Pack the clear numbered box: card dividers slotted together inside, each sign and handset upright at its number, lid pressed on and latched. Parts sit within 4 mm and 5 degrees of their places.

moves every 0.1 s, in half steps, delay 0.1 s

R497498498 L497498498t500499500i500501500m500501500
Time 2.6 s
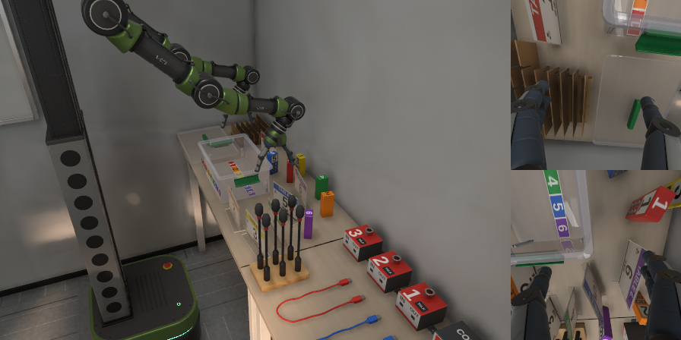C531 R518704598500600500593500536126t500425646i512574647m488574647e458617574 L477704701500600500407500464126t500575645i512426647m488426647e418618677

R511492488505496496500 L503500492497508493500t500491500i500509500m500509500
R534482472513490492500 L514506483495522487500t500488500i500512500m500512500
R563466446520482485500 L526512469491540474500t500489500i500511500m500511500
R587450419526474479500 L536516454488560465500t500489500i500511500m500511500
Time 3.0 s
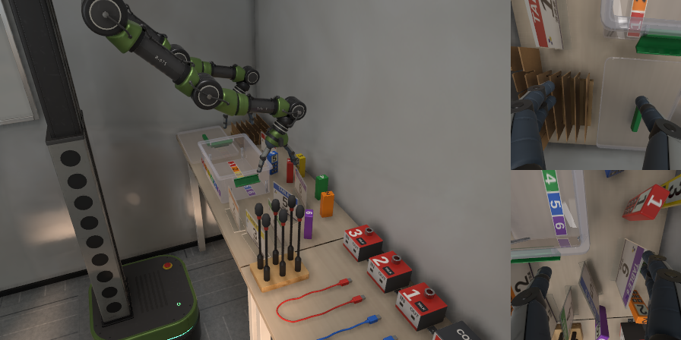C531 R521703596502600504592497539126t500425646i512574647m488574647e458618573 L479705699504600498405503469113t500566646i512436647m488436647e417618677

R597436394527468475500 L538516444485574458500t500489500i500511500m500511500
R595428376525462474500 L536512437487584455500t500489500i500511500m500511500
R582422362521460473500 L527508436489590456500t500489500i500511500m500511500
R569418353515460471500 L518502435491594460500t500489500i500511500m500511500
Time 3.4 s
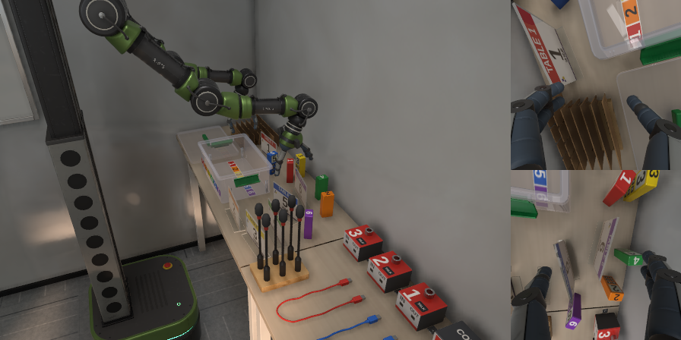C531 R534695583511598518584481550126t500425646i512574647m488574647e459619564 L485707692520597487402520501091t500555646i512447647m488447647e412624672

R553418348509460472500 L508498435496596463500t500489500i500511500m500511500
R537418343504460476500 L499496438498596467500t500489500i500511500m500511500
R522418340499462480500 L488494443503596471500t500489500i500512500m500512500
R509418339495462482500 L480492448506598473500t500488500i500512500m500512500
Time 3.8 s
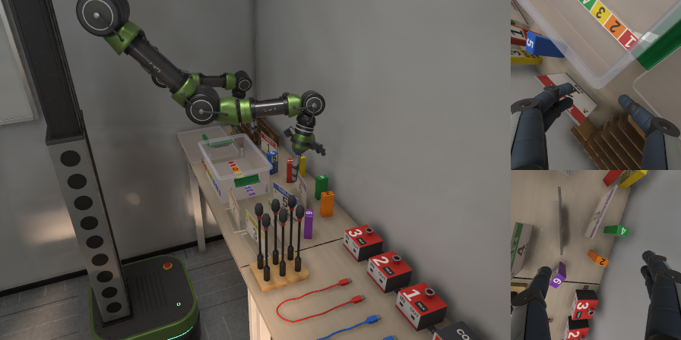C531 R545681557521593529565465567126t500425646i512574647m488574647e458621552 L488707680529591469425542551062t500540646i512461647m488461647e404631667

R492420337491464484500 L473490455510598475500t500488500i500512500m500512500
R480422338490464486500 L465488459515598479500t500487500i500513500m500513500
R464424340486466488500 L459486467520598482500t500487500i500513500m500513500
R453424342484468491500 L456484472523598484500t500501500i500513500m500513500
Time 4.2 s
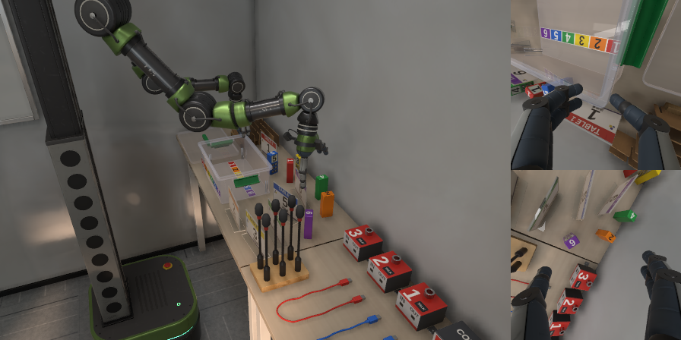C531 R546670535523593530550462578126t500425646i512574647m488574647e456623542 L485706674523589461461546580039t500529646i512473647m488473647e395636662

R441426346481470496500 L453482480527596485500t500498499i500501499m500501499
R431428349478472500500 L451482491532596488500t500491496i500504497m500504497
R422430355479474503500 L451478501536594490500t500474490i500514494m500514494
R413430358478476504500 L453474509540592491500t500469486i500521492m500521492
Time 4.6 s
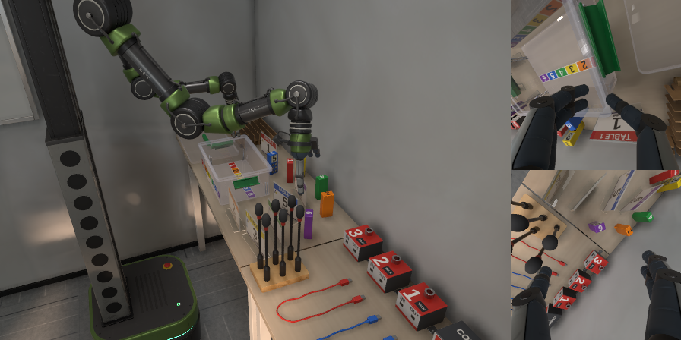C531 R537657507521595525533470589126t500425646i512574647m488574647e452625534 L477703670509594466518532593020t500520644i512482645m488482645e385640658

R405430362478476507500 L455468516543588493500t500477489
R396432368476478510500 L458466519545582494500t500487494i500513495m500513495
R389434376477480513500 L465466520541570497500t500515509i500491505m500491505
R382434383475482515500 L473470518533554498500t500513508i500492504m500492504
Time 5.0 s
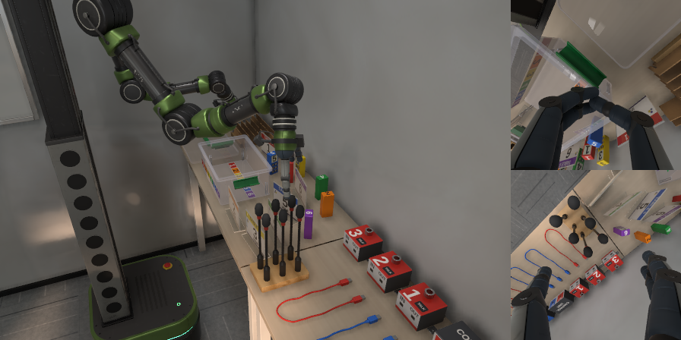C531 R522647485515598516522481596126t500425646i512574647m488574647e448626527 L470699672501599487560510579000t500500637i512496641m488496641e374643656

R380436392477484516500 L483478515523536499500t500514507i500492504m500492504
R381440402479486517500 Lt500501501i500500501m500500501
R393448419482490516500 L494494505507508500500t500490496i500508498m500508498
R411458439485492514500 Lt500483492i500513495m500513495
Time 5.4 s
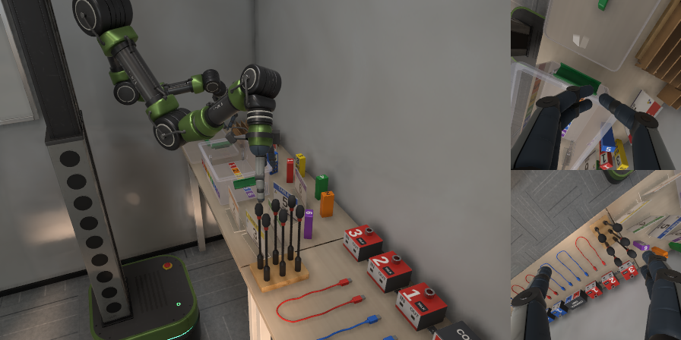C531 R504637467506600505514494599126t500425646i512574647m488574647e443627522 L467696674500600499575501566006t500512644i512489646m488489646e369644655

R437470462 Lt500503502i500498501m500498501
Li500493503m500493503
Lt500510505i500493503m500493503
R494496498499500502500 Lt500505502
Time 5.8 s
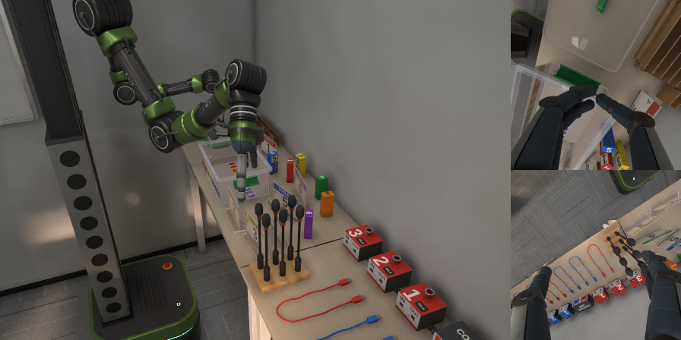C531 R495633461501600500512500599126t500425646i512574647m488574647e440628519 L467695675499600500575500566000t500508643i512492645m488492645e368644654

hold
R497498501
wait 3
R493496503 L494498501
hold
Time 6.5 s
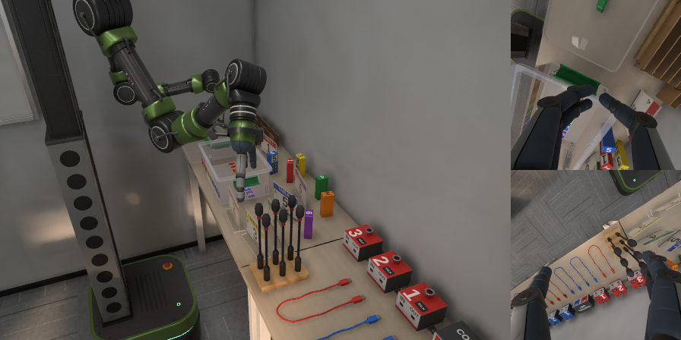C531 R494633460500600500512500599126t500425646i512574647m488574647e440628519 L467695675499600500575500566008t500513645i512488647m488488647e368644654

hold
hold
hold
B502502500
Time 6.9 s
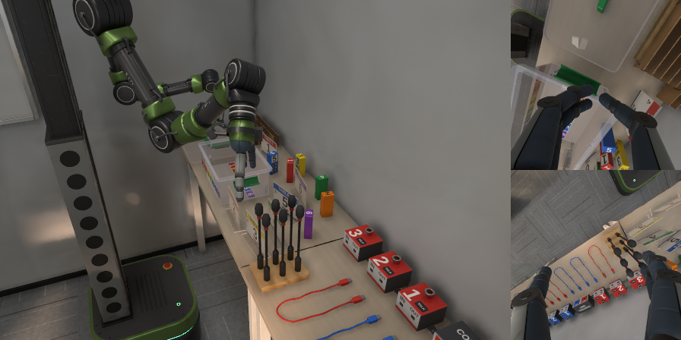C531 R494633460500600500512500599126t500425646i512574647m488574647e439628519 L467695675499600500575500566008t500513645i512488647m488488647e368644654

B508509498
B517519496
B526528494
B533536494
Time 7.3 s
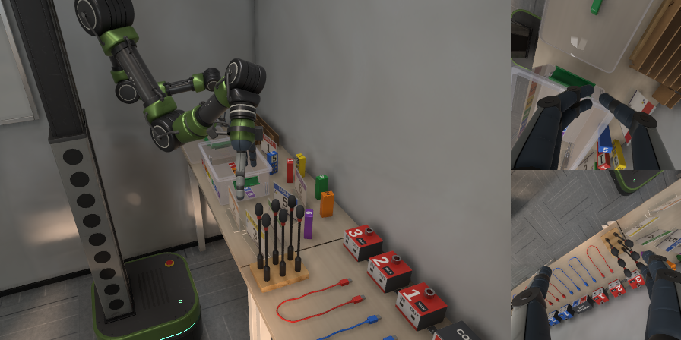C531 R494633464501600500512500599126t500425646i512574647m488574647e441628523 L470694679500600501576500565008t500513645i512488647m488488647e370644659

B539542493
B543546492
B544547491
B543546491
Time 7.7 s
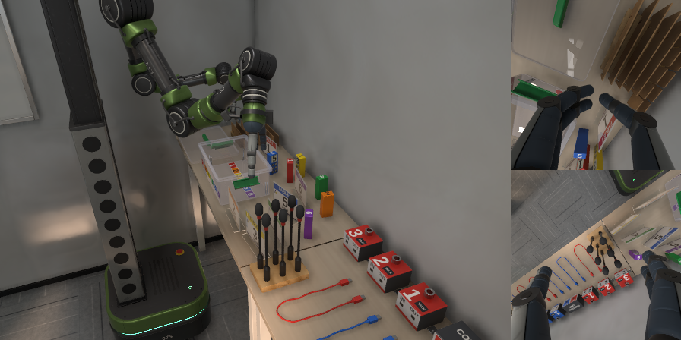C531 R501632484500600499514501599126t500425646i512574647m488574647e448628543 L480695699500600500577500564008t500513645i512488647m488488647e380644680

B540542491
B535537492
B528531494
B521523496
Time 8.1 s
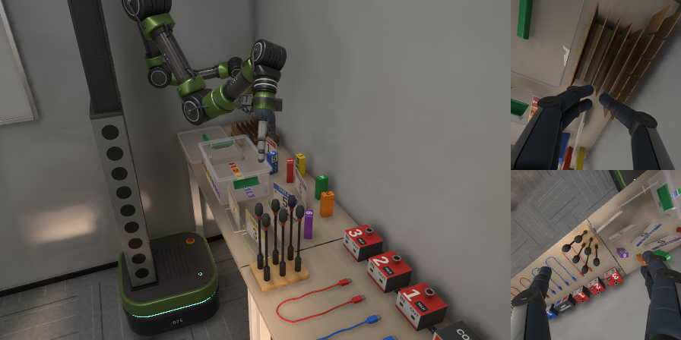C531 R508632505500600499517501599126t500425646i512574647m488574647e456628564 L493695720499600500579500562008t500513645i512488647m488488647e392644703

B512513498
hold
hold
hold
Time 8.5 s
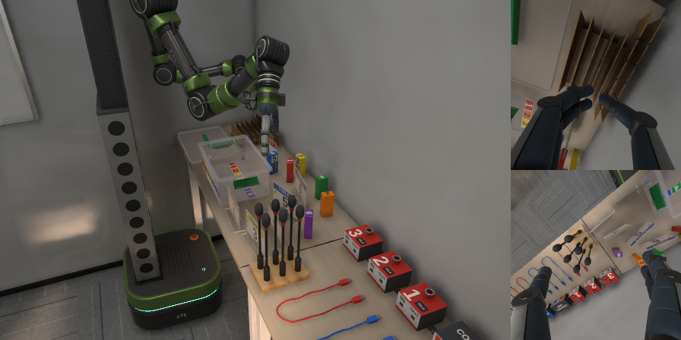C531 R510632511500600499517501598126t500425646i512574647m488574647e459628572 L496695726499600500579501561008t500513645i512488647m488488647e395644711

hold
hold
hold
hold
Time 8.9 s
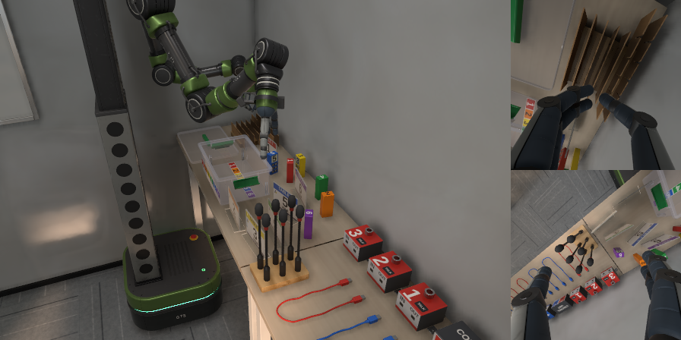C531 R509633509500600500518500598126t500425646i512574647m488574647e459628571 L496695724500600501579500561008t500513645i512488647m488488647e396644711

hold
hold
hold
hold
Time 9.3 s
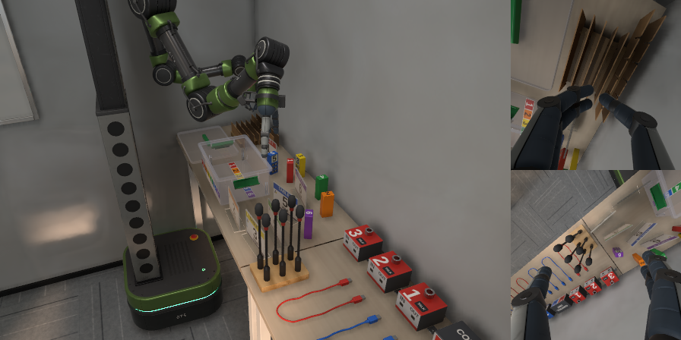C531 R510633510500600500518500598126t500425646i512574647m488574647e459628571 L496695725500600500579500561008t500513645i512488647m488488647e396644711

hold
hold
L514524507500510500500
L529548510500522500500
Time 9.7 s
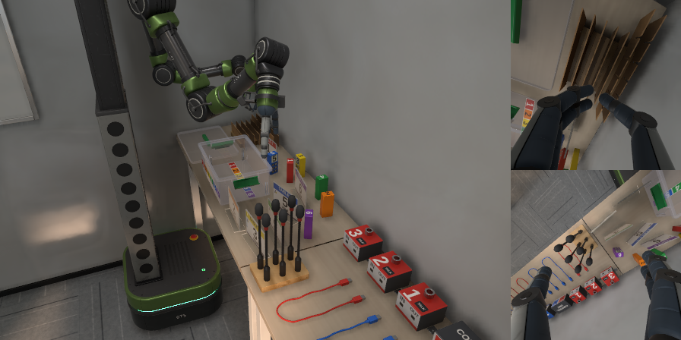C531 R510633510500600500518500598126t500425646i512574647m488574647e459628571 L496695725499600500579500561008t500513645i512488647m488488647e396644711

L550578515500534500500
L561596517498542499500
L558592518499540497500
L548576516499532497500
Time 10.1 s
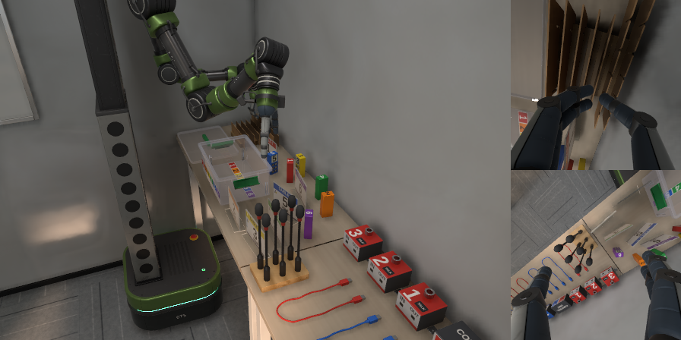C531 R509633510500600500518500598126t500425646i512574647m488574647e459628571 L504707727499600500589501546008t500513645i512488647m488488647e402643712

L528546512499520497500
L513522506
hold
hold
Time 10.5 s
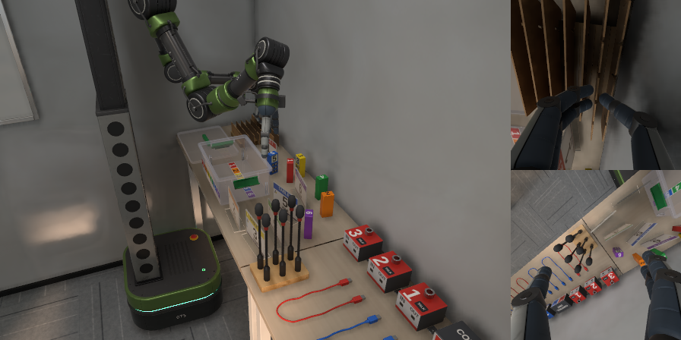C531 R510633510500600500518500598126t500425646i512574647m488574647e459628571 L509715729500600500593500536008t500513645i512488647m488488647e408641713

hold
hold
L499500502
hold
hold
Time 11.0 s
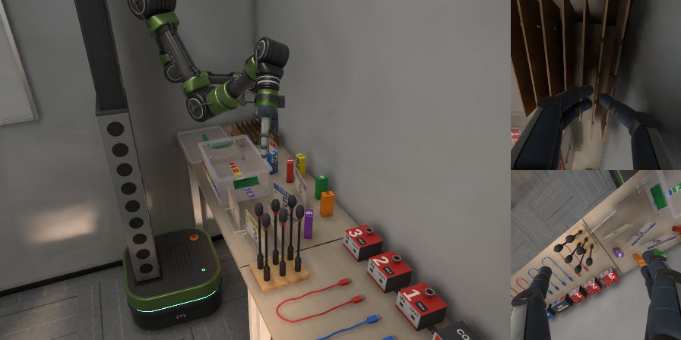C531 R510633510500600500518500598126t500425646i512574647m488574647e459628571 L509715729500600500593500536008t500513645i512488647m488488647e408641713

hold
L498518503
L499538504
L499550504
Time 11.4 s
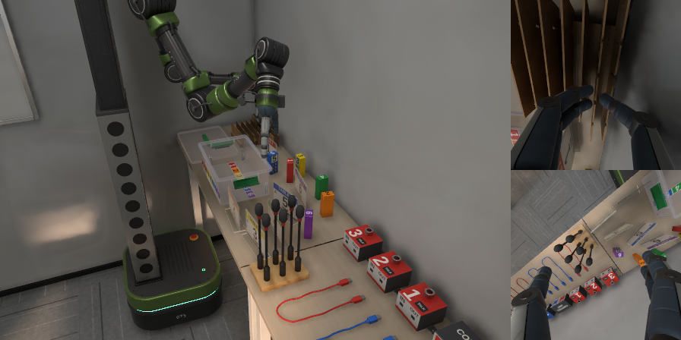C531 R509632510500600500518500598126t500425646i512574647m488574647e459628571 L509716729500600500593500536008t500513645i512488647m488488647e408641713

L501546503
L499532502
L499516502
L499506502500502500500
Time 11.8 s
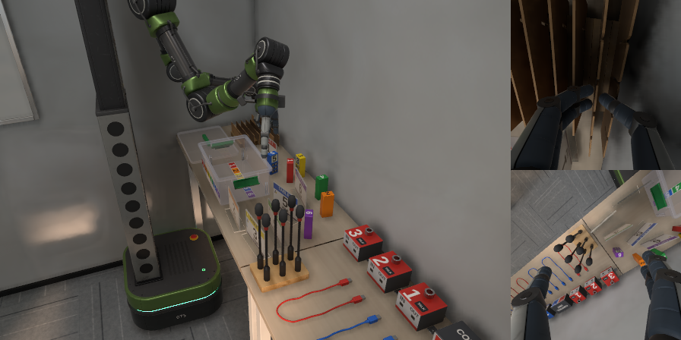C531 R510633510500600500518500598126t500425646i512574647m488574647e459628571 L509723729500600500593500536008t500513645i512488647m488488647e411641714

hold
Li500499500m500499500
hold
Lt500496500i500504500m500504500
Lt500495500
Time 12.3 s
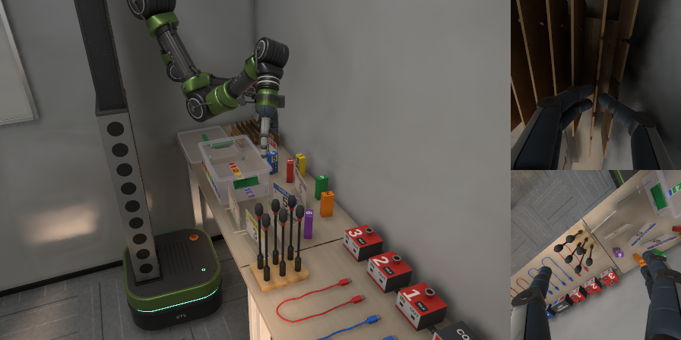C531 R509633510500600500518500598126t500425646i512574647m488574647e459628571 L509723729500600500594500535007t500512645i512488646m488488646e411640714

Li500505500m500504500
Lt500495500i500505500m500505500
Lt500496498i500503499m500503499
Lt500489494i500509496m500509496
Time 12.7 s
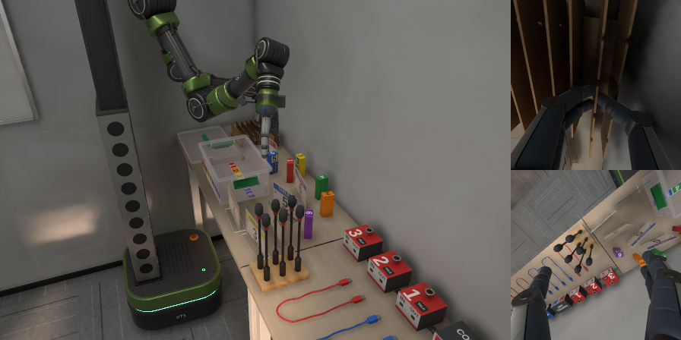C531 R510633510500600500518500598126t500425646i512574647m488574647e459628571 L510724729500600500594500535000t500509646i512492647m488492647e411640714

Lt500482489i500514492m500514492
Lt500480489i500515492m500515492
Li500515492
Lm500515493
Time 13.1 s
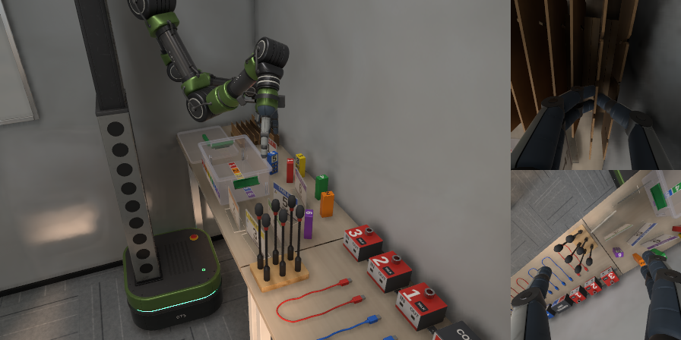C531 R510633510500600500518500598126t500425646i512574647m488574647e459628571 L509724729500600500594500535000t500507644i512493646m488493646e411640714

hold
hold
L497476501
L497448501
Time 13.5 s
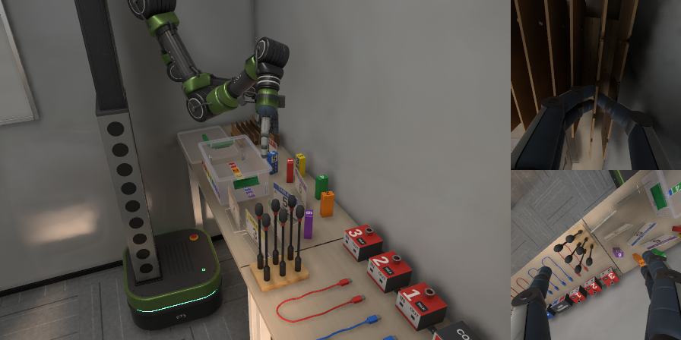C531 R510633510500600500518500598126t500425646i512574647m488574647e459628571 L509724729500600500594500535000t500507644i512493646m488493646e411640714

L497406501
L497374501
L495348497
L490336486500498500500
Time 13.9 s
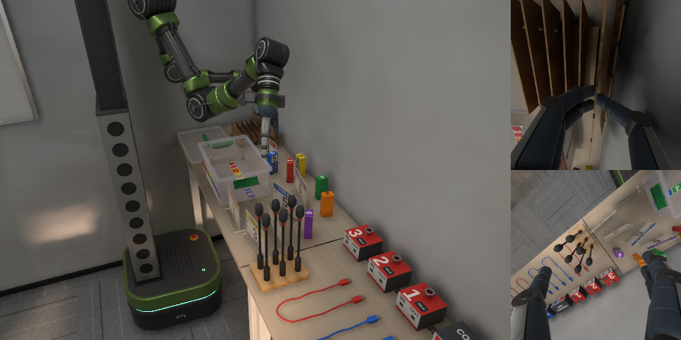C531 R510633510500600500518500598126t500425646i512574647m488574647e459628571 L509709729500600500594500535000t500507644i512493646m488493646e408641713

L481348458499496502500
L467374424499494502500
L453420385499492502500
L440458357498490503500
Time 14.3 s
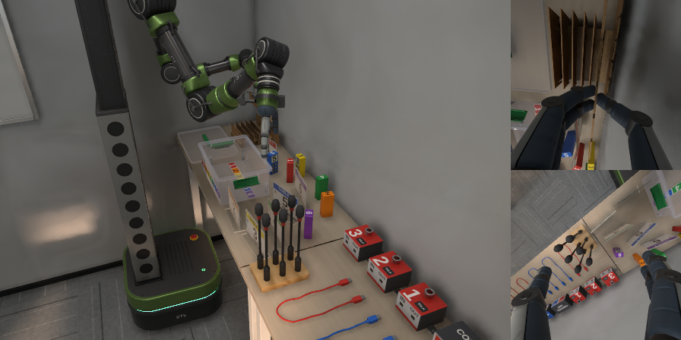C531 R510633510500600500518500598126t500425646i512574647m488574647e459628571 L507687722500600500593500537000t500507644i512493646m488493646e405642712

L434486338498488503500
L431500332498488503500
L430506329499488502500
L430510329499488502500
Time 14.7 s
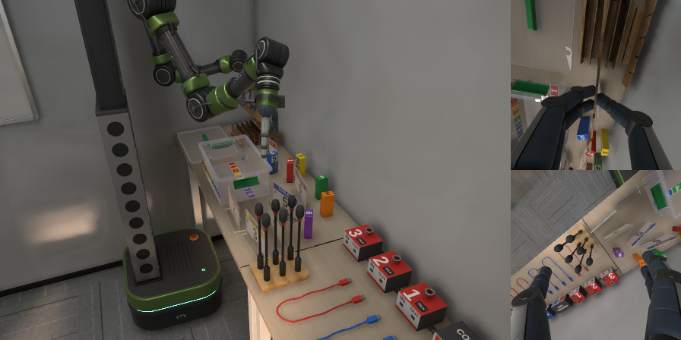C531 R509633510500600500518500598126t500425646i512574647m488574647e459628571 L497684697499600500590501543000t500507644i512493646m488493646e399643708

L430510329498486503500
L429510328498486503500
L429510328498486503500
L430508326498488503500
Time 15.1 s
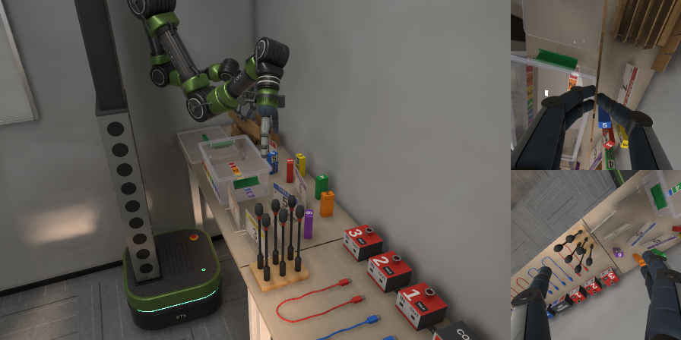C531 R510632510500600500518500598126t500425646i512574647m488574647e459628571 L486686670498600499587502549000t500507644i512493646m488493646e397643704

L429510328498488503500
L430508329498488503500
L431508334498488503500
L436508345496488502500
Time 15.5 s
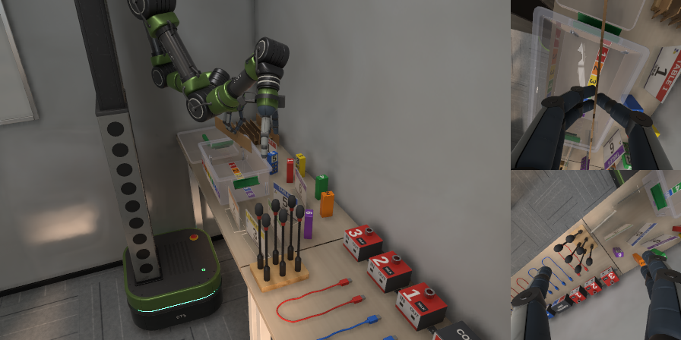C531 R510633510500600500518500598126t500425646i512574647m488574647e459628572 L476687643496600499584504555000t500507644i512493646m488493646e401642695

L447506372
L457504403497494501500
L472502442499496502500
hold
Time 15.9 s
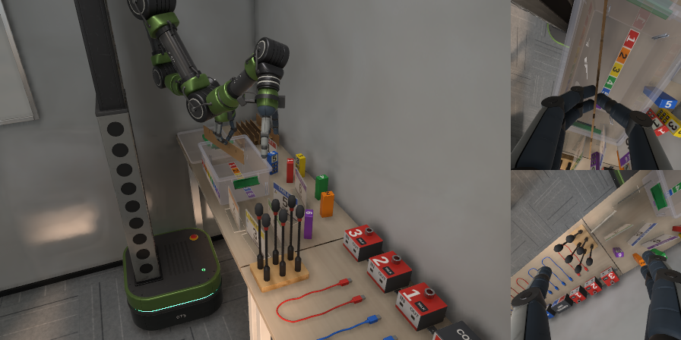C531 R510633509500600500518500598126t500425646i512574647m488574647e459628572 L468689623496600497581505559000t500507644i512493646m488493646e404638684

L492498490
hold
hold
hold
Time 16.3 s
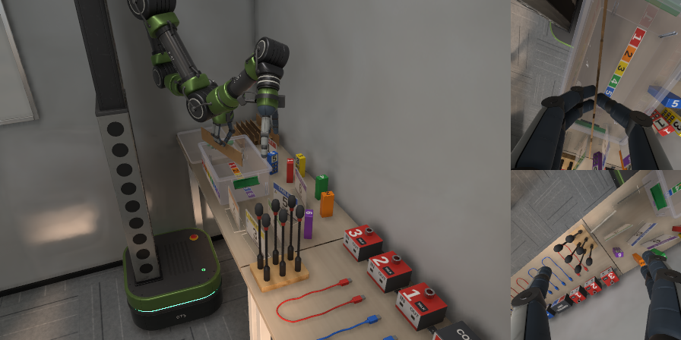C531 R510633510500600500517500598126t500425646i512574647m488574647e459628572 L467689620495600497580505559000t500507644i512493646m488493646e405638682

hold
L497506491501502498500
L496516481503502499500
L495536479503504499500
L493550485503506499500
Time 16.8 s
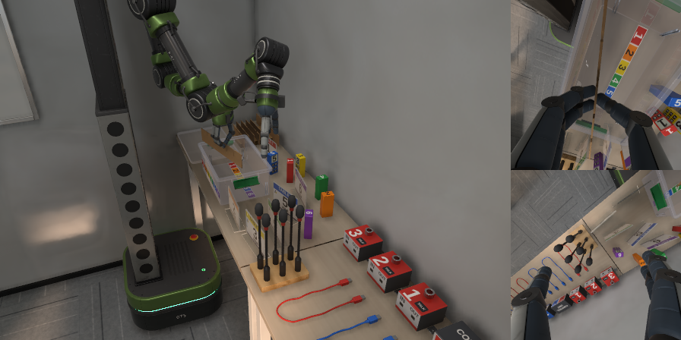C531 R510632510500600500518500598126t500425646i512574647m488574647e459628572 L467690619495600498581505559000t500507644i512493646m488493646e405637681

L487558491500518500500
L477556491500530500500
L470552491500540500500
L468550490498544499500
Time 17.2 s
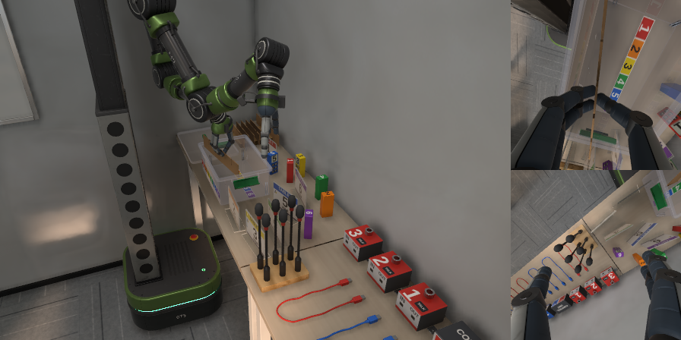C531 R510633510500600500518500598126t500425646i512574647m488574647e459628572 L465699616495600500586505550000t500507644i512493646m488493646e405637680

L476546493498534499500
L485542497t500482491i500516492m500516492
L493528500500510500500
R497498501
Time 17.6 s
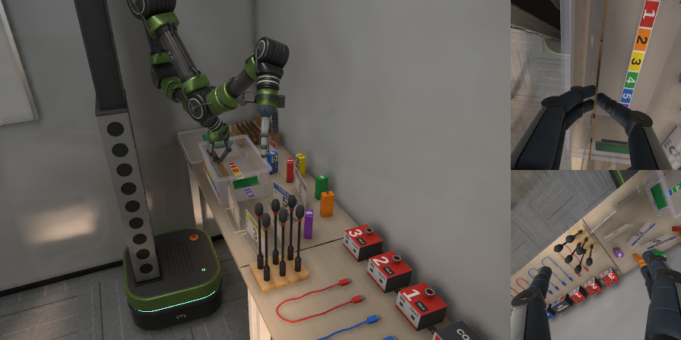C531 R509632510500600500518500598126t500425646i512574647m488574647e459628572 L462706615495600500593504535000t500507644i512493646m488493646e402638682

hold
L497500501
hold
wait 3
L499502502
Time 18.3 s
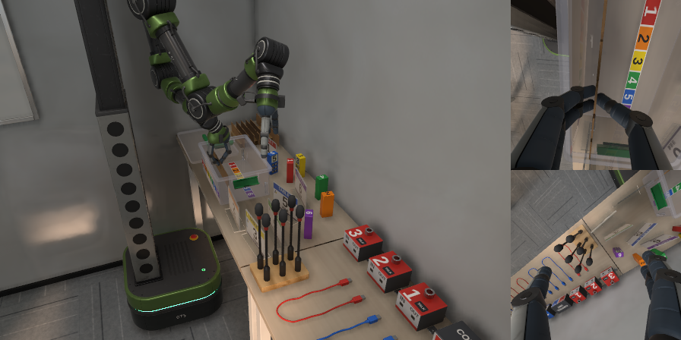C531 R509632510500600500518500598126t500425646i512574647m488574647e459628572 L462708615495600500594505533000t500507644i512493646m488493646e402638682

L498506503
L498510503498502499500
L498512503
L498514503
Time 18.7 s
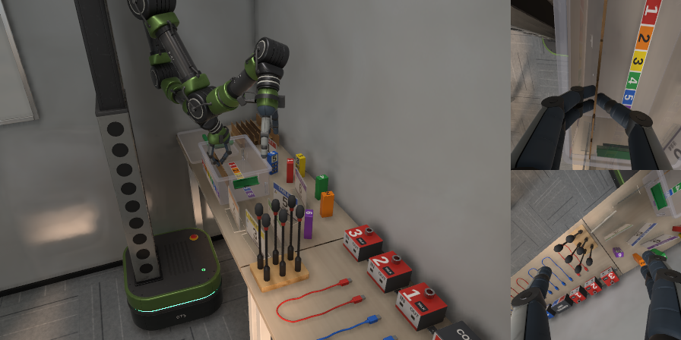C531 R510633510500600500518500598126t500425646i512574647m488574647e459628572 L462709615495600500594505533000t500507644i512493646m488493646e402638682

L498514503500500500500
L496514502
L497512501
L497508501
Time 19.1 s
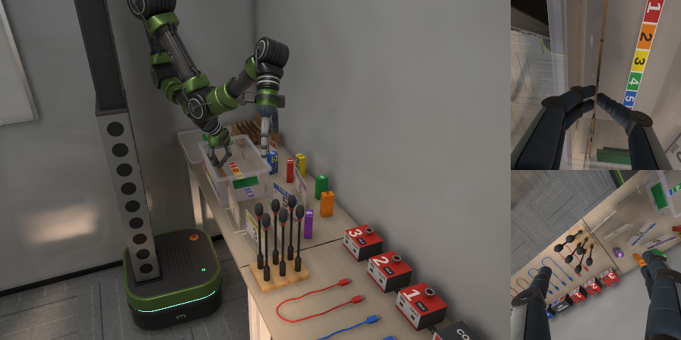C531 R509633510500600500518500598126t500425646i512574647m488574647e459628572 L462711616495600500594505533000t500507644i512493646m488493646e402638682

hold
hold
hold
L499506502497500508500t500485492i500514493m500514493
L501516503494500515500t500489495i500511495m500511495
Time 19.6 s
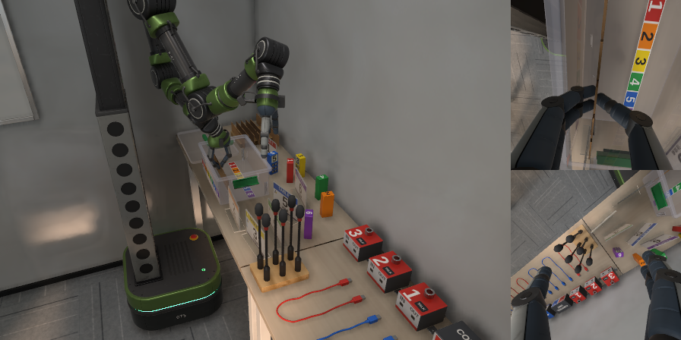C531 R509633510500600500518500598126t500425646i512574647m488574647e459628572 L462712615495600500594505533000t500507644i512493646m488493646e402638682

L502528504491500523500t500491497i500509496m500509496
L502536504490500525500t500493498i500508497m500507497
L502542504490500525500t500494498i500506497m500506497
L501544503493500522500t500495498
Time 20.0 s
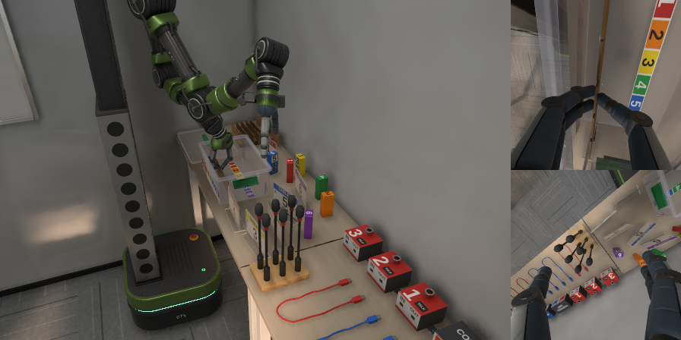C531 R509633510500600500518500598126t500425646i512574647m488574647e459628572 L462716616485599496593515533000t500508645i512493646m488493646e405637681

L499544502494500520500t500496499i500505498m500505498
L498542503494500515500
L499528502t500497499
Lm500505498
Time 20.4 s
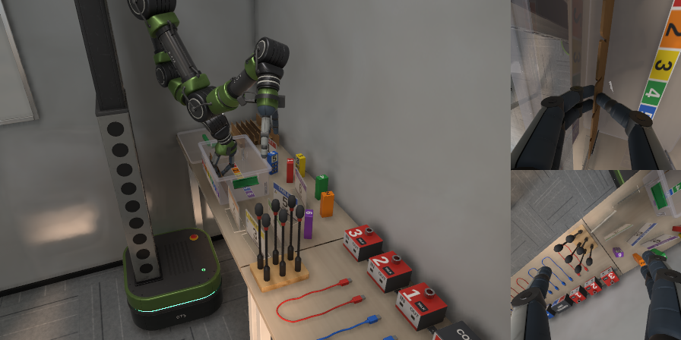C531 R510633510500600500518500598126t500425646i512574647m488574647e459628572 L462723616474596493591527532000t500508645i512492647m488492646e410635678

hold
hold
Li500505498
hold
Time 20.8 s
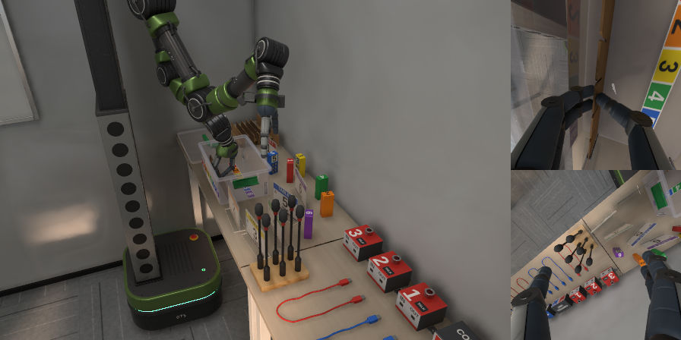C531 R509632510500600500518500598126t500425646i512574647m488574647e459628572 L462724616472596492590529531000t500508645i512492647m488492647e411634677

Lt500498499i500504498m500504498
Lt500499500i500501500m500501500
Lt500501500i500499500m500499500
Lt500502500i500498500m500498500
Lt500504500i500497500m500497500
Lt500505500i500496500m500496500
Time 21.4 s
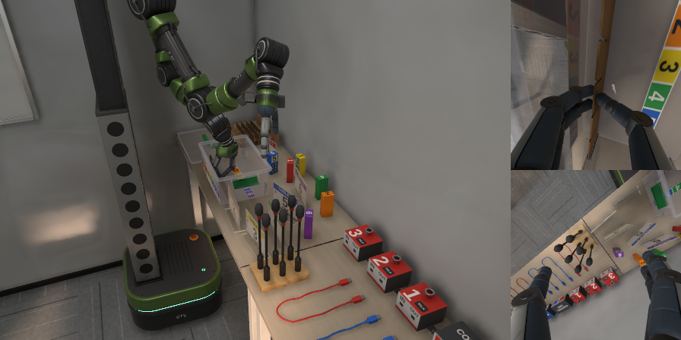C531 R509633510500600500518500598126t500425646i512574647m488574647e459628572 L462725616472596492590529531002t500509645i512490647m488491647e411634677

Li500496500
hold
hold
Lt500501500
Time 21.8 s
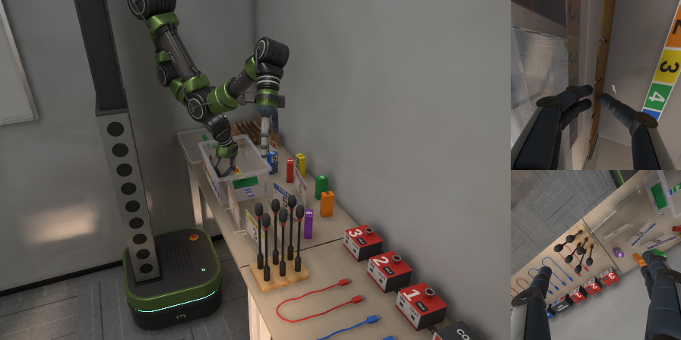C531 R509632510500600500518500598126t500425646i512574647m488574647e459628572 L462725616472596492590529531011t500514645i512486647m488487647e411634677

L497494501
L497474501
L497446501
L497404501
L498370503
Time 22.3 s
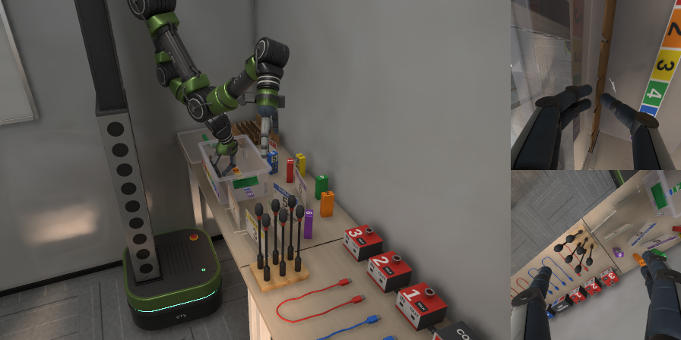C531 R510633510500600500518500598126t500425646i512574647m488574647e459628572 L462720615472596492590529532011t500515645i512486647m488487647e410635678

L499344509499496502500
L502338518501488503500
L511362541501472503500
L520400567501454503500
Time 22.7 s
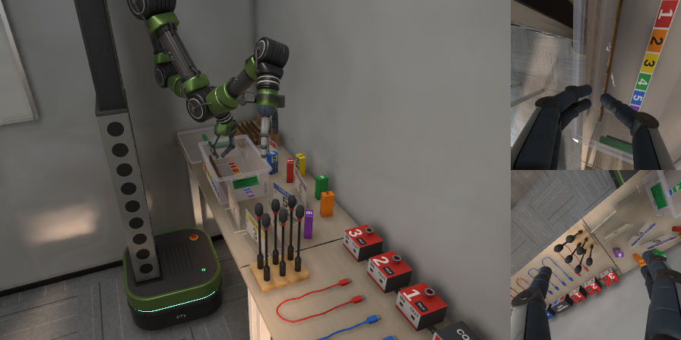C531 R509632510500600500518500598126t500425646i512574647m488574647e459628572 L462700616473596491590529533012t500515645i512486647m488487647e407637683

L532450602499432504500
L542490626498414503500
L547518644498404503500
L551530649499398502500
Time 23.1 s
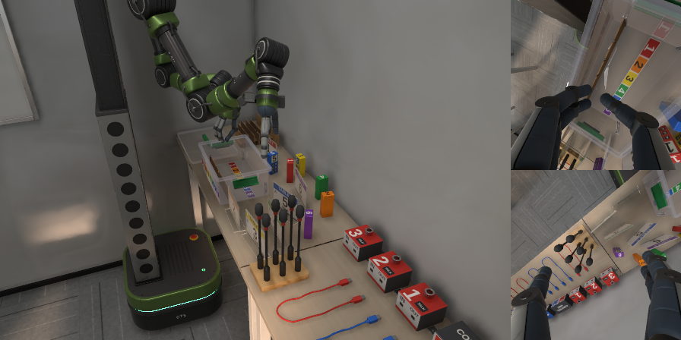C531 R510633509500600500518500598126t500425646i512574647m488574647e459628571 L468689631476595480571531564012t500515645i512486647m488487647e406639689

L551536651499396502500
L550536650497394501500
L550536650497394501500
L550536650497394501500
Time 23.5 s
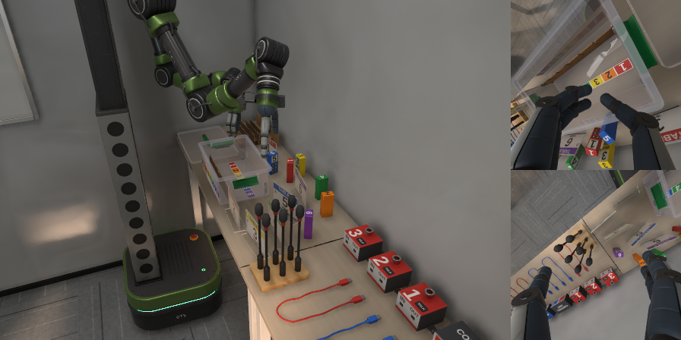C531 R509633510500600500518500598126t500425646i512574647m488574647e459628571 L477694655490594468525533591012t500515645i512486647m488487647e403642699

L549538652497394501500
L549538652498394499500
L550536650499394497500
L548536649499394497500
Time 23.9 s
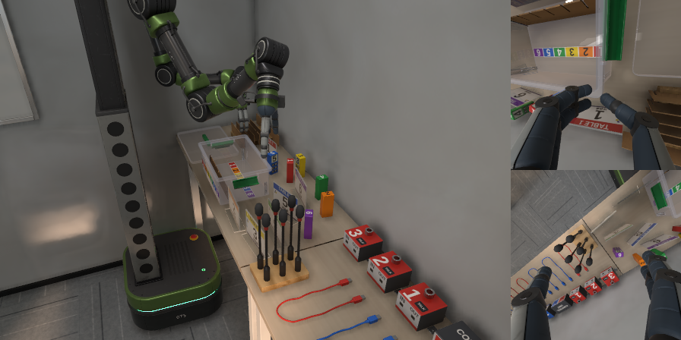C531 R509633510500600500518500598126t500425646i512574647m488574647e459628571 L486700678509594466472535589012t500515645i512486647m488487647e402643705

L549536648498394496500
L549536648498394496500
L551536649498394496500
L551536649501392496500
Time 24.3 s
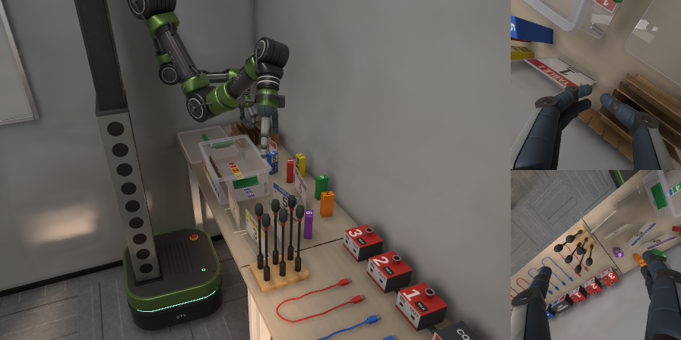C531 R509633510500600500518500598126t500425646i512574647m488574647e459628571 L494706701528593476428537559012t500515645i512486647m488487647e404642709

L550536646501392496500
L552534644501394496500
L549534640501398496500
L546532631502404497500
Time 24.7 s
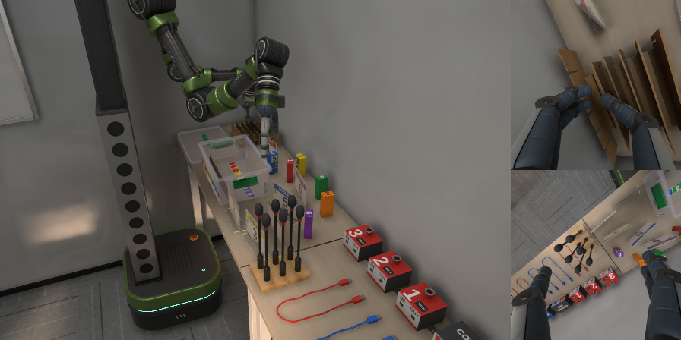C531 R509633510500600500518500598126t500425646i512574647m488574647e459628571 L503712724539592495409539510012t500515645i512486647m488487647e412640713

L536526610502420497500
L527518584501438498500
L515510552501462498500
hold
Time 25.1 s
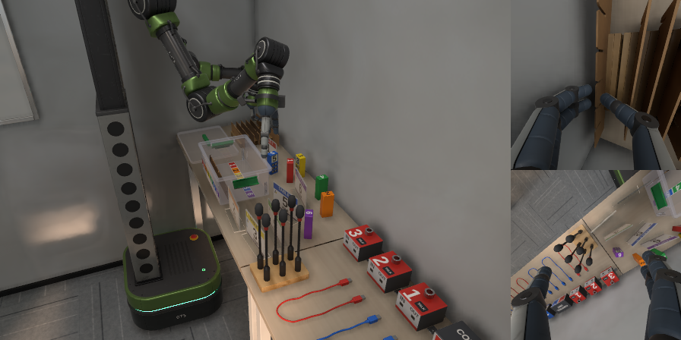C531 R510633510500600500518500598126t500425646i512574647m488574647e459628571 L510716741538592512413540472012t500515645i512486647m488487647e421636719

hold
Lm500499500
hold
hold
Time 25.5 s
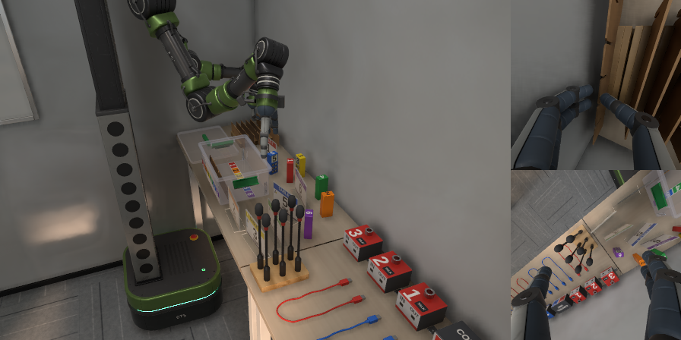C531 R509633509500600500518500598126t500425646i512574647m488574647e459628571 L510717743538591515415541468010t500515645i512487647m488487646e423636720

Li500498500m500498500
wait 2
L502516504m500497500
L504534505i500497500
L504546505i500497501m500497501
L504544505
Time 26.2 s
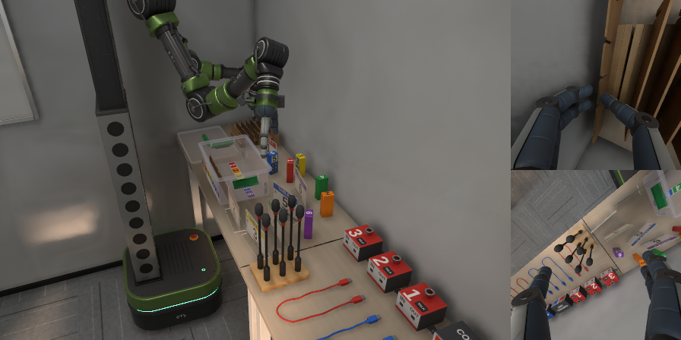C531 R509632509500600500518500598126t500425646i512574647m488574647e459628571 L510718743538591515415541468011t500515645i512487646m488487646e424635720

L505532503i500496501
Lm500497501
Li500496501m500496501
hold
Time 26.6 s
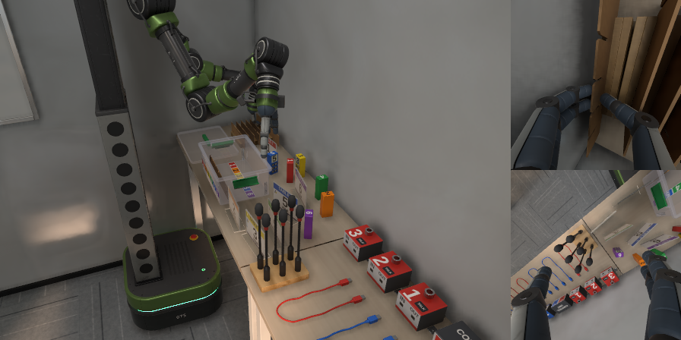C531 R509632510500600500517500598126t500425646i512574647m488574647e459628571 L510724743539591515415541468010t500515645i512488646m488487646e426634721

hold
L503504502499500502500i500495501
Lt500501501
Li500495502m500495502
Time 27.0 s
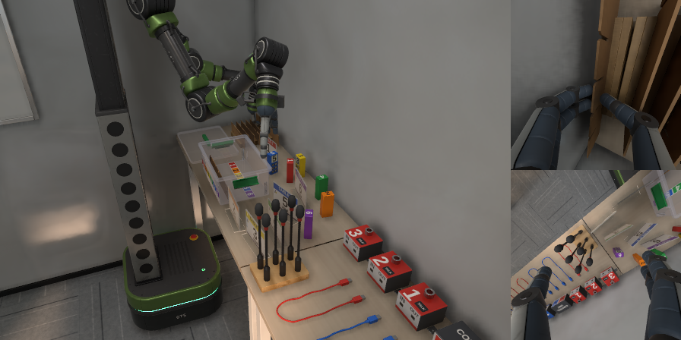C531 R509632509500600500518500598126t500425646i512574647m488574647e459628571 L510724743538591515415541467010t500514645i512487646m488487646e426634721

hold
Lt500496500i500502501m500502501
L502504501t500495500i500504500m500505500
L498502499t500494500i500505500m500506500
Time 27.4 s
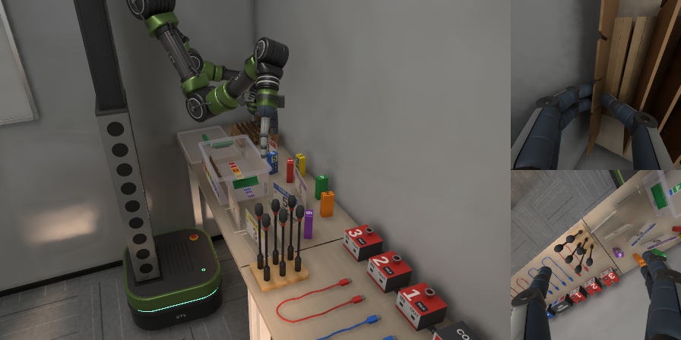C531 R509633509500600500518500598126t500425646i512574647m488574647e459628571 L510724743538591515415541467010t500514646i512487647m488487647e426634721

Lt500494500i500506500m500506500
Lt500499500i500503500m500503500
Lt500492496i500507497m500507497
Lt500484491i500512493m500513493
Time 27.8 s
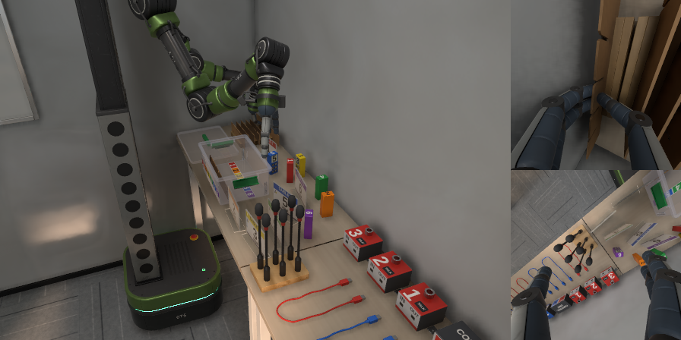C531 R510632510500600500518500598126t500425646i512574647m488574647e459628571 L510725743538591515415541467001t500510646i512491648m488491648e426634721

Lt500479487i500516491m500516491
Lt500480489i500515492
Li500516492m500516492
hold
hold
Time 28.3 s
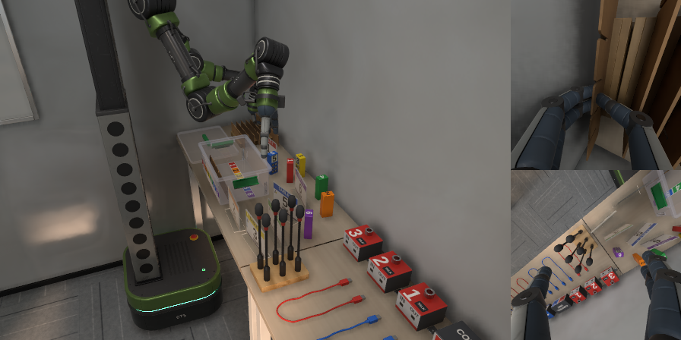C531 R509633510500600500518500598126t500425646i512574647m488574647e459628571 L510725743538591515415540467000t500507644i512493646m488493646e426634721

L496474502
L494448501
L493410500
L494380498
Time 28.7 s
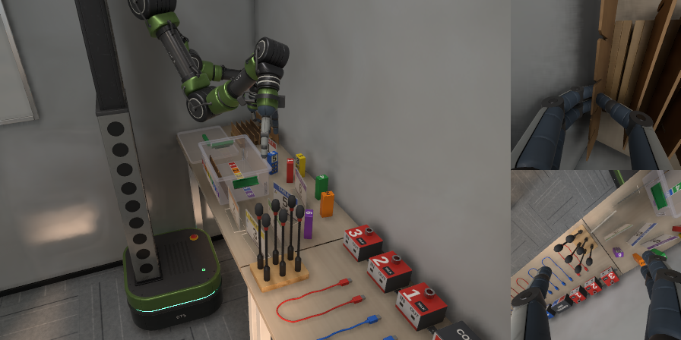C531 R510633510500600500518500598126t500425646i512574647m488574647e459628571 L510720743538591515415540467000t500507644i512493646m488493646e424635721

L493368493499500497500
L491368482500498493500
L481384450501496484500
L471402415503492478500
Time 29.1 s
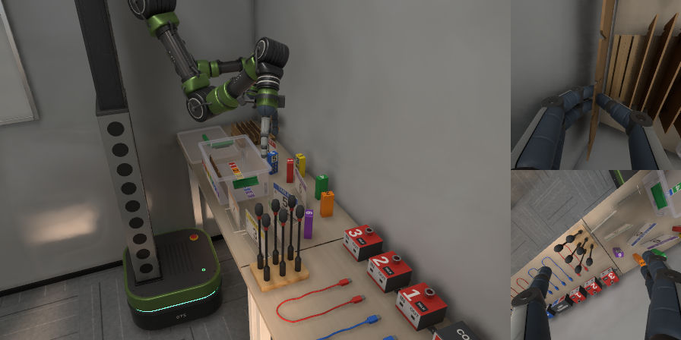C531 R509633510500600500518500598126t500425646i512574647m488574647e459628571 L509701742540591515416542467000t500507644i512493646m488493646e419638719

L459430375500490478500
L453454349497488483500
L448474331494488491500
L447482326492488497500
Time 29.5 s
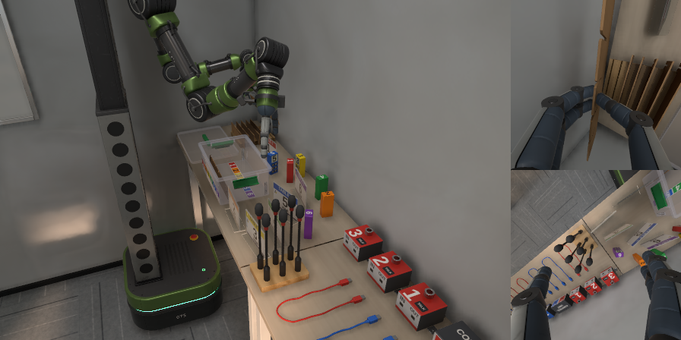C531 R509632510500600500518500598126t500425646i512574647m488574647e459628571 L504689723548586518423551463000t500507644i512493646m488493646e406642713

L448488324491488503500
L447488323489488505500
L447488323490488508500
L446488320493488510500
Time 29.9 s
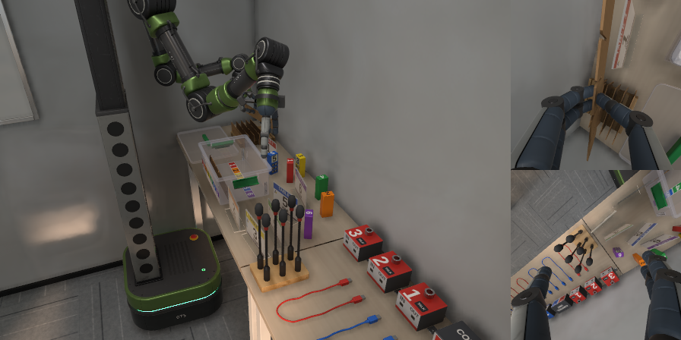C531 R510633510500600500518500598126t500425646i512574647m488574647e459628571 L496687695546587518425549455000t500507644i512493646m488493646e400643708

L446488320495490511500
L448488321498490513500
L449488320501492516500
L449490322503492517500
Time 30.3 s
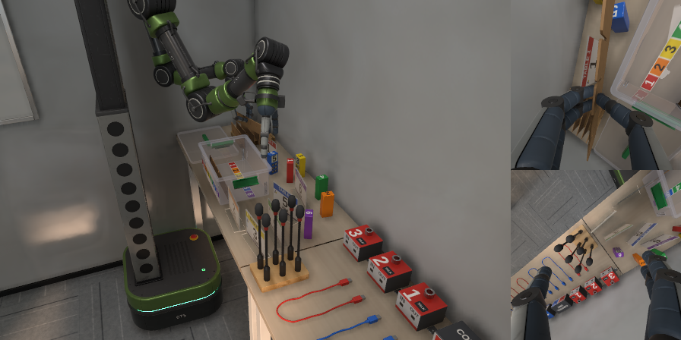C531 R509632510500600500518500598126t500425646i512574647m488574647e459628571 L488685667540590519425544450000t500507644i512493646m488493646e401643703

L451496331503494514500
L456506349503494509500
L464520386501494506500
L475532427
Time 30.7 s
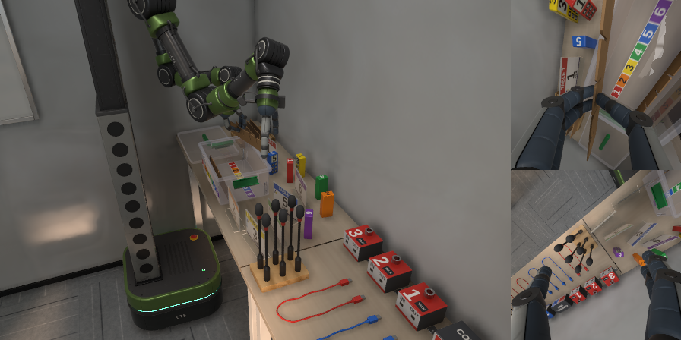C531 R510633509500600500518500598126t500425646i512574647m488574647e459628571 L481686641533592523424540448000t500507644i512493646m488493646e408640692

L484528463
hold
hold
hold
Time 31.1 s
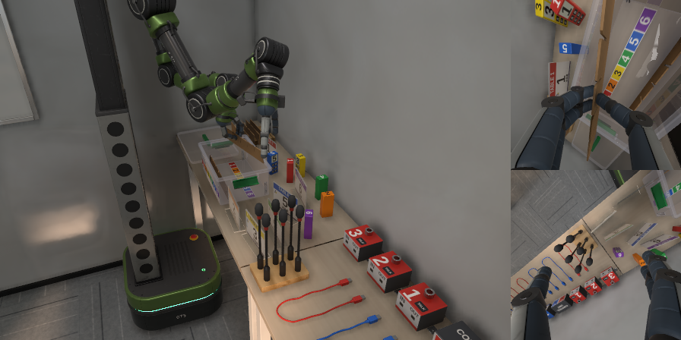C531 R509632510500600500518500598126t500425646i512574647m488574647e459628572 L479690635532592523425539447000t500507644i512493646m488493646e410638688

hold
hold
hold
hold
hold
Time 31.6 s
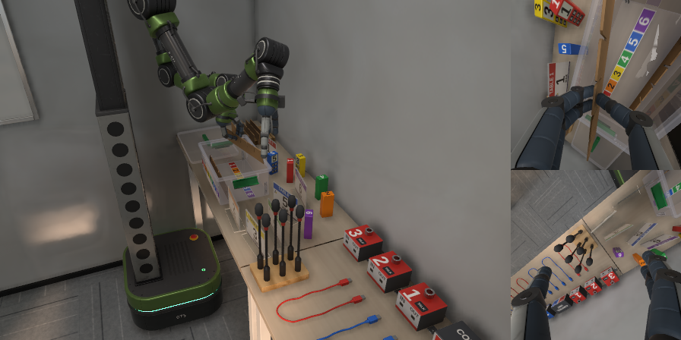C531 R509633509500600500518500598126t500425646i512574647m488574647e459628571 L479690634532592523425539447000t500507644i512493646m488493646e410638688

L501510503495500504500
L502522504491500506500
L505542503492502504500
L508556506497508498500
L521560512503520492500
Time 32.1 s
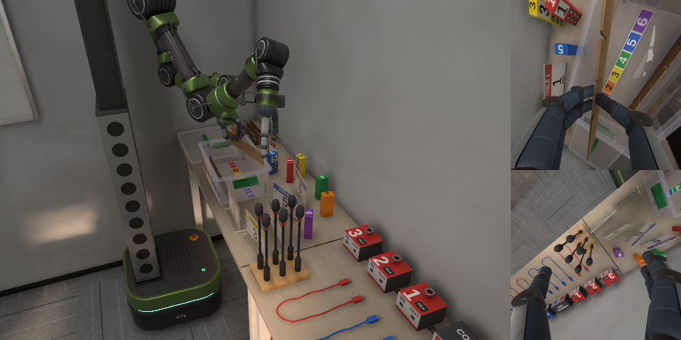C531 R509632510500600500518500598126t500425646i512574647m488574647e459628571 L480692634530593521424536446000t500507644i512493646m488493646e410638689

L534556518506532487500t500482491m500517492
L545550523507540486500
L546548524506540485500
L537544520505530489500
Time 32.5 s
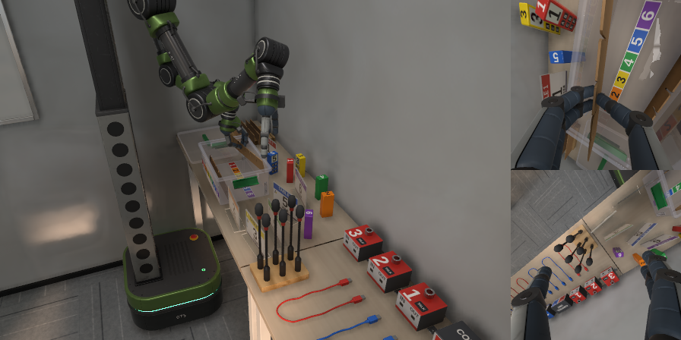C531 R509633510500600500518500598126t500425646i512574647m488574647e459628571 L484701636535592518420540455000t500508644i512493646m488493646e411638689

L524540514503518492500
L512526508
L504514505
hold
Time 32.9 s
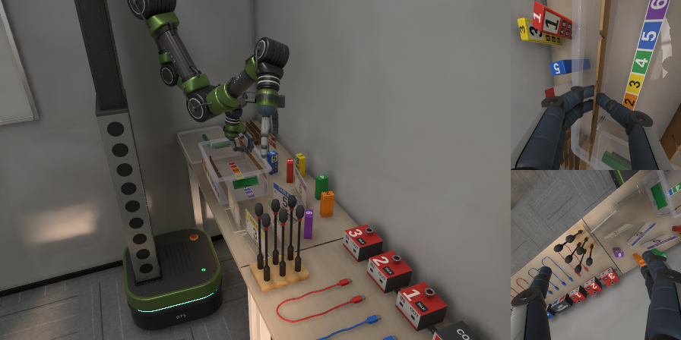C531 R510633510500600500518500598126t500425646i512574647m488574647e459628571 L490708639543589514416546470000t500508645i512493646m488494646e413637689

hold
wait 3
L497502501499502502500
L500504500498504506500
L500508500497504508500
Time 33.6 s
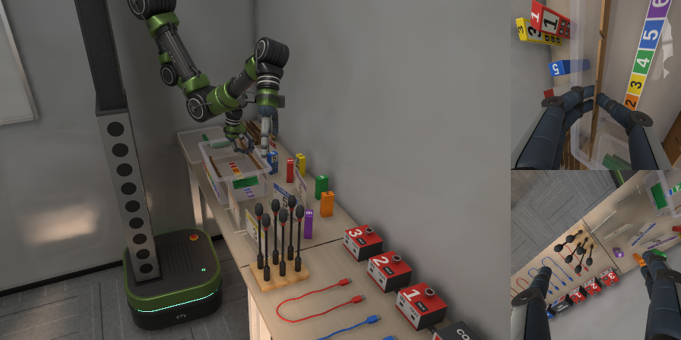C531 R509633510500600500518500598126t500425646i512574647m488574647e459628572 L490709639544589514416546470000t500508645i512493646m488494646e413637689

L502510501498504506500
L502512501
L502512501
L501510503
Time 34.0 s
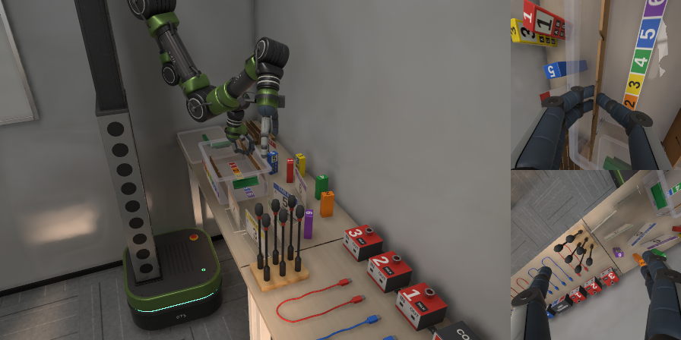C531 R509633510500600500518500598126t500425646i512574647m488574647e459628571 L491711639541590512414543471000t500508645i512493646m488494646e415637688

hold
hold
L498502503
hold
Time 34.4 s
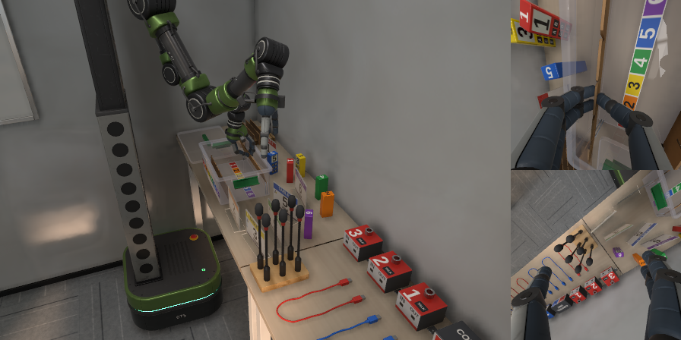C531 R509633510500600500518500598126t500425646i512574647m488574647e459628571 L491712639541591512414543472000t500508645i512493646m488494646e415636688

hold
Lt500486493i500512495m500512495
L494502501t500495498i500504498m500504498
L493502500t500501500i500499500m500499500
L493504500t500502500i500498500m500498500
Lt500503500i500497500m500497500
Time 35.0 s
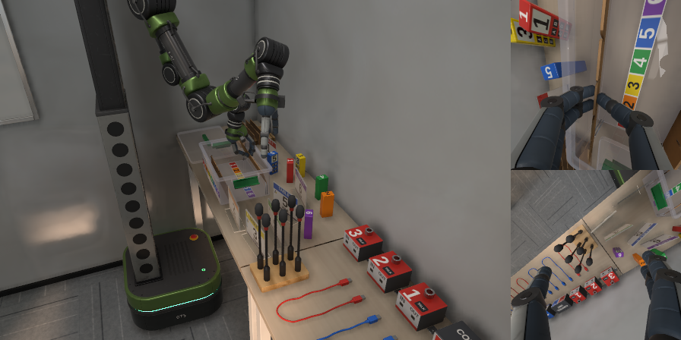C531 R509633510500600500518500598126t500425646i512574647m488574647e459628572 L491712639541590512414543471000t500509645i512492646m488492646e415636688

L493500500t500504500i500496500m500496500
L488484499t500504500i500495500m500494500
L483468496t500504500i500495500m500494500
L476462493i500496500m500495500
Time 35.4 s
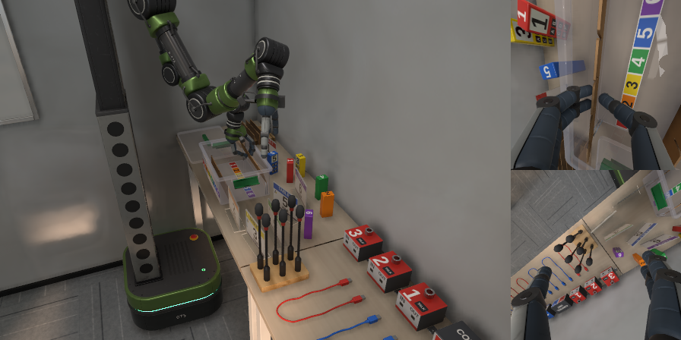C531 R510633510500600500518500598126t500425646i512574647m488574647e459628571 L490712639541591512414542471009t500513645i512487646m488487646e414637688

L470470491i500499500m500499500
L465488491
L465506491
L476522493
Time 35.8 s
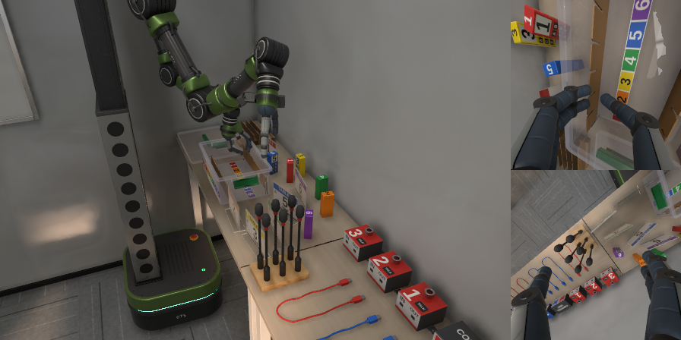C531 R509632510500600500518500598126t500425646i512574647m488574647e459628571 L485708637541591512414542472013t500515645i512485646m488485646e411638689

L488532497
L505528503
L519516508
L526506511
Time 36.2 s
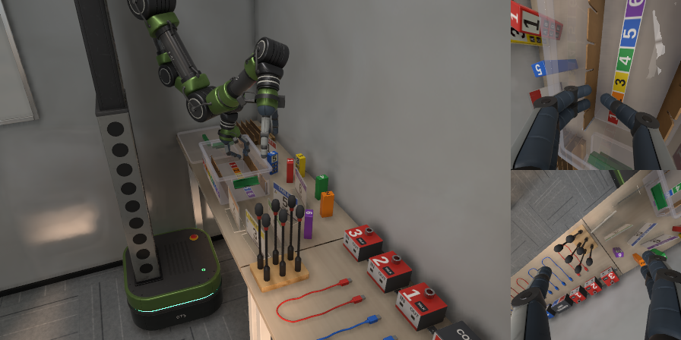C531 R509633510500600500518500598126t500425646i512574647m488574647e459628571 L484712637541591512414542472013t500515645i512485646m488485646e410638689

L524502511
L516500509
L507496505
L496482499
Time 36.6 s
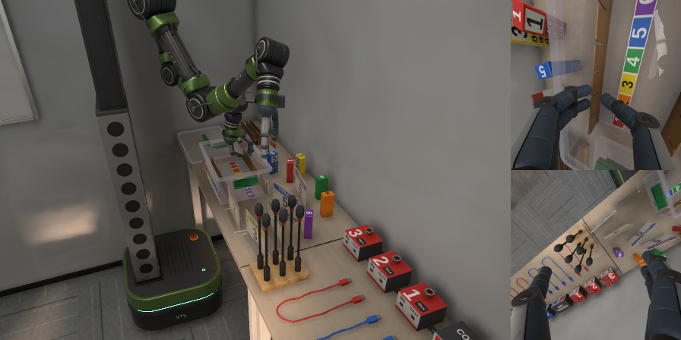C531 R510633510500600500518500598126t500425646i512574647m488574647e459628571 L488713638541591512414542471013t500515645i512485646m488485646e413637688

L487466498
L477448494
L473438494
L479450495
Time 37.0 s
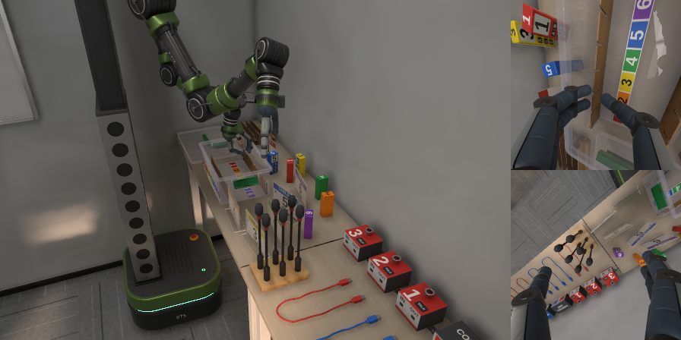C531 R509633510500600500518500598126t500425646i512574647m488574647e459628571 L486708637541591512414542471013t500515645i512485646m488485646e412638689

L487470498
hold
hold
hold
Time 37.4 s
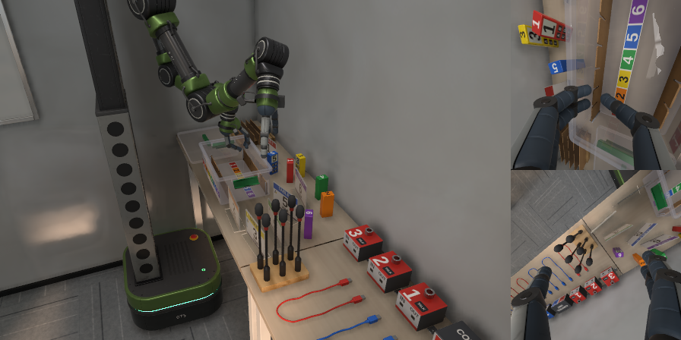C531 R509633510500600500518500598126t500425646i512574647m488574647e459628571 L484703637541591512414542471013t500515645i512485646m488485646e410639690

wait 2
L497474505t500499500m500501500
L495450514t500494498i500504499m500504499
L493440542t500498500i500501500m500501500
L489448573501498503500t500494497i500505498m500505498
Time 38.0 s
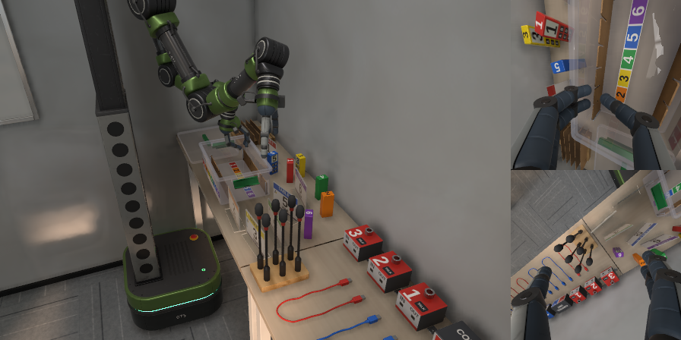C531 R509633510500600500518500598126t500425646i512574647m488574647e459628571 L484700637541591512414542472011t500514645i512486646m488486646e409639690

L486474612t500503502i500499501m500499501
L482500640499498504500t500503501
L481520659499496504500t500504502
L479530665499496504500
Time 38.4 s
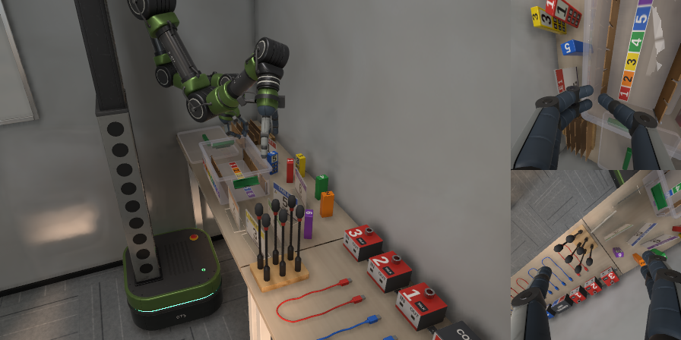C531 R509633510500600500518500598126t500425646i512574647m488574647e459628571 L483695651539591512414541471008t500513645i512487646m488488646e404641698

L478534667
L478536667501496503500
L479538665
L479538665501496503500
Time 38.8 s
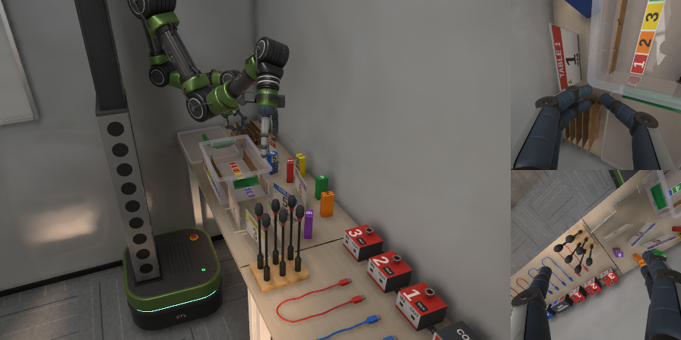C531 R509632510500600500518500598126t500425646i512574647m488574647e459628571 L480700677537592512413539469011t500514645i512487647m488487647e394644707

L478538667
L478540664499498504500
L479544655501498506500
L482550640500498507500
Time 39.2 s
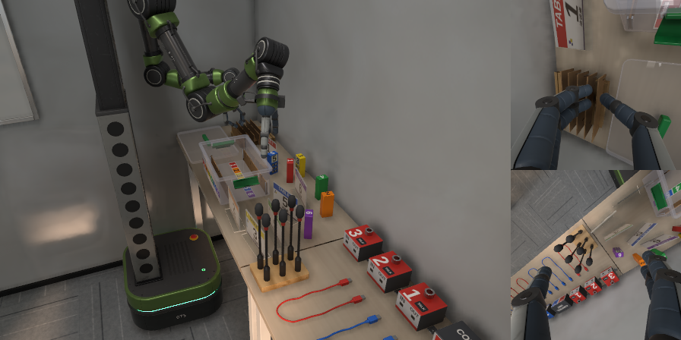C531 R509633510500600500518500598126t500425646i512574647m488574647e459628571 L478705700536593512413538468011t500514645i512487647m488487647e387644710

L487554605
L491552566
L495538535
hold
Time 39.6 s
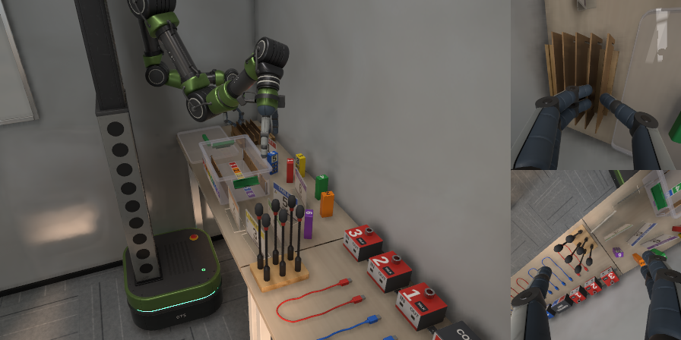C531 R509632510500600500518500598126t500425646i512574647m488574647e459628571 L475714721532594511412534467011t500514645i512487647m488487647e387644711

hold
hold
L497500501
hold
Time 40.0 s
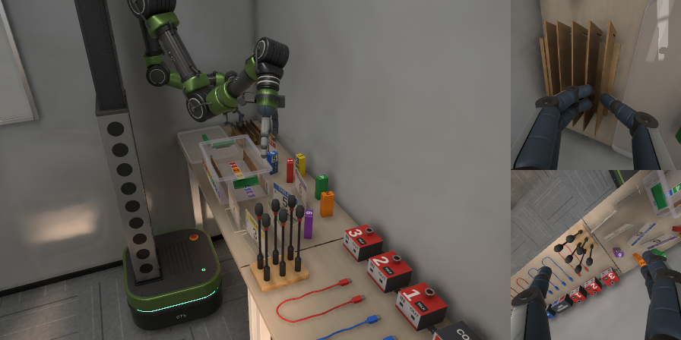C531 R509632510500600500518500598126t500425646i512574647m488574647e459628571 L475717723532594512412534467011t500514645i512487647m488487647e388644711

hold
L498518503
L498536503
L498546503
L498544503
L498530503
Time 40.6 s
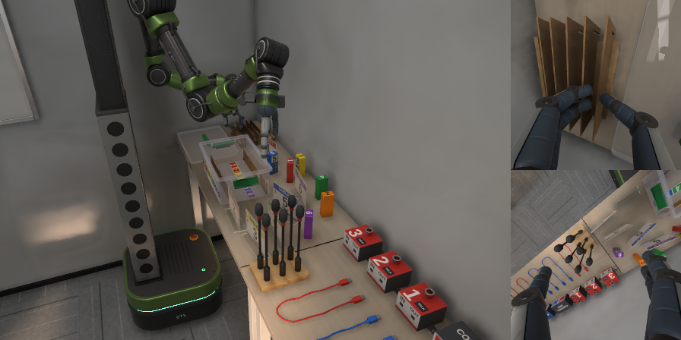C531 R509633510500600500518500598126t500425646i512574647m488574647e459628571 L475721723532594512412534467011t500514645i512487647m488487647e389644711

hold
L497506501
hold
L497500501
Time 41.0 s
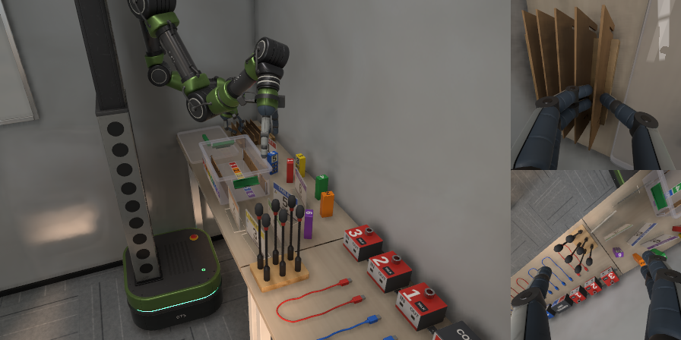C531 R510633510500600500518500598126t500425646i512574647m488574647e459628571 L475725724532594512412534467011t500514645i512487647m488487647e390644711

hold
Lt500496500i500504500m500504500
Lt500495500i500505500m500505500
Lt500495500i500505500m500505500
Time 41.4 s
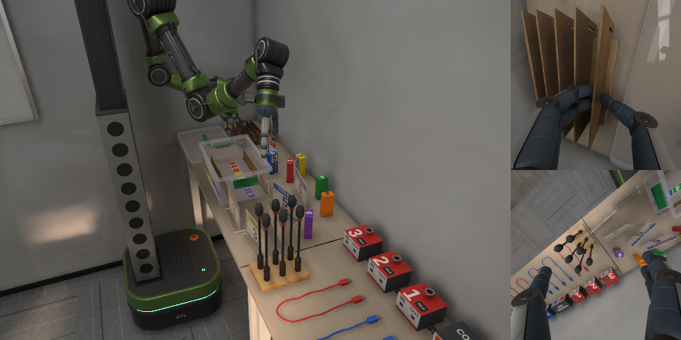C531 R509633510500600500518500598126t500425646i512574647m488574647e459628571 L475725723532594512412534467008t500513645i512488647m488488647e389644711

Lt500495500i500505500m500506500
Lt500497500i500505500m500506500
Lt500496498i500503498m500504498
Lt500488494i500509495m500509495
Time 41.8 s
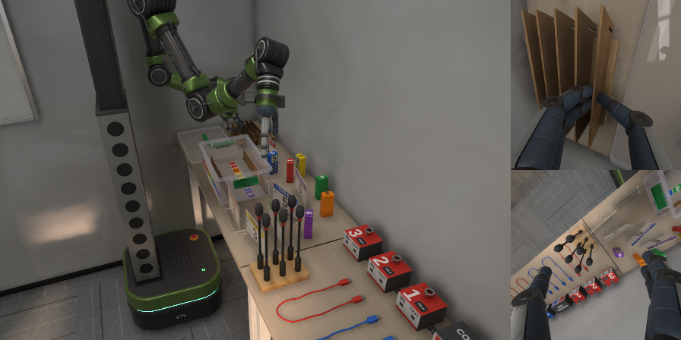C531 R509633510500600500518500598126t500425646i512574647m488574647e459628571 L475725723532594512412534467001t500510646i512492647m488492648e389644711

Lt500481489i500514492m500514492
Lt500480489i500515493m500515492
Lm500515492
hold
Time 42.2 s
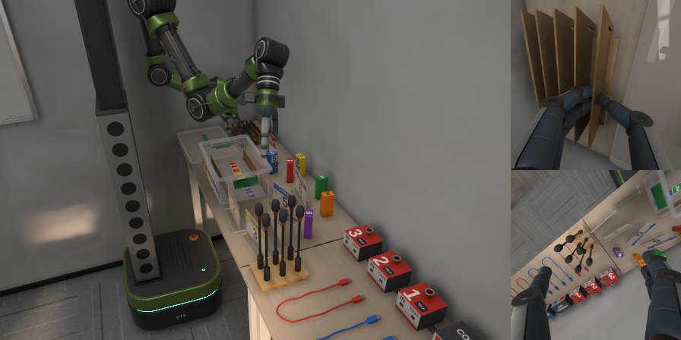C531 R509633510500600500518500598126t500425646i512574647m488574647e459628571 L475725723532594512412534467000t500508644i512493646m488493646e389644711

Li500515493
hold
hold
L501498503
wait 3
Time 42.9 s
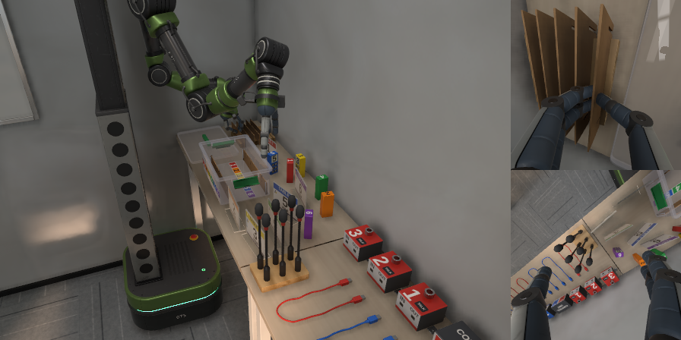C531 R509633510500600500518500598126t500425646i512574647m488574647e459628571 L475725724532594512412534467000t500508644i512493646m488493646e390644711

hold
hold
hold
hold
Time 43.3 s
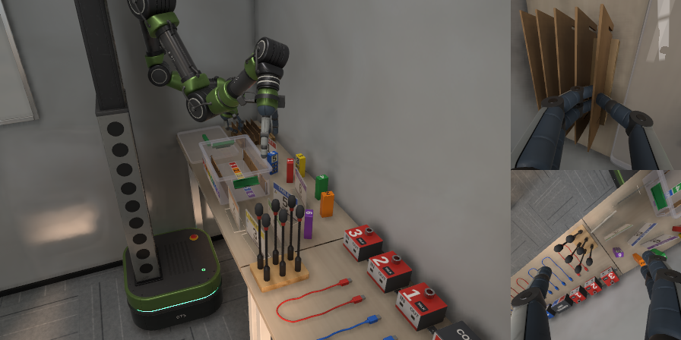C531 R509633510500600500518500598126t500425646i512574647m488574647e459628571 L475725724532594512412534467000t500508644i512493646m488493646e390644711

hold
L497476501
L498450499
L497420498501498498500
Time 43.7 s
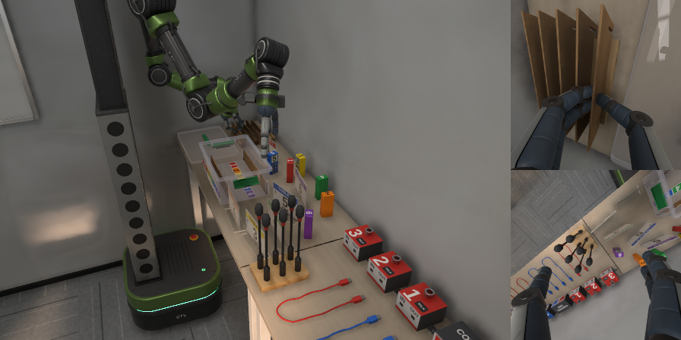C531 R509633510500600500518500598126t500425646i512574647m488574647e459628571 L475723724532594512412534467000t500508644i512493646m488493646e390644711

L497400491501494496500
L492390458500480490500
L490388423496462485500
L488398390492448487500
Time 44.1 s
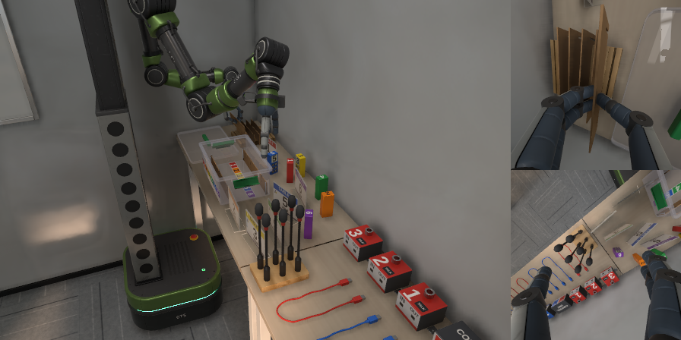C531 R510633510500600500518500598126t500425646i512574647m488574647e459628571 L475708720534593514415537462000t500508644i512493646m488493646e386644711

L484408371488438492500
L484416361487436501500
L486418354486434510500
L486418350487434515500
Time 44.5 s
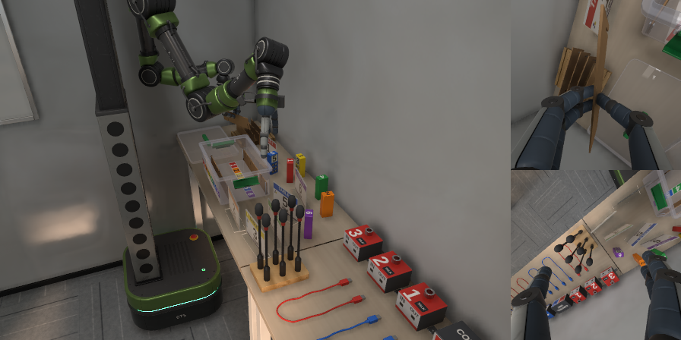C531 R509632510500600500518500598126t500425646i512574647m488574647e459628571 L473693701533592521434538436000t500508644i512493646m488493646e381644711

L487416346489434517500
L486414340493434517500
L485412337494434515500
L484418339494434513500
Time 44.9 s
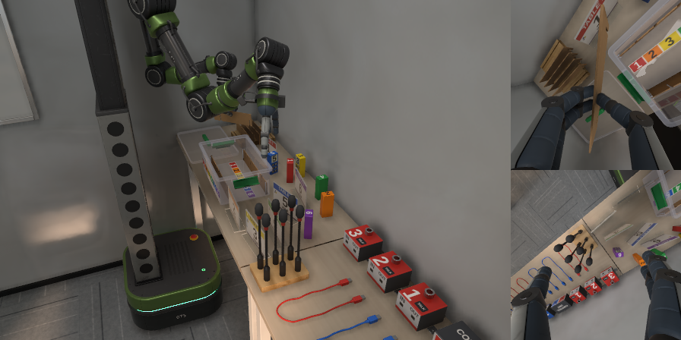C531 R510633510500600499518500598126t500425646i512574647m488574647e459628571 L472682681519595525454531417000t500508644i512493646m488493646e390644709

L483432348493436507500
L484472371493444503500
L488518397494454501500
L490580433494468501500
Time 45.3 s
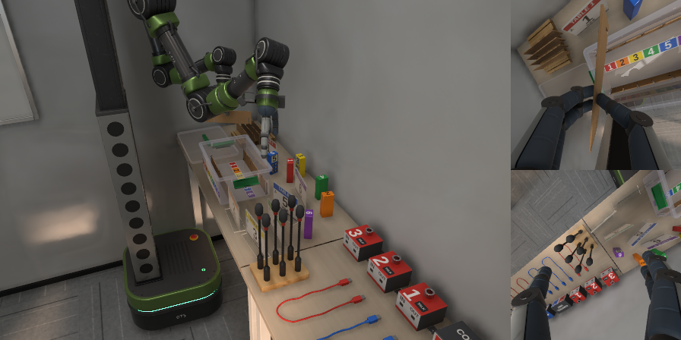C531 R510633509500600500518500598126t500425646i512574647m488574647e459628571 L469672654504596527487527405000t500508644i512493646m488493646e400643701

L494626462
L494654484
L496658495498496499500
L496636502
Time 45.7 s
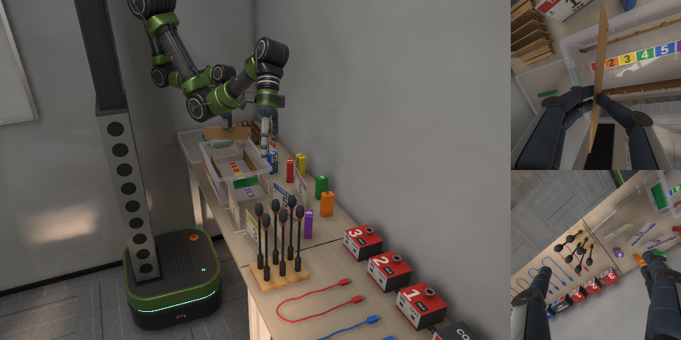C531 R509632510500600500518500598126t500425646i512574647m488574647e459628572 L469690647500597525497525403000t500508644i512493646m488493646e399643700

L496606502
L498566503
hold
hold
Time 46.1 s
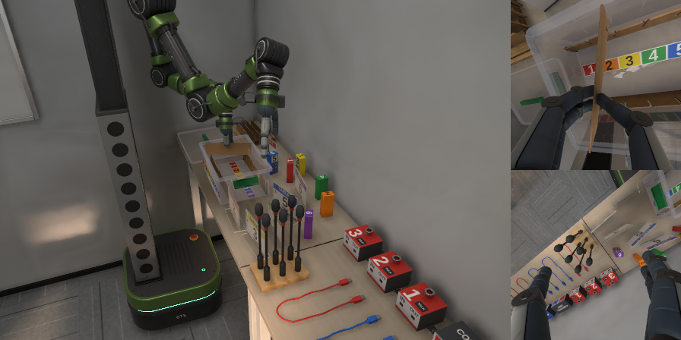C531 R510633510500600500518500598126t500425646i512574647m488574647e459628571 L469706647500597526498526403000t500508644i512493646m488493646e398643700

hold
hold
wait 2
L496500502500496500500
L495502507498486499500
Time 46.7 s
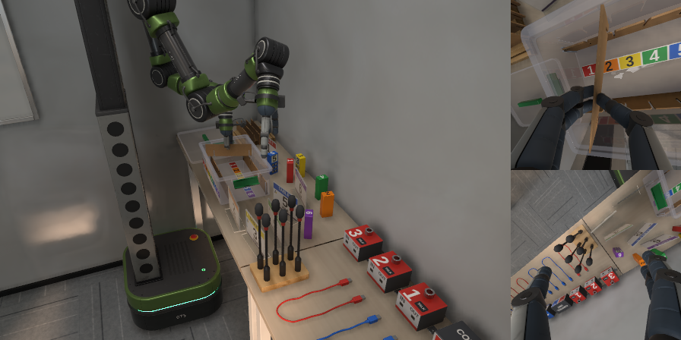C531 R509633510500600500518500598126t500425646i512574647m488574647e459628571 L469707647500597525498525403000t500508644i512493646m488493646e398643701

L493504510497478498500
L494506513495472497500
L493506514495470497500
L493508514495468497500
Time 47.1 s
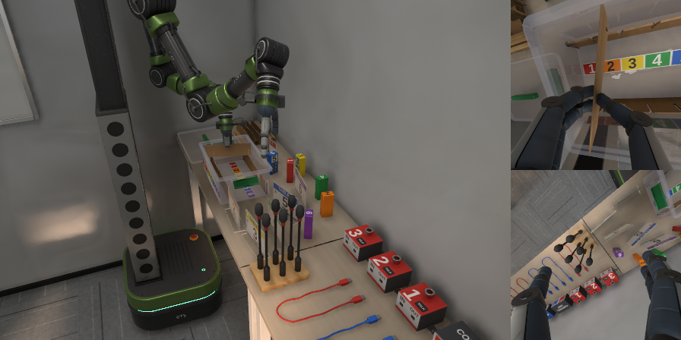C531 R509633510500600500518500598126t500425646i512574647m488574647e459628571 L468708649499597524509524403000t500508644i512493646m488493646e397643702

L492508512497468498500
L492508512497470498500
L493508510497476498500
L495510507
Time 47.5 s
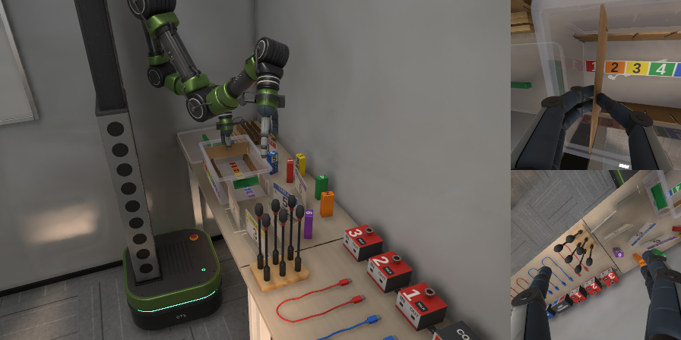C531 R509633510500600500518500598126t500425646i512574647m488574647e459628571 L467709650496598521524522405000t500508644i512493646m488493646e394644704

L498512503
L498514503
L497514501
L497514501
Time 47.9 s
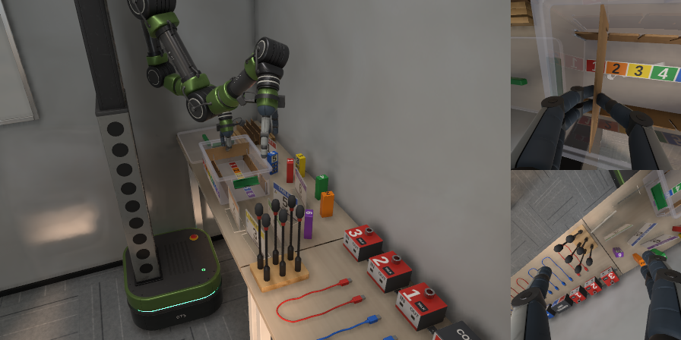C531 R509633510500600500518500598126t500425646i512574647m488574647e459628571 L467711651495598520530520407000t500508644i512493646m488493646e393644704

L497514501
L497512501
L497512501
L497514501
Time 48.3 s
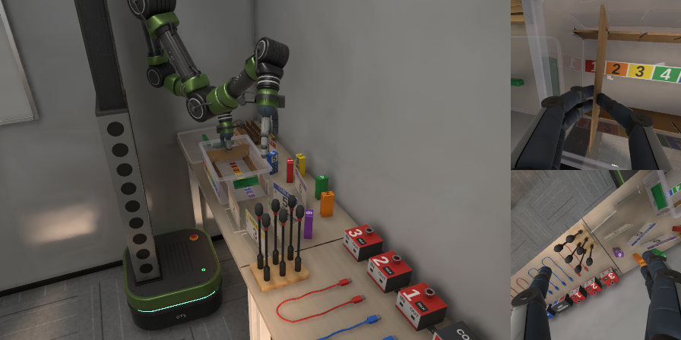C531 R509633510500600500518500598126t500425646i512574647m488574647e459628571 L467714651495598520530521407000t500508644i512493646m488493646e393644704

L499514502
L499514502
L499514502
L497514501
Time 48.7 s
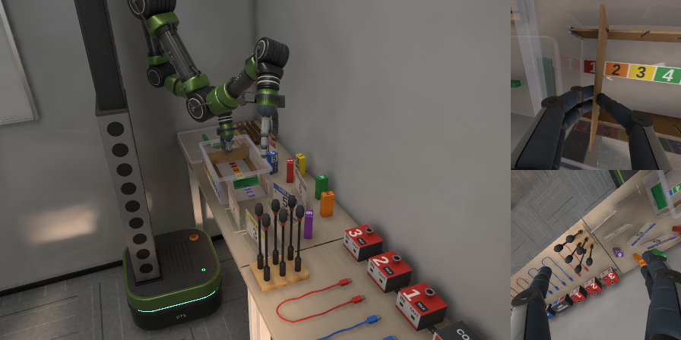C531 R509633510500600500518500598126t500425646i512574647m488574647e459628571 L467716651495598520530521407000t500508644i512493646m488493646e394644704

L497514501
L497512501
L496514502
L496514502
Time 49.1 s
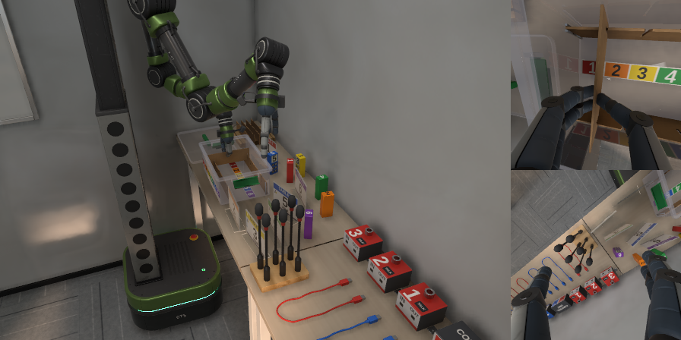C531 R509633510500600500518500598126t500425646i512574647m488574647e459628571 L467718651495598520530521407000t500508644i512493646m488493646e394644704

L496514502
L499514502
L499514502
L499514502
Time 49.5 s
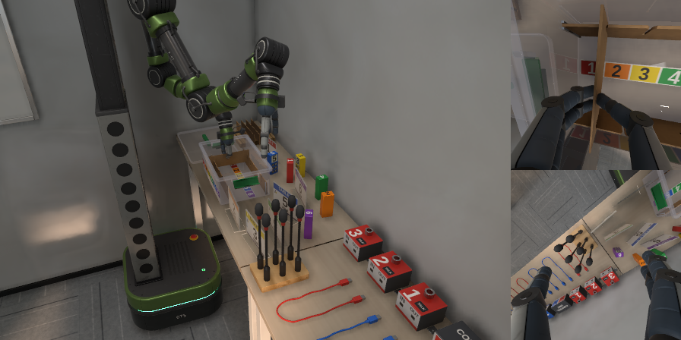C531 R509633510500600500518500598126t500425646i512574647m488574647e459628571 L467721651495598520530521407000t500508644i512493646m488493646e394644704

L497514501
L497514501
L497514501
L497514501
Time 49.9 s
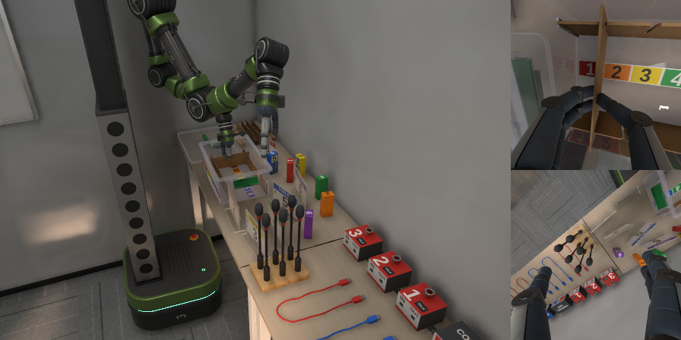C531 R509633510500600500518500598126t500425646i512574647m488574647e459628571 L467723651495598520530521407000t500508644i512493646m488493646e395644703

L499512502
L499512502
L498510503
hold
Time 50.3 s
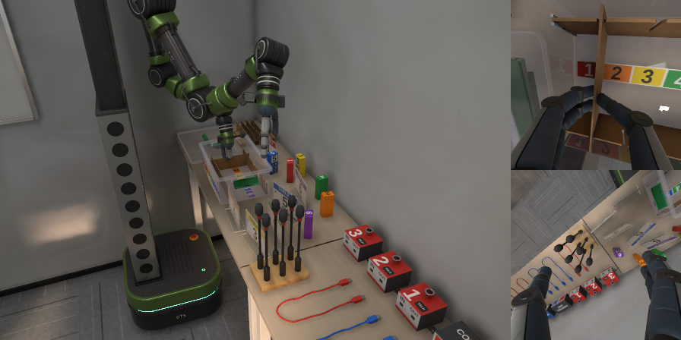C531 R509633510500600500518500598126t500425646i512574647m488574647e459628571 L467725651495598520530521407000t500508644i512493646m488493646e395644703

L497502501
Lt500482491i500516492
hold
hold
L499498502
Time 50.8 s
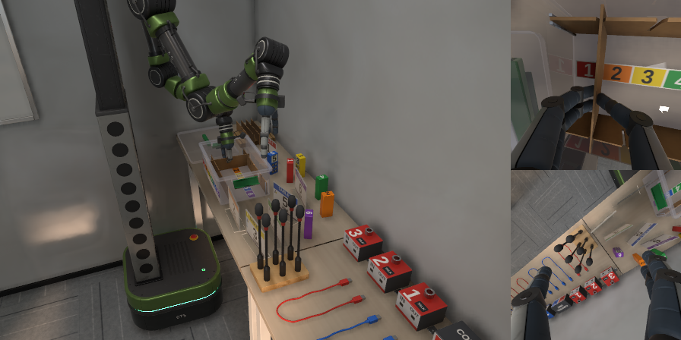C531 R509633510500600500518500598126t500425646i512574647m488574647e459628571 L467726651496598520530520407000t500508644i512493646m488493646e396643703

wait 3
L497500501t500489495i500510496m500509496
Lt500498499i500502499m500502499
Lt500501500i500499500m500499500
Lt500502500i500498500m500498500
Lt500503500i500497500m500497500
Lt500503500i500497500m500497500
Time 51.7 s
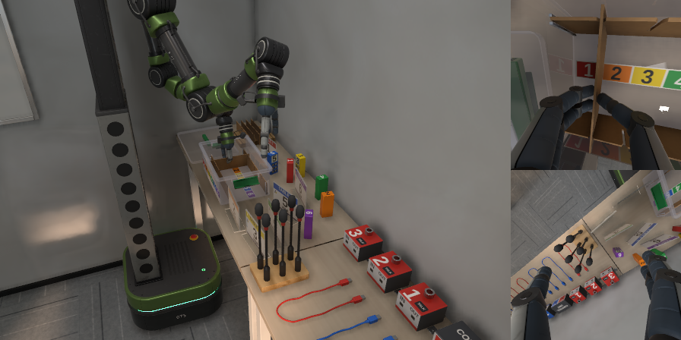C531 R509632510500600500518500598126t500425646i512574647m488574647e459628571 L467726651495598520530521407002t500510645i512491646m488491646e396643703

hold
Lt500502500i500498500m500497500
L499490502t500502500i500498500
L498470503
L496442502
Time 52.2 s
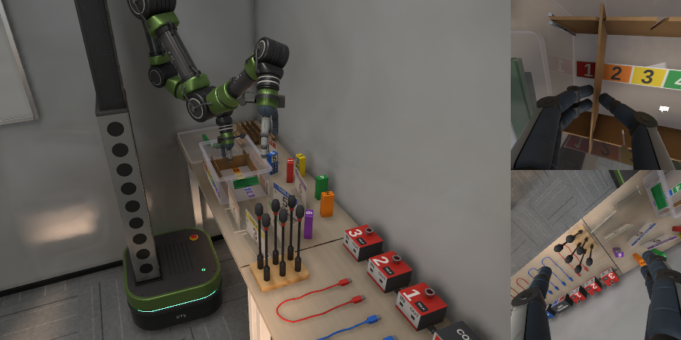C531 R509633510500600500518500598126t500425646i512574647m488574647e459628571 L467726651495598520530521407008t500513645i512488646m488488646e395644703

L496406502t500501501i500499501m500499501
L497378505500502500500
L500364514500508500500
L503376534502518501500
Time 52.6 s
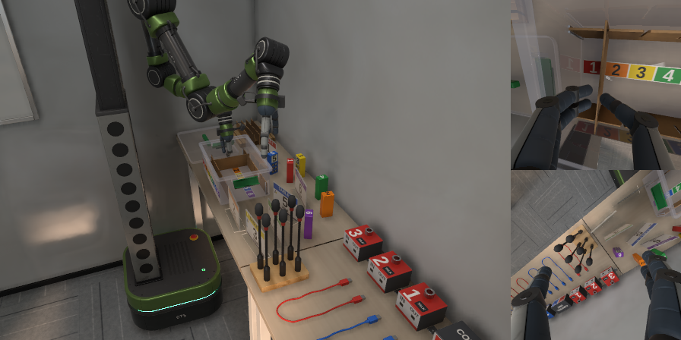C531 R509633510500600500518500598126t500425646i512574647m488574647e459628571 L467714651496598520530520407011t500515645i512487647m488487647e393644704

L508410563503536502500
L514450592506552502500
L519486617508568503500
L522510634509576501500
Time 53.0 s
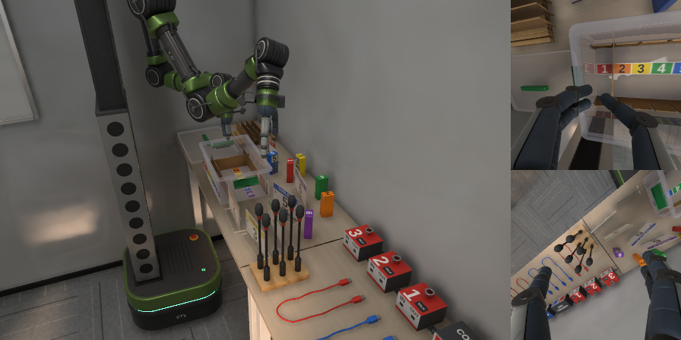C531 R509633510500600500518500598126t500425646i512574647m488574647e459628571 L468698659499598521515521403011t500515646i512486647m488486647e391644706

L522524641509582501500
L521530643508584498500
L522530641508584498500
L522530638508582498500
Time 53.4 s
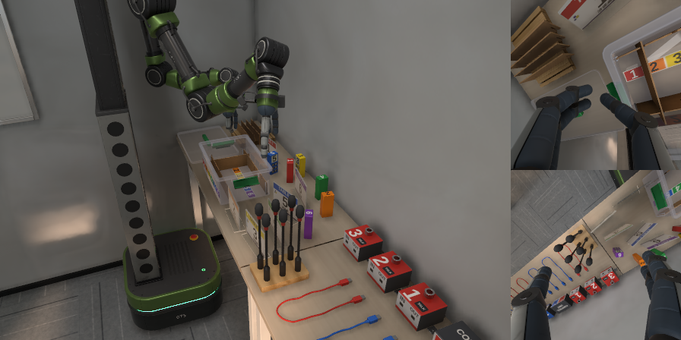C531 R510632510500600500518500598126t500425646i512574647m488574647e459628571 L473700680508597524474526407011t500515646i512486647m488486647e390644709

L523530637507580497500
L521530636508578496500
L521530633506576495500
L520532627507574493500
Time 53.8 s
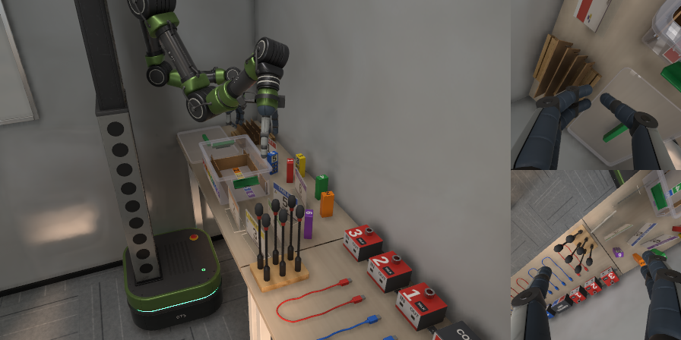C531 R509633510500600500518500598126t500425646i512574647m488574647e459628571 L477705701520596521438529427011t500515646i512486647m488486647e390644710

L518536619506568495500
L515542602507560497500
L511548576506544499500
L506546548504528498500
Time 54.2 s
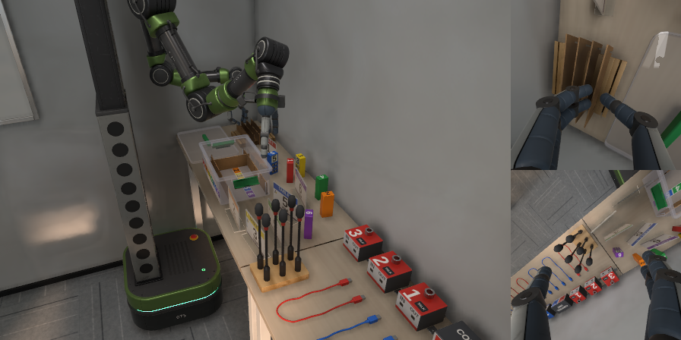C531 R509632510500600500518500598126t500425646i512574647m488574647e459628571 L480711720530594514417533456011t500515646i512486647m488486647e393644711

L500534524
hold
hold
hold
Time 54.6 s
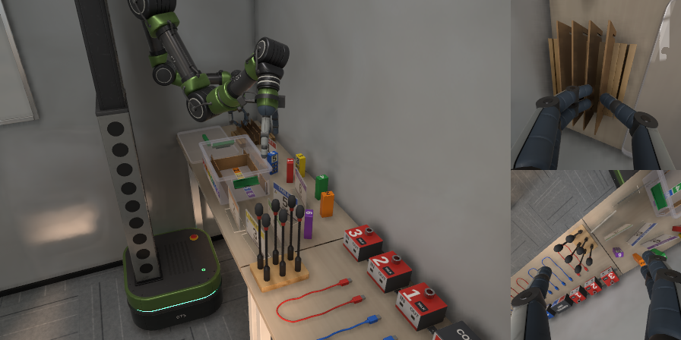C531 R510633510500600500518500598126t500425646i512574647m488574647e459628571 L481717726532594512412534467011t500515646i512486647m488486647e395644712

hold
hold
hold
L500518500
L502534501
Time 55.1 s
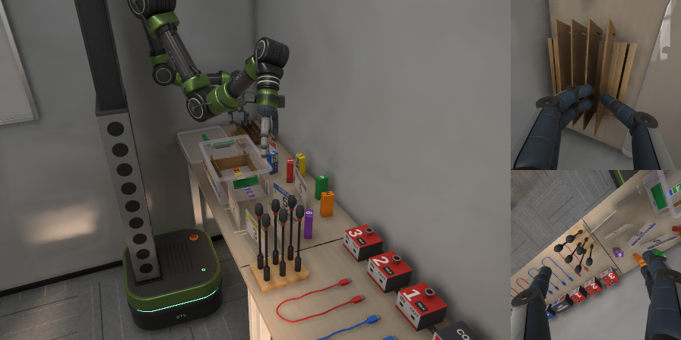C531 R509633510500600500518500598126t500425646i512574647m488574647e459628571 L481717726532594512412534467011t500515646i512486647m488486647e395644712

L500546500
L499542502
L499530502
hold
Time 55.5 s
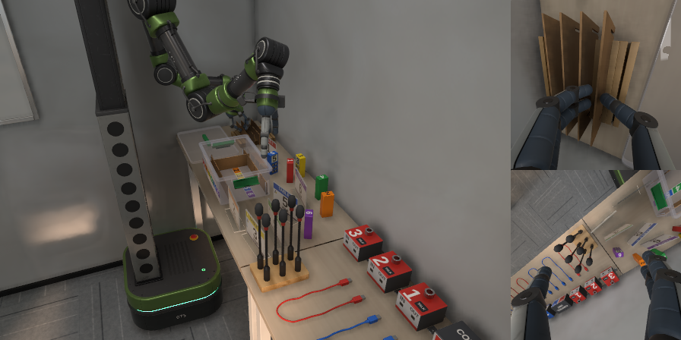C531 R509633510500600500518500598126t500425646i512574647m488574647e459628571 L482723726532594512412534467011t500515646i512486647m488486647e396644712

hold
hold
hold
Lt500495500i500505500m500505500
Lt500494500i500506500m500506500
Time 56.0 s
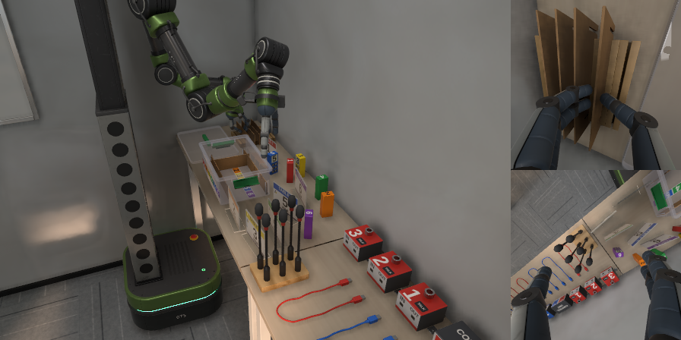C531 R509633510500600500518500598126t500425646i512574647m488574647e459628571 L482725726532594512412534467011t500515646i512486647m488486647e397644712

Lt500494500i500506500
Lt500494500i500506500m500506500
Lt500495498i500504498m500504498
Lt500488493i500510495m500510495
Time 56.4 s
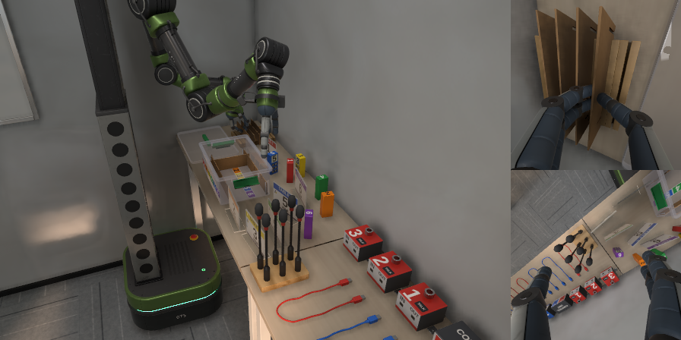C531 R509633510500600500518500598126t500425646i512574647m488574647e459628571 L482725726532594512412534467002t500510646i512491647m488491647e397644712

Lt500481489i500515492m500515492
Lt500480488i500516492m500515492
Lm500515492
Lt500481490
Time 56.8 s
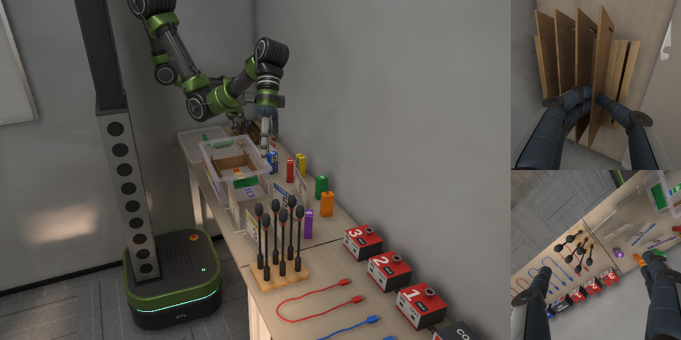C531 R509633510500600500518500598126t500425646i512574647m488574647e459628571 L482725726532594512412534467000t500508645i512493646m488493646e397644712

Li500516492
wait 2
L497476501
L497452501
L496422499
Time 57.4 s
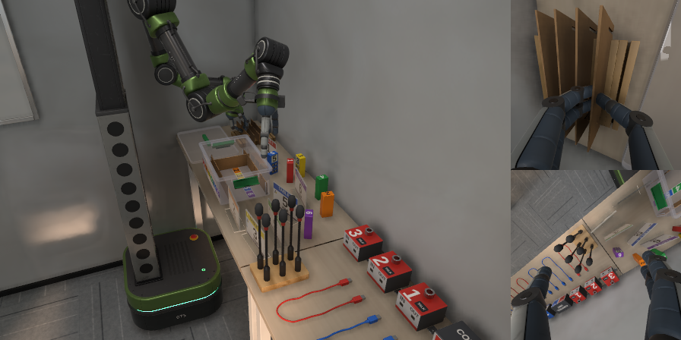C531 R509633510500600500518500598126t500425646i512574647m488574647e459628571 L482724726532594512412534467000t500507644i512493646m488493646e397644712

L496404492499496497500
L493396464500484490500
L488396429499470484500
L482404391496454485500
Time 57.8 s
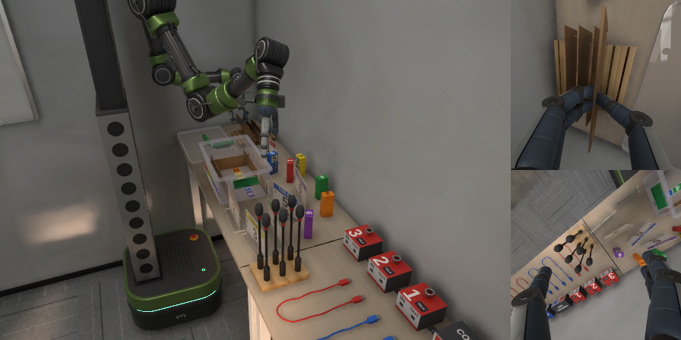C531 R510633510500600500518500598126t500425646i512574647m488574647e459628571 L482711724533593513413536465000t500507644i512493646m488493646e393644712

L482412367491444492500
L481420351488440499500
L481424344485440507500
L480426341487440513500
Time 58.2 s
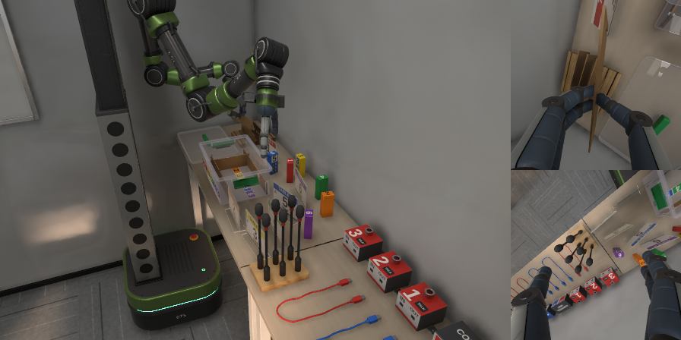C531 R509632509500600500518500598126t500425646i512574647m488574647e459628571 L480697706535592520428539443000t500507644i512493646m488493646e387644710

L481426339489442517500
L481426337493442517500
L479424336496442517500
L480424334497442512500
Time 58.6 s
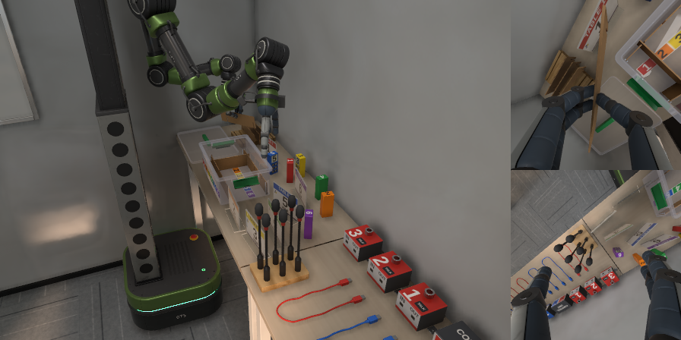C531 R510633510500600499518500598126t500425646i512574647m488574647e459628571 L477685681521595524448532421000t500507644i512493646m488493646e394644708

L479426336494440508500
L480434341494440505500
L481450351493444503500
L484490375494452501500
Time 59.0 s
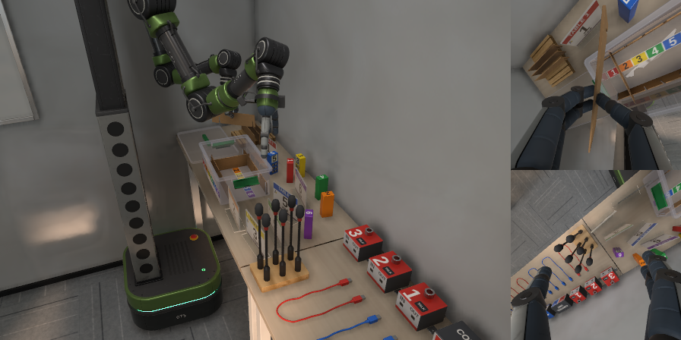C531 R510633509500600500518500598126t500425646i512574647m488574647e459628571 L474675659509596527470529409000t500507644i512493646m488493646e403642699

L486536403494462501500
L490590437496476499500
L494630467496486499500
L495652487
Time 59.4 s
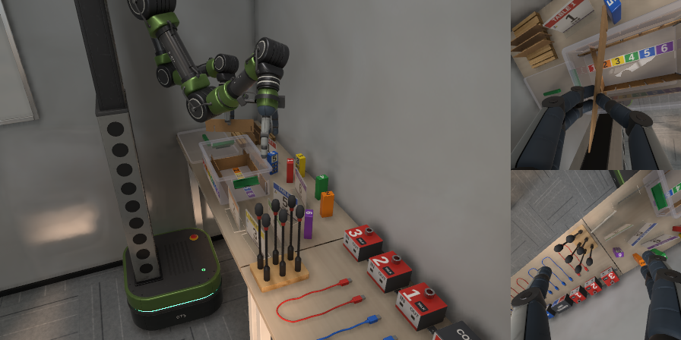C531 R509633509500600500518500598126t500425646i512574647m488574647e459628572 L472676638501596526495526404000t500507644i512493646m488493646e407640693

L497654498
L496632502
L495602504
L495562504
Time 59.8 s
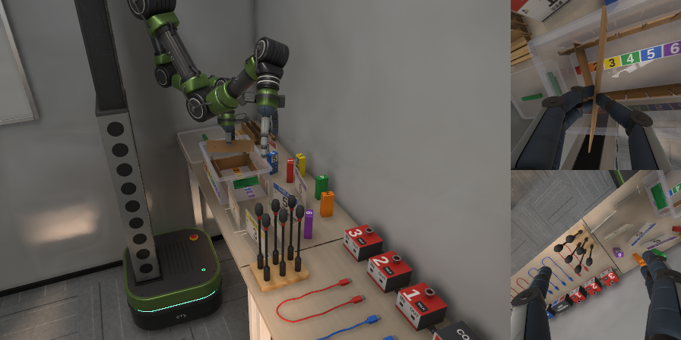C531 R509632510500600500518500598126t500425646i512574647m488574647e459628572 L472697636500597526498526403000t500507644i512493646m488493646e405641694

hold
L498512503
hold
hold
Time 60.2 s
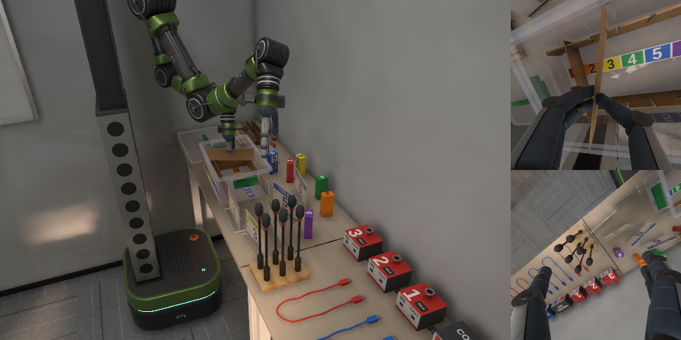C531 R509633510500600500518500598126t500425646i512574647m488574647e459628571 L472707636500597525498525403000t500507644i512493646m488493646e405641694

hold
hold
L498500503498492499500
L497502505495480497500
L496506509492468497500
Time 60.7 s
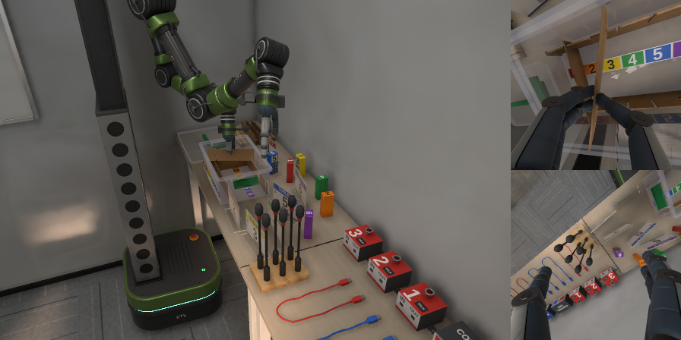C531 R510633510500600500518500598126t500425646i512574647m488574647e459628571 L472708637500597525499525403000t500507644i512493646m488493646e405641694

L495508511491460496500
L497508512491458496500
L497510512491460496500
L496510509492468494500t500483491i500517491m500515493
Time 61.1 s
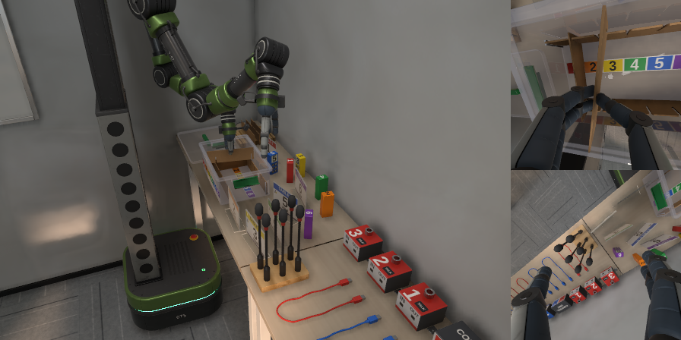C531 R509632510500600500518500598126t500425646i512574647m488574647e459628571 L471709638497598521517521404000t500507644i512493646m488493646e402642697

L497512505
L496512502
L499512502
L496514502
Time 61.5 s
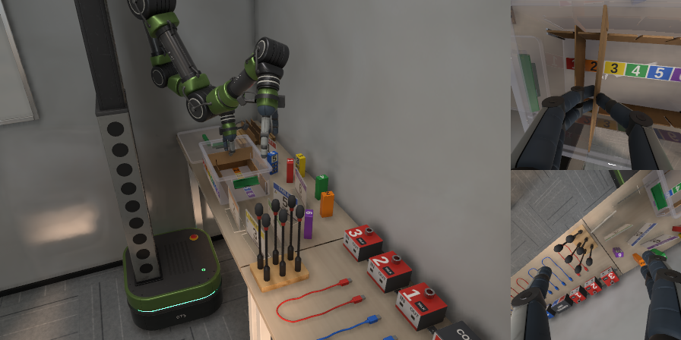C531 R509633510500600500518500598126t500425646i512574647m488574647e459628571 L471711639497599517531517406000t500507644i512493646m488493646e400642699

L499514502
L497514501
L499514502500500500500
L497512501
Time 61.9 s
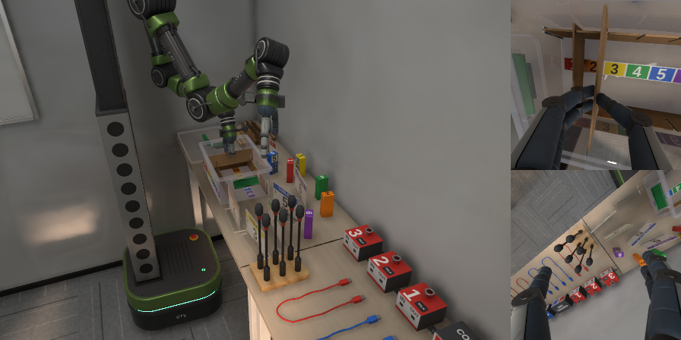C531 R509633510500600500518500598126t500425646i512574647m488574647e459628571 L471713639497599517531517406000t500507644i512493646m488493646e400642698

L497512501
L497512501
L497514501
L499514502
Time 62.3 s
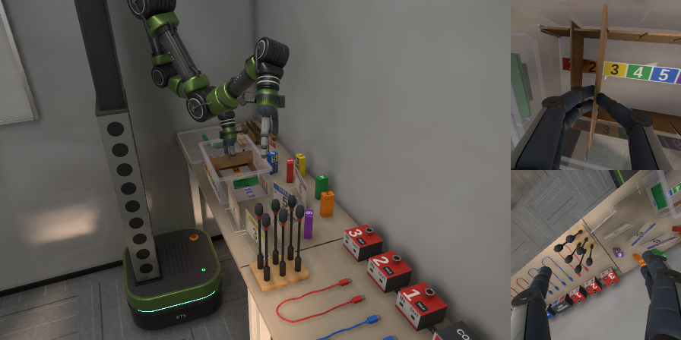C531 R509633510500600500518500598126t500425646i512574647m488574647e459628571 L471715639497599517531517407000t500507644i512493646m488493646e400642698

L499514502
L498514503
L496514502
L497514501
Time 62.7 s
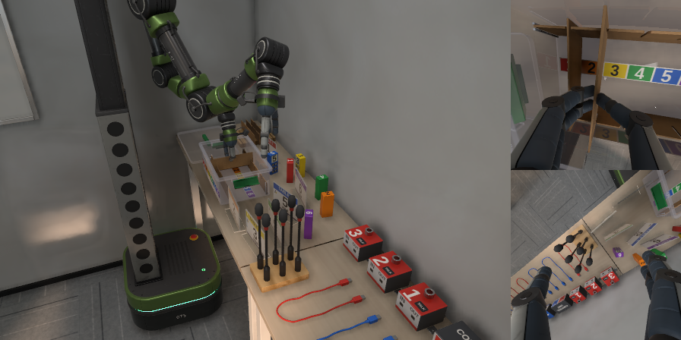C531 R509633510500600500518500598126t500425646i512574647m488574647e459628571 L471718639497599517531517406000t500507644i512493646m488493646e400642698

L497514501
L497514501
L497514501
L497512501
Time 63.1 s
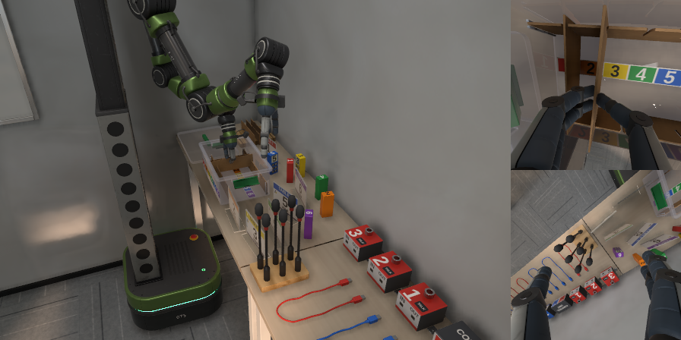C531 R509633510500600500518500598126t500425646i512574647m488574647e459628571 L471720639497599517531517407000t500507644i512493646m488493646e401642698

L499512502
L498514503
L499514502
L497514501
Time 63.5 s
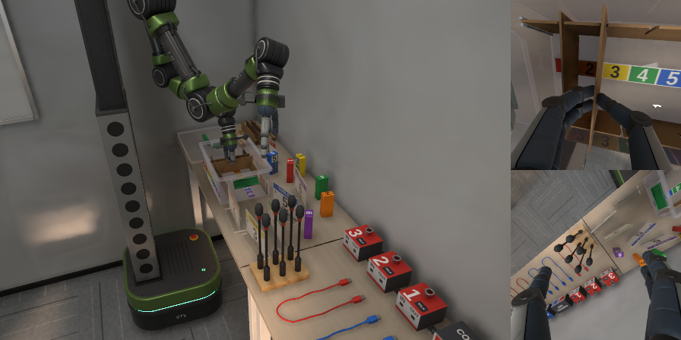C531 R509633510500600500518500598126t500425646i512574647m488574647e459628571 L471722639497599517531517407000t500507644i512493646m488493646e401642697

L497514501
L497514501
L499512502
L499510502
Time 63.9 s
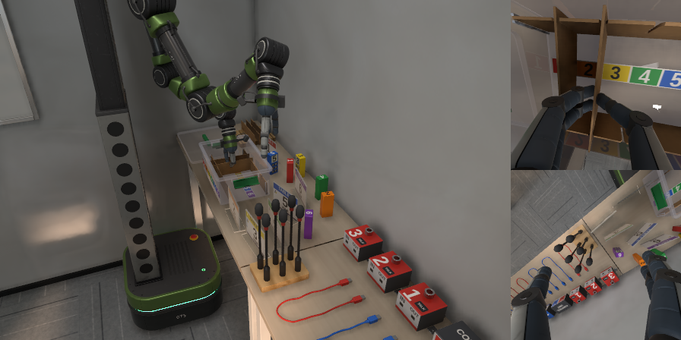C531 R509633510500600500518500598126t500425646i512574647m488574647e459628571 L471725639497599517531517407000t500507644i512493646m488493646e402642697

L499506502
hold
hold
hold
L499498502
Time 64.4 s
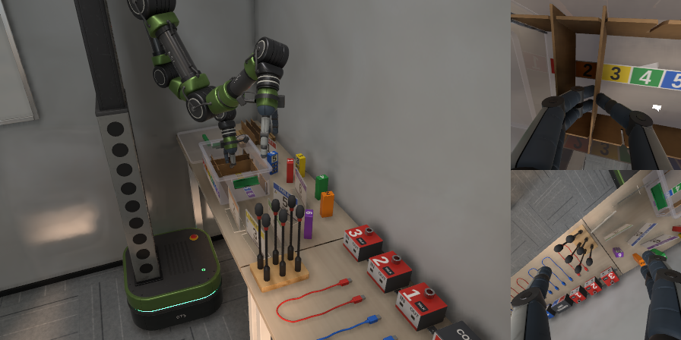C531 R509632510500600500518500598126t500425646i512574647m488574647e459628571 L471726639497599517531517407000t500507644i512493646m488493646e402642696

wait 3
L497500501t500490496i500511495m500510496
Lt500498499i500502499m500502499
Lt500501500i500499500m500499500
Lt500502500i500498500m500498500
Lt500503500i500497500m500497500
Lt500503500i500497500m500497500
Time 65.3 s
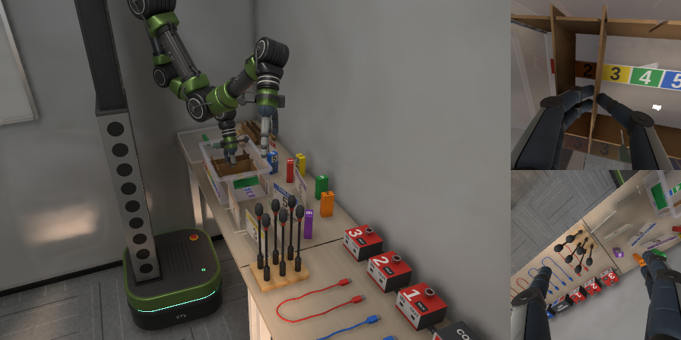C531 R509632510500600500518500598126t500425646i512574647m488574647e459628571 L471726639497599517531517406002t500509645i512491647m488491646e402642696

Lt500503500
Li500497500m500498500
Lt500502501m500498500
Lt500502501
L499490502
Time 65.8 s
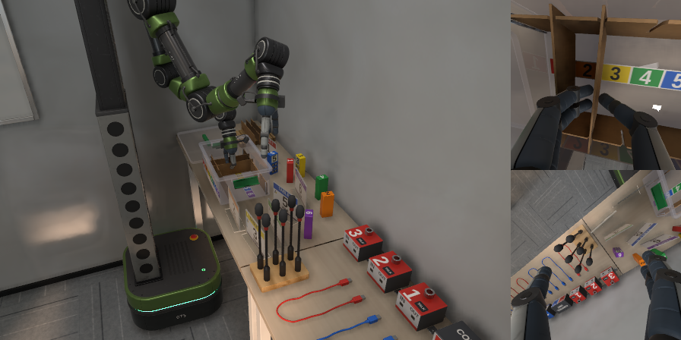C531 R509633510500600500518500598126t500425646i512574647m488574647e459628571 L471726639497599517531517406008t500513645i512487647m488488646e402642696

L497468501
L496436502t500501500
L496396502
L497364505
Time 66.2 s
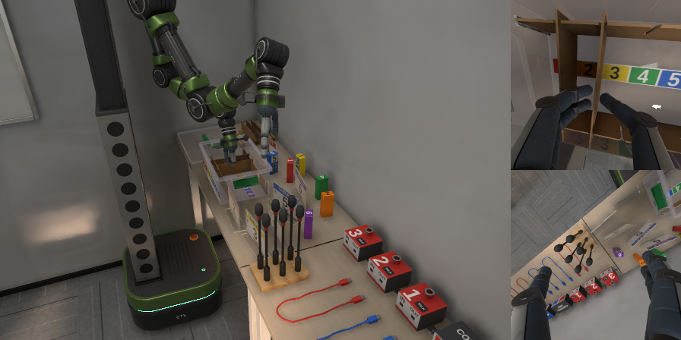C531 R510633510500600500518500598126t500425646i512574647m488574647e459628571 L471722639497599517531517406010t500514645i512487647m488487646e401642697

L499344512500504500500
L501348527502512501500
L506380555502524501500
L512424586503540502500
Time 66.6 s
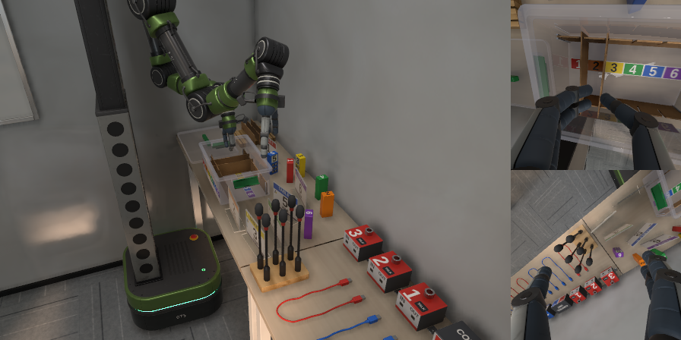C531 R509632510500600500518500598126t500425646i512574647m488574647e459628571 L472700640498599516529516406011t500515645i512487647m488487646e399643700

L520476620503558502500
L524516645503570502500
L526542661503578502500
L527552666504582501500
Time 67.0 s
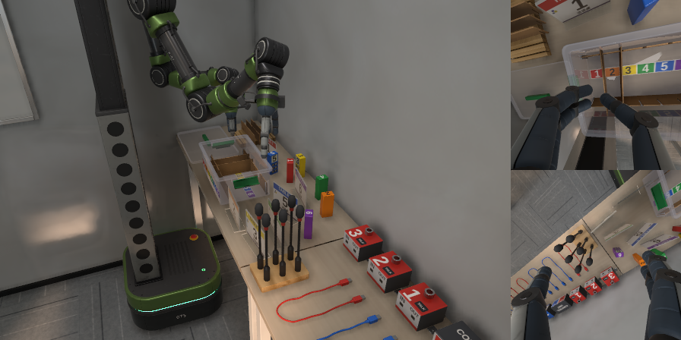C531 R510633510500600500518500598126t500425646i512574647m488574647e459628571 L475692656501598518504518402011t500515645i512487647m488487646e397643704

L526554668504584501500
L526554668503584499500
L525554665503584499500
L526554663504582498500
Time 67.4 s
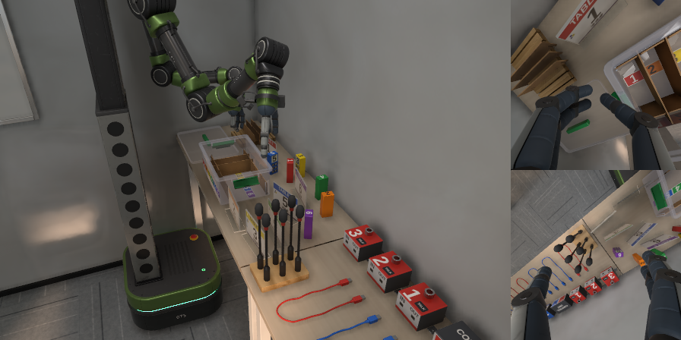C531 R509632510500600500518500598126t500425646i512574647m488574647e459628571 L479700679508598518466520408011t500515645i512487647m488487646e397644708

L525554662506578495500
L525552658506574492500
L521550650507572493500
L519544634507566497500
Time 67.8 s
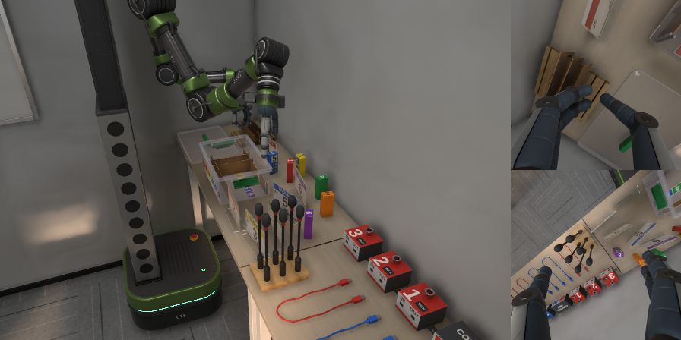C531 R510633510500600500518500598126t500425646i512574647m488574647e459628571 L484709707518597513428522434011t500515645i512487647m488487646e401643711

L516534611505556503500
L512524581503542507500
L508514549
hold
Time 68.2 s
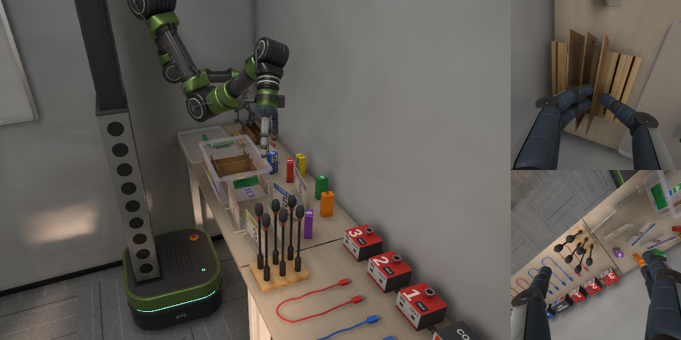C531 R509632510500600500518500598126t500425646i512574647m488574647e459628571 L487715725522597508411523461011t500515645i512487647m488487646e407642714

hold
hold
hold
hold
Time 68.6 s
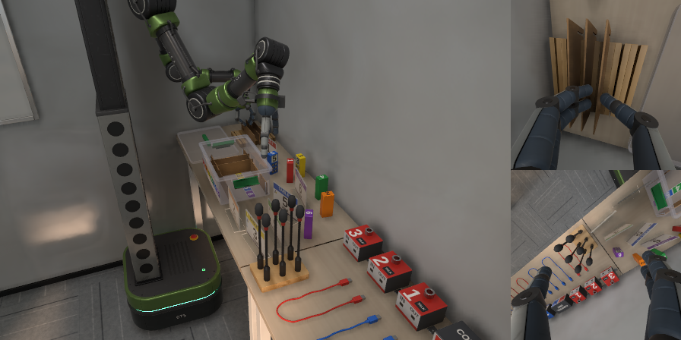C531 R510633510500600500518500598126t500425646i512574647m488574647e459628571 L488716728521598507409522465011t500515645i512487647m488487646e409641715

hold
L499518502
L499536502501502498500
L497546501
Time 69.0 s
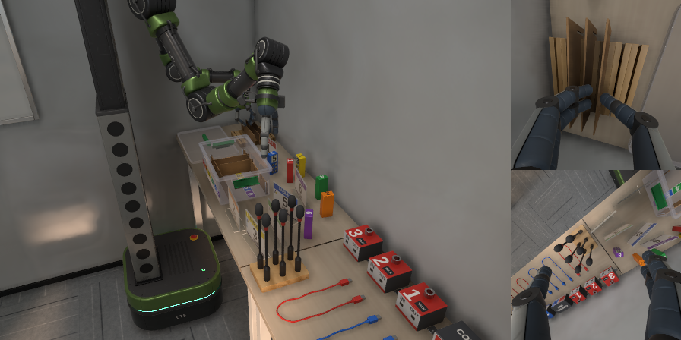C531 R509633510500600500518500598126t500425646i512574647m488574647e459628571 L488718728521598508409522465011t500515645i512487647m488487646e409641715

L497542501
L497528501500500500500
L497516501
hold
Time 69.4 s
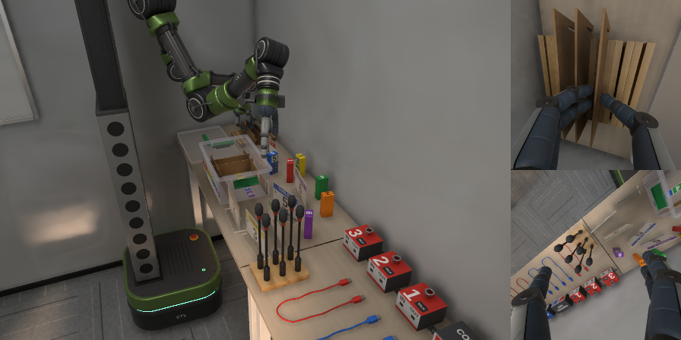C531 R509633510500600500518500598126t500425646i512574647m488574647e459628571 L488724728521597508409523466011t500515645i512487647m488487646e410641715

hold
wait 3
Lt500496500i500504500m500504500
Lt500495500i500505500
Lt500495500i500505500m500504500
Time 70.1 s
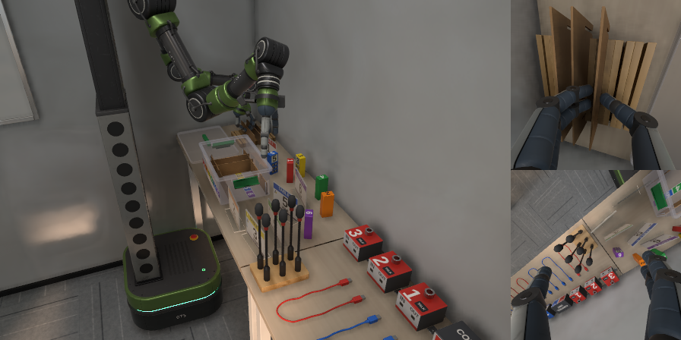C531 R509633510500600500518500598126t500425646i512574647m488574647e459628571 L488725728521597508409522466008t500513645i512488647m488488646e411641715

Lt500495500i500505500m500505500
Lt500495500i500505500
Lt500500499i500501500m500505500
Lt500495498i500504498m500503499
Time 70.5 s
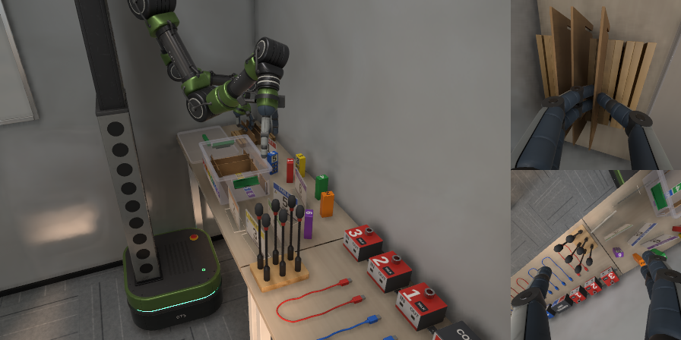C531 R509633510500600500518500598126t500425646i512574647m488574647e459628571 L488724728521597508409522466000t500509646i512492647m488492647e411641715

Lt500487493i500510495m500509495
Lt500480489i500515492m500513492
Lt500479488i500516492m500515492
Lt500481490
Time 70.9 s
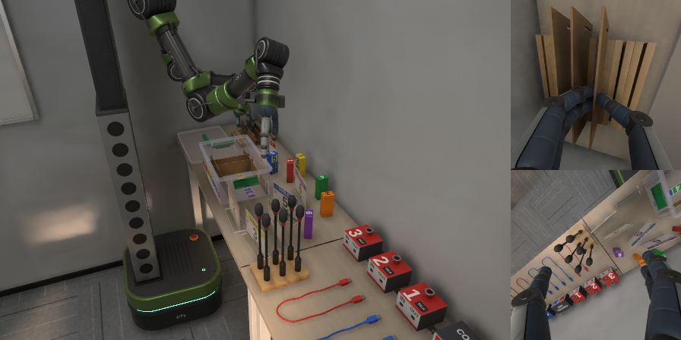C531 R509633510500600500518500598126t500425646i512574647m488574647e459628571 L488725728521597508409522466000t500508645i512493646m488493646e411641715

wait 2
L499476502
L498452503499500497500
L496422502503498485500
L494398501505496472500
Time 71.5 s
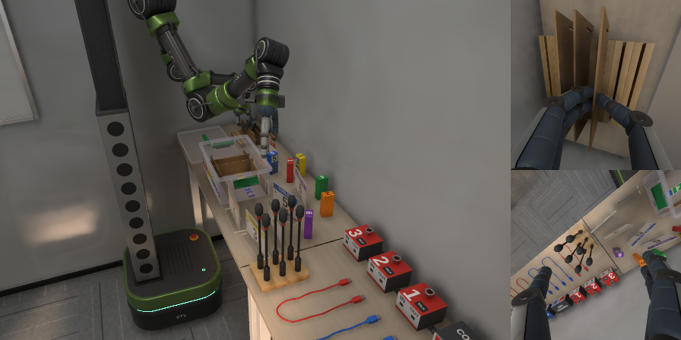C531 R510633510500600500518500598126t500425646i512574647m488574647e459628571 L488722728521597508409523466000t500507644i512493646m488493646e410641715

L491374492507494458500
L490358479506488453500
L487364448497476459500
L487384413487464469500
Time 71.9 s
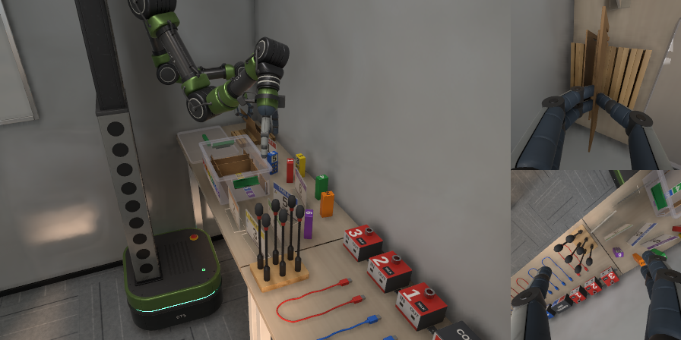C531 R509632510500600500518500598126t500425646i512574647m488574647e459628571 L488704727538592512415539464000t500507644i512493646m488493646e396644713

L487418377477454487500
L488446351473448504500
L488464334472448520500
L488472327474450528500
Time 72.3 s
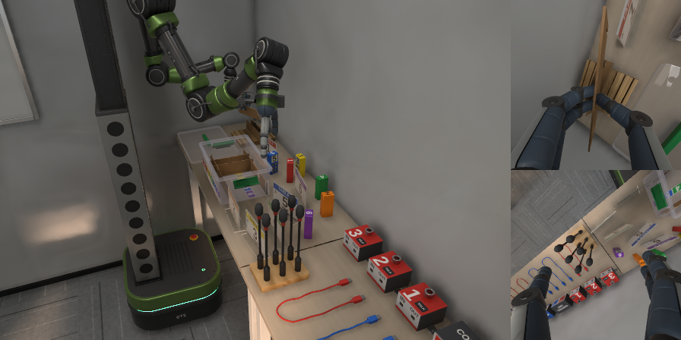C531 R509632510500600500518500598126t500425646i512574647m488574647e459628571 L487689712545588514430545444000t500507644i512493646m488493646e388644711

L485474323481454535500
L485476323488458538500
L484478322497462537500
L484478322500462532500
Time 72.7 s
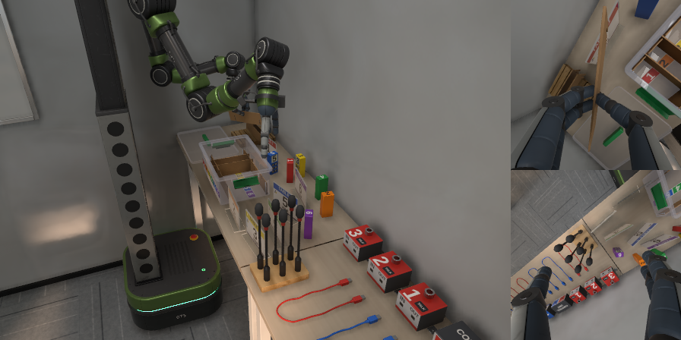C531 R510633510500600499518500598126t500425646i512574647m488574647e459628571 L485686688530595514441529425000t500507644i512493646m488493646e397644708

L482478321501458523500
L484478322498452513500
L482476321495450507500
L483478323496448502500
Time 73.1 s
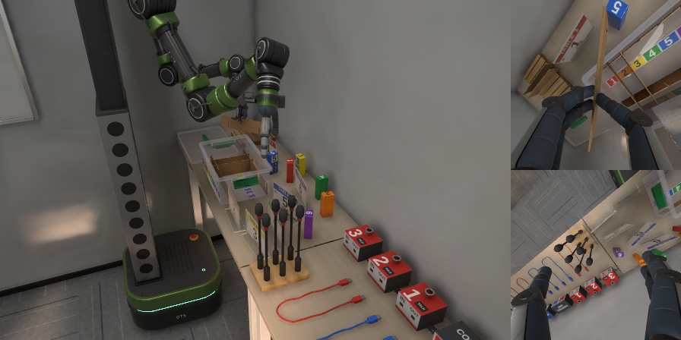C531 R510633510500600500518500598126t500425646i512574647m488574647e459628571 L483682657509598519458521412000t500507644i512493646m488493646e408641699

L482488328494448501500
L484504339496450499500
L486542364496458499500
L489580396496468499500t500483491i500517491m500516492
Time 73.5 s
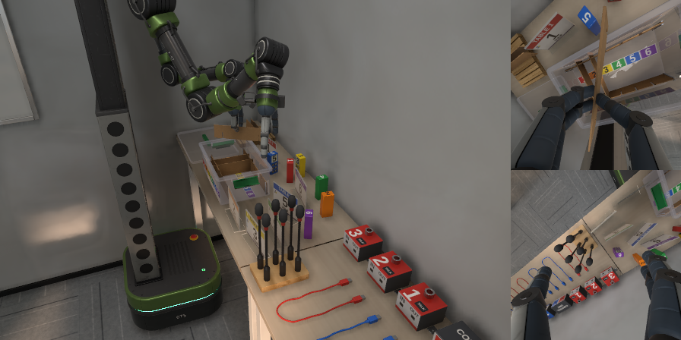C531 R509632510500600500518500598126t500425646i512574647m488574647e459628571 L480680631503598519483520403000t500507644i512493646m488493646e413637688

L491614436
L494628467498490499500
L495618489
L498594499
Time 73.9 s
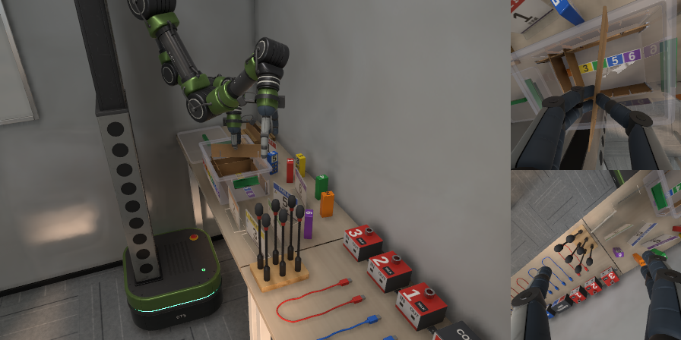C531 R510633509500600500518500598126t500425646i512574647m488574647e459628572 L479694617500598519497519402000t500507644i512493646m488493646e415635682

L497560501
hold
hold
hold
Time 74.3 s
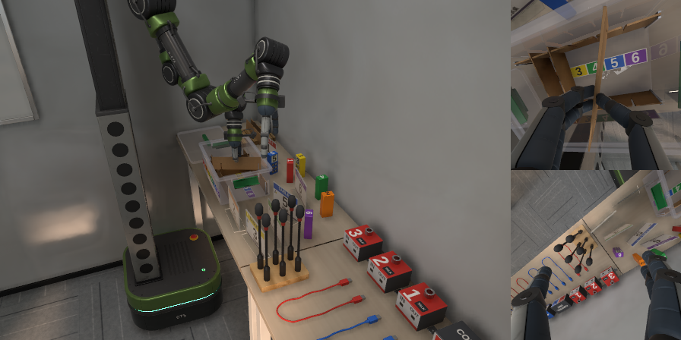C531 R510633510500600500518500598126t500425646i512574647m488574647e459628572 L479707617500598519497519402000t500507644i512493646m488493646e416634681

hold
hold
hold
L499500502498492499500
L499504497498478499500
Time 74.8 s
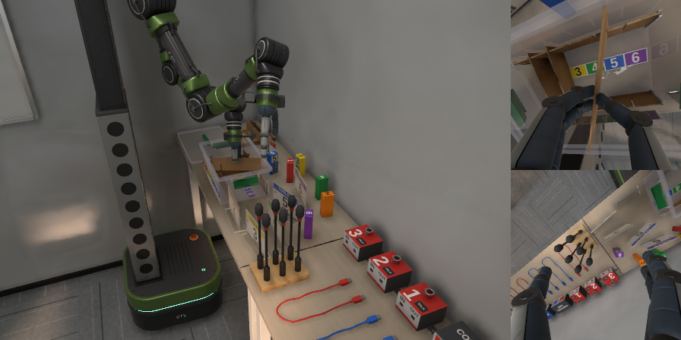C531 R509633510500600500518500598126t500425646i512574647m488574647e459628572 L479707617500598518497518402000t500507644i512493646m488493646e416634681

L501506496497464498500
L500508493497456498500
L502510494497456498500
L502510494498460499500
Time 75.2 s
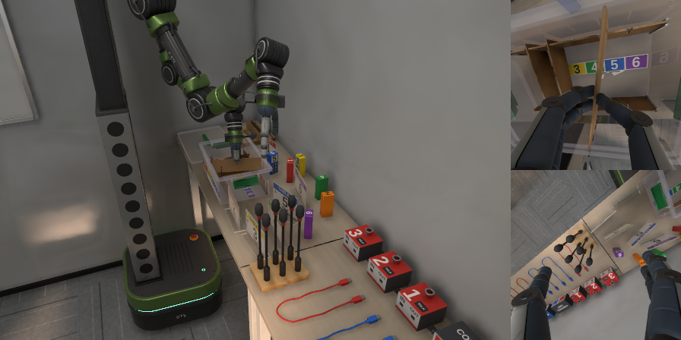C531 R509633510500600500518500598126t500425646i512574647m488574647e459628572 L479708616498599517512517402000t500507644i512493646m488493646e415634682

L501510496498470499500
L499510497
L498512499
L497512501t500484492
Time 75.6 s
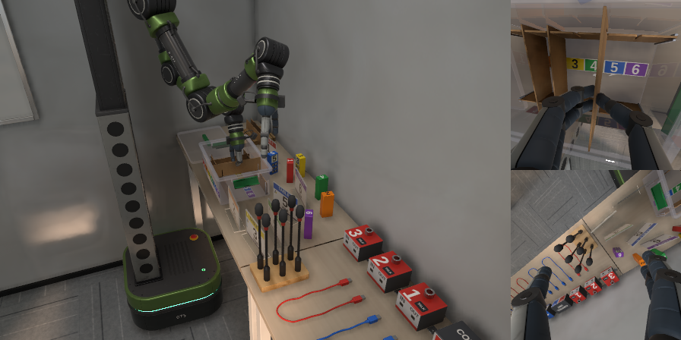C531 R509633510500600500518500598126t500425646i512574647m488574647e459628572 L480710615495599516530516406000t500507644i512493646m488493646e415634681

L497514501
L496514502500498500500
L496514502
L498512503
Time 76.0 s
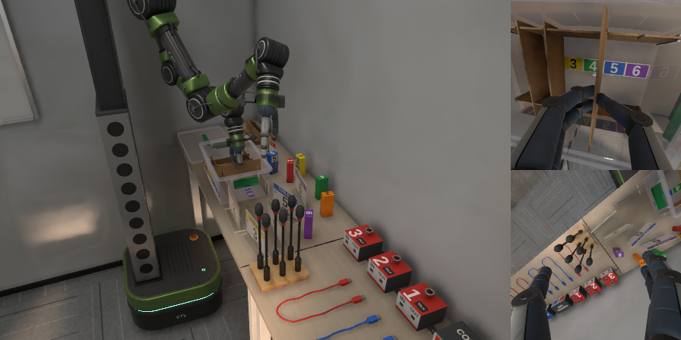C531 R509633510500600500518500598126t500425646i512574647m488574647e459628572 L480712615495599516531516406000t500507644i512493646m488493646e415634681

L499514502
L499514502
L497512501
L497512501
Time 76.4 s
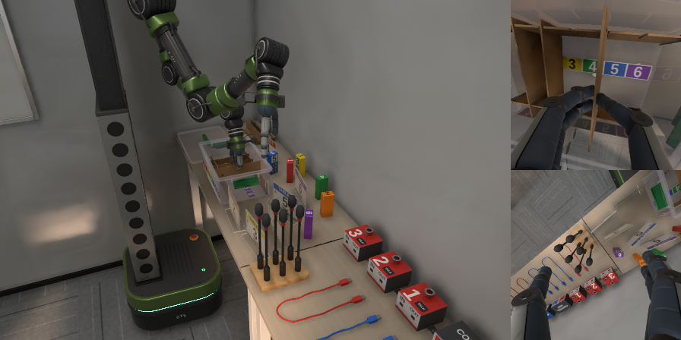C531 R509633510500600500518500598126t500425646i512574647m488574647e459628572 L480715615495599516532516407000t500507644i512493646m488493646e416634680

L497512501
L497512501
L496514502
L499514502
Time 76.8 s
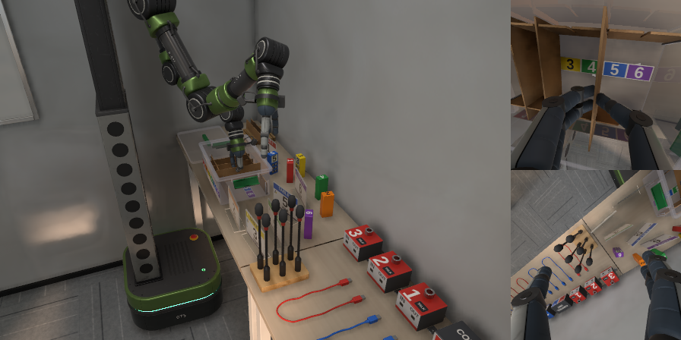C531 R509633510500600500518500598126t500425646i512574647m488574647e459628572 L480717615495599516532516407000t500507644i512493646m488493646e417633680

L499512502
L499512502
L496512502
L496514502
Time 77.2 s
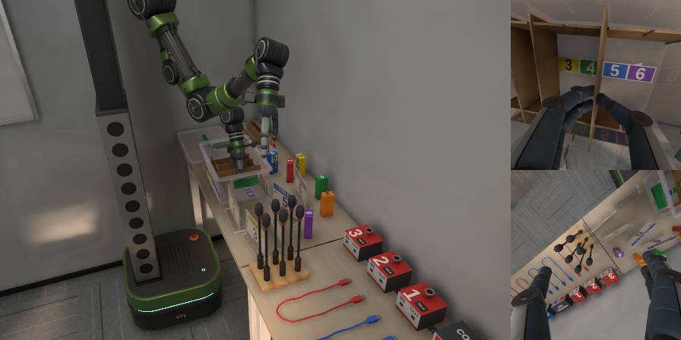C531 R509633510500600500518500598126t500425646i512574647m488574647e459628572 L480719615495599516532516407000t500507644i512493646m488493646e417633679

L496514502
L497514501
L497512501
L499512502
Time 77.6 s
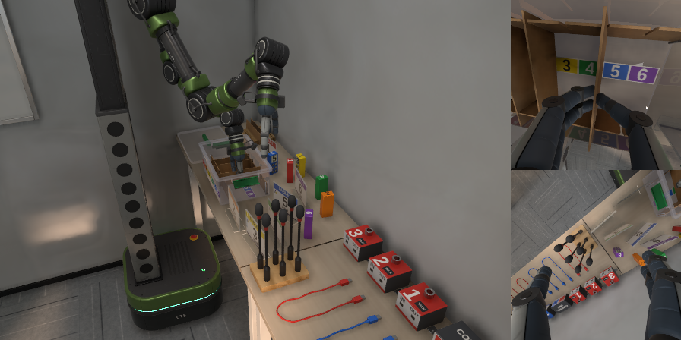C531 R509633510500600500518500598126t500425646i512574647m488574647e459628572 L480722615495599516532516407000t500507644i512493646m488493646e418632678

L499512502
L499514502
L497512501
L496512502t500485493i500518491m500517491
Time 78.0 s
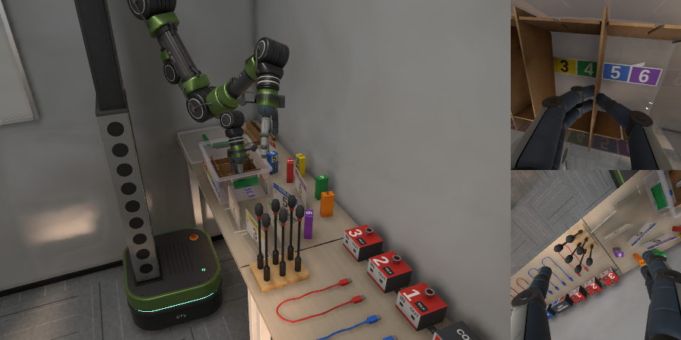C531 R509633510500600500518500598126t500425646i512574647m488574647e459628572 L480724615495599516532516407000t500507644i512493646m488493646e419631677

L496510502
hold
hold
hold
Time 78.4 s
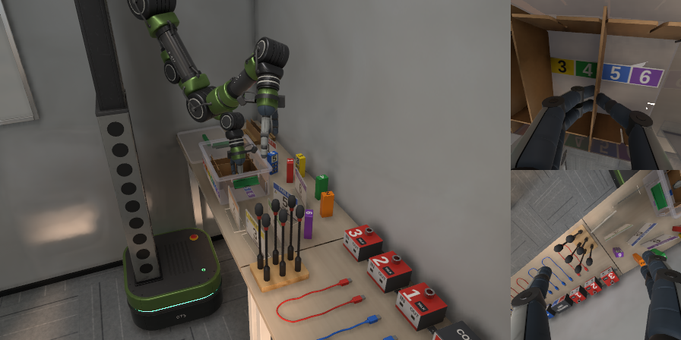C531 R509632510500600500518500598126t500425646i512574647m488574647e459628572 L480725615495599515532516407000t500507644i512493646m488493646e420631677

hold
L499498502
hold
hold
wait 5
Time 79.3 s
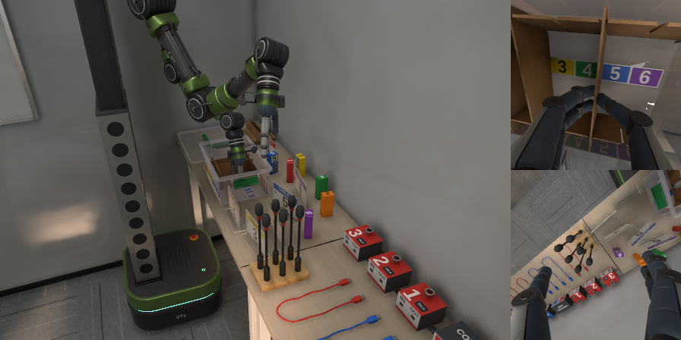C531 R509632510500600500518500598126t500425646i512574647m488574647e459628572 L480725615495599516532516407000t500508645i512493647m488492646e420631677

Lt500489495i500513493m500512494
Lt500497499i500504499m500504499
Lt500501500i500499500m500499500
Lt500502500i500498500m500498500
Lt500503500i500497500m500497500
Lt500504500i500497500m500497500
L497498501i500497500m500497500
Li500497500
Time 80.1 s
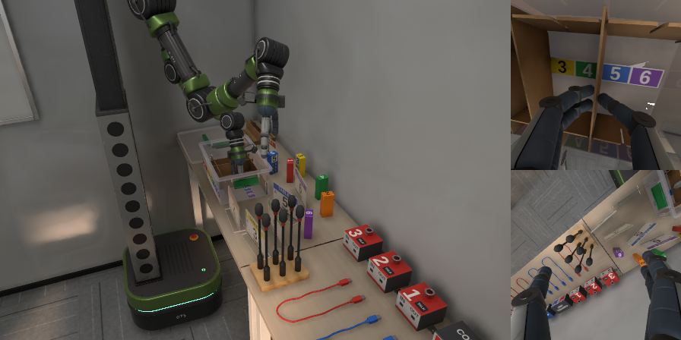C531 R510633510500600500518500598126t500425646i512574647m488574647e459628572 L480725615495599516532516407005t500512645i512489647m488489646e420631677

Lt500502501m500498500
Li500498500
L496494502
L496476502t500501500m500499500
L498450503
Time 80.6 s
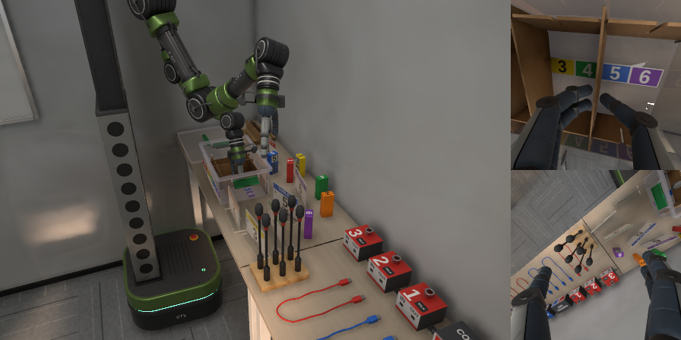C531 R509633510500600500518500598126t500425646i512574647m488574647e459628572 L480725615495599516532516407010t500514646i512487647m488487646e420631677

L498412503
L498380506500502500500
L498364518500506500500
L501366537500514500500
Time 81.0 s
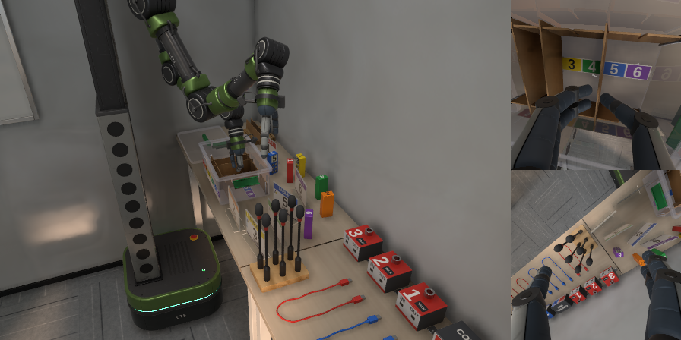C531 R509633510500600500518500598126t500425646i512574647m488574647e459628572 L480712615496599515531516406011t500515645i512486647m488486646e416634680

L505396574503528499500
L511432612504542501500
L514468646504554501500
L516492664503562502500
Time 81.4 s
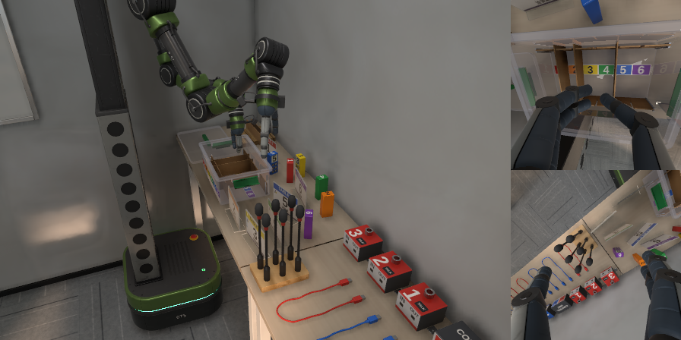C531 R509633509500600500518500598126t500425646i512574647m488574647e459628572 L481697624498599516520516404011t500515645i512486647m488486646e412637687

L517506674503566502500
L518512675502566501500
L518516675503568499500
L518516675503568499500
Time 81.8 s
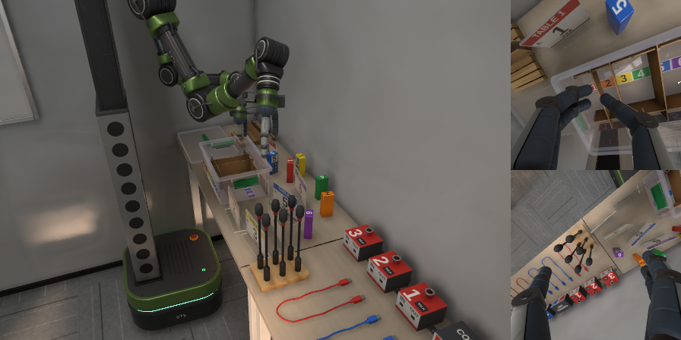C531 R509632510500600500518500598126t500425646i512574647m488574647e459628571 L485697653504598517483518403011t500515645i512486647m488486646e408641698

L518516675503568499500
L517516677504566498500
L518516679505564493500
L518514679506562487500
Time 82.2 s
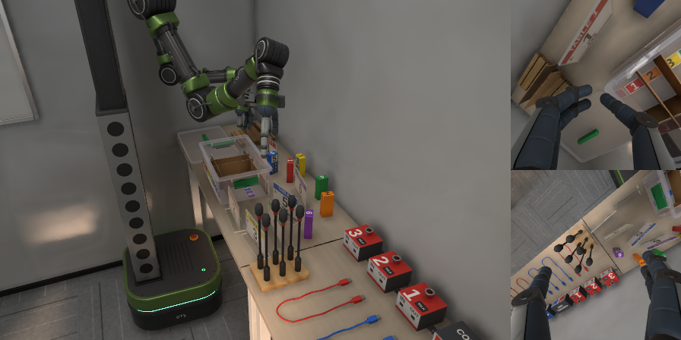C531 R509633510500600500518500598126t500425646i512574647m488574647e459628571 L488699681511598516450519416011t500515645i512486647m488486646e406642705

L516514678509562480500
L515518677513562475500
L514524674515564479500
L515532665516562487500
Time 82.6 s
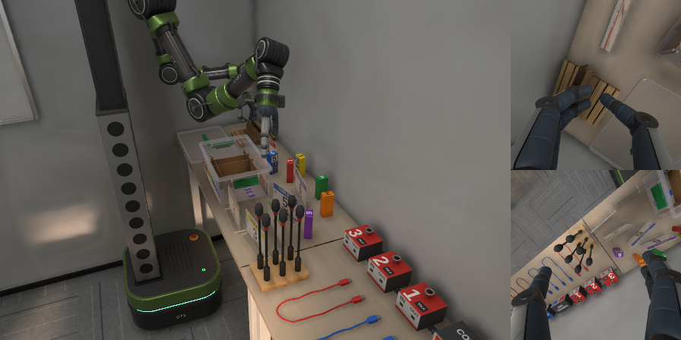C531 R509632510500600500518500598126t500425646i512574647m488574647e459628571 L492702708527596513427529438011t500515645i512486647m488486646e404642710

L513552637511554502500
L512566603506542516500
L509568562501528523500
L505558532501516523500
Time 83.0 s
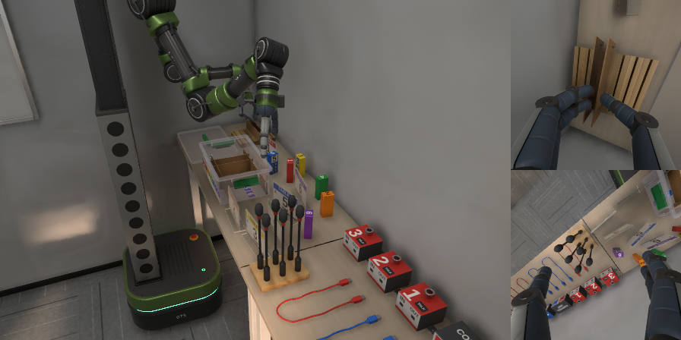C531 R509632510500600500518500598126t500425646i512574647m488574647e459628571 L494709727530595509414531460011t500515645i512486647m488486646e407642714

L501538513
hold
L496506502501500503500
hold
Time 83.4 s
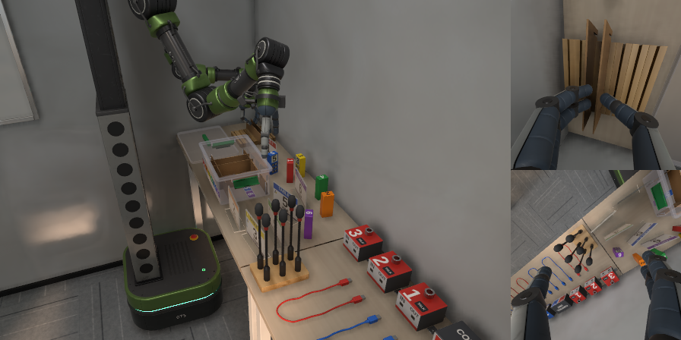C531 R510633510500600500517500598126t500425646i512574647m488574647e459628571 L495716731521597508409523466011t500515645i512486647m488486646e415639717

hold
hold
hold
hold
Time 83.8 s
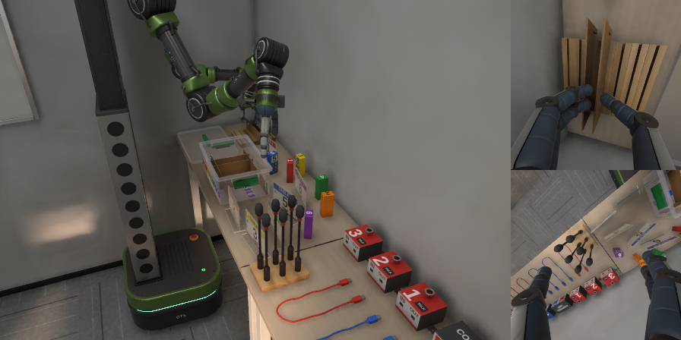C531 R509633510500600500518500598126t500425646i512574647m488574647e459628571 L494716731521597508409522466011t500515645i512486647m488486646e416639717

hold
L497502501
L500518500
L504534501
L504544501
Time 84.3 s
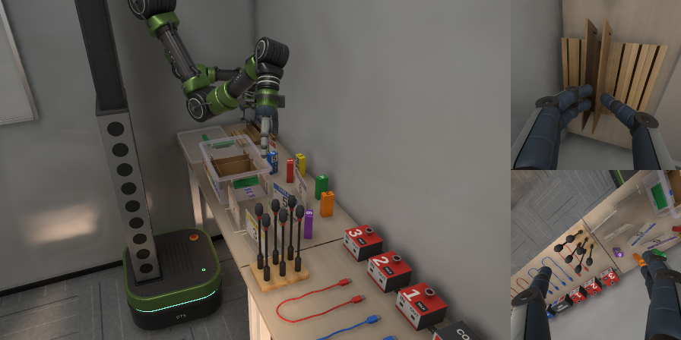C531 R509632510500600500518500598126t500425646i512574647m488574647e459628571 L494717731521597508409522466011t500515645i512486647m488486646e416639717

L502542501
L499530502
hold
hold
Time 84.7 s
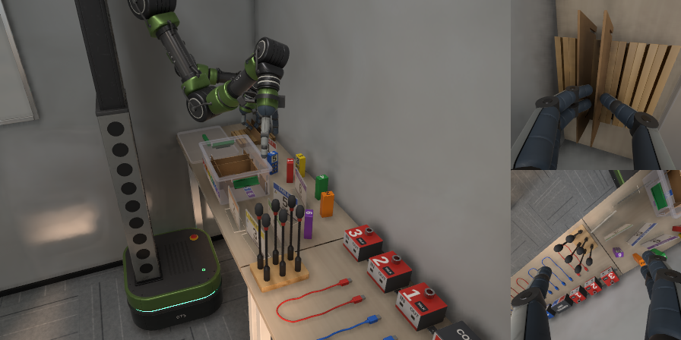C531 R510633510500600500518500598126t500425646i512574647m488574647e459628571 L495723731521597508409522466010t500515645i512487646m488487646e419638717

Lm500498501
Li500498501
L501502503
Lt500496500i500502501m500502501
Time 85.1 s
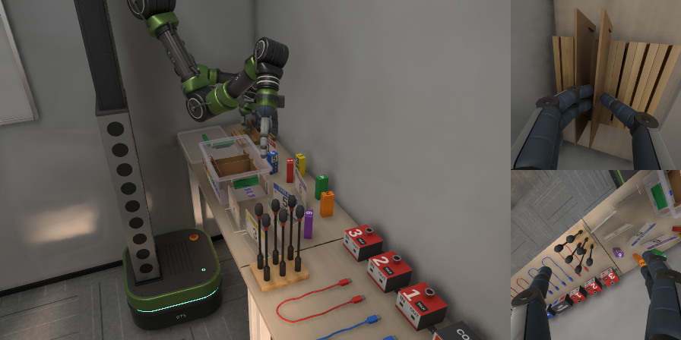C531 R509633509500600500518500598126t500425646i512574647m488574647e459628571 L495724731521597508409523466010t500515645i512488646m488488646e419638717

Lt500495500i500504501m500503501
Lm500503501
Lt500495500i500505500m500504500
Lt500501500i500505500m500505500
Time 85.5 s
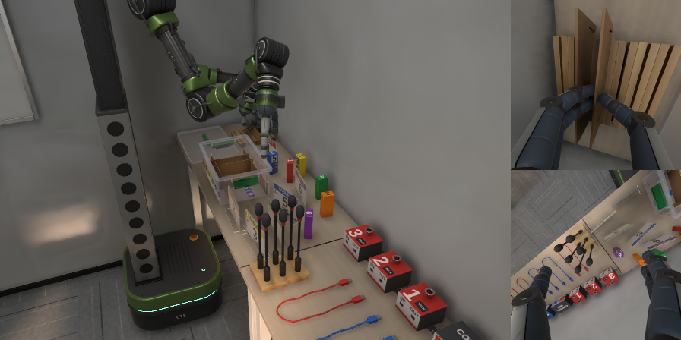C531 R509633510500600500518500598126t500425646i512574647m488574647e459628571 L495724731521597508409523466003t500511646i512491647m488491647e419637717

Lt500497499i500503499m500502499
Lt500489495i500508496m500507497
Lt500481490i500512493m500511494
Lt500480489i500515492m500514493
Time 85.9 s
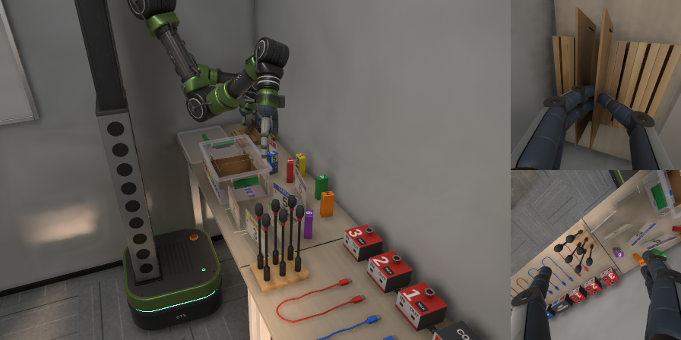C531 R509633510500600500518500598126t500425646i512574647m488574647e459628571 L495724731521597508409522466000t500510645i512494647m488493646e420637717

Lt500480490i500516492m500515493
Lt500481490
L497494501
L497476501
L497454501499500497500
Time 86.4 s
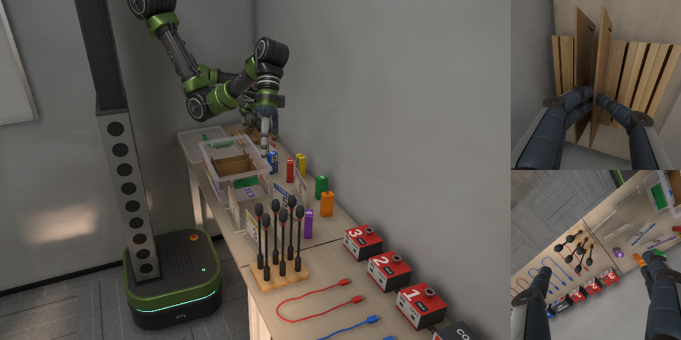C531 R509632510500600500518500598126t500425646i512574647m488574647e459628571 L495724731521597508409522466000t500508644i512494646m488494646e419637717

L497432501501500491500
L496414499502498482500
L494398491505494472500
L490388476504488462500
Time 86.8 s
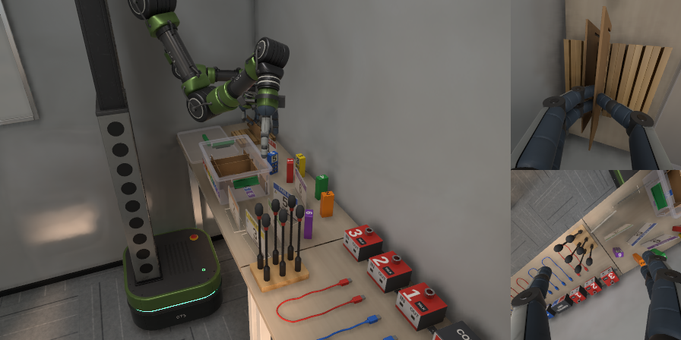C531 R510633510500600500518500598126t500425646i512574647m488574647e459628571 L495717731523597508409525466000t500508644i512494646m488494646e414639716

L486390439499476463500
L483400401490464472500
L482418367483456486500
L483434348479452498500
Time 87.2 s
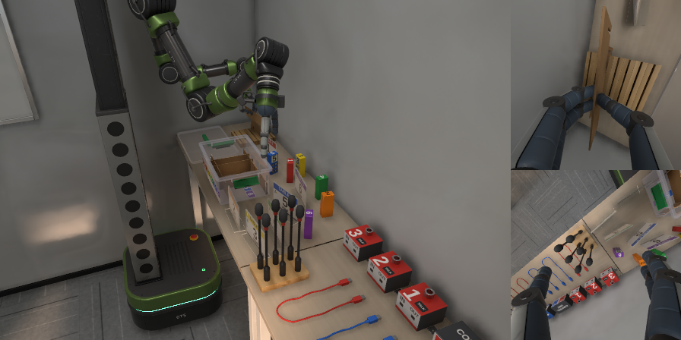C531 R509632510500600500518500598126t500425646i512574647m488574647e459628571 L494699724541590513420542457000t500508644i512494646m488494646e400643713

L482446338477452509500
L481452332477454516500
L480454331481456524500
L481452329486460527500
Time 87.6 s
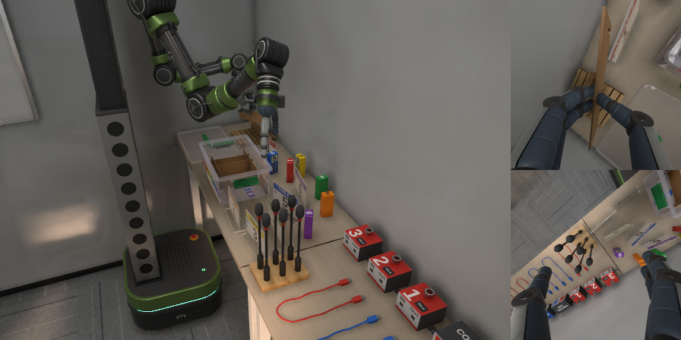C531 R510633510500600500518500598126t500425646i512574647m488574647e459628571 L492689699536592513434536434000t500508644i512494646m488494646e398643710

L481452329493464532500t500482491i500516492m500515492
L482454328499466530500
L482454328500466524500
L481454329500462517500
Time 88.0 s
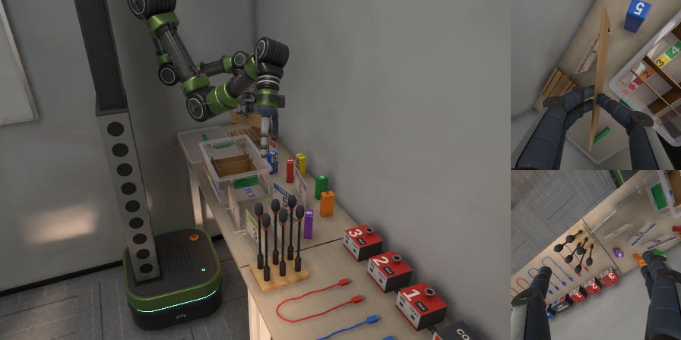C531 R509632510500600499518500598126t500425646i512574647m488574647e459628571 L489682673519597515445523420000t500508644i512494646m488494646e407641704

L479452328499458512500
L478452330498456506500
L477452332496454502500
L477454332496454499500
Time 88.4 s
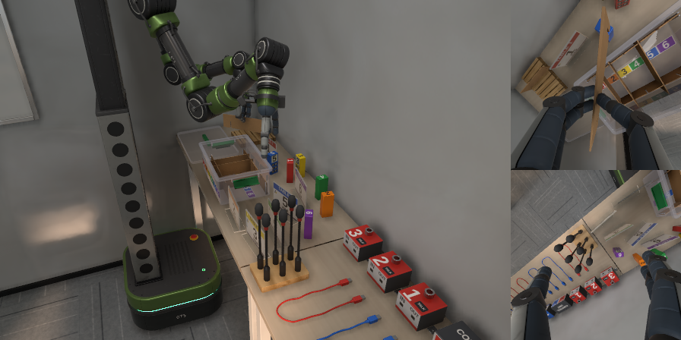C531 R510633510500600500518500598126t500425646i512574647m488574647e459628571 L487675646508598519462520410000t500508644i512494646m488494646e416637693

L478462337496456499500
L480478346496458499500
L483516369497464501500
L485558398497472501500
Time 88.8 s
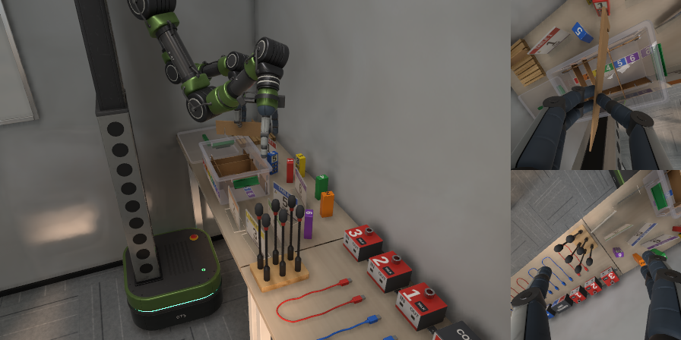C531 R509632510500600500518500598126t500425646i512574647m488574647e459628572 L484670623504598519482519404000t500508644i512494646m488494646e420632681

L488604436497482501500
L494638467
L495654489
L497652501
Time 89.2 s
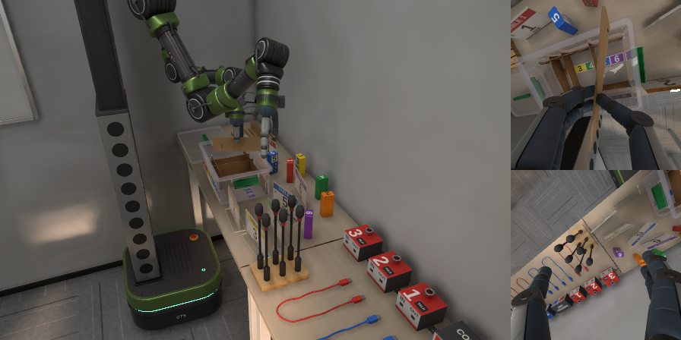C531 R509633509500600500518500598126t500425646i512574647m488574647e459628572 L482679607500598519496519402000t500508644i512494646m488494646e421629674

L497628505
L497598505
L497560505
hold
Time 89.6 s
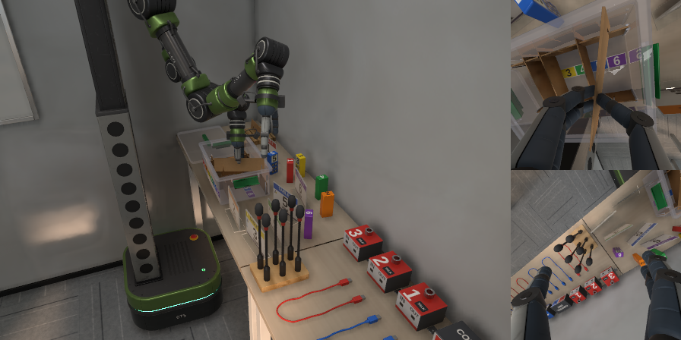C531 R510633510500600500518500598126t500425646i512574647m488574647e459628572 L482703606500598518497518402000t500508644i512494646m488494646e422628673

hold
hold
hold
hold
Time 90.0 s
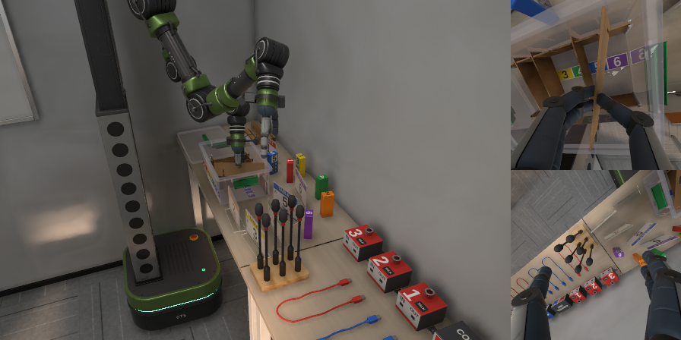C531 R509633510500600500518500598126t500425646i512574647m488574647e459628572 L482707606500598518497518402000t500508644i512494646m488494646e423628673

hold
L498500499498492499500
L501502496494480498500
L502504494492468497500
L501506491489462498500t500483491i500517491
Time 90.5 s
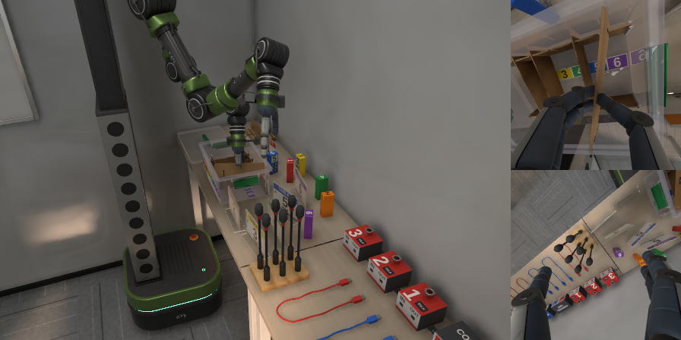C531 R510633510500600500518500598126t500425646i512574647m488574647e459628572 L482707606500599517501517401000t500508644i512494646m488494646e422628673

L501506491489460498500
L501506491489460495500
L500508493489466495500
L499510497489478495500
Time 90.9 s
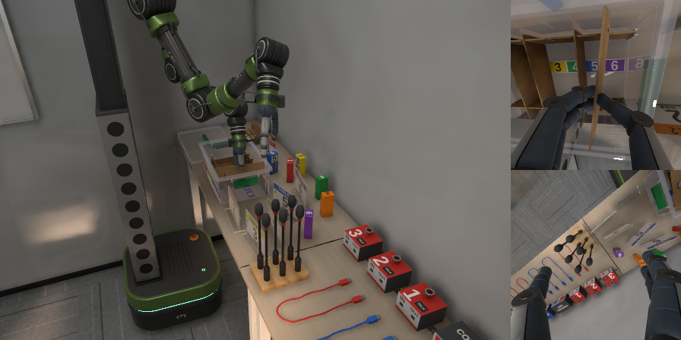C531 R509632510500600500518500598126t500425646i512574647m488574647e459628572 L483709605498599512522512403000t500508644i512494646m488494646e421629674

L497512501488488497500
L498512503488496497500
L497514505488498497500
L497514505489500495500
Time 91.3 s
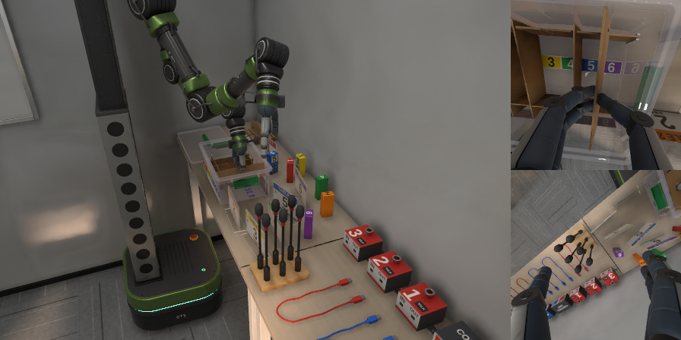C531 R509633510500600500518500598126t500425646i512574647m488574647e459628572 L483710604499600505531505405000t500508644i512494646m488494646e418631677

L497514505489500495500
L497514505491500496500
L497514505492500497500
L498514503
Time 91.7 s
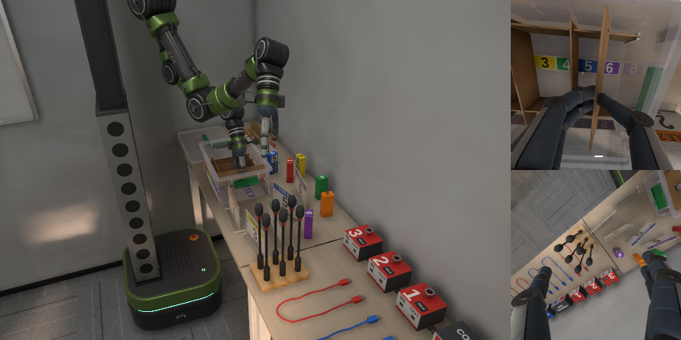C531 R509633510500600500518500598126t500425646i512574647m488574647e459628572 L483713604501600499531499405000t500508644i512494646m488494646e417633679

L498514503
L496514502
L497512501
L497512501
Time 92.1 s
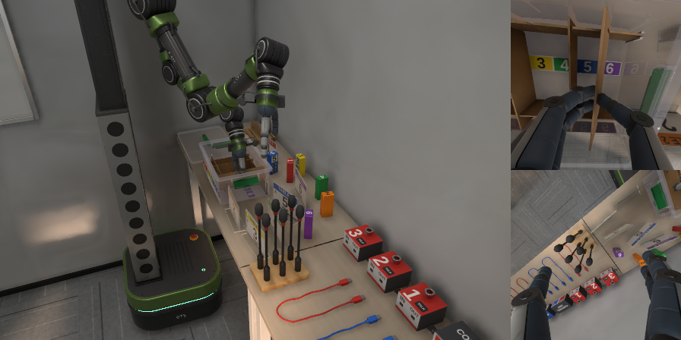C531 R509633510500600500518500598126t500425646i512574647m488574647e459628572 L483715605502600498531497405000t500508644i512494646m488494646e417633680

L497514501
L497514501
L497514501
L498514503
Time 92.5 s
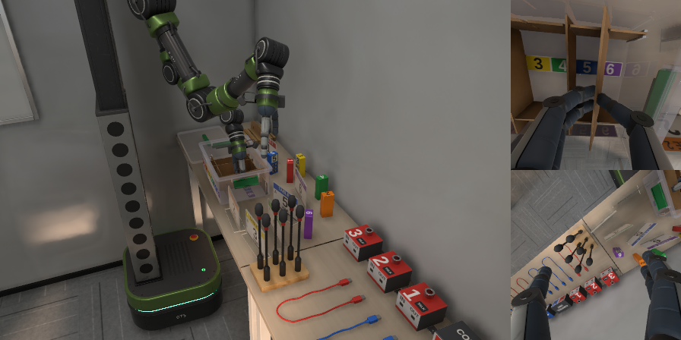C531 R509633510500600500518500598126t500425646i512574647m488574647e459628572 L483718604502600497531497405000t500508644i512494646m488494646e417633679

L498510503
L498506503
hold
hold
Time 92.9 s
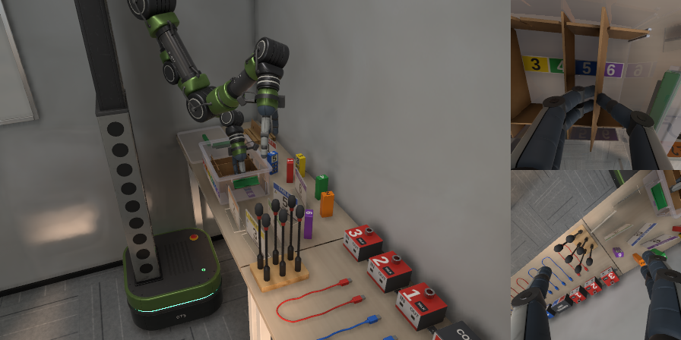C531 R509633510500600500518500598126t500425646i512574647m488574647e459628572 L483720604502600497531497405000t500509644i512494646m488494645e418632678

hold
L497512498t500487495i500513494m500511495
L499522494t500490497i500511495m500509496
L499532494t500493498i500509496m500507497
L498534499t500493498i500507497m500505498
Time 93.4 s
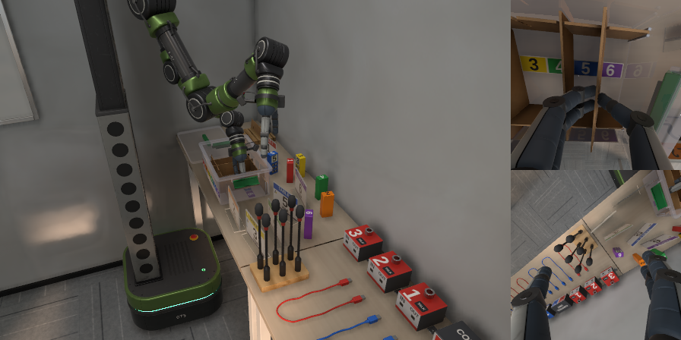C531 R509632510500600500518500598126t500425646i512574647m488574647e459628572 L483720604502600497531497405000t500509645i512494646m488494645e419631677

L498524499t500494498i500506498m500504499
Lt500495498i500505498m500503499
hold
Li500504498m500503499
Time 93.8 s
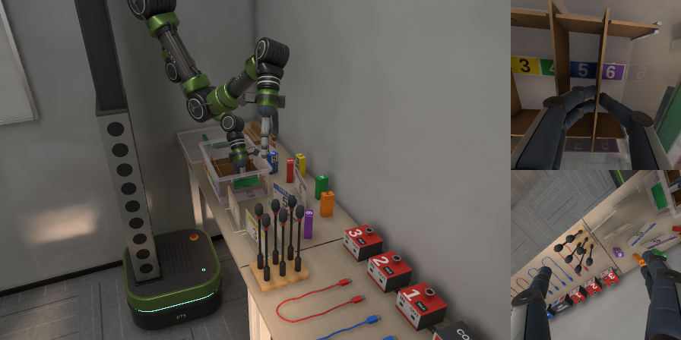C531 R510633510500600500518500598126t500425646i512574647m488574647e459628572 L484725603502600497531497405000t500510646i512494646m488494646e422629674

Lt500496498m500502499
hold
Lt500496499
hold
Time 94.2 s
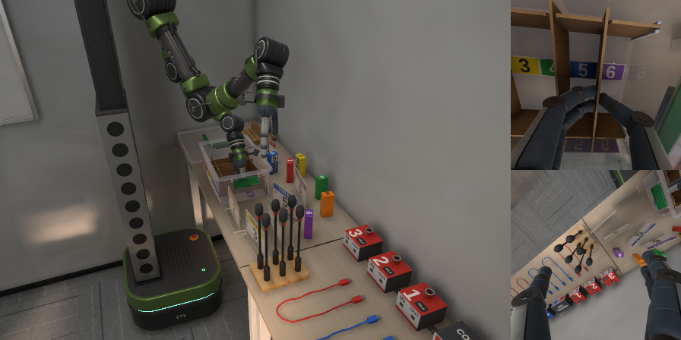C531 R509632510500600500518500598126t500425646i512574647m488574647e459628572 L484725603502600497531497405000t500510645i512494646m488494646e422629674

Li500503499
hold
hold
L497498501
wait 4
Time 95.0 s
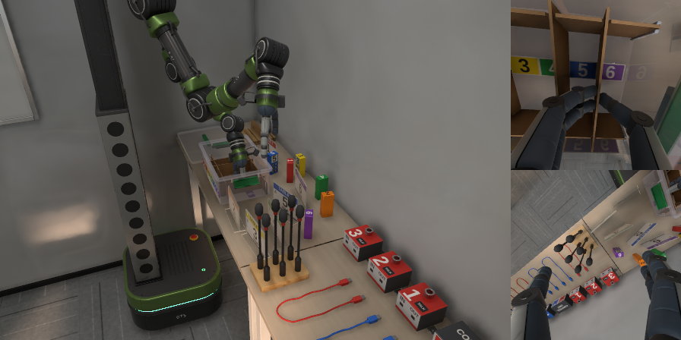C531 R509632510500600500518500598126t500425646i512574647m488574647e459628572 L484725603502600497531497405000t500511646i512493646m488493646e422629674

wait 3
Lt500497499i500502500m500501500
Lt500499500i500501500
Lt500501500i500499500m500499500
Lt500503500i500498500m500498500
Lt500504500i500496500m500496500
Lt500504500i500496500m500495500
Li500495500
Lm500497500
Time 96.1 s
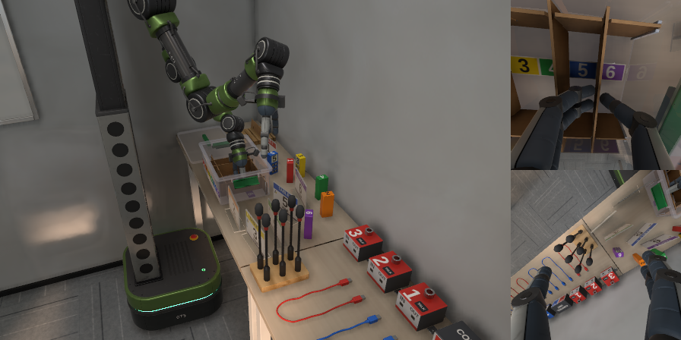C531 R510633510500600500518500598126t500425646i512574647m488574647e459628572 L484726603502600497531497405008t500515646i512490646m488490646e422629674

Lt500500499m500498500
hold
L498494503i500499500
L498478503m500499501
L496456502
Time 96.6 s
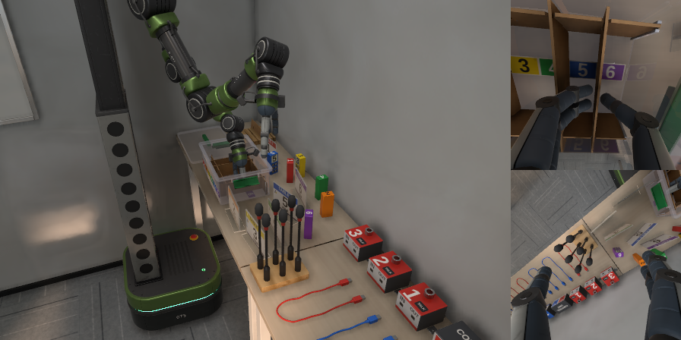C531 R509632510500600500518500598126t500425646i512574647m488574647e459628572 L484725603502600497531497405011t500515645i512487646m488487646e422629674

L495420504
L495388507500502500500
L497366515500504500500
L500364532502510501500
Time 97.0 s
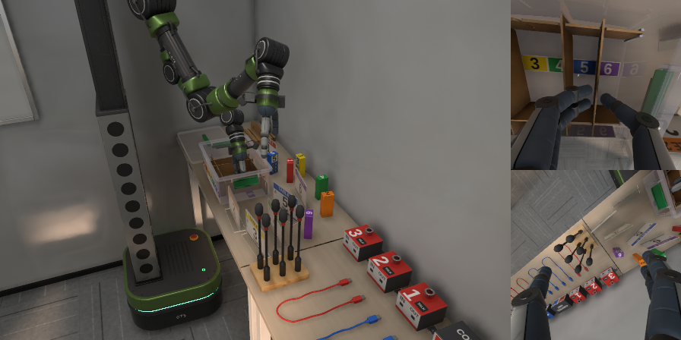C531 R510633510500600500518500598126t500425646i512574647m488574647e459628572 L483716603502600497531497405012t500515645i512486646m488486647e417633679

L506388565506520502500
L512420600511532502500
L517458635512544503500
L519486656513554502500
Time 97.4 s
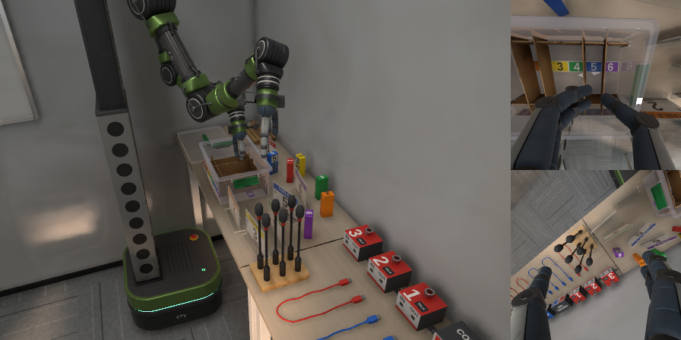C531 R509633510500600500518500598126t500425646i512574647m488574647e459628572 L484697611502600499523499403012t500515645i512486646m488486647e414636685

L520504669513558502500
L521510672514560500500
L520514673514560500500
L520514673516560499500
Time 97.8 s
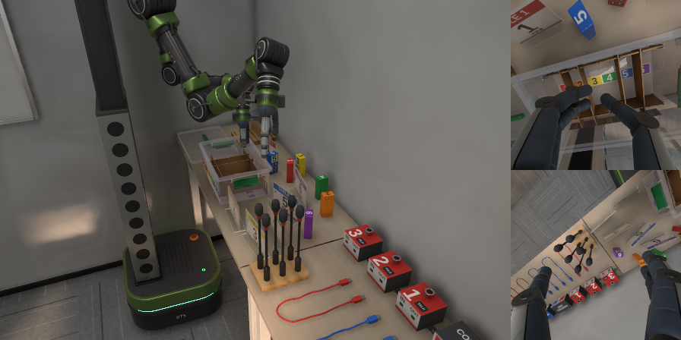C531 R510632510500600500518500598126t500425646i512574647m488574647e459628571 L488696636502600506494506400012t500515645i512486646m488486647e413639694

L520516673517560497500
L520514673515560496500
L518516675515560496500
L518516675515558493500
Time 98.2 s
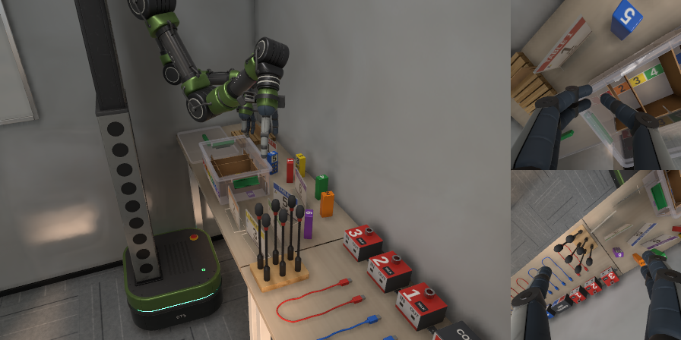C531 R509633510500600500518500598126t500425646i512574647m488574647e459628571 L492698663507599512463514408012t500515645i512486646m488486647e413640701

L518516675514558490500
L518514675513558487500
L517514677514558483500
L517516677515556481500
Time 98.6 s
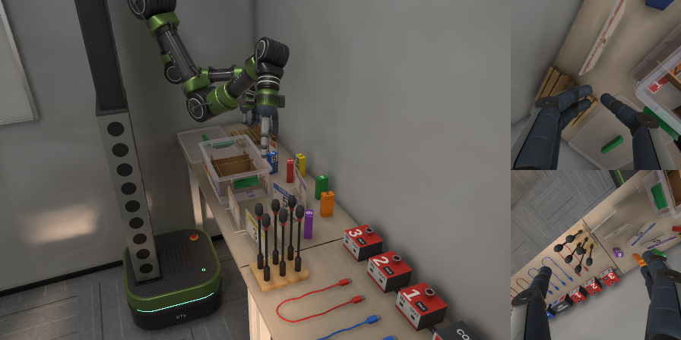C531 R509633510500600500518500598126t500425646i512574647m488574647e459628571 L495701691516597516437522426012t500515645i512486646m488486647e412640707

L517520677514558483500
L517528669513558487500
L515546648511552495500
L514564618507542500500
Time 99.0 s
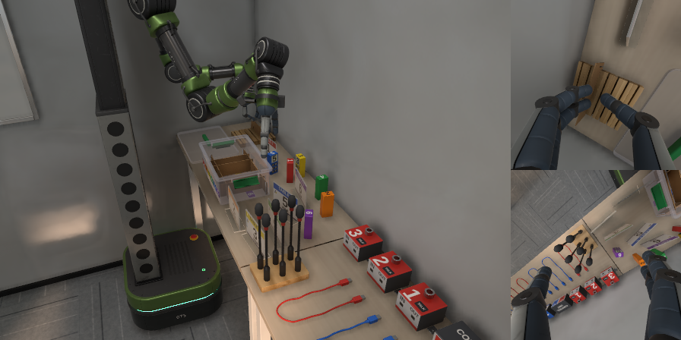C531 R509632510500600500518500598126t500425646i512574647m488574647e459628571 L499703717530594515420533450012t500515645i512486646m488486647e410641712

L507572578
L502568543503514502500
L499546519
L498524506
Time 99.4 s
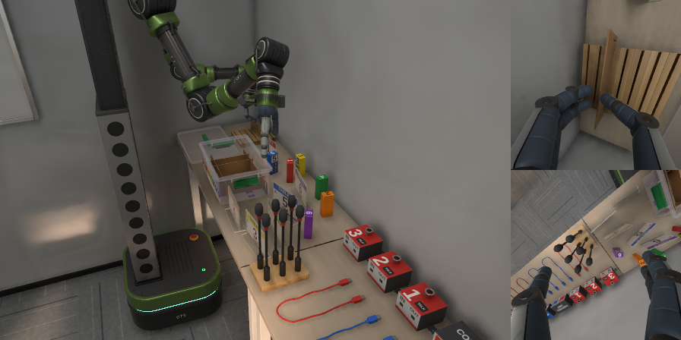C531 R510633510500600500518500598126t500425646i512574647m488574647e459628571 L501714732532594511412534465012t500515645i512486646m488486647e415639716

hold
hold
hold
hold
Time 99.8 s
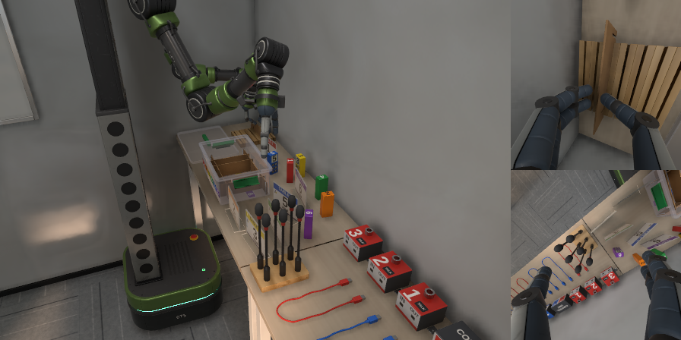C531 R509633509500600500518500598126t500425646i512574647m488574647e459628571 L501717733532594512412534467012t500515645i512486646m488486647e416639717

hold
L501518503
L504534505
L504546505
L502544504
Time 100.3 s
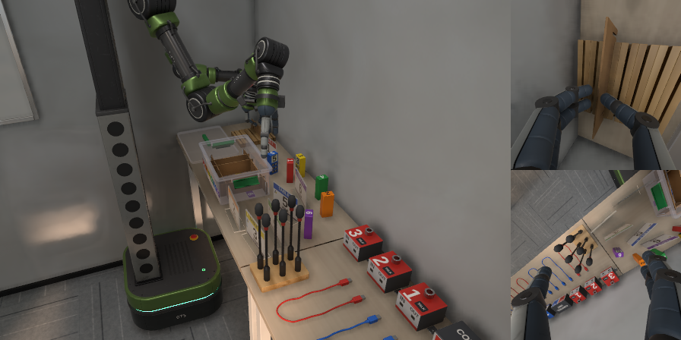C531 R509633510500600500518500598126t500425646i512574647m488574647e459628571 L501720733532594512412534467012t500515645i512486646m488486647e417638717

L501530503
L499516502
hold
hold
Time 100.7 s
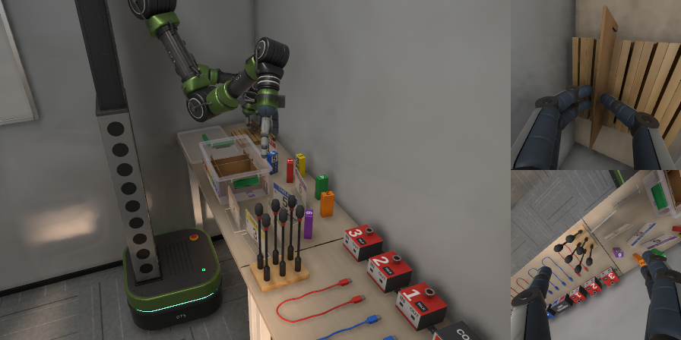C531 R510633510500600500518500598126t500425646i512574647m488574647e459628571 L502725734532594512412534467012t500515645i512486646m488486647e419637717

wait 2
Lt500497500i500504500m500505500
Lt500496500i500505500m500506500
Lt500496500
Lt500501500i500505500m500506499
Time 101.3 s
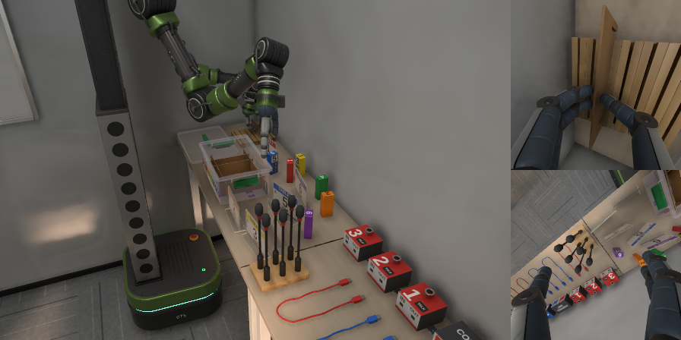C531 R509633510500600500518500598126t500425646i512574647m488574647e459628571 L502725734532594512412534467007t500513645i512489647m488489647e420637717

Li500505500m500505500
Li500505500m500504500
Lt500491497i500504498m500505498
Lt500483493i500509495m500510494
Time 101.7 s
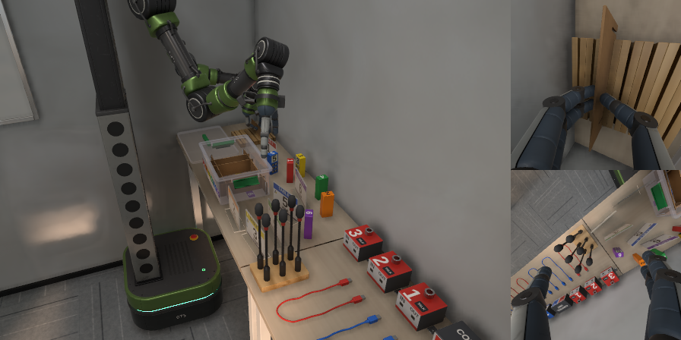C531 R509633510500600500518500598126t500425646i512574647m488574647e459628571 L502725734532594512412534467003t500514645i512494647m488494647e420637717

Lt500478489i500513492m500514491
hold
Lt500482491i500514493m500515492
hold
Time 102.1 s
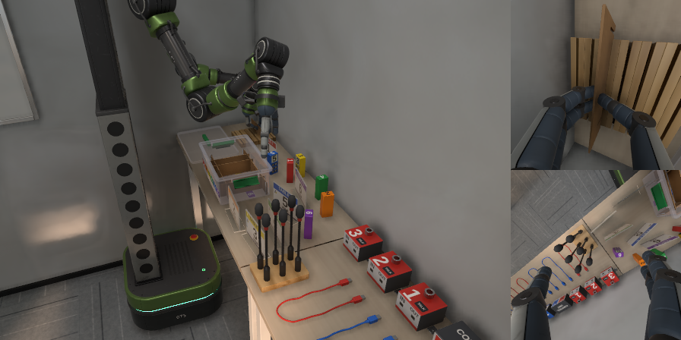C531 R509633510500600500518500598126t500425646i512574647m488574647e459628571 L502725734531594512412534467000t500510644i512495645m488495646e420637717

hold
L497474501501500498500
L497448501
L497412501
L497388498499498497500
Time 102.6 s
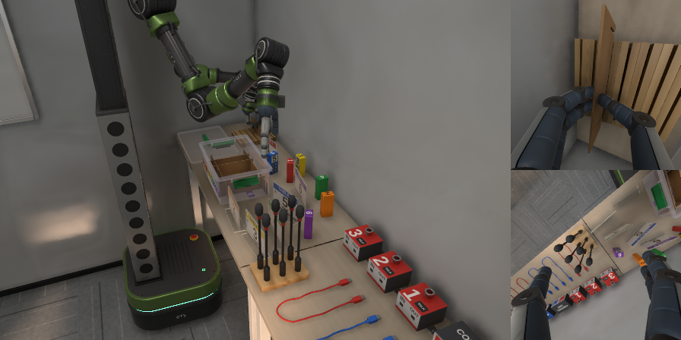C531 R510633510500600500518500598126t500425646i512574647m488574647e459628571 L502721733532594512412534467000t500510644i512495645m488495645e418638717

L492378483501492488500
L485382461502484479500
L475396420499470477500
L465408381493458478500
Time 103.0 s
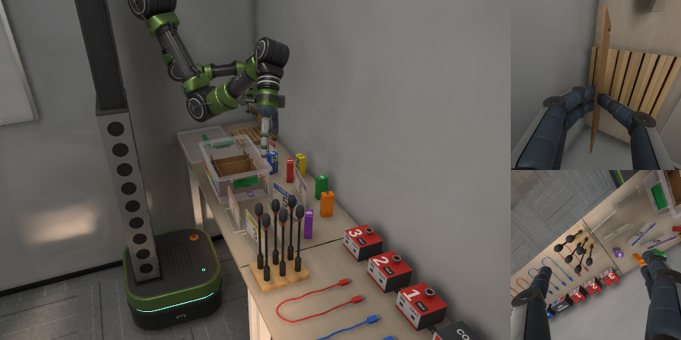C531 R510633510500600500518500598126t500425646i512574647m488574647e459628571 L501702730537592515416540463000t500510644i512495645m488495645e411640715

L457424350487448487500
L455434336483444496500
L454442330481442506500
L455444329481444514500
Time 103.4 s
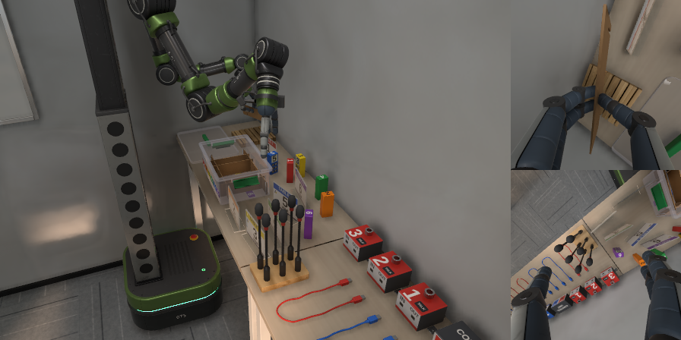C531 R509633509500600500518500598126t500425646i512574647m488574647e459628571 L496690708539590520432543440000t500510644i512495645m488495645e400643710

L454446326486446520500
L454444326490450522500
L454444323494450523500
L454444323497452522500
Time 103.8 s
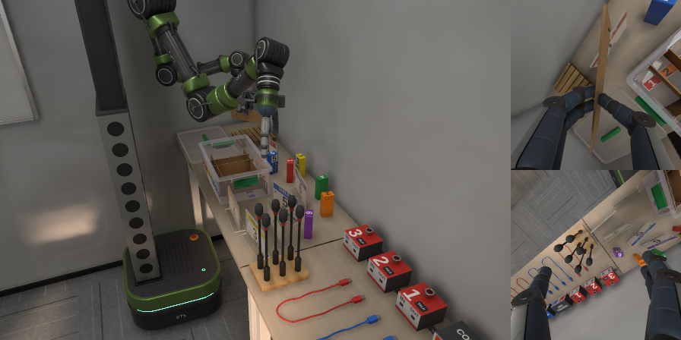C531 R510632510500600499518500598126t500425646i512574647m488574647e459628571 L489682681524594524449533420000t500510644i512495645m488495645e402643706

L454444323498450518500
L453446325495448511500
L453450327494446505500
L455460336494446501500
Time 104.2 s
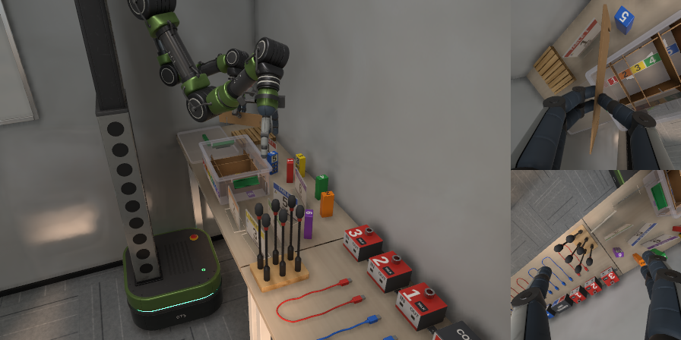C531 R510633509500600500518500598126t500425646i512574647m488574647e459628571 L482673654509596527470529409000t500510644i512495645m488495645e410640697

L460492356494452501500
L466534383496462499500
L477590421496474499500
L486634454
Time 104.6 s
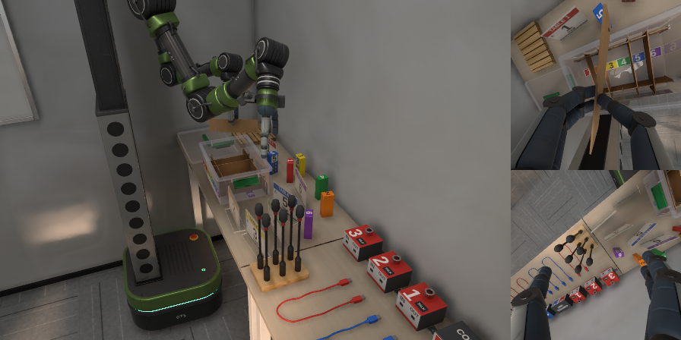C531 R509633509500600500518500598126t500425646i512574647m488574647e459628572 L477672633502596527492527404000t500510644i512495645m488496645e412637688

L492658480497492501500
L493660495
L496638502
L497608505
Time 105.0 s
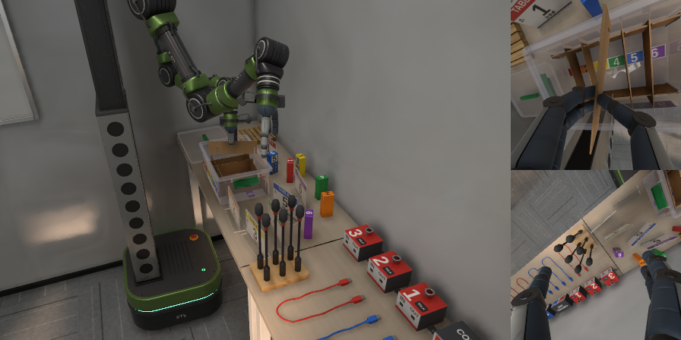C531 R509632510500600500518500598126t500425646i512574647m488574647e459628572 L475696627500597526498526403000t500510644i512495645m488496645e411638687

L497566505
L497534505
L498512503
hold
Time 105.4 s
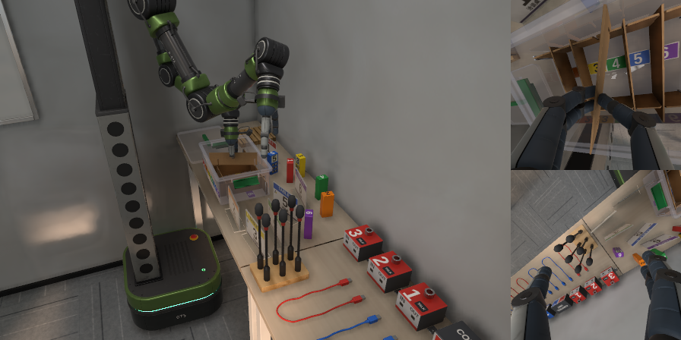C531 R509633510500600500518500598126t500425646i512574647m488574647e459628572 L475707627500597526498526403000t500510644i512495645m488496645e411637687

hold
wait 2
L497500501498492499500
L497504501497478498500
L499508502495464497500
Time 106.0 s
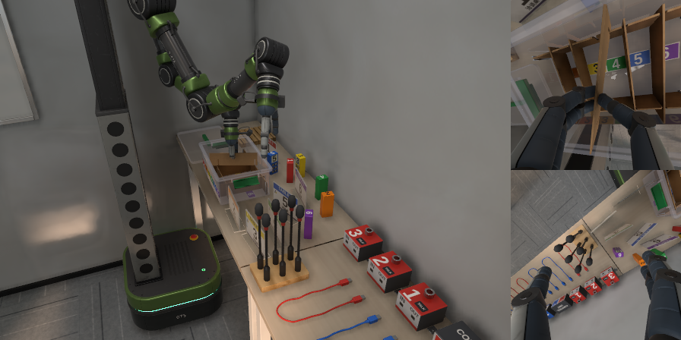C531 R509633510500600500518500598126t500425646i512574647m488574647e459628572 L475708627500597525499525403000t500510644i512495645m488496645e411638687

L499510502496454495500
L499510502496456495500
L499512502496464495500
L499512502497476498500
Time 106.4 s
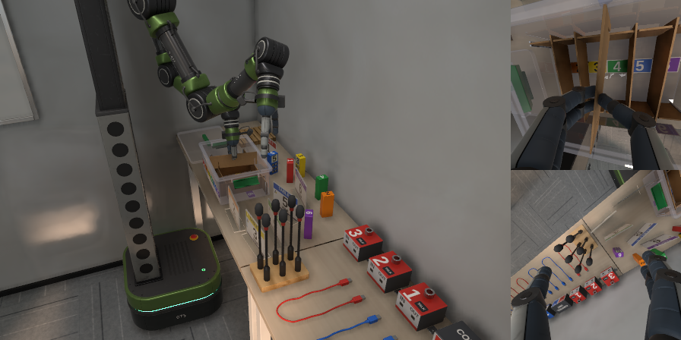C531 R509632510500600500518500598126t500425646i512574647m488574647e459628571 L475709627497597523520523405000t500510644i512495645m488496645e409638688

L499514502498486499500
L497514501
L497514501
L497514501i500515493m500514494
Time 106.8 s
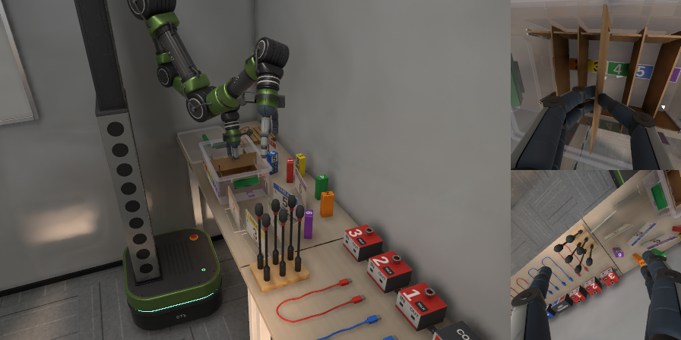C531 R509633510500600500518500598126t500425646i512574647m488574647e459628571 L475711627495598522530522407000t500510644i512495645m488496645e409638688

L496514502
L498514503
L499514502
L499514502
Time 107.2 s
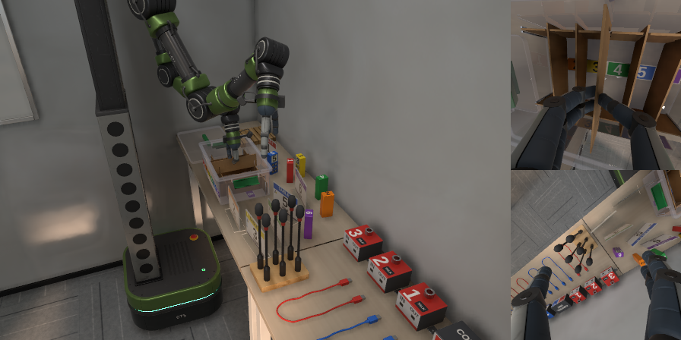C531 R509633510500600500518500598126t500425646i512574647m488574647e459628571 L475714627495598522530522407000t500510644i512496645m488496646e409638688

L497514501
L497514501
L497514501
L497514501
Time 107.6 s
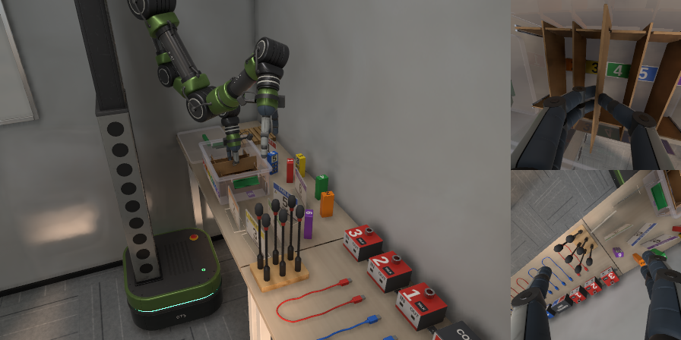C531 R509633510500600500518500598126t500425646i512574647m488574647e459628571 L475716627495598522530522407000t500510644i512496645m488496646e410638688

L499514502
L499514502
L499514502
L497514501
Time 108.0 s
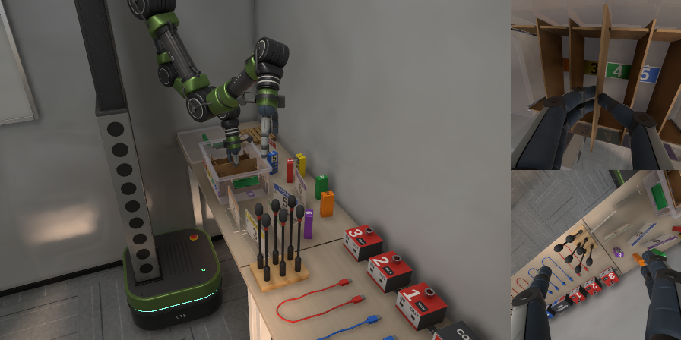C531 R509633510500600500518500598126t500425646i512574647m488574647e459628572 L475719627495598522530522407000t500510644i512496645m488496646e410638687

L496514502
L496514502
L499514502
L499514502
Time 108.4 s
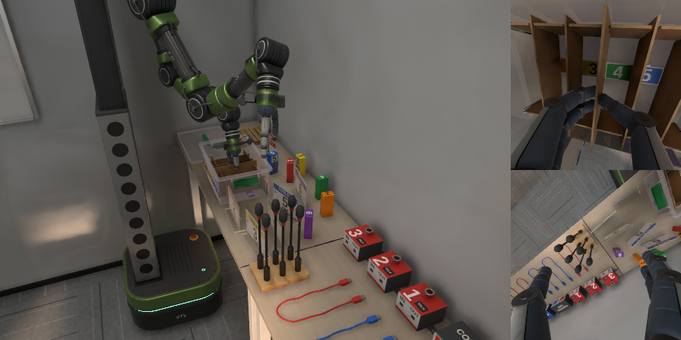C531 R509633510500600500518500598126t500425646i512574647m488574647e459628572 L475721627495598522530522407000t500510644i512496645m488496646e411638687

L499514502
L497514501
L497514501
L497514501
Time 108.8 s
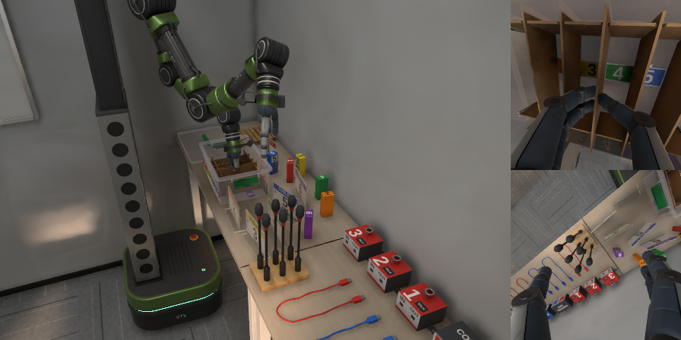C531 R509633510500600500518500598126t500425646i512574647m488574647e459628572 L475724627495598522530522407000t500510644i512496645m488496646e411637686

L497514501
L499512502
hold
hold
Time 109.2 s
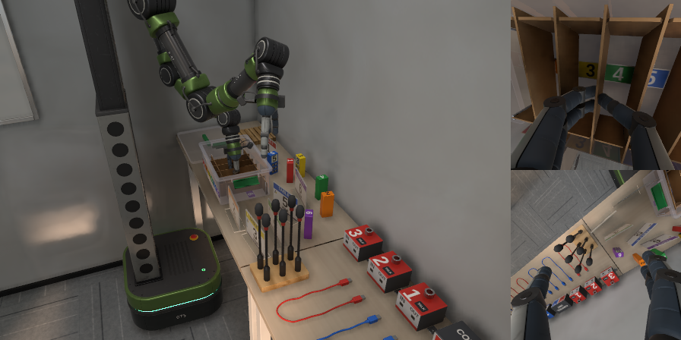C531 R509633510500600500518500598126t500425646i512574647m488574647e459628572 L475726627495598522530522407000t500510644i512496645m488496646e412637685

L496502502
hold
hold
L499498502
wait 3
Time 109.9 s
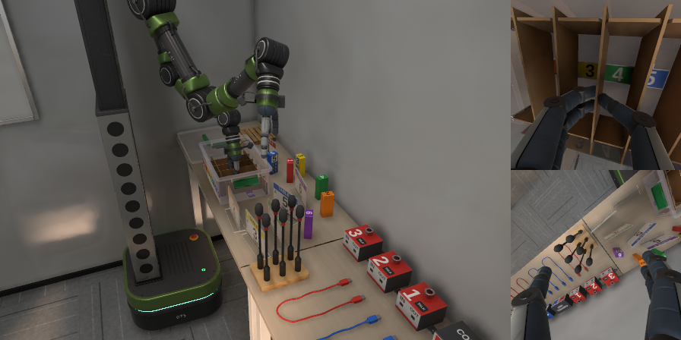C531 R509633510500600500518500598126t500425646i512574647m488574647e459628571 L475726627495598522530522407000t500510644i512496645m488496646e412637685

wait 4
Lt500483492i500514492m500513493
Lt500492497i500507497m500506497
Lt500501500i500500501m500500501
Lt500502500i500498500m500498500
Lt500503500i500497500m500497500
Li500497499m500497499
Lt500502500
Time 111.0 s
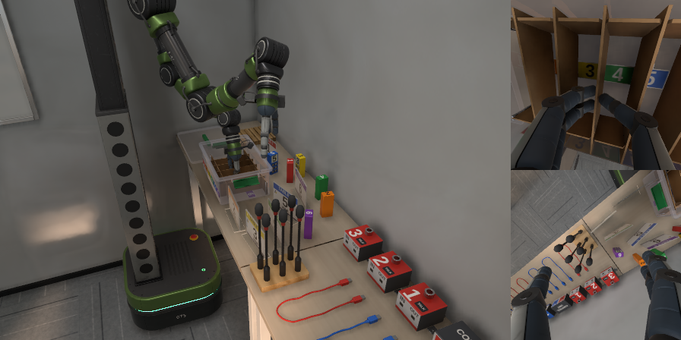C531 R509633510500600500518500598126t500425646i512574647m488574647e459628571 L476726627495598522530522407003t500513644i512493646m488493646e412637685

Lt500501500i500495500m500495500
Lt500500501i500495501m500495501
L496488502m500495501
L496470502t500500501
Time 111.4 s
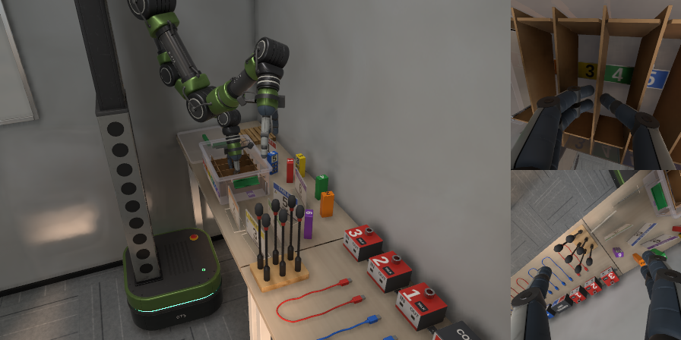C531 R510633510500600500518500598126t500425646i512574647m488574647e459628571 L476726627495598522530522407008t500514645i512489646m488489646e412637685

L496466502
L496474502i500499500
hold
hold
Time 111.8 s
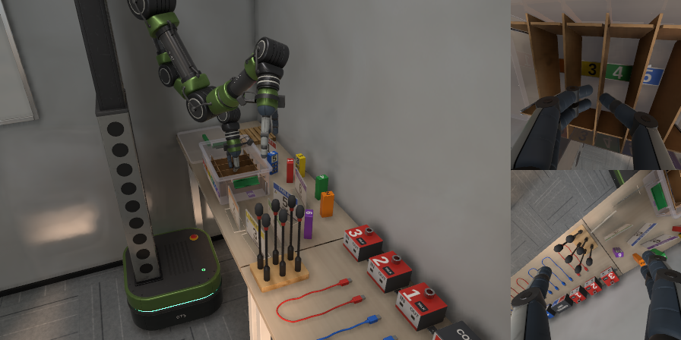C531 R509632510500600500518500598126t500425646i512574647m488574647e459628572 L475722627495598521530522407010t500514646i512487646m488487647e411637687

hold
R499500502501502498500 L497494501t500501500i500499500m500499500
R505506503506514492500 L499468502t500509500i500491500m500491500
R515514506512528482500 L501436503501502498500t500518500i500482500m500482500
R528526509518548466500 L512402503505512496500t500521500i500478500m500479500
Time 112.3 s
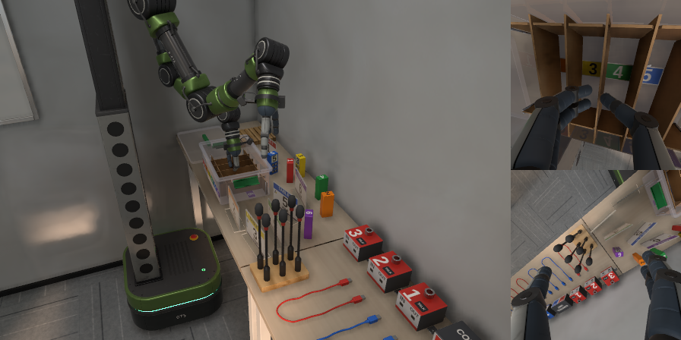C531 R510633510501600500519499598126t500425646i512574647m488574647e459628571 L475721627495598522530522407014t500516646i512485646m488485647e410638687

R538538512521564451500 L527386506513526492500m500484500
R541546514522574443500 L549396509522544486500i500491500
R544550513522580440500 L570422514532560478500
R541550514522584443500 L587448518535574470500
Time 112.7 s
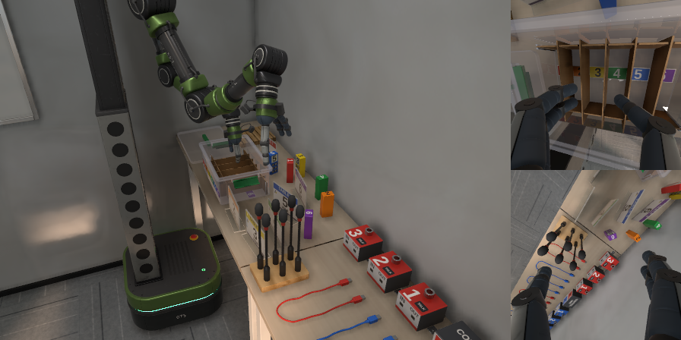C531 R516638511524597507545483588126t500425646i512574647m488574647e457629571 L479705628502596527521526406054t500536646i512465646m488465647e410638687

R537550513523588445500 L596466522536582464500t500501500
R529548510522590450500 L602472521534588460500
R520546509522588454500 L603476520531590458500
R511540505522580461500 L597476513530594460500
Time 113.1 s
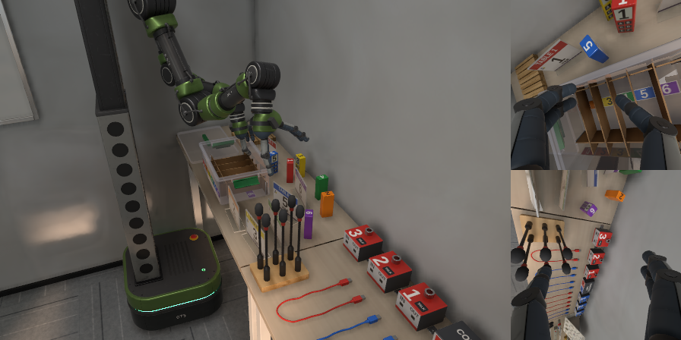C531 R523646513554584500570456557126t500425646i512574647m488574647e450633575 L494698631531587537488543410056t500537646i512464646m488464647e414636684

R502534504520570468500 L592476507529594464500
R497526501518560474500 L582474500531594468500
R493524500517556475500 L574474495532588471500
R486530503520564475500 L557478491531576475500
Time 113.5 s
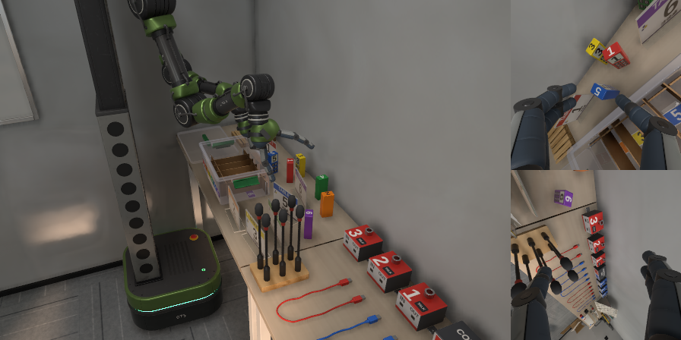C531 R525652513566574484575438521126t500425646i512574647m488574647e445637580 L511694633564572526458561433056t500537646i512464647m488464647e415635685

R479536505522578474500 L544482489526564479500
R469544510524590475500 L532484488524554483500
R462548513527596478500 L527486489523552484500
R456550518528594480500 L528486488527562482500
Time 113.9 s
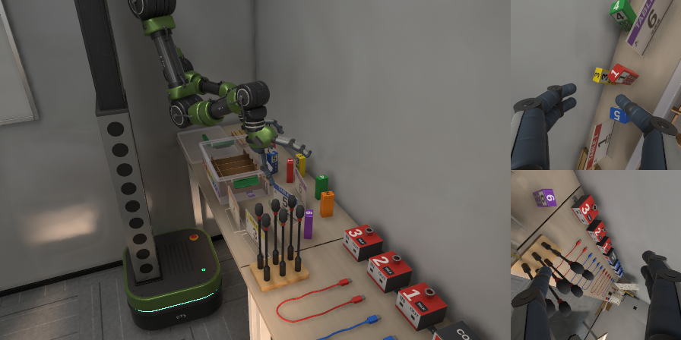C531 R523657513565568466567427485126t500425646i512574647m488574647e440639585 L520691631579561508446575462056t500537646i512464647m488464647e417635685

R453550519528588483500 L530486484531576480500
R456544518527574489500 L528490483534586479500
R461536515523560491500 L525494485535592480500
R464532517522550493500 L516498487537594482500
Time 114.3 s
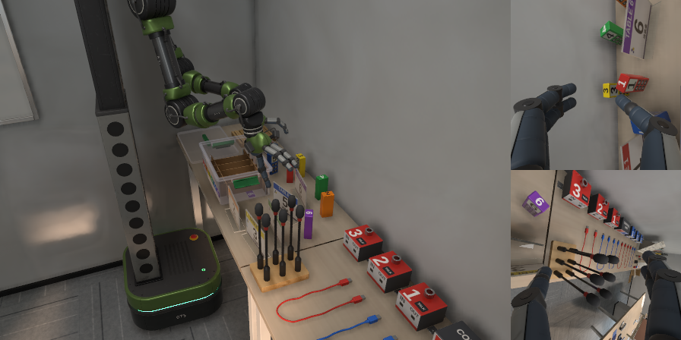C531 R517665515551568448543427447126t500425646i512574647m488574647e435642590 L525689628584553487446584495056t500537646i512464647m488464647e418635686

R462534520522550493500 L511502488538592483500
R451542532526562494500 L504504491536582486500
R441550544531576497500 L498506492534570489500
R431556559536588500500 L495508494533564491500
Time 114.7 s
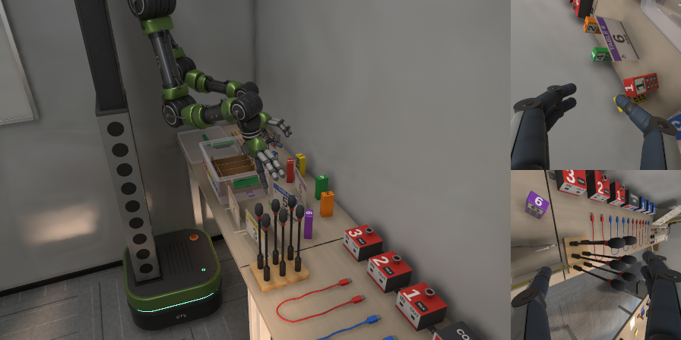C531 R511671518537574444522434428126t500425646i512574647m488574647e432643593 L527689625574551457462585536056t500537646i512464647m488464647e420635688

R424560572539594503500 L492512497533562491500
R424560583542596507500 L489518505537570492500
R427556586543590508500 L488520511539576493500
R446540565532566507500 L489516512531560494500
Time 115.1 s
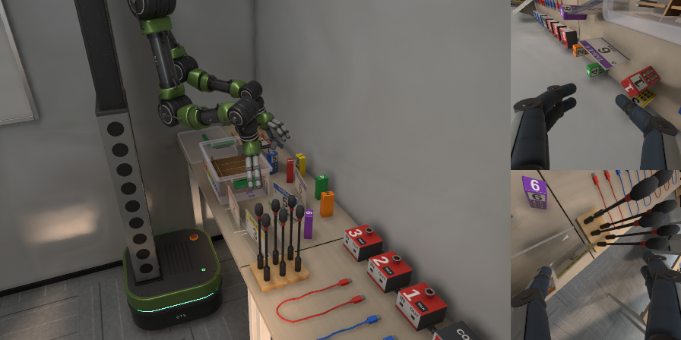C531 R499681528510585448484450415126t500425646i512574647m488574647e427644597 L526691624559557443483578561056t500537646i512464647m488464647e422634688

R467522538519540504500 L492508509
L494502505508516498500
hold
R496498502
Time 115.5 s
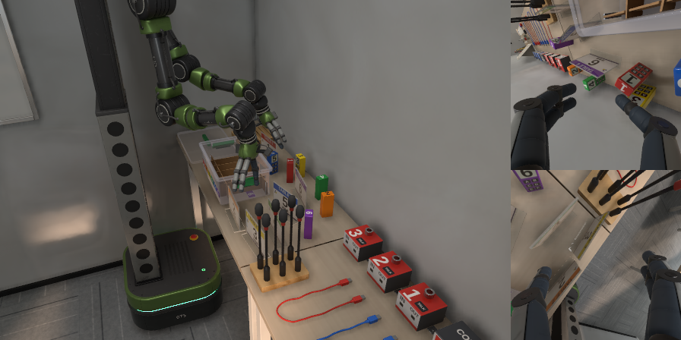C531 R493686536494591460460461417126t500425646i512574647m488574647e425644600 L525694625545564438502569572056t500537646i512464647m488464647e424633688

hold
R495500507502504501500 L498500503503504499500
R477514530516526501500 L494508513514528500500
R457530560530552501500 L489518524529554500500
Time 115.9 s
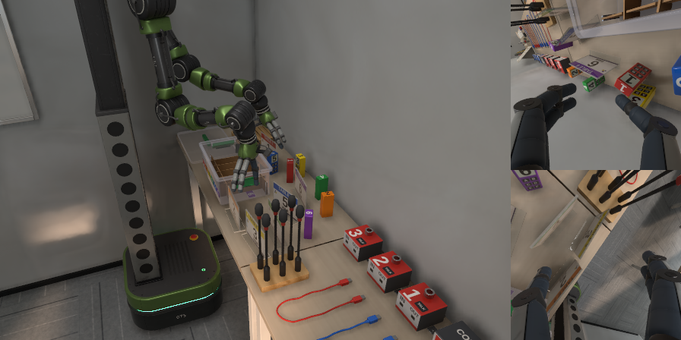C531 R492686537493592461459462417126t500425646i512574647m488574647e425644600 L525694625544565438504568573056t500537646i512464647m488464647e424633688

R441540579543570501500 L482526536540576498500
R438540584544576499500 L481530545547586498500
R446534572538566497500 L478532553552588495500
R458526558529552496500 L476532556555588494500
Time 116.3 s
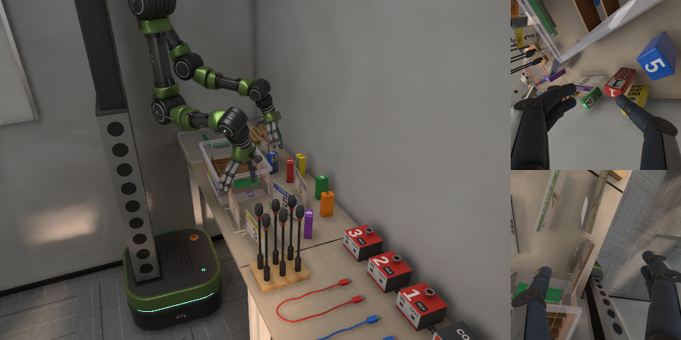C531 R484693548483597486432478431126t500425646i512574647m488574647e420644603 L522698630520577440534552578056t500537646i512464647m488464647e428631688

R474516535519532496500 L476532556554584488500
L477530555551578486500
R493502507 L480526547542564485500
L484518535532548485500
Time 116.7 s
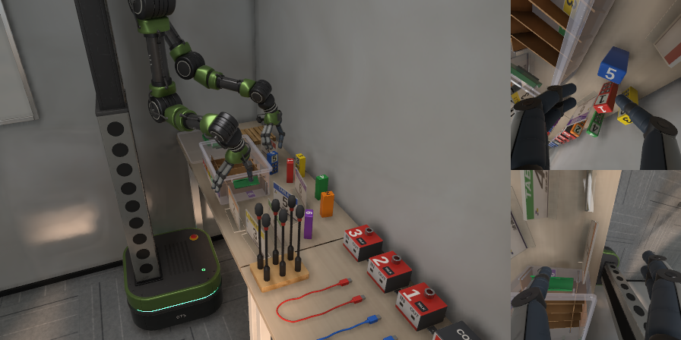C531 R480696554483599499420486442126t500425646i512574647m488574647e416644608 L518704639502591459570528566056t500537646i512464647m488464647e429630688

L490510522520530489500
hold
hold
hold
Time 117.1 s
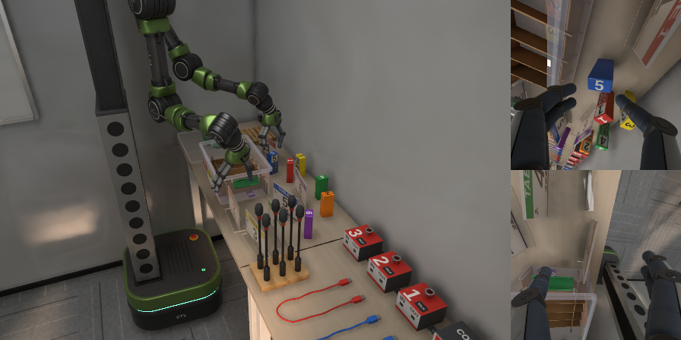C531 R480696555483599500419486442126t500425646i512574647m488574647e416644608 L517706643501595469581517556056t500537646i512464647m488464647e427631689

hold
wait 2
L497514501498498499500
L496530502498496499500
L496542502
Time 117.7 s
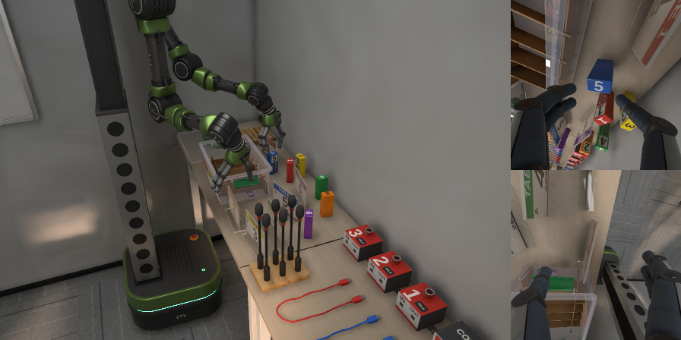C531 R480696554483599499420486442126t500425646i512574647m488574647e416644608 L517706643501595470581517556056t500537646i512464647m488464647e427631689

L497546501
L497546501
L497542501
L497528501
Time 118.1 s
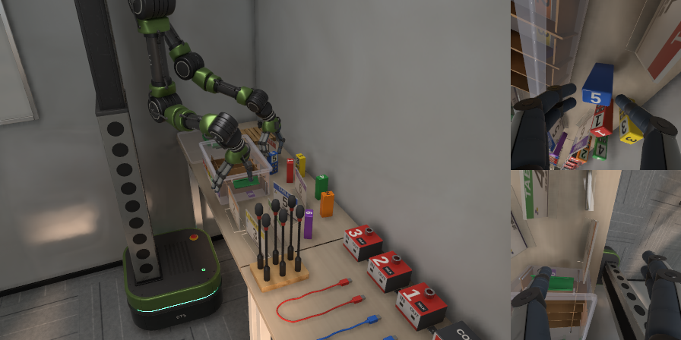C531 R480696554483599499420486442126t500425646i512574647m488574647e416644608 L517714643502595469581517557056t500537646i512464647m488464647e429630688

hold
hold
L496500502
hold
hold
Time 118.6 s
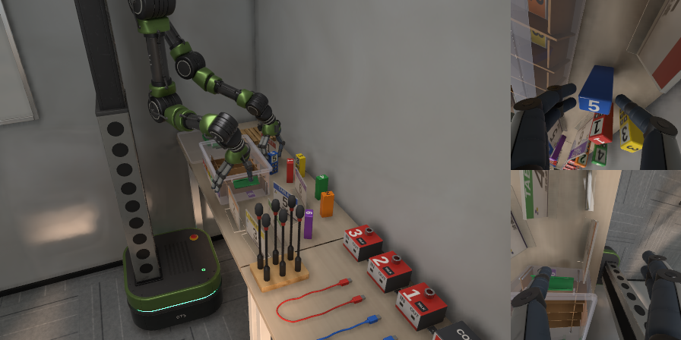C531 R480696555483599499420486442126t500425646i512574647m488574647e416644608 L517717643502595469581517557056t500537646i512464647m488464647e430629687

hold
Lt500496500i500504500m500504500
Lt500495500i500505500m500505500
Lt500495500m500505500
Lt500495500i500505500m500505500
Lt500495500i500505500m500505500
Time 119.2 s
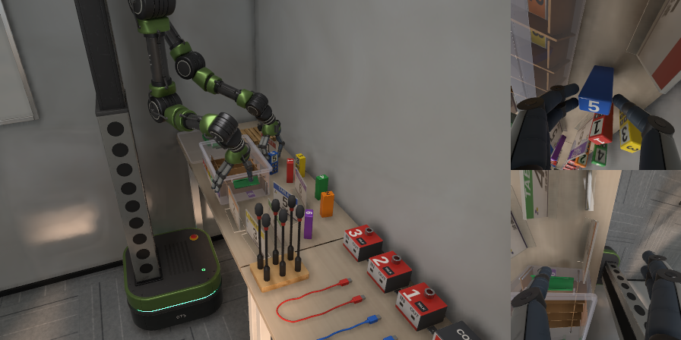C531 R480696554483599499420486442126t500425646i512574647m488574647e416644608 L517717643502595469581517557048t500533646i512468647m488468647e430629687

Lt500495500i500505500m500505500
Lt500495500i500505500m500505500
Lt500498500i500501500m500501500
Lt500495498i500503499m500503499
Lt500492497i500506498m500506498
Lt500491497i500507498m500507498
Lt500491498m500508498
hold
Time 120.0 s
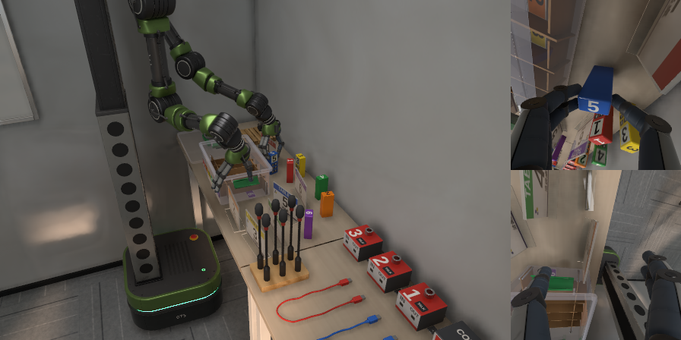C531 R480696554483599499420486442126t500425646i512574647m488574647e416644608 L517717643502595469581517557039t500529645i512472646m488472646e430629687

hold
hold
L499468502
L499436502499498502500
L501404496496492502500
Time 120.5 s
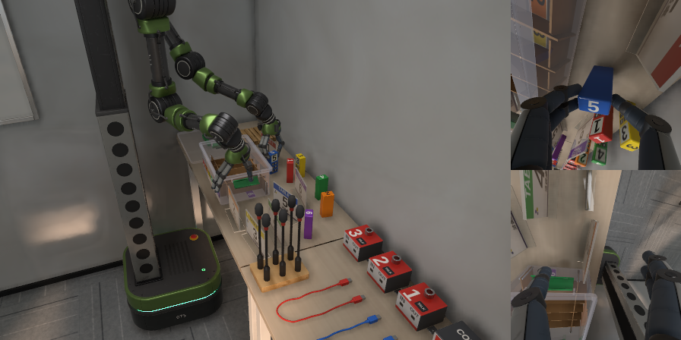C531 R480696554483599499420486442126t500425646i512574647m488574647e416644608 L517715643502595469581517557039t500529645i512472646m488472646e430629687

L502390487490484508500
L505398472478466514500
L510414456465448520500
L517432444452432521500
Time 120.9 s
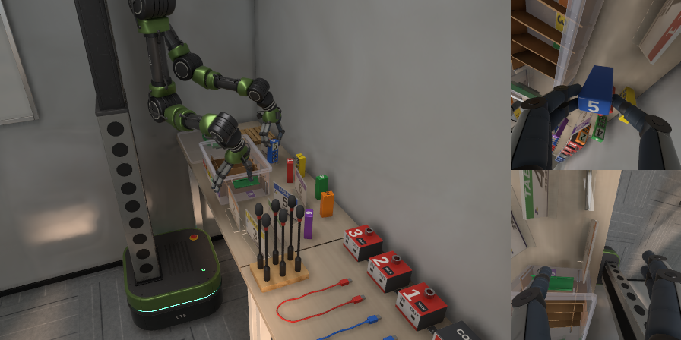C531 R480696555483599499420486442126t500425646i512574647m488574647e416644608 L518700640502593463573524564039t500529645i512472646m488472646e427631688

L520442436446424519500
L519448433440418513500
L517450432441416508500
L512452436442412507500
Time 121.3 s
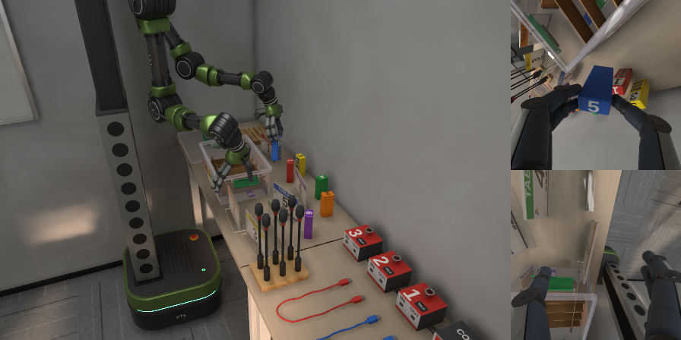C531 R480696554483599499420486442126t500425646i512574647m488574647e416644608 L521691629514579440540550576039t500529645i512472646m488472646e430630688

L513452441443410505500
L511456452447408507500
L510462461450408509500
L508464471454412514500
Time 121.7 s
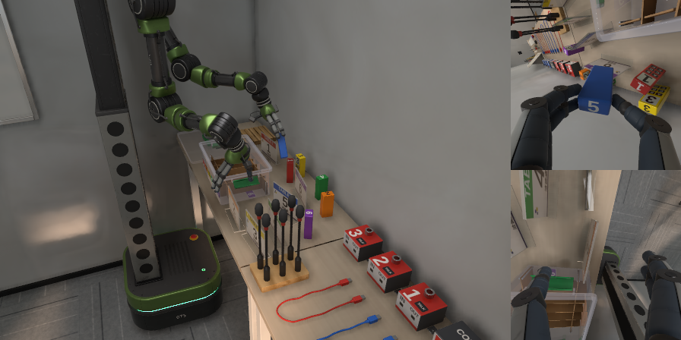C531 R480696555483599499420486442126t500425646i512574647m488574647e416644608 L524683620543561433502573568039t500529645i512472646m488472646e425632688

L505472482456418518500
L501476491459428518500
L499482497462436517500
L496482499463434518500
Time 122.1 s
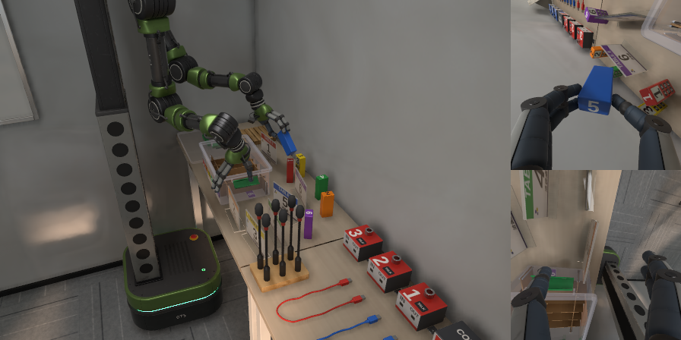C531 R480696554483599499420486442126t500425646i512574647m488574647e416644608 L526679617565551444470585543039t500529645i512472646m488472646e422633687

L490484500461426522500
L483488500460416526500
L477492499461410529500
L468498500463408533500
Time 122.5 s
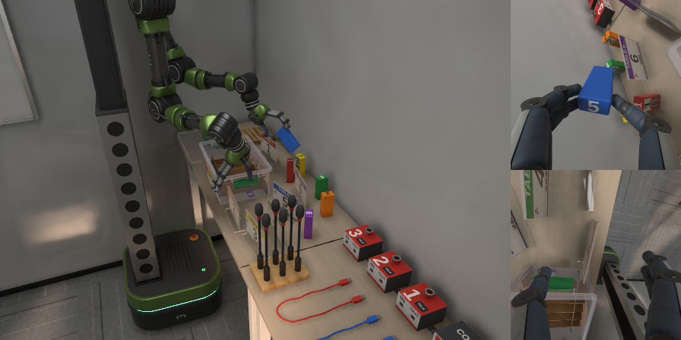C531 R480696555483599499420486442126t500425646i512574647m488574647e416644608 L525677617578550463449586508039t500529645i512472646m488472646e420634686

L461502500465410534500
L457506502466418535500
L456508501469428535500
L462508503474442531500
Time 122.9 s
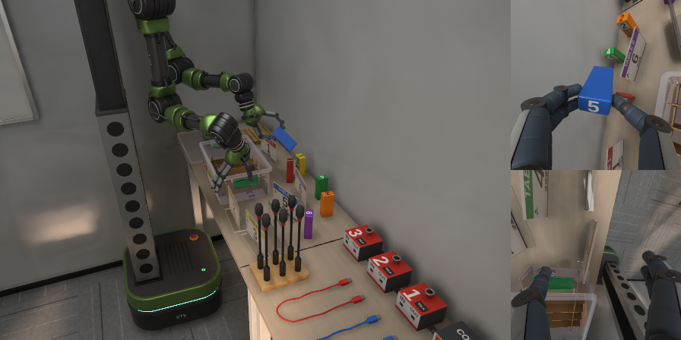C531 R480696554483599499420486442126t500425646i512574647m488574647e416644608 L520678617579561491440573466039t500529645i512472646m488472646e419633683

L464508502478452526500
L458510501476450527500
L445512499473442532500
L427514494468430539500
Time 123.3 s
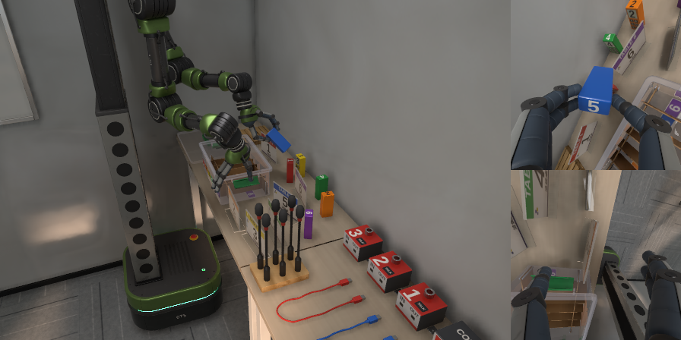C531 R480696555483599499420486442126t500425646i512574647m488574647e416644608 L514680618569572504444557440039t500529645i512472646m488472646e419633682

L417512490469426542500
L433508488476442535500
L457504492
hold
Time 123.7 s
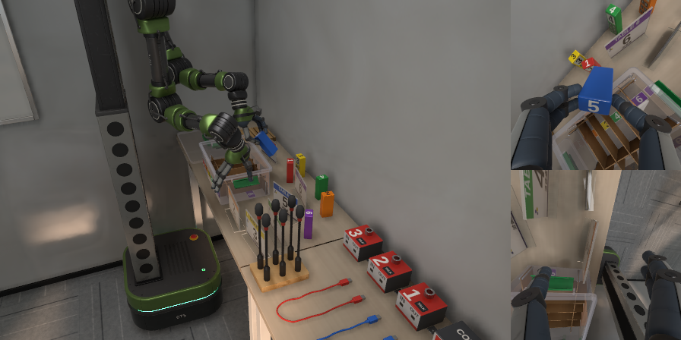C531 R480696554483599499420486442126t500425646i512574647m488574647e416644608 L503682616550586513460536416039t500529645i512472646m488472646e417633681

hold
hold
hold
L462498491491474516500
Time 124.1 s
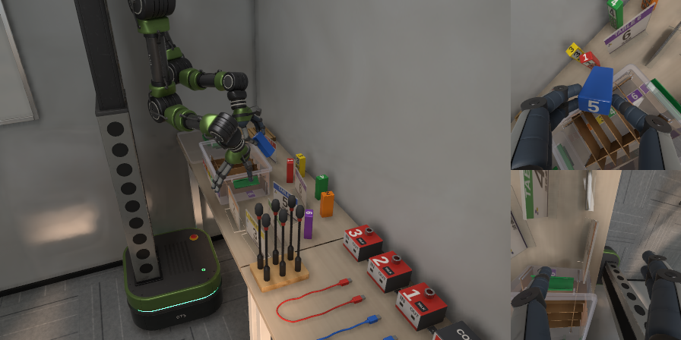C531 R480696555483599499420486442126t500425646i512574647m488574647e416644608 L501682616547587514462534414039t500529645i512472646m488472646e417633681

L429498480484450535500
L398498469478430553500
L385496463476424564500
L382494460472424566500
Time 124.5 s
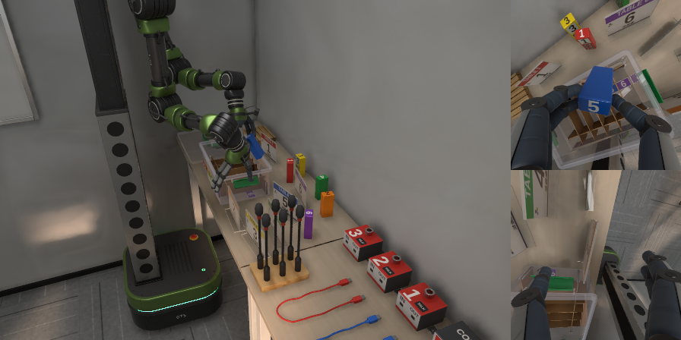C531 R480696554483599499420486442126t500425646i512574647m488574647e416644608 L491683613527595516480521404039t500529645i512472646m488472646e416634680

L382494460468426565500
L390500466465430558500
L401510471466438550500
L425524478472452537500
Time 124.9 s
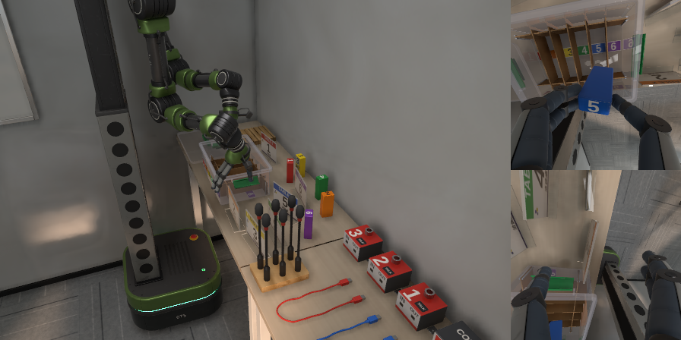C531 R480696554483599499420486442126t500425646i512574647m488574647e416644608 L472682606490599502515504401039t500529645i512472646m488472646e414635682

L450536485481468524500
L473532494
L487520498495492507500
hold
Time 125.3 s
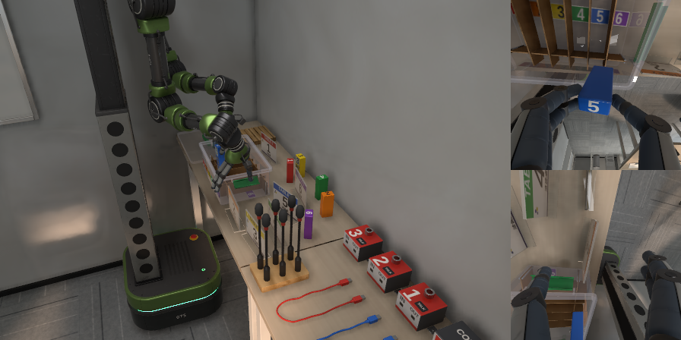C531 R480696555483599499420486442126t500425646i512574647m488574647e416644608 L464687604477597489532497405039t500529645i512472646m488472646e409638686

hold
hold
hold
hold
L495500497511502502500
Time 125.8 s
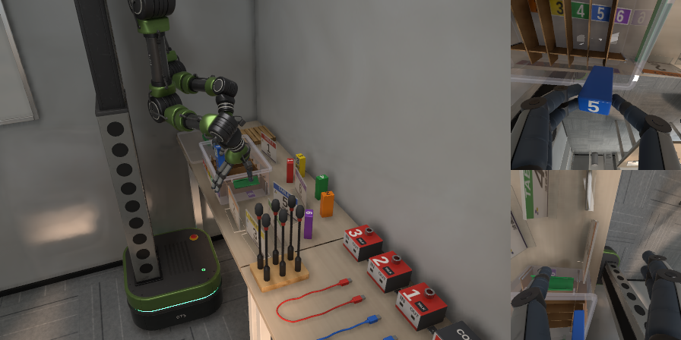C531 R480696555483599499420486442126t500425646i512574647m488574647e416644608 L464688604476596489533497406039t500529645i512472646m488472646e409638687

L491506492522504507500
L488512489528504509500
L488520489528504509500
L490536493520502506500
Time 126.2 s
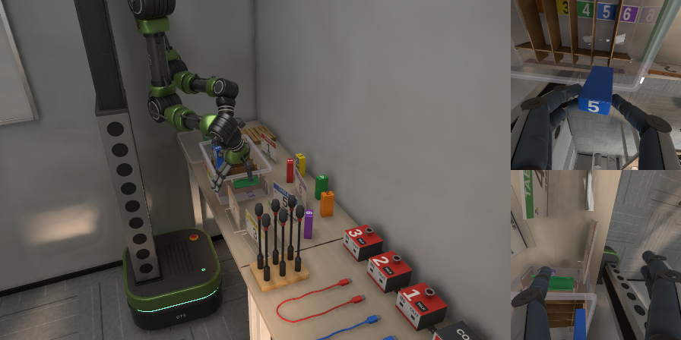C531 R480696555483599499420486442126t500425646i512574647m488574647e416644608 L463689603473596499532508405039t500529645i512472646m488472646e412636683

L494552498
L494560501
L496560502
L496552502
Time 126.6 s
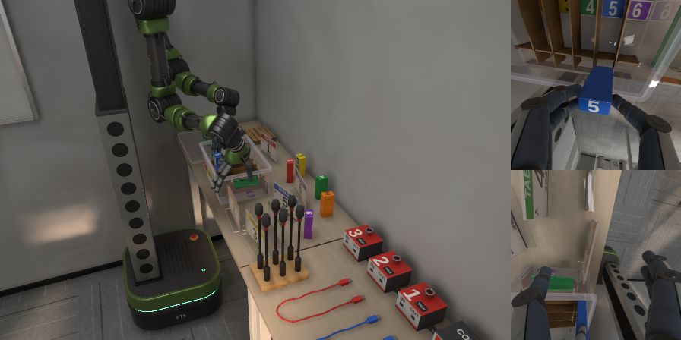C531 R480696554483599499420486442126t500425646i512574647m488574647e416644608 L462697602470595506531515406039t500529645i512472646m488472646e414634679

L499546502
L499546502
L499548502
L497550501
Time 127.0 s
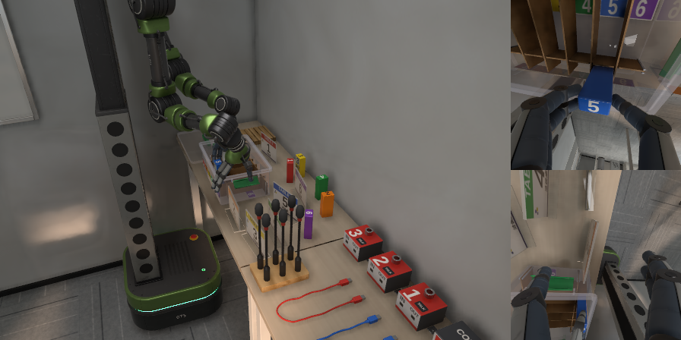C531 R480696555483599499420486442126t500425646i512574647m488574647e416644608 L462704602470595506531515406039t500529645i512472646m488472646e415633678

L497552501
L496550502
L496546502
L497532501
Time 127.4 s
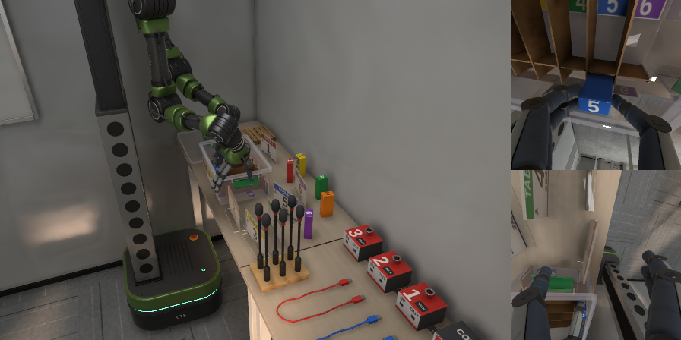C531 R480696554483599499420486442126t500425646i512574647m488574647e416644608 L462713602470595506531515406039t500529645i512472646m488472646e417632676

L497518501
hold
hold
hold
hold
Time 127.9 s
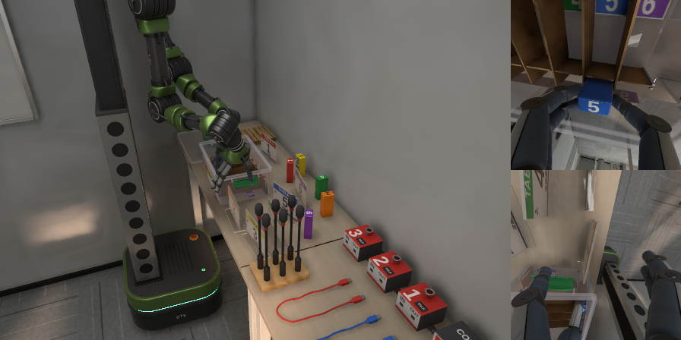C531 R480696555483599499420486442126t500425646i512574647m488574647e416644608 L462717602470595506531515406039t500529645i512472646m488472646e418631675

hold
Lt500496499i500503499m500503499
Lt500499500i500500501m500500501
Lt500502500i500498500m500498500
Lt500503500i500497500m500497500
Lt500503500i500497500m500497500
Li500498500
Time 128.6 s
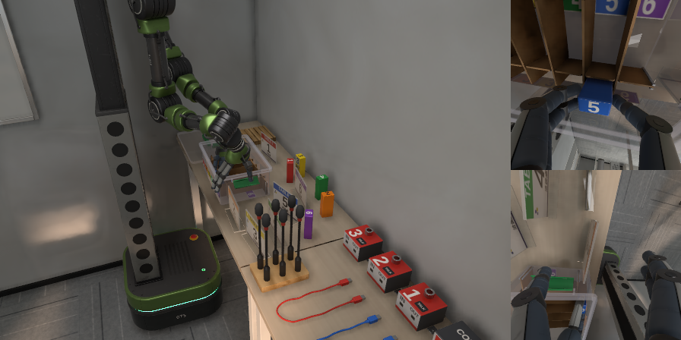C531 R480696554483599499420486442126t500425646i512574647m488574647e416644608 L462717602470595506531515406042t500530645i512471647m488471647e418631675

hold
Lm500498500
Lm500498500
Lm500498500
L499486502m500498500
L499462502m500498500
L501442506500502500500
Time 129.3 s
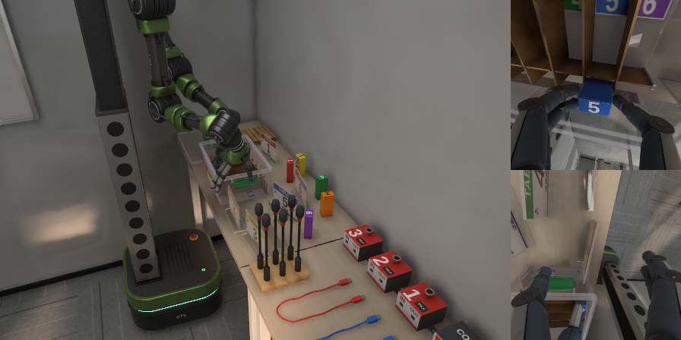C531 R480696554483599499420486442126t500425646i512574647m488574647e416644608 L462717602470595506531515406047t500532645i512469646m488468646e417631675

L505436511501506498500
L520440531504520498500m500501500
L543450561509540497500t500501500i500499500m500501500
L566458591512558496500
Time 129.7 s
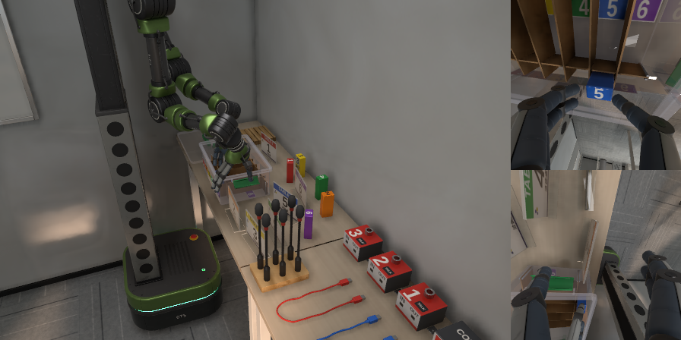C531 R480696555483599499420486442126t500425646i512574647m488574647e416644608 L463708604471596507528515405047t500532645i512469646m488467646e416633677

R499498502 L585466614516572494500
L596470626517580492500
L598472633517584490500
L598474637515586489500
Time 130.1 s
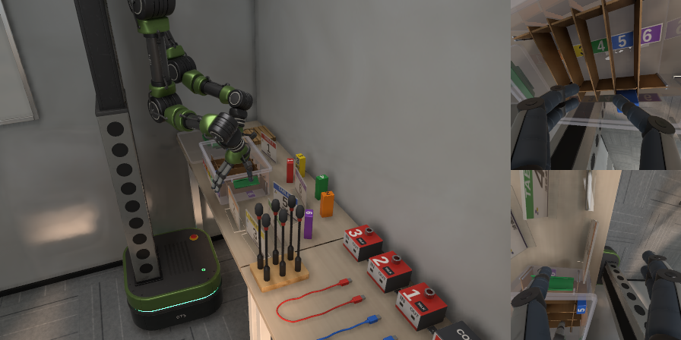C531 R480696554483599499420486442126t500425646i512574647m488574647e416644608 L475702620480595523495522403048t500533645i512468646m488468646e422630679

L598474637515586486500
L597474639513586485500
L597474639511586483500
L595478638510584482500
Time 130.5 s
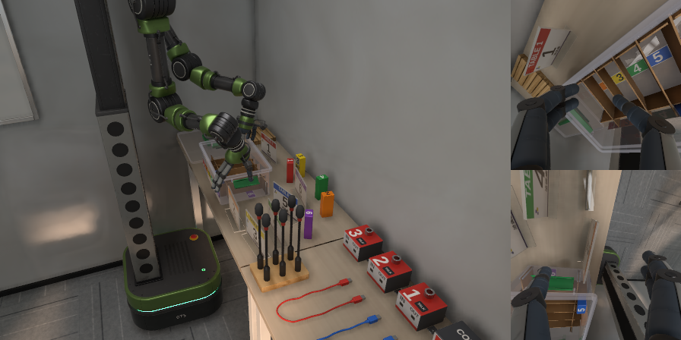C531 R480696555483599499420486442126t500425646i512574647m488574647e416644608 L492698641500594535454531417048t500533645i512468646m488468646e427629683

L593482636508582481500
L585498624505574482500
L571524602503562485500
L547548573502544489500
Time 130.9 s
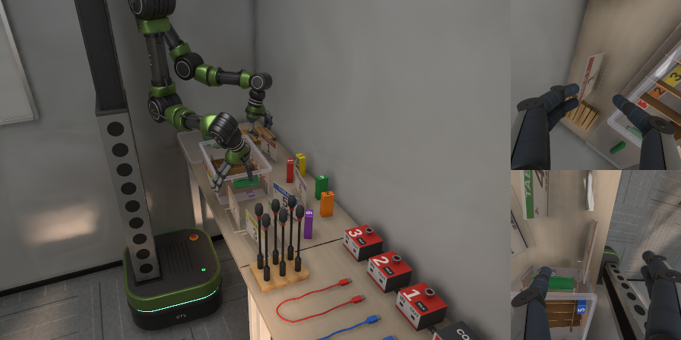C531 R480696555483599499420486442126t500425646i512574647m488574647e416644608 L508696662525591533427540445048t500533645i512468646m488468646e428631690

L527560542502526494500
L511552520
L503532507
hold
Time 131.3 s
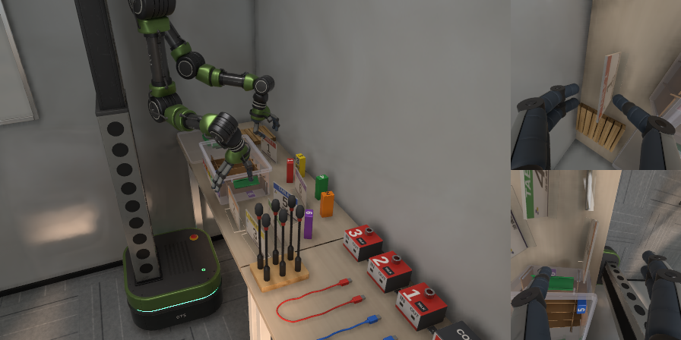C531 R480696555483599499420486442126t500425646i512574647m488574647e416644608 L514704671534590528419543460048t500533645i512468646m488468646e430631693

hold
hold
hold
hold
hold
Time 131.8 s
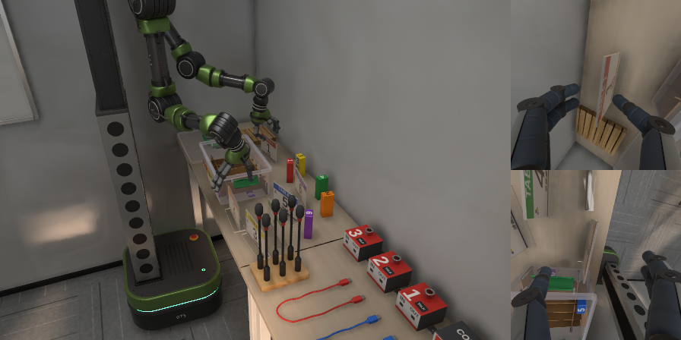C531 R480695555483599499420486442126t500425646i512574647m488574647e416644608 L514706671535590528419544461048t500533645i512468646m488468646e430631693

L501518503500504500500t500492500i500508500m500508500
L502538504500508500500t500489500i500512500m500512500
L503552507t500489500i500512500m500512500
L501554506t500499500i500501500m500501500
L499538504t500495499i500504499m500503499
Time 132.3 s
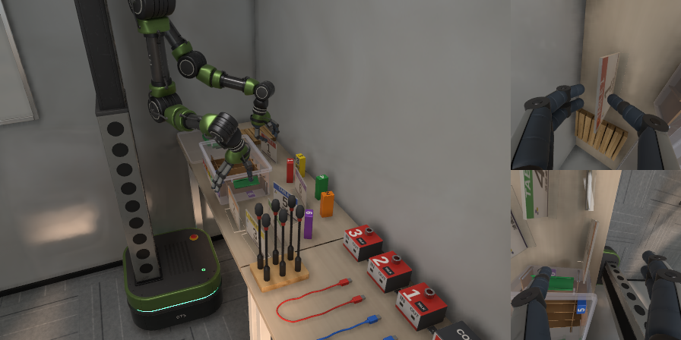C531 R480696555483599499420486442126t500425646i512574647m488574647e416644608 L515710672535590527418544463030t500524645i512477647m488477646e431630693

L496522502t500500501i500501500m500501500
Lt500496499i500504499m500504499
Lt500495498i500505499m500505499
Lt500499500i500499500m500499500
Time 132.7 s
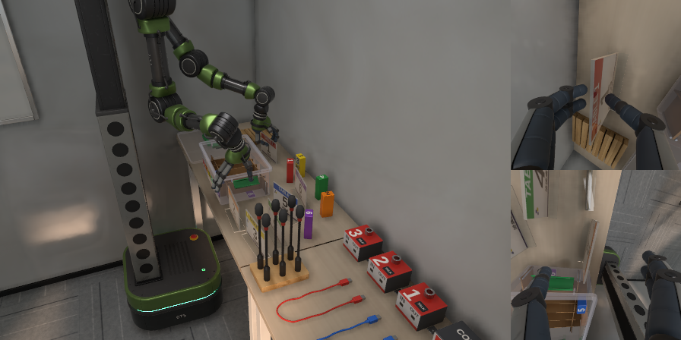C531 R480696555483599499420486442126t500425646i512574647m488574647e416644608 L515715672536590527418544464026t500522645i512479646m488479646e433629692

Lt500498500i500501500m500501500
Lt500500502i500501501m500501501
Lt500497501i500503501m500503501
Lt500497501i500503501m500503501
Lt500495500i500505500m500504500
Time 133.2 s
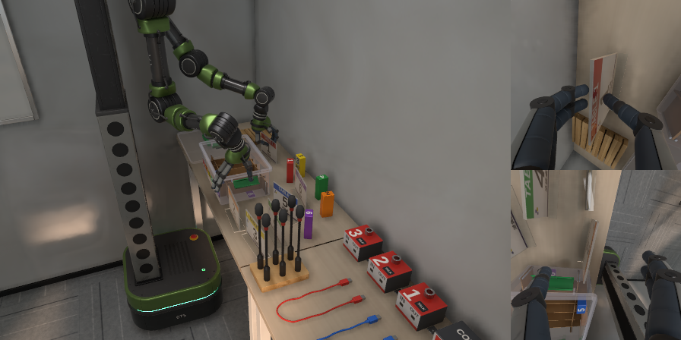C531 R480696555483599499420486442126t500425646i512574647m488574647e416644608 L515715672536590527418544464020t500519645i512482646m488481646e433629692

Lt500495500i500505500m500505500
Lt500495500i500505500m500505500
Lt500495500i500505500m500505500
Lt500495500i500505500m500505500
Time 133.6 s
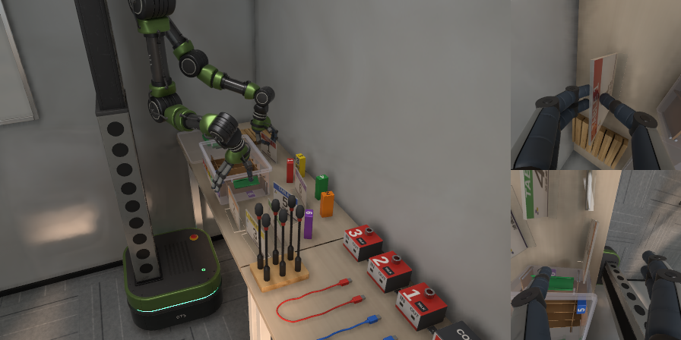C531 R480696555483599499420486442126t500425646i512574647m488574647e416644608 L515715672536590527418544463009t500513646i512487647m488487647e433629692

Lt500494500i500505500m500505500
Lt500500499i500501500m500502500
Lt500492496i500507497m500507497
Lt500484491i500513493m500513493
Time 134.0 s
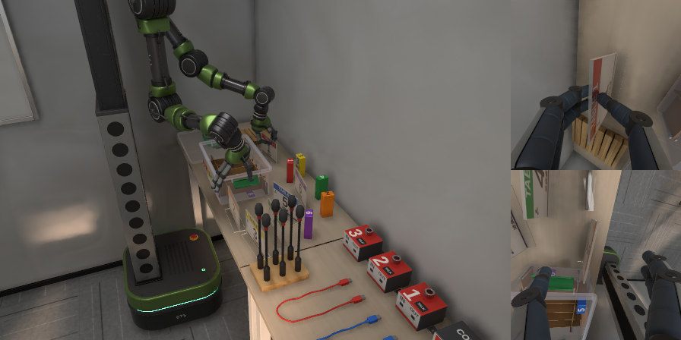C531 R480696555483599499420486442126t500425646i512574647m488574647e416644608 L515715672536590527418544463004t500510646i512490648m488489648e433629692

Lt500479489i500517492m500516492
hold
hold
L500468500
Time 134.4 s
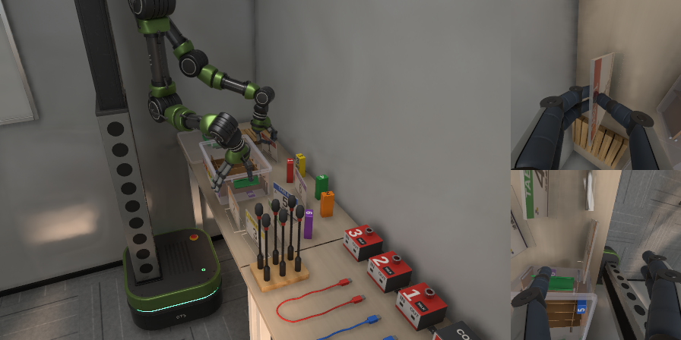C531 R480696555483599499420486442126t500425646i512574647m488574647e416644608 L515715672536590527418543463000t500508644i512491646m488491646e433629692

L500436500
L500392500
L494364501498498499500
L488356499498492496500
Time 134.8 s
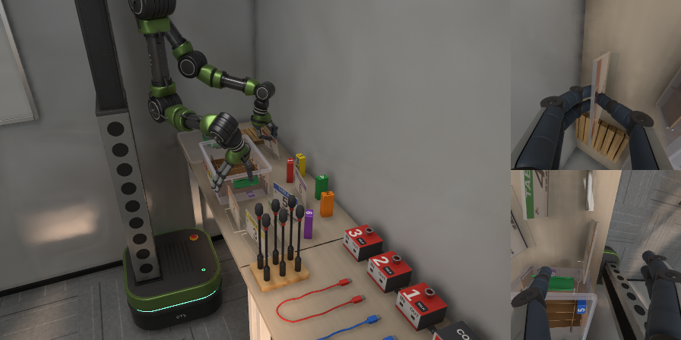C531 R480696555483599499420486442126t500425646i512574647m488574647e416644608 L515708672536590526418544463000t500508644i512492646m488492646e431630693

L478368497495482494500
L462388488490464490500
L445406482485446490500
L426424474482426498500
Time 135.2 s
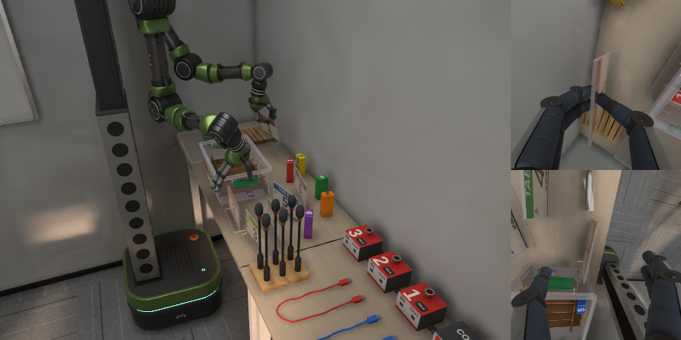C531 R480696555483599499420486442126t500425646i512574647m488574647e416644608 L513687671536589527422545456000t500508644i512492646m488492646e426633695

L413440467483414508500
L402450462486406517500
L398454462490402522500
L393454461488400518500
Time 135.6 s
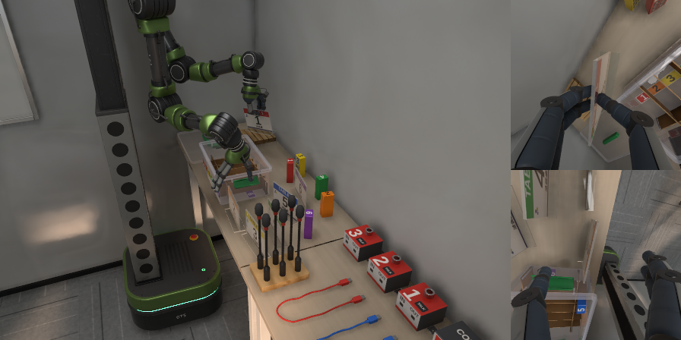C531 R480695555483599499420486442126t500425646i512574647m488574647e416644608 L501676666523592531448539424000t500508644i512492646m488492646e420636695

L395456462486400510500
L398466464486402503500
L403482468486408500500
L419522474488424499500
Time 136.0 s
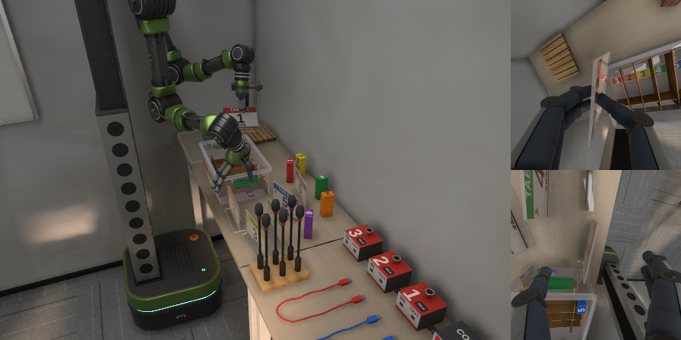C531 R480696554483599499420486442126t500425646i512574647m488574647e416644608 L487670661501595532486532406000t500508644i512492646m488492646e413639696

L437564479491440499500
L460604487494462498500
L477626494497478498500
L488620499
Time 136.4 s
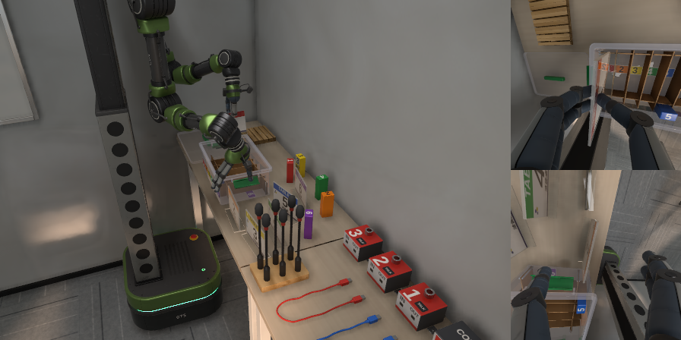C531 R480695555483599499420486442126t500425646i512574647m488574647e416644608 L474674656490597524525526407000t500508644i512492646m488492646e403642700

L492596502
L494560501
L496530502
hold
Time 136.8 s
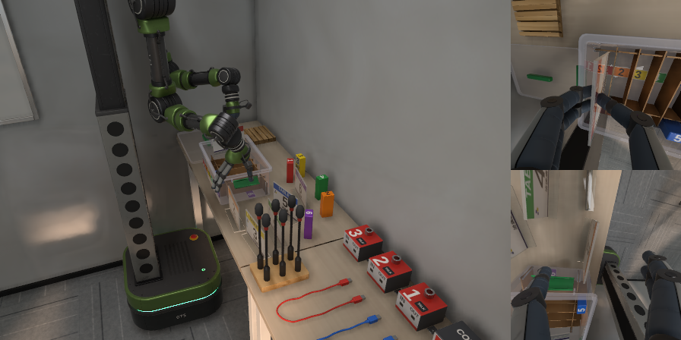C531 R480696555483599499420486442126t500425646i512574647m488574647e416644608 L473693656489597523531525408000t500508644i512492646m488492646e399643702

hold
hold
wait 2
L498498503
L495502507
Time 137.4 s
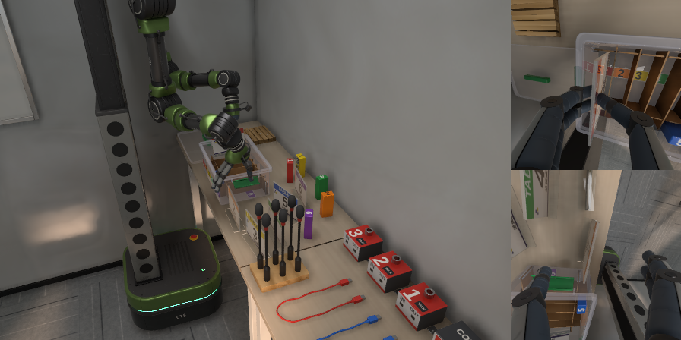C531 R480696555483599499420486442126t500425646i512574647m488574647e416644608 L473695656490597523531525408000t500508644i512492646m488492646e398643702

L496504509
L495508511499498502500
L494508513
L494508513
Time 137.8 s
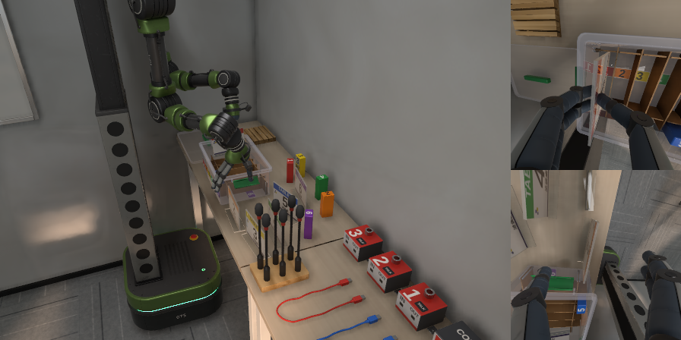C531 R480696555483599499420486442126t500425646i512574647m488574647e416644608 L473695657490597523531525408000t500508644i512492646m488492646e398643703

L494508513
L496508509
L495510507
L495512504
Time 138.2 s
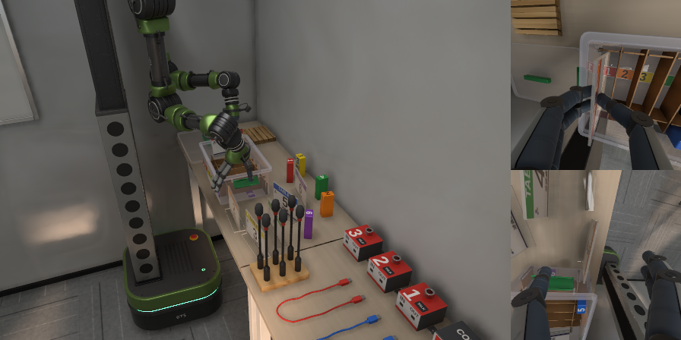C531 R480696555483599499420486442126t500425646i512574647m488574647e416644608 L472697659489597522532525408000t500508644i512492646m488492646e397643704

L494512501
L493512500
L493512500
L496512499
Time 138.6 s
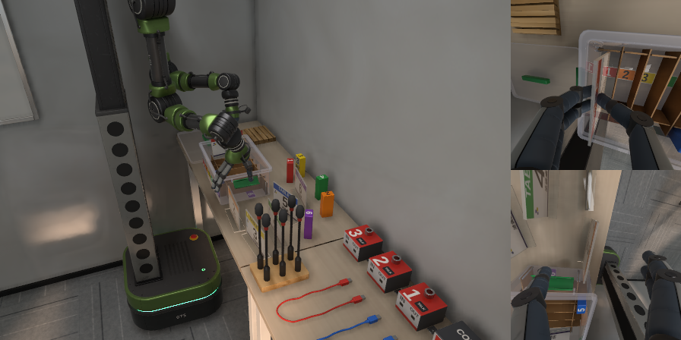C531 R480696555483599499420486442126t500425646i512574647m488574647e416644608 L471699659489597522532525408000t500508644i512492646m488492646e396643704

L497512501501498503500
L500512500
L503512499501498506500t500482491i500515492m500515493
L506512499503500507500
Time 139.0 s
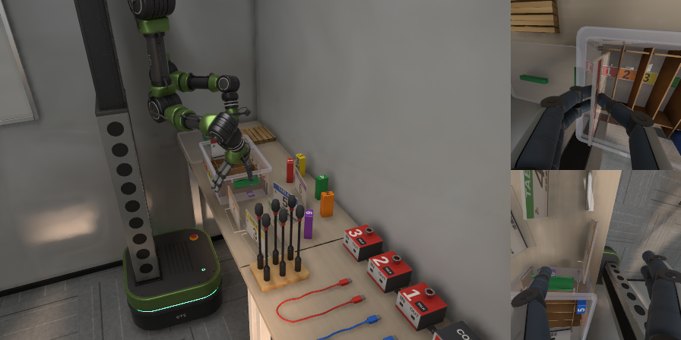C531 R480696555483599499420486442126t500425646i512574647m488574647e416644608 L471701659488597522532525409000t500508644i512492646m488492646e397643704

L506512499503500507500
L506512499503500507500
L503512499503500507500
L506512499503500507500
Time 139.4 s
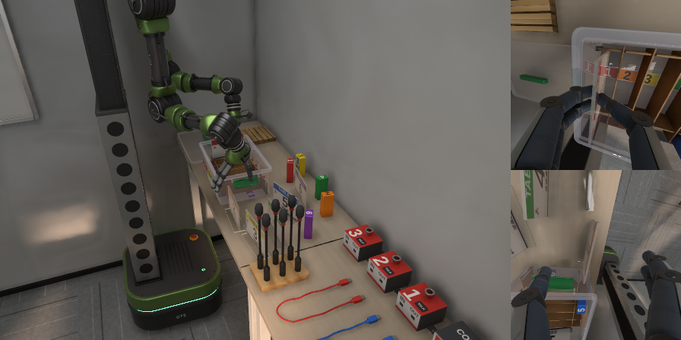C531 R480696555483599499420486442126t500425646i512574647m488574647e416644608 L472704658484596524531528409000t500509645i512492645m488492646e399643702

L503512499
L502512501502500504500
L499512502
L499514502
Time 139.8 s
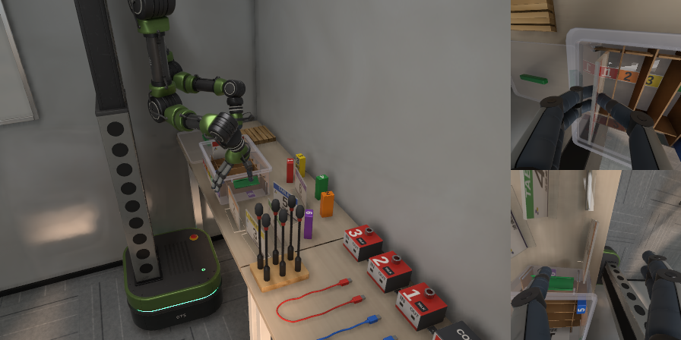C531 R480696555483599499420486442126t500425646i512574647m488574647e416644608 L473706658481595525530530409000t500509645i512493645m488492646e402642701

L497514501
L497514501
L496514502
L496514502
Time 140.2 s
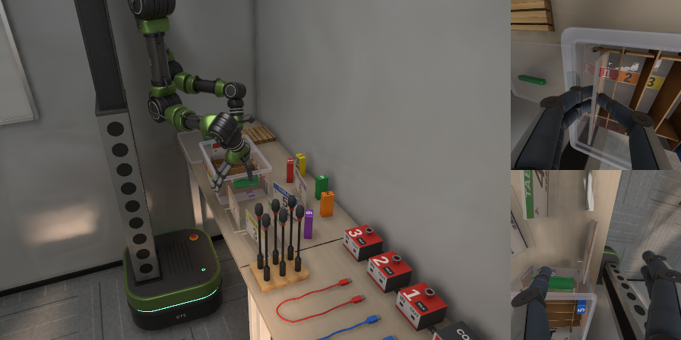C531 R480696555483599499420486442126t500425646i512574647m488574647e416644608 L473708658481595525530530410000t500509645i512493645m488492646e403642701

L498514503
L499514502i500514494
L499514502
L497514501
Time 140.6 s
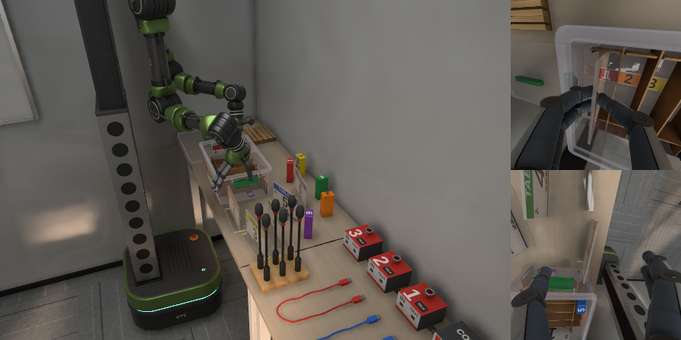C531 R480696555483599499420486442126t500425646i512574647m488574647e416644608 L473711658481595525530530410000t500509645i512493645m488492646e403642701

L496514502
L496514502
L496514502
L498514503
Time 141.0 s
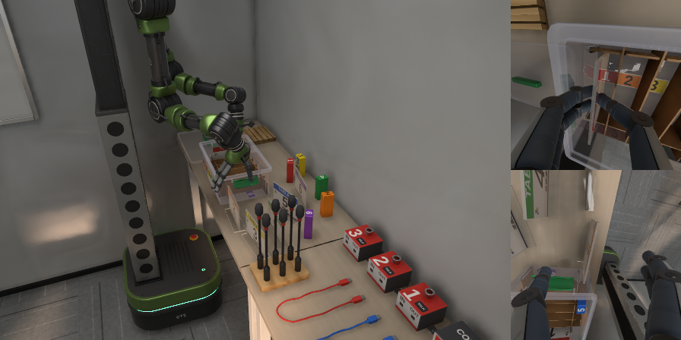C531 R480696555483599499420486442126t500425646i512574647m488574647e416644608 L473713658481595525530530410000t500509645i512492646m488492646e403642700

L499510502
L497498501
hold
hold
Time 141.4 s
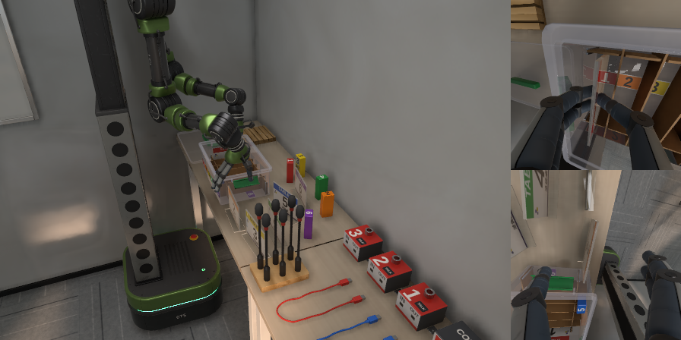C531 R480695555483599499420486442126t500425646i512574647m488574647e416644608 L473714658481595525530530410000t500508645i512492646m488492646e403642700

hold
hold
hold
R501498503t500501500i500499500m500499500 Lt500483491i500513494
R521500512498504499500t500509500i500491500m500491500 Lt500491496i500507497m500507497
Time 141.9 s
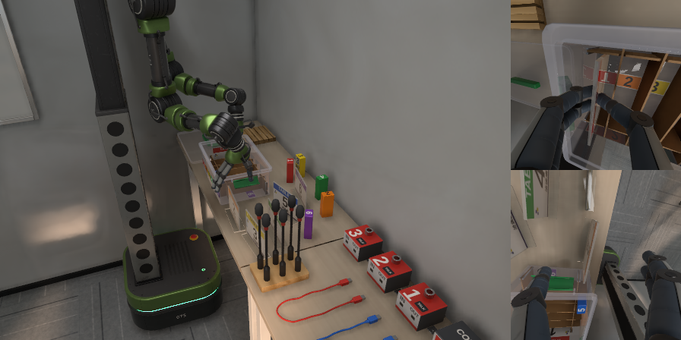C531 R480696555483599499420486442126t500425646i512574647m488574647e416644608 L473714658481595525530530410000t500509645i512492646m488492646e403642700

R549502521497510498500t500512500i500488500m500488500 L499496502t500501500i500500501m500500501
R584504536493516495500t500511500i500489500m500489500 L499480502t500502500i500498500m500498500
R614506549492522494500t500510499i500490499m500490499 L499458502t500503500i500497500m500497500
R635508558490526493500t500511500i500489500m500489500 L499430502t500503499i500496499m500496499
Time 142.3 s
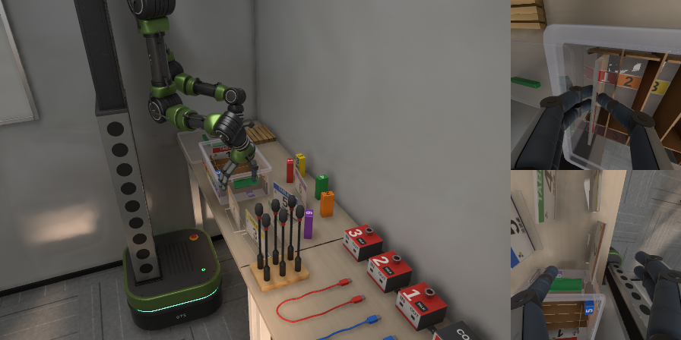C531 R486696557484599499417486446109t500436646i512562647m488562647e417644606 L473714658481595525530530410003t500511645i512491647m488490647e403642700

R646508563490528493500t500511500i500489500m500489500 L497414501t500502500
R649508566490530493500t500512500i500488500m500488500 L496414502t500502500m500498500
R651508567488530492500t500511500i500489500m500489500 L496428502t500502501i500498501m500498501
R651508567488530492500t500511500i500489500m500489500 L496452502i500498501
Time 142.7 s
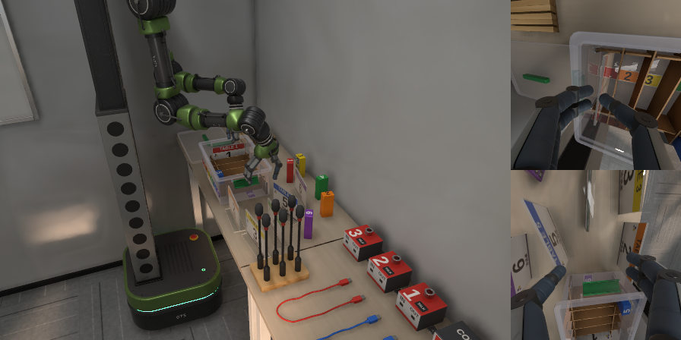C531 R505697565485599496411485457087t500447646i512552647m488552647e424644602 L473704658481595525530530410009t500513645i512488646m488487646e402642701

R651510567488528492500t500511500i500488500m500488500 L499474502
R640518562489526495500t500512500i500488500m500488500 Lt500501500
R623524555491524496500t500512500i500488500m500488500 Lt500501500
R588534541493518495500t500512500i500488500m500488500 L497498501
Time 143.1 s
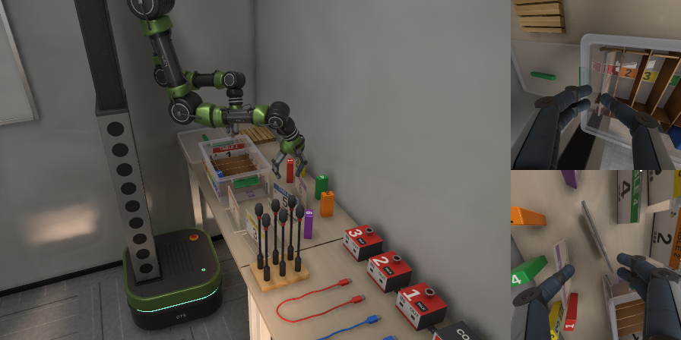C531 R532700576487599491404485475057t500462646i512536647m488536647e439642599 L473696658481595525530530410012t500515645i512486646m488486647e402642701

R554538527t500513500i500488500m500488500
R524530514t500513500i500487500m500487500
Rt500508497i500494498m500494498
Rt500503500i500497500m500497500
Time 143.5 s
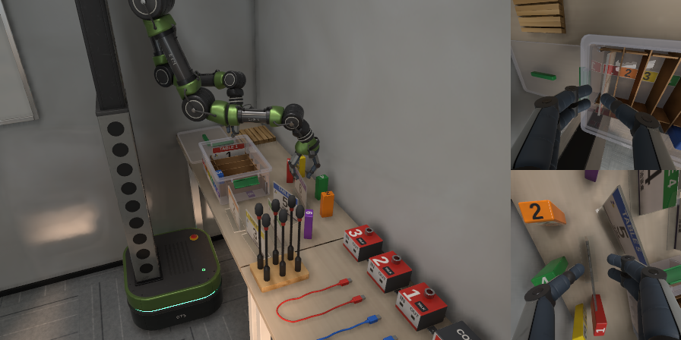C531 R543706581487599490403486483029t500477646i512523647m488523647e448639600 L473696658481595525530530410013t500516645i512486646m488486647e402642701

R499500502498500499500t500507498i500495499m500495499
Rt500516494i500487496m500487496
Rt500502500i500498500m500498500
Rt500508497i500492498m500492498
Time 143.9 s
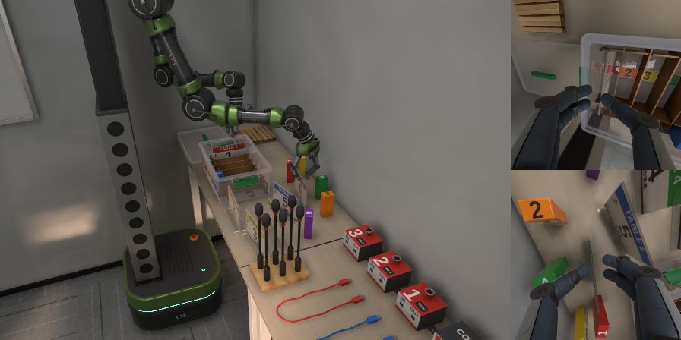C531 R544706581488599489402486483012t500486643i512516646m488516646e449639600 L473696658481595525530530410013t500516645i512486646m488486647e402642701

Rt500491504i500505502m500505502
hold
hold
Ri500503501m500503501
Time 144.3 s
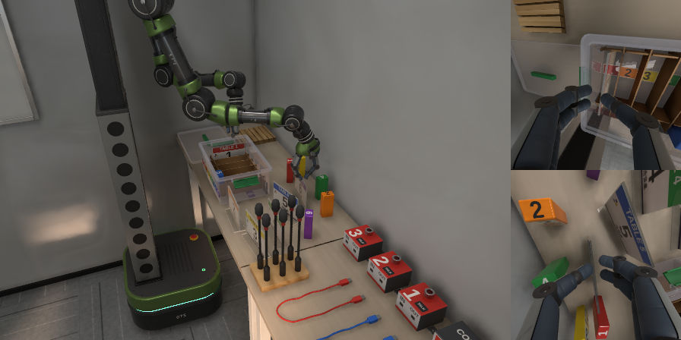C531 R544706581488599489402486483012t500485644i512514646m488514646e449639600 L473696658481595525530530410013t500516645i512486646m488486647e402642701

R497500501
R502512501
R503526502
R503538502
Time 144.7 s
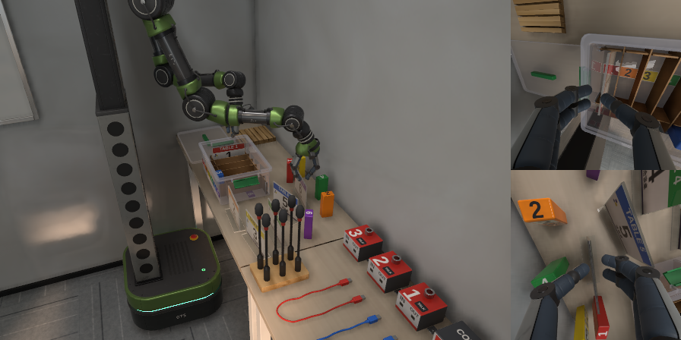C531 R544707581488599489402486483018t500482645i512517646m488517646e449639600 L473696658481595525530530410013t500516645i512486646m488486647e402642701

R501540503
R499528502
hold
hold
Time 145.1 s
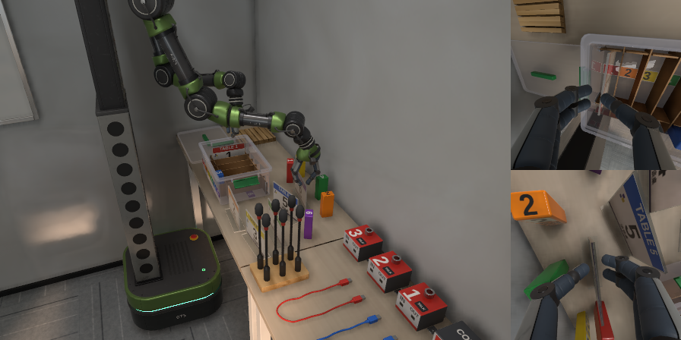C531 R545712581488599489403486483018t500482645i512517646m488517646e451639599 L473696658481595525530530410013t500516645i512486646m488486647e402642701

hold
hold
Rt500505500i500495500m500495500
hold
Rt500505500
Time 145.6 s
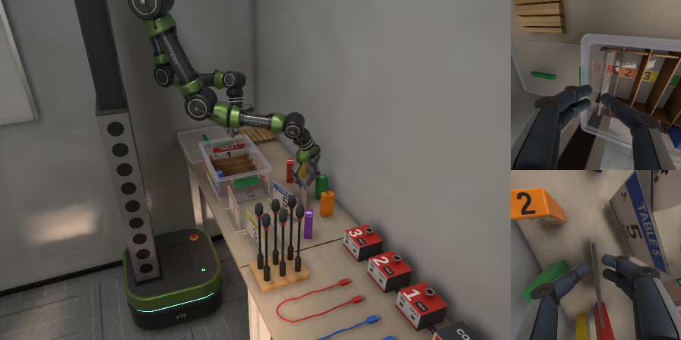C531 R545714581488599489402486483017t500482646i512516646m488516646e451638599 L473696658481595525530530410013t500516645i512486646m488486647e402642701

Rt500505500i500495500m500495500
Rt500505500i500495500m500495500
Rt500505500i500495500m500495500
Rt500505500i500495500m500495500
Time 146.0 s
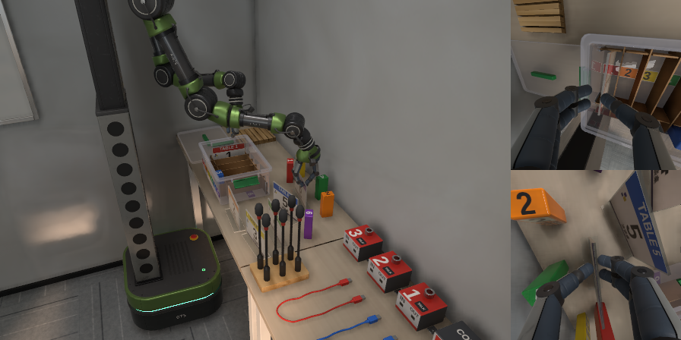C531 R545714581488599489402486483004t500489646i512510647m488510647e451638599 L473696658481595525530530410013t500516645i512486646m488486647e402642701

Rt500504498i500497499m500497499
Rt500512494i500491496m500491496
Rt500519489i500485492m500485492
Rt500520489i500484492m500484492
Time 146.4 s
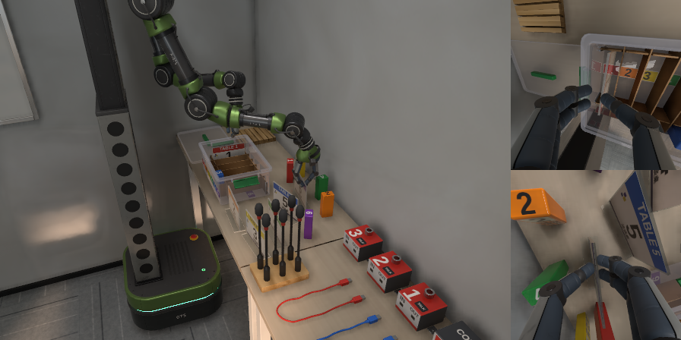C531 R545714581488599489402486483001t500491646i512509647m488509647e451638599 L473696658481595525530530410013t500516645i512486646m488486647e402642701

Rt500520489i500484492m500483492
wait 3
R497468501
R497434501
R499388502
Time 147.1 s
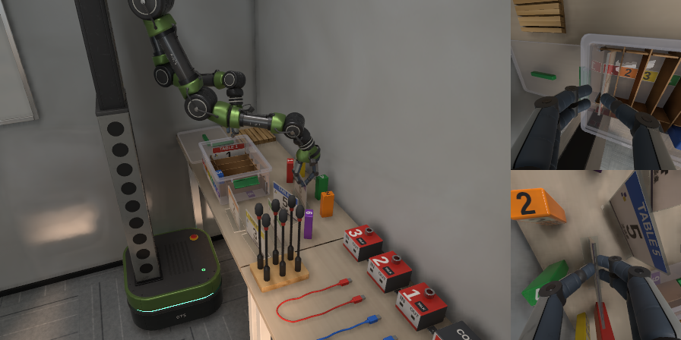C531 R545713581488599489403486483000t500492645i512508646m488508647e451639599 L473696658481595525530530410013t500516645i512486646m488486647e402642701

R493356503500498500500
R484344506501490503500
R469350510501480506500
R458384512500470507500
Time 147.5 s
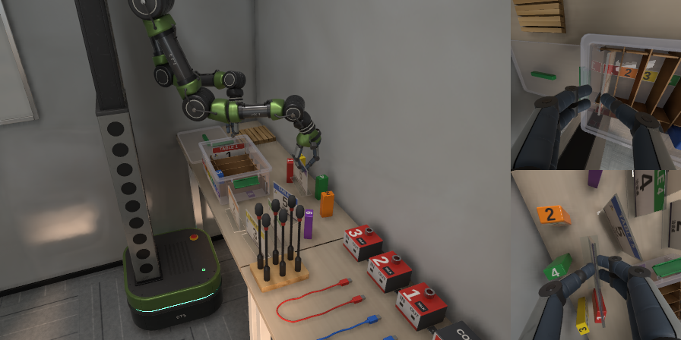C531 R544694581488599489403486481000t500492645i512508646m488508647e448639600 L473696658480595525530530410013t500516645i512486646m488486647e402642701

R451420515499464509500
R444452518498458511500
R438468520498452511500
R430472525499444509500
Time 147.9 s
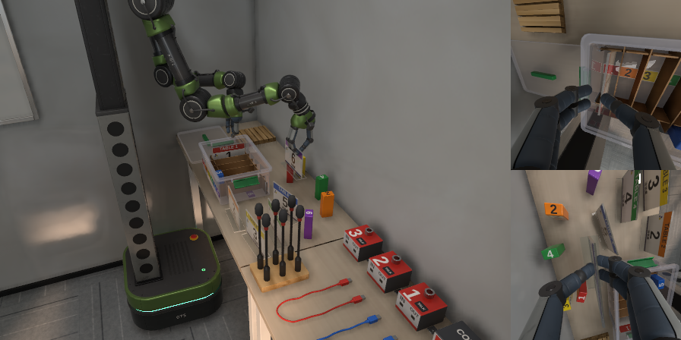C531 R538679583487598486408483465000t500492645i512508646m488508647e446640600 L473696658480595525530530410013t500516645i512486646m488486647e402642701

R426472527499438509500
R434474525500444507500
R443478524501450506500
R443480524502448504500
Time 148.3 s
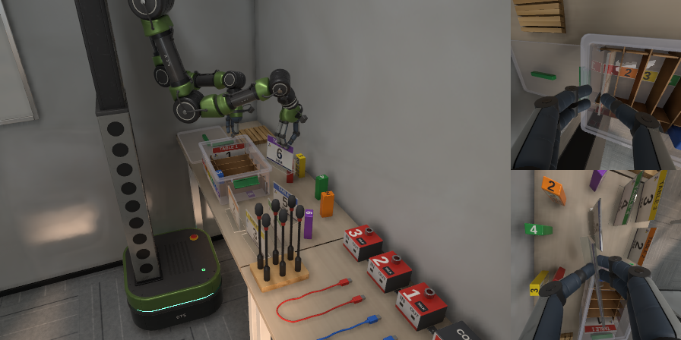C531 R527675587488597481424478439000t500492645i512508646m488508647e439642602 L473696658480595525530530410013t500516645i512486646m488486647e402642701

R438478528502440504500
R435476528502436501500
R436476529503436499500
R445478528504444498500
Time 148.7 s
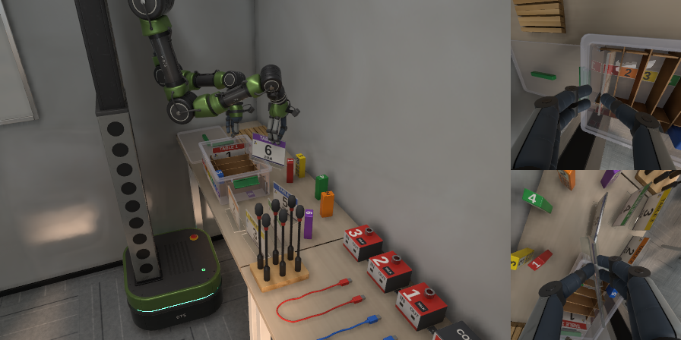C531 R519672590491597478442478421000t500492645i512508646m488508647e433643603 L473696658480595525530530410013t500516645i512486646m488486647e402642701

R450480527503450495500
R445478530505448486500
R436476536506442477500
R434476537506444473500
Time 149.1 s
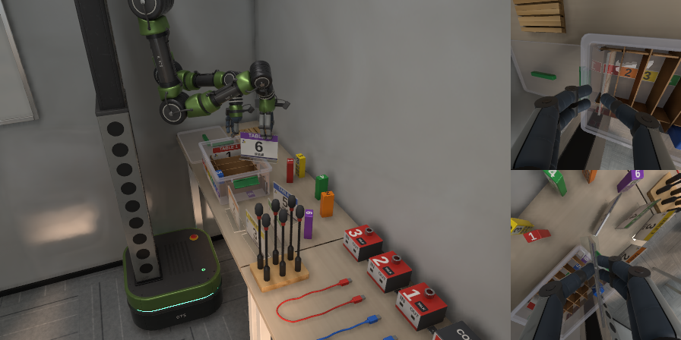C531 R510669594502598479472480406000t500492645i512508646m488508647e426644604 L473696658480595525530530410013t500516645i512486646m488486647e402642701

R439478536505450472500
R447486532504456476500
R452502531504460481500
R458536527501458491500
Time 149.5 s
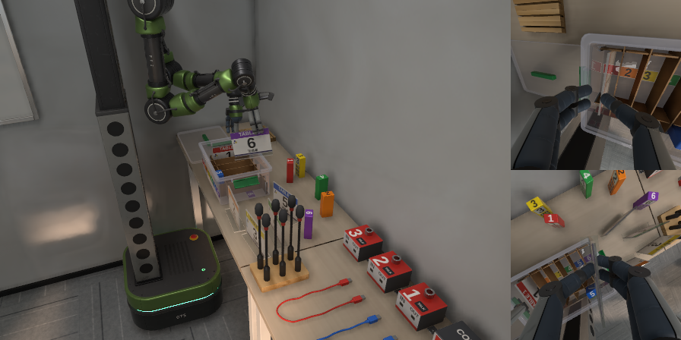C531 R501666600522596485497485401000t500492645i512508646m488508647e411644607 L473696658481595525530530410013t500516645i512486646m488486647e402642701

R464576524499456502500
R474612516497460515500
R486630510497468522500
R492620504497478522500
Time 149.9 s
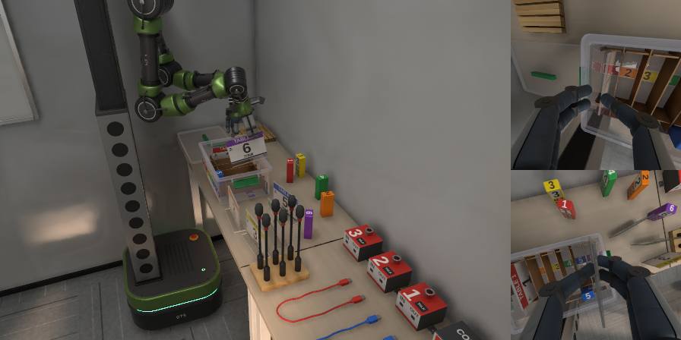C531 R496675604527596491520485403000t500492645i512508646m488508647e404643608 L473696659481595525530530410013t500516645i512486646m488486647e402642701

R496596502
R496558502t500519490i500484492m500482491
R496528502
hold
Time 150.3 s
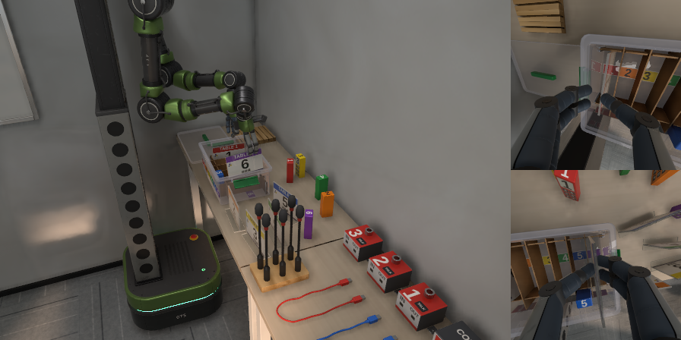C531 R496692604518598492530486406000t500492645i512508646m488508647e406644608 L473696658480595525530530410013t500516645i512486646m488486647e402642701

hold
hold
hold
hold
hold
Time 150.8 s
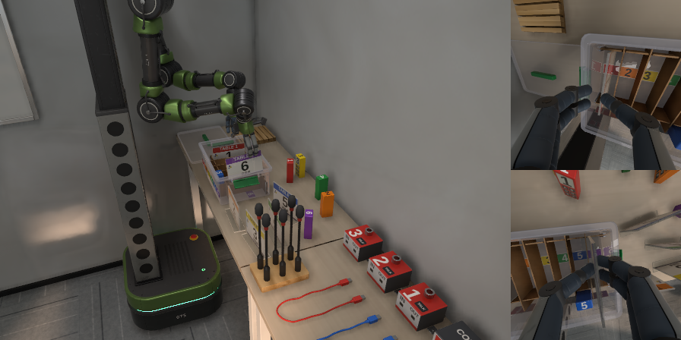C531 R495693604518598492530486406000t500492645i512508646m488508646e406644608 L473696658481595525530530410013t500516645i512486646m488486647e402642701

R497498501
R498498499
hold
hold
R499498502
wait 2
R498498499
R499500494499500502500
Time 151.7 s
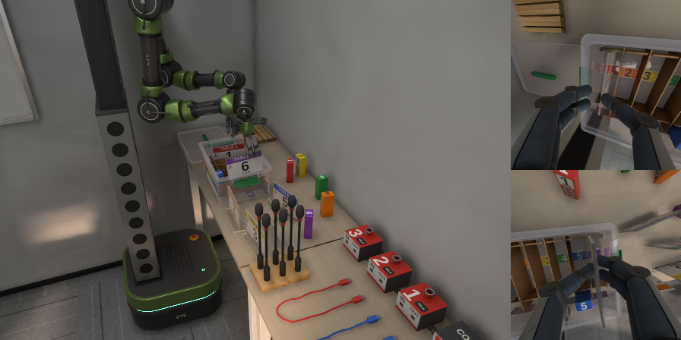C531 R496693604518598492530486406000t500492645i512508646m488508646e406644608 L473696658481595525530530410013t500516645i512486646m488486647e402642701

R498504492498500503500
R500506490
R501506488498502503500
R501506488498502503500
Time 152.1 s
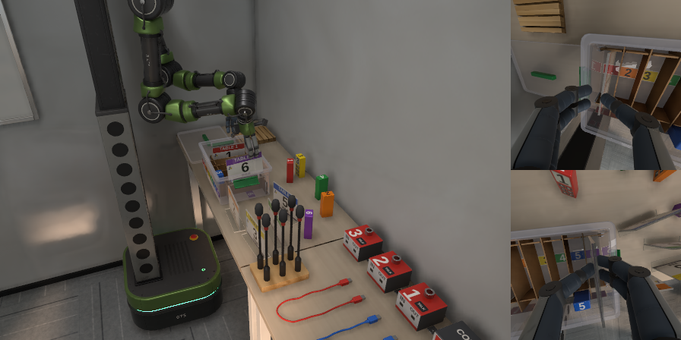C531 R496694603517598491530486406000t500492645i512508646m488508646e407644607 L473696658481595525530530410013t500516645i512486646m488486647e402642701

R500506490498502503500
R500508493
R498508496499500502500
R497510498
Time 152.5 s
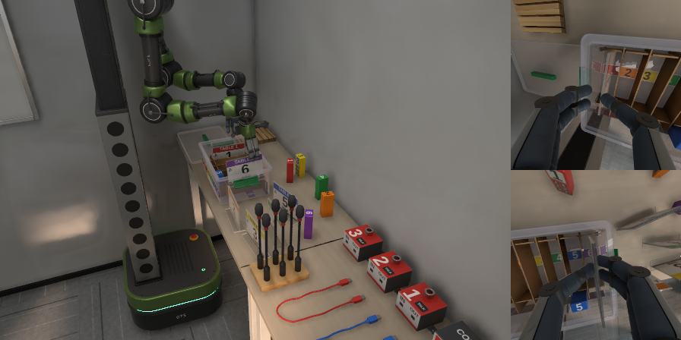C531 R496695601515598490530486406000t500492645i512508646m488508646e408644607 L473696658481595525530530410013t500516645i512486646m488486647e402642701

R496510499
R494510498
R493512500
R494512501
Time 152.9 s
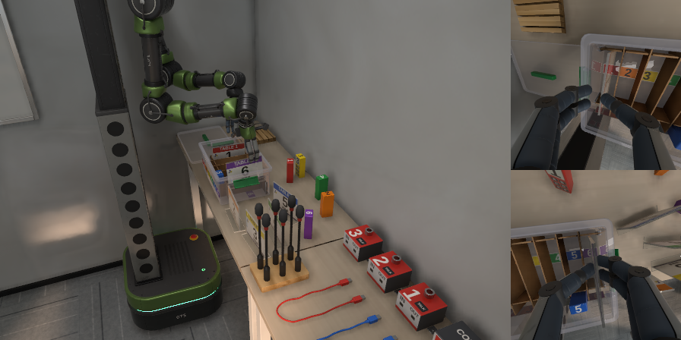C531 R496697601515598490530486406000t500492645i512508646m488508646e408644607 L473696658481595525530530410013t500516645i512486646m488486647e402642701

R498512503497500501500
R499512504494500501500
R500510507492500502500t500518491
R500510510491500503500
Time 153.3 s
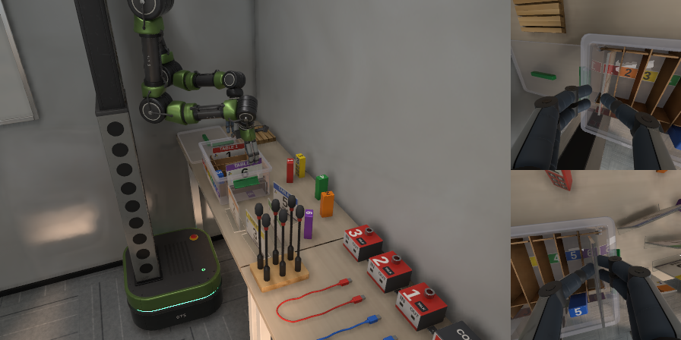C531 R496700601514598488530484406000t500492645i512508646m488508646e408644607 L473696658481595525530530410013t500516645i512486646m488486647e402642701

R502510511491500503500
R503510509491500503500
R502510508492500502500
R502510508492500502500
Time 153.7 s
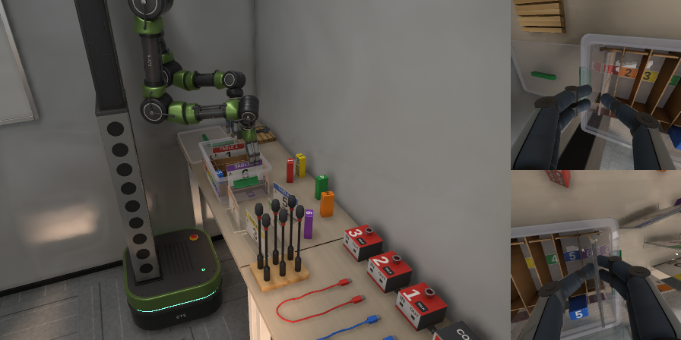C531 R496701602513598483530480407000t500492645i512508646m488508646e409644607 L473696658481595525530530410013t500516645i512486646m488486647e402642701

R500512507
R500512507
R498514503497500501500
R496512502
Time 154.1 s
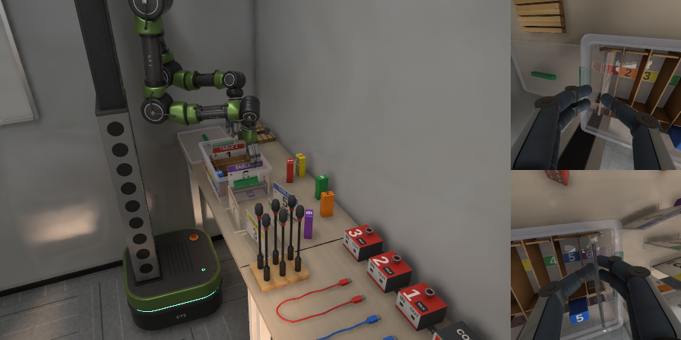C531 R497704603512597480530477407000t500492645i512508646m488508646e409644606 L473696658481595525530530410013t500516645i512486646m488486647e402642701

R497512501
R497512501
R497514501
R497514501
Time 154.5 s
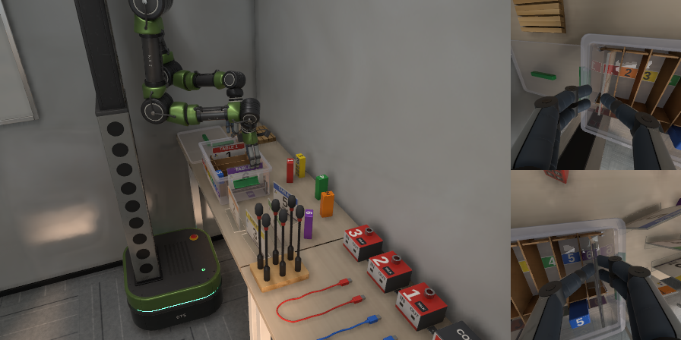C531 R497706603512597479530477408000t500492645i512508646m488508646e409644606 L473696658481595525530530410013t500516645i512486646m488486647e402642701

R497514501
R499512502
R499512502
R497512501
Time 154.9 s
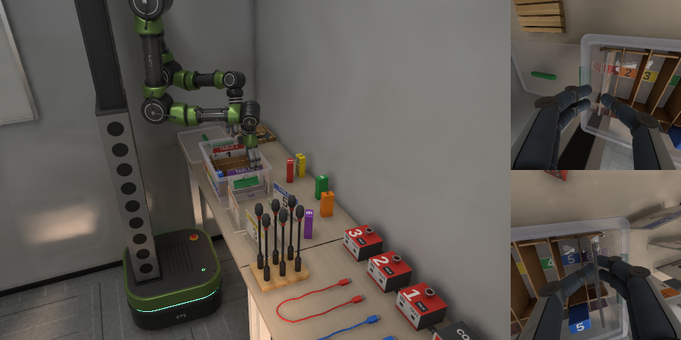C531 R497708603512597479530477408000t500492645i512508646m488508646e409644606 L473696658481595525530530410013t500516645i512486646m488486647e402642701

R497514501
R498514499
R498514499
R497512501
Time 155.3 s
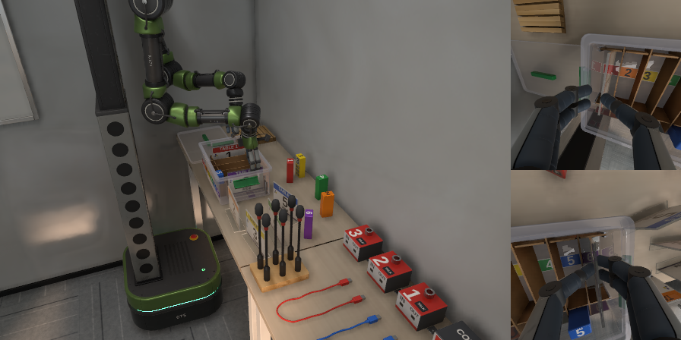C531 R497711603512597479530477408000t500492645i512508646m488508646e410644606 L473696658481595525530530410013t500516645i512486646m488486647e402642701

R497510501
hold
hold
hold
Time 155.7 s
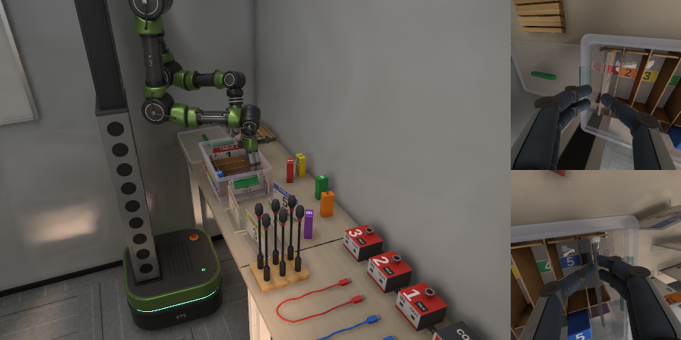C531 R497712603512597479530477408000t500492645i512508646m488508646e410644606 L473696658481595525530530410013t500516645i512486646m488486647e402642701

Rm500481490
hold
Rt500509496i500492496m500490495
Rt500501500i500499500m500500501
Rt500498500i500501500m500502500
Rt500497500i500502500m500503500
Rt500496499i500503499m500503499
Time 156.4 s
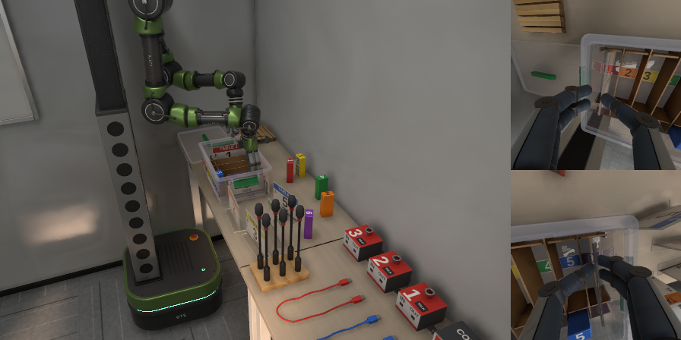C531 R497712603512597479530477408003t500490645i512510647m488510647e410644606 L473696658481595525530530410013t500516645i512486646m488486647e402642701

R499500502t500495500i500505500m500505500
Rm500504500
hold
R497486501
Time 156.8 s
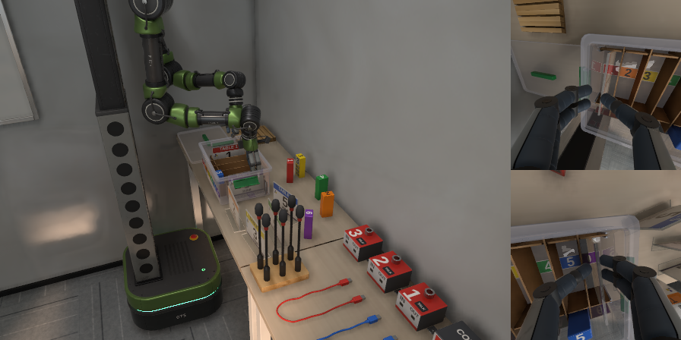C531 R497713603512597479530477408011t500485645i512514646m488514647e410644606 L473696658481595525530530410013t500516645i512486646m488486647e402642701

R497466501
R497458501
R497468501
R497482501
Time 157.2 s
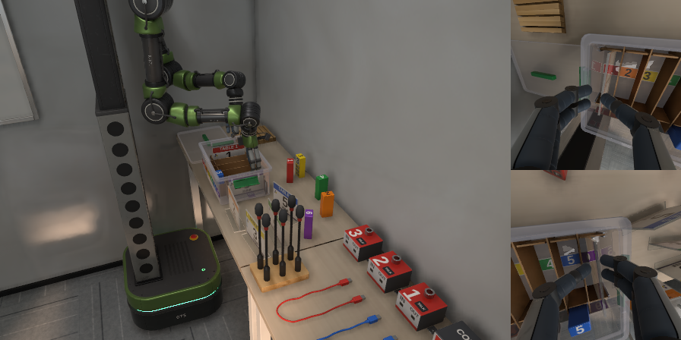C531 R497709603512597479530477408013t500485645i512514647m488515647e410644606 L473696658481595525530530410013t500516645i512486646m488486647e402642701

hold
hold
hold
hold
R498472499500504500500t500497500i500503500m500502500 L509498526495494494500
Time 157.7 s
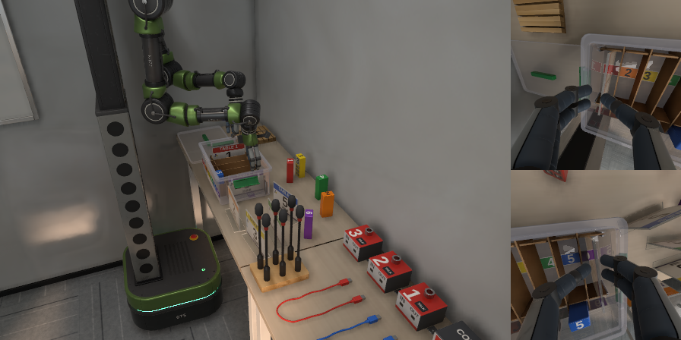C531 R497707603512597479530477408013t500485645i512515647m488515647e409644606 L473696658481595525530530410013t500516645i512486646m488486647e402642701

R496448492500508500500 L523498555488486489500
R490434479501522503500i500502500 L543498593481474482500
R482442459502540504500 L556498620475468476500
R475464437503562507500 L559498633475464473500
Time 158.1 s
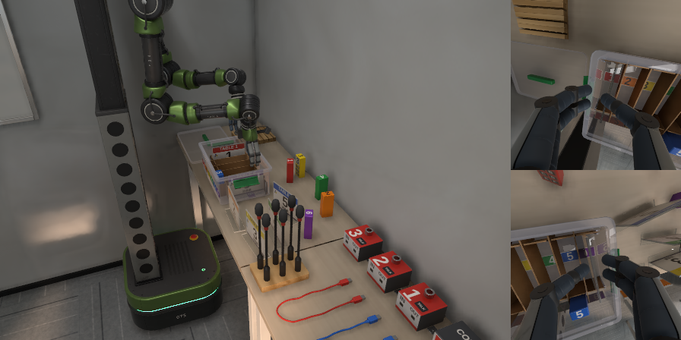C531 R496700601510597479524477406018t500482645i512517647m488517647e409644606 L478696667484597517539522411013t500516645i512486646m488486647e400643704

R470490416504580508500 L558498632476466471500
R466508404504592508500 L549498609481472475500
R465518396507596507500 L537498584486478481500
R464524393508598506500 L521498551
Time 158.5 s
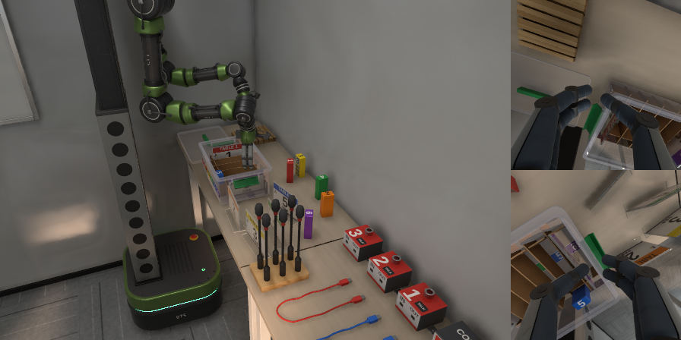C531 R492698588497598480484480403018t500482645i512517647m488517647e408644608 L487696686496600503556504417013t500516645i512486646m488486647e394644709

R462526392508600506500
R462524392507600505500 L503500509499498497500
R461524394508598503500
R463522397507594500500
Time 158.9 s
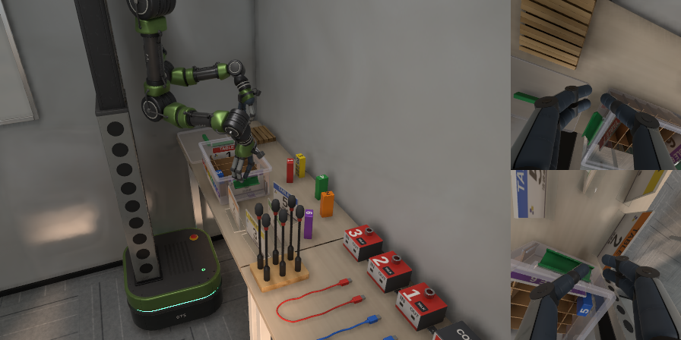C531 R486702572486598490437483424018t500482645i512517647m488517647e410644610 L489696690500600500560500420013t500516645i512486646m488486647e393644710

R465522406507588500500
R471518422506572499500
R476514443504554501500
R486506464503534499500
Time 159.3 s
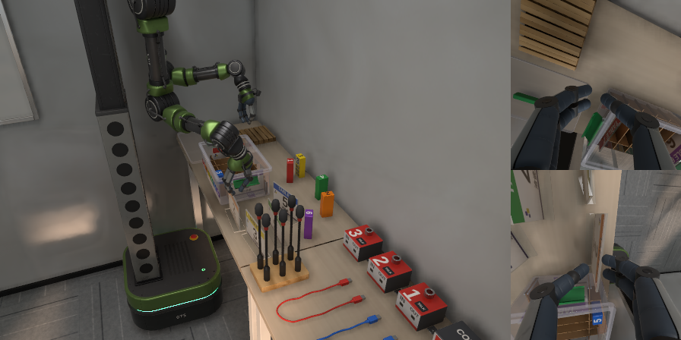C531 R481706558484599502410486459018t500482645i512517647m488517647e413644610 L489696690500600500560500420013t500516645i512486646m488486647e393644710

R491502482500518500500
hold
hold
hold
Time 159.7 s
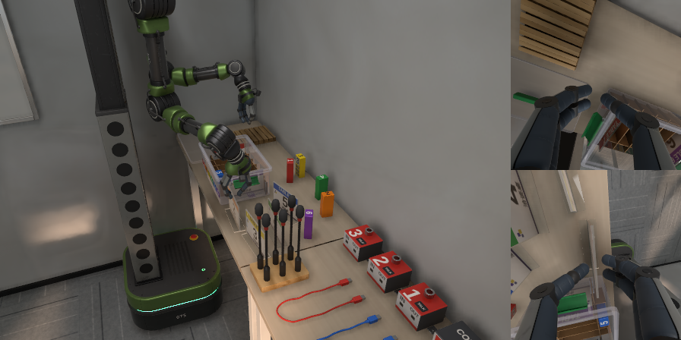C531 R480706554484599505406486469018t500482645i512517647m488517647e414644610 L489696690500600500560500420013t500516645i512486646m488486647e393644710

L497498501
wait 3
R497514501500502500500
R497530501
R498540499500504500500
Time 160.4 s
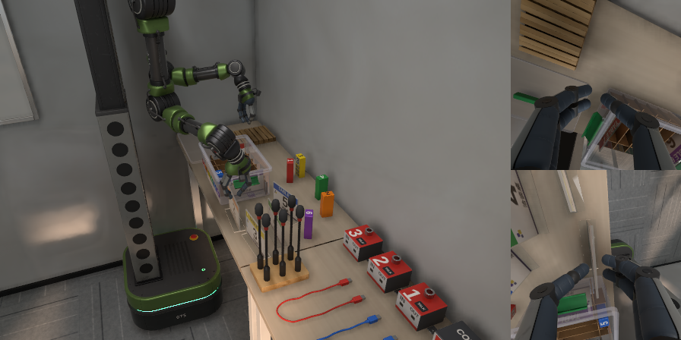C531 R480707554484599504406486469018t500482645i512517647m488517647e414644610 L489696690500600500560500420013t500516645i512486646m488486647e393644710

R498540499
R497528501
R497516501
hold
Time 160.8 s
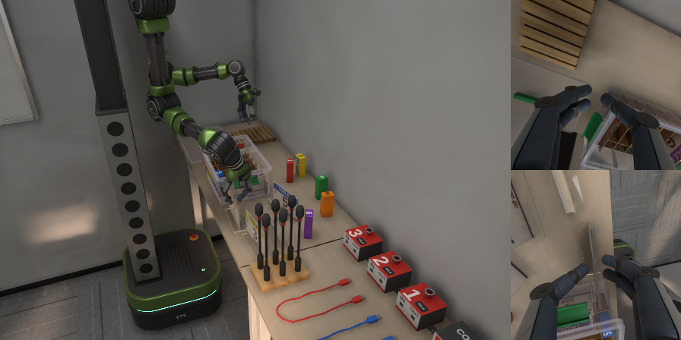C531 R480713554484599505405486471018t500482645i512517647m488517647e414644609 L489696690500600500560500420013t500516645i512486646m488486647e393644710

hold
hold
Rt500504500i500496500m500495500
Ri500495500
Rt500504500i500495500m500495500
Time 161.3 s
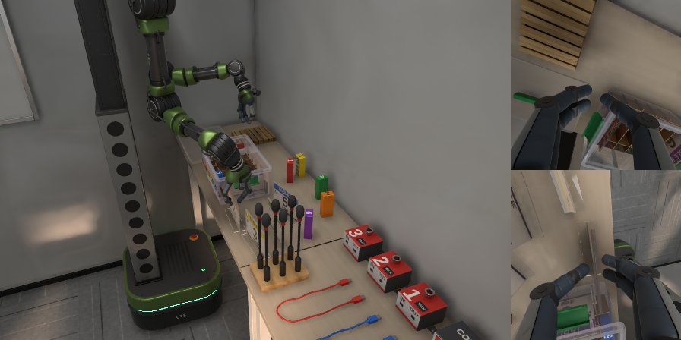C531 R480714554484599505405486471017t500482645i512517647m488516647e414644609 L489696690500600500560500420013t500516645i512486646m488486647e393644710

Rt500504500i500495500m500494500
Rt500504500i500495500m500494500
Rt500504500i500495500m500494500
Rt500504500i500495500m500494500
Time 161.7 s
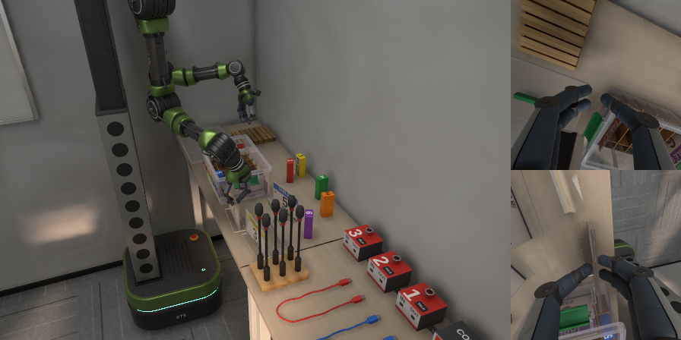C531 R480714554484599505405486471006t500487645i512511647m488510647e414644610 L489696690500600500560500420013t500516645i512486646m488486647e393644710

Rt500501500i500499500m500498499
Rt500508496i500494497m500493496
Rt500515492i500489494m500487493
Rt500520489i500485492m500483491
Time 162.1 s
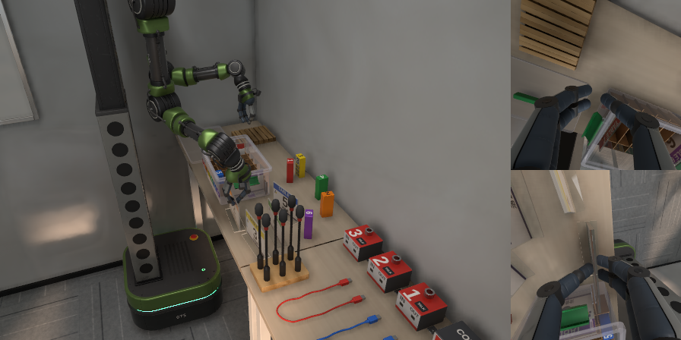C531 R480714554484599505405486471002t500489646i512508647m488508647e414644610 L489696690500600500560500420013t500516645i512486646m488486647e393644710

Rm500484492
Ri500485493
hold
hold
R499470502
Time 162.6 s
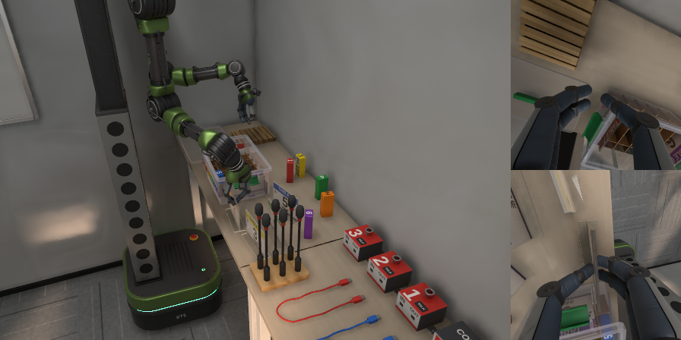C531 R480714554484599505405486471000t500491644i512507646m488507646e414644610 L489696690500600500560500420013t500516645i512486646m488486647e393644710

R499436502
R499392502
R497358501
R497336501500498500500
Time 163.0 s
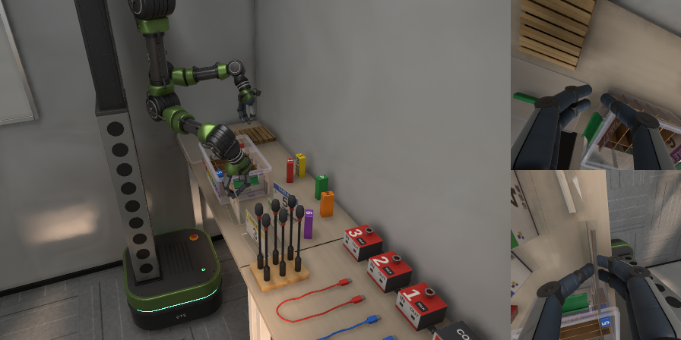C531 R480704554484599504405486471000t500491644i512507646m488507646e414644610 L489696690500600500560500420013t500516645i512486646m488486647e393644710

R497328505500496500500
R496338524500488500500
R494358547500478500500
R493402585499460502500
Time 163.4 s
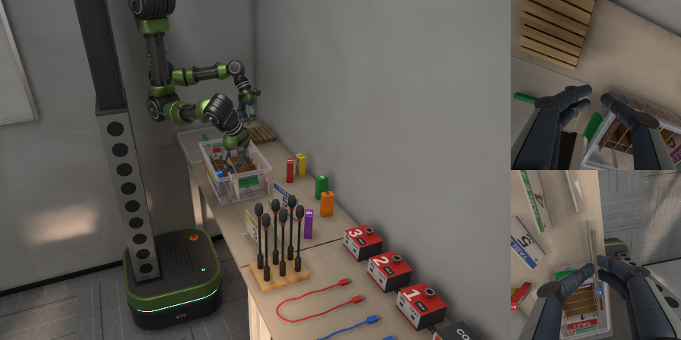C531 R480678556485599503406487468000t500491644i512507646m488507646e415644609 L489696690500600500560500420013t500516645i512486646m488486647e393644710

R493444616499444502500
R492484647500430500500
R489508665498420499500
R487522675499414497500
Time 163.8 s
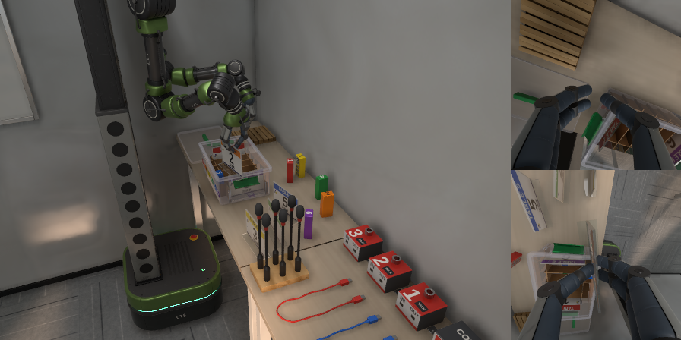C531 R480669573484599497420486442000t500491644i512507646m488507646e411644611 L489696690500600500560501420013t500516645i512486646m488486647e393644710

R487528678499412497500
R487530678501412498500
R487530678501412498500
R487530678502412497500
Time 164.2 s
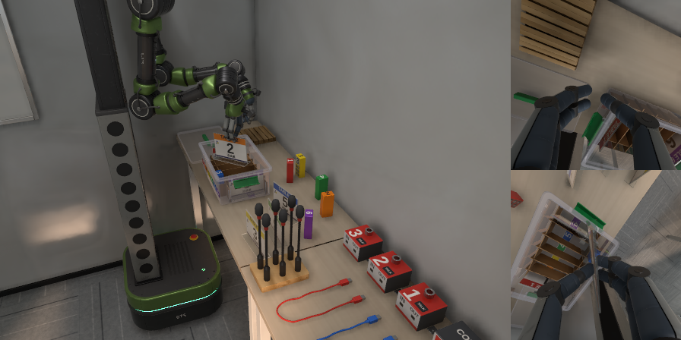C531 R478673601488599489455485412000t500491644i512507646m488507646e398642612 L489696690500600500560500420013t500516645i512486646m488486647e393644710

R489530679502412497500
R486532680502412497500
R487538675504414498500
R487556654504424498500
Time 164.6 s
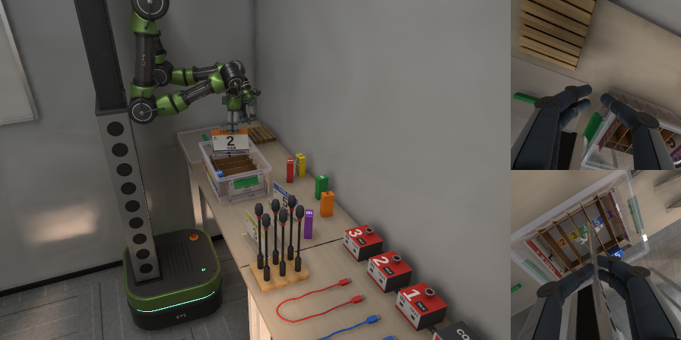C531 R477678628496599485500485401000t500491644i512507646m488507646e397642602 L489696690500600500560500420013t500516645i512486646m488486647e393644710

R489574623504440498500
R492580582504460498500
R494574544503478499500
R496552519
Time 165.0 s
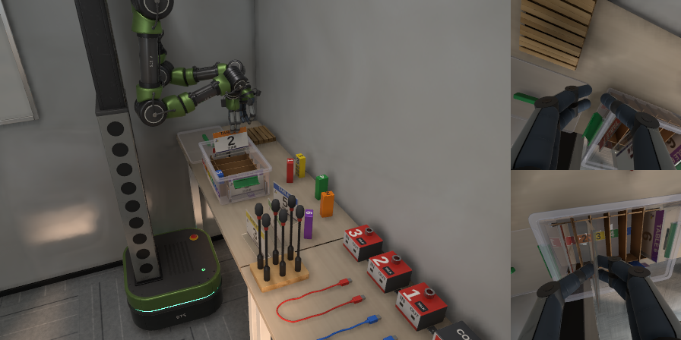C531 R476688646501599485530485406000t500491644i512507646m488507646e404643598 L489696690500600500560500420013t500516645i512486646m488486647e393644710

R497530505
hold
hold
hold
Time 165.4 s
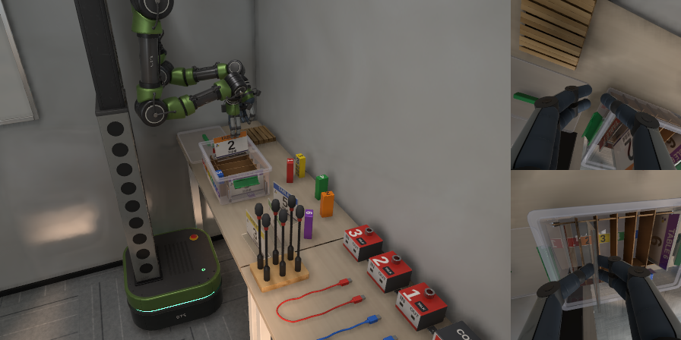C531 R476693648502599486533486407000t500491644i512507646m488507646e405643598 L489696690500600500560500420013t500516645i512486646m488486647e393644710

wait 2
R497500501
R497504501500498500500
R494510501499498502500
R494512501497496501500
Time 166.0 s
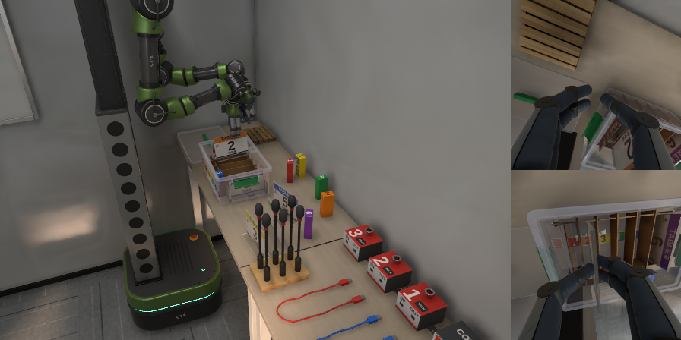C531 R476694648502599486533486407000t500491644i512507646m488507646e405643598 L489696690500600500560500420013t500516645i512486646m488486647e393644710

R494512501
R497512501497498501500
R496512499
R496512499
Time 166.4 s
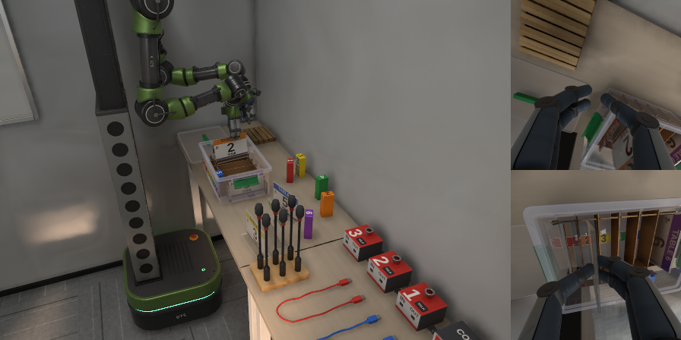C531 R475696648501599484534485407000t500491644i512507646m488507646e405643598 L489696690500600500560500420013t500516645i512486646m488486647e393644710

R494512498
R494512498
R494512498
R496512499
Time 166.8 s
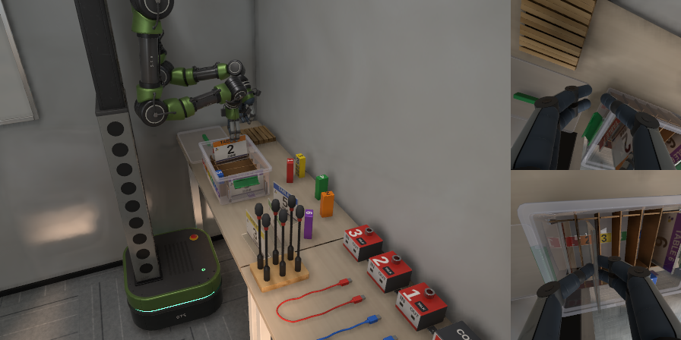C531 R475698648501599484534485407000t500491644i512507646m488507646e405643598 L489696690500600500560500420013t500516645i512486646m488486647e393644710

R500512500499500502500
R502512501499500504500
R503512502499500504500
R503512502498500506500
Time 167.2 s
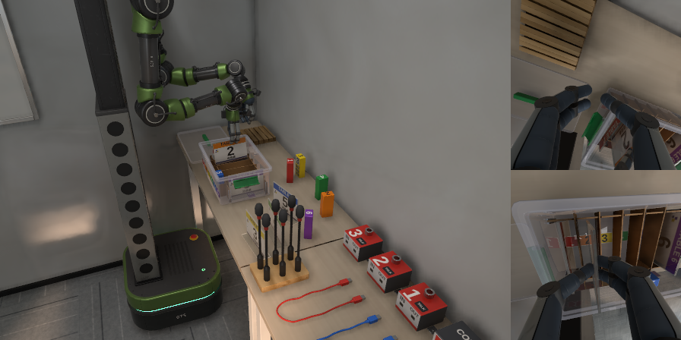C531 R475701648500599484535485407000t500491644i512507646m488507646e405643598 L489696690500600500560500420013t500516645i512486646m488486647e393644710

R503512502t500517491m500483491
R506512502498500506500
R506512502
R503512502498500503500
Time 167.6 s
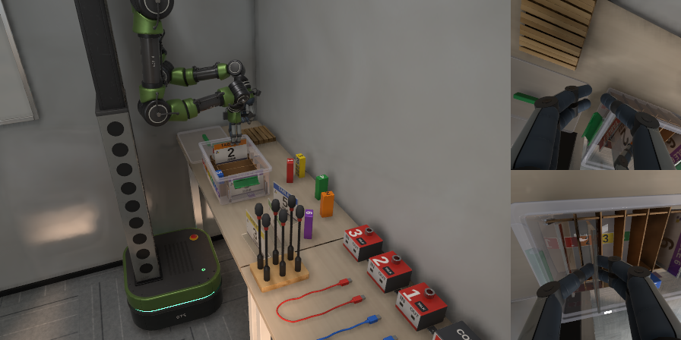C531 R476703648497598483535485408000t500491644i512507646m488507646e407644600 L489696690500600500560500420013t500516645i512486646m488486647e393644710

R502512501
R499512502499500502500
R498514499
R498514499
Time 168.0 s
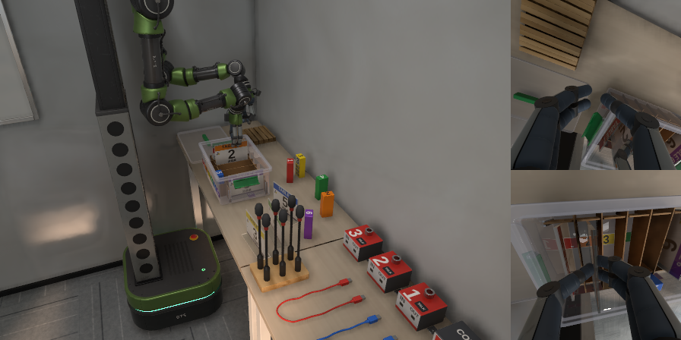C531 R476705648496598482535485408000t500491644i512507646m488507646e409644601 L489696690500600500560500420013t500516645i512486646m488486647e393644710

R498514499
R497514501
R497512501
R497512501
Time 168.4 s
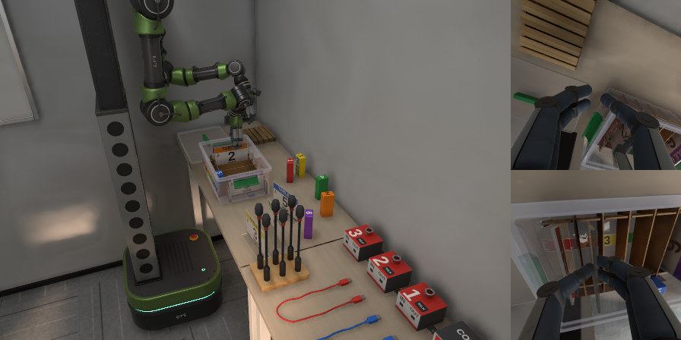C531 R476707648495598482535485408000t500491644i512507646m488507646e409644601 L489696690500600500560500420013t500516645i512486646m488486647e393644710

R497512501
R500514500
R500514500
R500514500
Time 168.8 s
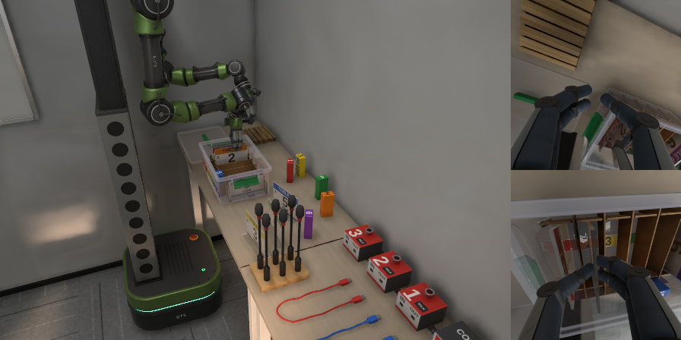C531 R476710648495598482535485408000t500491644i512507646m488507646e409644601 L489696690500600500560500420013t500516645i512486646m488486647e393644710

R497512501
R497514501
R497514501
R498514499
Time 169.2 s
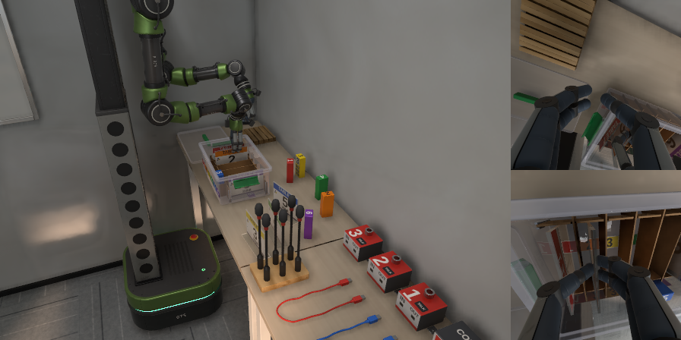C531 R476712648495598482535485408000t500491644i512507646m488507646e410644601 L489696690500600500560500420013t500516645i512486646m488486647e393644710

R498510499
hold
R497498501
hold
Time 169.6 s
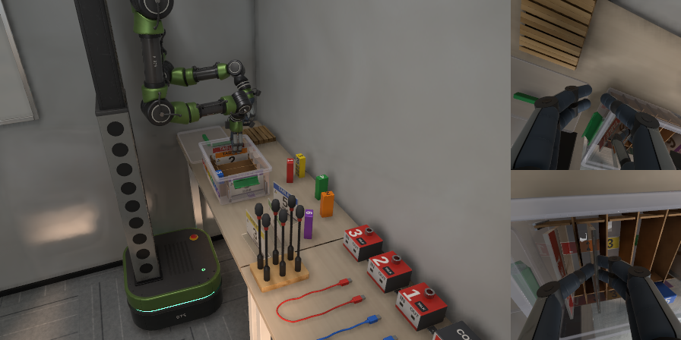C531 R476713648496598482535485408000t500491644i512507646m488507646e410644601 L489696690500600500560500420013t500516645i512486646m488486647e393644710

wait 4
Rt500516492m500484492
R498500499t500508497i500493497m500492497
Rt500499500i500500501m500501500
Rt500498500i500502500m500502500
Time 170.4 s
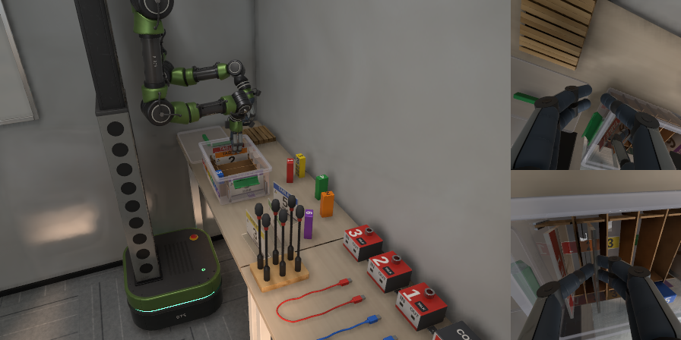C531 R476713648495598482535485408000t500490644i512507646m488507646e410644601 L489696690500600500560500420013t500516645i512486646m488486647e393644710

Rt500497500i500503500m500503500
Rt500497499i500504499m500503499
Rt500497500m500503500
Ri500504500m500504500
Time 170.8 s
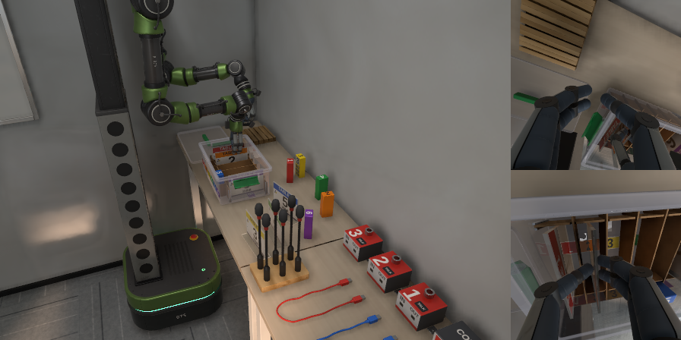C531 R476713648495598482535485408006t500487644i512510646m488510646e410644601 L489696690500600500560500420013t500516645i512486646m488486647e393644710

Rt500499501m500504500
R497484501t500499501m500503500
R497464501
R498458499i500501500
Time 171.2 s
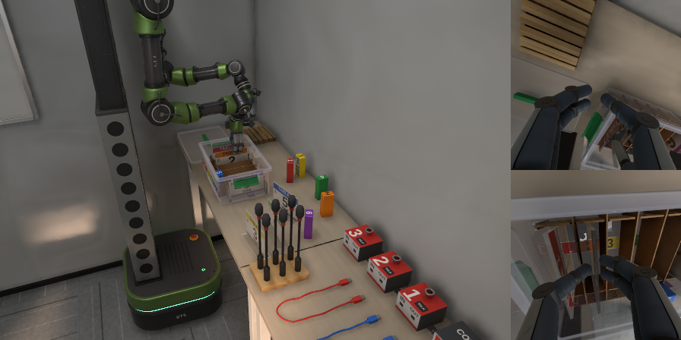C531 R476713648495598482535485408011t500485645i512514646m488514646e410644601 L489696690500600500560500420013t500516645i512486646m488486647e393644710

hold
R498484499
hold
hold
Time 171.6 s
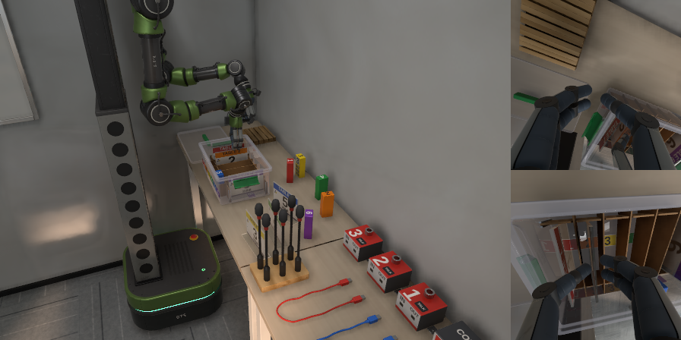C531 R476708648495598482535485408013t500485645i512515646m488514646e409644601 L489696690500600500560500420013t500516645i512486646m488486647e393644710

hold
R501472498500502500500t500494500i500506500m500506500 L499472509499498497500
R508446496502506501500t500486500i500514500m500514500 L499440519496494495500
R532430485503520502500t500479500i500521500m500521500 L499400533494492491500
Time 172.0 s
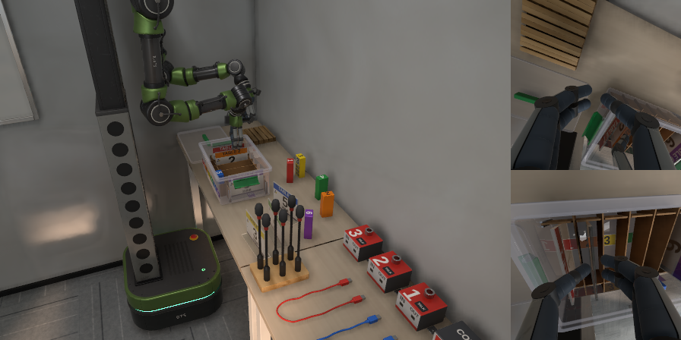C531 R476706648495598482535485407018t500482645i512517646m488517646e409644601 L489694691500600500560500420013t500516645i512486646m488486647e393644710

R561430471507538505500 L498370545491488489500
R597450455509560508500m500511500 L498350552490486486500
R624470439513578509500t500496500 L499340555490486486500
R641488432516590509500 L499336555490486486500
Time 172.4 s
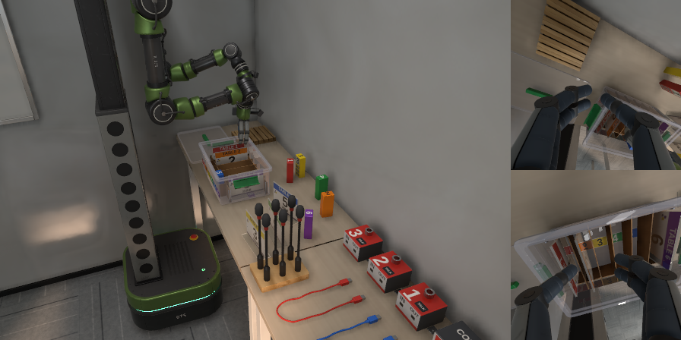C531 R486696644489599488515489402054t500464645i512535646m488535646e413644603 L490675698507600495565492424013t500516645i512486646m488486647e391644711

R649496427519594508500 L499334555490486486500
R650498426519596504500 L499334555493486485500
R648500425521596502500 L496334555493486485500
R647500424518598498500 L496332555493486485500
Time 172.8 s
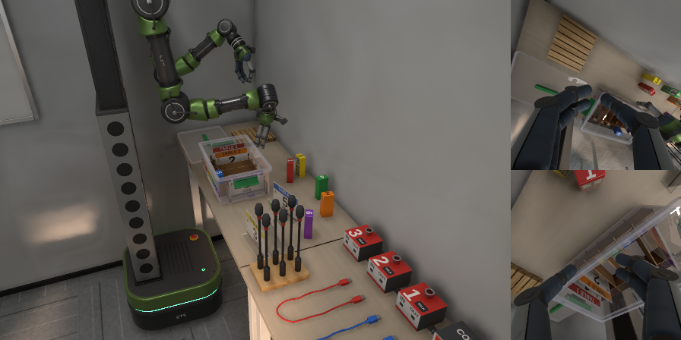C531 R510696633482598505465499406056t500463645i512536646m488536646e426644606 L490649706516598491569483430013t500516645i512486646m488486647e396644712

R646500425519596496500 L496334555493486485500
R640500431517592492500 L497342554493488485500
R628500437516586491500 L498356549493488485500
R603500449511570491500 L496382541496490488500
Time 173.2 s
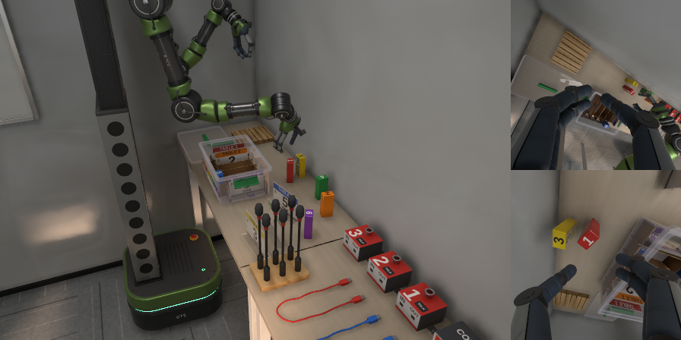C531 R533696622490597523424508436056t500463645i512536646m488536646e437643604 L491623715524596489572474436013t500516645i512486646m488486647e409641717

R576500463507554493500 L496408531497492491500
R546498478505534493500 L496442519
R522498489502518497500
hold
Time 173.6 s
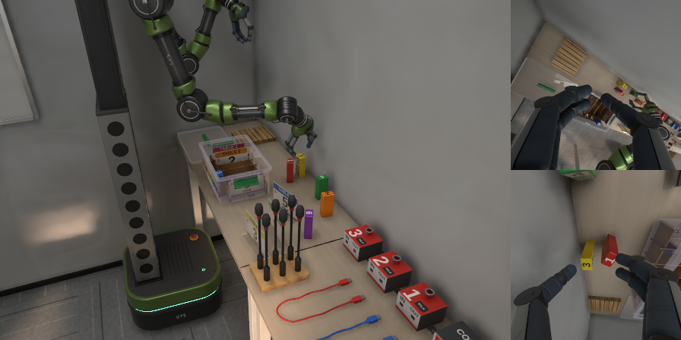C531 R545696617500596529410513459056t500463645i512536646m488536646e442641603 L491610719529595488573469439013t500516645i512486646m488486647e420637723

hold
hold
hold
B499498500
B495490501
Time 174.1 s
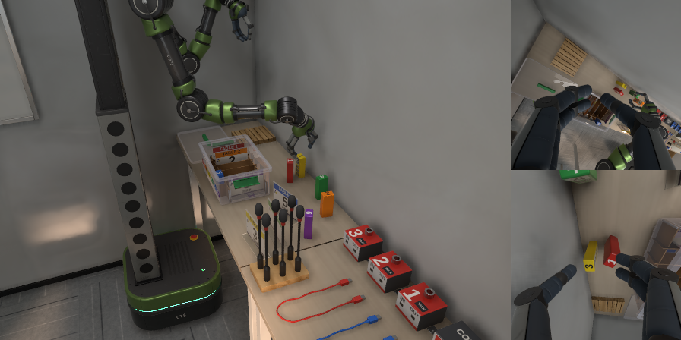C531 R546696616502596529408513462056t500463645i512536646m488536646e442641603 L491609720530595488574469440013t500516645i512486646m488486647e421636723

B490479503
B485468504
R496500488 B481458505
B477450505
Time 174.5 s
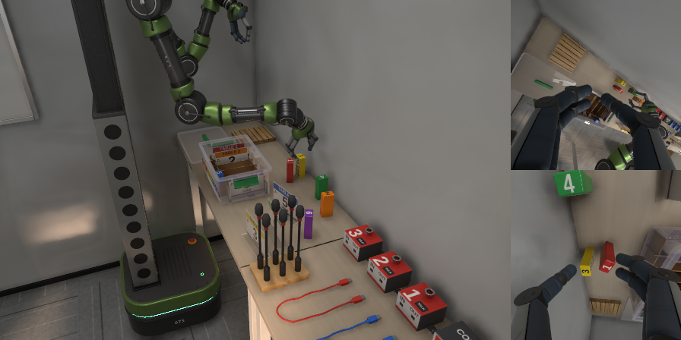C531 R545696608502596529409513461056t500463645i512536646m488536646e441641595 L489609711530595487574469441013t500516645i512486646m488486647e419636715

B475445506
B473442507
B472440507
B472441507
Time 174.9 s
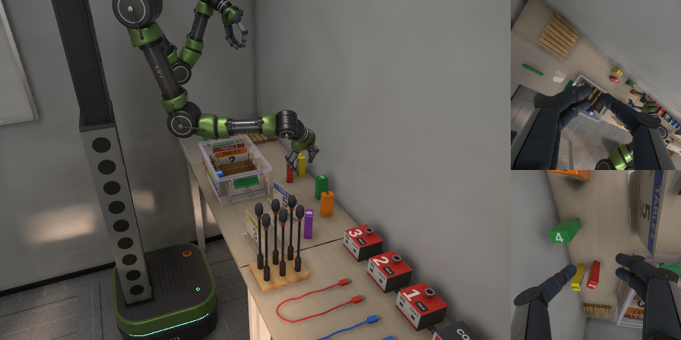C531 R542696583501596529410513460056t500463645i512536646m488536646e440641571 L485609685530595489575469442013t500516645i512486646m488486647e415636691

B474444507
B477449506
B480455505
B483464504
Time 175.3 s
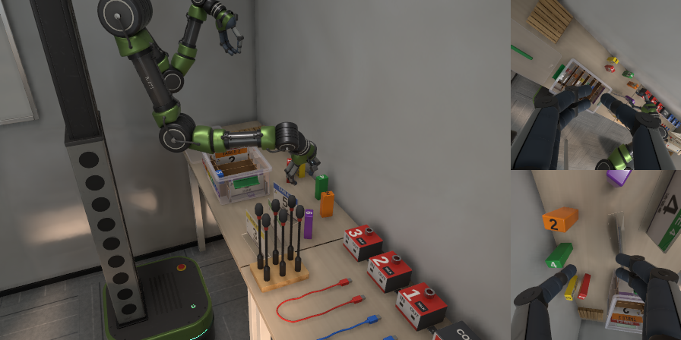C531 R541696561501596529410514458056t500463645i512536646m488536646e438641545 L481608661530595489576469443013t500516645i512486646m488486647e411636665

B488474503
B493485502
hold
hold
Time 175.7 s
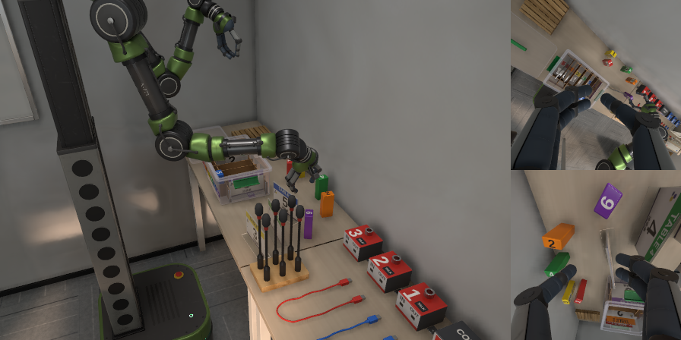C531 R540696551500596530411514457056t500463645i512536646m488536646e438641533 L480608651530595490577469444013t500516645i512486646m488486647e410636652

hold
hold
hold
hold
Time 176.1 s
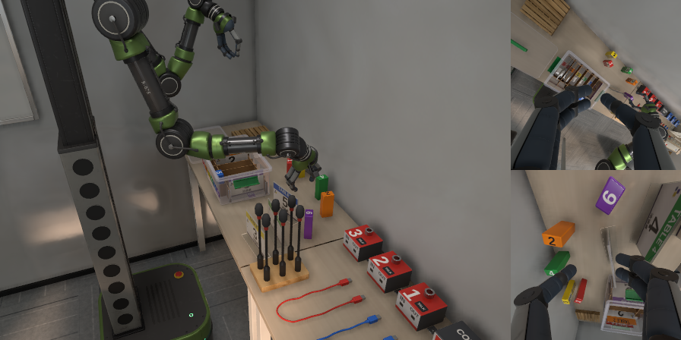C531 R540696553500596529411513457056t500463645i512536646m488536646e438641533 L480609653530595489577469444013t500516645i512486646m488486647e410636652

hold
hold
hold
hold
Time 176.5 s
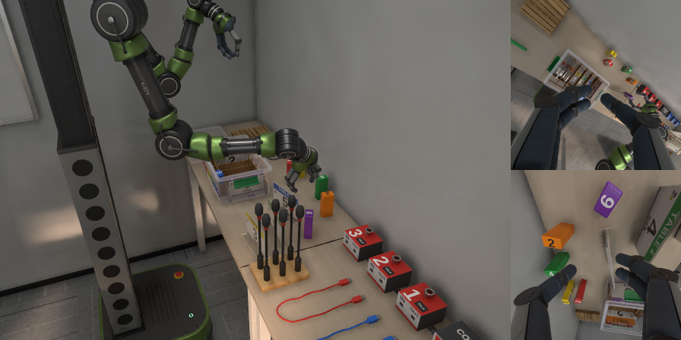C531 R540696552500596529411513457056t500463645i512536646m488536646e438641533 L479609652530595490577469444013t500516645i512486646m488486647e410636652

hold
hold
hold
R517506507500506500500
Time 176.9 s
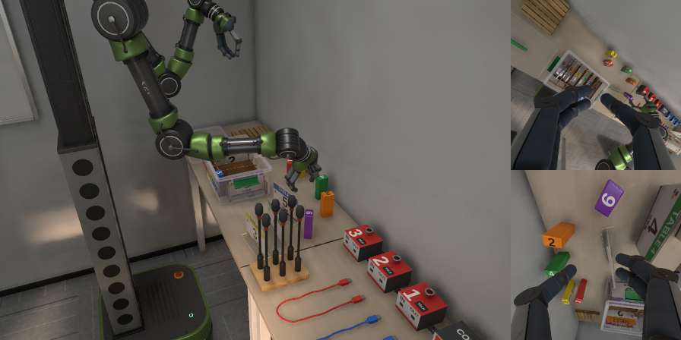C531 R540696552500596529411513457056t500463645i512536646m488536646e438641533 L480609652530595489577469444013t500516645i512486646m488486647e410636652

R538514516500514500500
R567524529500526500500
R588532538500532500500
R597536542500536500500
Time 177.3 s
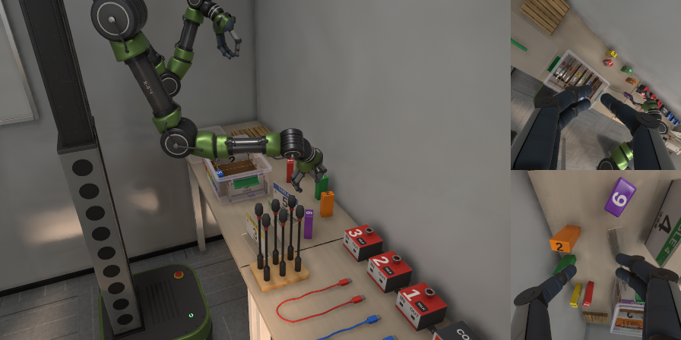C531 R547699555502596529407513465056t500463645i512536646m488536646e442640533 L479609652530595490577469444013t500516645i512486646m488486647e410636652

R593534542499534497500
R578526534499530497500
R558518525499522497500
R535510516499514497500
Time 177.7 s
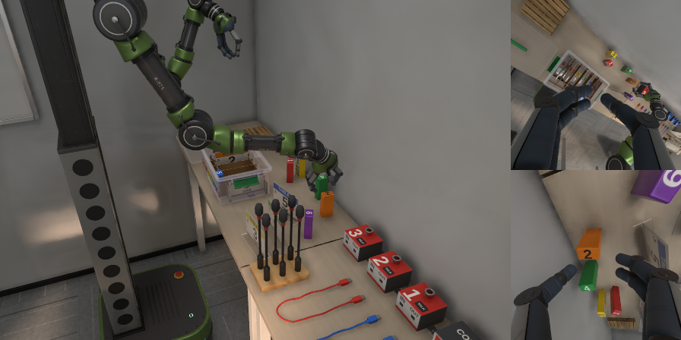C531 R561704561507596528403513482056t500463645i512536646m488536646e454635536 L480609652530595489577469444013t500516645i512486646m488486647e410636652

hold
hold
R499498502500502500500
hold
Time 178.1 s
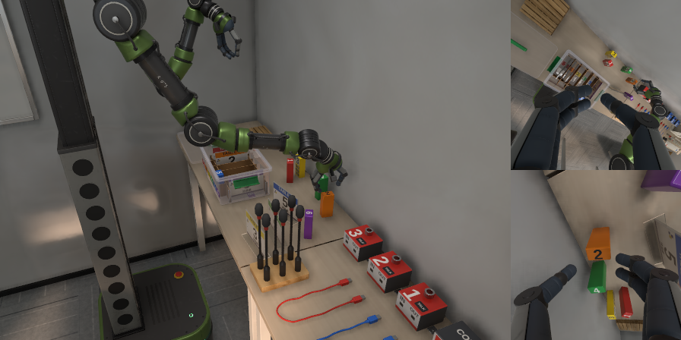C531 R565705562509596528402514486056t500463645i512536646m488536646e458633538 L479609652530595489577469444013t500516645i512486646m488486647e410636652

hold
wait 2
R498510499500496500500
R497524498500494500500
R497536498500494500500
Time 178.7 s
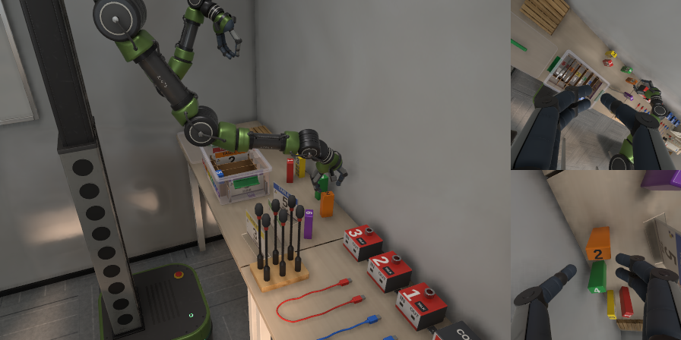C531 R565705562509596528402513486056t500463645i512536646m488536646e458633538 L480609652530595489577469444013t500516645i512486646m488486647e410636652

R496544499
R497546501
R497542501
R497530501
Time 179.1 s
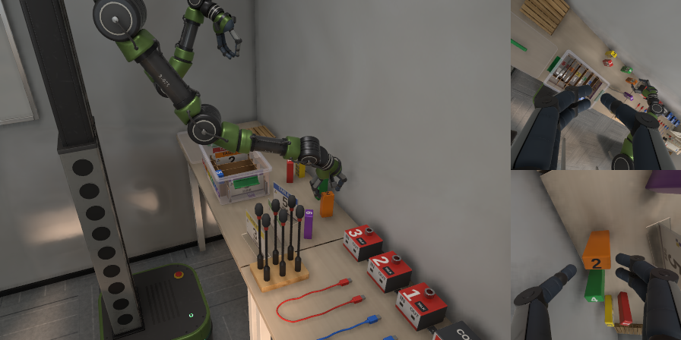C531 R565712562508596528402513483056t500463645i512536646m488536646e461631538 L480609652530595489577469444013t500516645i512486646m488486647e410636652

hold
hold
hold
hold
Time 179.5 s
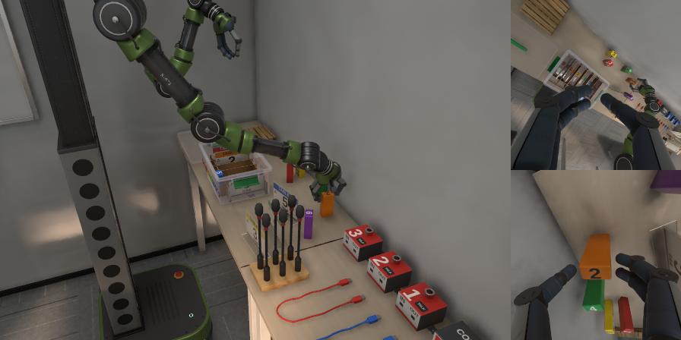C531 R565716562508596528402513483056t500463645i512536646m488536646e463630538 L480609652530595489577469444013t500516645i512486646m488486647e410636652

Rt500504500i500496500m500496500
Rt500505500i500495500m500495500
hold
Rt500505500i500495500m500495500
Rt500505500i500495500m500495500
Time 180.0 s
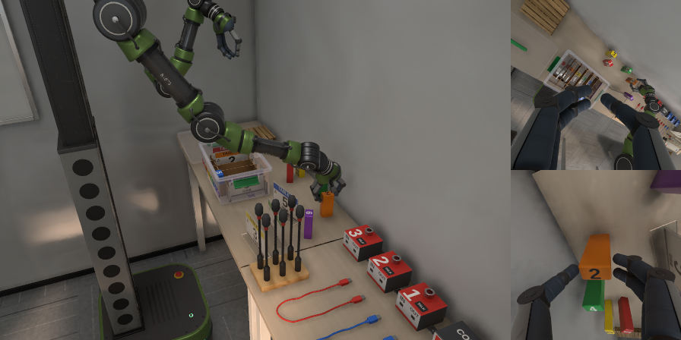C531 R565716562508596528402513483048t500467645i512532646m488532646e463630538 L480609652530595489577469444013t500516645i512486646m488486647e410636652

Rt500505500i500495500m500495500
Rt500505500i500495500m500495500
Rt500501500i500499500m500499500
Rt500505499i500497499m500497499
Rt500508498i500495499m500495499
Rt500509497i500494498m500494498
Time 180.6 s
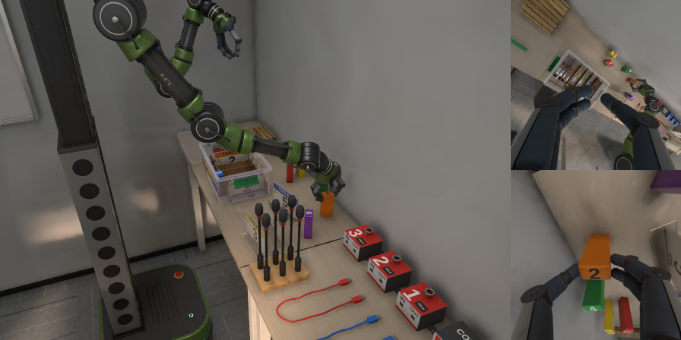C531 R565716562508596528402513483041t500471646i512528647m488528647e463630538 L480609652530595489577469444013t500516645i512486646m488486647e410636652

Rt500509498i500493499m500493499
hold
Rm500492498
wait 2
R498470499
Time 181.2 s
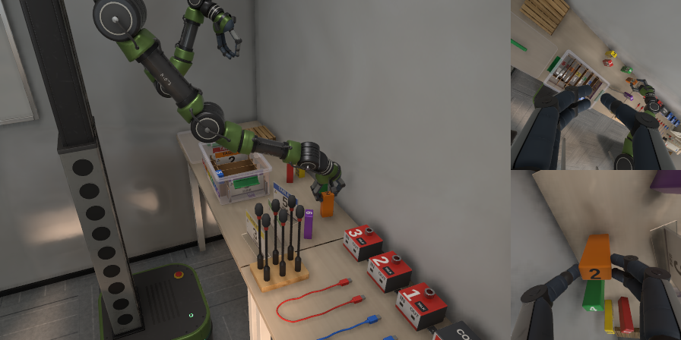C531 R565716562508596528402513483039t500472645i512528647m488528646e463630538 L480609652530595489577469444013t500516645i512486646m488486647e410636652

R497438501
R497392501
R493360503500498500500
R479348510500492500500
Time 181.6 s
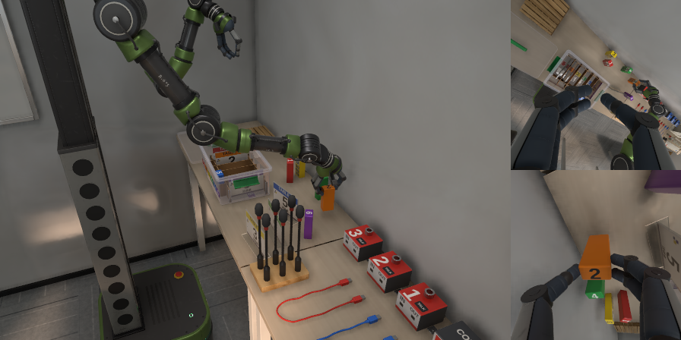C531 R565706562508596528402513483039t500472645i512528647m488528646e460632537 L480609652530595489577469444013t500516645i512486646m488486647e410636652

R460358523500484500500
R427388547499470502500
R398422571501456503500
R373452590499444504500
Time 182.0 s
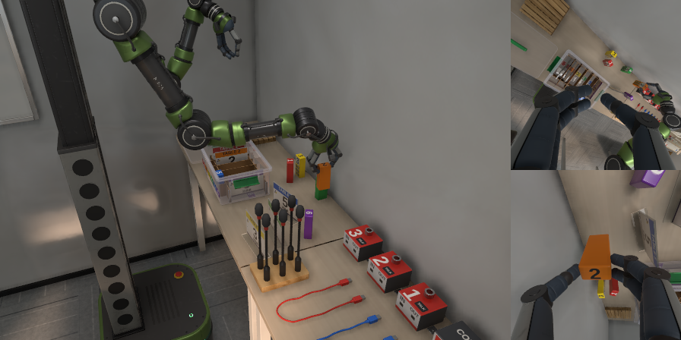C531 R560687565507596528404514476039t500472645i512528647m488528646e453636538 L480609652530595489577469444013t500516645i512486646m488486647e410636652

R360470598499438504500
R355480602499434504500
R352486603499434504500
R351488604498434503500
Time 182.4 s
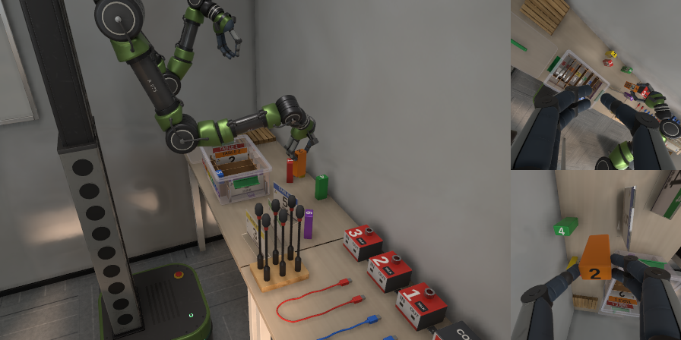C531 R537680581495596527417511445039t500472645i512528647m488528646e442640539 L479609652530595489577469444013t500516645i512486646m488486647e410636652

R351488604498434503500
R353488605498434503500
R353488605498434503500
R353488605498434503500
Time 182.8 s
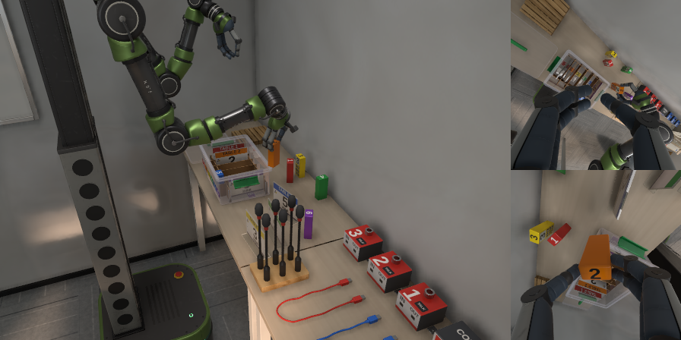C531 R517679595486596523438509422039t500472645i512528647m488528646e433642541 L480609652530595489577469444013t500516645i512486646m488486647e410636652

R351488604498434503500
R351490604498434503500
R350490606498434503500
R350490606498434503500
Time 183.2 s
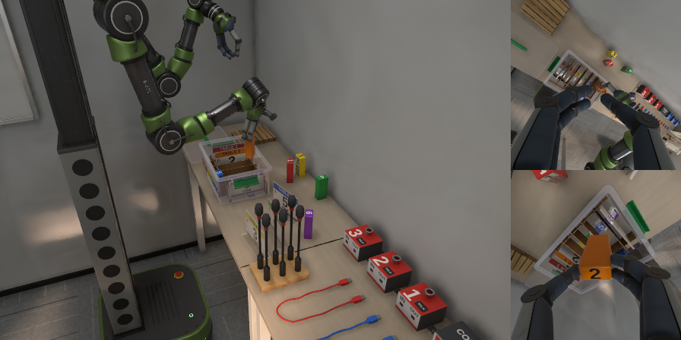C531 R494677612478597514468507405039t500472645i512528647m488528646e428643543 L479609652530595489577469444013t500516645i512486646m488486647e410636652

R350488606498434503500
R351490604499436502500
R355498602499438502500
R371520589499446502500
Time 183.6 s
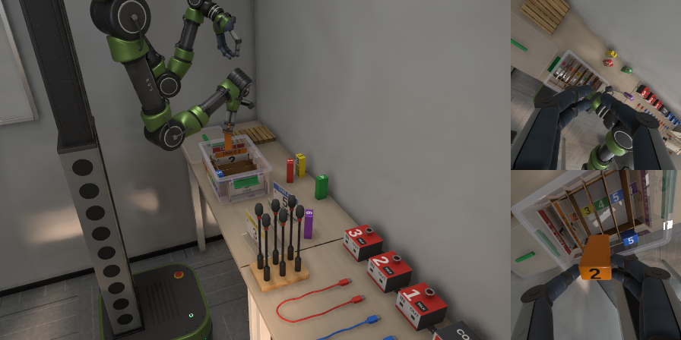C531 R468675629474597502507504400039t500472645i512528647m488528646e427642548 L479609652530595489577469444013t500516645i512486646m488486647e410636652

R397544573499456502500
R430560546499470502500
R460564526
R482548509
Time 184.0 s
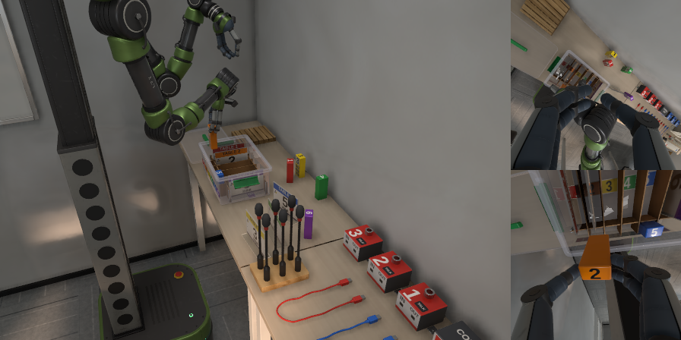C531 R453682640474597495529503404039t500472645i512528647m488528646e426641554 L479609653530595489577469444013t500516645i512486646m488486647e410636652

hold
hold
hold
hold
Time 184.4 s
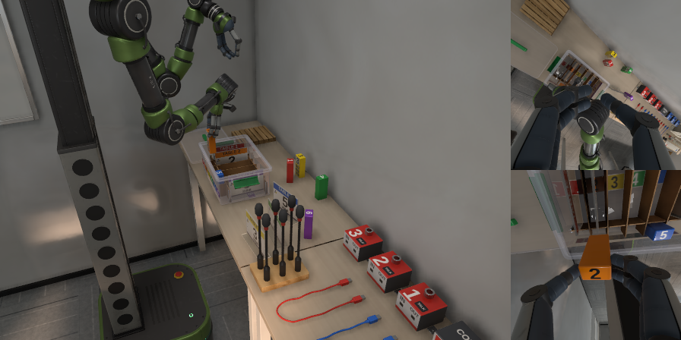C531 R452686641474596495531503405039t500472645i512528647m488528646e426641554 L479609652530595489577469444013t500516645i512486646m488486647e410636652

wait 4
R499498497
R501498496
hold
hold
hold
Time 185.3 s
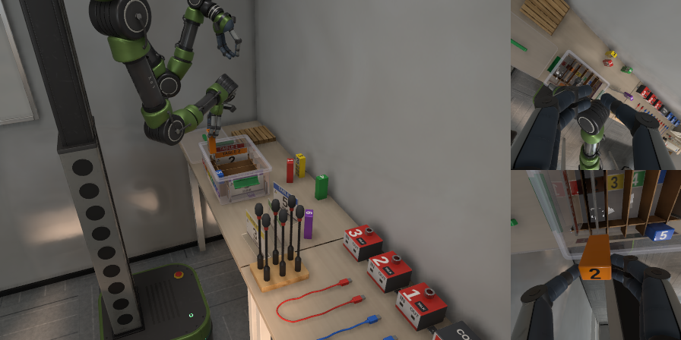C531 R452686641474596495531503405039t500472645i512528647m488528646e426642554 L479609652530595489577469444013t500516645i512486646m488486647e410636652

R490508486509500501500
R484520477515498503500i500492498m500493499
R484540477
R490556483
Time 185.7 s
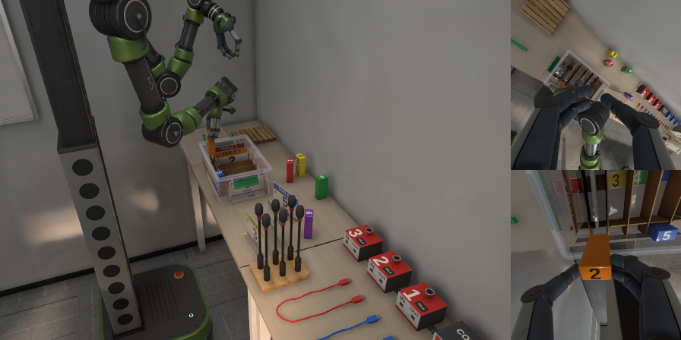C531 R451688639473596499531508405039t500472645i512528647m488528647e424642552 L479609653530595489577469444013t500516645i512486646m488486647e410636652

R494562491504500501500
R498562496
R498554499
R498548499
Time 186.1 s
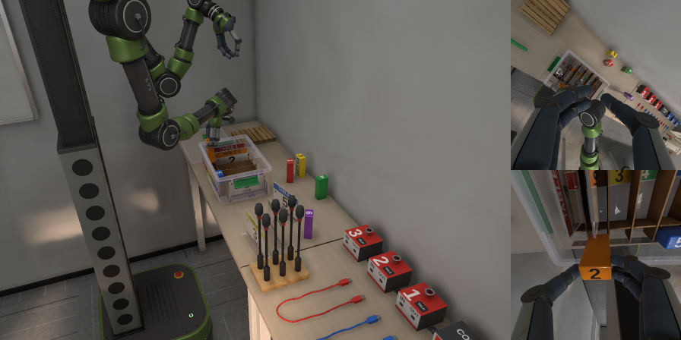C531 R450698638473596501532510406039t500472645i512528647m488528647e423643549 L479609652530595489577469444013t500516645i512486646m488486647e410636652

R498546499
R497548498
R498550499
R498552499
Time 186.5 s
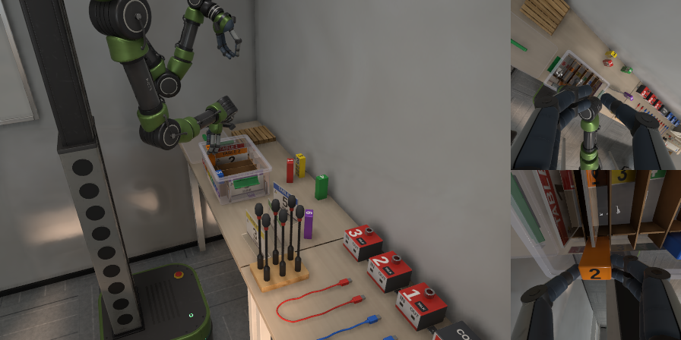C531 R450706638472596502531511406039t500472645i512528647m488528647e423643549 L479609652530595489577469444013t500516645i512486646m488486647e410636652

R499552497
R499548497
R499534497
hold
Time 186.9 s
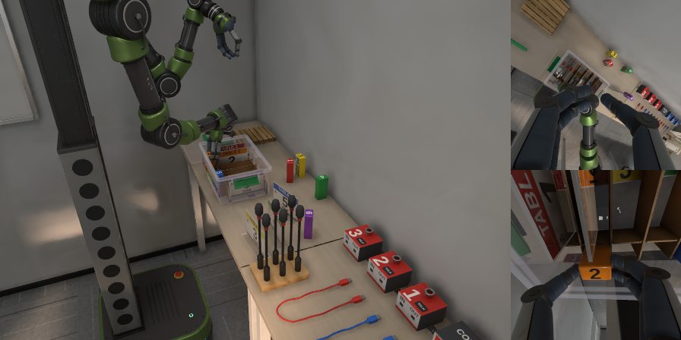C531 R450713638472596501531510406039t500472645i512528647m488528647e424643550 L479609652530595489577469444013t500516645i512486646m488486647e410636652

R498506499
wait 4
Rt500504499i500496499m500496499
Rt500499500i500500501m500499500
Rt500498500i500502500m500502500
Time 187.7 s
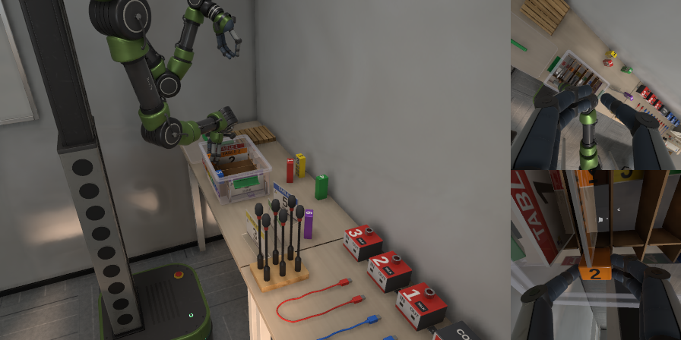C531 R450715638473596502531511406040t500471645i512528647m488528647e424642551 L479609652530595489577469444013t500516645i512486646m488486647e410636652

Rt500497500i500503500m500503500
Rt500497500i500504500m500504500
Ri500503500
Rt500498500
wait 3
R498486499
R498460499
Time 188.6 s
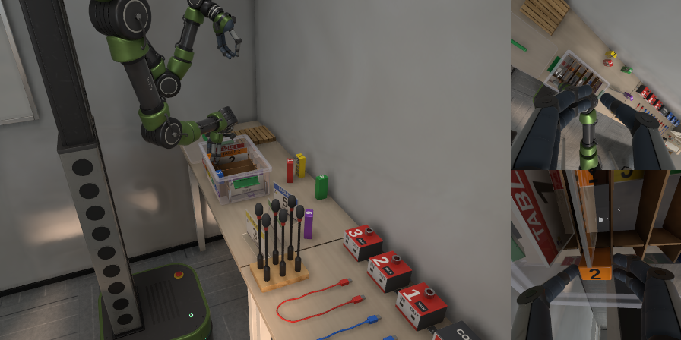C531 R450715638473596502531511406048t500467645i512533647m488532647e424642551 L479609652530595489577469444013t500516645i512486646m488486647e410636652

R499434497
R500416493500498500500
R508416474497490501500
R521428441494474498500
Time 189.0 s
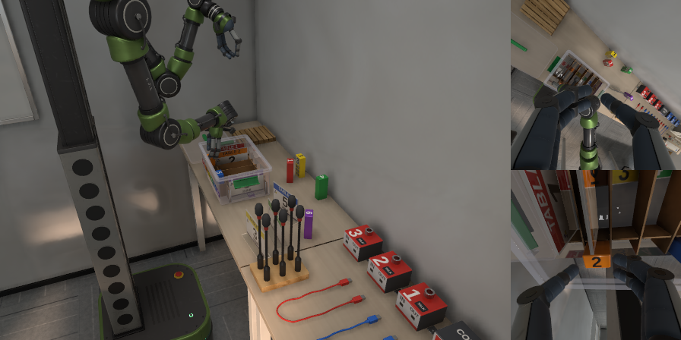C531 R450707638473596502532511406048t500467645i512533647m488532647e423643549 L479609652530595489577469444013t500516645i512486646m488486647e410636652

R537450407489458498500
R549472376488444497500
R558488355483436496500
R561496343485430494500
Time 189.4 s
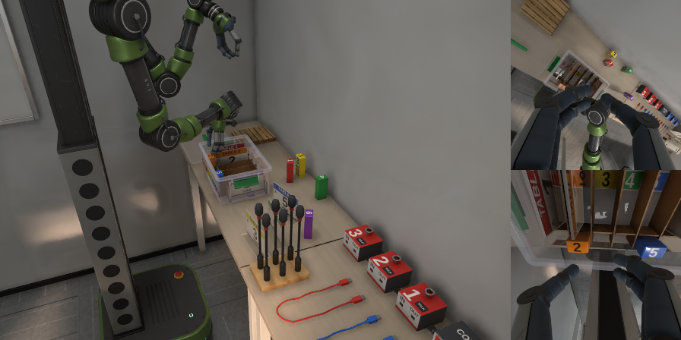C531 R455698626475596493548507413049t500467645i512533647m488532647e423643547 L479609652530595489577469444013t500516645i512486646m488486647e410636652

R562500339490436483500
R559502336500448468500
R555502334506454453500
R554502333506452441500
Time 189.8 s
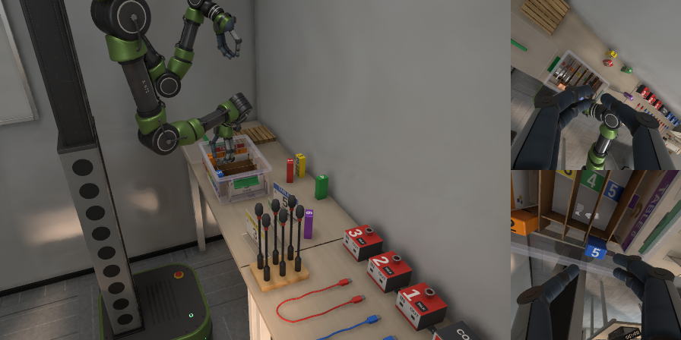C531 R465698602487597482574497433049t500467645i512533647m488532647e422644542 L480609652530595489577469444013t500516645i512486646m488486647e410636652

R554502336499444438500
R553504340488434443500
R552504346476426450500
R552504354465420459500
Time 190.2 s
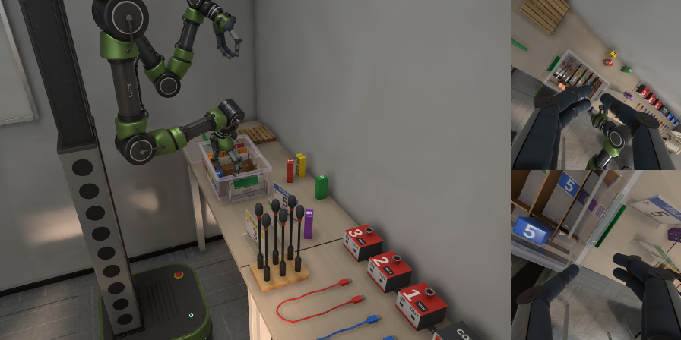C531 R475699576522596485586474455049t500467645i512533647m488532647e406644529 L479609652530595489577469444013t500516645i512486646m488486647e410636652

R551504358459418472500
R550502360455420484500
R550502362455426498500
R550502362458432508500
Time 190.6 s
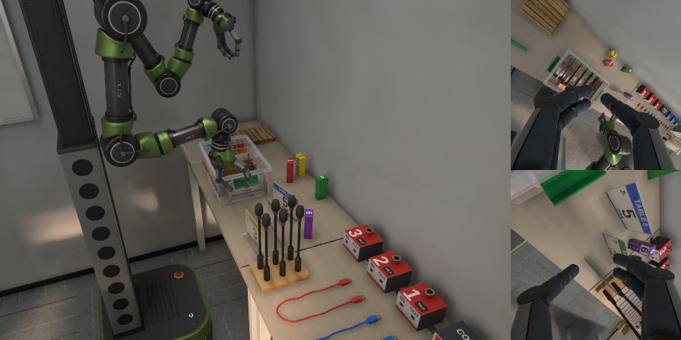C531 R484699554546587483588453500049t500467645i512533647m488532647e396643526 L480609652530595489577469444013t500516645i512486646m488486647e410636652

R551508365463442518500
R549514371472452527500
R540526392480464525500
R528538424489474517500
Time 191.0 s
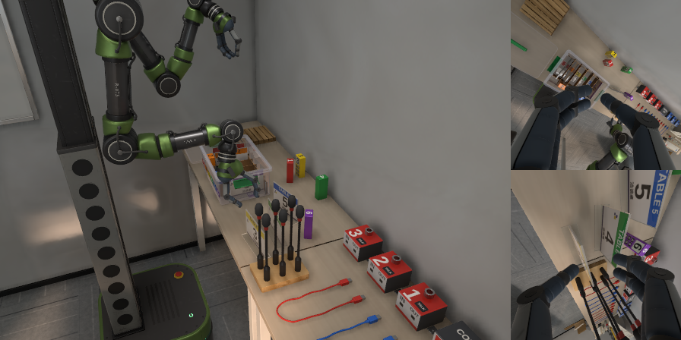C531 R493700533546587482585463538049t500467645i512533647m488532647e398643531 L479609652530595489577469444013t500516645i512486646m488486647e410636652

R514538454494484508500
R506526477
hold
hold
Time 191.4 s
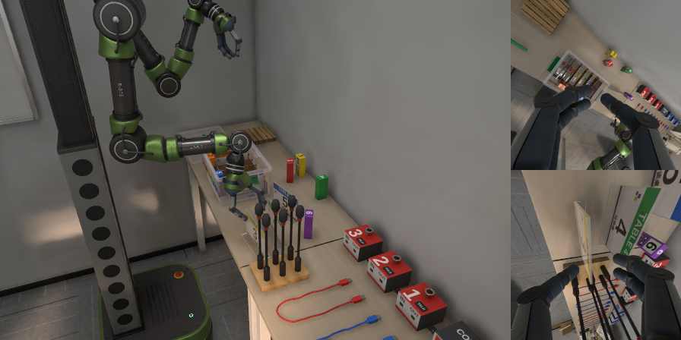C531 R496705524541589483582471549049t500467645i512533647m488532647e402644533 L480609652530595489577469444013t500516645i512486646m488486647e410636652

hold
hold
hold
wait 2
R501506491t500504501i500495500m500495500
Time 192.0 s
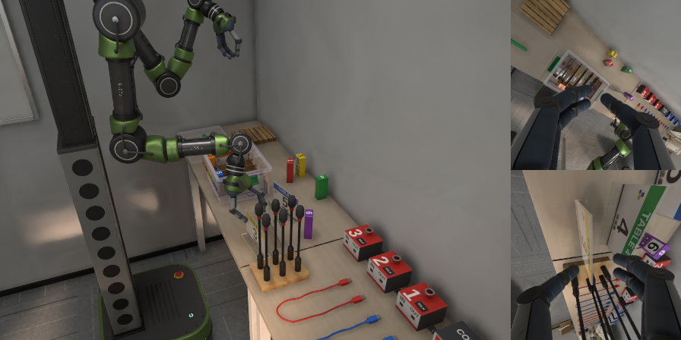C531 R496706523541589483582471549049t500467645i512533647m488532647e402644533 L480609652530595489577469444013t500516645i512486646m488486647e410636652

R503516485t500512501i500488500m500488500
R505528486t500512500i500487500m500488500
R501538491t500506500i500495500m500495500
R501542496t500505498i500495499m500496499
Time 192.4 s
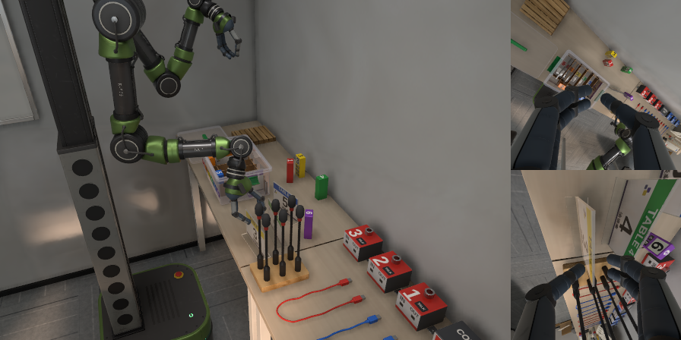C531 R497709522541589483582471549028t500477646i512522647m488523647e403644533 L479609652530595489577469444013t500516645i512486646m488486647e410636652

R498542499t500504500i500496500m500496500
R498530499t500503499i500497499m500497499
Rt500505499i500496499m500496499
Rt500501500i500499500m500499500
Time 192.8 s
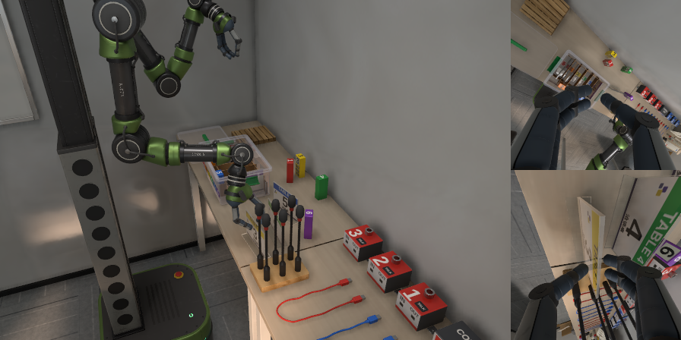C531 R497714521541589483582471549022t500481645i512519647m488519647e404644534 L480609652530595489577469444013t500516645i512486646m488486647e410636652

Rt500503499i500497499m500497499
Rt500499500i500500501m500500501
Rt500503499i500497499m500498499
Rt500500501i500499500m500500501
Ri500498500m500498500
Rt500502501i500497501m500497501
Rt500504501i500497501m500496501
Ri500496500m500496500
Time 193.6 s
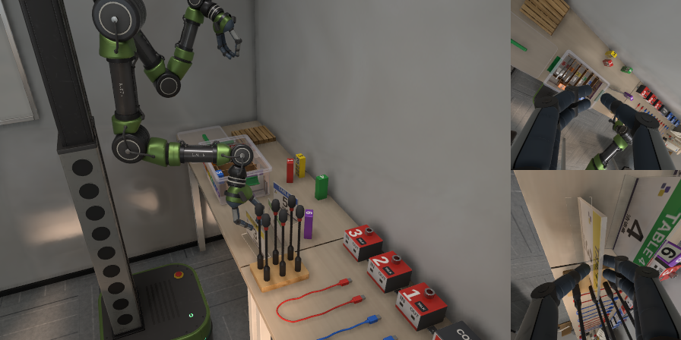C531 R497715521541589483582471549015t500484645i512515646m488516646e404644534 L480609652530595489577469444013t500516645i512486646m488486647e410636652

Rt500505500i500495500m500495500
Rt500506500i500495500m500494500
Rt500506500i500495500m500495500
Rt500501500i500495500m500494500
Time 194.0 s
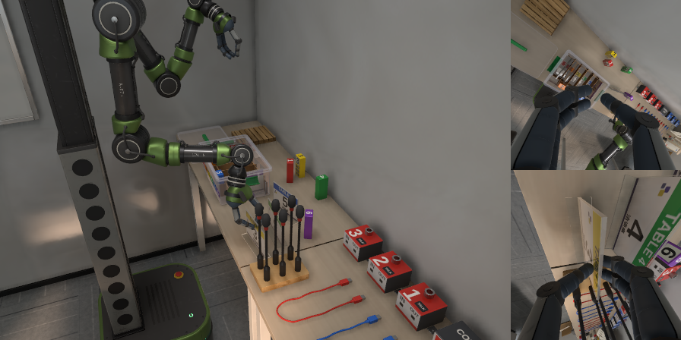C531 R497715521541589483582471549006t500488646i512511647m488512647e404644534 L480609652530595489577469444013t500516645i512486646m488486647e410636652

Rt500505497i500496498m500495498
Rt500513493i500490495m500489495
Rt500521488i500485492m500485492
Rt500521488i500485492m500485492
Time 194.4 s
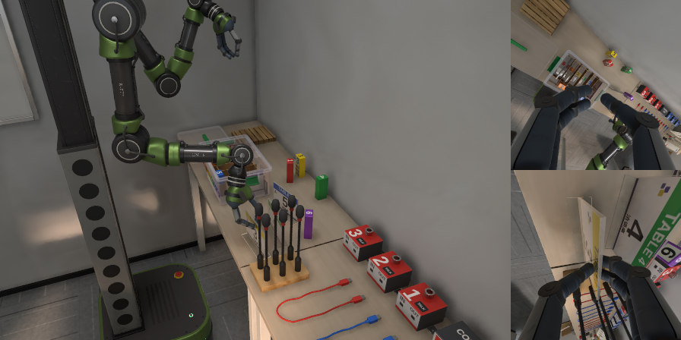C531 R497715521541589483582471549001t500490645i512509647m488508647e404644534 L480609652530595489577469444013t500516645i512486646m488486647e410636652

Rt500520489i500485493m500485492
hold
Rt500519490
hold
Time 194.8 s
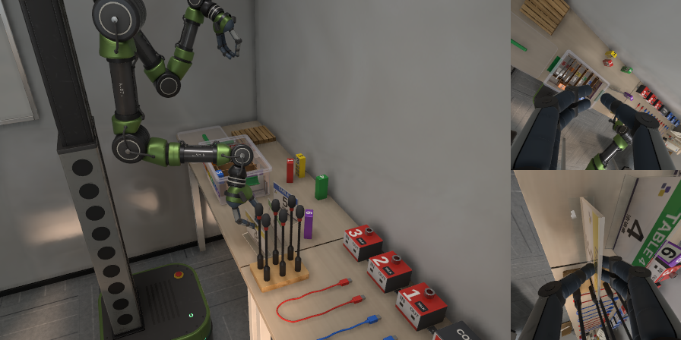C531 R497715521541589483582471549000t500492644i512508646m488508646e404644534 L480609652530595489577469444013t500516645i512486646m488486647e410636652

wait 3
R499498502
hold
hold
R497498501
hold
hold
R497468501
R497432501
R497386501501498496500
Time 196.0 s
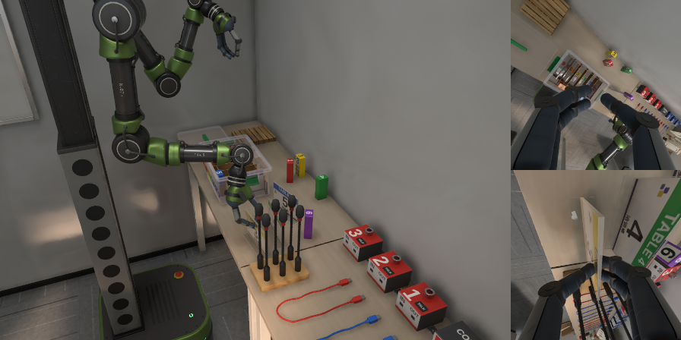C531 R497715522541589483582471549000t500492644i512508646m488508646e404644534 L480609652530595489577469444013t500516645i512486646m488486647e410636652

R497354505500494490500
R489346526500480483500
R484356555499466477500
R477386598497450479500
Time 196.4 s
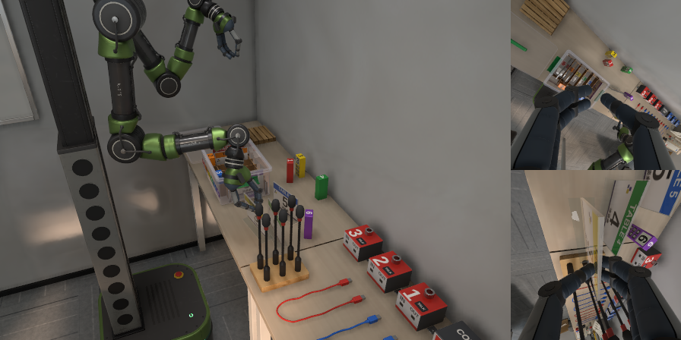C531 R497698522544588484580469551000t500492644i512508646m488508646e399643533 L480609652530595489577469444013t500516645i512486646m488486647e410636652

R472418633499440484500
R469446658500432490500
R469462670500428493500
R469468677500426493500
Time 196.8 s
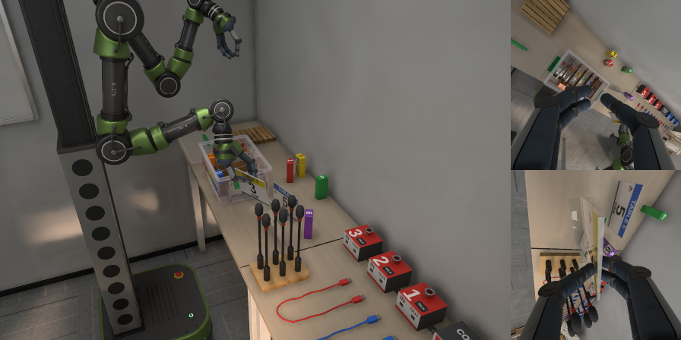C531 R494680541556583499558462572000t500492644i512508646m488508646e392642527 L479609652530595489577469444013t500516645i512486646m488486647e410636652

R467472679499426494500
R466472680498426496500
R466472680495428497500
R468472682494428498500
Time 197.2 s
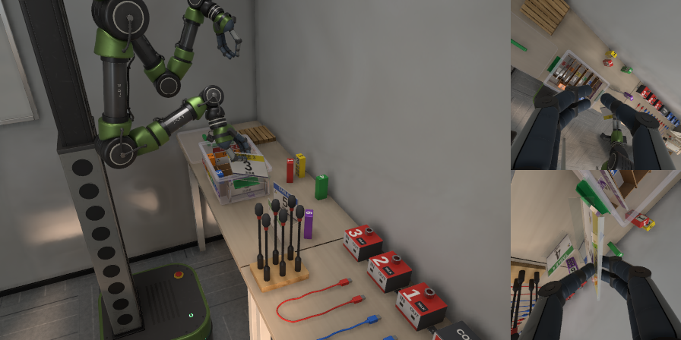C531 R490675565556581517529462588000t500492644i512508646m488508646e397642521 L480609652530595489577469444013t500516645i512486646m488486647e410636652

R467472683491430499500
R468472682491432499500
R467472683488432499500
R469478680487436501500
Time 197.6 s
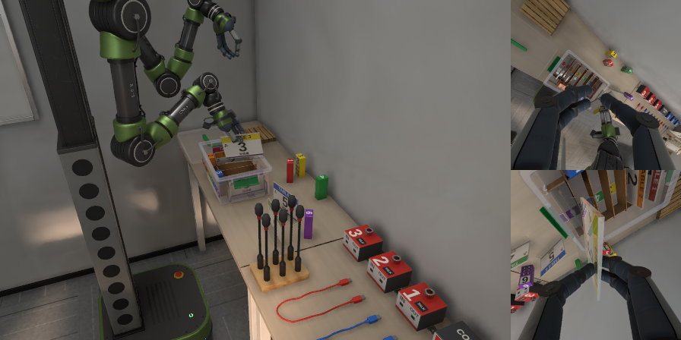C531 R484671597545582535489466594000t500492644i512508646m488508646e408644528 L480609652530595490577469444013t500516645i512486646m488486647e410636652

R470490671484442506500
R474524647482456512500
R481562616478472519500t500519491i500484493
R487604576476490520500
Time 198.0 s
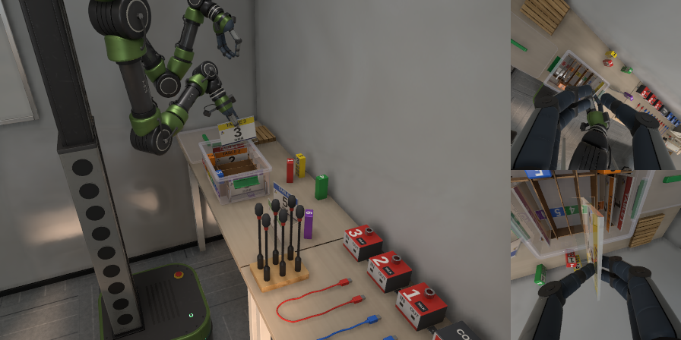C531 R480669625532586540461473588000t500492644i512508646m488508646e418644545 L479609652530595489577469444013t500516645i512486646m488486647e410636652

R492626540478504521500
R494622515484508516500
R496598502492506509500
R498562499
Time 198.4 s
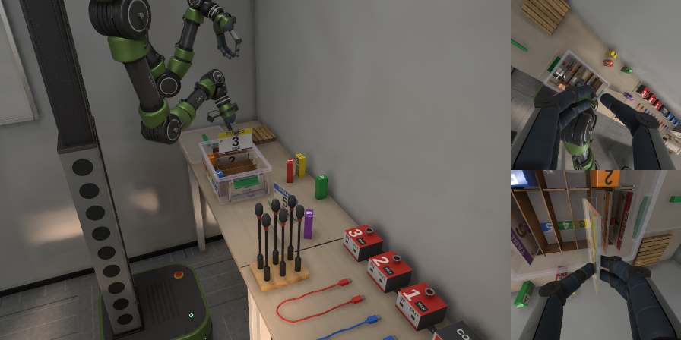C531 R478687634521593530461480590000t500492645i512508646m488508646e423641556 L479609653530595489577469444013t500516645i512486646m488486647e410636652

hold
hold
hold
hold
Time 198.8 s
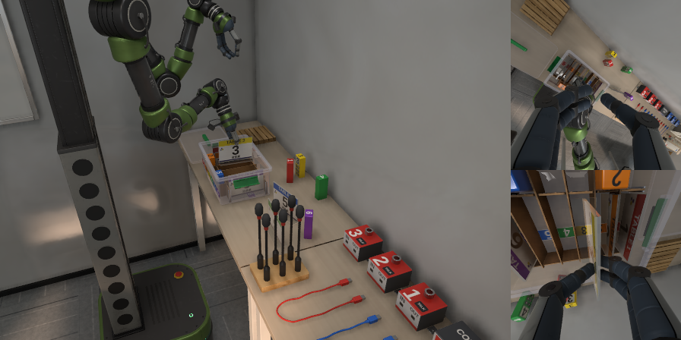C531 R478695634520594528463481591000t500492645i512508646m488508646e424641556 L479609652530595489577469444013t500516645i512486646m488486647e410636652

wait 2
R497500498
R495504497497500501500
R493508495496500502500
R493510495496498502500
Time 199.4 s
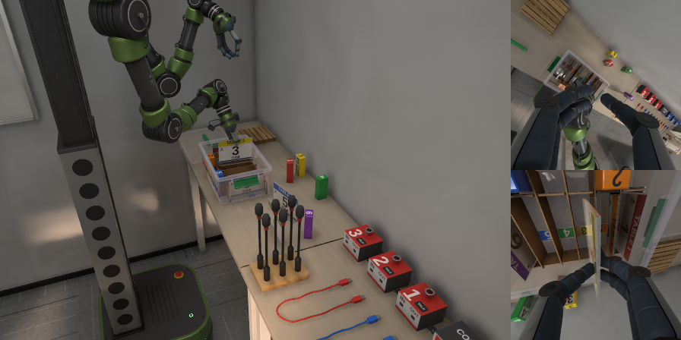C531 R478696634520594527463481591000t500492645i512508646m488508646e424641556 L479609652530595489577469444013t500516645i512486646m488486647e410636652

R493512495496498502500
R495512497
R498512499499500502500
R502512501
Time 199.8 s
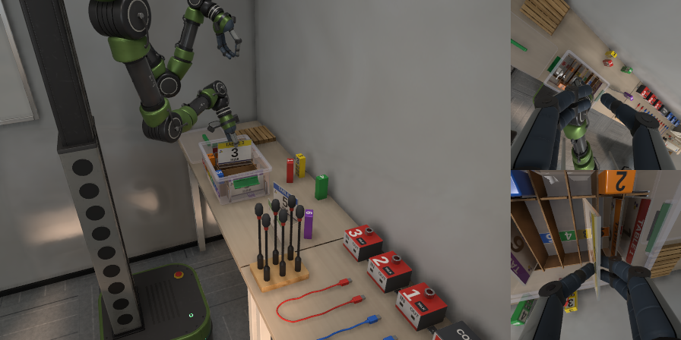C531 R477698634518595526462483591000t500492645i512508646m488508646e424641557 L479609652530595489577469444013t500516645i512486646m488486647e410636652

R503512499
R503512499
R501512498
R498512496501500498500
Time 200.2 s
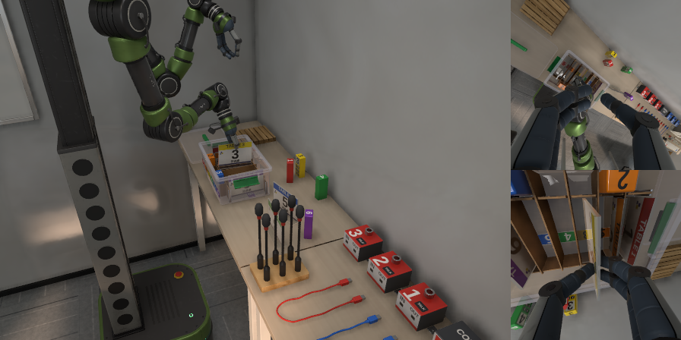C531 R477700634518595526462483591000t500492645i512508646m488508646e424641558 L479609652530595489577469444013t500516645i512486646m488486647e410636652

R495512497501500496500
R493512495502500494500
R492512497502500494500
R491512496502500494500
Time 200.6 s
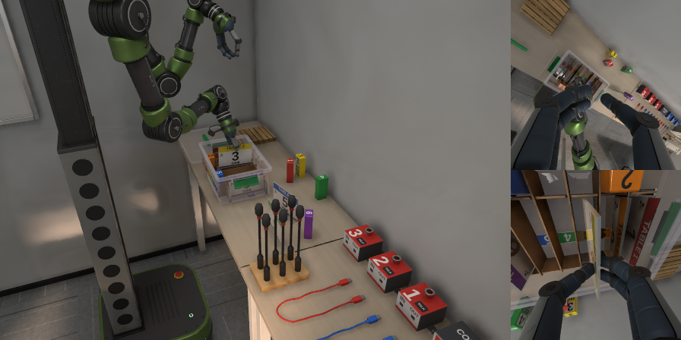C531 R477702634520595526462483591000t500492645i512508646m488508646e424641557 L479609652530595489577469444013t500516645i512486646m488486647e410636652

R491512496502500494500
R492514494503500495500
R493514495503500495500
R496514495
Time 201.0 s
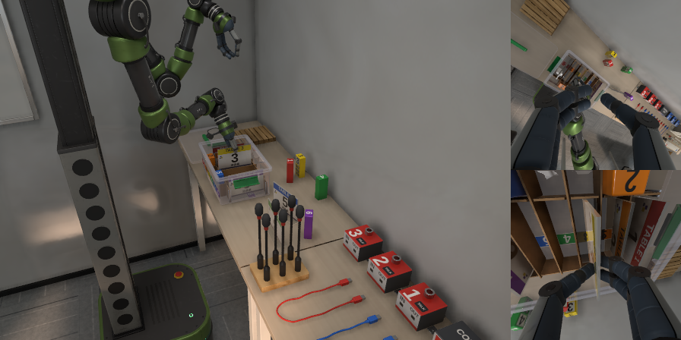C531 R476705634522594527462483591000t500492645i512508646m488508646e423642556 L479609652530595489577469444013t500516645i512486646m488486647e410636652

R497512498
R498512499
R498514499
R498514499
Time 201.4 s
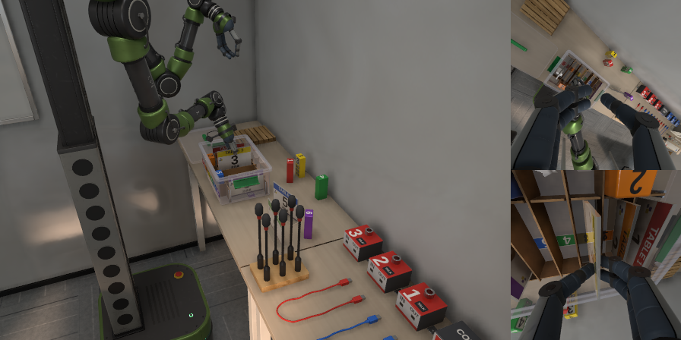C531 R476707634524593528461483591000t500492645i512508646m488508646e422642555 L479609652530595489577469444013t500516645i512486646m488486647e410636652

R498514499
R498514499500500500500
R499514497
R499514497
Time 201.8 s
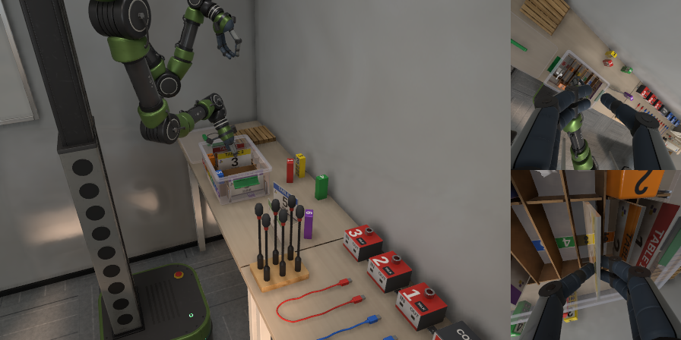C531 R476709634524593528461483591000t500492645i512508646m488508646e422642555 L479609652530595489577469444013t500516645i512486646m488486647e410636652

R499512497i500484492
R498514499
R498514499
R498514499
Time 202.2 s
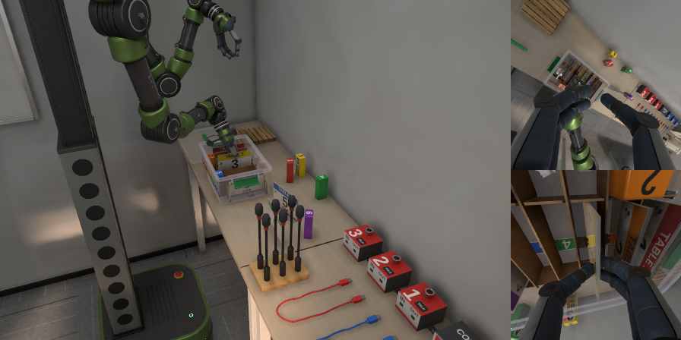C531 R476712634523593528461483591000t500492645i512508646m488508646e422642556 L479609652530595489577469444013t500516645i512486646m488486647e410636652

R498512496
R498514496
hold
R498506499
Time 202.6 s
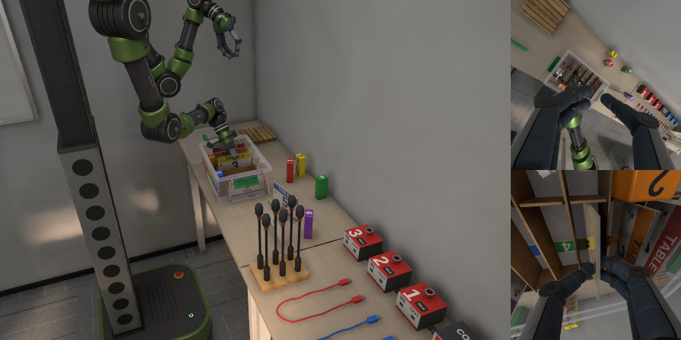C531 R476714634523593528462483591000t500492645i512508646m488508646e423641556 L479609652530595489577469444013t500516645i512486646m488486647e410636652

R498502499
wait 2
Rt500510496i500492496m500492497
Rt500500501i500499500m500499500
Rt500498500i500501500m500501500
Rt500497500i500503500m500503500
Rt500497499i500504499m500504499
Rt500496500i500505500m500505500
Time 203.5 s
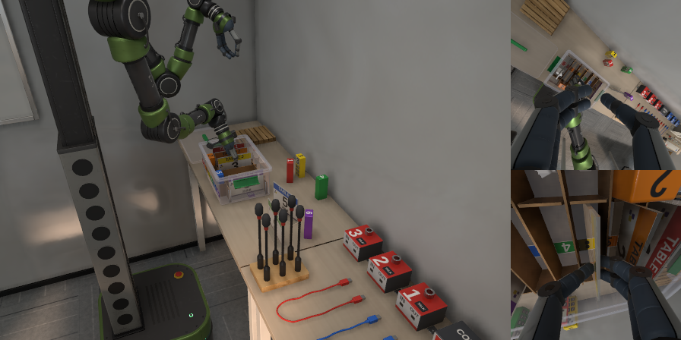C531 R476715634524593528461483591004t500489646i512510647m488510646e423641556 L479609652530595489577469444013t500516645i512486646m488486647e410636652

Rt500496500
hold
R498488499
R498468499
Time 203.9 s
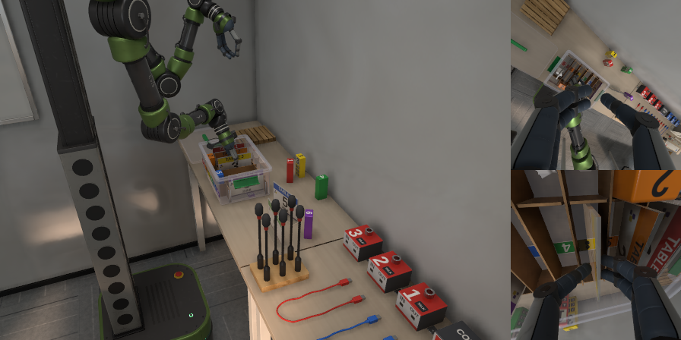C531 R476715634523593528461483591012t500485645i512514646m488514646e423641556 L479609652530595489577469444013t500516645i512486646m488486647e410636652

R498460499
R499466497
hold
hold
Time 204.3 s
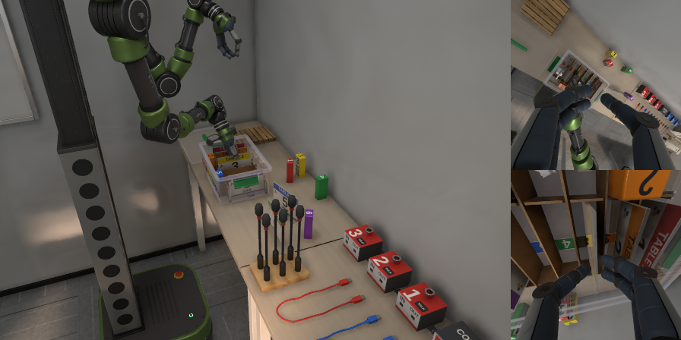C531 R476710634523593528461483591013t500484645i512514646m488514646e422642556 L479609652530595489577469444013t500516645i512486646m488486647e410636652

hold
R498498499
hold
R503496499500510500500t500491500i500509500m500509500 L494500508500498500500
R511490498499526502500t500483500i500517500m500517500 L490506529502494501500
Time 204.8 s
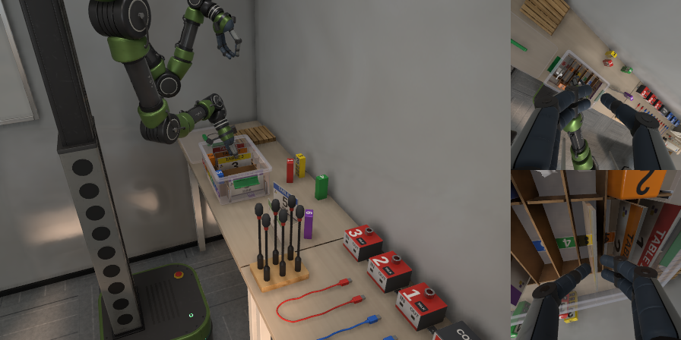C531 R476709634523593528461483591013t500484645i512514646m488514646e422642555 L479609652530595489577469444013t500516645i512486646m488486647e410636652

R523480494499550504500t500480500i500520500m500520500 L481512560502488501500
R534472492501572506500i500515500 L472520590503482502500
R541466489511588505500 L465524607503478502500
R545464487527594504500 L465524612505478503500
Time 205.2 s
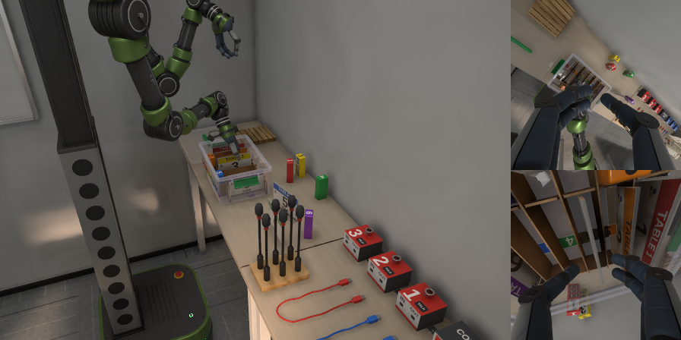C531 R479707633527594522482482597050t500466646i512532647m488532647e425640560 L477610660530595491580470448013t500516645i512486646m488486647e407637654

R547464484538596502500 L469520598503480502500
R547464484542596502500 L474516577503484502500
R546466483543598505500 L481510550
R543466483539598510500 L489504526503494502500
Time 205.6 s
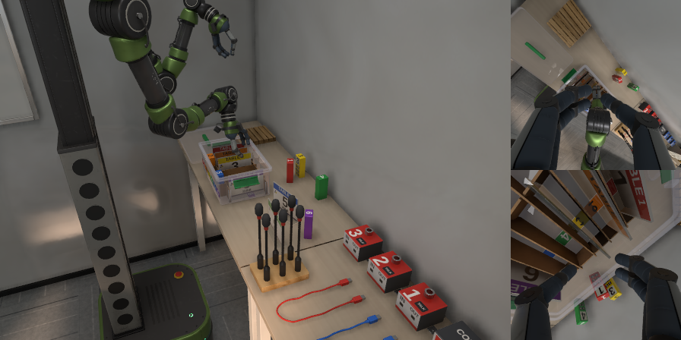C531 R486703632535591521525469592055t500463645i512536646m488535646e428640560 L473614675530595496585471455013t500516645i512486646m488486647e403637658

R542468485536600515500
R542468488530600520500 L498500503
R544468489526600525500
R546466490520600531500
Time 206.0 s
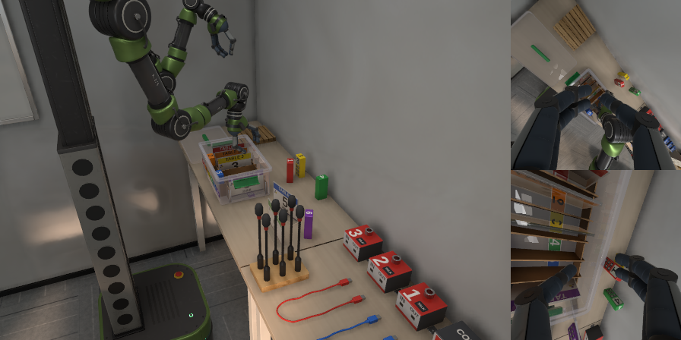C531 R493697629541589518573456552055t500463645i512536646m488536646e432639559 L471615680529596498587473458013t500516645i512486646m488486647e402637659

R547466488514600536500
R547464488507600539500 L498498496
R550462488499598543500
R555460487492596548500
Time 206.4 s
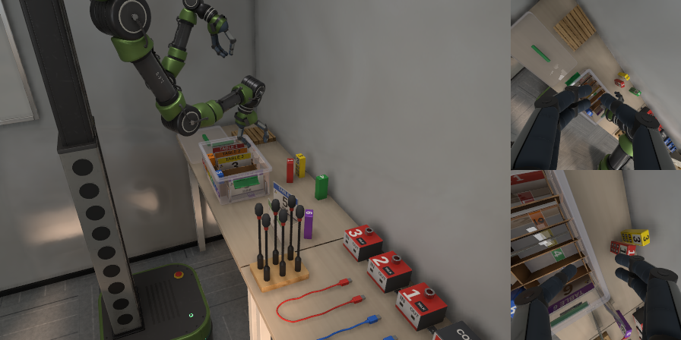C531 R501692628531595506595468502055t500463645i512536646m488536646e440636562 L471615681529596498587473458013t500516645i512486646m488486647e402637659

R558460486491594545500
R556460485495594535500
R552460485500596522500
R550460483506600509500
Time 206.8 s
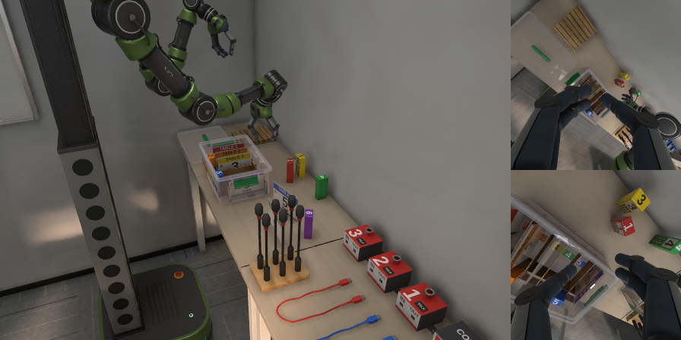C531 R509686626507599492588490454055t500463645i512536646m488536646e453629567 L472615681529596498587473458013t500516645i512486646m488486647e402637659

R547460484509602501500
R545464484509600497500
R539468485509588494500
R532474488506570495500
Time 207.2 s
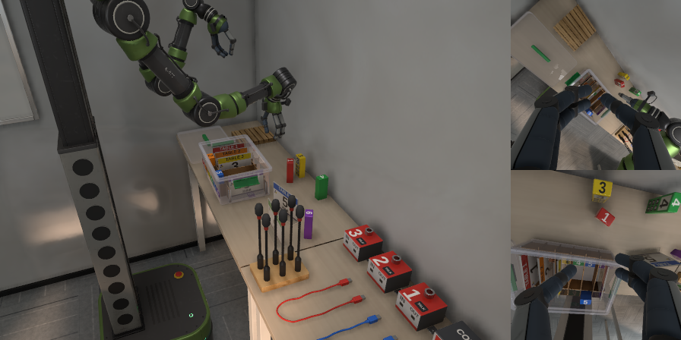C531 R516681624500600493557494418055t500463645i512536646m488536646e455630563 L471615680529596498587473458013t500516645i512486646m488486647e402638659

R523482491505548496500
R512490496502528497500
hold
hold
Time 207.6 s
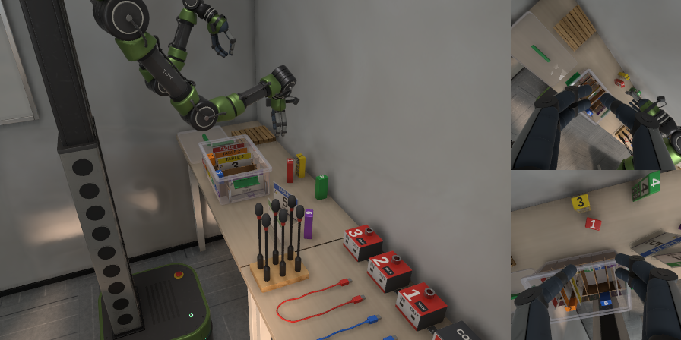C531 R522677623500600497522497402055t500463645i512536646m488536646e453631560 L472615680529596498587473458013t500516645i512486646m488486647e402637659

hold
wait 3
L498498496
L497498493
hold
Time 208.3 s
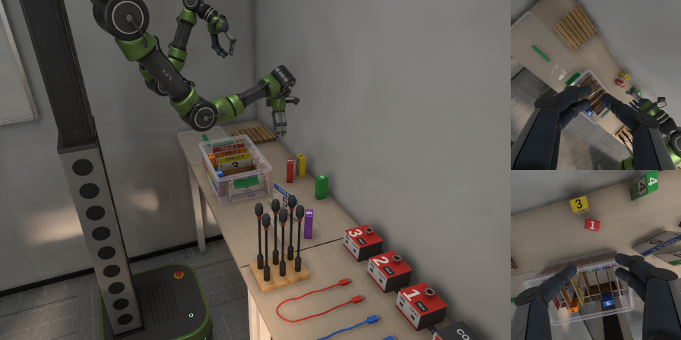C531 R522677623501600496520496402055t500463645i512536646m488536646e453632560 L472615680529596498587473458013t500516645i512486646m488486647e402637659

hold
hold
hold
R498502499 L498504499
R498514499e502516501 L498516499e500516500
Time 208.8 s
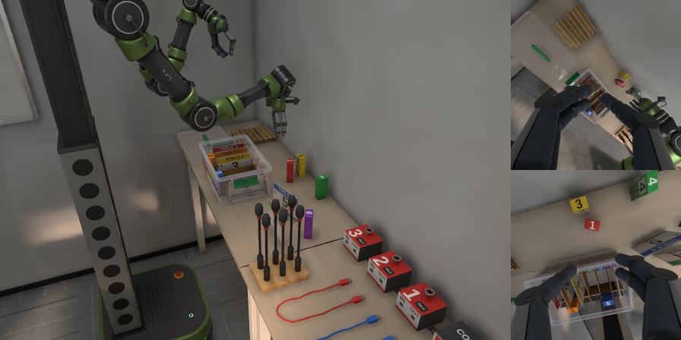C531 R522677623501600496520496402055t500463645i512536646m488536646e453632560 L471615680529596498587473458013t500516645i512486646m488486647e402638659

R497534498e502534501 L498534499e500534500
R498552496e502548501 L499552497e497552498
R499564497e502554501 L499562497e493558495
R499562497e502554501 L499562497e495558497
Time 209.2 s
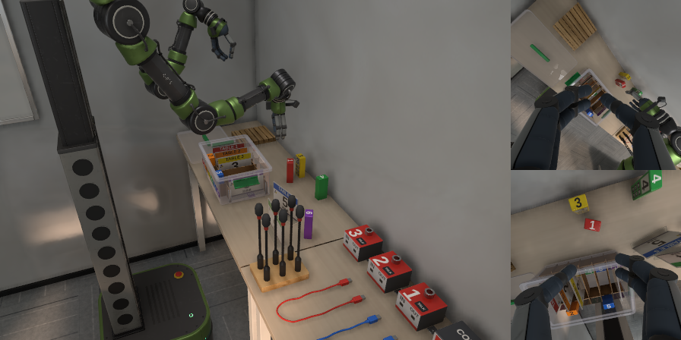C531 R522682623501600496520496402055t500463645i512536646m488536646e453636560 L471619680529596498587473458013t500516645i512486646m488486647e401642659

R498560499e502554501 L498560499e497558498
R497554498e502554501 L497554498e500556500
R497548498e503554502 L497548498e505554503
R498534499e503548502 L497532498e512544508
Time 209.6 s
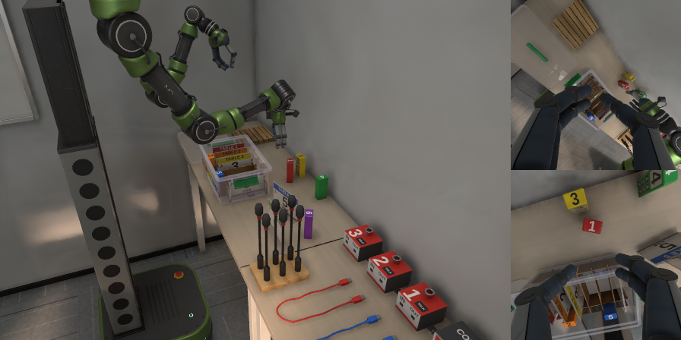C531 R522692623501600496520496402055t500463645i512536646m488536646e453644560 L472629680529596498587473458013t500516645i512486646m488486647e400651658

hold
hold
hold
hold
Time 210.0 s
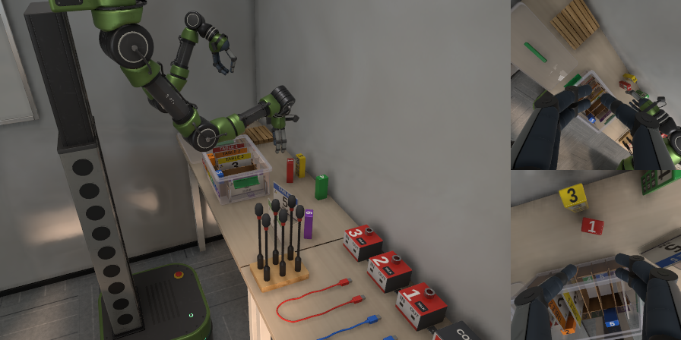C531 R522696623501600496520496402055t500463645i512536646m488536646e453650560 L471633680529596498587473458013t500516645i512486646m488486647e402656659

R501500498500502500500
R514512500500512500500
R533526505500524500500 L499500497
R552544509500536500500
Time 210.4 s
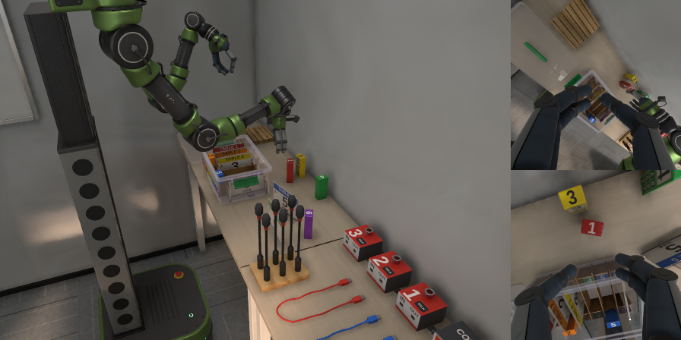C531 R523697623501600496517496402055t500463645i512536646m488536646e453650560 L471633680529596498587473458013t500516645i512486646m488486647e402656659

R563552511501544498500
R561550510501542498500
R550540508501534498500
R531524504501522498500
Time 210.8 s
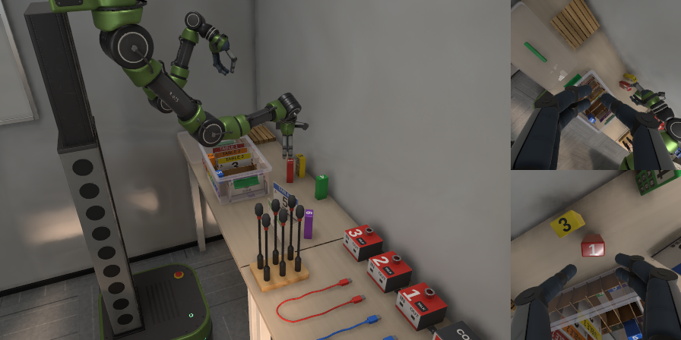C531 R532704625499600496495496400055t500463645i512536646m488536646e458647563 L472634680529596498587473458013t500516645i512486646m488486647e402656659

R514512500
hold
hold
hold
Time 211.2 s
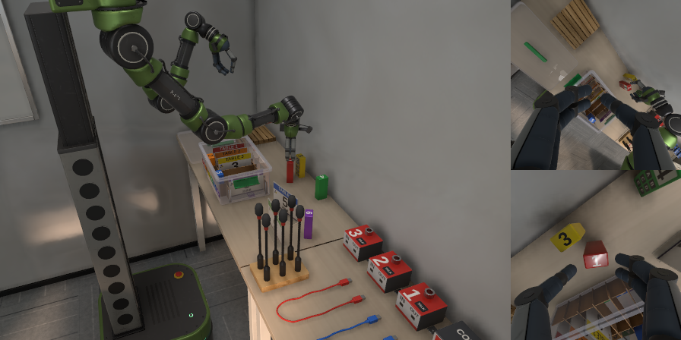C531 R535707626500600497488497401055t500463645i512536646m488536646e460645564 L471633680529596498587473458013t500516645i512486646m488486647e402656659

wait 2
R497516498500496500500
R497532498500492500500
R498546496
R498546496
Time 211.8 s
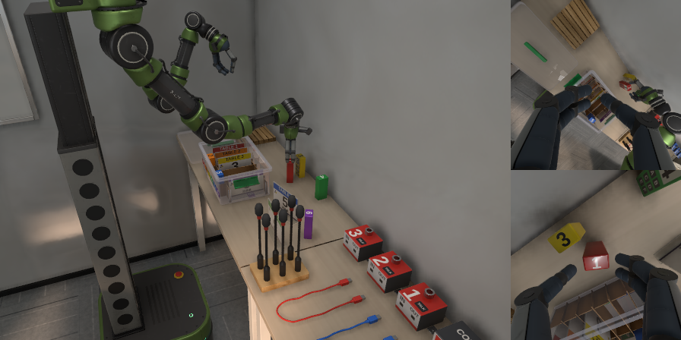C531 R535710626500600497490496401055t500463645i512536646m488536646e460645564 L471633680529596498587473458013t500516645i512486646m488486647e402656659

R498534496
hold
hold
hold
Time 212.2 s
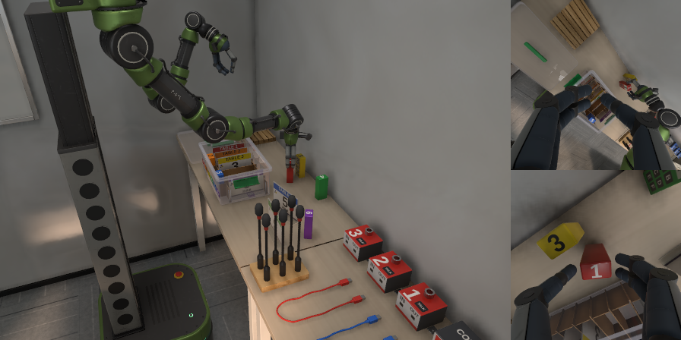C531 R535715625500600496492496400055t500463645i512536646m488536646e461644564 L472634680529596498587473458013t500516645i512486646m488486647e402656659

hold
Rt500505500i500495500m500495500
hold
Rt500505500i500495500m500495500
Rt500505500i500495500m500495500
Rt500505500i500495500m500495500
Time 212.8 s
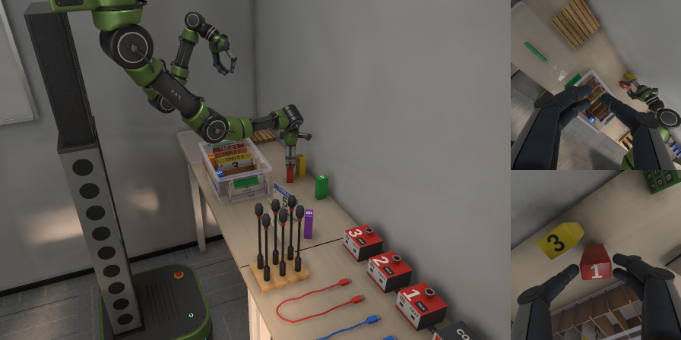C531 R535715625500600497492496400047t500468645i512532647m488532647e461645564 L471634680529596498587473458013t500516645i512486646m488486647e402656659

Rt500505500i500495500m500495500
Rt500501500i500495500m500495500
Rt500503499i500498499m500498499
Rt500507498i500496499m500496499
Rt500510497i500495498m500495498
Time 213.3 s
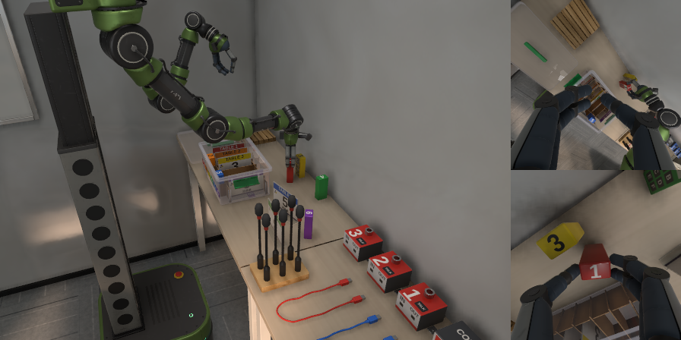C531 R535715625500600497492497400040t500470646i512528647m488528647e461645564 L471634680529596498587473458013t500516645i512486646m488486647e402656659

hold
Ri500493499m500493499
hold
Ri500493499
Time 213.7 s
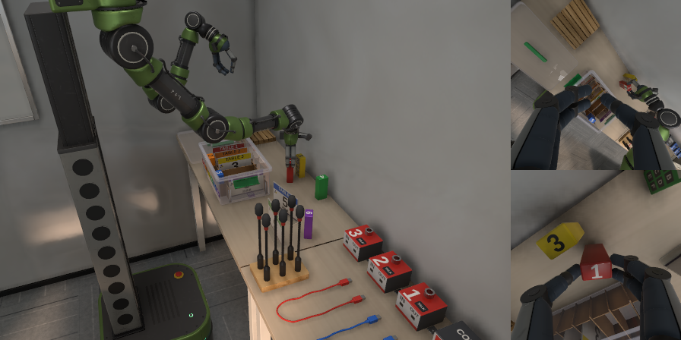C531 R535715625500600496492496400039t500472645i512528646m488528646e461645564 L472634680529596498587473458013t500516645i512486646m488486647e402656659

hold
hold
R498470499
R498440499
R498396499500498500500
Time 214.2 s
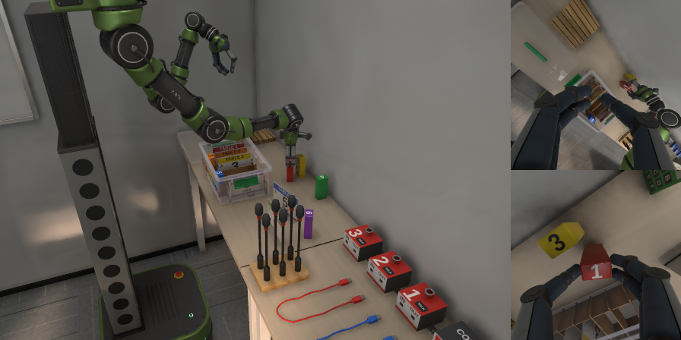C531 R535713625500600497492497400039t500472645i512528647m488528647e461645564 L472634680529596498587473458013t500516645i512486646m488486647e402656659

R496366499
R490344500500498500500
R478340504500498500500
R449360511502494501500
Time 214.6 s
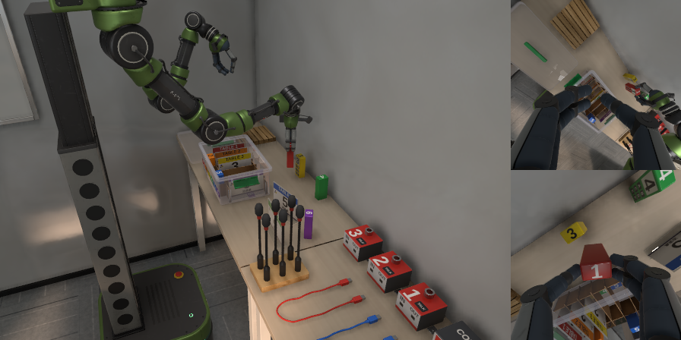C531 R534693626500600497493497400039t500472645i512528647m488528647e460645564 L471633680529596498587473458013t500516645i512486646m488486647e402656659

R419388520502490501500
R383430529502484501500
R356464537502482501500
R341490541502480501500
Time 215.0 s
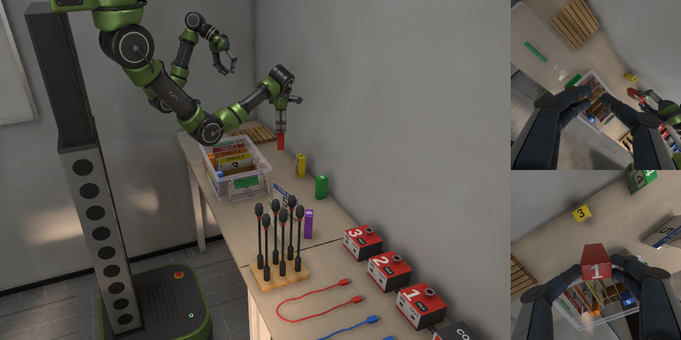C531 R522677629500600498498498400039t500472645i512528647m488528647e456647564 L472634680529596498587473458013t500516645i512486646m488486647e402656659

R334500544504478501500
R333506543504478501500
R331508545503478502500
R333508543503478502500
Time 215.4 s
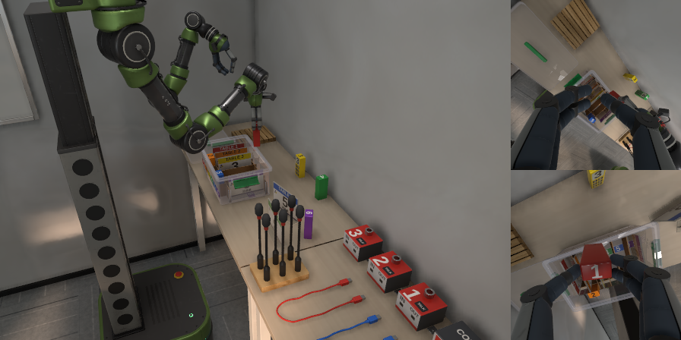C531 R496677636501600500510500400039t500472645i512528647m488528647e443654563 L471634680529596498587473458013t500516645i512486646m488486647e402656659

R331508545503478502500
R333508543505478503500
R334510544505478503500
R345516539503478502500
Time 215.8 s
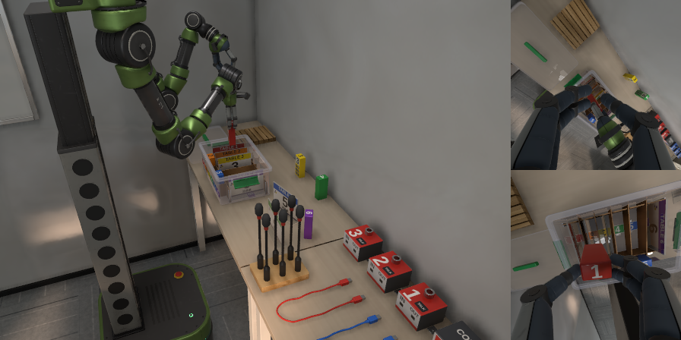C531 R470678644500600501522501402039t500472645i512528647m488528647e432658560 L471634680529596498587473458013t500516645i512486646m488486647e402656659

R363524534503482502500
R398534525503486502500
R434540515
R467532506
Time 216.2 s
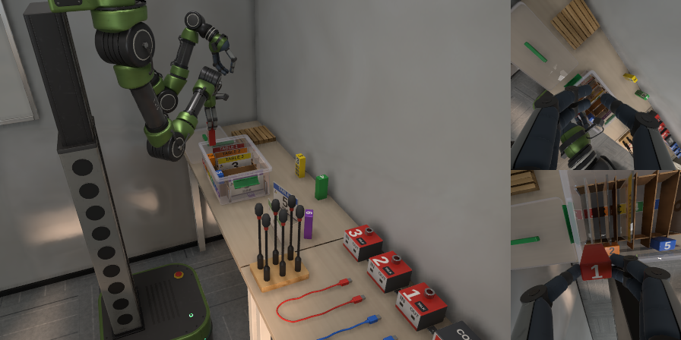C531 R450682650499600503531503405039t500472645i512528647m488528647e424659558 L471634680529596498587473458013t500516645i512486646m488486647e402656659

R484518501
hold
R497502498
hold
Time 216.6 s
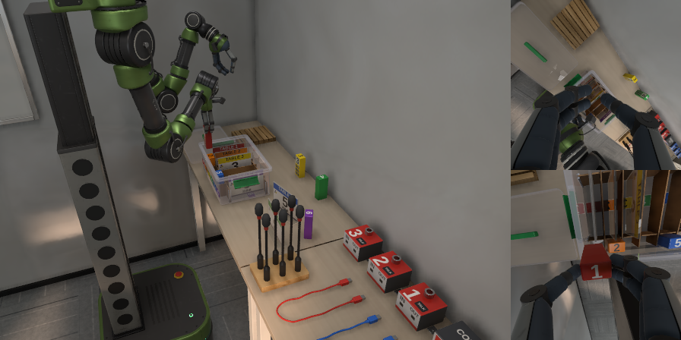C531 R447686650499600503532503405039t500472645i512528647m488528647e422660557 L472634680529596498587473458013t500516645i512486646m488486647e402656659

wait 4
R501498496
Rt500507499i500492498m500492498
hold
hold
R489506498491498496500
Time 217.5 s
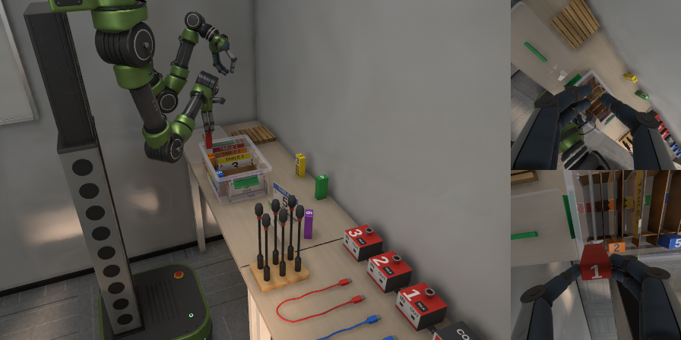C531 R447686650498600503532504405039t500472645i512527646m488527647e422660557 L471634680529596498587473458013t500516645i512486646m488486647e402656659

R482516502480496494500
R482536502480496494500
R489552502
R494564498
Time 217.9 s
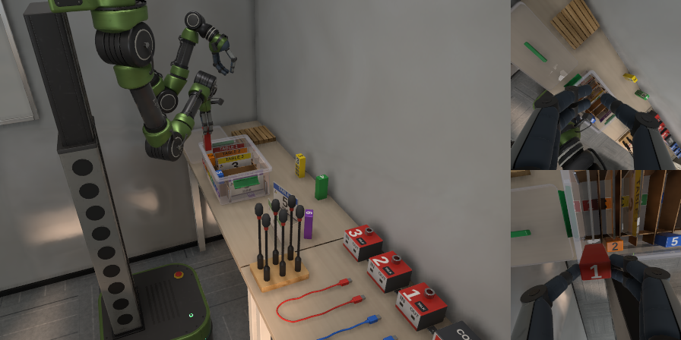C531 R446688650501600496533496406039t500471645i512527646m488527646e422659559 L471634680529596498587473458013t500516645i512486646m488486647e402656659

R498564496
R499556494
R499546494
R499530494
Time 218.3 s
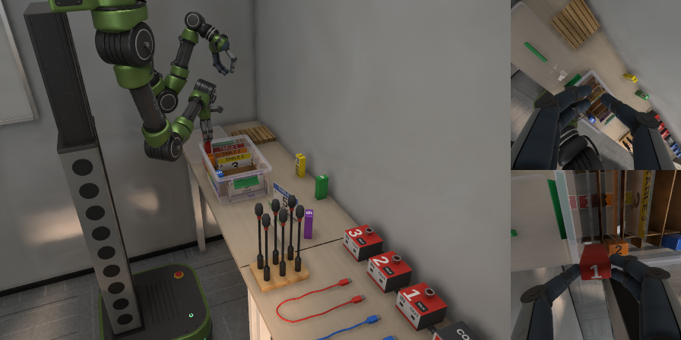C531 R445698650501600493534493406039t500471645i512527646m488527646e422660558 L471634680529596498587473458013t500516645i512486646m488486647e402656659

hold
hold
hold
hold
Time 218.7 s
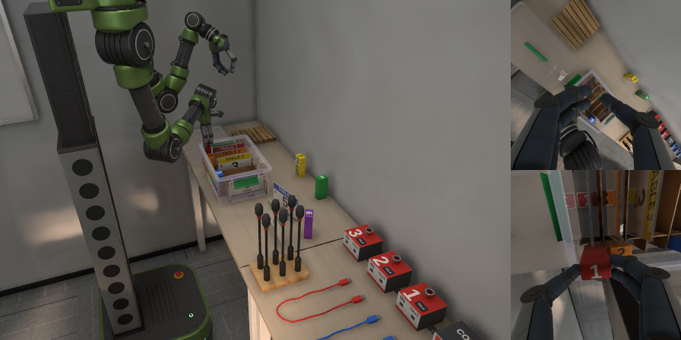C531 R445702650501600494534493406039t500471645i512527646m488527646e421660557 L471634680529596498587473458013t500516645i512486646m488486647e402656659

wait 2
Rt500492500i500506500m500506500
Rt500492501i500506501m500506501
Rt500491501i500507501m500507501
Rt500492500i500506500m500506500
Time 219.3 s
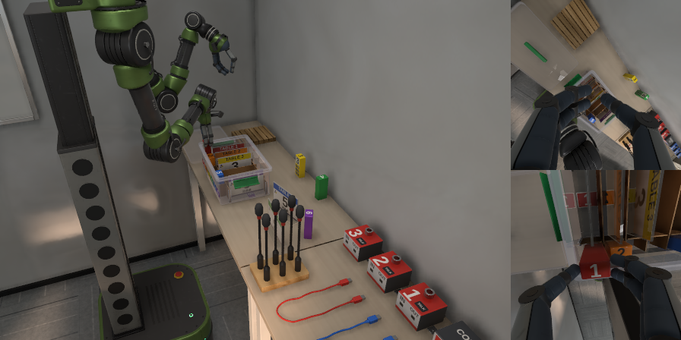C531 R445702650501600494533494406046t500467645i512530646m488530647e421660557 L471634680529596498587473458013t500516645i512486646m488486647e402656659

Rt500496500i500505500
Rt500499499i500504499m500504499
hold
Rt500501500m500502500
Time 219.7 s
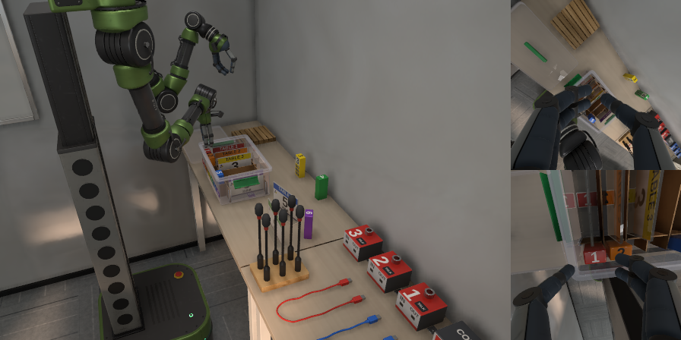C531 R445702650501600494533494406058t500460646i512536647m488536647e421660557 L471634680529596498587473458013t500516645i512486646m488486647e402656659

Ri500501500
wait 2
R498476499t500499500i500501500m500501500
R499452497
R505438493i500501500
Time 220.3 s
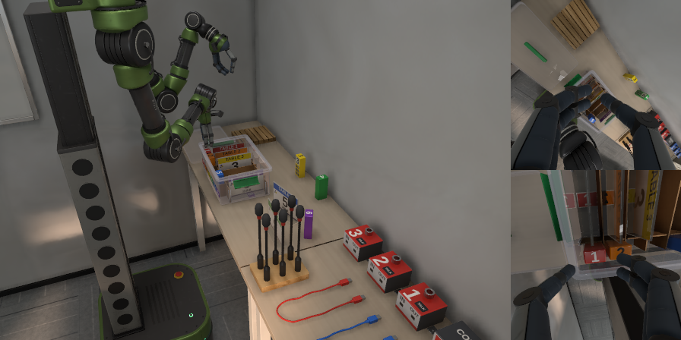C531 R445701650501600494533494406060t500461646i512538646m488538647e421660557 L471634680529596498587473458013t500516645i512486646m488486647e402656659

R512442482500502500500t500499500m500501500
R535460456500506500500
R557478427500510500500
R582496398500512500500
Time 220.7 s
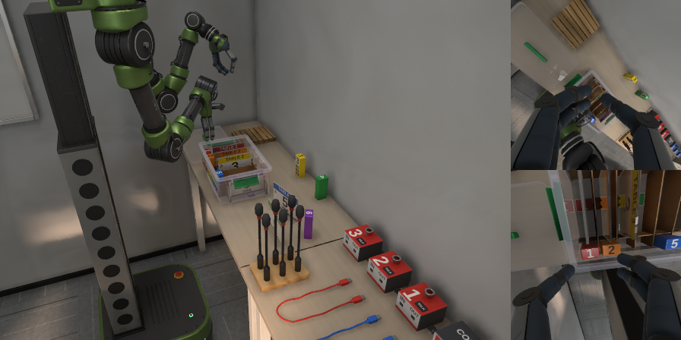C531 R448692647501600494532494405061t500460646i512538646m488538647e422660557 L471634680529596498587473458013t500516645i512486646m488486647e402656659

R597506380500514500500
R606512369500516500500
R610516364500518500500
R611518363501518498500
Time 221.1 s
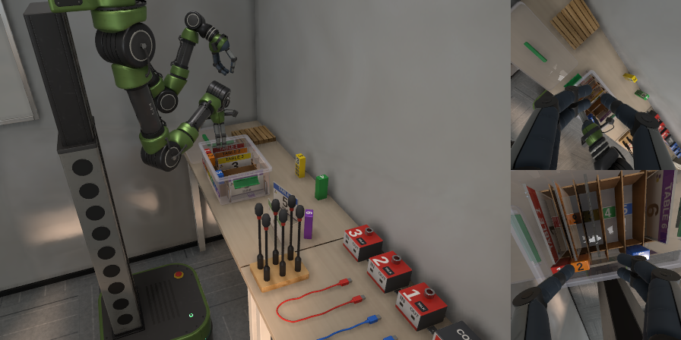C531 R463693629500600494524494403061t500460646i512538646m488539647e422662548 L471633680529596498587473458013t500516645i512486646m488486647e402656659

R610518364501518498500
R610518364501518498500
R610518364500518500500
R611518363498518499500
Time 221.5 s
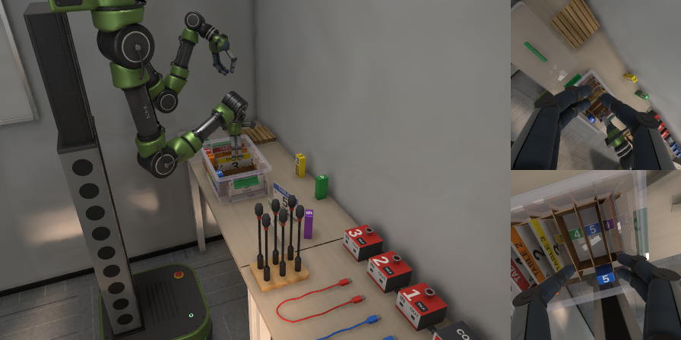C531 R481696608500600495515496401061t500460646i512538646m488539647e420663540 L471633680529596498587473458013t500516645i512486646m488486647e402656659

R611518363498518499500
R611518363499516497500
R611518363499516497500
R611518363501518498500
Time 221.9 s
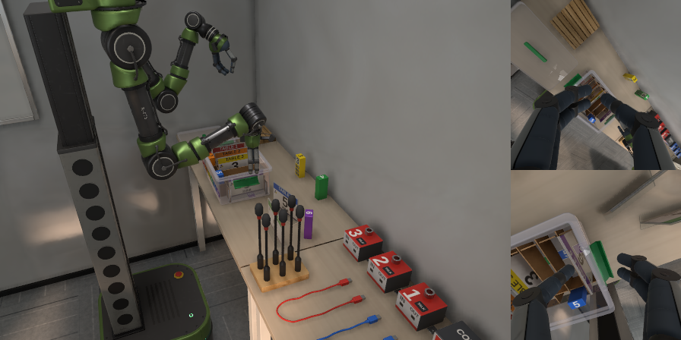C531 R498699587500600496505496400061t500460646i512538646m488539647e422663538 L472634680529596498587473458013t500516645i512486646m488486647e402656659

R613518364500518500500
R613518364500518500500
R613518364498518499500
R613518364498518499500
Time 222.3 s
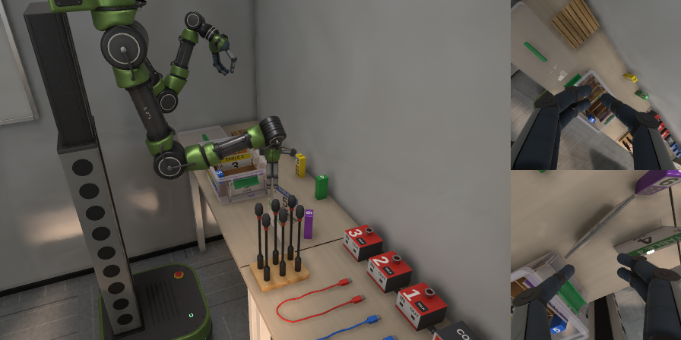C531 R514702568499600497497497400061t500460646i512538646m488539647e430662537 L471633680529596498587473458013t500516645i512486646m488486647e402656659

R611516365499518497500
R605514371499516497500
R597514380499514497500
R578512401498512499500
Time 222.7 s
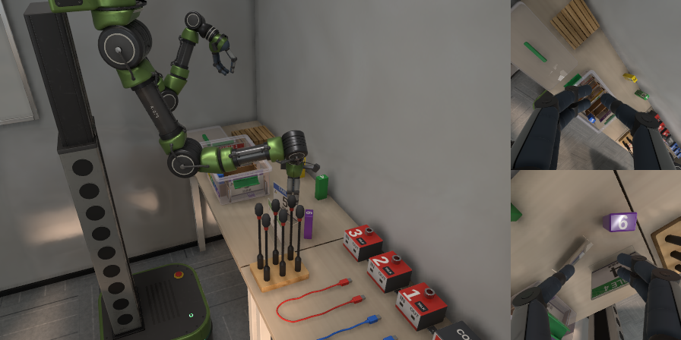C531 R534705545499600497486497401061t500460646i512538646m488539647e444658533 L472633680529596498587473458013t500516645i512486646m488486647e402656659

R559508424498510499500
R536502454
R519500476
hold
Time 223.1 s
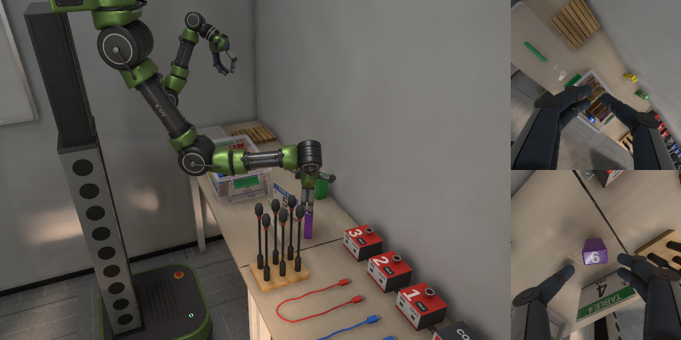C531 R543707534499600497482497402061t500460646i512538646m488539647e454654529 L472633679529596498587473458013t500516645i512486646m488486647e402656659

R499498497
hold
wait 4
R498498503
hold
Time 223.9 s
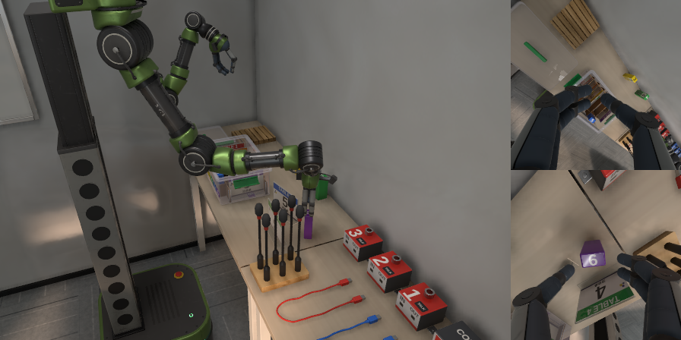C531 R544707533499600496481496402061t500460646i512538646m488539647e455653529 L472633680529596498587473458013t500516645i512486646m488486647e402656659

R498498503
hold
R497498501
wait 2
R499516502500496500500t500502500i500498500m500498500
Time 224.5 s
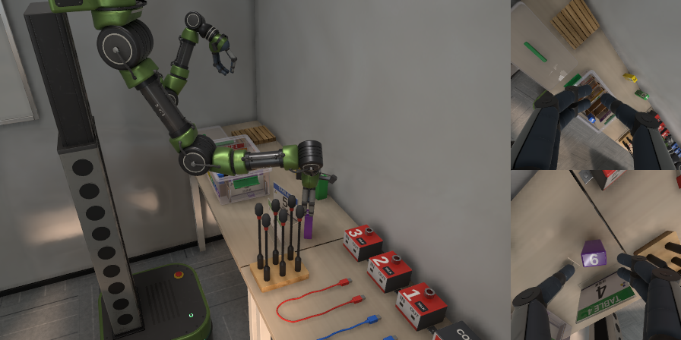C531 R544707533499600496481496402061t500460646i512538646m488539647e455653529 L472633680529596498587473458013t500516645i512486646m488486647e402656659

R502532504500494500500t500506499i500496500m500496500
R502544504t500502500i500499500m500499500
R501544503501496498500t500505500i500496500m500496500
R499532502t500499500i500500501m500499500
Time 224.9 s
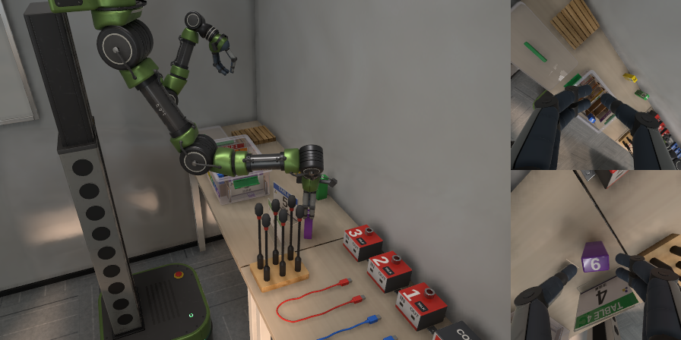C531 R544712534499600496484496401056t500464645i512536646m488536647e456653529 L472633680529596498587473458013t500516645i512486646m488486647e402656659

R497518501t500499500i500500501
Ri500501500m500501500
R497502501500500500500
hold
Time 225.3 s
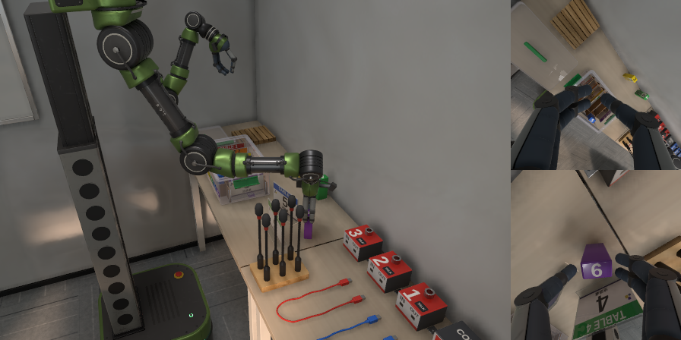C531 R544715534500600497484497401056t500463645i512536647m488535647e456653529 L472633680529596498587473458013t500516645i512486646m488486647e402656659

hold
Rt500504500i500496500m500496500
R498498499t500505500i500495500m500495500
Rt500505500i500495500m500495500
Rt500505500i500495500m500495500
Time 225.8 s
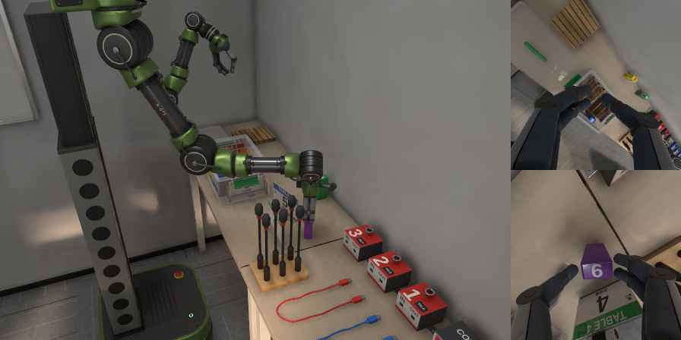C531 R544715534500600497484497401049t500466645i512533647m488533647e456653529 L472633680529596498587473458013t500516645i512486646m488486647e402656659

Rt500505500i500495500m500495500
Rt500505500i500495500m500495500
Rt500505500i500495500m500495500
Rt500501500i500499500m500499500
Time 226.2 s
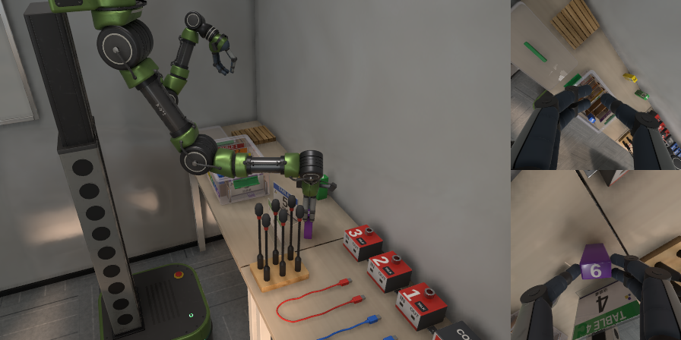C531 R544715534500600497484497401041t500471646i512529647m488528647e456653529 L472633680529596498587473458013t500516645i512486646m488486647e402656659

Rt500504499i500497499m500497499
Rt500508497i500494498m500494498
Rt500509497i500493498m500493498
Ri500493498m500493498
Rt500509498
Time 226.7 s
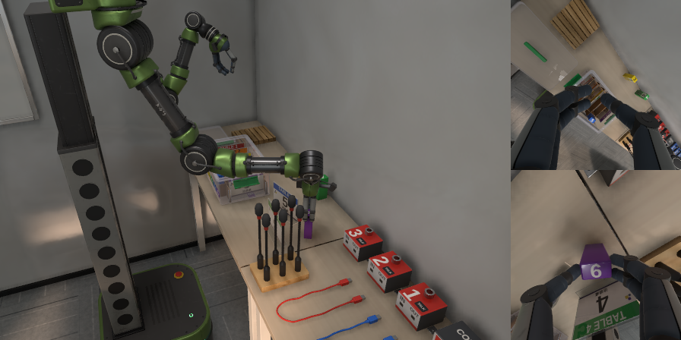C531 R544715534500600497484497401039t500472645i512528646m488528646e456653529 L472633680529596498587473458013t500516645i512486646m488486647e402656659

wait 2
R497468501
R497434501
R496394502
R487370508500498500500
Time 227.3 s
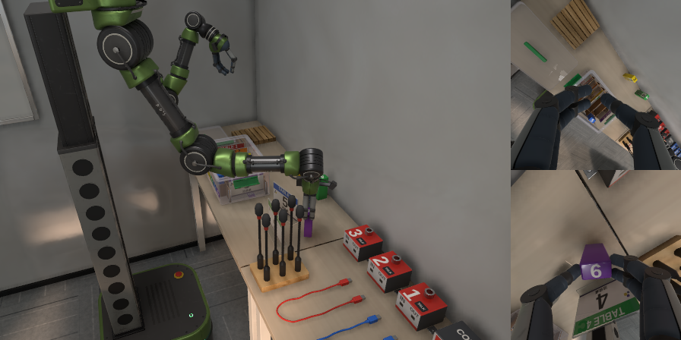C531 R544712534500600497484497401039t500472645i512528646m488528646e456653529 L472633680529596498587473458013t500516645i512486646m488486647e402656659

R462368527500494500500
R432380550502488501500
R399406574502482501500
R375426591504478501500
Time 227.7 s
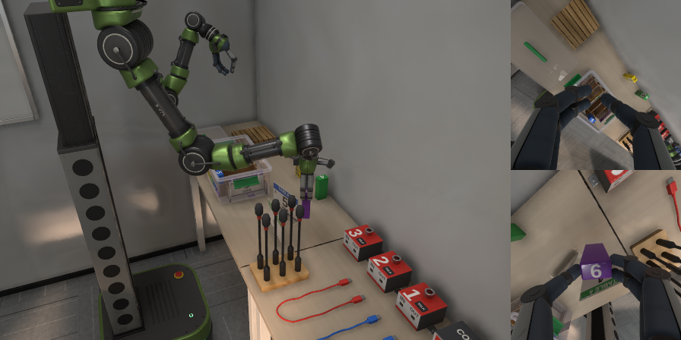C531 R540692537500600497487497401039t500472645i512528646m488528646e453654530 L472633679529596498587473458013t500516645i512486646m488486647e402656659

R361442601505478496500
R355450606507480493500
R352454607510480492500
R352456607511480495500
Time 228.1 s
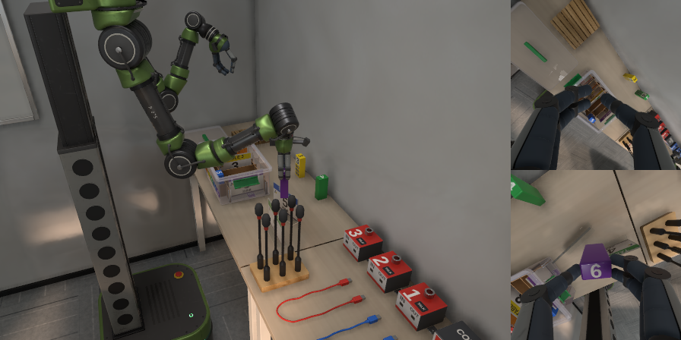C531 R521682552503600499498499400039t500472645i512528646m488528646e439660534 L472633680529596498587473458013t500516645i512486646m488486647e402656659

R353456605511478498500
R355458606510476500500
R355456606509474501500
R355460606505472503500
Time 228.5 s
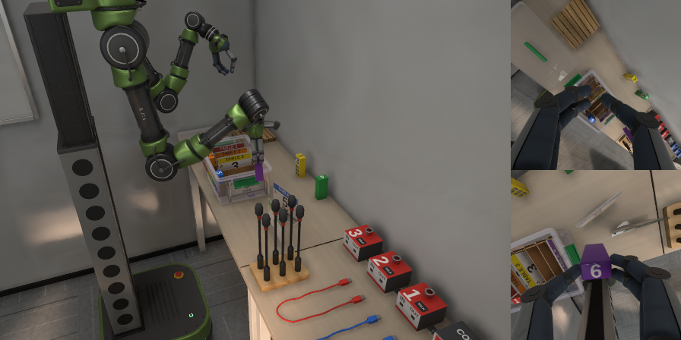C531 R498675569505600504509504400039t500472645i512528646m488528646e423663536 L471633680529596498587473458013t500516645i512486646m488486647e402656659

R362474602500470507500
R372496594496468509500
R398538575494474508500
R426572556495480507500
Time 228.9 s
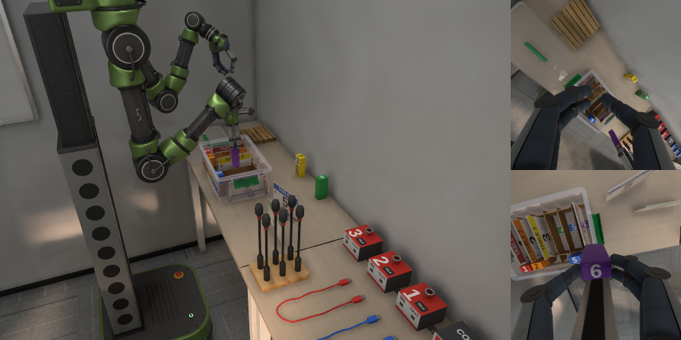C531 R477670585503600505524505403039t500472645i512528646m488528646e414663535 L471633680529596498587473458013t500516645i512486646m488486647e402656659

R454588532
R475582515
R491556503
R496530499502498501500
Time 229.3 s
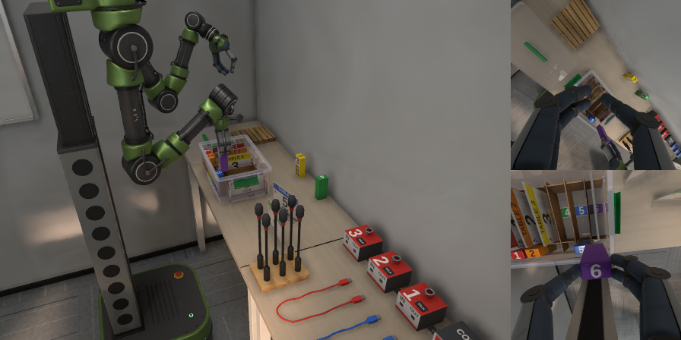C531 R468682592499600503532503405039t500472645i512528646m488528646e408663531 L471634680529596498587473458013t500516645i512486646m488486647e402656659

hold
hold
hold
R498500499
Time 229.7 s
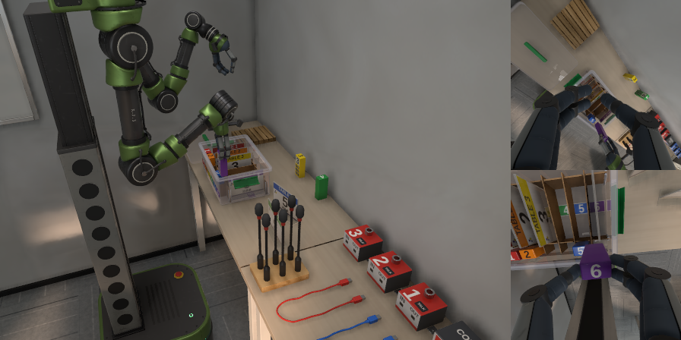C531 R467685592499600504533504406039t500472645i512528646m488528646e407663530 L472634680529596498587473458013t500516645i512486646m488486647e402656659

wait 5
R499500497
hold
hold
hold
R491510492492500497500
R487524487486500495500
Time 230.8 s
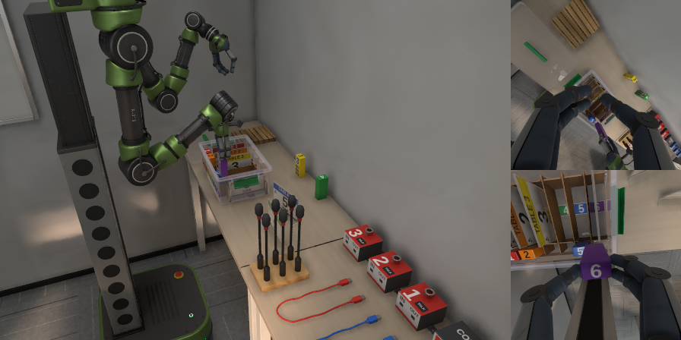C531 R467686592499600503533504406039t500472645i512528646m488528646e406663530 L471634680529596498587473458013t500516645i512486646m488486647e402656659

R487546487486500495500
R492562490
R496564495
R497560498498500499500
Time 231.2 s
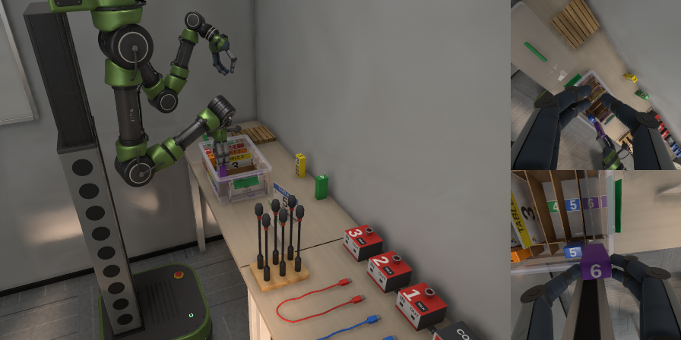C531 R466693590501600497533497406039t500472645i512528646m488528646e404663528 L471633680529596498587473458013t500516645i512486646m488486647e402656659

R498552499
R497546501
R497530501
R497516501
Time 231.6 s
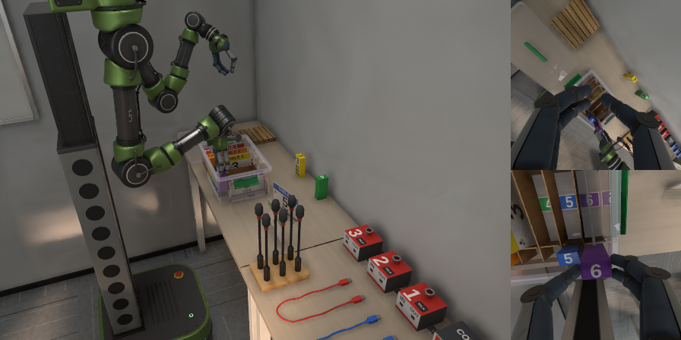C531 R466701590501600496533496406039t500472645i512528646m488528646e402662527 L472634680529596498587473458013t500516645i512486646m488486647e402656659

hold
hold
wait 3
Rt500492500i500506500m500506500
Rt500492501i500506501m500506501
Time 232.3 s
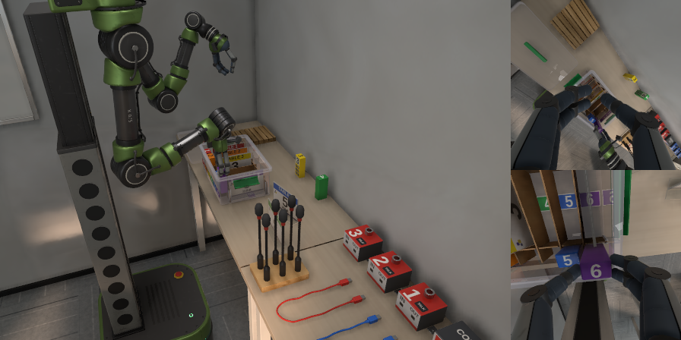C531 R466703590501600496533496406039t500472645i512528646m488528646e402662526 L472634680529596498587473458013t500516645i512486646m488486647e402656659

Rt500491501i500507501m500507501
Rt500492500i500506500m500506500
Rt500496500i500505500m500505500
hold
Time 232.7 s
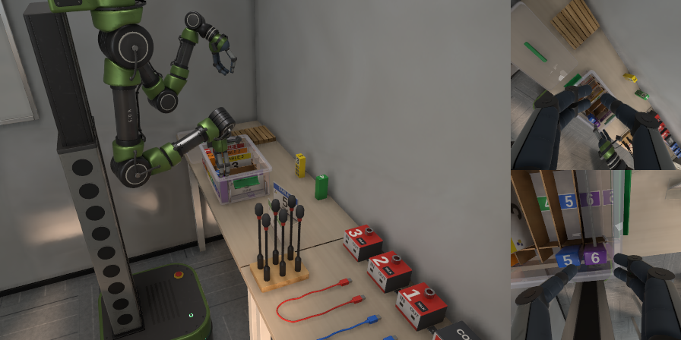C531 R466703590501600496533496406052t500464646i512534647m488534647e402662526 L471633680529596498587473458013t500516645i512486646m488486647e402656659

hold
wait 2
R498476499t500499500i500502500m500502500
R500454500
R503442502
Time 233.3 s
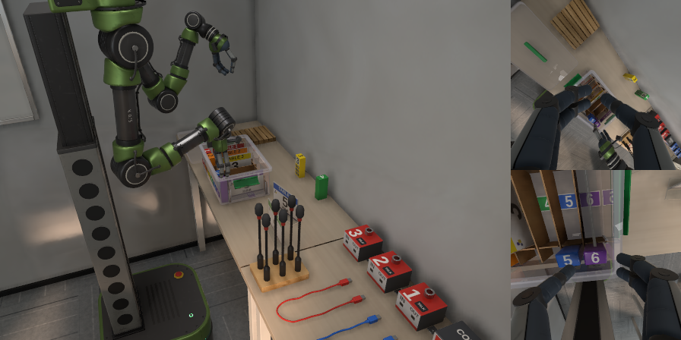C531 R466702590501600496533496406060t500461645i512538647m488538647e402662526 L471634680529596498587473458013t500516645i512486646m488486647e402656659

R513444506501500498500
R538462519503500495500
R568478535505500489500
R599498553507498486500
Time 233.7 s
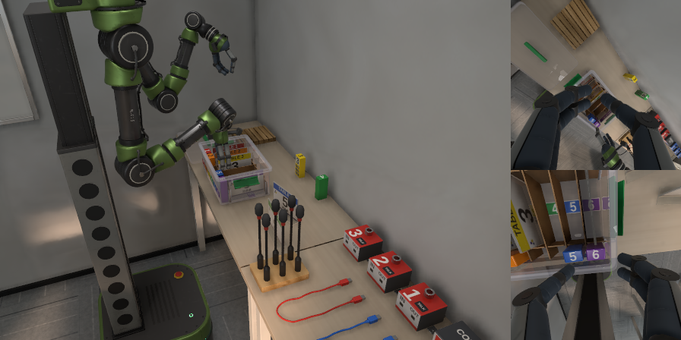C531 R468694592502600497533497406062t500460645i512539647m488539647e405663529 L471633680529596498587473458013t500516645i512486646m488486647e402656659

R622510566510498482500
R636520574512498482500
R642522575514498480500
R644524577512498479500
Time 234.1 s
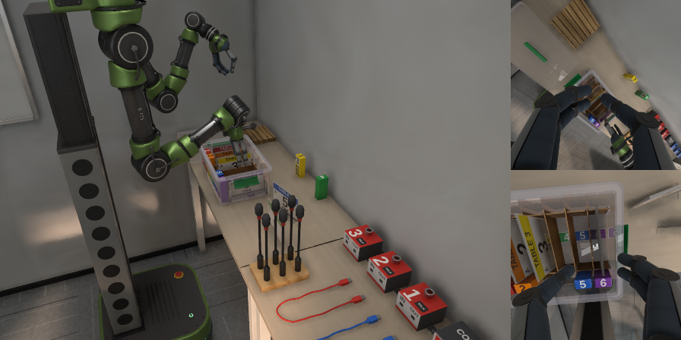C531 R485695601510600502534498406062t500460645i512539647m488539647e417663537 L472634680529596498587473458013t500516645i512486646m488486647e402656659

R644524577513496477500
R644524577513496477500
R644524577513496477500
R646524578513498477500
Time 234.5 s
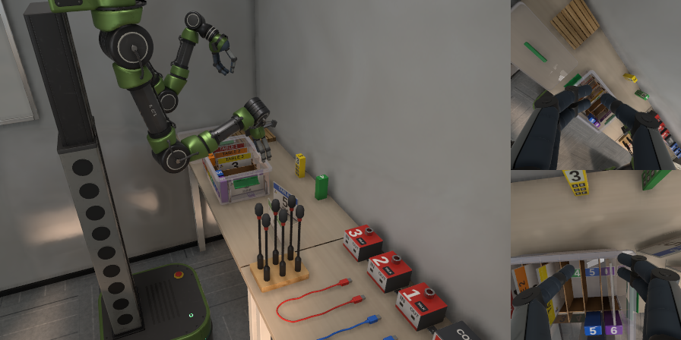C531 R508699614520598508535501406062t500460645i512539647m488539647e432661546 L472633680529596498587473458013t500516645i512486646m488486647e402656659

R644524577515498479500
R637524572514498480500
R625522566512496482500
R602516553509498484500
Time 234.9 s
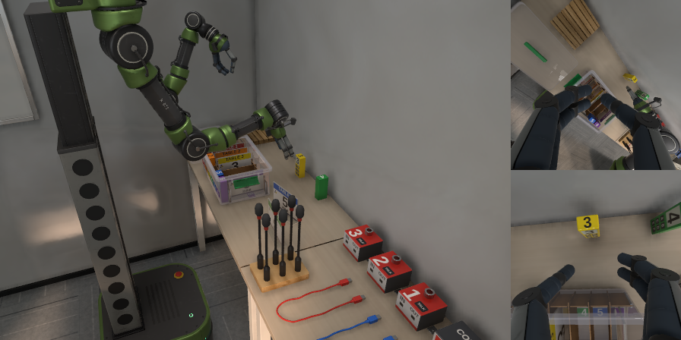C531 R531703626530594515537503407062t500460645i512539647m488539647e447654555 L472634680529596498587473458013t500516645i512486646m488486647e402656659

R575512539507498486500
R545506523
hold
R508500503
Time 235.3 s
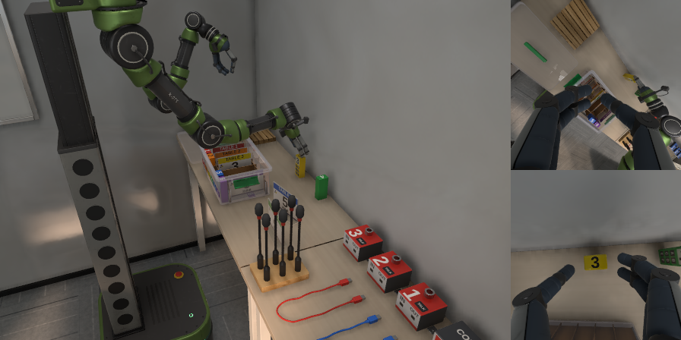C531 R545705634537591519538504408062t500460645i512539647m488539647e458647561 L472634680529596498587473458013t500516645i512486646m488486647e402656659

hold
hold
hold
hold
R497512501502498501500t500502500i500499500m500499500
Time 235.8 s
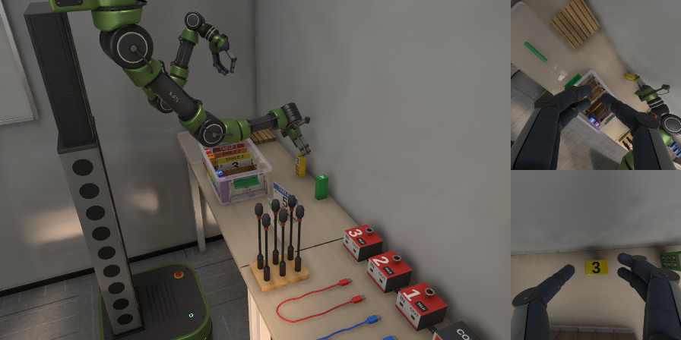C531 R547706634538591520538504408062t500460645i512539647m488539647e459647562 L471634680529596498587473458013t500516645i512486646m488486647e402656659

R496526502t500505499i500496499m500496499
R496538502t500501500i500499500m500499500
R497542501500498500500t500505500i500496500m500496500
R497542498t500500501i500499500m500499500
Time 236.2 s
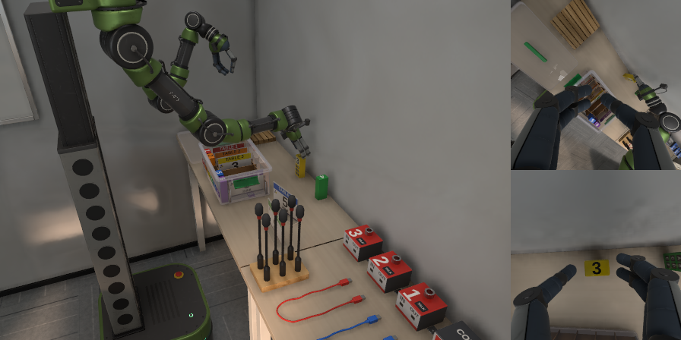C531 R546709635537591521539505408057t500463645i512537646m488537646e459646562 L471634680529596498587473458013t500516645i512486646m488486647e402656659

R497536498
R497524498t500498500
hold
hold
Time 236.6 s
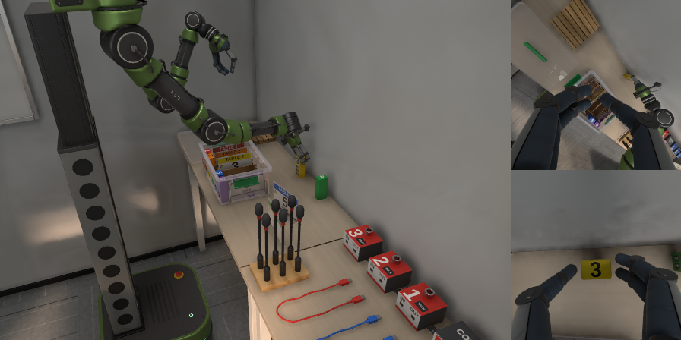C531 R546715635537591521539505408055t500464646i512536647m488536647e461645563 L472634680529596498587473458013t500516645i512486646m488486647e402656659

hold
hold
Rt500505500i500495500m500495500
hold
Rt500505500i500495500m500495500
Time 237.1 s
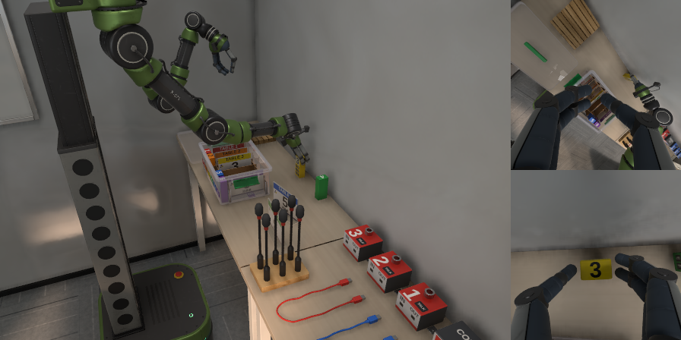C531 R546716635537591521539505408052t500465645i512534647m488534647e461645563 L471634680529596498587473458013t500516645i512486646m488486647e402656659

Rt500505500i500495500m500495500
Rt500505500i500495500m500495500
Rt500505500i500495500m500495500
Rt500505500i500495500m500495500
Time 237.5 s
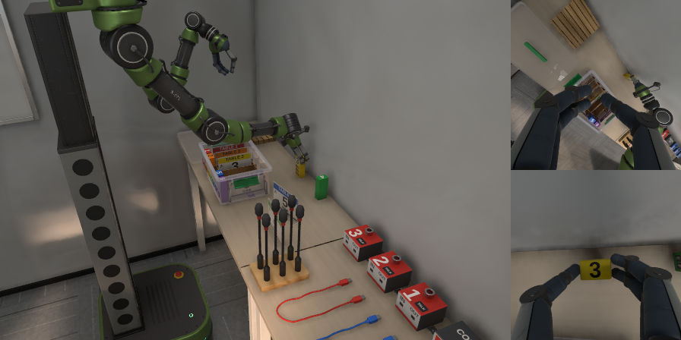C531 R546716635537591521539505408041t500470646i512529647m488528647e461645563 L471634680529596498587473458013t500516645i512486646m488486647e402656659

Rt500502500i500498500m500499500
Rt500506498i500496499m500496499
Rt500509497i500494498m500494498
hold
Rt500509498i500492498m500492498
hold
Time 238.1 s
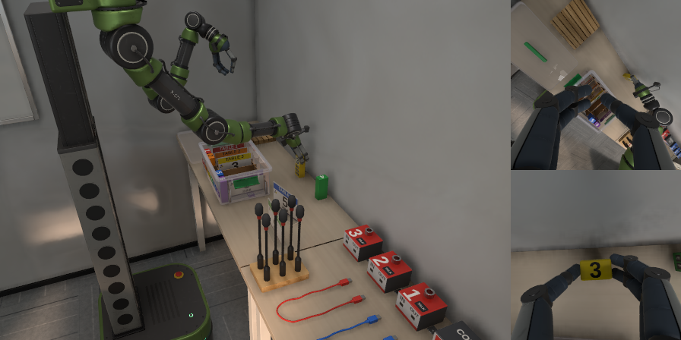C531 R546716635537591521539505408039t500472645i512528647m488528646e461645563 L472634680529596498587473458013t500516645i512486646m488486647e402656659

hold
R498472499
R498440499
R498396499
R497366498
R479354495
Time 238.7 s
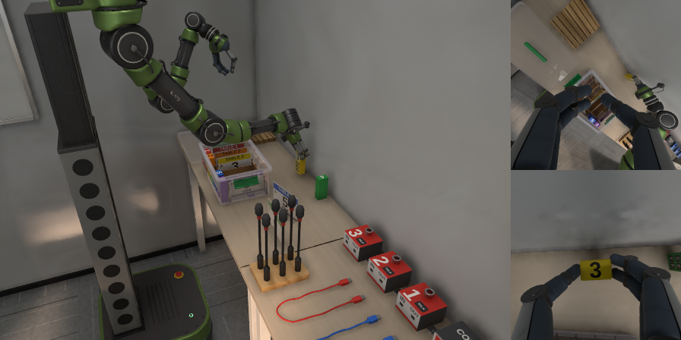C531 R546709635537591521540505408039t500472645i512528647m488528646e459646562 L472634680529596498587473458013t500516645i512486646m488486647e402656659

R454360493
R415386490500502500500
R380414488
R350444485500504500500
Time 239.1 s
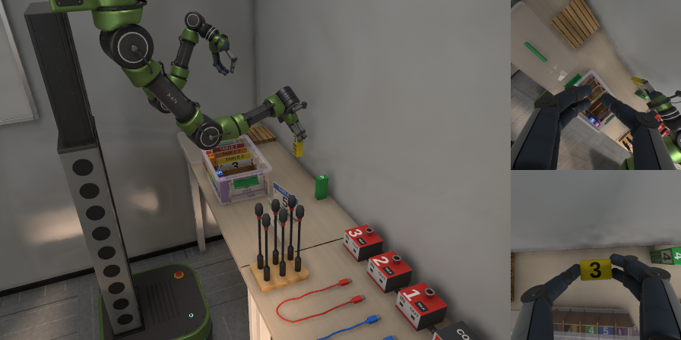C531 R541687634537590521539505408039t500472645i512528647m488528646e455650560 L472634680529596498587473458013t500516645i512486646m488486647e402656659

R334462484
R328474482498504499500
R327480484
R327482484
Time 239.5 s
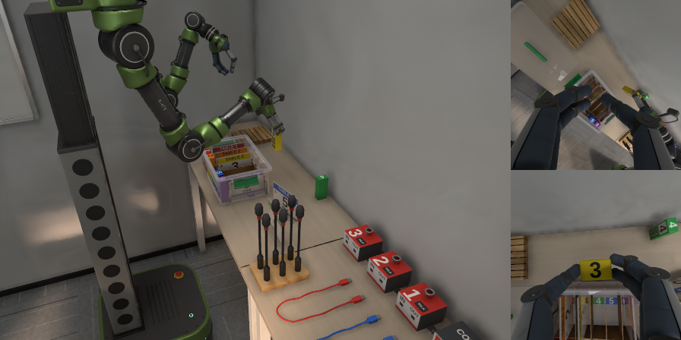C531 R520680633538590520538505408039t500472645i512528647m488528646e438658554 L471634680529596498587473458013t500516645i512486646m488486647e402656659

R327484484499502502500
R325484482499504502500
R325484482
R328486482
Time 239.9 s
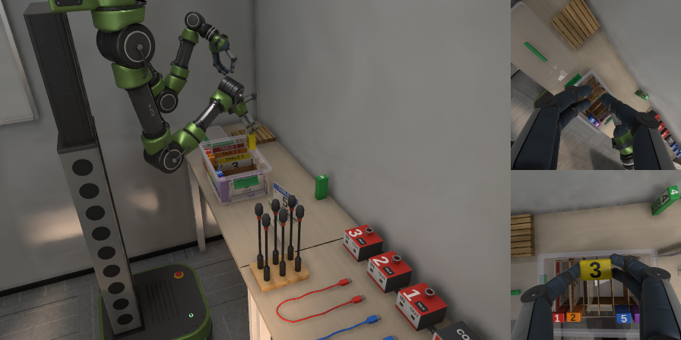C531 R490677630539590519536504407039t500472645i512528647m488528646e422662544 L471634680529596498587473458013t500516645i512486646m488486647e402656659

R334494484500502500500
R356516484
R384540486500502500500
R425556490
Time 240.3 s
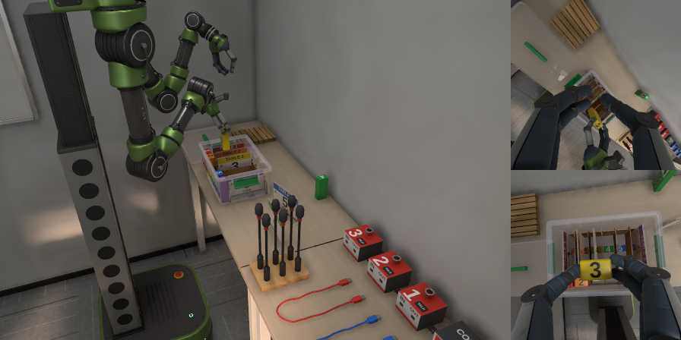C531 R464676628539590518535503406039t500472645i512528647m488528646e412663532 L471633680529596498587473458013t500516645i512486646m488486647e402656659

R458560493
R481544496
hold
hold
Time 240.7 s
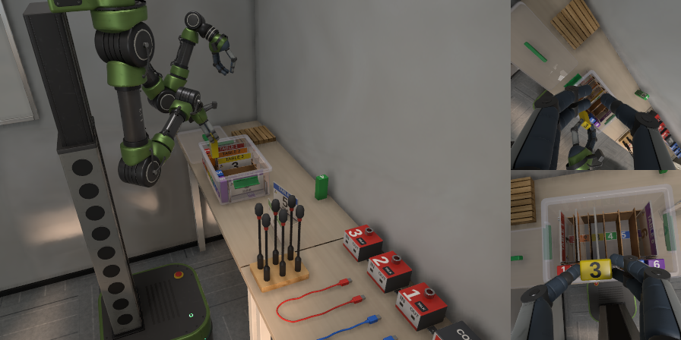C531 R455685627539590517534503406039t500472645i512528647m488528646e409663524 L471634680529596498587473458013t500516645i512486646m488486647e402656659

hold
hold
hold
hold
R492512497502502501500
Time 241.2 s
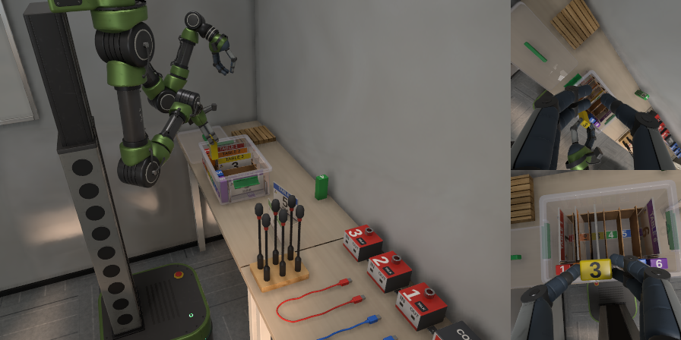C531 R454686627539590517534503406039t500472645i512528647m488528646e409663524 L471633680529596498587473458013t500516645i512486646m488486647e402656659

R486528495503502502500
R485546494
R489556495
R492560497
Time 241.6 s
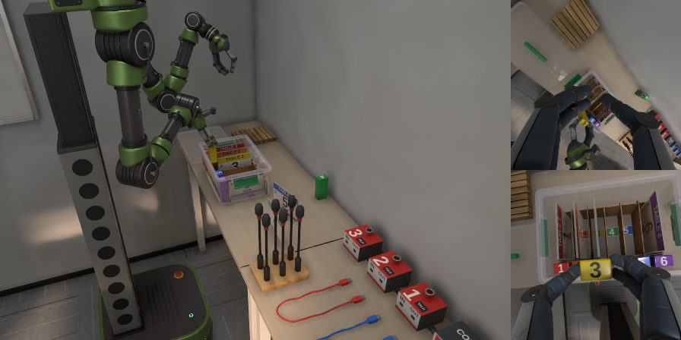C531 R453691626538591518534505406039t500472645i512528647m488528646e409662522 L471634680529596498587473458013t500516645i512486646m488486647e402656659

R497556498
R498548499
R498538499
R498524499
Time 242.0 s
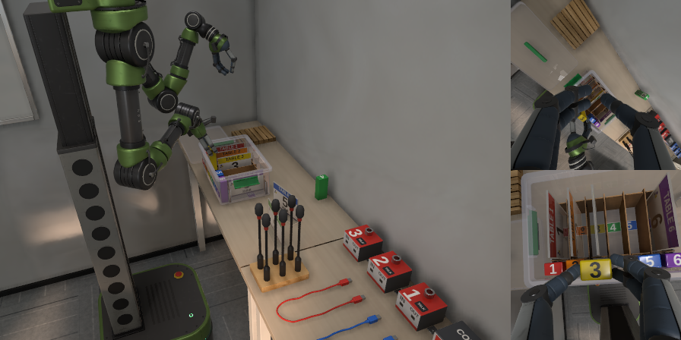C531 R453700626538591518533505406039t500472645i512528647m488528646e408662519 L471634680529596498587473458013t500516645i512486646m488486647e402656659

hold
hold
hold
hold
hold
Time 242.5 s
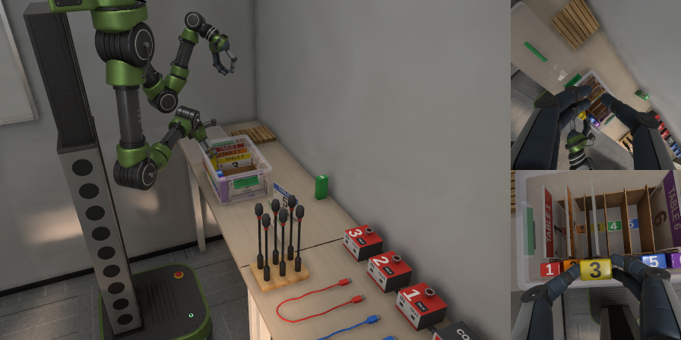C531 R453702626538591518534505406039t500472645i512528647m488528646e408662519 L471634680529596498587473458013t500516645i512486646m488486647e402656659

hold
Rt500492500i500506500m500506500
Rt500492501i500506501m500506501
Rt500491501i500507501m500507501
Rt500492500i500506500m500506500
Rt500496500
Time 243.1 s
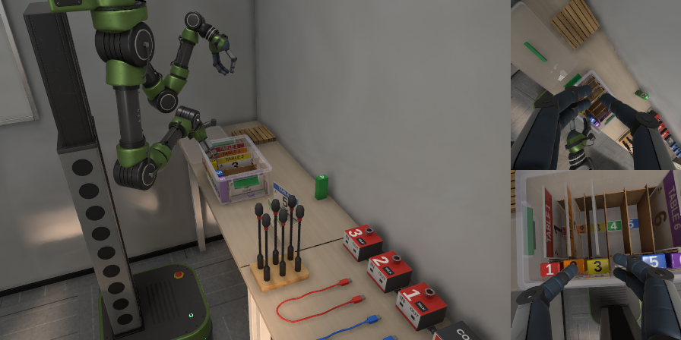C531 R452702626538591518534505406052t500464646i512534647m488534647e408662519 L471634680529596498587473458013t500516645i512486646m488486647e402656659

Ri500504499m500504499
Ri500502500m500502500
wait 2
R499484497t500499500i500502500m500502500
R503468495500502500500
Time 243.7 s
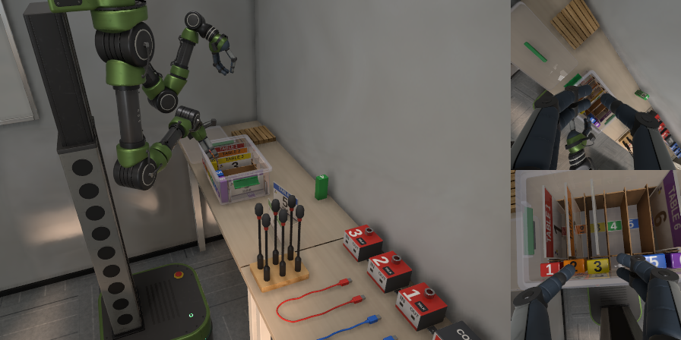C531 R452702626538591518534505406060t500461646i512538647m488538647e408662519 L471634680529596498587473458013t500516645i512486646m488486647e402656659

R522464479499512504500
R544470457496526509500
R577480429494546515500
R604488404494560520500
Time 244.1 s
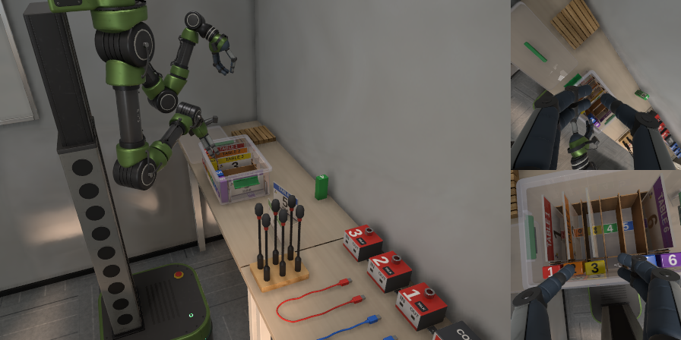C531 R455698624537591516529505404062t500460646i512539647m488539647e407662519 L471634680529596498587473458013t500516645i512486646m488486647e402656659

R624492386496572524500
R632496377497576525500
R637496373499580526500
R639496372502580526500
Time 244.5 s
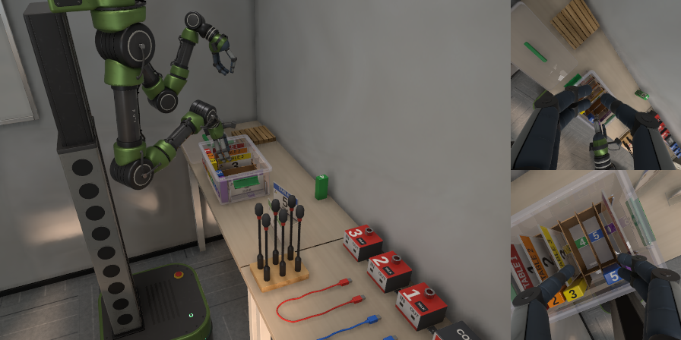C531 R473696608528596502494504400062t500460646i512539647m488539647e404662522 L471633680529596498587473458013t500516645i512486646m488486647e402656659

R640496370505580525500
R638496369507578524500
R633498373510576524500
R626498380511572522500
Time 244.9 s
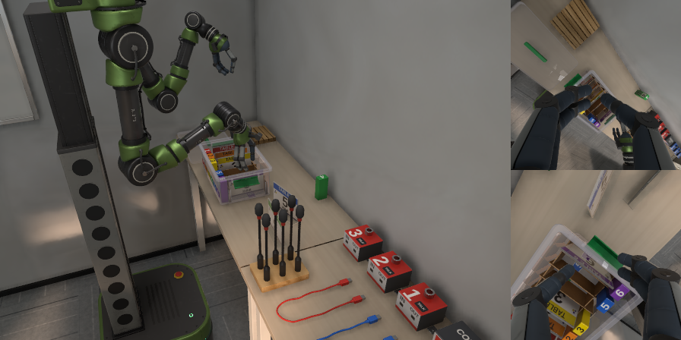C531 R494696588513599496453503412062t500460646i512539647m488539647e408663531 L471634680529596498587473458013t500516645i512486646m488486647e402656659

R603498399510560517500
R580498422507546512500
R548498451504528505500
hold
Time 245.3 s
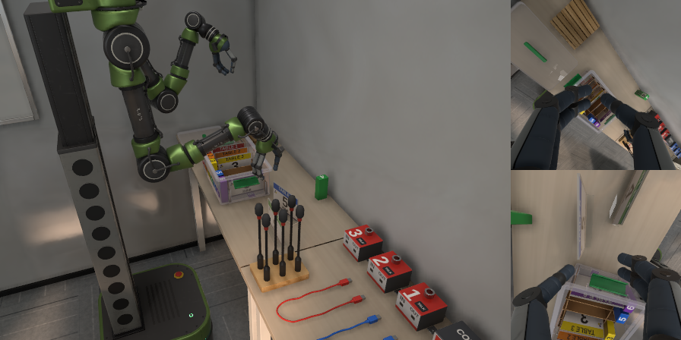C531 R510696573502600499428501431062t500460646i512539647m488539647e418663536 L472634680529596498587473458013t500516645i512486646m488486647e402656659

R507498490500506500500
hold
hold
hold
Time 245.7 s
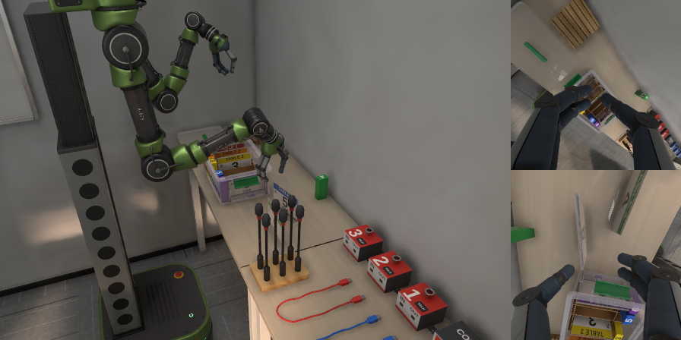C531 R515696569500600500422500438062t500460646i512539647m488539647e420663536 L471633680529596498587473458013t500516645i512486646m488486647e402656659

R498498499 L498498499
R498488499e503490499 L498488499e500490500
R498472499e502472501 L498472499e500474500
R498452499e504456501 L498452499e502456501
R498440499e504446501 L497440498e503444502
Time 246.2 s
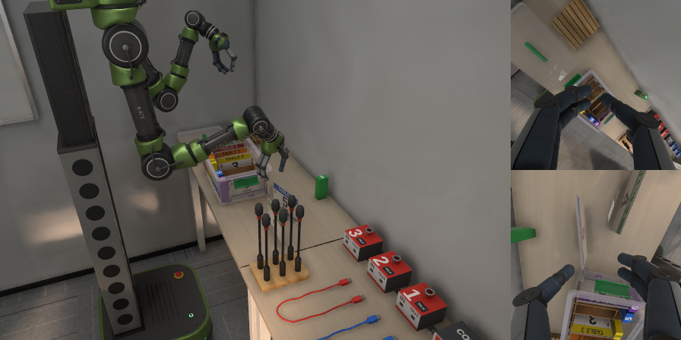C531 R515694569500600500421500438062t500460646i512539647m488539647e420662536 L472631680529596498587473458013t500516645i512486646m488486647e402655659

R498438499e504442501 L497438498e502442501
R498448499e502444501 L498448499e497446498
R498466499e502460501 L498466499e495462497
hold
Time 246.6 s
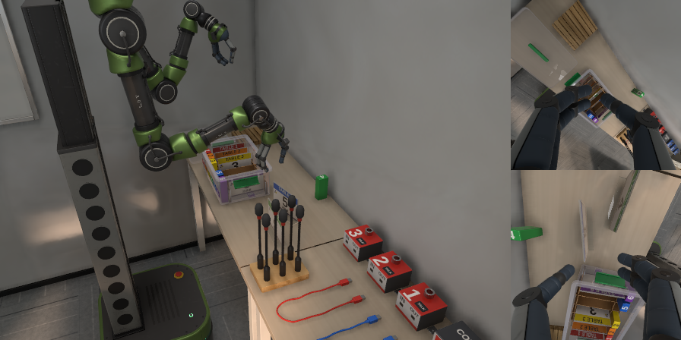C531 R515685569500600500421500438062t500460646i512539647m488539647e420653536 L472622680529596498587473458013t500516645i512486646m488486647e402646659

hold
R498496499
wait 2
R499516473501508506500t500507500i500493500m500493500
R500536444505518511500t500512500i500488500m500488500
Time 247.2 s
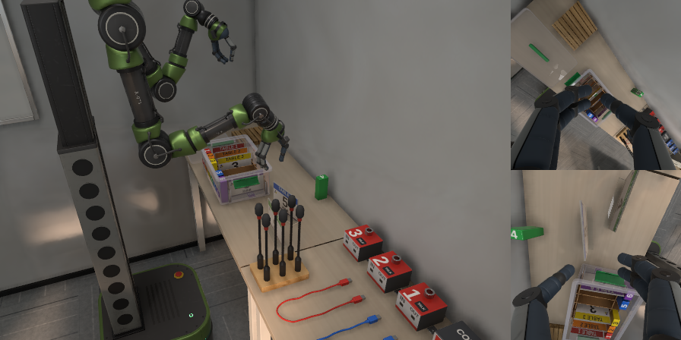C531 R515683569500600500422500438062t500460646i512539647m488539647e420650536 L472621680529596498587473458013t500516645i512486646m488486647e402644659

R501564406509532518500t500512500i500488500m500488500
R502582380511542522500t500512500i500488500m500488500
R502592366515546525500t500512500i500487500m500487500
R502590366515544525500t500503499i500498499m500498499 L498498499
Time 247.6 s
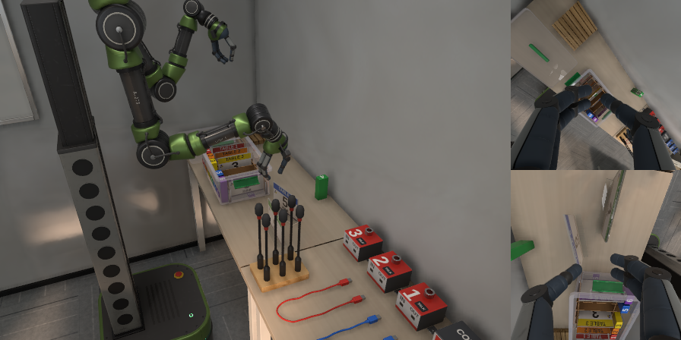C531 R515691558492600504414496449038t500472646i512528647m488528647e420650535 L471621680529596498587473458013t500516645i512486646m488486647e402644659

R500576386513538521500t500507498i500495499m500495499
R501558413510528514500t500501500i500499500m500499500
R500534447504518508500t500504500i500496500m500496500
Rt500506499i500495499m500495499
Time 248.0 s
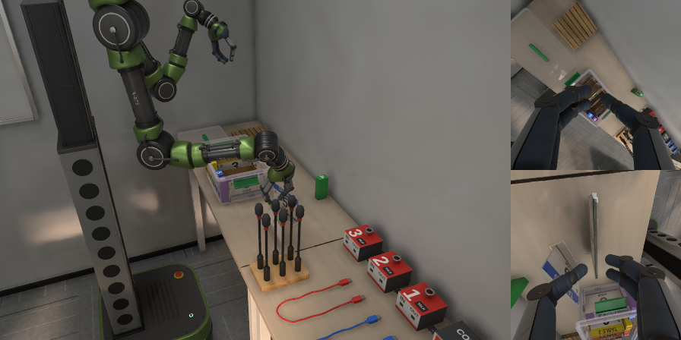C531 R515704539482597515406488468024t500480645i512521646m488521646e423650533 L472621680529596498587473458013t500516645i512486646m488486647e402644659

Rt500499500i500499500m500499500
Rt500502499i500498499m500498499
R498500499500500500500t500498501i500499501m500499501
Rt500502500i500499500m500499500
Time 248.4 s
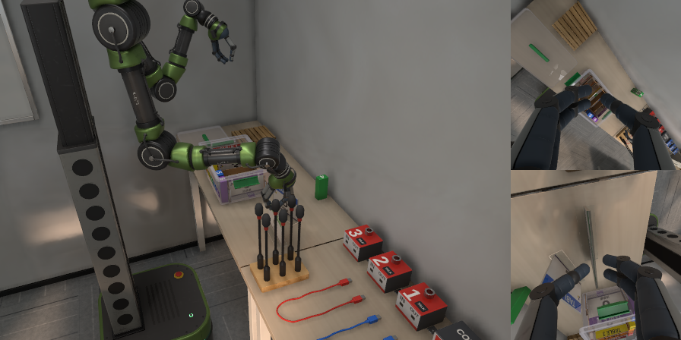C531 R515706536481597516405486472018t500482644i512518646m488518646e423650533 L472621680529596498587473458013t500516645i512486646m488486647e402644659

Rt500505499i500497499m500497499
Rt500499500i500501500m500501500
Rt500498501i500500501m500500501
R497498501i500501501m500501501
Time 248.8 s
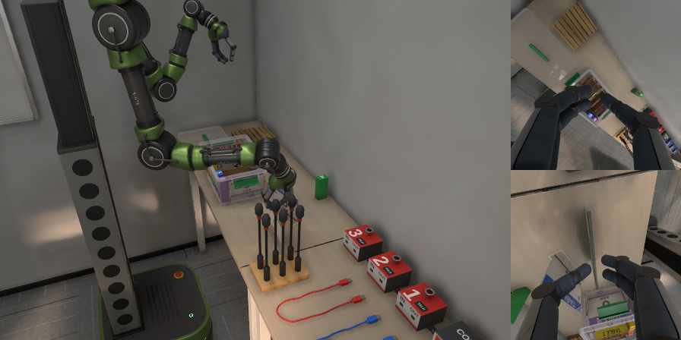C531 R516707536481597516405486472015t500484644i512517646m488517646e423650533 L472621680529596498587473458013t500516645i512486646m488486647e402644659

hold
hold
R499512494
R500528493500498500500
R501540491
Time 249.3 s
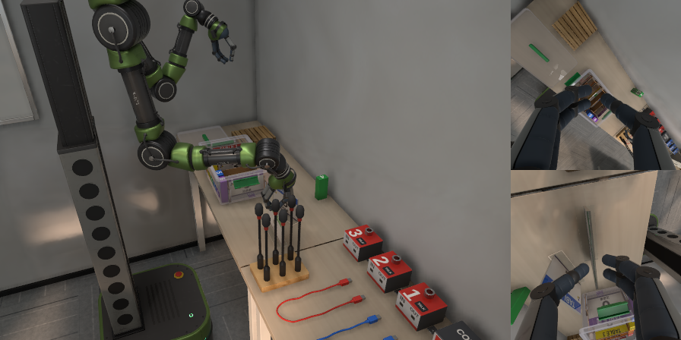C531 R515707536481597516405486472019t500482646i512517647m488517647e423650533 L472621680529596498587473458013t500516645i512486646m488486647e402644659

R501544496
R499532497
R498518499
hold
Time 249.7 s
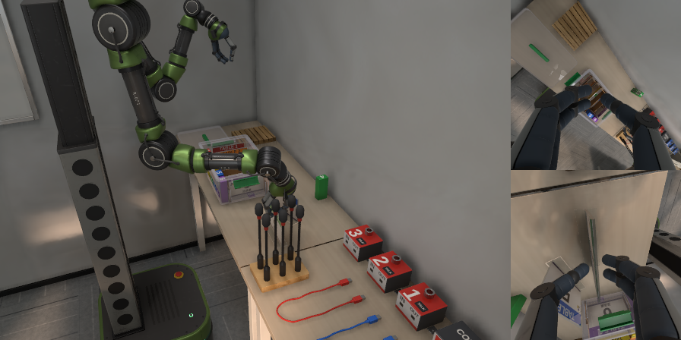C531 R516713535481597516405486471019t500482646i512517647m488517647e424650533 L472621680529596498587473458013t500516645i512486646m488486647e402644659

hold
hold
Rt500505500i500496500m500496500
Ri500495500m500495500
Rt500505500i500495500m500495500
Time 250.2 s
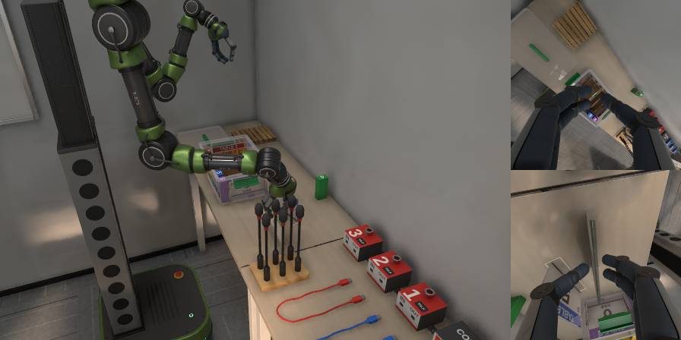C531 R516714535481597516405486471017t500482646i512517647m488517647e424650533 L472621680529596498587473458013t500516645i512486646m488486647e402644659

Rt500505500i500495500m500495500
Rt500505500i500495500m500495500
Rt500505500i500495500m500495500
Rt500506500i500495500m500495500
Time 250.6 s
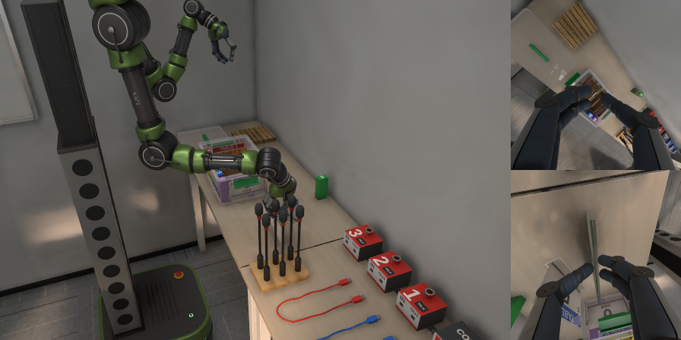C531 R516714535481597516405486471005t500489646i512511647m488511647e424650533 L472621680529596498587473458013t500516645i512486646m488486647e402644659

Rt500502499i500499499m500499499
Rt500509496i500493497m500493497
Rt500516491i500487494m500487494
Rt500521488i500483492m500483492
Rt500519489
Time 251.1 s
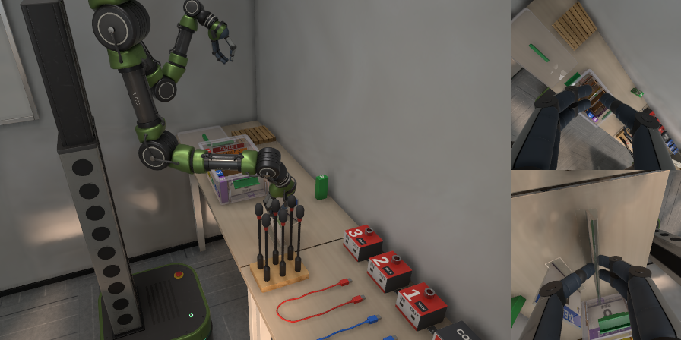C531 R516714535481597516405486471000t500492645i512509647m488509647e424650533 L472621680529596498587473458013t500516645i512486646m488486647e402644659

Rt500519490i500483492m500483492
Rt500519490
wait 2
R497470501
R497436501
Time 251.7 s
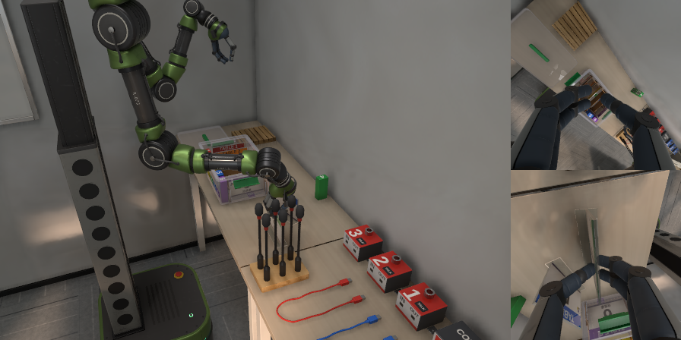C531 R516714535481597516405486471000t500492645i512509647m488509647e424650533 L472621680529596498587473458013t500516645i512486646m488486647e402644659

R497392501
R497360501
R494340508500496500500
R491336520500490500500
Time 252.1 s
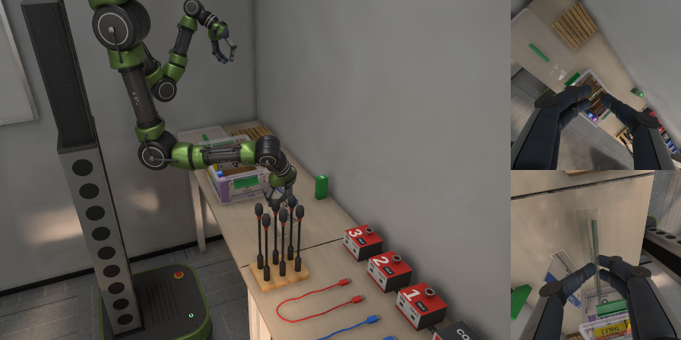C531 R516701535481597516405487471000t500493645i512509647m488509647e424650533 L472621680529596498587473458013t500516645i512486646m488486647e402644659

R480358547500474500500
R469388578500460500500
R455430612497440501500
R444462639497426501500
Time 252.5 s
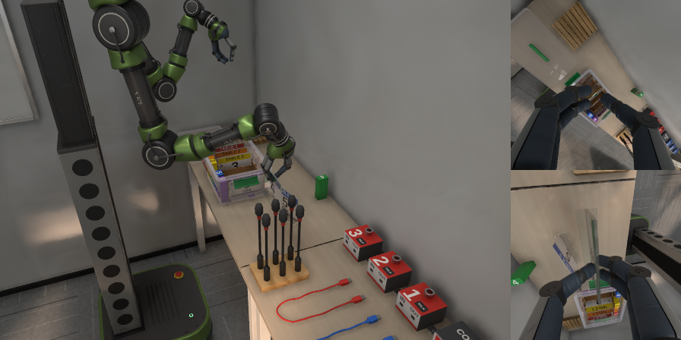C531 R514680539481597514408487464000t500493645i512509647m488509647e427650533 L472621680529596498587473458013t500516645i512486646m488486647e402644659

R437484656498418499500
R434494663498414499500
R432498667501412498500
R433500670501410498500
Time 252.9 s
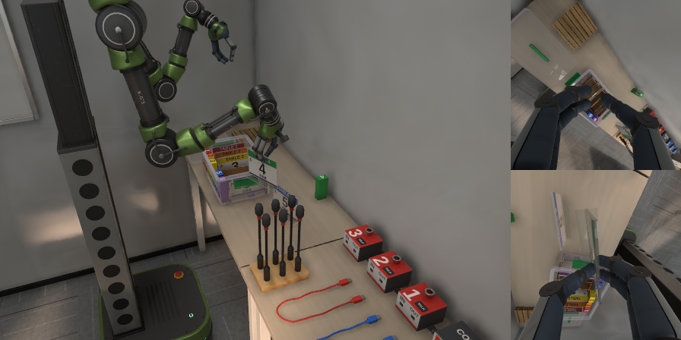C531 R505674563478597503432486428000t500493645i512509647m488509647e427650536 L472621680529596498587473458013t500516645i512486646m488486647e402644659

R433502670501410498500
R433502670501410498500
R431500668501410498500
R432502667501412498500
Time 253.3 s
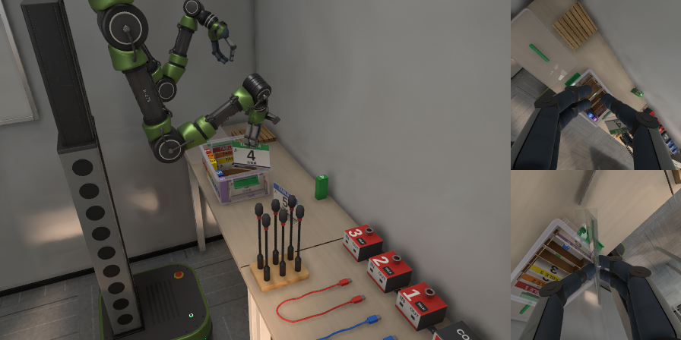C531 R495674589480598491473486405000t500493645i512509647m488509647e429649542 L472621680529596498587473458013t500516645i512486646m488486647e402644659

R435516655501418498500
R441536639501428498500
R455570605503444499500
R468596572503462499500
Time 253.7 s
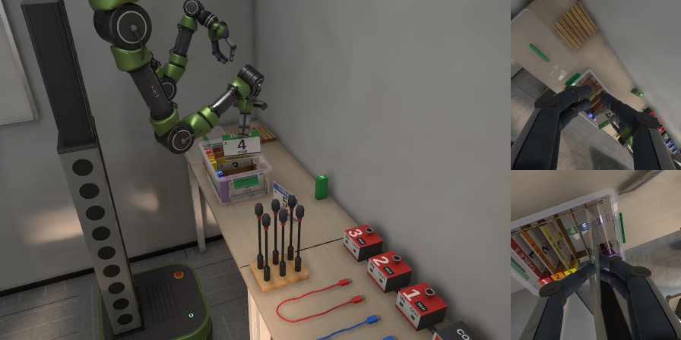C531 R485676614487598483517485403000t500493645i512509647m488509647e434647552 L472621680529596498587473458013t500516645i512486646m488486647e402644659

R481600538503478499500
R489588517
R495558504
hold
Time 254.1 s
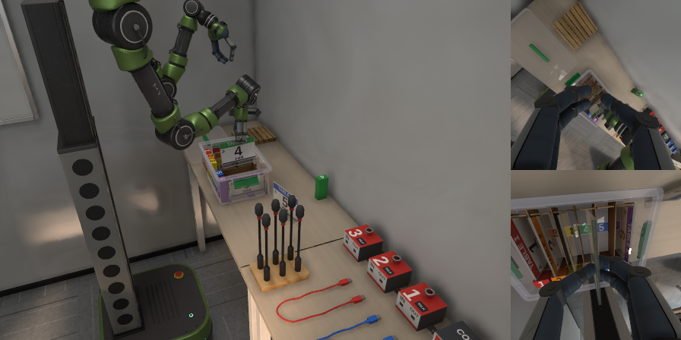C531 R482690623490598481534486407000t500493645i512509647m488509647e434646555 L471621680529596498587473458013t500516645i512486646m488486647e402644659

hold
Rt500518490i500482491m500482491
hold
hold
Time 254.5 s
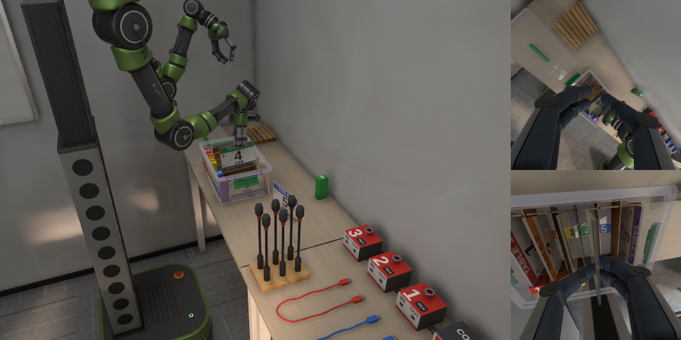C531 R481694623491598482534486407000t500492645i512508646m488509646e433646555 L471621680529596498587473458013t500516645i512486646m488486647e402644659

hold
R499500497
R497504498
R495508497
R495510497497500501500
R495512497
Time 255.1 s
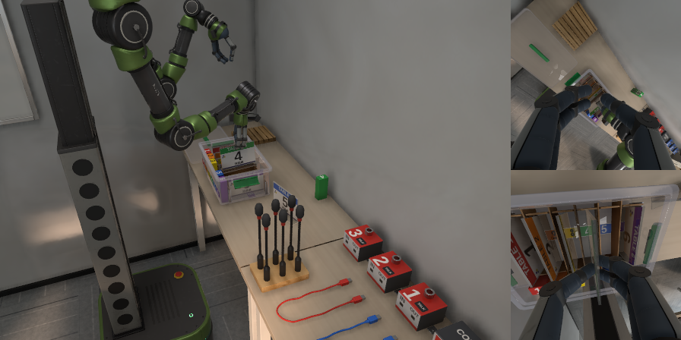C531 R481695623491598482534486407000t500492645i512508646m488508646e433646555 L472621680529596498587473458013t500516645i512486646m488486647e402644659

R497512498
R497512498
R495512497
R493512495
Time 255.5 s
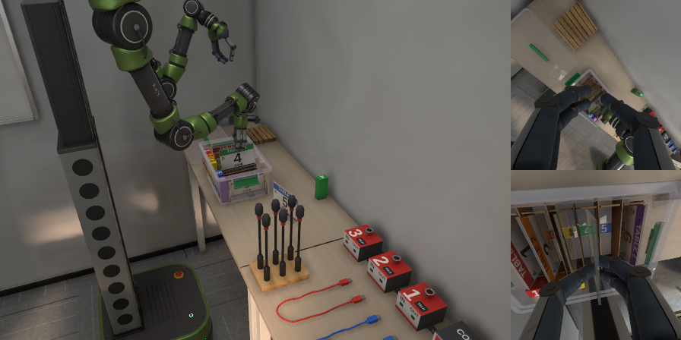C531 R481697623490598481534485407000t500492645i512508646m488508646e433646555 L472621680529596498587473458013t500516645i512486646m488486647e402644659

R493512495
R495512497
R498512496
R501512498
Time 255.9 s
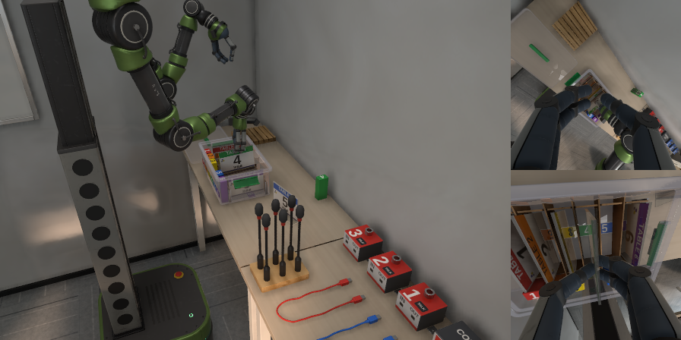C531 R480699623490598481534485407000t500492645i512508646m488508646e432647554 L471621680529596498587473458013t500516645i512486646m488486647e402644659

R503512499499500502500
R504512501499500504500
R504512501498500506500
R504510501498500506500
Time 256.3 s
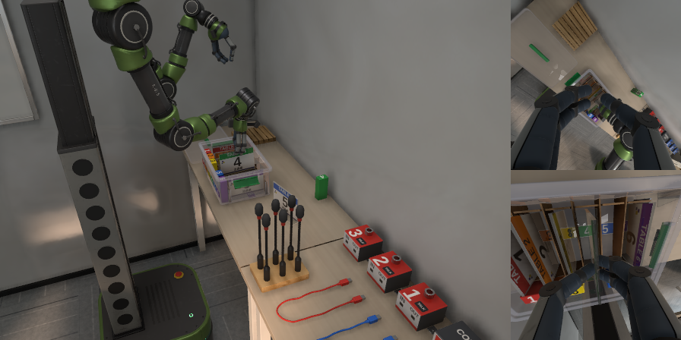C531 R480701623489597480534485407000t500492645i512508646m488508646e433646555 L471621680529596498587473458013t500516645i512486646m488486647e402644659

R504510501498500506500
R504512501
R503512499499500504500
R503512499
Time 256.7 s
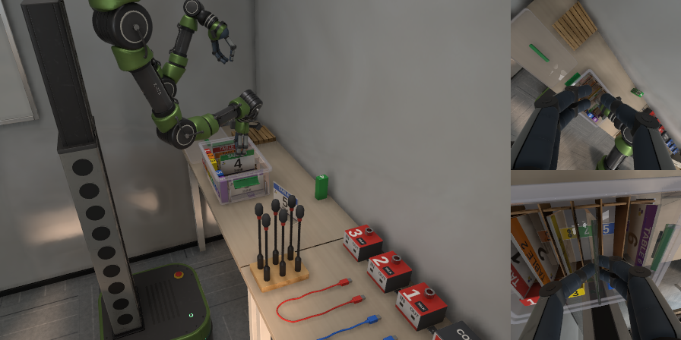C531 R481703623486597479535485407000t500492645i512508646m488508646e435646556 L472621680529596498587473458013t500516645i512486646m488486647e402644659

R501512498
R501512498
R499514497t500518491
R499514497
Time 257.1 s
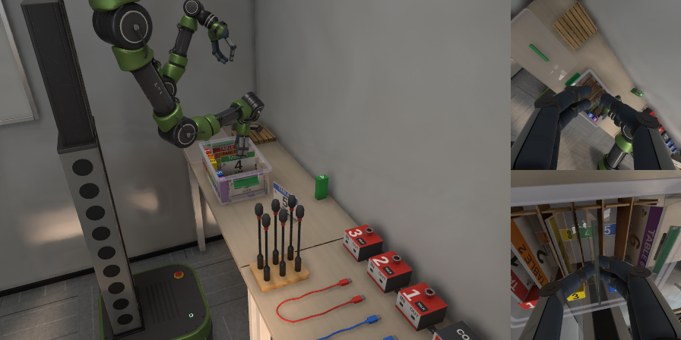C531 R482706624485597479535485407000t500492645i512508646m488508646e436645557 L472621680529596498587473458013t500516645i512486646m488486647e402644659

R498512499
R498512499
R497512498
R498514496
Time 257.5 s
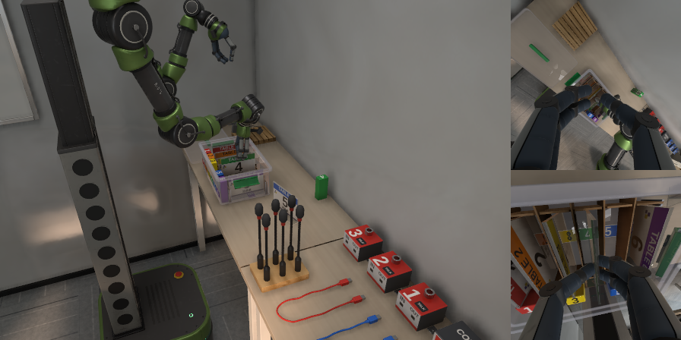C531 R482708624485597479535485407000t500492645i512508646m488508646e436645557 L471621680529596498587473458013t500516645i512486646m488486647e402644659

R498514496
R499514497
R498512499
R498512499
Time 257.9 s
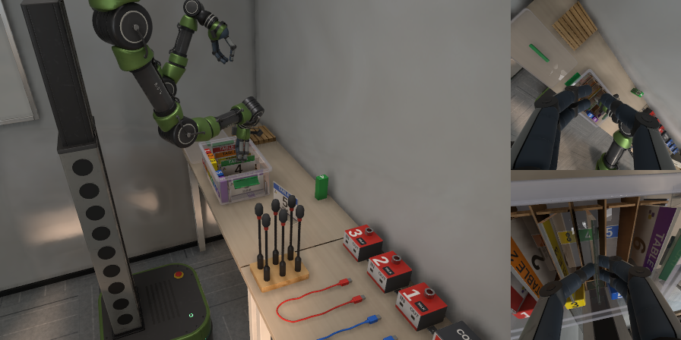C531 R482710623485597479535485407000t500492645i512508646m488508646e436645557 L472621680529596498587473458013t500516645i512486646m488486647e402644659

R498512499
R498514499
R498514499
R499510497
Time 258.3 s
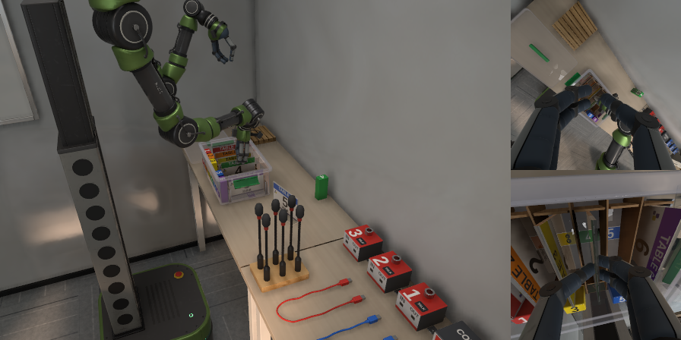C531 R482713623485597479535485407000t500492645i512508646m488508646e436645557 L472621680529596498587473458013t500516645i512486646m488486647e402644659

hold
R499498497
hold
hold
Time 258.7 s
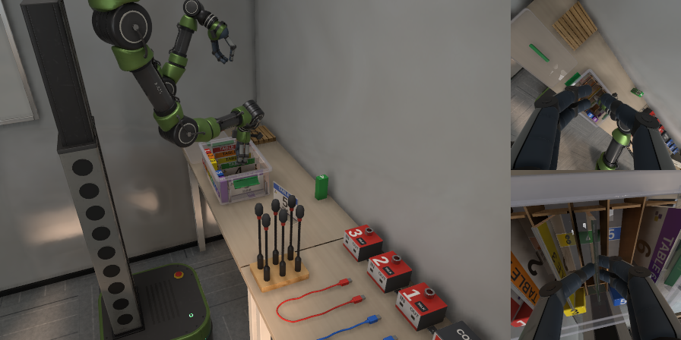C531 R482713623485597479535486407000t500492645i512508646m488508646e436645558 L471621680529596498587473458013t500516645i512486646m488486647e402644659

hold
hold
hold
Rt500512495i500488495m500488495
Rt500503499i500497499m500497499
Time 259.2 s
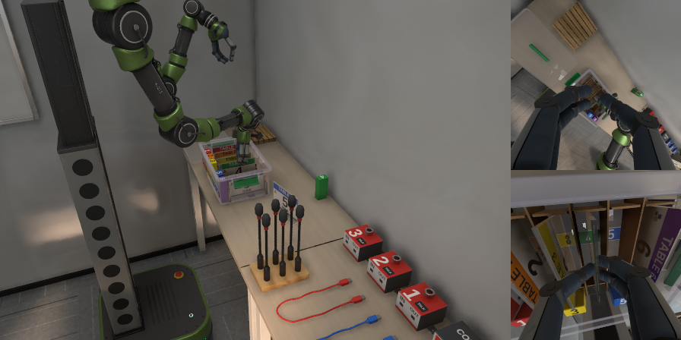C531 R482713623485597479535485407000t500492645i512508646m488508646e436645558 L472621680529596498587473458013t500516645i512486646m488486647e402644659

Rt500499500i500501500m500501500
Rt500498500i500502500m500502500
Rt500497500i500503500m500503500
Rt500495500i500505500m500505500
Rt500492500i500507500m500507500
Rt500494500i500505500m500505500
hold
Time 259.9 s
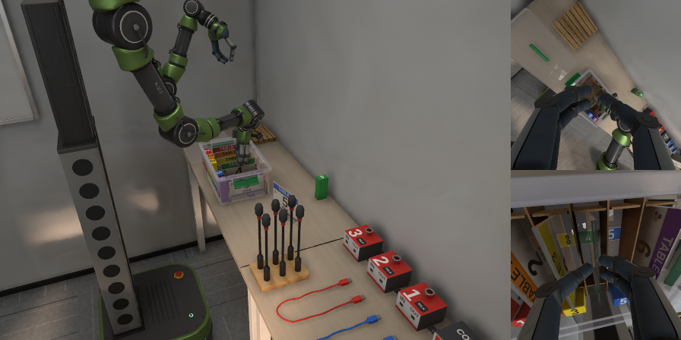C531 R482713623485597479535485407011t500486645i512514647m488514647e436645558 L472621680529596498587473458013t500516645i512486646m488486647e402644659

hold
R498492499
R498472499
R499450497
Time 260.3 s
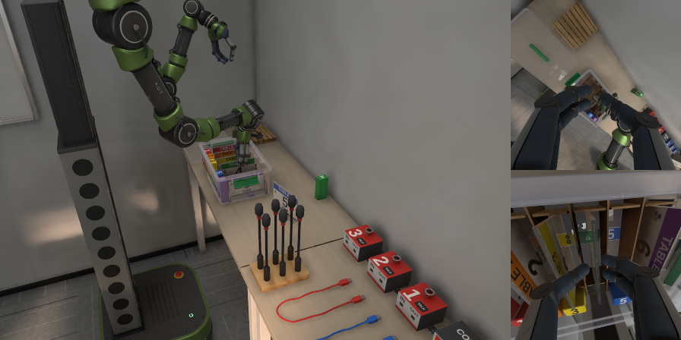C531 R482713623485597479535485407018t500482645i512517647m488517647e436645558 L471621680529596498587473458013t500516645i512486646m488486647e402644659

R499426494
R506414487500506500500
R523422467500520500500
R543440440500538500500
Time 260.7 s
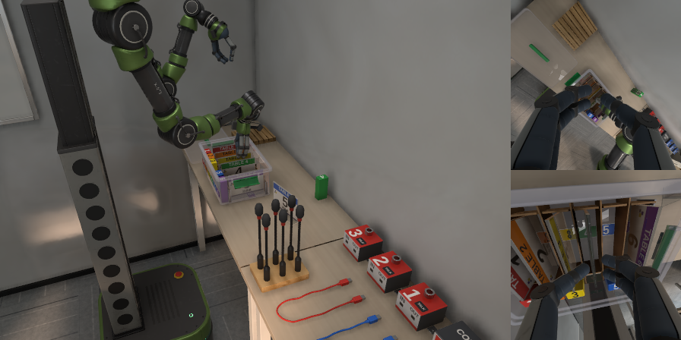C531 R482704623485597480534486407018t500482645i512517647m488517647e435645557 L472621680529596498587473458013t500516645i512486646m488486647e402644659

R570468408500558500500
R589488384500574500500
R599502369500584500500
R603506364500586500500
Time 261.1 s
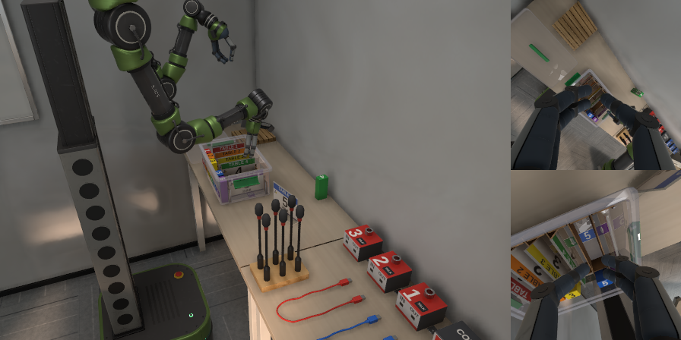C531 R493697609479597485504486401018t500482645i512517647m488517647e435647551 L471621680529596498587473458013t500516645i512486646m488486647e402644659

R602510361500588500500
R602510361501588498500
R602512361499590497500
R600514365499586497500
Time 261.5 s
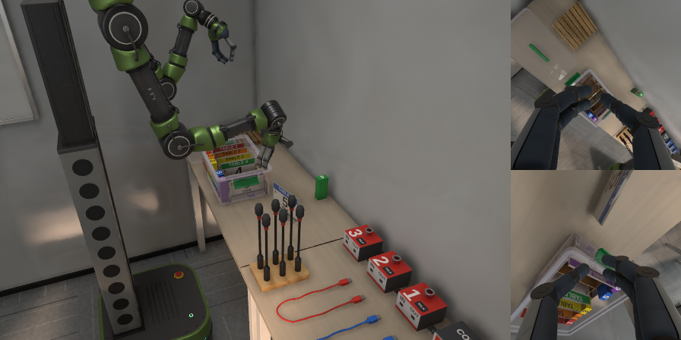C531 R510698589474597498458487410018t500482645i512517647m488517647e436648544 L472621680529596498587473458013t500516645i512486646m488486647e402644659

R593520375498580499500
R581528393498568499500
R557538423498550499500
R534540453499530497500
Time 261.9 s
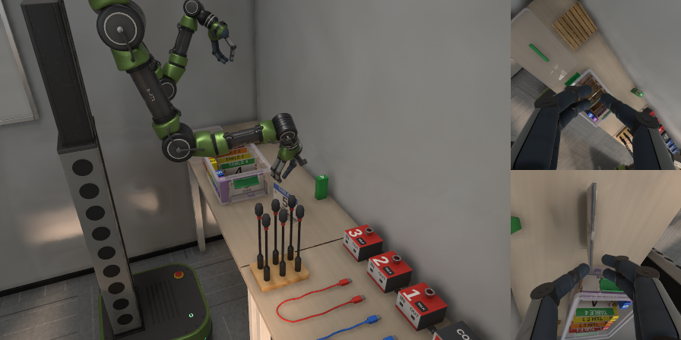C531 R524702570476597508425486436018t500482645i512517647m488517647e439647539 L472621680529596498587473458013t500516645i512486646m488486647e402644659

R515530479
R504516491
R499506497498502499500
hold
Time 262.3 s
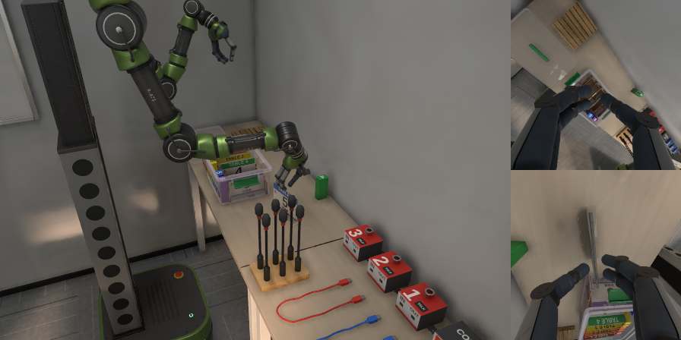C531 R527706566477597510419487443018t500482645i512517647m488517647e440647538 L472621680529596498587473458013t500516645i512486646m488486647e402644659

hold
hold
hold
R498514496
R499530494500498500500
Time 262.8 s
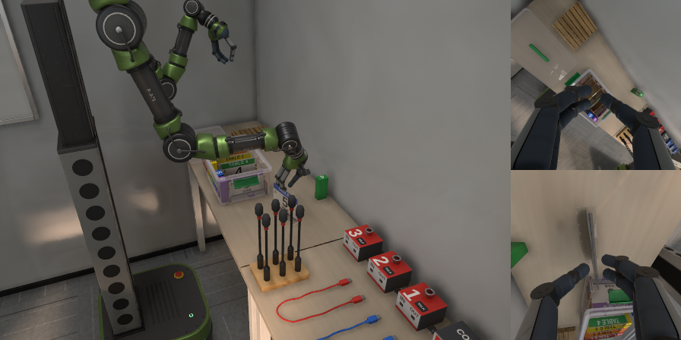C531 R527707566477597510419487443018t500482645i512517647m488517647e440647538 L472621680529596498587473458013t500516645i512486646m488486647e402644659

R497542493
R498542496
R498530499
R498516499
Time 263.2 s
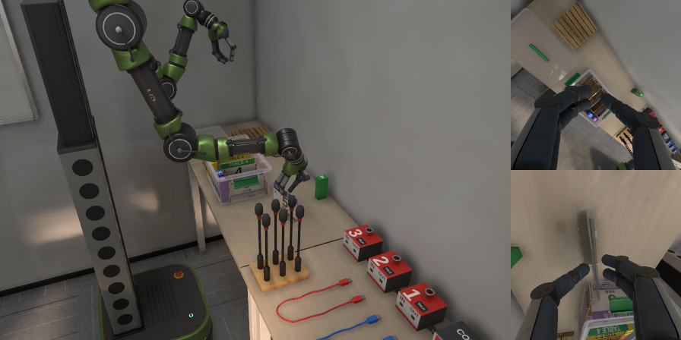C531 R527713565477597510419486443018t500482645i512517647m488517647e440647538 L472621680529596498587473458013t500516645i512486646m488486647e402644659

hold
hold
hold
Rt500505500i500495500m500494500
hold
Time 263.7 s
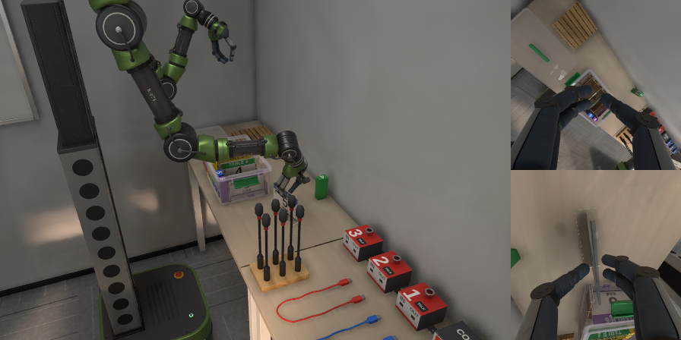C531 R527714565477597510419486443018t500482645i512517647m488517647e441647538 L472621680529596498587473458013t500516645i512486646m488486647e402644659

Rt500505500i500495500
Rt500505500i500494500m500494500
Rt500505500i500494500m500494500
Rt500505500i500494500m500494500
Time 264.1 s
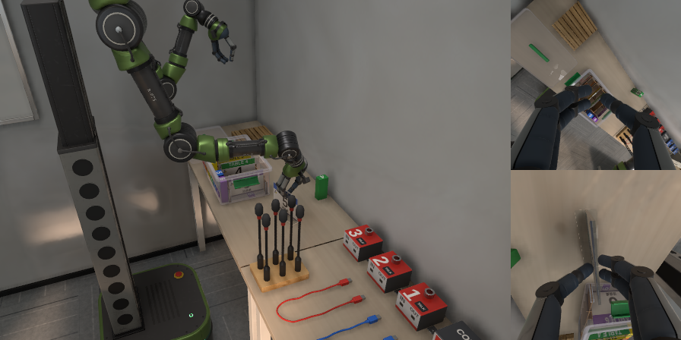C531 R527714565477597510419486443005t500488645i512510647m488510647e441647538 L472621680529596498587473458013t500516645i512486646m488486647e402644659

Rt500501499i500499499m500498499
Rt500508496i500494497m500493496
Rt500516492i500488494m500487494
Rt500521489i500484492m500484492
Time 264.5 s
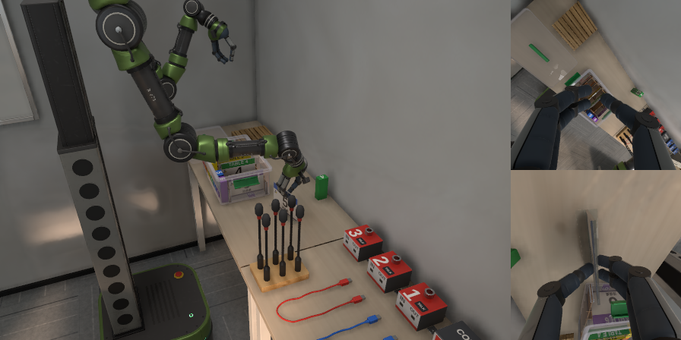C531 R527714565477597510419486443001t500490645i512508647m488508647e441647538 L472621680529596498587473458013t500516645i512486646m488486647e402644659

hold
Ri500484492m500484492
hold
hold
R497470501
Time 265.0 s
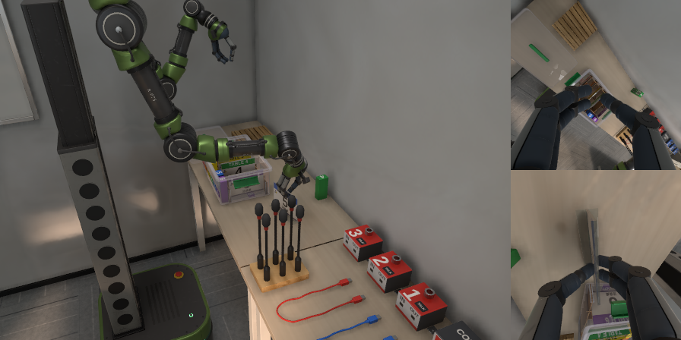C531 R527714565477597510419486443000t500492645i512508646m488508646e441647538 L472621680529596498587473458013t500516645i512486646m488486647e402644659

R497436501
R500392500
R497358501
R495338504500498500500
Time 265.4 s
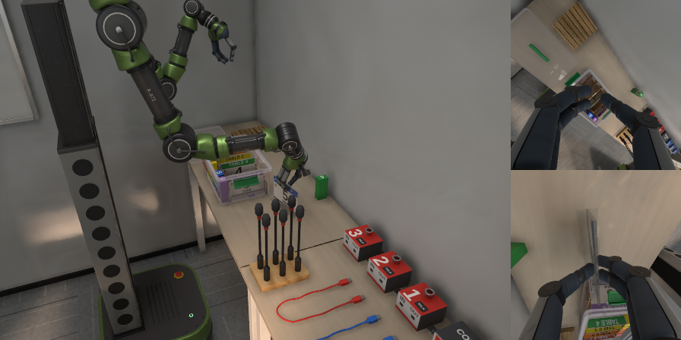C531 R527704565477597510419487443000t500492645i512508646m488508646e440647538 L472621680529596498587473458013t500516645i512486646m488486647e402644659

R490334510500492500500
R480358525497482501500
R471390538497474501500
R468430543496470502500
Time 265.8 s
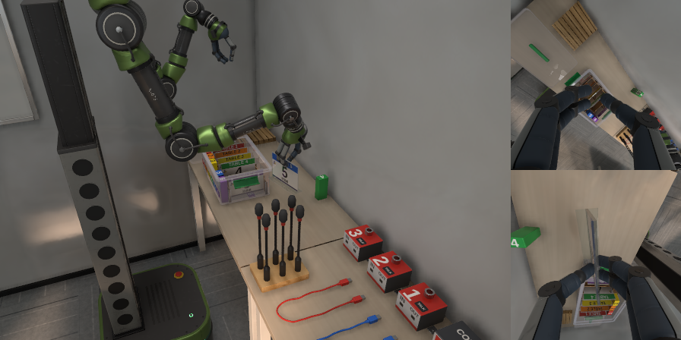C531 R526680567478597508422487439000t500492645i512508646m488508646e442646538 L472621680529596498587473458013t500516645i512486646m488486647e402644659

R466462547499468502500
R458484558497458501500
R449494572497448501500
R446498572497448501500
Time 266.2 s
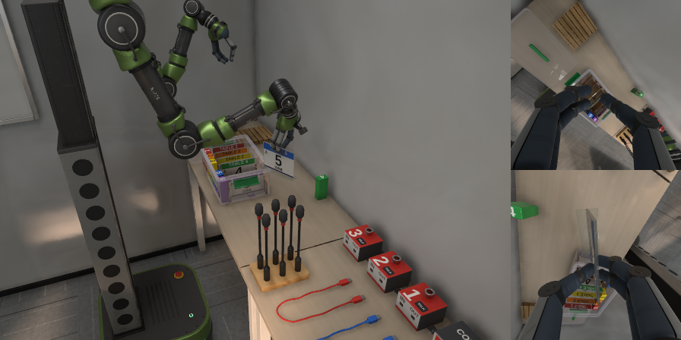C531 R520674575476597502435486425000t500492645i512508646m488508646e443646541 L472621680529596498587473458013t500516645i512486646m488486647e402644659

R449498564498452499500
R449498560498454499500
R448500559498454499500
R441500561500448500500
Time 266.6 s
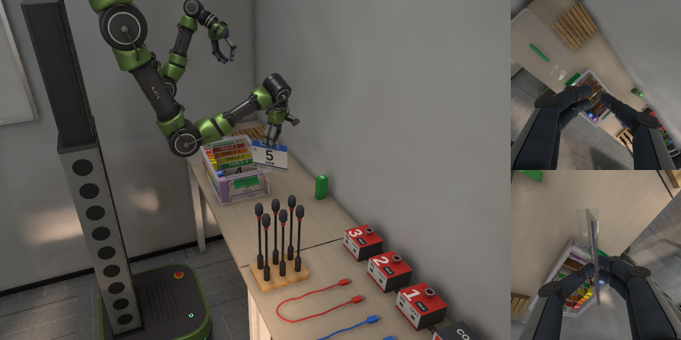C531 R512674586478597494458484411000t500492645i512508646m488508646e441646544 L472621680529596498587473458013t500516645i512486646m488486647e402644659

R440500563501446498500
R442498557501452498500
R448498552501456498500
R442498553501454498500
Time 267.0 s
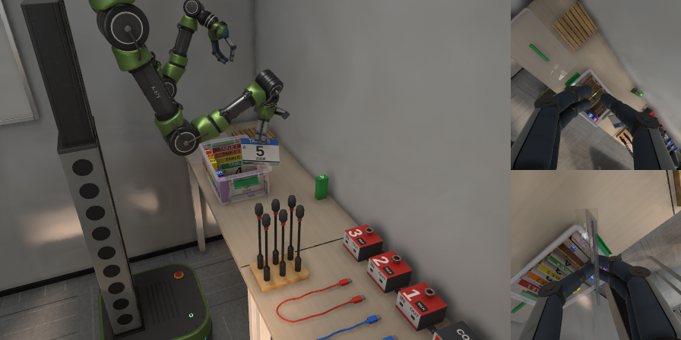C531 R504674595481597488483484403000t500492645i512508646m488508646e439646547 L472621680529596498587473458013t500516645i512486646m488486647e402644659

R434500557503446499500
R435500552503448499500
R442502545503454499500
R448512540503458499500
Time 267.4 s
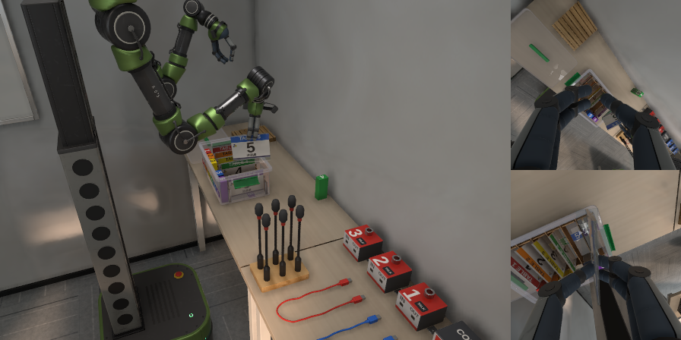C531 R496674603485598484507485401000t500492645i512508646m488508646e437646550 L472621680529596498587473458013t500516645i512486646m488486647e402644659

R450530538503460499500
R457566531503466499500
R465596522503474499500
R478602511
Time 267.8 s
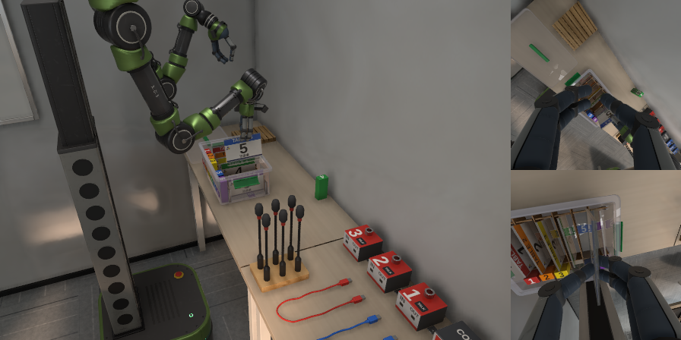C531 R487680610490598482530486406000t500492645i512508646m488508646e434647551 L471621680529596498587473458013t500516645i512486646m488486647e402644659

R488588504
R496556499
hold
R498510499
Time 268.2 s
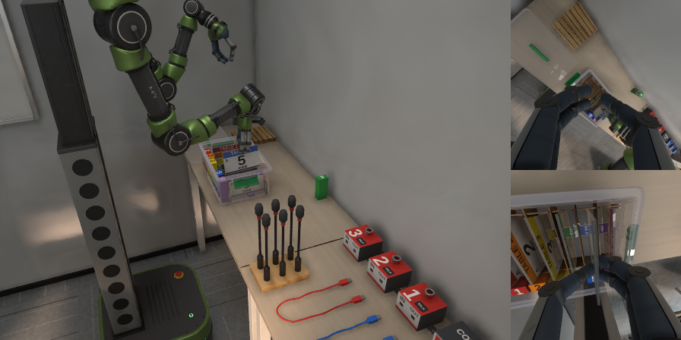C531 R485693611490598482534487407000t500492645i512508646m488508646e431648549 L472621680529596498587473458013t500516645i512486646m488486647e402644659

hold
hold
hold
hold
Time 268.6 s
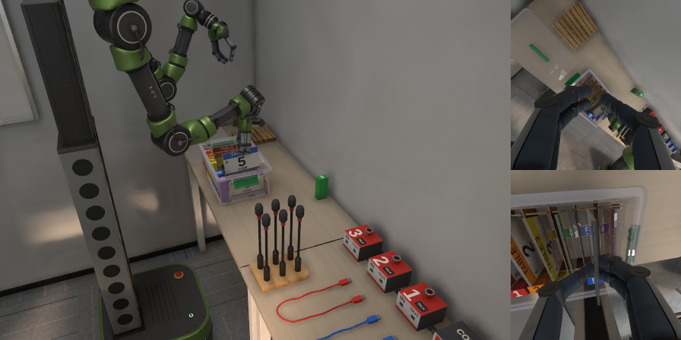C531 R485694611490598483534487407000t500492645i512508646m488508646e431648549 L472621680529596498587473458013t500516645i512486646m488486647e402644659

R499500497
R498504496500498500500
R498508496
R497512498499496502500
R497512498
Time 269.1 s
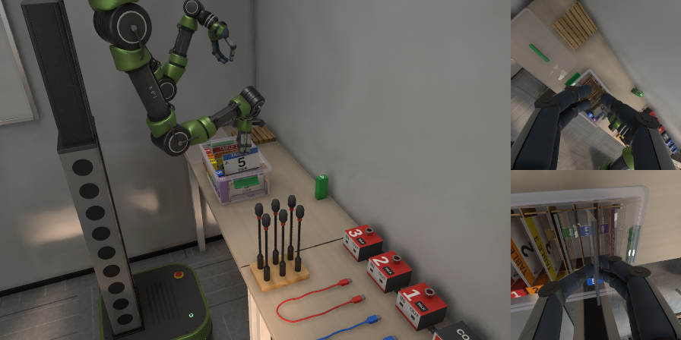C531 R485695611491598482535487407000t500492645i512508646m488508646e431648549 L472621680529596498587473458013t500516645i512486646m488486647e402644659

R497512498
R497512498
R495512497
R495512497
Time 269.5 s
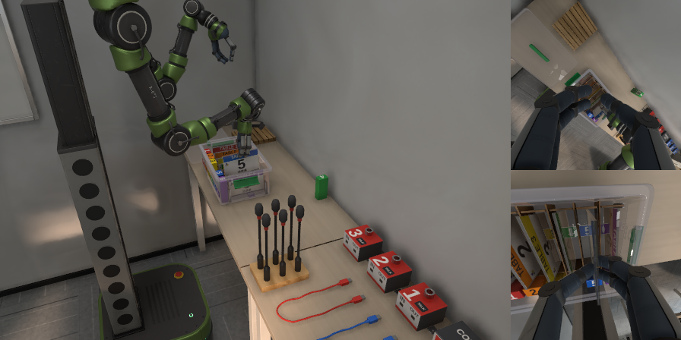C531 R485697611490598482536487408000t500492645i512508646m488508646e431648549 L472621680529596498587473458013t500516645i512486646m488486647e402644659

R495512497
R497512498
R498512499
R500512500499500502500
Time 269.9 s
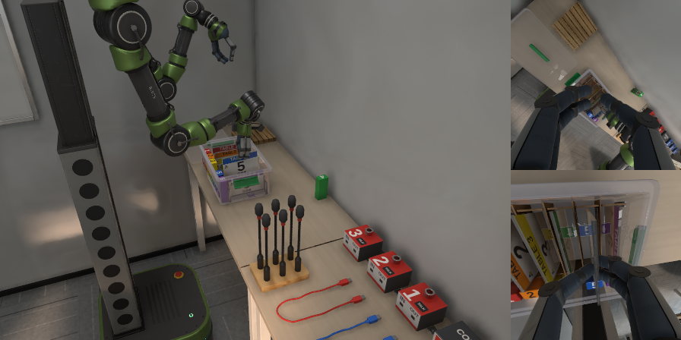C531 R485700611490598482536486408000t500492645i512508646m488508646e430648549 L471621680529596498587473458013t500516645i512486646m488486647e402644659

R501512498499500504500
R503510499
R504510501498500506500
R504512501
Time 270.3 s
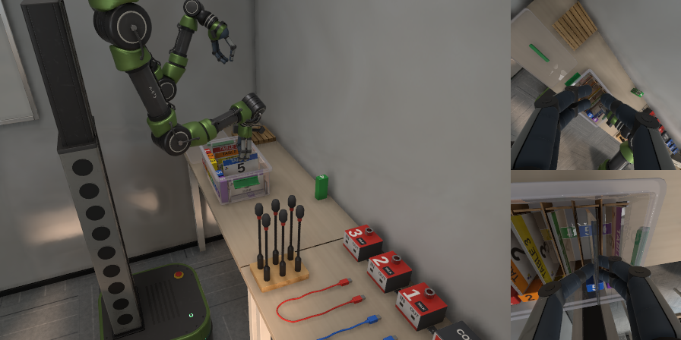C531 R485702611488598481536487408000t500492645i512508646m488508646e431648549 L472621680529596498587473458013t500516645i512486646m488486647e402644659

R504512501498500506500
R504512501t500518490m500483491
R503512499499500504500
R503512499
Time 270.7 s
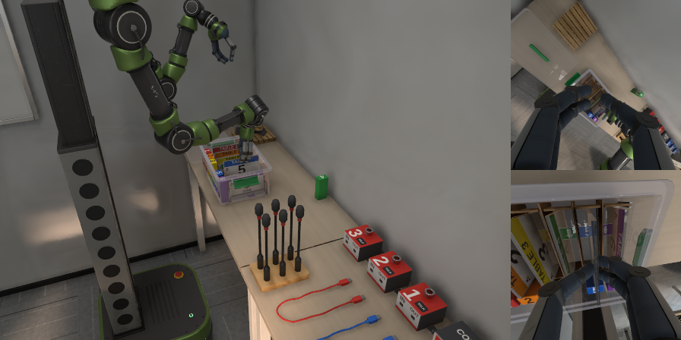C531 R486704611485597480537487408000t500492644i512508646m488507646e433647551 L472621680529596498587473458013t500516645i512486646m488486647e402644659

R501512498
R498512499
R498514499
R498514499
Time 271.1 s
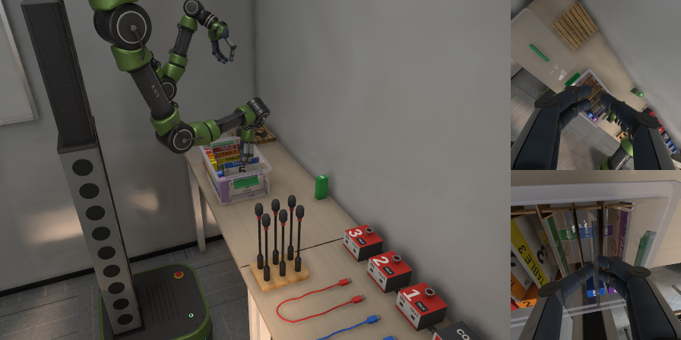C531 R486706611484597480537487408000t500491644i512508646m488507646e434647551 L472621680529596498587473458013t500516645i512486646m488486647e402644659

R498514499
R498512499
R498512499
R498512499
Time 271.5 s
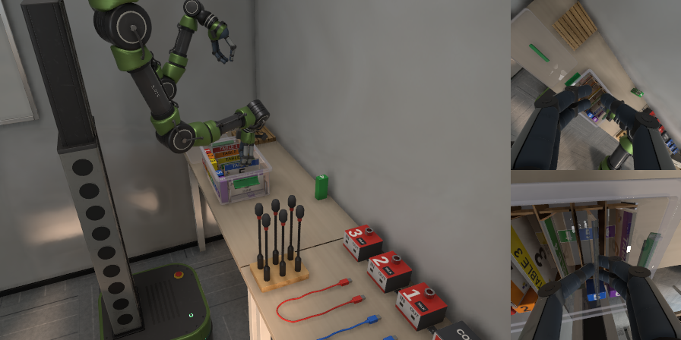C531 R486708611484597480537487408000t500491644i512508646m488507646e434647551 L472621680529596498587473458013t500516645i512486646m488486647e402644659

R498512499
R499514497
R499514497
R498514496
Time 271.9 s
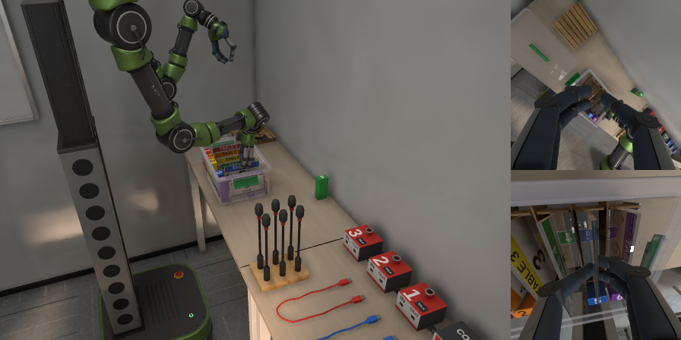C531 R486711611484597480537487408000t500491644i512508646m488507646e435647551 L472621680529596498587473458013t500516645i512486646m488486647e402644659

R498512499
R498512499
R498512499
R498510499
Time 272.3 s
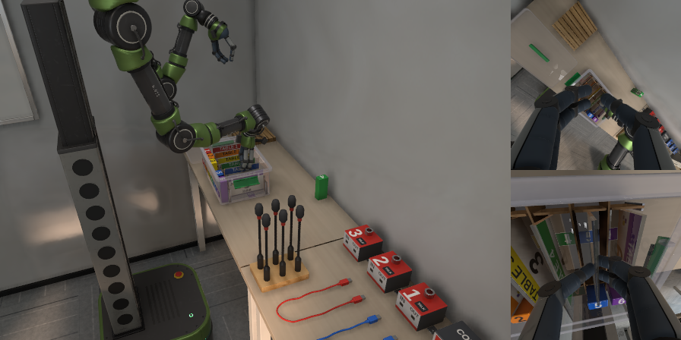C531 R486713611484597480537487408000t500491644i512508646m488507646e435647552 L472621680529596498587473458013t500516645i512486646m488486647e402644659

hold
hold
R498498499
hold
hold
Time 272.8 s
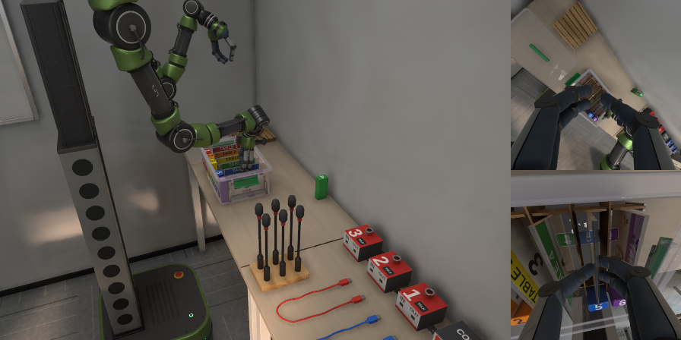C531 R486714611485597480537487408000t500492644i512508646m488507646e435646552 L471621680529596498587473458013t500516645i512486646m488486647e402644659

hold
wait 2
Rt500509496i500492496m500491496
Rt500501500i500499500m500499500
Rt500499500i500502500m500501500
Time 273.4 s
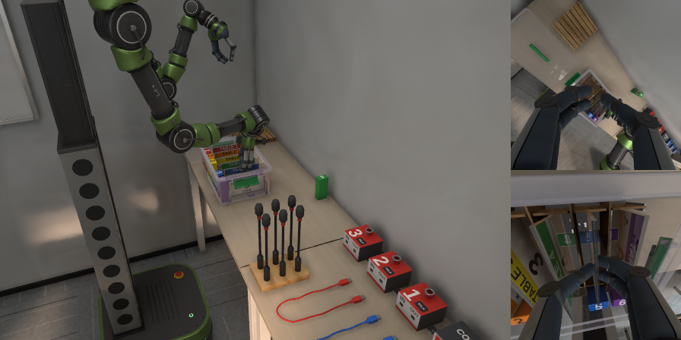C531 R486714611485597480537487408001t500490645i512509646m488508647e435647552 L471621680529596498587473458013t500516645i512486646m488486647e402644659

Rt500498500i500503500m500503500
Rt500497500i500504500m500504500
Rt500497500
Ri500502500m500502500
Rt500498500i500502500m500503500
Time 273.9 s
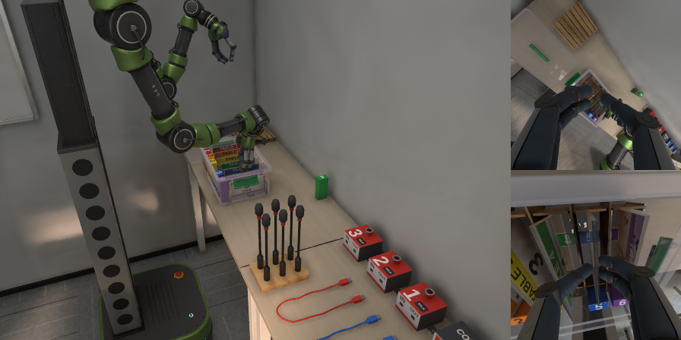C531 R486714611484597480537487408008t500487645i512513647m488512647e435647552 L472621680529596498587473458013t500516645i512486646m488486647e402644659

Rt500498500
Ri500502500
R498488496
R498468496t500499501
R499460497
R498468499
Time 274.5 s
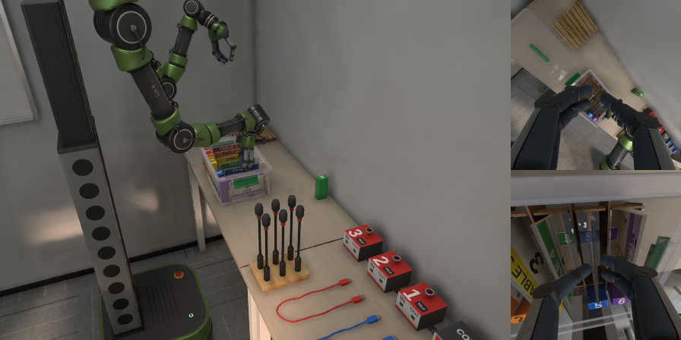C531 R486712611485597480537487408013t500485645i512515646m488514647e434647551 L472621680529596498587473458013t500516645i512486646m488486647e402644659

hold
R498492499
hold
hold
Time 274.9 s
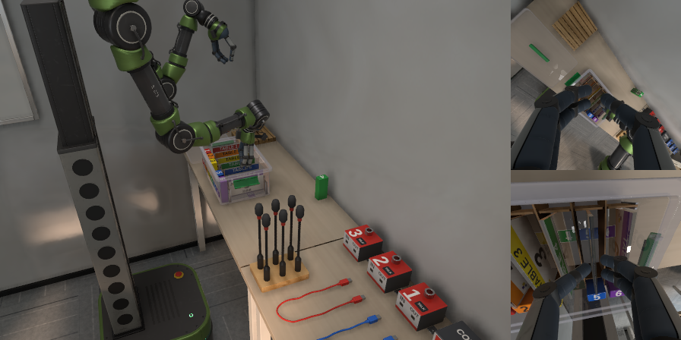C531 R486708611485597480537487408013t500484646i512515646m488514647e434647551 L471621680529596498587473458013t500516645i512486646m488486647e402644659

hold
R501470498500496500500t500492500i500508500m500508500
R505444496500490500500t500487500i500513500m500514500
R520428492499474502500
R537434489501456503500m500508500
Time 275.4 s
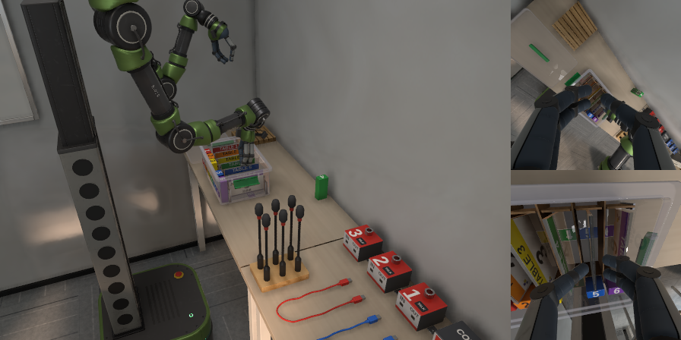C531 R487705611485597480538487409025t500478646i512520647m488520647e435647552 L472621680529596498587473458013t500516645i512486646m488486647e402644659

R555452484503438499500
R567474480507428493500
R576490477513422477500
R583498474519420462500
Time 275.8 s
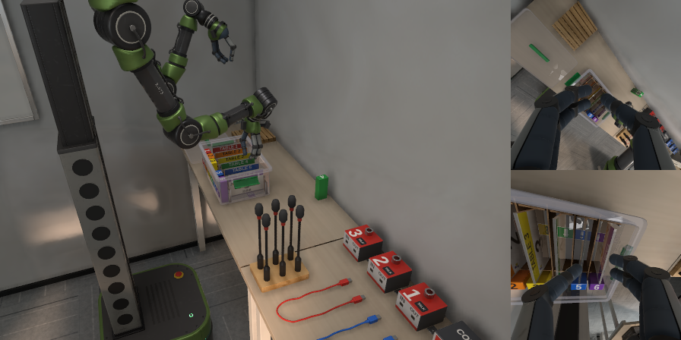C531 R494697609491597478562488423039t500471646i512527647m488528647e441644555 L472621680529596498587473458013t500516645i512486646m488486647e402644659

R581502473516416452500
R579502474509412448500
R572504476498408450500
R568502479488406453500
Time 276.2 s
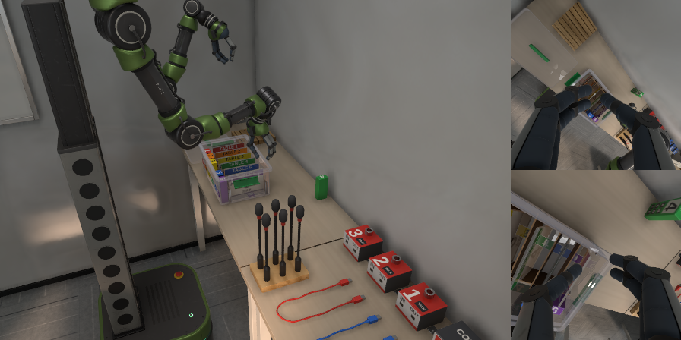C531 R508697605521597489586476455039t500471646i512528647m488528647e441644554 L472621680529596498587473458013t500516645i512486646m488486647e402644659

R564504481478404461500
R563504482471404468500
R563502482465404476500
R563502482460404485500
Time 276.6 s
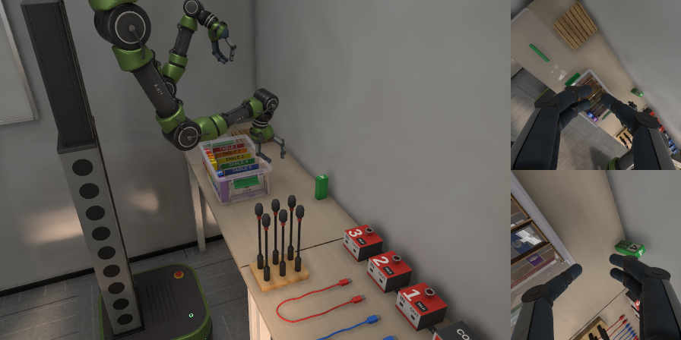C531 R519698603546589499589454504039t500471646i512528647m488528647e439645553 L472621680529596498587473458013t500516645i512486646m488486647e402644659

R564500481455406496500
R566502482449408507500
R571502481445414520500
R575500483442422531500
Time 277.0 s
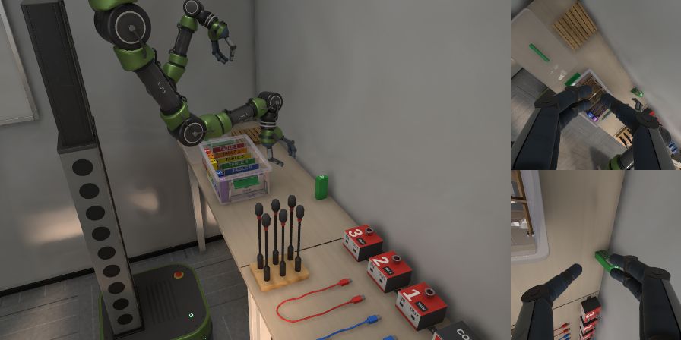C531 R530698600550586504570457556039t500471646i512528647m488528647e444642557 L471621680529596498587473458013t500516645i512486646m488486647e402644659

R568498486448438537500
R558498486456452536500
R557498483468446522500
R565500479479430510500
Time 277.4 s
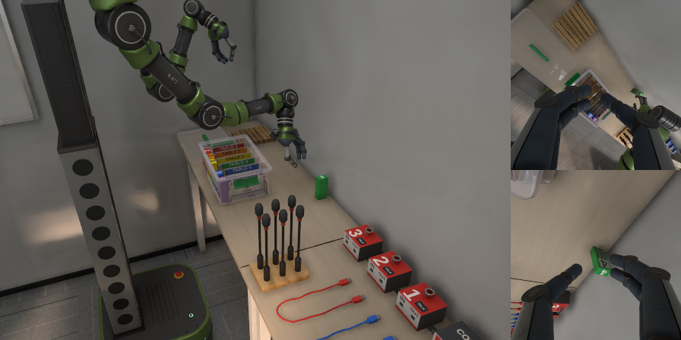C531 R541699598534594494548488587039t500471646i512528647m488528647e460631567 L472621680529596498587473458013t500516645i512486646m488486647e402644659

R574500473489412502500
R581502470492402497500
R580508472496402495500
R575518476496410495500
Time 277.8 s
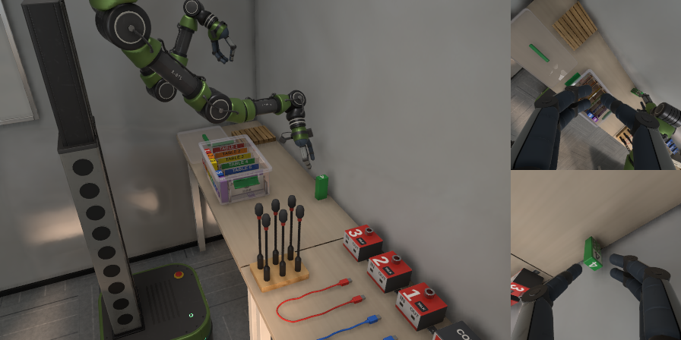C531 R552699595532595499509498600039t500471646i512528647m488528647e464629567 L471621680529596498587473458013t500516645i512486646m488486647e402644659

R557530481498432496500
R538540487499454494500
R519532494
R507520497
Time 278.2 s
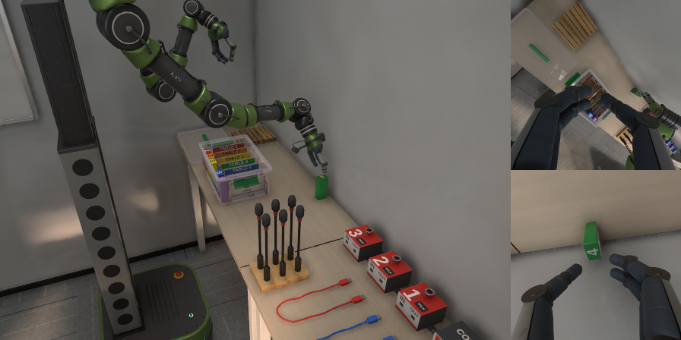C531 R562702592531595510470500596039t500471646i512528647m488528647e465630562 L472621680529596498587473458013t500516645i512486646m488486647e402644659

R500506500501496498500
hold
hold
hold
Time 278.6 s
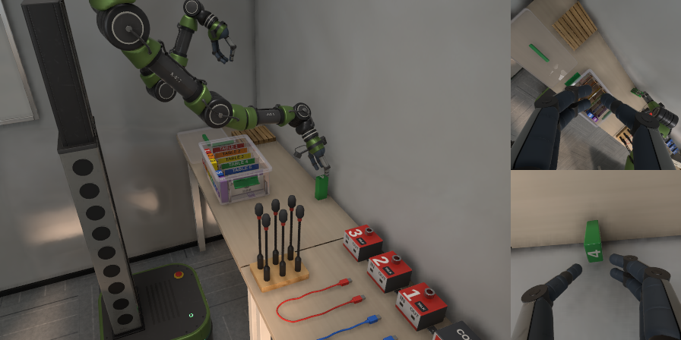C531 R563706592532594512463500593039t500471646i512528647m488528647e466630562 L471621680529596498587473458013t500516645i512486646m488486647e402644659

hold
R496510495500496500500
R495522494500492500500
R495532494
R496536495
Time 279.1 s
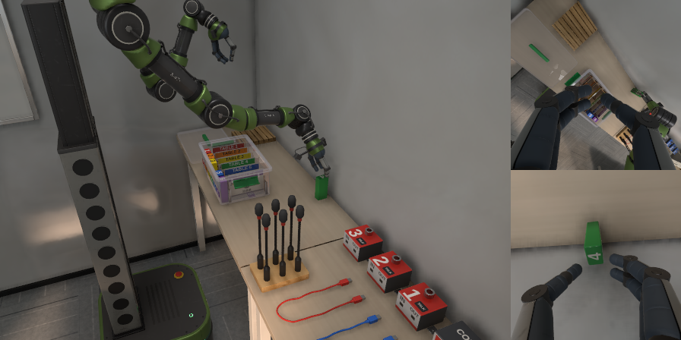C531 R563708592531594513461500592039t500471646i512528647m488528647e465630562 L472621680529596498587473458013t500516645i512486646m488486647e402644659

R497536498
R498534499
R497530498
R497524498
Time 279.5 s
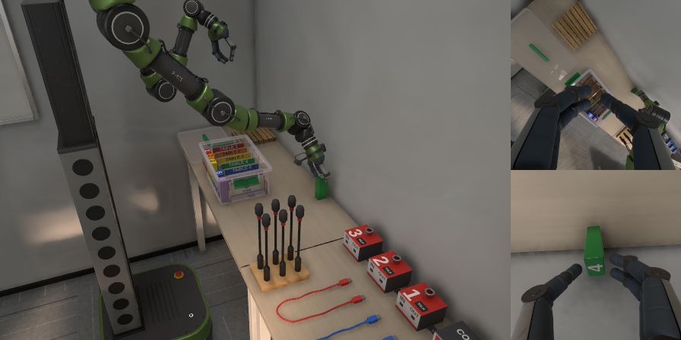C531 R563714591531594514460500592039t500471646i512528647m488528647e467628563 L472621680529596498587473458013t500516645i512486646m488486647e402644659

R497516498
hold
hold
hold
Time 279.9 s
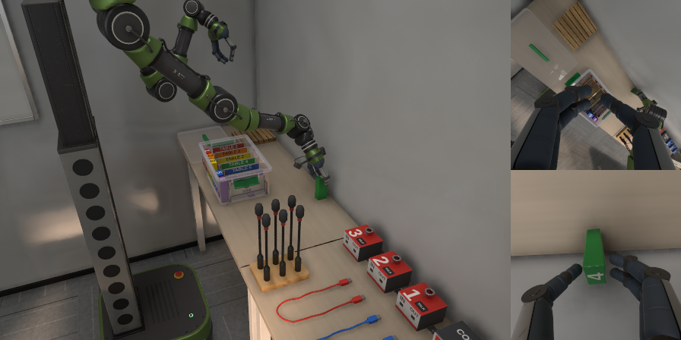C531 R563717591531594514460500592039t500471646i512528647m488528647e470626564 L472621680529596498587473458013t500516645i512486646m488486647e402644659

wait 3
R497496498
hold
R497496498
hold
hold
Rt500506500i500495500m500495500
hold
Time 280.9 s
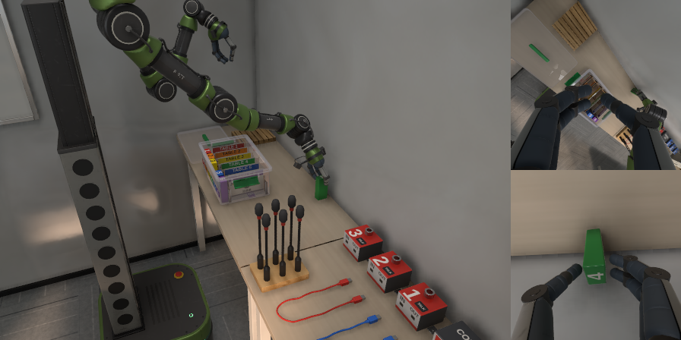C531 R563717591531594514460500592039t500471646i512528647m488528647e470626564 L472621680529596498587473458013t500516645i512486646m488486647e402644659

Rt500506500i500495500m500495500
Rt500506500i500495500m500495500
Rt500506500i500495500m500495500
Rt500506500i500495500m500495500
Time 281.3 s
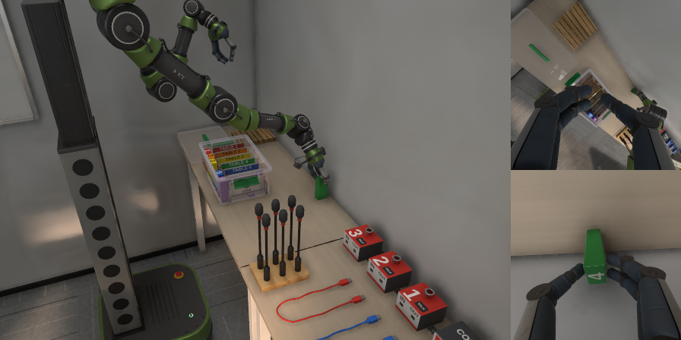C531 R563717591531594514460500592028t500478646i512522647m488523647e470626564 L472621680529596498587473458013t500516645i512486646m488486647e402644659

Rt500503499i500499500m500498500
Rt500506497i500497498m500496498
Rt500509496i500494497m500494497
Ri500493497m500493497
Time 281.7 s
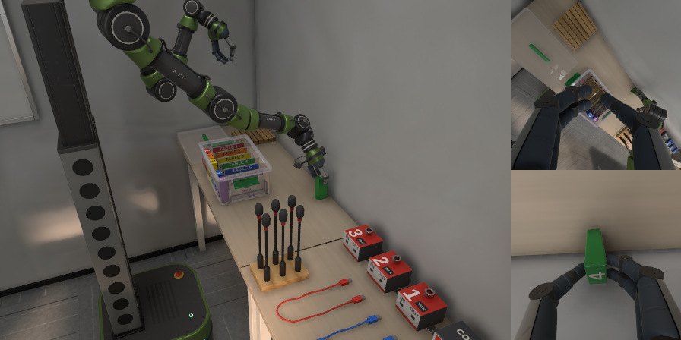C531 R563717591531594514460500592024t500480646i512521647m488522647e470626564 L472621680529596498587473458013t500516645i512486646m488486647e402644659

Rm500492498
hold
hold
R497486498
R497474498
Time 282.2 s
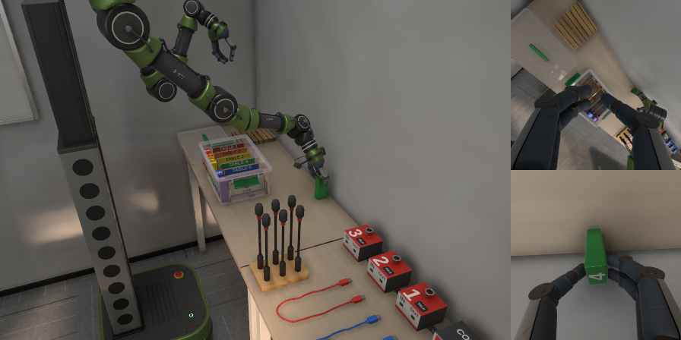C531 R563717591531594514460500592024t500481645i512521646m488521647e470626564 L472621680529596498587473458013t500516645i512486646m488486647e402644659

R496466499500498500500
R488466507500494500500
R467472523500480500500
R441480544500464500500
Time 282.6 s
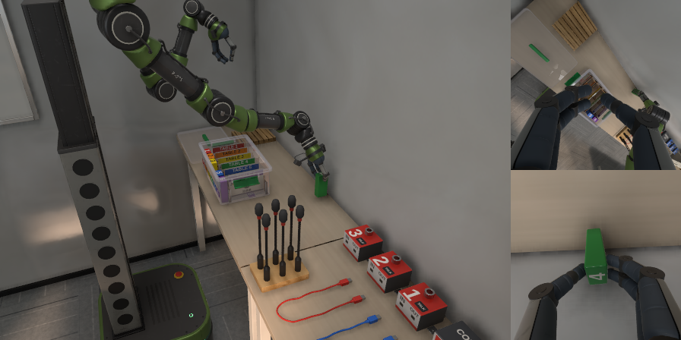C531 R563713592531594514459500591024t500481645i512521646m488521647e467629562 L472621680529596498587473458013t500516645i512486646m488486647e402644659

R419490566500448500500
R408496575501440498500
R414498569501444498500
R431500555500454500500
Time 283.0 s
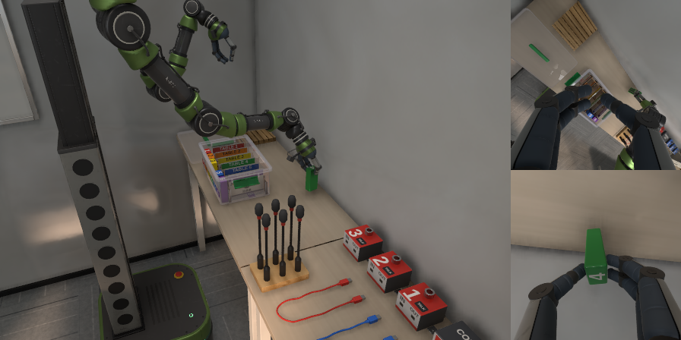C531 R553711600527594520439500580024t500481645i512521646m488521647e455637559 L472621680529596498587473458013t500516645i512486646m488486647e402644659

R457500534500470500500
R479500517
hold
hold
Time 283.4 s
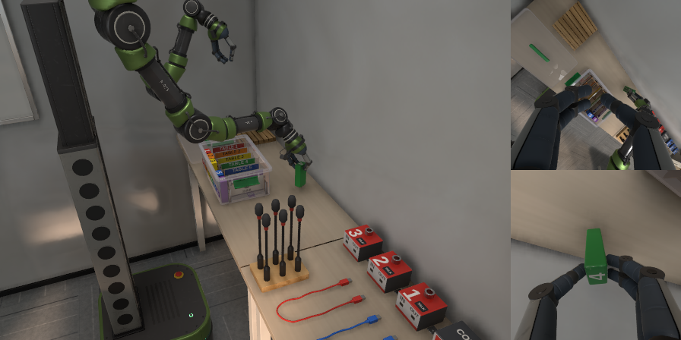C531 R544711608523594525425501566024t500481645i512521646m488521647e448641558 L471621680529596498587473458013t500516645i512486646m488486647e402644659

hold
R497498498
hold
hold
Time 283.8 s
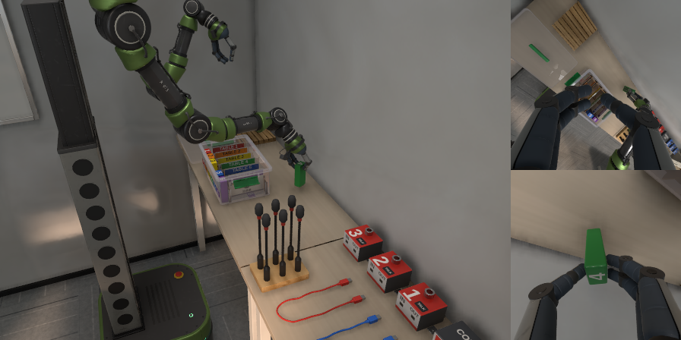C531 R544711608522594525424500565024t500481645i512521646m488521647e447641557 L472621680529596498587473458013t500516645i512486646m488486647e402644659

hold
R498498499
hold
R498502499502500501500
R499514497504500501500
R499522497
R499526497504500501500
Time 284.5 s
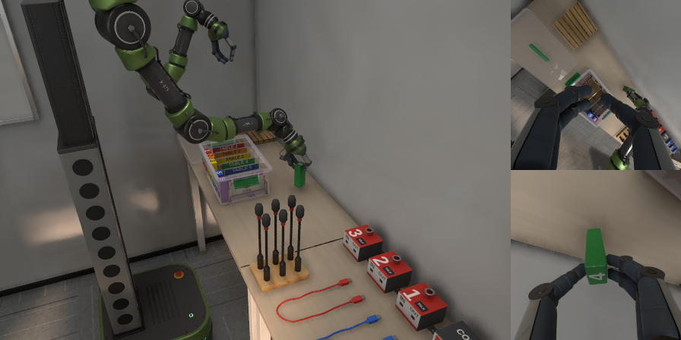C531 R544712608522594526424499565024t500481645i512521646m488521647e448641557 L472621680529596498587473458013t500516645i512486646m488486647e402644659

R501520498
hold
R498504499
hold
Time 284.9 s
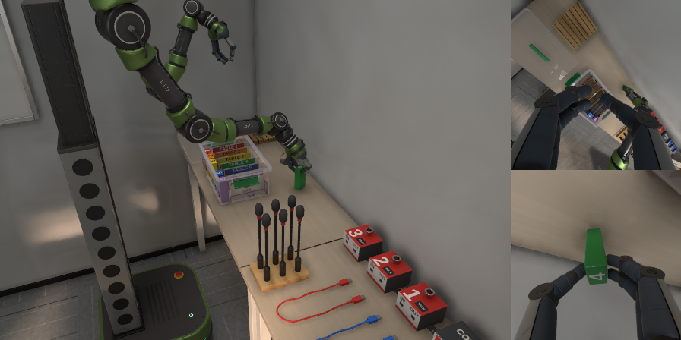C531 R544716608522594528424498565024t500481645i512521646m488521647e448641558 L472621680529596498587473458013t500516645i512486646m488486647e402644659

hold
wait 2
R498500499
R499506497
R499510497
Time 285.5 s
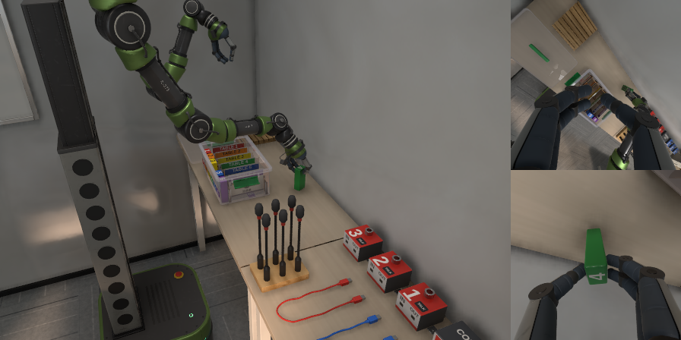C531 R544716608522594528424498565024t500481645i512521646m488521647e448641558 L472621680529596498587473458013t500516645i512486646m488486647e402644659

R499512497
R498510499
R498498499
hold
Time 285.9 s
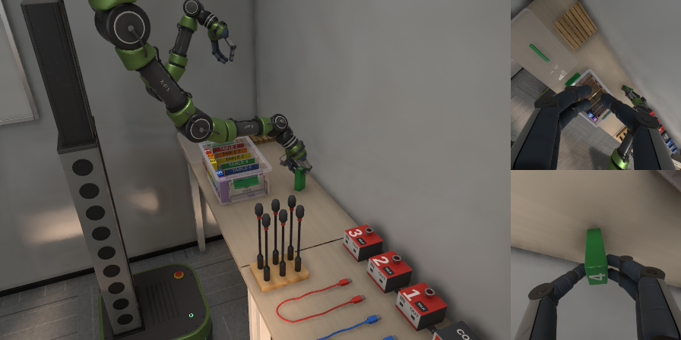C531 R544717608522593528424498565023t500481645i512521646m488521647e449640558 L471621680529596498587473458013t500516645i512486646m488486647e402644659

hold
hold
R497498498
hold
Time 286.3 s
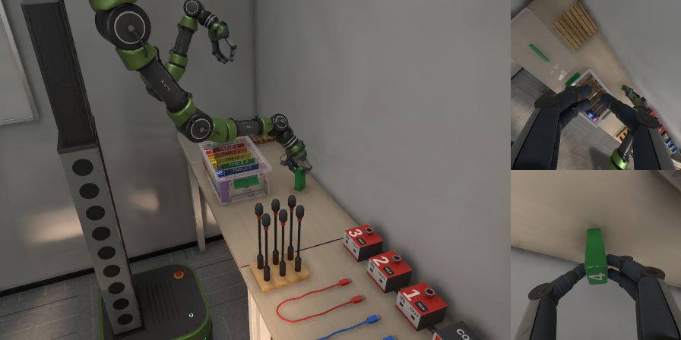C531 R544717608522594528424498565023t500481645i512521646m488521647e449640558 L472621680529596498587473458013t500516645i512486646m488486647e402644659

Rt500506498i500494499m500493498
Rt500503499i500498499m500497499
Rt500499500i500501500m500501500
Rt500498500i500502500m500502500
Rt500497500i500503500m500503500
Rt500496500i500504500m500504500
Rt500489500i500510500m500510500
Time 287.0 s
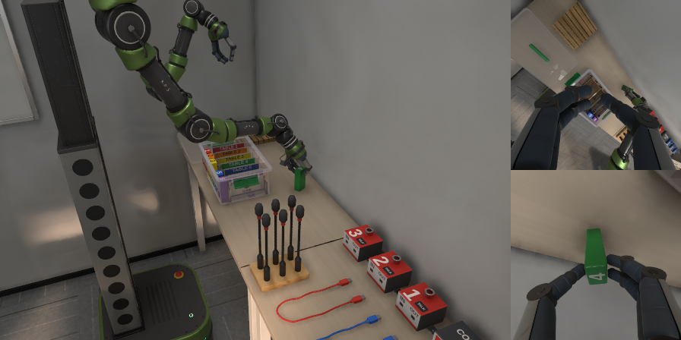C531 R544717608522594528424498565028t500478645i512523646m488523647e449640558 L472621680529596498587473458013t500516645i512486646m488486647e402644659

Rt500486500i500512500m500512500
hold
hold
hold
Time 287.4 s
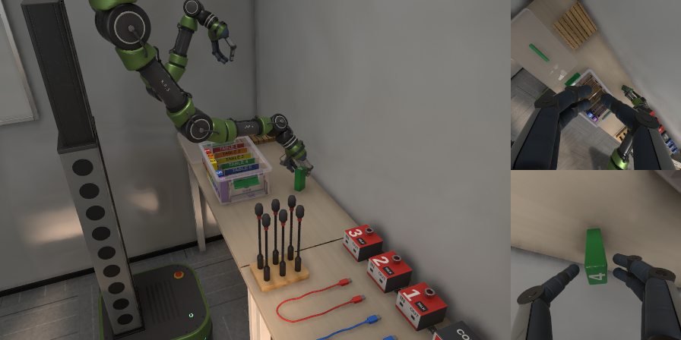C531 R544717608522594528424498565051t500466645i512534646m488534647e449640558 L472621680529596498587473458013t500516645i512486646m488486647e402644659

hold
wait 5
R496482495
R492460490
R491436489
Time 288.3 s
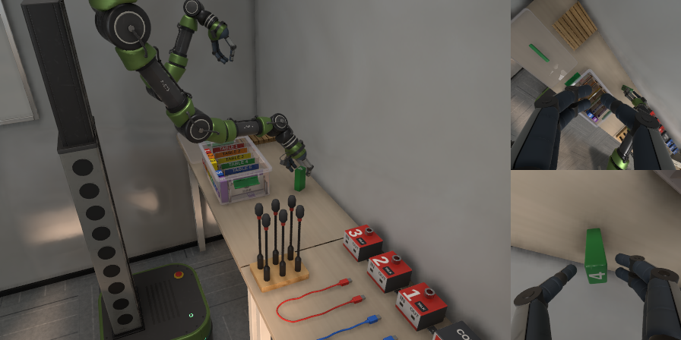C531 R544716608522594528424498565055t500463645i512536646m488536647e449641558 L472621680529596498587473458013t500516645i512486646m488486647e402644659

R491418489
R490410490502506504500
R490408493503516509500
R488426497510534521500
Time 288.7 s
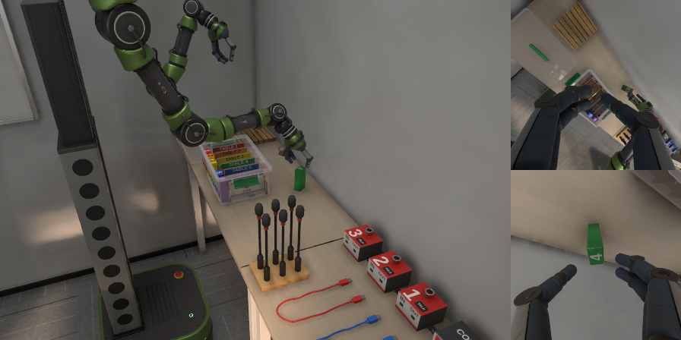C531 R542704606522594528425497566055t500463645i512536646m488536647e445643555 L471621680529596498587473458013t500516645i512486646m488486647e402644659

R483448496517554531500
R479472495527570538500
R477486494533582540500
R474494492540586537500
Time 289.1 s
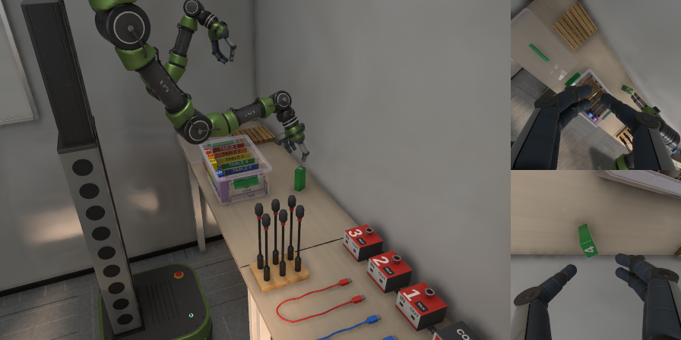C531 R540696606515593532448480583055t500463645i512536646m488536647e448641556 L472621680529596498587473458013t500516645i512486646m488486647e402644659

R474496492545588530500
R471498492549588524500
R470500491552588519500
R471500492554590510500
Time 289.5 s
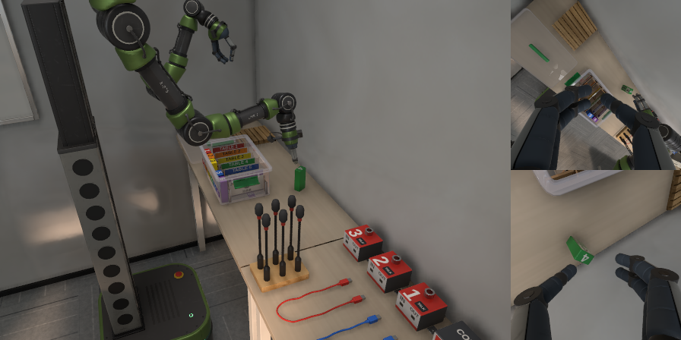C531 R537696606518588545490456589055t500463645i512536646m488536647e449641554 L472621680529596498587473458013t500516645i512486646m488486647e402644659

R470500494555590504500
R470500494553590497500
R471500497550592491500
R472500498546594486500
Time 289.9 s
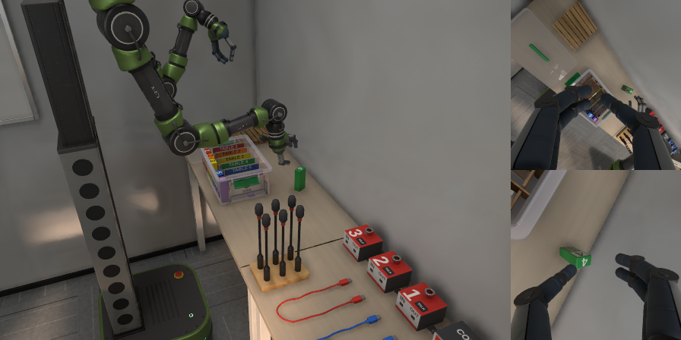C531 R532695605543572555535431563056t500463645i512536646m488536647e439646547 L472621680529596498587473458013t500516645i512486646m488486647e402644659

R474500499538594483500
R478500500531594483500
R482500502523592484500
R488498504518592488500
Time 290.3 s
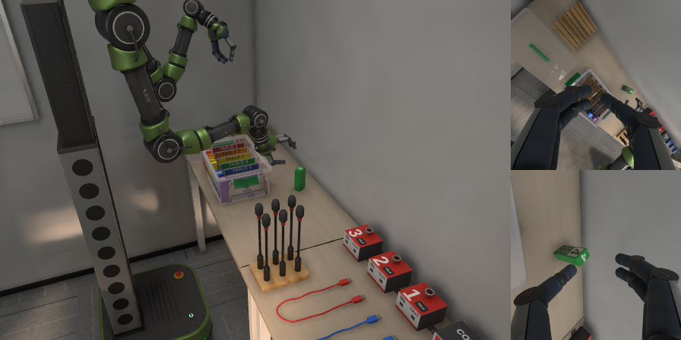C531 R530695605570558541550419530056t500463645i512536646m488536647e426650542 L471621680529596498587473458013t500516645i512486646m488486647e402644659

R493498507513592492500
R498498506510594500500
R503496509508598506500
R508496510508602513500
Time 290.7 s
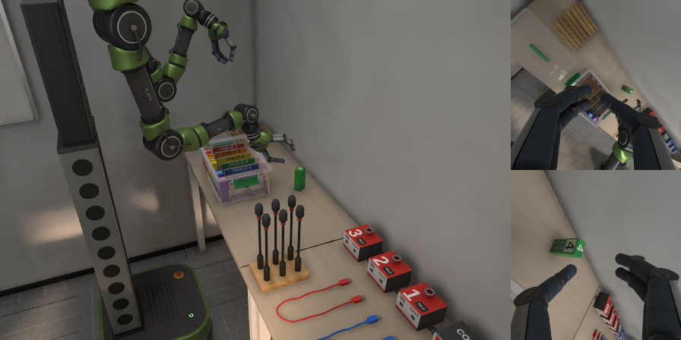C531 R529695605585553501553415493056t500463645i512536646m488536647e425649545 L472621680529596498587473458013t500516645i512486646m488486647e402644659

R513494509511602520500
R519492508515602527500
R522492507521598534500
R525492505527596535500
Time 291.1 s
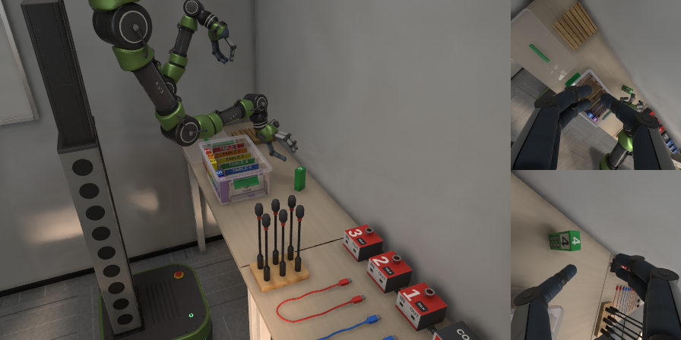C531 R531695606568562461548422460056t500463645i512536646m488536647e438644558 L472621680529596498587473458013t500516645i512486646m488486647e402644659

R528492505532594534500
R529492503539594532500
R530492501542592527500
R522492500535570519500
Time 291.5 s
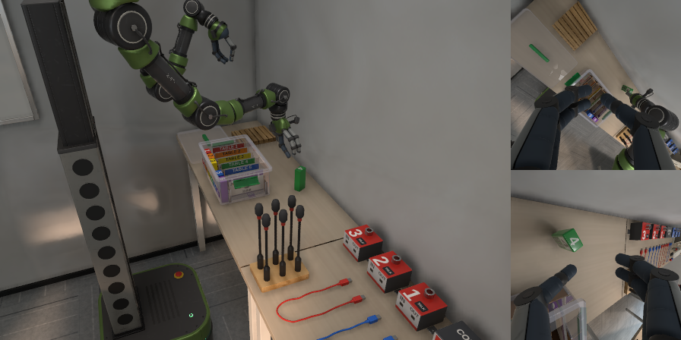C531 R535695607531580448531440426056t500463645i512536646m488536647e454634568 L472621680529596498587473458013t500516645i512486646m488486647e402644659

R513494499522544510500
hold
hold
hold
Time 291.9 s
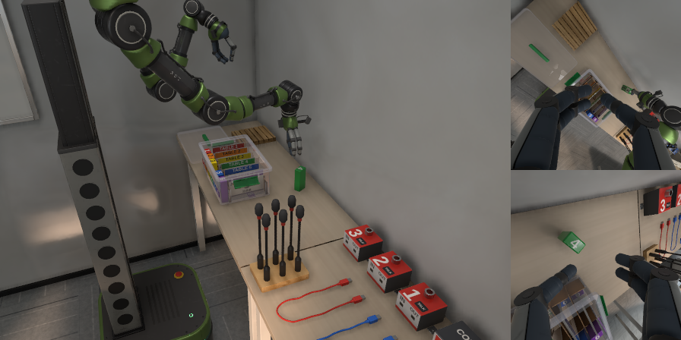C531 R537695607513587453514451414056t500463645i512536646m488536647e462630568 L472621680529596498587473458013t500516645i512486646m488486647e402644659

hold
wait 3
R498500496
hold
hold
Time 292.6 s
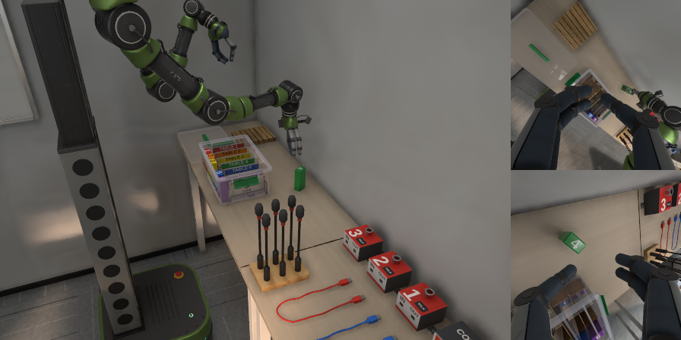C531 R537695607513587453514451414056t500463645i512536646m488536647e462630568 L472621680529596498587473458013t500516645i512486646m488486647e402644659

hold
R507498500515528503500
R517496500531556504500
R524494500542578502500
R527496496547588498500
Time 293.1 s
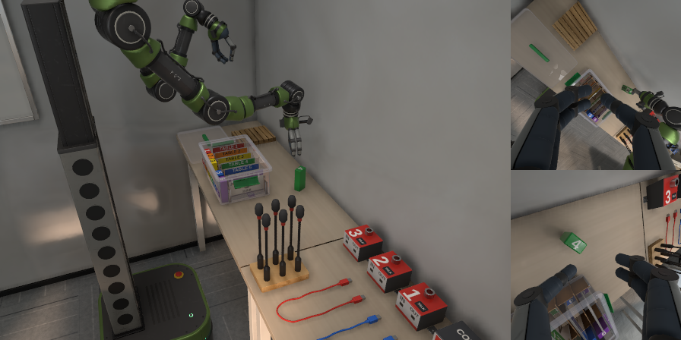C531 R538695607507590457505457410056t500463645i512536646m488536647e463629567 L471621680529596498587473458013t500516645i512486646m488486647e402644659

R524500497548590494500
R523508499547588488500
R518526498541576487500
R514546497532562485500
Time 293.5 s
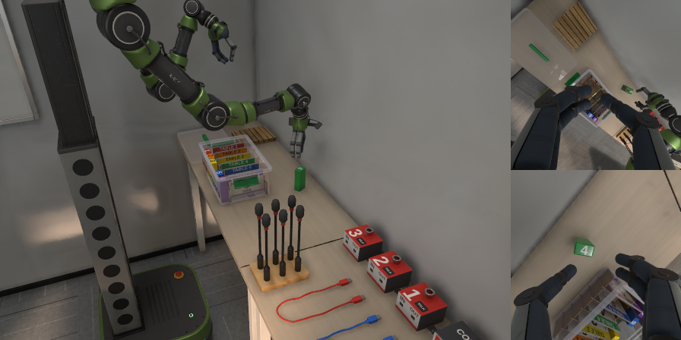C531 R542695608494598481460480410056t500463645i512536646m488536647e462632561 L472621680529596498587473458013t500516645i512486646m488486647e402644659

R508560498520542489500
R504564498510524492500
R501548498
R498528499
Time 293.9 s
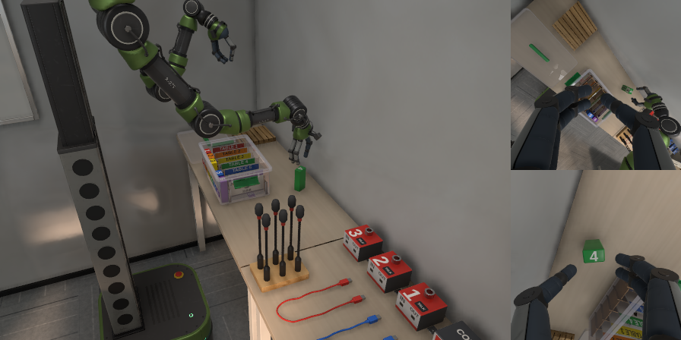C531 R544703608497600496436495423056t500463645i512536646m488536647e458636557 L471621680529596498587473458013t500516645i512486646m488486647e402644659

hold
R497502498501500498500
hold
hold
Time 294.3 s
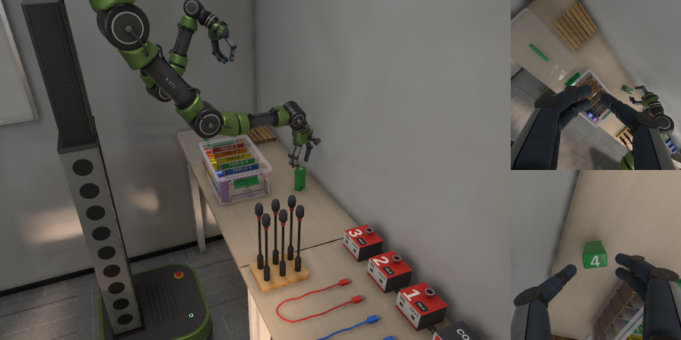C531 R544707608497600497435496424056t500463645i512536646m488536647e458636557 L472621680529596498587473458013t500516645i512486646m488486647e402644659

hold
hold
R499516502500498500500
R499532502
R497544501
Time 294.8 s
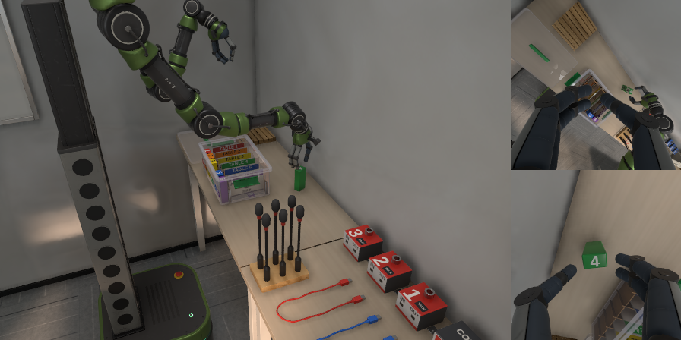C531 R544707608498600497435496424056t500463645i512536646m488536647e458636557 L472621680529596498587473458013t500516645i512486646m488486647e402644659

R498544499
R497532498
hold
hold
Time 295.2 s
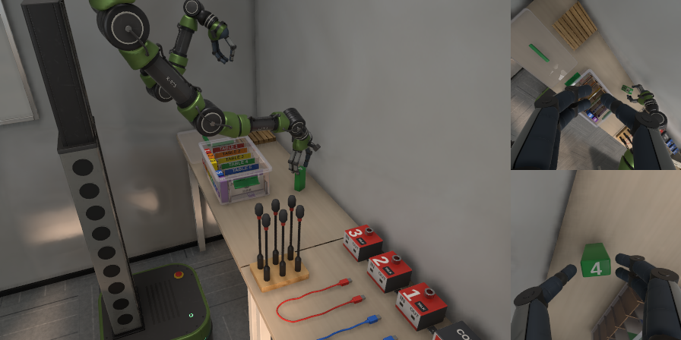C531 R544714609497600497435496424056t500463645i512536646m488536647e460635558 L472621680529596498587473458013t500516645i512486646m488486647e402644659

hold
hold
Rt500505501i500495501m500495500
hold
Rt500505500m500495500
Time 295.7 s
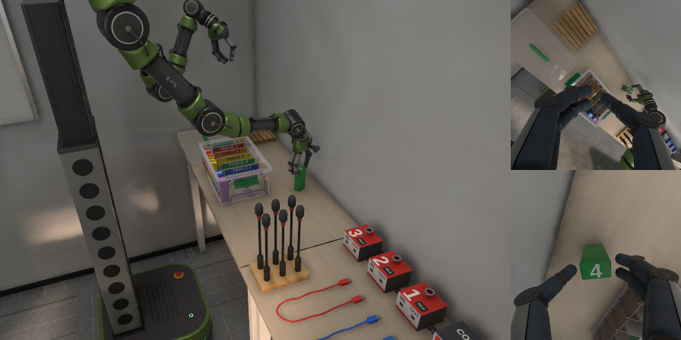C531 R544715608498600497435496424054t500464645i512535646m488535647e460635558 L471621680529596498587473458013t500516645i512486646m488486647e402644659

Rt500506500i500495500m500495500
Rt500506500i500494500m500495500
Rt500505500m500495500
Rt500501500i500498500m500495500
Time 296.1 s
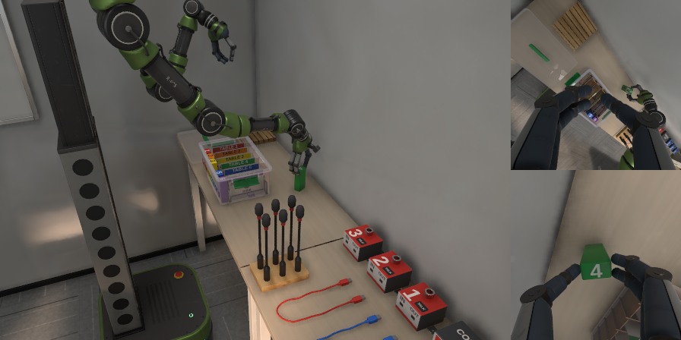C531 R544715608498600497435496424042t500471646i512529647m488529647e460635558 L472621680529596498587473458013t500516645i512486646m488486647e402644659

Rt500504499i500498499m500498499
Rt500507498i500495499m500496499
Rt500511497i500493498m500494498
hold
R498498499i500492498m500493498
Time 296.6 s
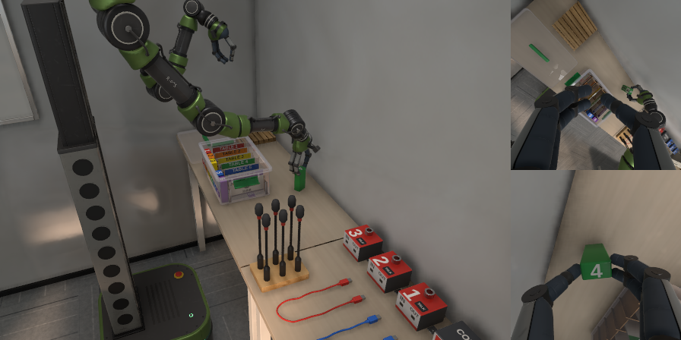C531 R544715608498600497435496424039t500472645i512528647m488528647e460635558 L472621680529596498587473458013t500516645i512486646m488486647e402644659

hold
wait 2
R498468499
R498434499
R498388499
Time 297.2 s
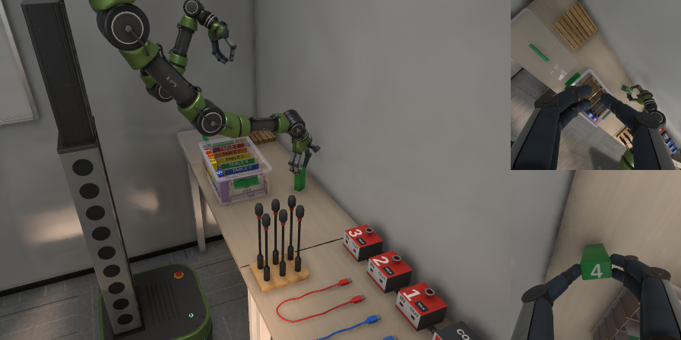C531 R544715609498600497435496424039t500472645i512528647m488528646e459635558 L472621680529596498587473458013t500516645i512486646m488486647e402644659

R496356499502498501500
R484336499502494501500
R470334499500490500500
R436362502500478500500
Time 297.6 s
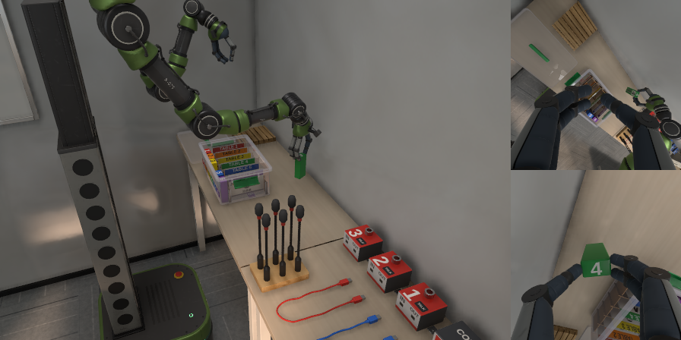C531 R544695609498600498436497423039t500473645i512528647m488528646e457637557 L472621680529596498587473458013t500516645i512486646m488486647e402644659

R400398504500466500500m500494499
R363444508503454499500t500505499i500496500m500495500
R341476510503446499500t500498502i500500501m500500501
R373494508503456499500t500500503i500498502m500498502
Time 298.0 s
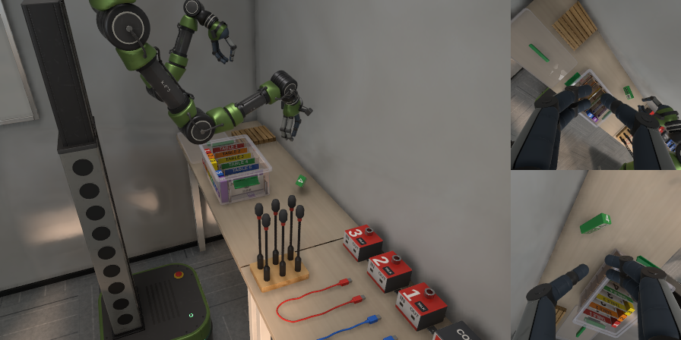C531 R532677610499600498448498415022t500482643i512521645m488521645e449641554 L472621680529596498587473458013t500516645i512486646m488486647e402644659

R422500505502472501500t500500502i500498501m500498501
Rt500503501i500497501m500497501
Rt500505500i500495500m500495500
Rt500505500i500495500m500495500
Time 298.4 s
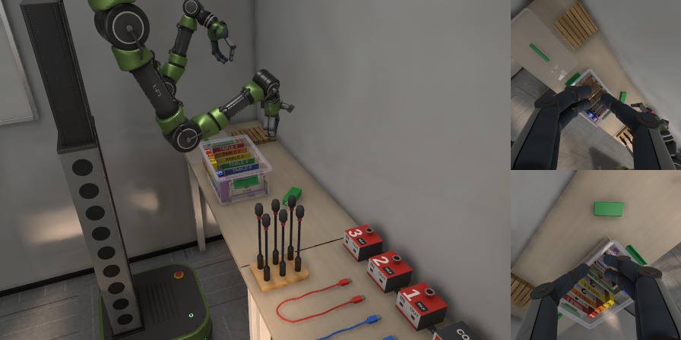C531 R516676611500600499465499406019t500482646i512519647m488519646e440645551 L471621680529596498587473458013t500516645i512486646m488486647e402644659

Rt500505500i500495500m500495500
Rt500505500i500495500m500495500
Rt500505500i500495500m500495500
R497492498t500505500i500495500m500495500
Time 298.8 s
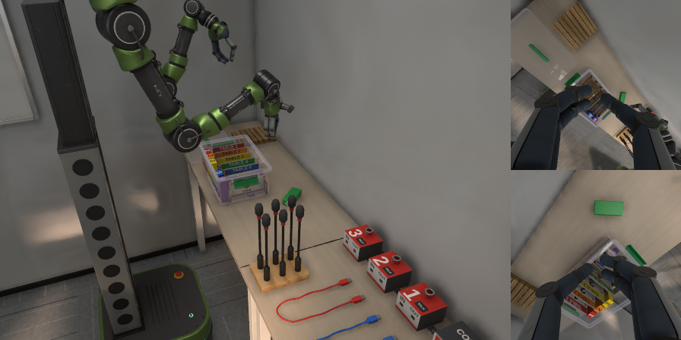C531 R516676611499600499466499406008t500488646i512513647m488514647e440645551 L472621680529596498587473458013t500516645i512486646m488486647e402644659

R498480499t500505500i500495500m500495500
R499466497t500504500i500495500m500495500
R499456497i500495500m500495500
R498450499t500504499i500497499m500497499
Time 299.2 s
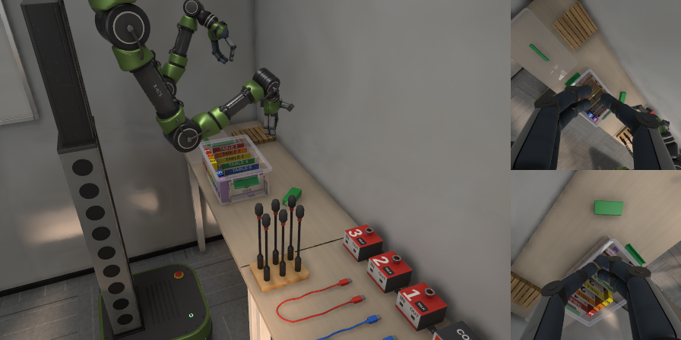C531 R516674611499600499466499406000t500494646i512508647m488508647e440645551 L471621680529596498587473458013t500516645i512486646m488486647e402644659

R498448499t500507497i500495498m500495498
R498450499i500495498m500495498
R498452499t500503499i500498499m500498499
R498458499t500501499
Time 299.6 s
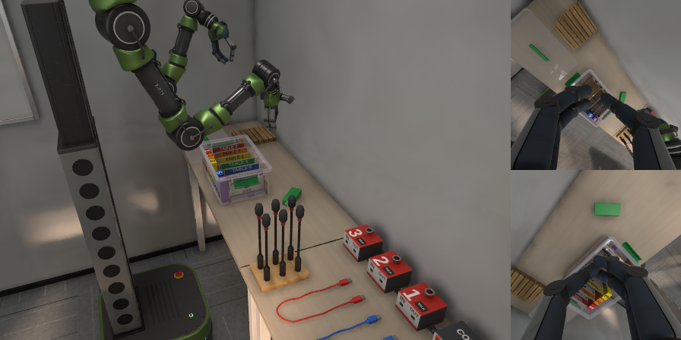C531 R516666611499600499466499406000t500497645i512505646m488505646e442644552 L472621680529596498587473458013t500516645i512486646m488486647e402644659

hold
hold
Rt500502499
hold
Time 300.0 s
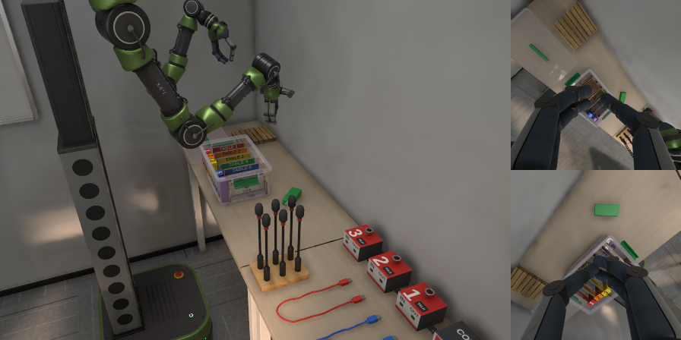C531 R516661611499600499466499406000t500496645i512505646m488505646e444643553 L472621680529596498587473458013t500516645i512486646m488486647e402644659

hold
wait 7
R513502492490488493500t500501500i500499500m500499500
R530506484480474486500t500491501i500509501m500509501
R556510475466456475500t500475501i500519501m500519501
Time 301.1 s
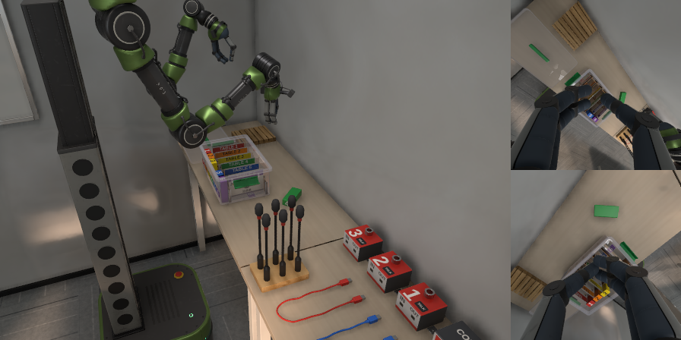C531 R517662610501600497468497405000t500495645i512505646m488505646e444643554 L471621680529596498587473458013t500516645i512486646m488486647e402644659

R573516468457442463500t500470500i500531500m500531500
R585518464453432456500t500474500
R589520462452426450500i500517499
R590520460454424447500
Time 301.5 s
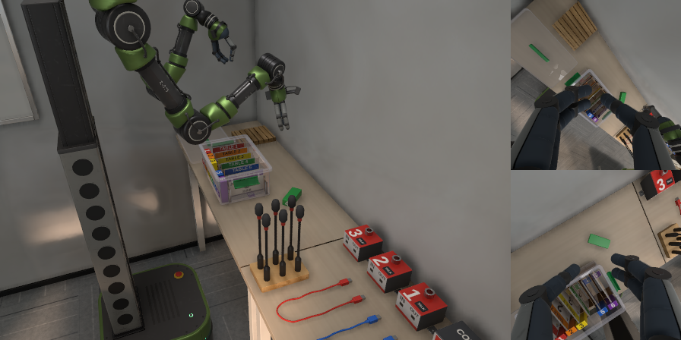C531 R529664605523595479495479402050t500466646i512533647m488533647e448641556 L472621680529596498587473458013t500516645i512486646m488486647e402644659

R589520462457422446500m500503500
R587520465457420446500
R581518470456420451500
R571516478456422455500
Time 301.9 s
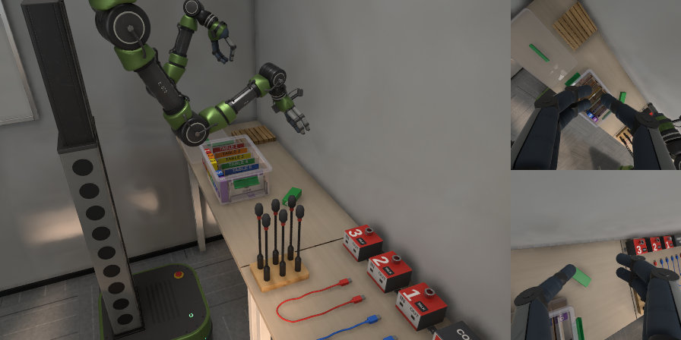C531 R544667600559577475525454415058t500462646i512537646m488537647e446642555 L471621680529596498587473458013t500516645i512486646m488486647e402644659

R558512486457428461500
R541508494462440467500
R528506498468450473500
R520506499466450475500
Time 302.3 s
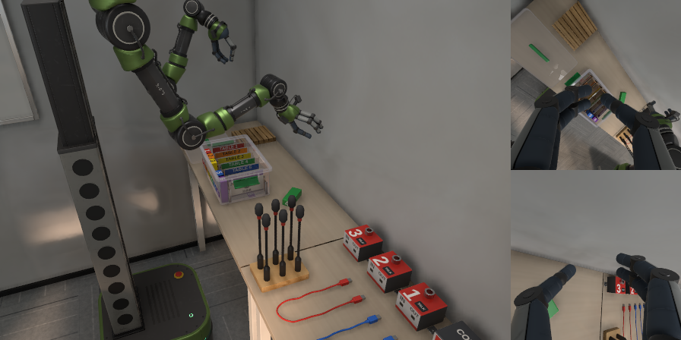C531 R554669598580558486540430441058t500462646i512537646m488537647e444644552 L472621680529596498587473458013t500516645i512486646m488486647e402644659

R519508501463446472500
R515512503458434469500
R512520503454424468500
R505528503453418470500
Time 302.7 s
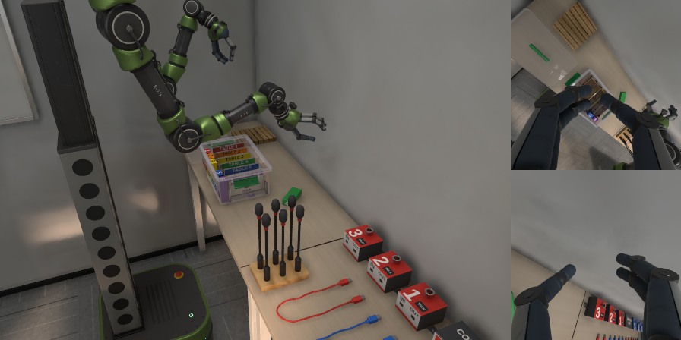C531 R557670599590544502542415469058t500462646i512537646m488537647e441645550 L472621680529596498587473458013t500516645i512486646m488486647e402644659

R501532503452416472500
R495538504450416473500
R489538505449420475500
R485538504453432480500
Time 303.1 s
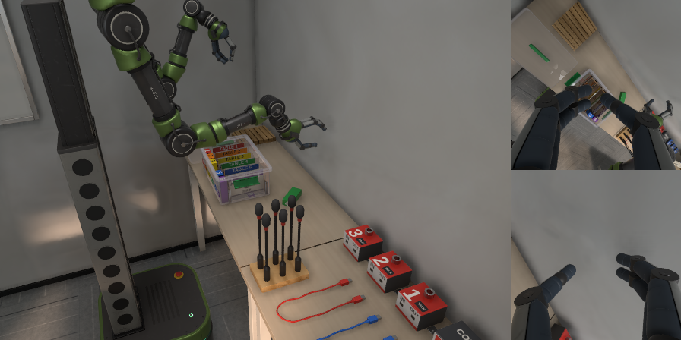C531 R558675600588535533533406511058t500462646i512537646m488537647e437647546 L472621680529596498587473458013t500516645i512486646m488486647e402644659

R482534505460444485500
R483530503465454488500
R481532504465456488500
R477542501459448486500
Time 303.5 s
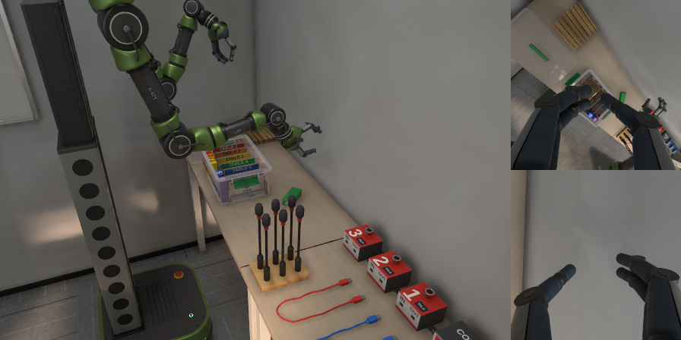C531 R556680601579536550518409537058t500462646i512537646m488537647e436647544 L472621680529596498587473458013t500516645i512486646m488486647e402644659

R471554497452436484500
R465564488447426486500
R462570481446424487500
R468554483460442492500
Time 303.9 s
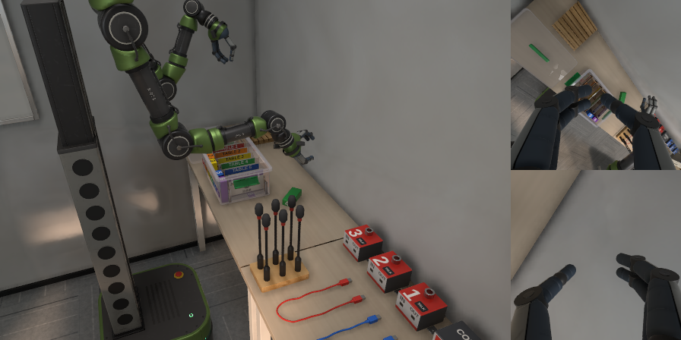C531 R551689601561546564492423563058t500462646i512537646m488537647e435648543 L472621680529596498587473458013t500516645i512486646m488486647e402644659

hold
R490512493488486499500
R497502498496496499500
hold
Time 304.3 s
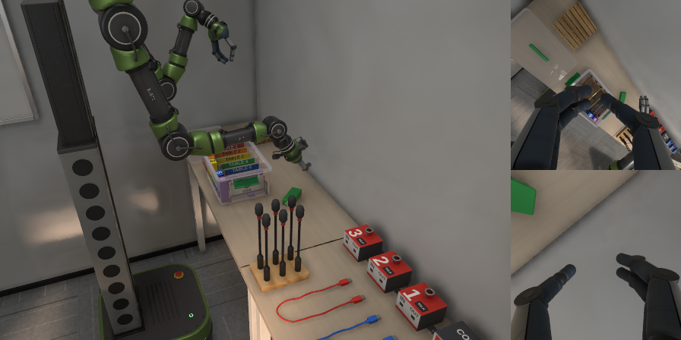C531 R547695600549554568477432570058t500462646i512537646m488537647e435648543 L472621680529596498587473458013t500516645i512486646m488486647e402644659

hold
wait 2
R483524486481476499500
R469550474461450497500
R457572461445432496500
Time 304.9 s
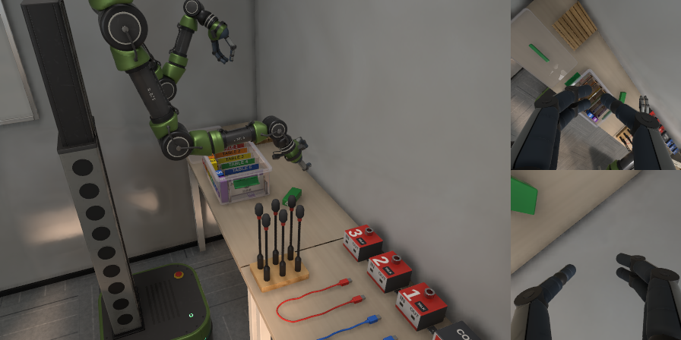C531 R547696599548555568475434571058t500462646i512537646m488537647e435648543 L472621680529596498587473458013t500516645i512486646m488486647e402644659

R454580454436426495500
R452582450432424490500
R451582447432426483500
R450578449436428476500
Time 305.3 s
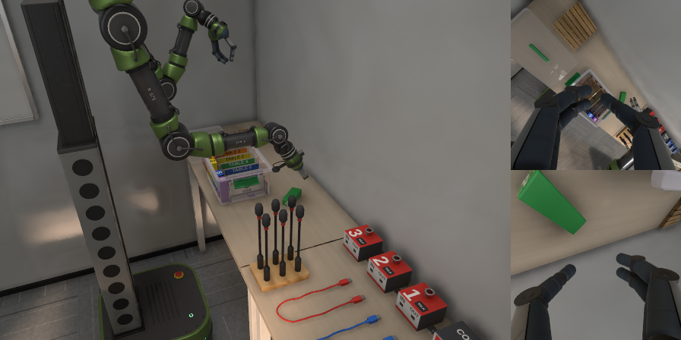C531 R540708593525575561446459573058t500462646i512537646m488537647e436648542 L472621680529596498587473458013t500516645i512486646m488486647e402644659

R454572454445434470500
R462558464457444471500
R469544471469458474500
R481526482482474483500
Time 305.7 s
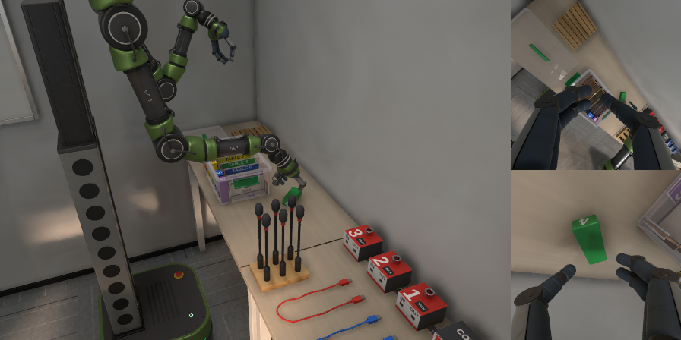C531 R533720585517589542418489556058t500462646i512537646m488537647e430649541 L472621680529596498587473458013t500516645i512486646m488486647e402644659

hold
hold
R497500498498498499500
R498498499
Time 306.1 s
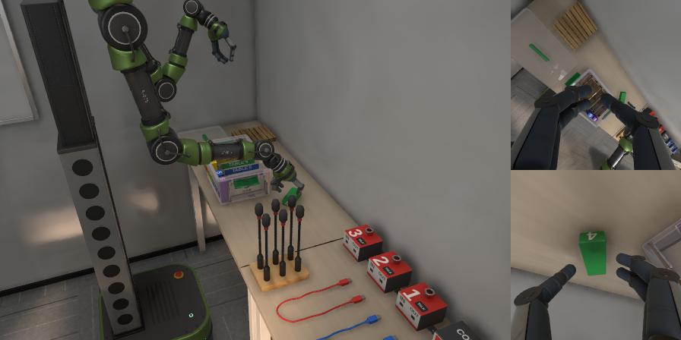C531 R531724583519591538412499547058t500462646i512537646m488537647e427650540 L472621680529596498587473458013t500516645i512486646m488486647e402644659

hold
hold
hold
R502512501501502498500
R504528501
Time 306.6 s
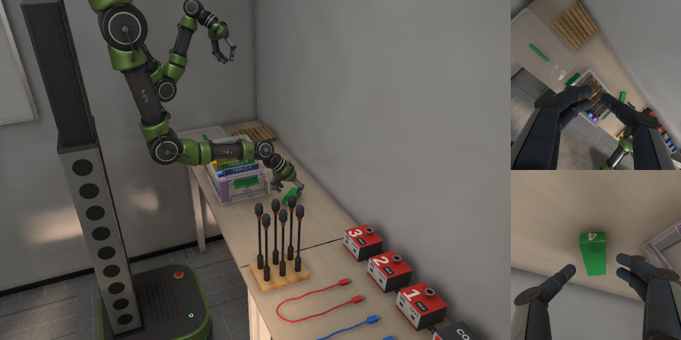C531 R531724583519591537411500546058t500462646i512537646m488537647e427650540 L472621680529596498587473458013t500516645i512486646m488486647e402644659

R503540499
R501544498
R498544499
R498540499
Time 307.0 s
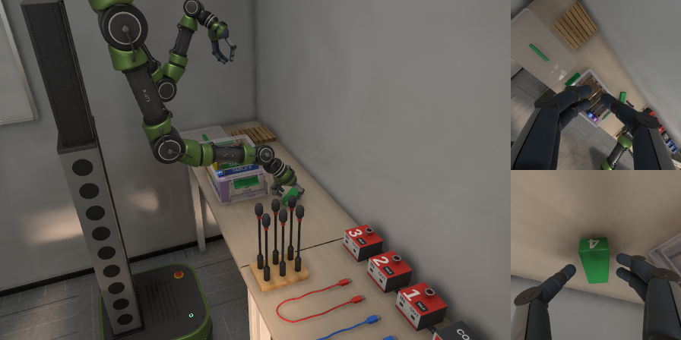C531 R531730583520591537412500547058t500462646i512537646m488537647e429649540 L472621680529596498587473458013t500516645i512486646m488486647e402644659

R498528499
R498516499
hold
hold
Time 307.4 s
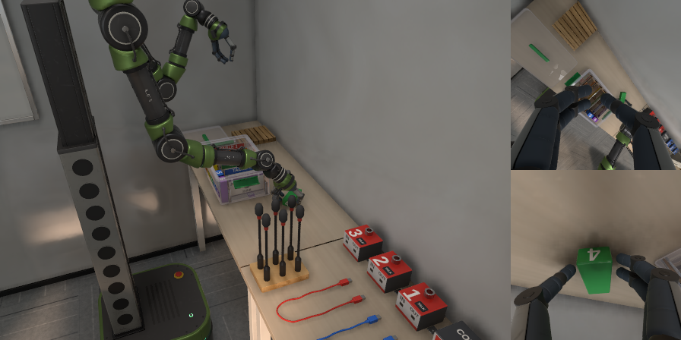C531 R531734583520591537412500547058t500462646i512537646m488537647e431649541 L472621680529596498587473458013t500516645i512486646m488486647e402644659

hold
Rt500504500i500496500m500496500
Rt500505500i500495500m500495500
Rt500505500m500495500
Rt500506500i500495500m500495500
Rt500506500i500495500m500495500
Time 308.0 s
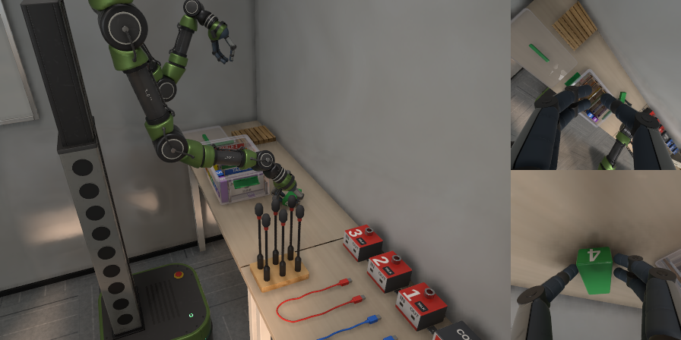C531 R531734583520591537412500547051t500466646i512534646m488533647e431649541 L472621680529596498587473458013t500516645i512486646m488486647e402644659

Rt500506500i500495500m500495500
Rt500506500i500495500m500495500
Rt500503500i500495500m500498500
Rt500503499i500499500
Rt500508497i500495499m500494498
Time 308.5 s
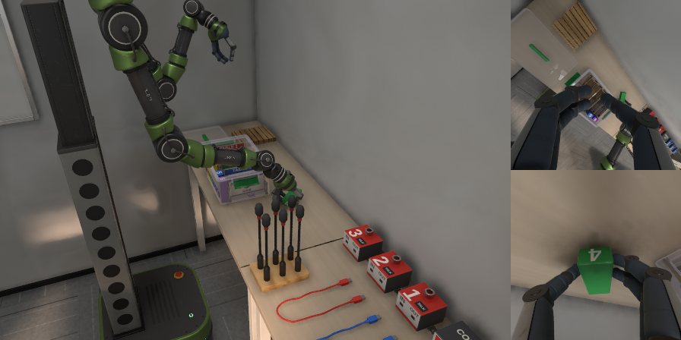C531 R531734583520591537412500547040t500472646i512529647m488529647e431649541 L472621680529596498587473458013t500516645i512486646m488486647e402644659

Rt500513496i500492498m500490498
Rt500514496i500490498m500489497
Ri500489497m500488497
hold
hold
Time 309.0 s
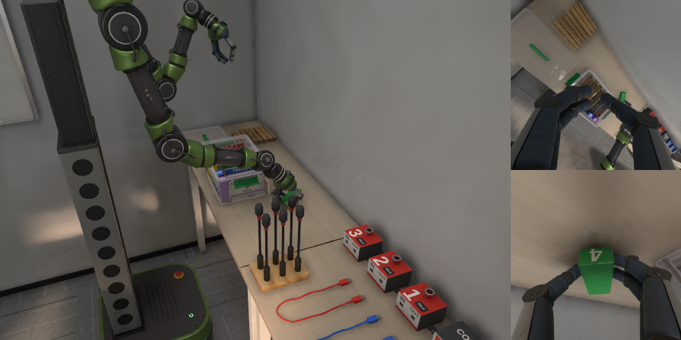C531 R531734583520591537412500547038t500474645i512529647m488529647e431649541 L472621680529596498587473458013t500516645i512486646m488486647e402644659

R498480499i500490498
R498464499502502501500
R498458503507510507500
R498464506515520517500
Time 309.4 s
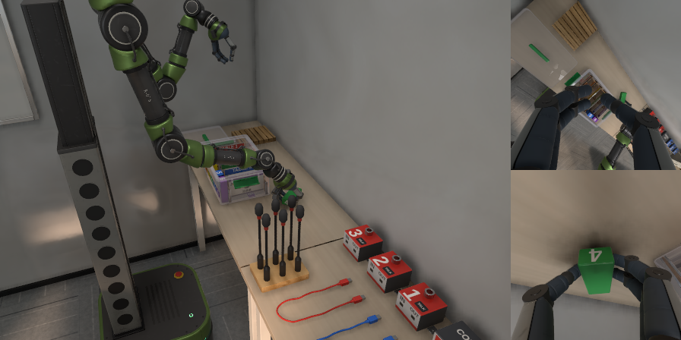C531 R532732583520591537412500547038t500474645i512529646m488528647e430649541 L472621680529596498587473458013t500516645i512486646m488486647e402644659

R499474512530536528500
R499480516543550537500
R498484521556562538500
R498486521564568537500
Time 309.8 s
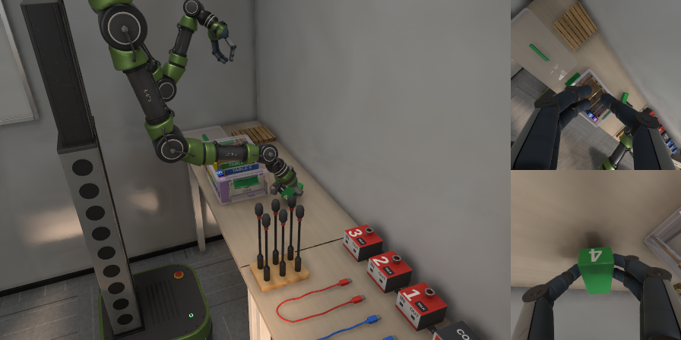C531 R531728585516587546421483559038t500474645i512529646m488528647e432649541 L471621680529596498587473458013t500516645i512486646m488486647e402644659

R500486517570572533500
R501484513570574533500
R505482506568574532500
R511480502563570531500
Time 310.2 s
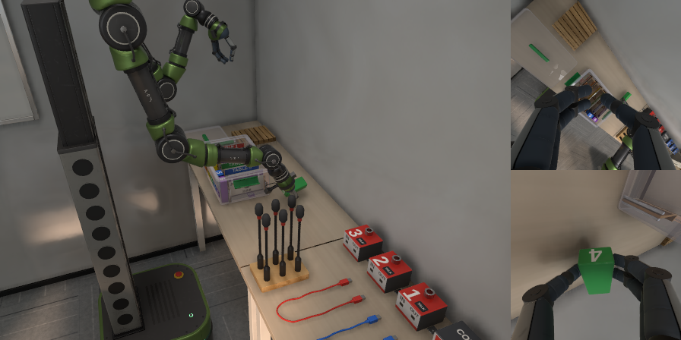C531 R532725589522570568454447571038t500474645i512529646m488528647e432649540 L472621680529596498587473458013t500516645i512486646m488486647e402644659

R511482498555562530500
R512484496547552527500
R510484492542548527500
R512484489545550526500
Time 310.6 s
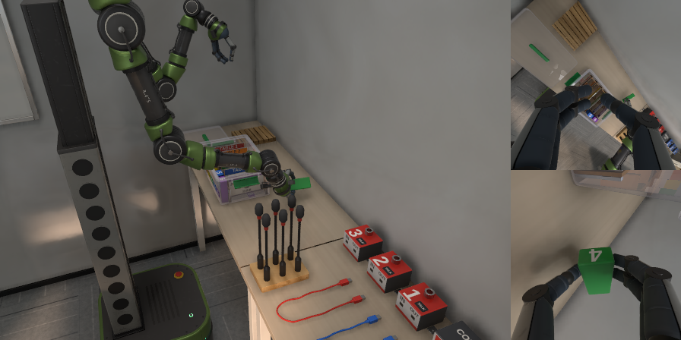C531 R534722589538552576489421560038t500474645i512529646m488528647e432649538 L472621680529596498587473458013t500516645i512486646m488486647e402644659

R513482485550558529500
R515482481557566534500
R516482477559572538500
R515484474558570540500
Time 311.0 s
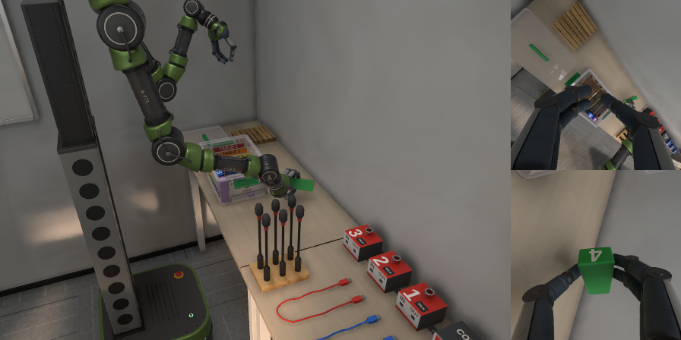C531 R537720587554539574517408536038t500474645i512529646m488528647e430649537 L472621680529596498587473458013t500516645i512486646m488486647e402644659

R514486476553560536500
R511490476545550530500
R509492477538542529500
R507492478537540530500
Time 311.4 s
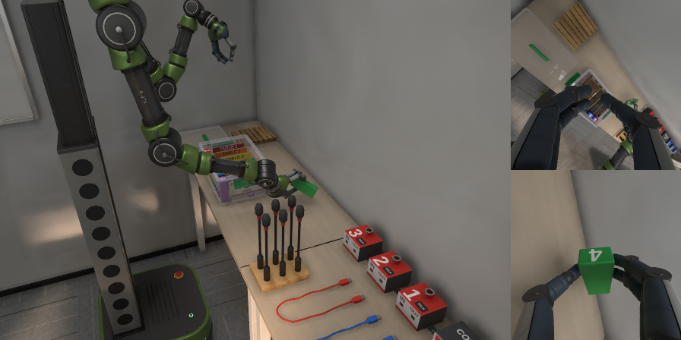C531 R540717583571532563542409498038t500474645i512529646m488528647e429649536 L472621680529596498587473458013t500516645i512486646m488486647e402644659

R508492474540548537500
R509490470546558546500
R508490467550564554500
R508490467554564559500
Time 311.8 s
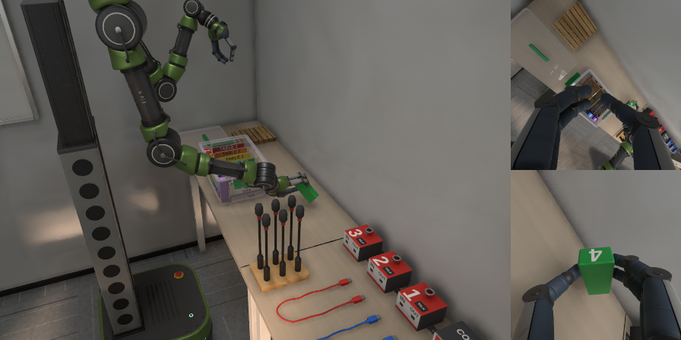C531 R541716579579534550554422468038t500474645i512529646m488528647e428650536 L472621680529596498587473458013t500516645i512486646m488486647e402644659

R505492467561562559500
R504494466566558555500
R502494465573554545500
R501496467575548532500
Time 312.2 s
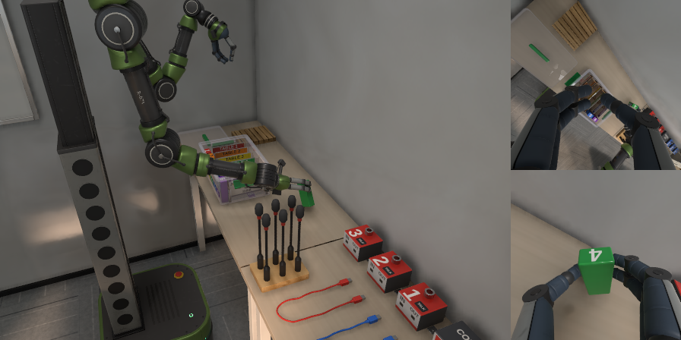C531 R543716574581547535555457429038t500474645i512529646m488528647e427650535 L472621680529596498587473458013t500516645i512486646m488486647e402644659

R499498470565538515500
R497498476551528503500
R499498484530518499500
hold
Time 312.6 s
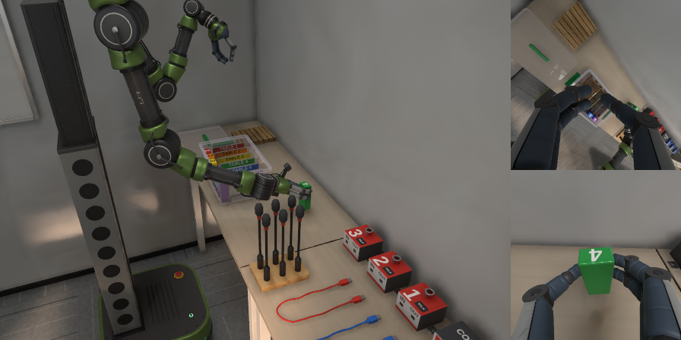C531 R543715569583545534540494409038t500474645i512529646m488528647e427650534 L472621680529596498587473458013t500516645i512486646m488486647e402644659

R498498496506504499500
hold
hold
hold
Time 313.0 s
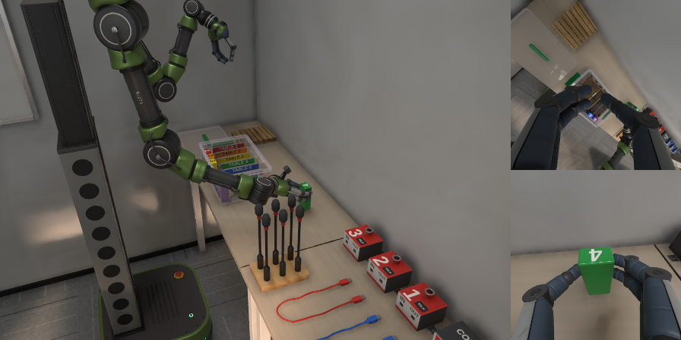C531 R543715568584543533536500407038t500474645i512529646m488528647e427650534 L472621680529596498587473458013t500516645i512486646m488486647e402644659

hold
hold
hold
R499498502
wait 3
R497508501498502499500
R498518503497502498500
R498526503
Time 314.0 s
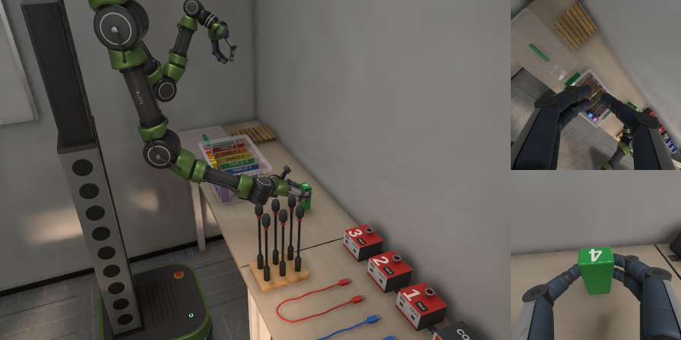C531 R543715568584542533536500407038t500474645i512529646m488528647e427650534 L472621680529596498587473458013t500516645i512486646m488486647e402644659

R499524502
R498516499
hold
hold
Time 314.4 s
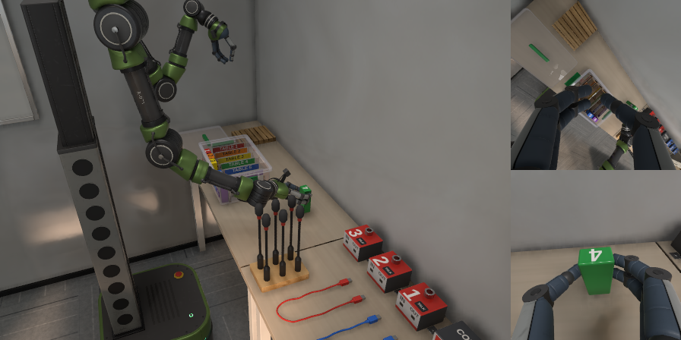C531 R543719569585542532536498407038t500474645i512529646m488528647e429649534 L472621680529596498587473458013t500516645i512486646m488486647e402644659

R498500499
Rt500512497i500489497
hold
hold
R497502501
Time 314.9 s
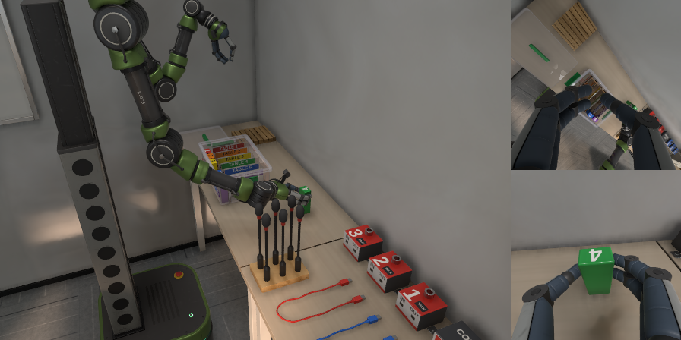C531 R543720569585542532536498407038t500473645i512529646m488528647e429649534 L472621680529596498587473458013t500516645i512486646m488486647e402644659

R497506501
R498510499
R498510499
R498508499
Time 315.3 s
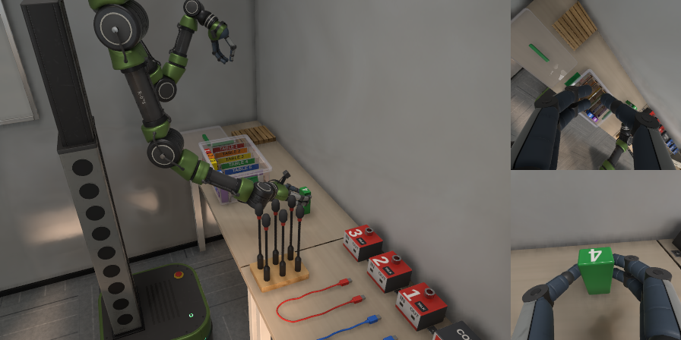C531 R543721569585542532536498407038t500473645i512528646m488528646e430649534 L472621680529596498587473458013t500516645i512486646m488486647e402644659

R498498499
hold
hold
hold
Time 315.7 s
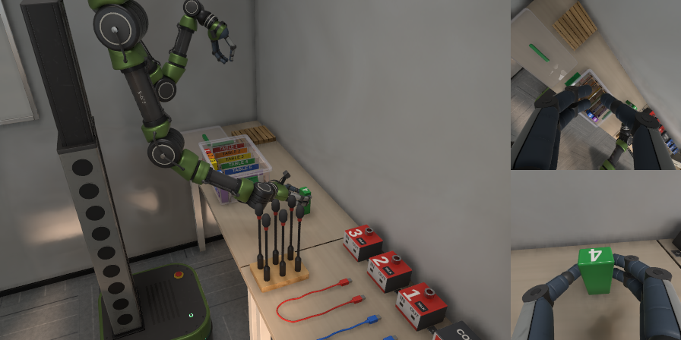C531 R543721569585542532536498407038t500473645i512528646m488528646e430649534 L471621680529596498587473458013t500516645i512486646m488486647e402644659

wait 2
Rt500511498i500490498m500490498
Rt500505499i500496499m500495499
Rt500499500i500501500m500501500
Rt500499500i500502500m500502500
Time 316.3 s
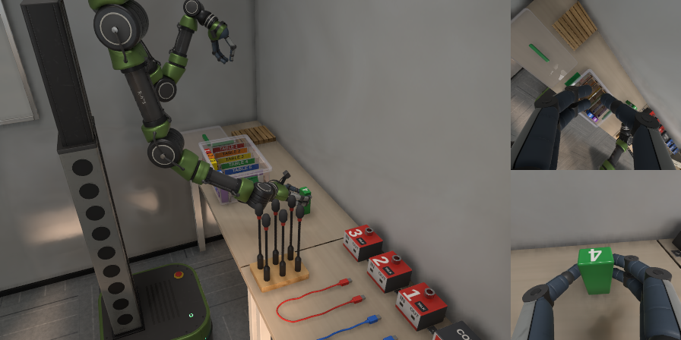C531 R543721569585542532536498407039t500472646i512529646m488529647e430649534 L472621680529596498587473458013t500516645i512486646m488486647e402644659

Rt500497500i500503500m500503500
Rt500496500i500504500m500504500
Rt500491500i500507500m500507500
Rt500493500i500504500m500505500
hold
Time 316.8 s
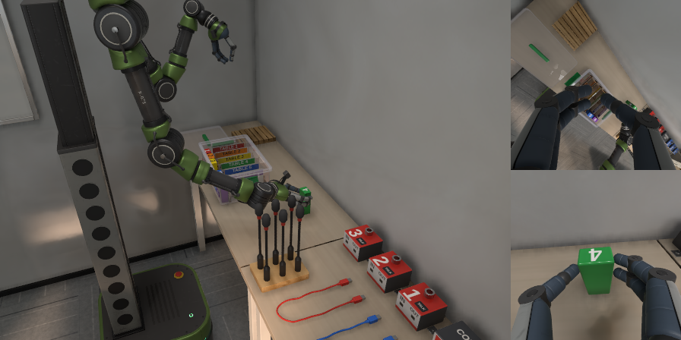C531 R543721569585542532536498407051t500466646i512534646m488534647e430649534 L472621680529596498587473458013t500516645i512486646m488486647e402644659

hold
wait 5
R488490497
R477476491
R467458487
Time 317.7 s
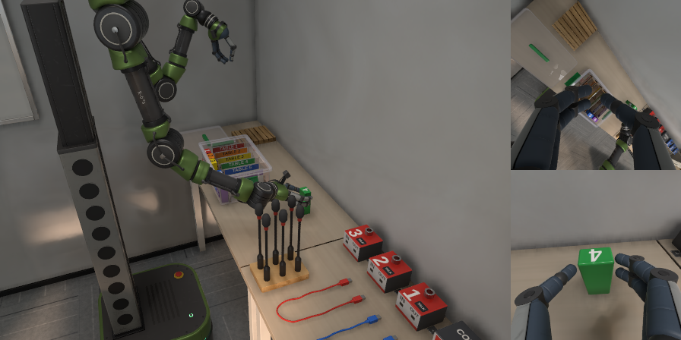C531 R543720569585542532536498407055t500463646i512535646m488536647e430649534 L472621680529596498587473458013t500516645i512486646m488486647e402644659

R466442489
R474428492500496500500
R486420495498490503500
R498426496493472510500
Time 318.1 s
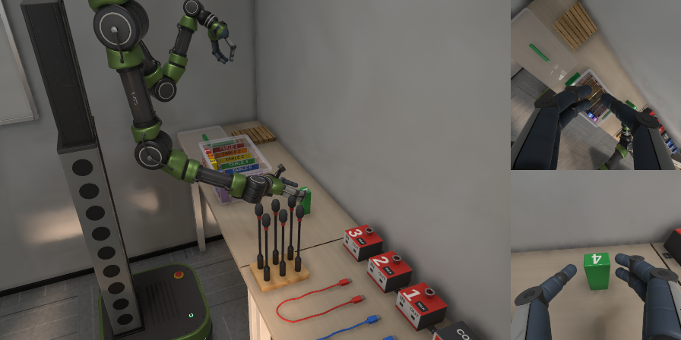C531 R538712567585543532536498407055t500463646i512535646m488536647e420650534 L471621680529596498587473458013t500516645i512486646m488486647e402644659

R505442496489452519500
R509460494482434526500
R509478494476422532500
R512486493469414532500
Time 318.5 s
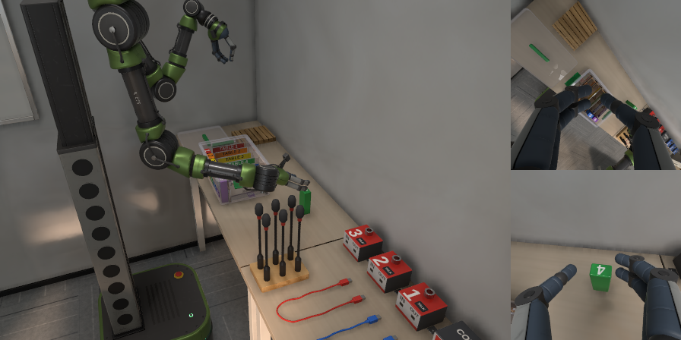C531 R538703567570552549559497419055t500463646i512535646m488536647e425650533 L471621680529596498587473458013t500516645i512486646m488486647e402644659

R512490493464410531500
R509488497454416517500
R507488500443426498500
R505488503439434475500
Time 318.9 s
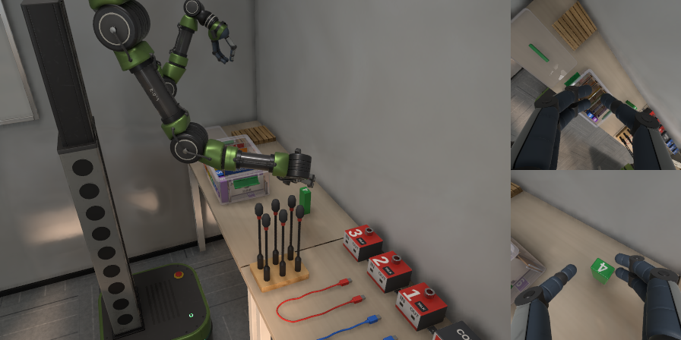C531 R540702567536571561589494455055t500463646i512535646m488536647e449644531 L472621680529596498587473458013t500516645i512486646m488486647e402644659

R501490506437436462500
R501490506440434457500
R501492506443430456500
R505492503444426462500
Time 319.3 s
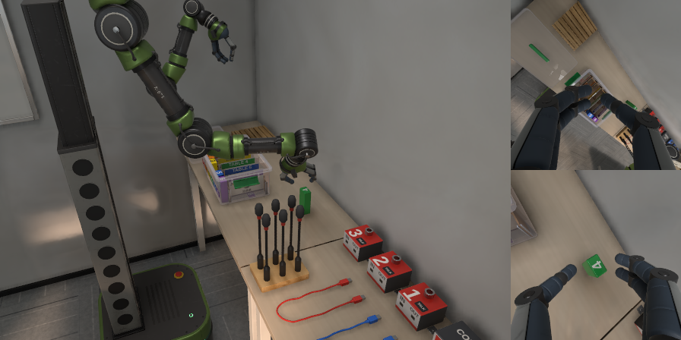C531 R540702567532583547594467494055t500463646i512535646m488536647e453642535 L471621680529596498587473458013t500516645i512486646m488486647e402644659

R505494503445422467500
R507494505444418476500
R505494503442416485500
R505492503441416494500
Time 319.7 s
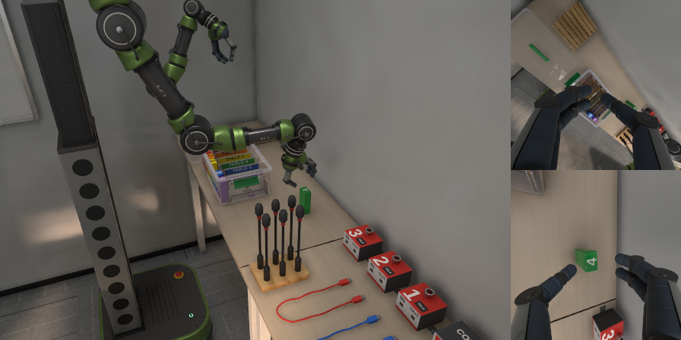C531 R541701568530589534579457544055t500463646i512535646m488536647e453642541 L472621680529596498587473458013t500516645i512486646m488486647e402644659

R505492503440418503500
R508492506438424513500
R507494507434428523500
R507492507439428511500
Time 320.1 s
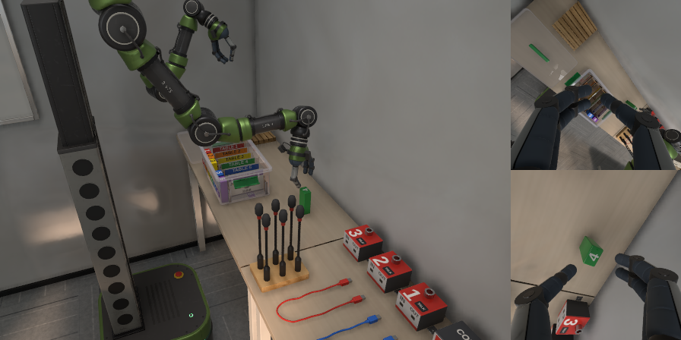C531 R542701568517598514550479584055t500463646i512535646m488536647e458638548 L472621680529596498587473458013t500516645i512486646m488486647e402644659

R504492505451424493500
R502494501469420474500
R498496499483416462500
R498502496493416457500
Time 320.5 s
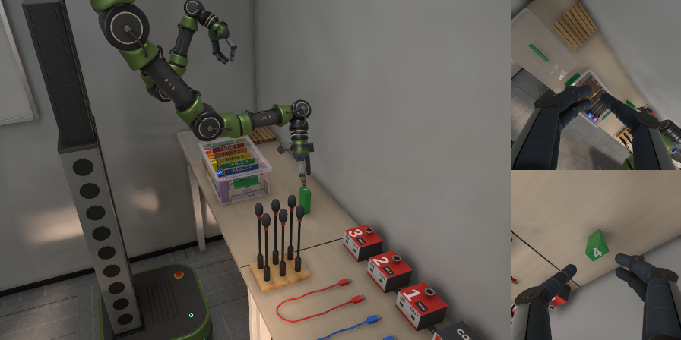C531 R544700569518598496512502599055t500463646i512535646m488536647e458637554 L472621680529596498587473458013t500516645i512486646m488486647e402644659

R498510496499422458500
R498522496504438466500
R498534499504458476500
R500532500503476485500
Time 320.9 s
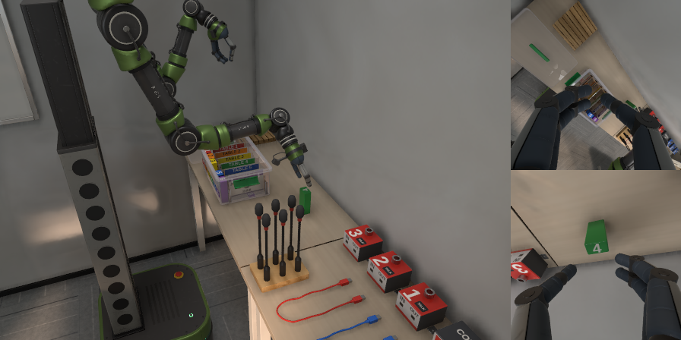C531 R544702569538592507473504596055t500463646i512535646m488536647e441646547 L471621680529596498587473458013t500516645i512486646m488486647e402644659

hold
R498510499
hold
hold
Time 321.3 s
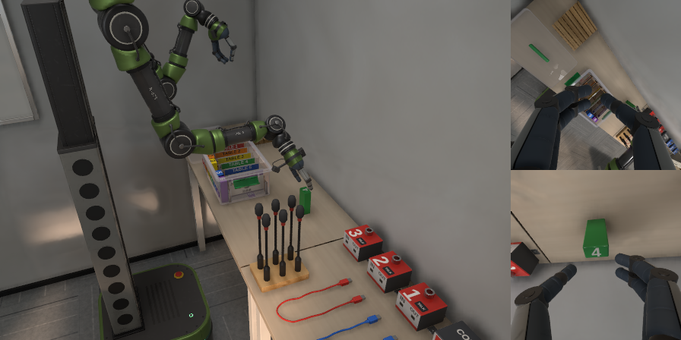C531 R544706569541591510466505594055t500463646i512535646m488536647e436647545 L472621680529596498587473458013t500516645i512486646m488486647e402644659

hold
hold
R497512501
R497526501
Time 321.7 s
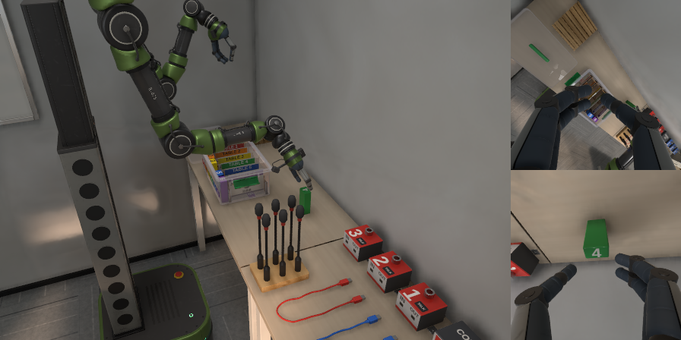C531 R544706569541590510466505594055t500463646i512535646m488536647e436647544 L472621680529596498587473458013t500516645i512486646m488486647e402644659

R497538501
R497542501
R497542501
R498538499
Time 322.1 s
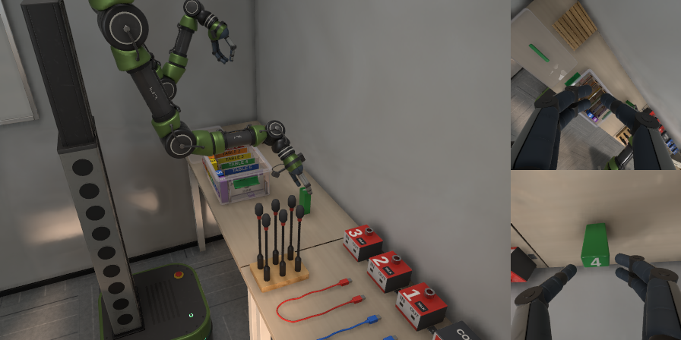C531 R544711569541590510466505594055t500463646i512535646m488536647e437647545 L472621680529596498587473458013t500516645i512486646m488486647e402644659

R497526498
R497514498
hold
hold
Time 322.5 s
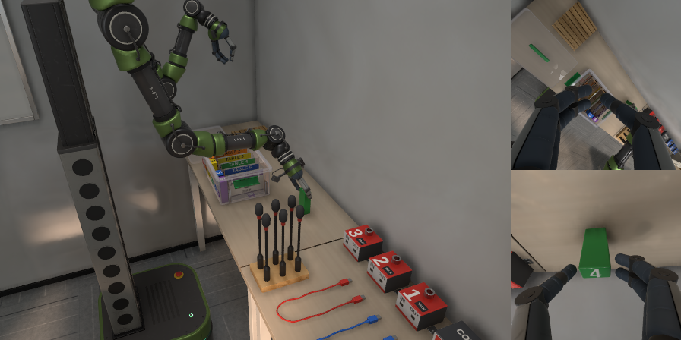C531 R544716569541590510466505594055t500463646i512535646m488536647e438647545 L472621680529596498587473458013t500516645i512486646m488486647e402644659

R498500499
hold
Rt500504500i500496500m500496500
Rt500505500m500495500
Rt500505500i500495500
Rt500505500i500496500m500495500
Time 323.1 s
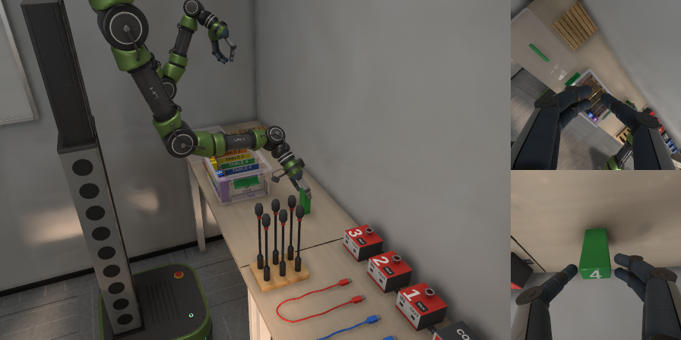C531 R544716569541590510466505594051t500466646i512533646m488534647e438647545 L472621680529596498587473458013t500516645i512486646m488486647e402644659

Rt500505500i500496500m500495500
Rt500505500i500496500m500495500
Rt500505500i500496500m500495500
Rt500500499i500499500m500500499
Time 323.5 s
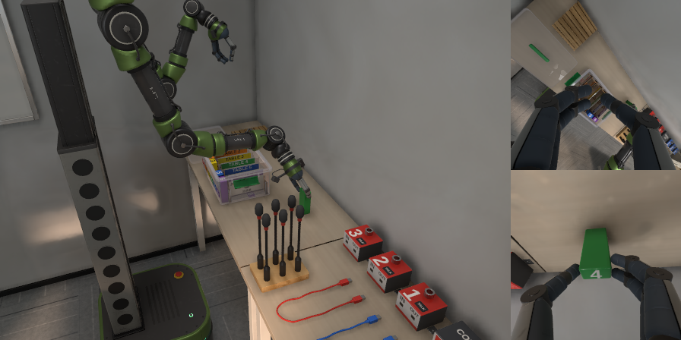C531 R544716569541590510466505594040t500471646i512529646m488528647e438647545 L472621680529596498587473458013t500516645i512486646m488486647e402644659

Rt500504499i500498500m500498500
Rt500507498i500496499m500495499
Rt500510498i500494499m500493499
hold
Rt500509498i500493499m500492498
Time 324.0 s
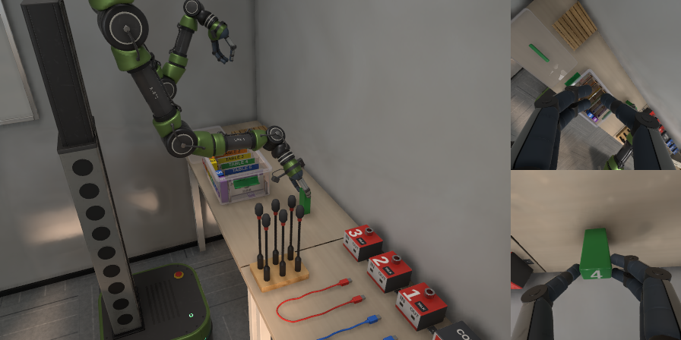C531 R544716569541590510466505594039t500472645i512529646m488528647e438647545 L472621680529596498587473458013t500516645i512486646m488486647e402644659

hold
hold
R499480502502502501500
R499462504506506502500
R503450517518518505500
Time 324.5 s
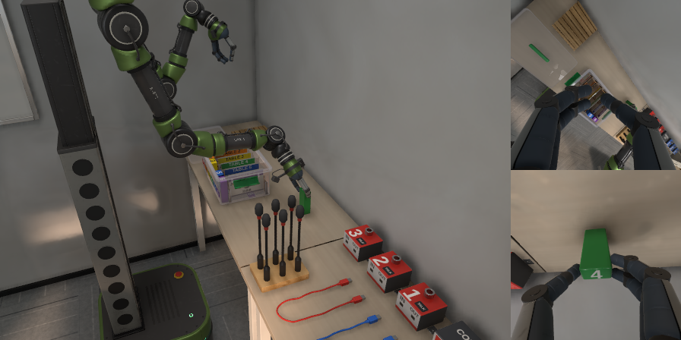C531 R544716569541590510466505594039t500472645i512528647m488528647e438647545 L472621680529596498587473458013t500516645i512486646m488486647e402644659

R503448531533534508500
R506450548549550507500
R507450558561562503500
R506452565568570496500
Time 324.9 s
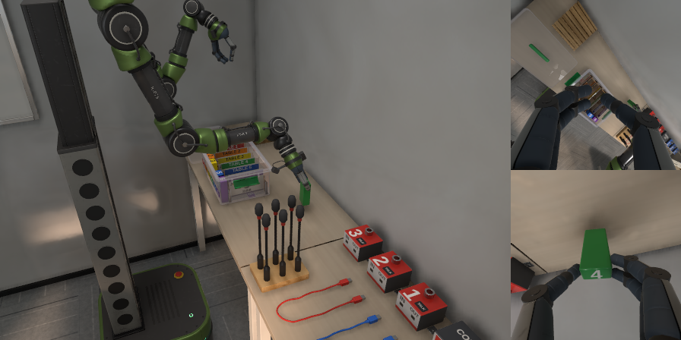C531 R545708573541590517480490598039t500472645i512528647m488528647e440646546 L472621680529596498587473458013t500516645i512486646m488486647e402644659

R503454567569574491500
R498454567565578486500
R492454565561582486500
R485458560557584488500
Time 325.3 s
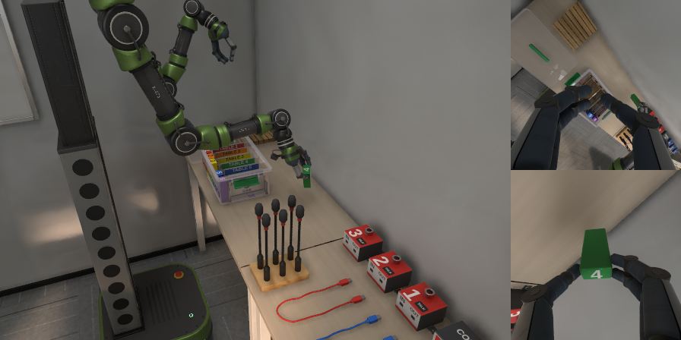C531 R546701584554579530516455588039t500472645i512528647m488528647e440646547 L472621680529596498587473458013t500516645i512486646m488486647e402644659

R479460556553586493500
R476466546549580499500
R475472536544572503500
R476478525537558506500
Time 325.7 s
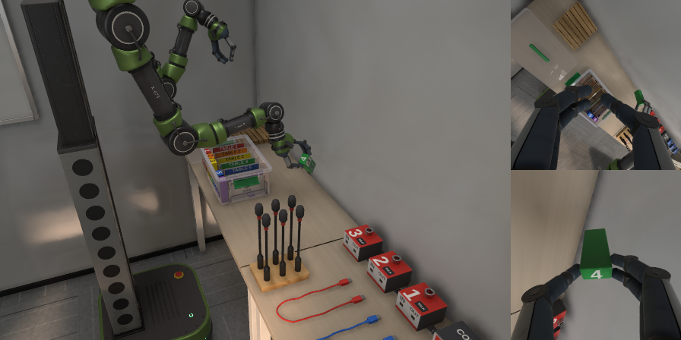C531 R544694594570568523547432556039t500472645i512528647m488528647e438646548 L471621680529596498587473458013t500516645i512486646m488486647e402644659

R476482520532550507500
R469480520532552510500
R459476525536562515500
R441470530540574520500
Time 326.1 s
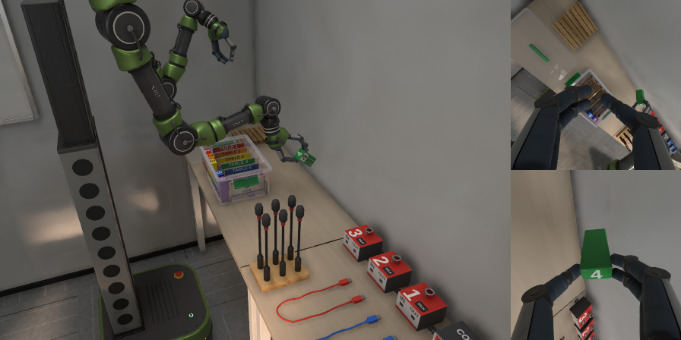C531 R540691597573567513563426525039t500472645i512528647m488528647e437647549 L472621680529596498587473458013t500516645i512486646m488486647e402644659

R427466532540582527500
R416464535535582531500
R414464533531574533500
R424470526523560530500
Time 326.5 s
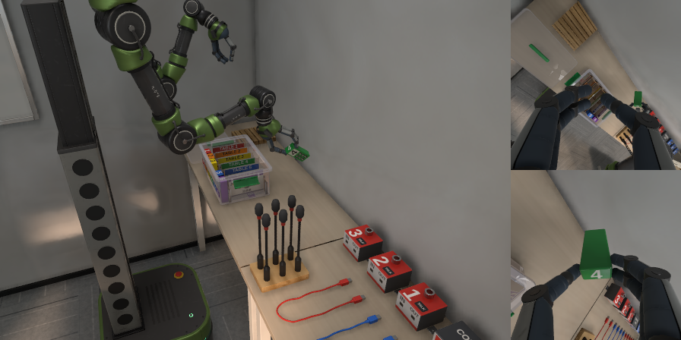C531 R530687602567574499573434482039t500472645i512528647m488528647e436647550 L472621680529596498587473458013t500516645i512486646m488486647e402644659

R436474519518546527500
R438476516515540527500
R430474517516542533500
R402466523518552541500
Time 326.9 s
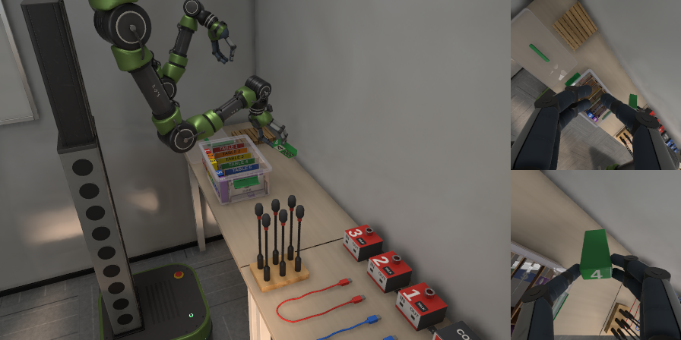C531 R519683606553584490573449454039t500472645i512528647m488528647e436646552 L472621680529596498587473458013t500516645i512486646m488486647e402644659

R375458526517560553500
R353452528514564561500
R341450527511564566500
R336452524507562571500
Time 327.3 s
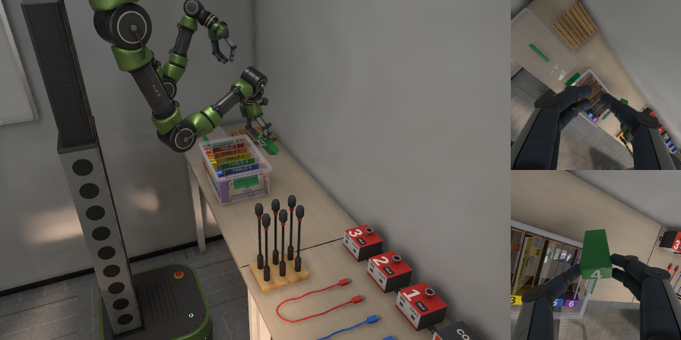C531 R501677610526596486565472429039t500472645i512528647m488528647e435646552 L472621680529596498587473458013t500516645i512486646m488486647e402644659

R336456521504558573500
R346474516498548571500
R364500511494540566500t500508498i500492497
R397540509495528553500
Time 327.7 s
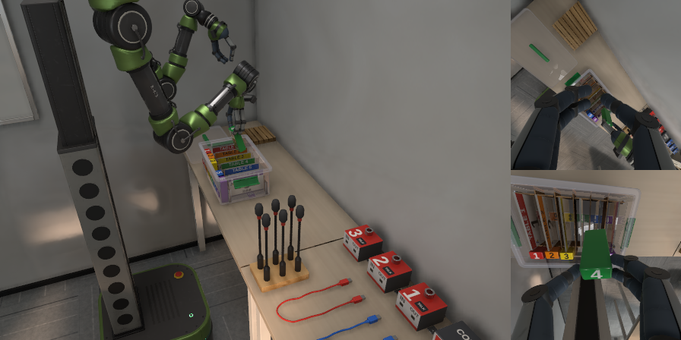C531 R475671614485598487545495411039t500472645i512528647m488528647e432647551 L471621680529596498587473458013t500516645i512486646m488486647e402644659

R426576505498522538500
R457590502500512522500
R477582499
R491556499
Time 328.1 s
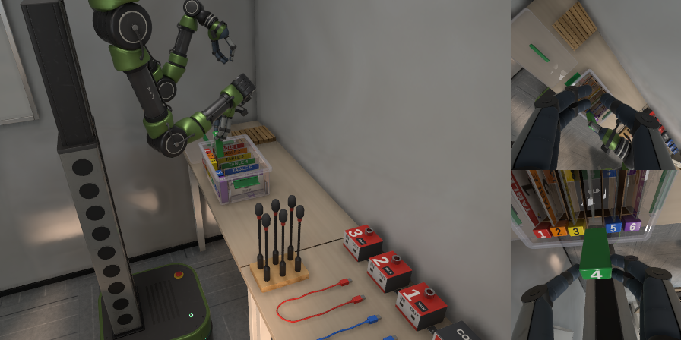C531 R461679615461591489533503406039t500472645i512528646m488528646e427649547 L471621680529596498587473458013t500516645i512486646m488486647e402644659

hold
hold
hold
hold
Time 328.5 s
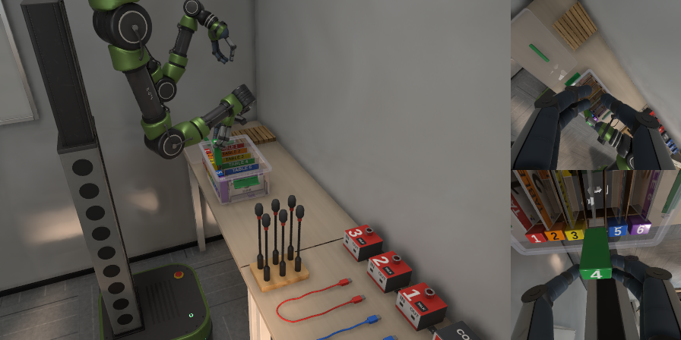C531 R460686615459591489532503405039t500472645i512528646m488528646e426649546 L472621680529596498587473458013t500516645i512486646m488486647e402644659

hold
hold
R491516496499502502500
R486536493499502504500
R486558493
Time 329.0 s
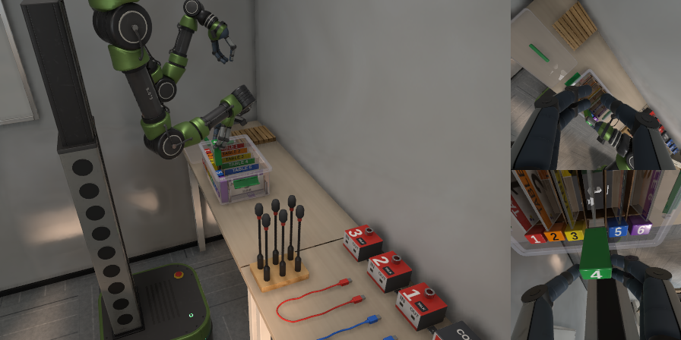C531 R460688615459590489532503405039t500472645i512528646m488528646e426649546 L472621680529596498587473458013t500516645i512486646m488486647e402644659

R490568493
R495564497
R497556498
R498548499
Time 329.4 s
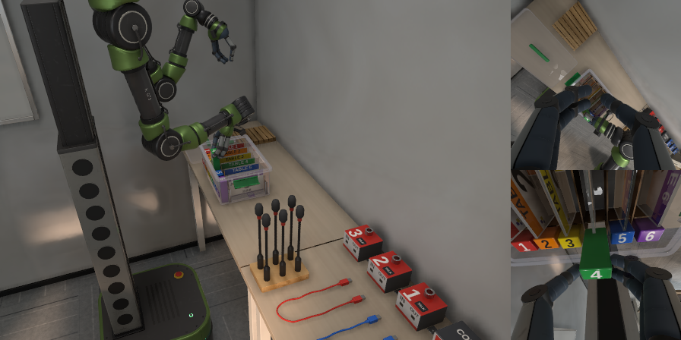C531 R458696615457590489531503405039t500472645i512528646m488528646e425649545 L471621680529596498587473458013t500516645i512486646m488486647e402644659

R498544499
R498530499
hold
R499506497
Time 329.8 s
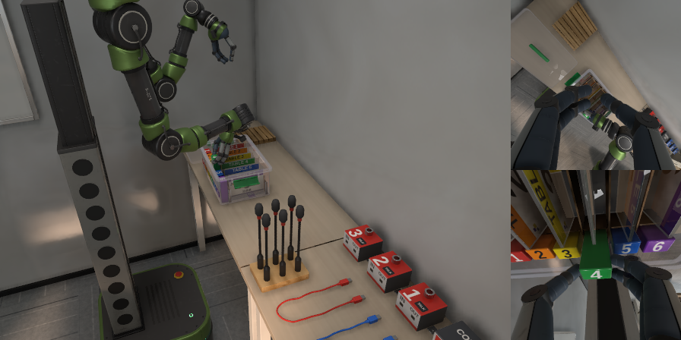C531 R458704615457590489531503405039t500472645i512528646m488528646e425649545 L472621680529596498587473458013t500516645i512486646m488486647e402644659

hold
hold
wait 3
Rt500493500i500505500m500505500
Rt500492501i500506501m500506501
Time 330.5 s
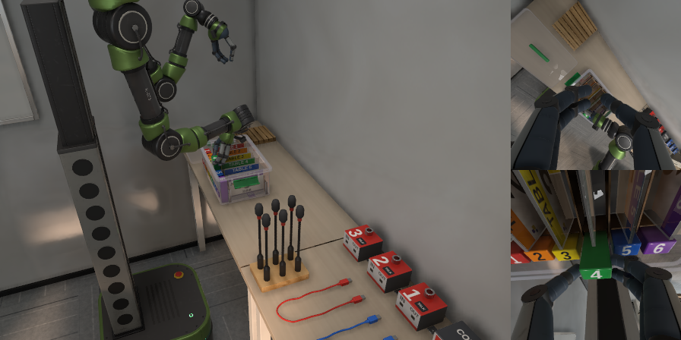C531 R458705615457590489531503405039t500472645i512528646m488528646e425649545 L472621680529596498587473458013t500516645i512486646m488486647e402644659

Rt500491501i500506501m500506501
Rt500492500i500506500m500506500
Rt500496500i500505500
Ri500504500m500504499
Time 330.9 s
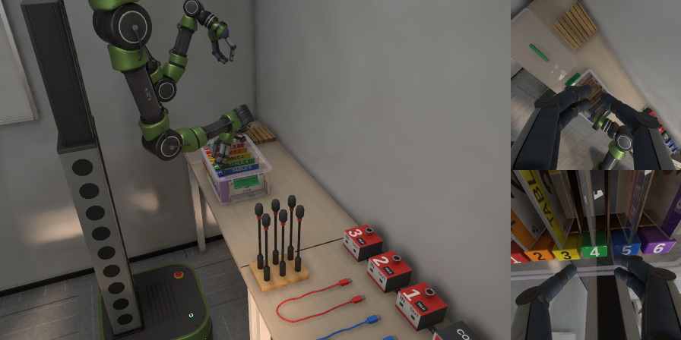C531 R458705615457590489531503405055t500462646i512535646m488535647e425649545 L471621680529596498587473458013t500516645i512486646m488486647e402644659

hold
hold
Rm500501500
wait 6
R498484496t500499499i500502500m500501500
R499470497499498497500
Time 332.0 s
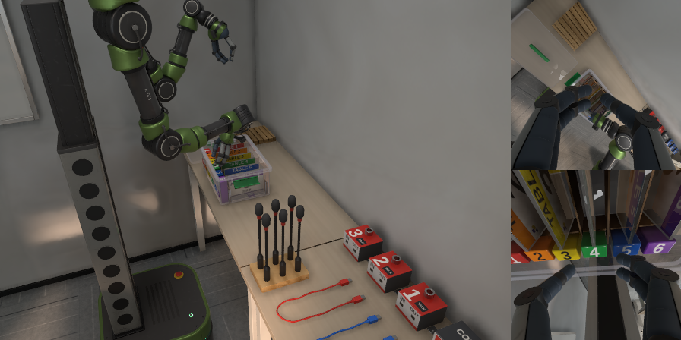C531 R458705615457590489531503405059t500461646i512537646m488538646e425649545 L472621680529596498587473458013t500516645i512486646m488486647e402644659

R502470497498490489500t500499500
R504480498497482479500t500499500
R508498496496468463500
R513512495495458451500
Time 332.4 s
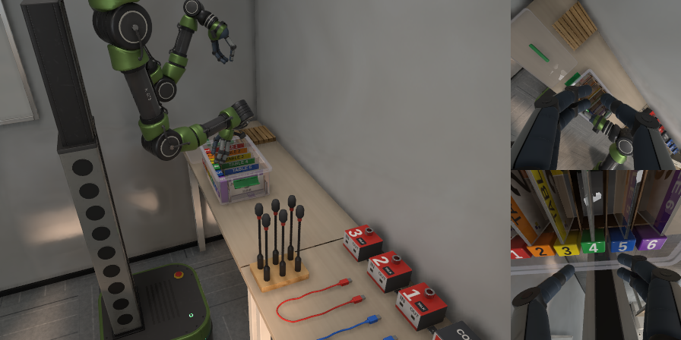C531 R459701614462592487535501406061t500460645i512539646m488538646e424649545 L472621680529596498587473458013t500516645i512486646m488486647e402644659

R517520492496454442500
R517522492499454438500
R515520493501460445500
R512516493501470457500
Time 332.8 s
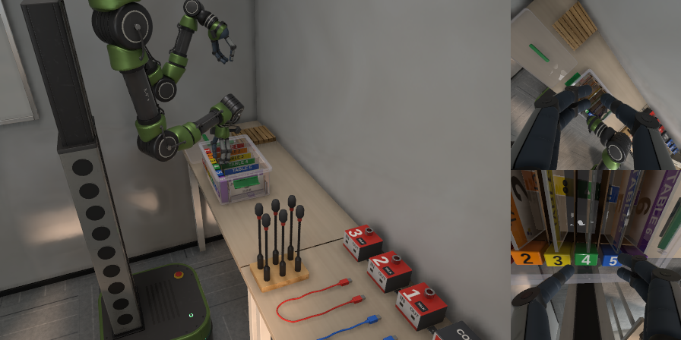C531 R462704613493598480554487417062t500460645i512539646m488538646e421650543 L472621680529596498587473458013t500516645i512486646m488486647e402644659

R508510496502482472500
hold
R502502497502496494500
R499500497
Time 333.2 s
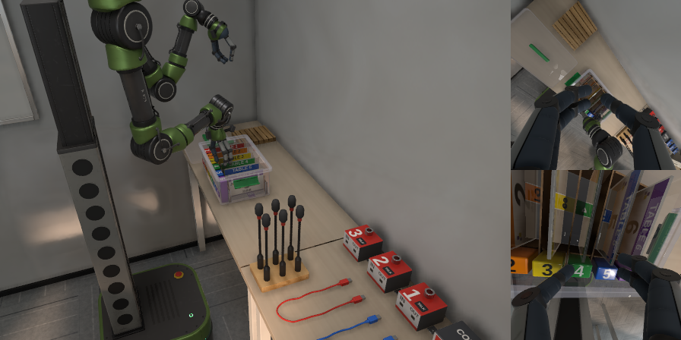C531 R464706613514597481560476424062t500460645i512539646m488538646e417650540 L471621680529596498587473458013t500516645i512486646m488486647e402644659

hold
hold
hold
R497502498
R498506499
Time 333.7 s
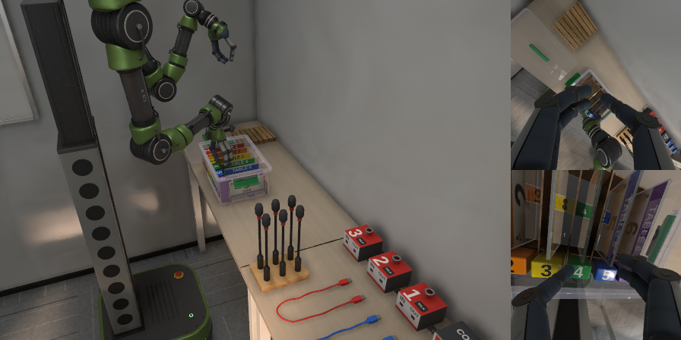C531 R465706613515597481561476424062t500460645i512539646m488538646e417651539 L471621680529596498587473458013t500516645i512486646m488486647e402644659

R498508499
R498510499
R498512499
R498512499
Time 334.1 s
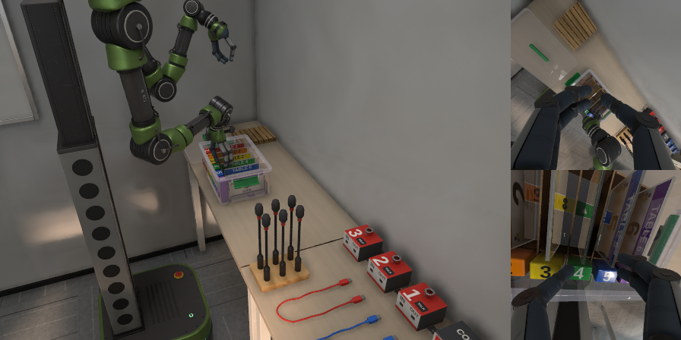C531 R465707613515597481561476424062t500460645i512539646m488538646e417650539 L472621680529596498587473458013t500516645i512486646m488486647e402644659

R499498497
hold
Rt500498501
hold
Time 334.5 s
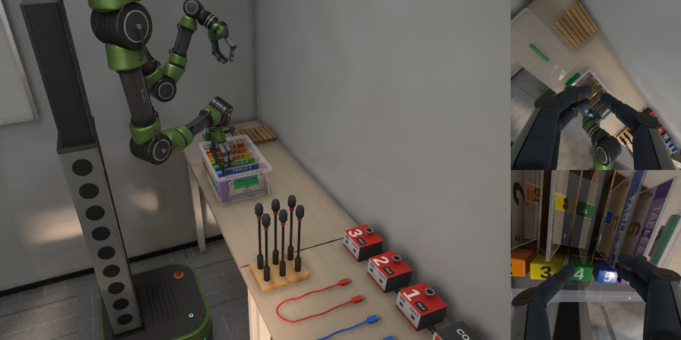C531 R465707613515597482561476424061t500460645i512539646m488538646e417650539 L471621680529596498587473458013t500516645i512486646m488486647e402644659

hold
R497500498
hold
hold
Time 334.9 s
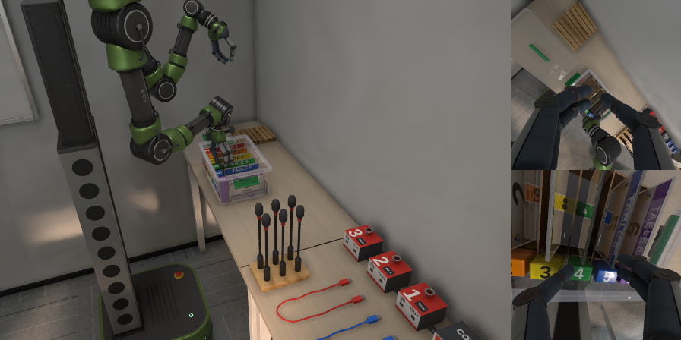C531 R465707613515597482561476424062t500460646i512539646m488538646e417651539 L472621680529596498587473458013t500516645i512486646m488486647e402644659

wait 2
R499502497
R498502496
hold
R497502493t500499500
R498502492
R497502491
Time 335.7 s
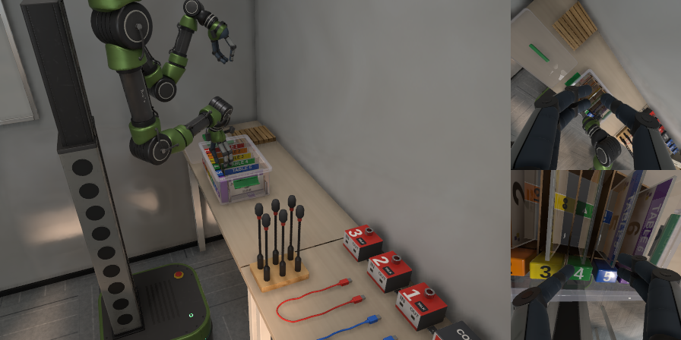C531 R464707613515597482561476424062t500460646i512539646m488538646e417651539 L471621680529596498587473458013t500516645i512486646m488486647e402644659

R497502491
hold
hold
hold
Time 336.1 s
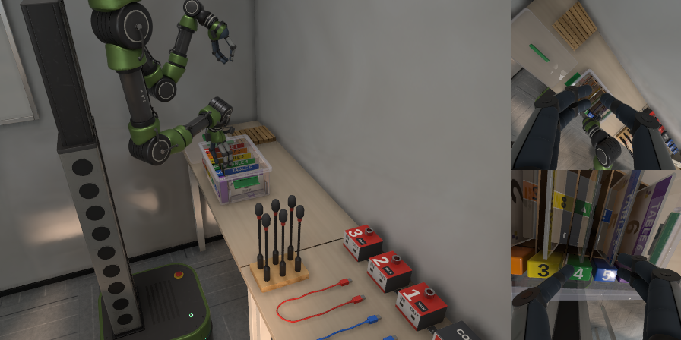C531 R464707612515597482561477424062t500459646i512539646m488538646e416651538 L471621680529596498587473458013t500516645i512486646m488486647e402644659

hold
R497480498
R493460500
R480454511498500499500t500501500
R469464520
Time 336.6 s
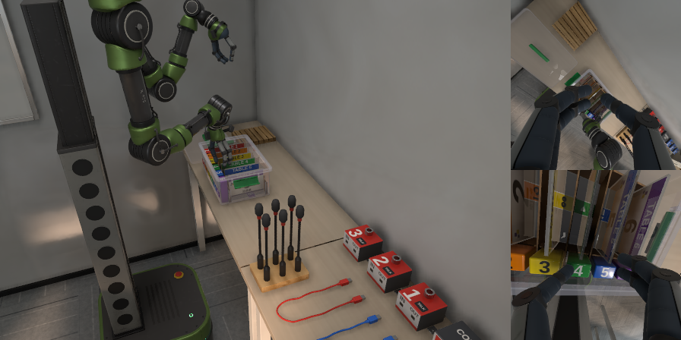C531 R464704612515597482561476424063t500459646i512539646m488538646e416651538 L472621680529596498587473458013t500516645i512486646m488486647e402644659

R470478519
R480490511498500499500
hold
R497498501
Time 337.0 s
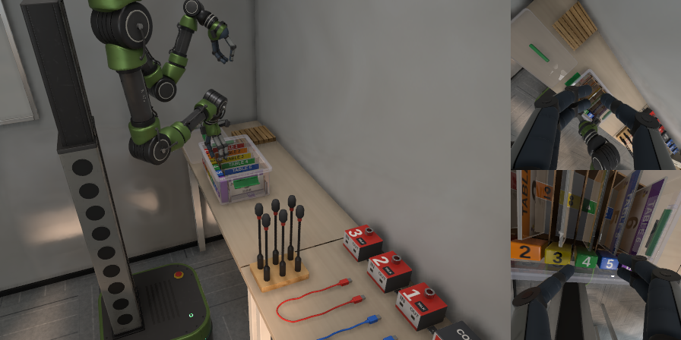C531 R460701614516597481561475425062t500460646i512539646m488538646e416651539 L471621680529596498587473458013t500516645i512486646m488486647e402644659

hold
hold
hold
R508494471502510501500t500508500i500492500m500492500 L505500503512512503500t500508500i500491500m500491500
R518486442503520502500t500502500i500498500m500498500 L515502510526524508500
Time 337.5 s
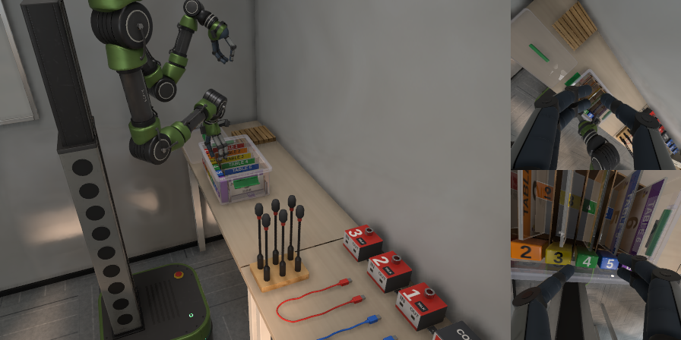C531 R460701615516597480561475425061t500460646i512539646m488538646e416651539 L472621680529596498587473458013t500516645i512486646m488486647e402644659

R533478402507534505500t500506499i500496500m500496500 L529506518548538504500t500507500
R545470371508544506500t500505500i500495500m500495500 L539510524564546498500
R551466351509552504500m500495500 L544512528577552494500
R553462340509556504500t500505500i500495500m500495500 L546514529582556493500
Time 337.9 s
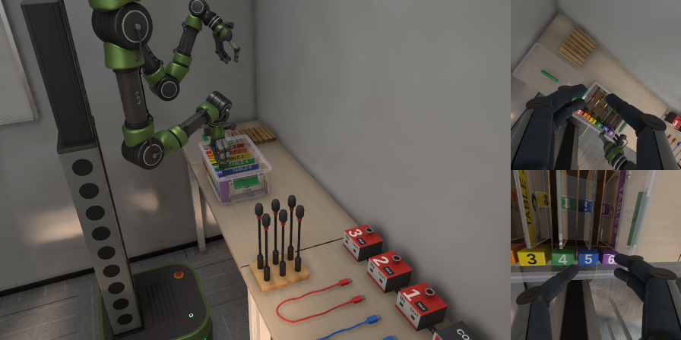C531 R465697600509598482547479414049t500467645i512533647m488533647e412651533 L476623684529594517577488437029t500524646i512477646m488477647e405643659

R553462338509558504500t500501500i500499500m500499500 L546514529583560496500
R554462336511558502500t500505499i500497499m500497499 L550516527583562499500
R553462338509558501500t500501500i500497500m500498500 L551518521579568501500
R554462336510558500500t500503500m500498500 L554522513575572503500
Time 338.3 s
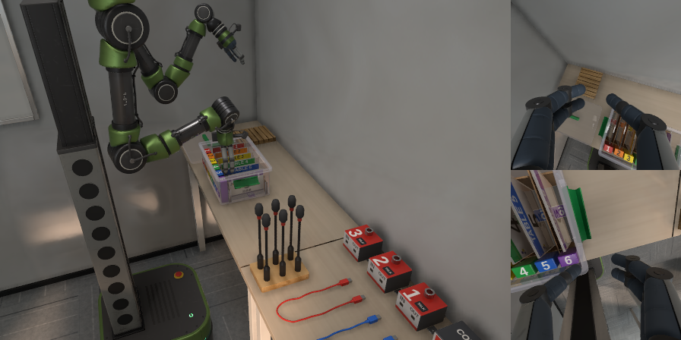C531 R474692575502599486518486403041t500471645i512530646m488529646e401650527 L484625689540580545553520417030t500524646i512477646m488477647e405644654

R554462336508558498500t500499500 L552520502573574504500
R552462335508558498500 L550520491570574504500
R554462333508558498500t500499500 L541518482564568505500
R552462335509558497500 L533514477557560505500
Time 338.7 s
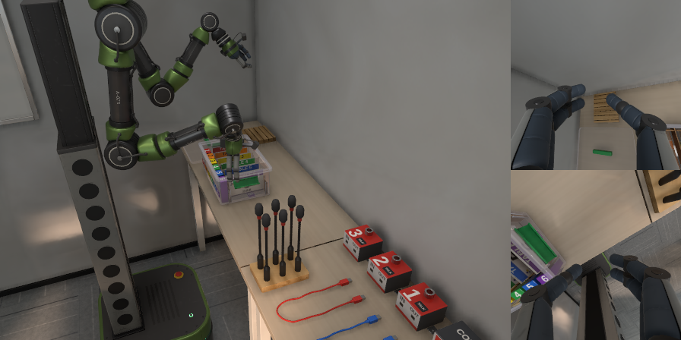C531 R482686550498600492487492401040t500471645i512528647m488528646e397649533 L493628690559561553519554418030t500524646i512477646m488477647e402645650

R552464342508556496500 L523512477547550506500
R547466353508552496500 L516510477541542504500
R539472379505542496500 L514512476544546503500
R530478407504532498500 L514518469549556502500
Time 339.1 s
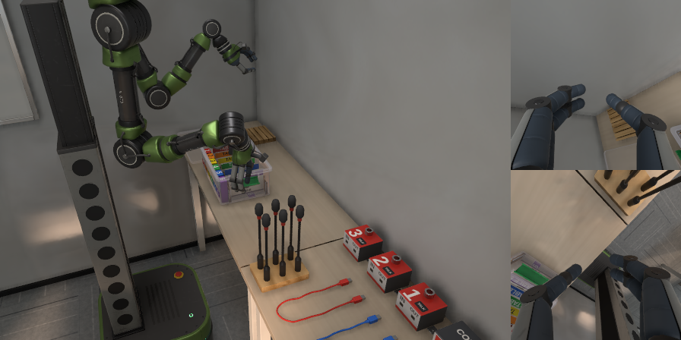C531 R491680526499600499459498409040t500471645i512528647m488528646e405650537 L497630687572549550496574433030t500524646i512477646m488477647e399647647

R516486441501520498500 L513524463554568503500
L509530458555578501500
L505536457554584503500
L499544456553588505500
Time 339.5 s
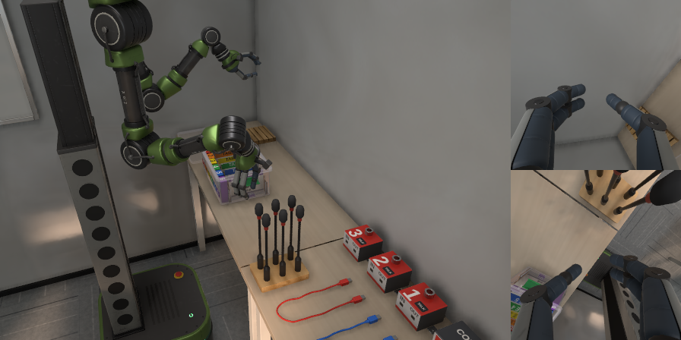C531 R494678517499600500449500414040t500471645i512528647m488528646e411651535 L500633680586538533476589461030t500524646i512477646m488477647e393648645

L496548453553590507500
L492554451552588509500
L488554450550584512500
L484554453547576513500
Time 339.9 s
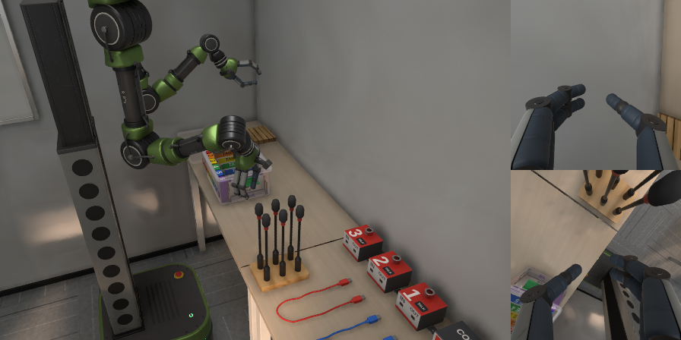C531 R494678517499600500449499414040t500471645i512528647m488528646e411651535 L500641673593536500464593503030t500524646i512477646m488477647e388649643

L484546460540560513500
L485538465534548511500
L484538470532542510500
L483538469532542510500
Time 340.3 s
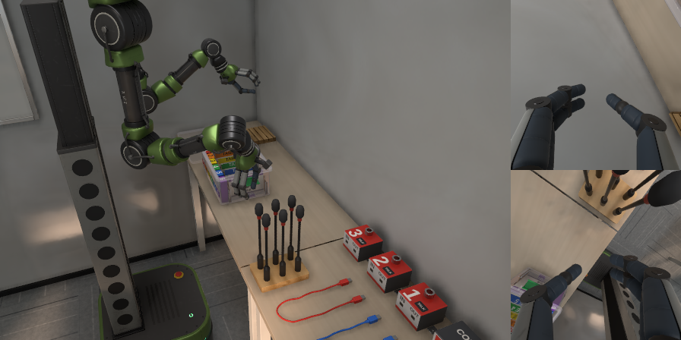C531 R494678517499600500449499414040t500471645i512528647m488528646e411651535 L498648666588544480463587532030t500524646i512477646m488477647e386650643

L484530477524532507500
hold
L495506494
hold
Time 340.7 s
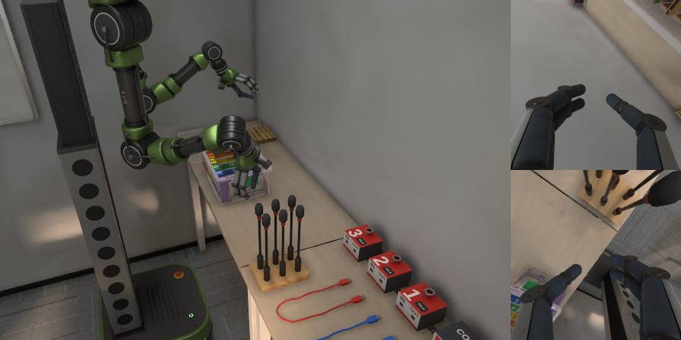C531 R494678517499600500449499414040t500471645i512528647m488528646e411651535 L496653662581551471468580551030t500524646i512477646m488477647e385650642

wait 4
R499498502
L496498502
hold
hold
R497500501
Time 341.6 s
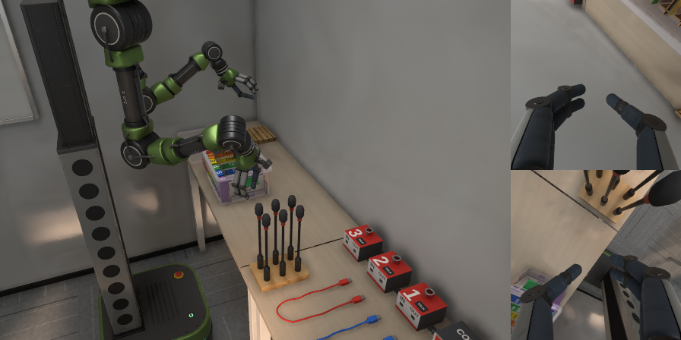C531 R494678517499600500449499414040t500471645i512528647m488528646e411651535 L496653662581551471468580551030t500524646i512477646m488477647e385650642

hold
hold
L486526485518526505500
R497498501 L471552471535552509500
L456574465546574514500
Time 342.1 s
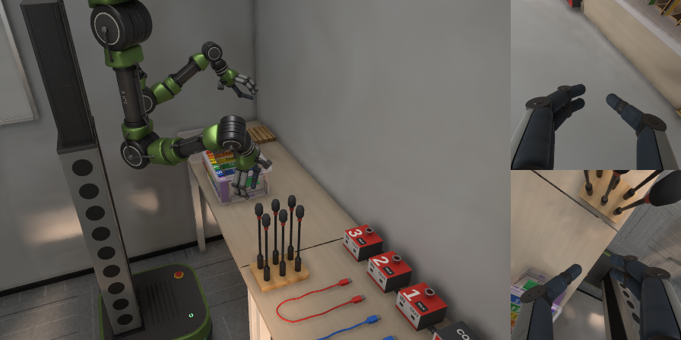C531 R494678517499600500449499414040t500471645i512528647m488528646e411651535 L495655661578553468470577556030t500524646i512477646m488477647e385650642

L445582467548584518500
L436584476547586523500
L431584484547588527500
R497500501 L429578495546586532500
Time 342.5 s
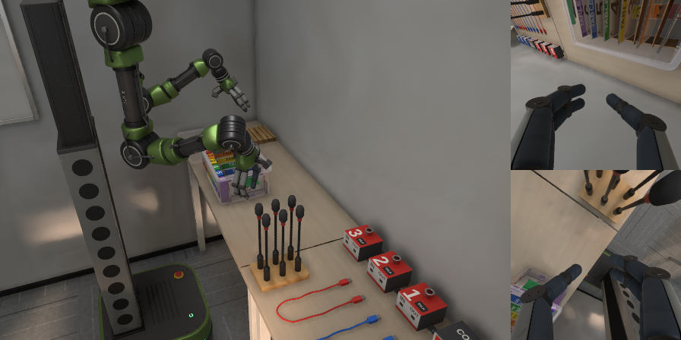C531 R494678517499600500449499414040t500471645i512528647m488528646e411651535 L487668656555570454494557582030t500524646i512477646m488477647e382650640

L427574504548586536500
L426570510553584536500
L426566512555582533500
L426564512558582528500
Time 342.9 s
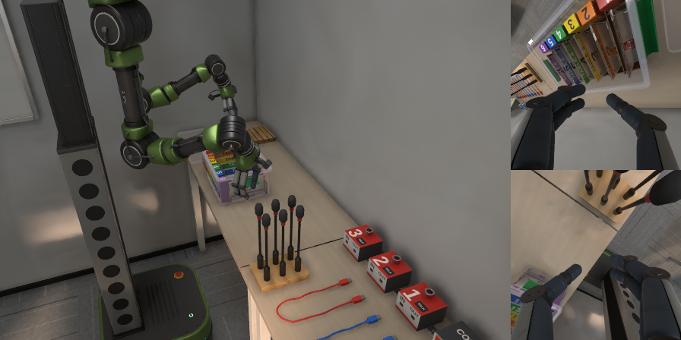C531 R494678517499600500449499414040t500471645i512528647m488528646e410651535 L476679656523587456522539589030t500524646i512477646m488477647e381650640

L428562514560580522500
L431558513558578515500
L433552513555572508500
L444542510545562502500
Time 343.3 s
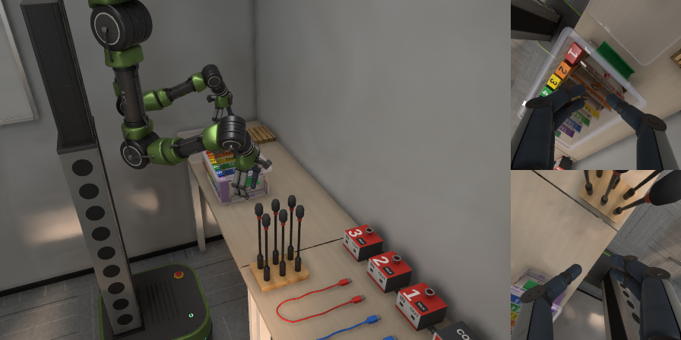C531 R494678517499600500449499414040t500471645i512528647m488528646e410651535 L464691659495599486560514579030t500524646i512477646m488477647e374651637

L458532508534548499500
L475518505521530497500
L486510503
hold
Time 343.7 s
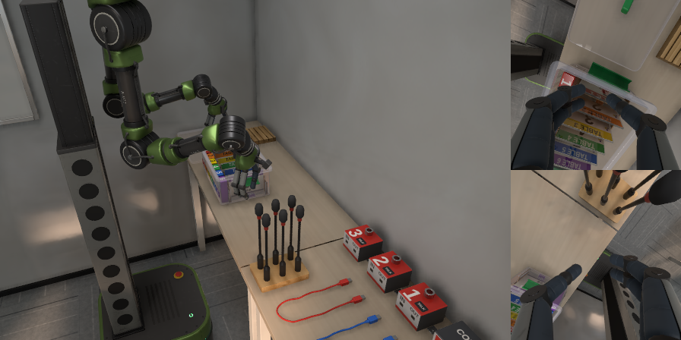C531 R493678517499600500449499414040t500471645i512528647m488528646e410651535 L457695661494600506578501562030t500524646i512477646m488477647e362650636

hold
L498500499500500500500
hold
hold
B500507500
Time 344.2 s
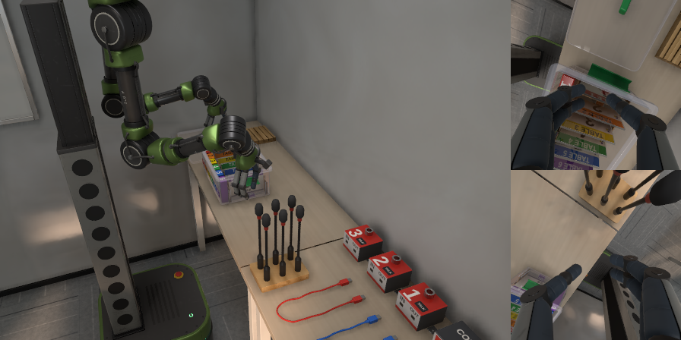C531 R494678517499600500449499414040t500471645i512528647m488528646e411651535 L457696661494600507579500561030t500524646i512477646m488477647e361650636

B500518499
B501532498
B501543498
B501553498
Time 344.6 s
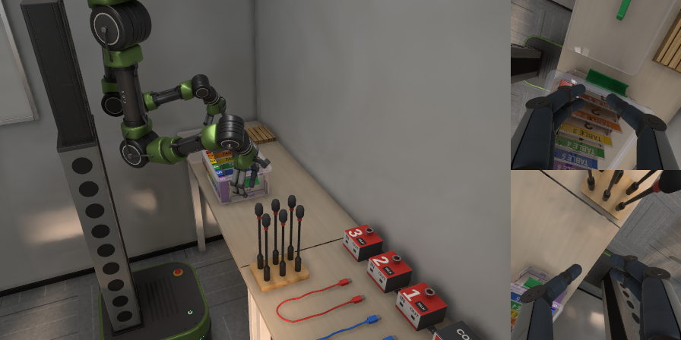C531 R492679522499600500448500414040t500471645i512528647m488528646e408651542 L455696665494600507579500561030t500524646i512477646m488477647e359650642

B501560498
B501563497
B501563497
B501560497
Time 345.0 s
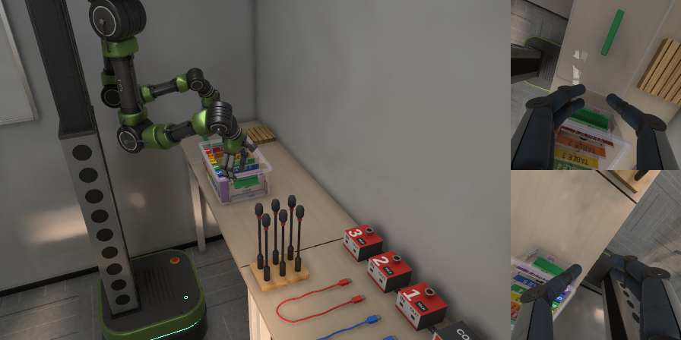C531 R482678546499600500448499415040t500471645i512528647m488528646e399651565 L447696690494600506580500561030t500524646i512477646m488477647e351650665

B502555498
B501546498
B501536499
B500524499
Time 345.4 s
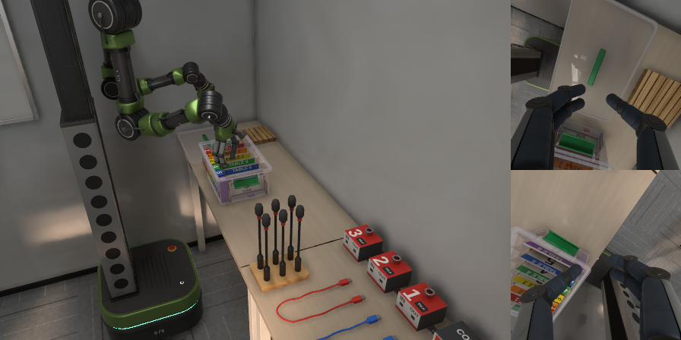C531 R474678568499600499447499415040t500471645i512528647m488528646e391651587 L440696712495600506580500560030t500524646i512477646m488477647e344650688

B500512500
hold
L500496493
hold
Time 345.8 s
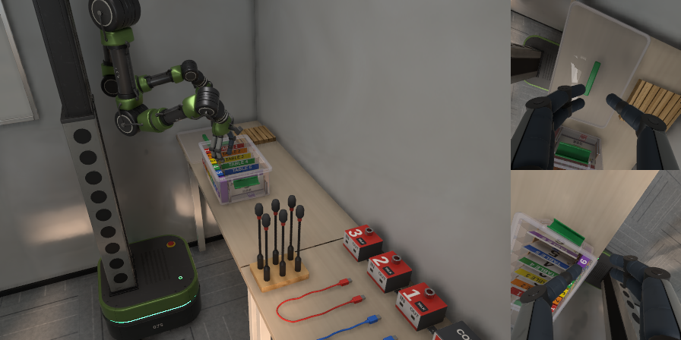C531 R472678574499600499447499415040t500471645i512528647m488528646e389651593 L438696718495600506580500560030t500524646i512477646m488477647e341650694

hold
hold
L493530503497510498500
L492562497495520497500
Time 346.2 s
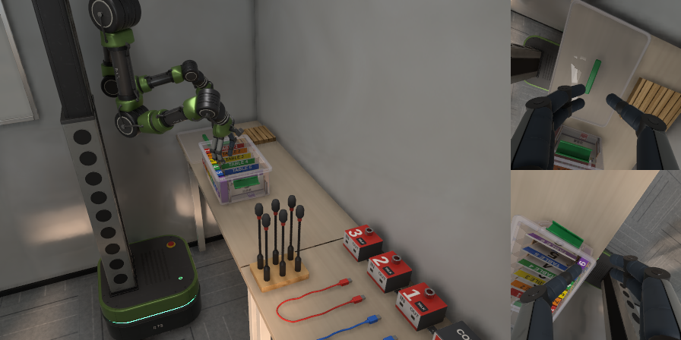C531 R472679573499600500447499415040t500471645i512528647m488528646e389651593 L438696717494600507580500560030t500524646i512477646m488477647e342650694

L488602492492530494500
L486622488490536493500
L486618488488534492500
L488596492490528493500
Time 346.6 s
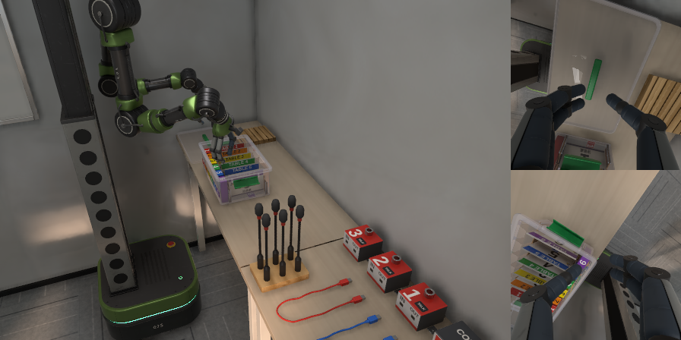C531 R472678573499600500447499415040t500471645i512528647m488528646e389651593 L437709716497600504587501549030t500524646i512477646m488477647e338649693

L491560496493518495500
hold
hold
L498502499
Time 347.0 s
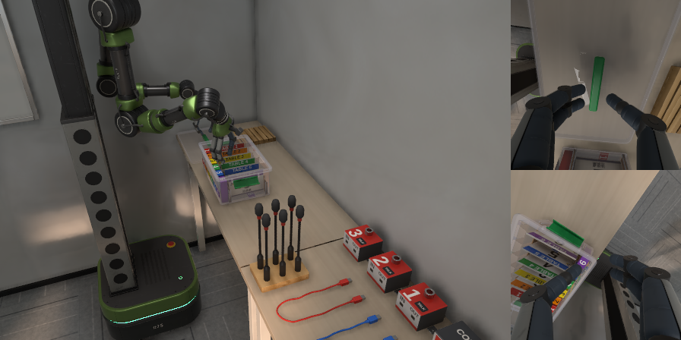C531 R472678573499600500447499415040t500471645i512528647m488528646e389651593 L436721715499600500593501537030t500524646i512477646m488477647e337649692

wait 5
L498500499
hold
hold
hold
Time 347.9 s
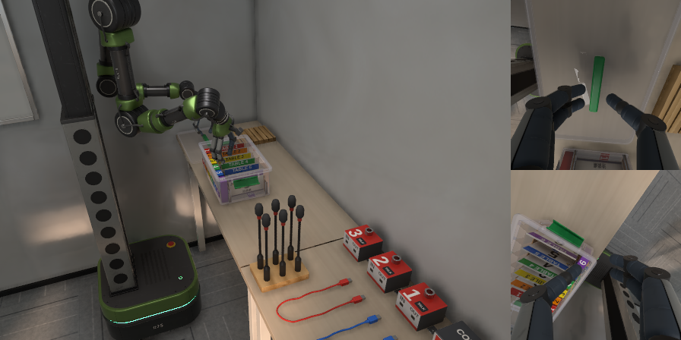C531 R472678573499600500447499415040t500471645i512528647m488528646e389651593 L436721715500600500593500537030t500524646i512477646m488477647e337649692

L498516499500502500500
L497530501500504500500
L497544501
L497546501501504498500
L497546501
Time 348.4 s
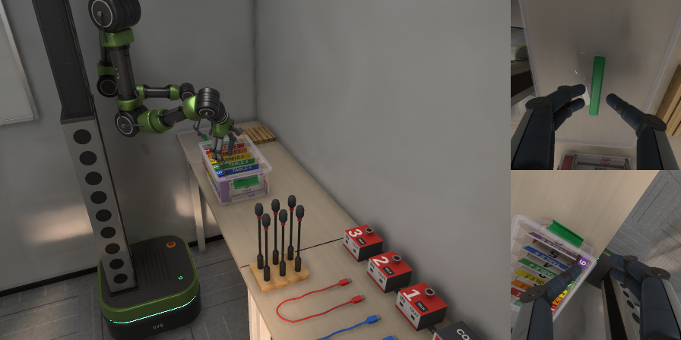C531 R472678573499600500447499415040t500471645i512528647m488528646e389651593 L436725715500600499593501536030t500524646i512477646m488477647e337649692

L497542501
L498530499
hold
hold
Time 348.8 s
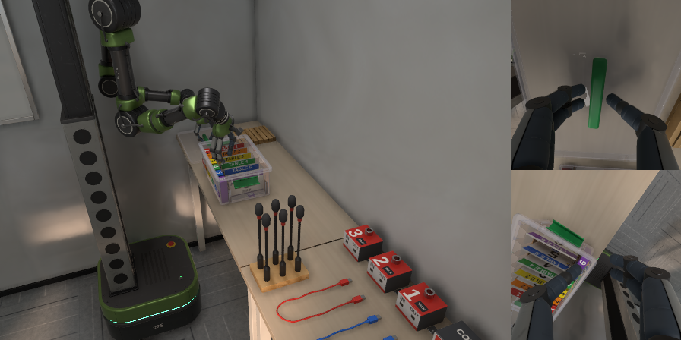C531 R472678573499600500447499415040t500471645i512528647m488528646e389651593 L436732715500600500594500535030t500524646i512477646m488477647e339649692

Lt500501500
hold
Lm500501500
Lt500497500i500504500m500504500
Lt500496500
hold
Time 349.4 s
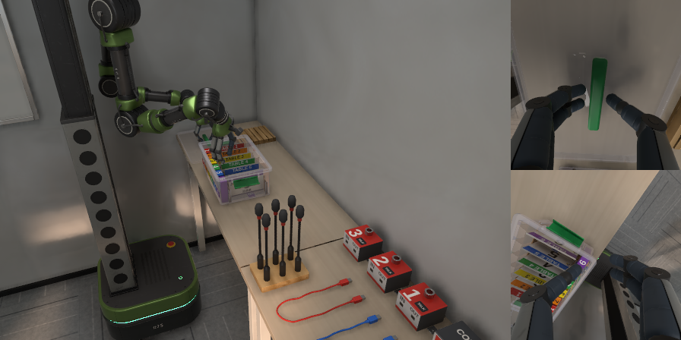C531 R472678573499600500447499415040t500471645i512528647m488528646e389651593 L436732715500600500594500535029t500523645i512478646m488477646e339649692

Lt500495500i500505500m500505500
Li500504500
Lt500495500i500504500m500505500
Lt500495500i500504500m500505500
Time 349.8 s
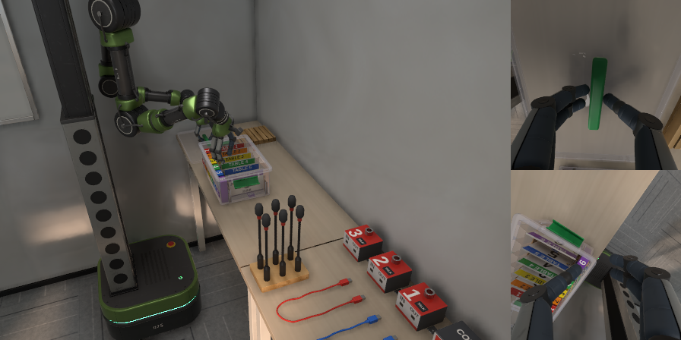C531 R472678573499600500447499415040t500471645i512528647m488528646e389651593 L436732715500600500594500534021t500519645i512483646m488478647e339649692

Lt500495500i500504500m500506500
Lt500501500i500499500
L497504501t500501500m500506500
Lm500506500
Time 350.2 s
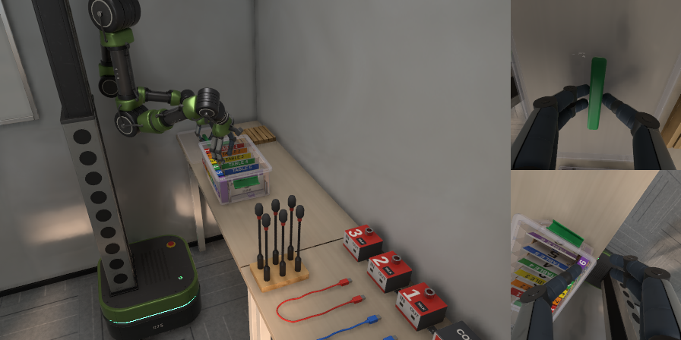C531 R472678573499600500447499415040t500471645i512528647m488528646e389651593 L436732715500600500594500535017t500517646i512484647m488483647e339649692

hold
Lm500506500
Lm500507499
hold
Lm500507499
Lt500495498i500503499m500505498
Lt500487495i500509497m500511496
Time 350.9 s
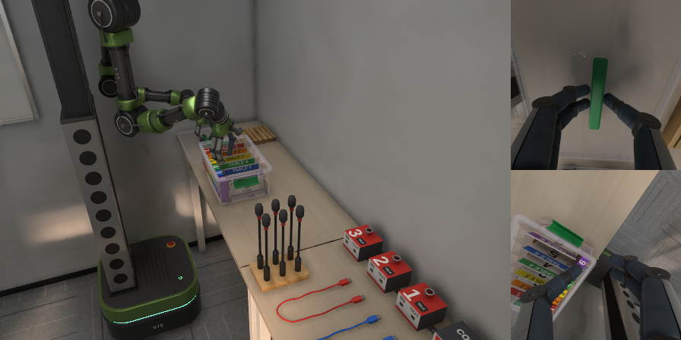C531 R472678573499600500447499415040t500471645i512528647m488528646e389651593 L436732715500600500594500535017t500518646i512483647m488485647e339649692

Lt500480491i500515495m500517493
Lt500479490i500514494m500518492
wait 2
L499476502t500481491
L499446502
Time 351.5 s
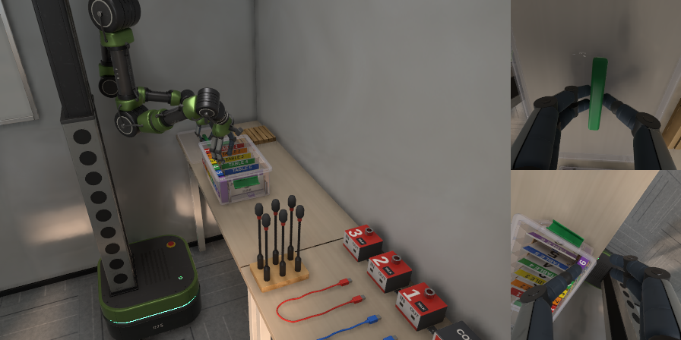C531 R472678573499600500447499415040t500471645i512528647m488528646e389651593 L436732715500600500594500535012t500516645i512486646m488486646e339649692

L499402502
L498368499
L498344492
L505336482
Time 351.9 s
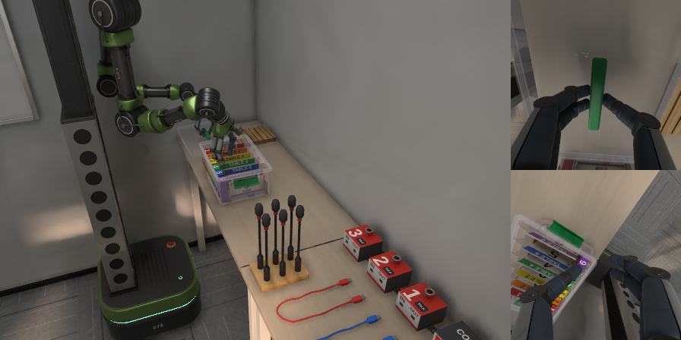C531 R472678573499600500447499415040t500471645i512528647m488528646e389651593 L436721715500600500594500535012t500515644i512486646m488486646e336649692

L516354455
L531382427
L547422392
L559458364
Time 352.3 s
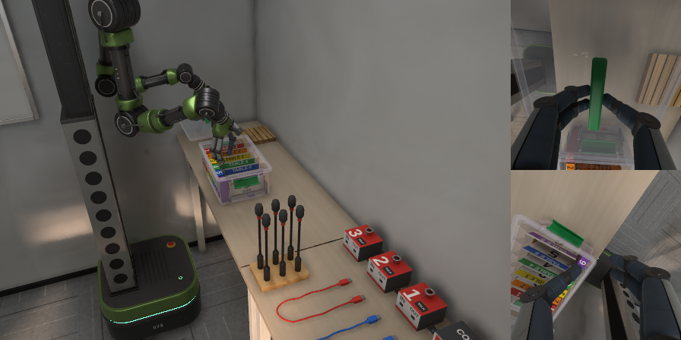C531 R472678573499600500447499415040t500471645i512528647m488528646e389651593 L438698710500600500594500535012t500515644i512486646m488486646e336649693

L566484347499498502500
L570498337
L571504336
L570506334
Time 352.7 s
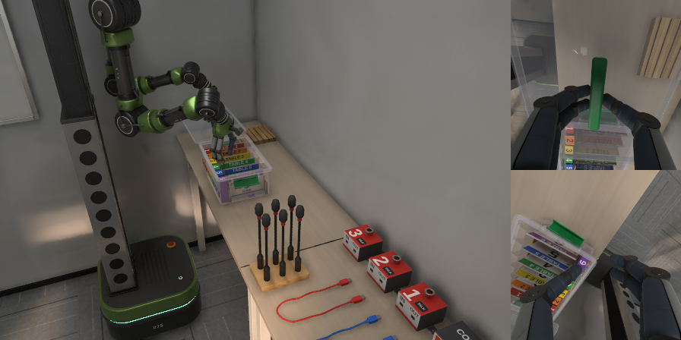C531 R472678573499600500447499415040t500471645i512528647m488528646e389651593 L447693691500600500594500535012t500515644i512486646m488486646e348651696

L570506334
L570504337t500481492i500515494
L570504337
L569504339
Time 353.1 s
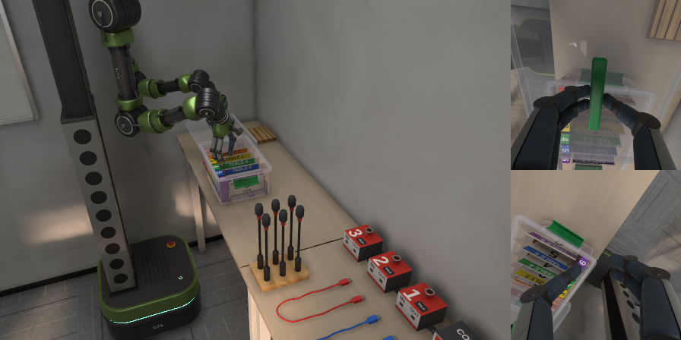C531 R472678573499600500447499415040t500471645i512528647m488528646e389651593 L460694662499600500594501535012t500515644i512486646m488486646e365650690

L566504344
L561504355
L550502381
L537500411497498498500
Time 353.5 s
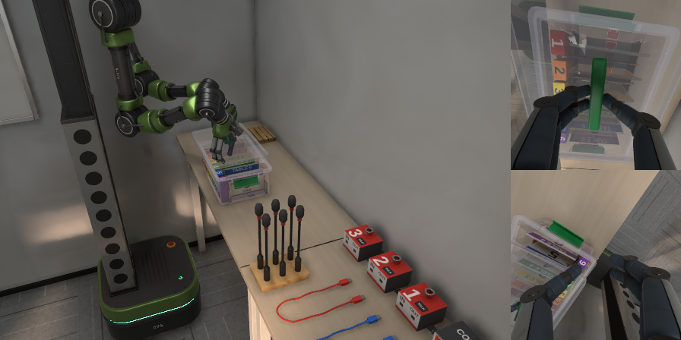C531 R472678573499600500447499415040t500471645i512528647m488528646e389651593 L471696638499600501594501535012t500516645i512486646m488487646e382645677

L522498447
hold
L501498491
hold
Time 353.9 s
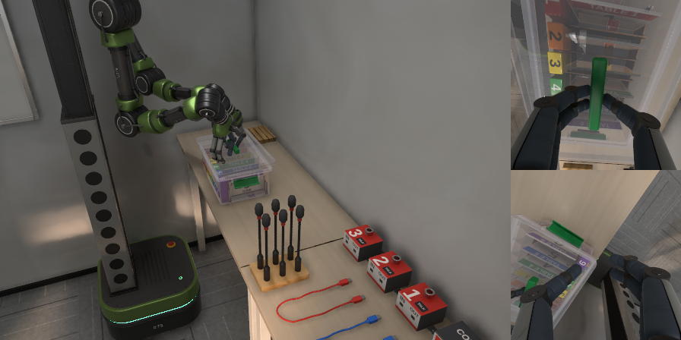C531 R472679573499600500447499415040t500471645i512528647m488528646e389651593 L476696626500600500593500536012t500516645i512486646m488487646e389640670

hold
hold
hold
L496500502500502500500
L496504502502504501500
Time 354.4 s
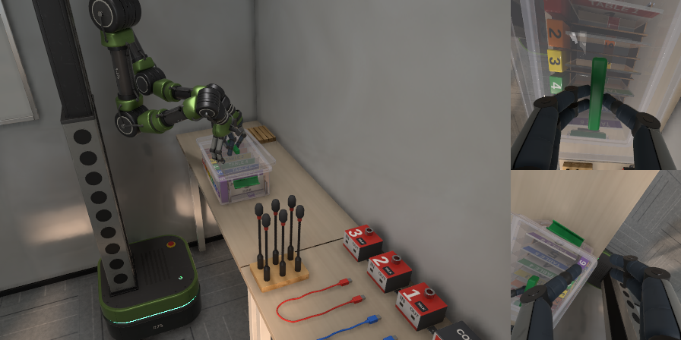C531 R472678573499600500447499415040t500471645i512528647m488528646e389651593 L476696626500600499593500536012t500516645i512486646m488487646e389640670

L493508503502506501500
L493510503502508501500
L494510501502508501500
L496510502
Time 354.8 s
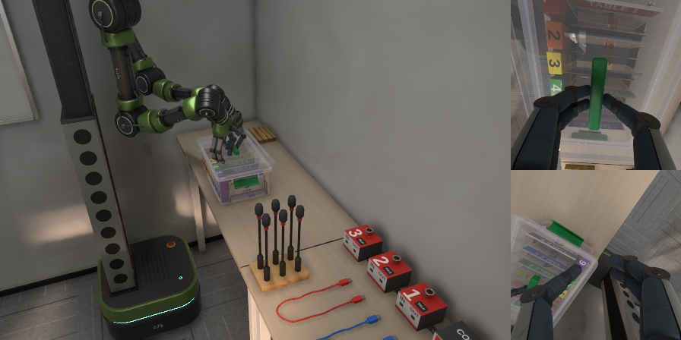C531 R472678573499600500447499415040t500471645i512528647m488528646e389651593 L476697626499600500594501534012t500516645i512486646m488487646e389640670

L496510502
L496512502
L496512502
L497512501
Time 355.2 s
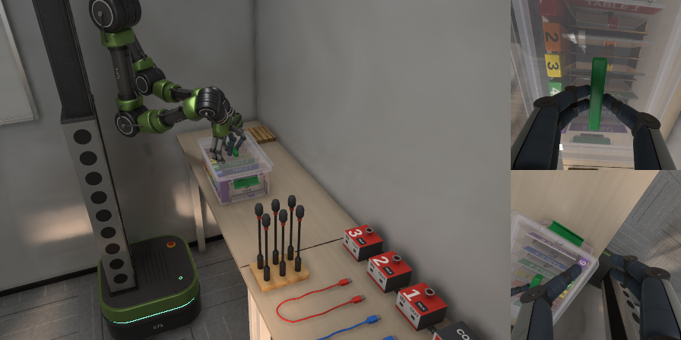C531 R472678573499600500447499415040t500471645i512528647m488528646e389651593 L475699626499600501595501531012t500516645i512486646m488487646e389640670

L497512501
L497512501
L497512501
L497498501
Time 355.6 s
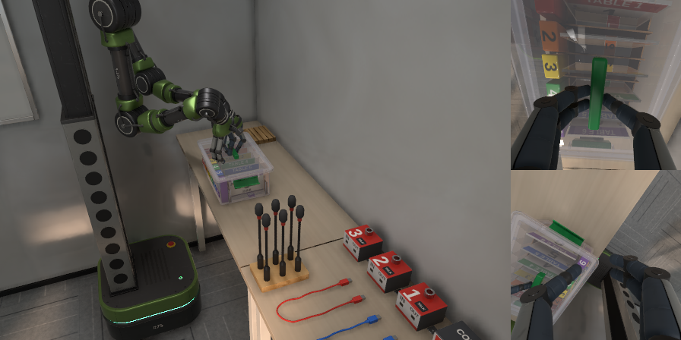C531 R472678573499600500447499415040t500471645i512528647m488528646e389651593 L475701626499600501595501531012t500516645i512486646m488486646e389640670

hold
hold
hold
hold
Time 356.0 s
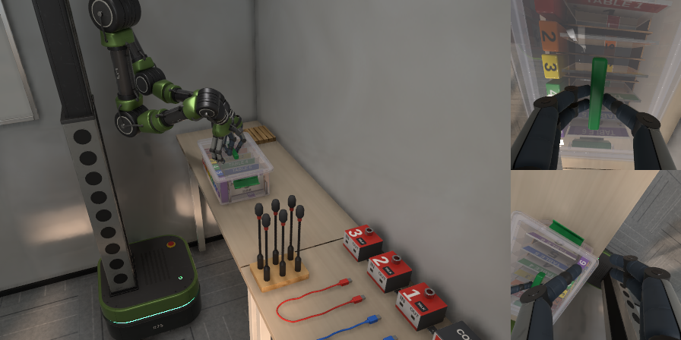C531 R472678573499600500447499415040t500471645i512528647m488528646e389651593 L475702626499600501595501531012t500515644i512486646m488486646e389640670

L497498501
hold
L498492499t500482492i500516493m500517493
L498484499
L498478499
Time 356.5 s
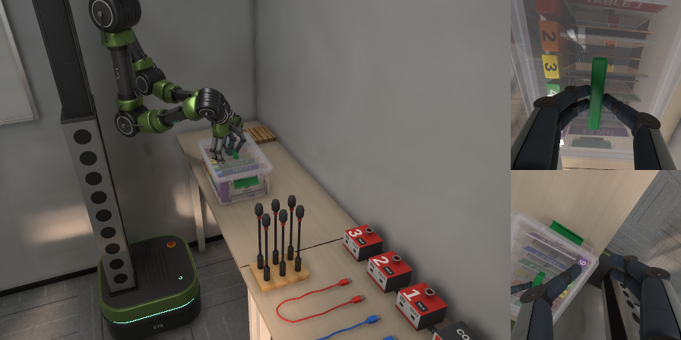C531 R472678573499600500447499415040t500471645i512528647m488528646e389651593 L475701626499600501595501531012t500516644i512486646m488486646e389640670

L497476501
L496480502
hold
L498492503
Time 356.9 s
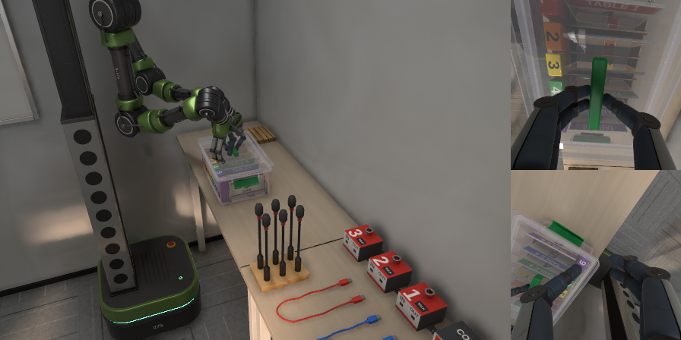C531 R472678573499600500447499415040t500471645i512528647m488528646e389651593 L475698626499600501595501531012t500516644i512486646m488486646e389640670

hold
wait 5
L496496502
hold
hold
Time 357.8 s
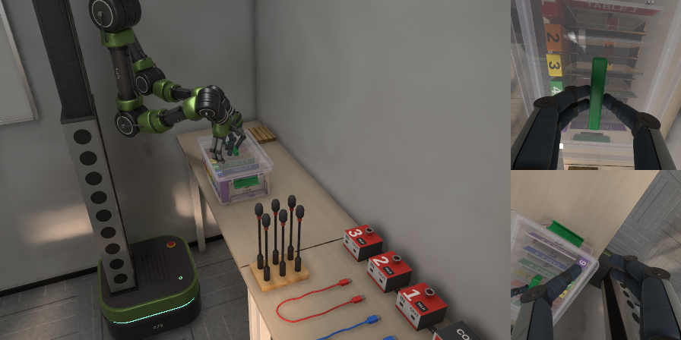C531 R472678573499600500447499415040t500471645i512528647m488528646e389651593 L475698626499600501595501531012t500516644i512486646m488486646e389640670

L496498502
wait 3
L497498501499500502500
L499502502498500511500
L499508502498500518500
L499510502499500519500
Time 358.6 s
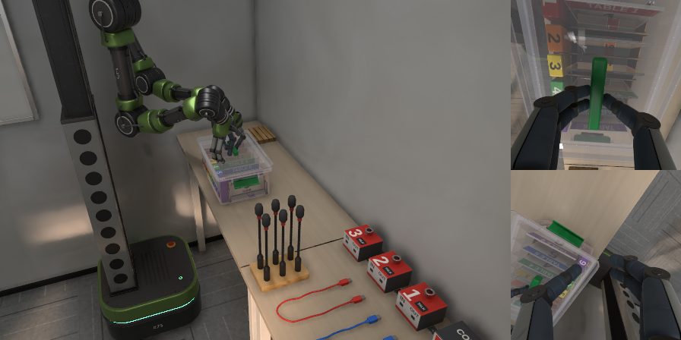C531 R472678573499600500447499415040t500471645i512528647m488528646e389651593 L475698626498600500595502531012t500516644i512486646m488486646e389640670

L499512502500500517500
L499512502
L496514502
L494514501t500483494i500517492
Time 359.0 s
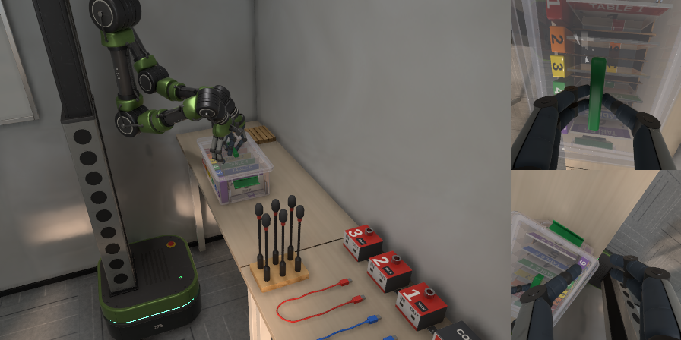C531 R472679573499600500447499415040t500471645i512528647m488528646e389651593 L476700626489599500594511532012t500515644i512486646m488486647e393638669

L494514501
L494516501
L494516501
L497498501500500500500
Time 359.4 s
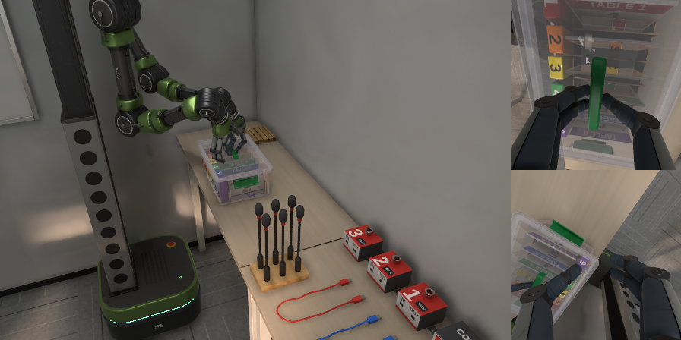C531 R472678573499600500447499415040t500471645i512528647m488528646e389651593 L475702626488599500594511532012t500515644i512486646m488486647e394638669

hold
hold
hold
hold
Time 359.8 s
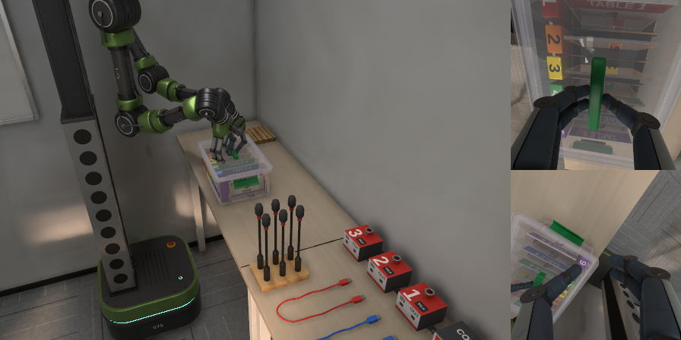C531 R472679573499600500447499415040t500471645i512528647m488528646e389651593 L475702626489599500594510532012t500515644i512485646m488486647e393638669

hold
L496486499499500504500
L494476501
L496476499
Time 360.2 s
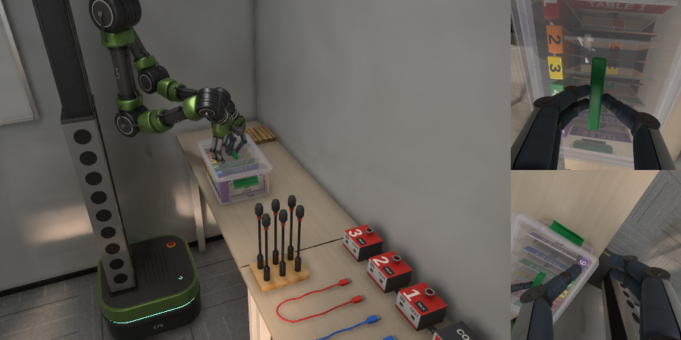C531 R472678573499600500447499415040t500471645i512528647m488528646e389651593 L475701626488599500594511532012t500515645i512486646m488486647e393638669

hold
hold
hold
hold
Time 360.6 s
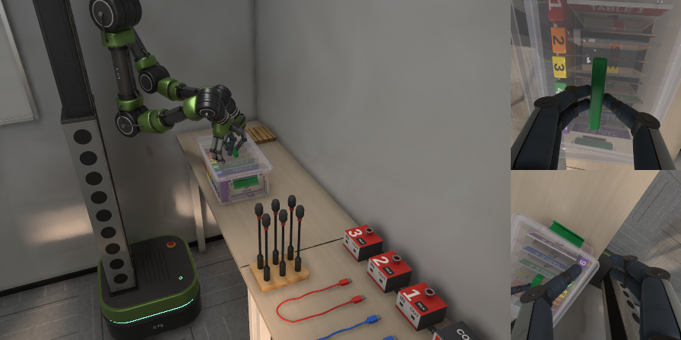C531 R472679573499600500447499415040t500471645i512528647m488528646e389651593 L475699626487599500594512532012t500516645i512487646m488487647e394638669

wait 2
L494498501501500496500
L493498500500502486500
L493502500501502481500
L493506500
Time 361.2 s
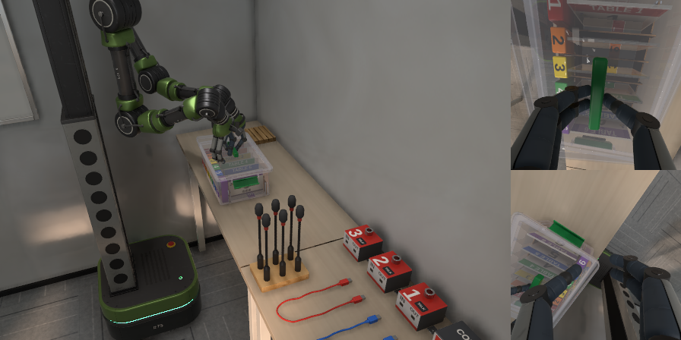C531 R472679573499600500447499415040t500471645i512528647m488528646e389651593 L475699626489599500594510532012t500516645i512487645m488487647e393638669

L494508501
L497510501
L497510501
L497512501
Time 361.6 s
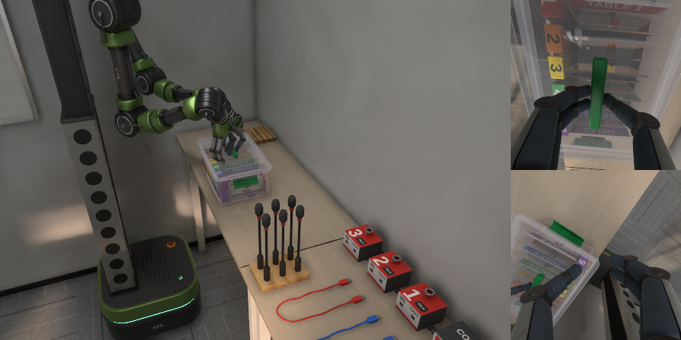C531 R472678573499600500447499415040t500471645i512528647m488528646e389651593 L475700626496600500595504531012t500516645i512487645m488487647e390640670

L497510501
L497510501
L497508501
L497498501500500500500
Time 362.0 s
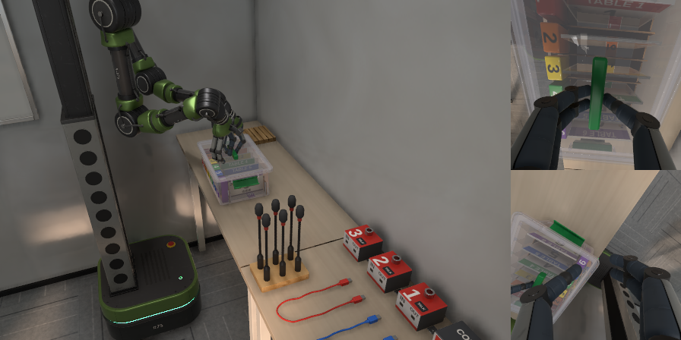C531 R472678573499600500447499415040t500471645i512528647m488528646e389651593 L475702626496600500595504531012t500516645i512487645m488487647e390640670

hold
hold
hold
hold
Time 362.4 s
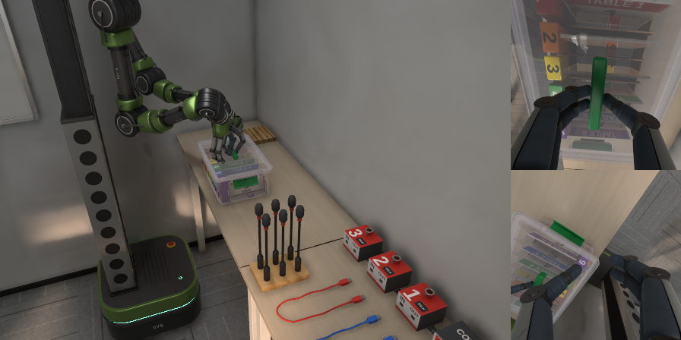C531 R472679573499600500447499415040t500471645i512528647m488528646e389651593 L475702626497600500595503531012t500516645i512487645m488487647e390640670

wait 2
L497502501
L497508501
L497514501
L497518501
L497524501
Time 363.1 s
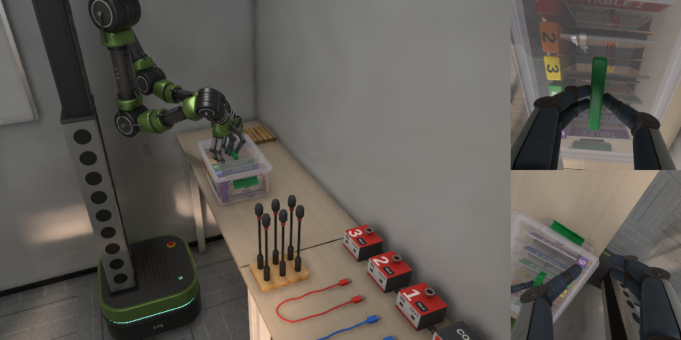C531 R472678573499600500447499415040t500471645i512528647m488528646e389651593 L475702626497600500595503531012t500516645i512486645m488487647e390640670

L497528501
L496528502499500504500t500480491i500513495
L497528501
hold
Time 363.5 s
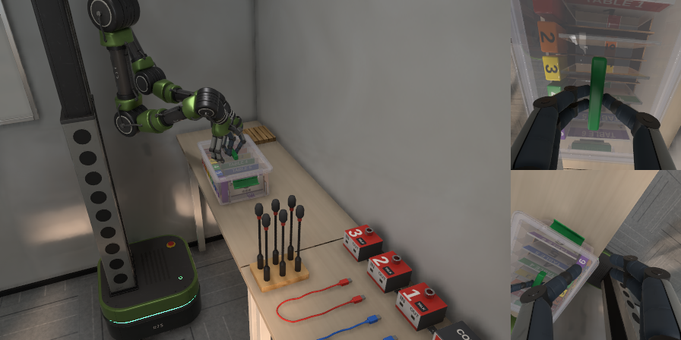C531 R471678573500600500447499415040t500471645i512528647m488528646e389651593 L475703626497600500595502531012t500515645i512486645m488486646e390640670

hold
hold
R504502501496484502500t500494500i500506500m500506500 L492512504t500488495i500510497m500512496
R509504501489464502500t500485500i500515500m500515500 L491496506t500497499i500503499m500503499
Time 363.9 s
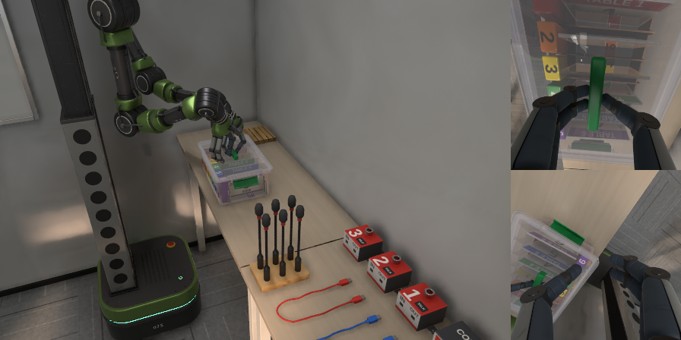C531 R471678573499600500447499415040t500471645i512528647m488528646e389651593 L475703626497600500595503531012t500514644i512485646m488485646e390640670

R512508503477444494500t500483500i500518500m500518500 L490480508t500501500i500499500m500499500
R513508506466428482500 L493462507t500502500i500497500m500497500
R510508510459418475500m500507500 L493438507t500502500i500496500m500496500
R507508512454414471500 L492424509499496502500t500504500i500494500m500493500
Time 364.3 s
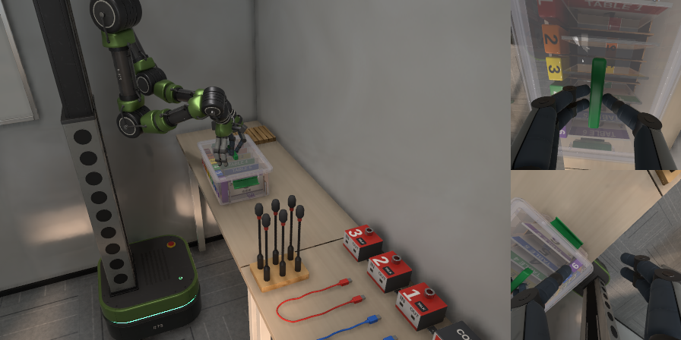C531 R474680573505599488474490404073t500455645i512544647m488545646e390651592 L475700626495600500595505531017t500517645i512483646m488483646e389640671

R505510511452410472500i500501500 L488434521496484509500t500514501i500486501m500486500
R509512508451410476500 L487454537491468520500t500522501i500479501m500479500
R513512506450408481500 L484476559484450535500t500525501i500476501m500476500
R514512505450406485500 L477490579475434544500t500518500
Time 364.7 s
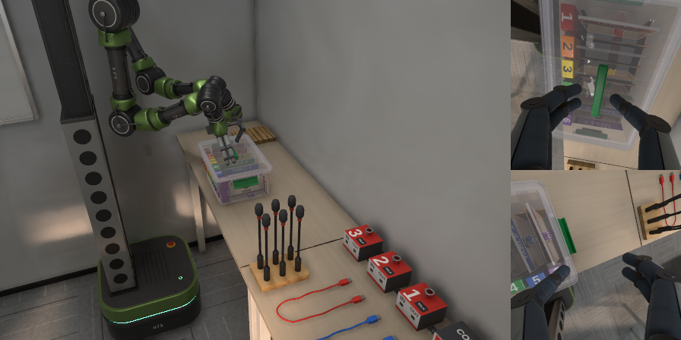C531 R476681574530591471517465408075t500453645i512546647m488546647e383650594 L473691630490599496591511540048t500533646i512468647m488468647e390640671

R511512505452406489500 L473500593466422547500
R508510506454404490500 L468502599460418545500
R508508506458402493500 L463506603453416543500
R508510503463400497500 L463506603450416538500
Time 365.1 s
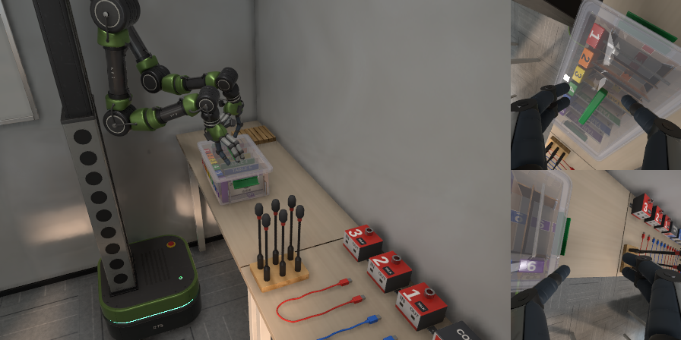C531 R479683574551580469554442439075t500453645i512546647m488546647e378650594 L469691643473592470562540567075t500546645i512455647m488454647e393641678

R511510502470398501500 L462508602444416532500
R512512501478398504500 L462508602441416525500
R514512500486400503500 L460510601440416517500
R514510497496402499500 L458508600439416511500
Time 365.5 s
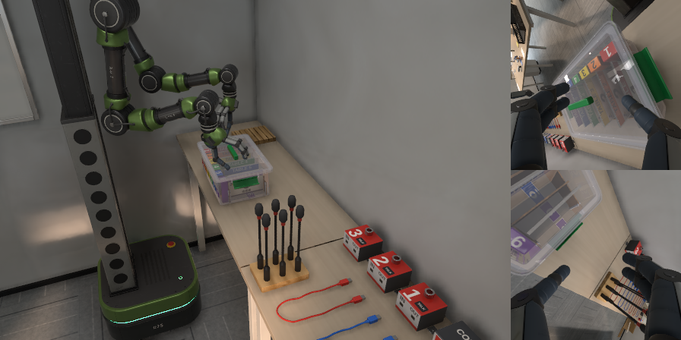C531 R481685575563577489575436485075t500453645i512546647m488546647e376649595 L463691658481572434520569569075t500547645i512454647m488454647e387645691

R514510497501402491500 L457508594439420504500
R512510496504402483500 L460508587443424498500
R514512497509402477500 L466506571453436494500
R515512496513400475500 L474504555464450492500
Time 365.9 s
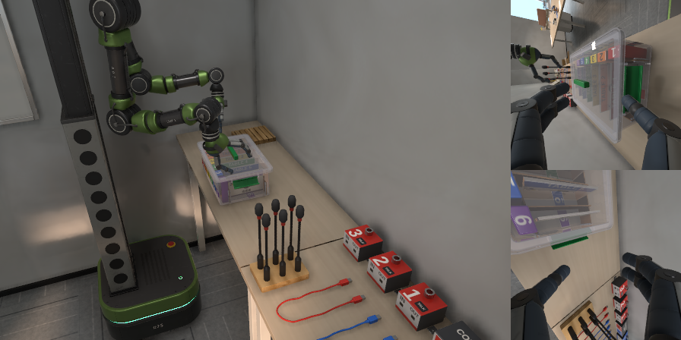C531 R484687575564573524569432525075t500453645i512546647m488546647e381650596 L458692673513547413493588546075t500547645i512454647m488454647e369649698

R516514494517400475500 L485502533
R519512494520398477500
R521512495524398480500 L497502505496494499500
R522512496526398484500
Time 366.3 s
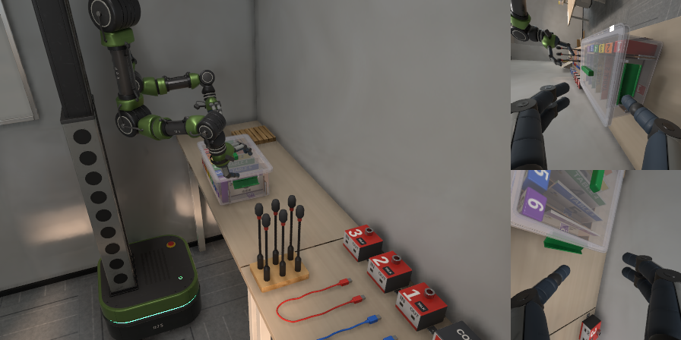C531 R487689576549562562539421548075t500453645i512546647m488546647e390651593 L456692678529535411489594534075t500547645i512454647m488454647e360651697

R521512497528398488500
R521510497530398491500
R520510499531402494500 L497498501
R522508500528410498500
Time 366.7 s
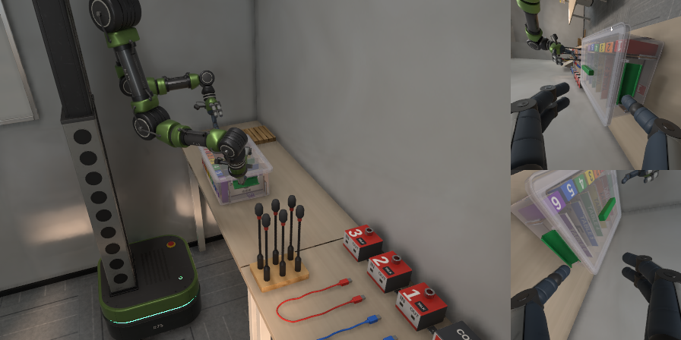C531 R490691576510548587507412547075t500453645i512546647m488546647e408649581 L456693678530535411488594533075t500547645i512454647m488454647e359651697

R518506502522424500500
R512504503516442501500
R505502503509464501500
hold
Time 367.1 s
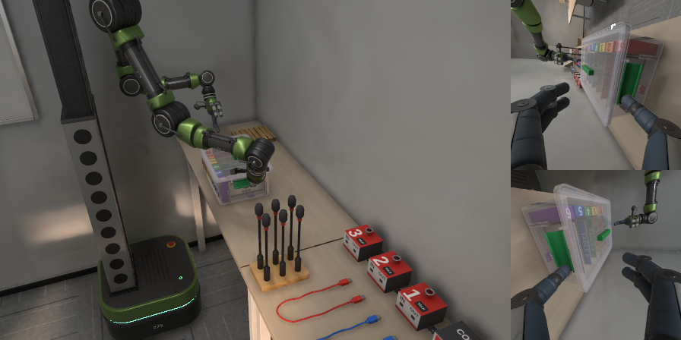C531 R492692576474536590490407535075t500453645i512546647m488546647e428641572 L457693678530535411488594533075t500547645i512454647m488454647e359651697

hold
hold
hold
hold
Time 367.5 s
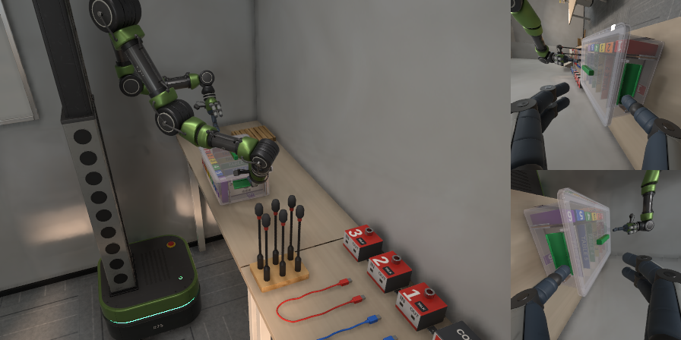C531 R492692576470535588488406533075t500453645i512546647m488546647e431640571 L456693678530535411488594533075t500547645i512454647m488454647e359651697

hold
hold
R498508503 L500510500
R498524503 L501522498
R497546508 L502544494
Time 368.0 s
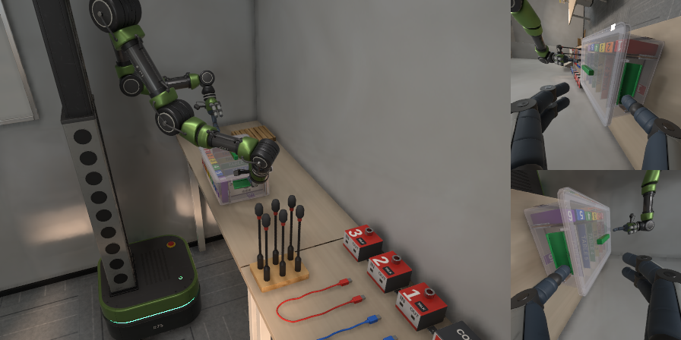C531 R492692576470535588488406533075t500453645i512546647m488546647e431640571 L456693678530535411488594533075t500547645i512454647m488454647e359651697

R495566511 L502564489
R493578517 L503578485
R490582522 L505582479
R487570530 L506572473
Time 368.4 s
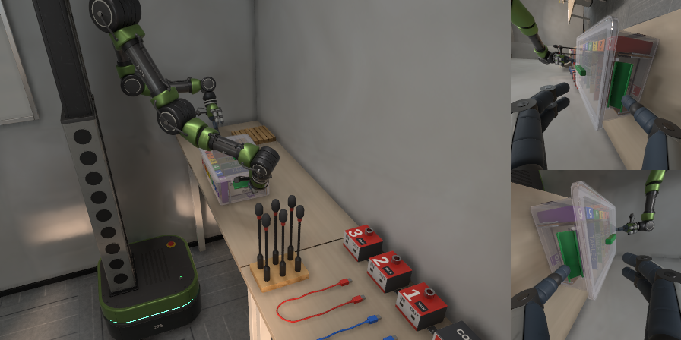C531 R492701578470535589489406533075t500453645i512546647m488546647e433638571 L457701676530535411488594533075t500547645i512454647m488454647e361650697

R484554538 L509556465
R481534545 L512536457
R479518549 L513518456
R483506542 L510506461
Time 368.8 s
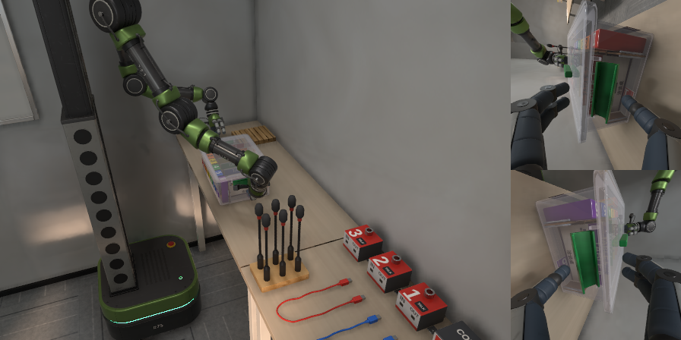C531 R490711583469535589489406533075t500453645i512546647m488546647e434638572 L459711671530535411488594533075t500547645i512454647m488454647e364650697

R486498531 L508498471
R491490516 L503490485
R496482502 L498482499
R503474488 L493474514
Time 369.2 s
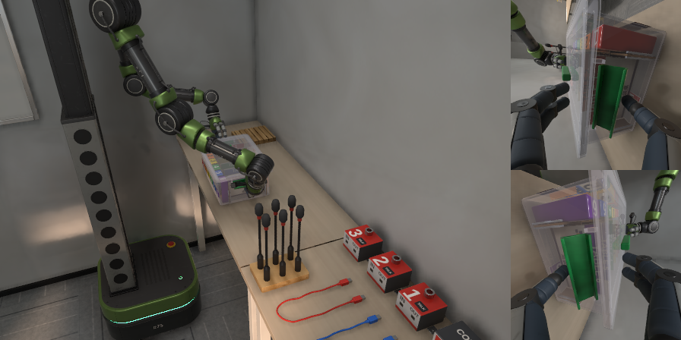C531 R488712588470536588489407534075t500453645i512546647m488546647e430641575 L461712666530535411488594533075t500547645i512454647m488454647e365650697

R505468479 L490468522
R506458477 L490460525
R504452481 L490454522
R502452487t500505501 L493452517t500495500
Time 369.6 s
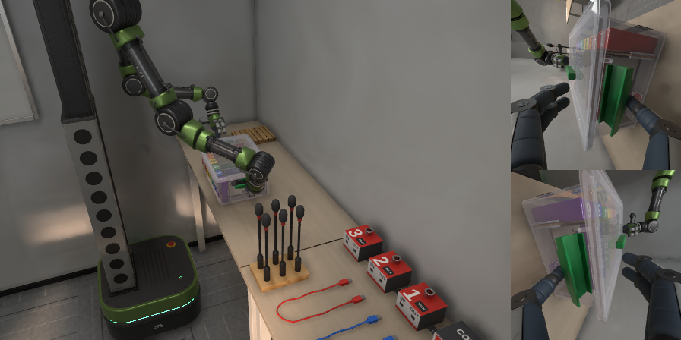C531 R489708586470535588489406534079t500450645i512546647m488546647e430641575 L460708668530535411488594533079t500550645i512454647m488454647e363650697

R500454493 L493454510
R498456499 L498458503
R497460505t500502500 L499462497
R494470513 L501470488
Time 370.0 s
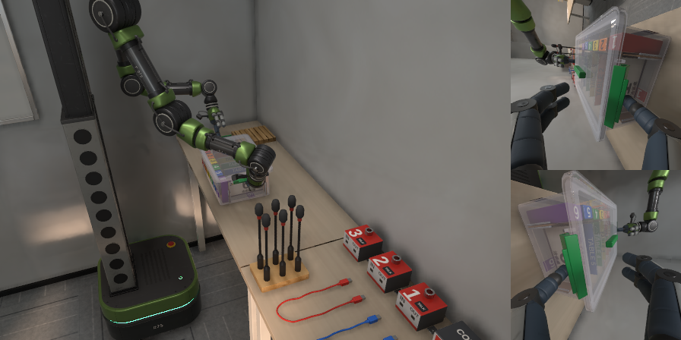C531 R490701584470536588488407534075t500453646i512546647m488546647e429642575 L459701670530535411488594533075t500546645i512454647m488454647e361650697

R491478520 L504478481
R488486528t500500499 L505488475
R486492531t500501500 L506494473t500500501
R487496530t500504500 L506496477
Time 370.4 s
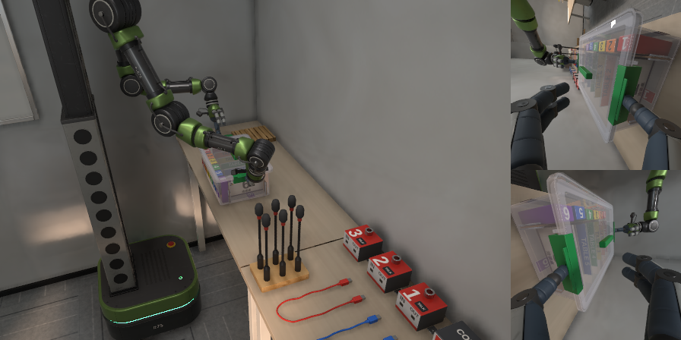C531 R489697585470536588488407534078t500450645i512546647m488546647e426643576 L460697668530536411488593533076t500548645i512454647m488454647e361650697

Rt500507501
Rt500509502 Lt500495501
Rt500511502 Lt500494501
Rt500513502 Lt500493501
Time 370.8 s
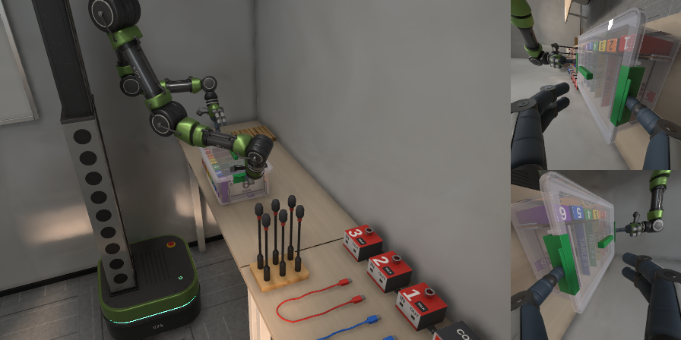C531 R489696587471539587487408537083t500446644i512546647m488546647e425644578 L460697667530538412487593536080t500551645i512454647m488454647e361650697

Rt500514502 Lt500492502
Rt500515502
Rt500516502 Lt500491502
Rt500517502 L502500482
R487504525t500518501 L506500477t500490501
R486504531t500519501 L508500471t500489501
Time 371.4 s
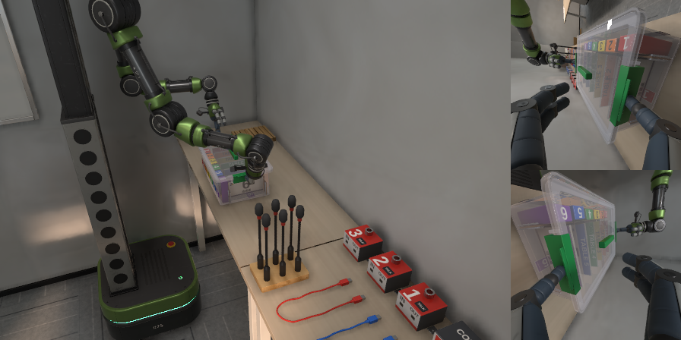C531 R489696587471540587487408538081t500448645i512546647m488546647e425644578 L460697667530539413487592536079t500550645i512454647m488454647e361650697

R485504533
Rt500521501 Lt500488502
Rt500522501 Lt500487502
Rt500523501 Lt500486502
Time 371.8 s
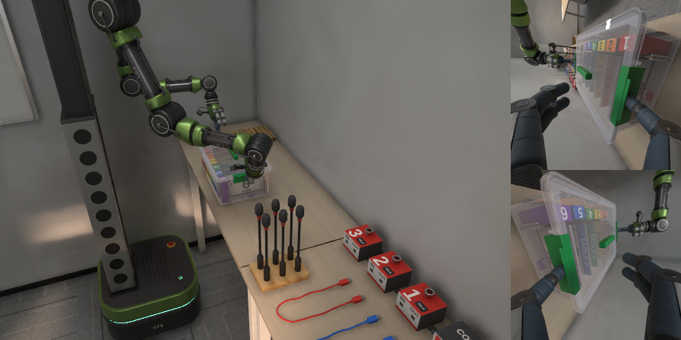C531 R489696587471541586487409539082t500447645i512546647m488546647e424644578 L461697667530540413486592538079t500551645i512454647m488454647e362650696

Rt500524500 Lt500485502
Rt500525500 L505502475487502494500t500484502
R486504531t500526500
R484504535t500527500 L508502471t500483502
R483504539t500528500 L508502467t500483501
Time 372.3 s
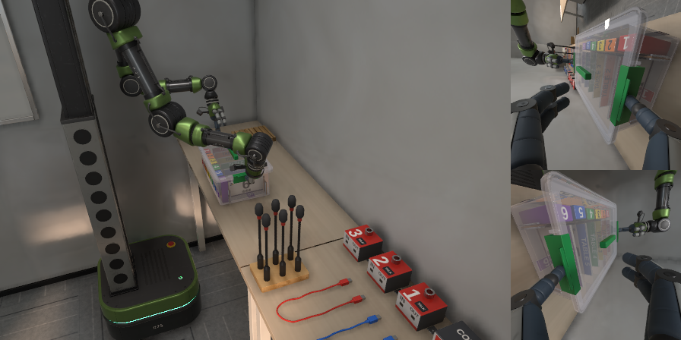C531 R489696587471542586487409540081t500447645i512546647m488546647e424644578 L461697667529541414486591539079t500550645i512454647m488454647e361650696

Rt500529499 L509502465t500482501
Rt500531499
Rt500532499 Lt500481501
Lt500480501
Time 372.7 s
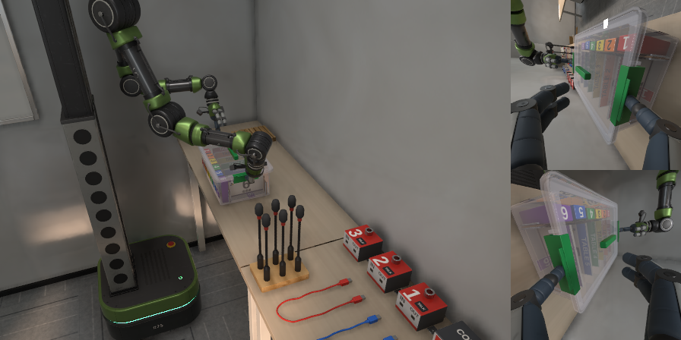C531 R489696587472543586486410541082t500447645i512546647m488546647e423644579 L461697666529543414485590540079t500551645i512454647m488454647e362650696

Rt500533498
Lt500479501
R484506535 L506502473t500478501
R491508513t500534498 L500506493
R497510491 L493508514t500477501
R505508472 L486508534
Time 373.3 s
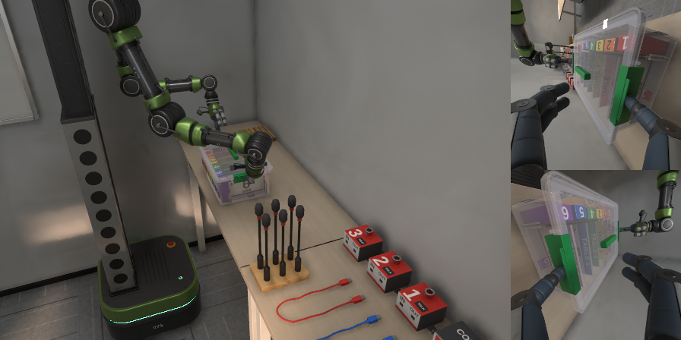C531 R489696587471543586486410541080t500449645i512546647m488546647e423644579 L461697667529542414485591540078t500549645i512454647m488454647e361650696

R508500460t500528497 L481500545
R511476452t500519497 L479478551t500486499
R512452450t500508498 L477452552t500492498
R507428461t500483502 L483428539t500499499
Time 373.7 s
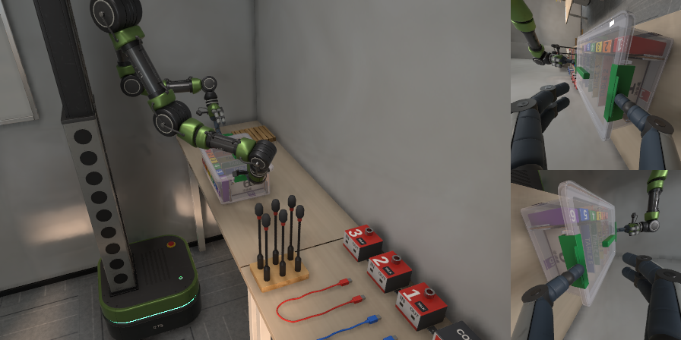C531 R491697582470536588488407534051t500478644i512546647m488546647e429642574 L459697672530536412488593534063t500534647i512454647m488454647e360651697

R506414477t500476502 L489414524t500513500
R501418491t500478502 L496418509t500516500
R499434502t500487500 L498434503t500514500
R497458505 L497458501
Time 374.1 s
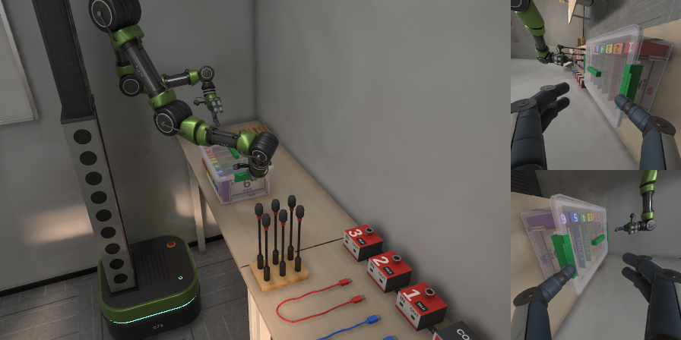C531 R492685577470536588488407534070t500459646i512546647m488546647e430640572 L457685677530535411488594533068t500539646i512454647m488454647e359651697

hold
R496488502
hold
hold
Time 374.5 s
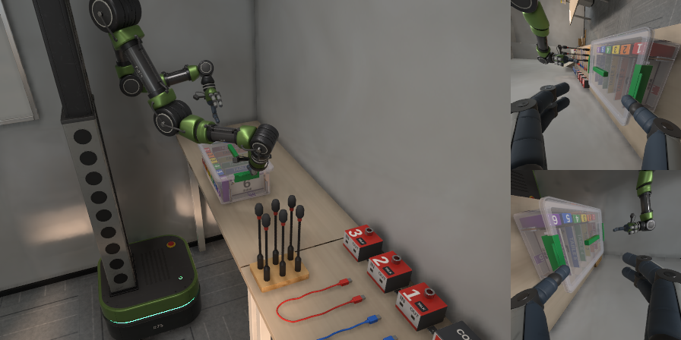C531 R492680577470536588488407534076t500453645i512546647m488546647e430641573 L457680677530535411488594533075t500547646i512454647m488454647e359651697

hold
hold
hold
hold
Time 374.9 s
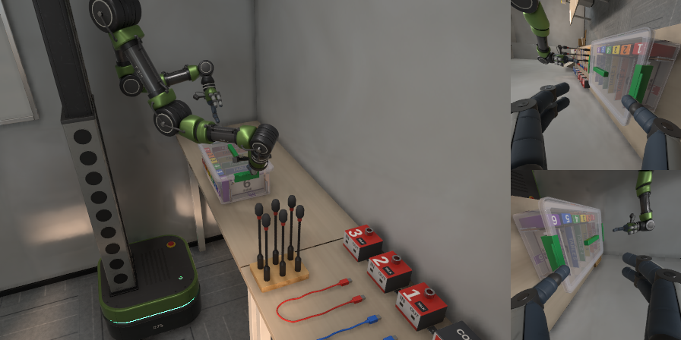C531 R492680577470535588488406533076t500453645i512546647m488546647e430641572 L457680677530535411488594533075t500547646i512454647m488454647e359651697

hold
hold
hold
hold
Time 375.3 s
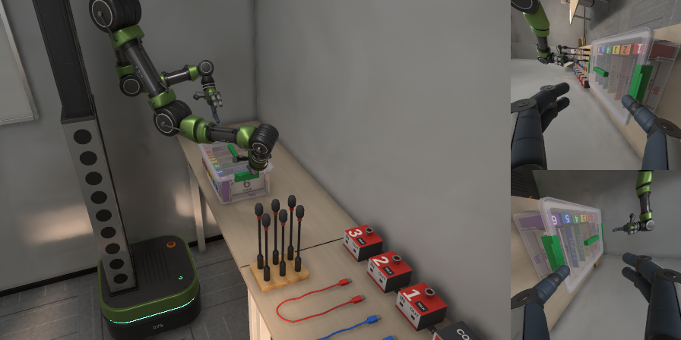C531 R492680577470535588488406533076t500453645i512546647m488546647e430641572 L457680677530535411488594533075t500547646i512454647m488454647e359651697

done
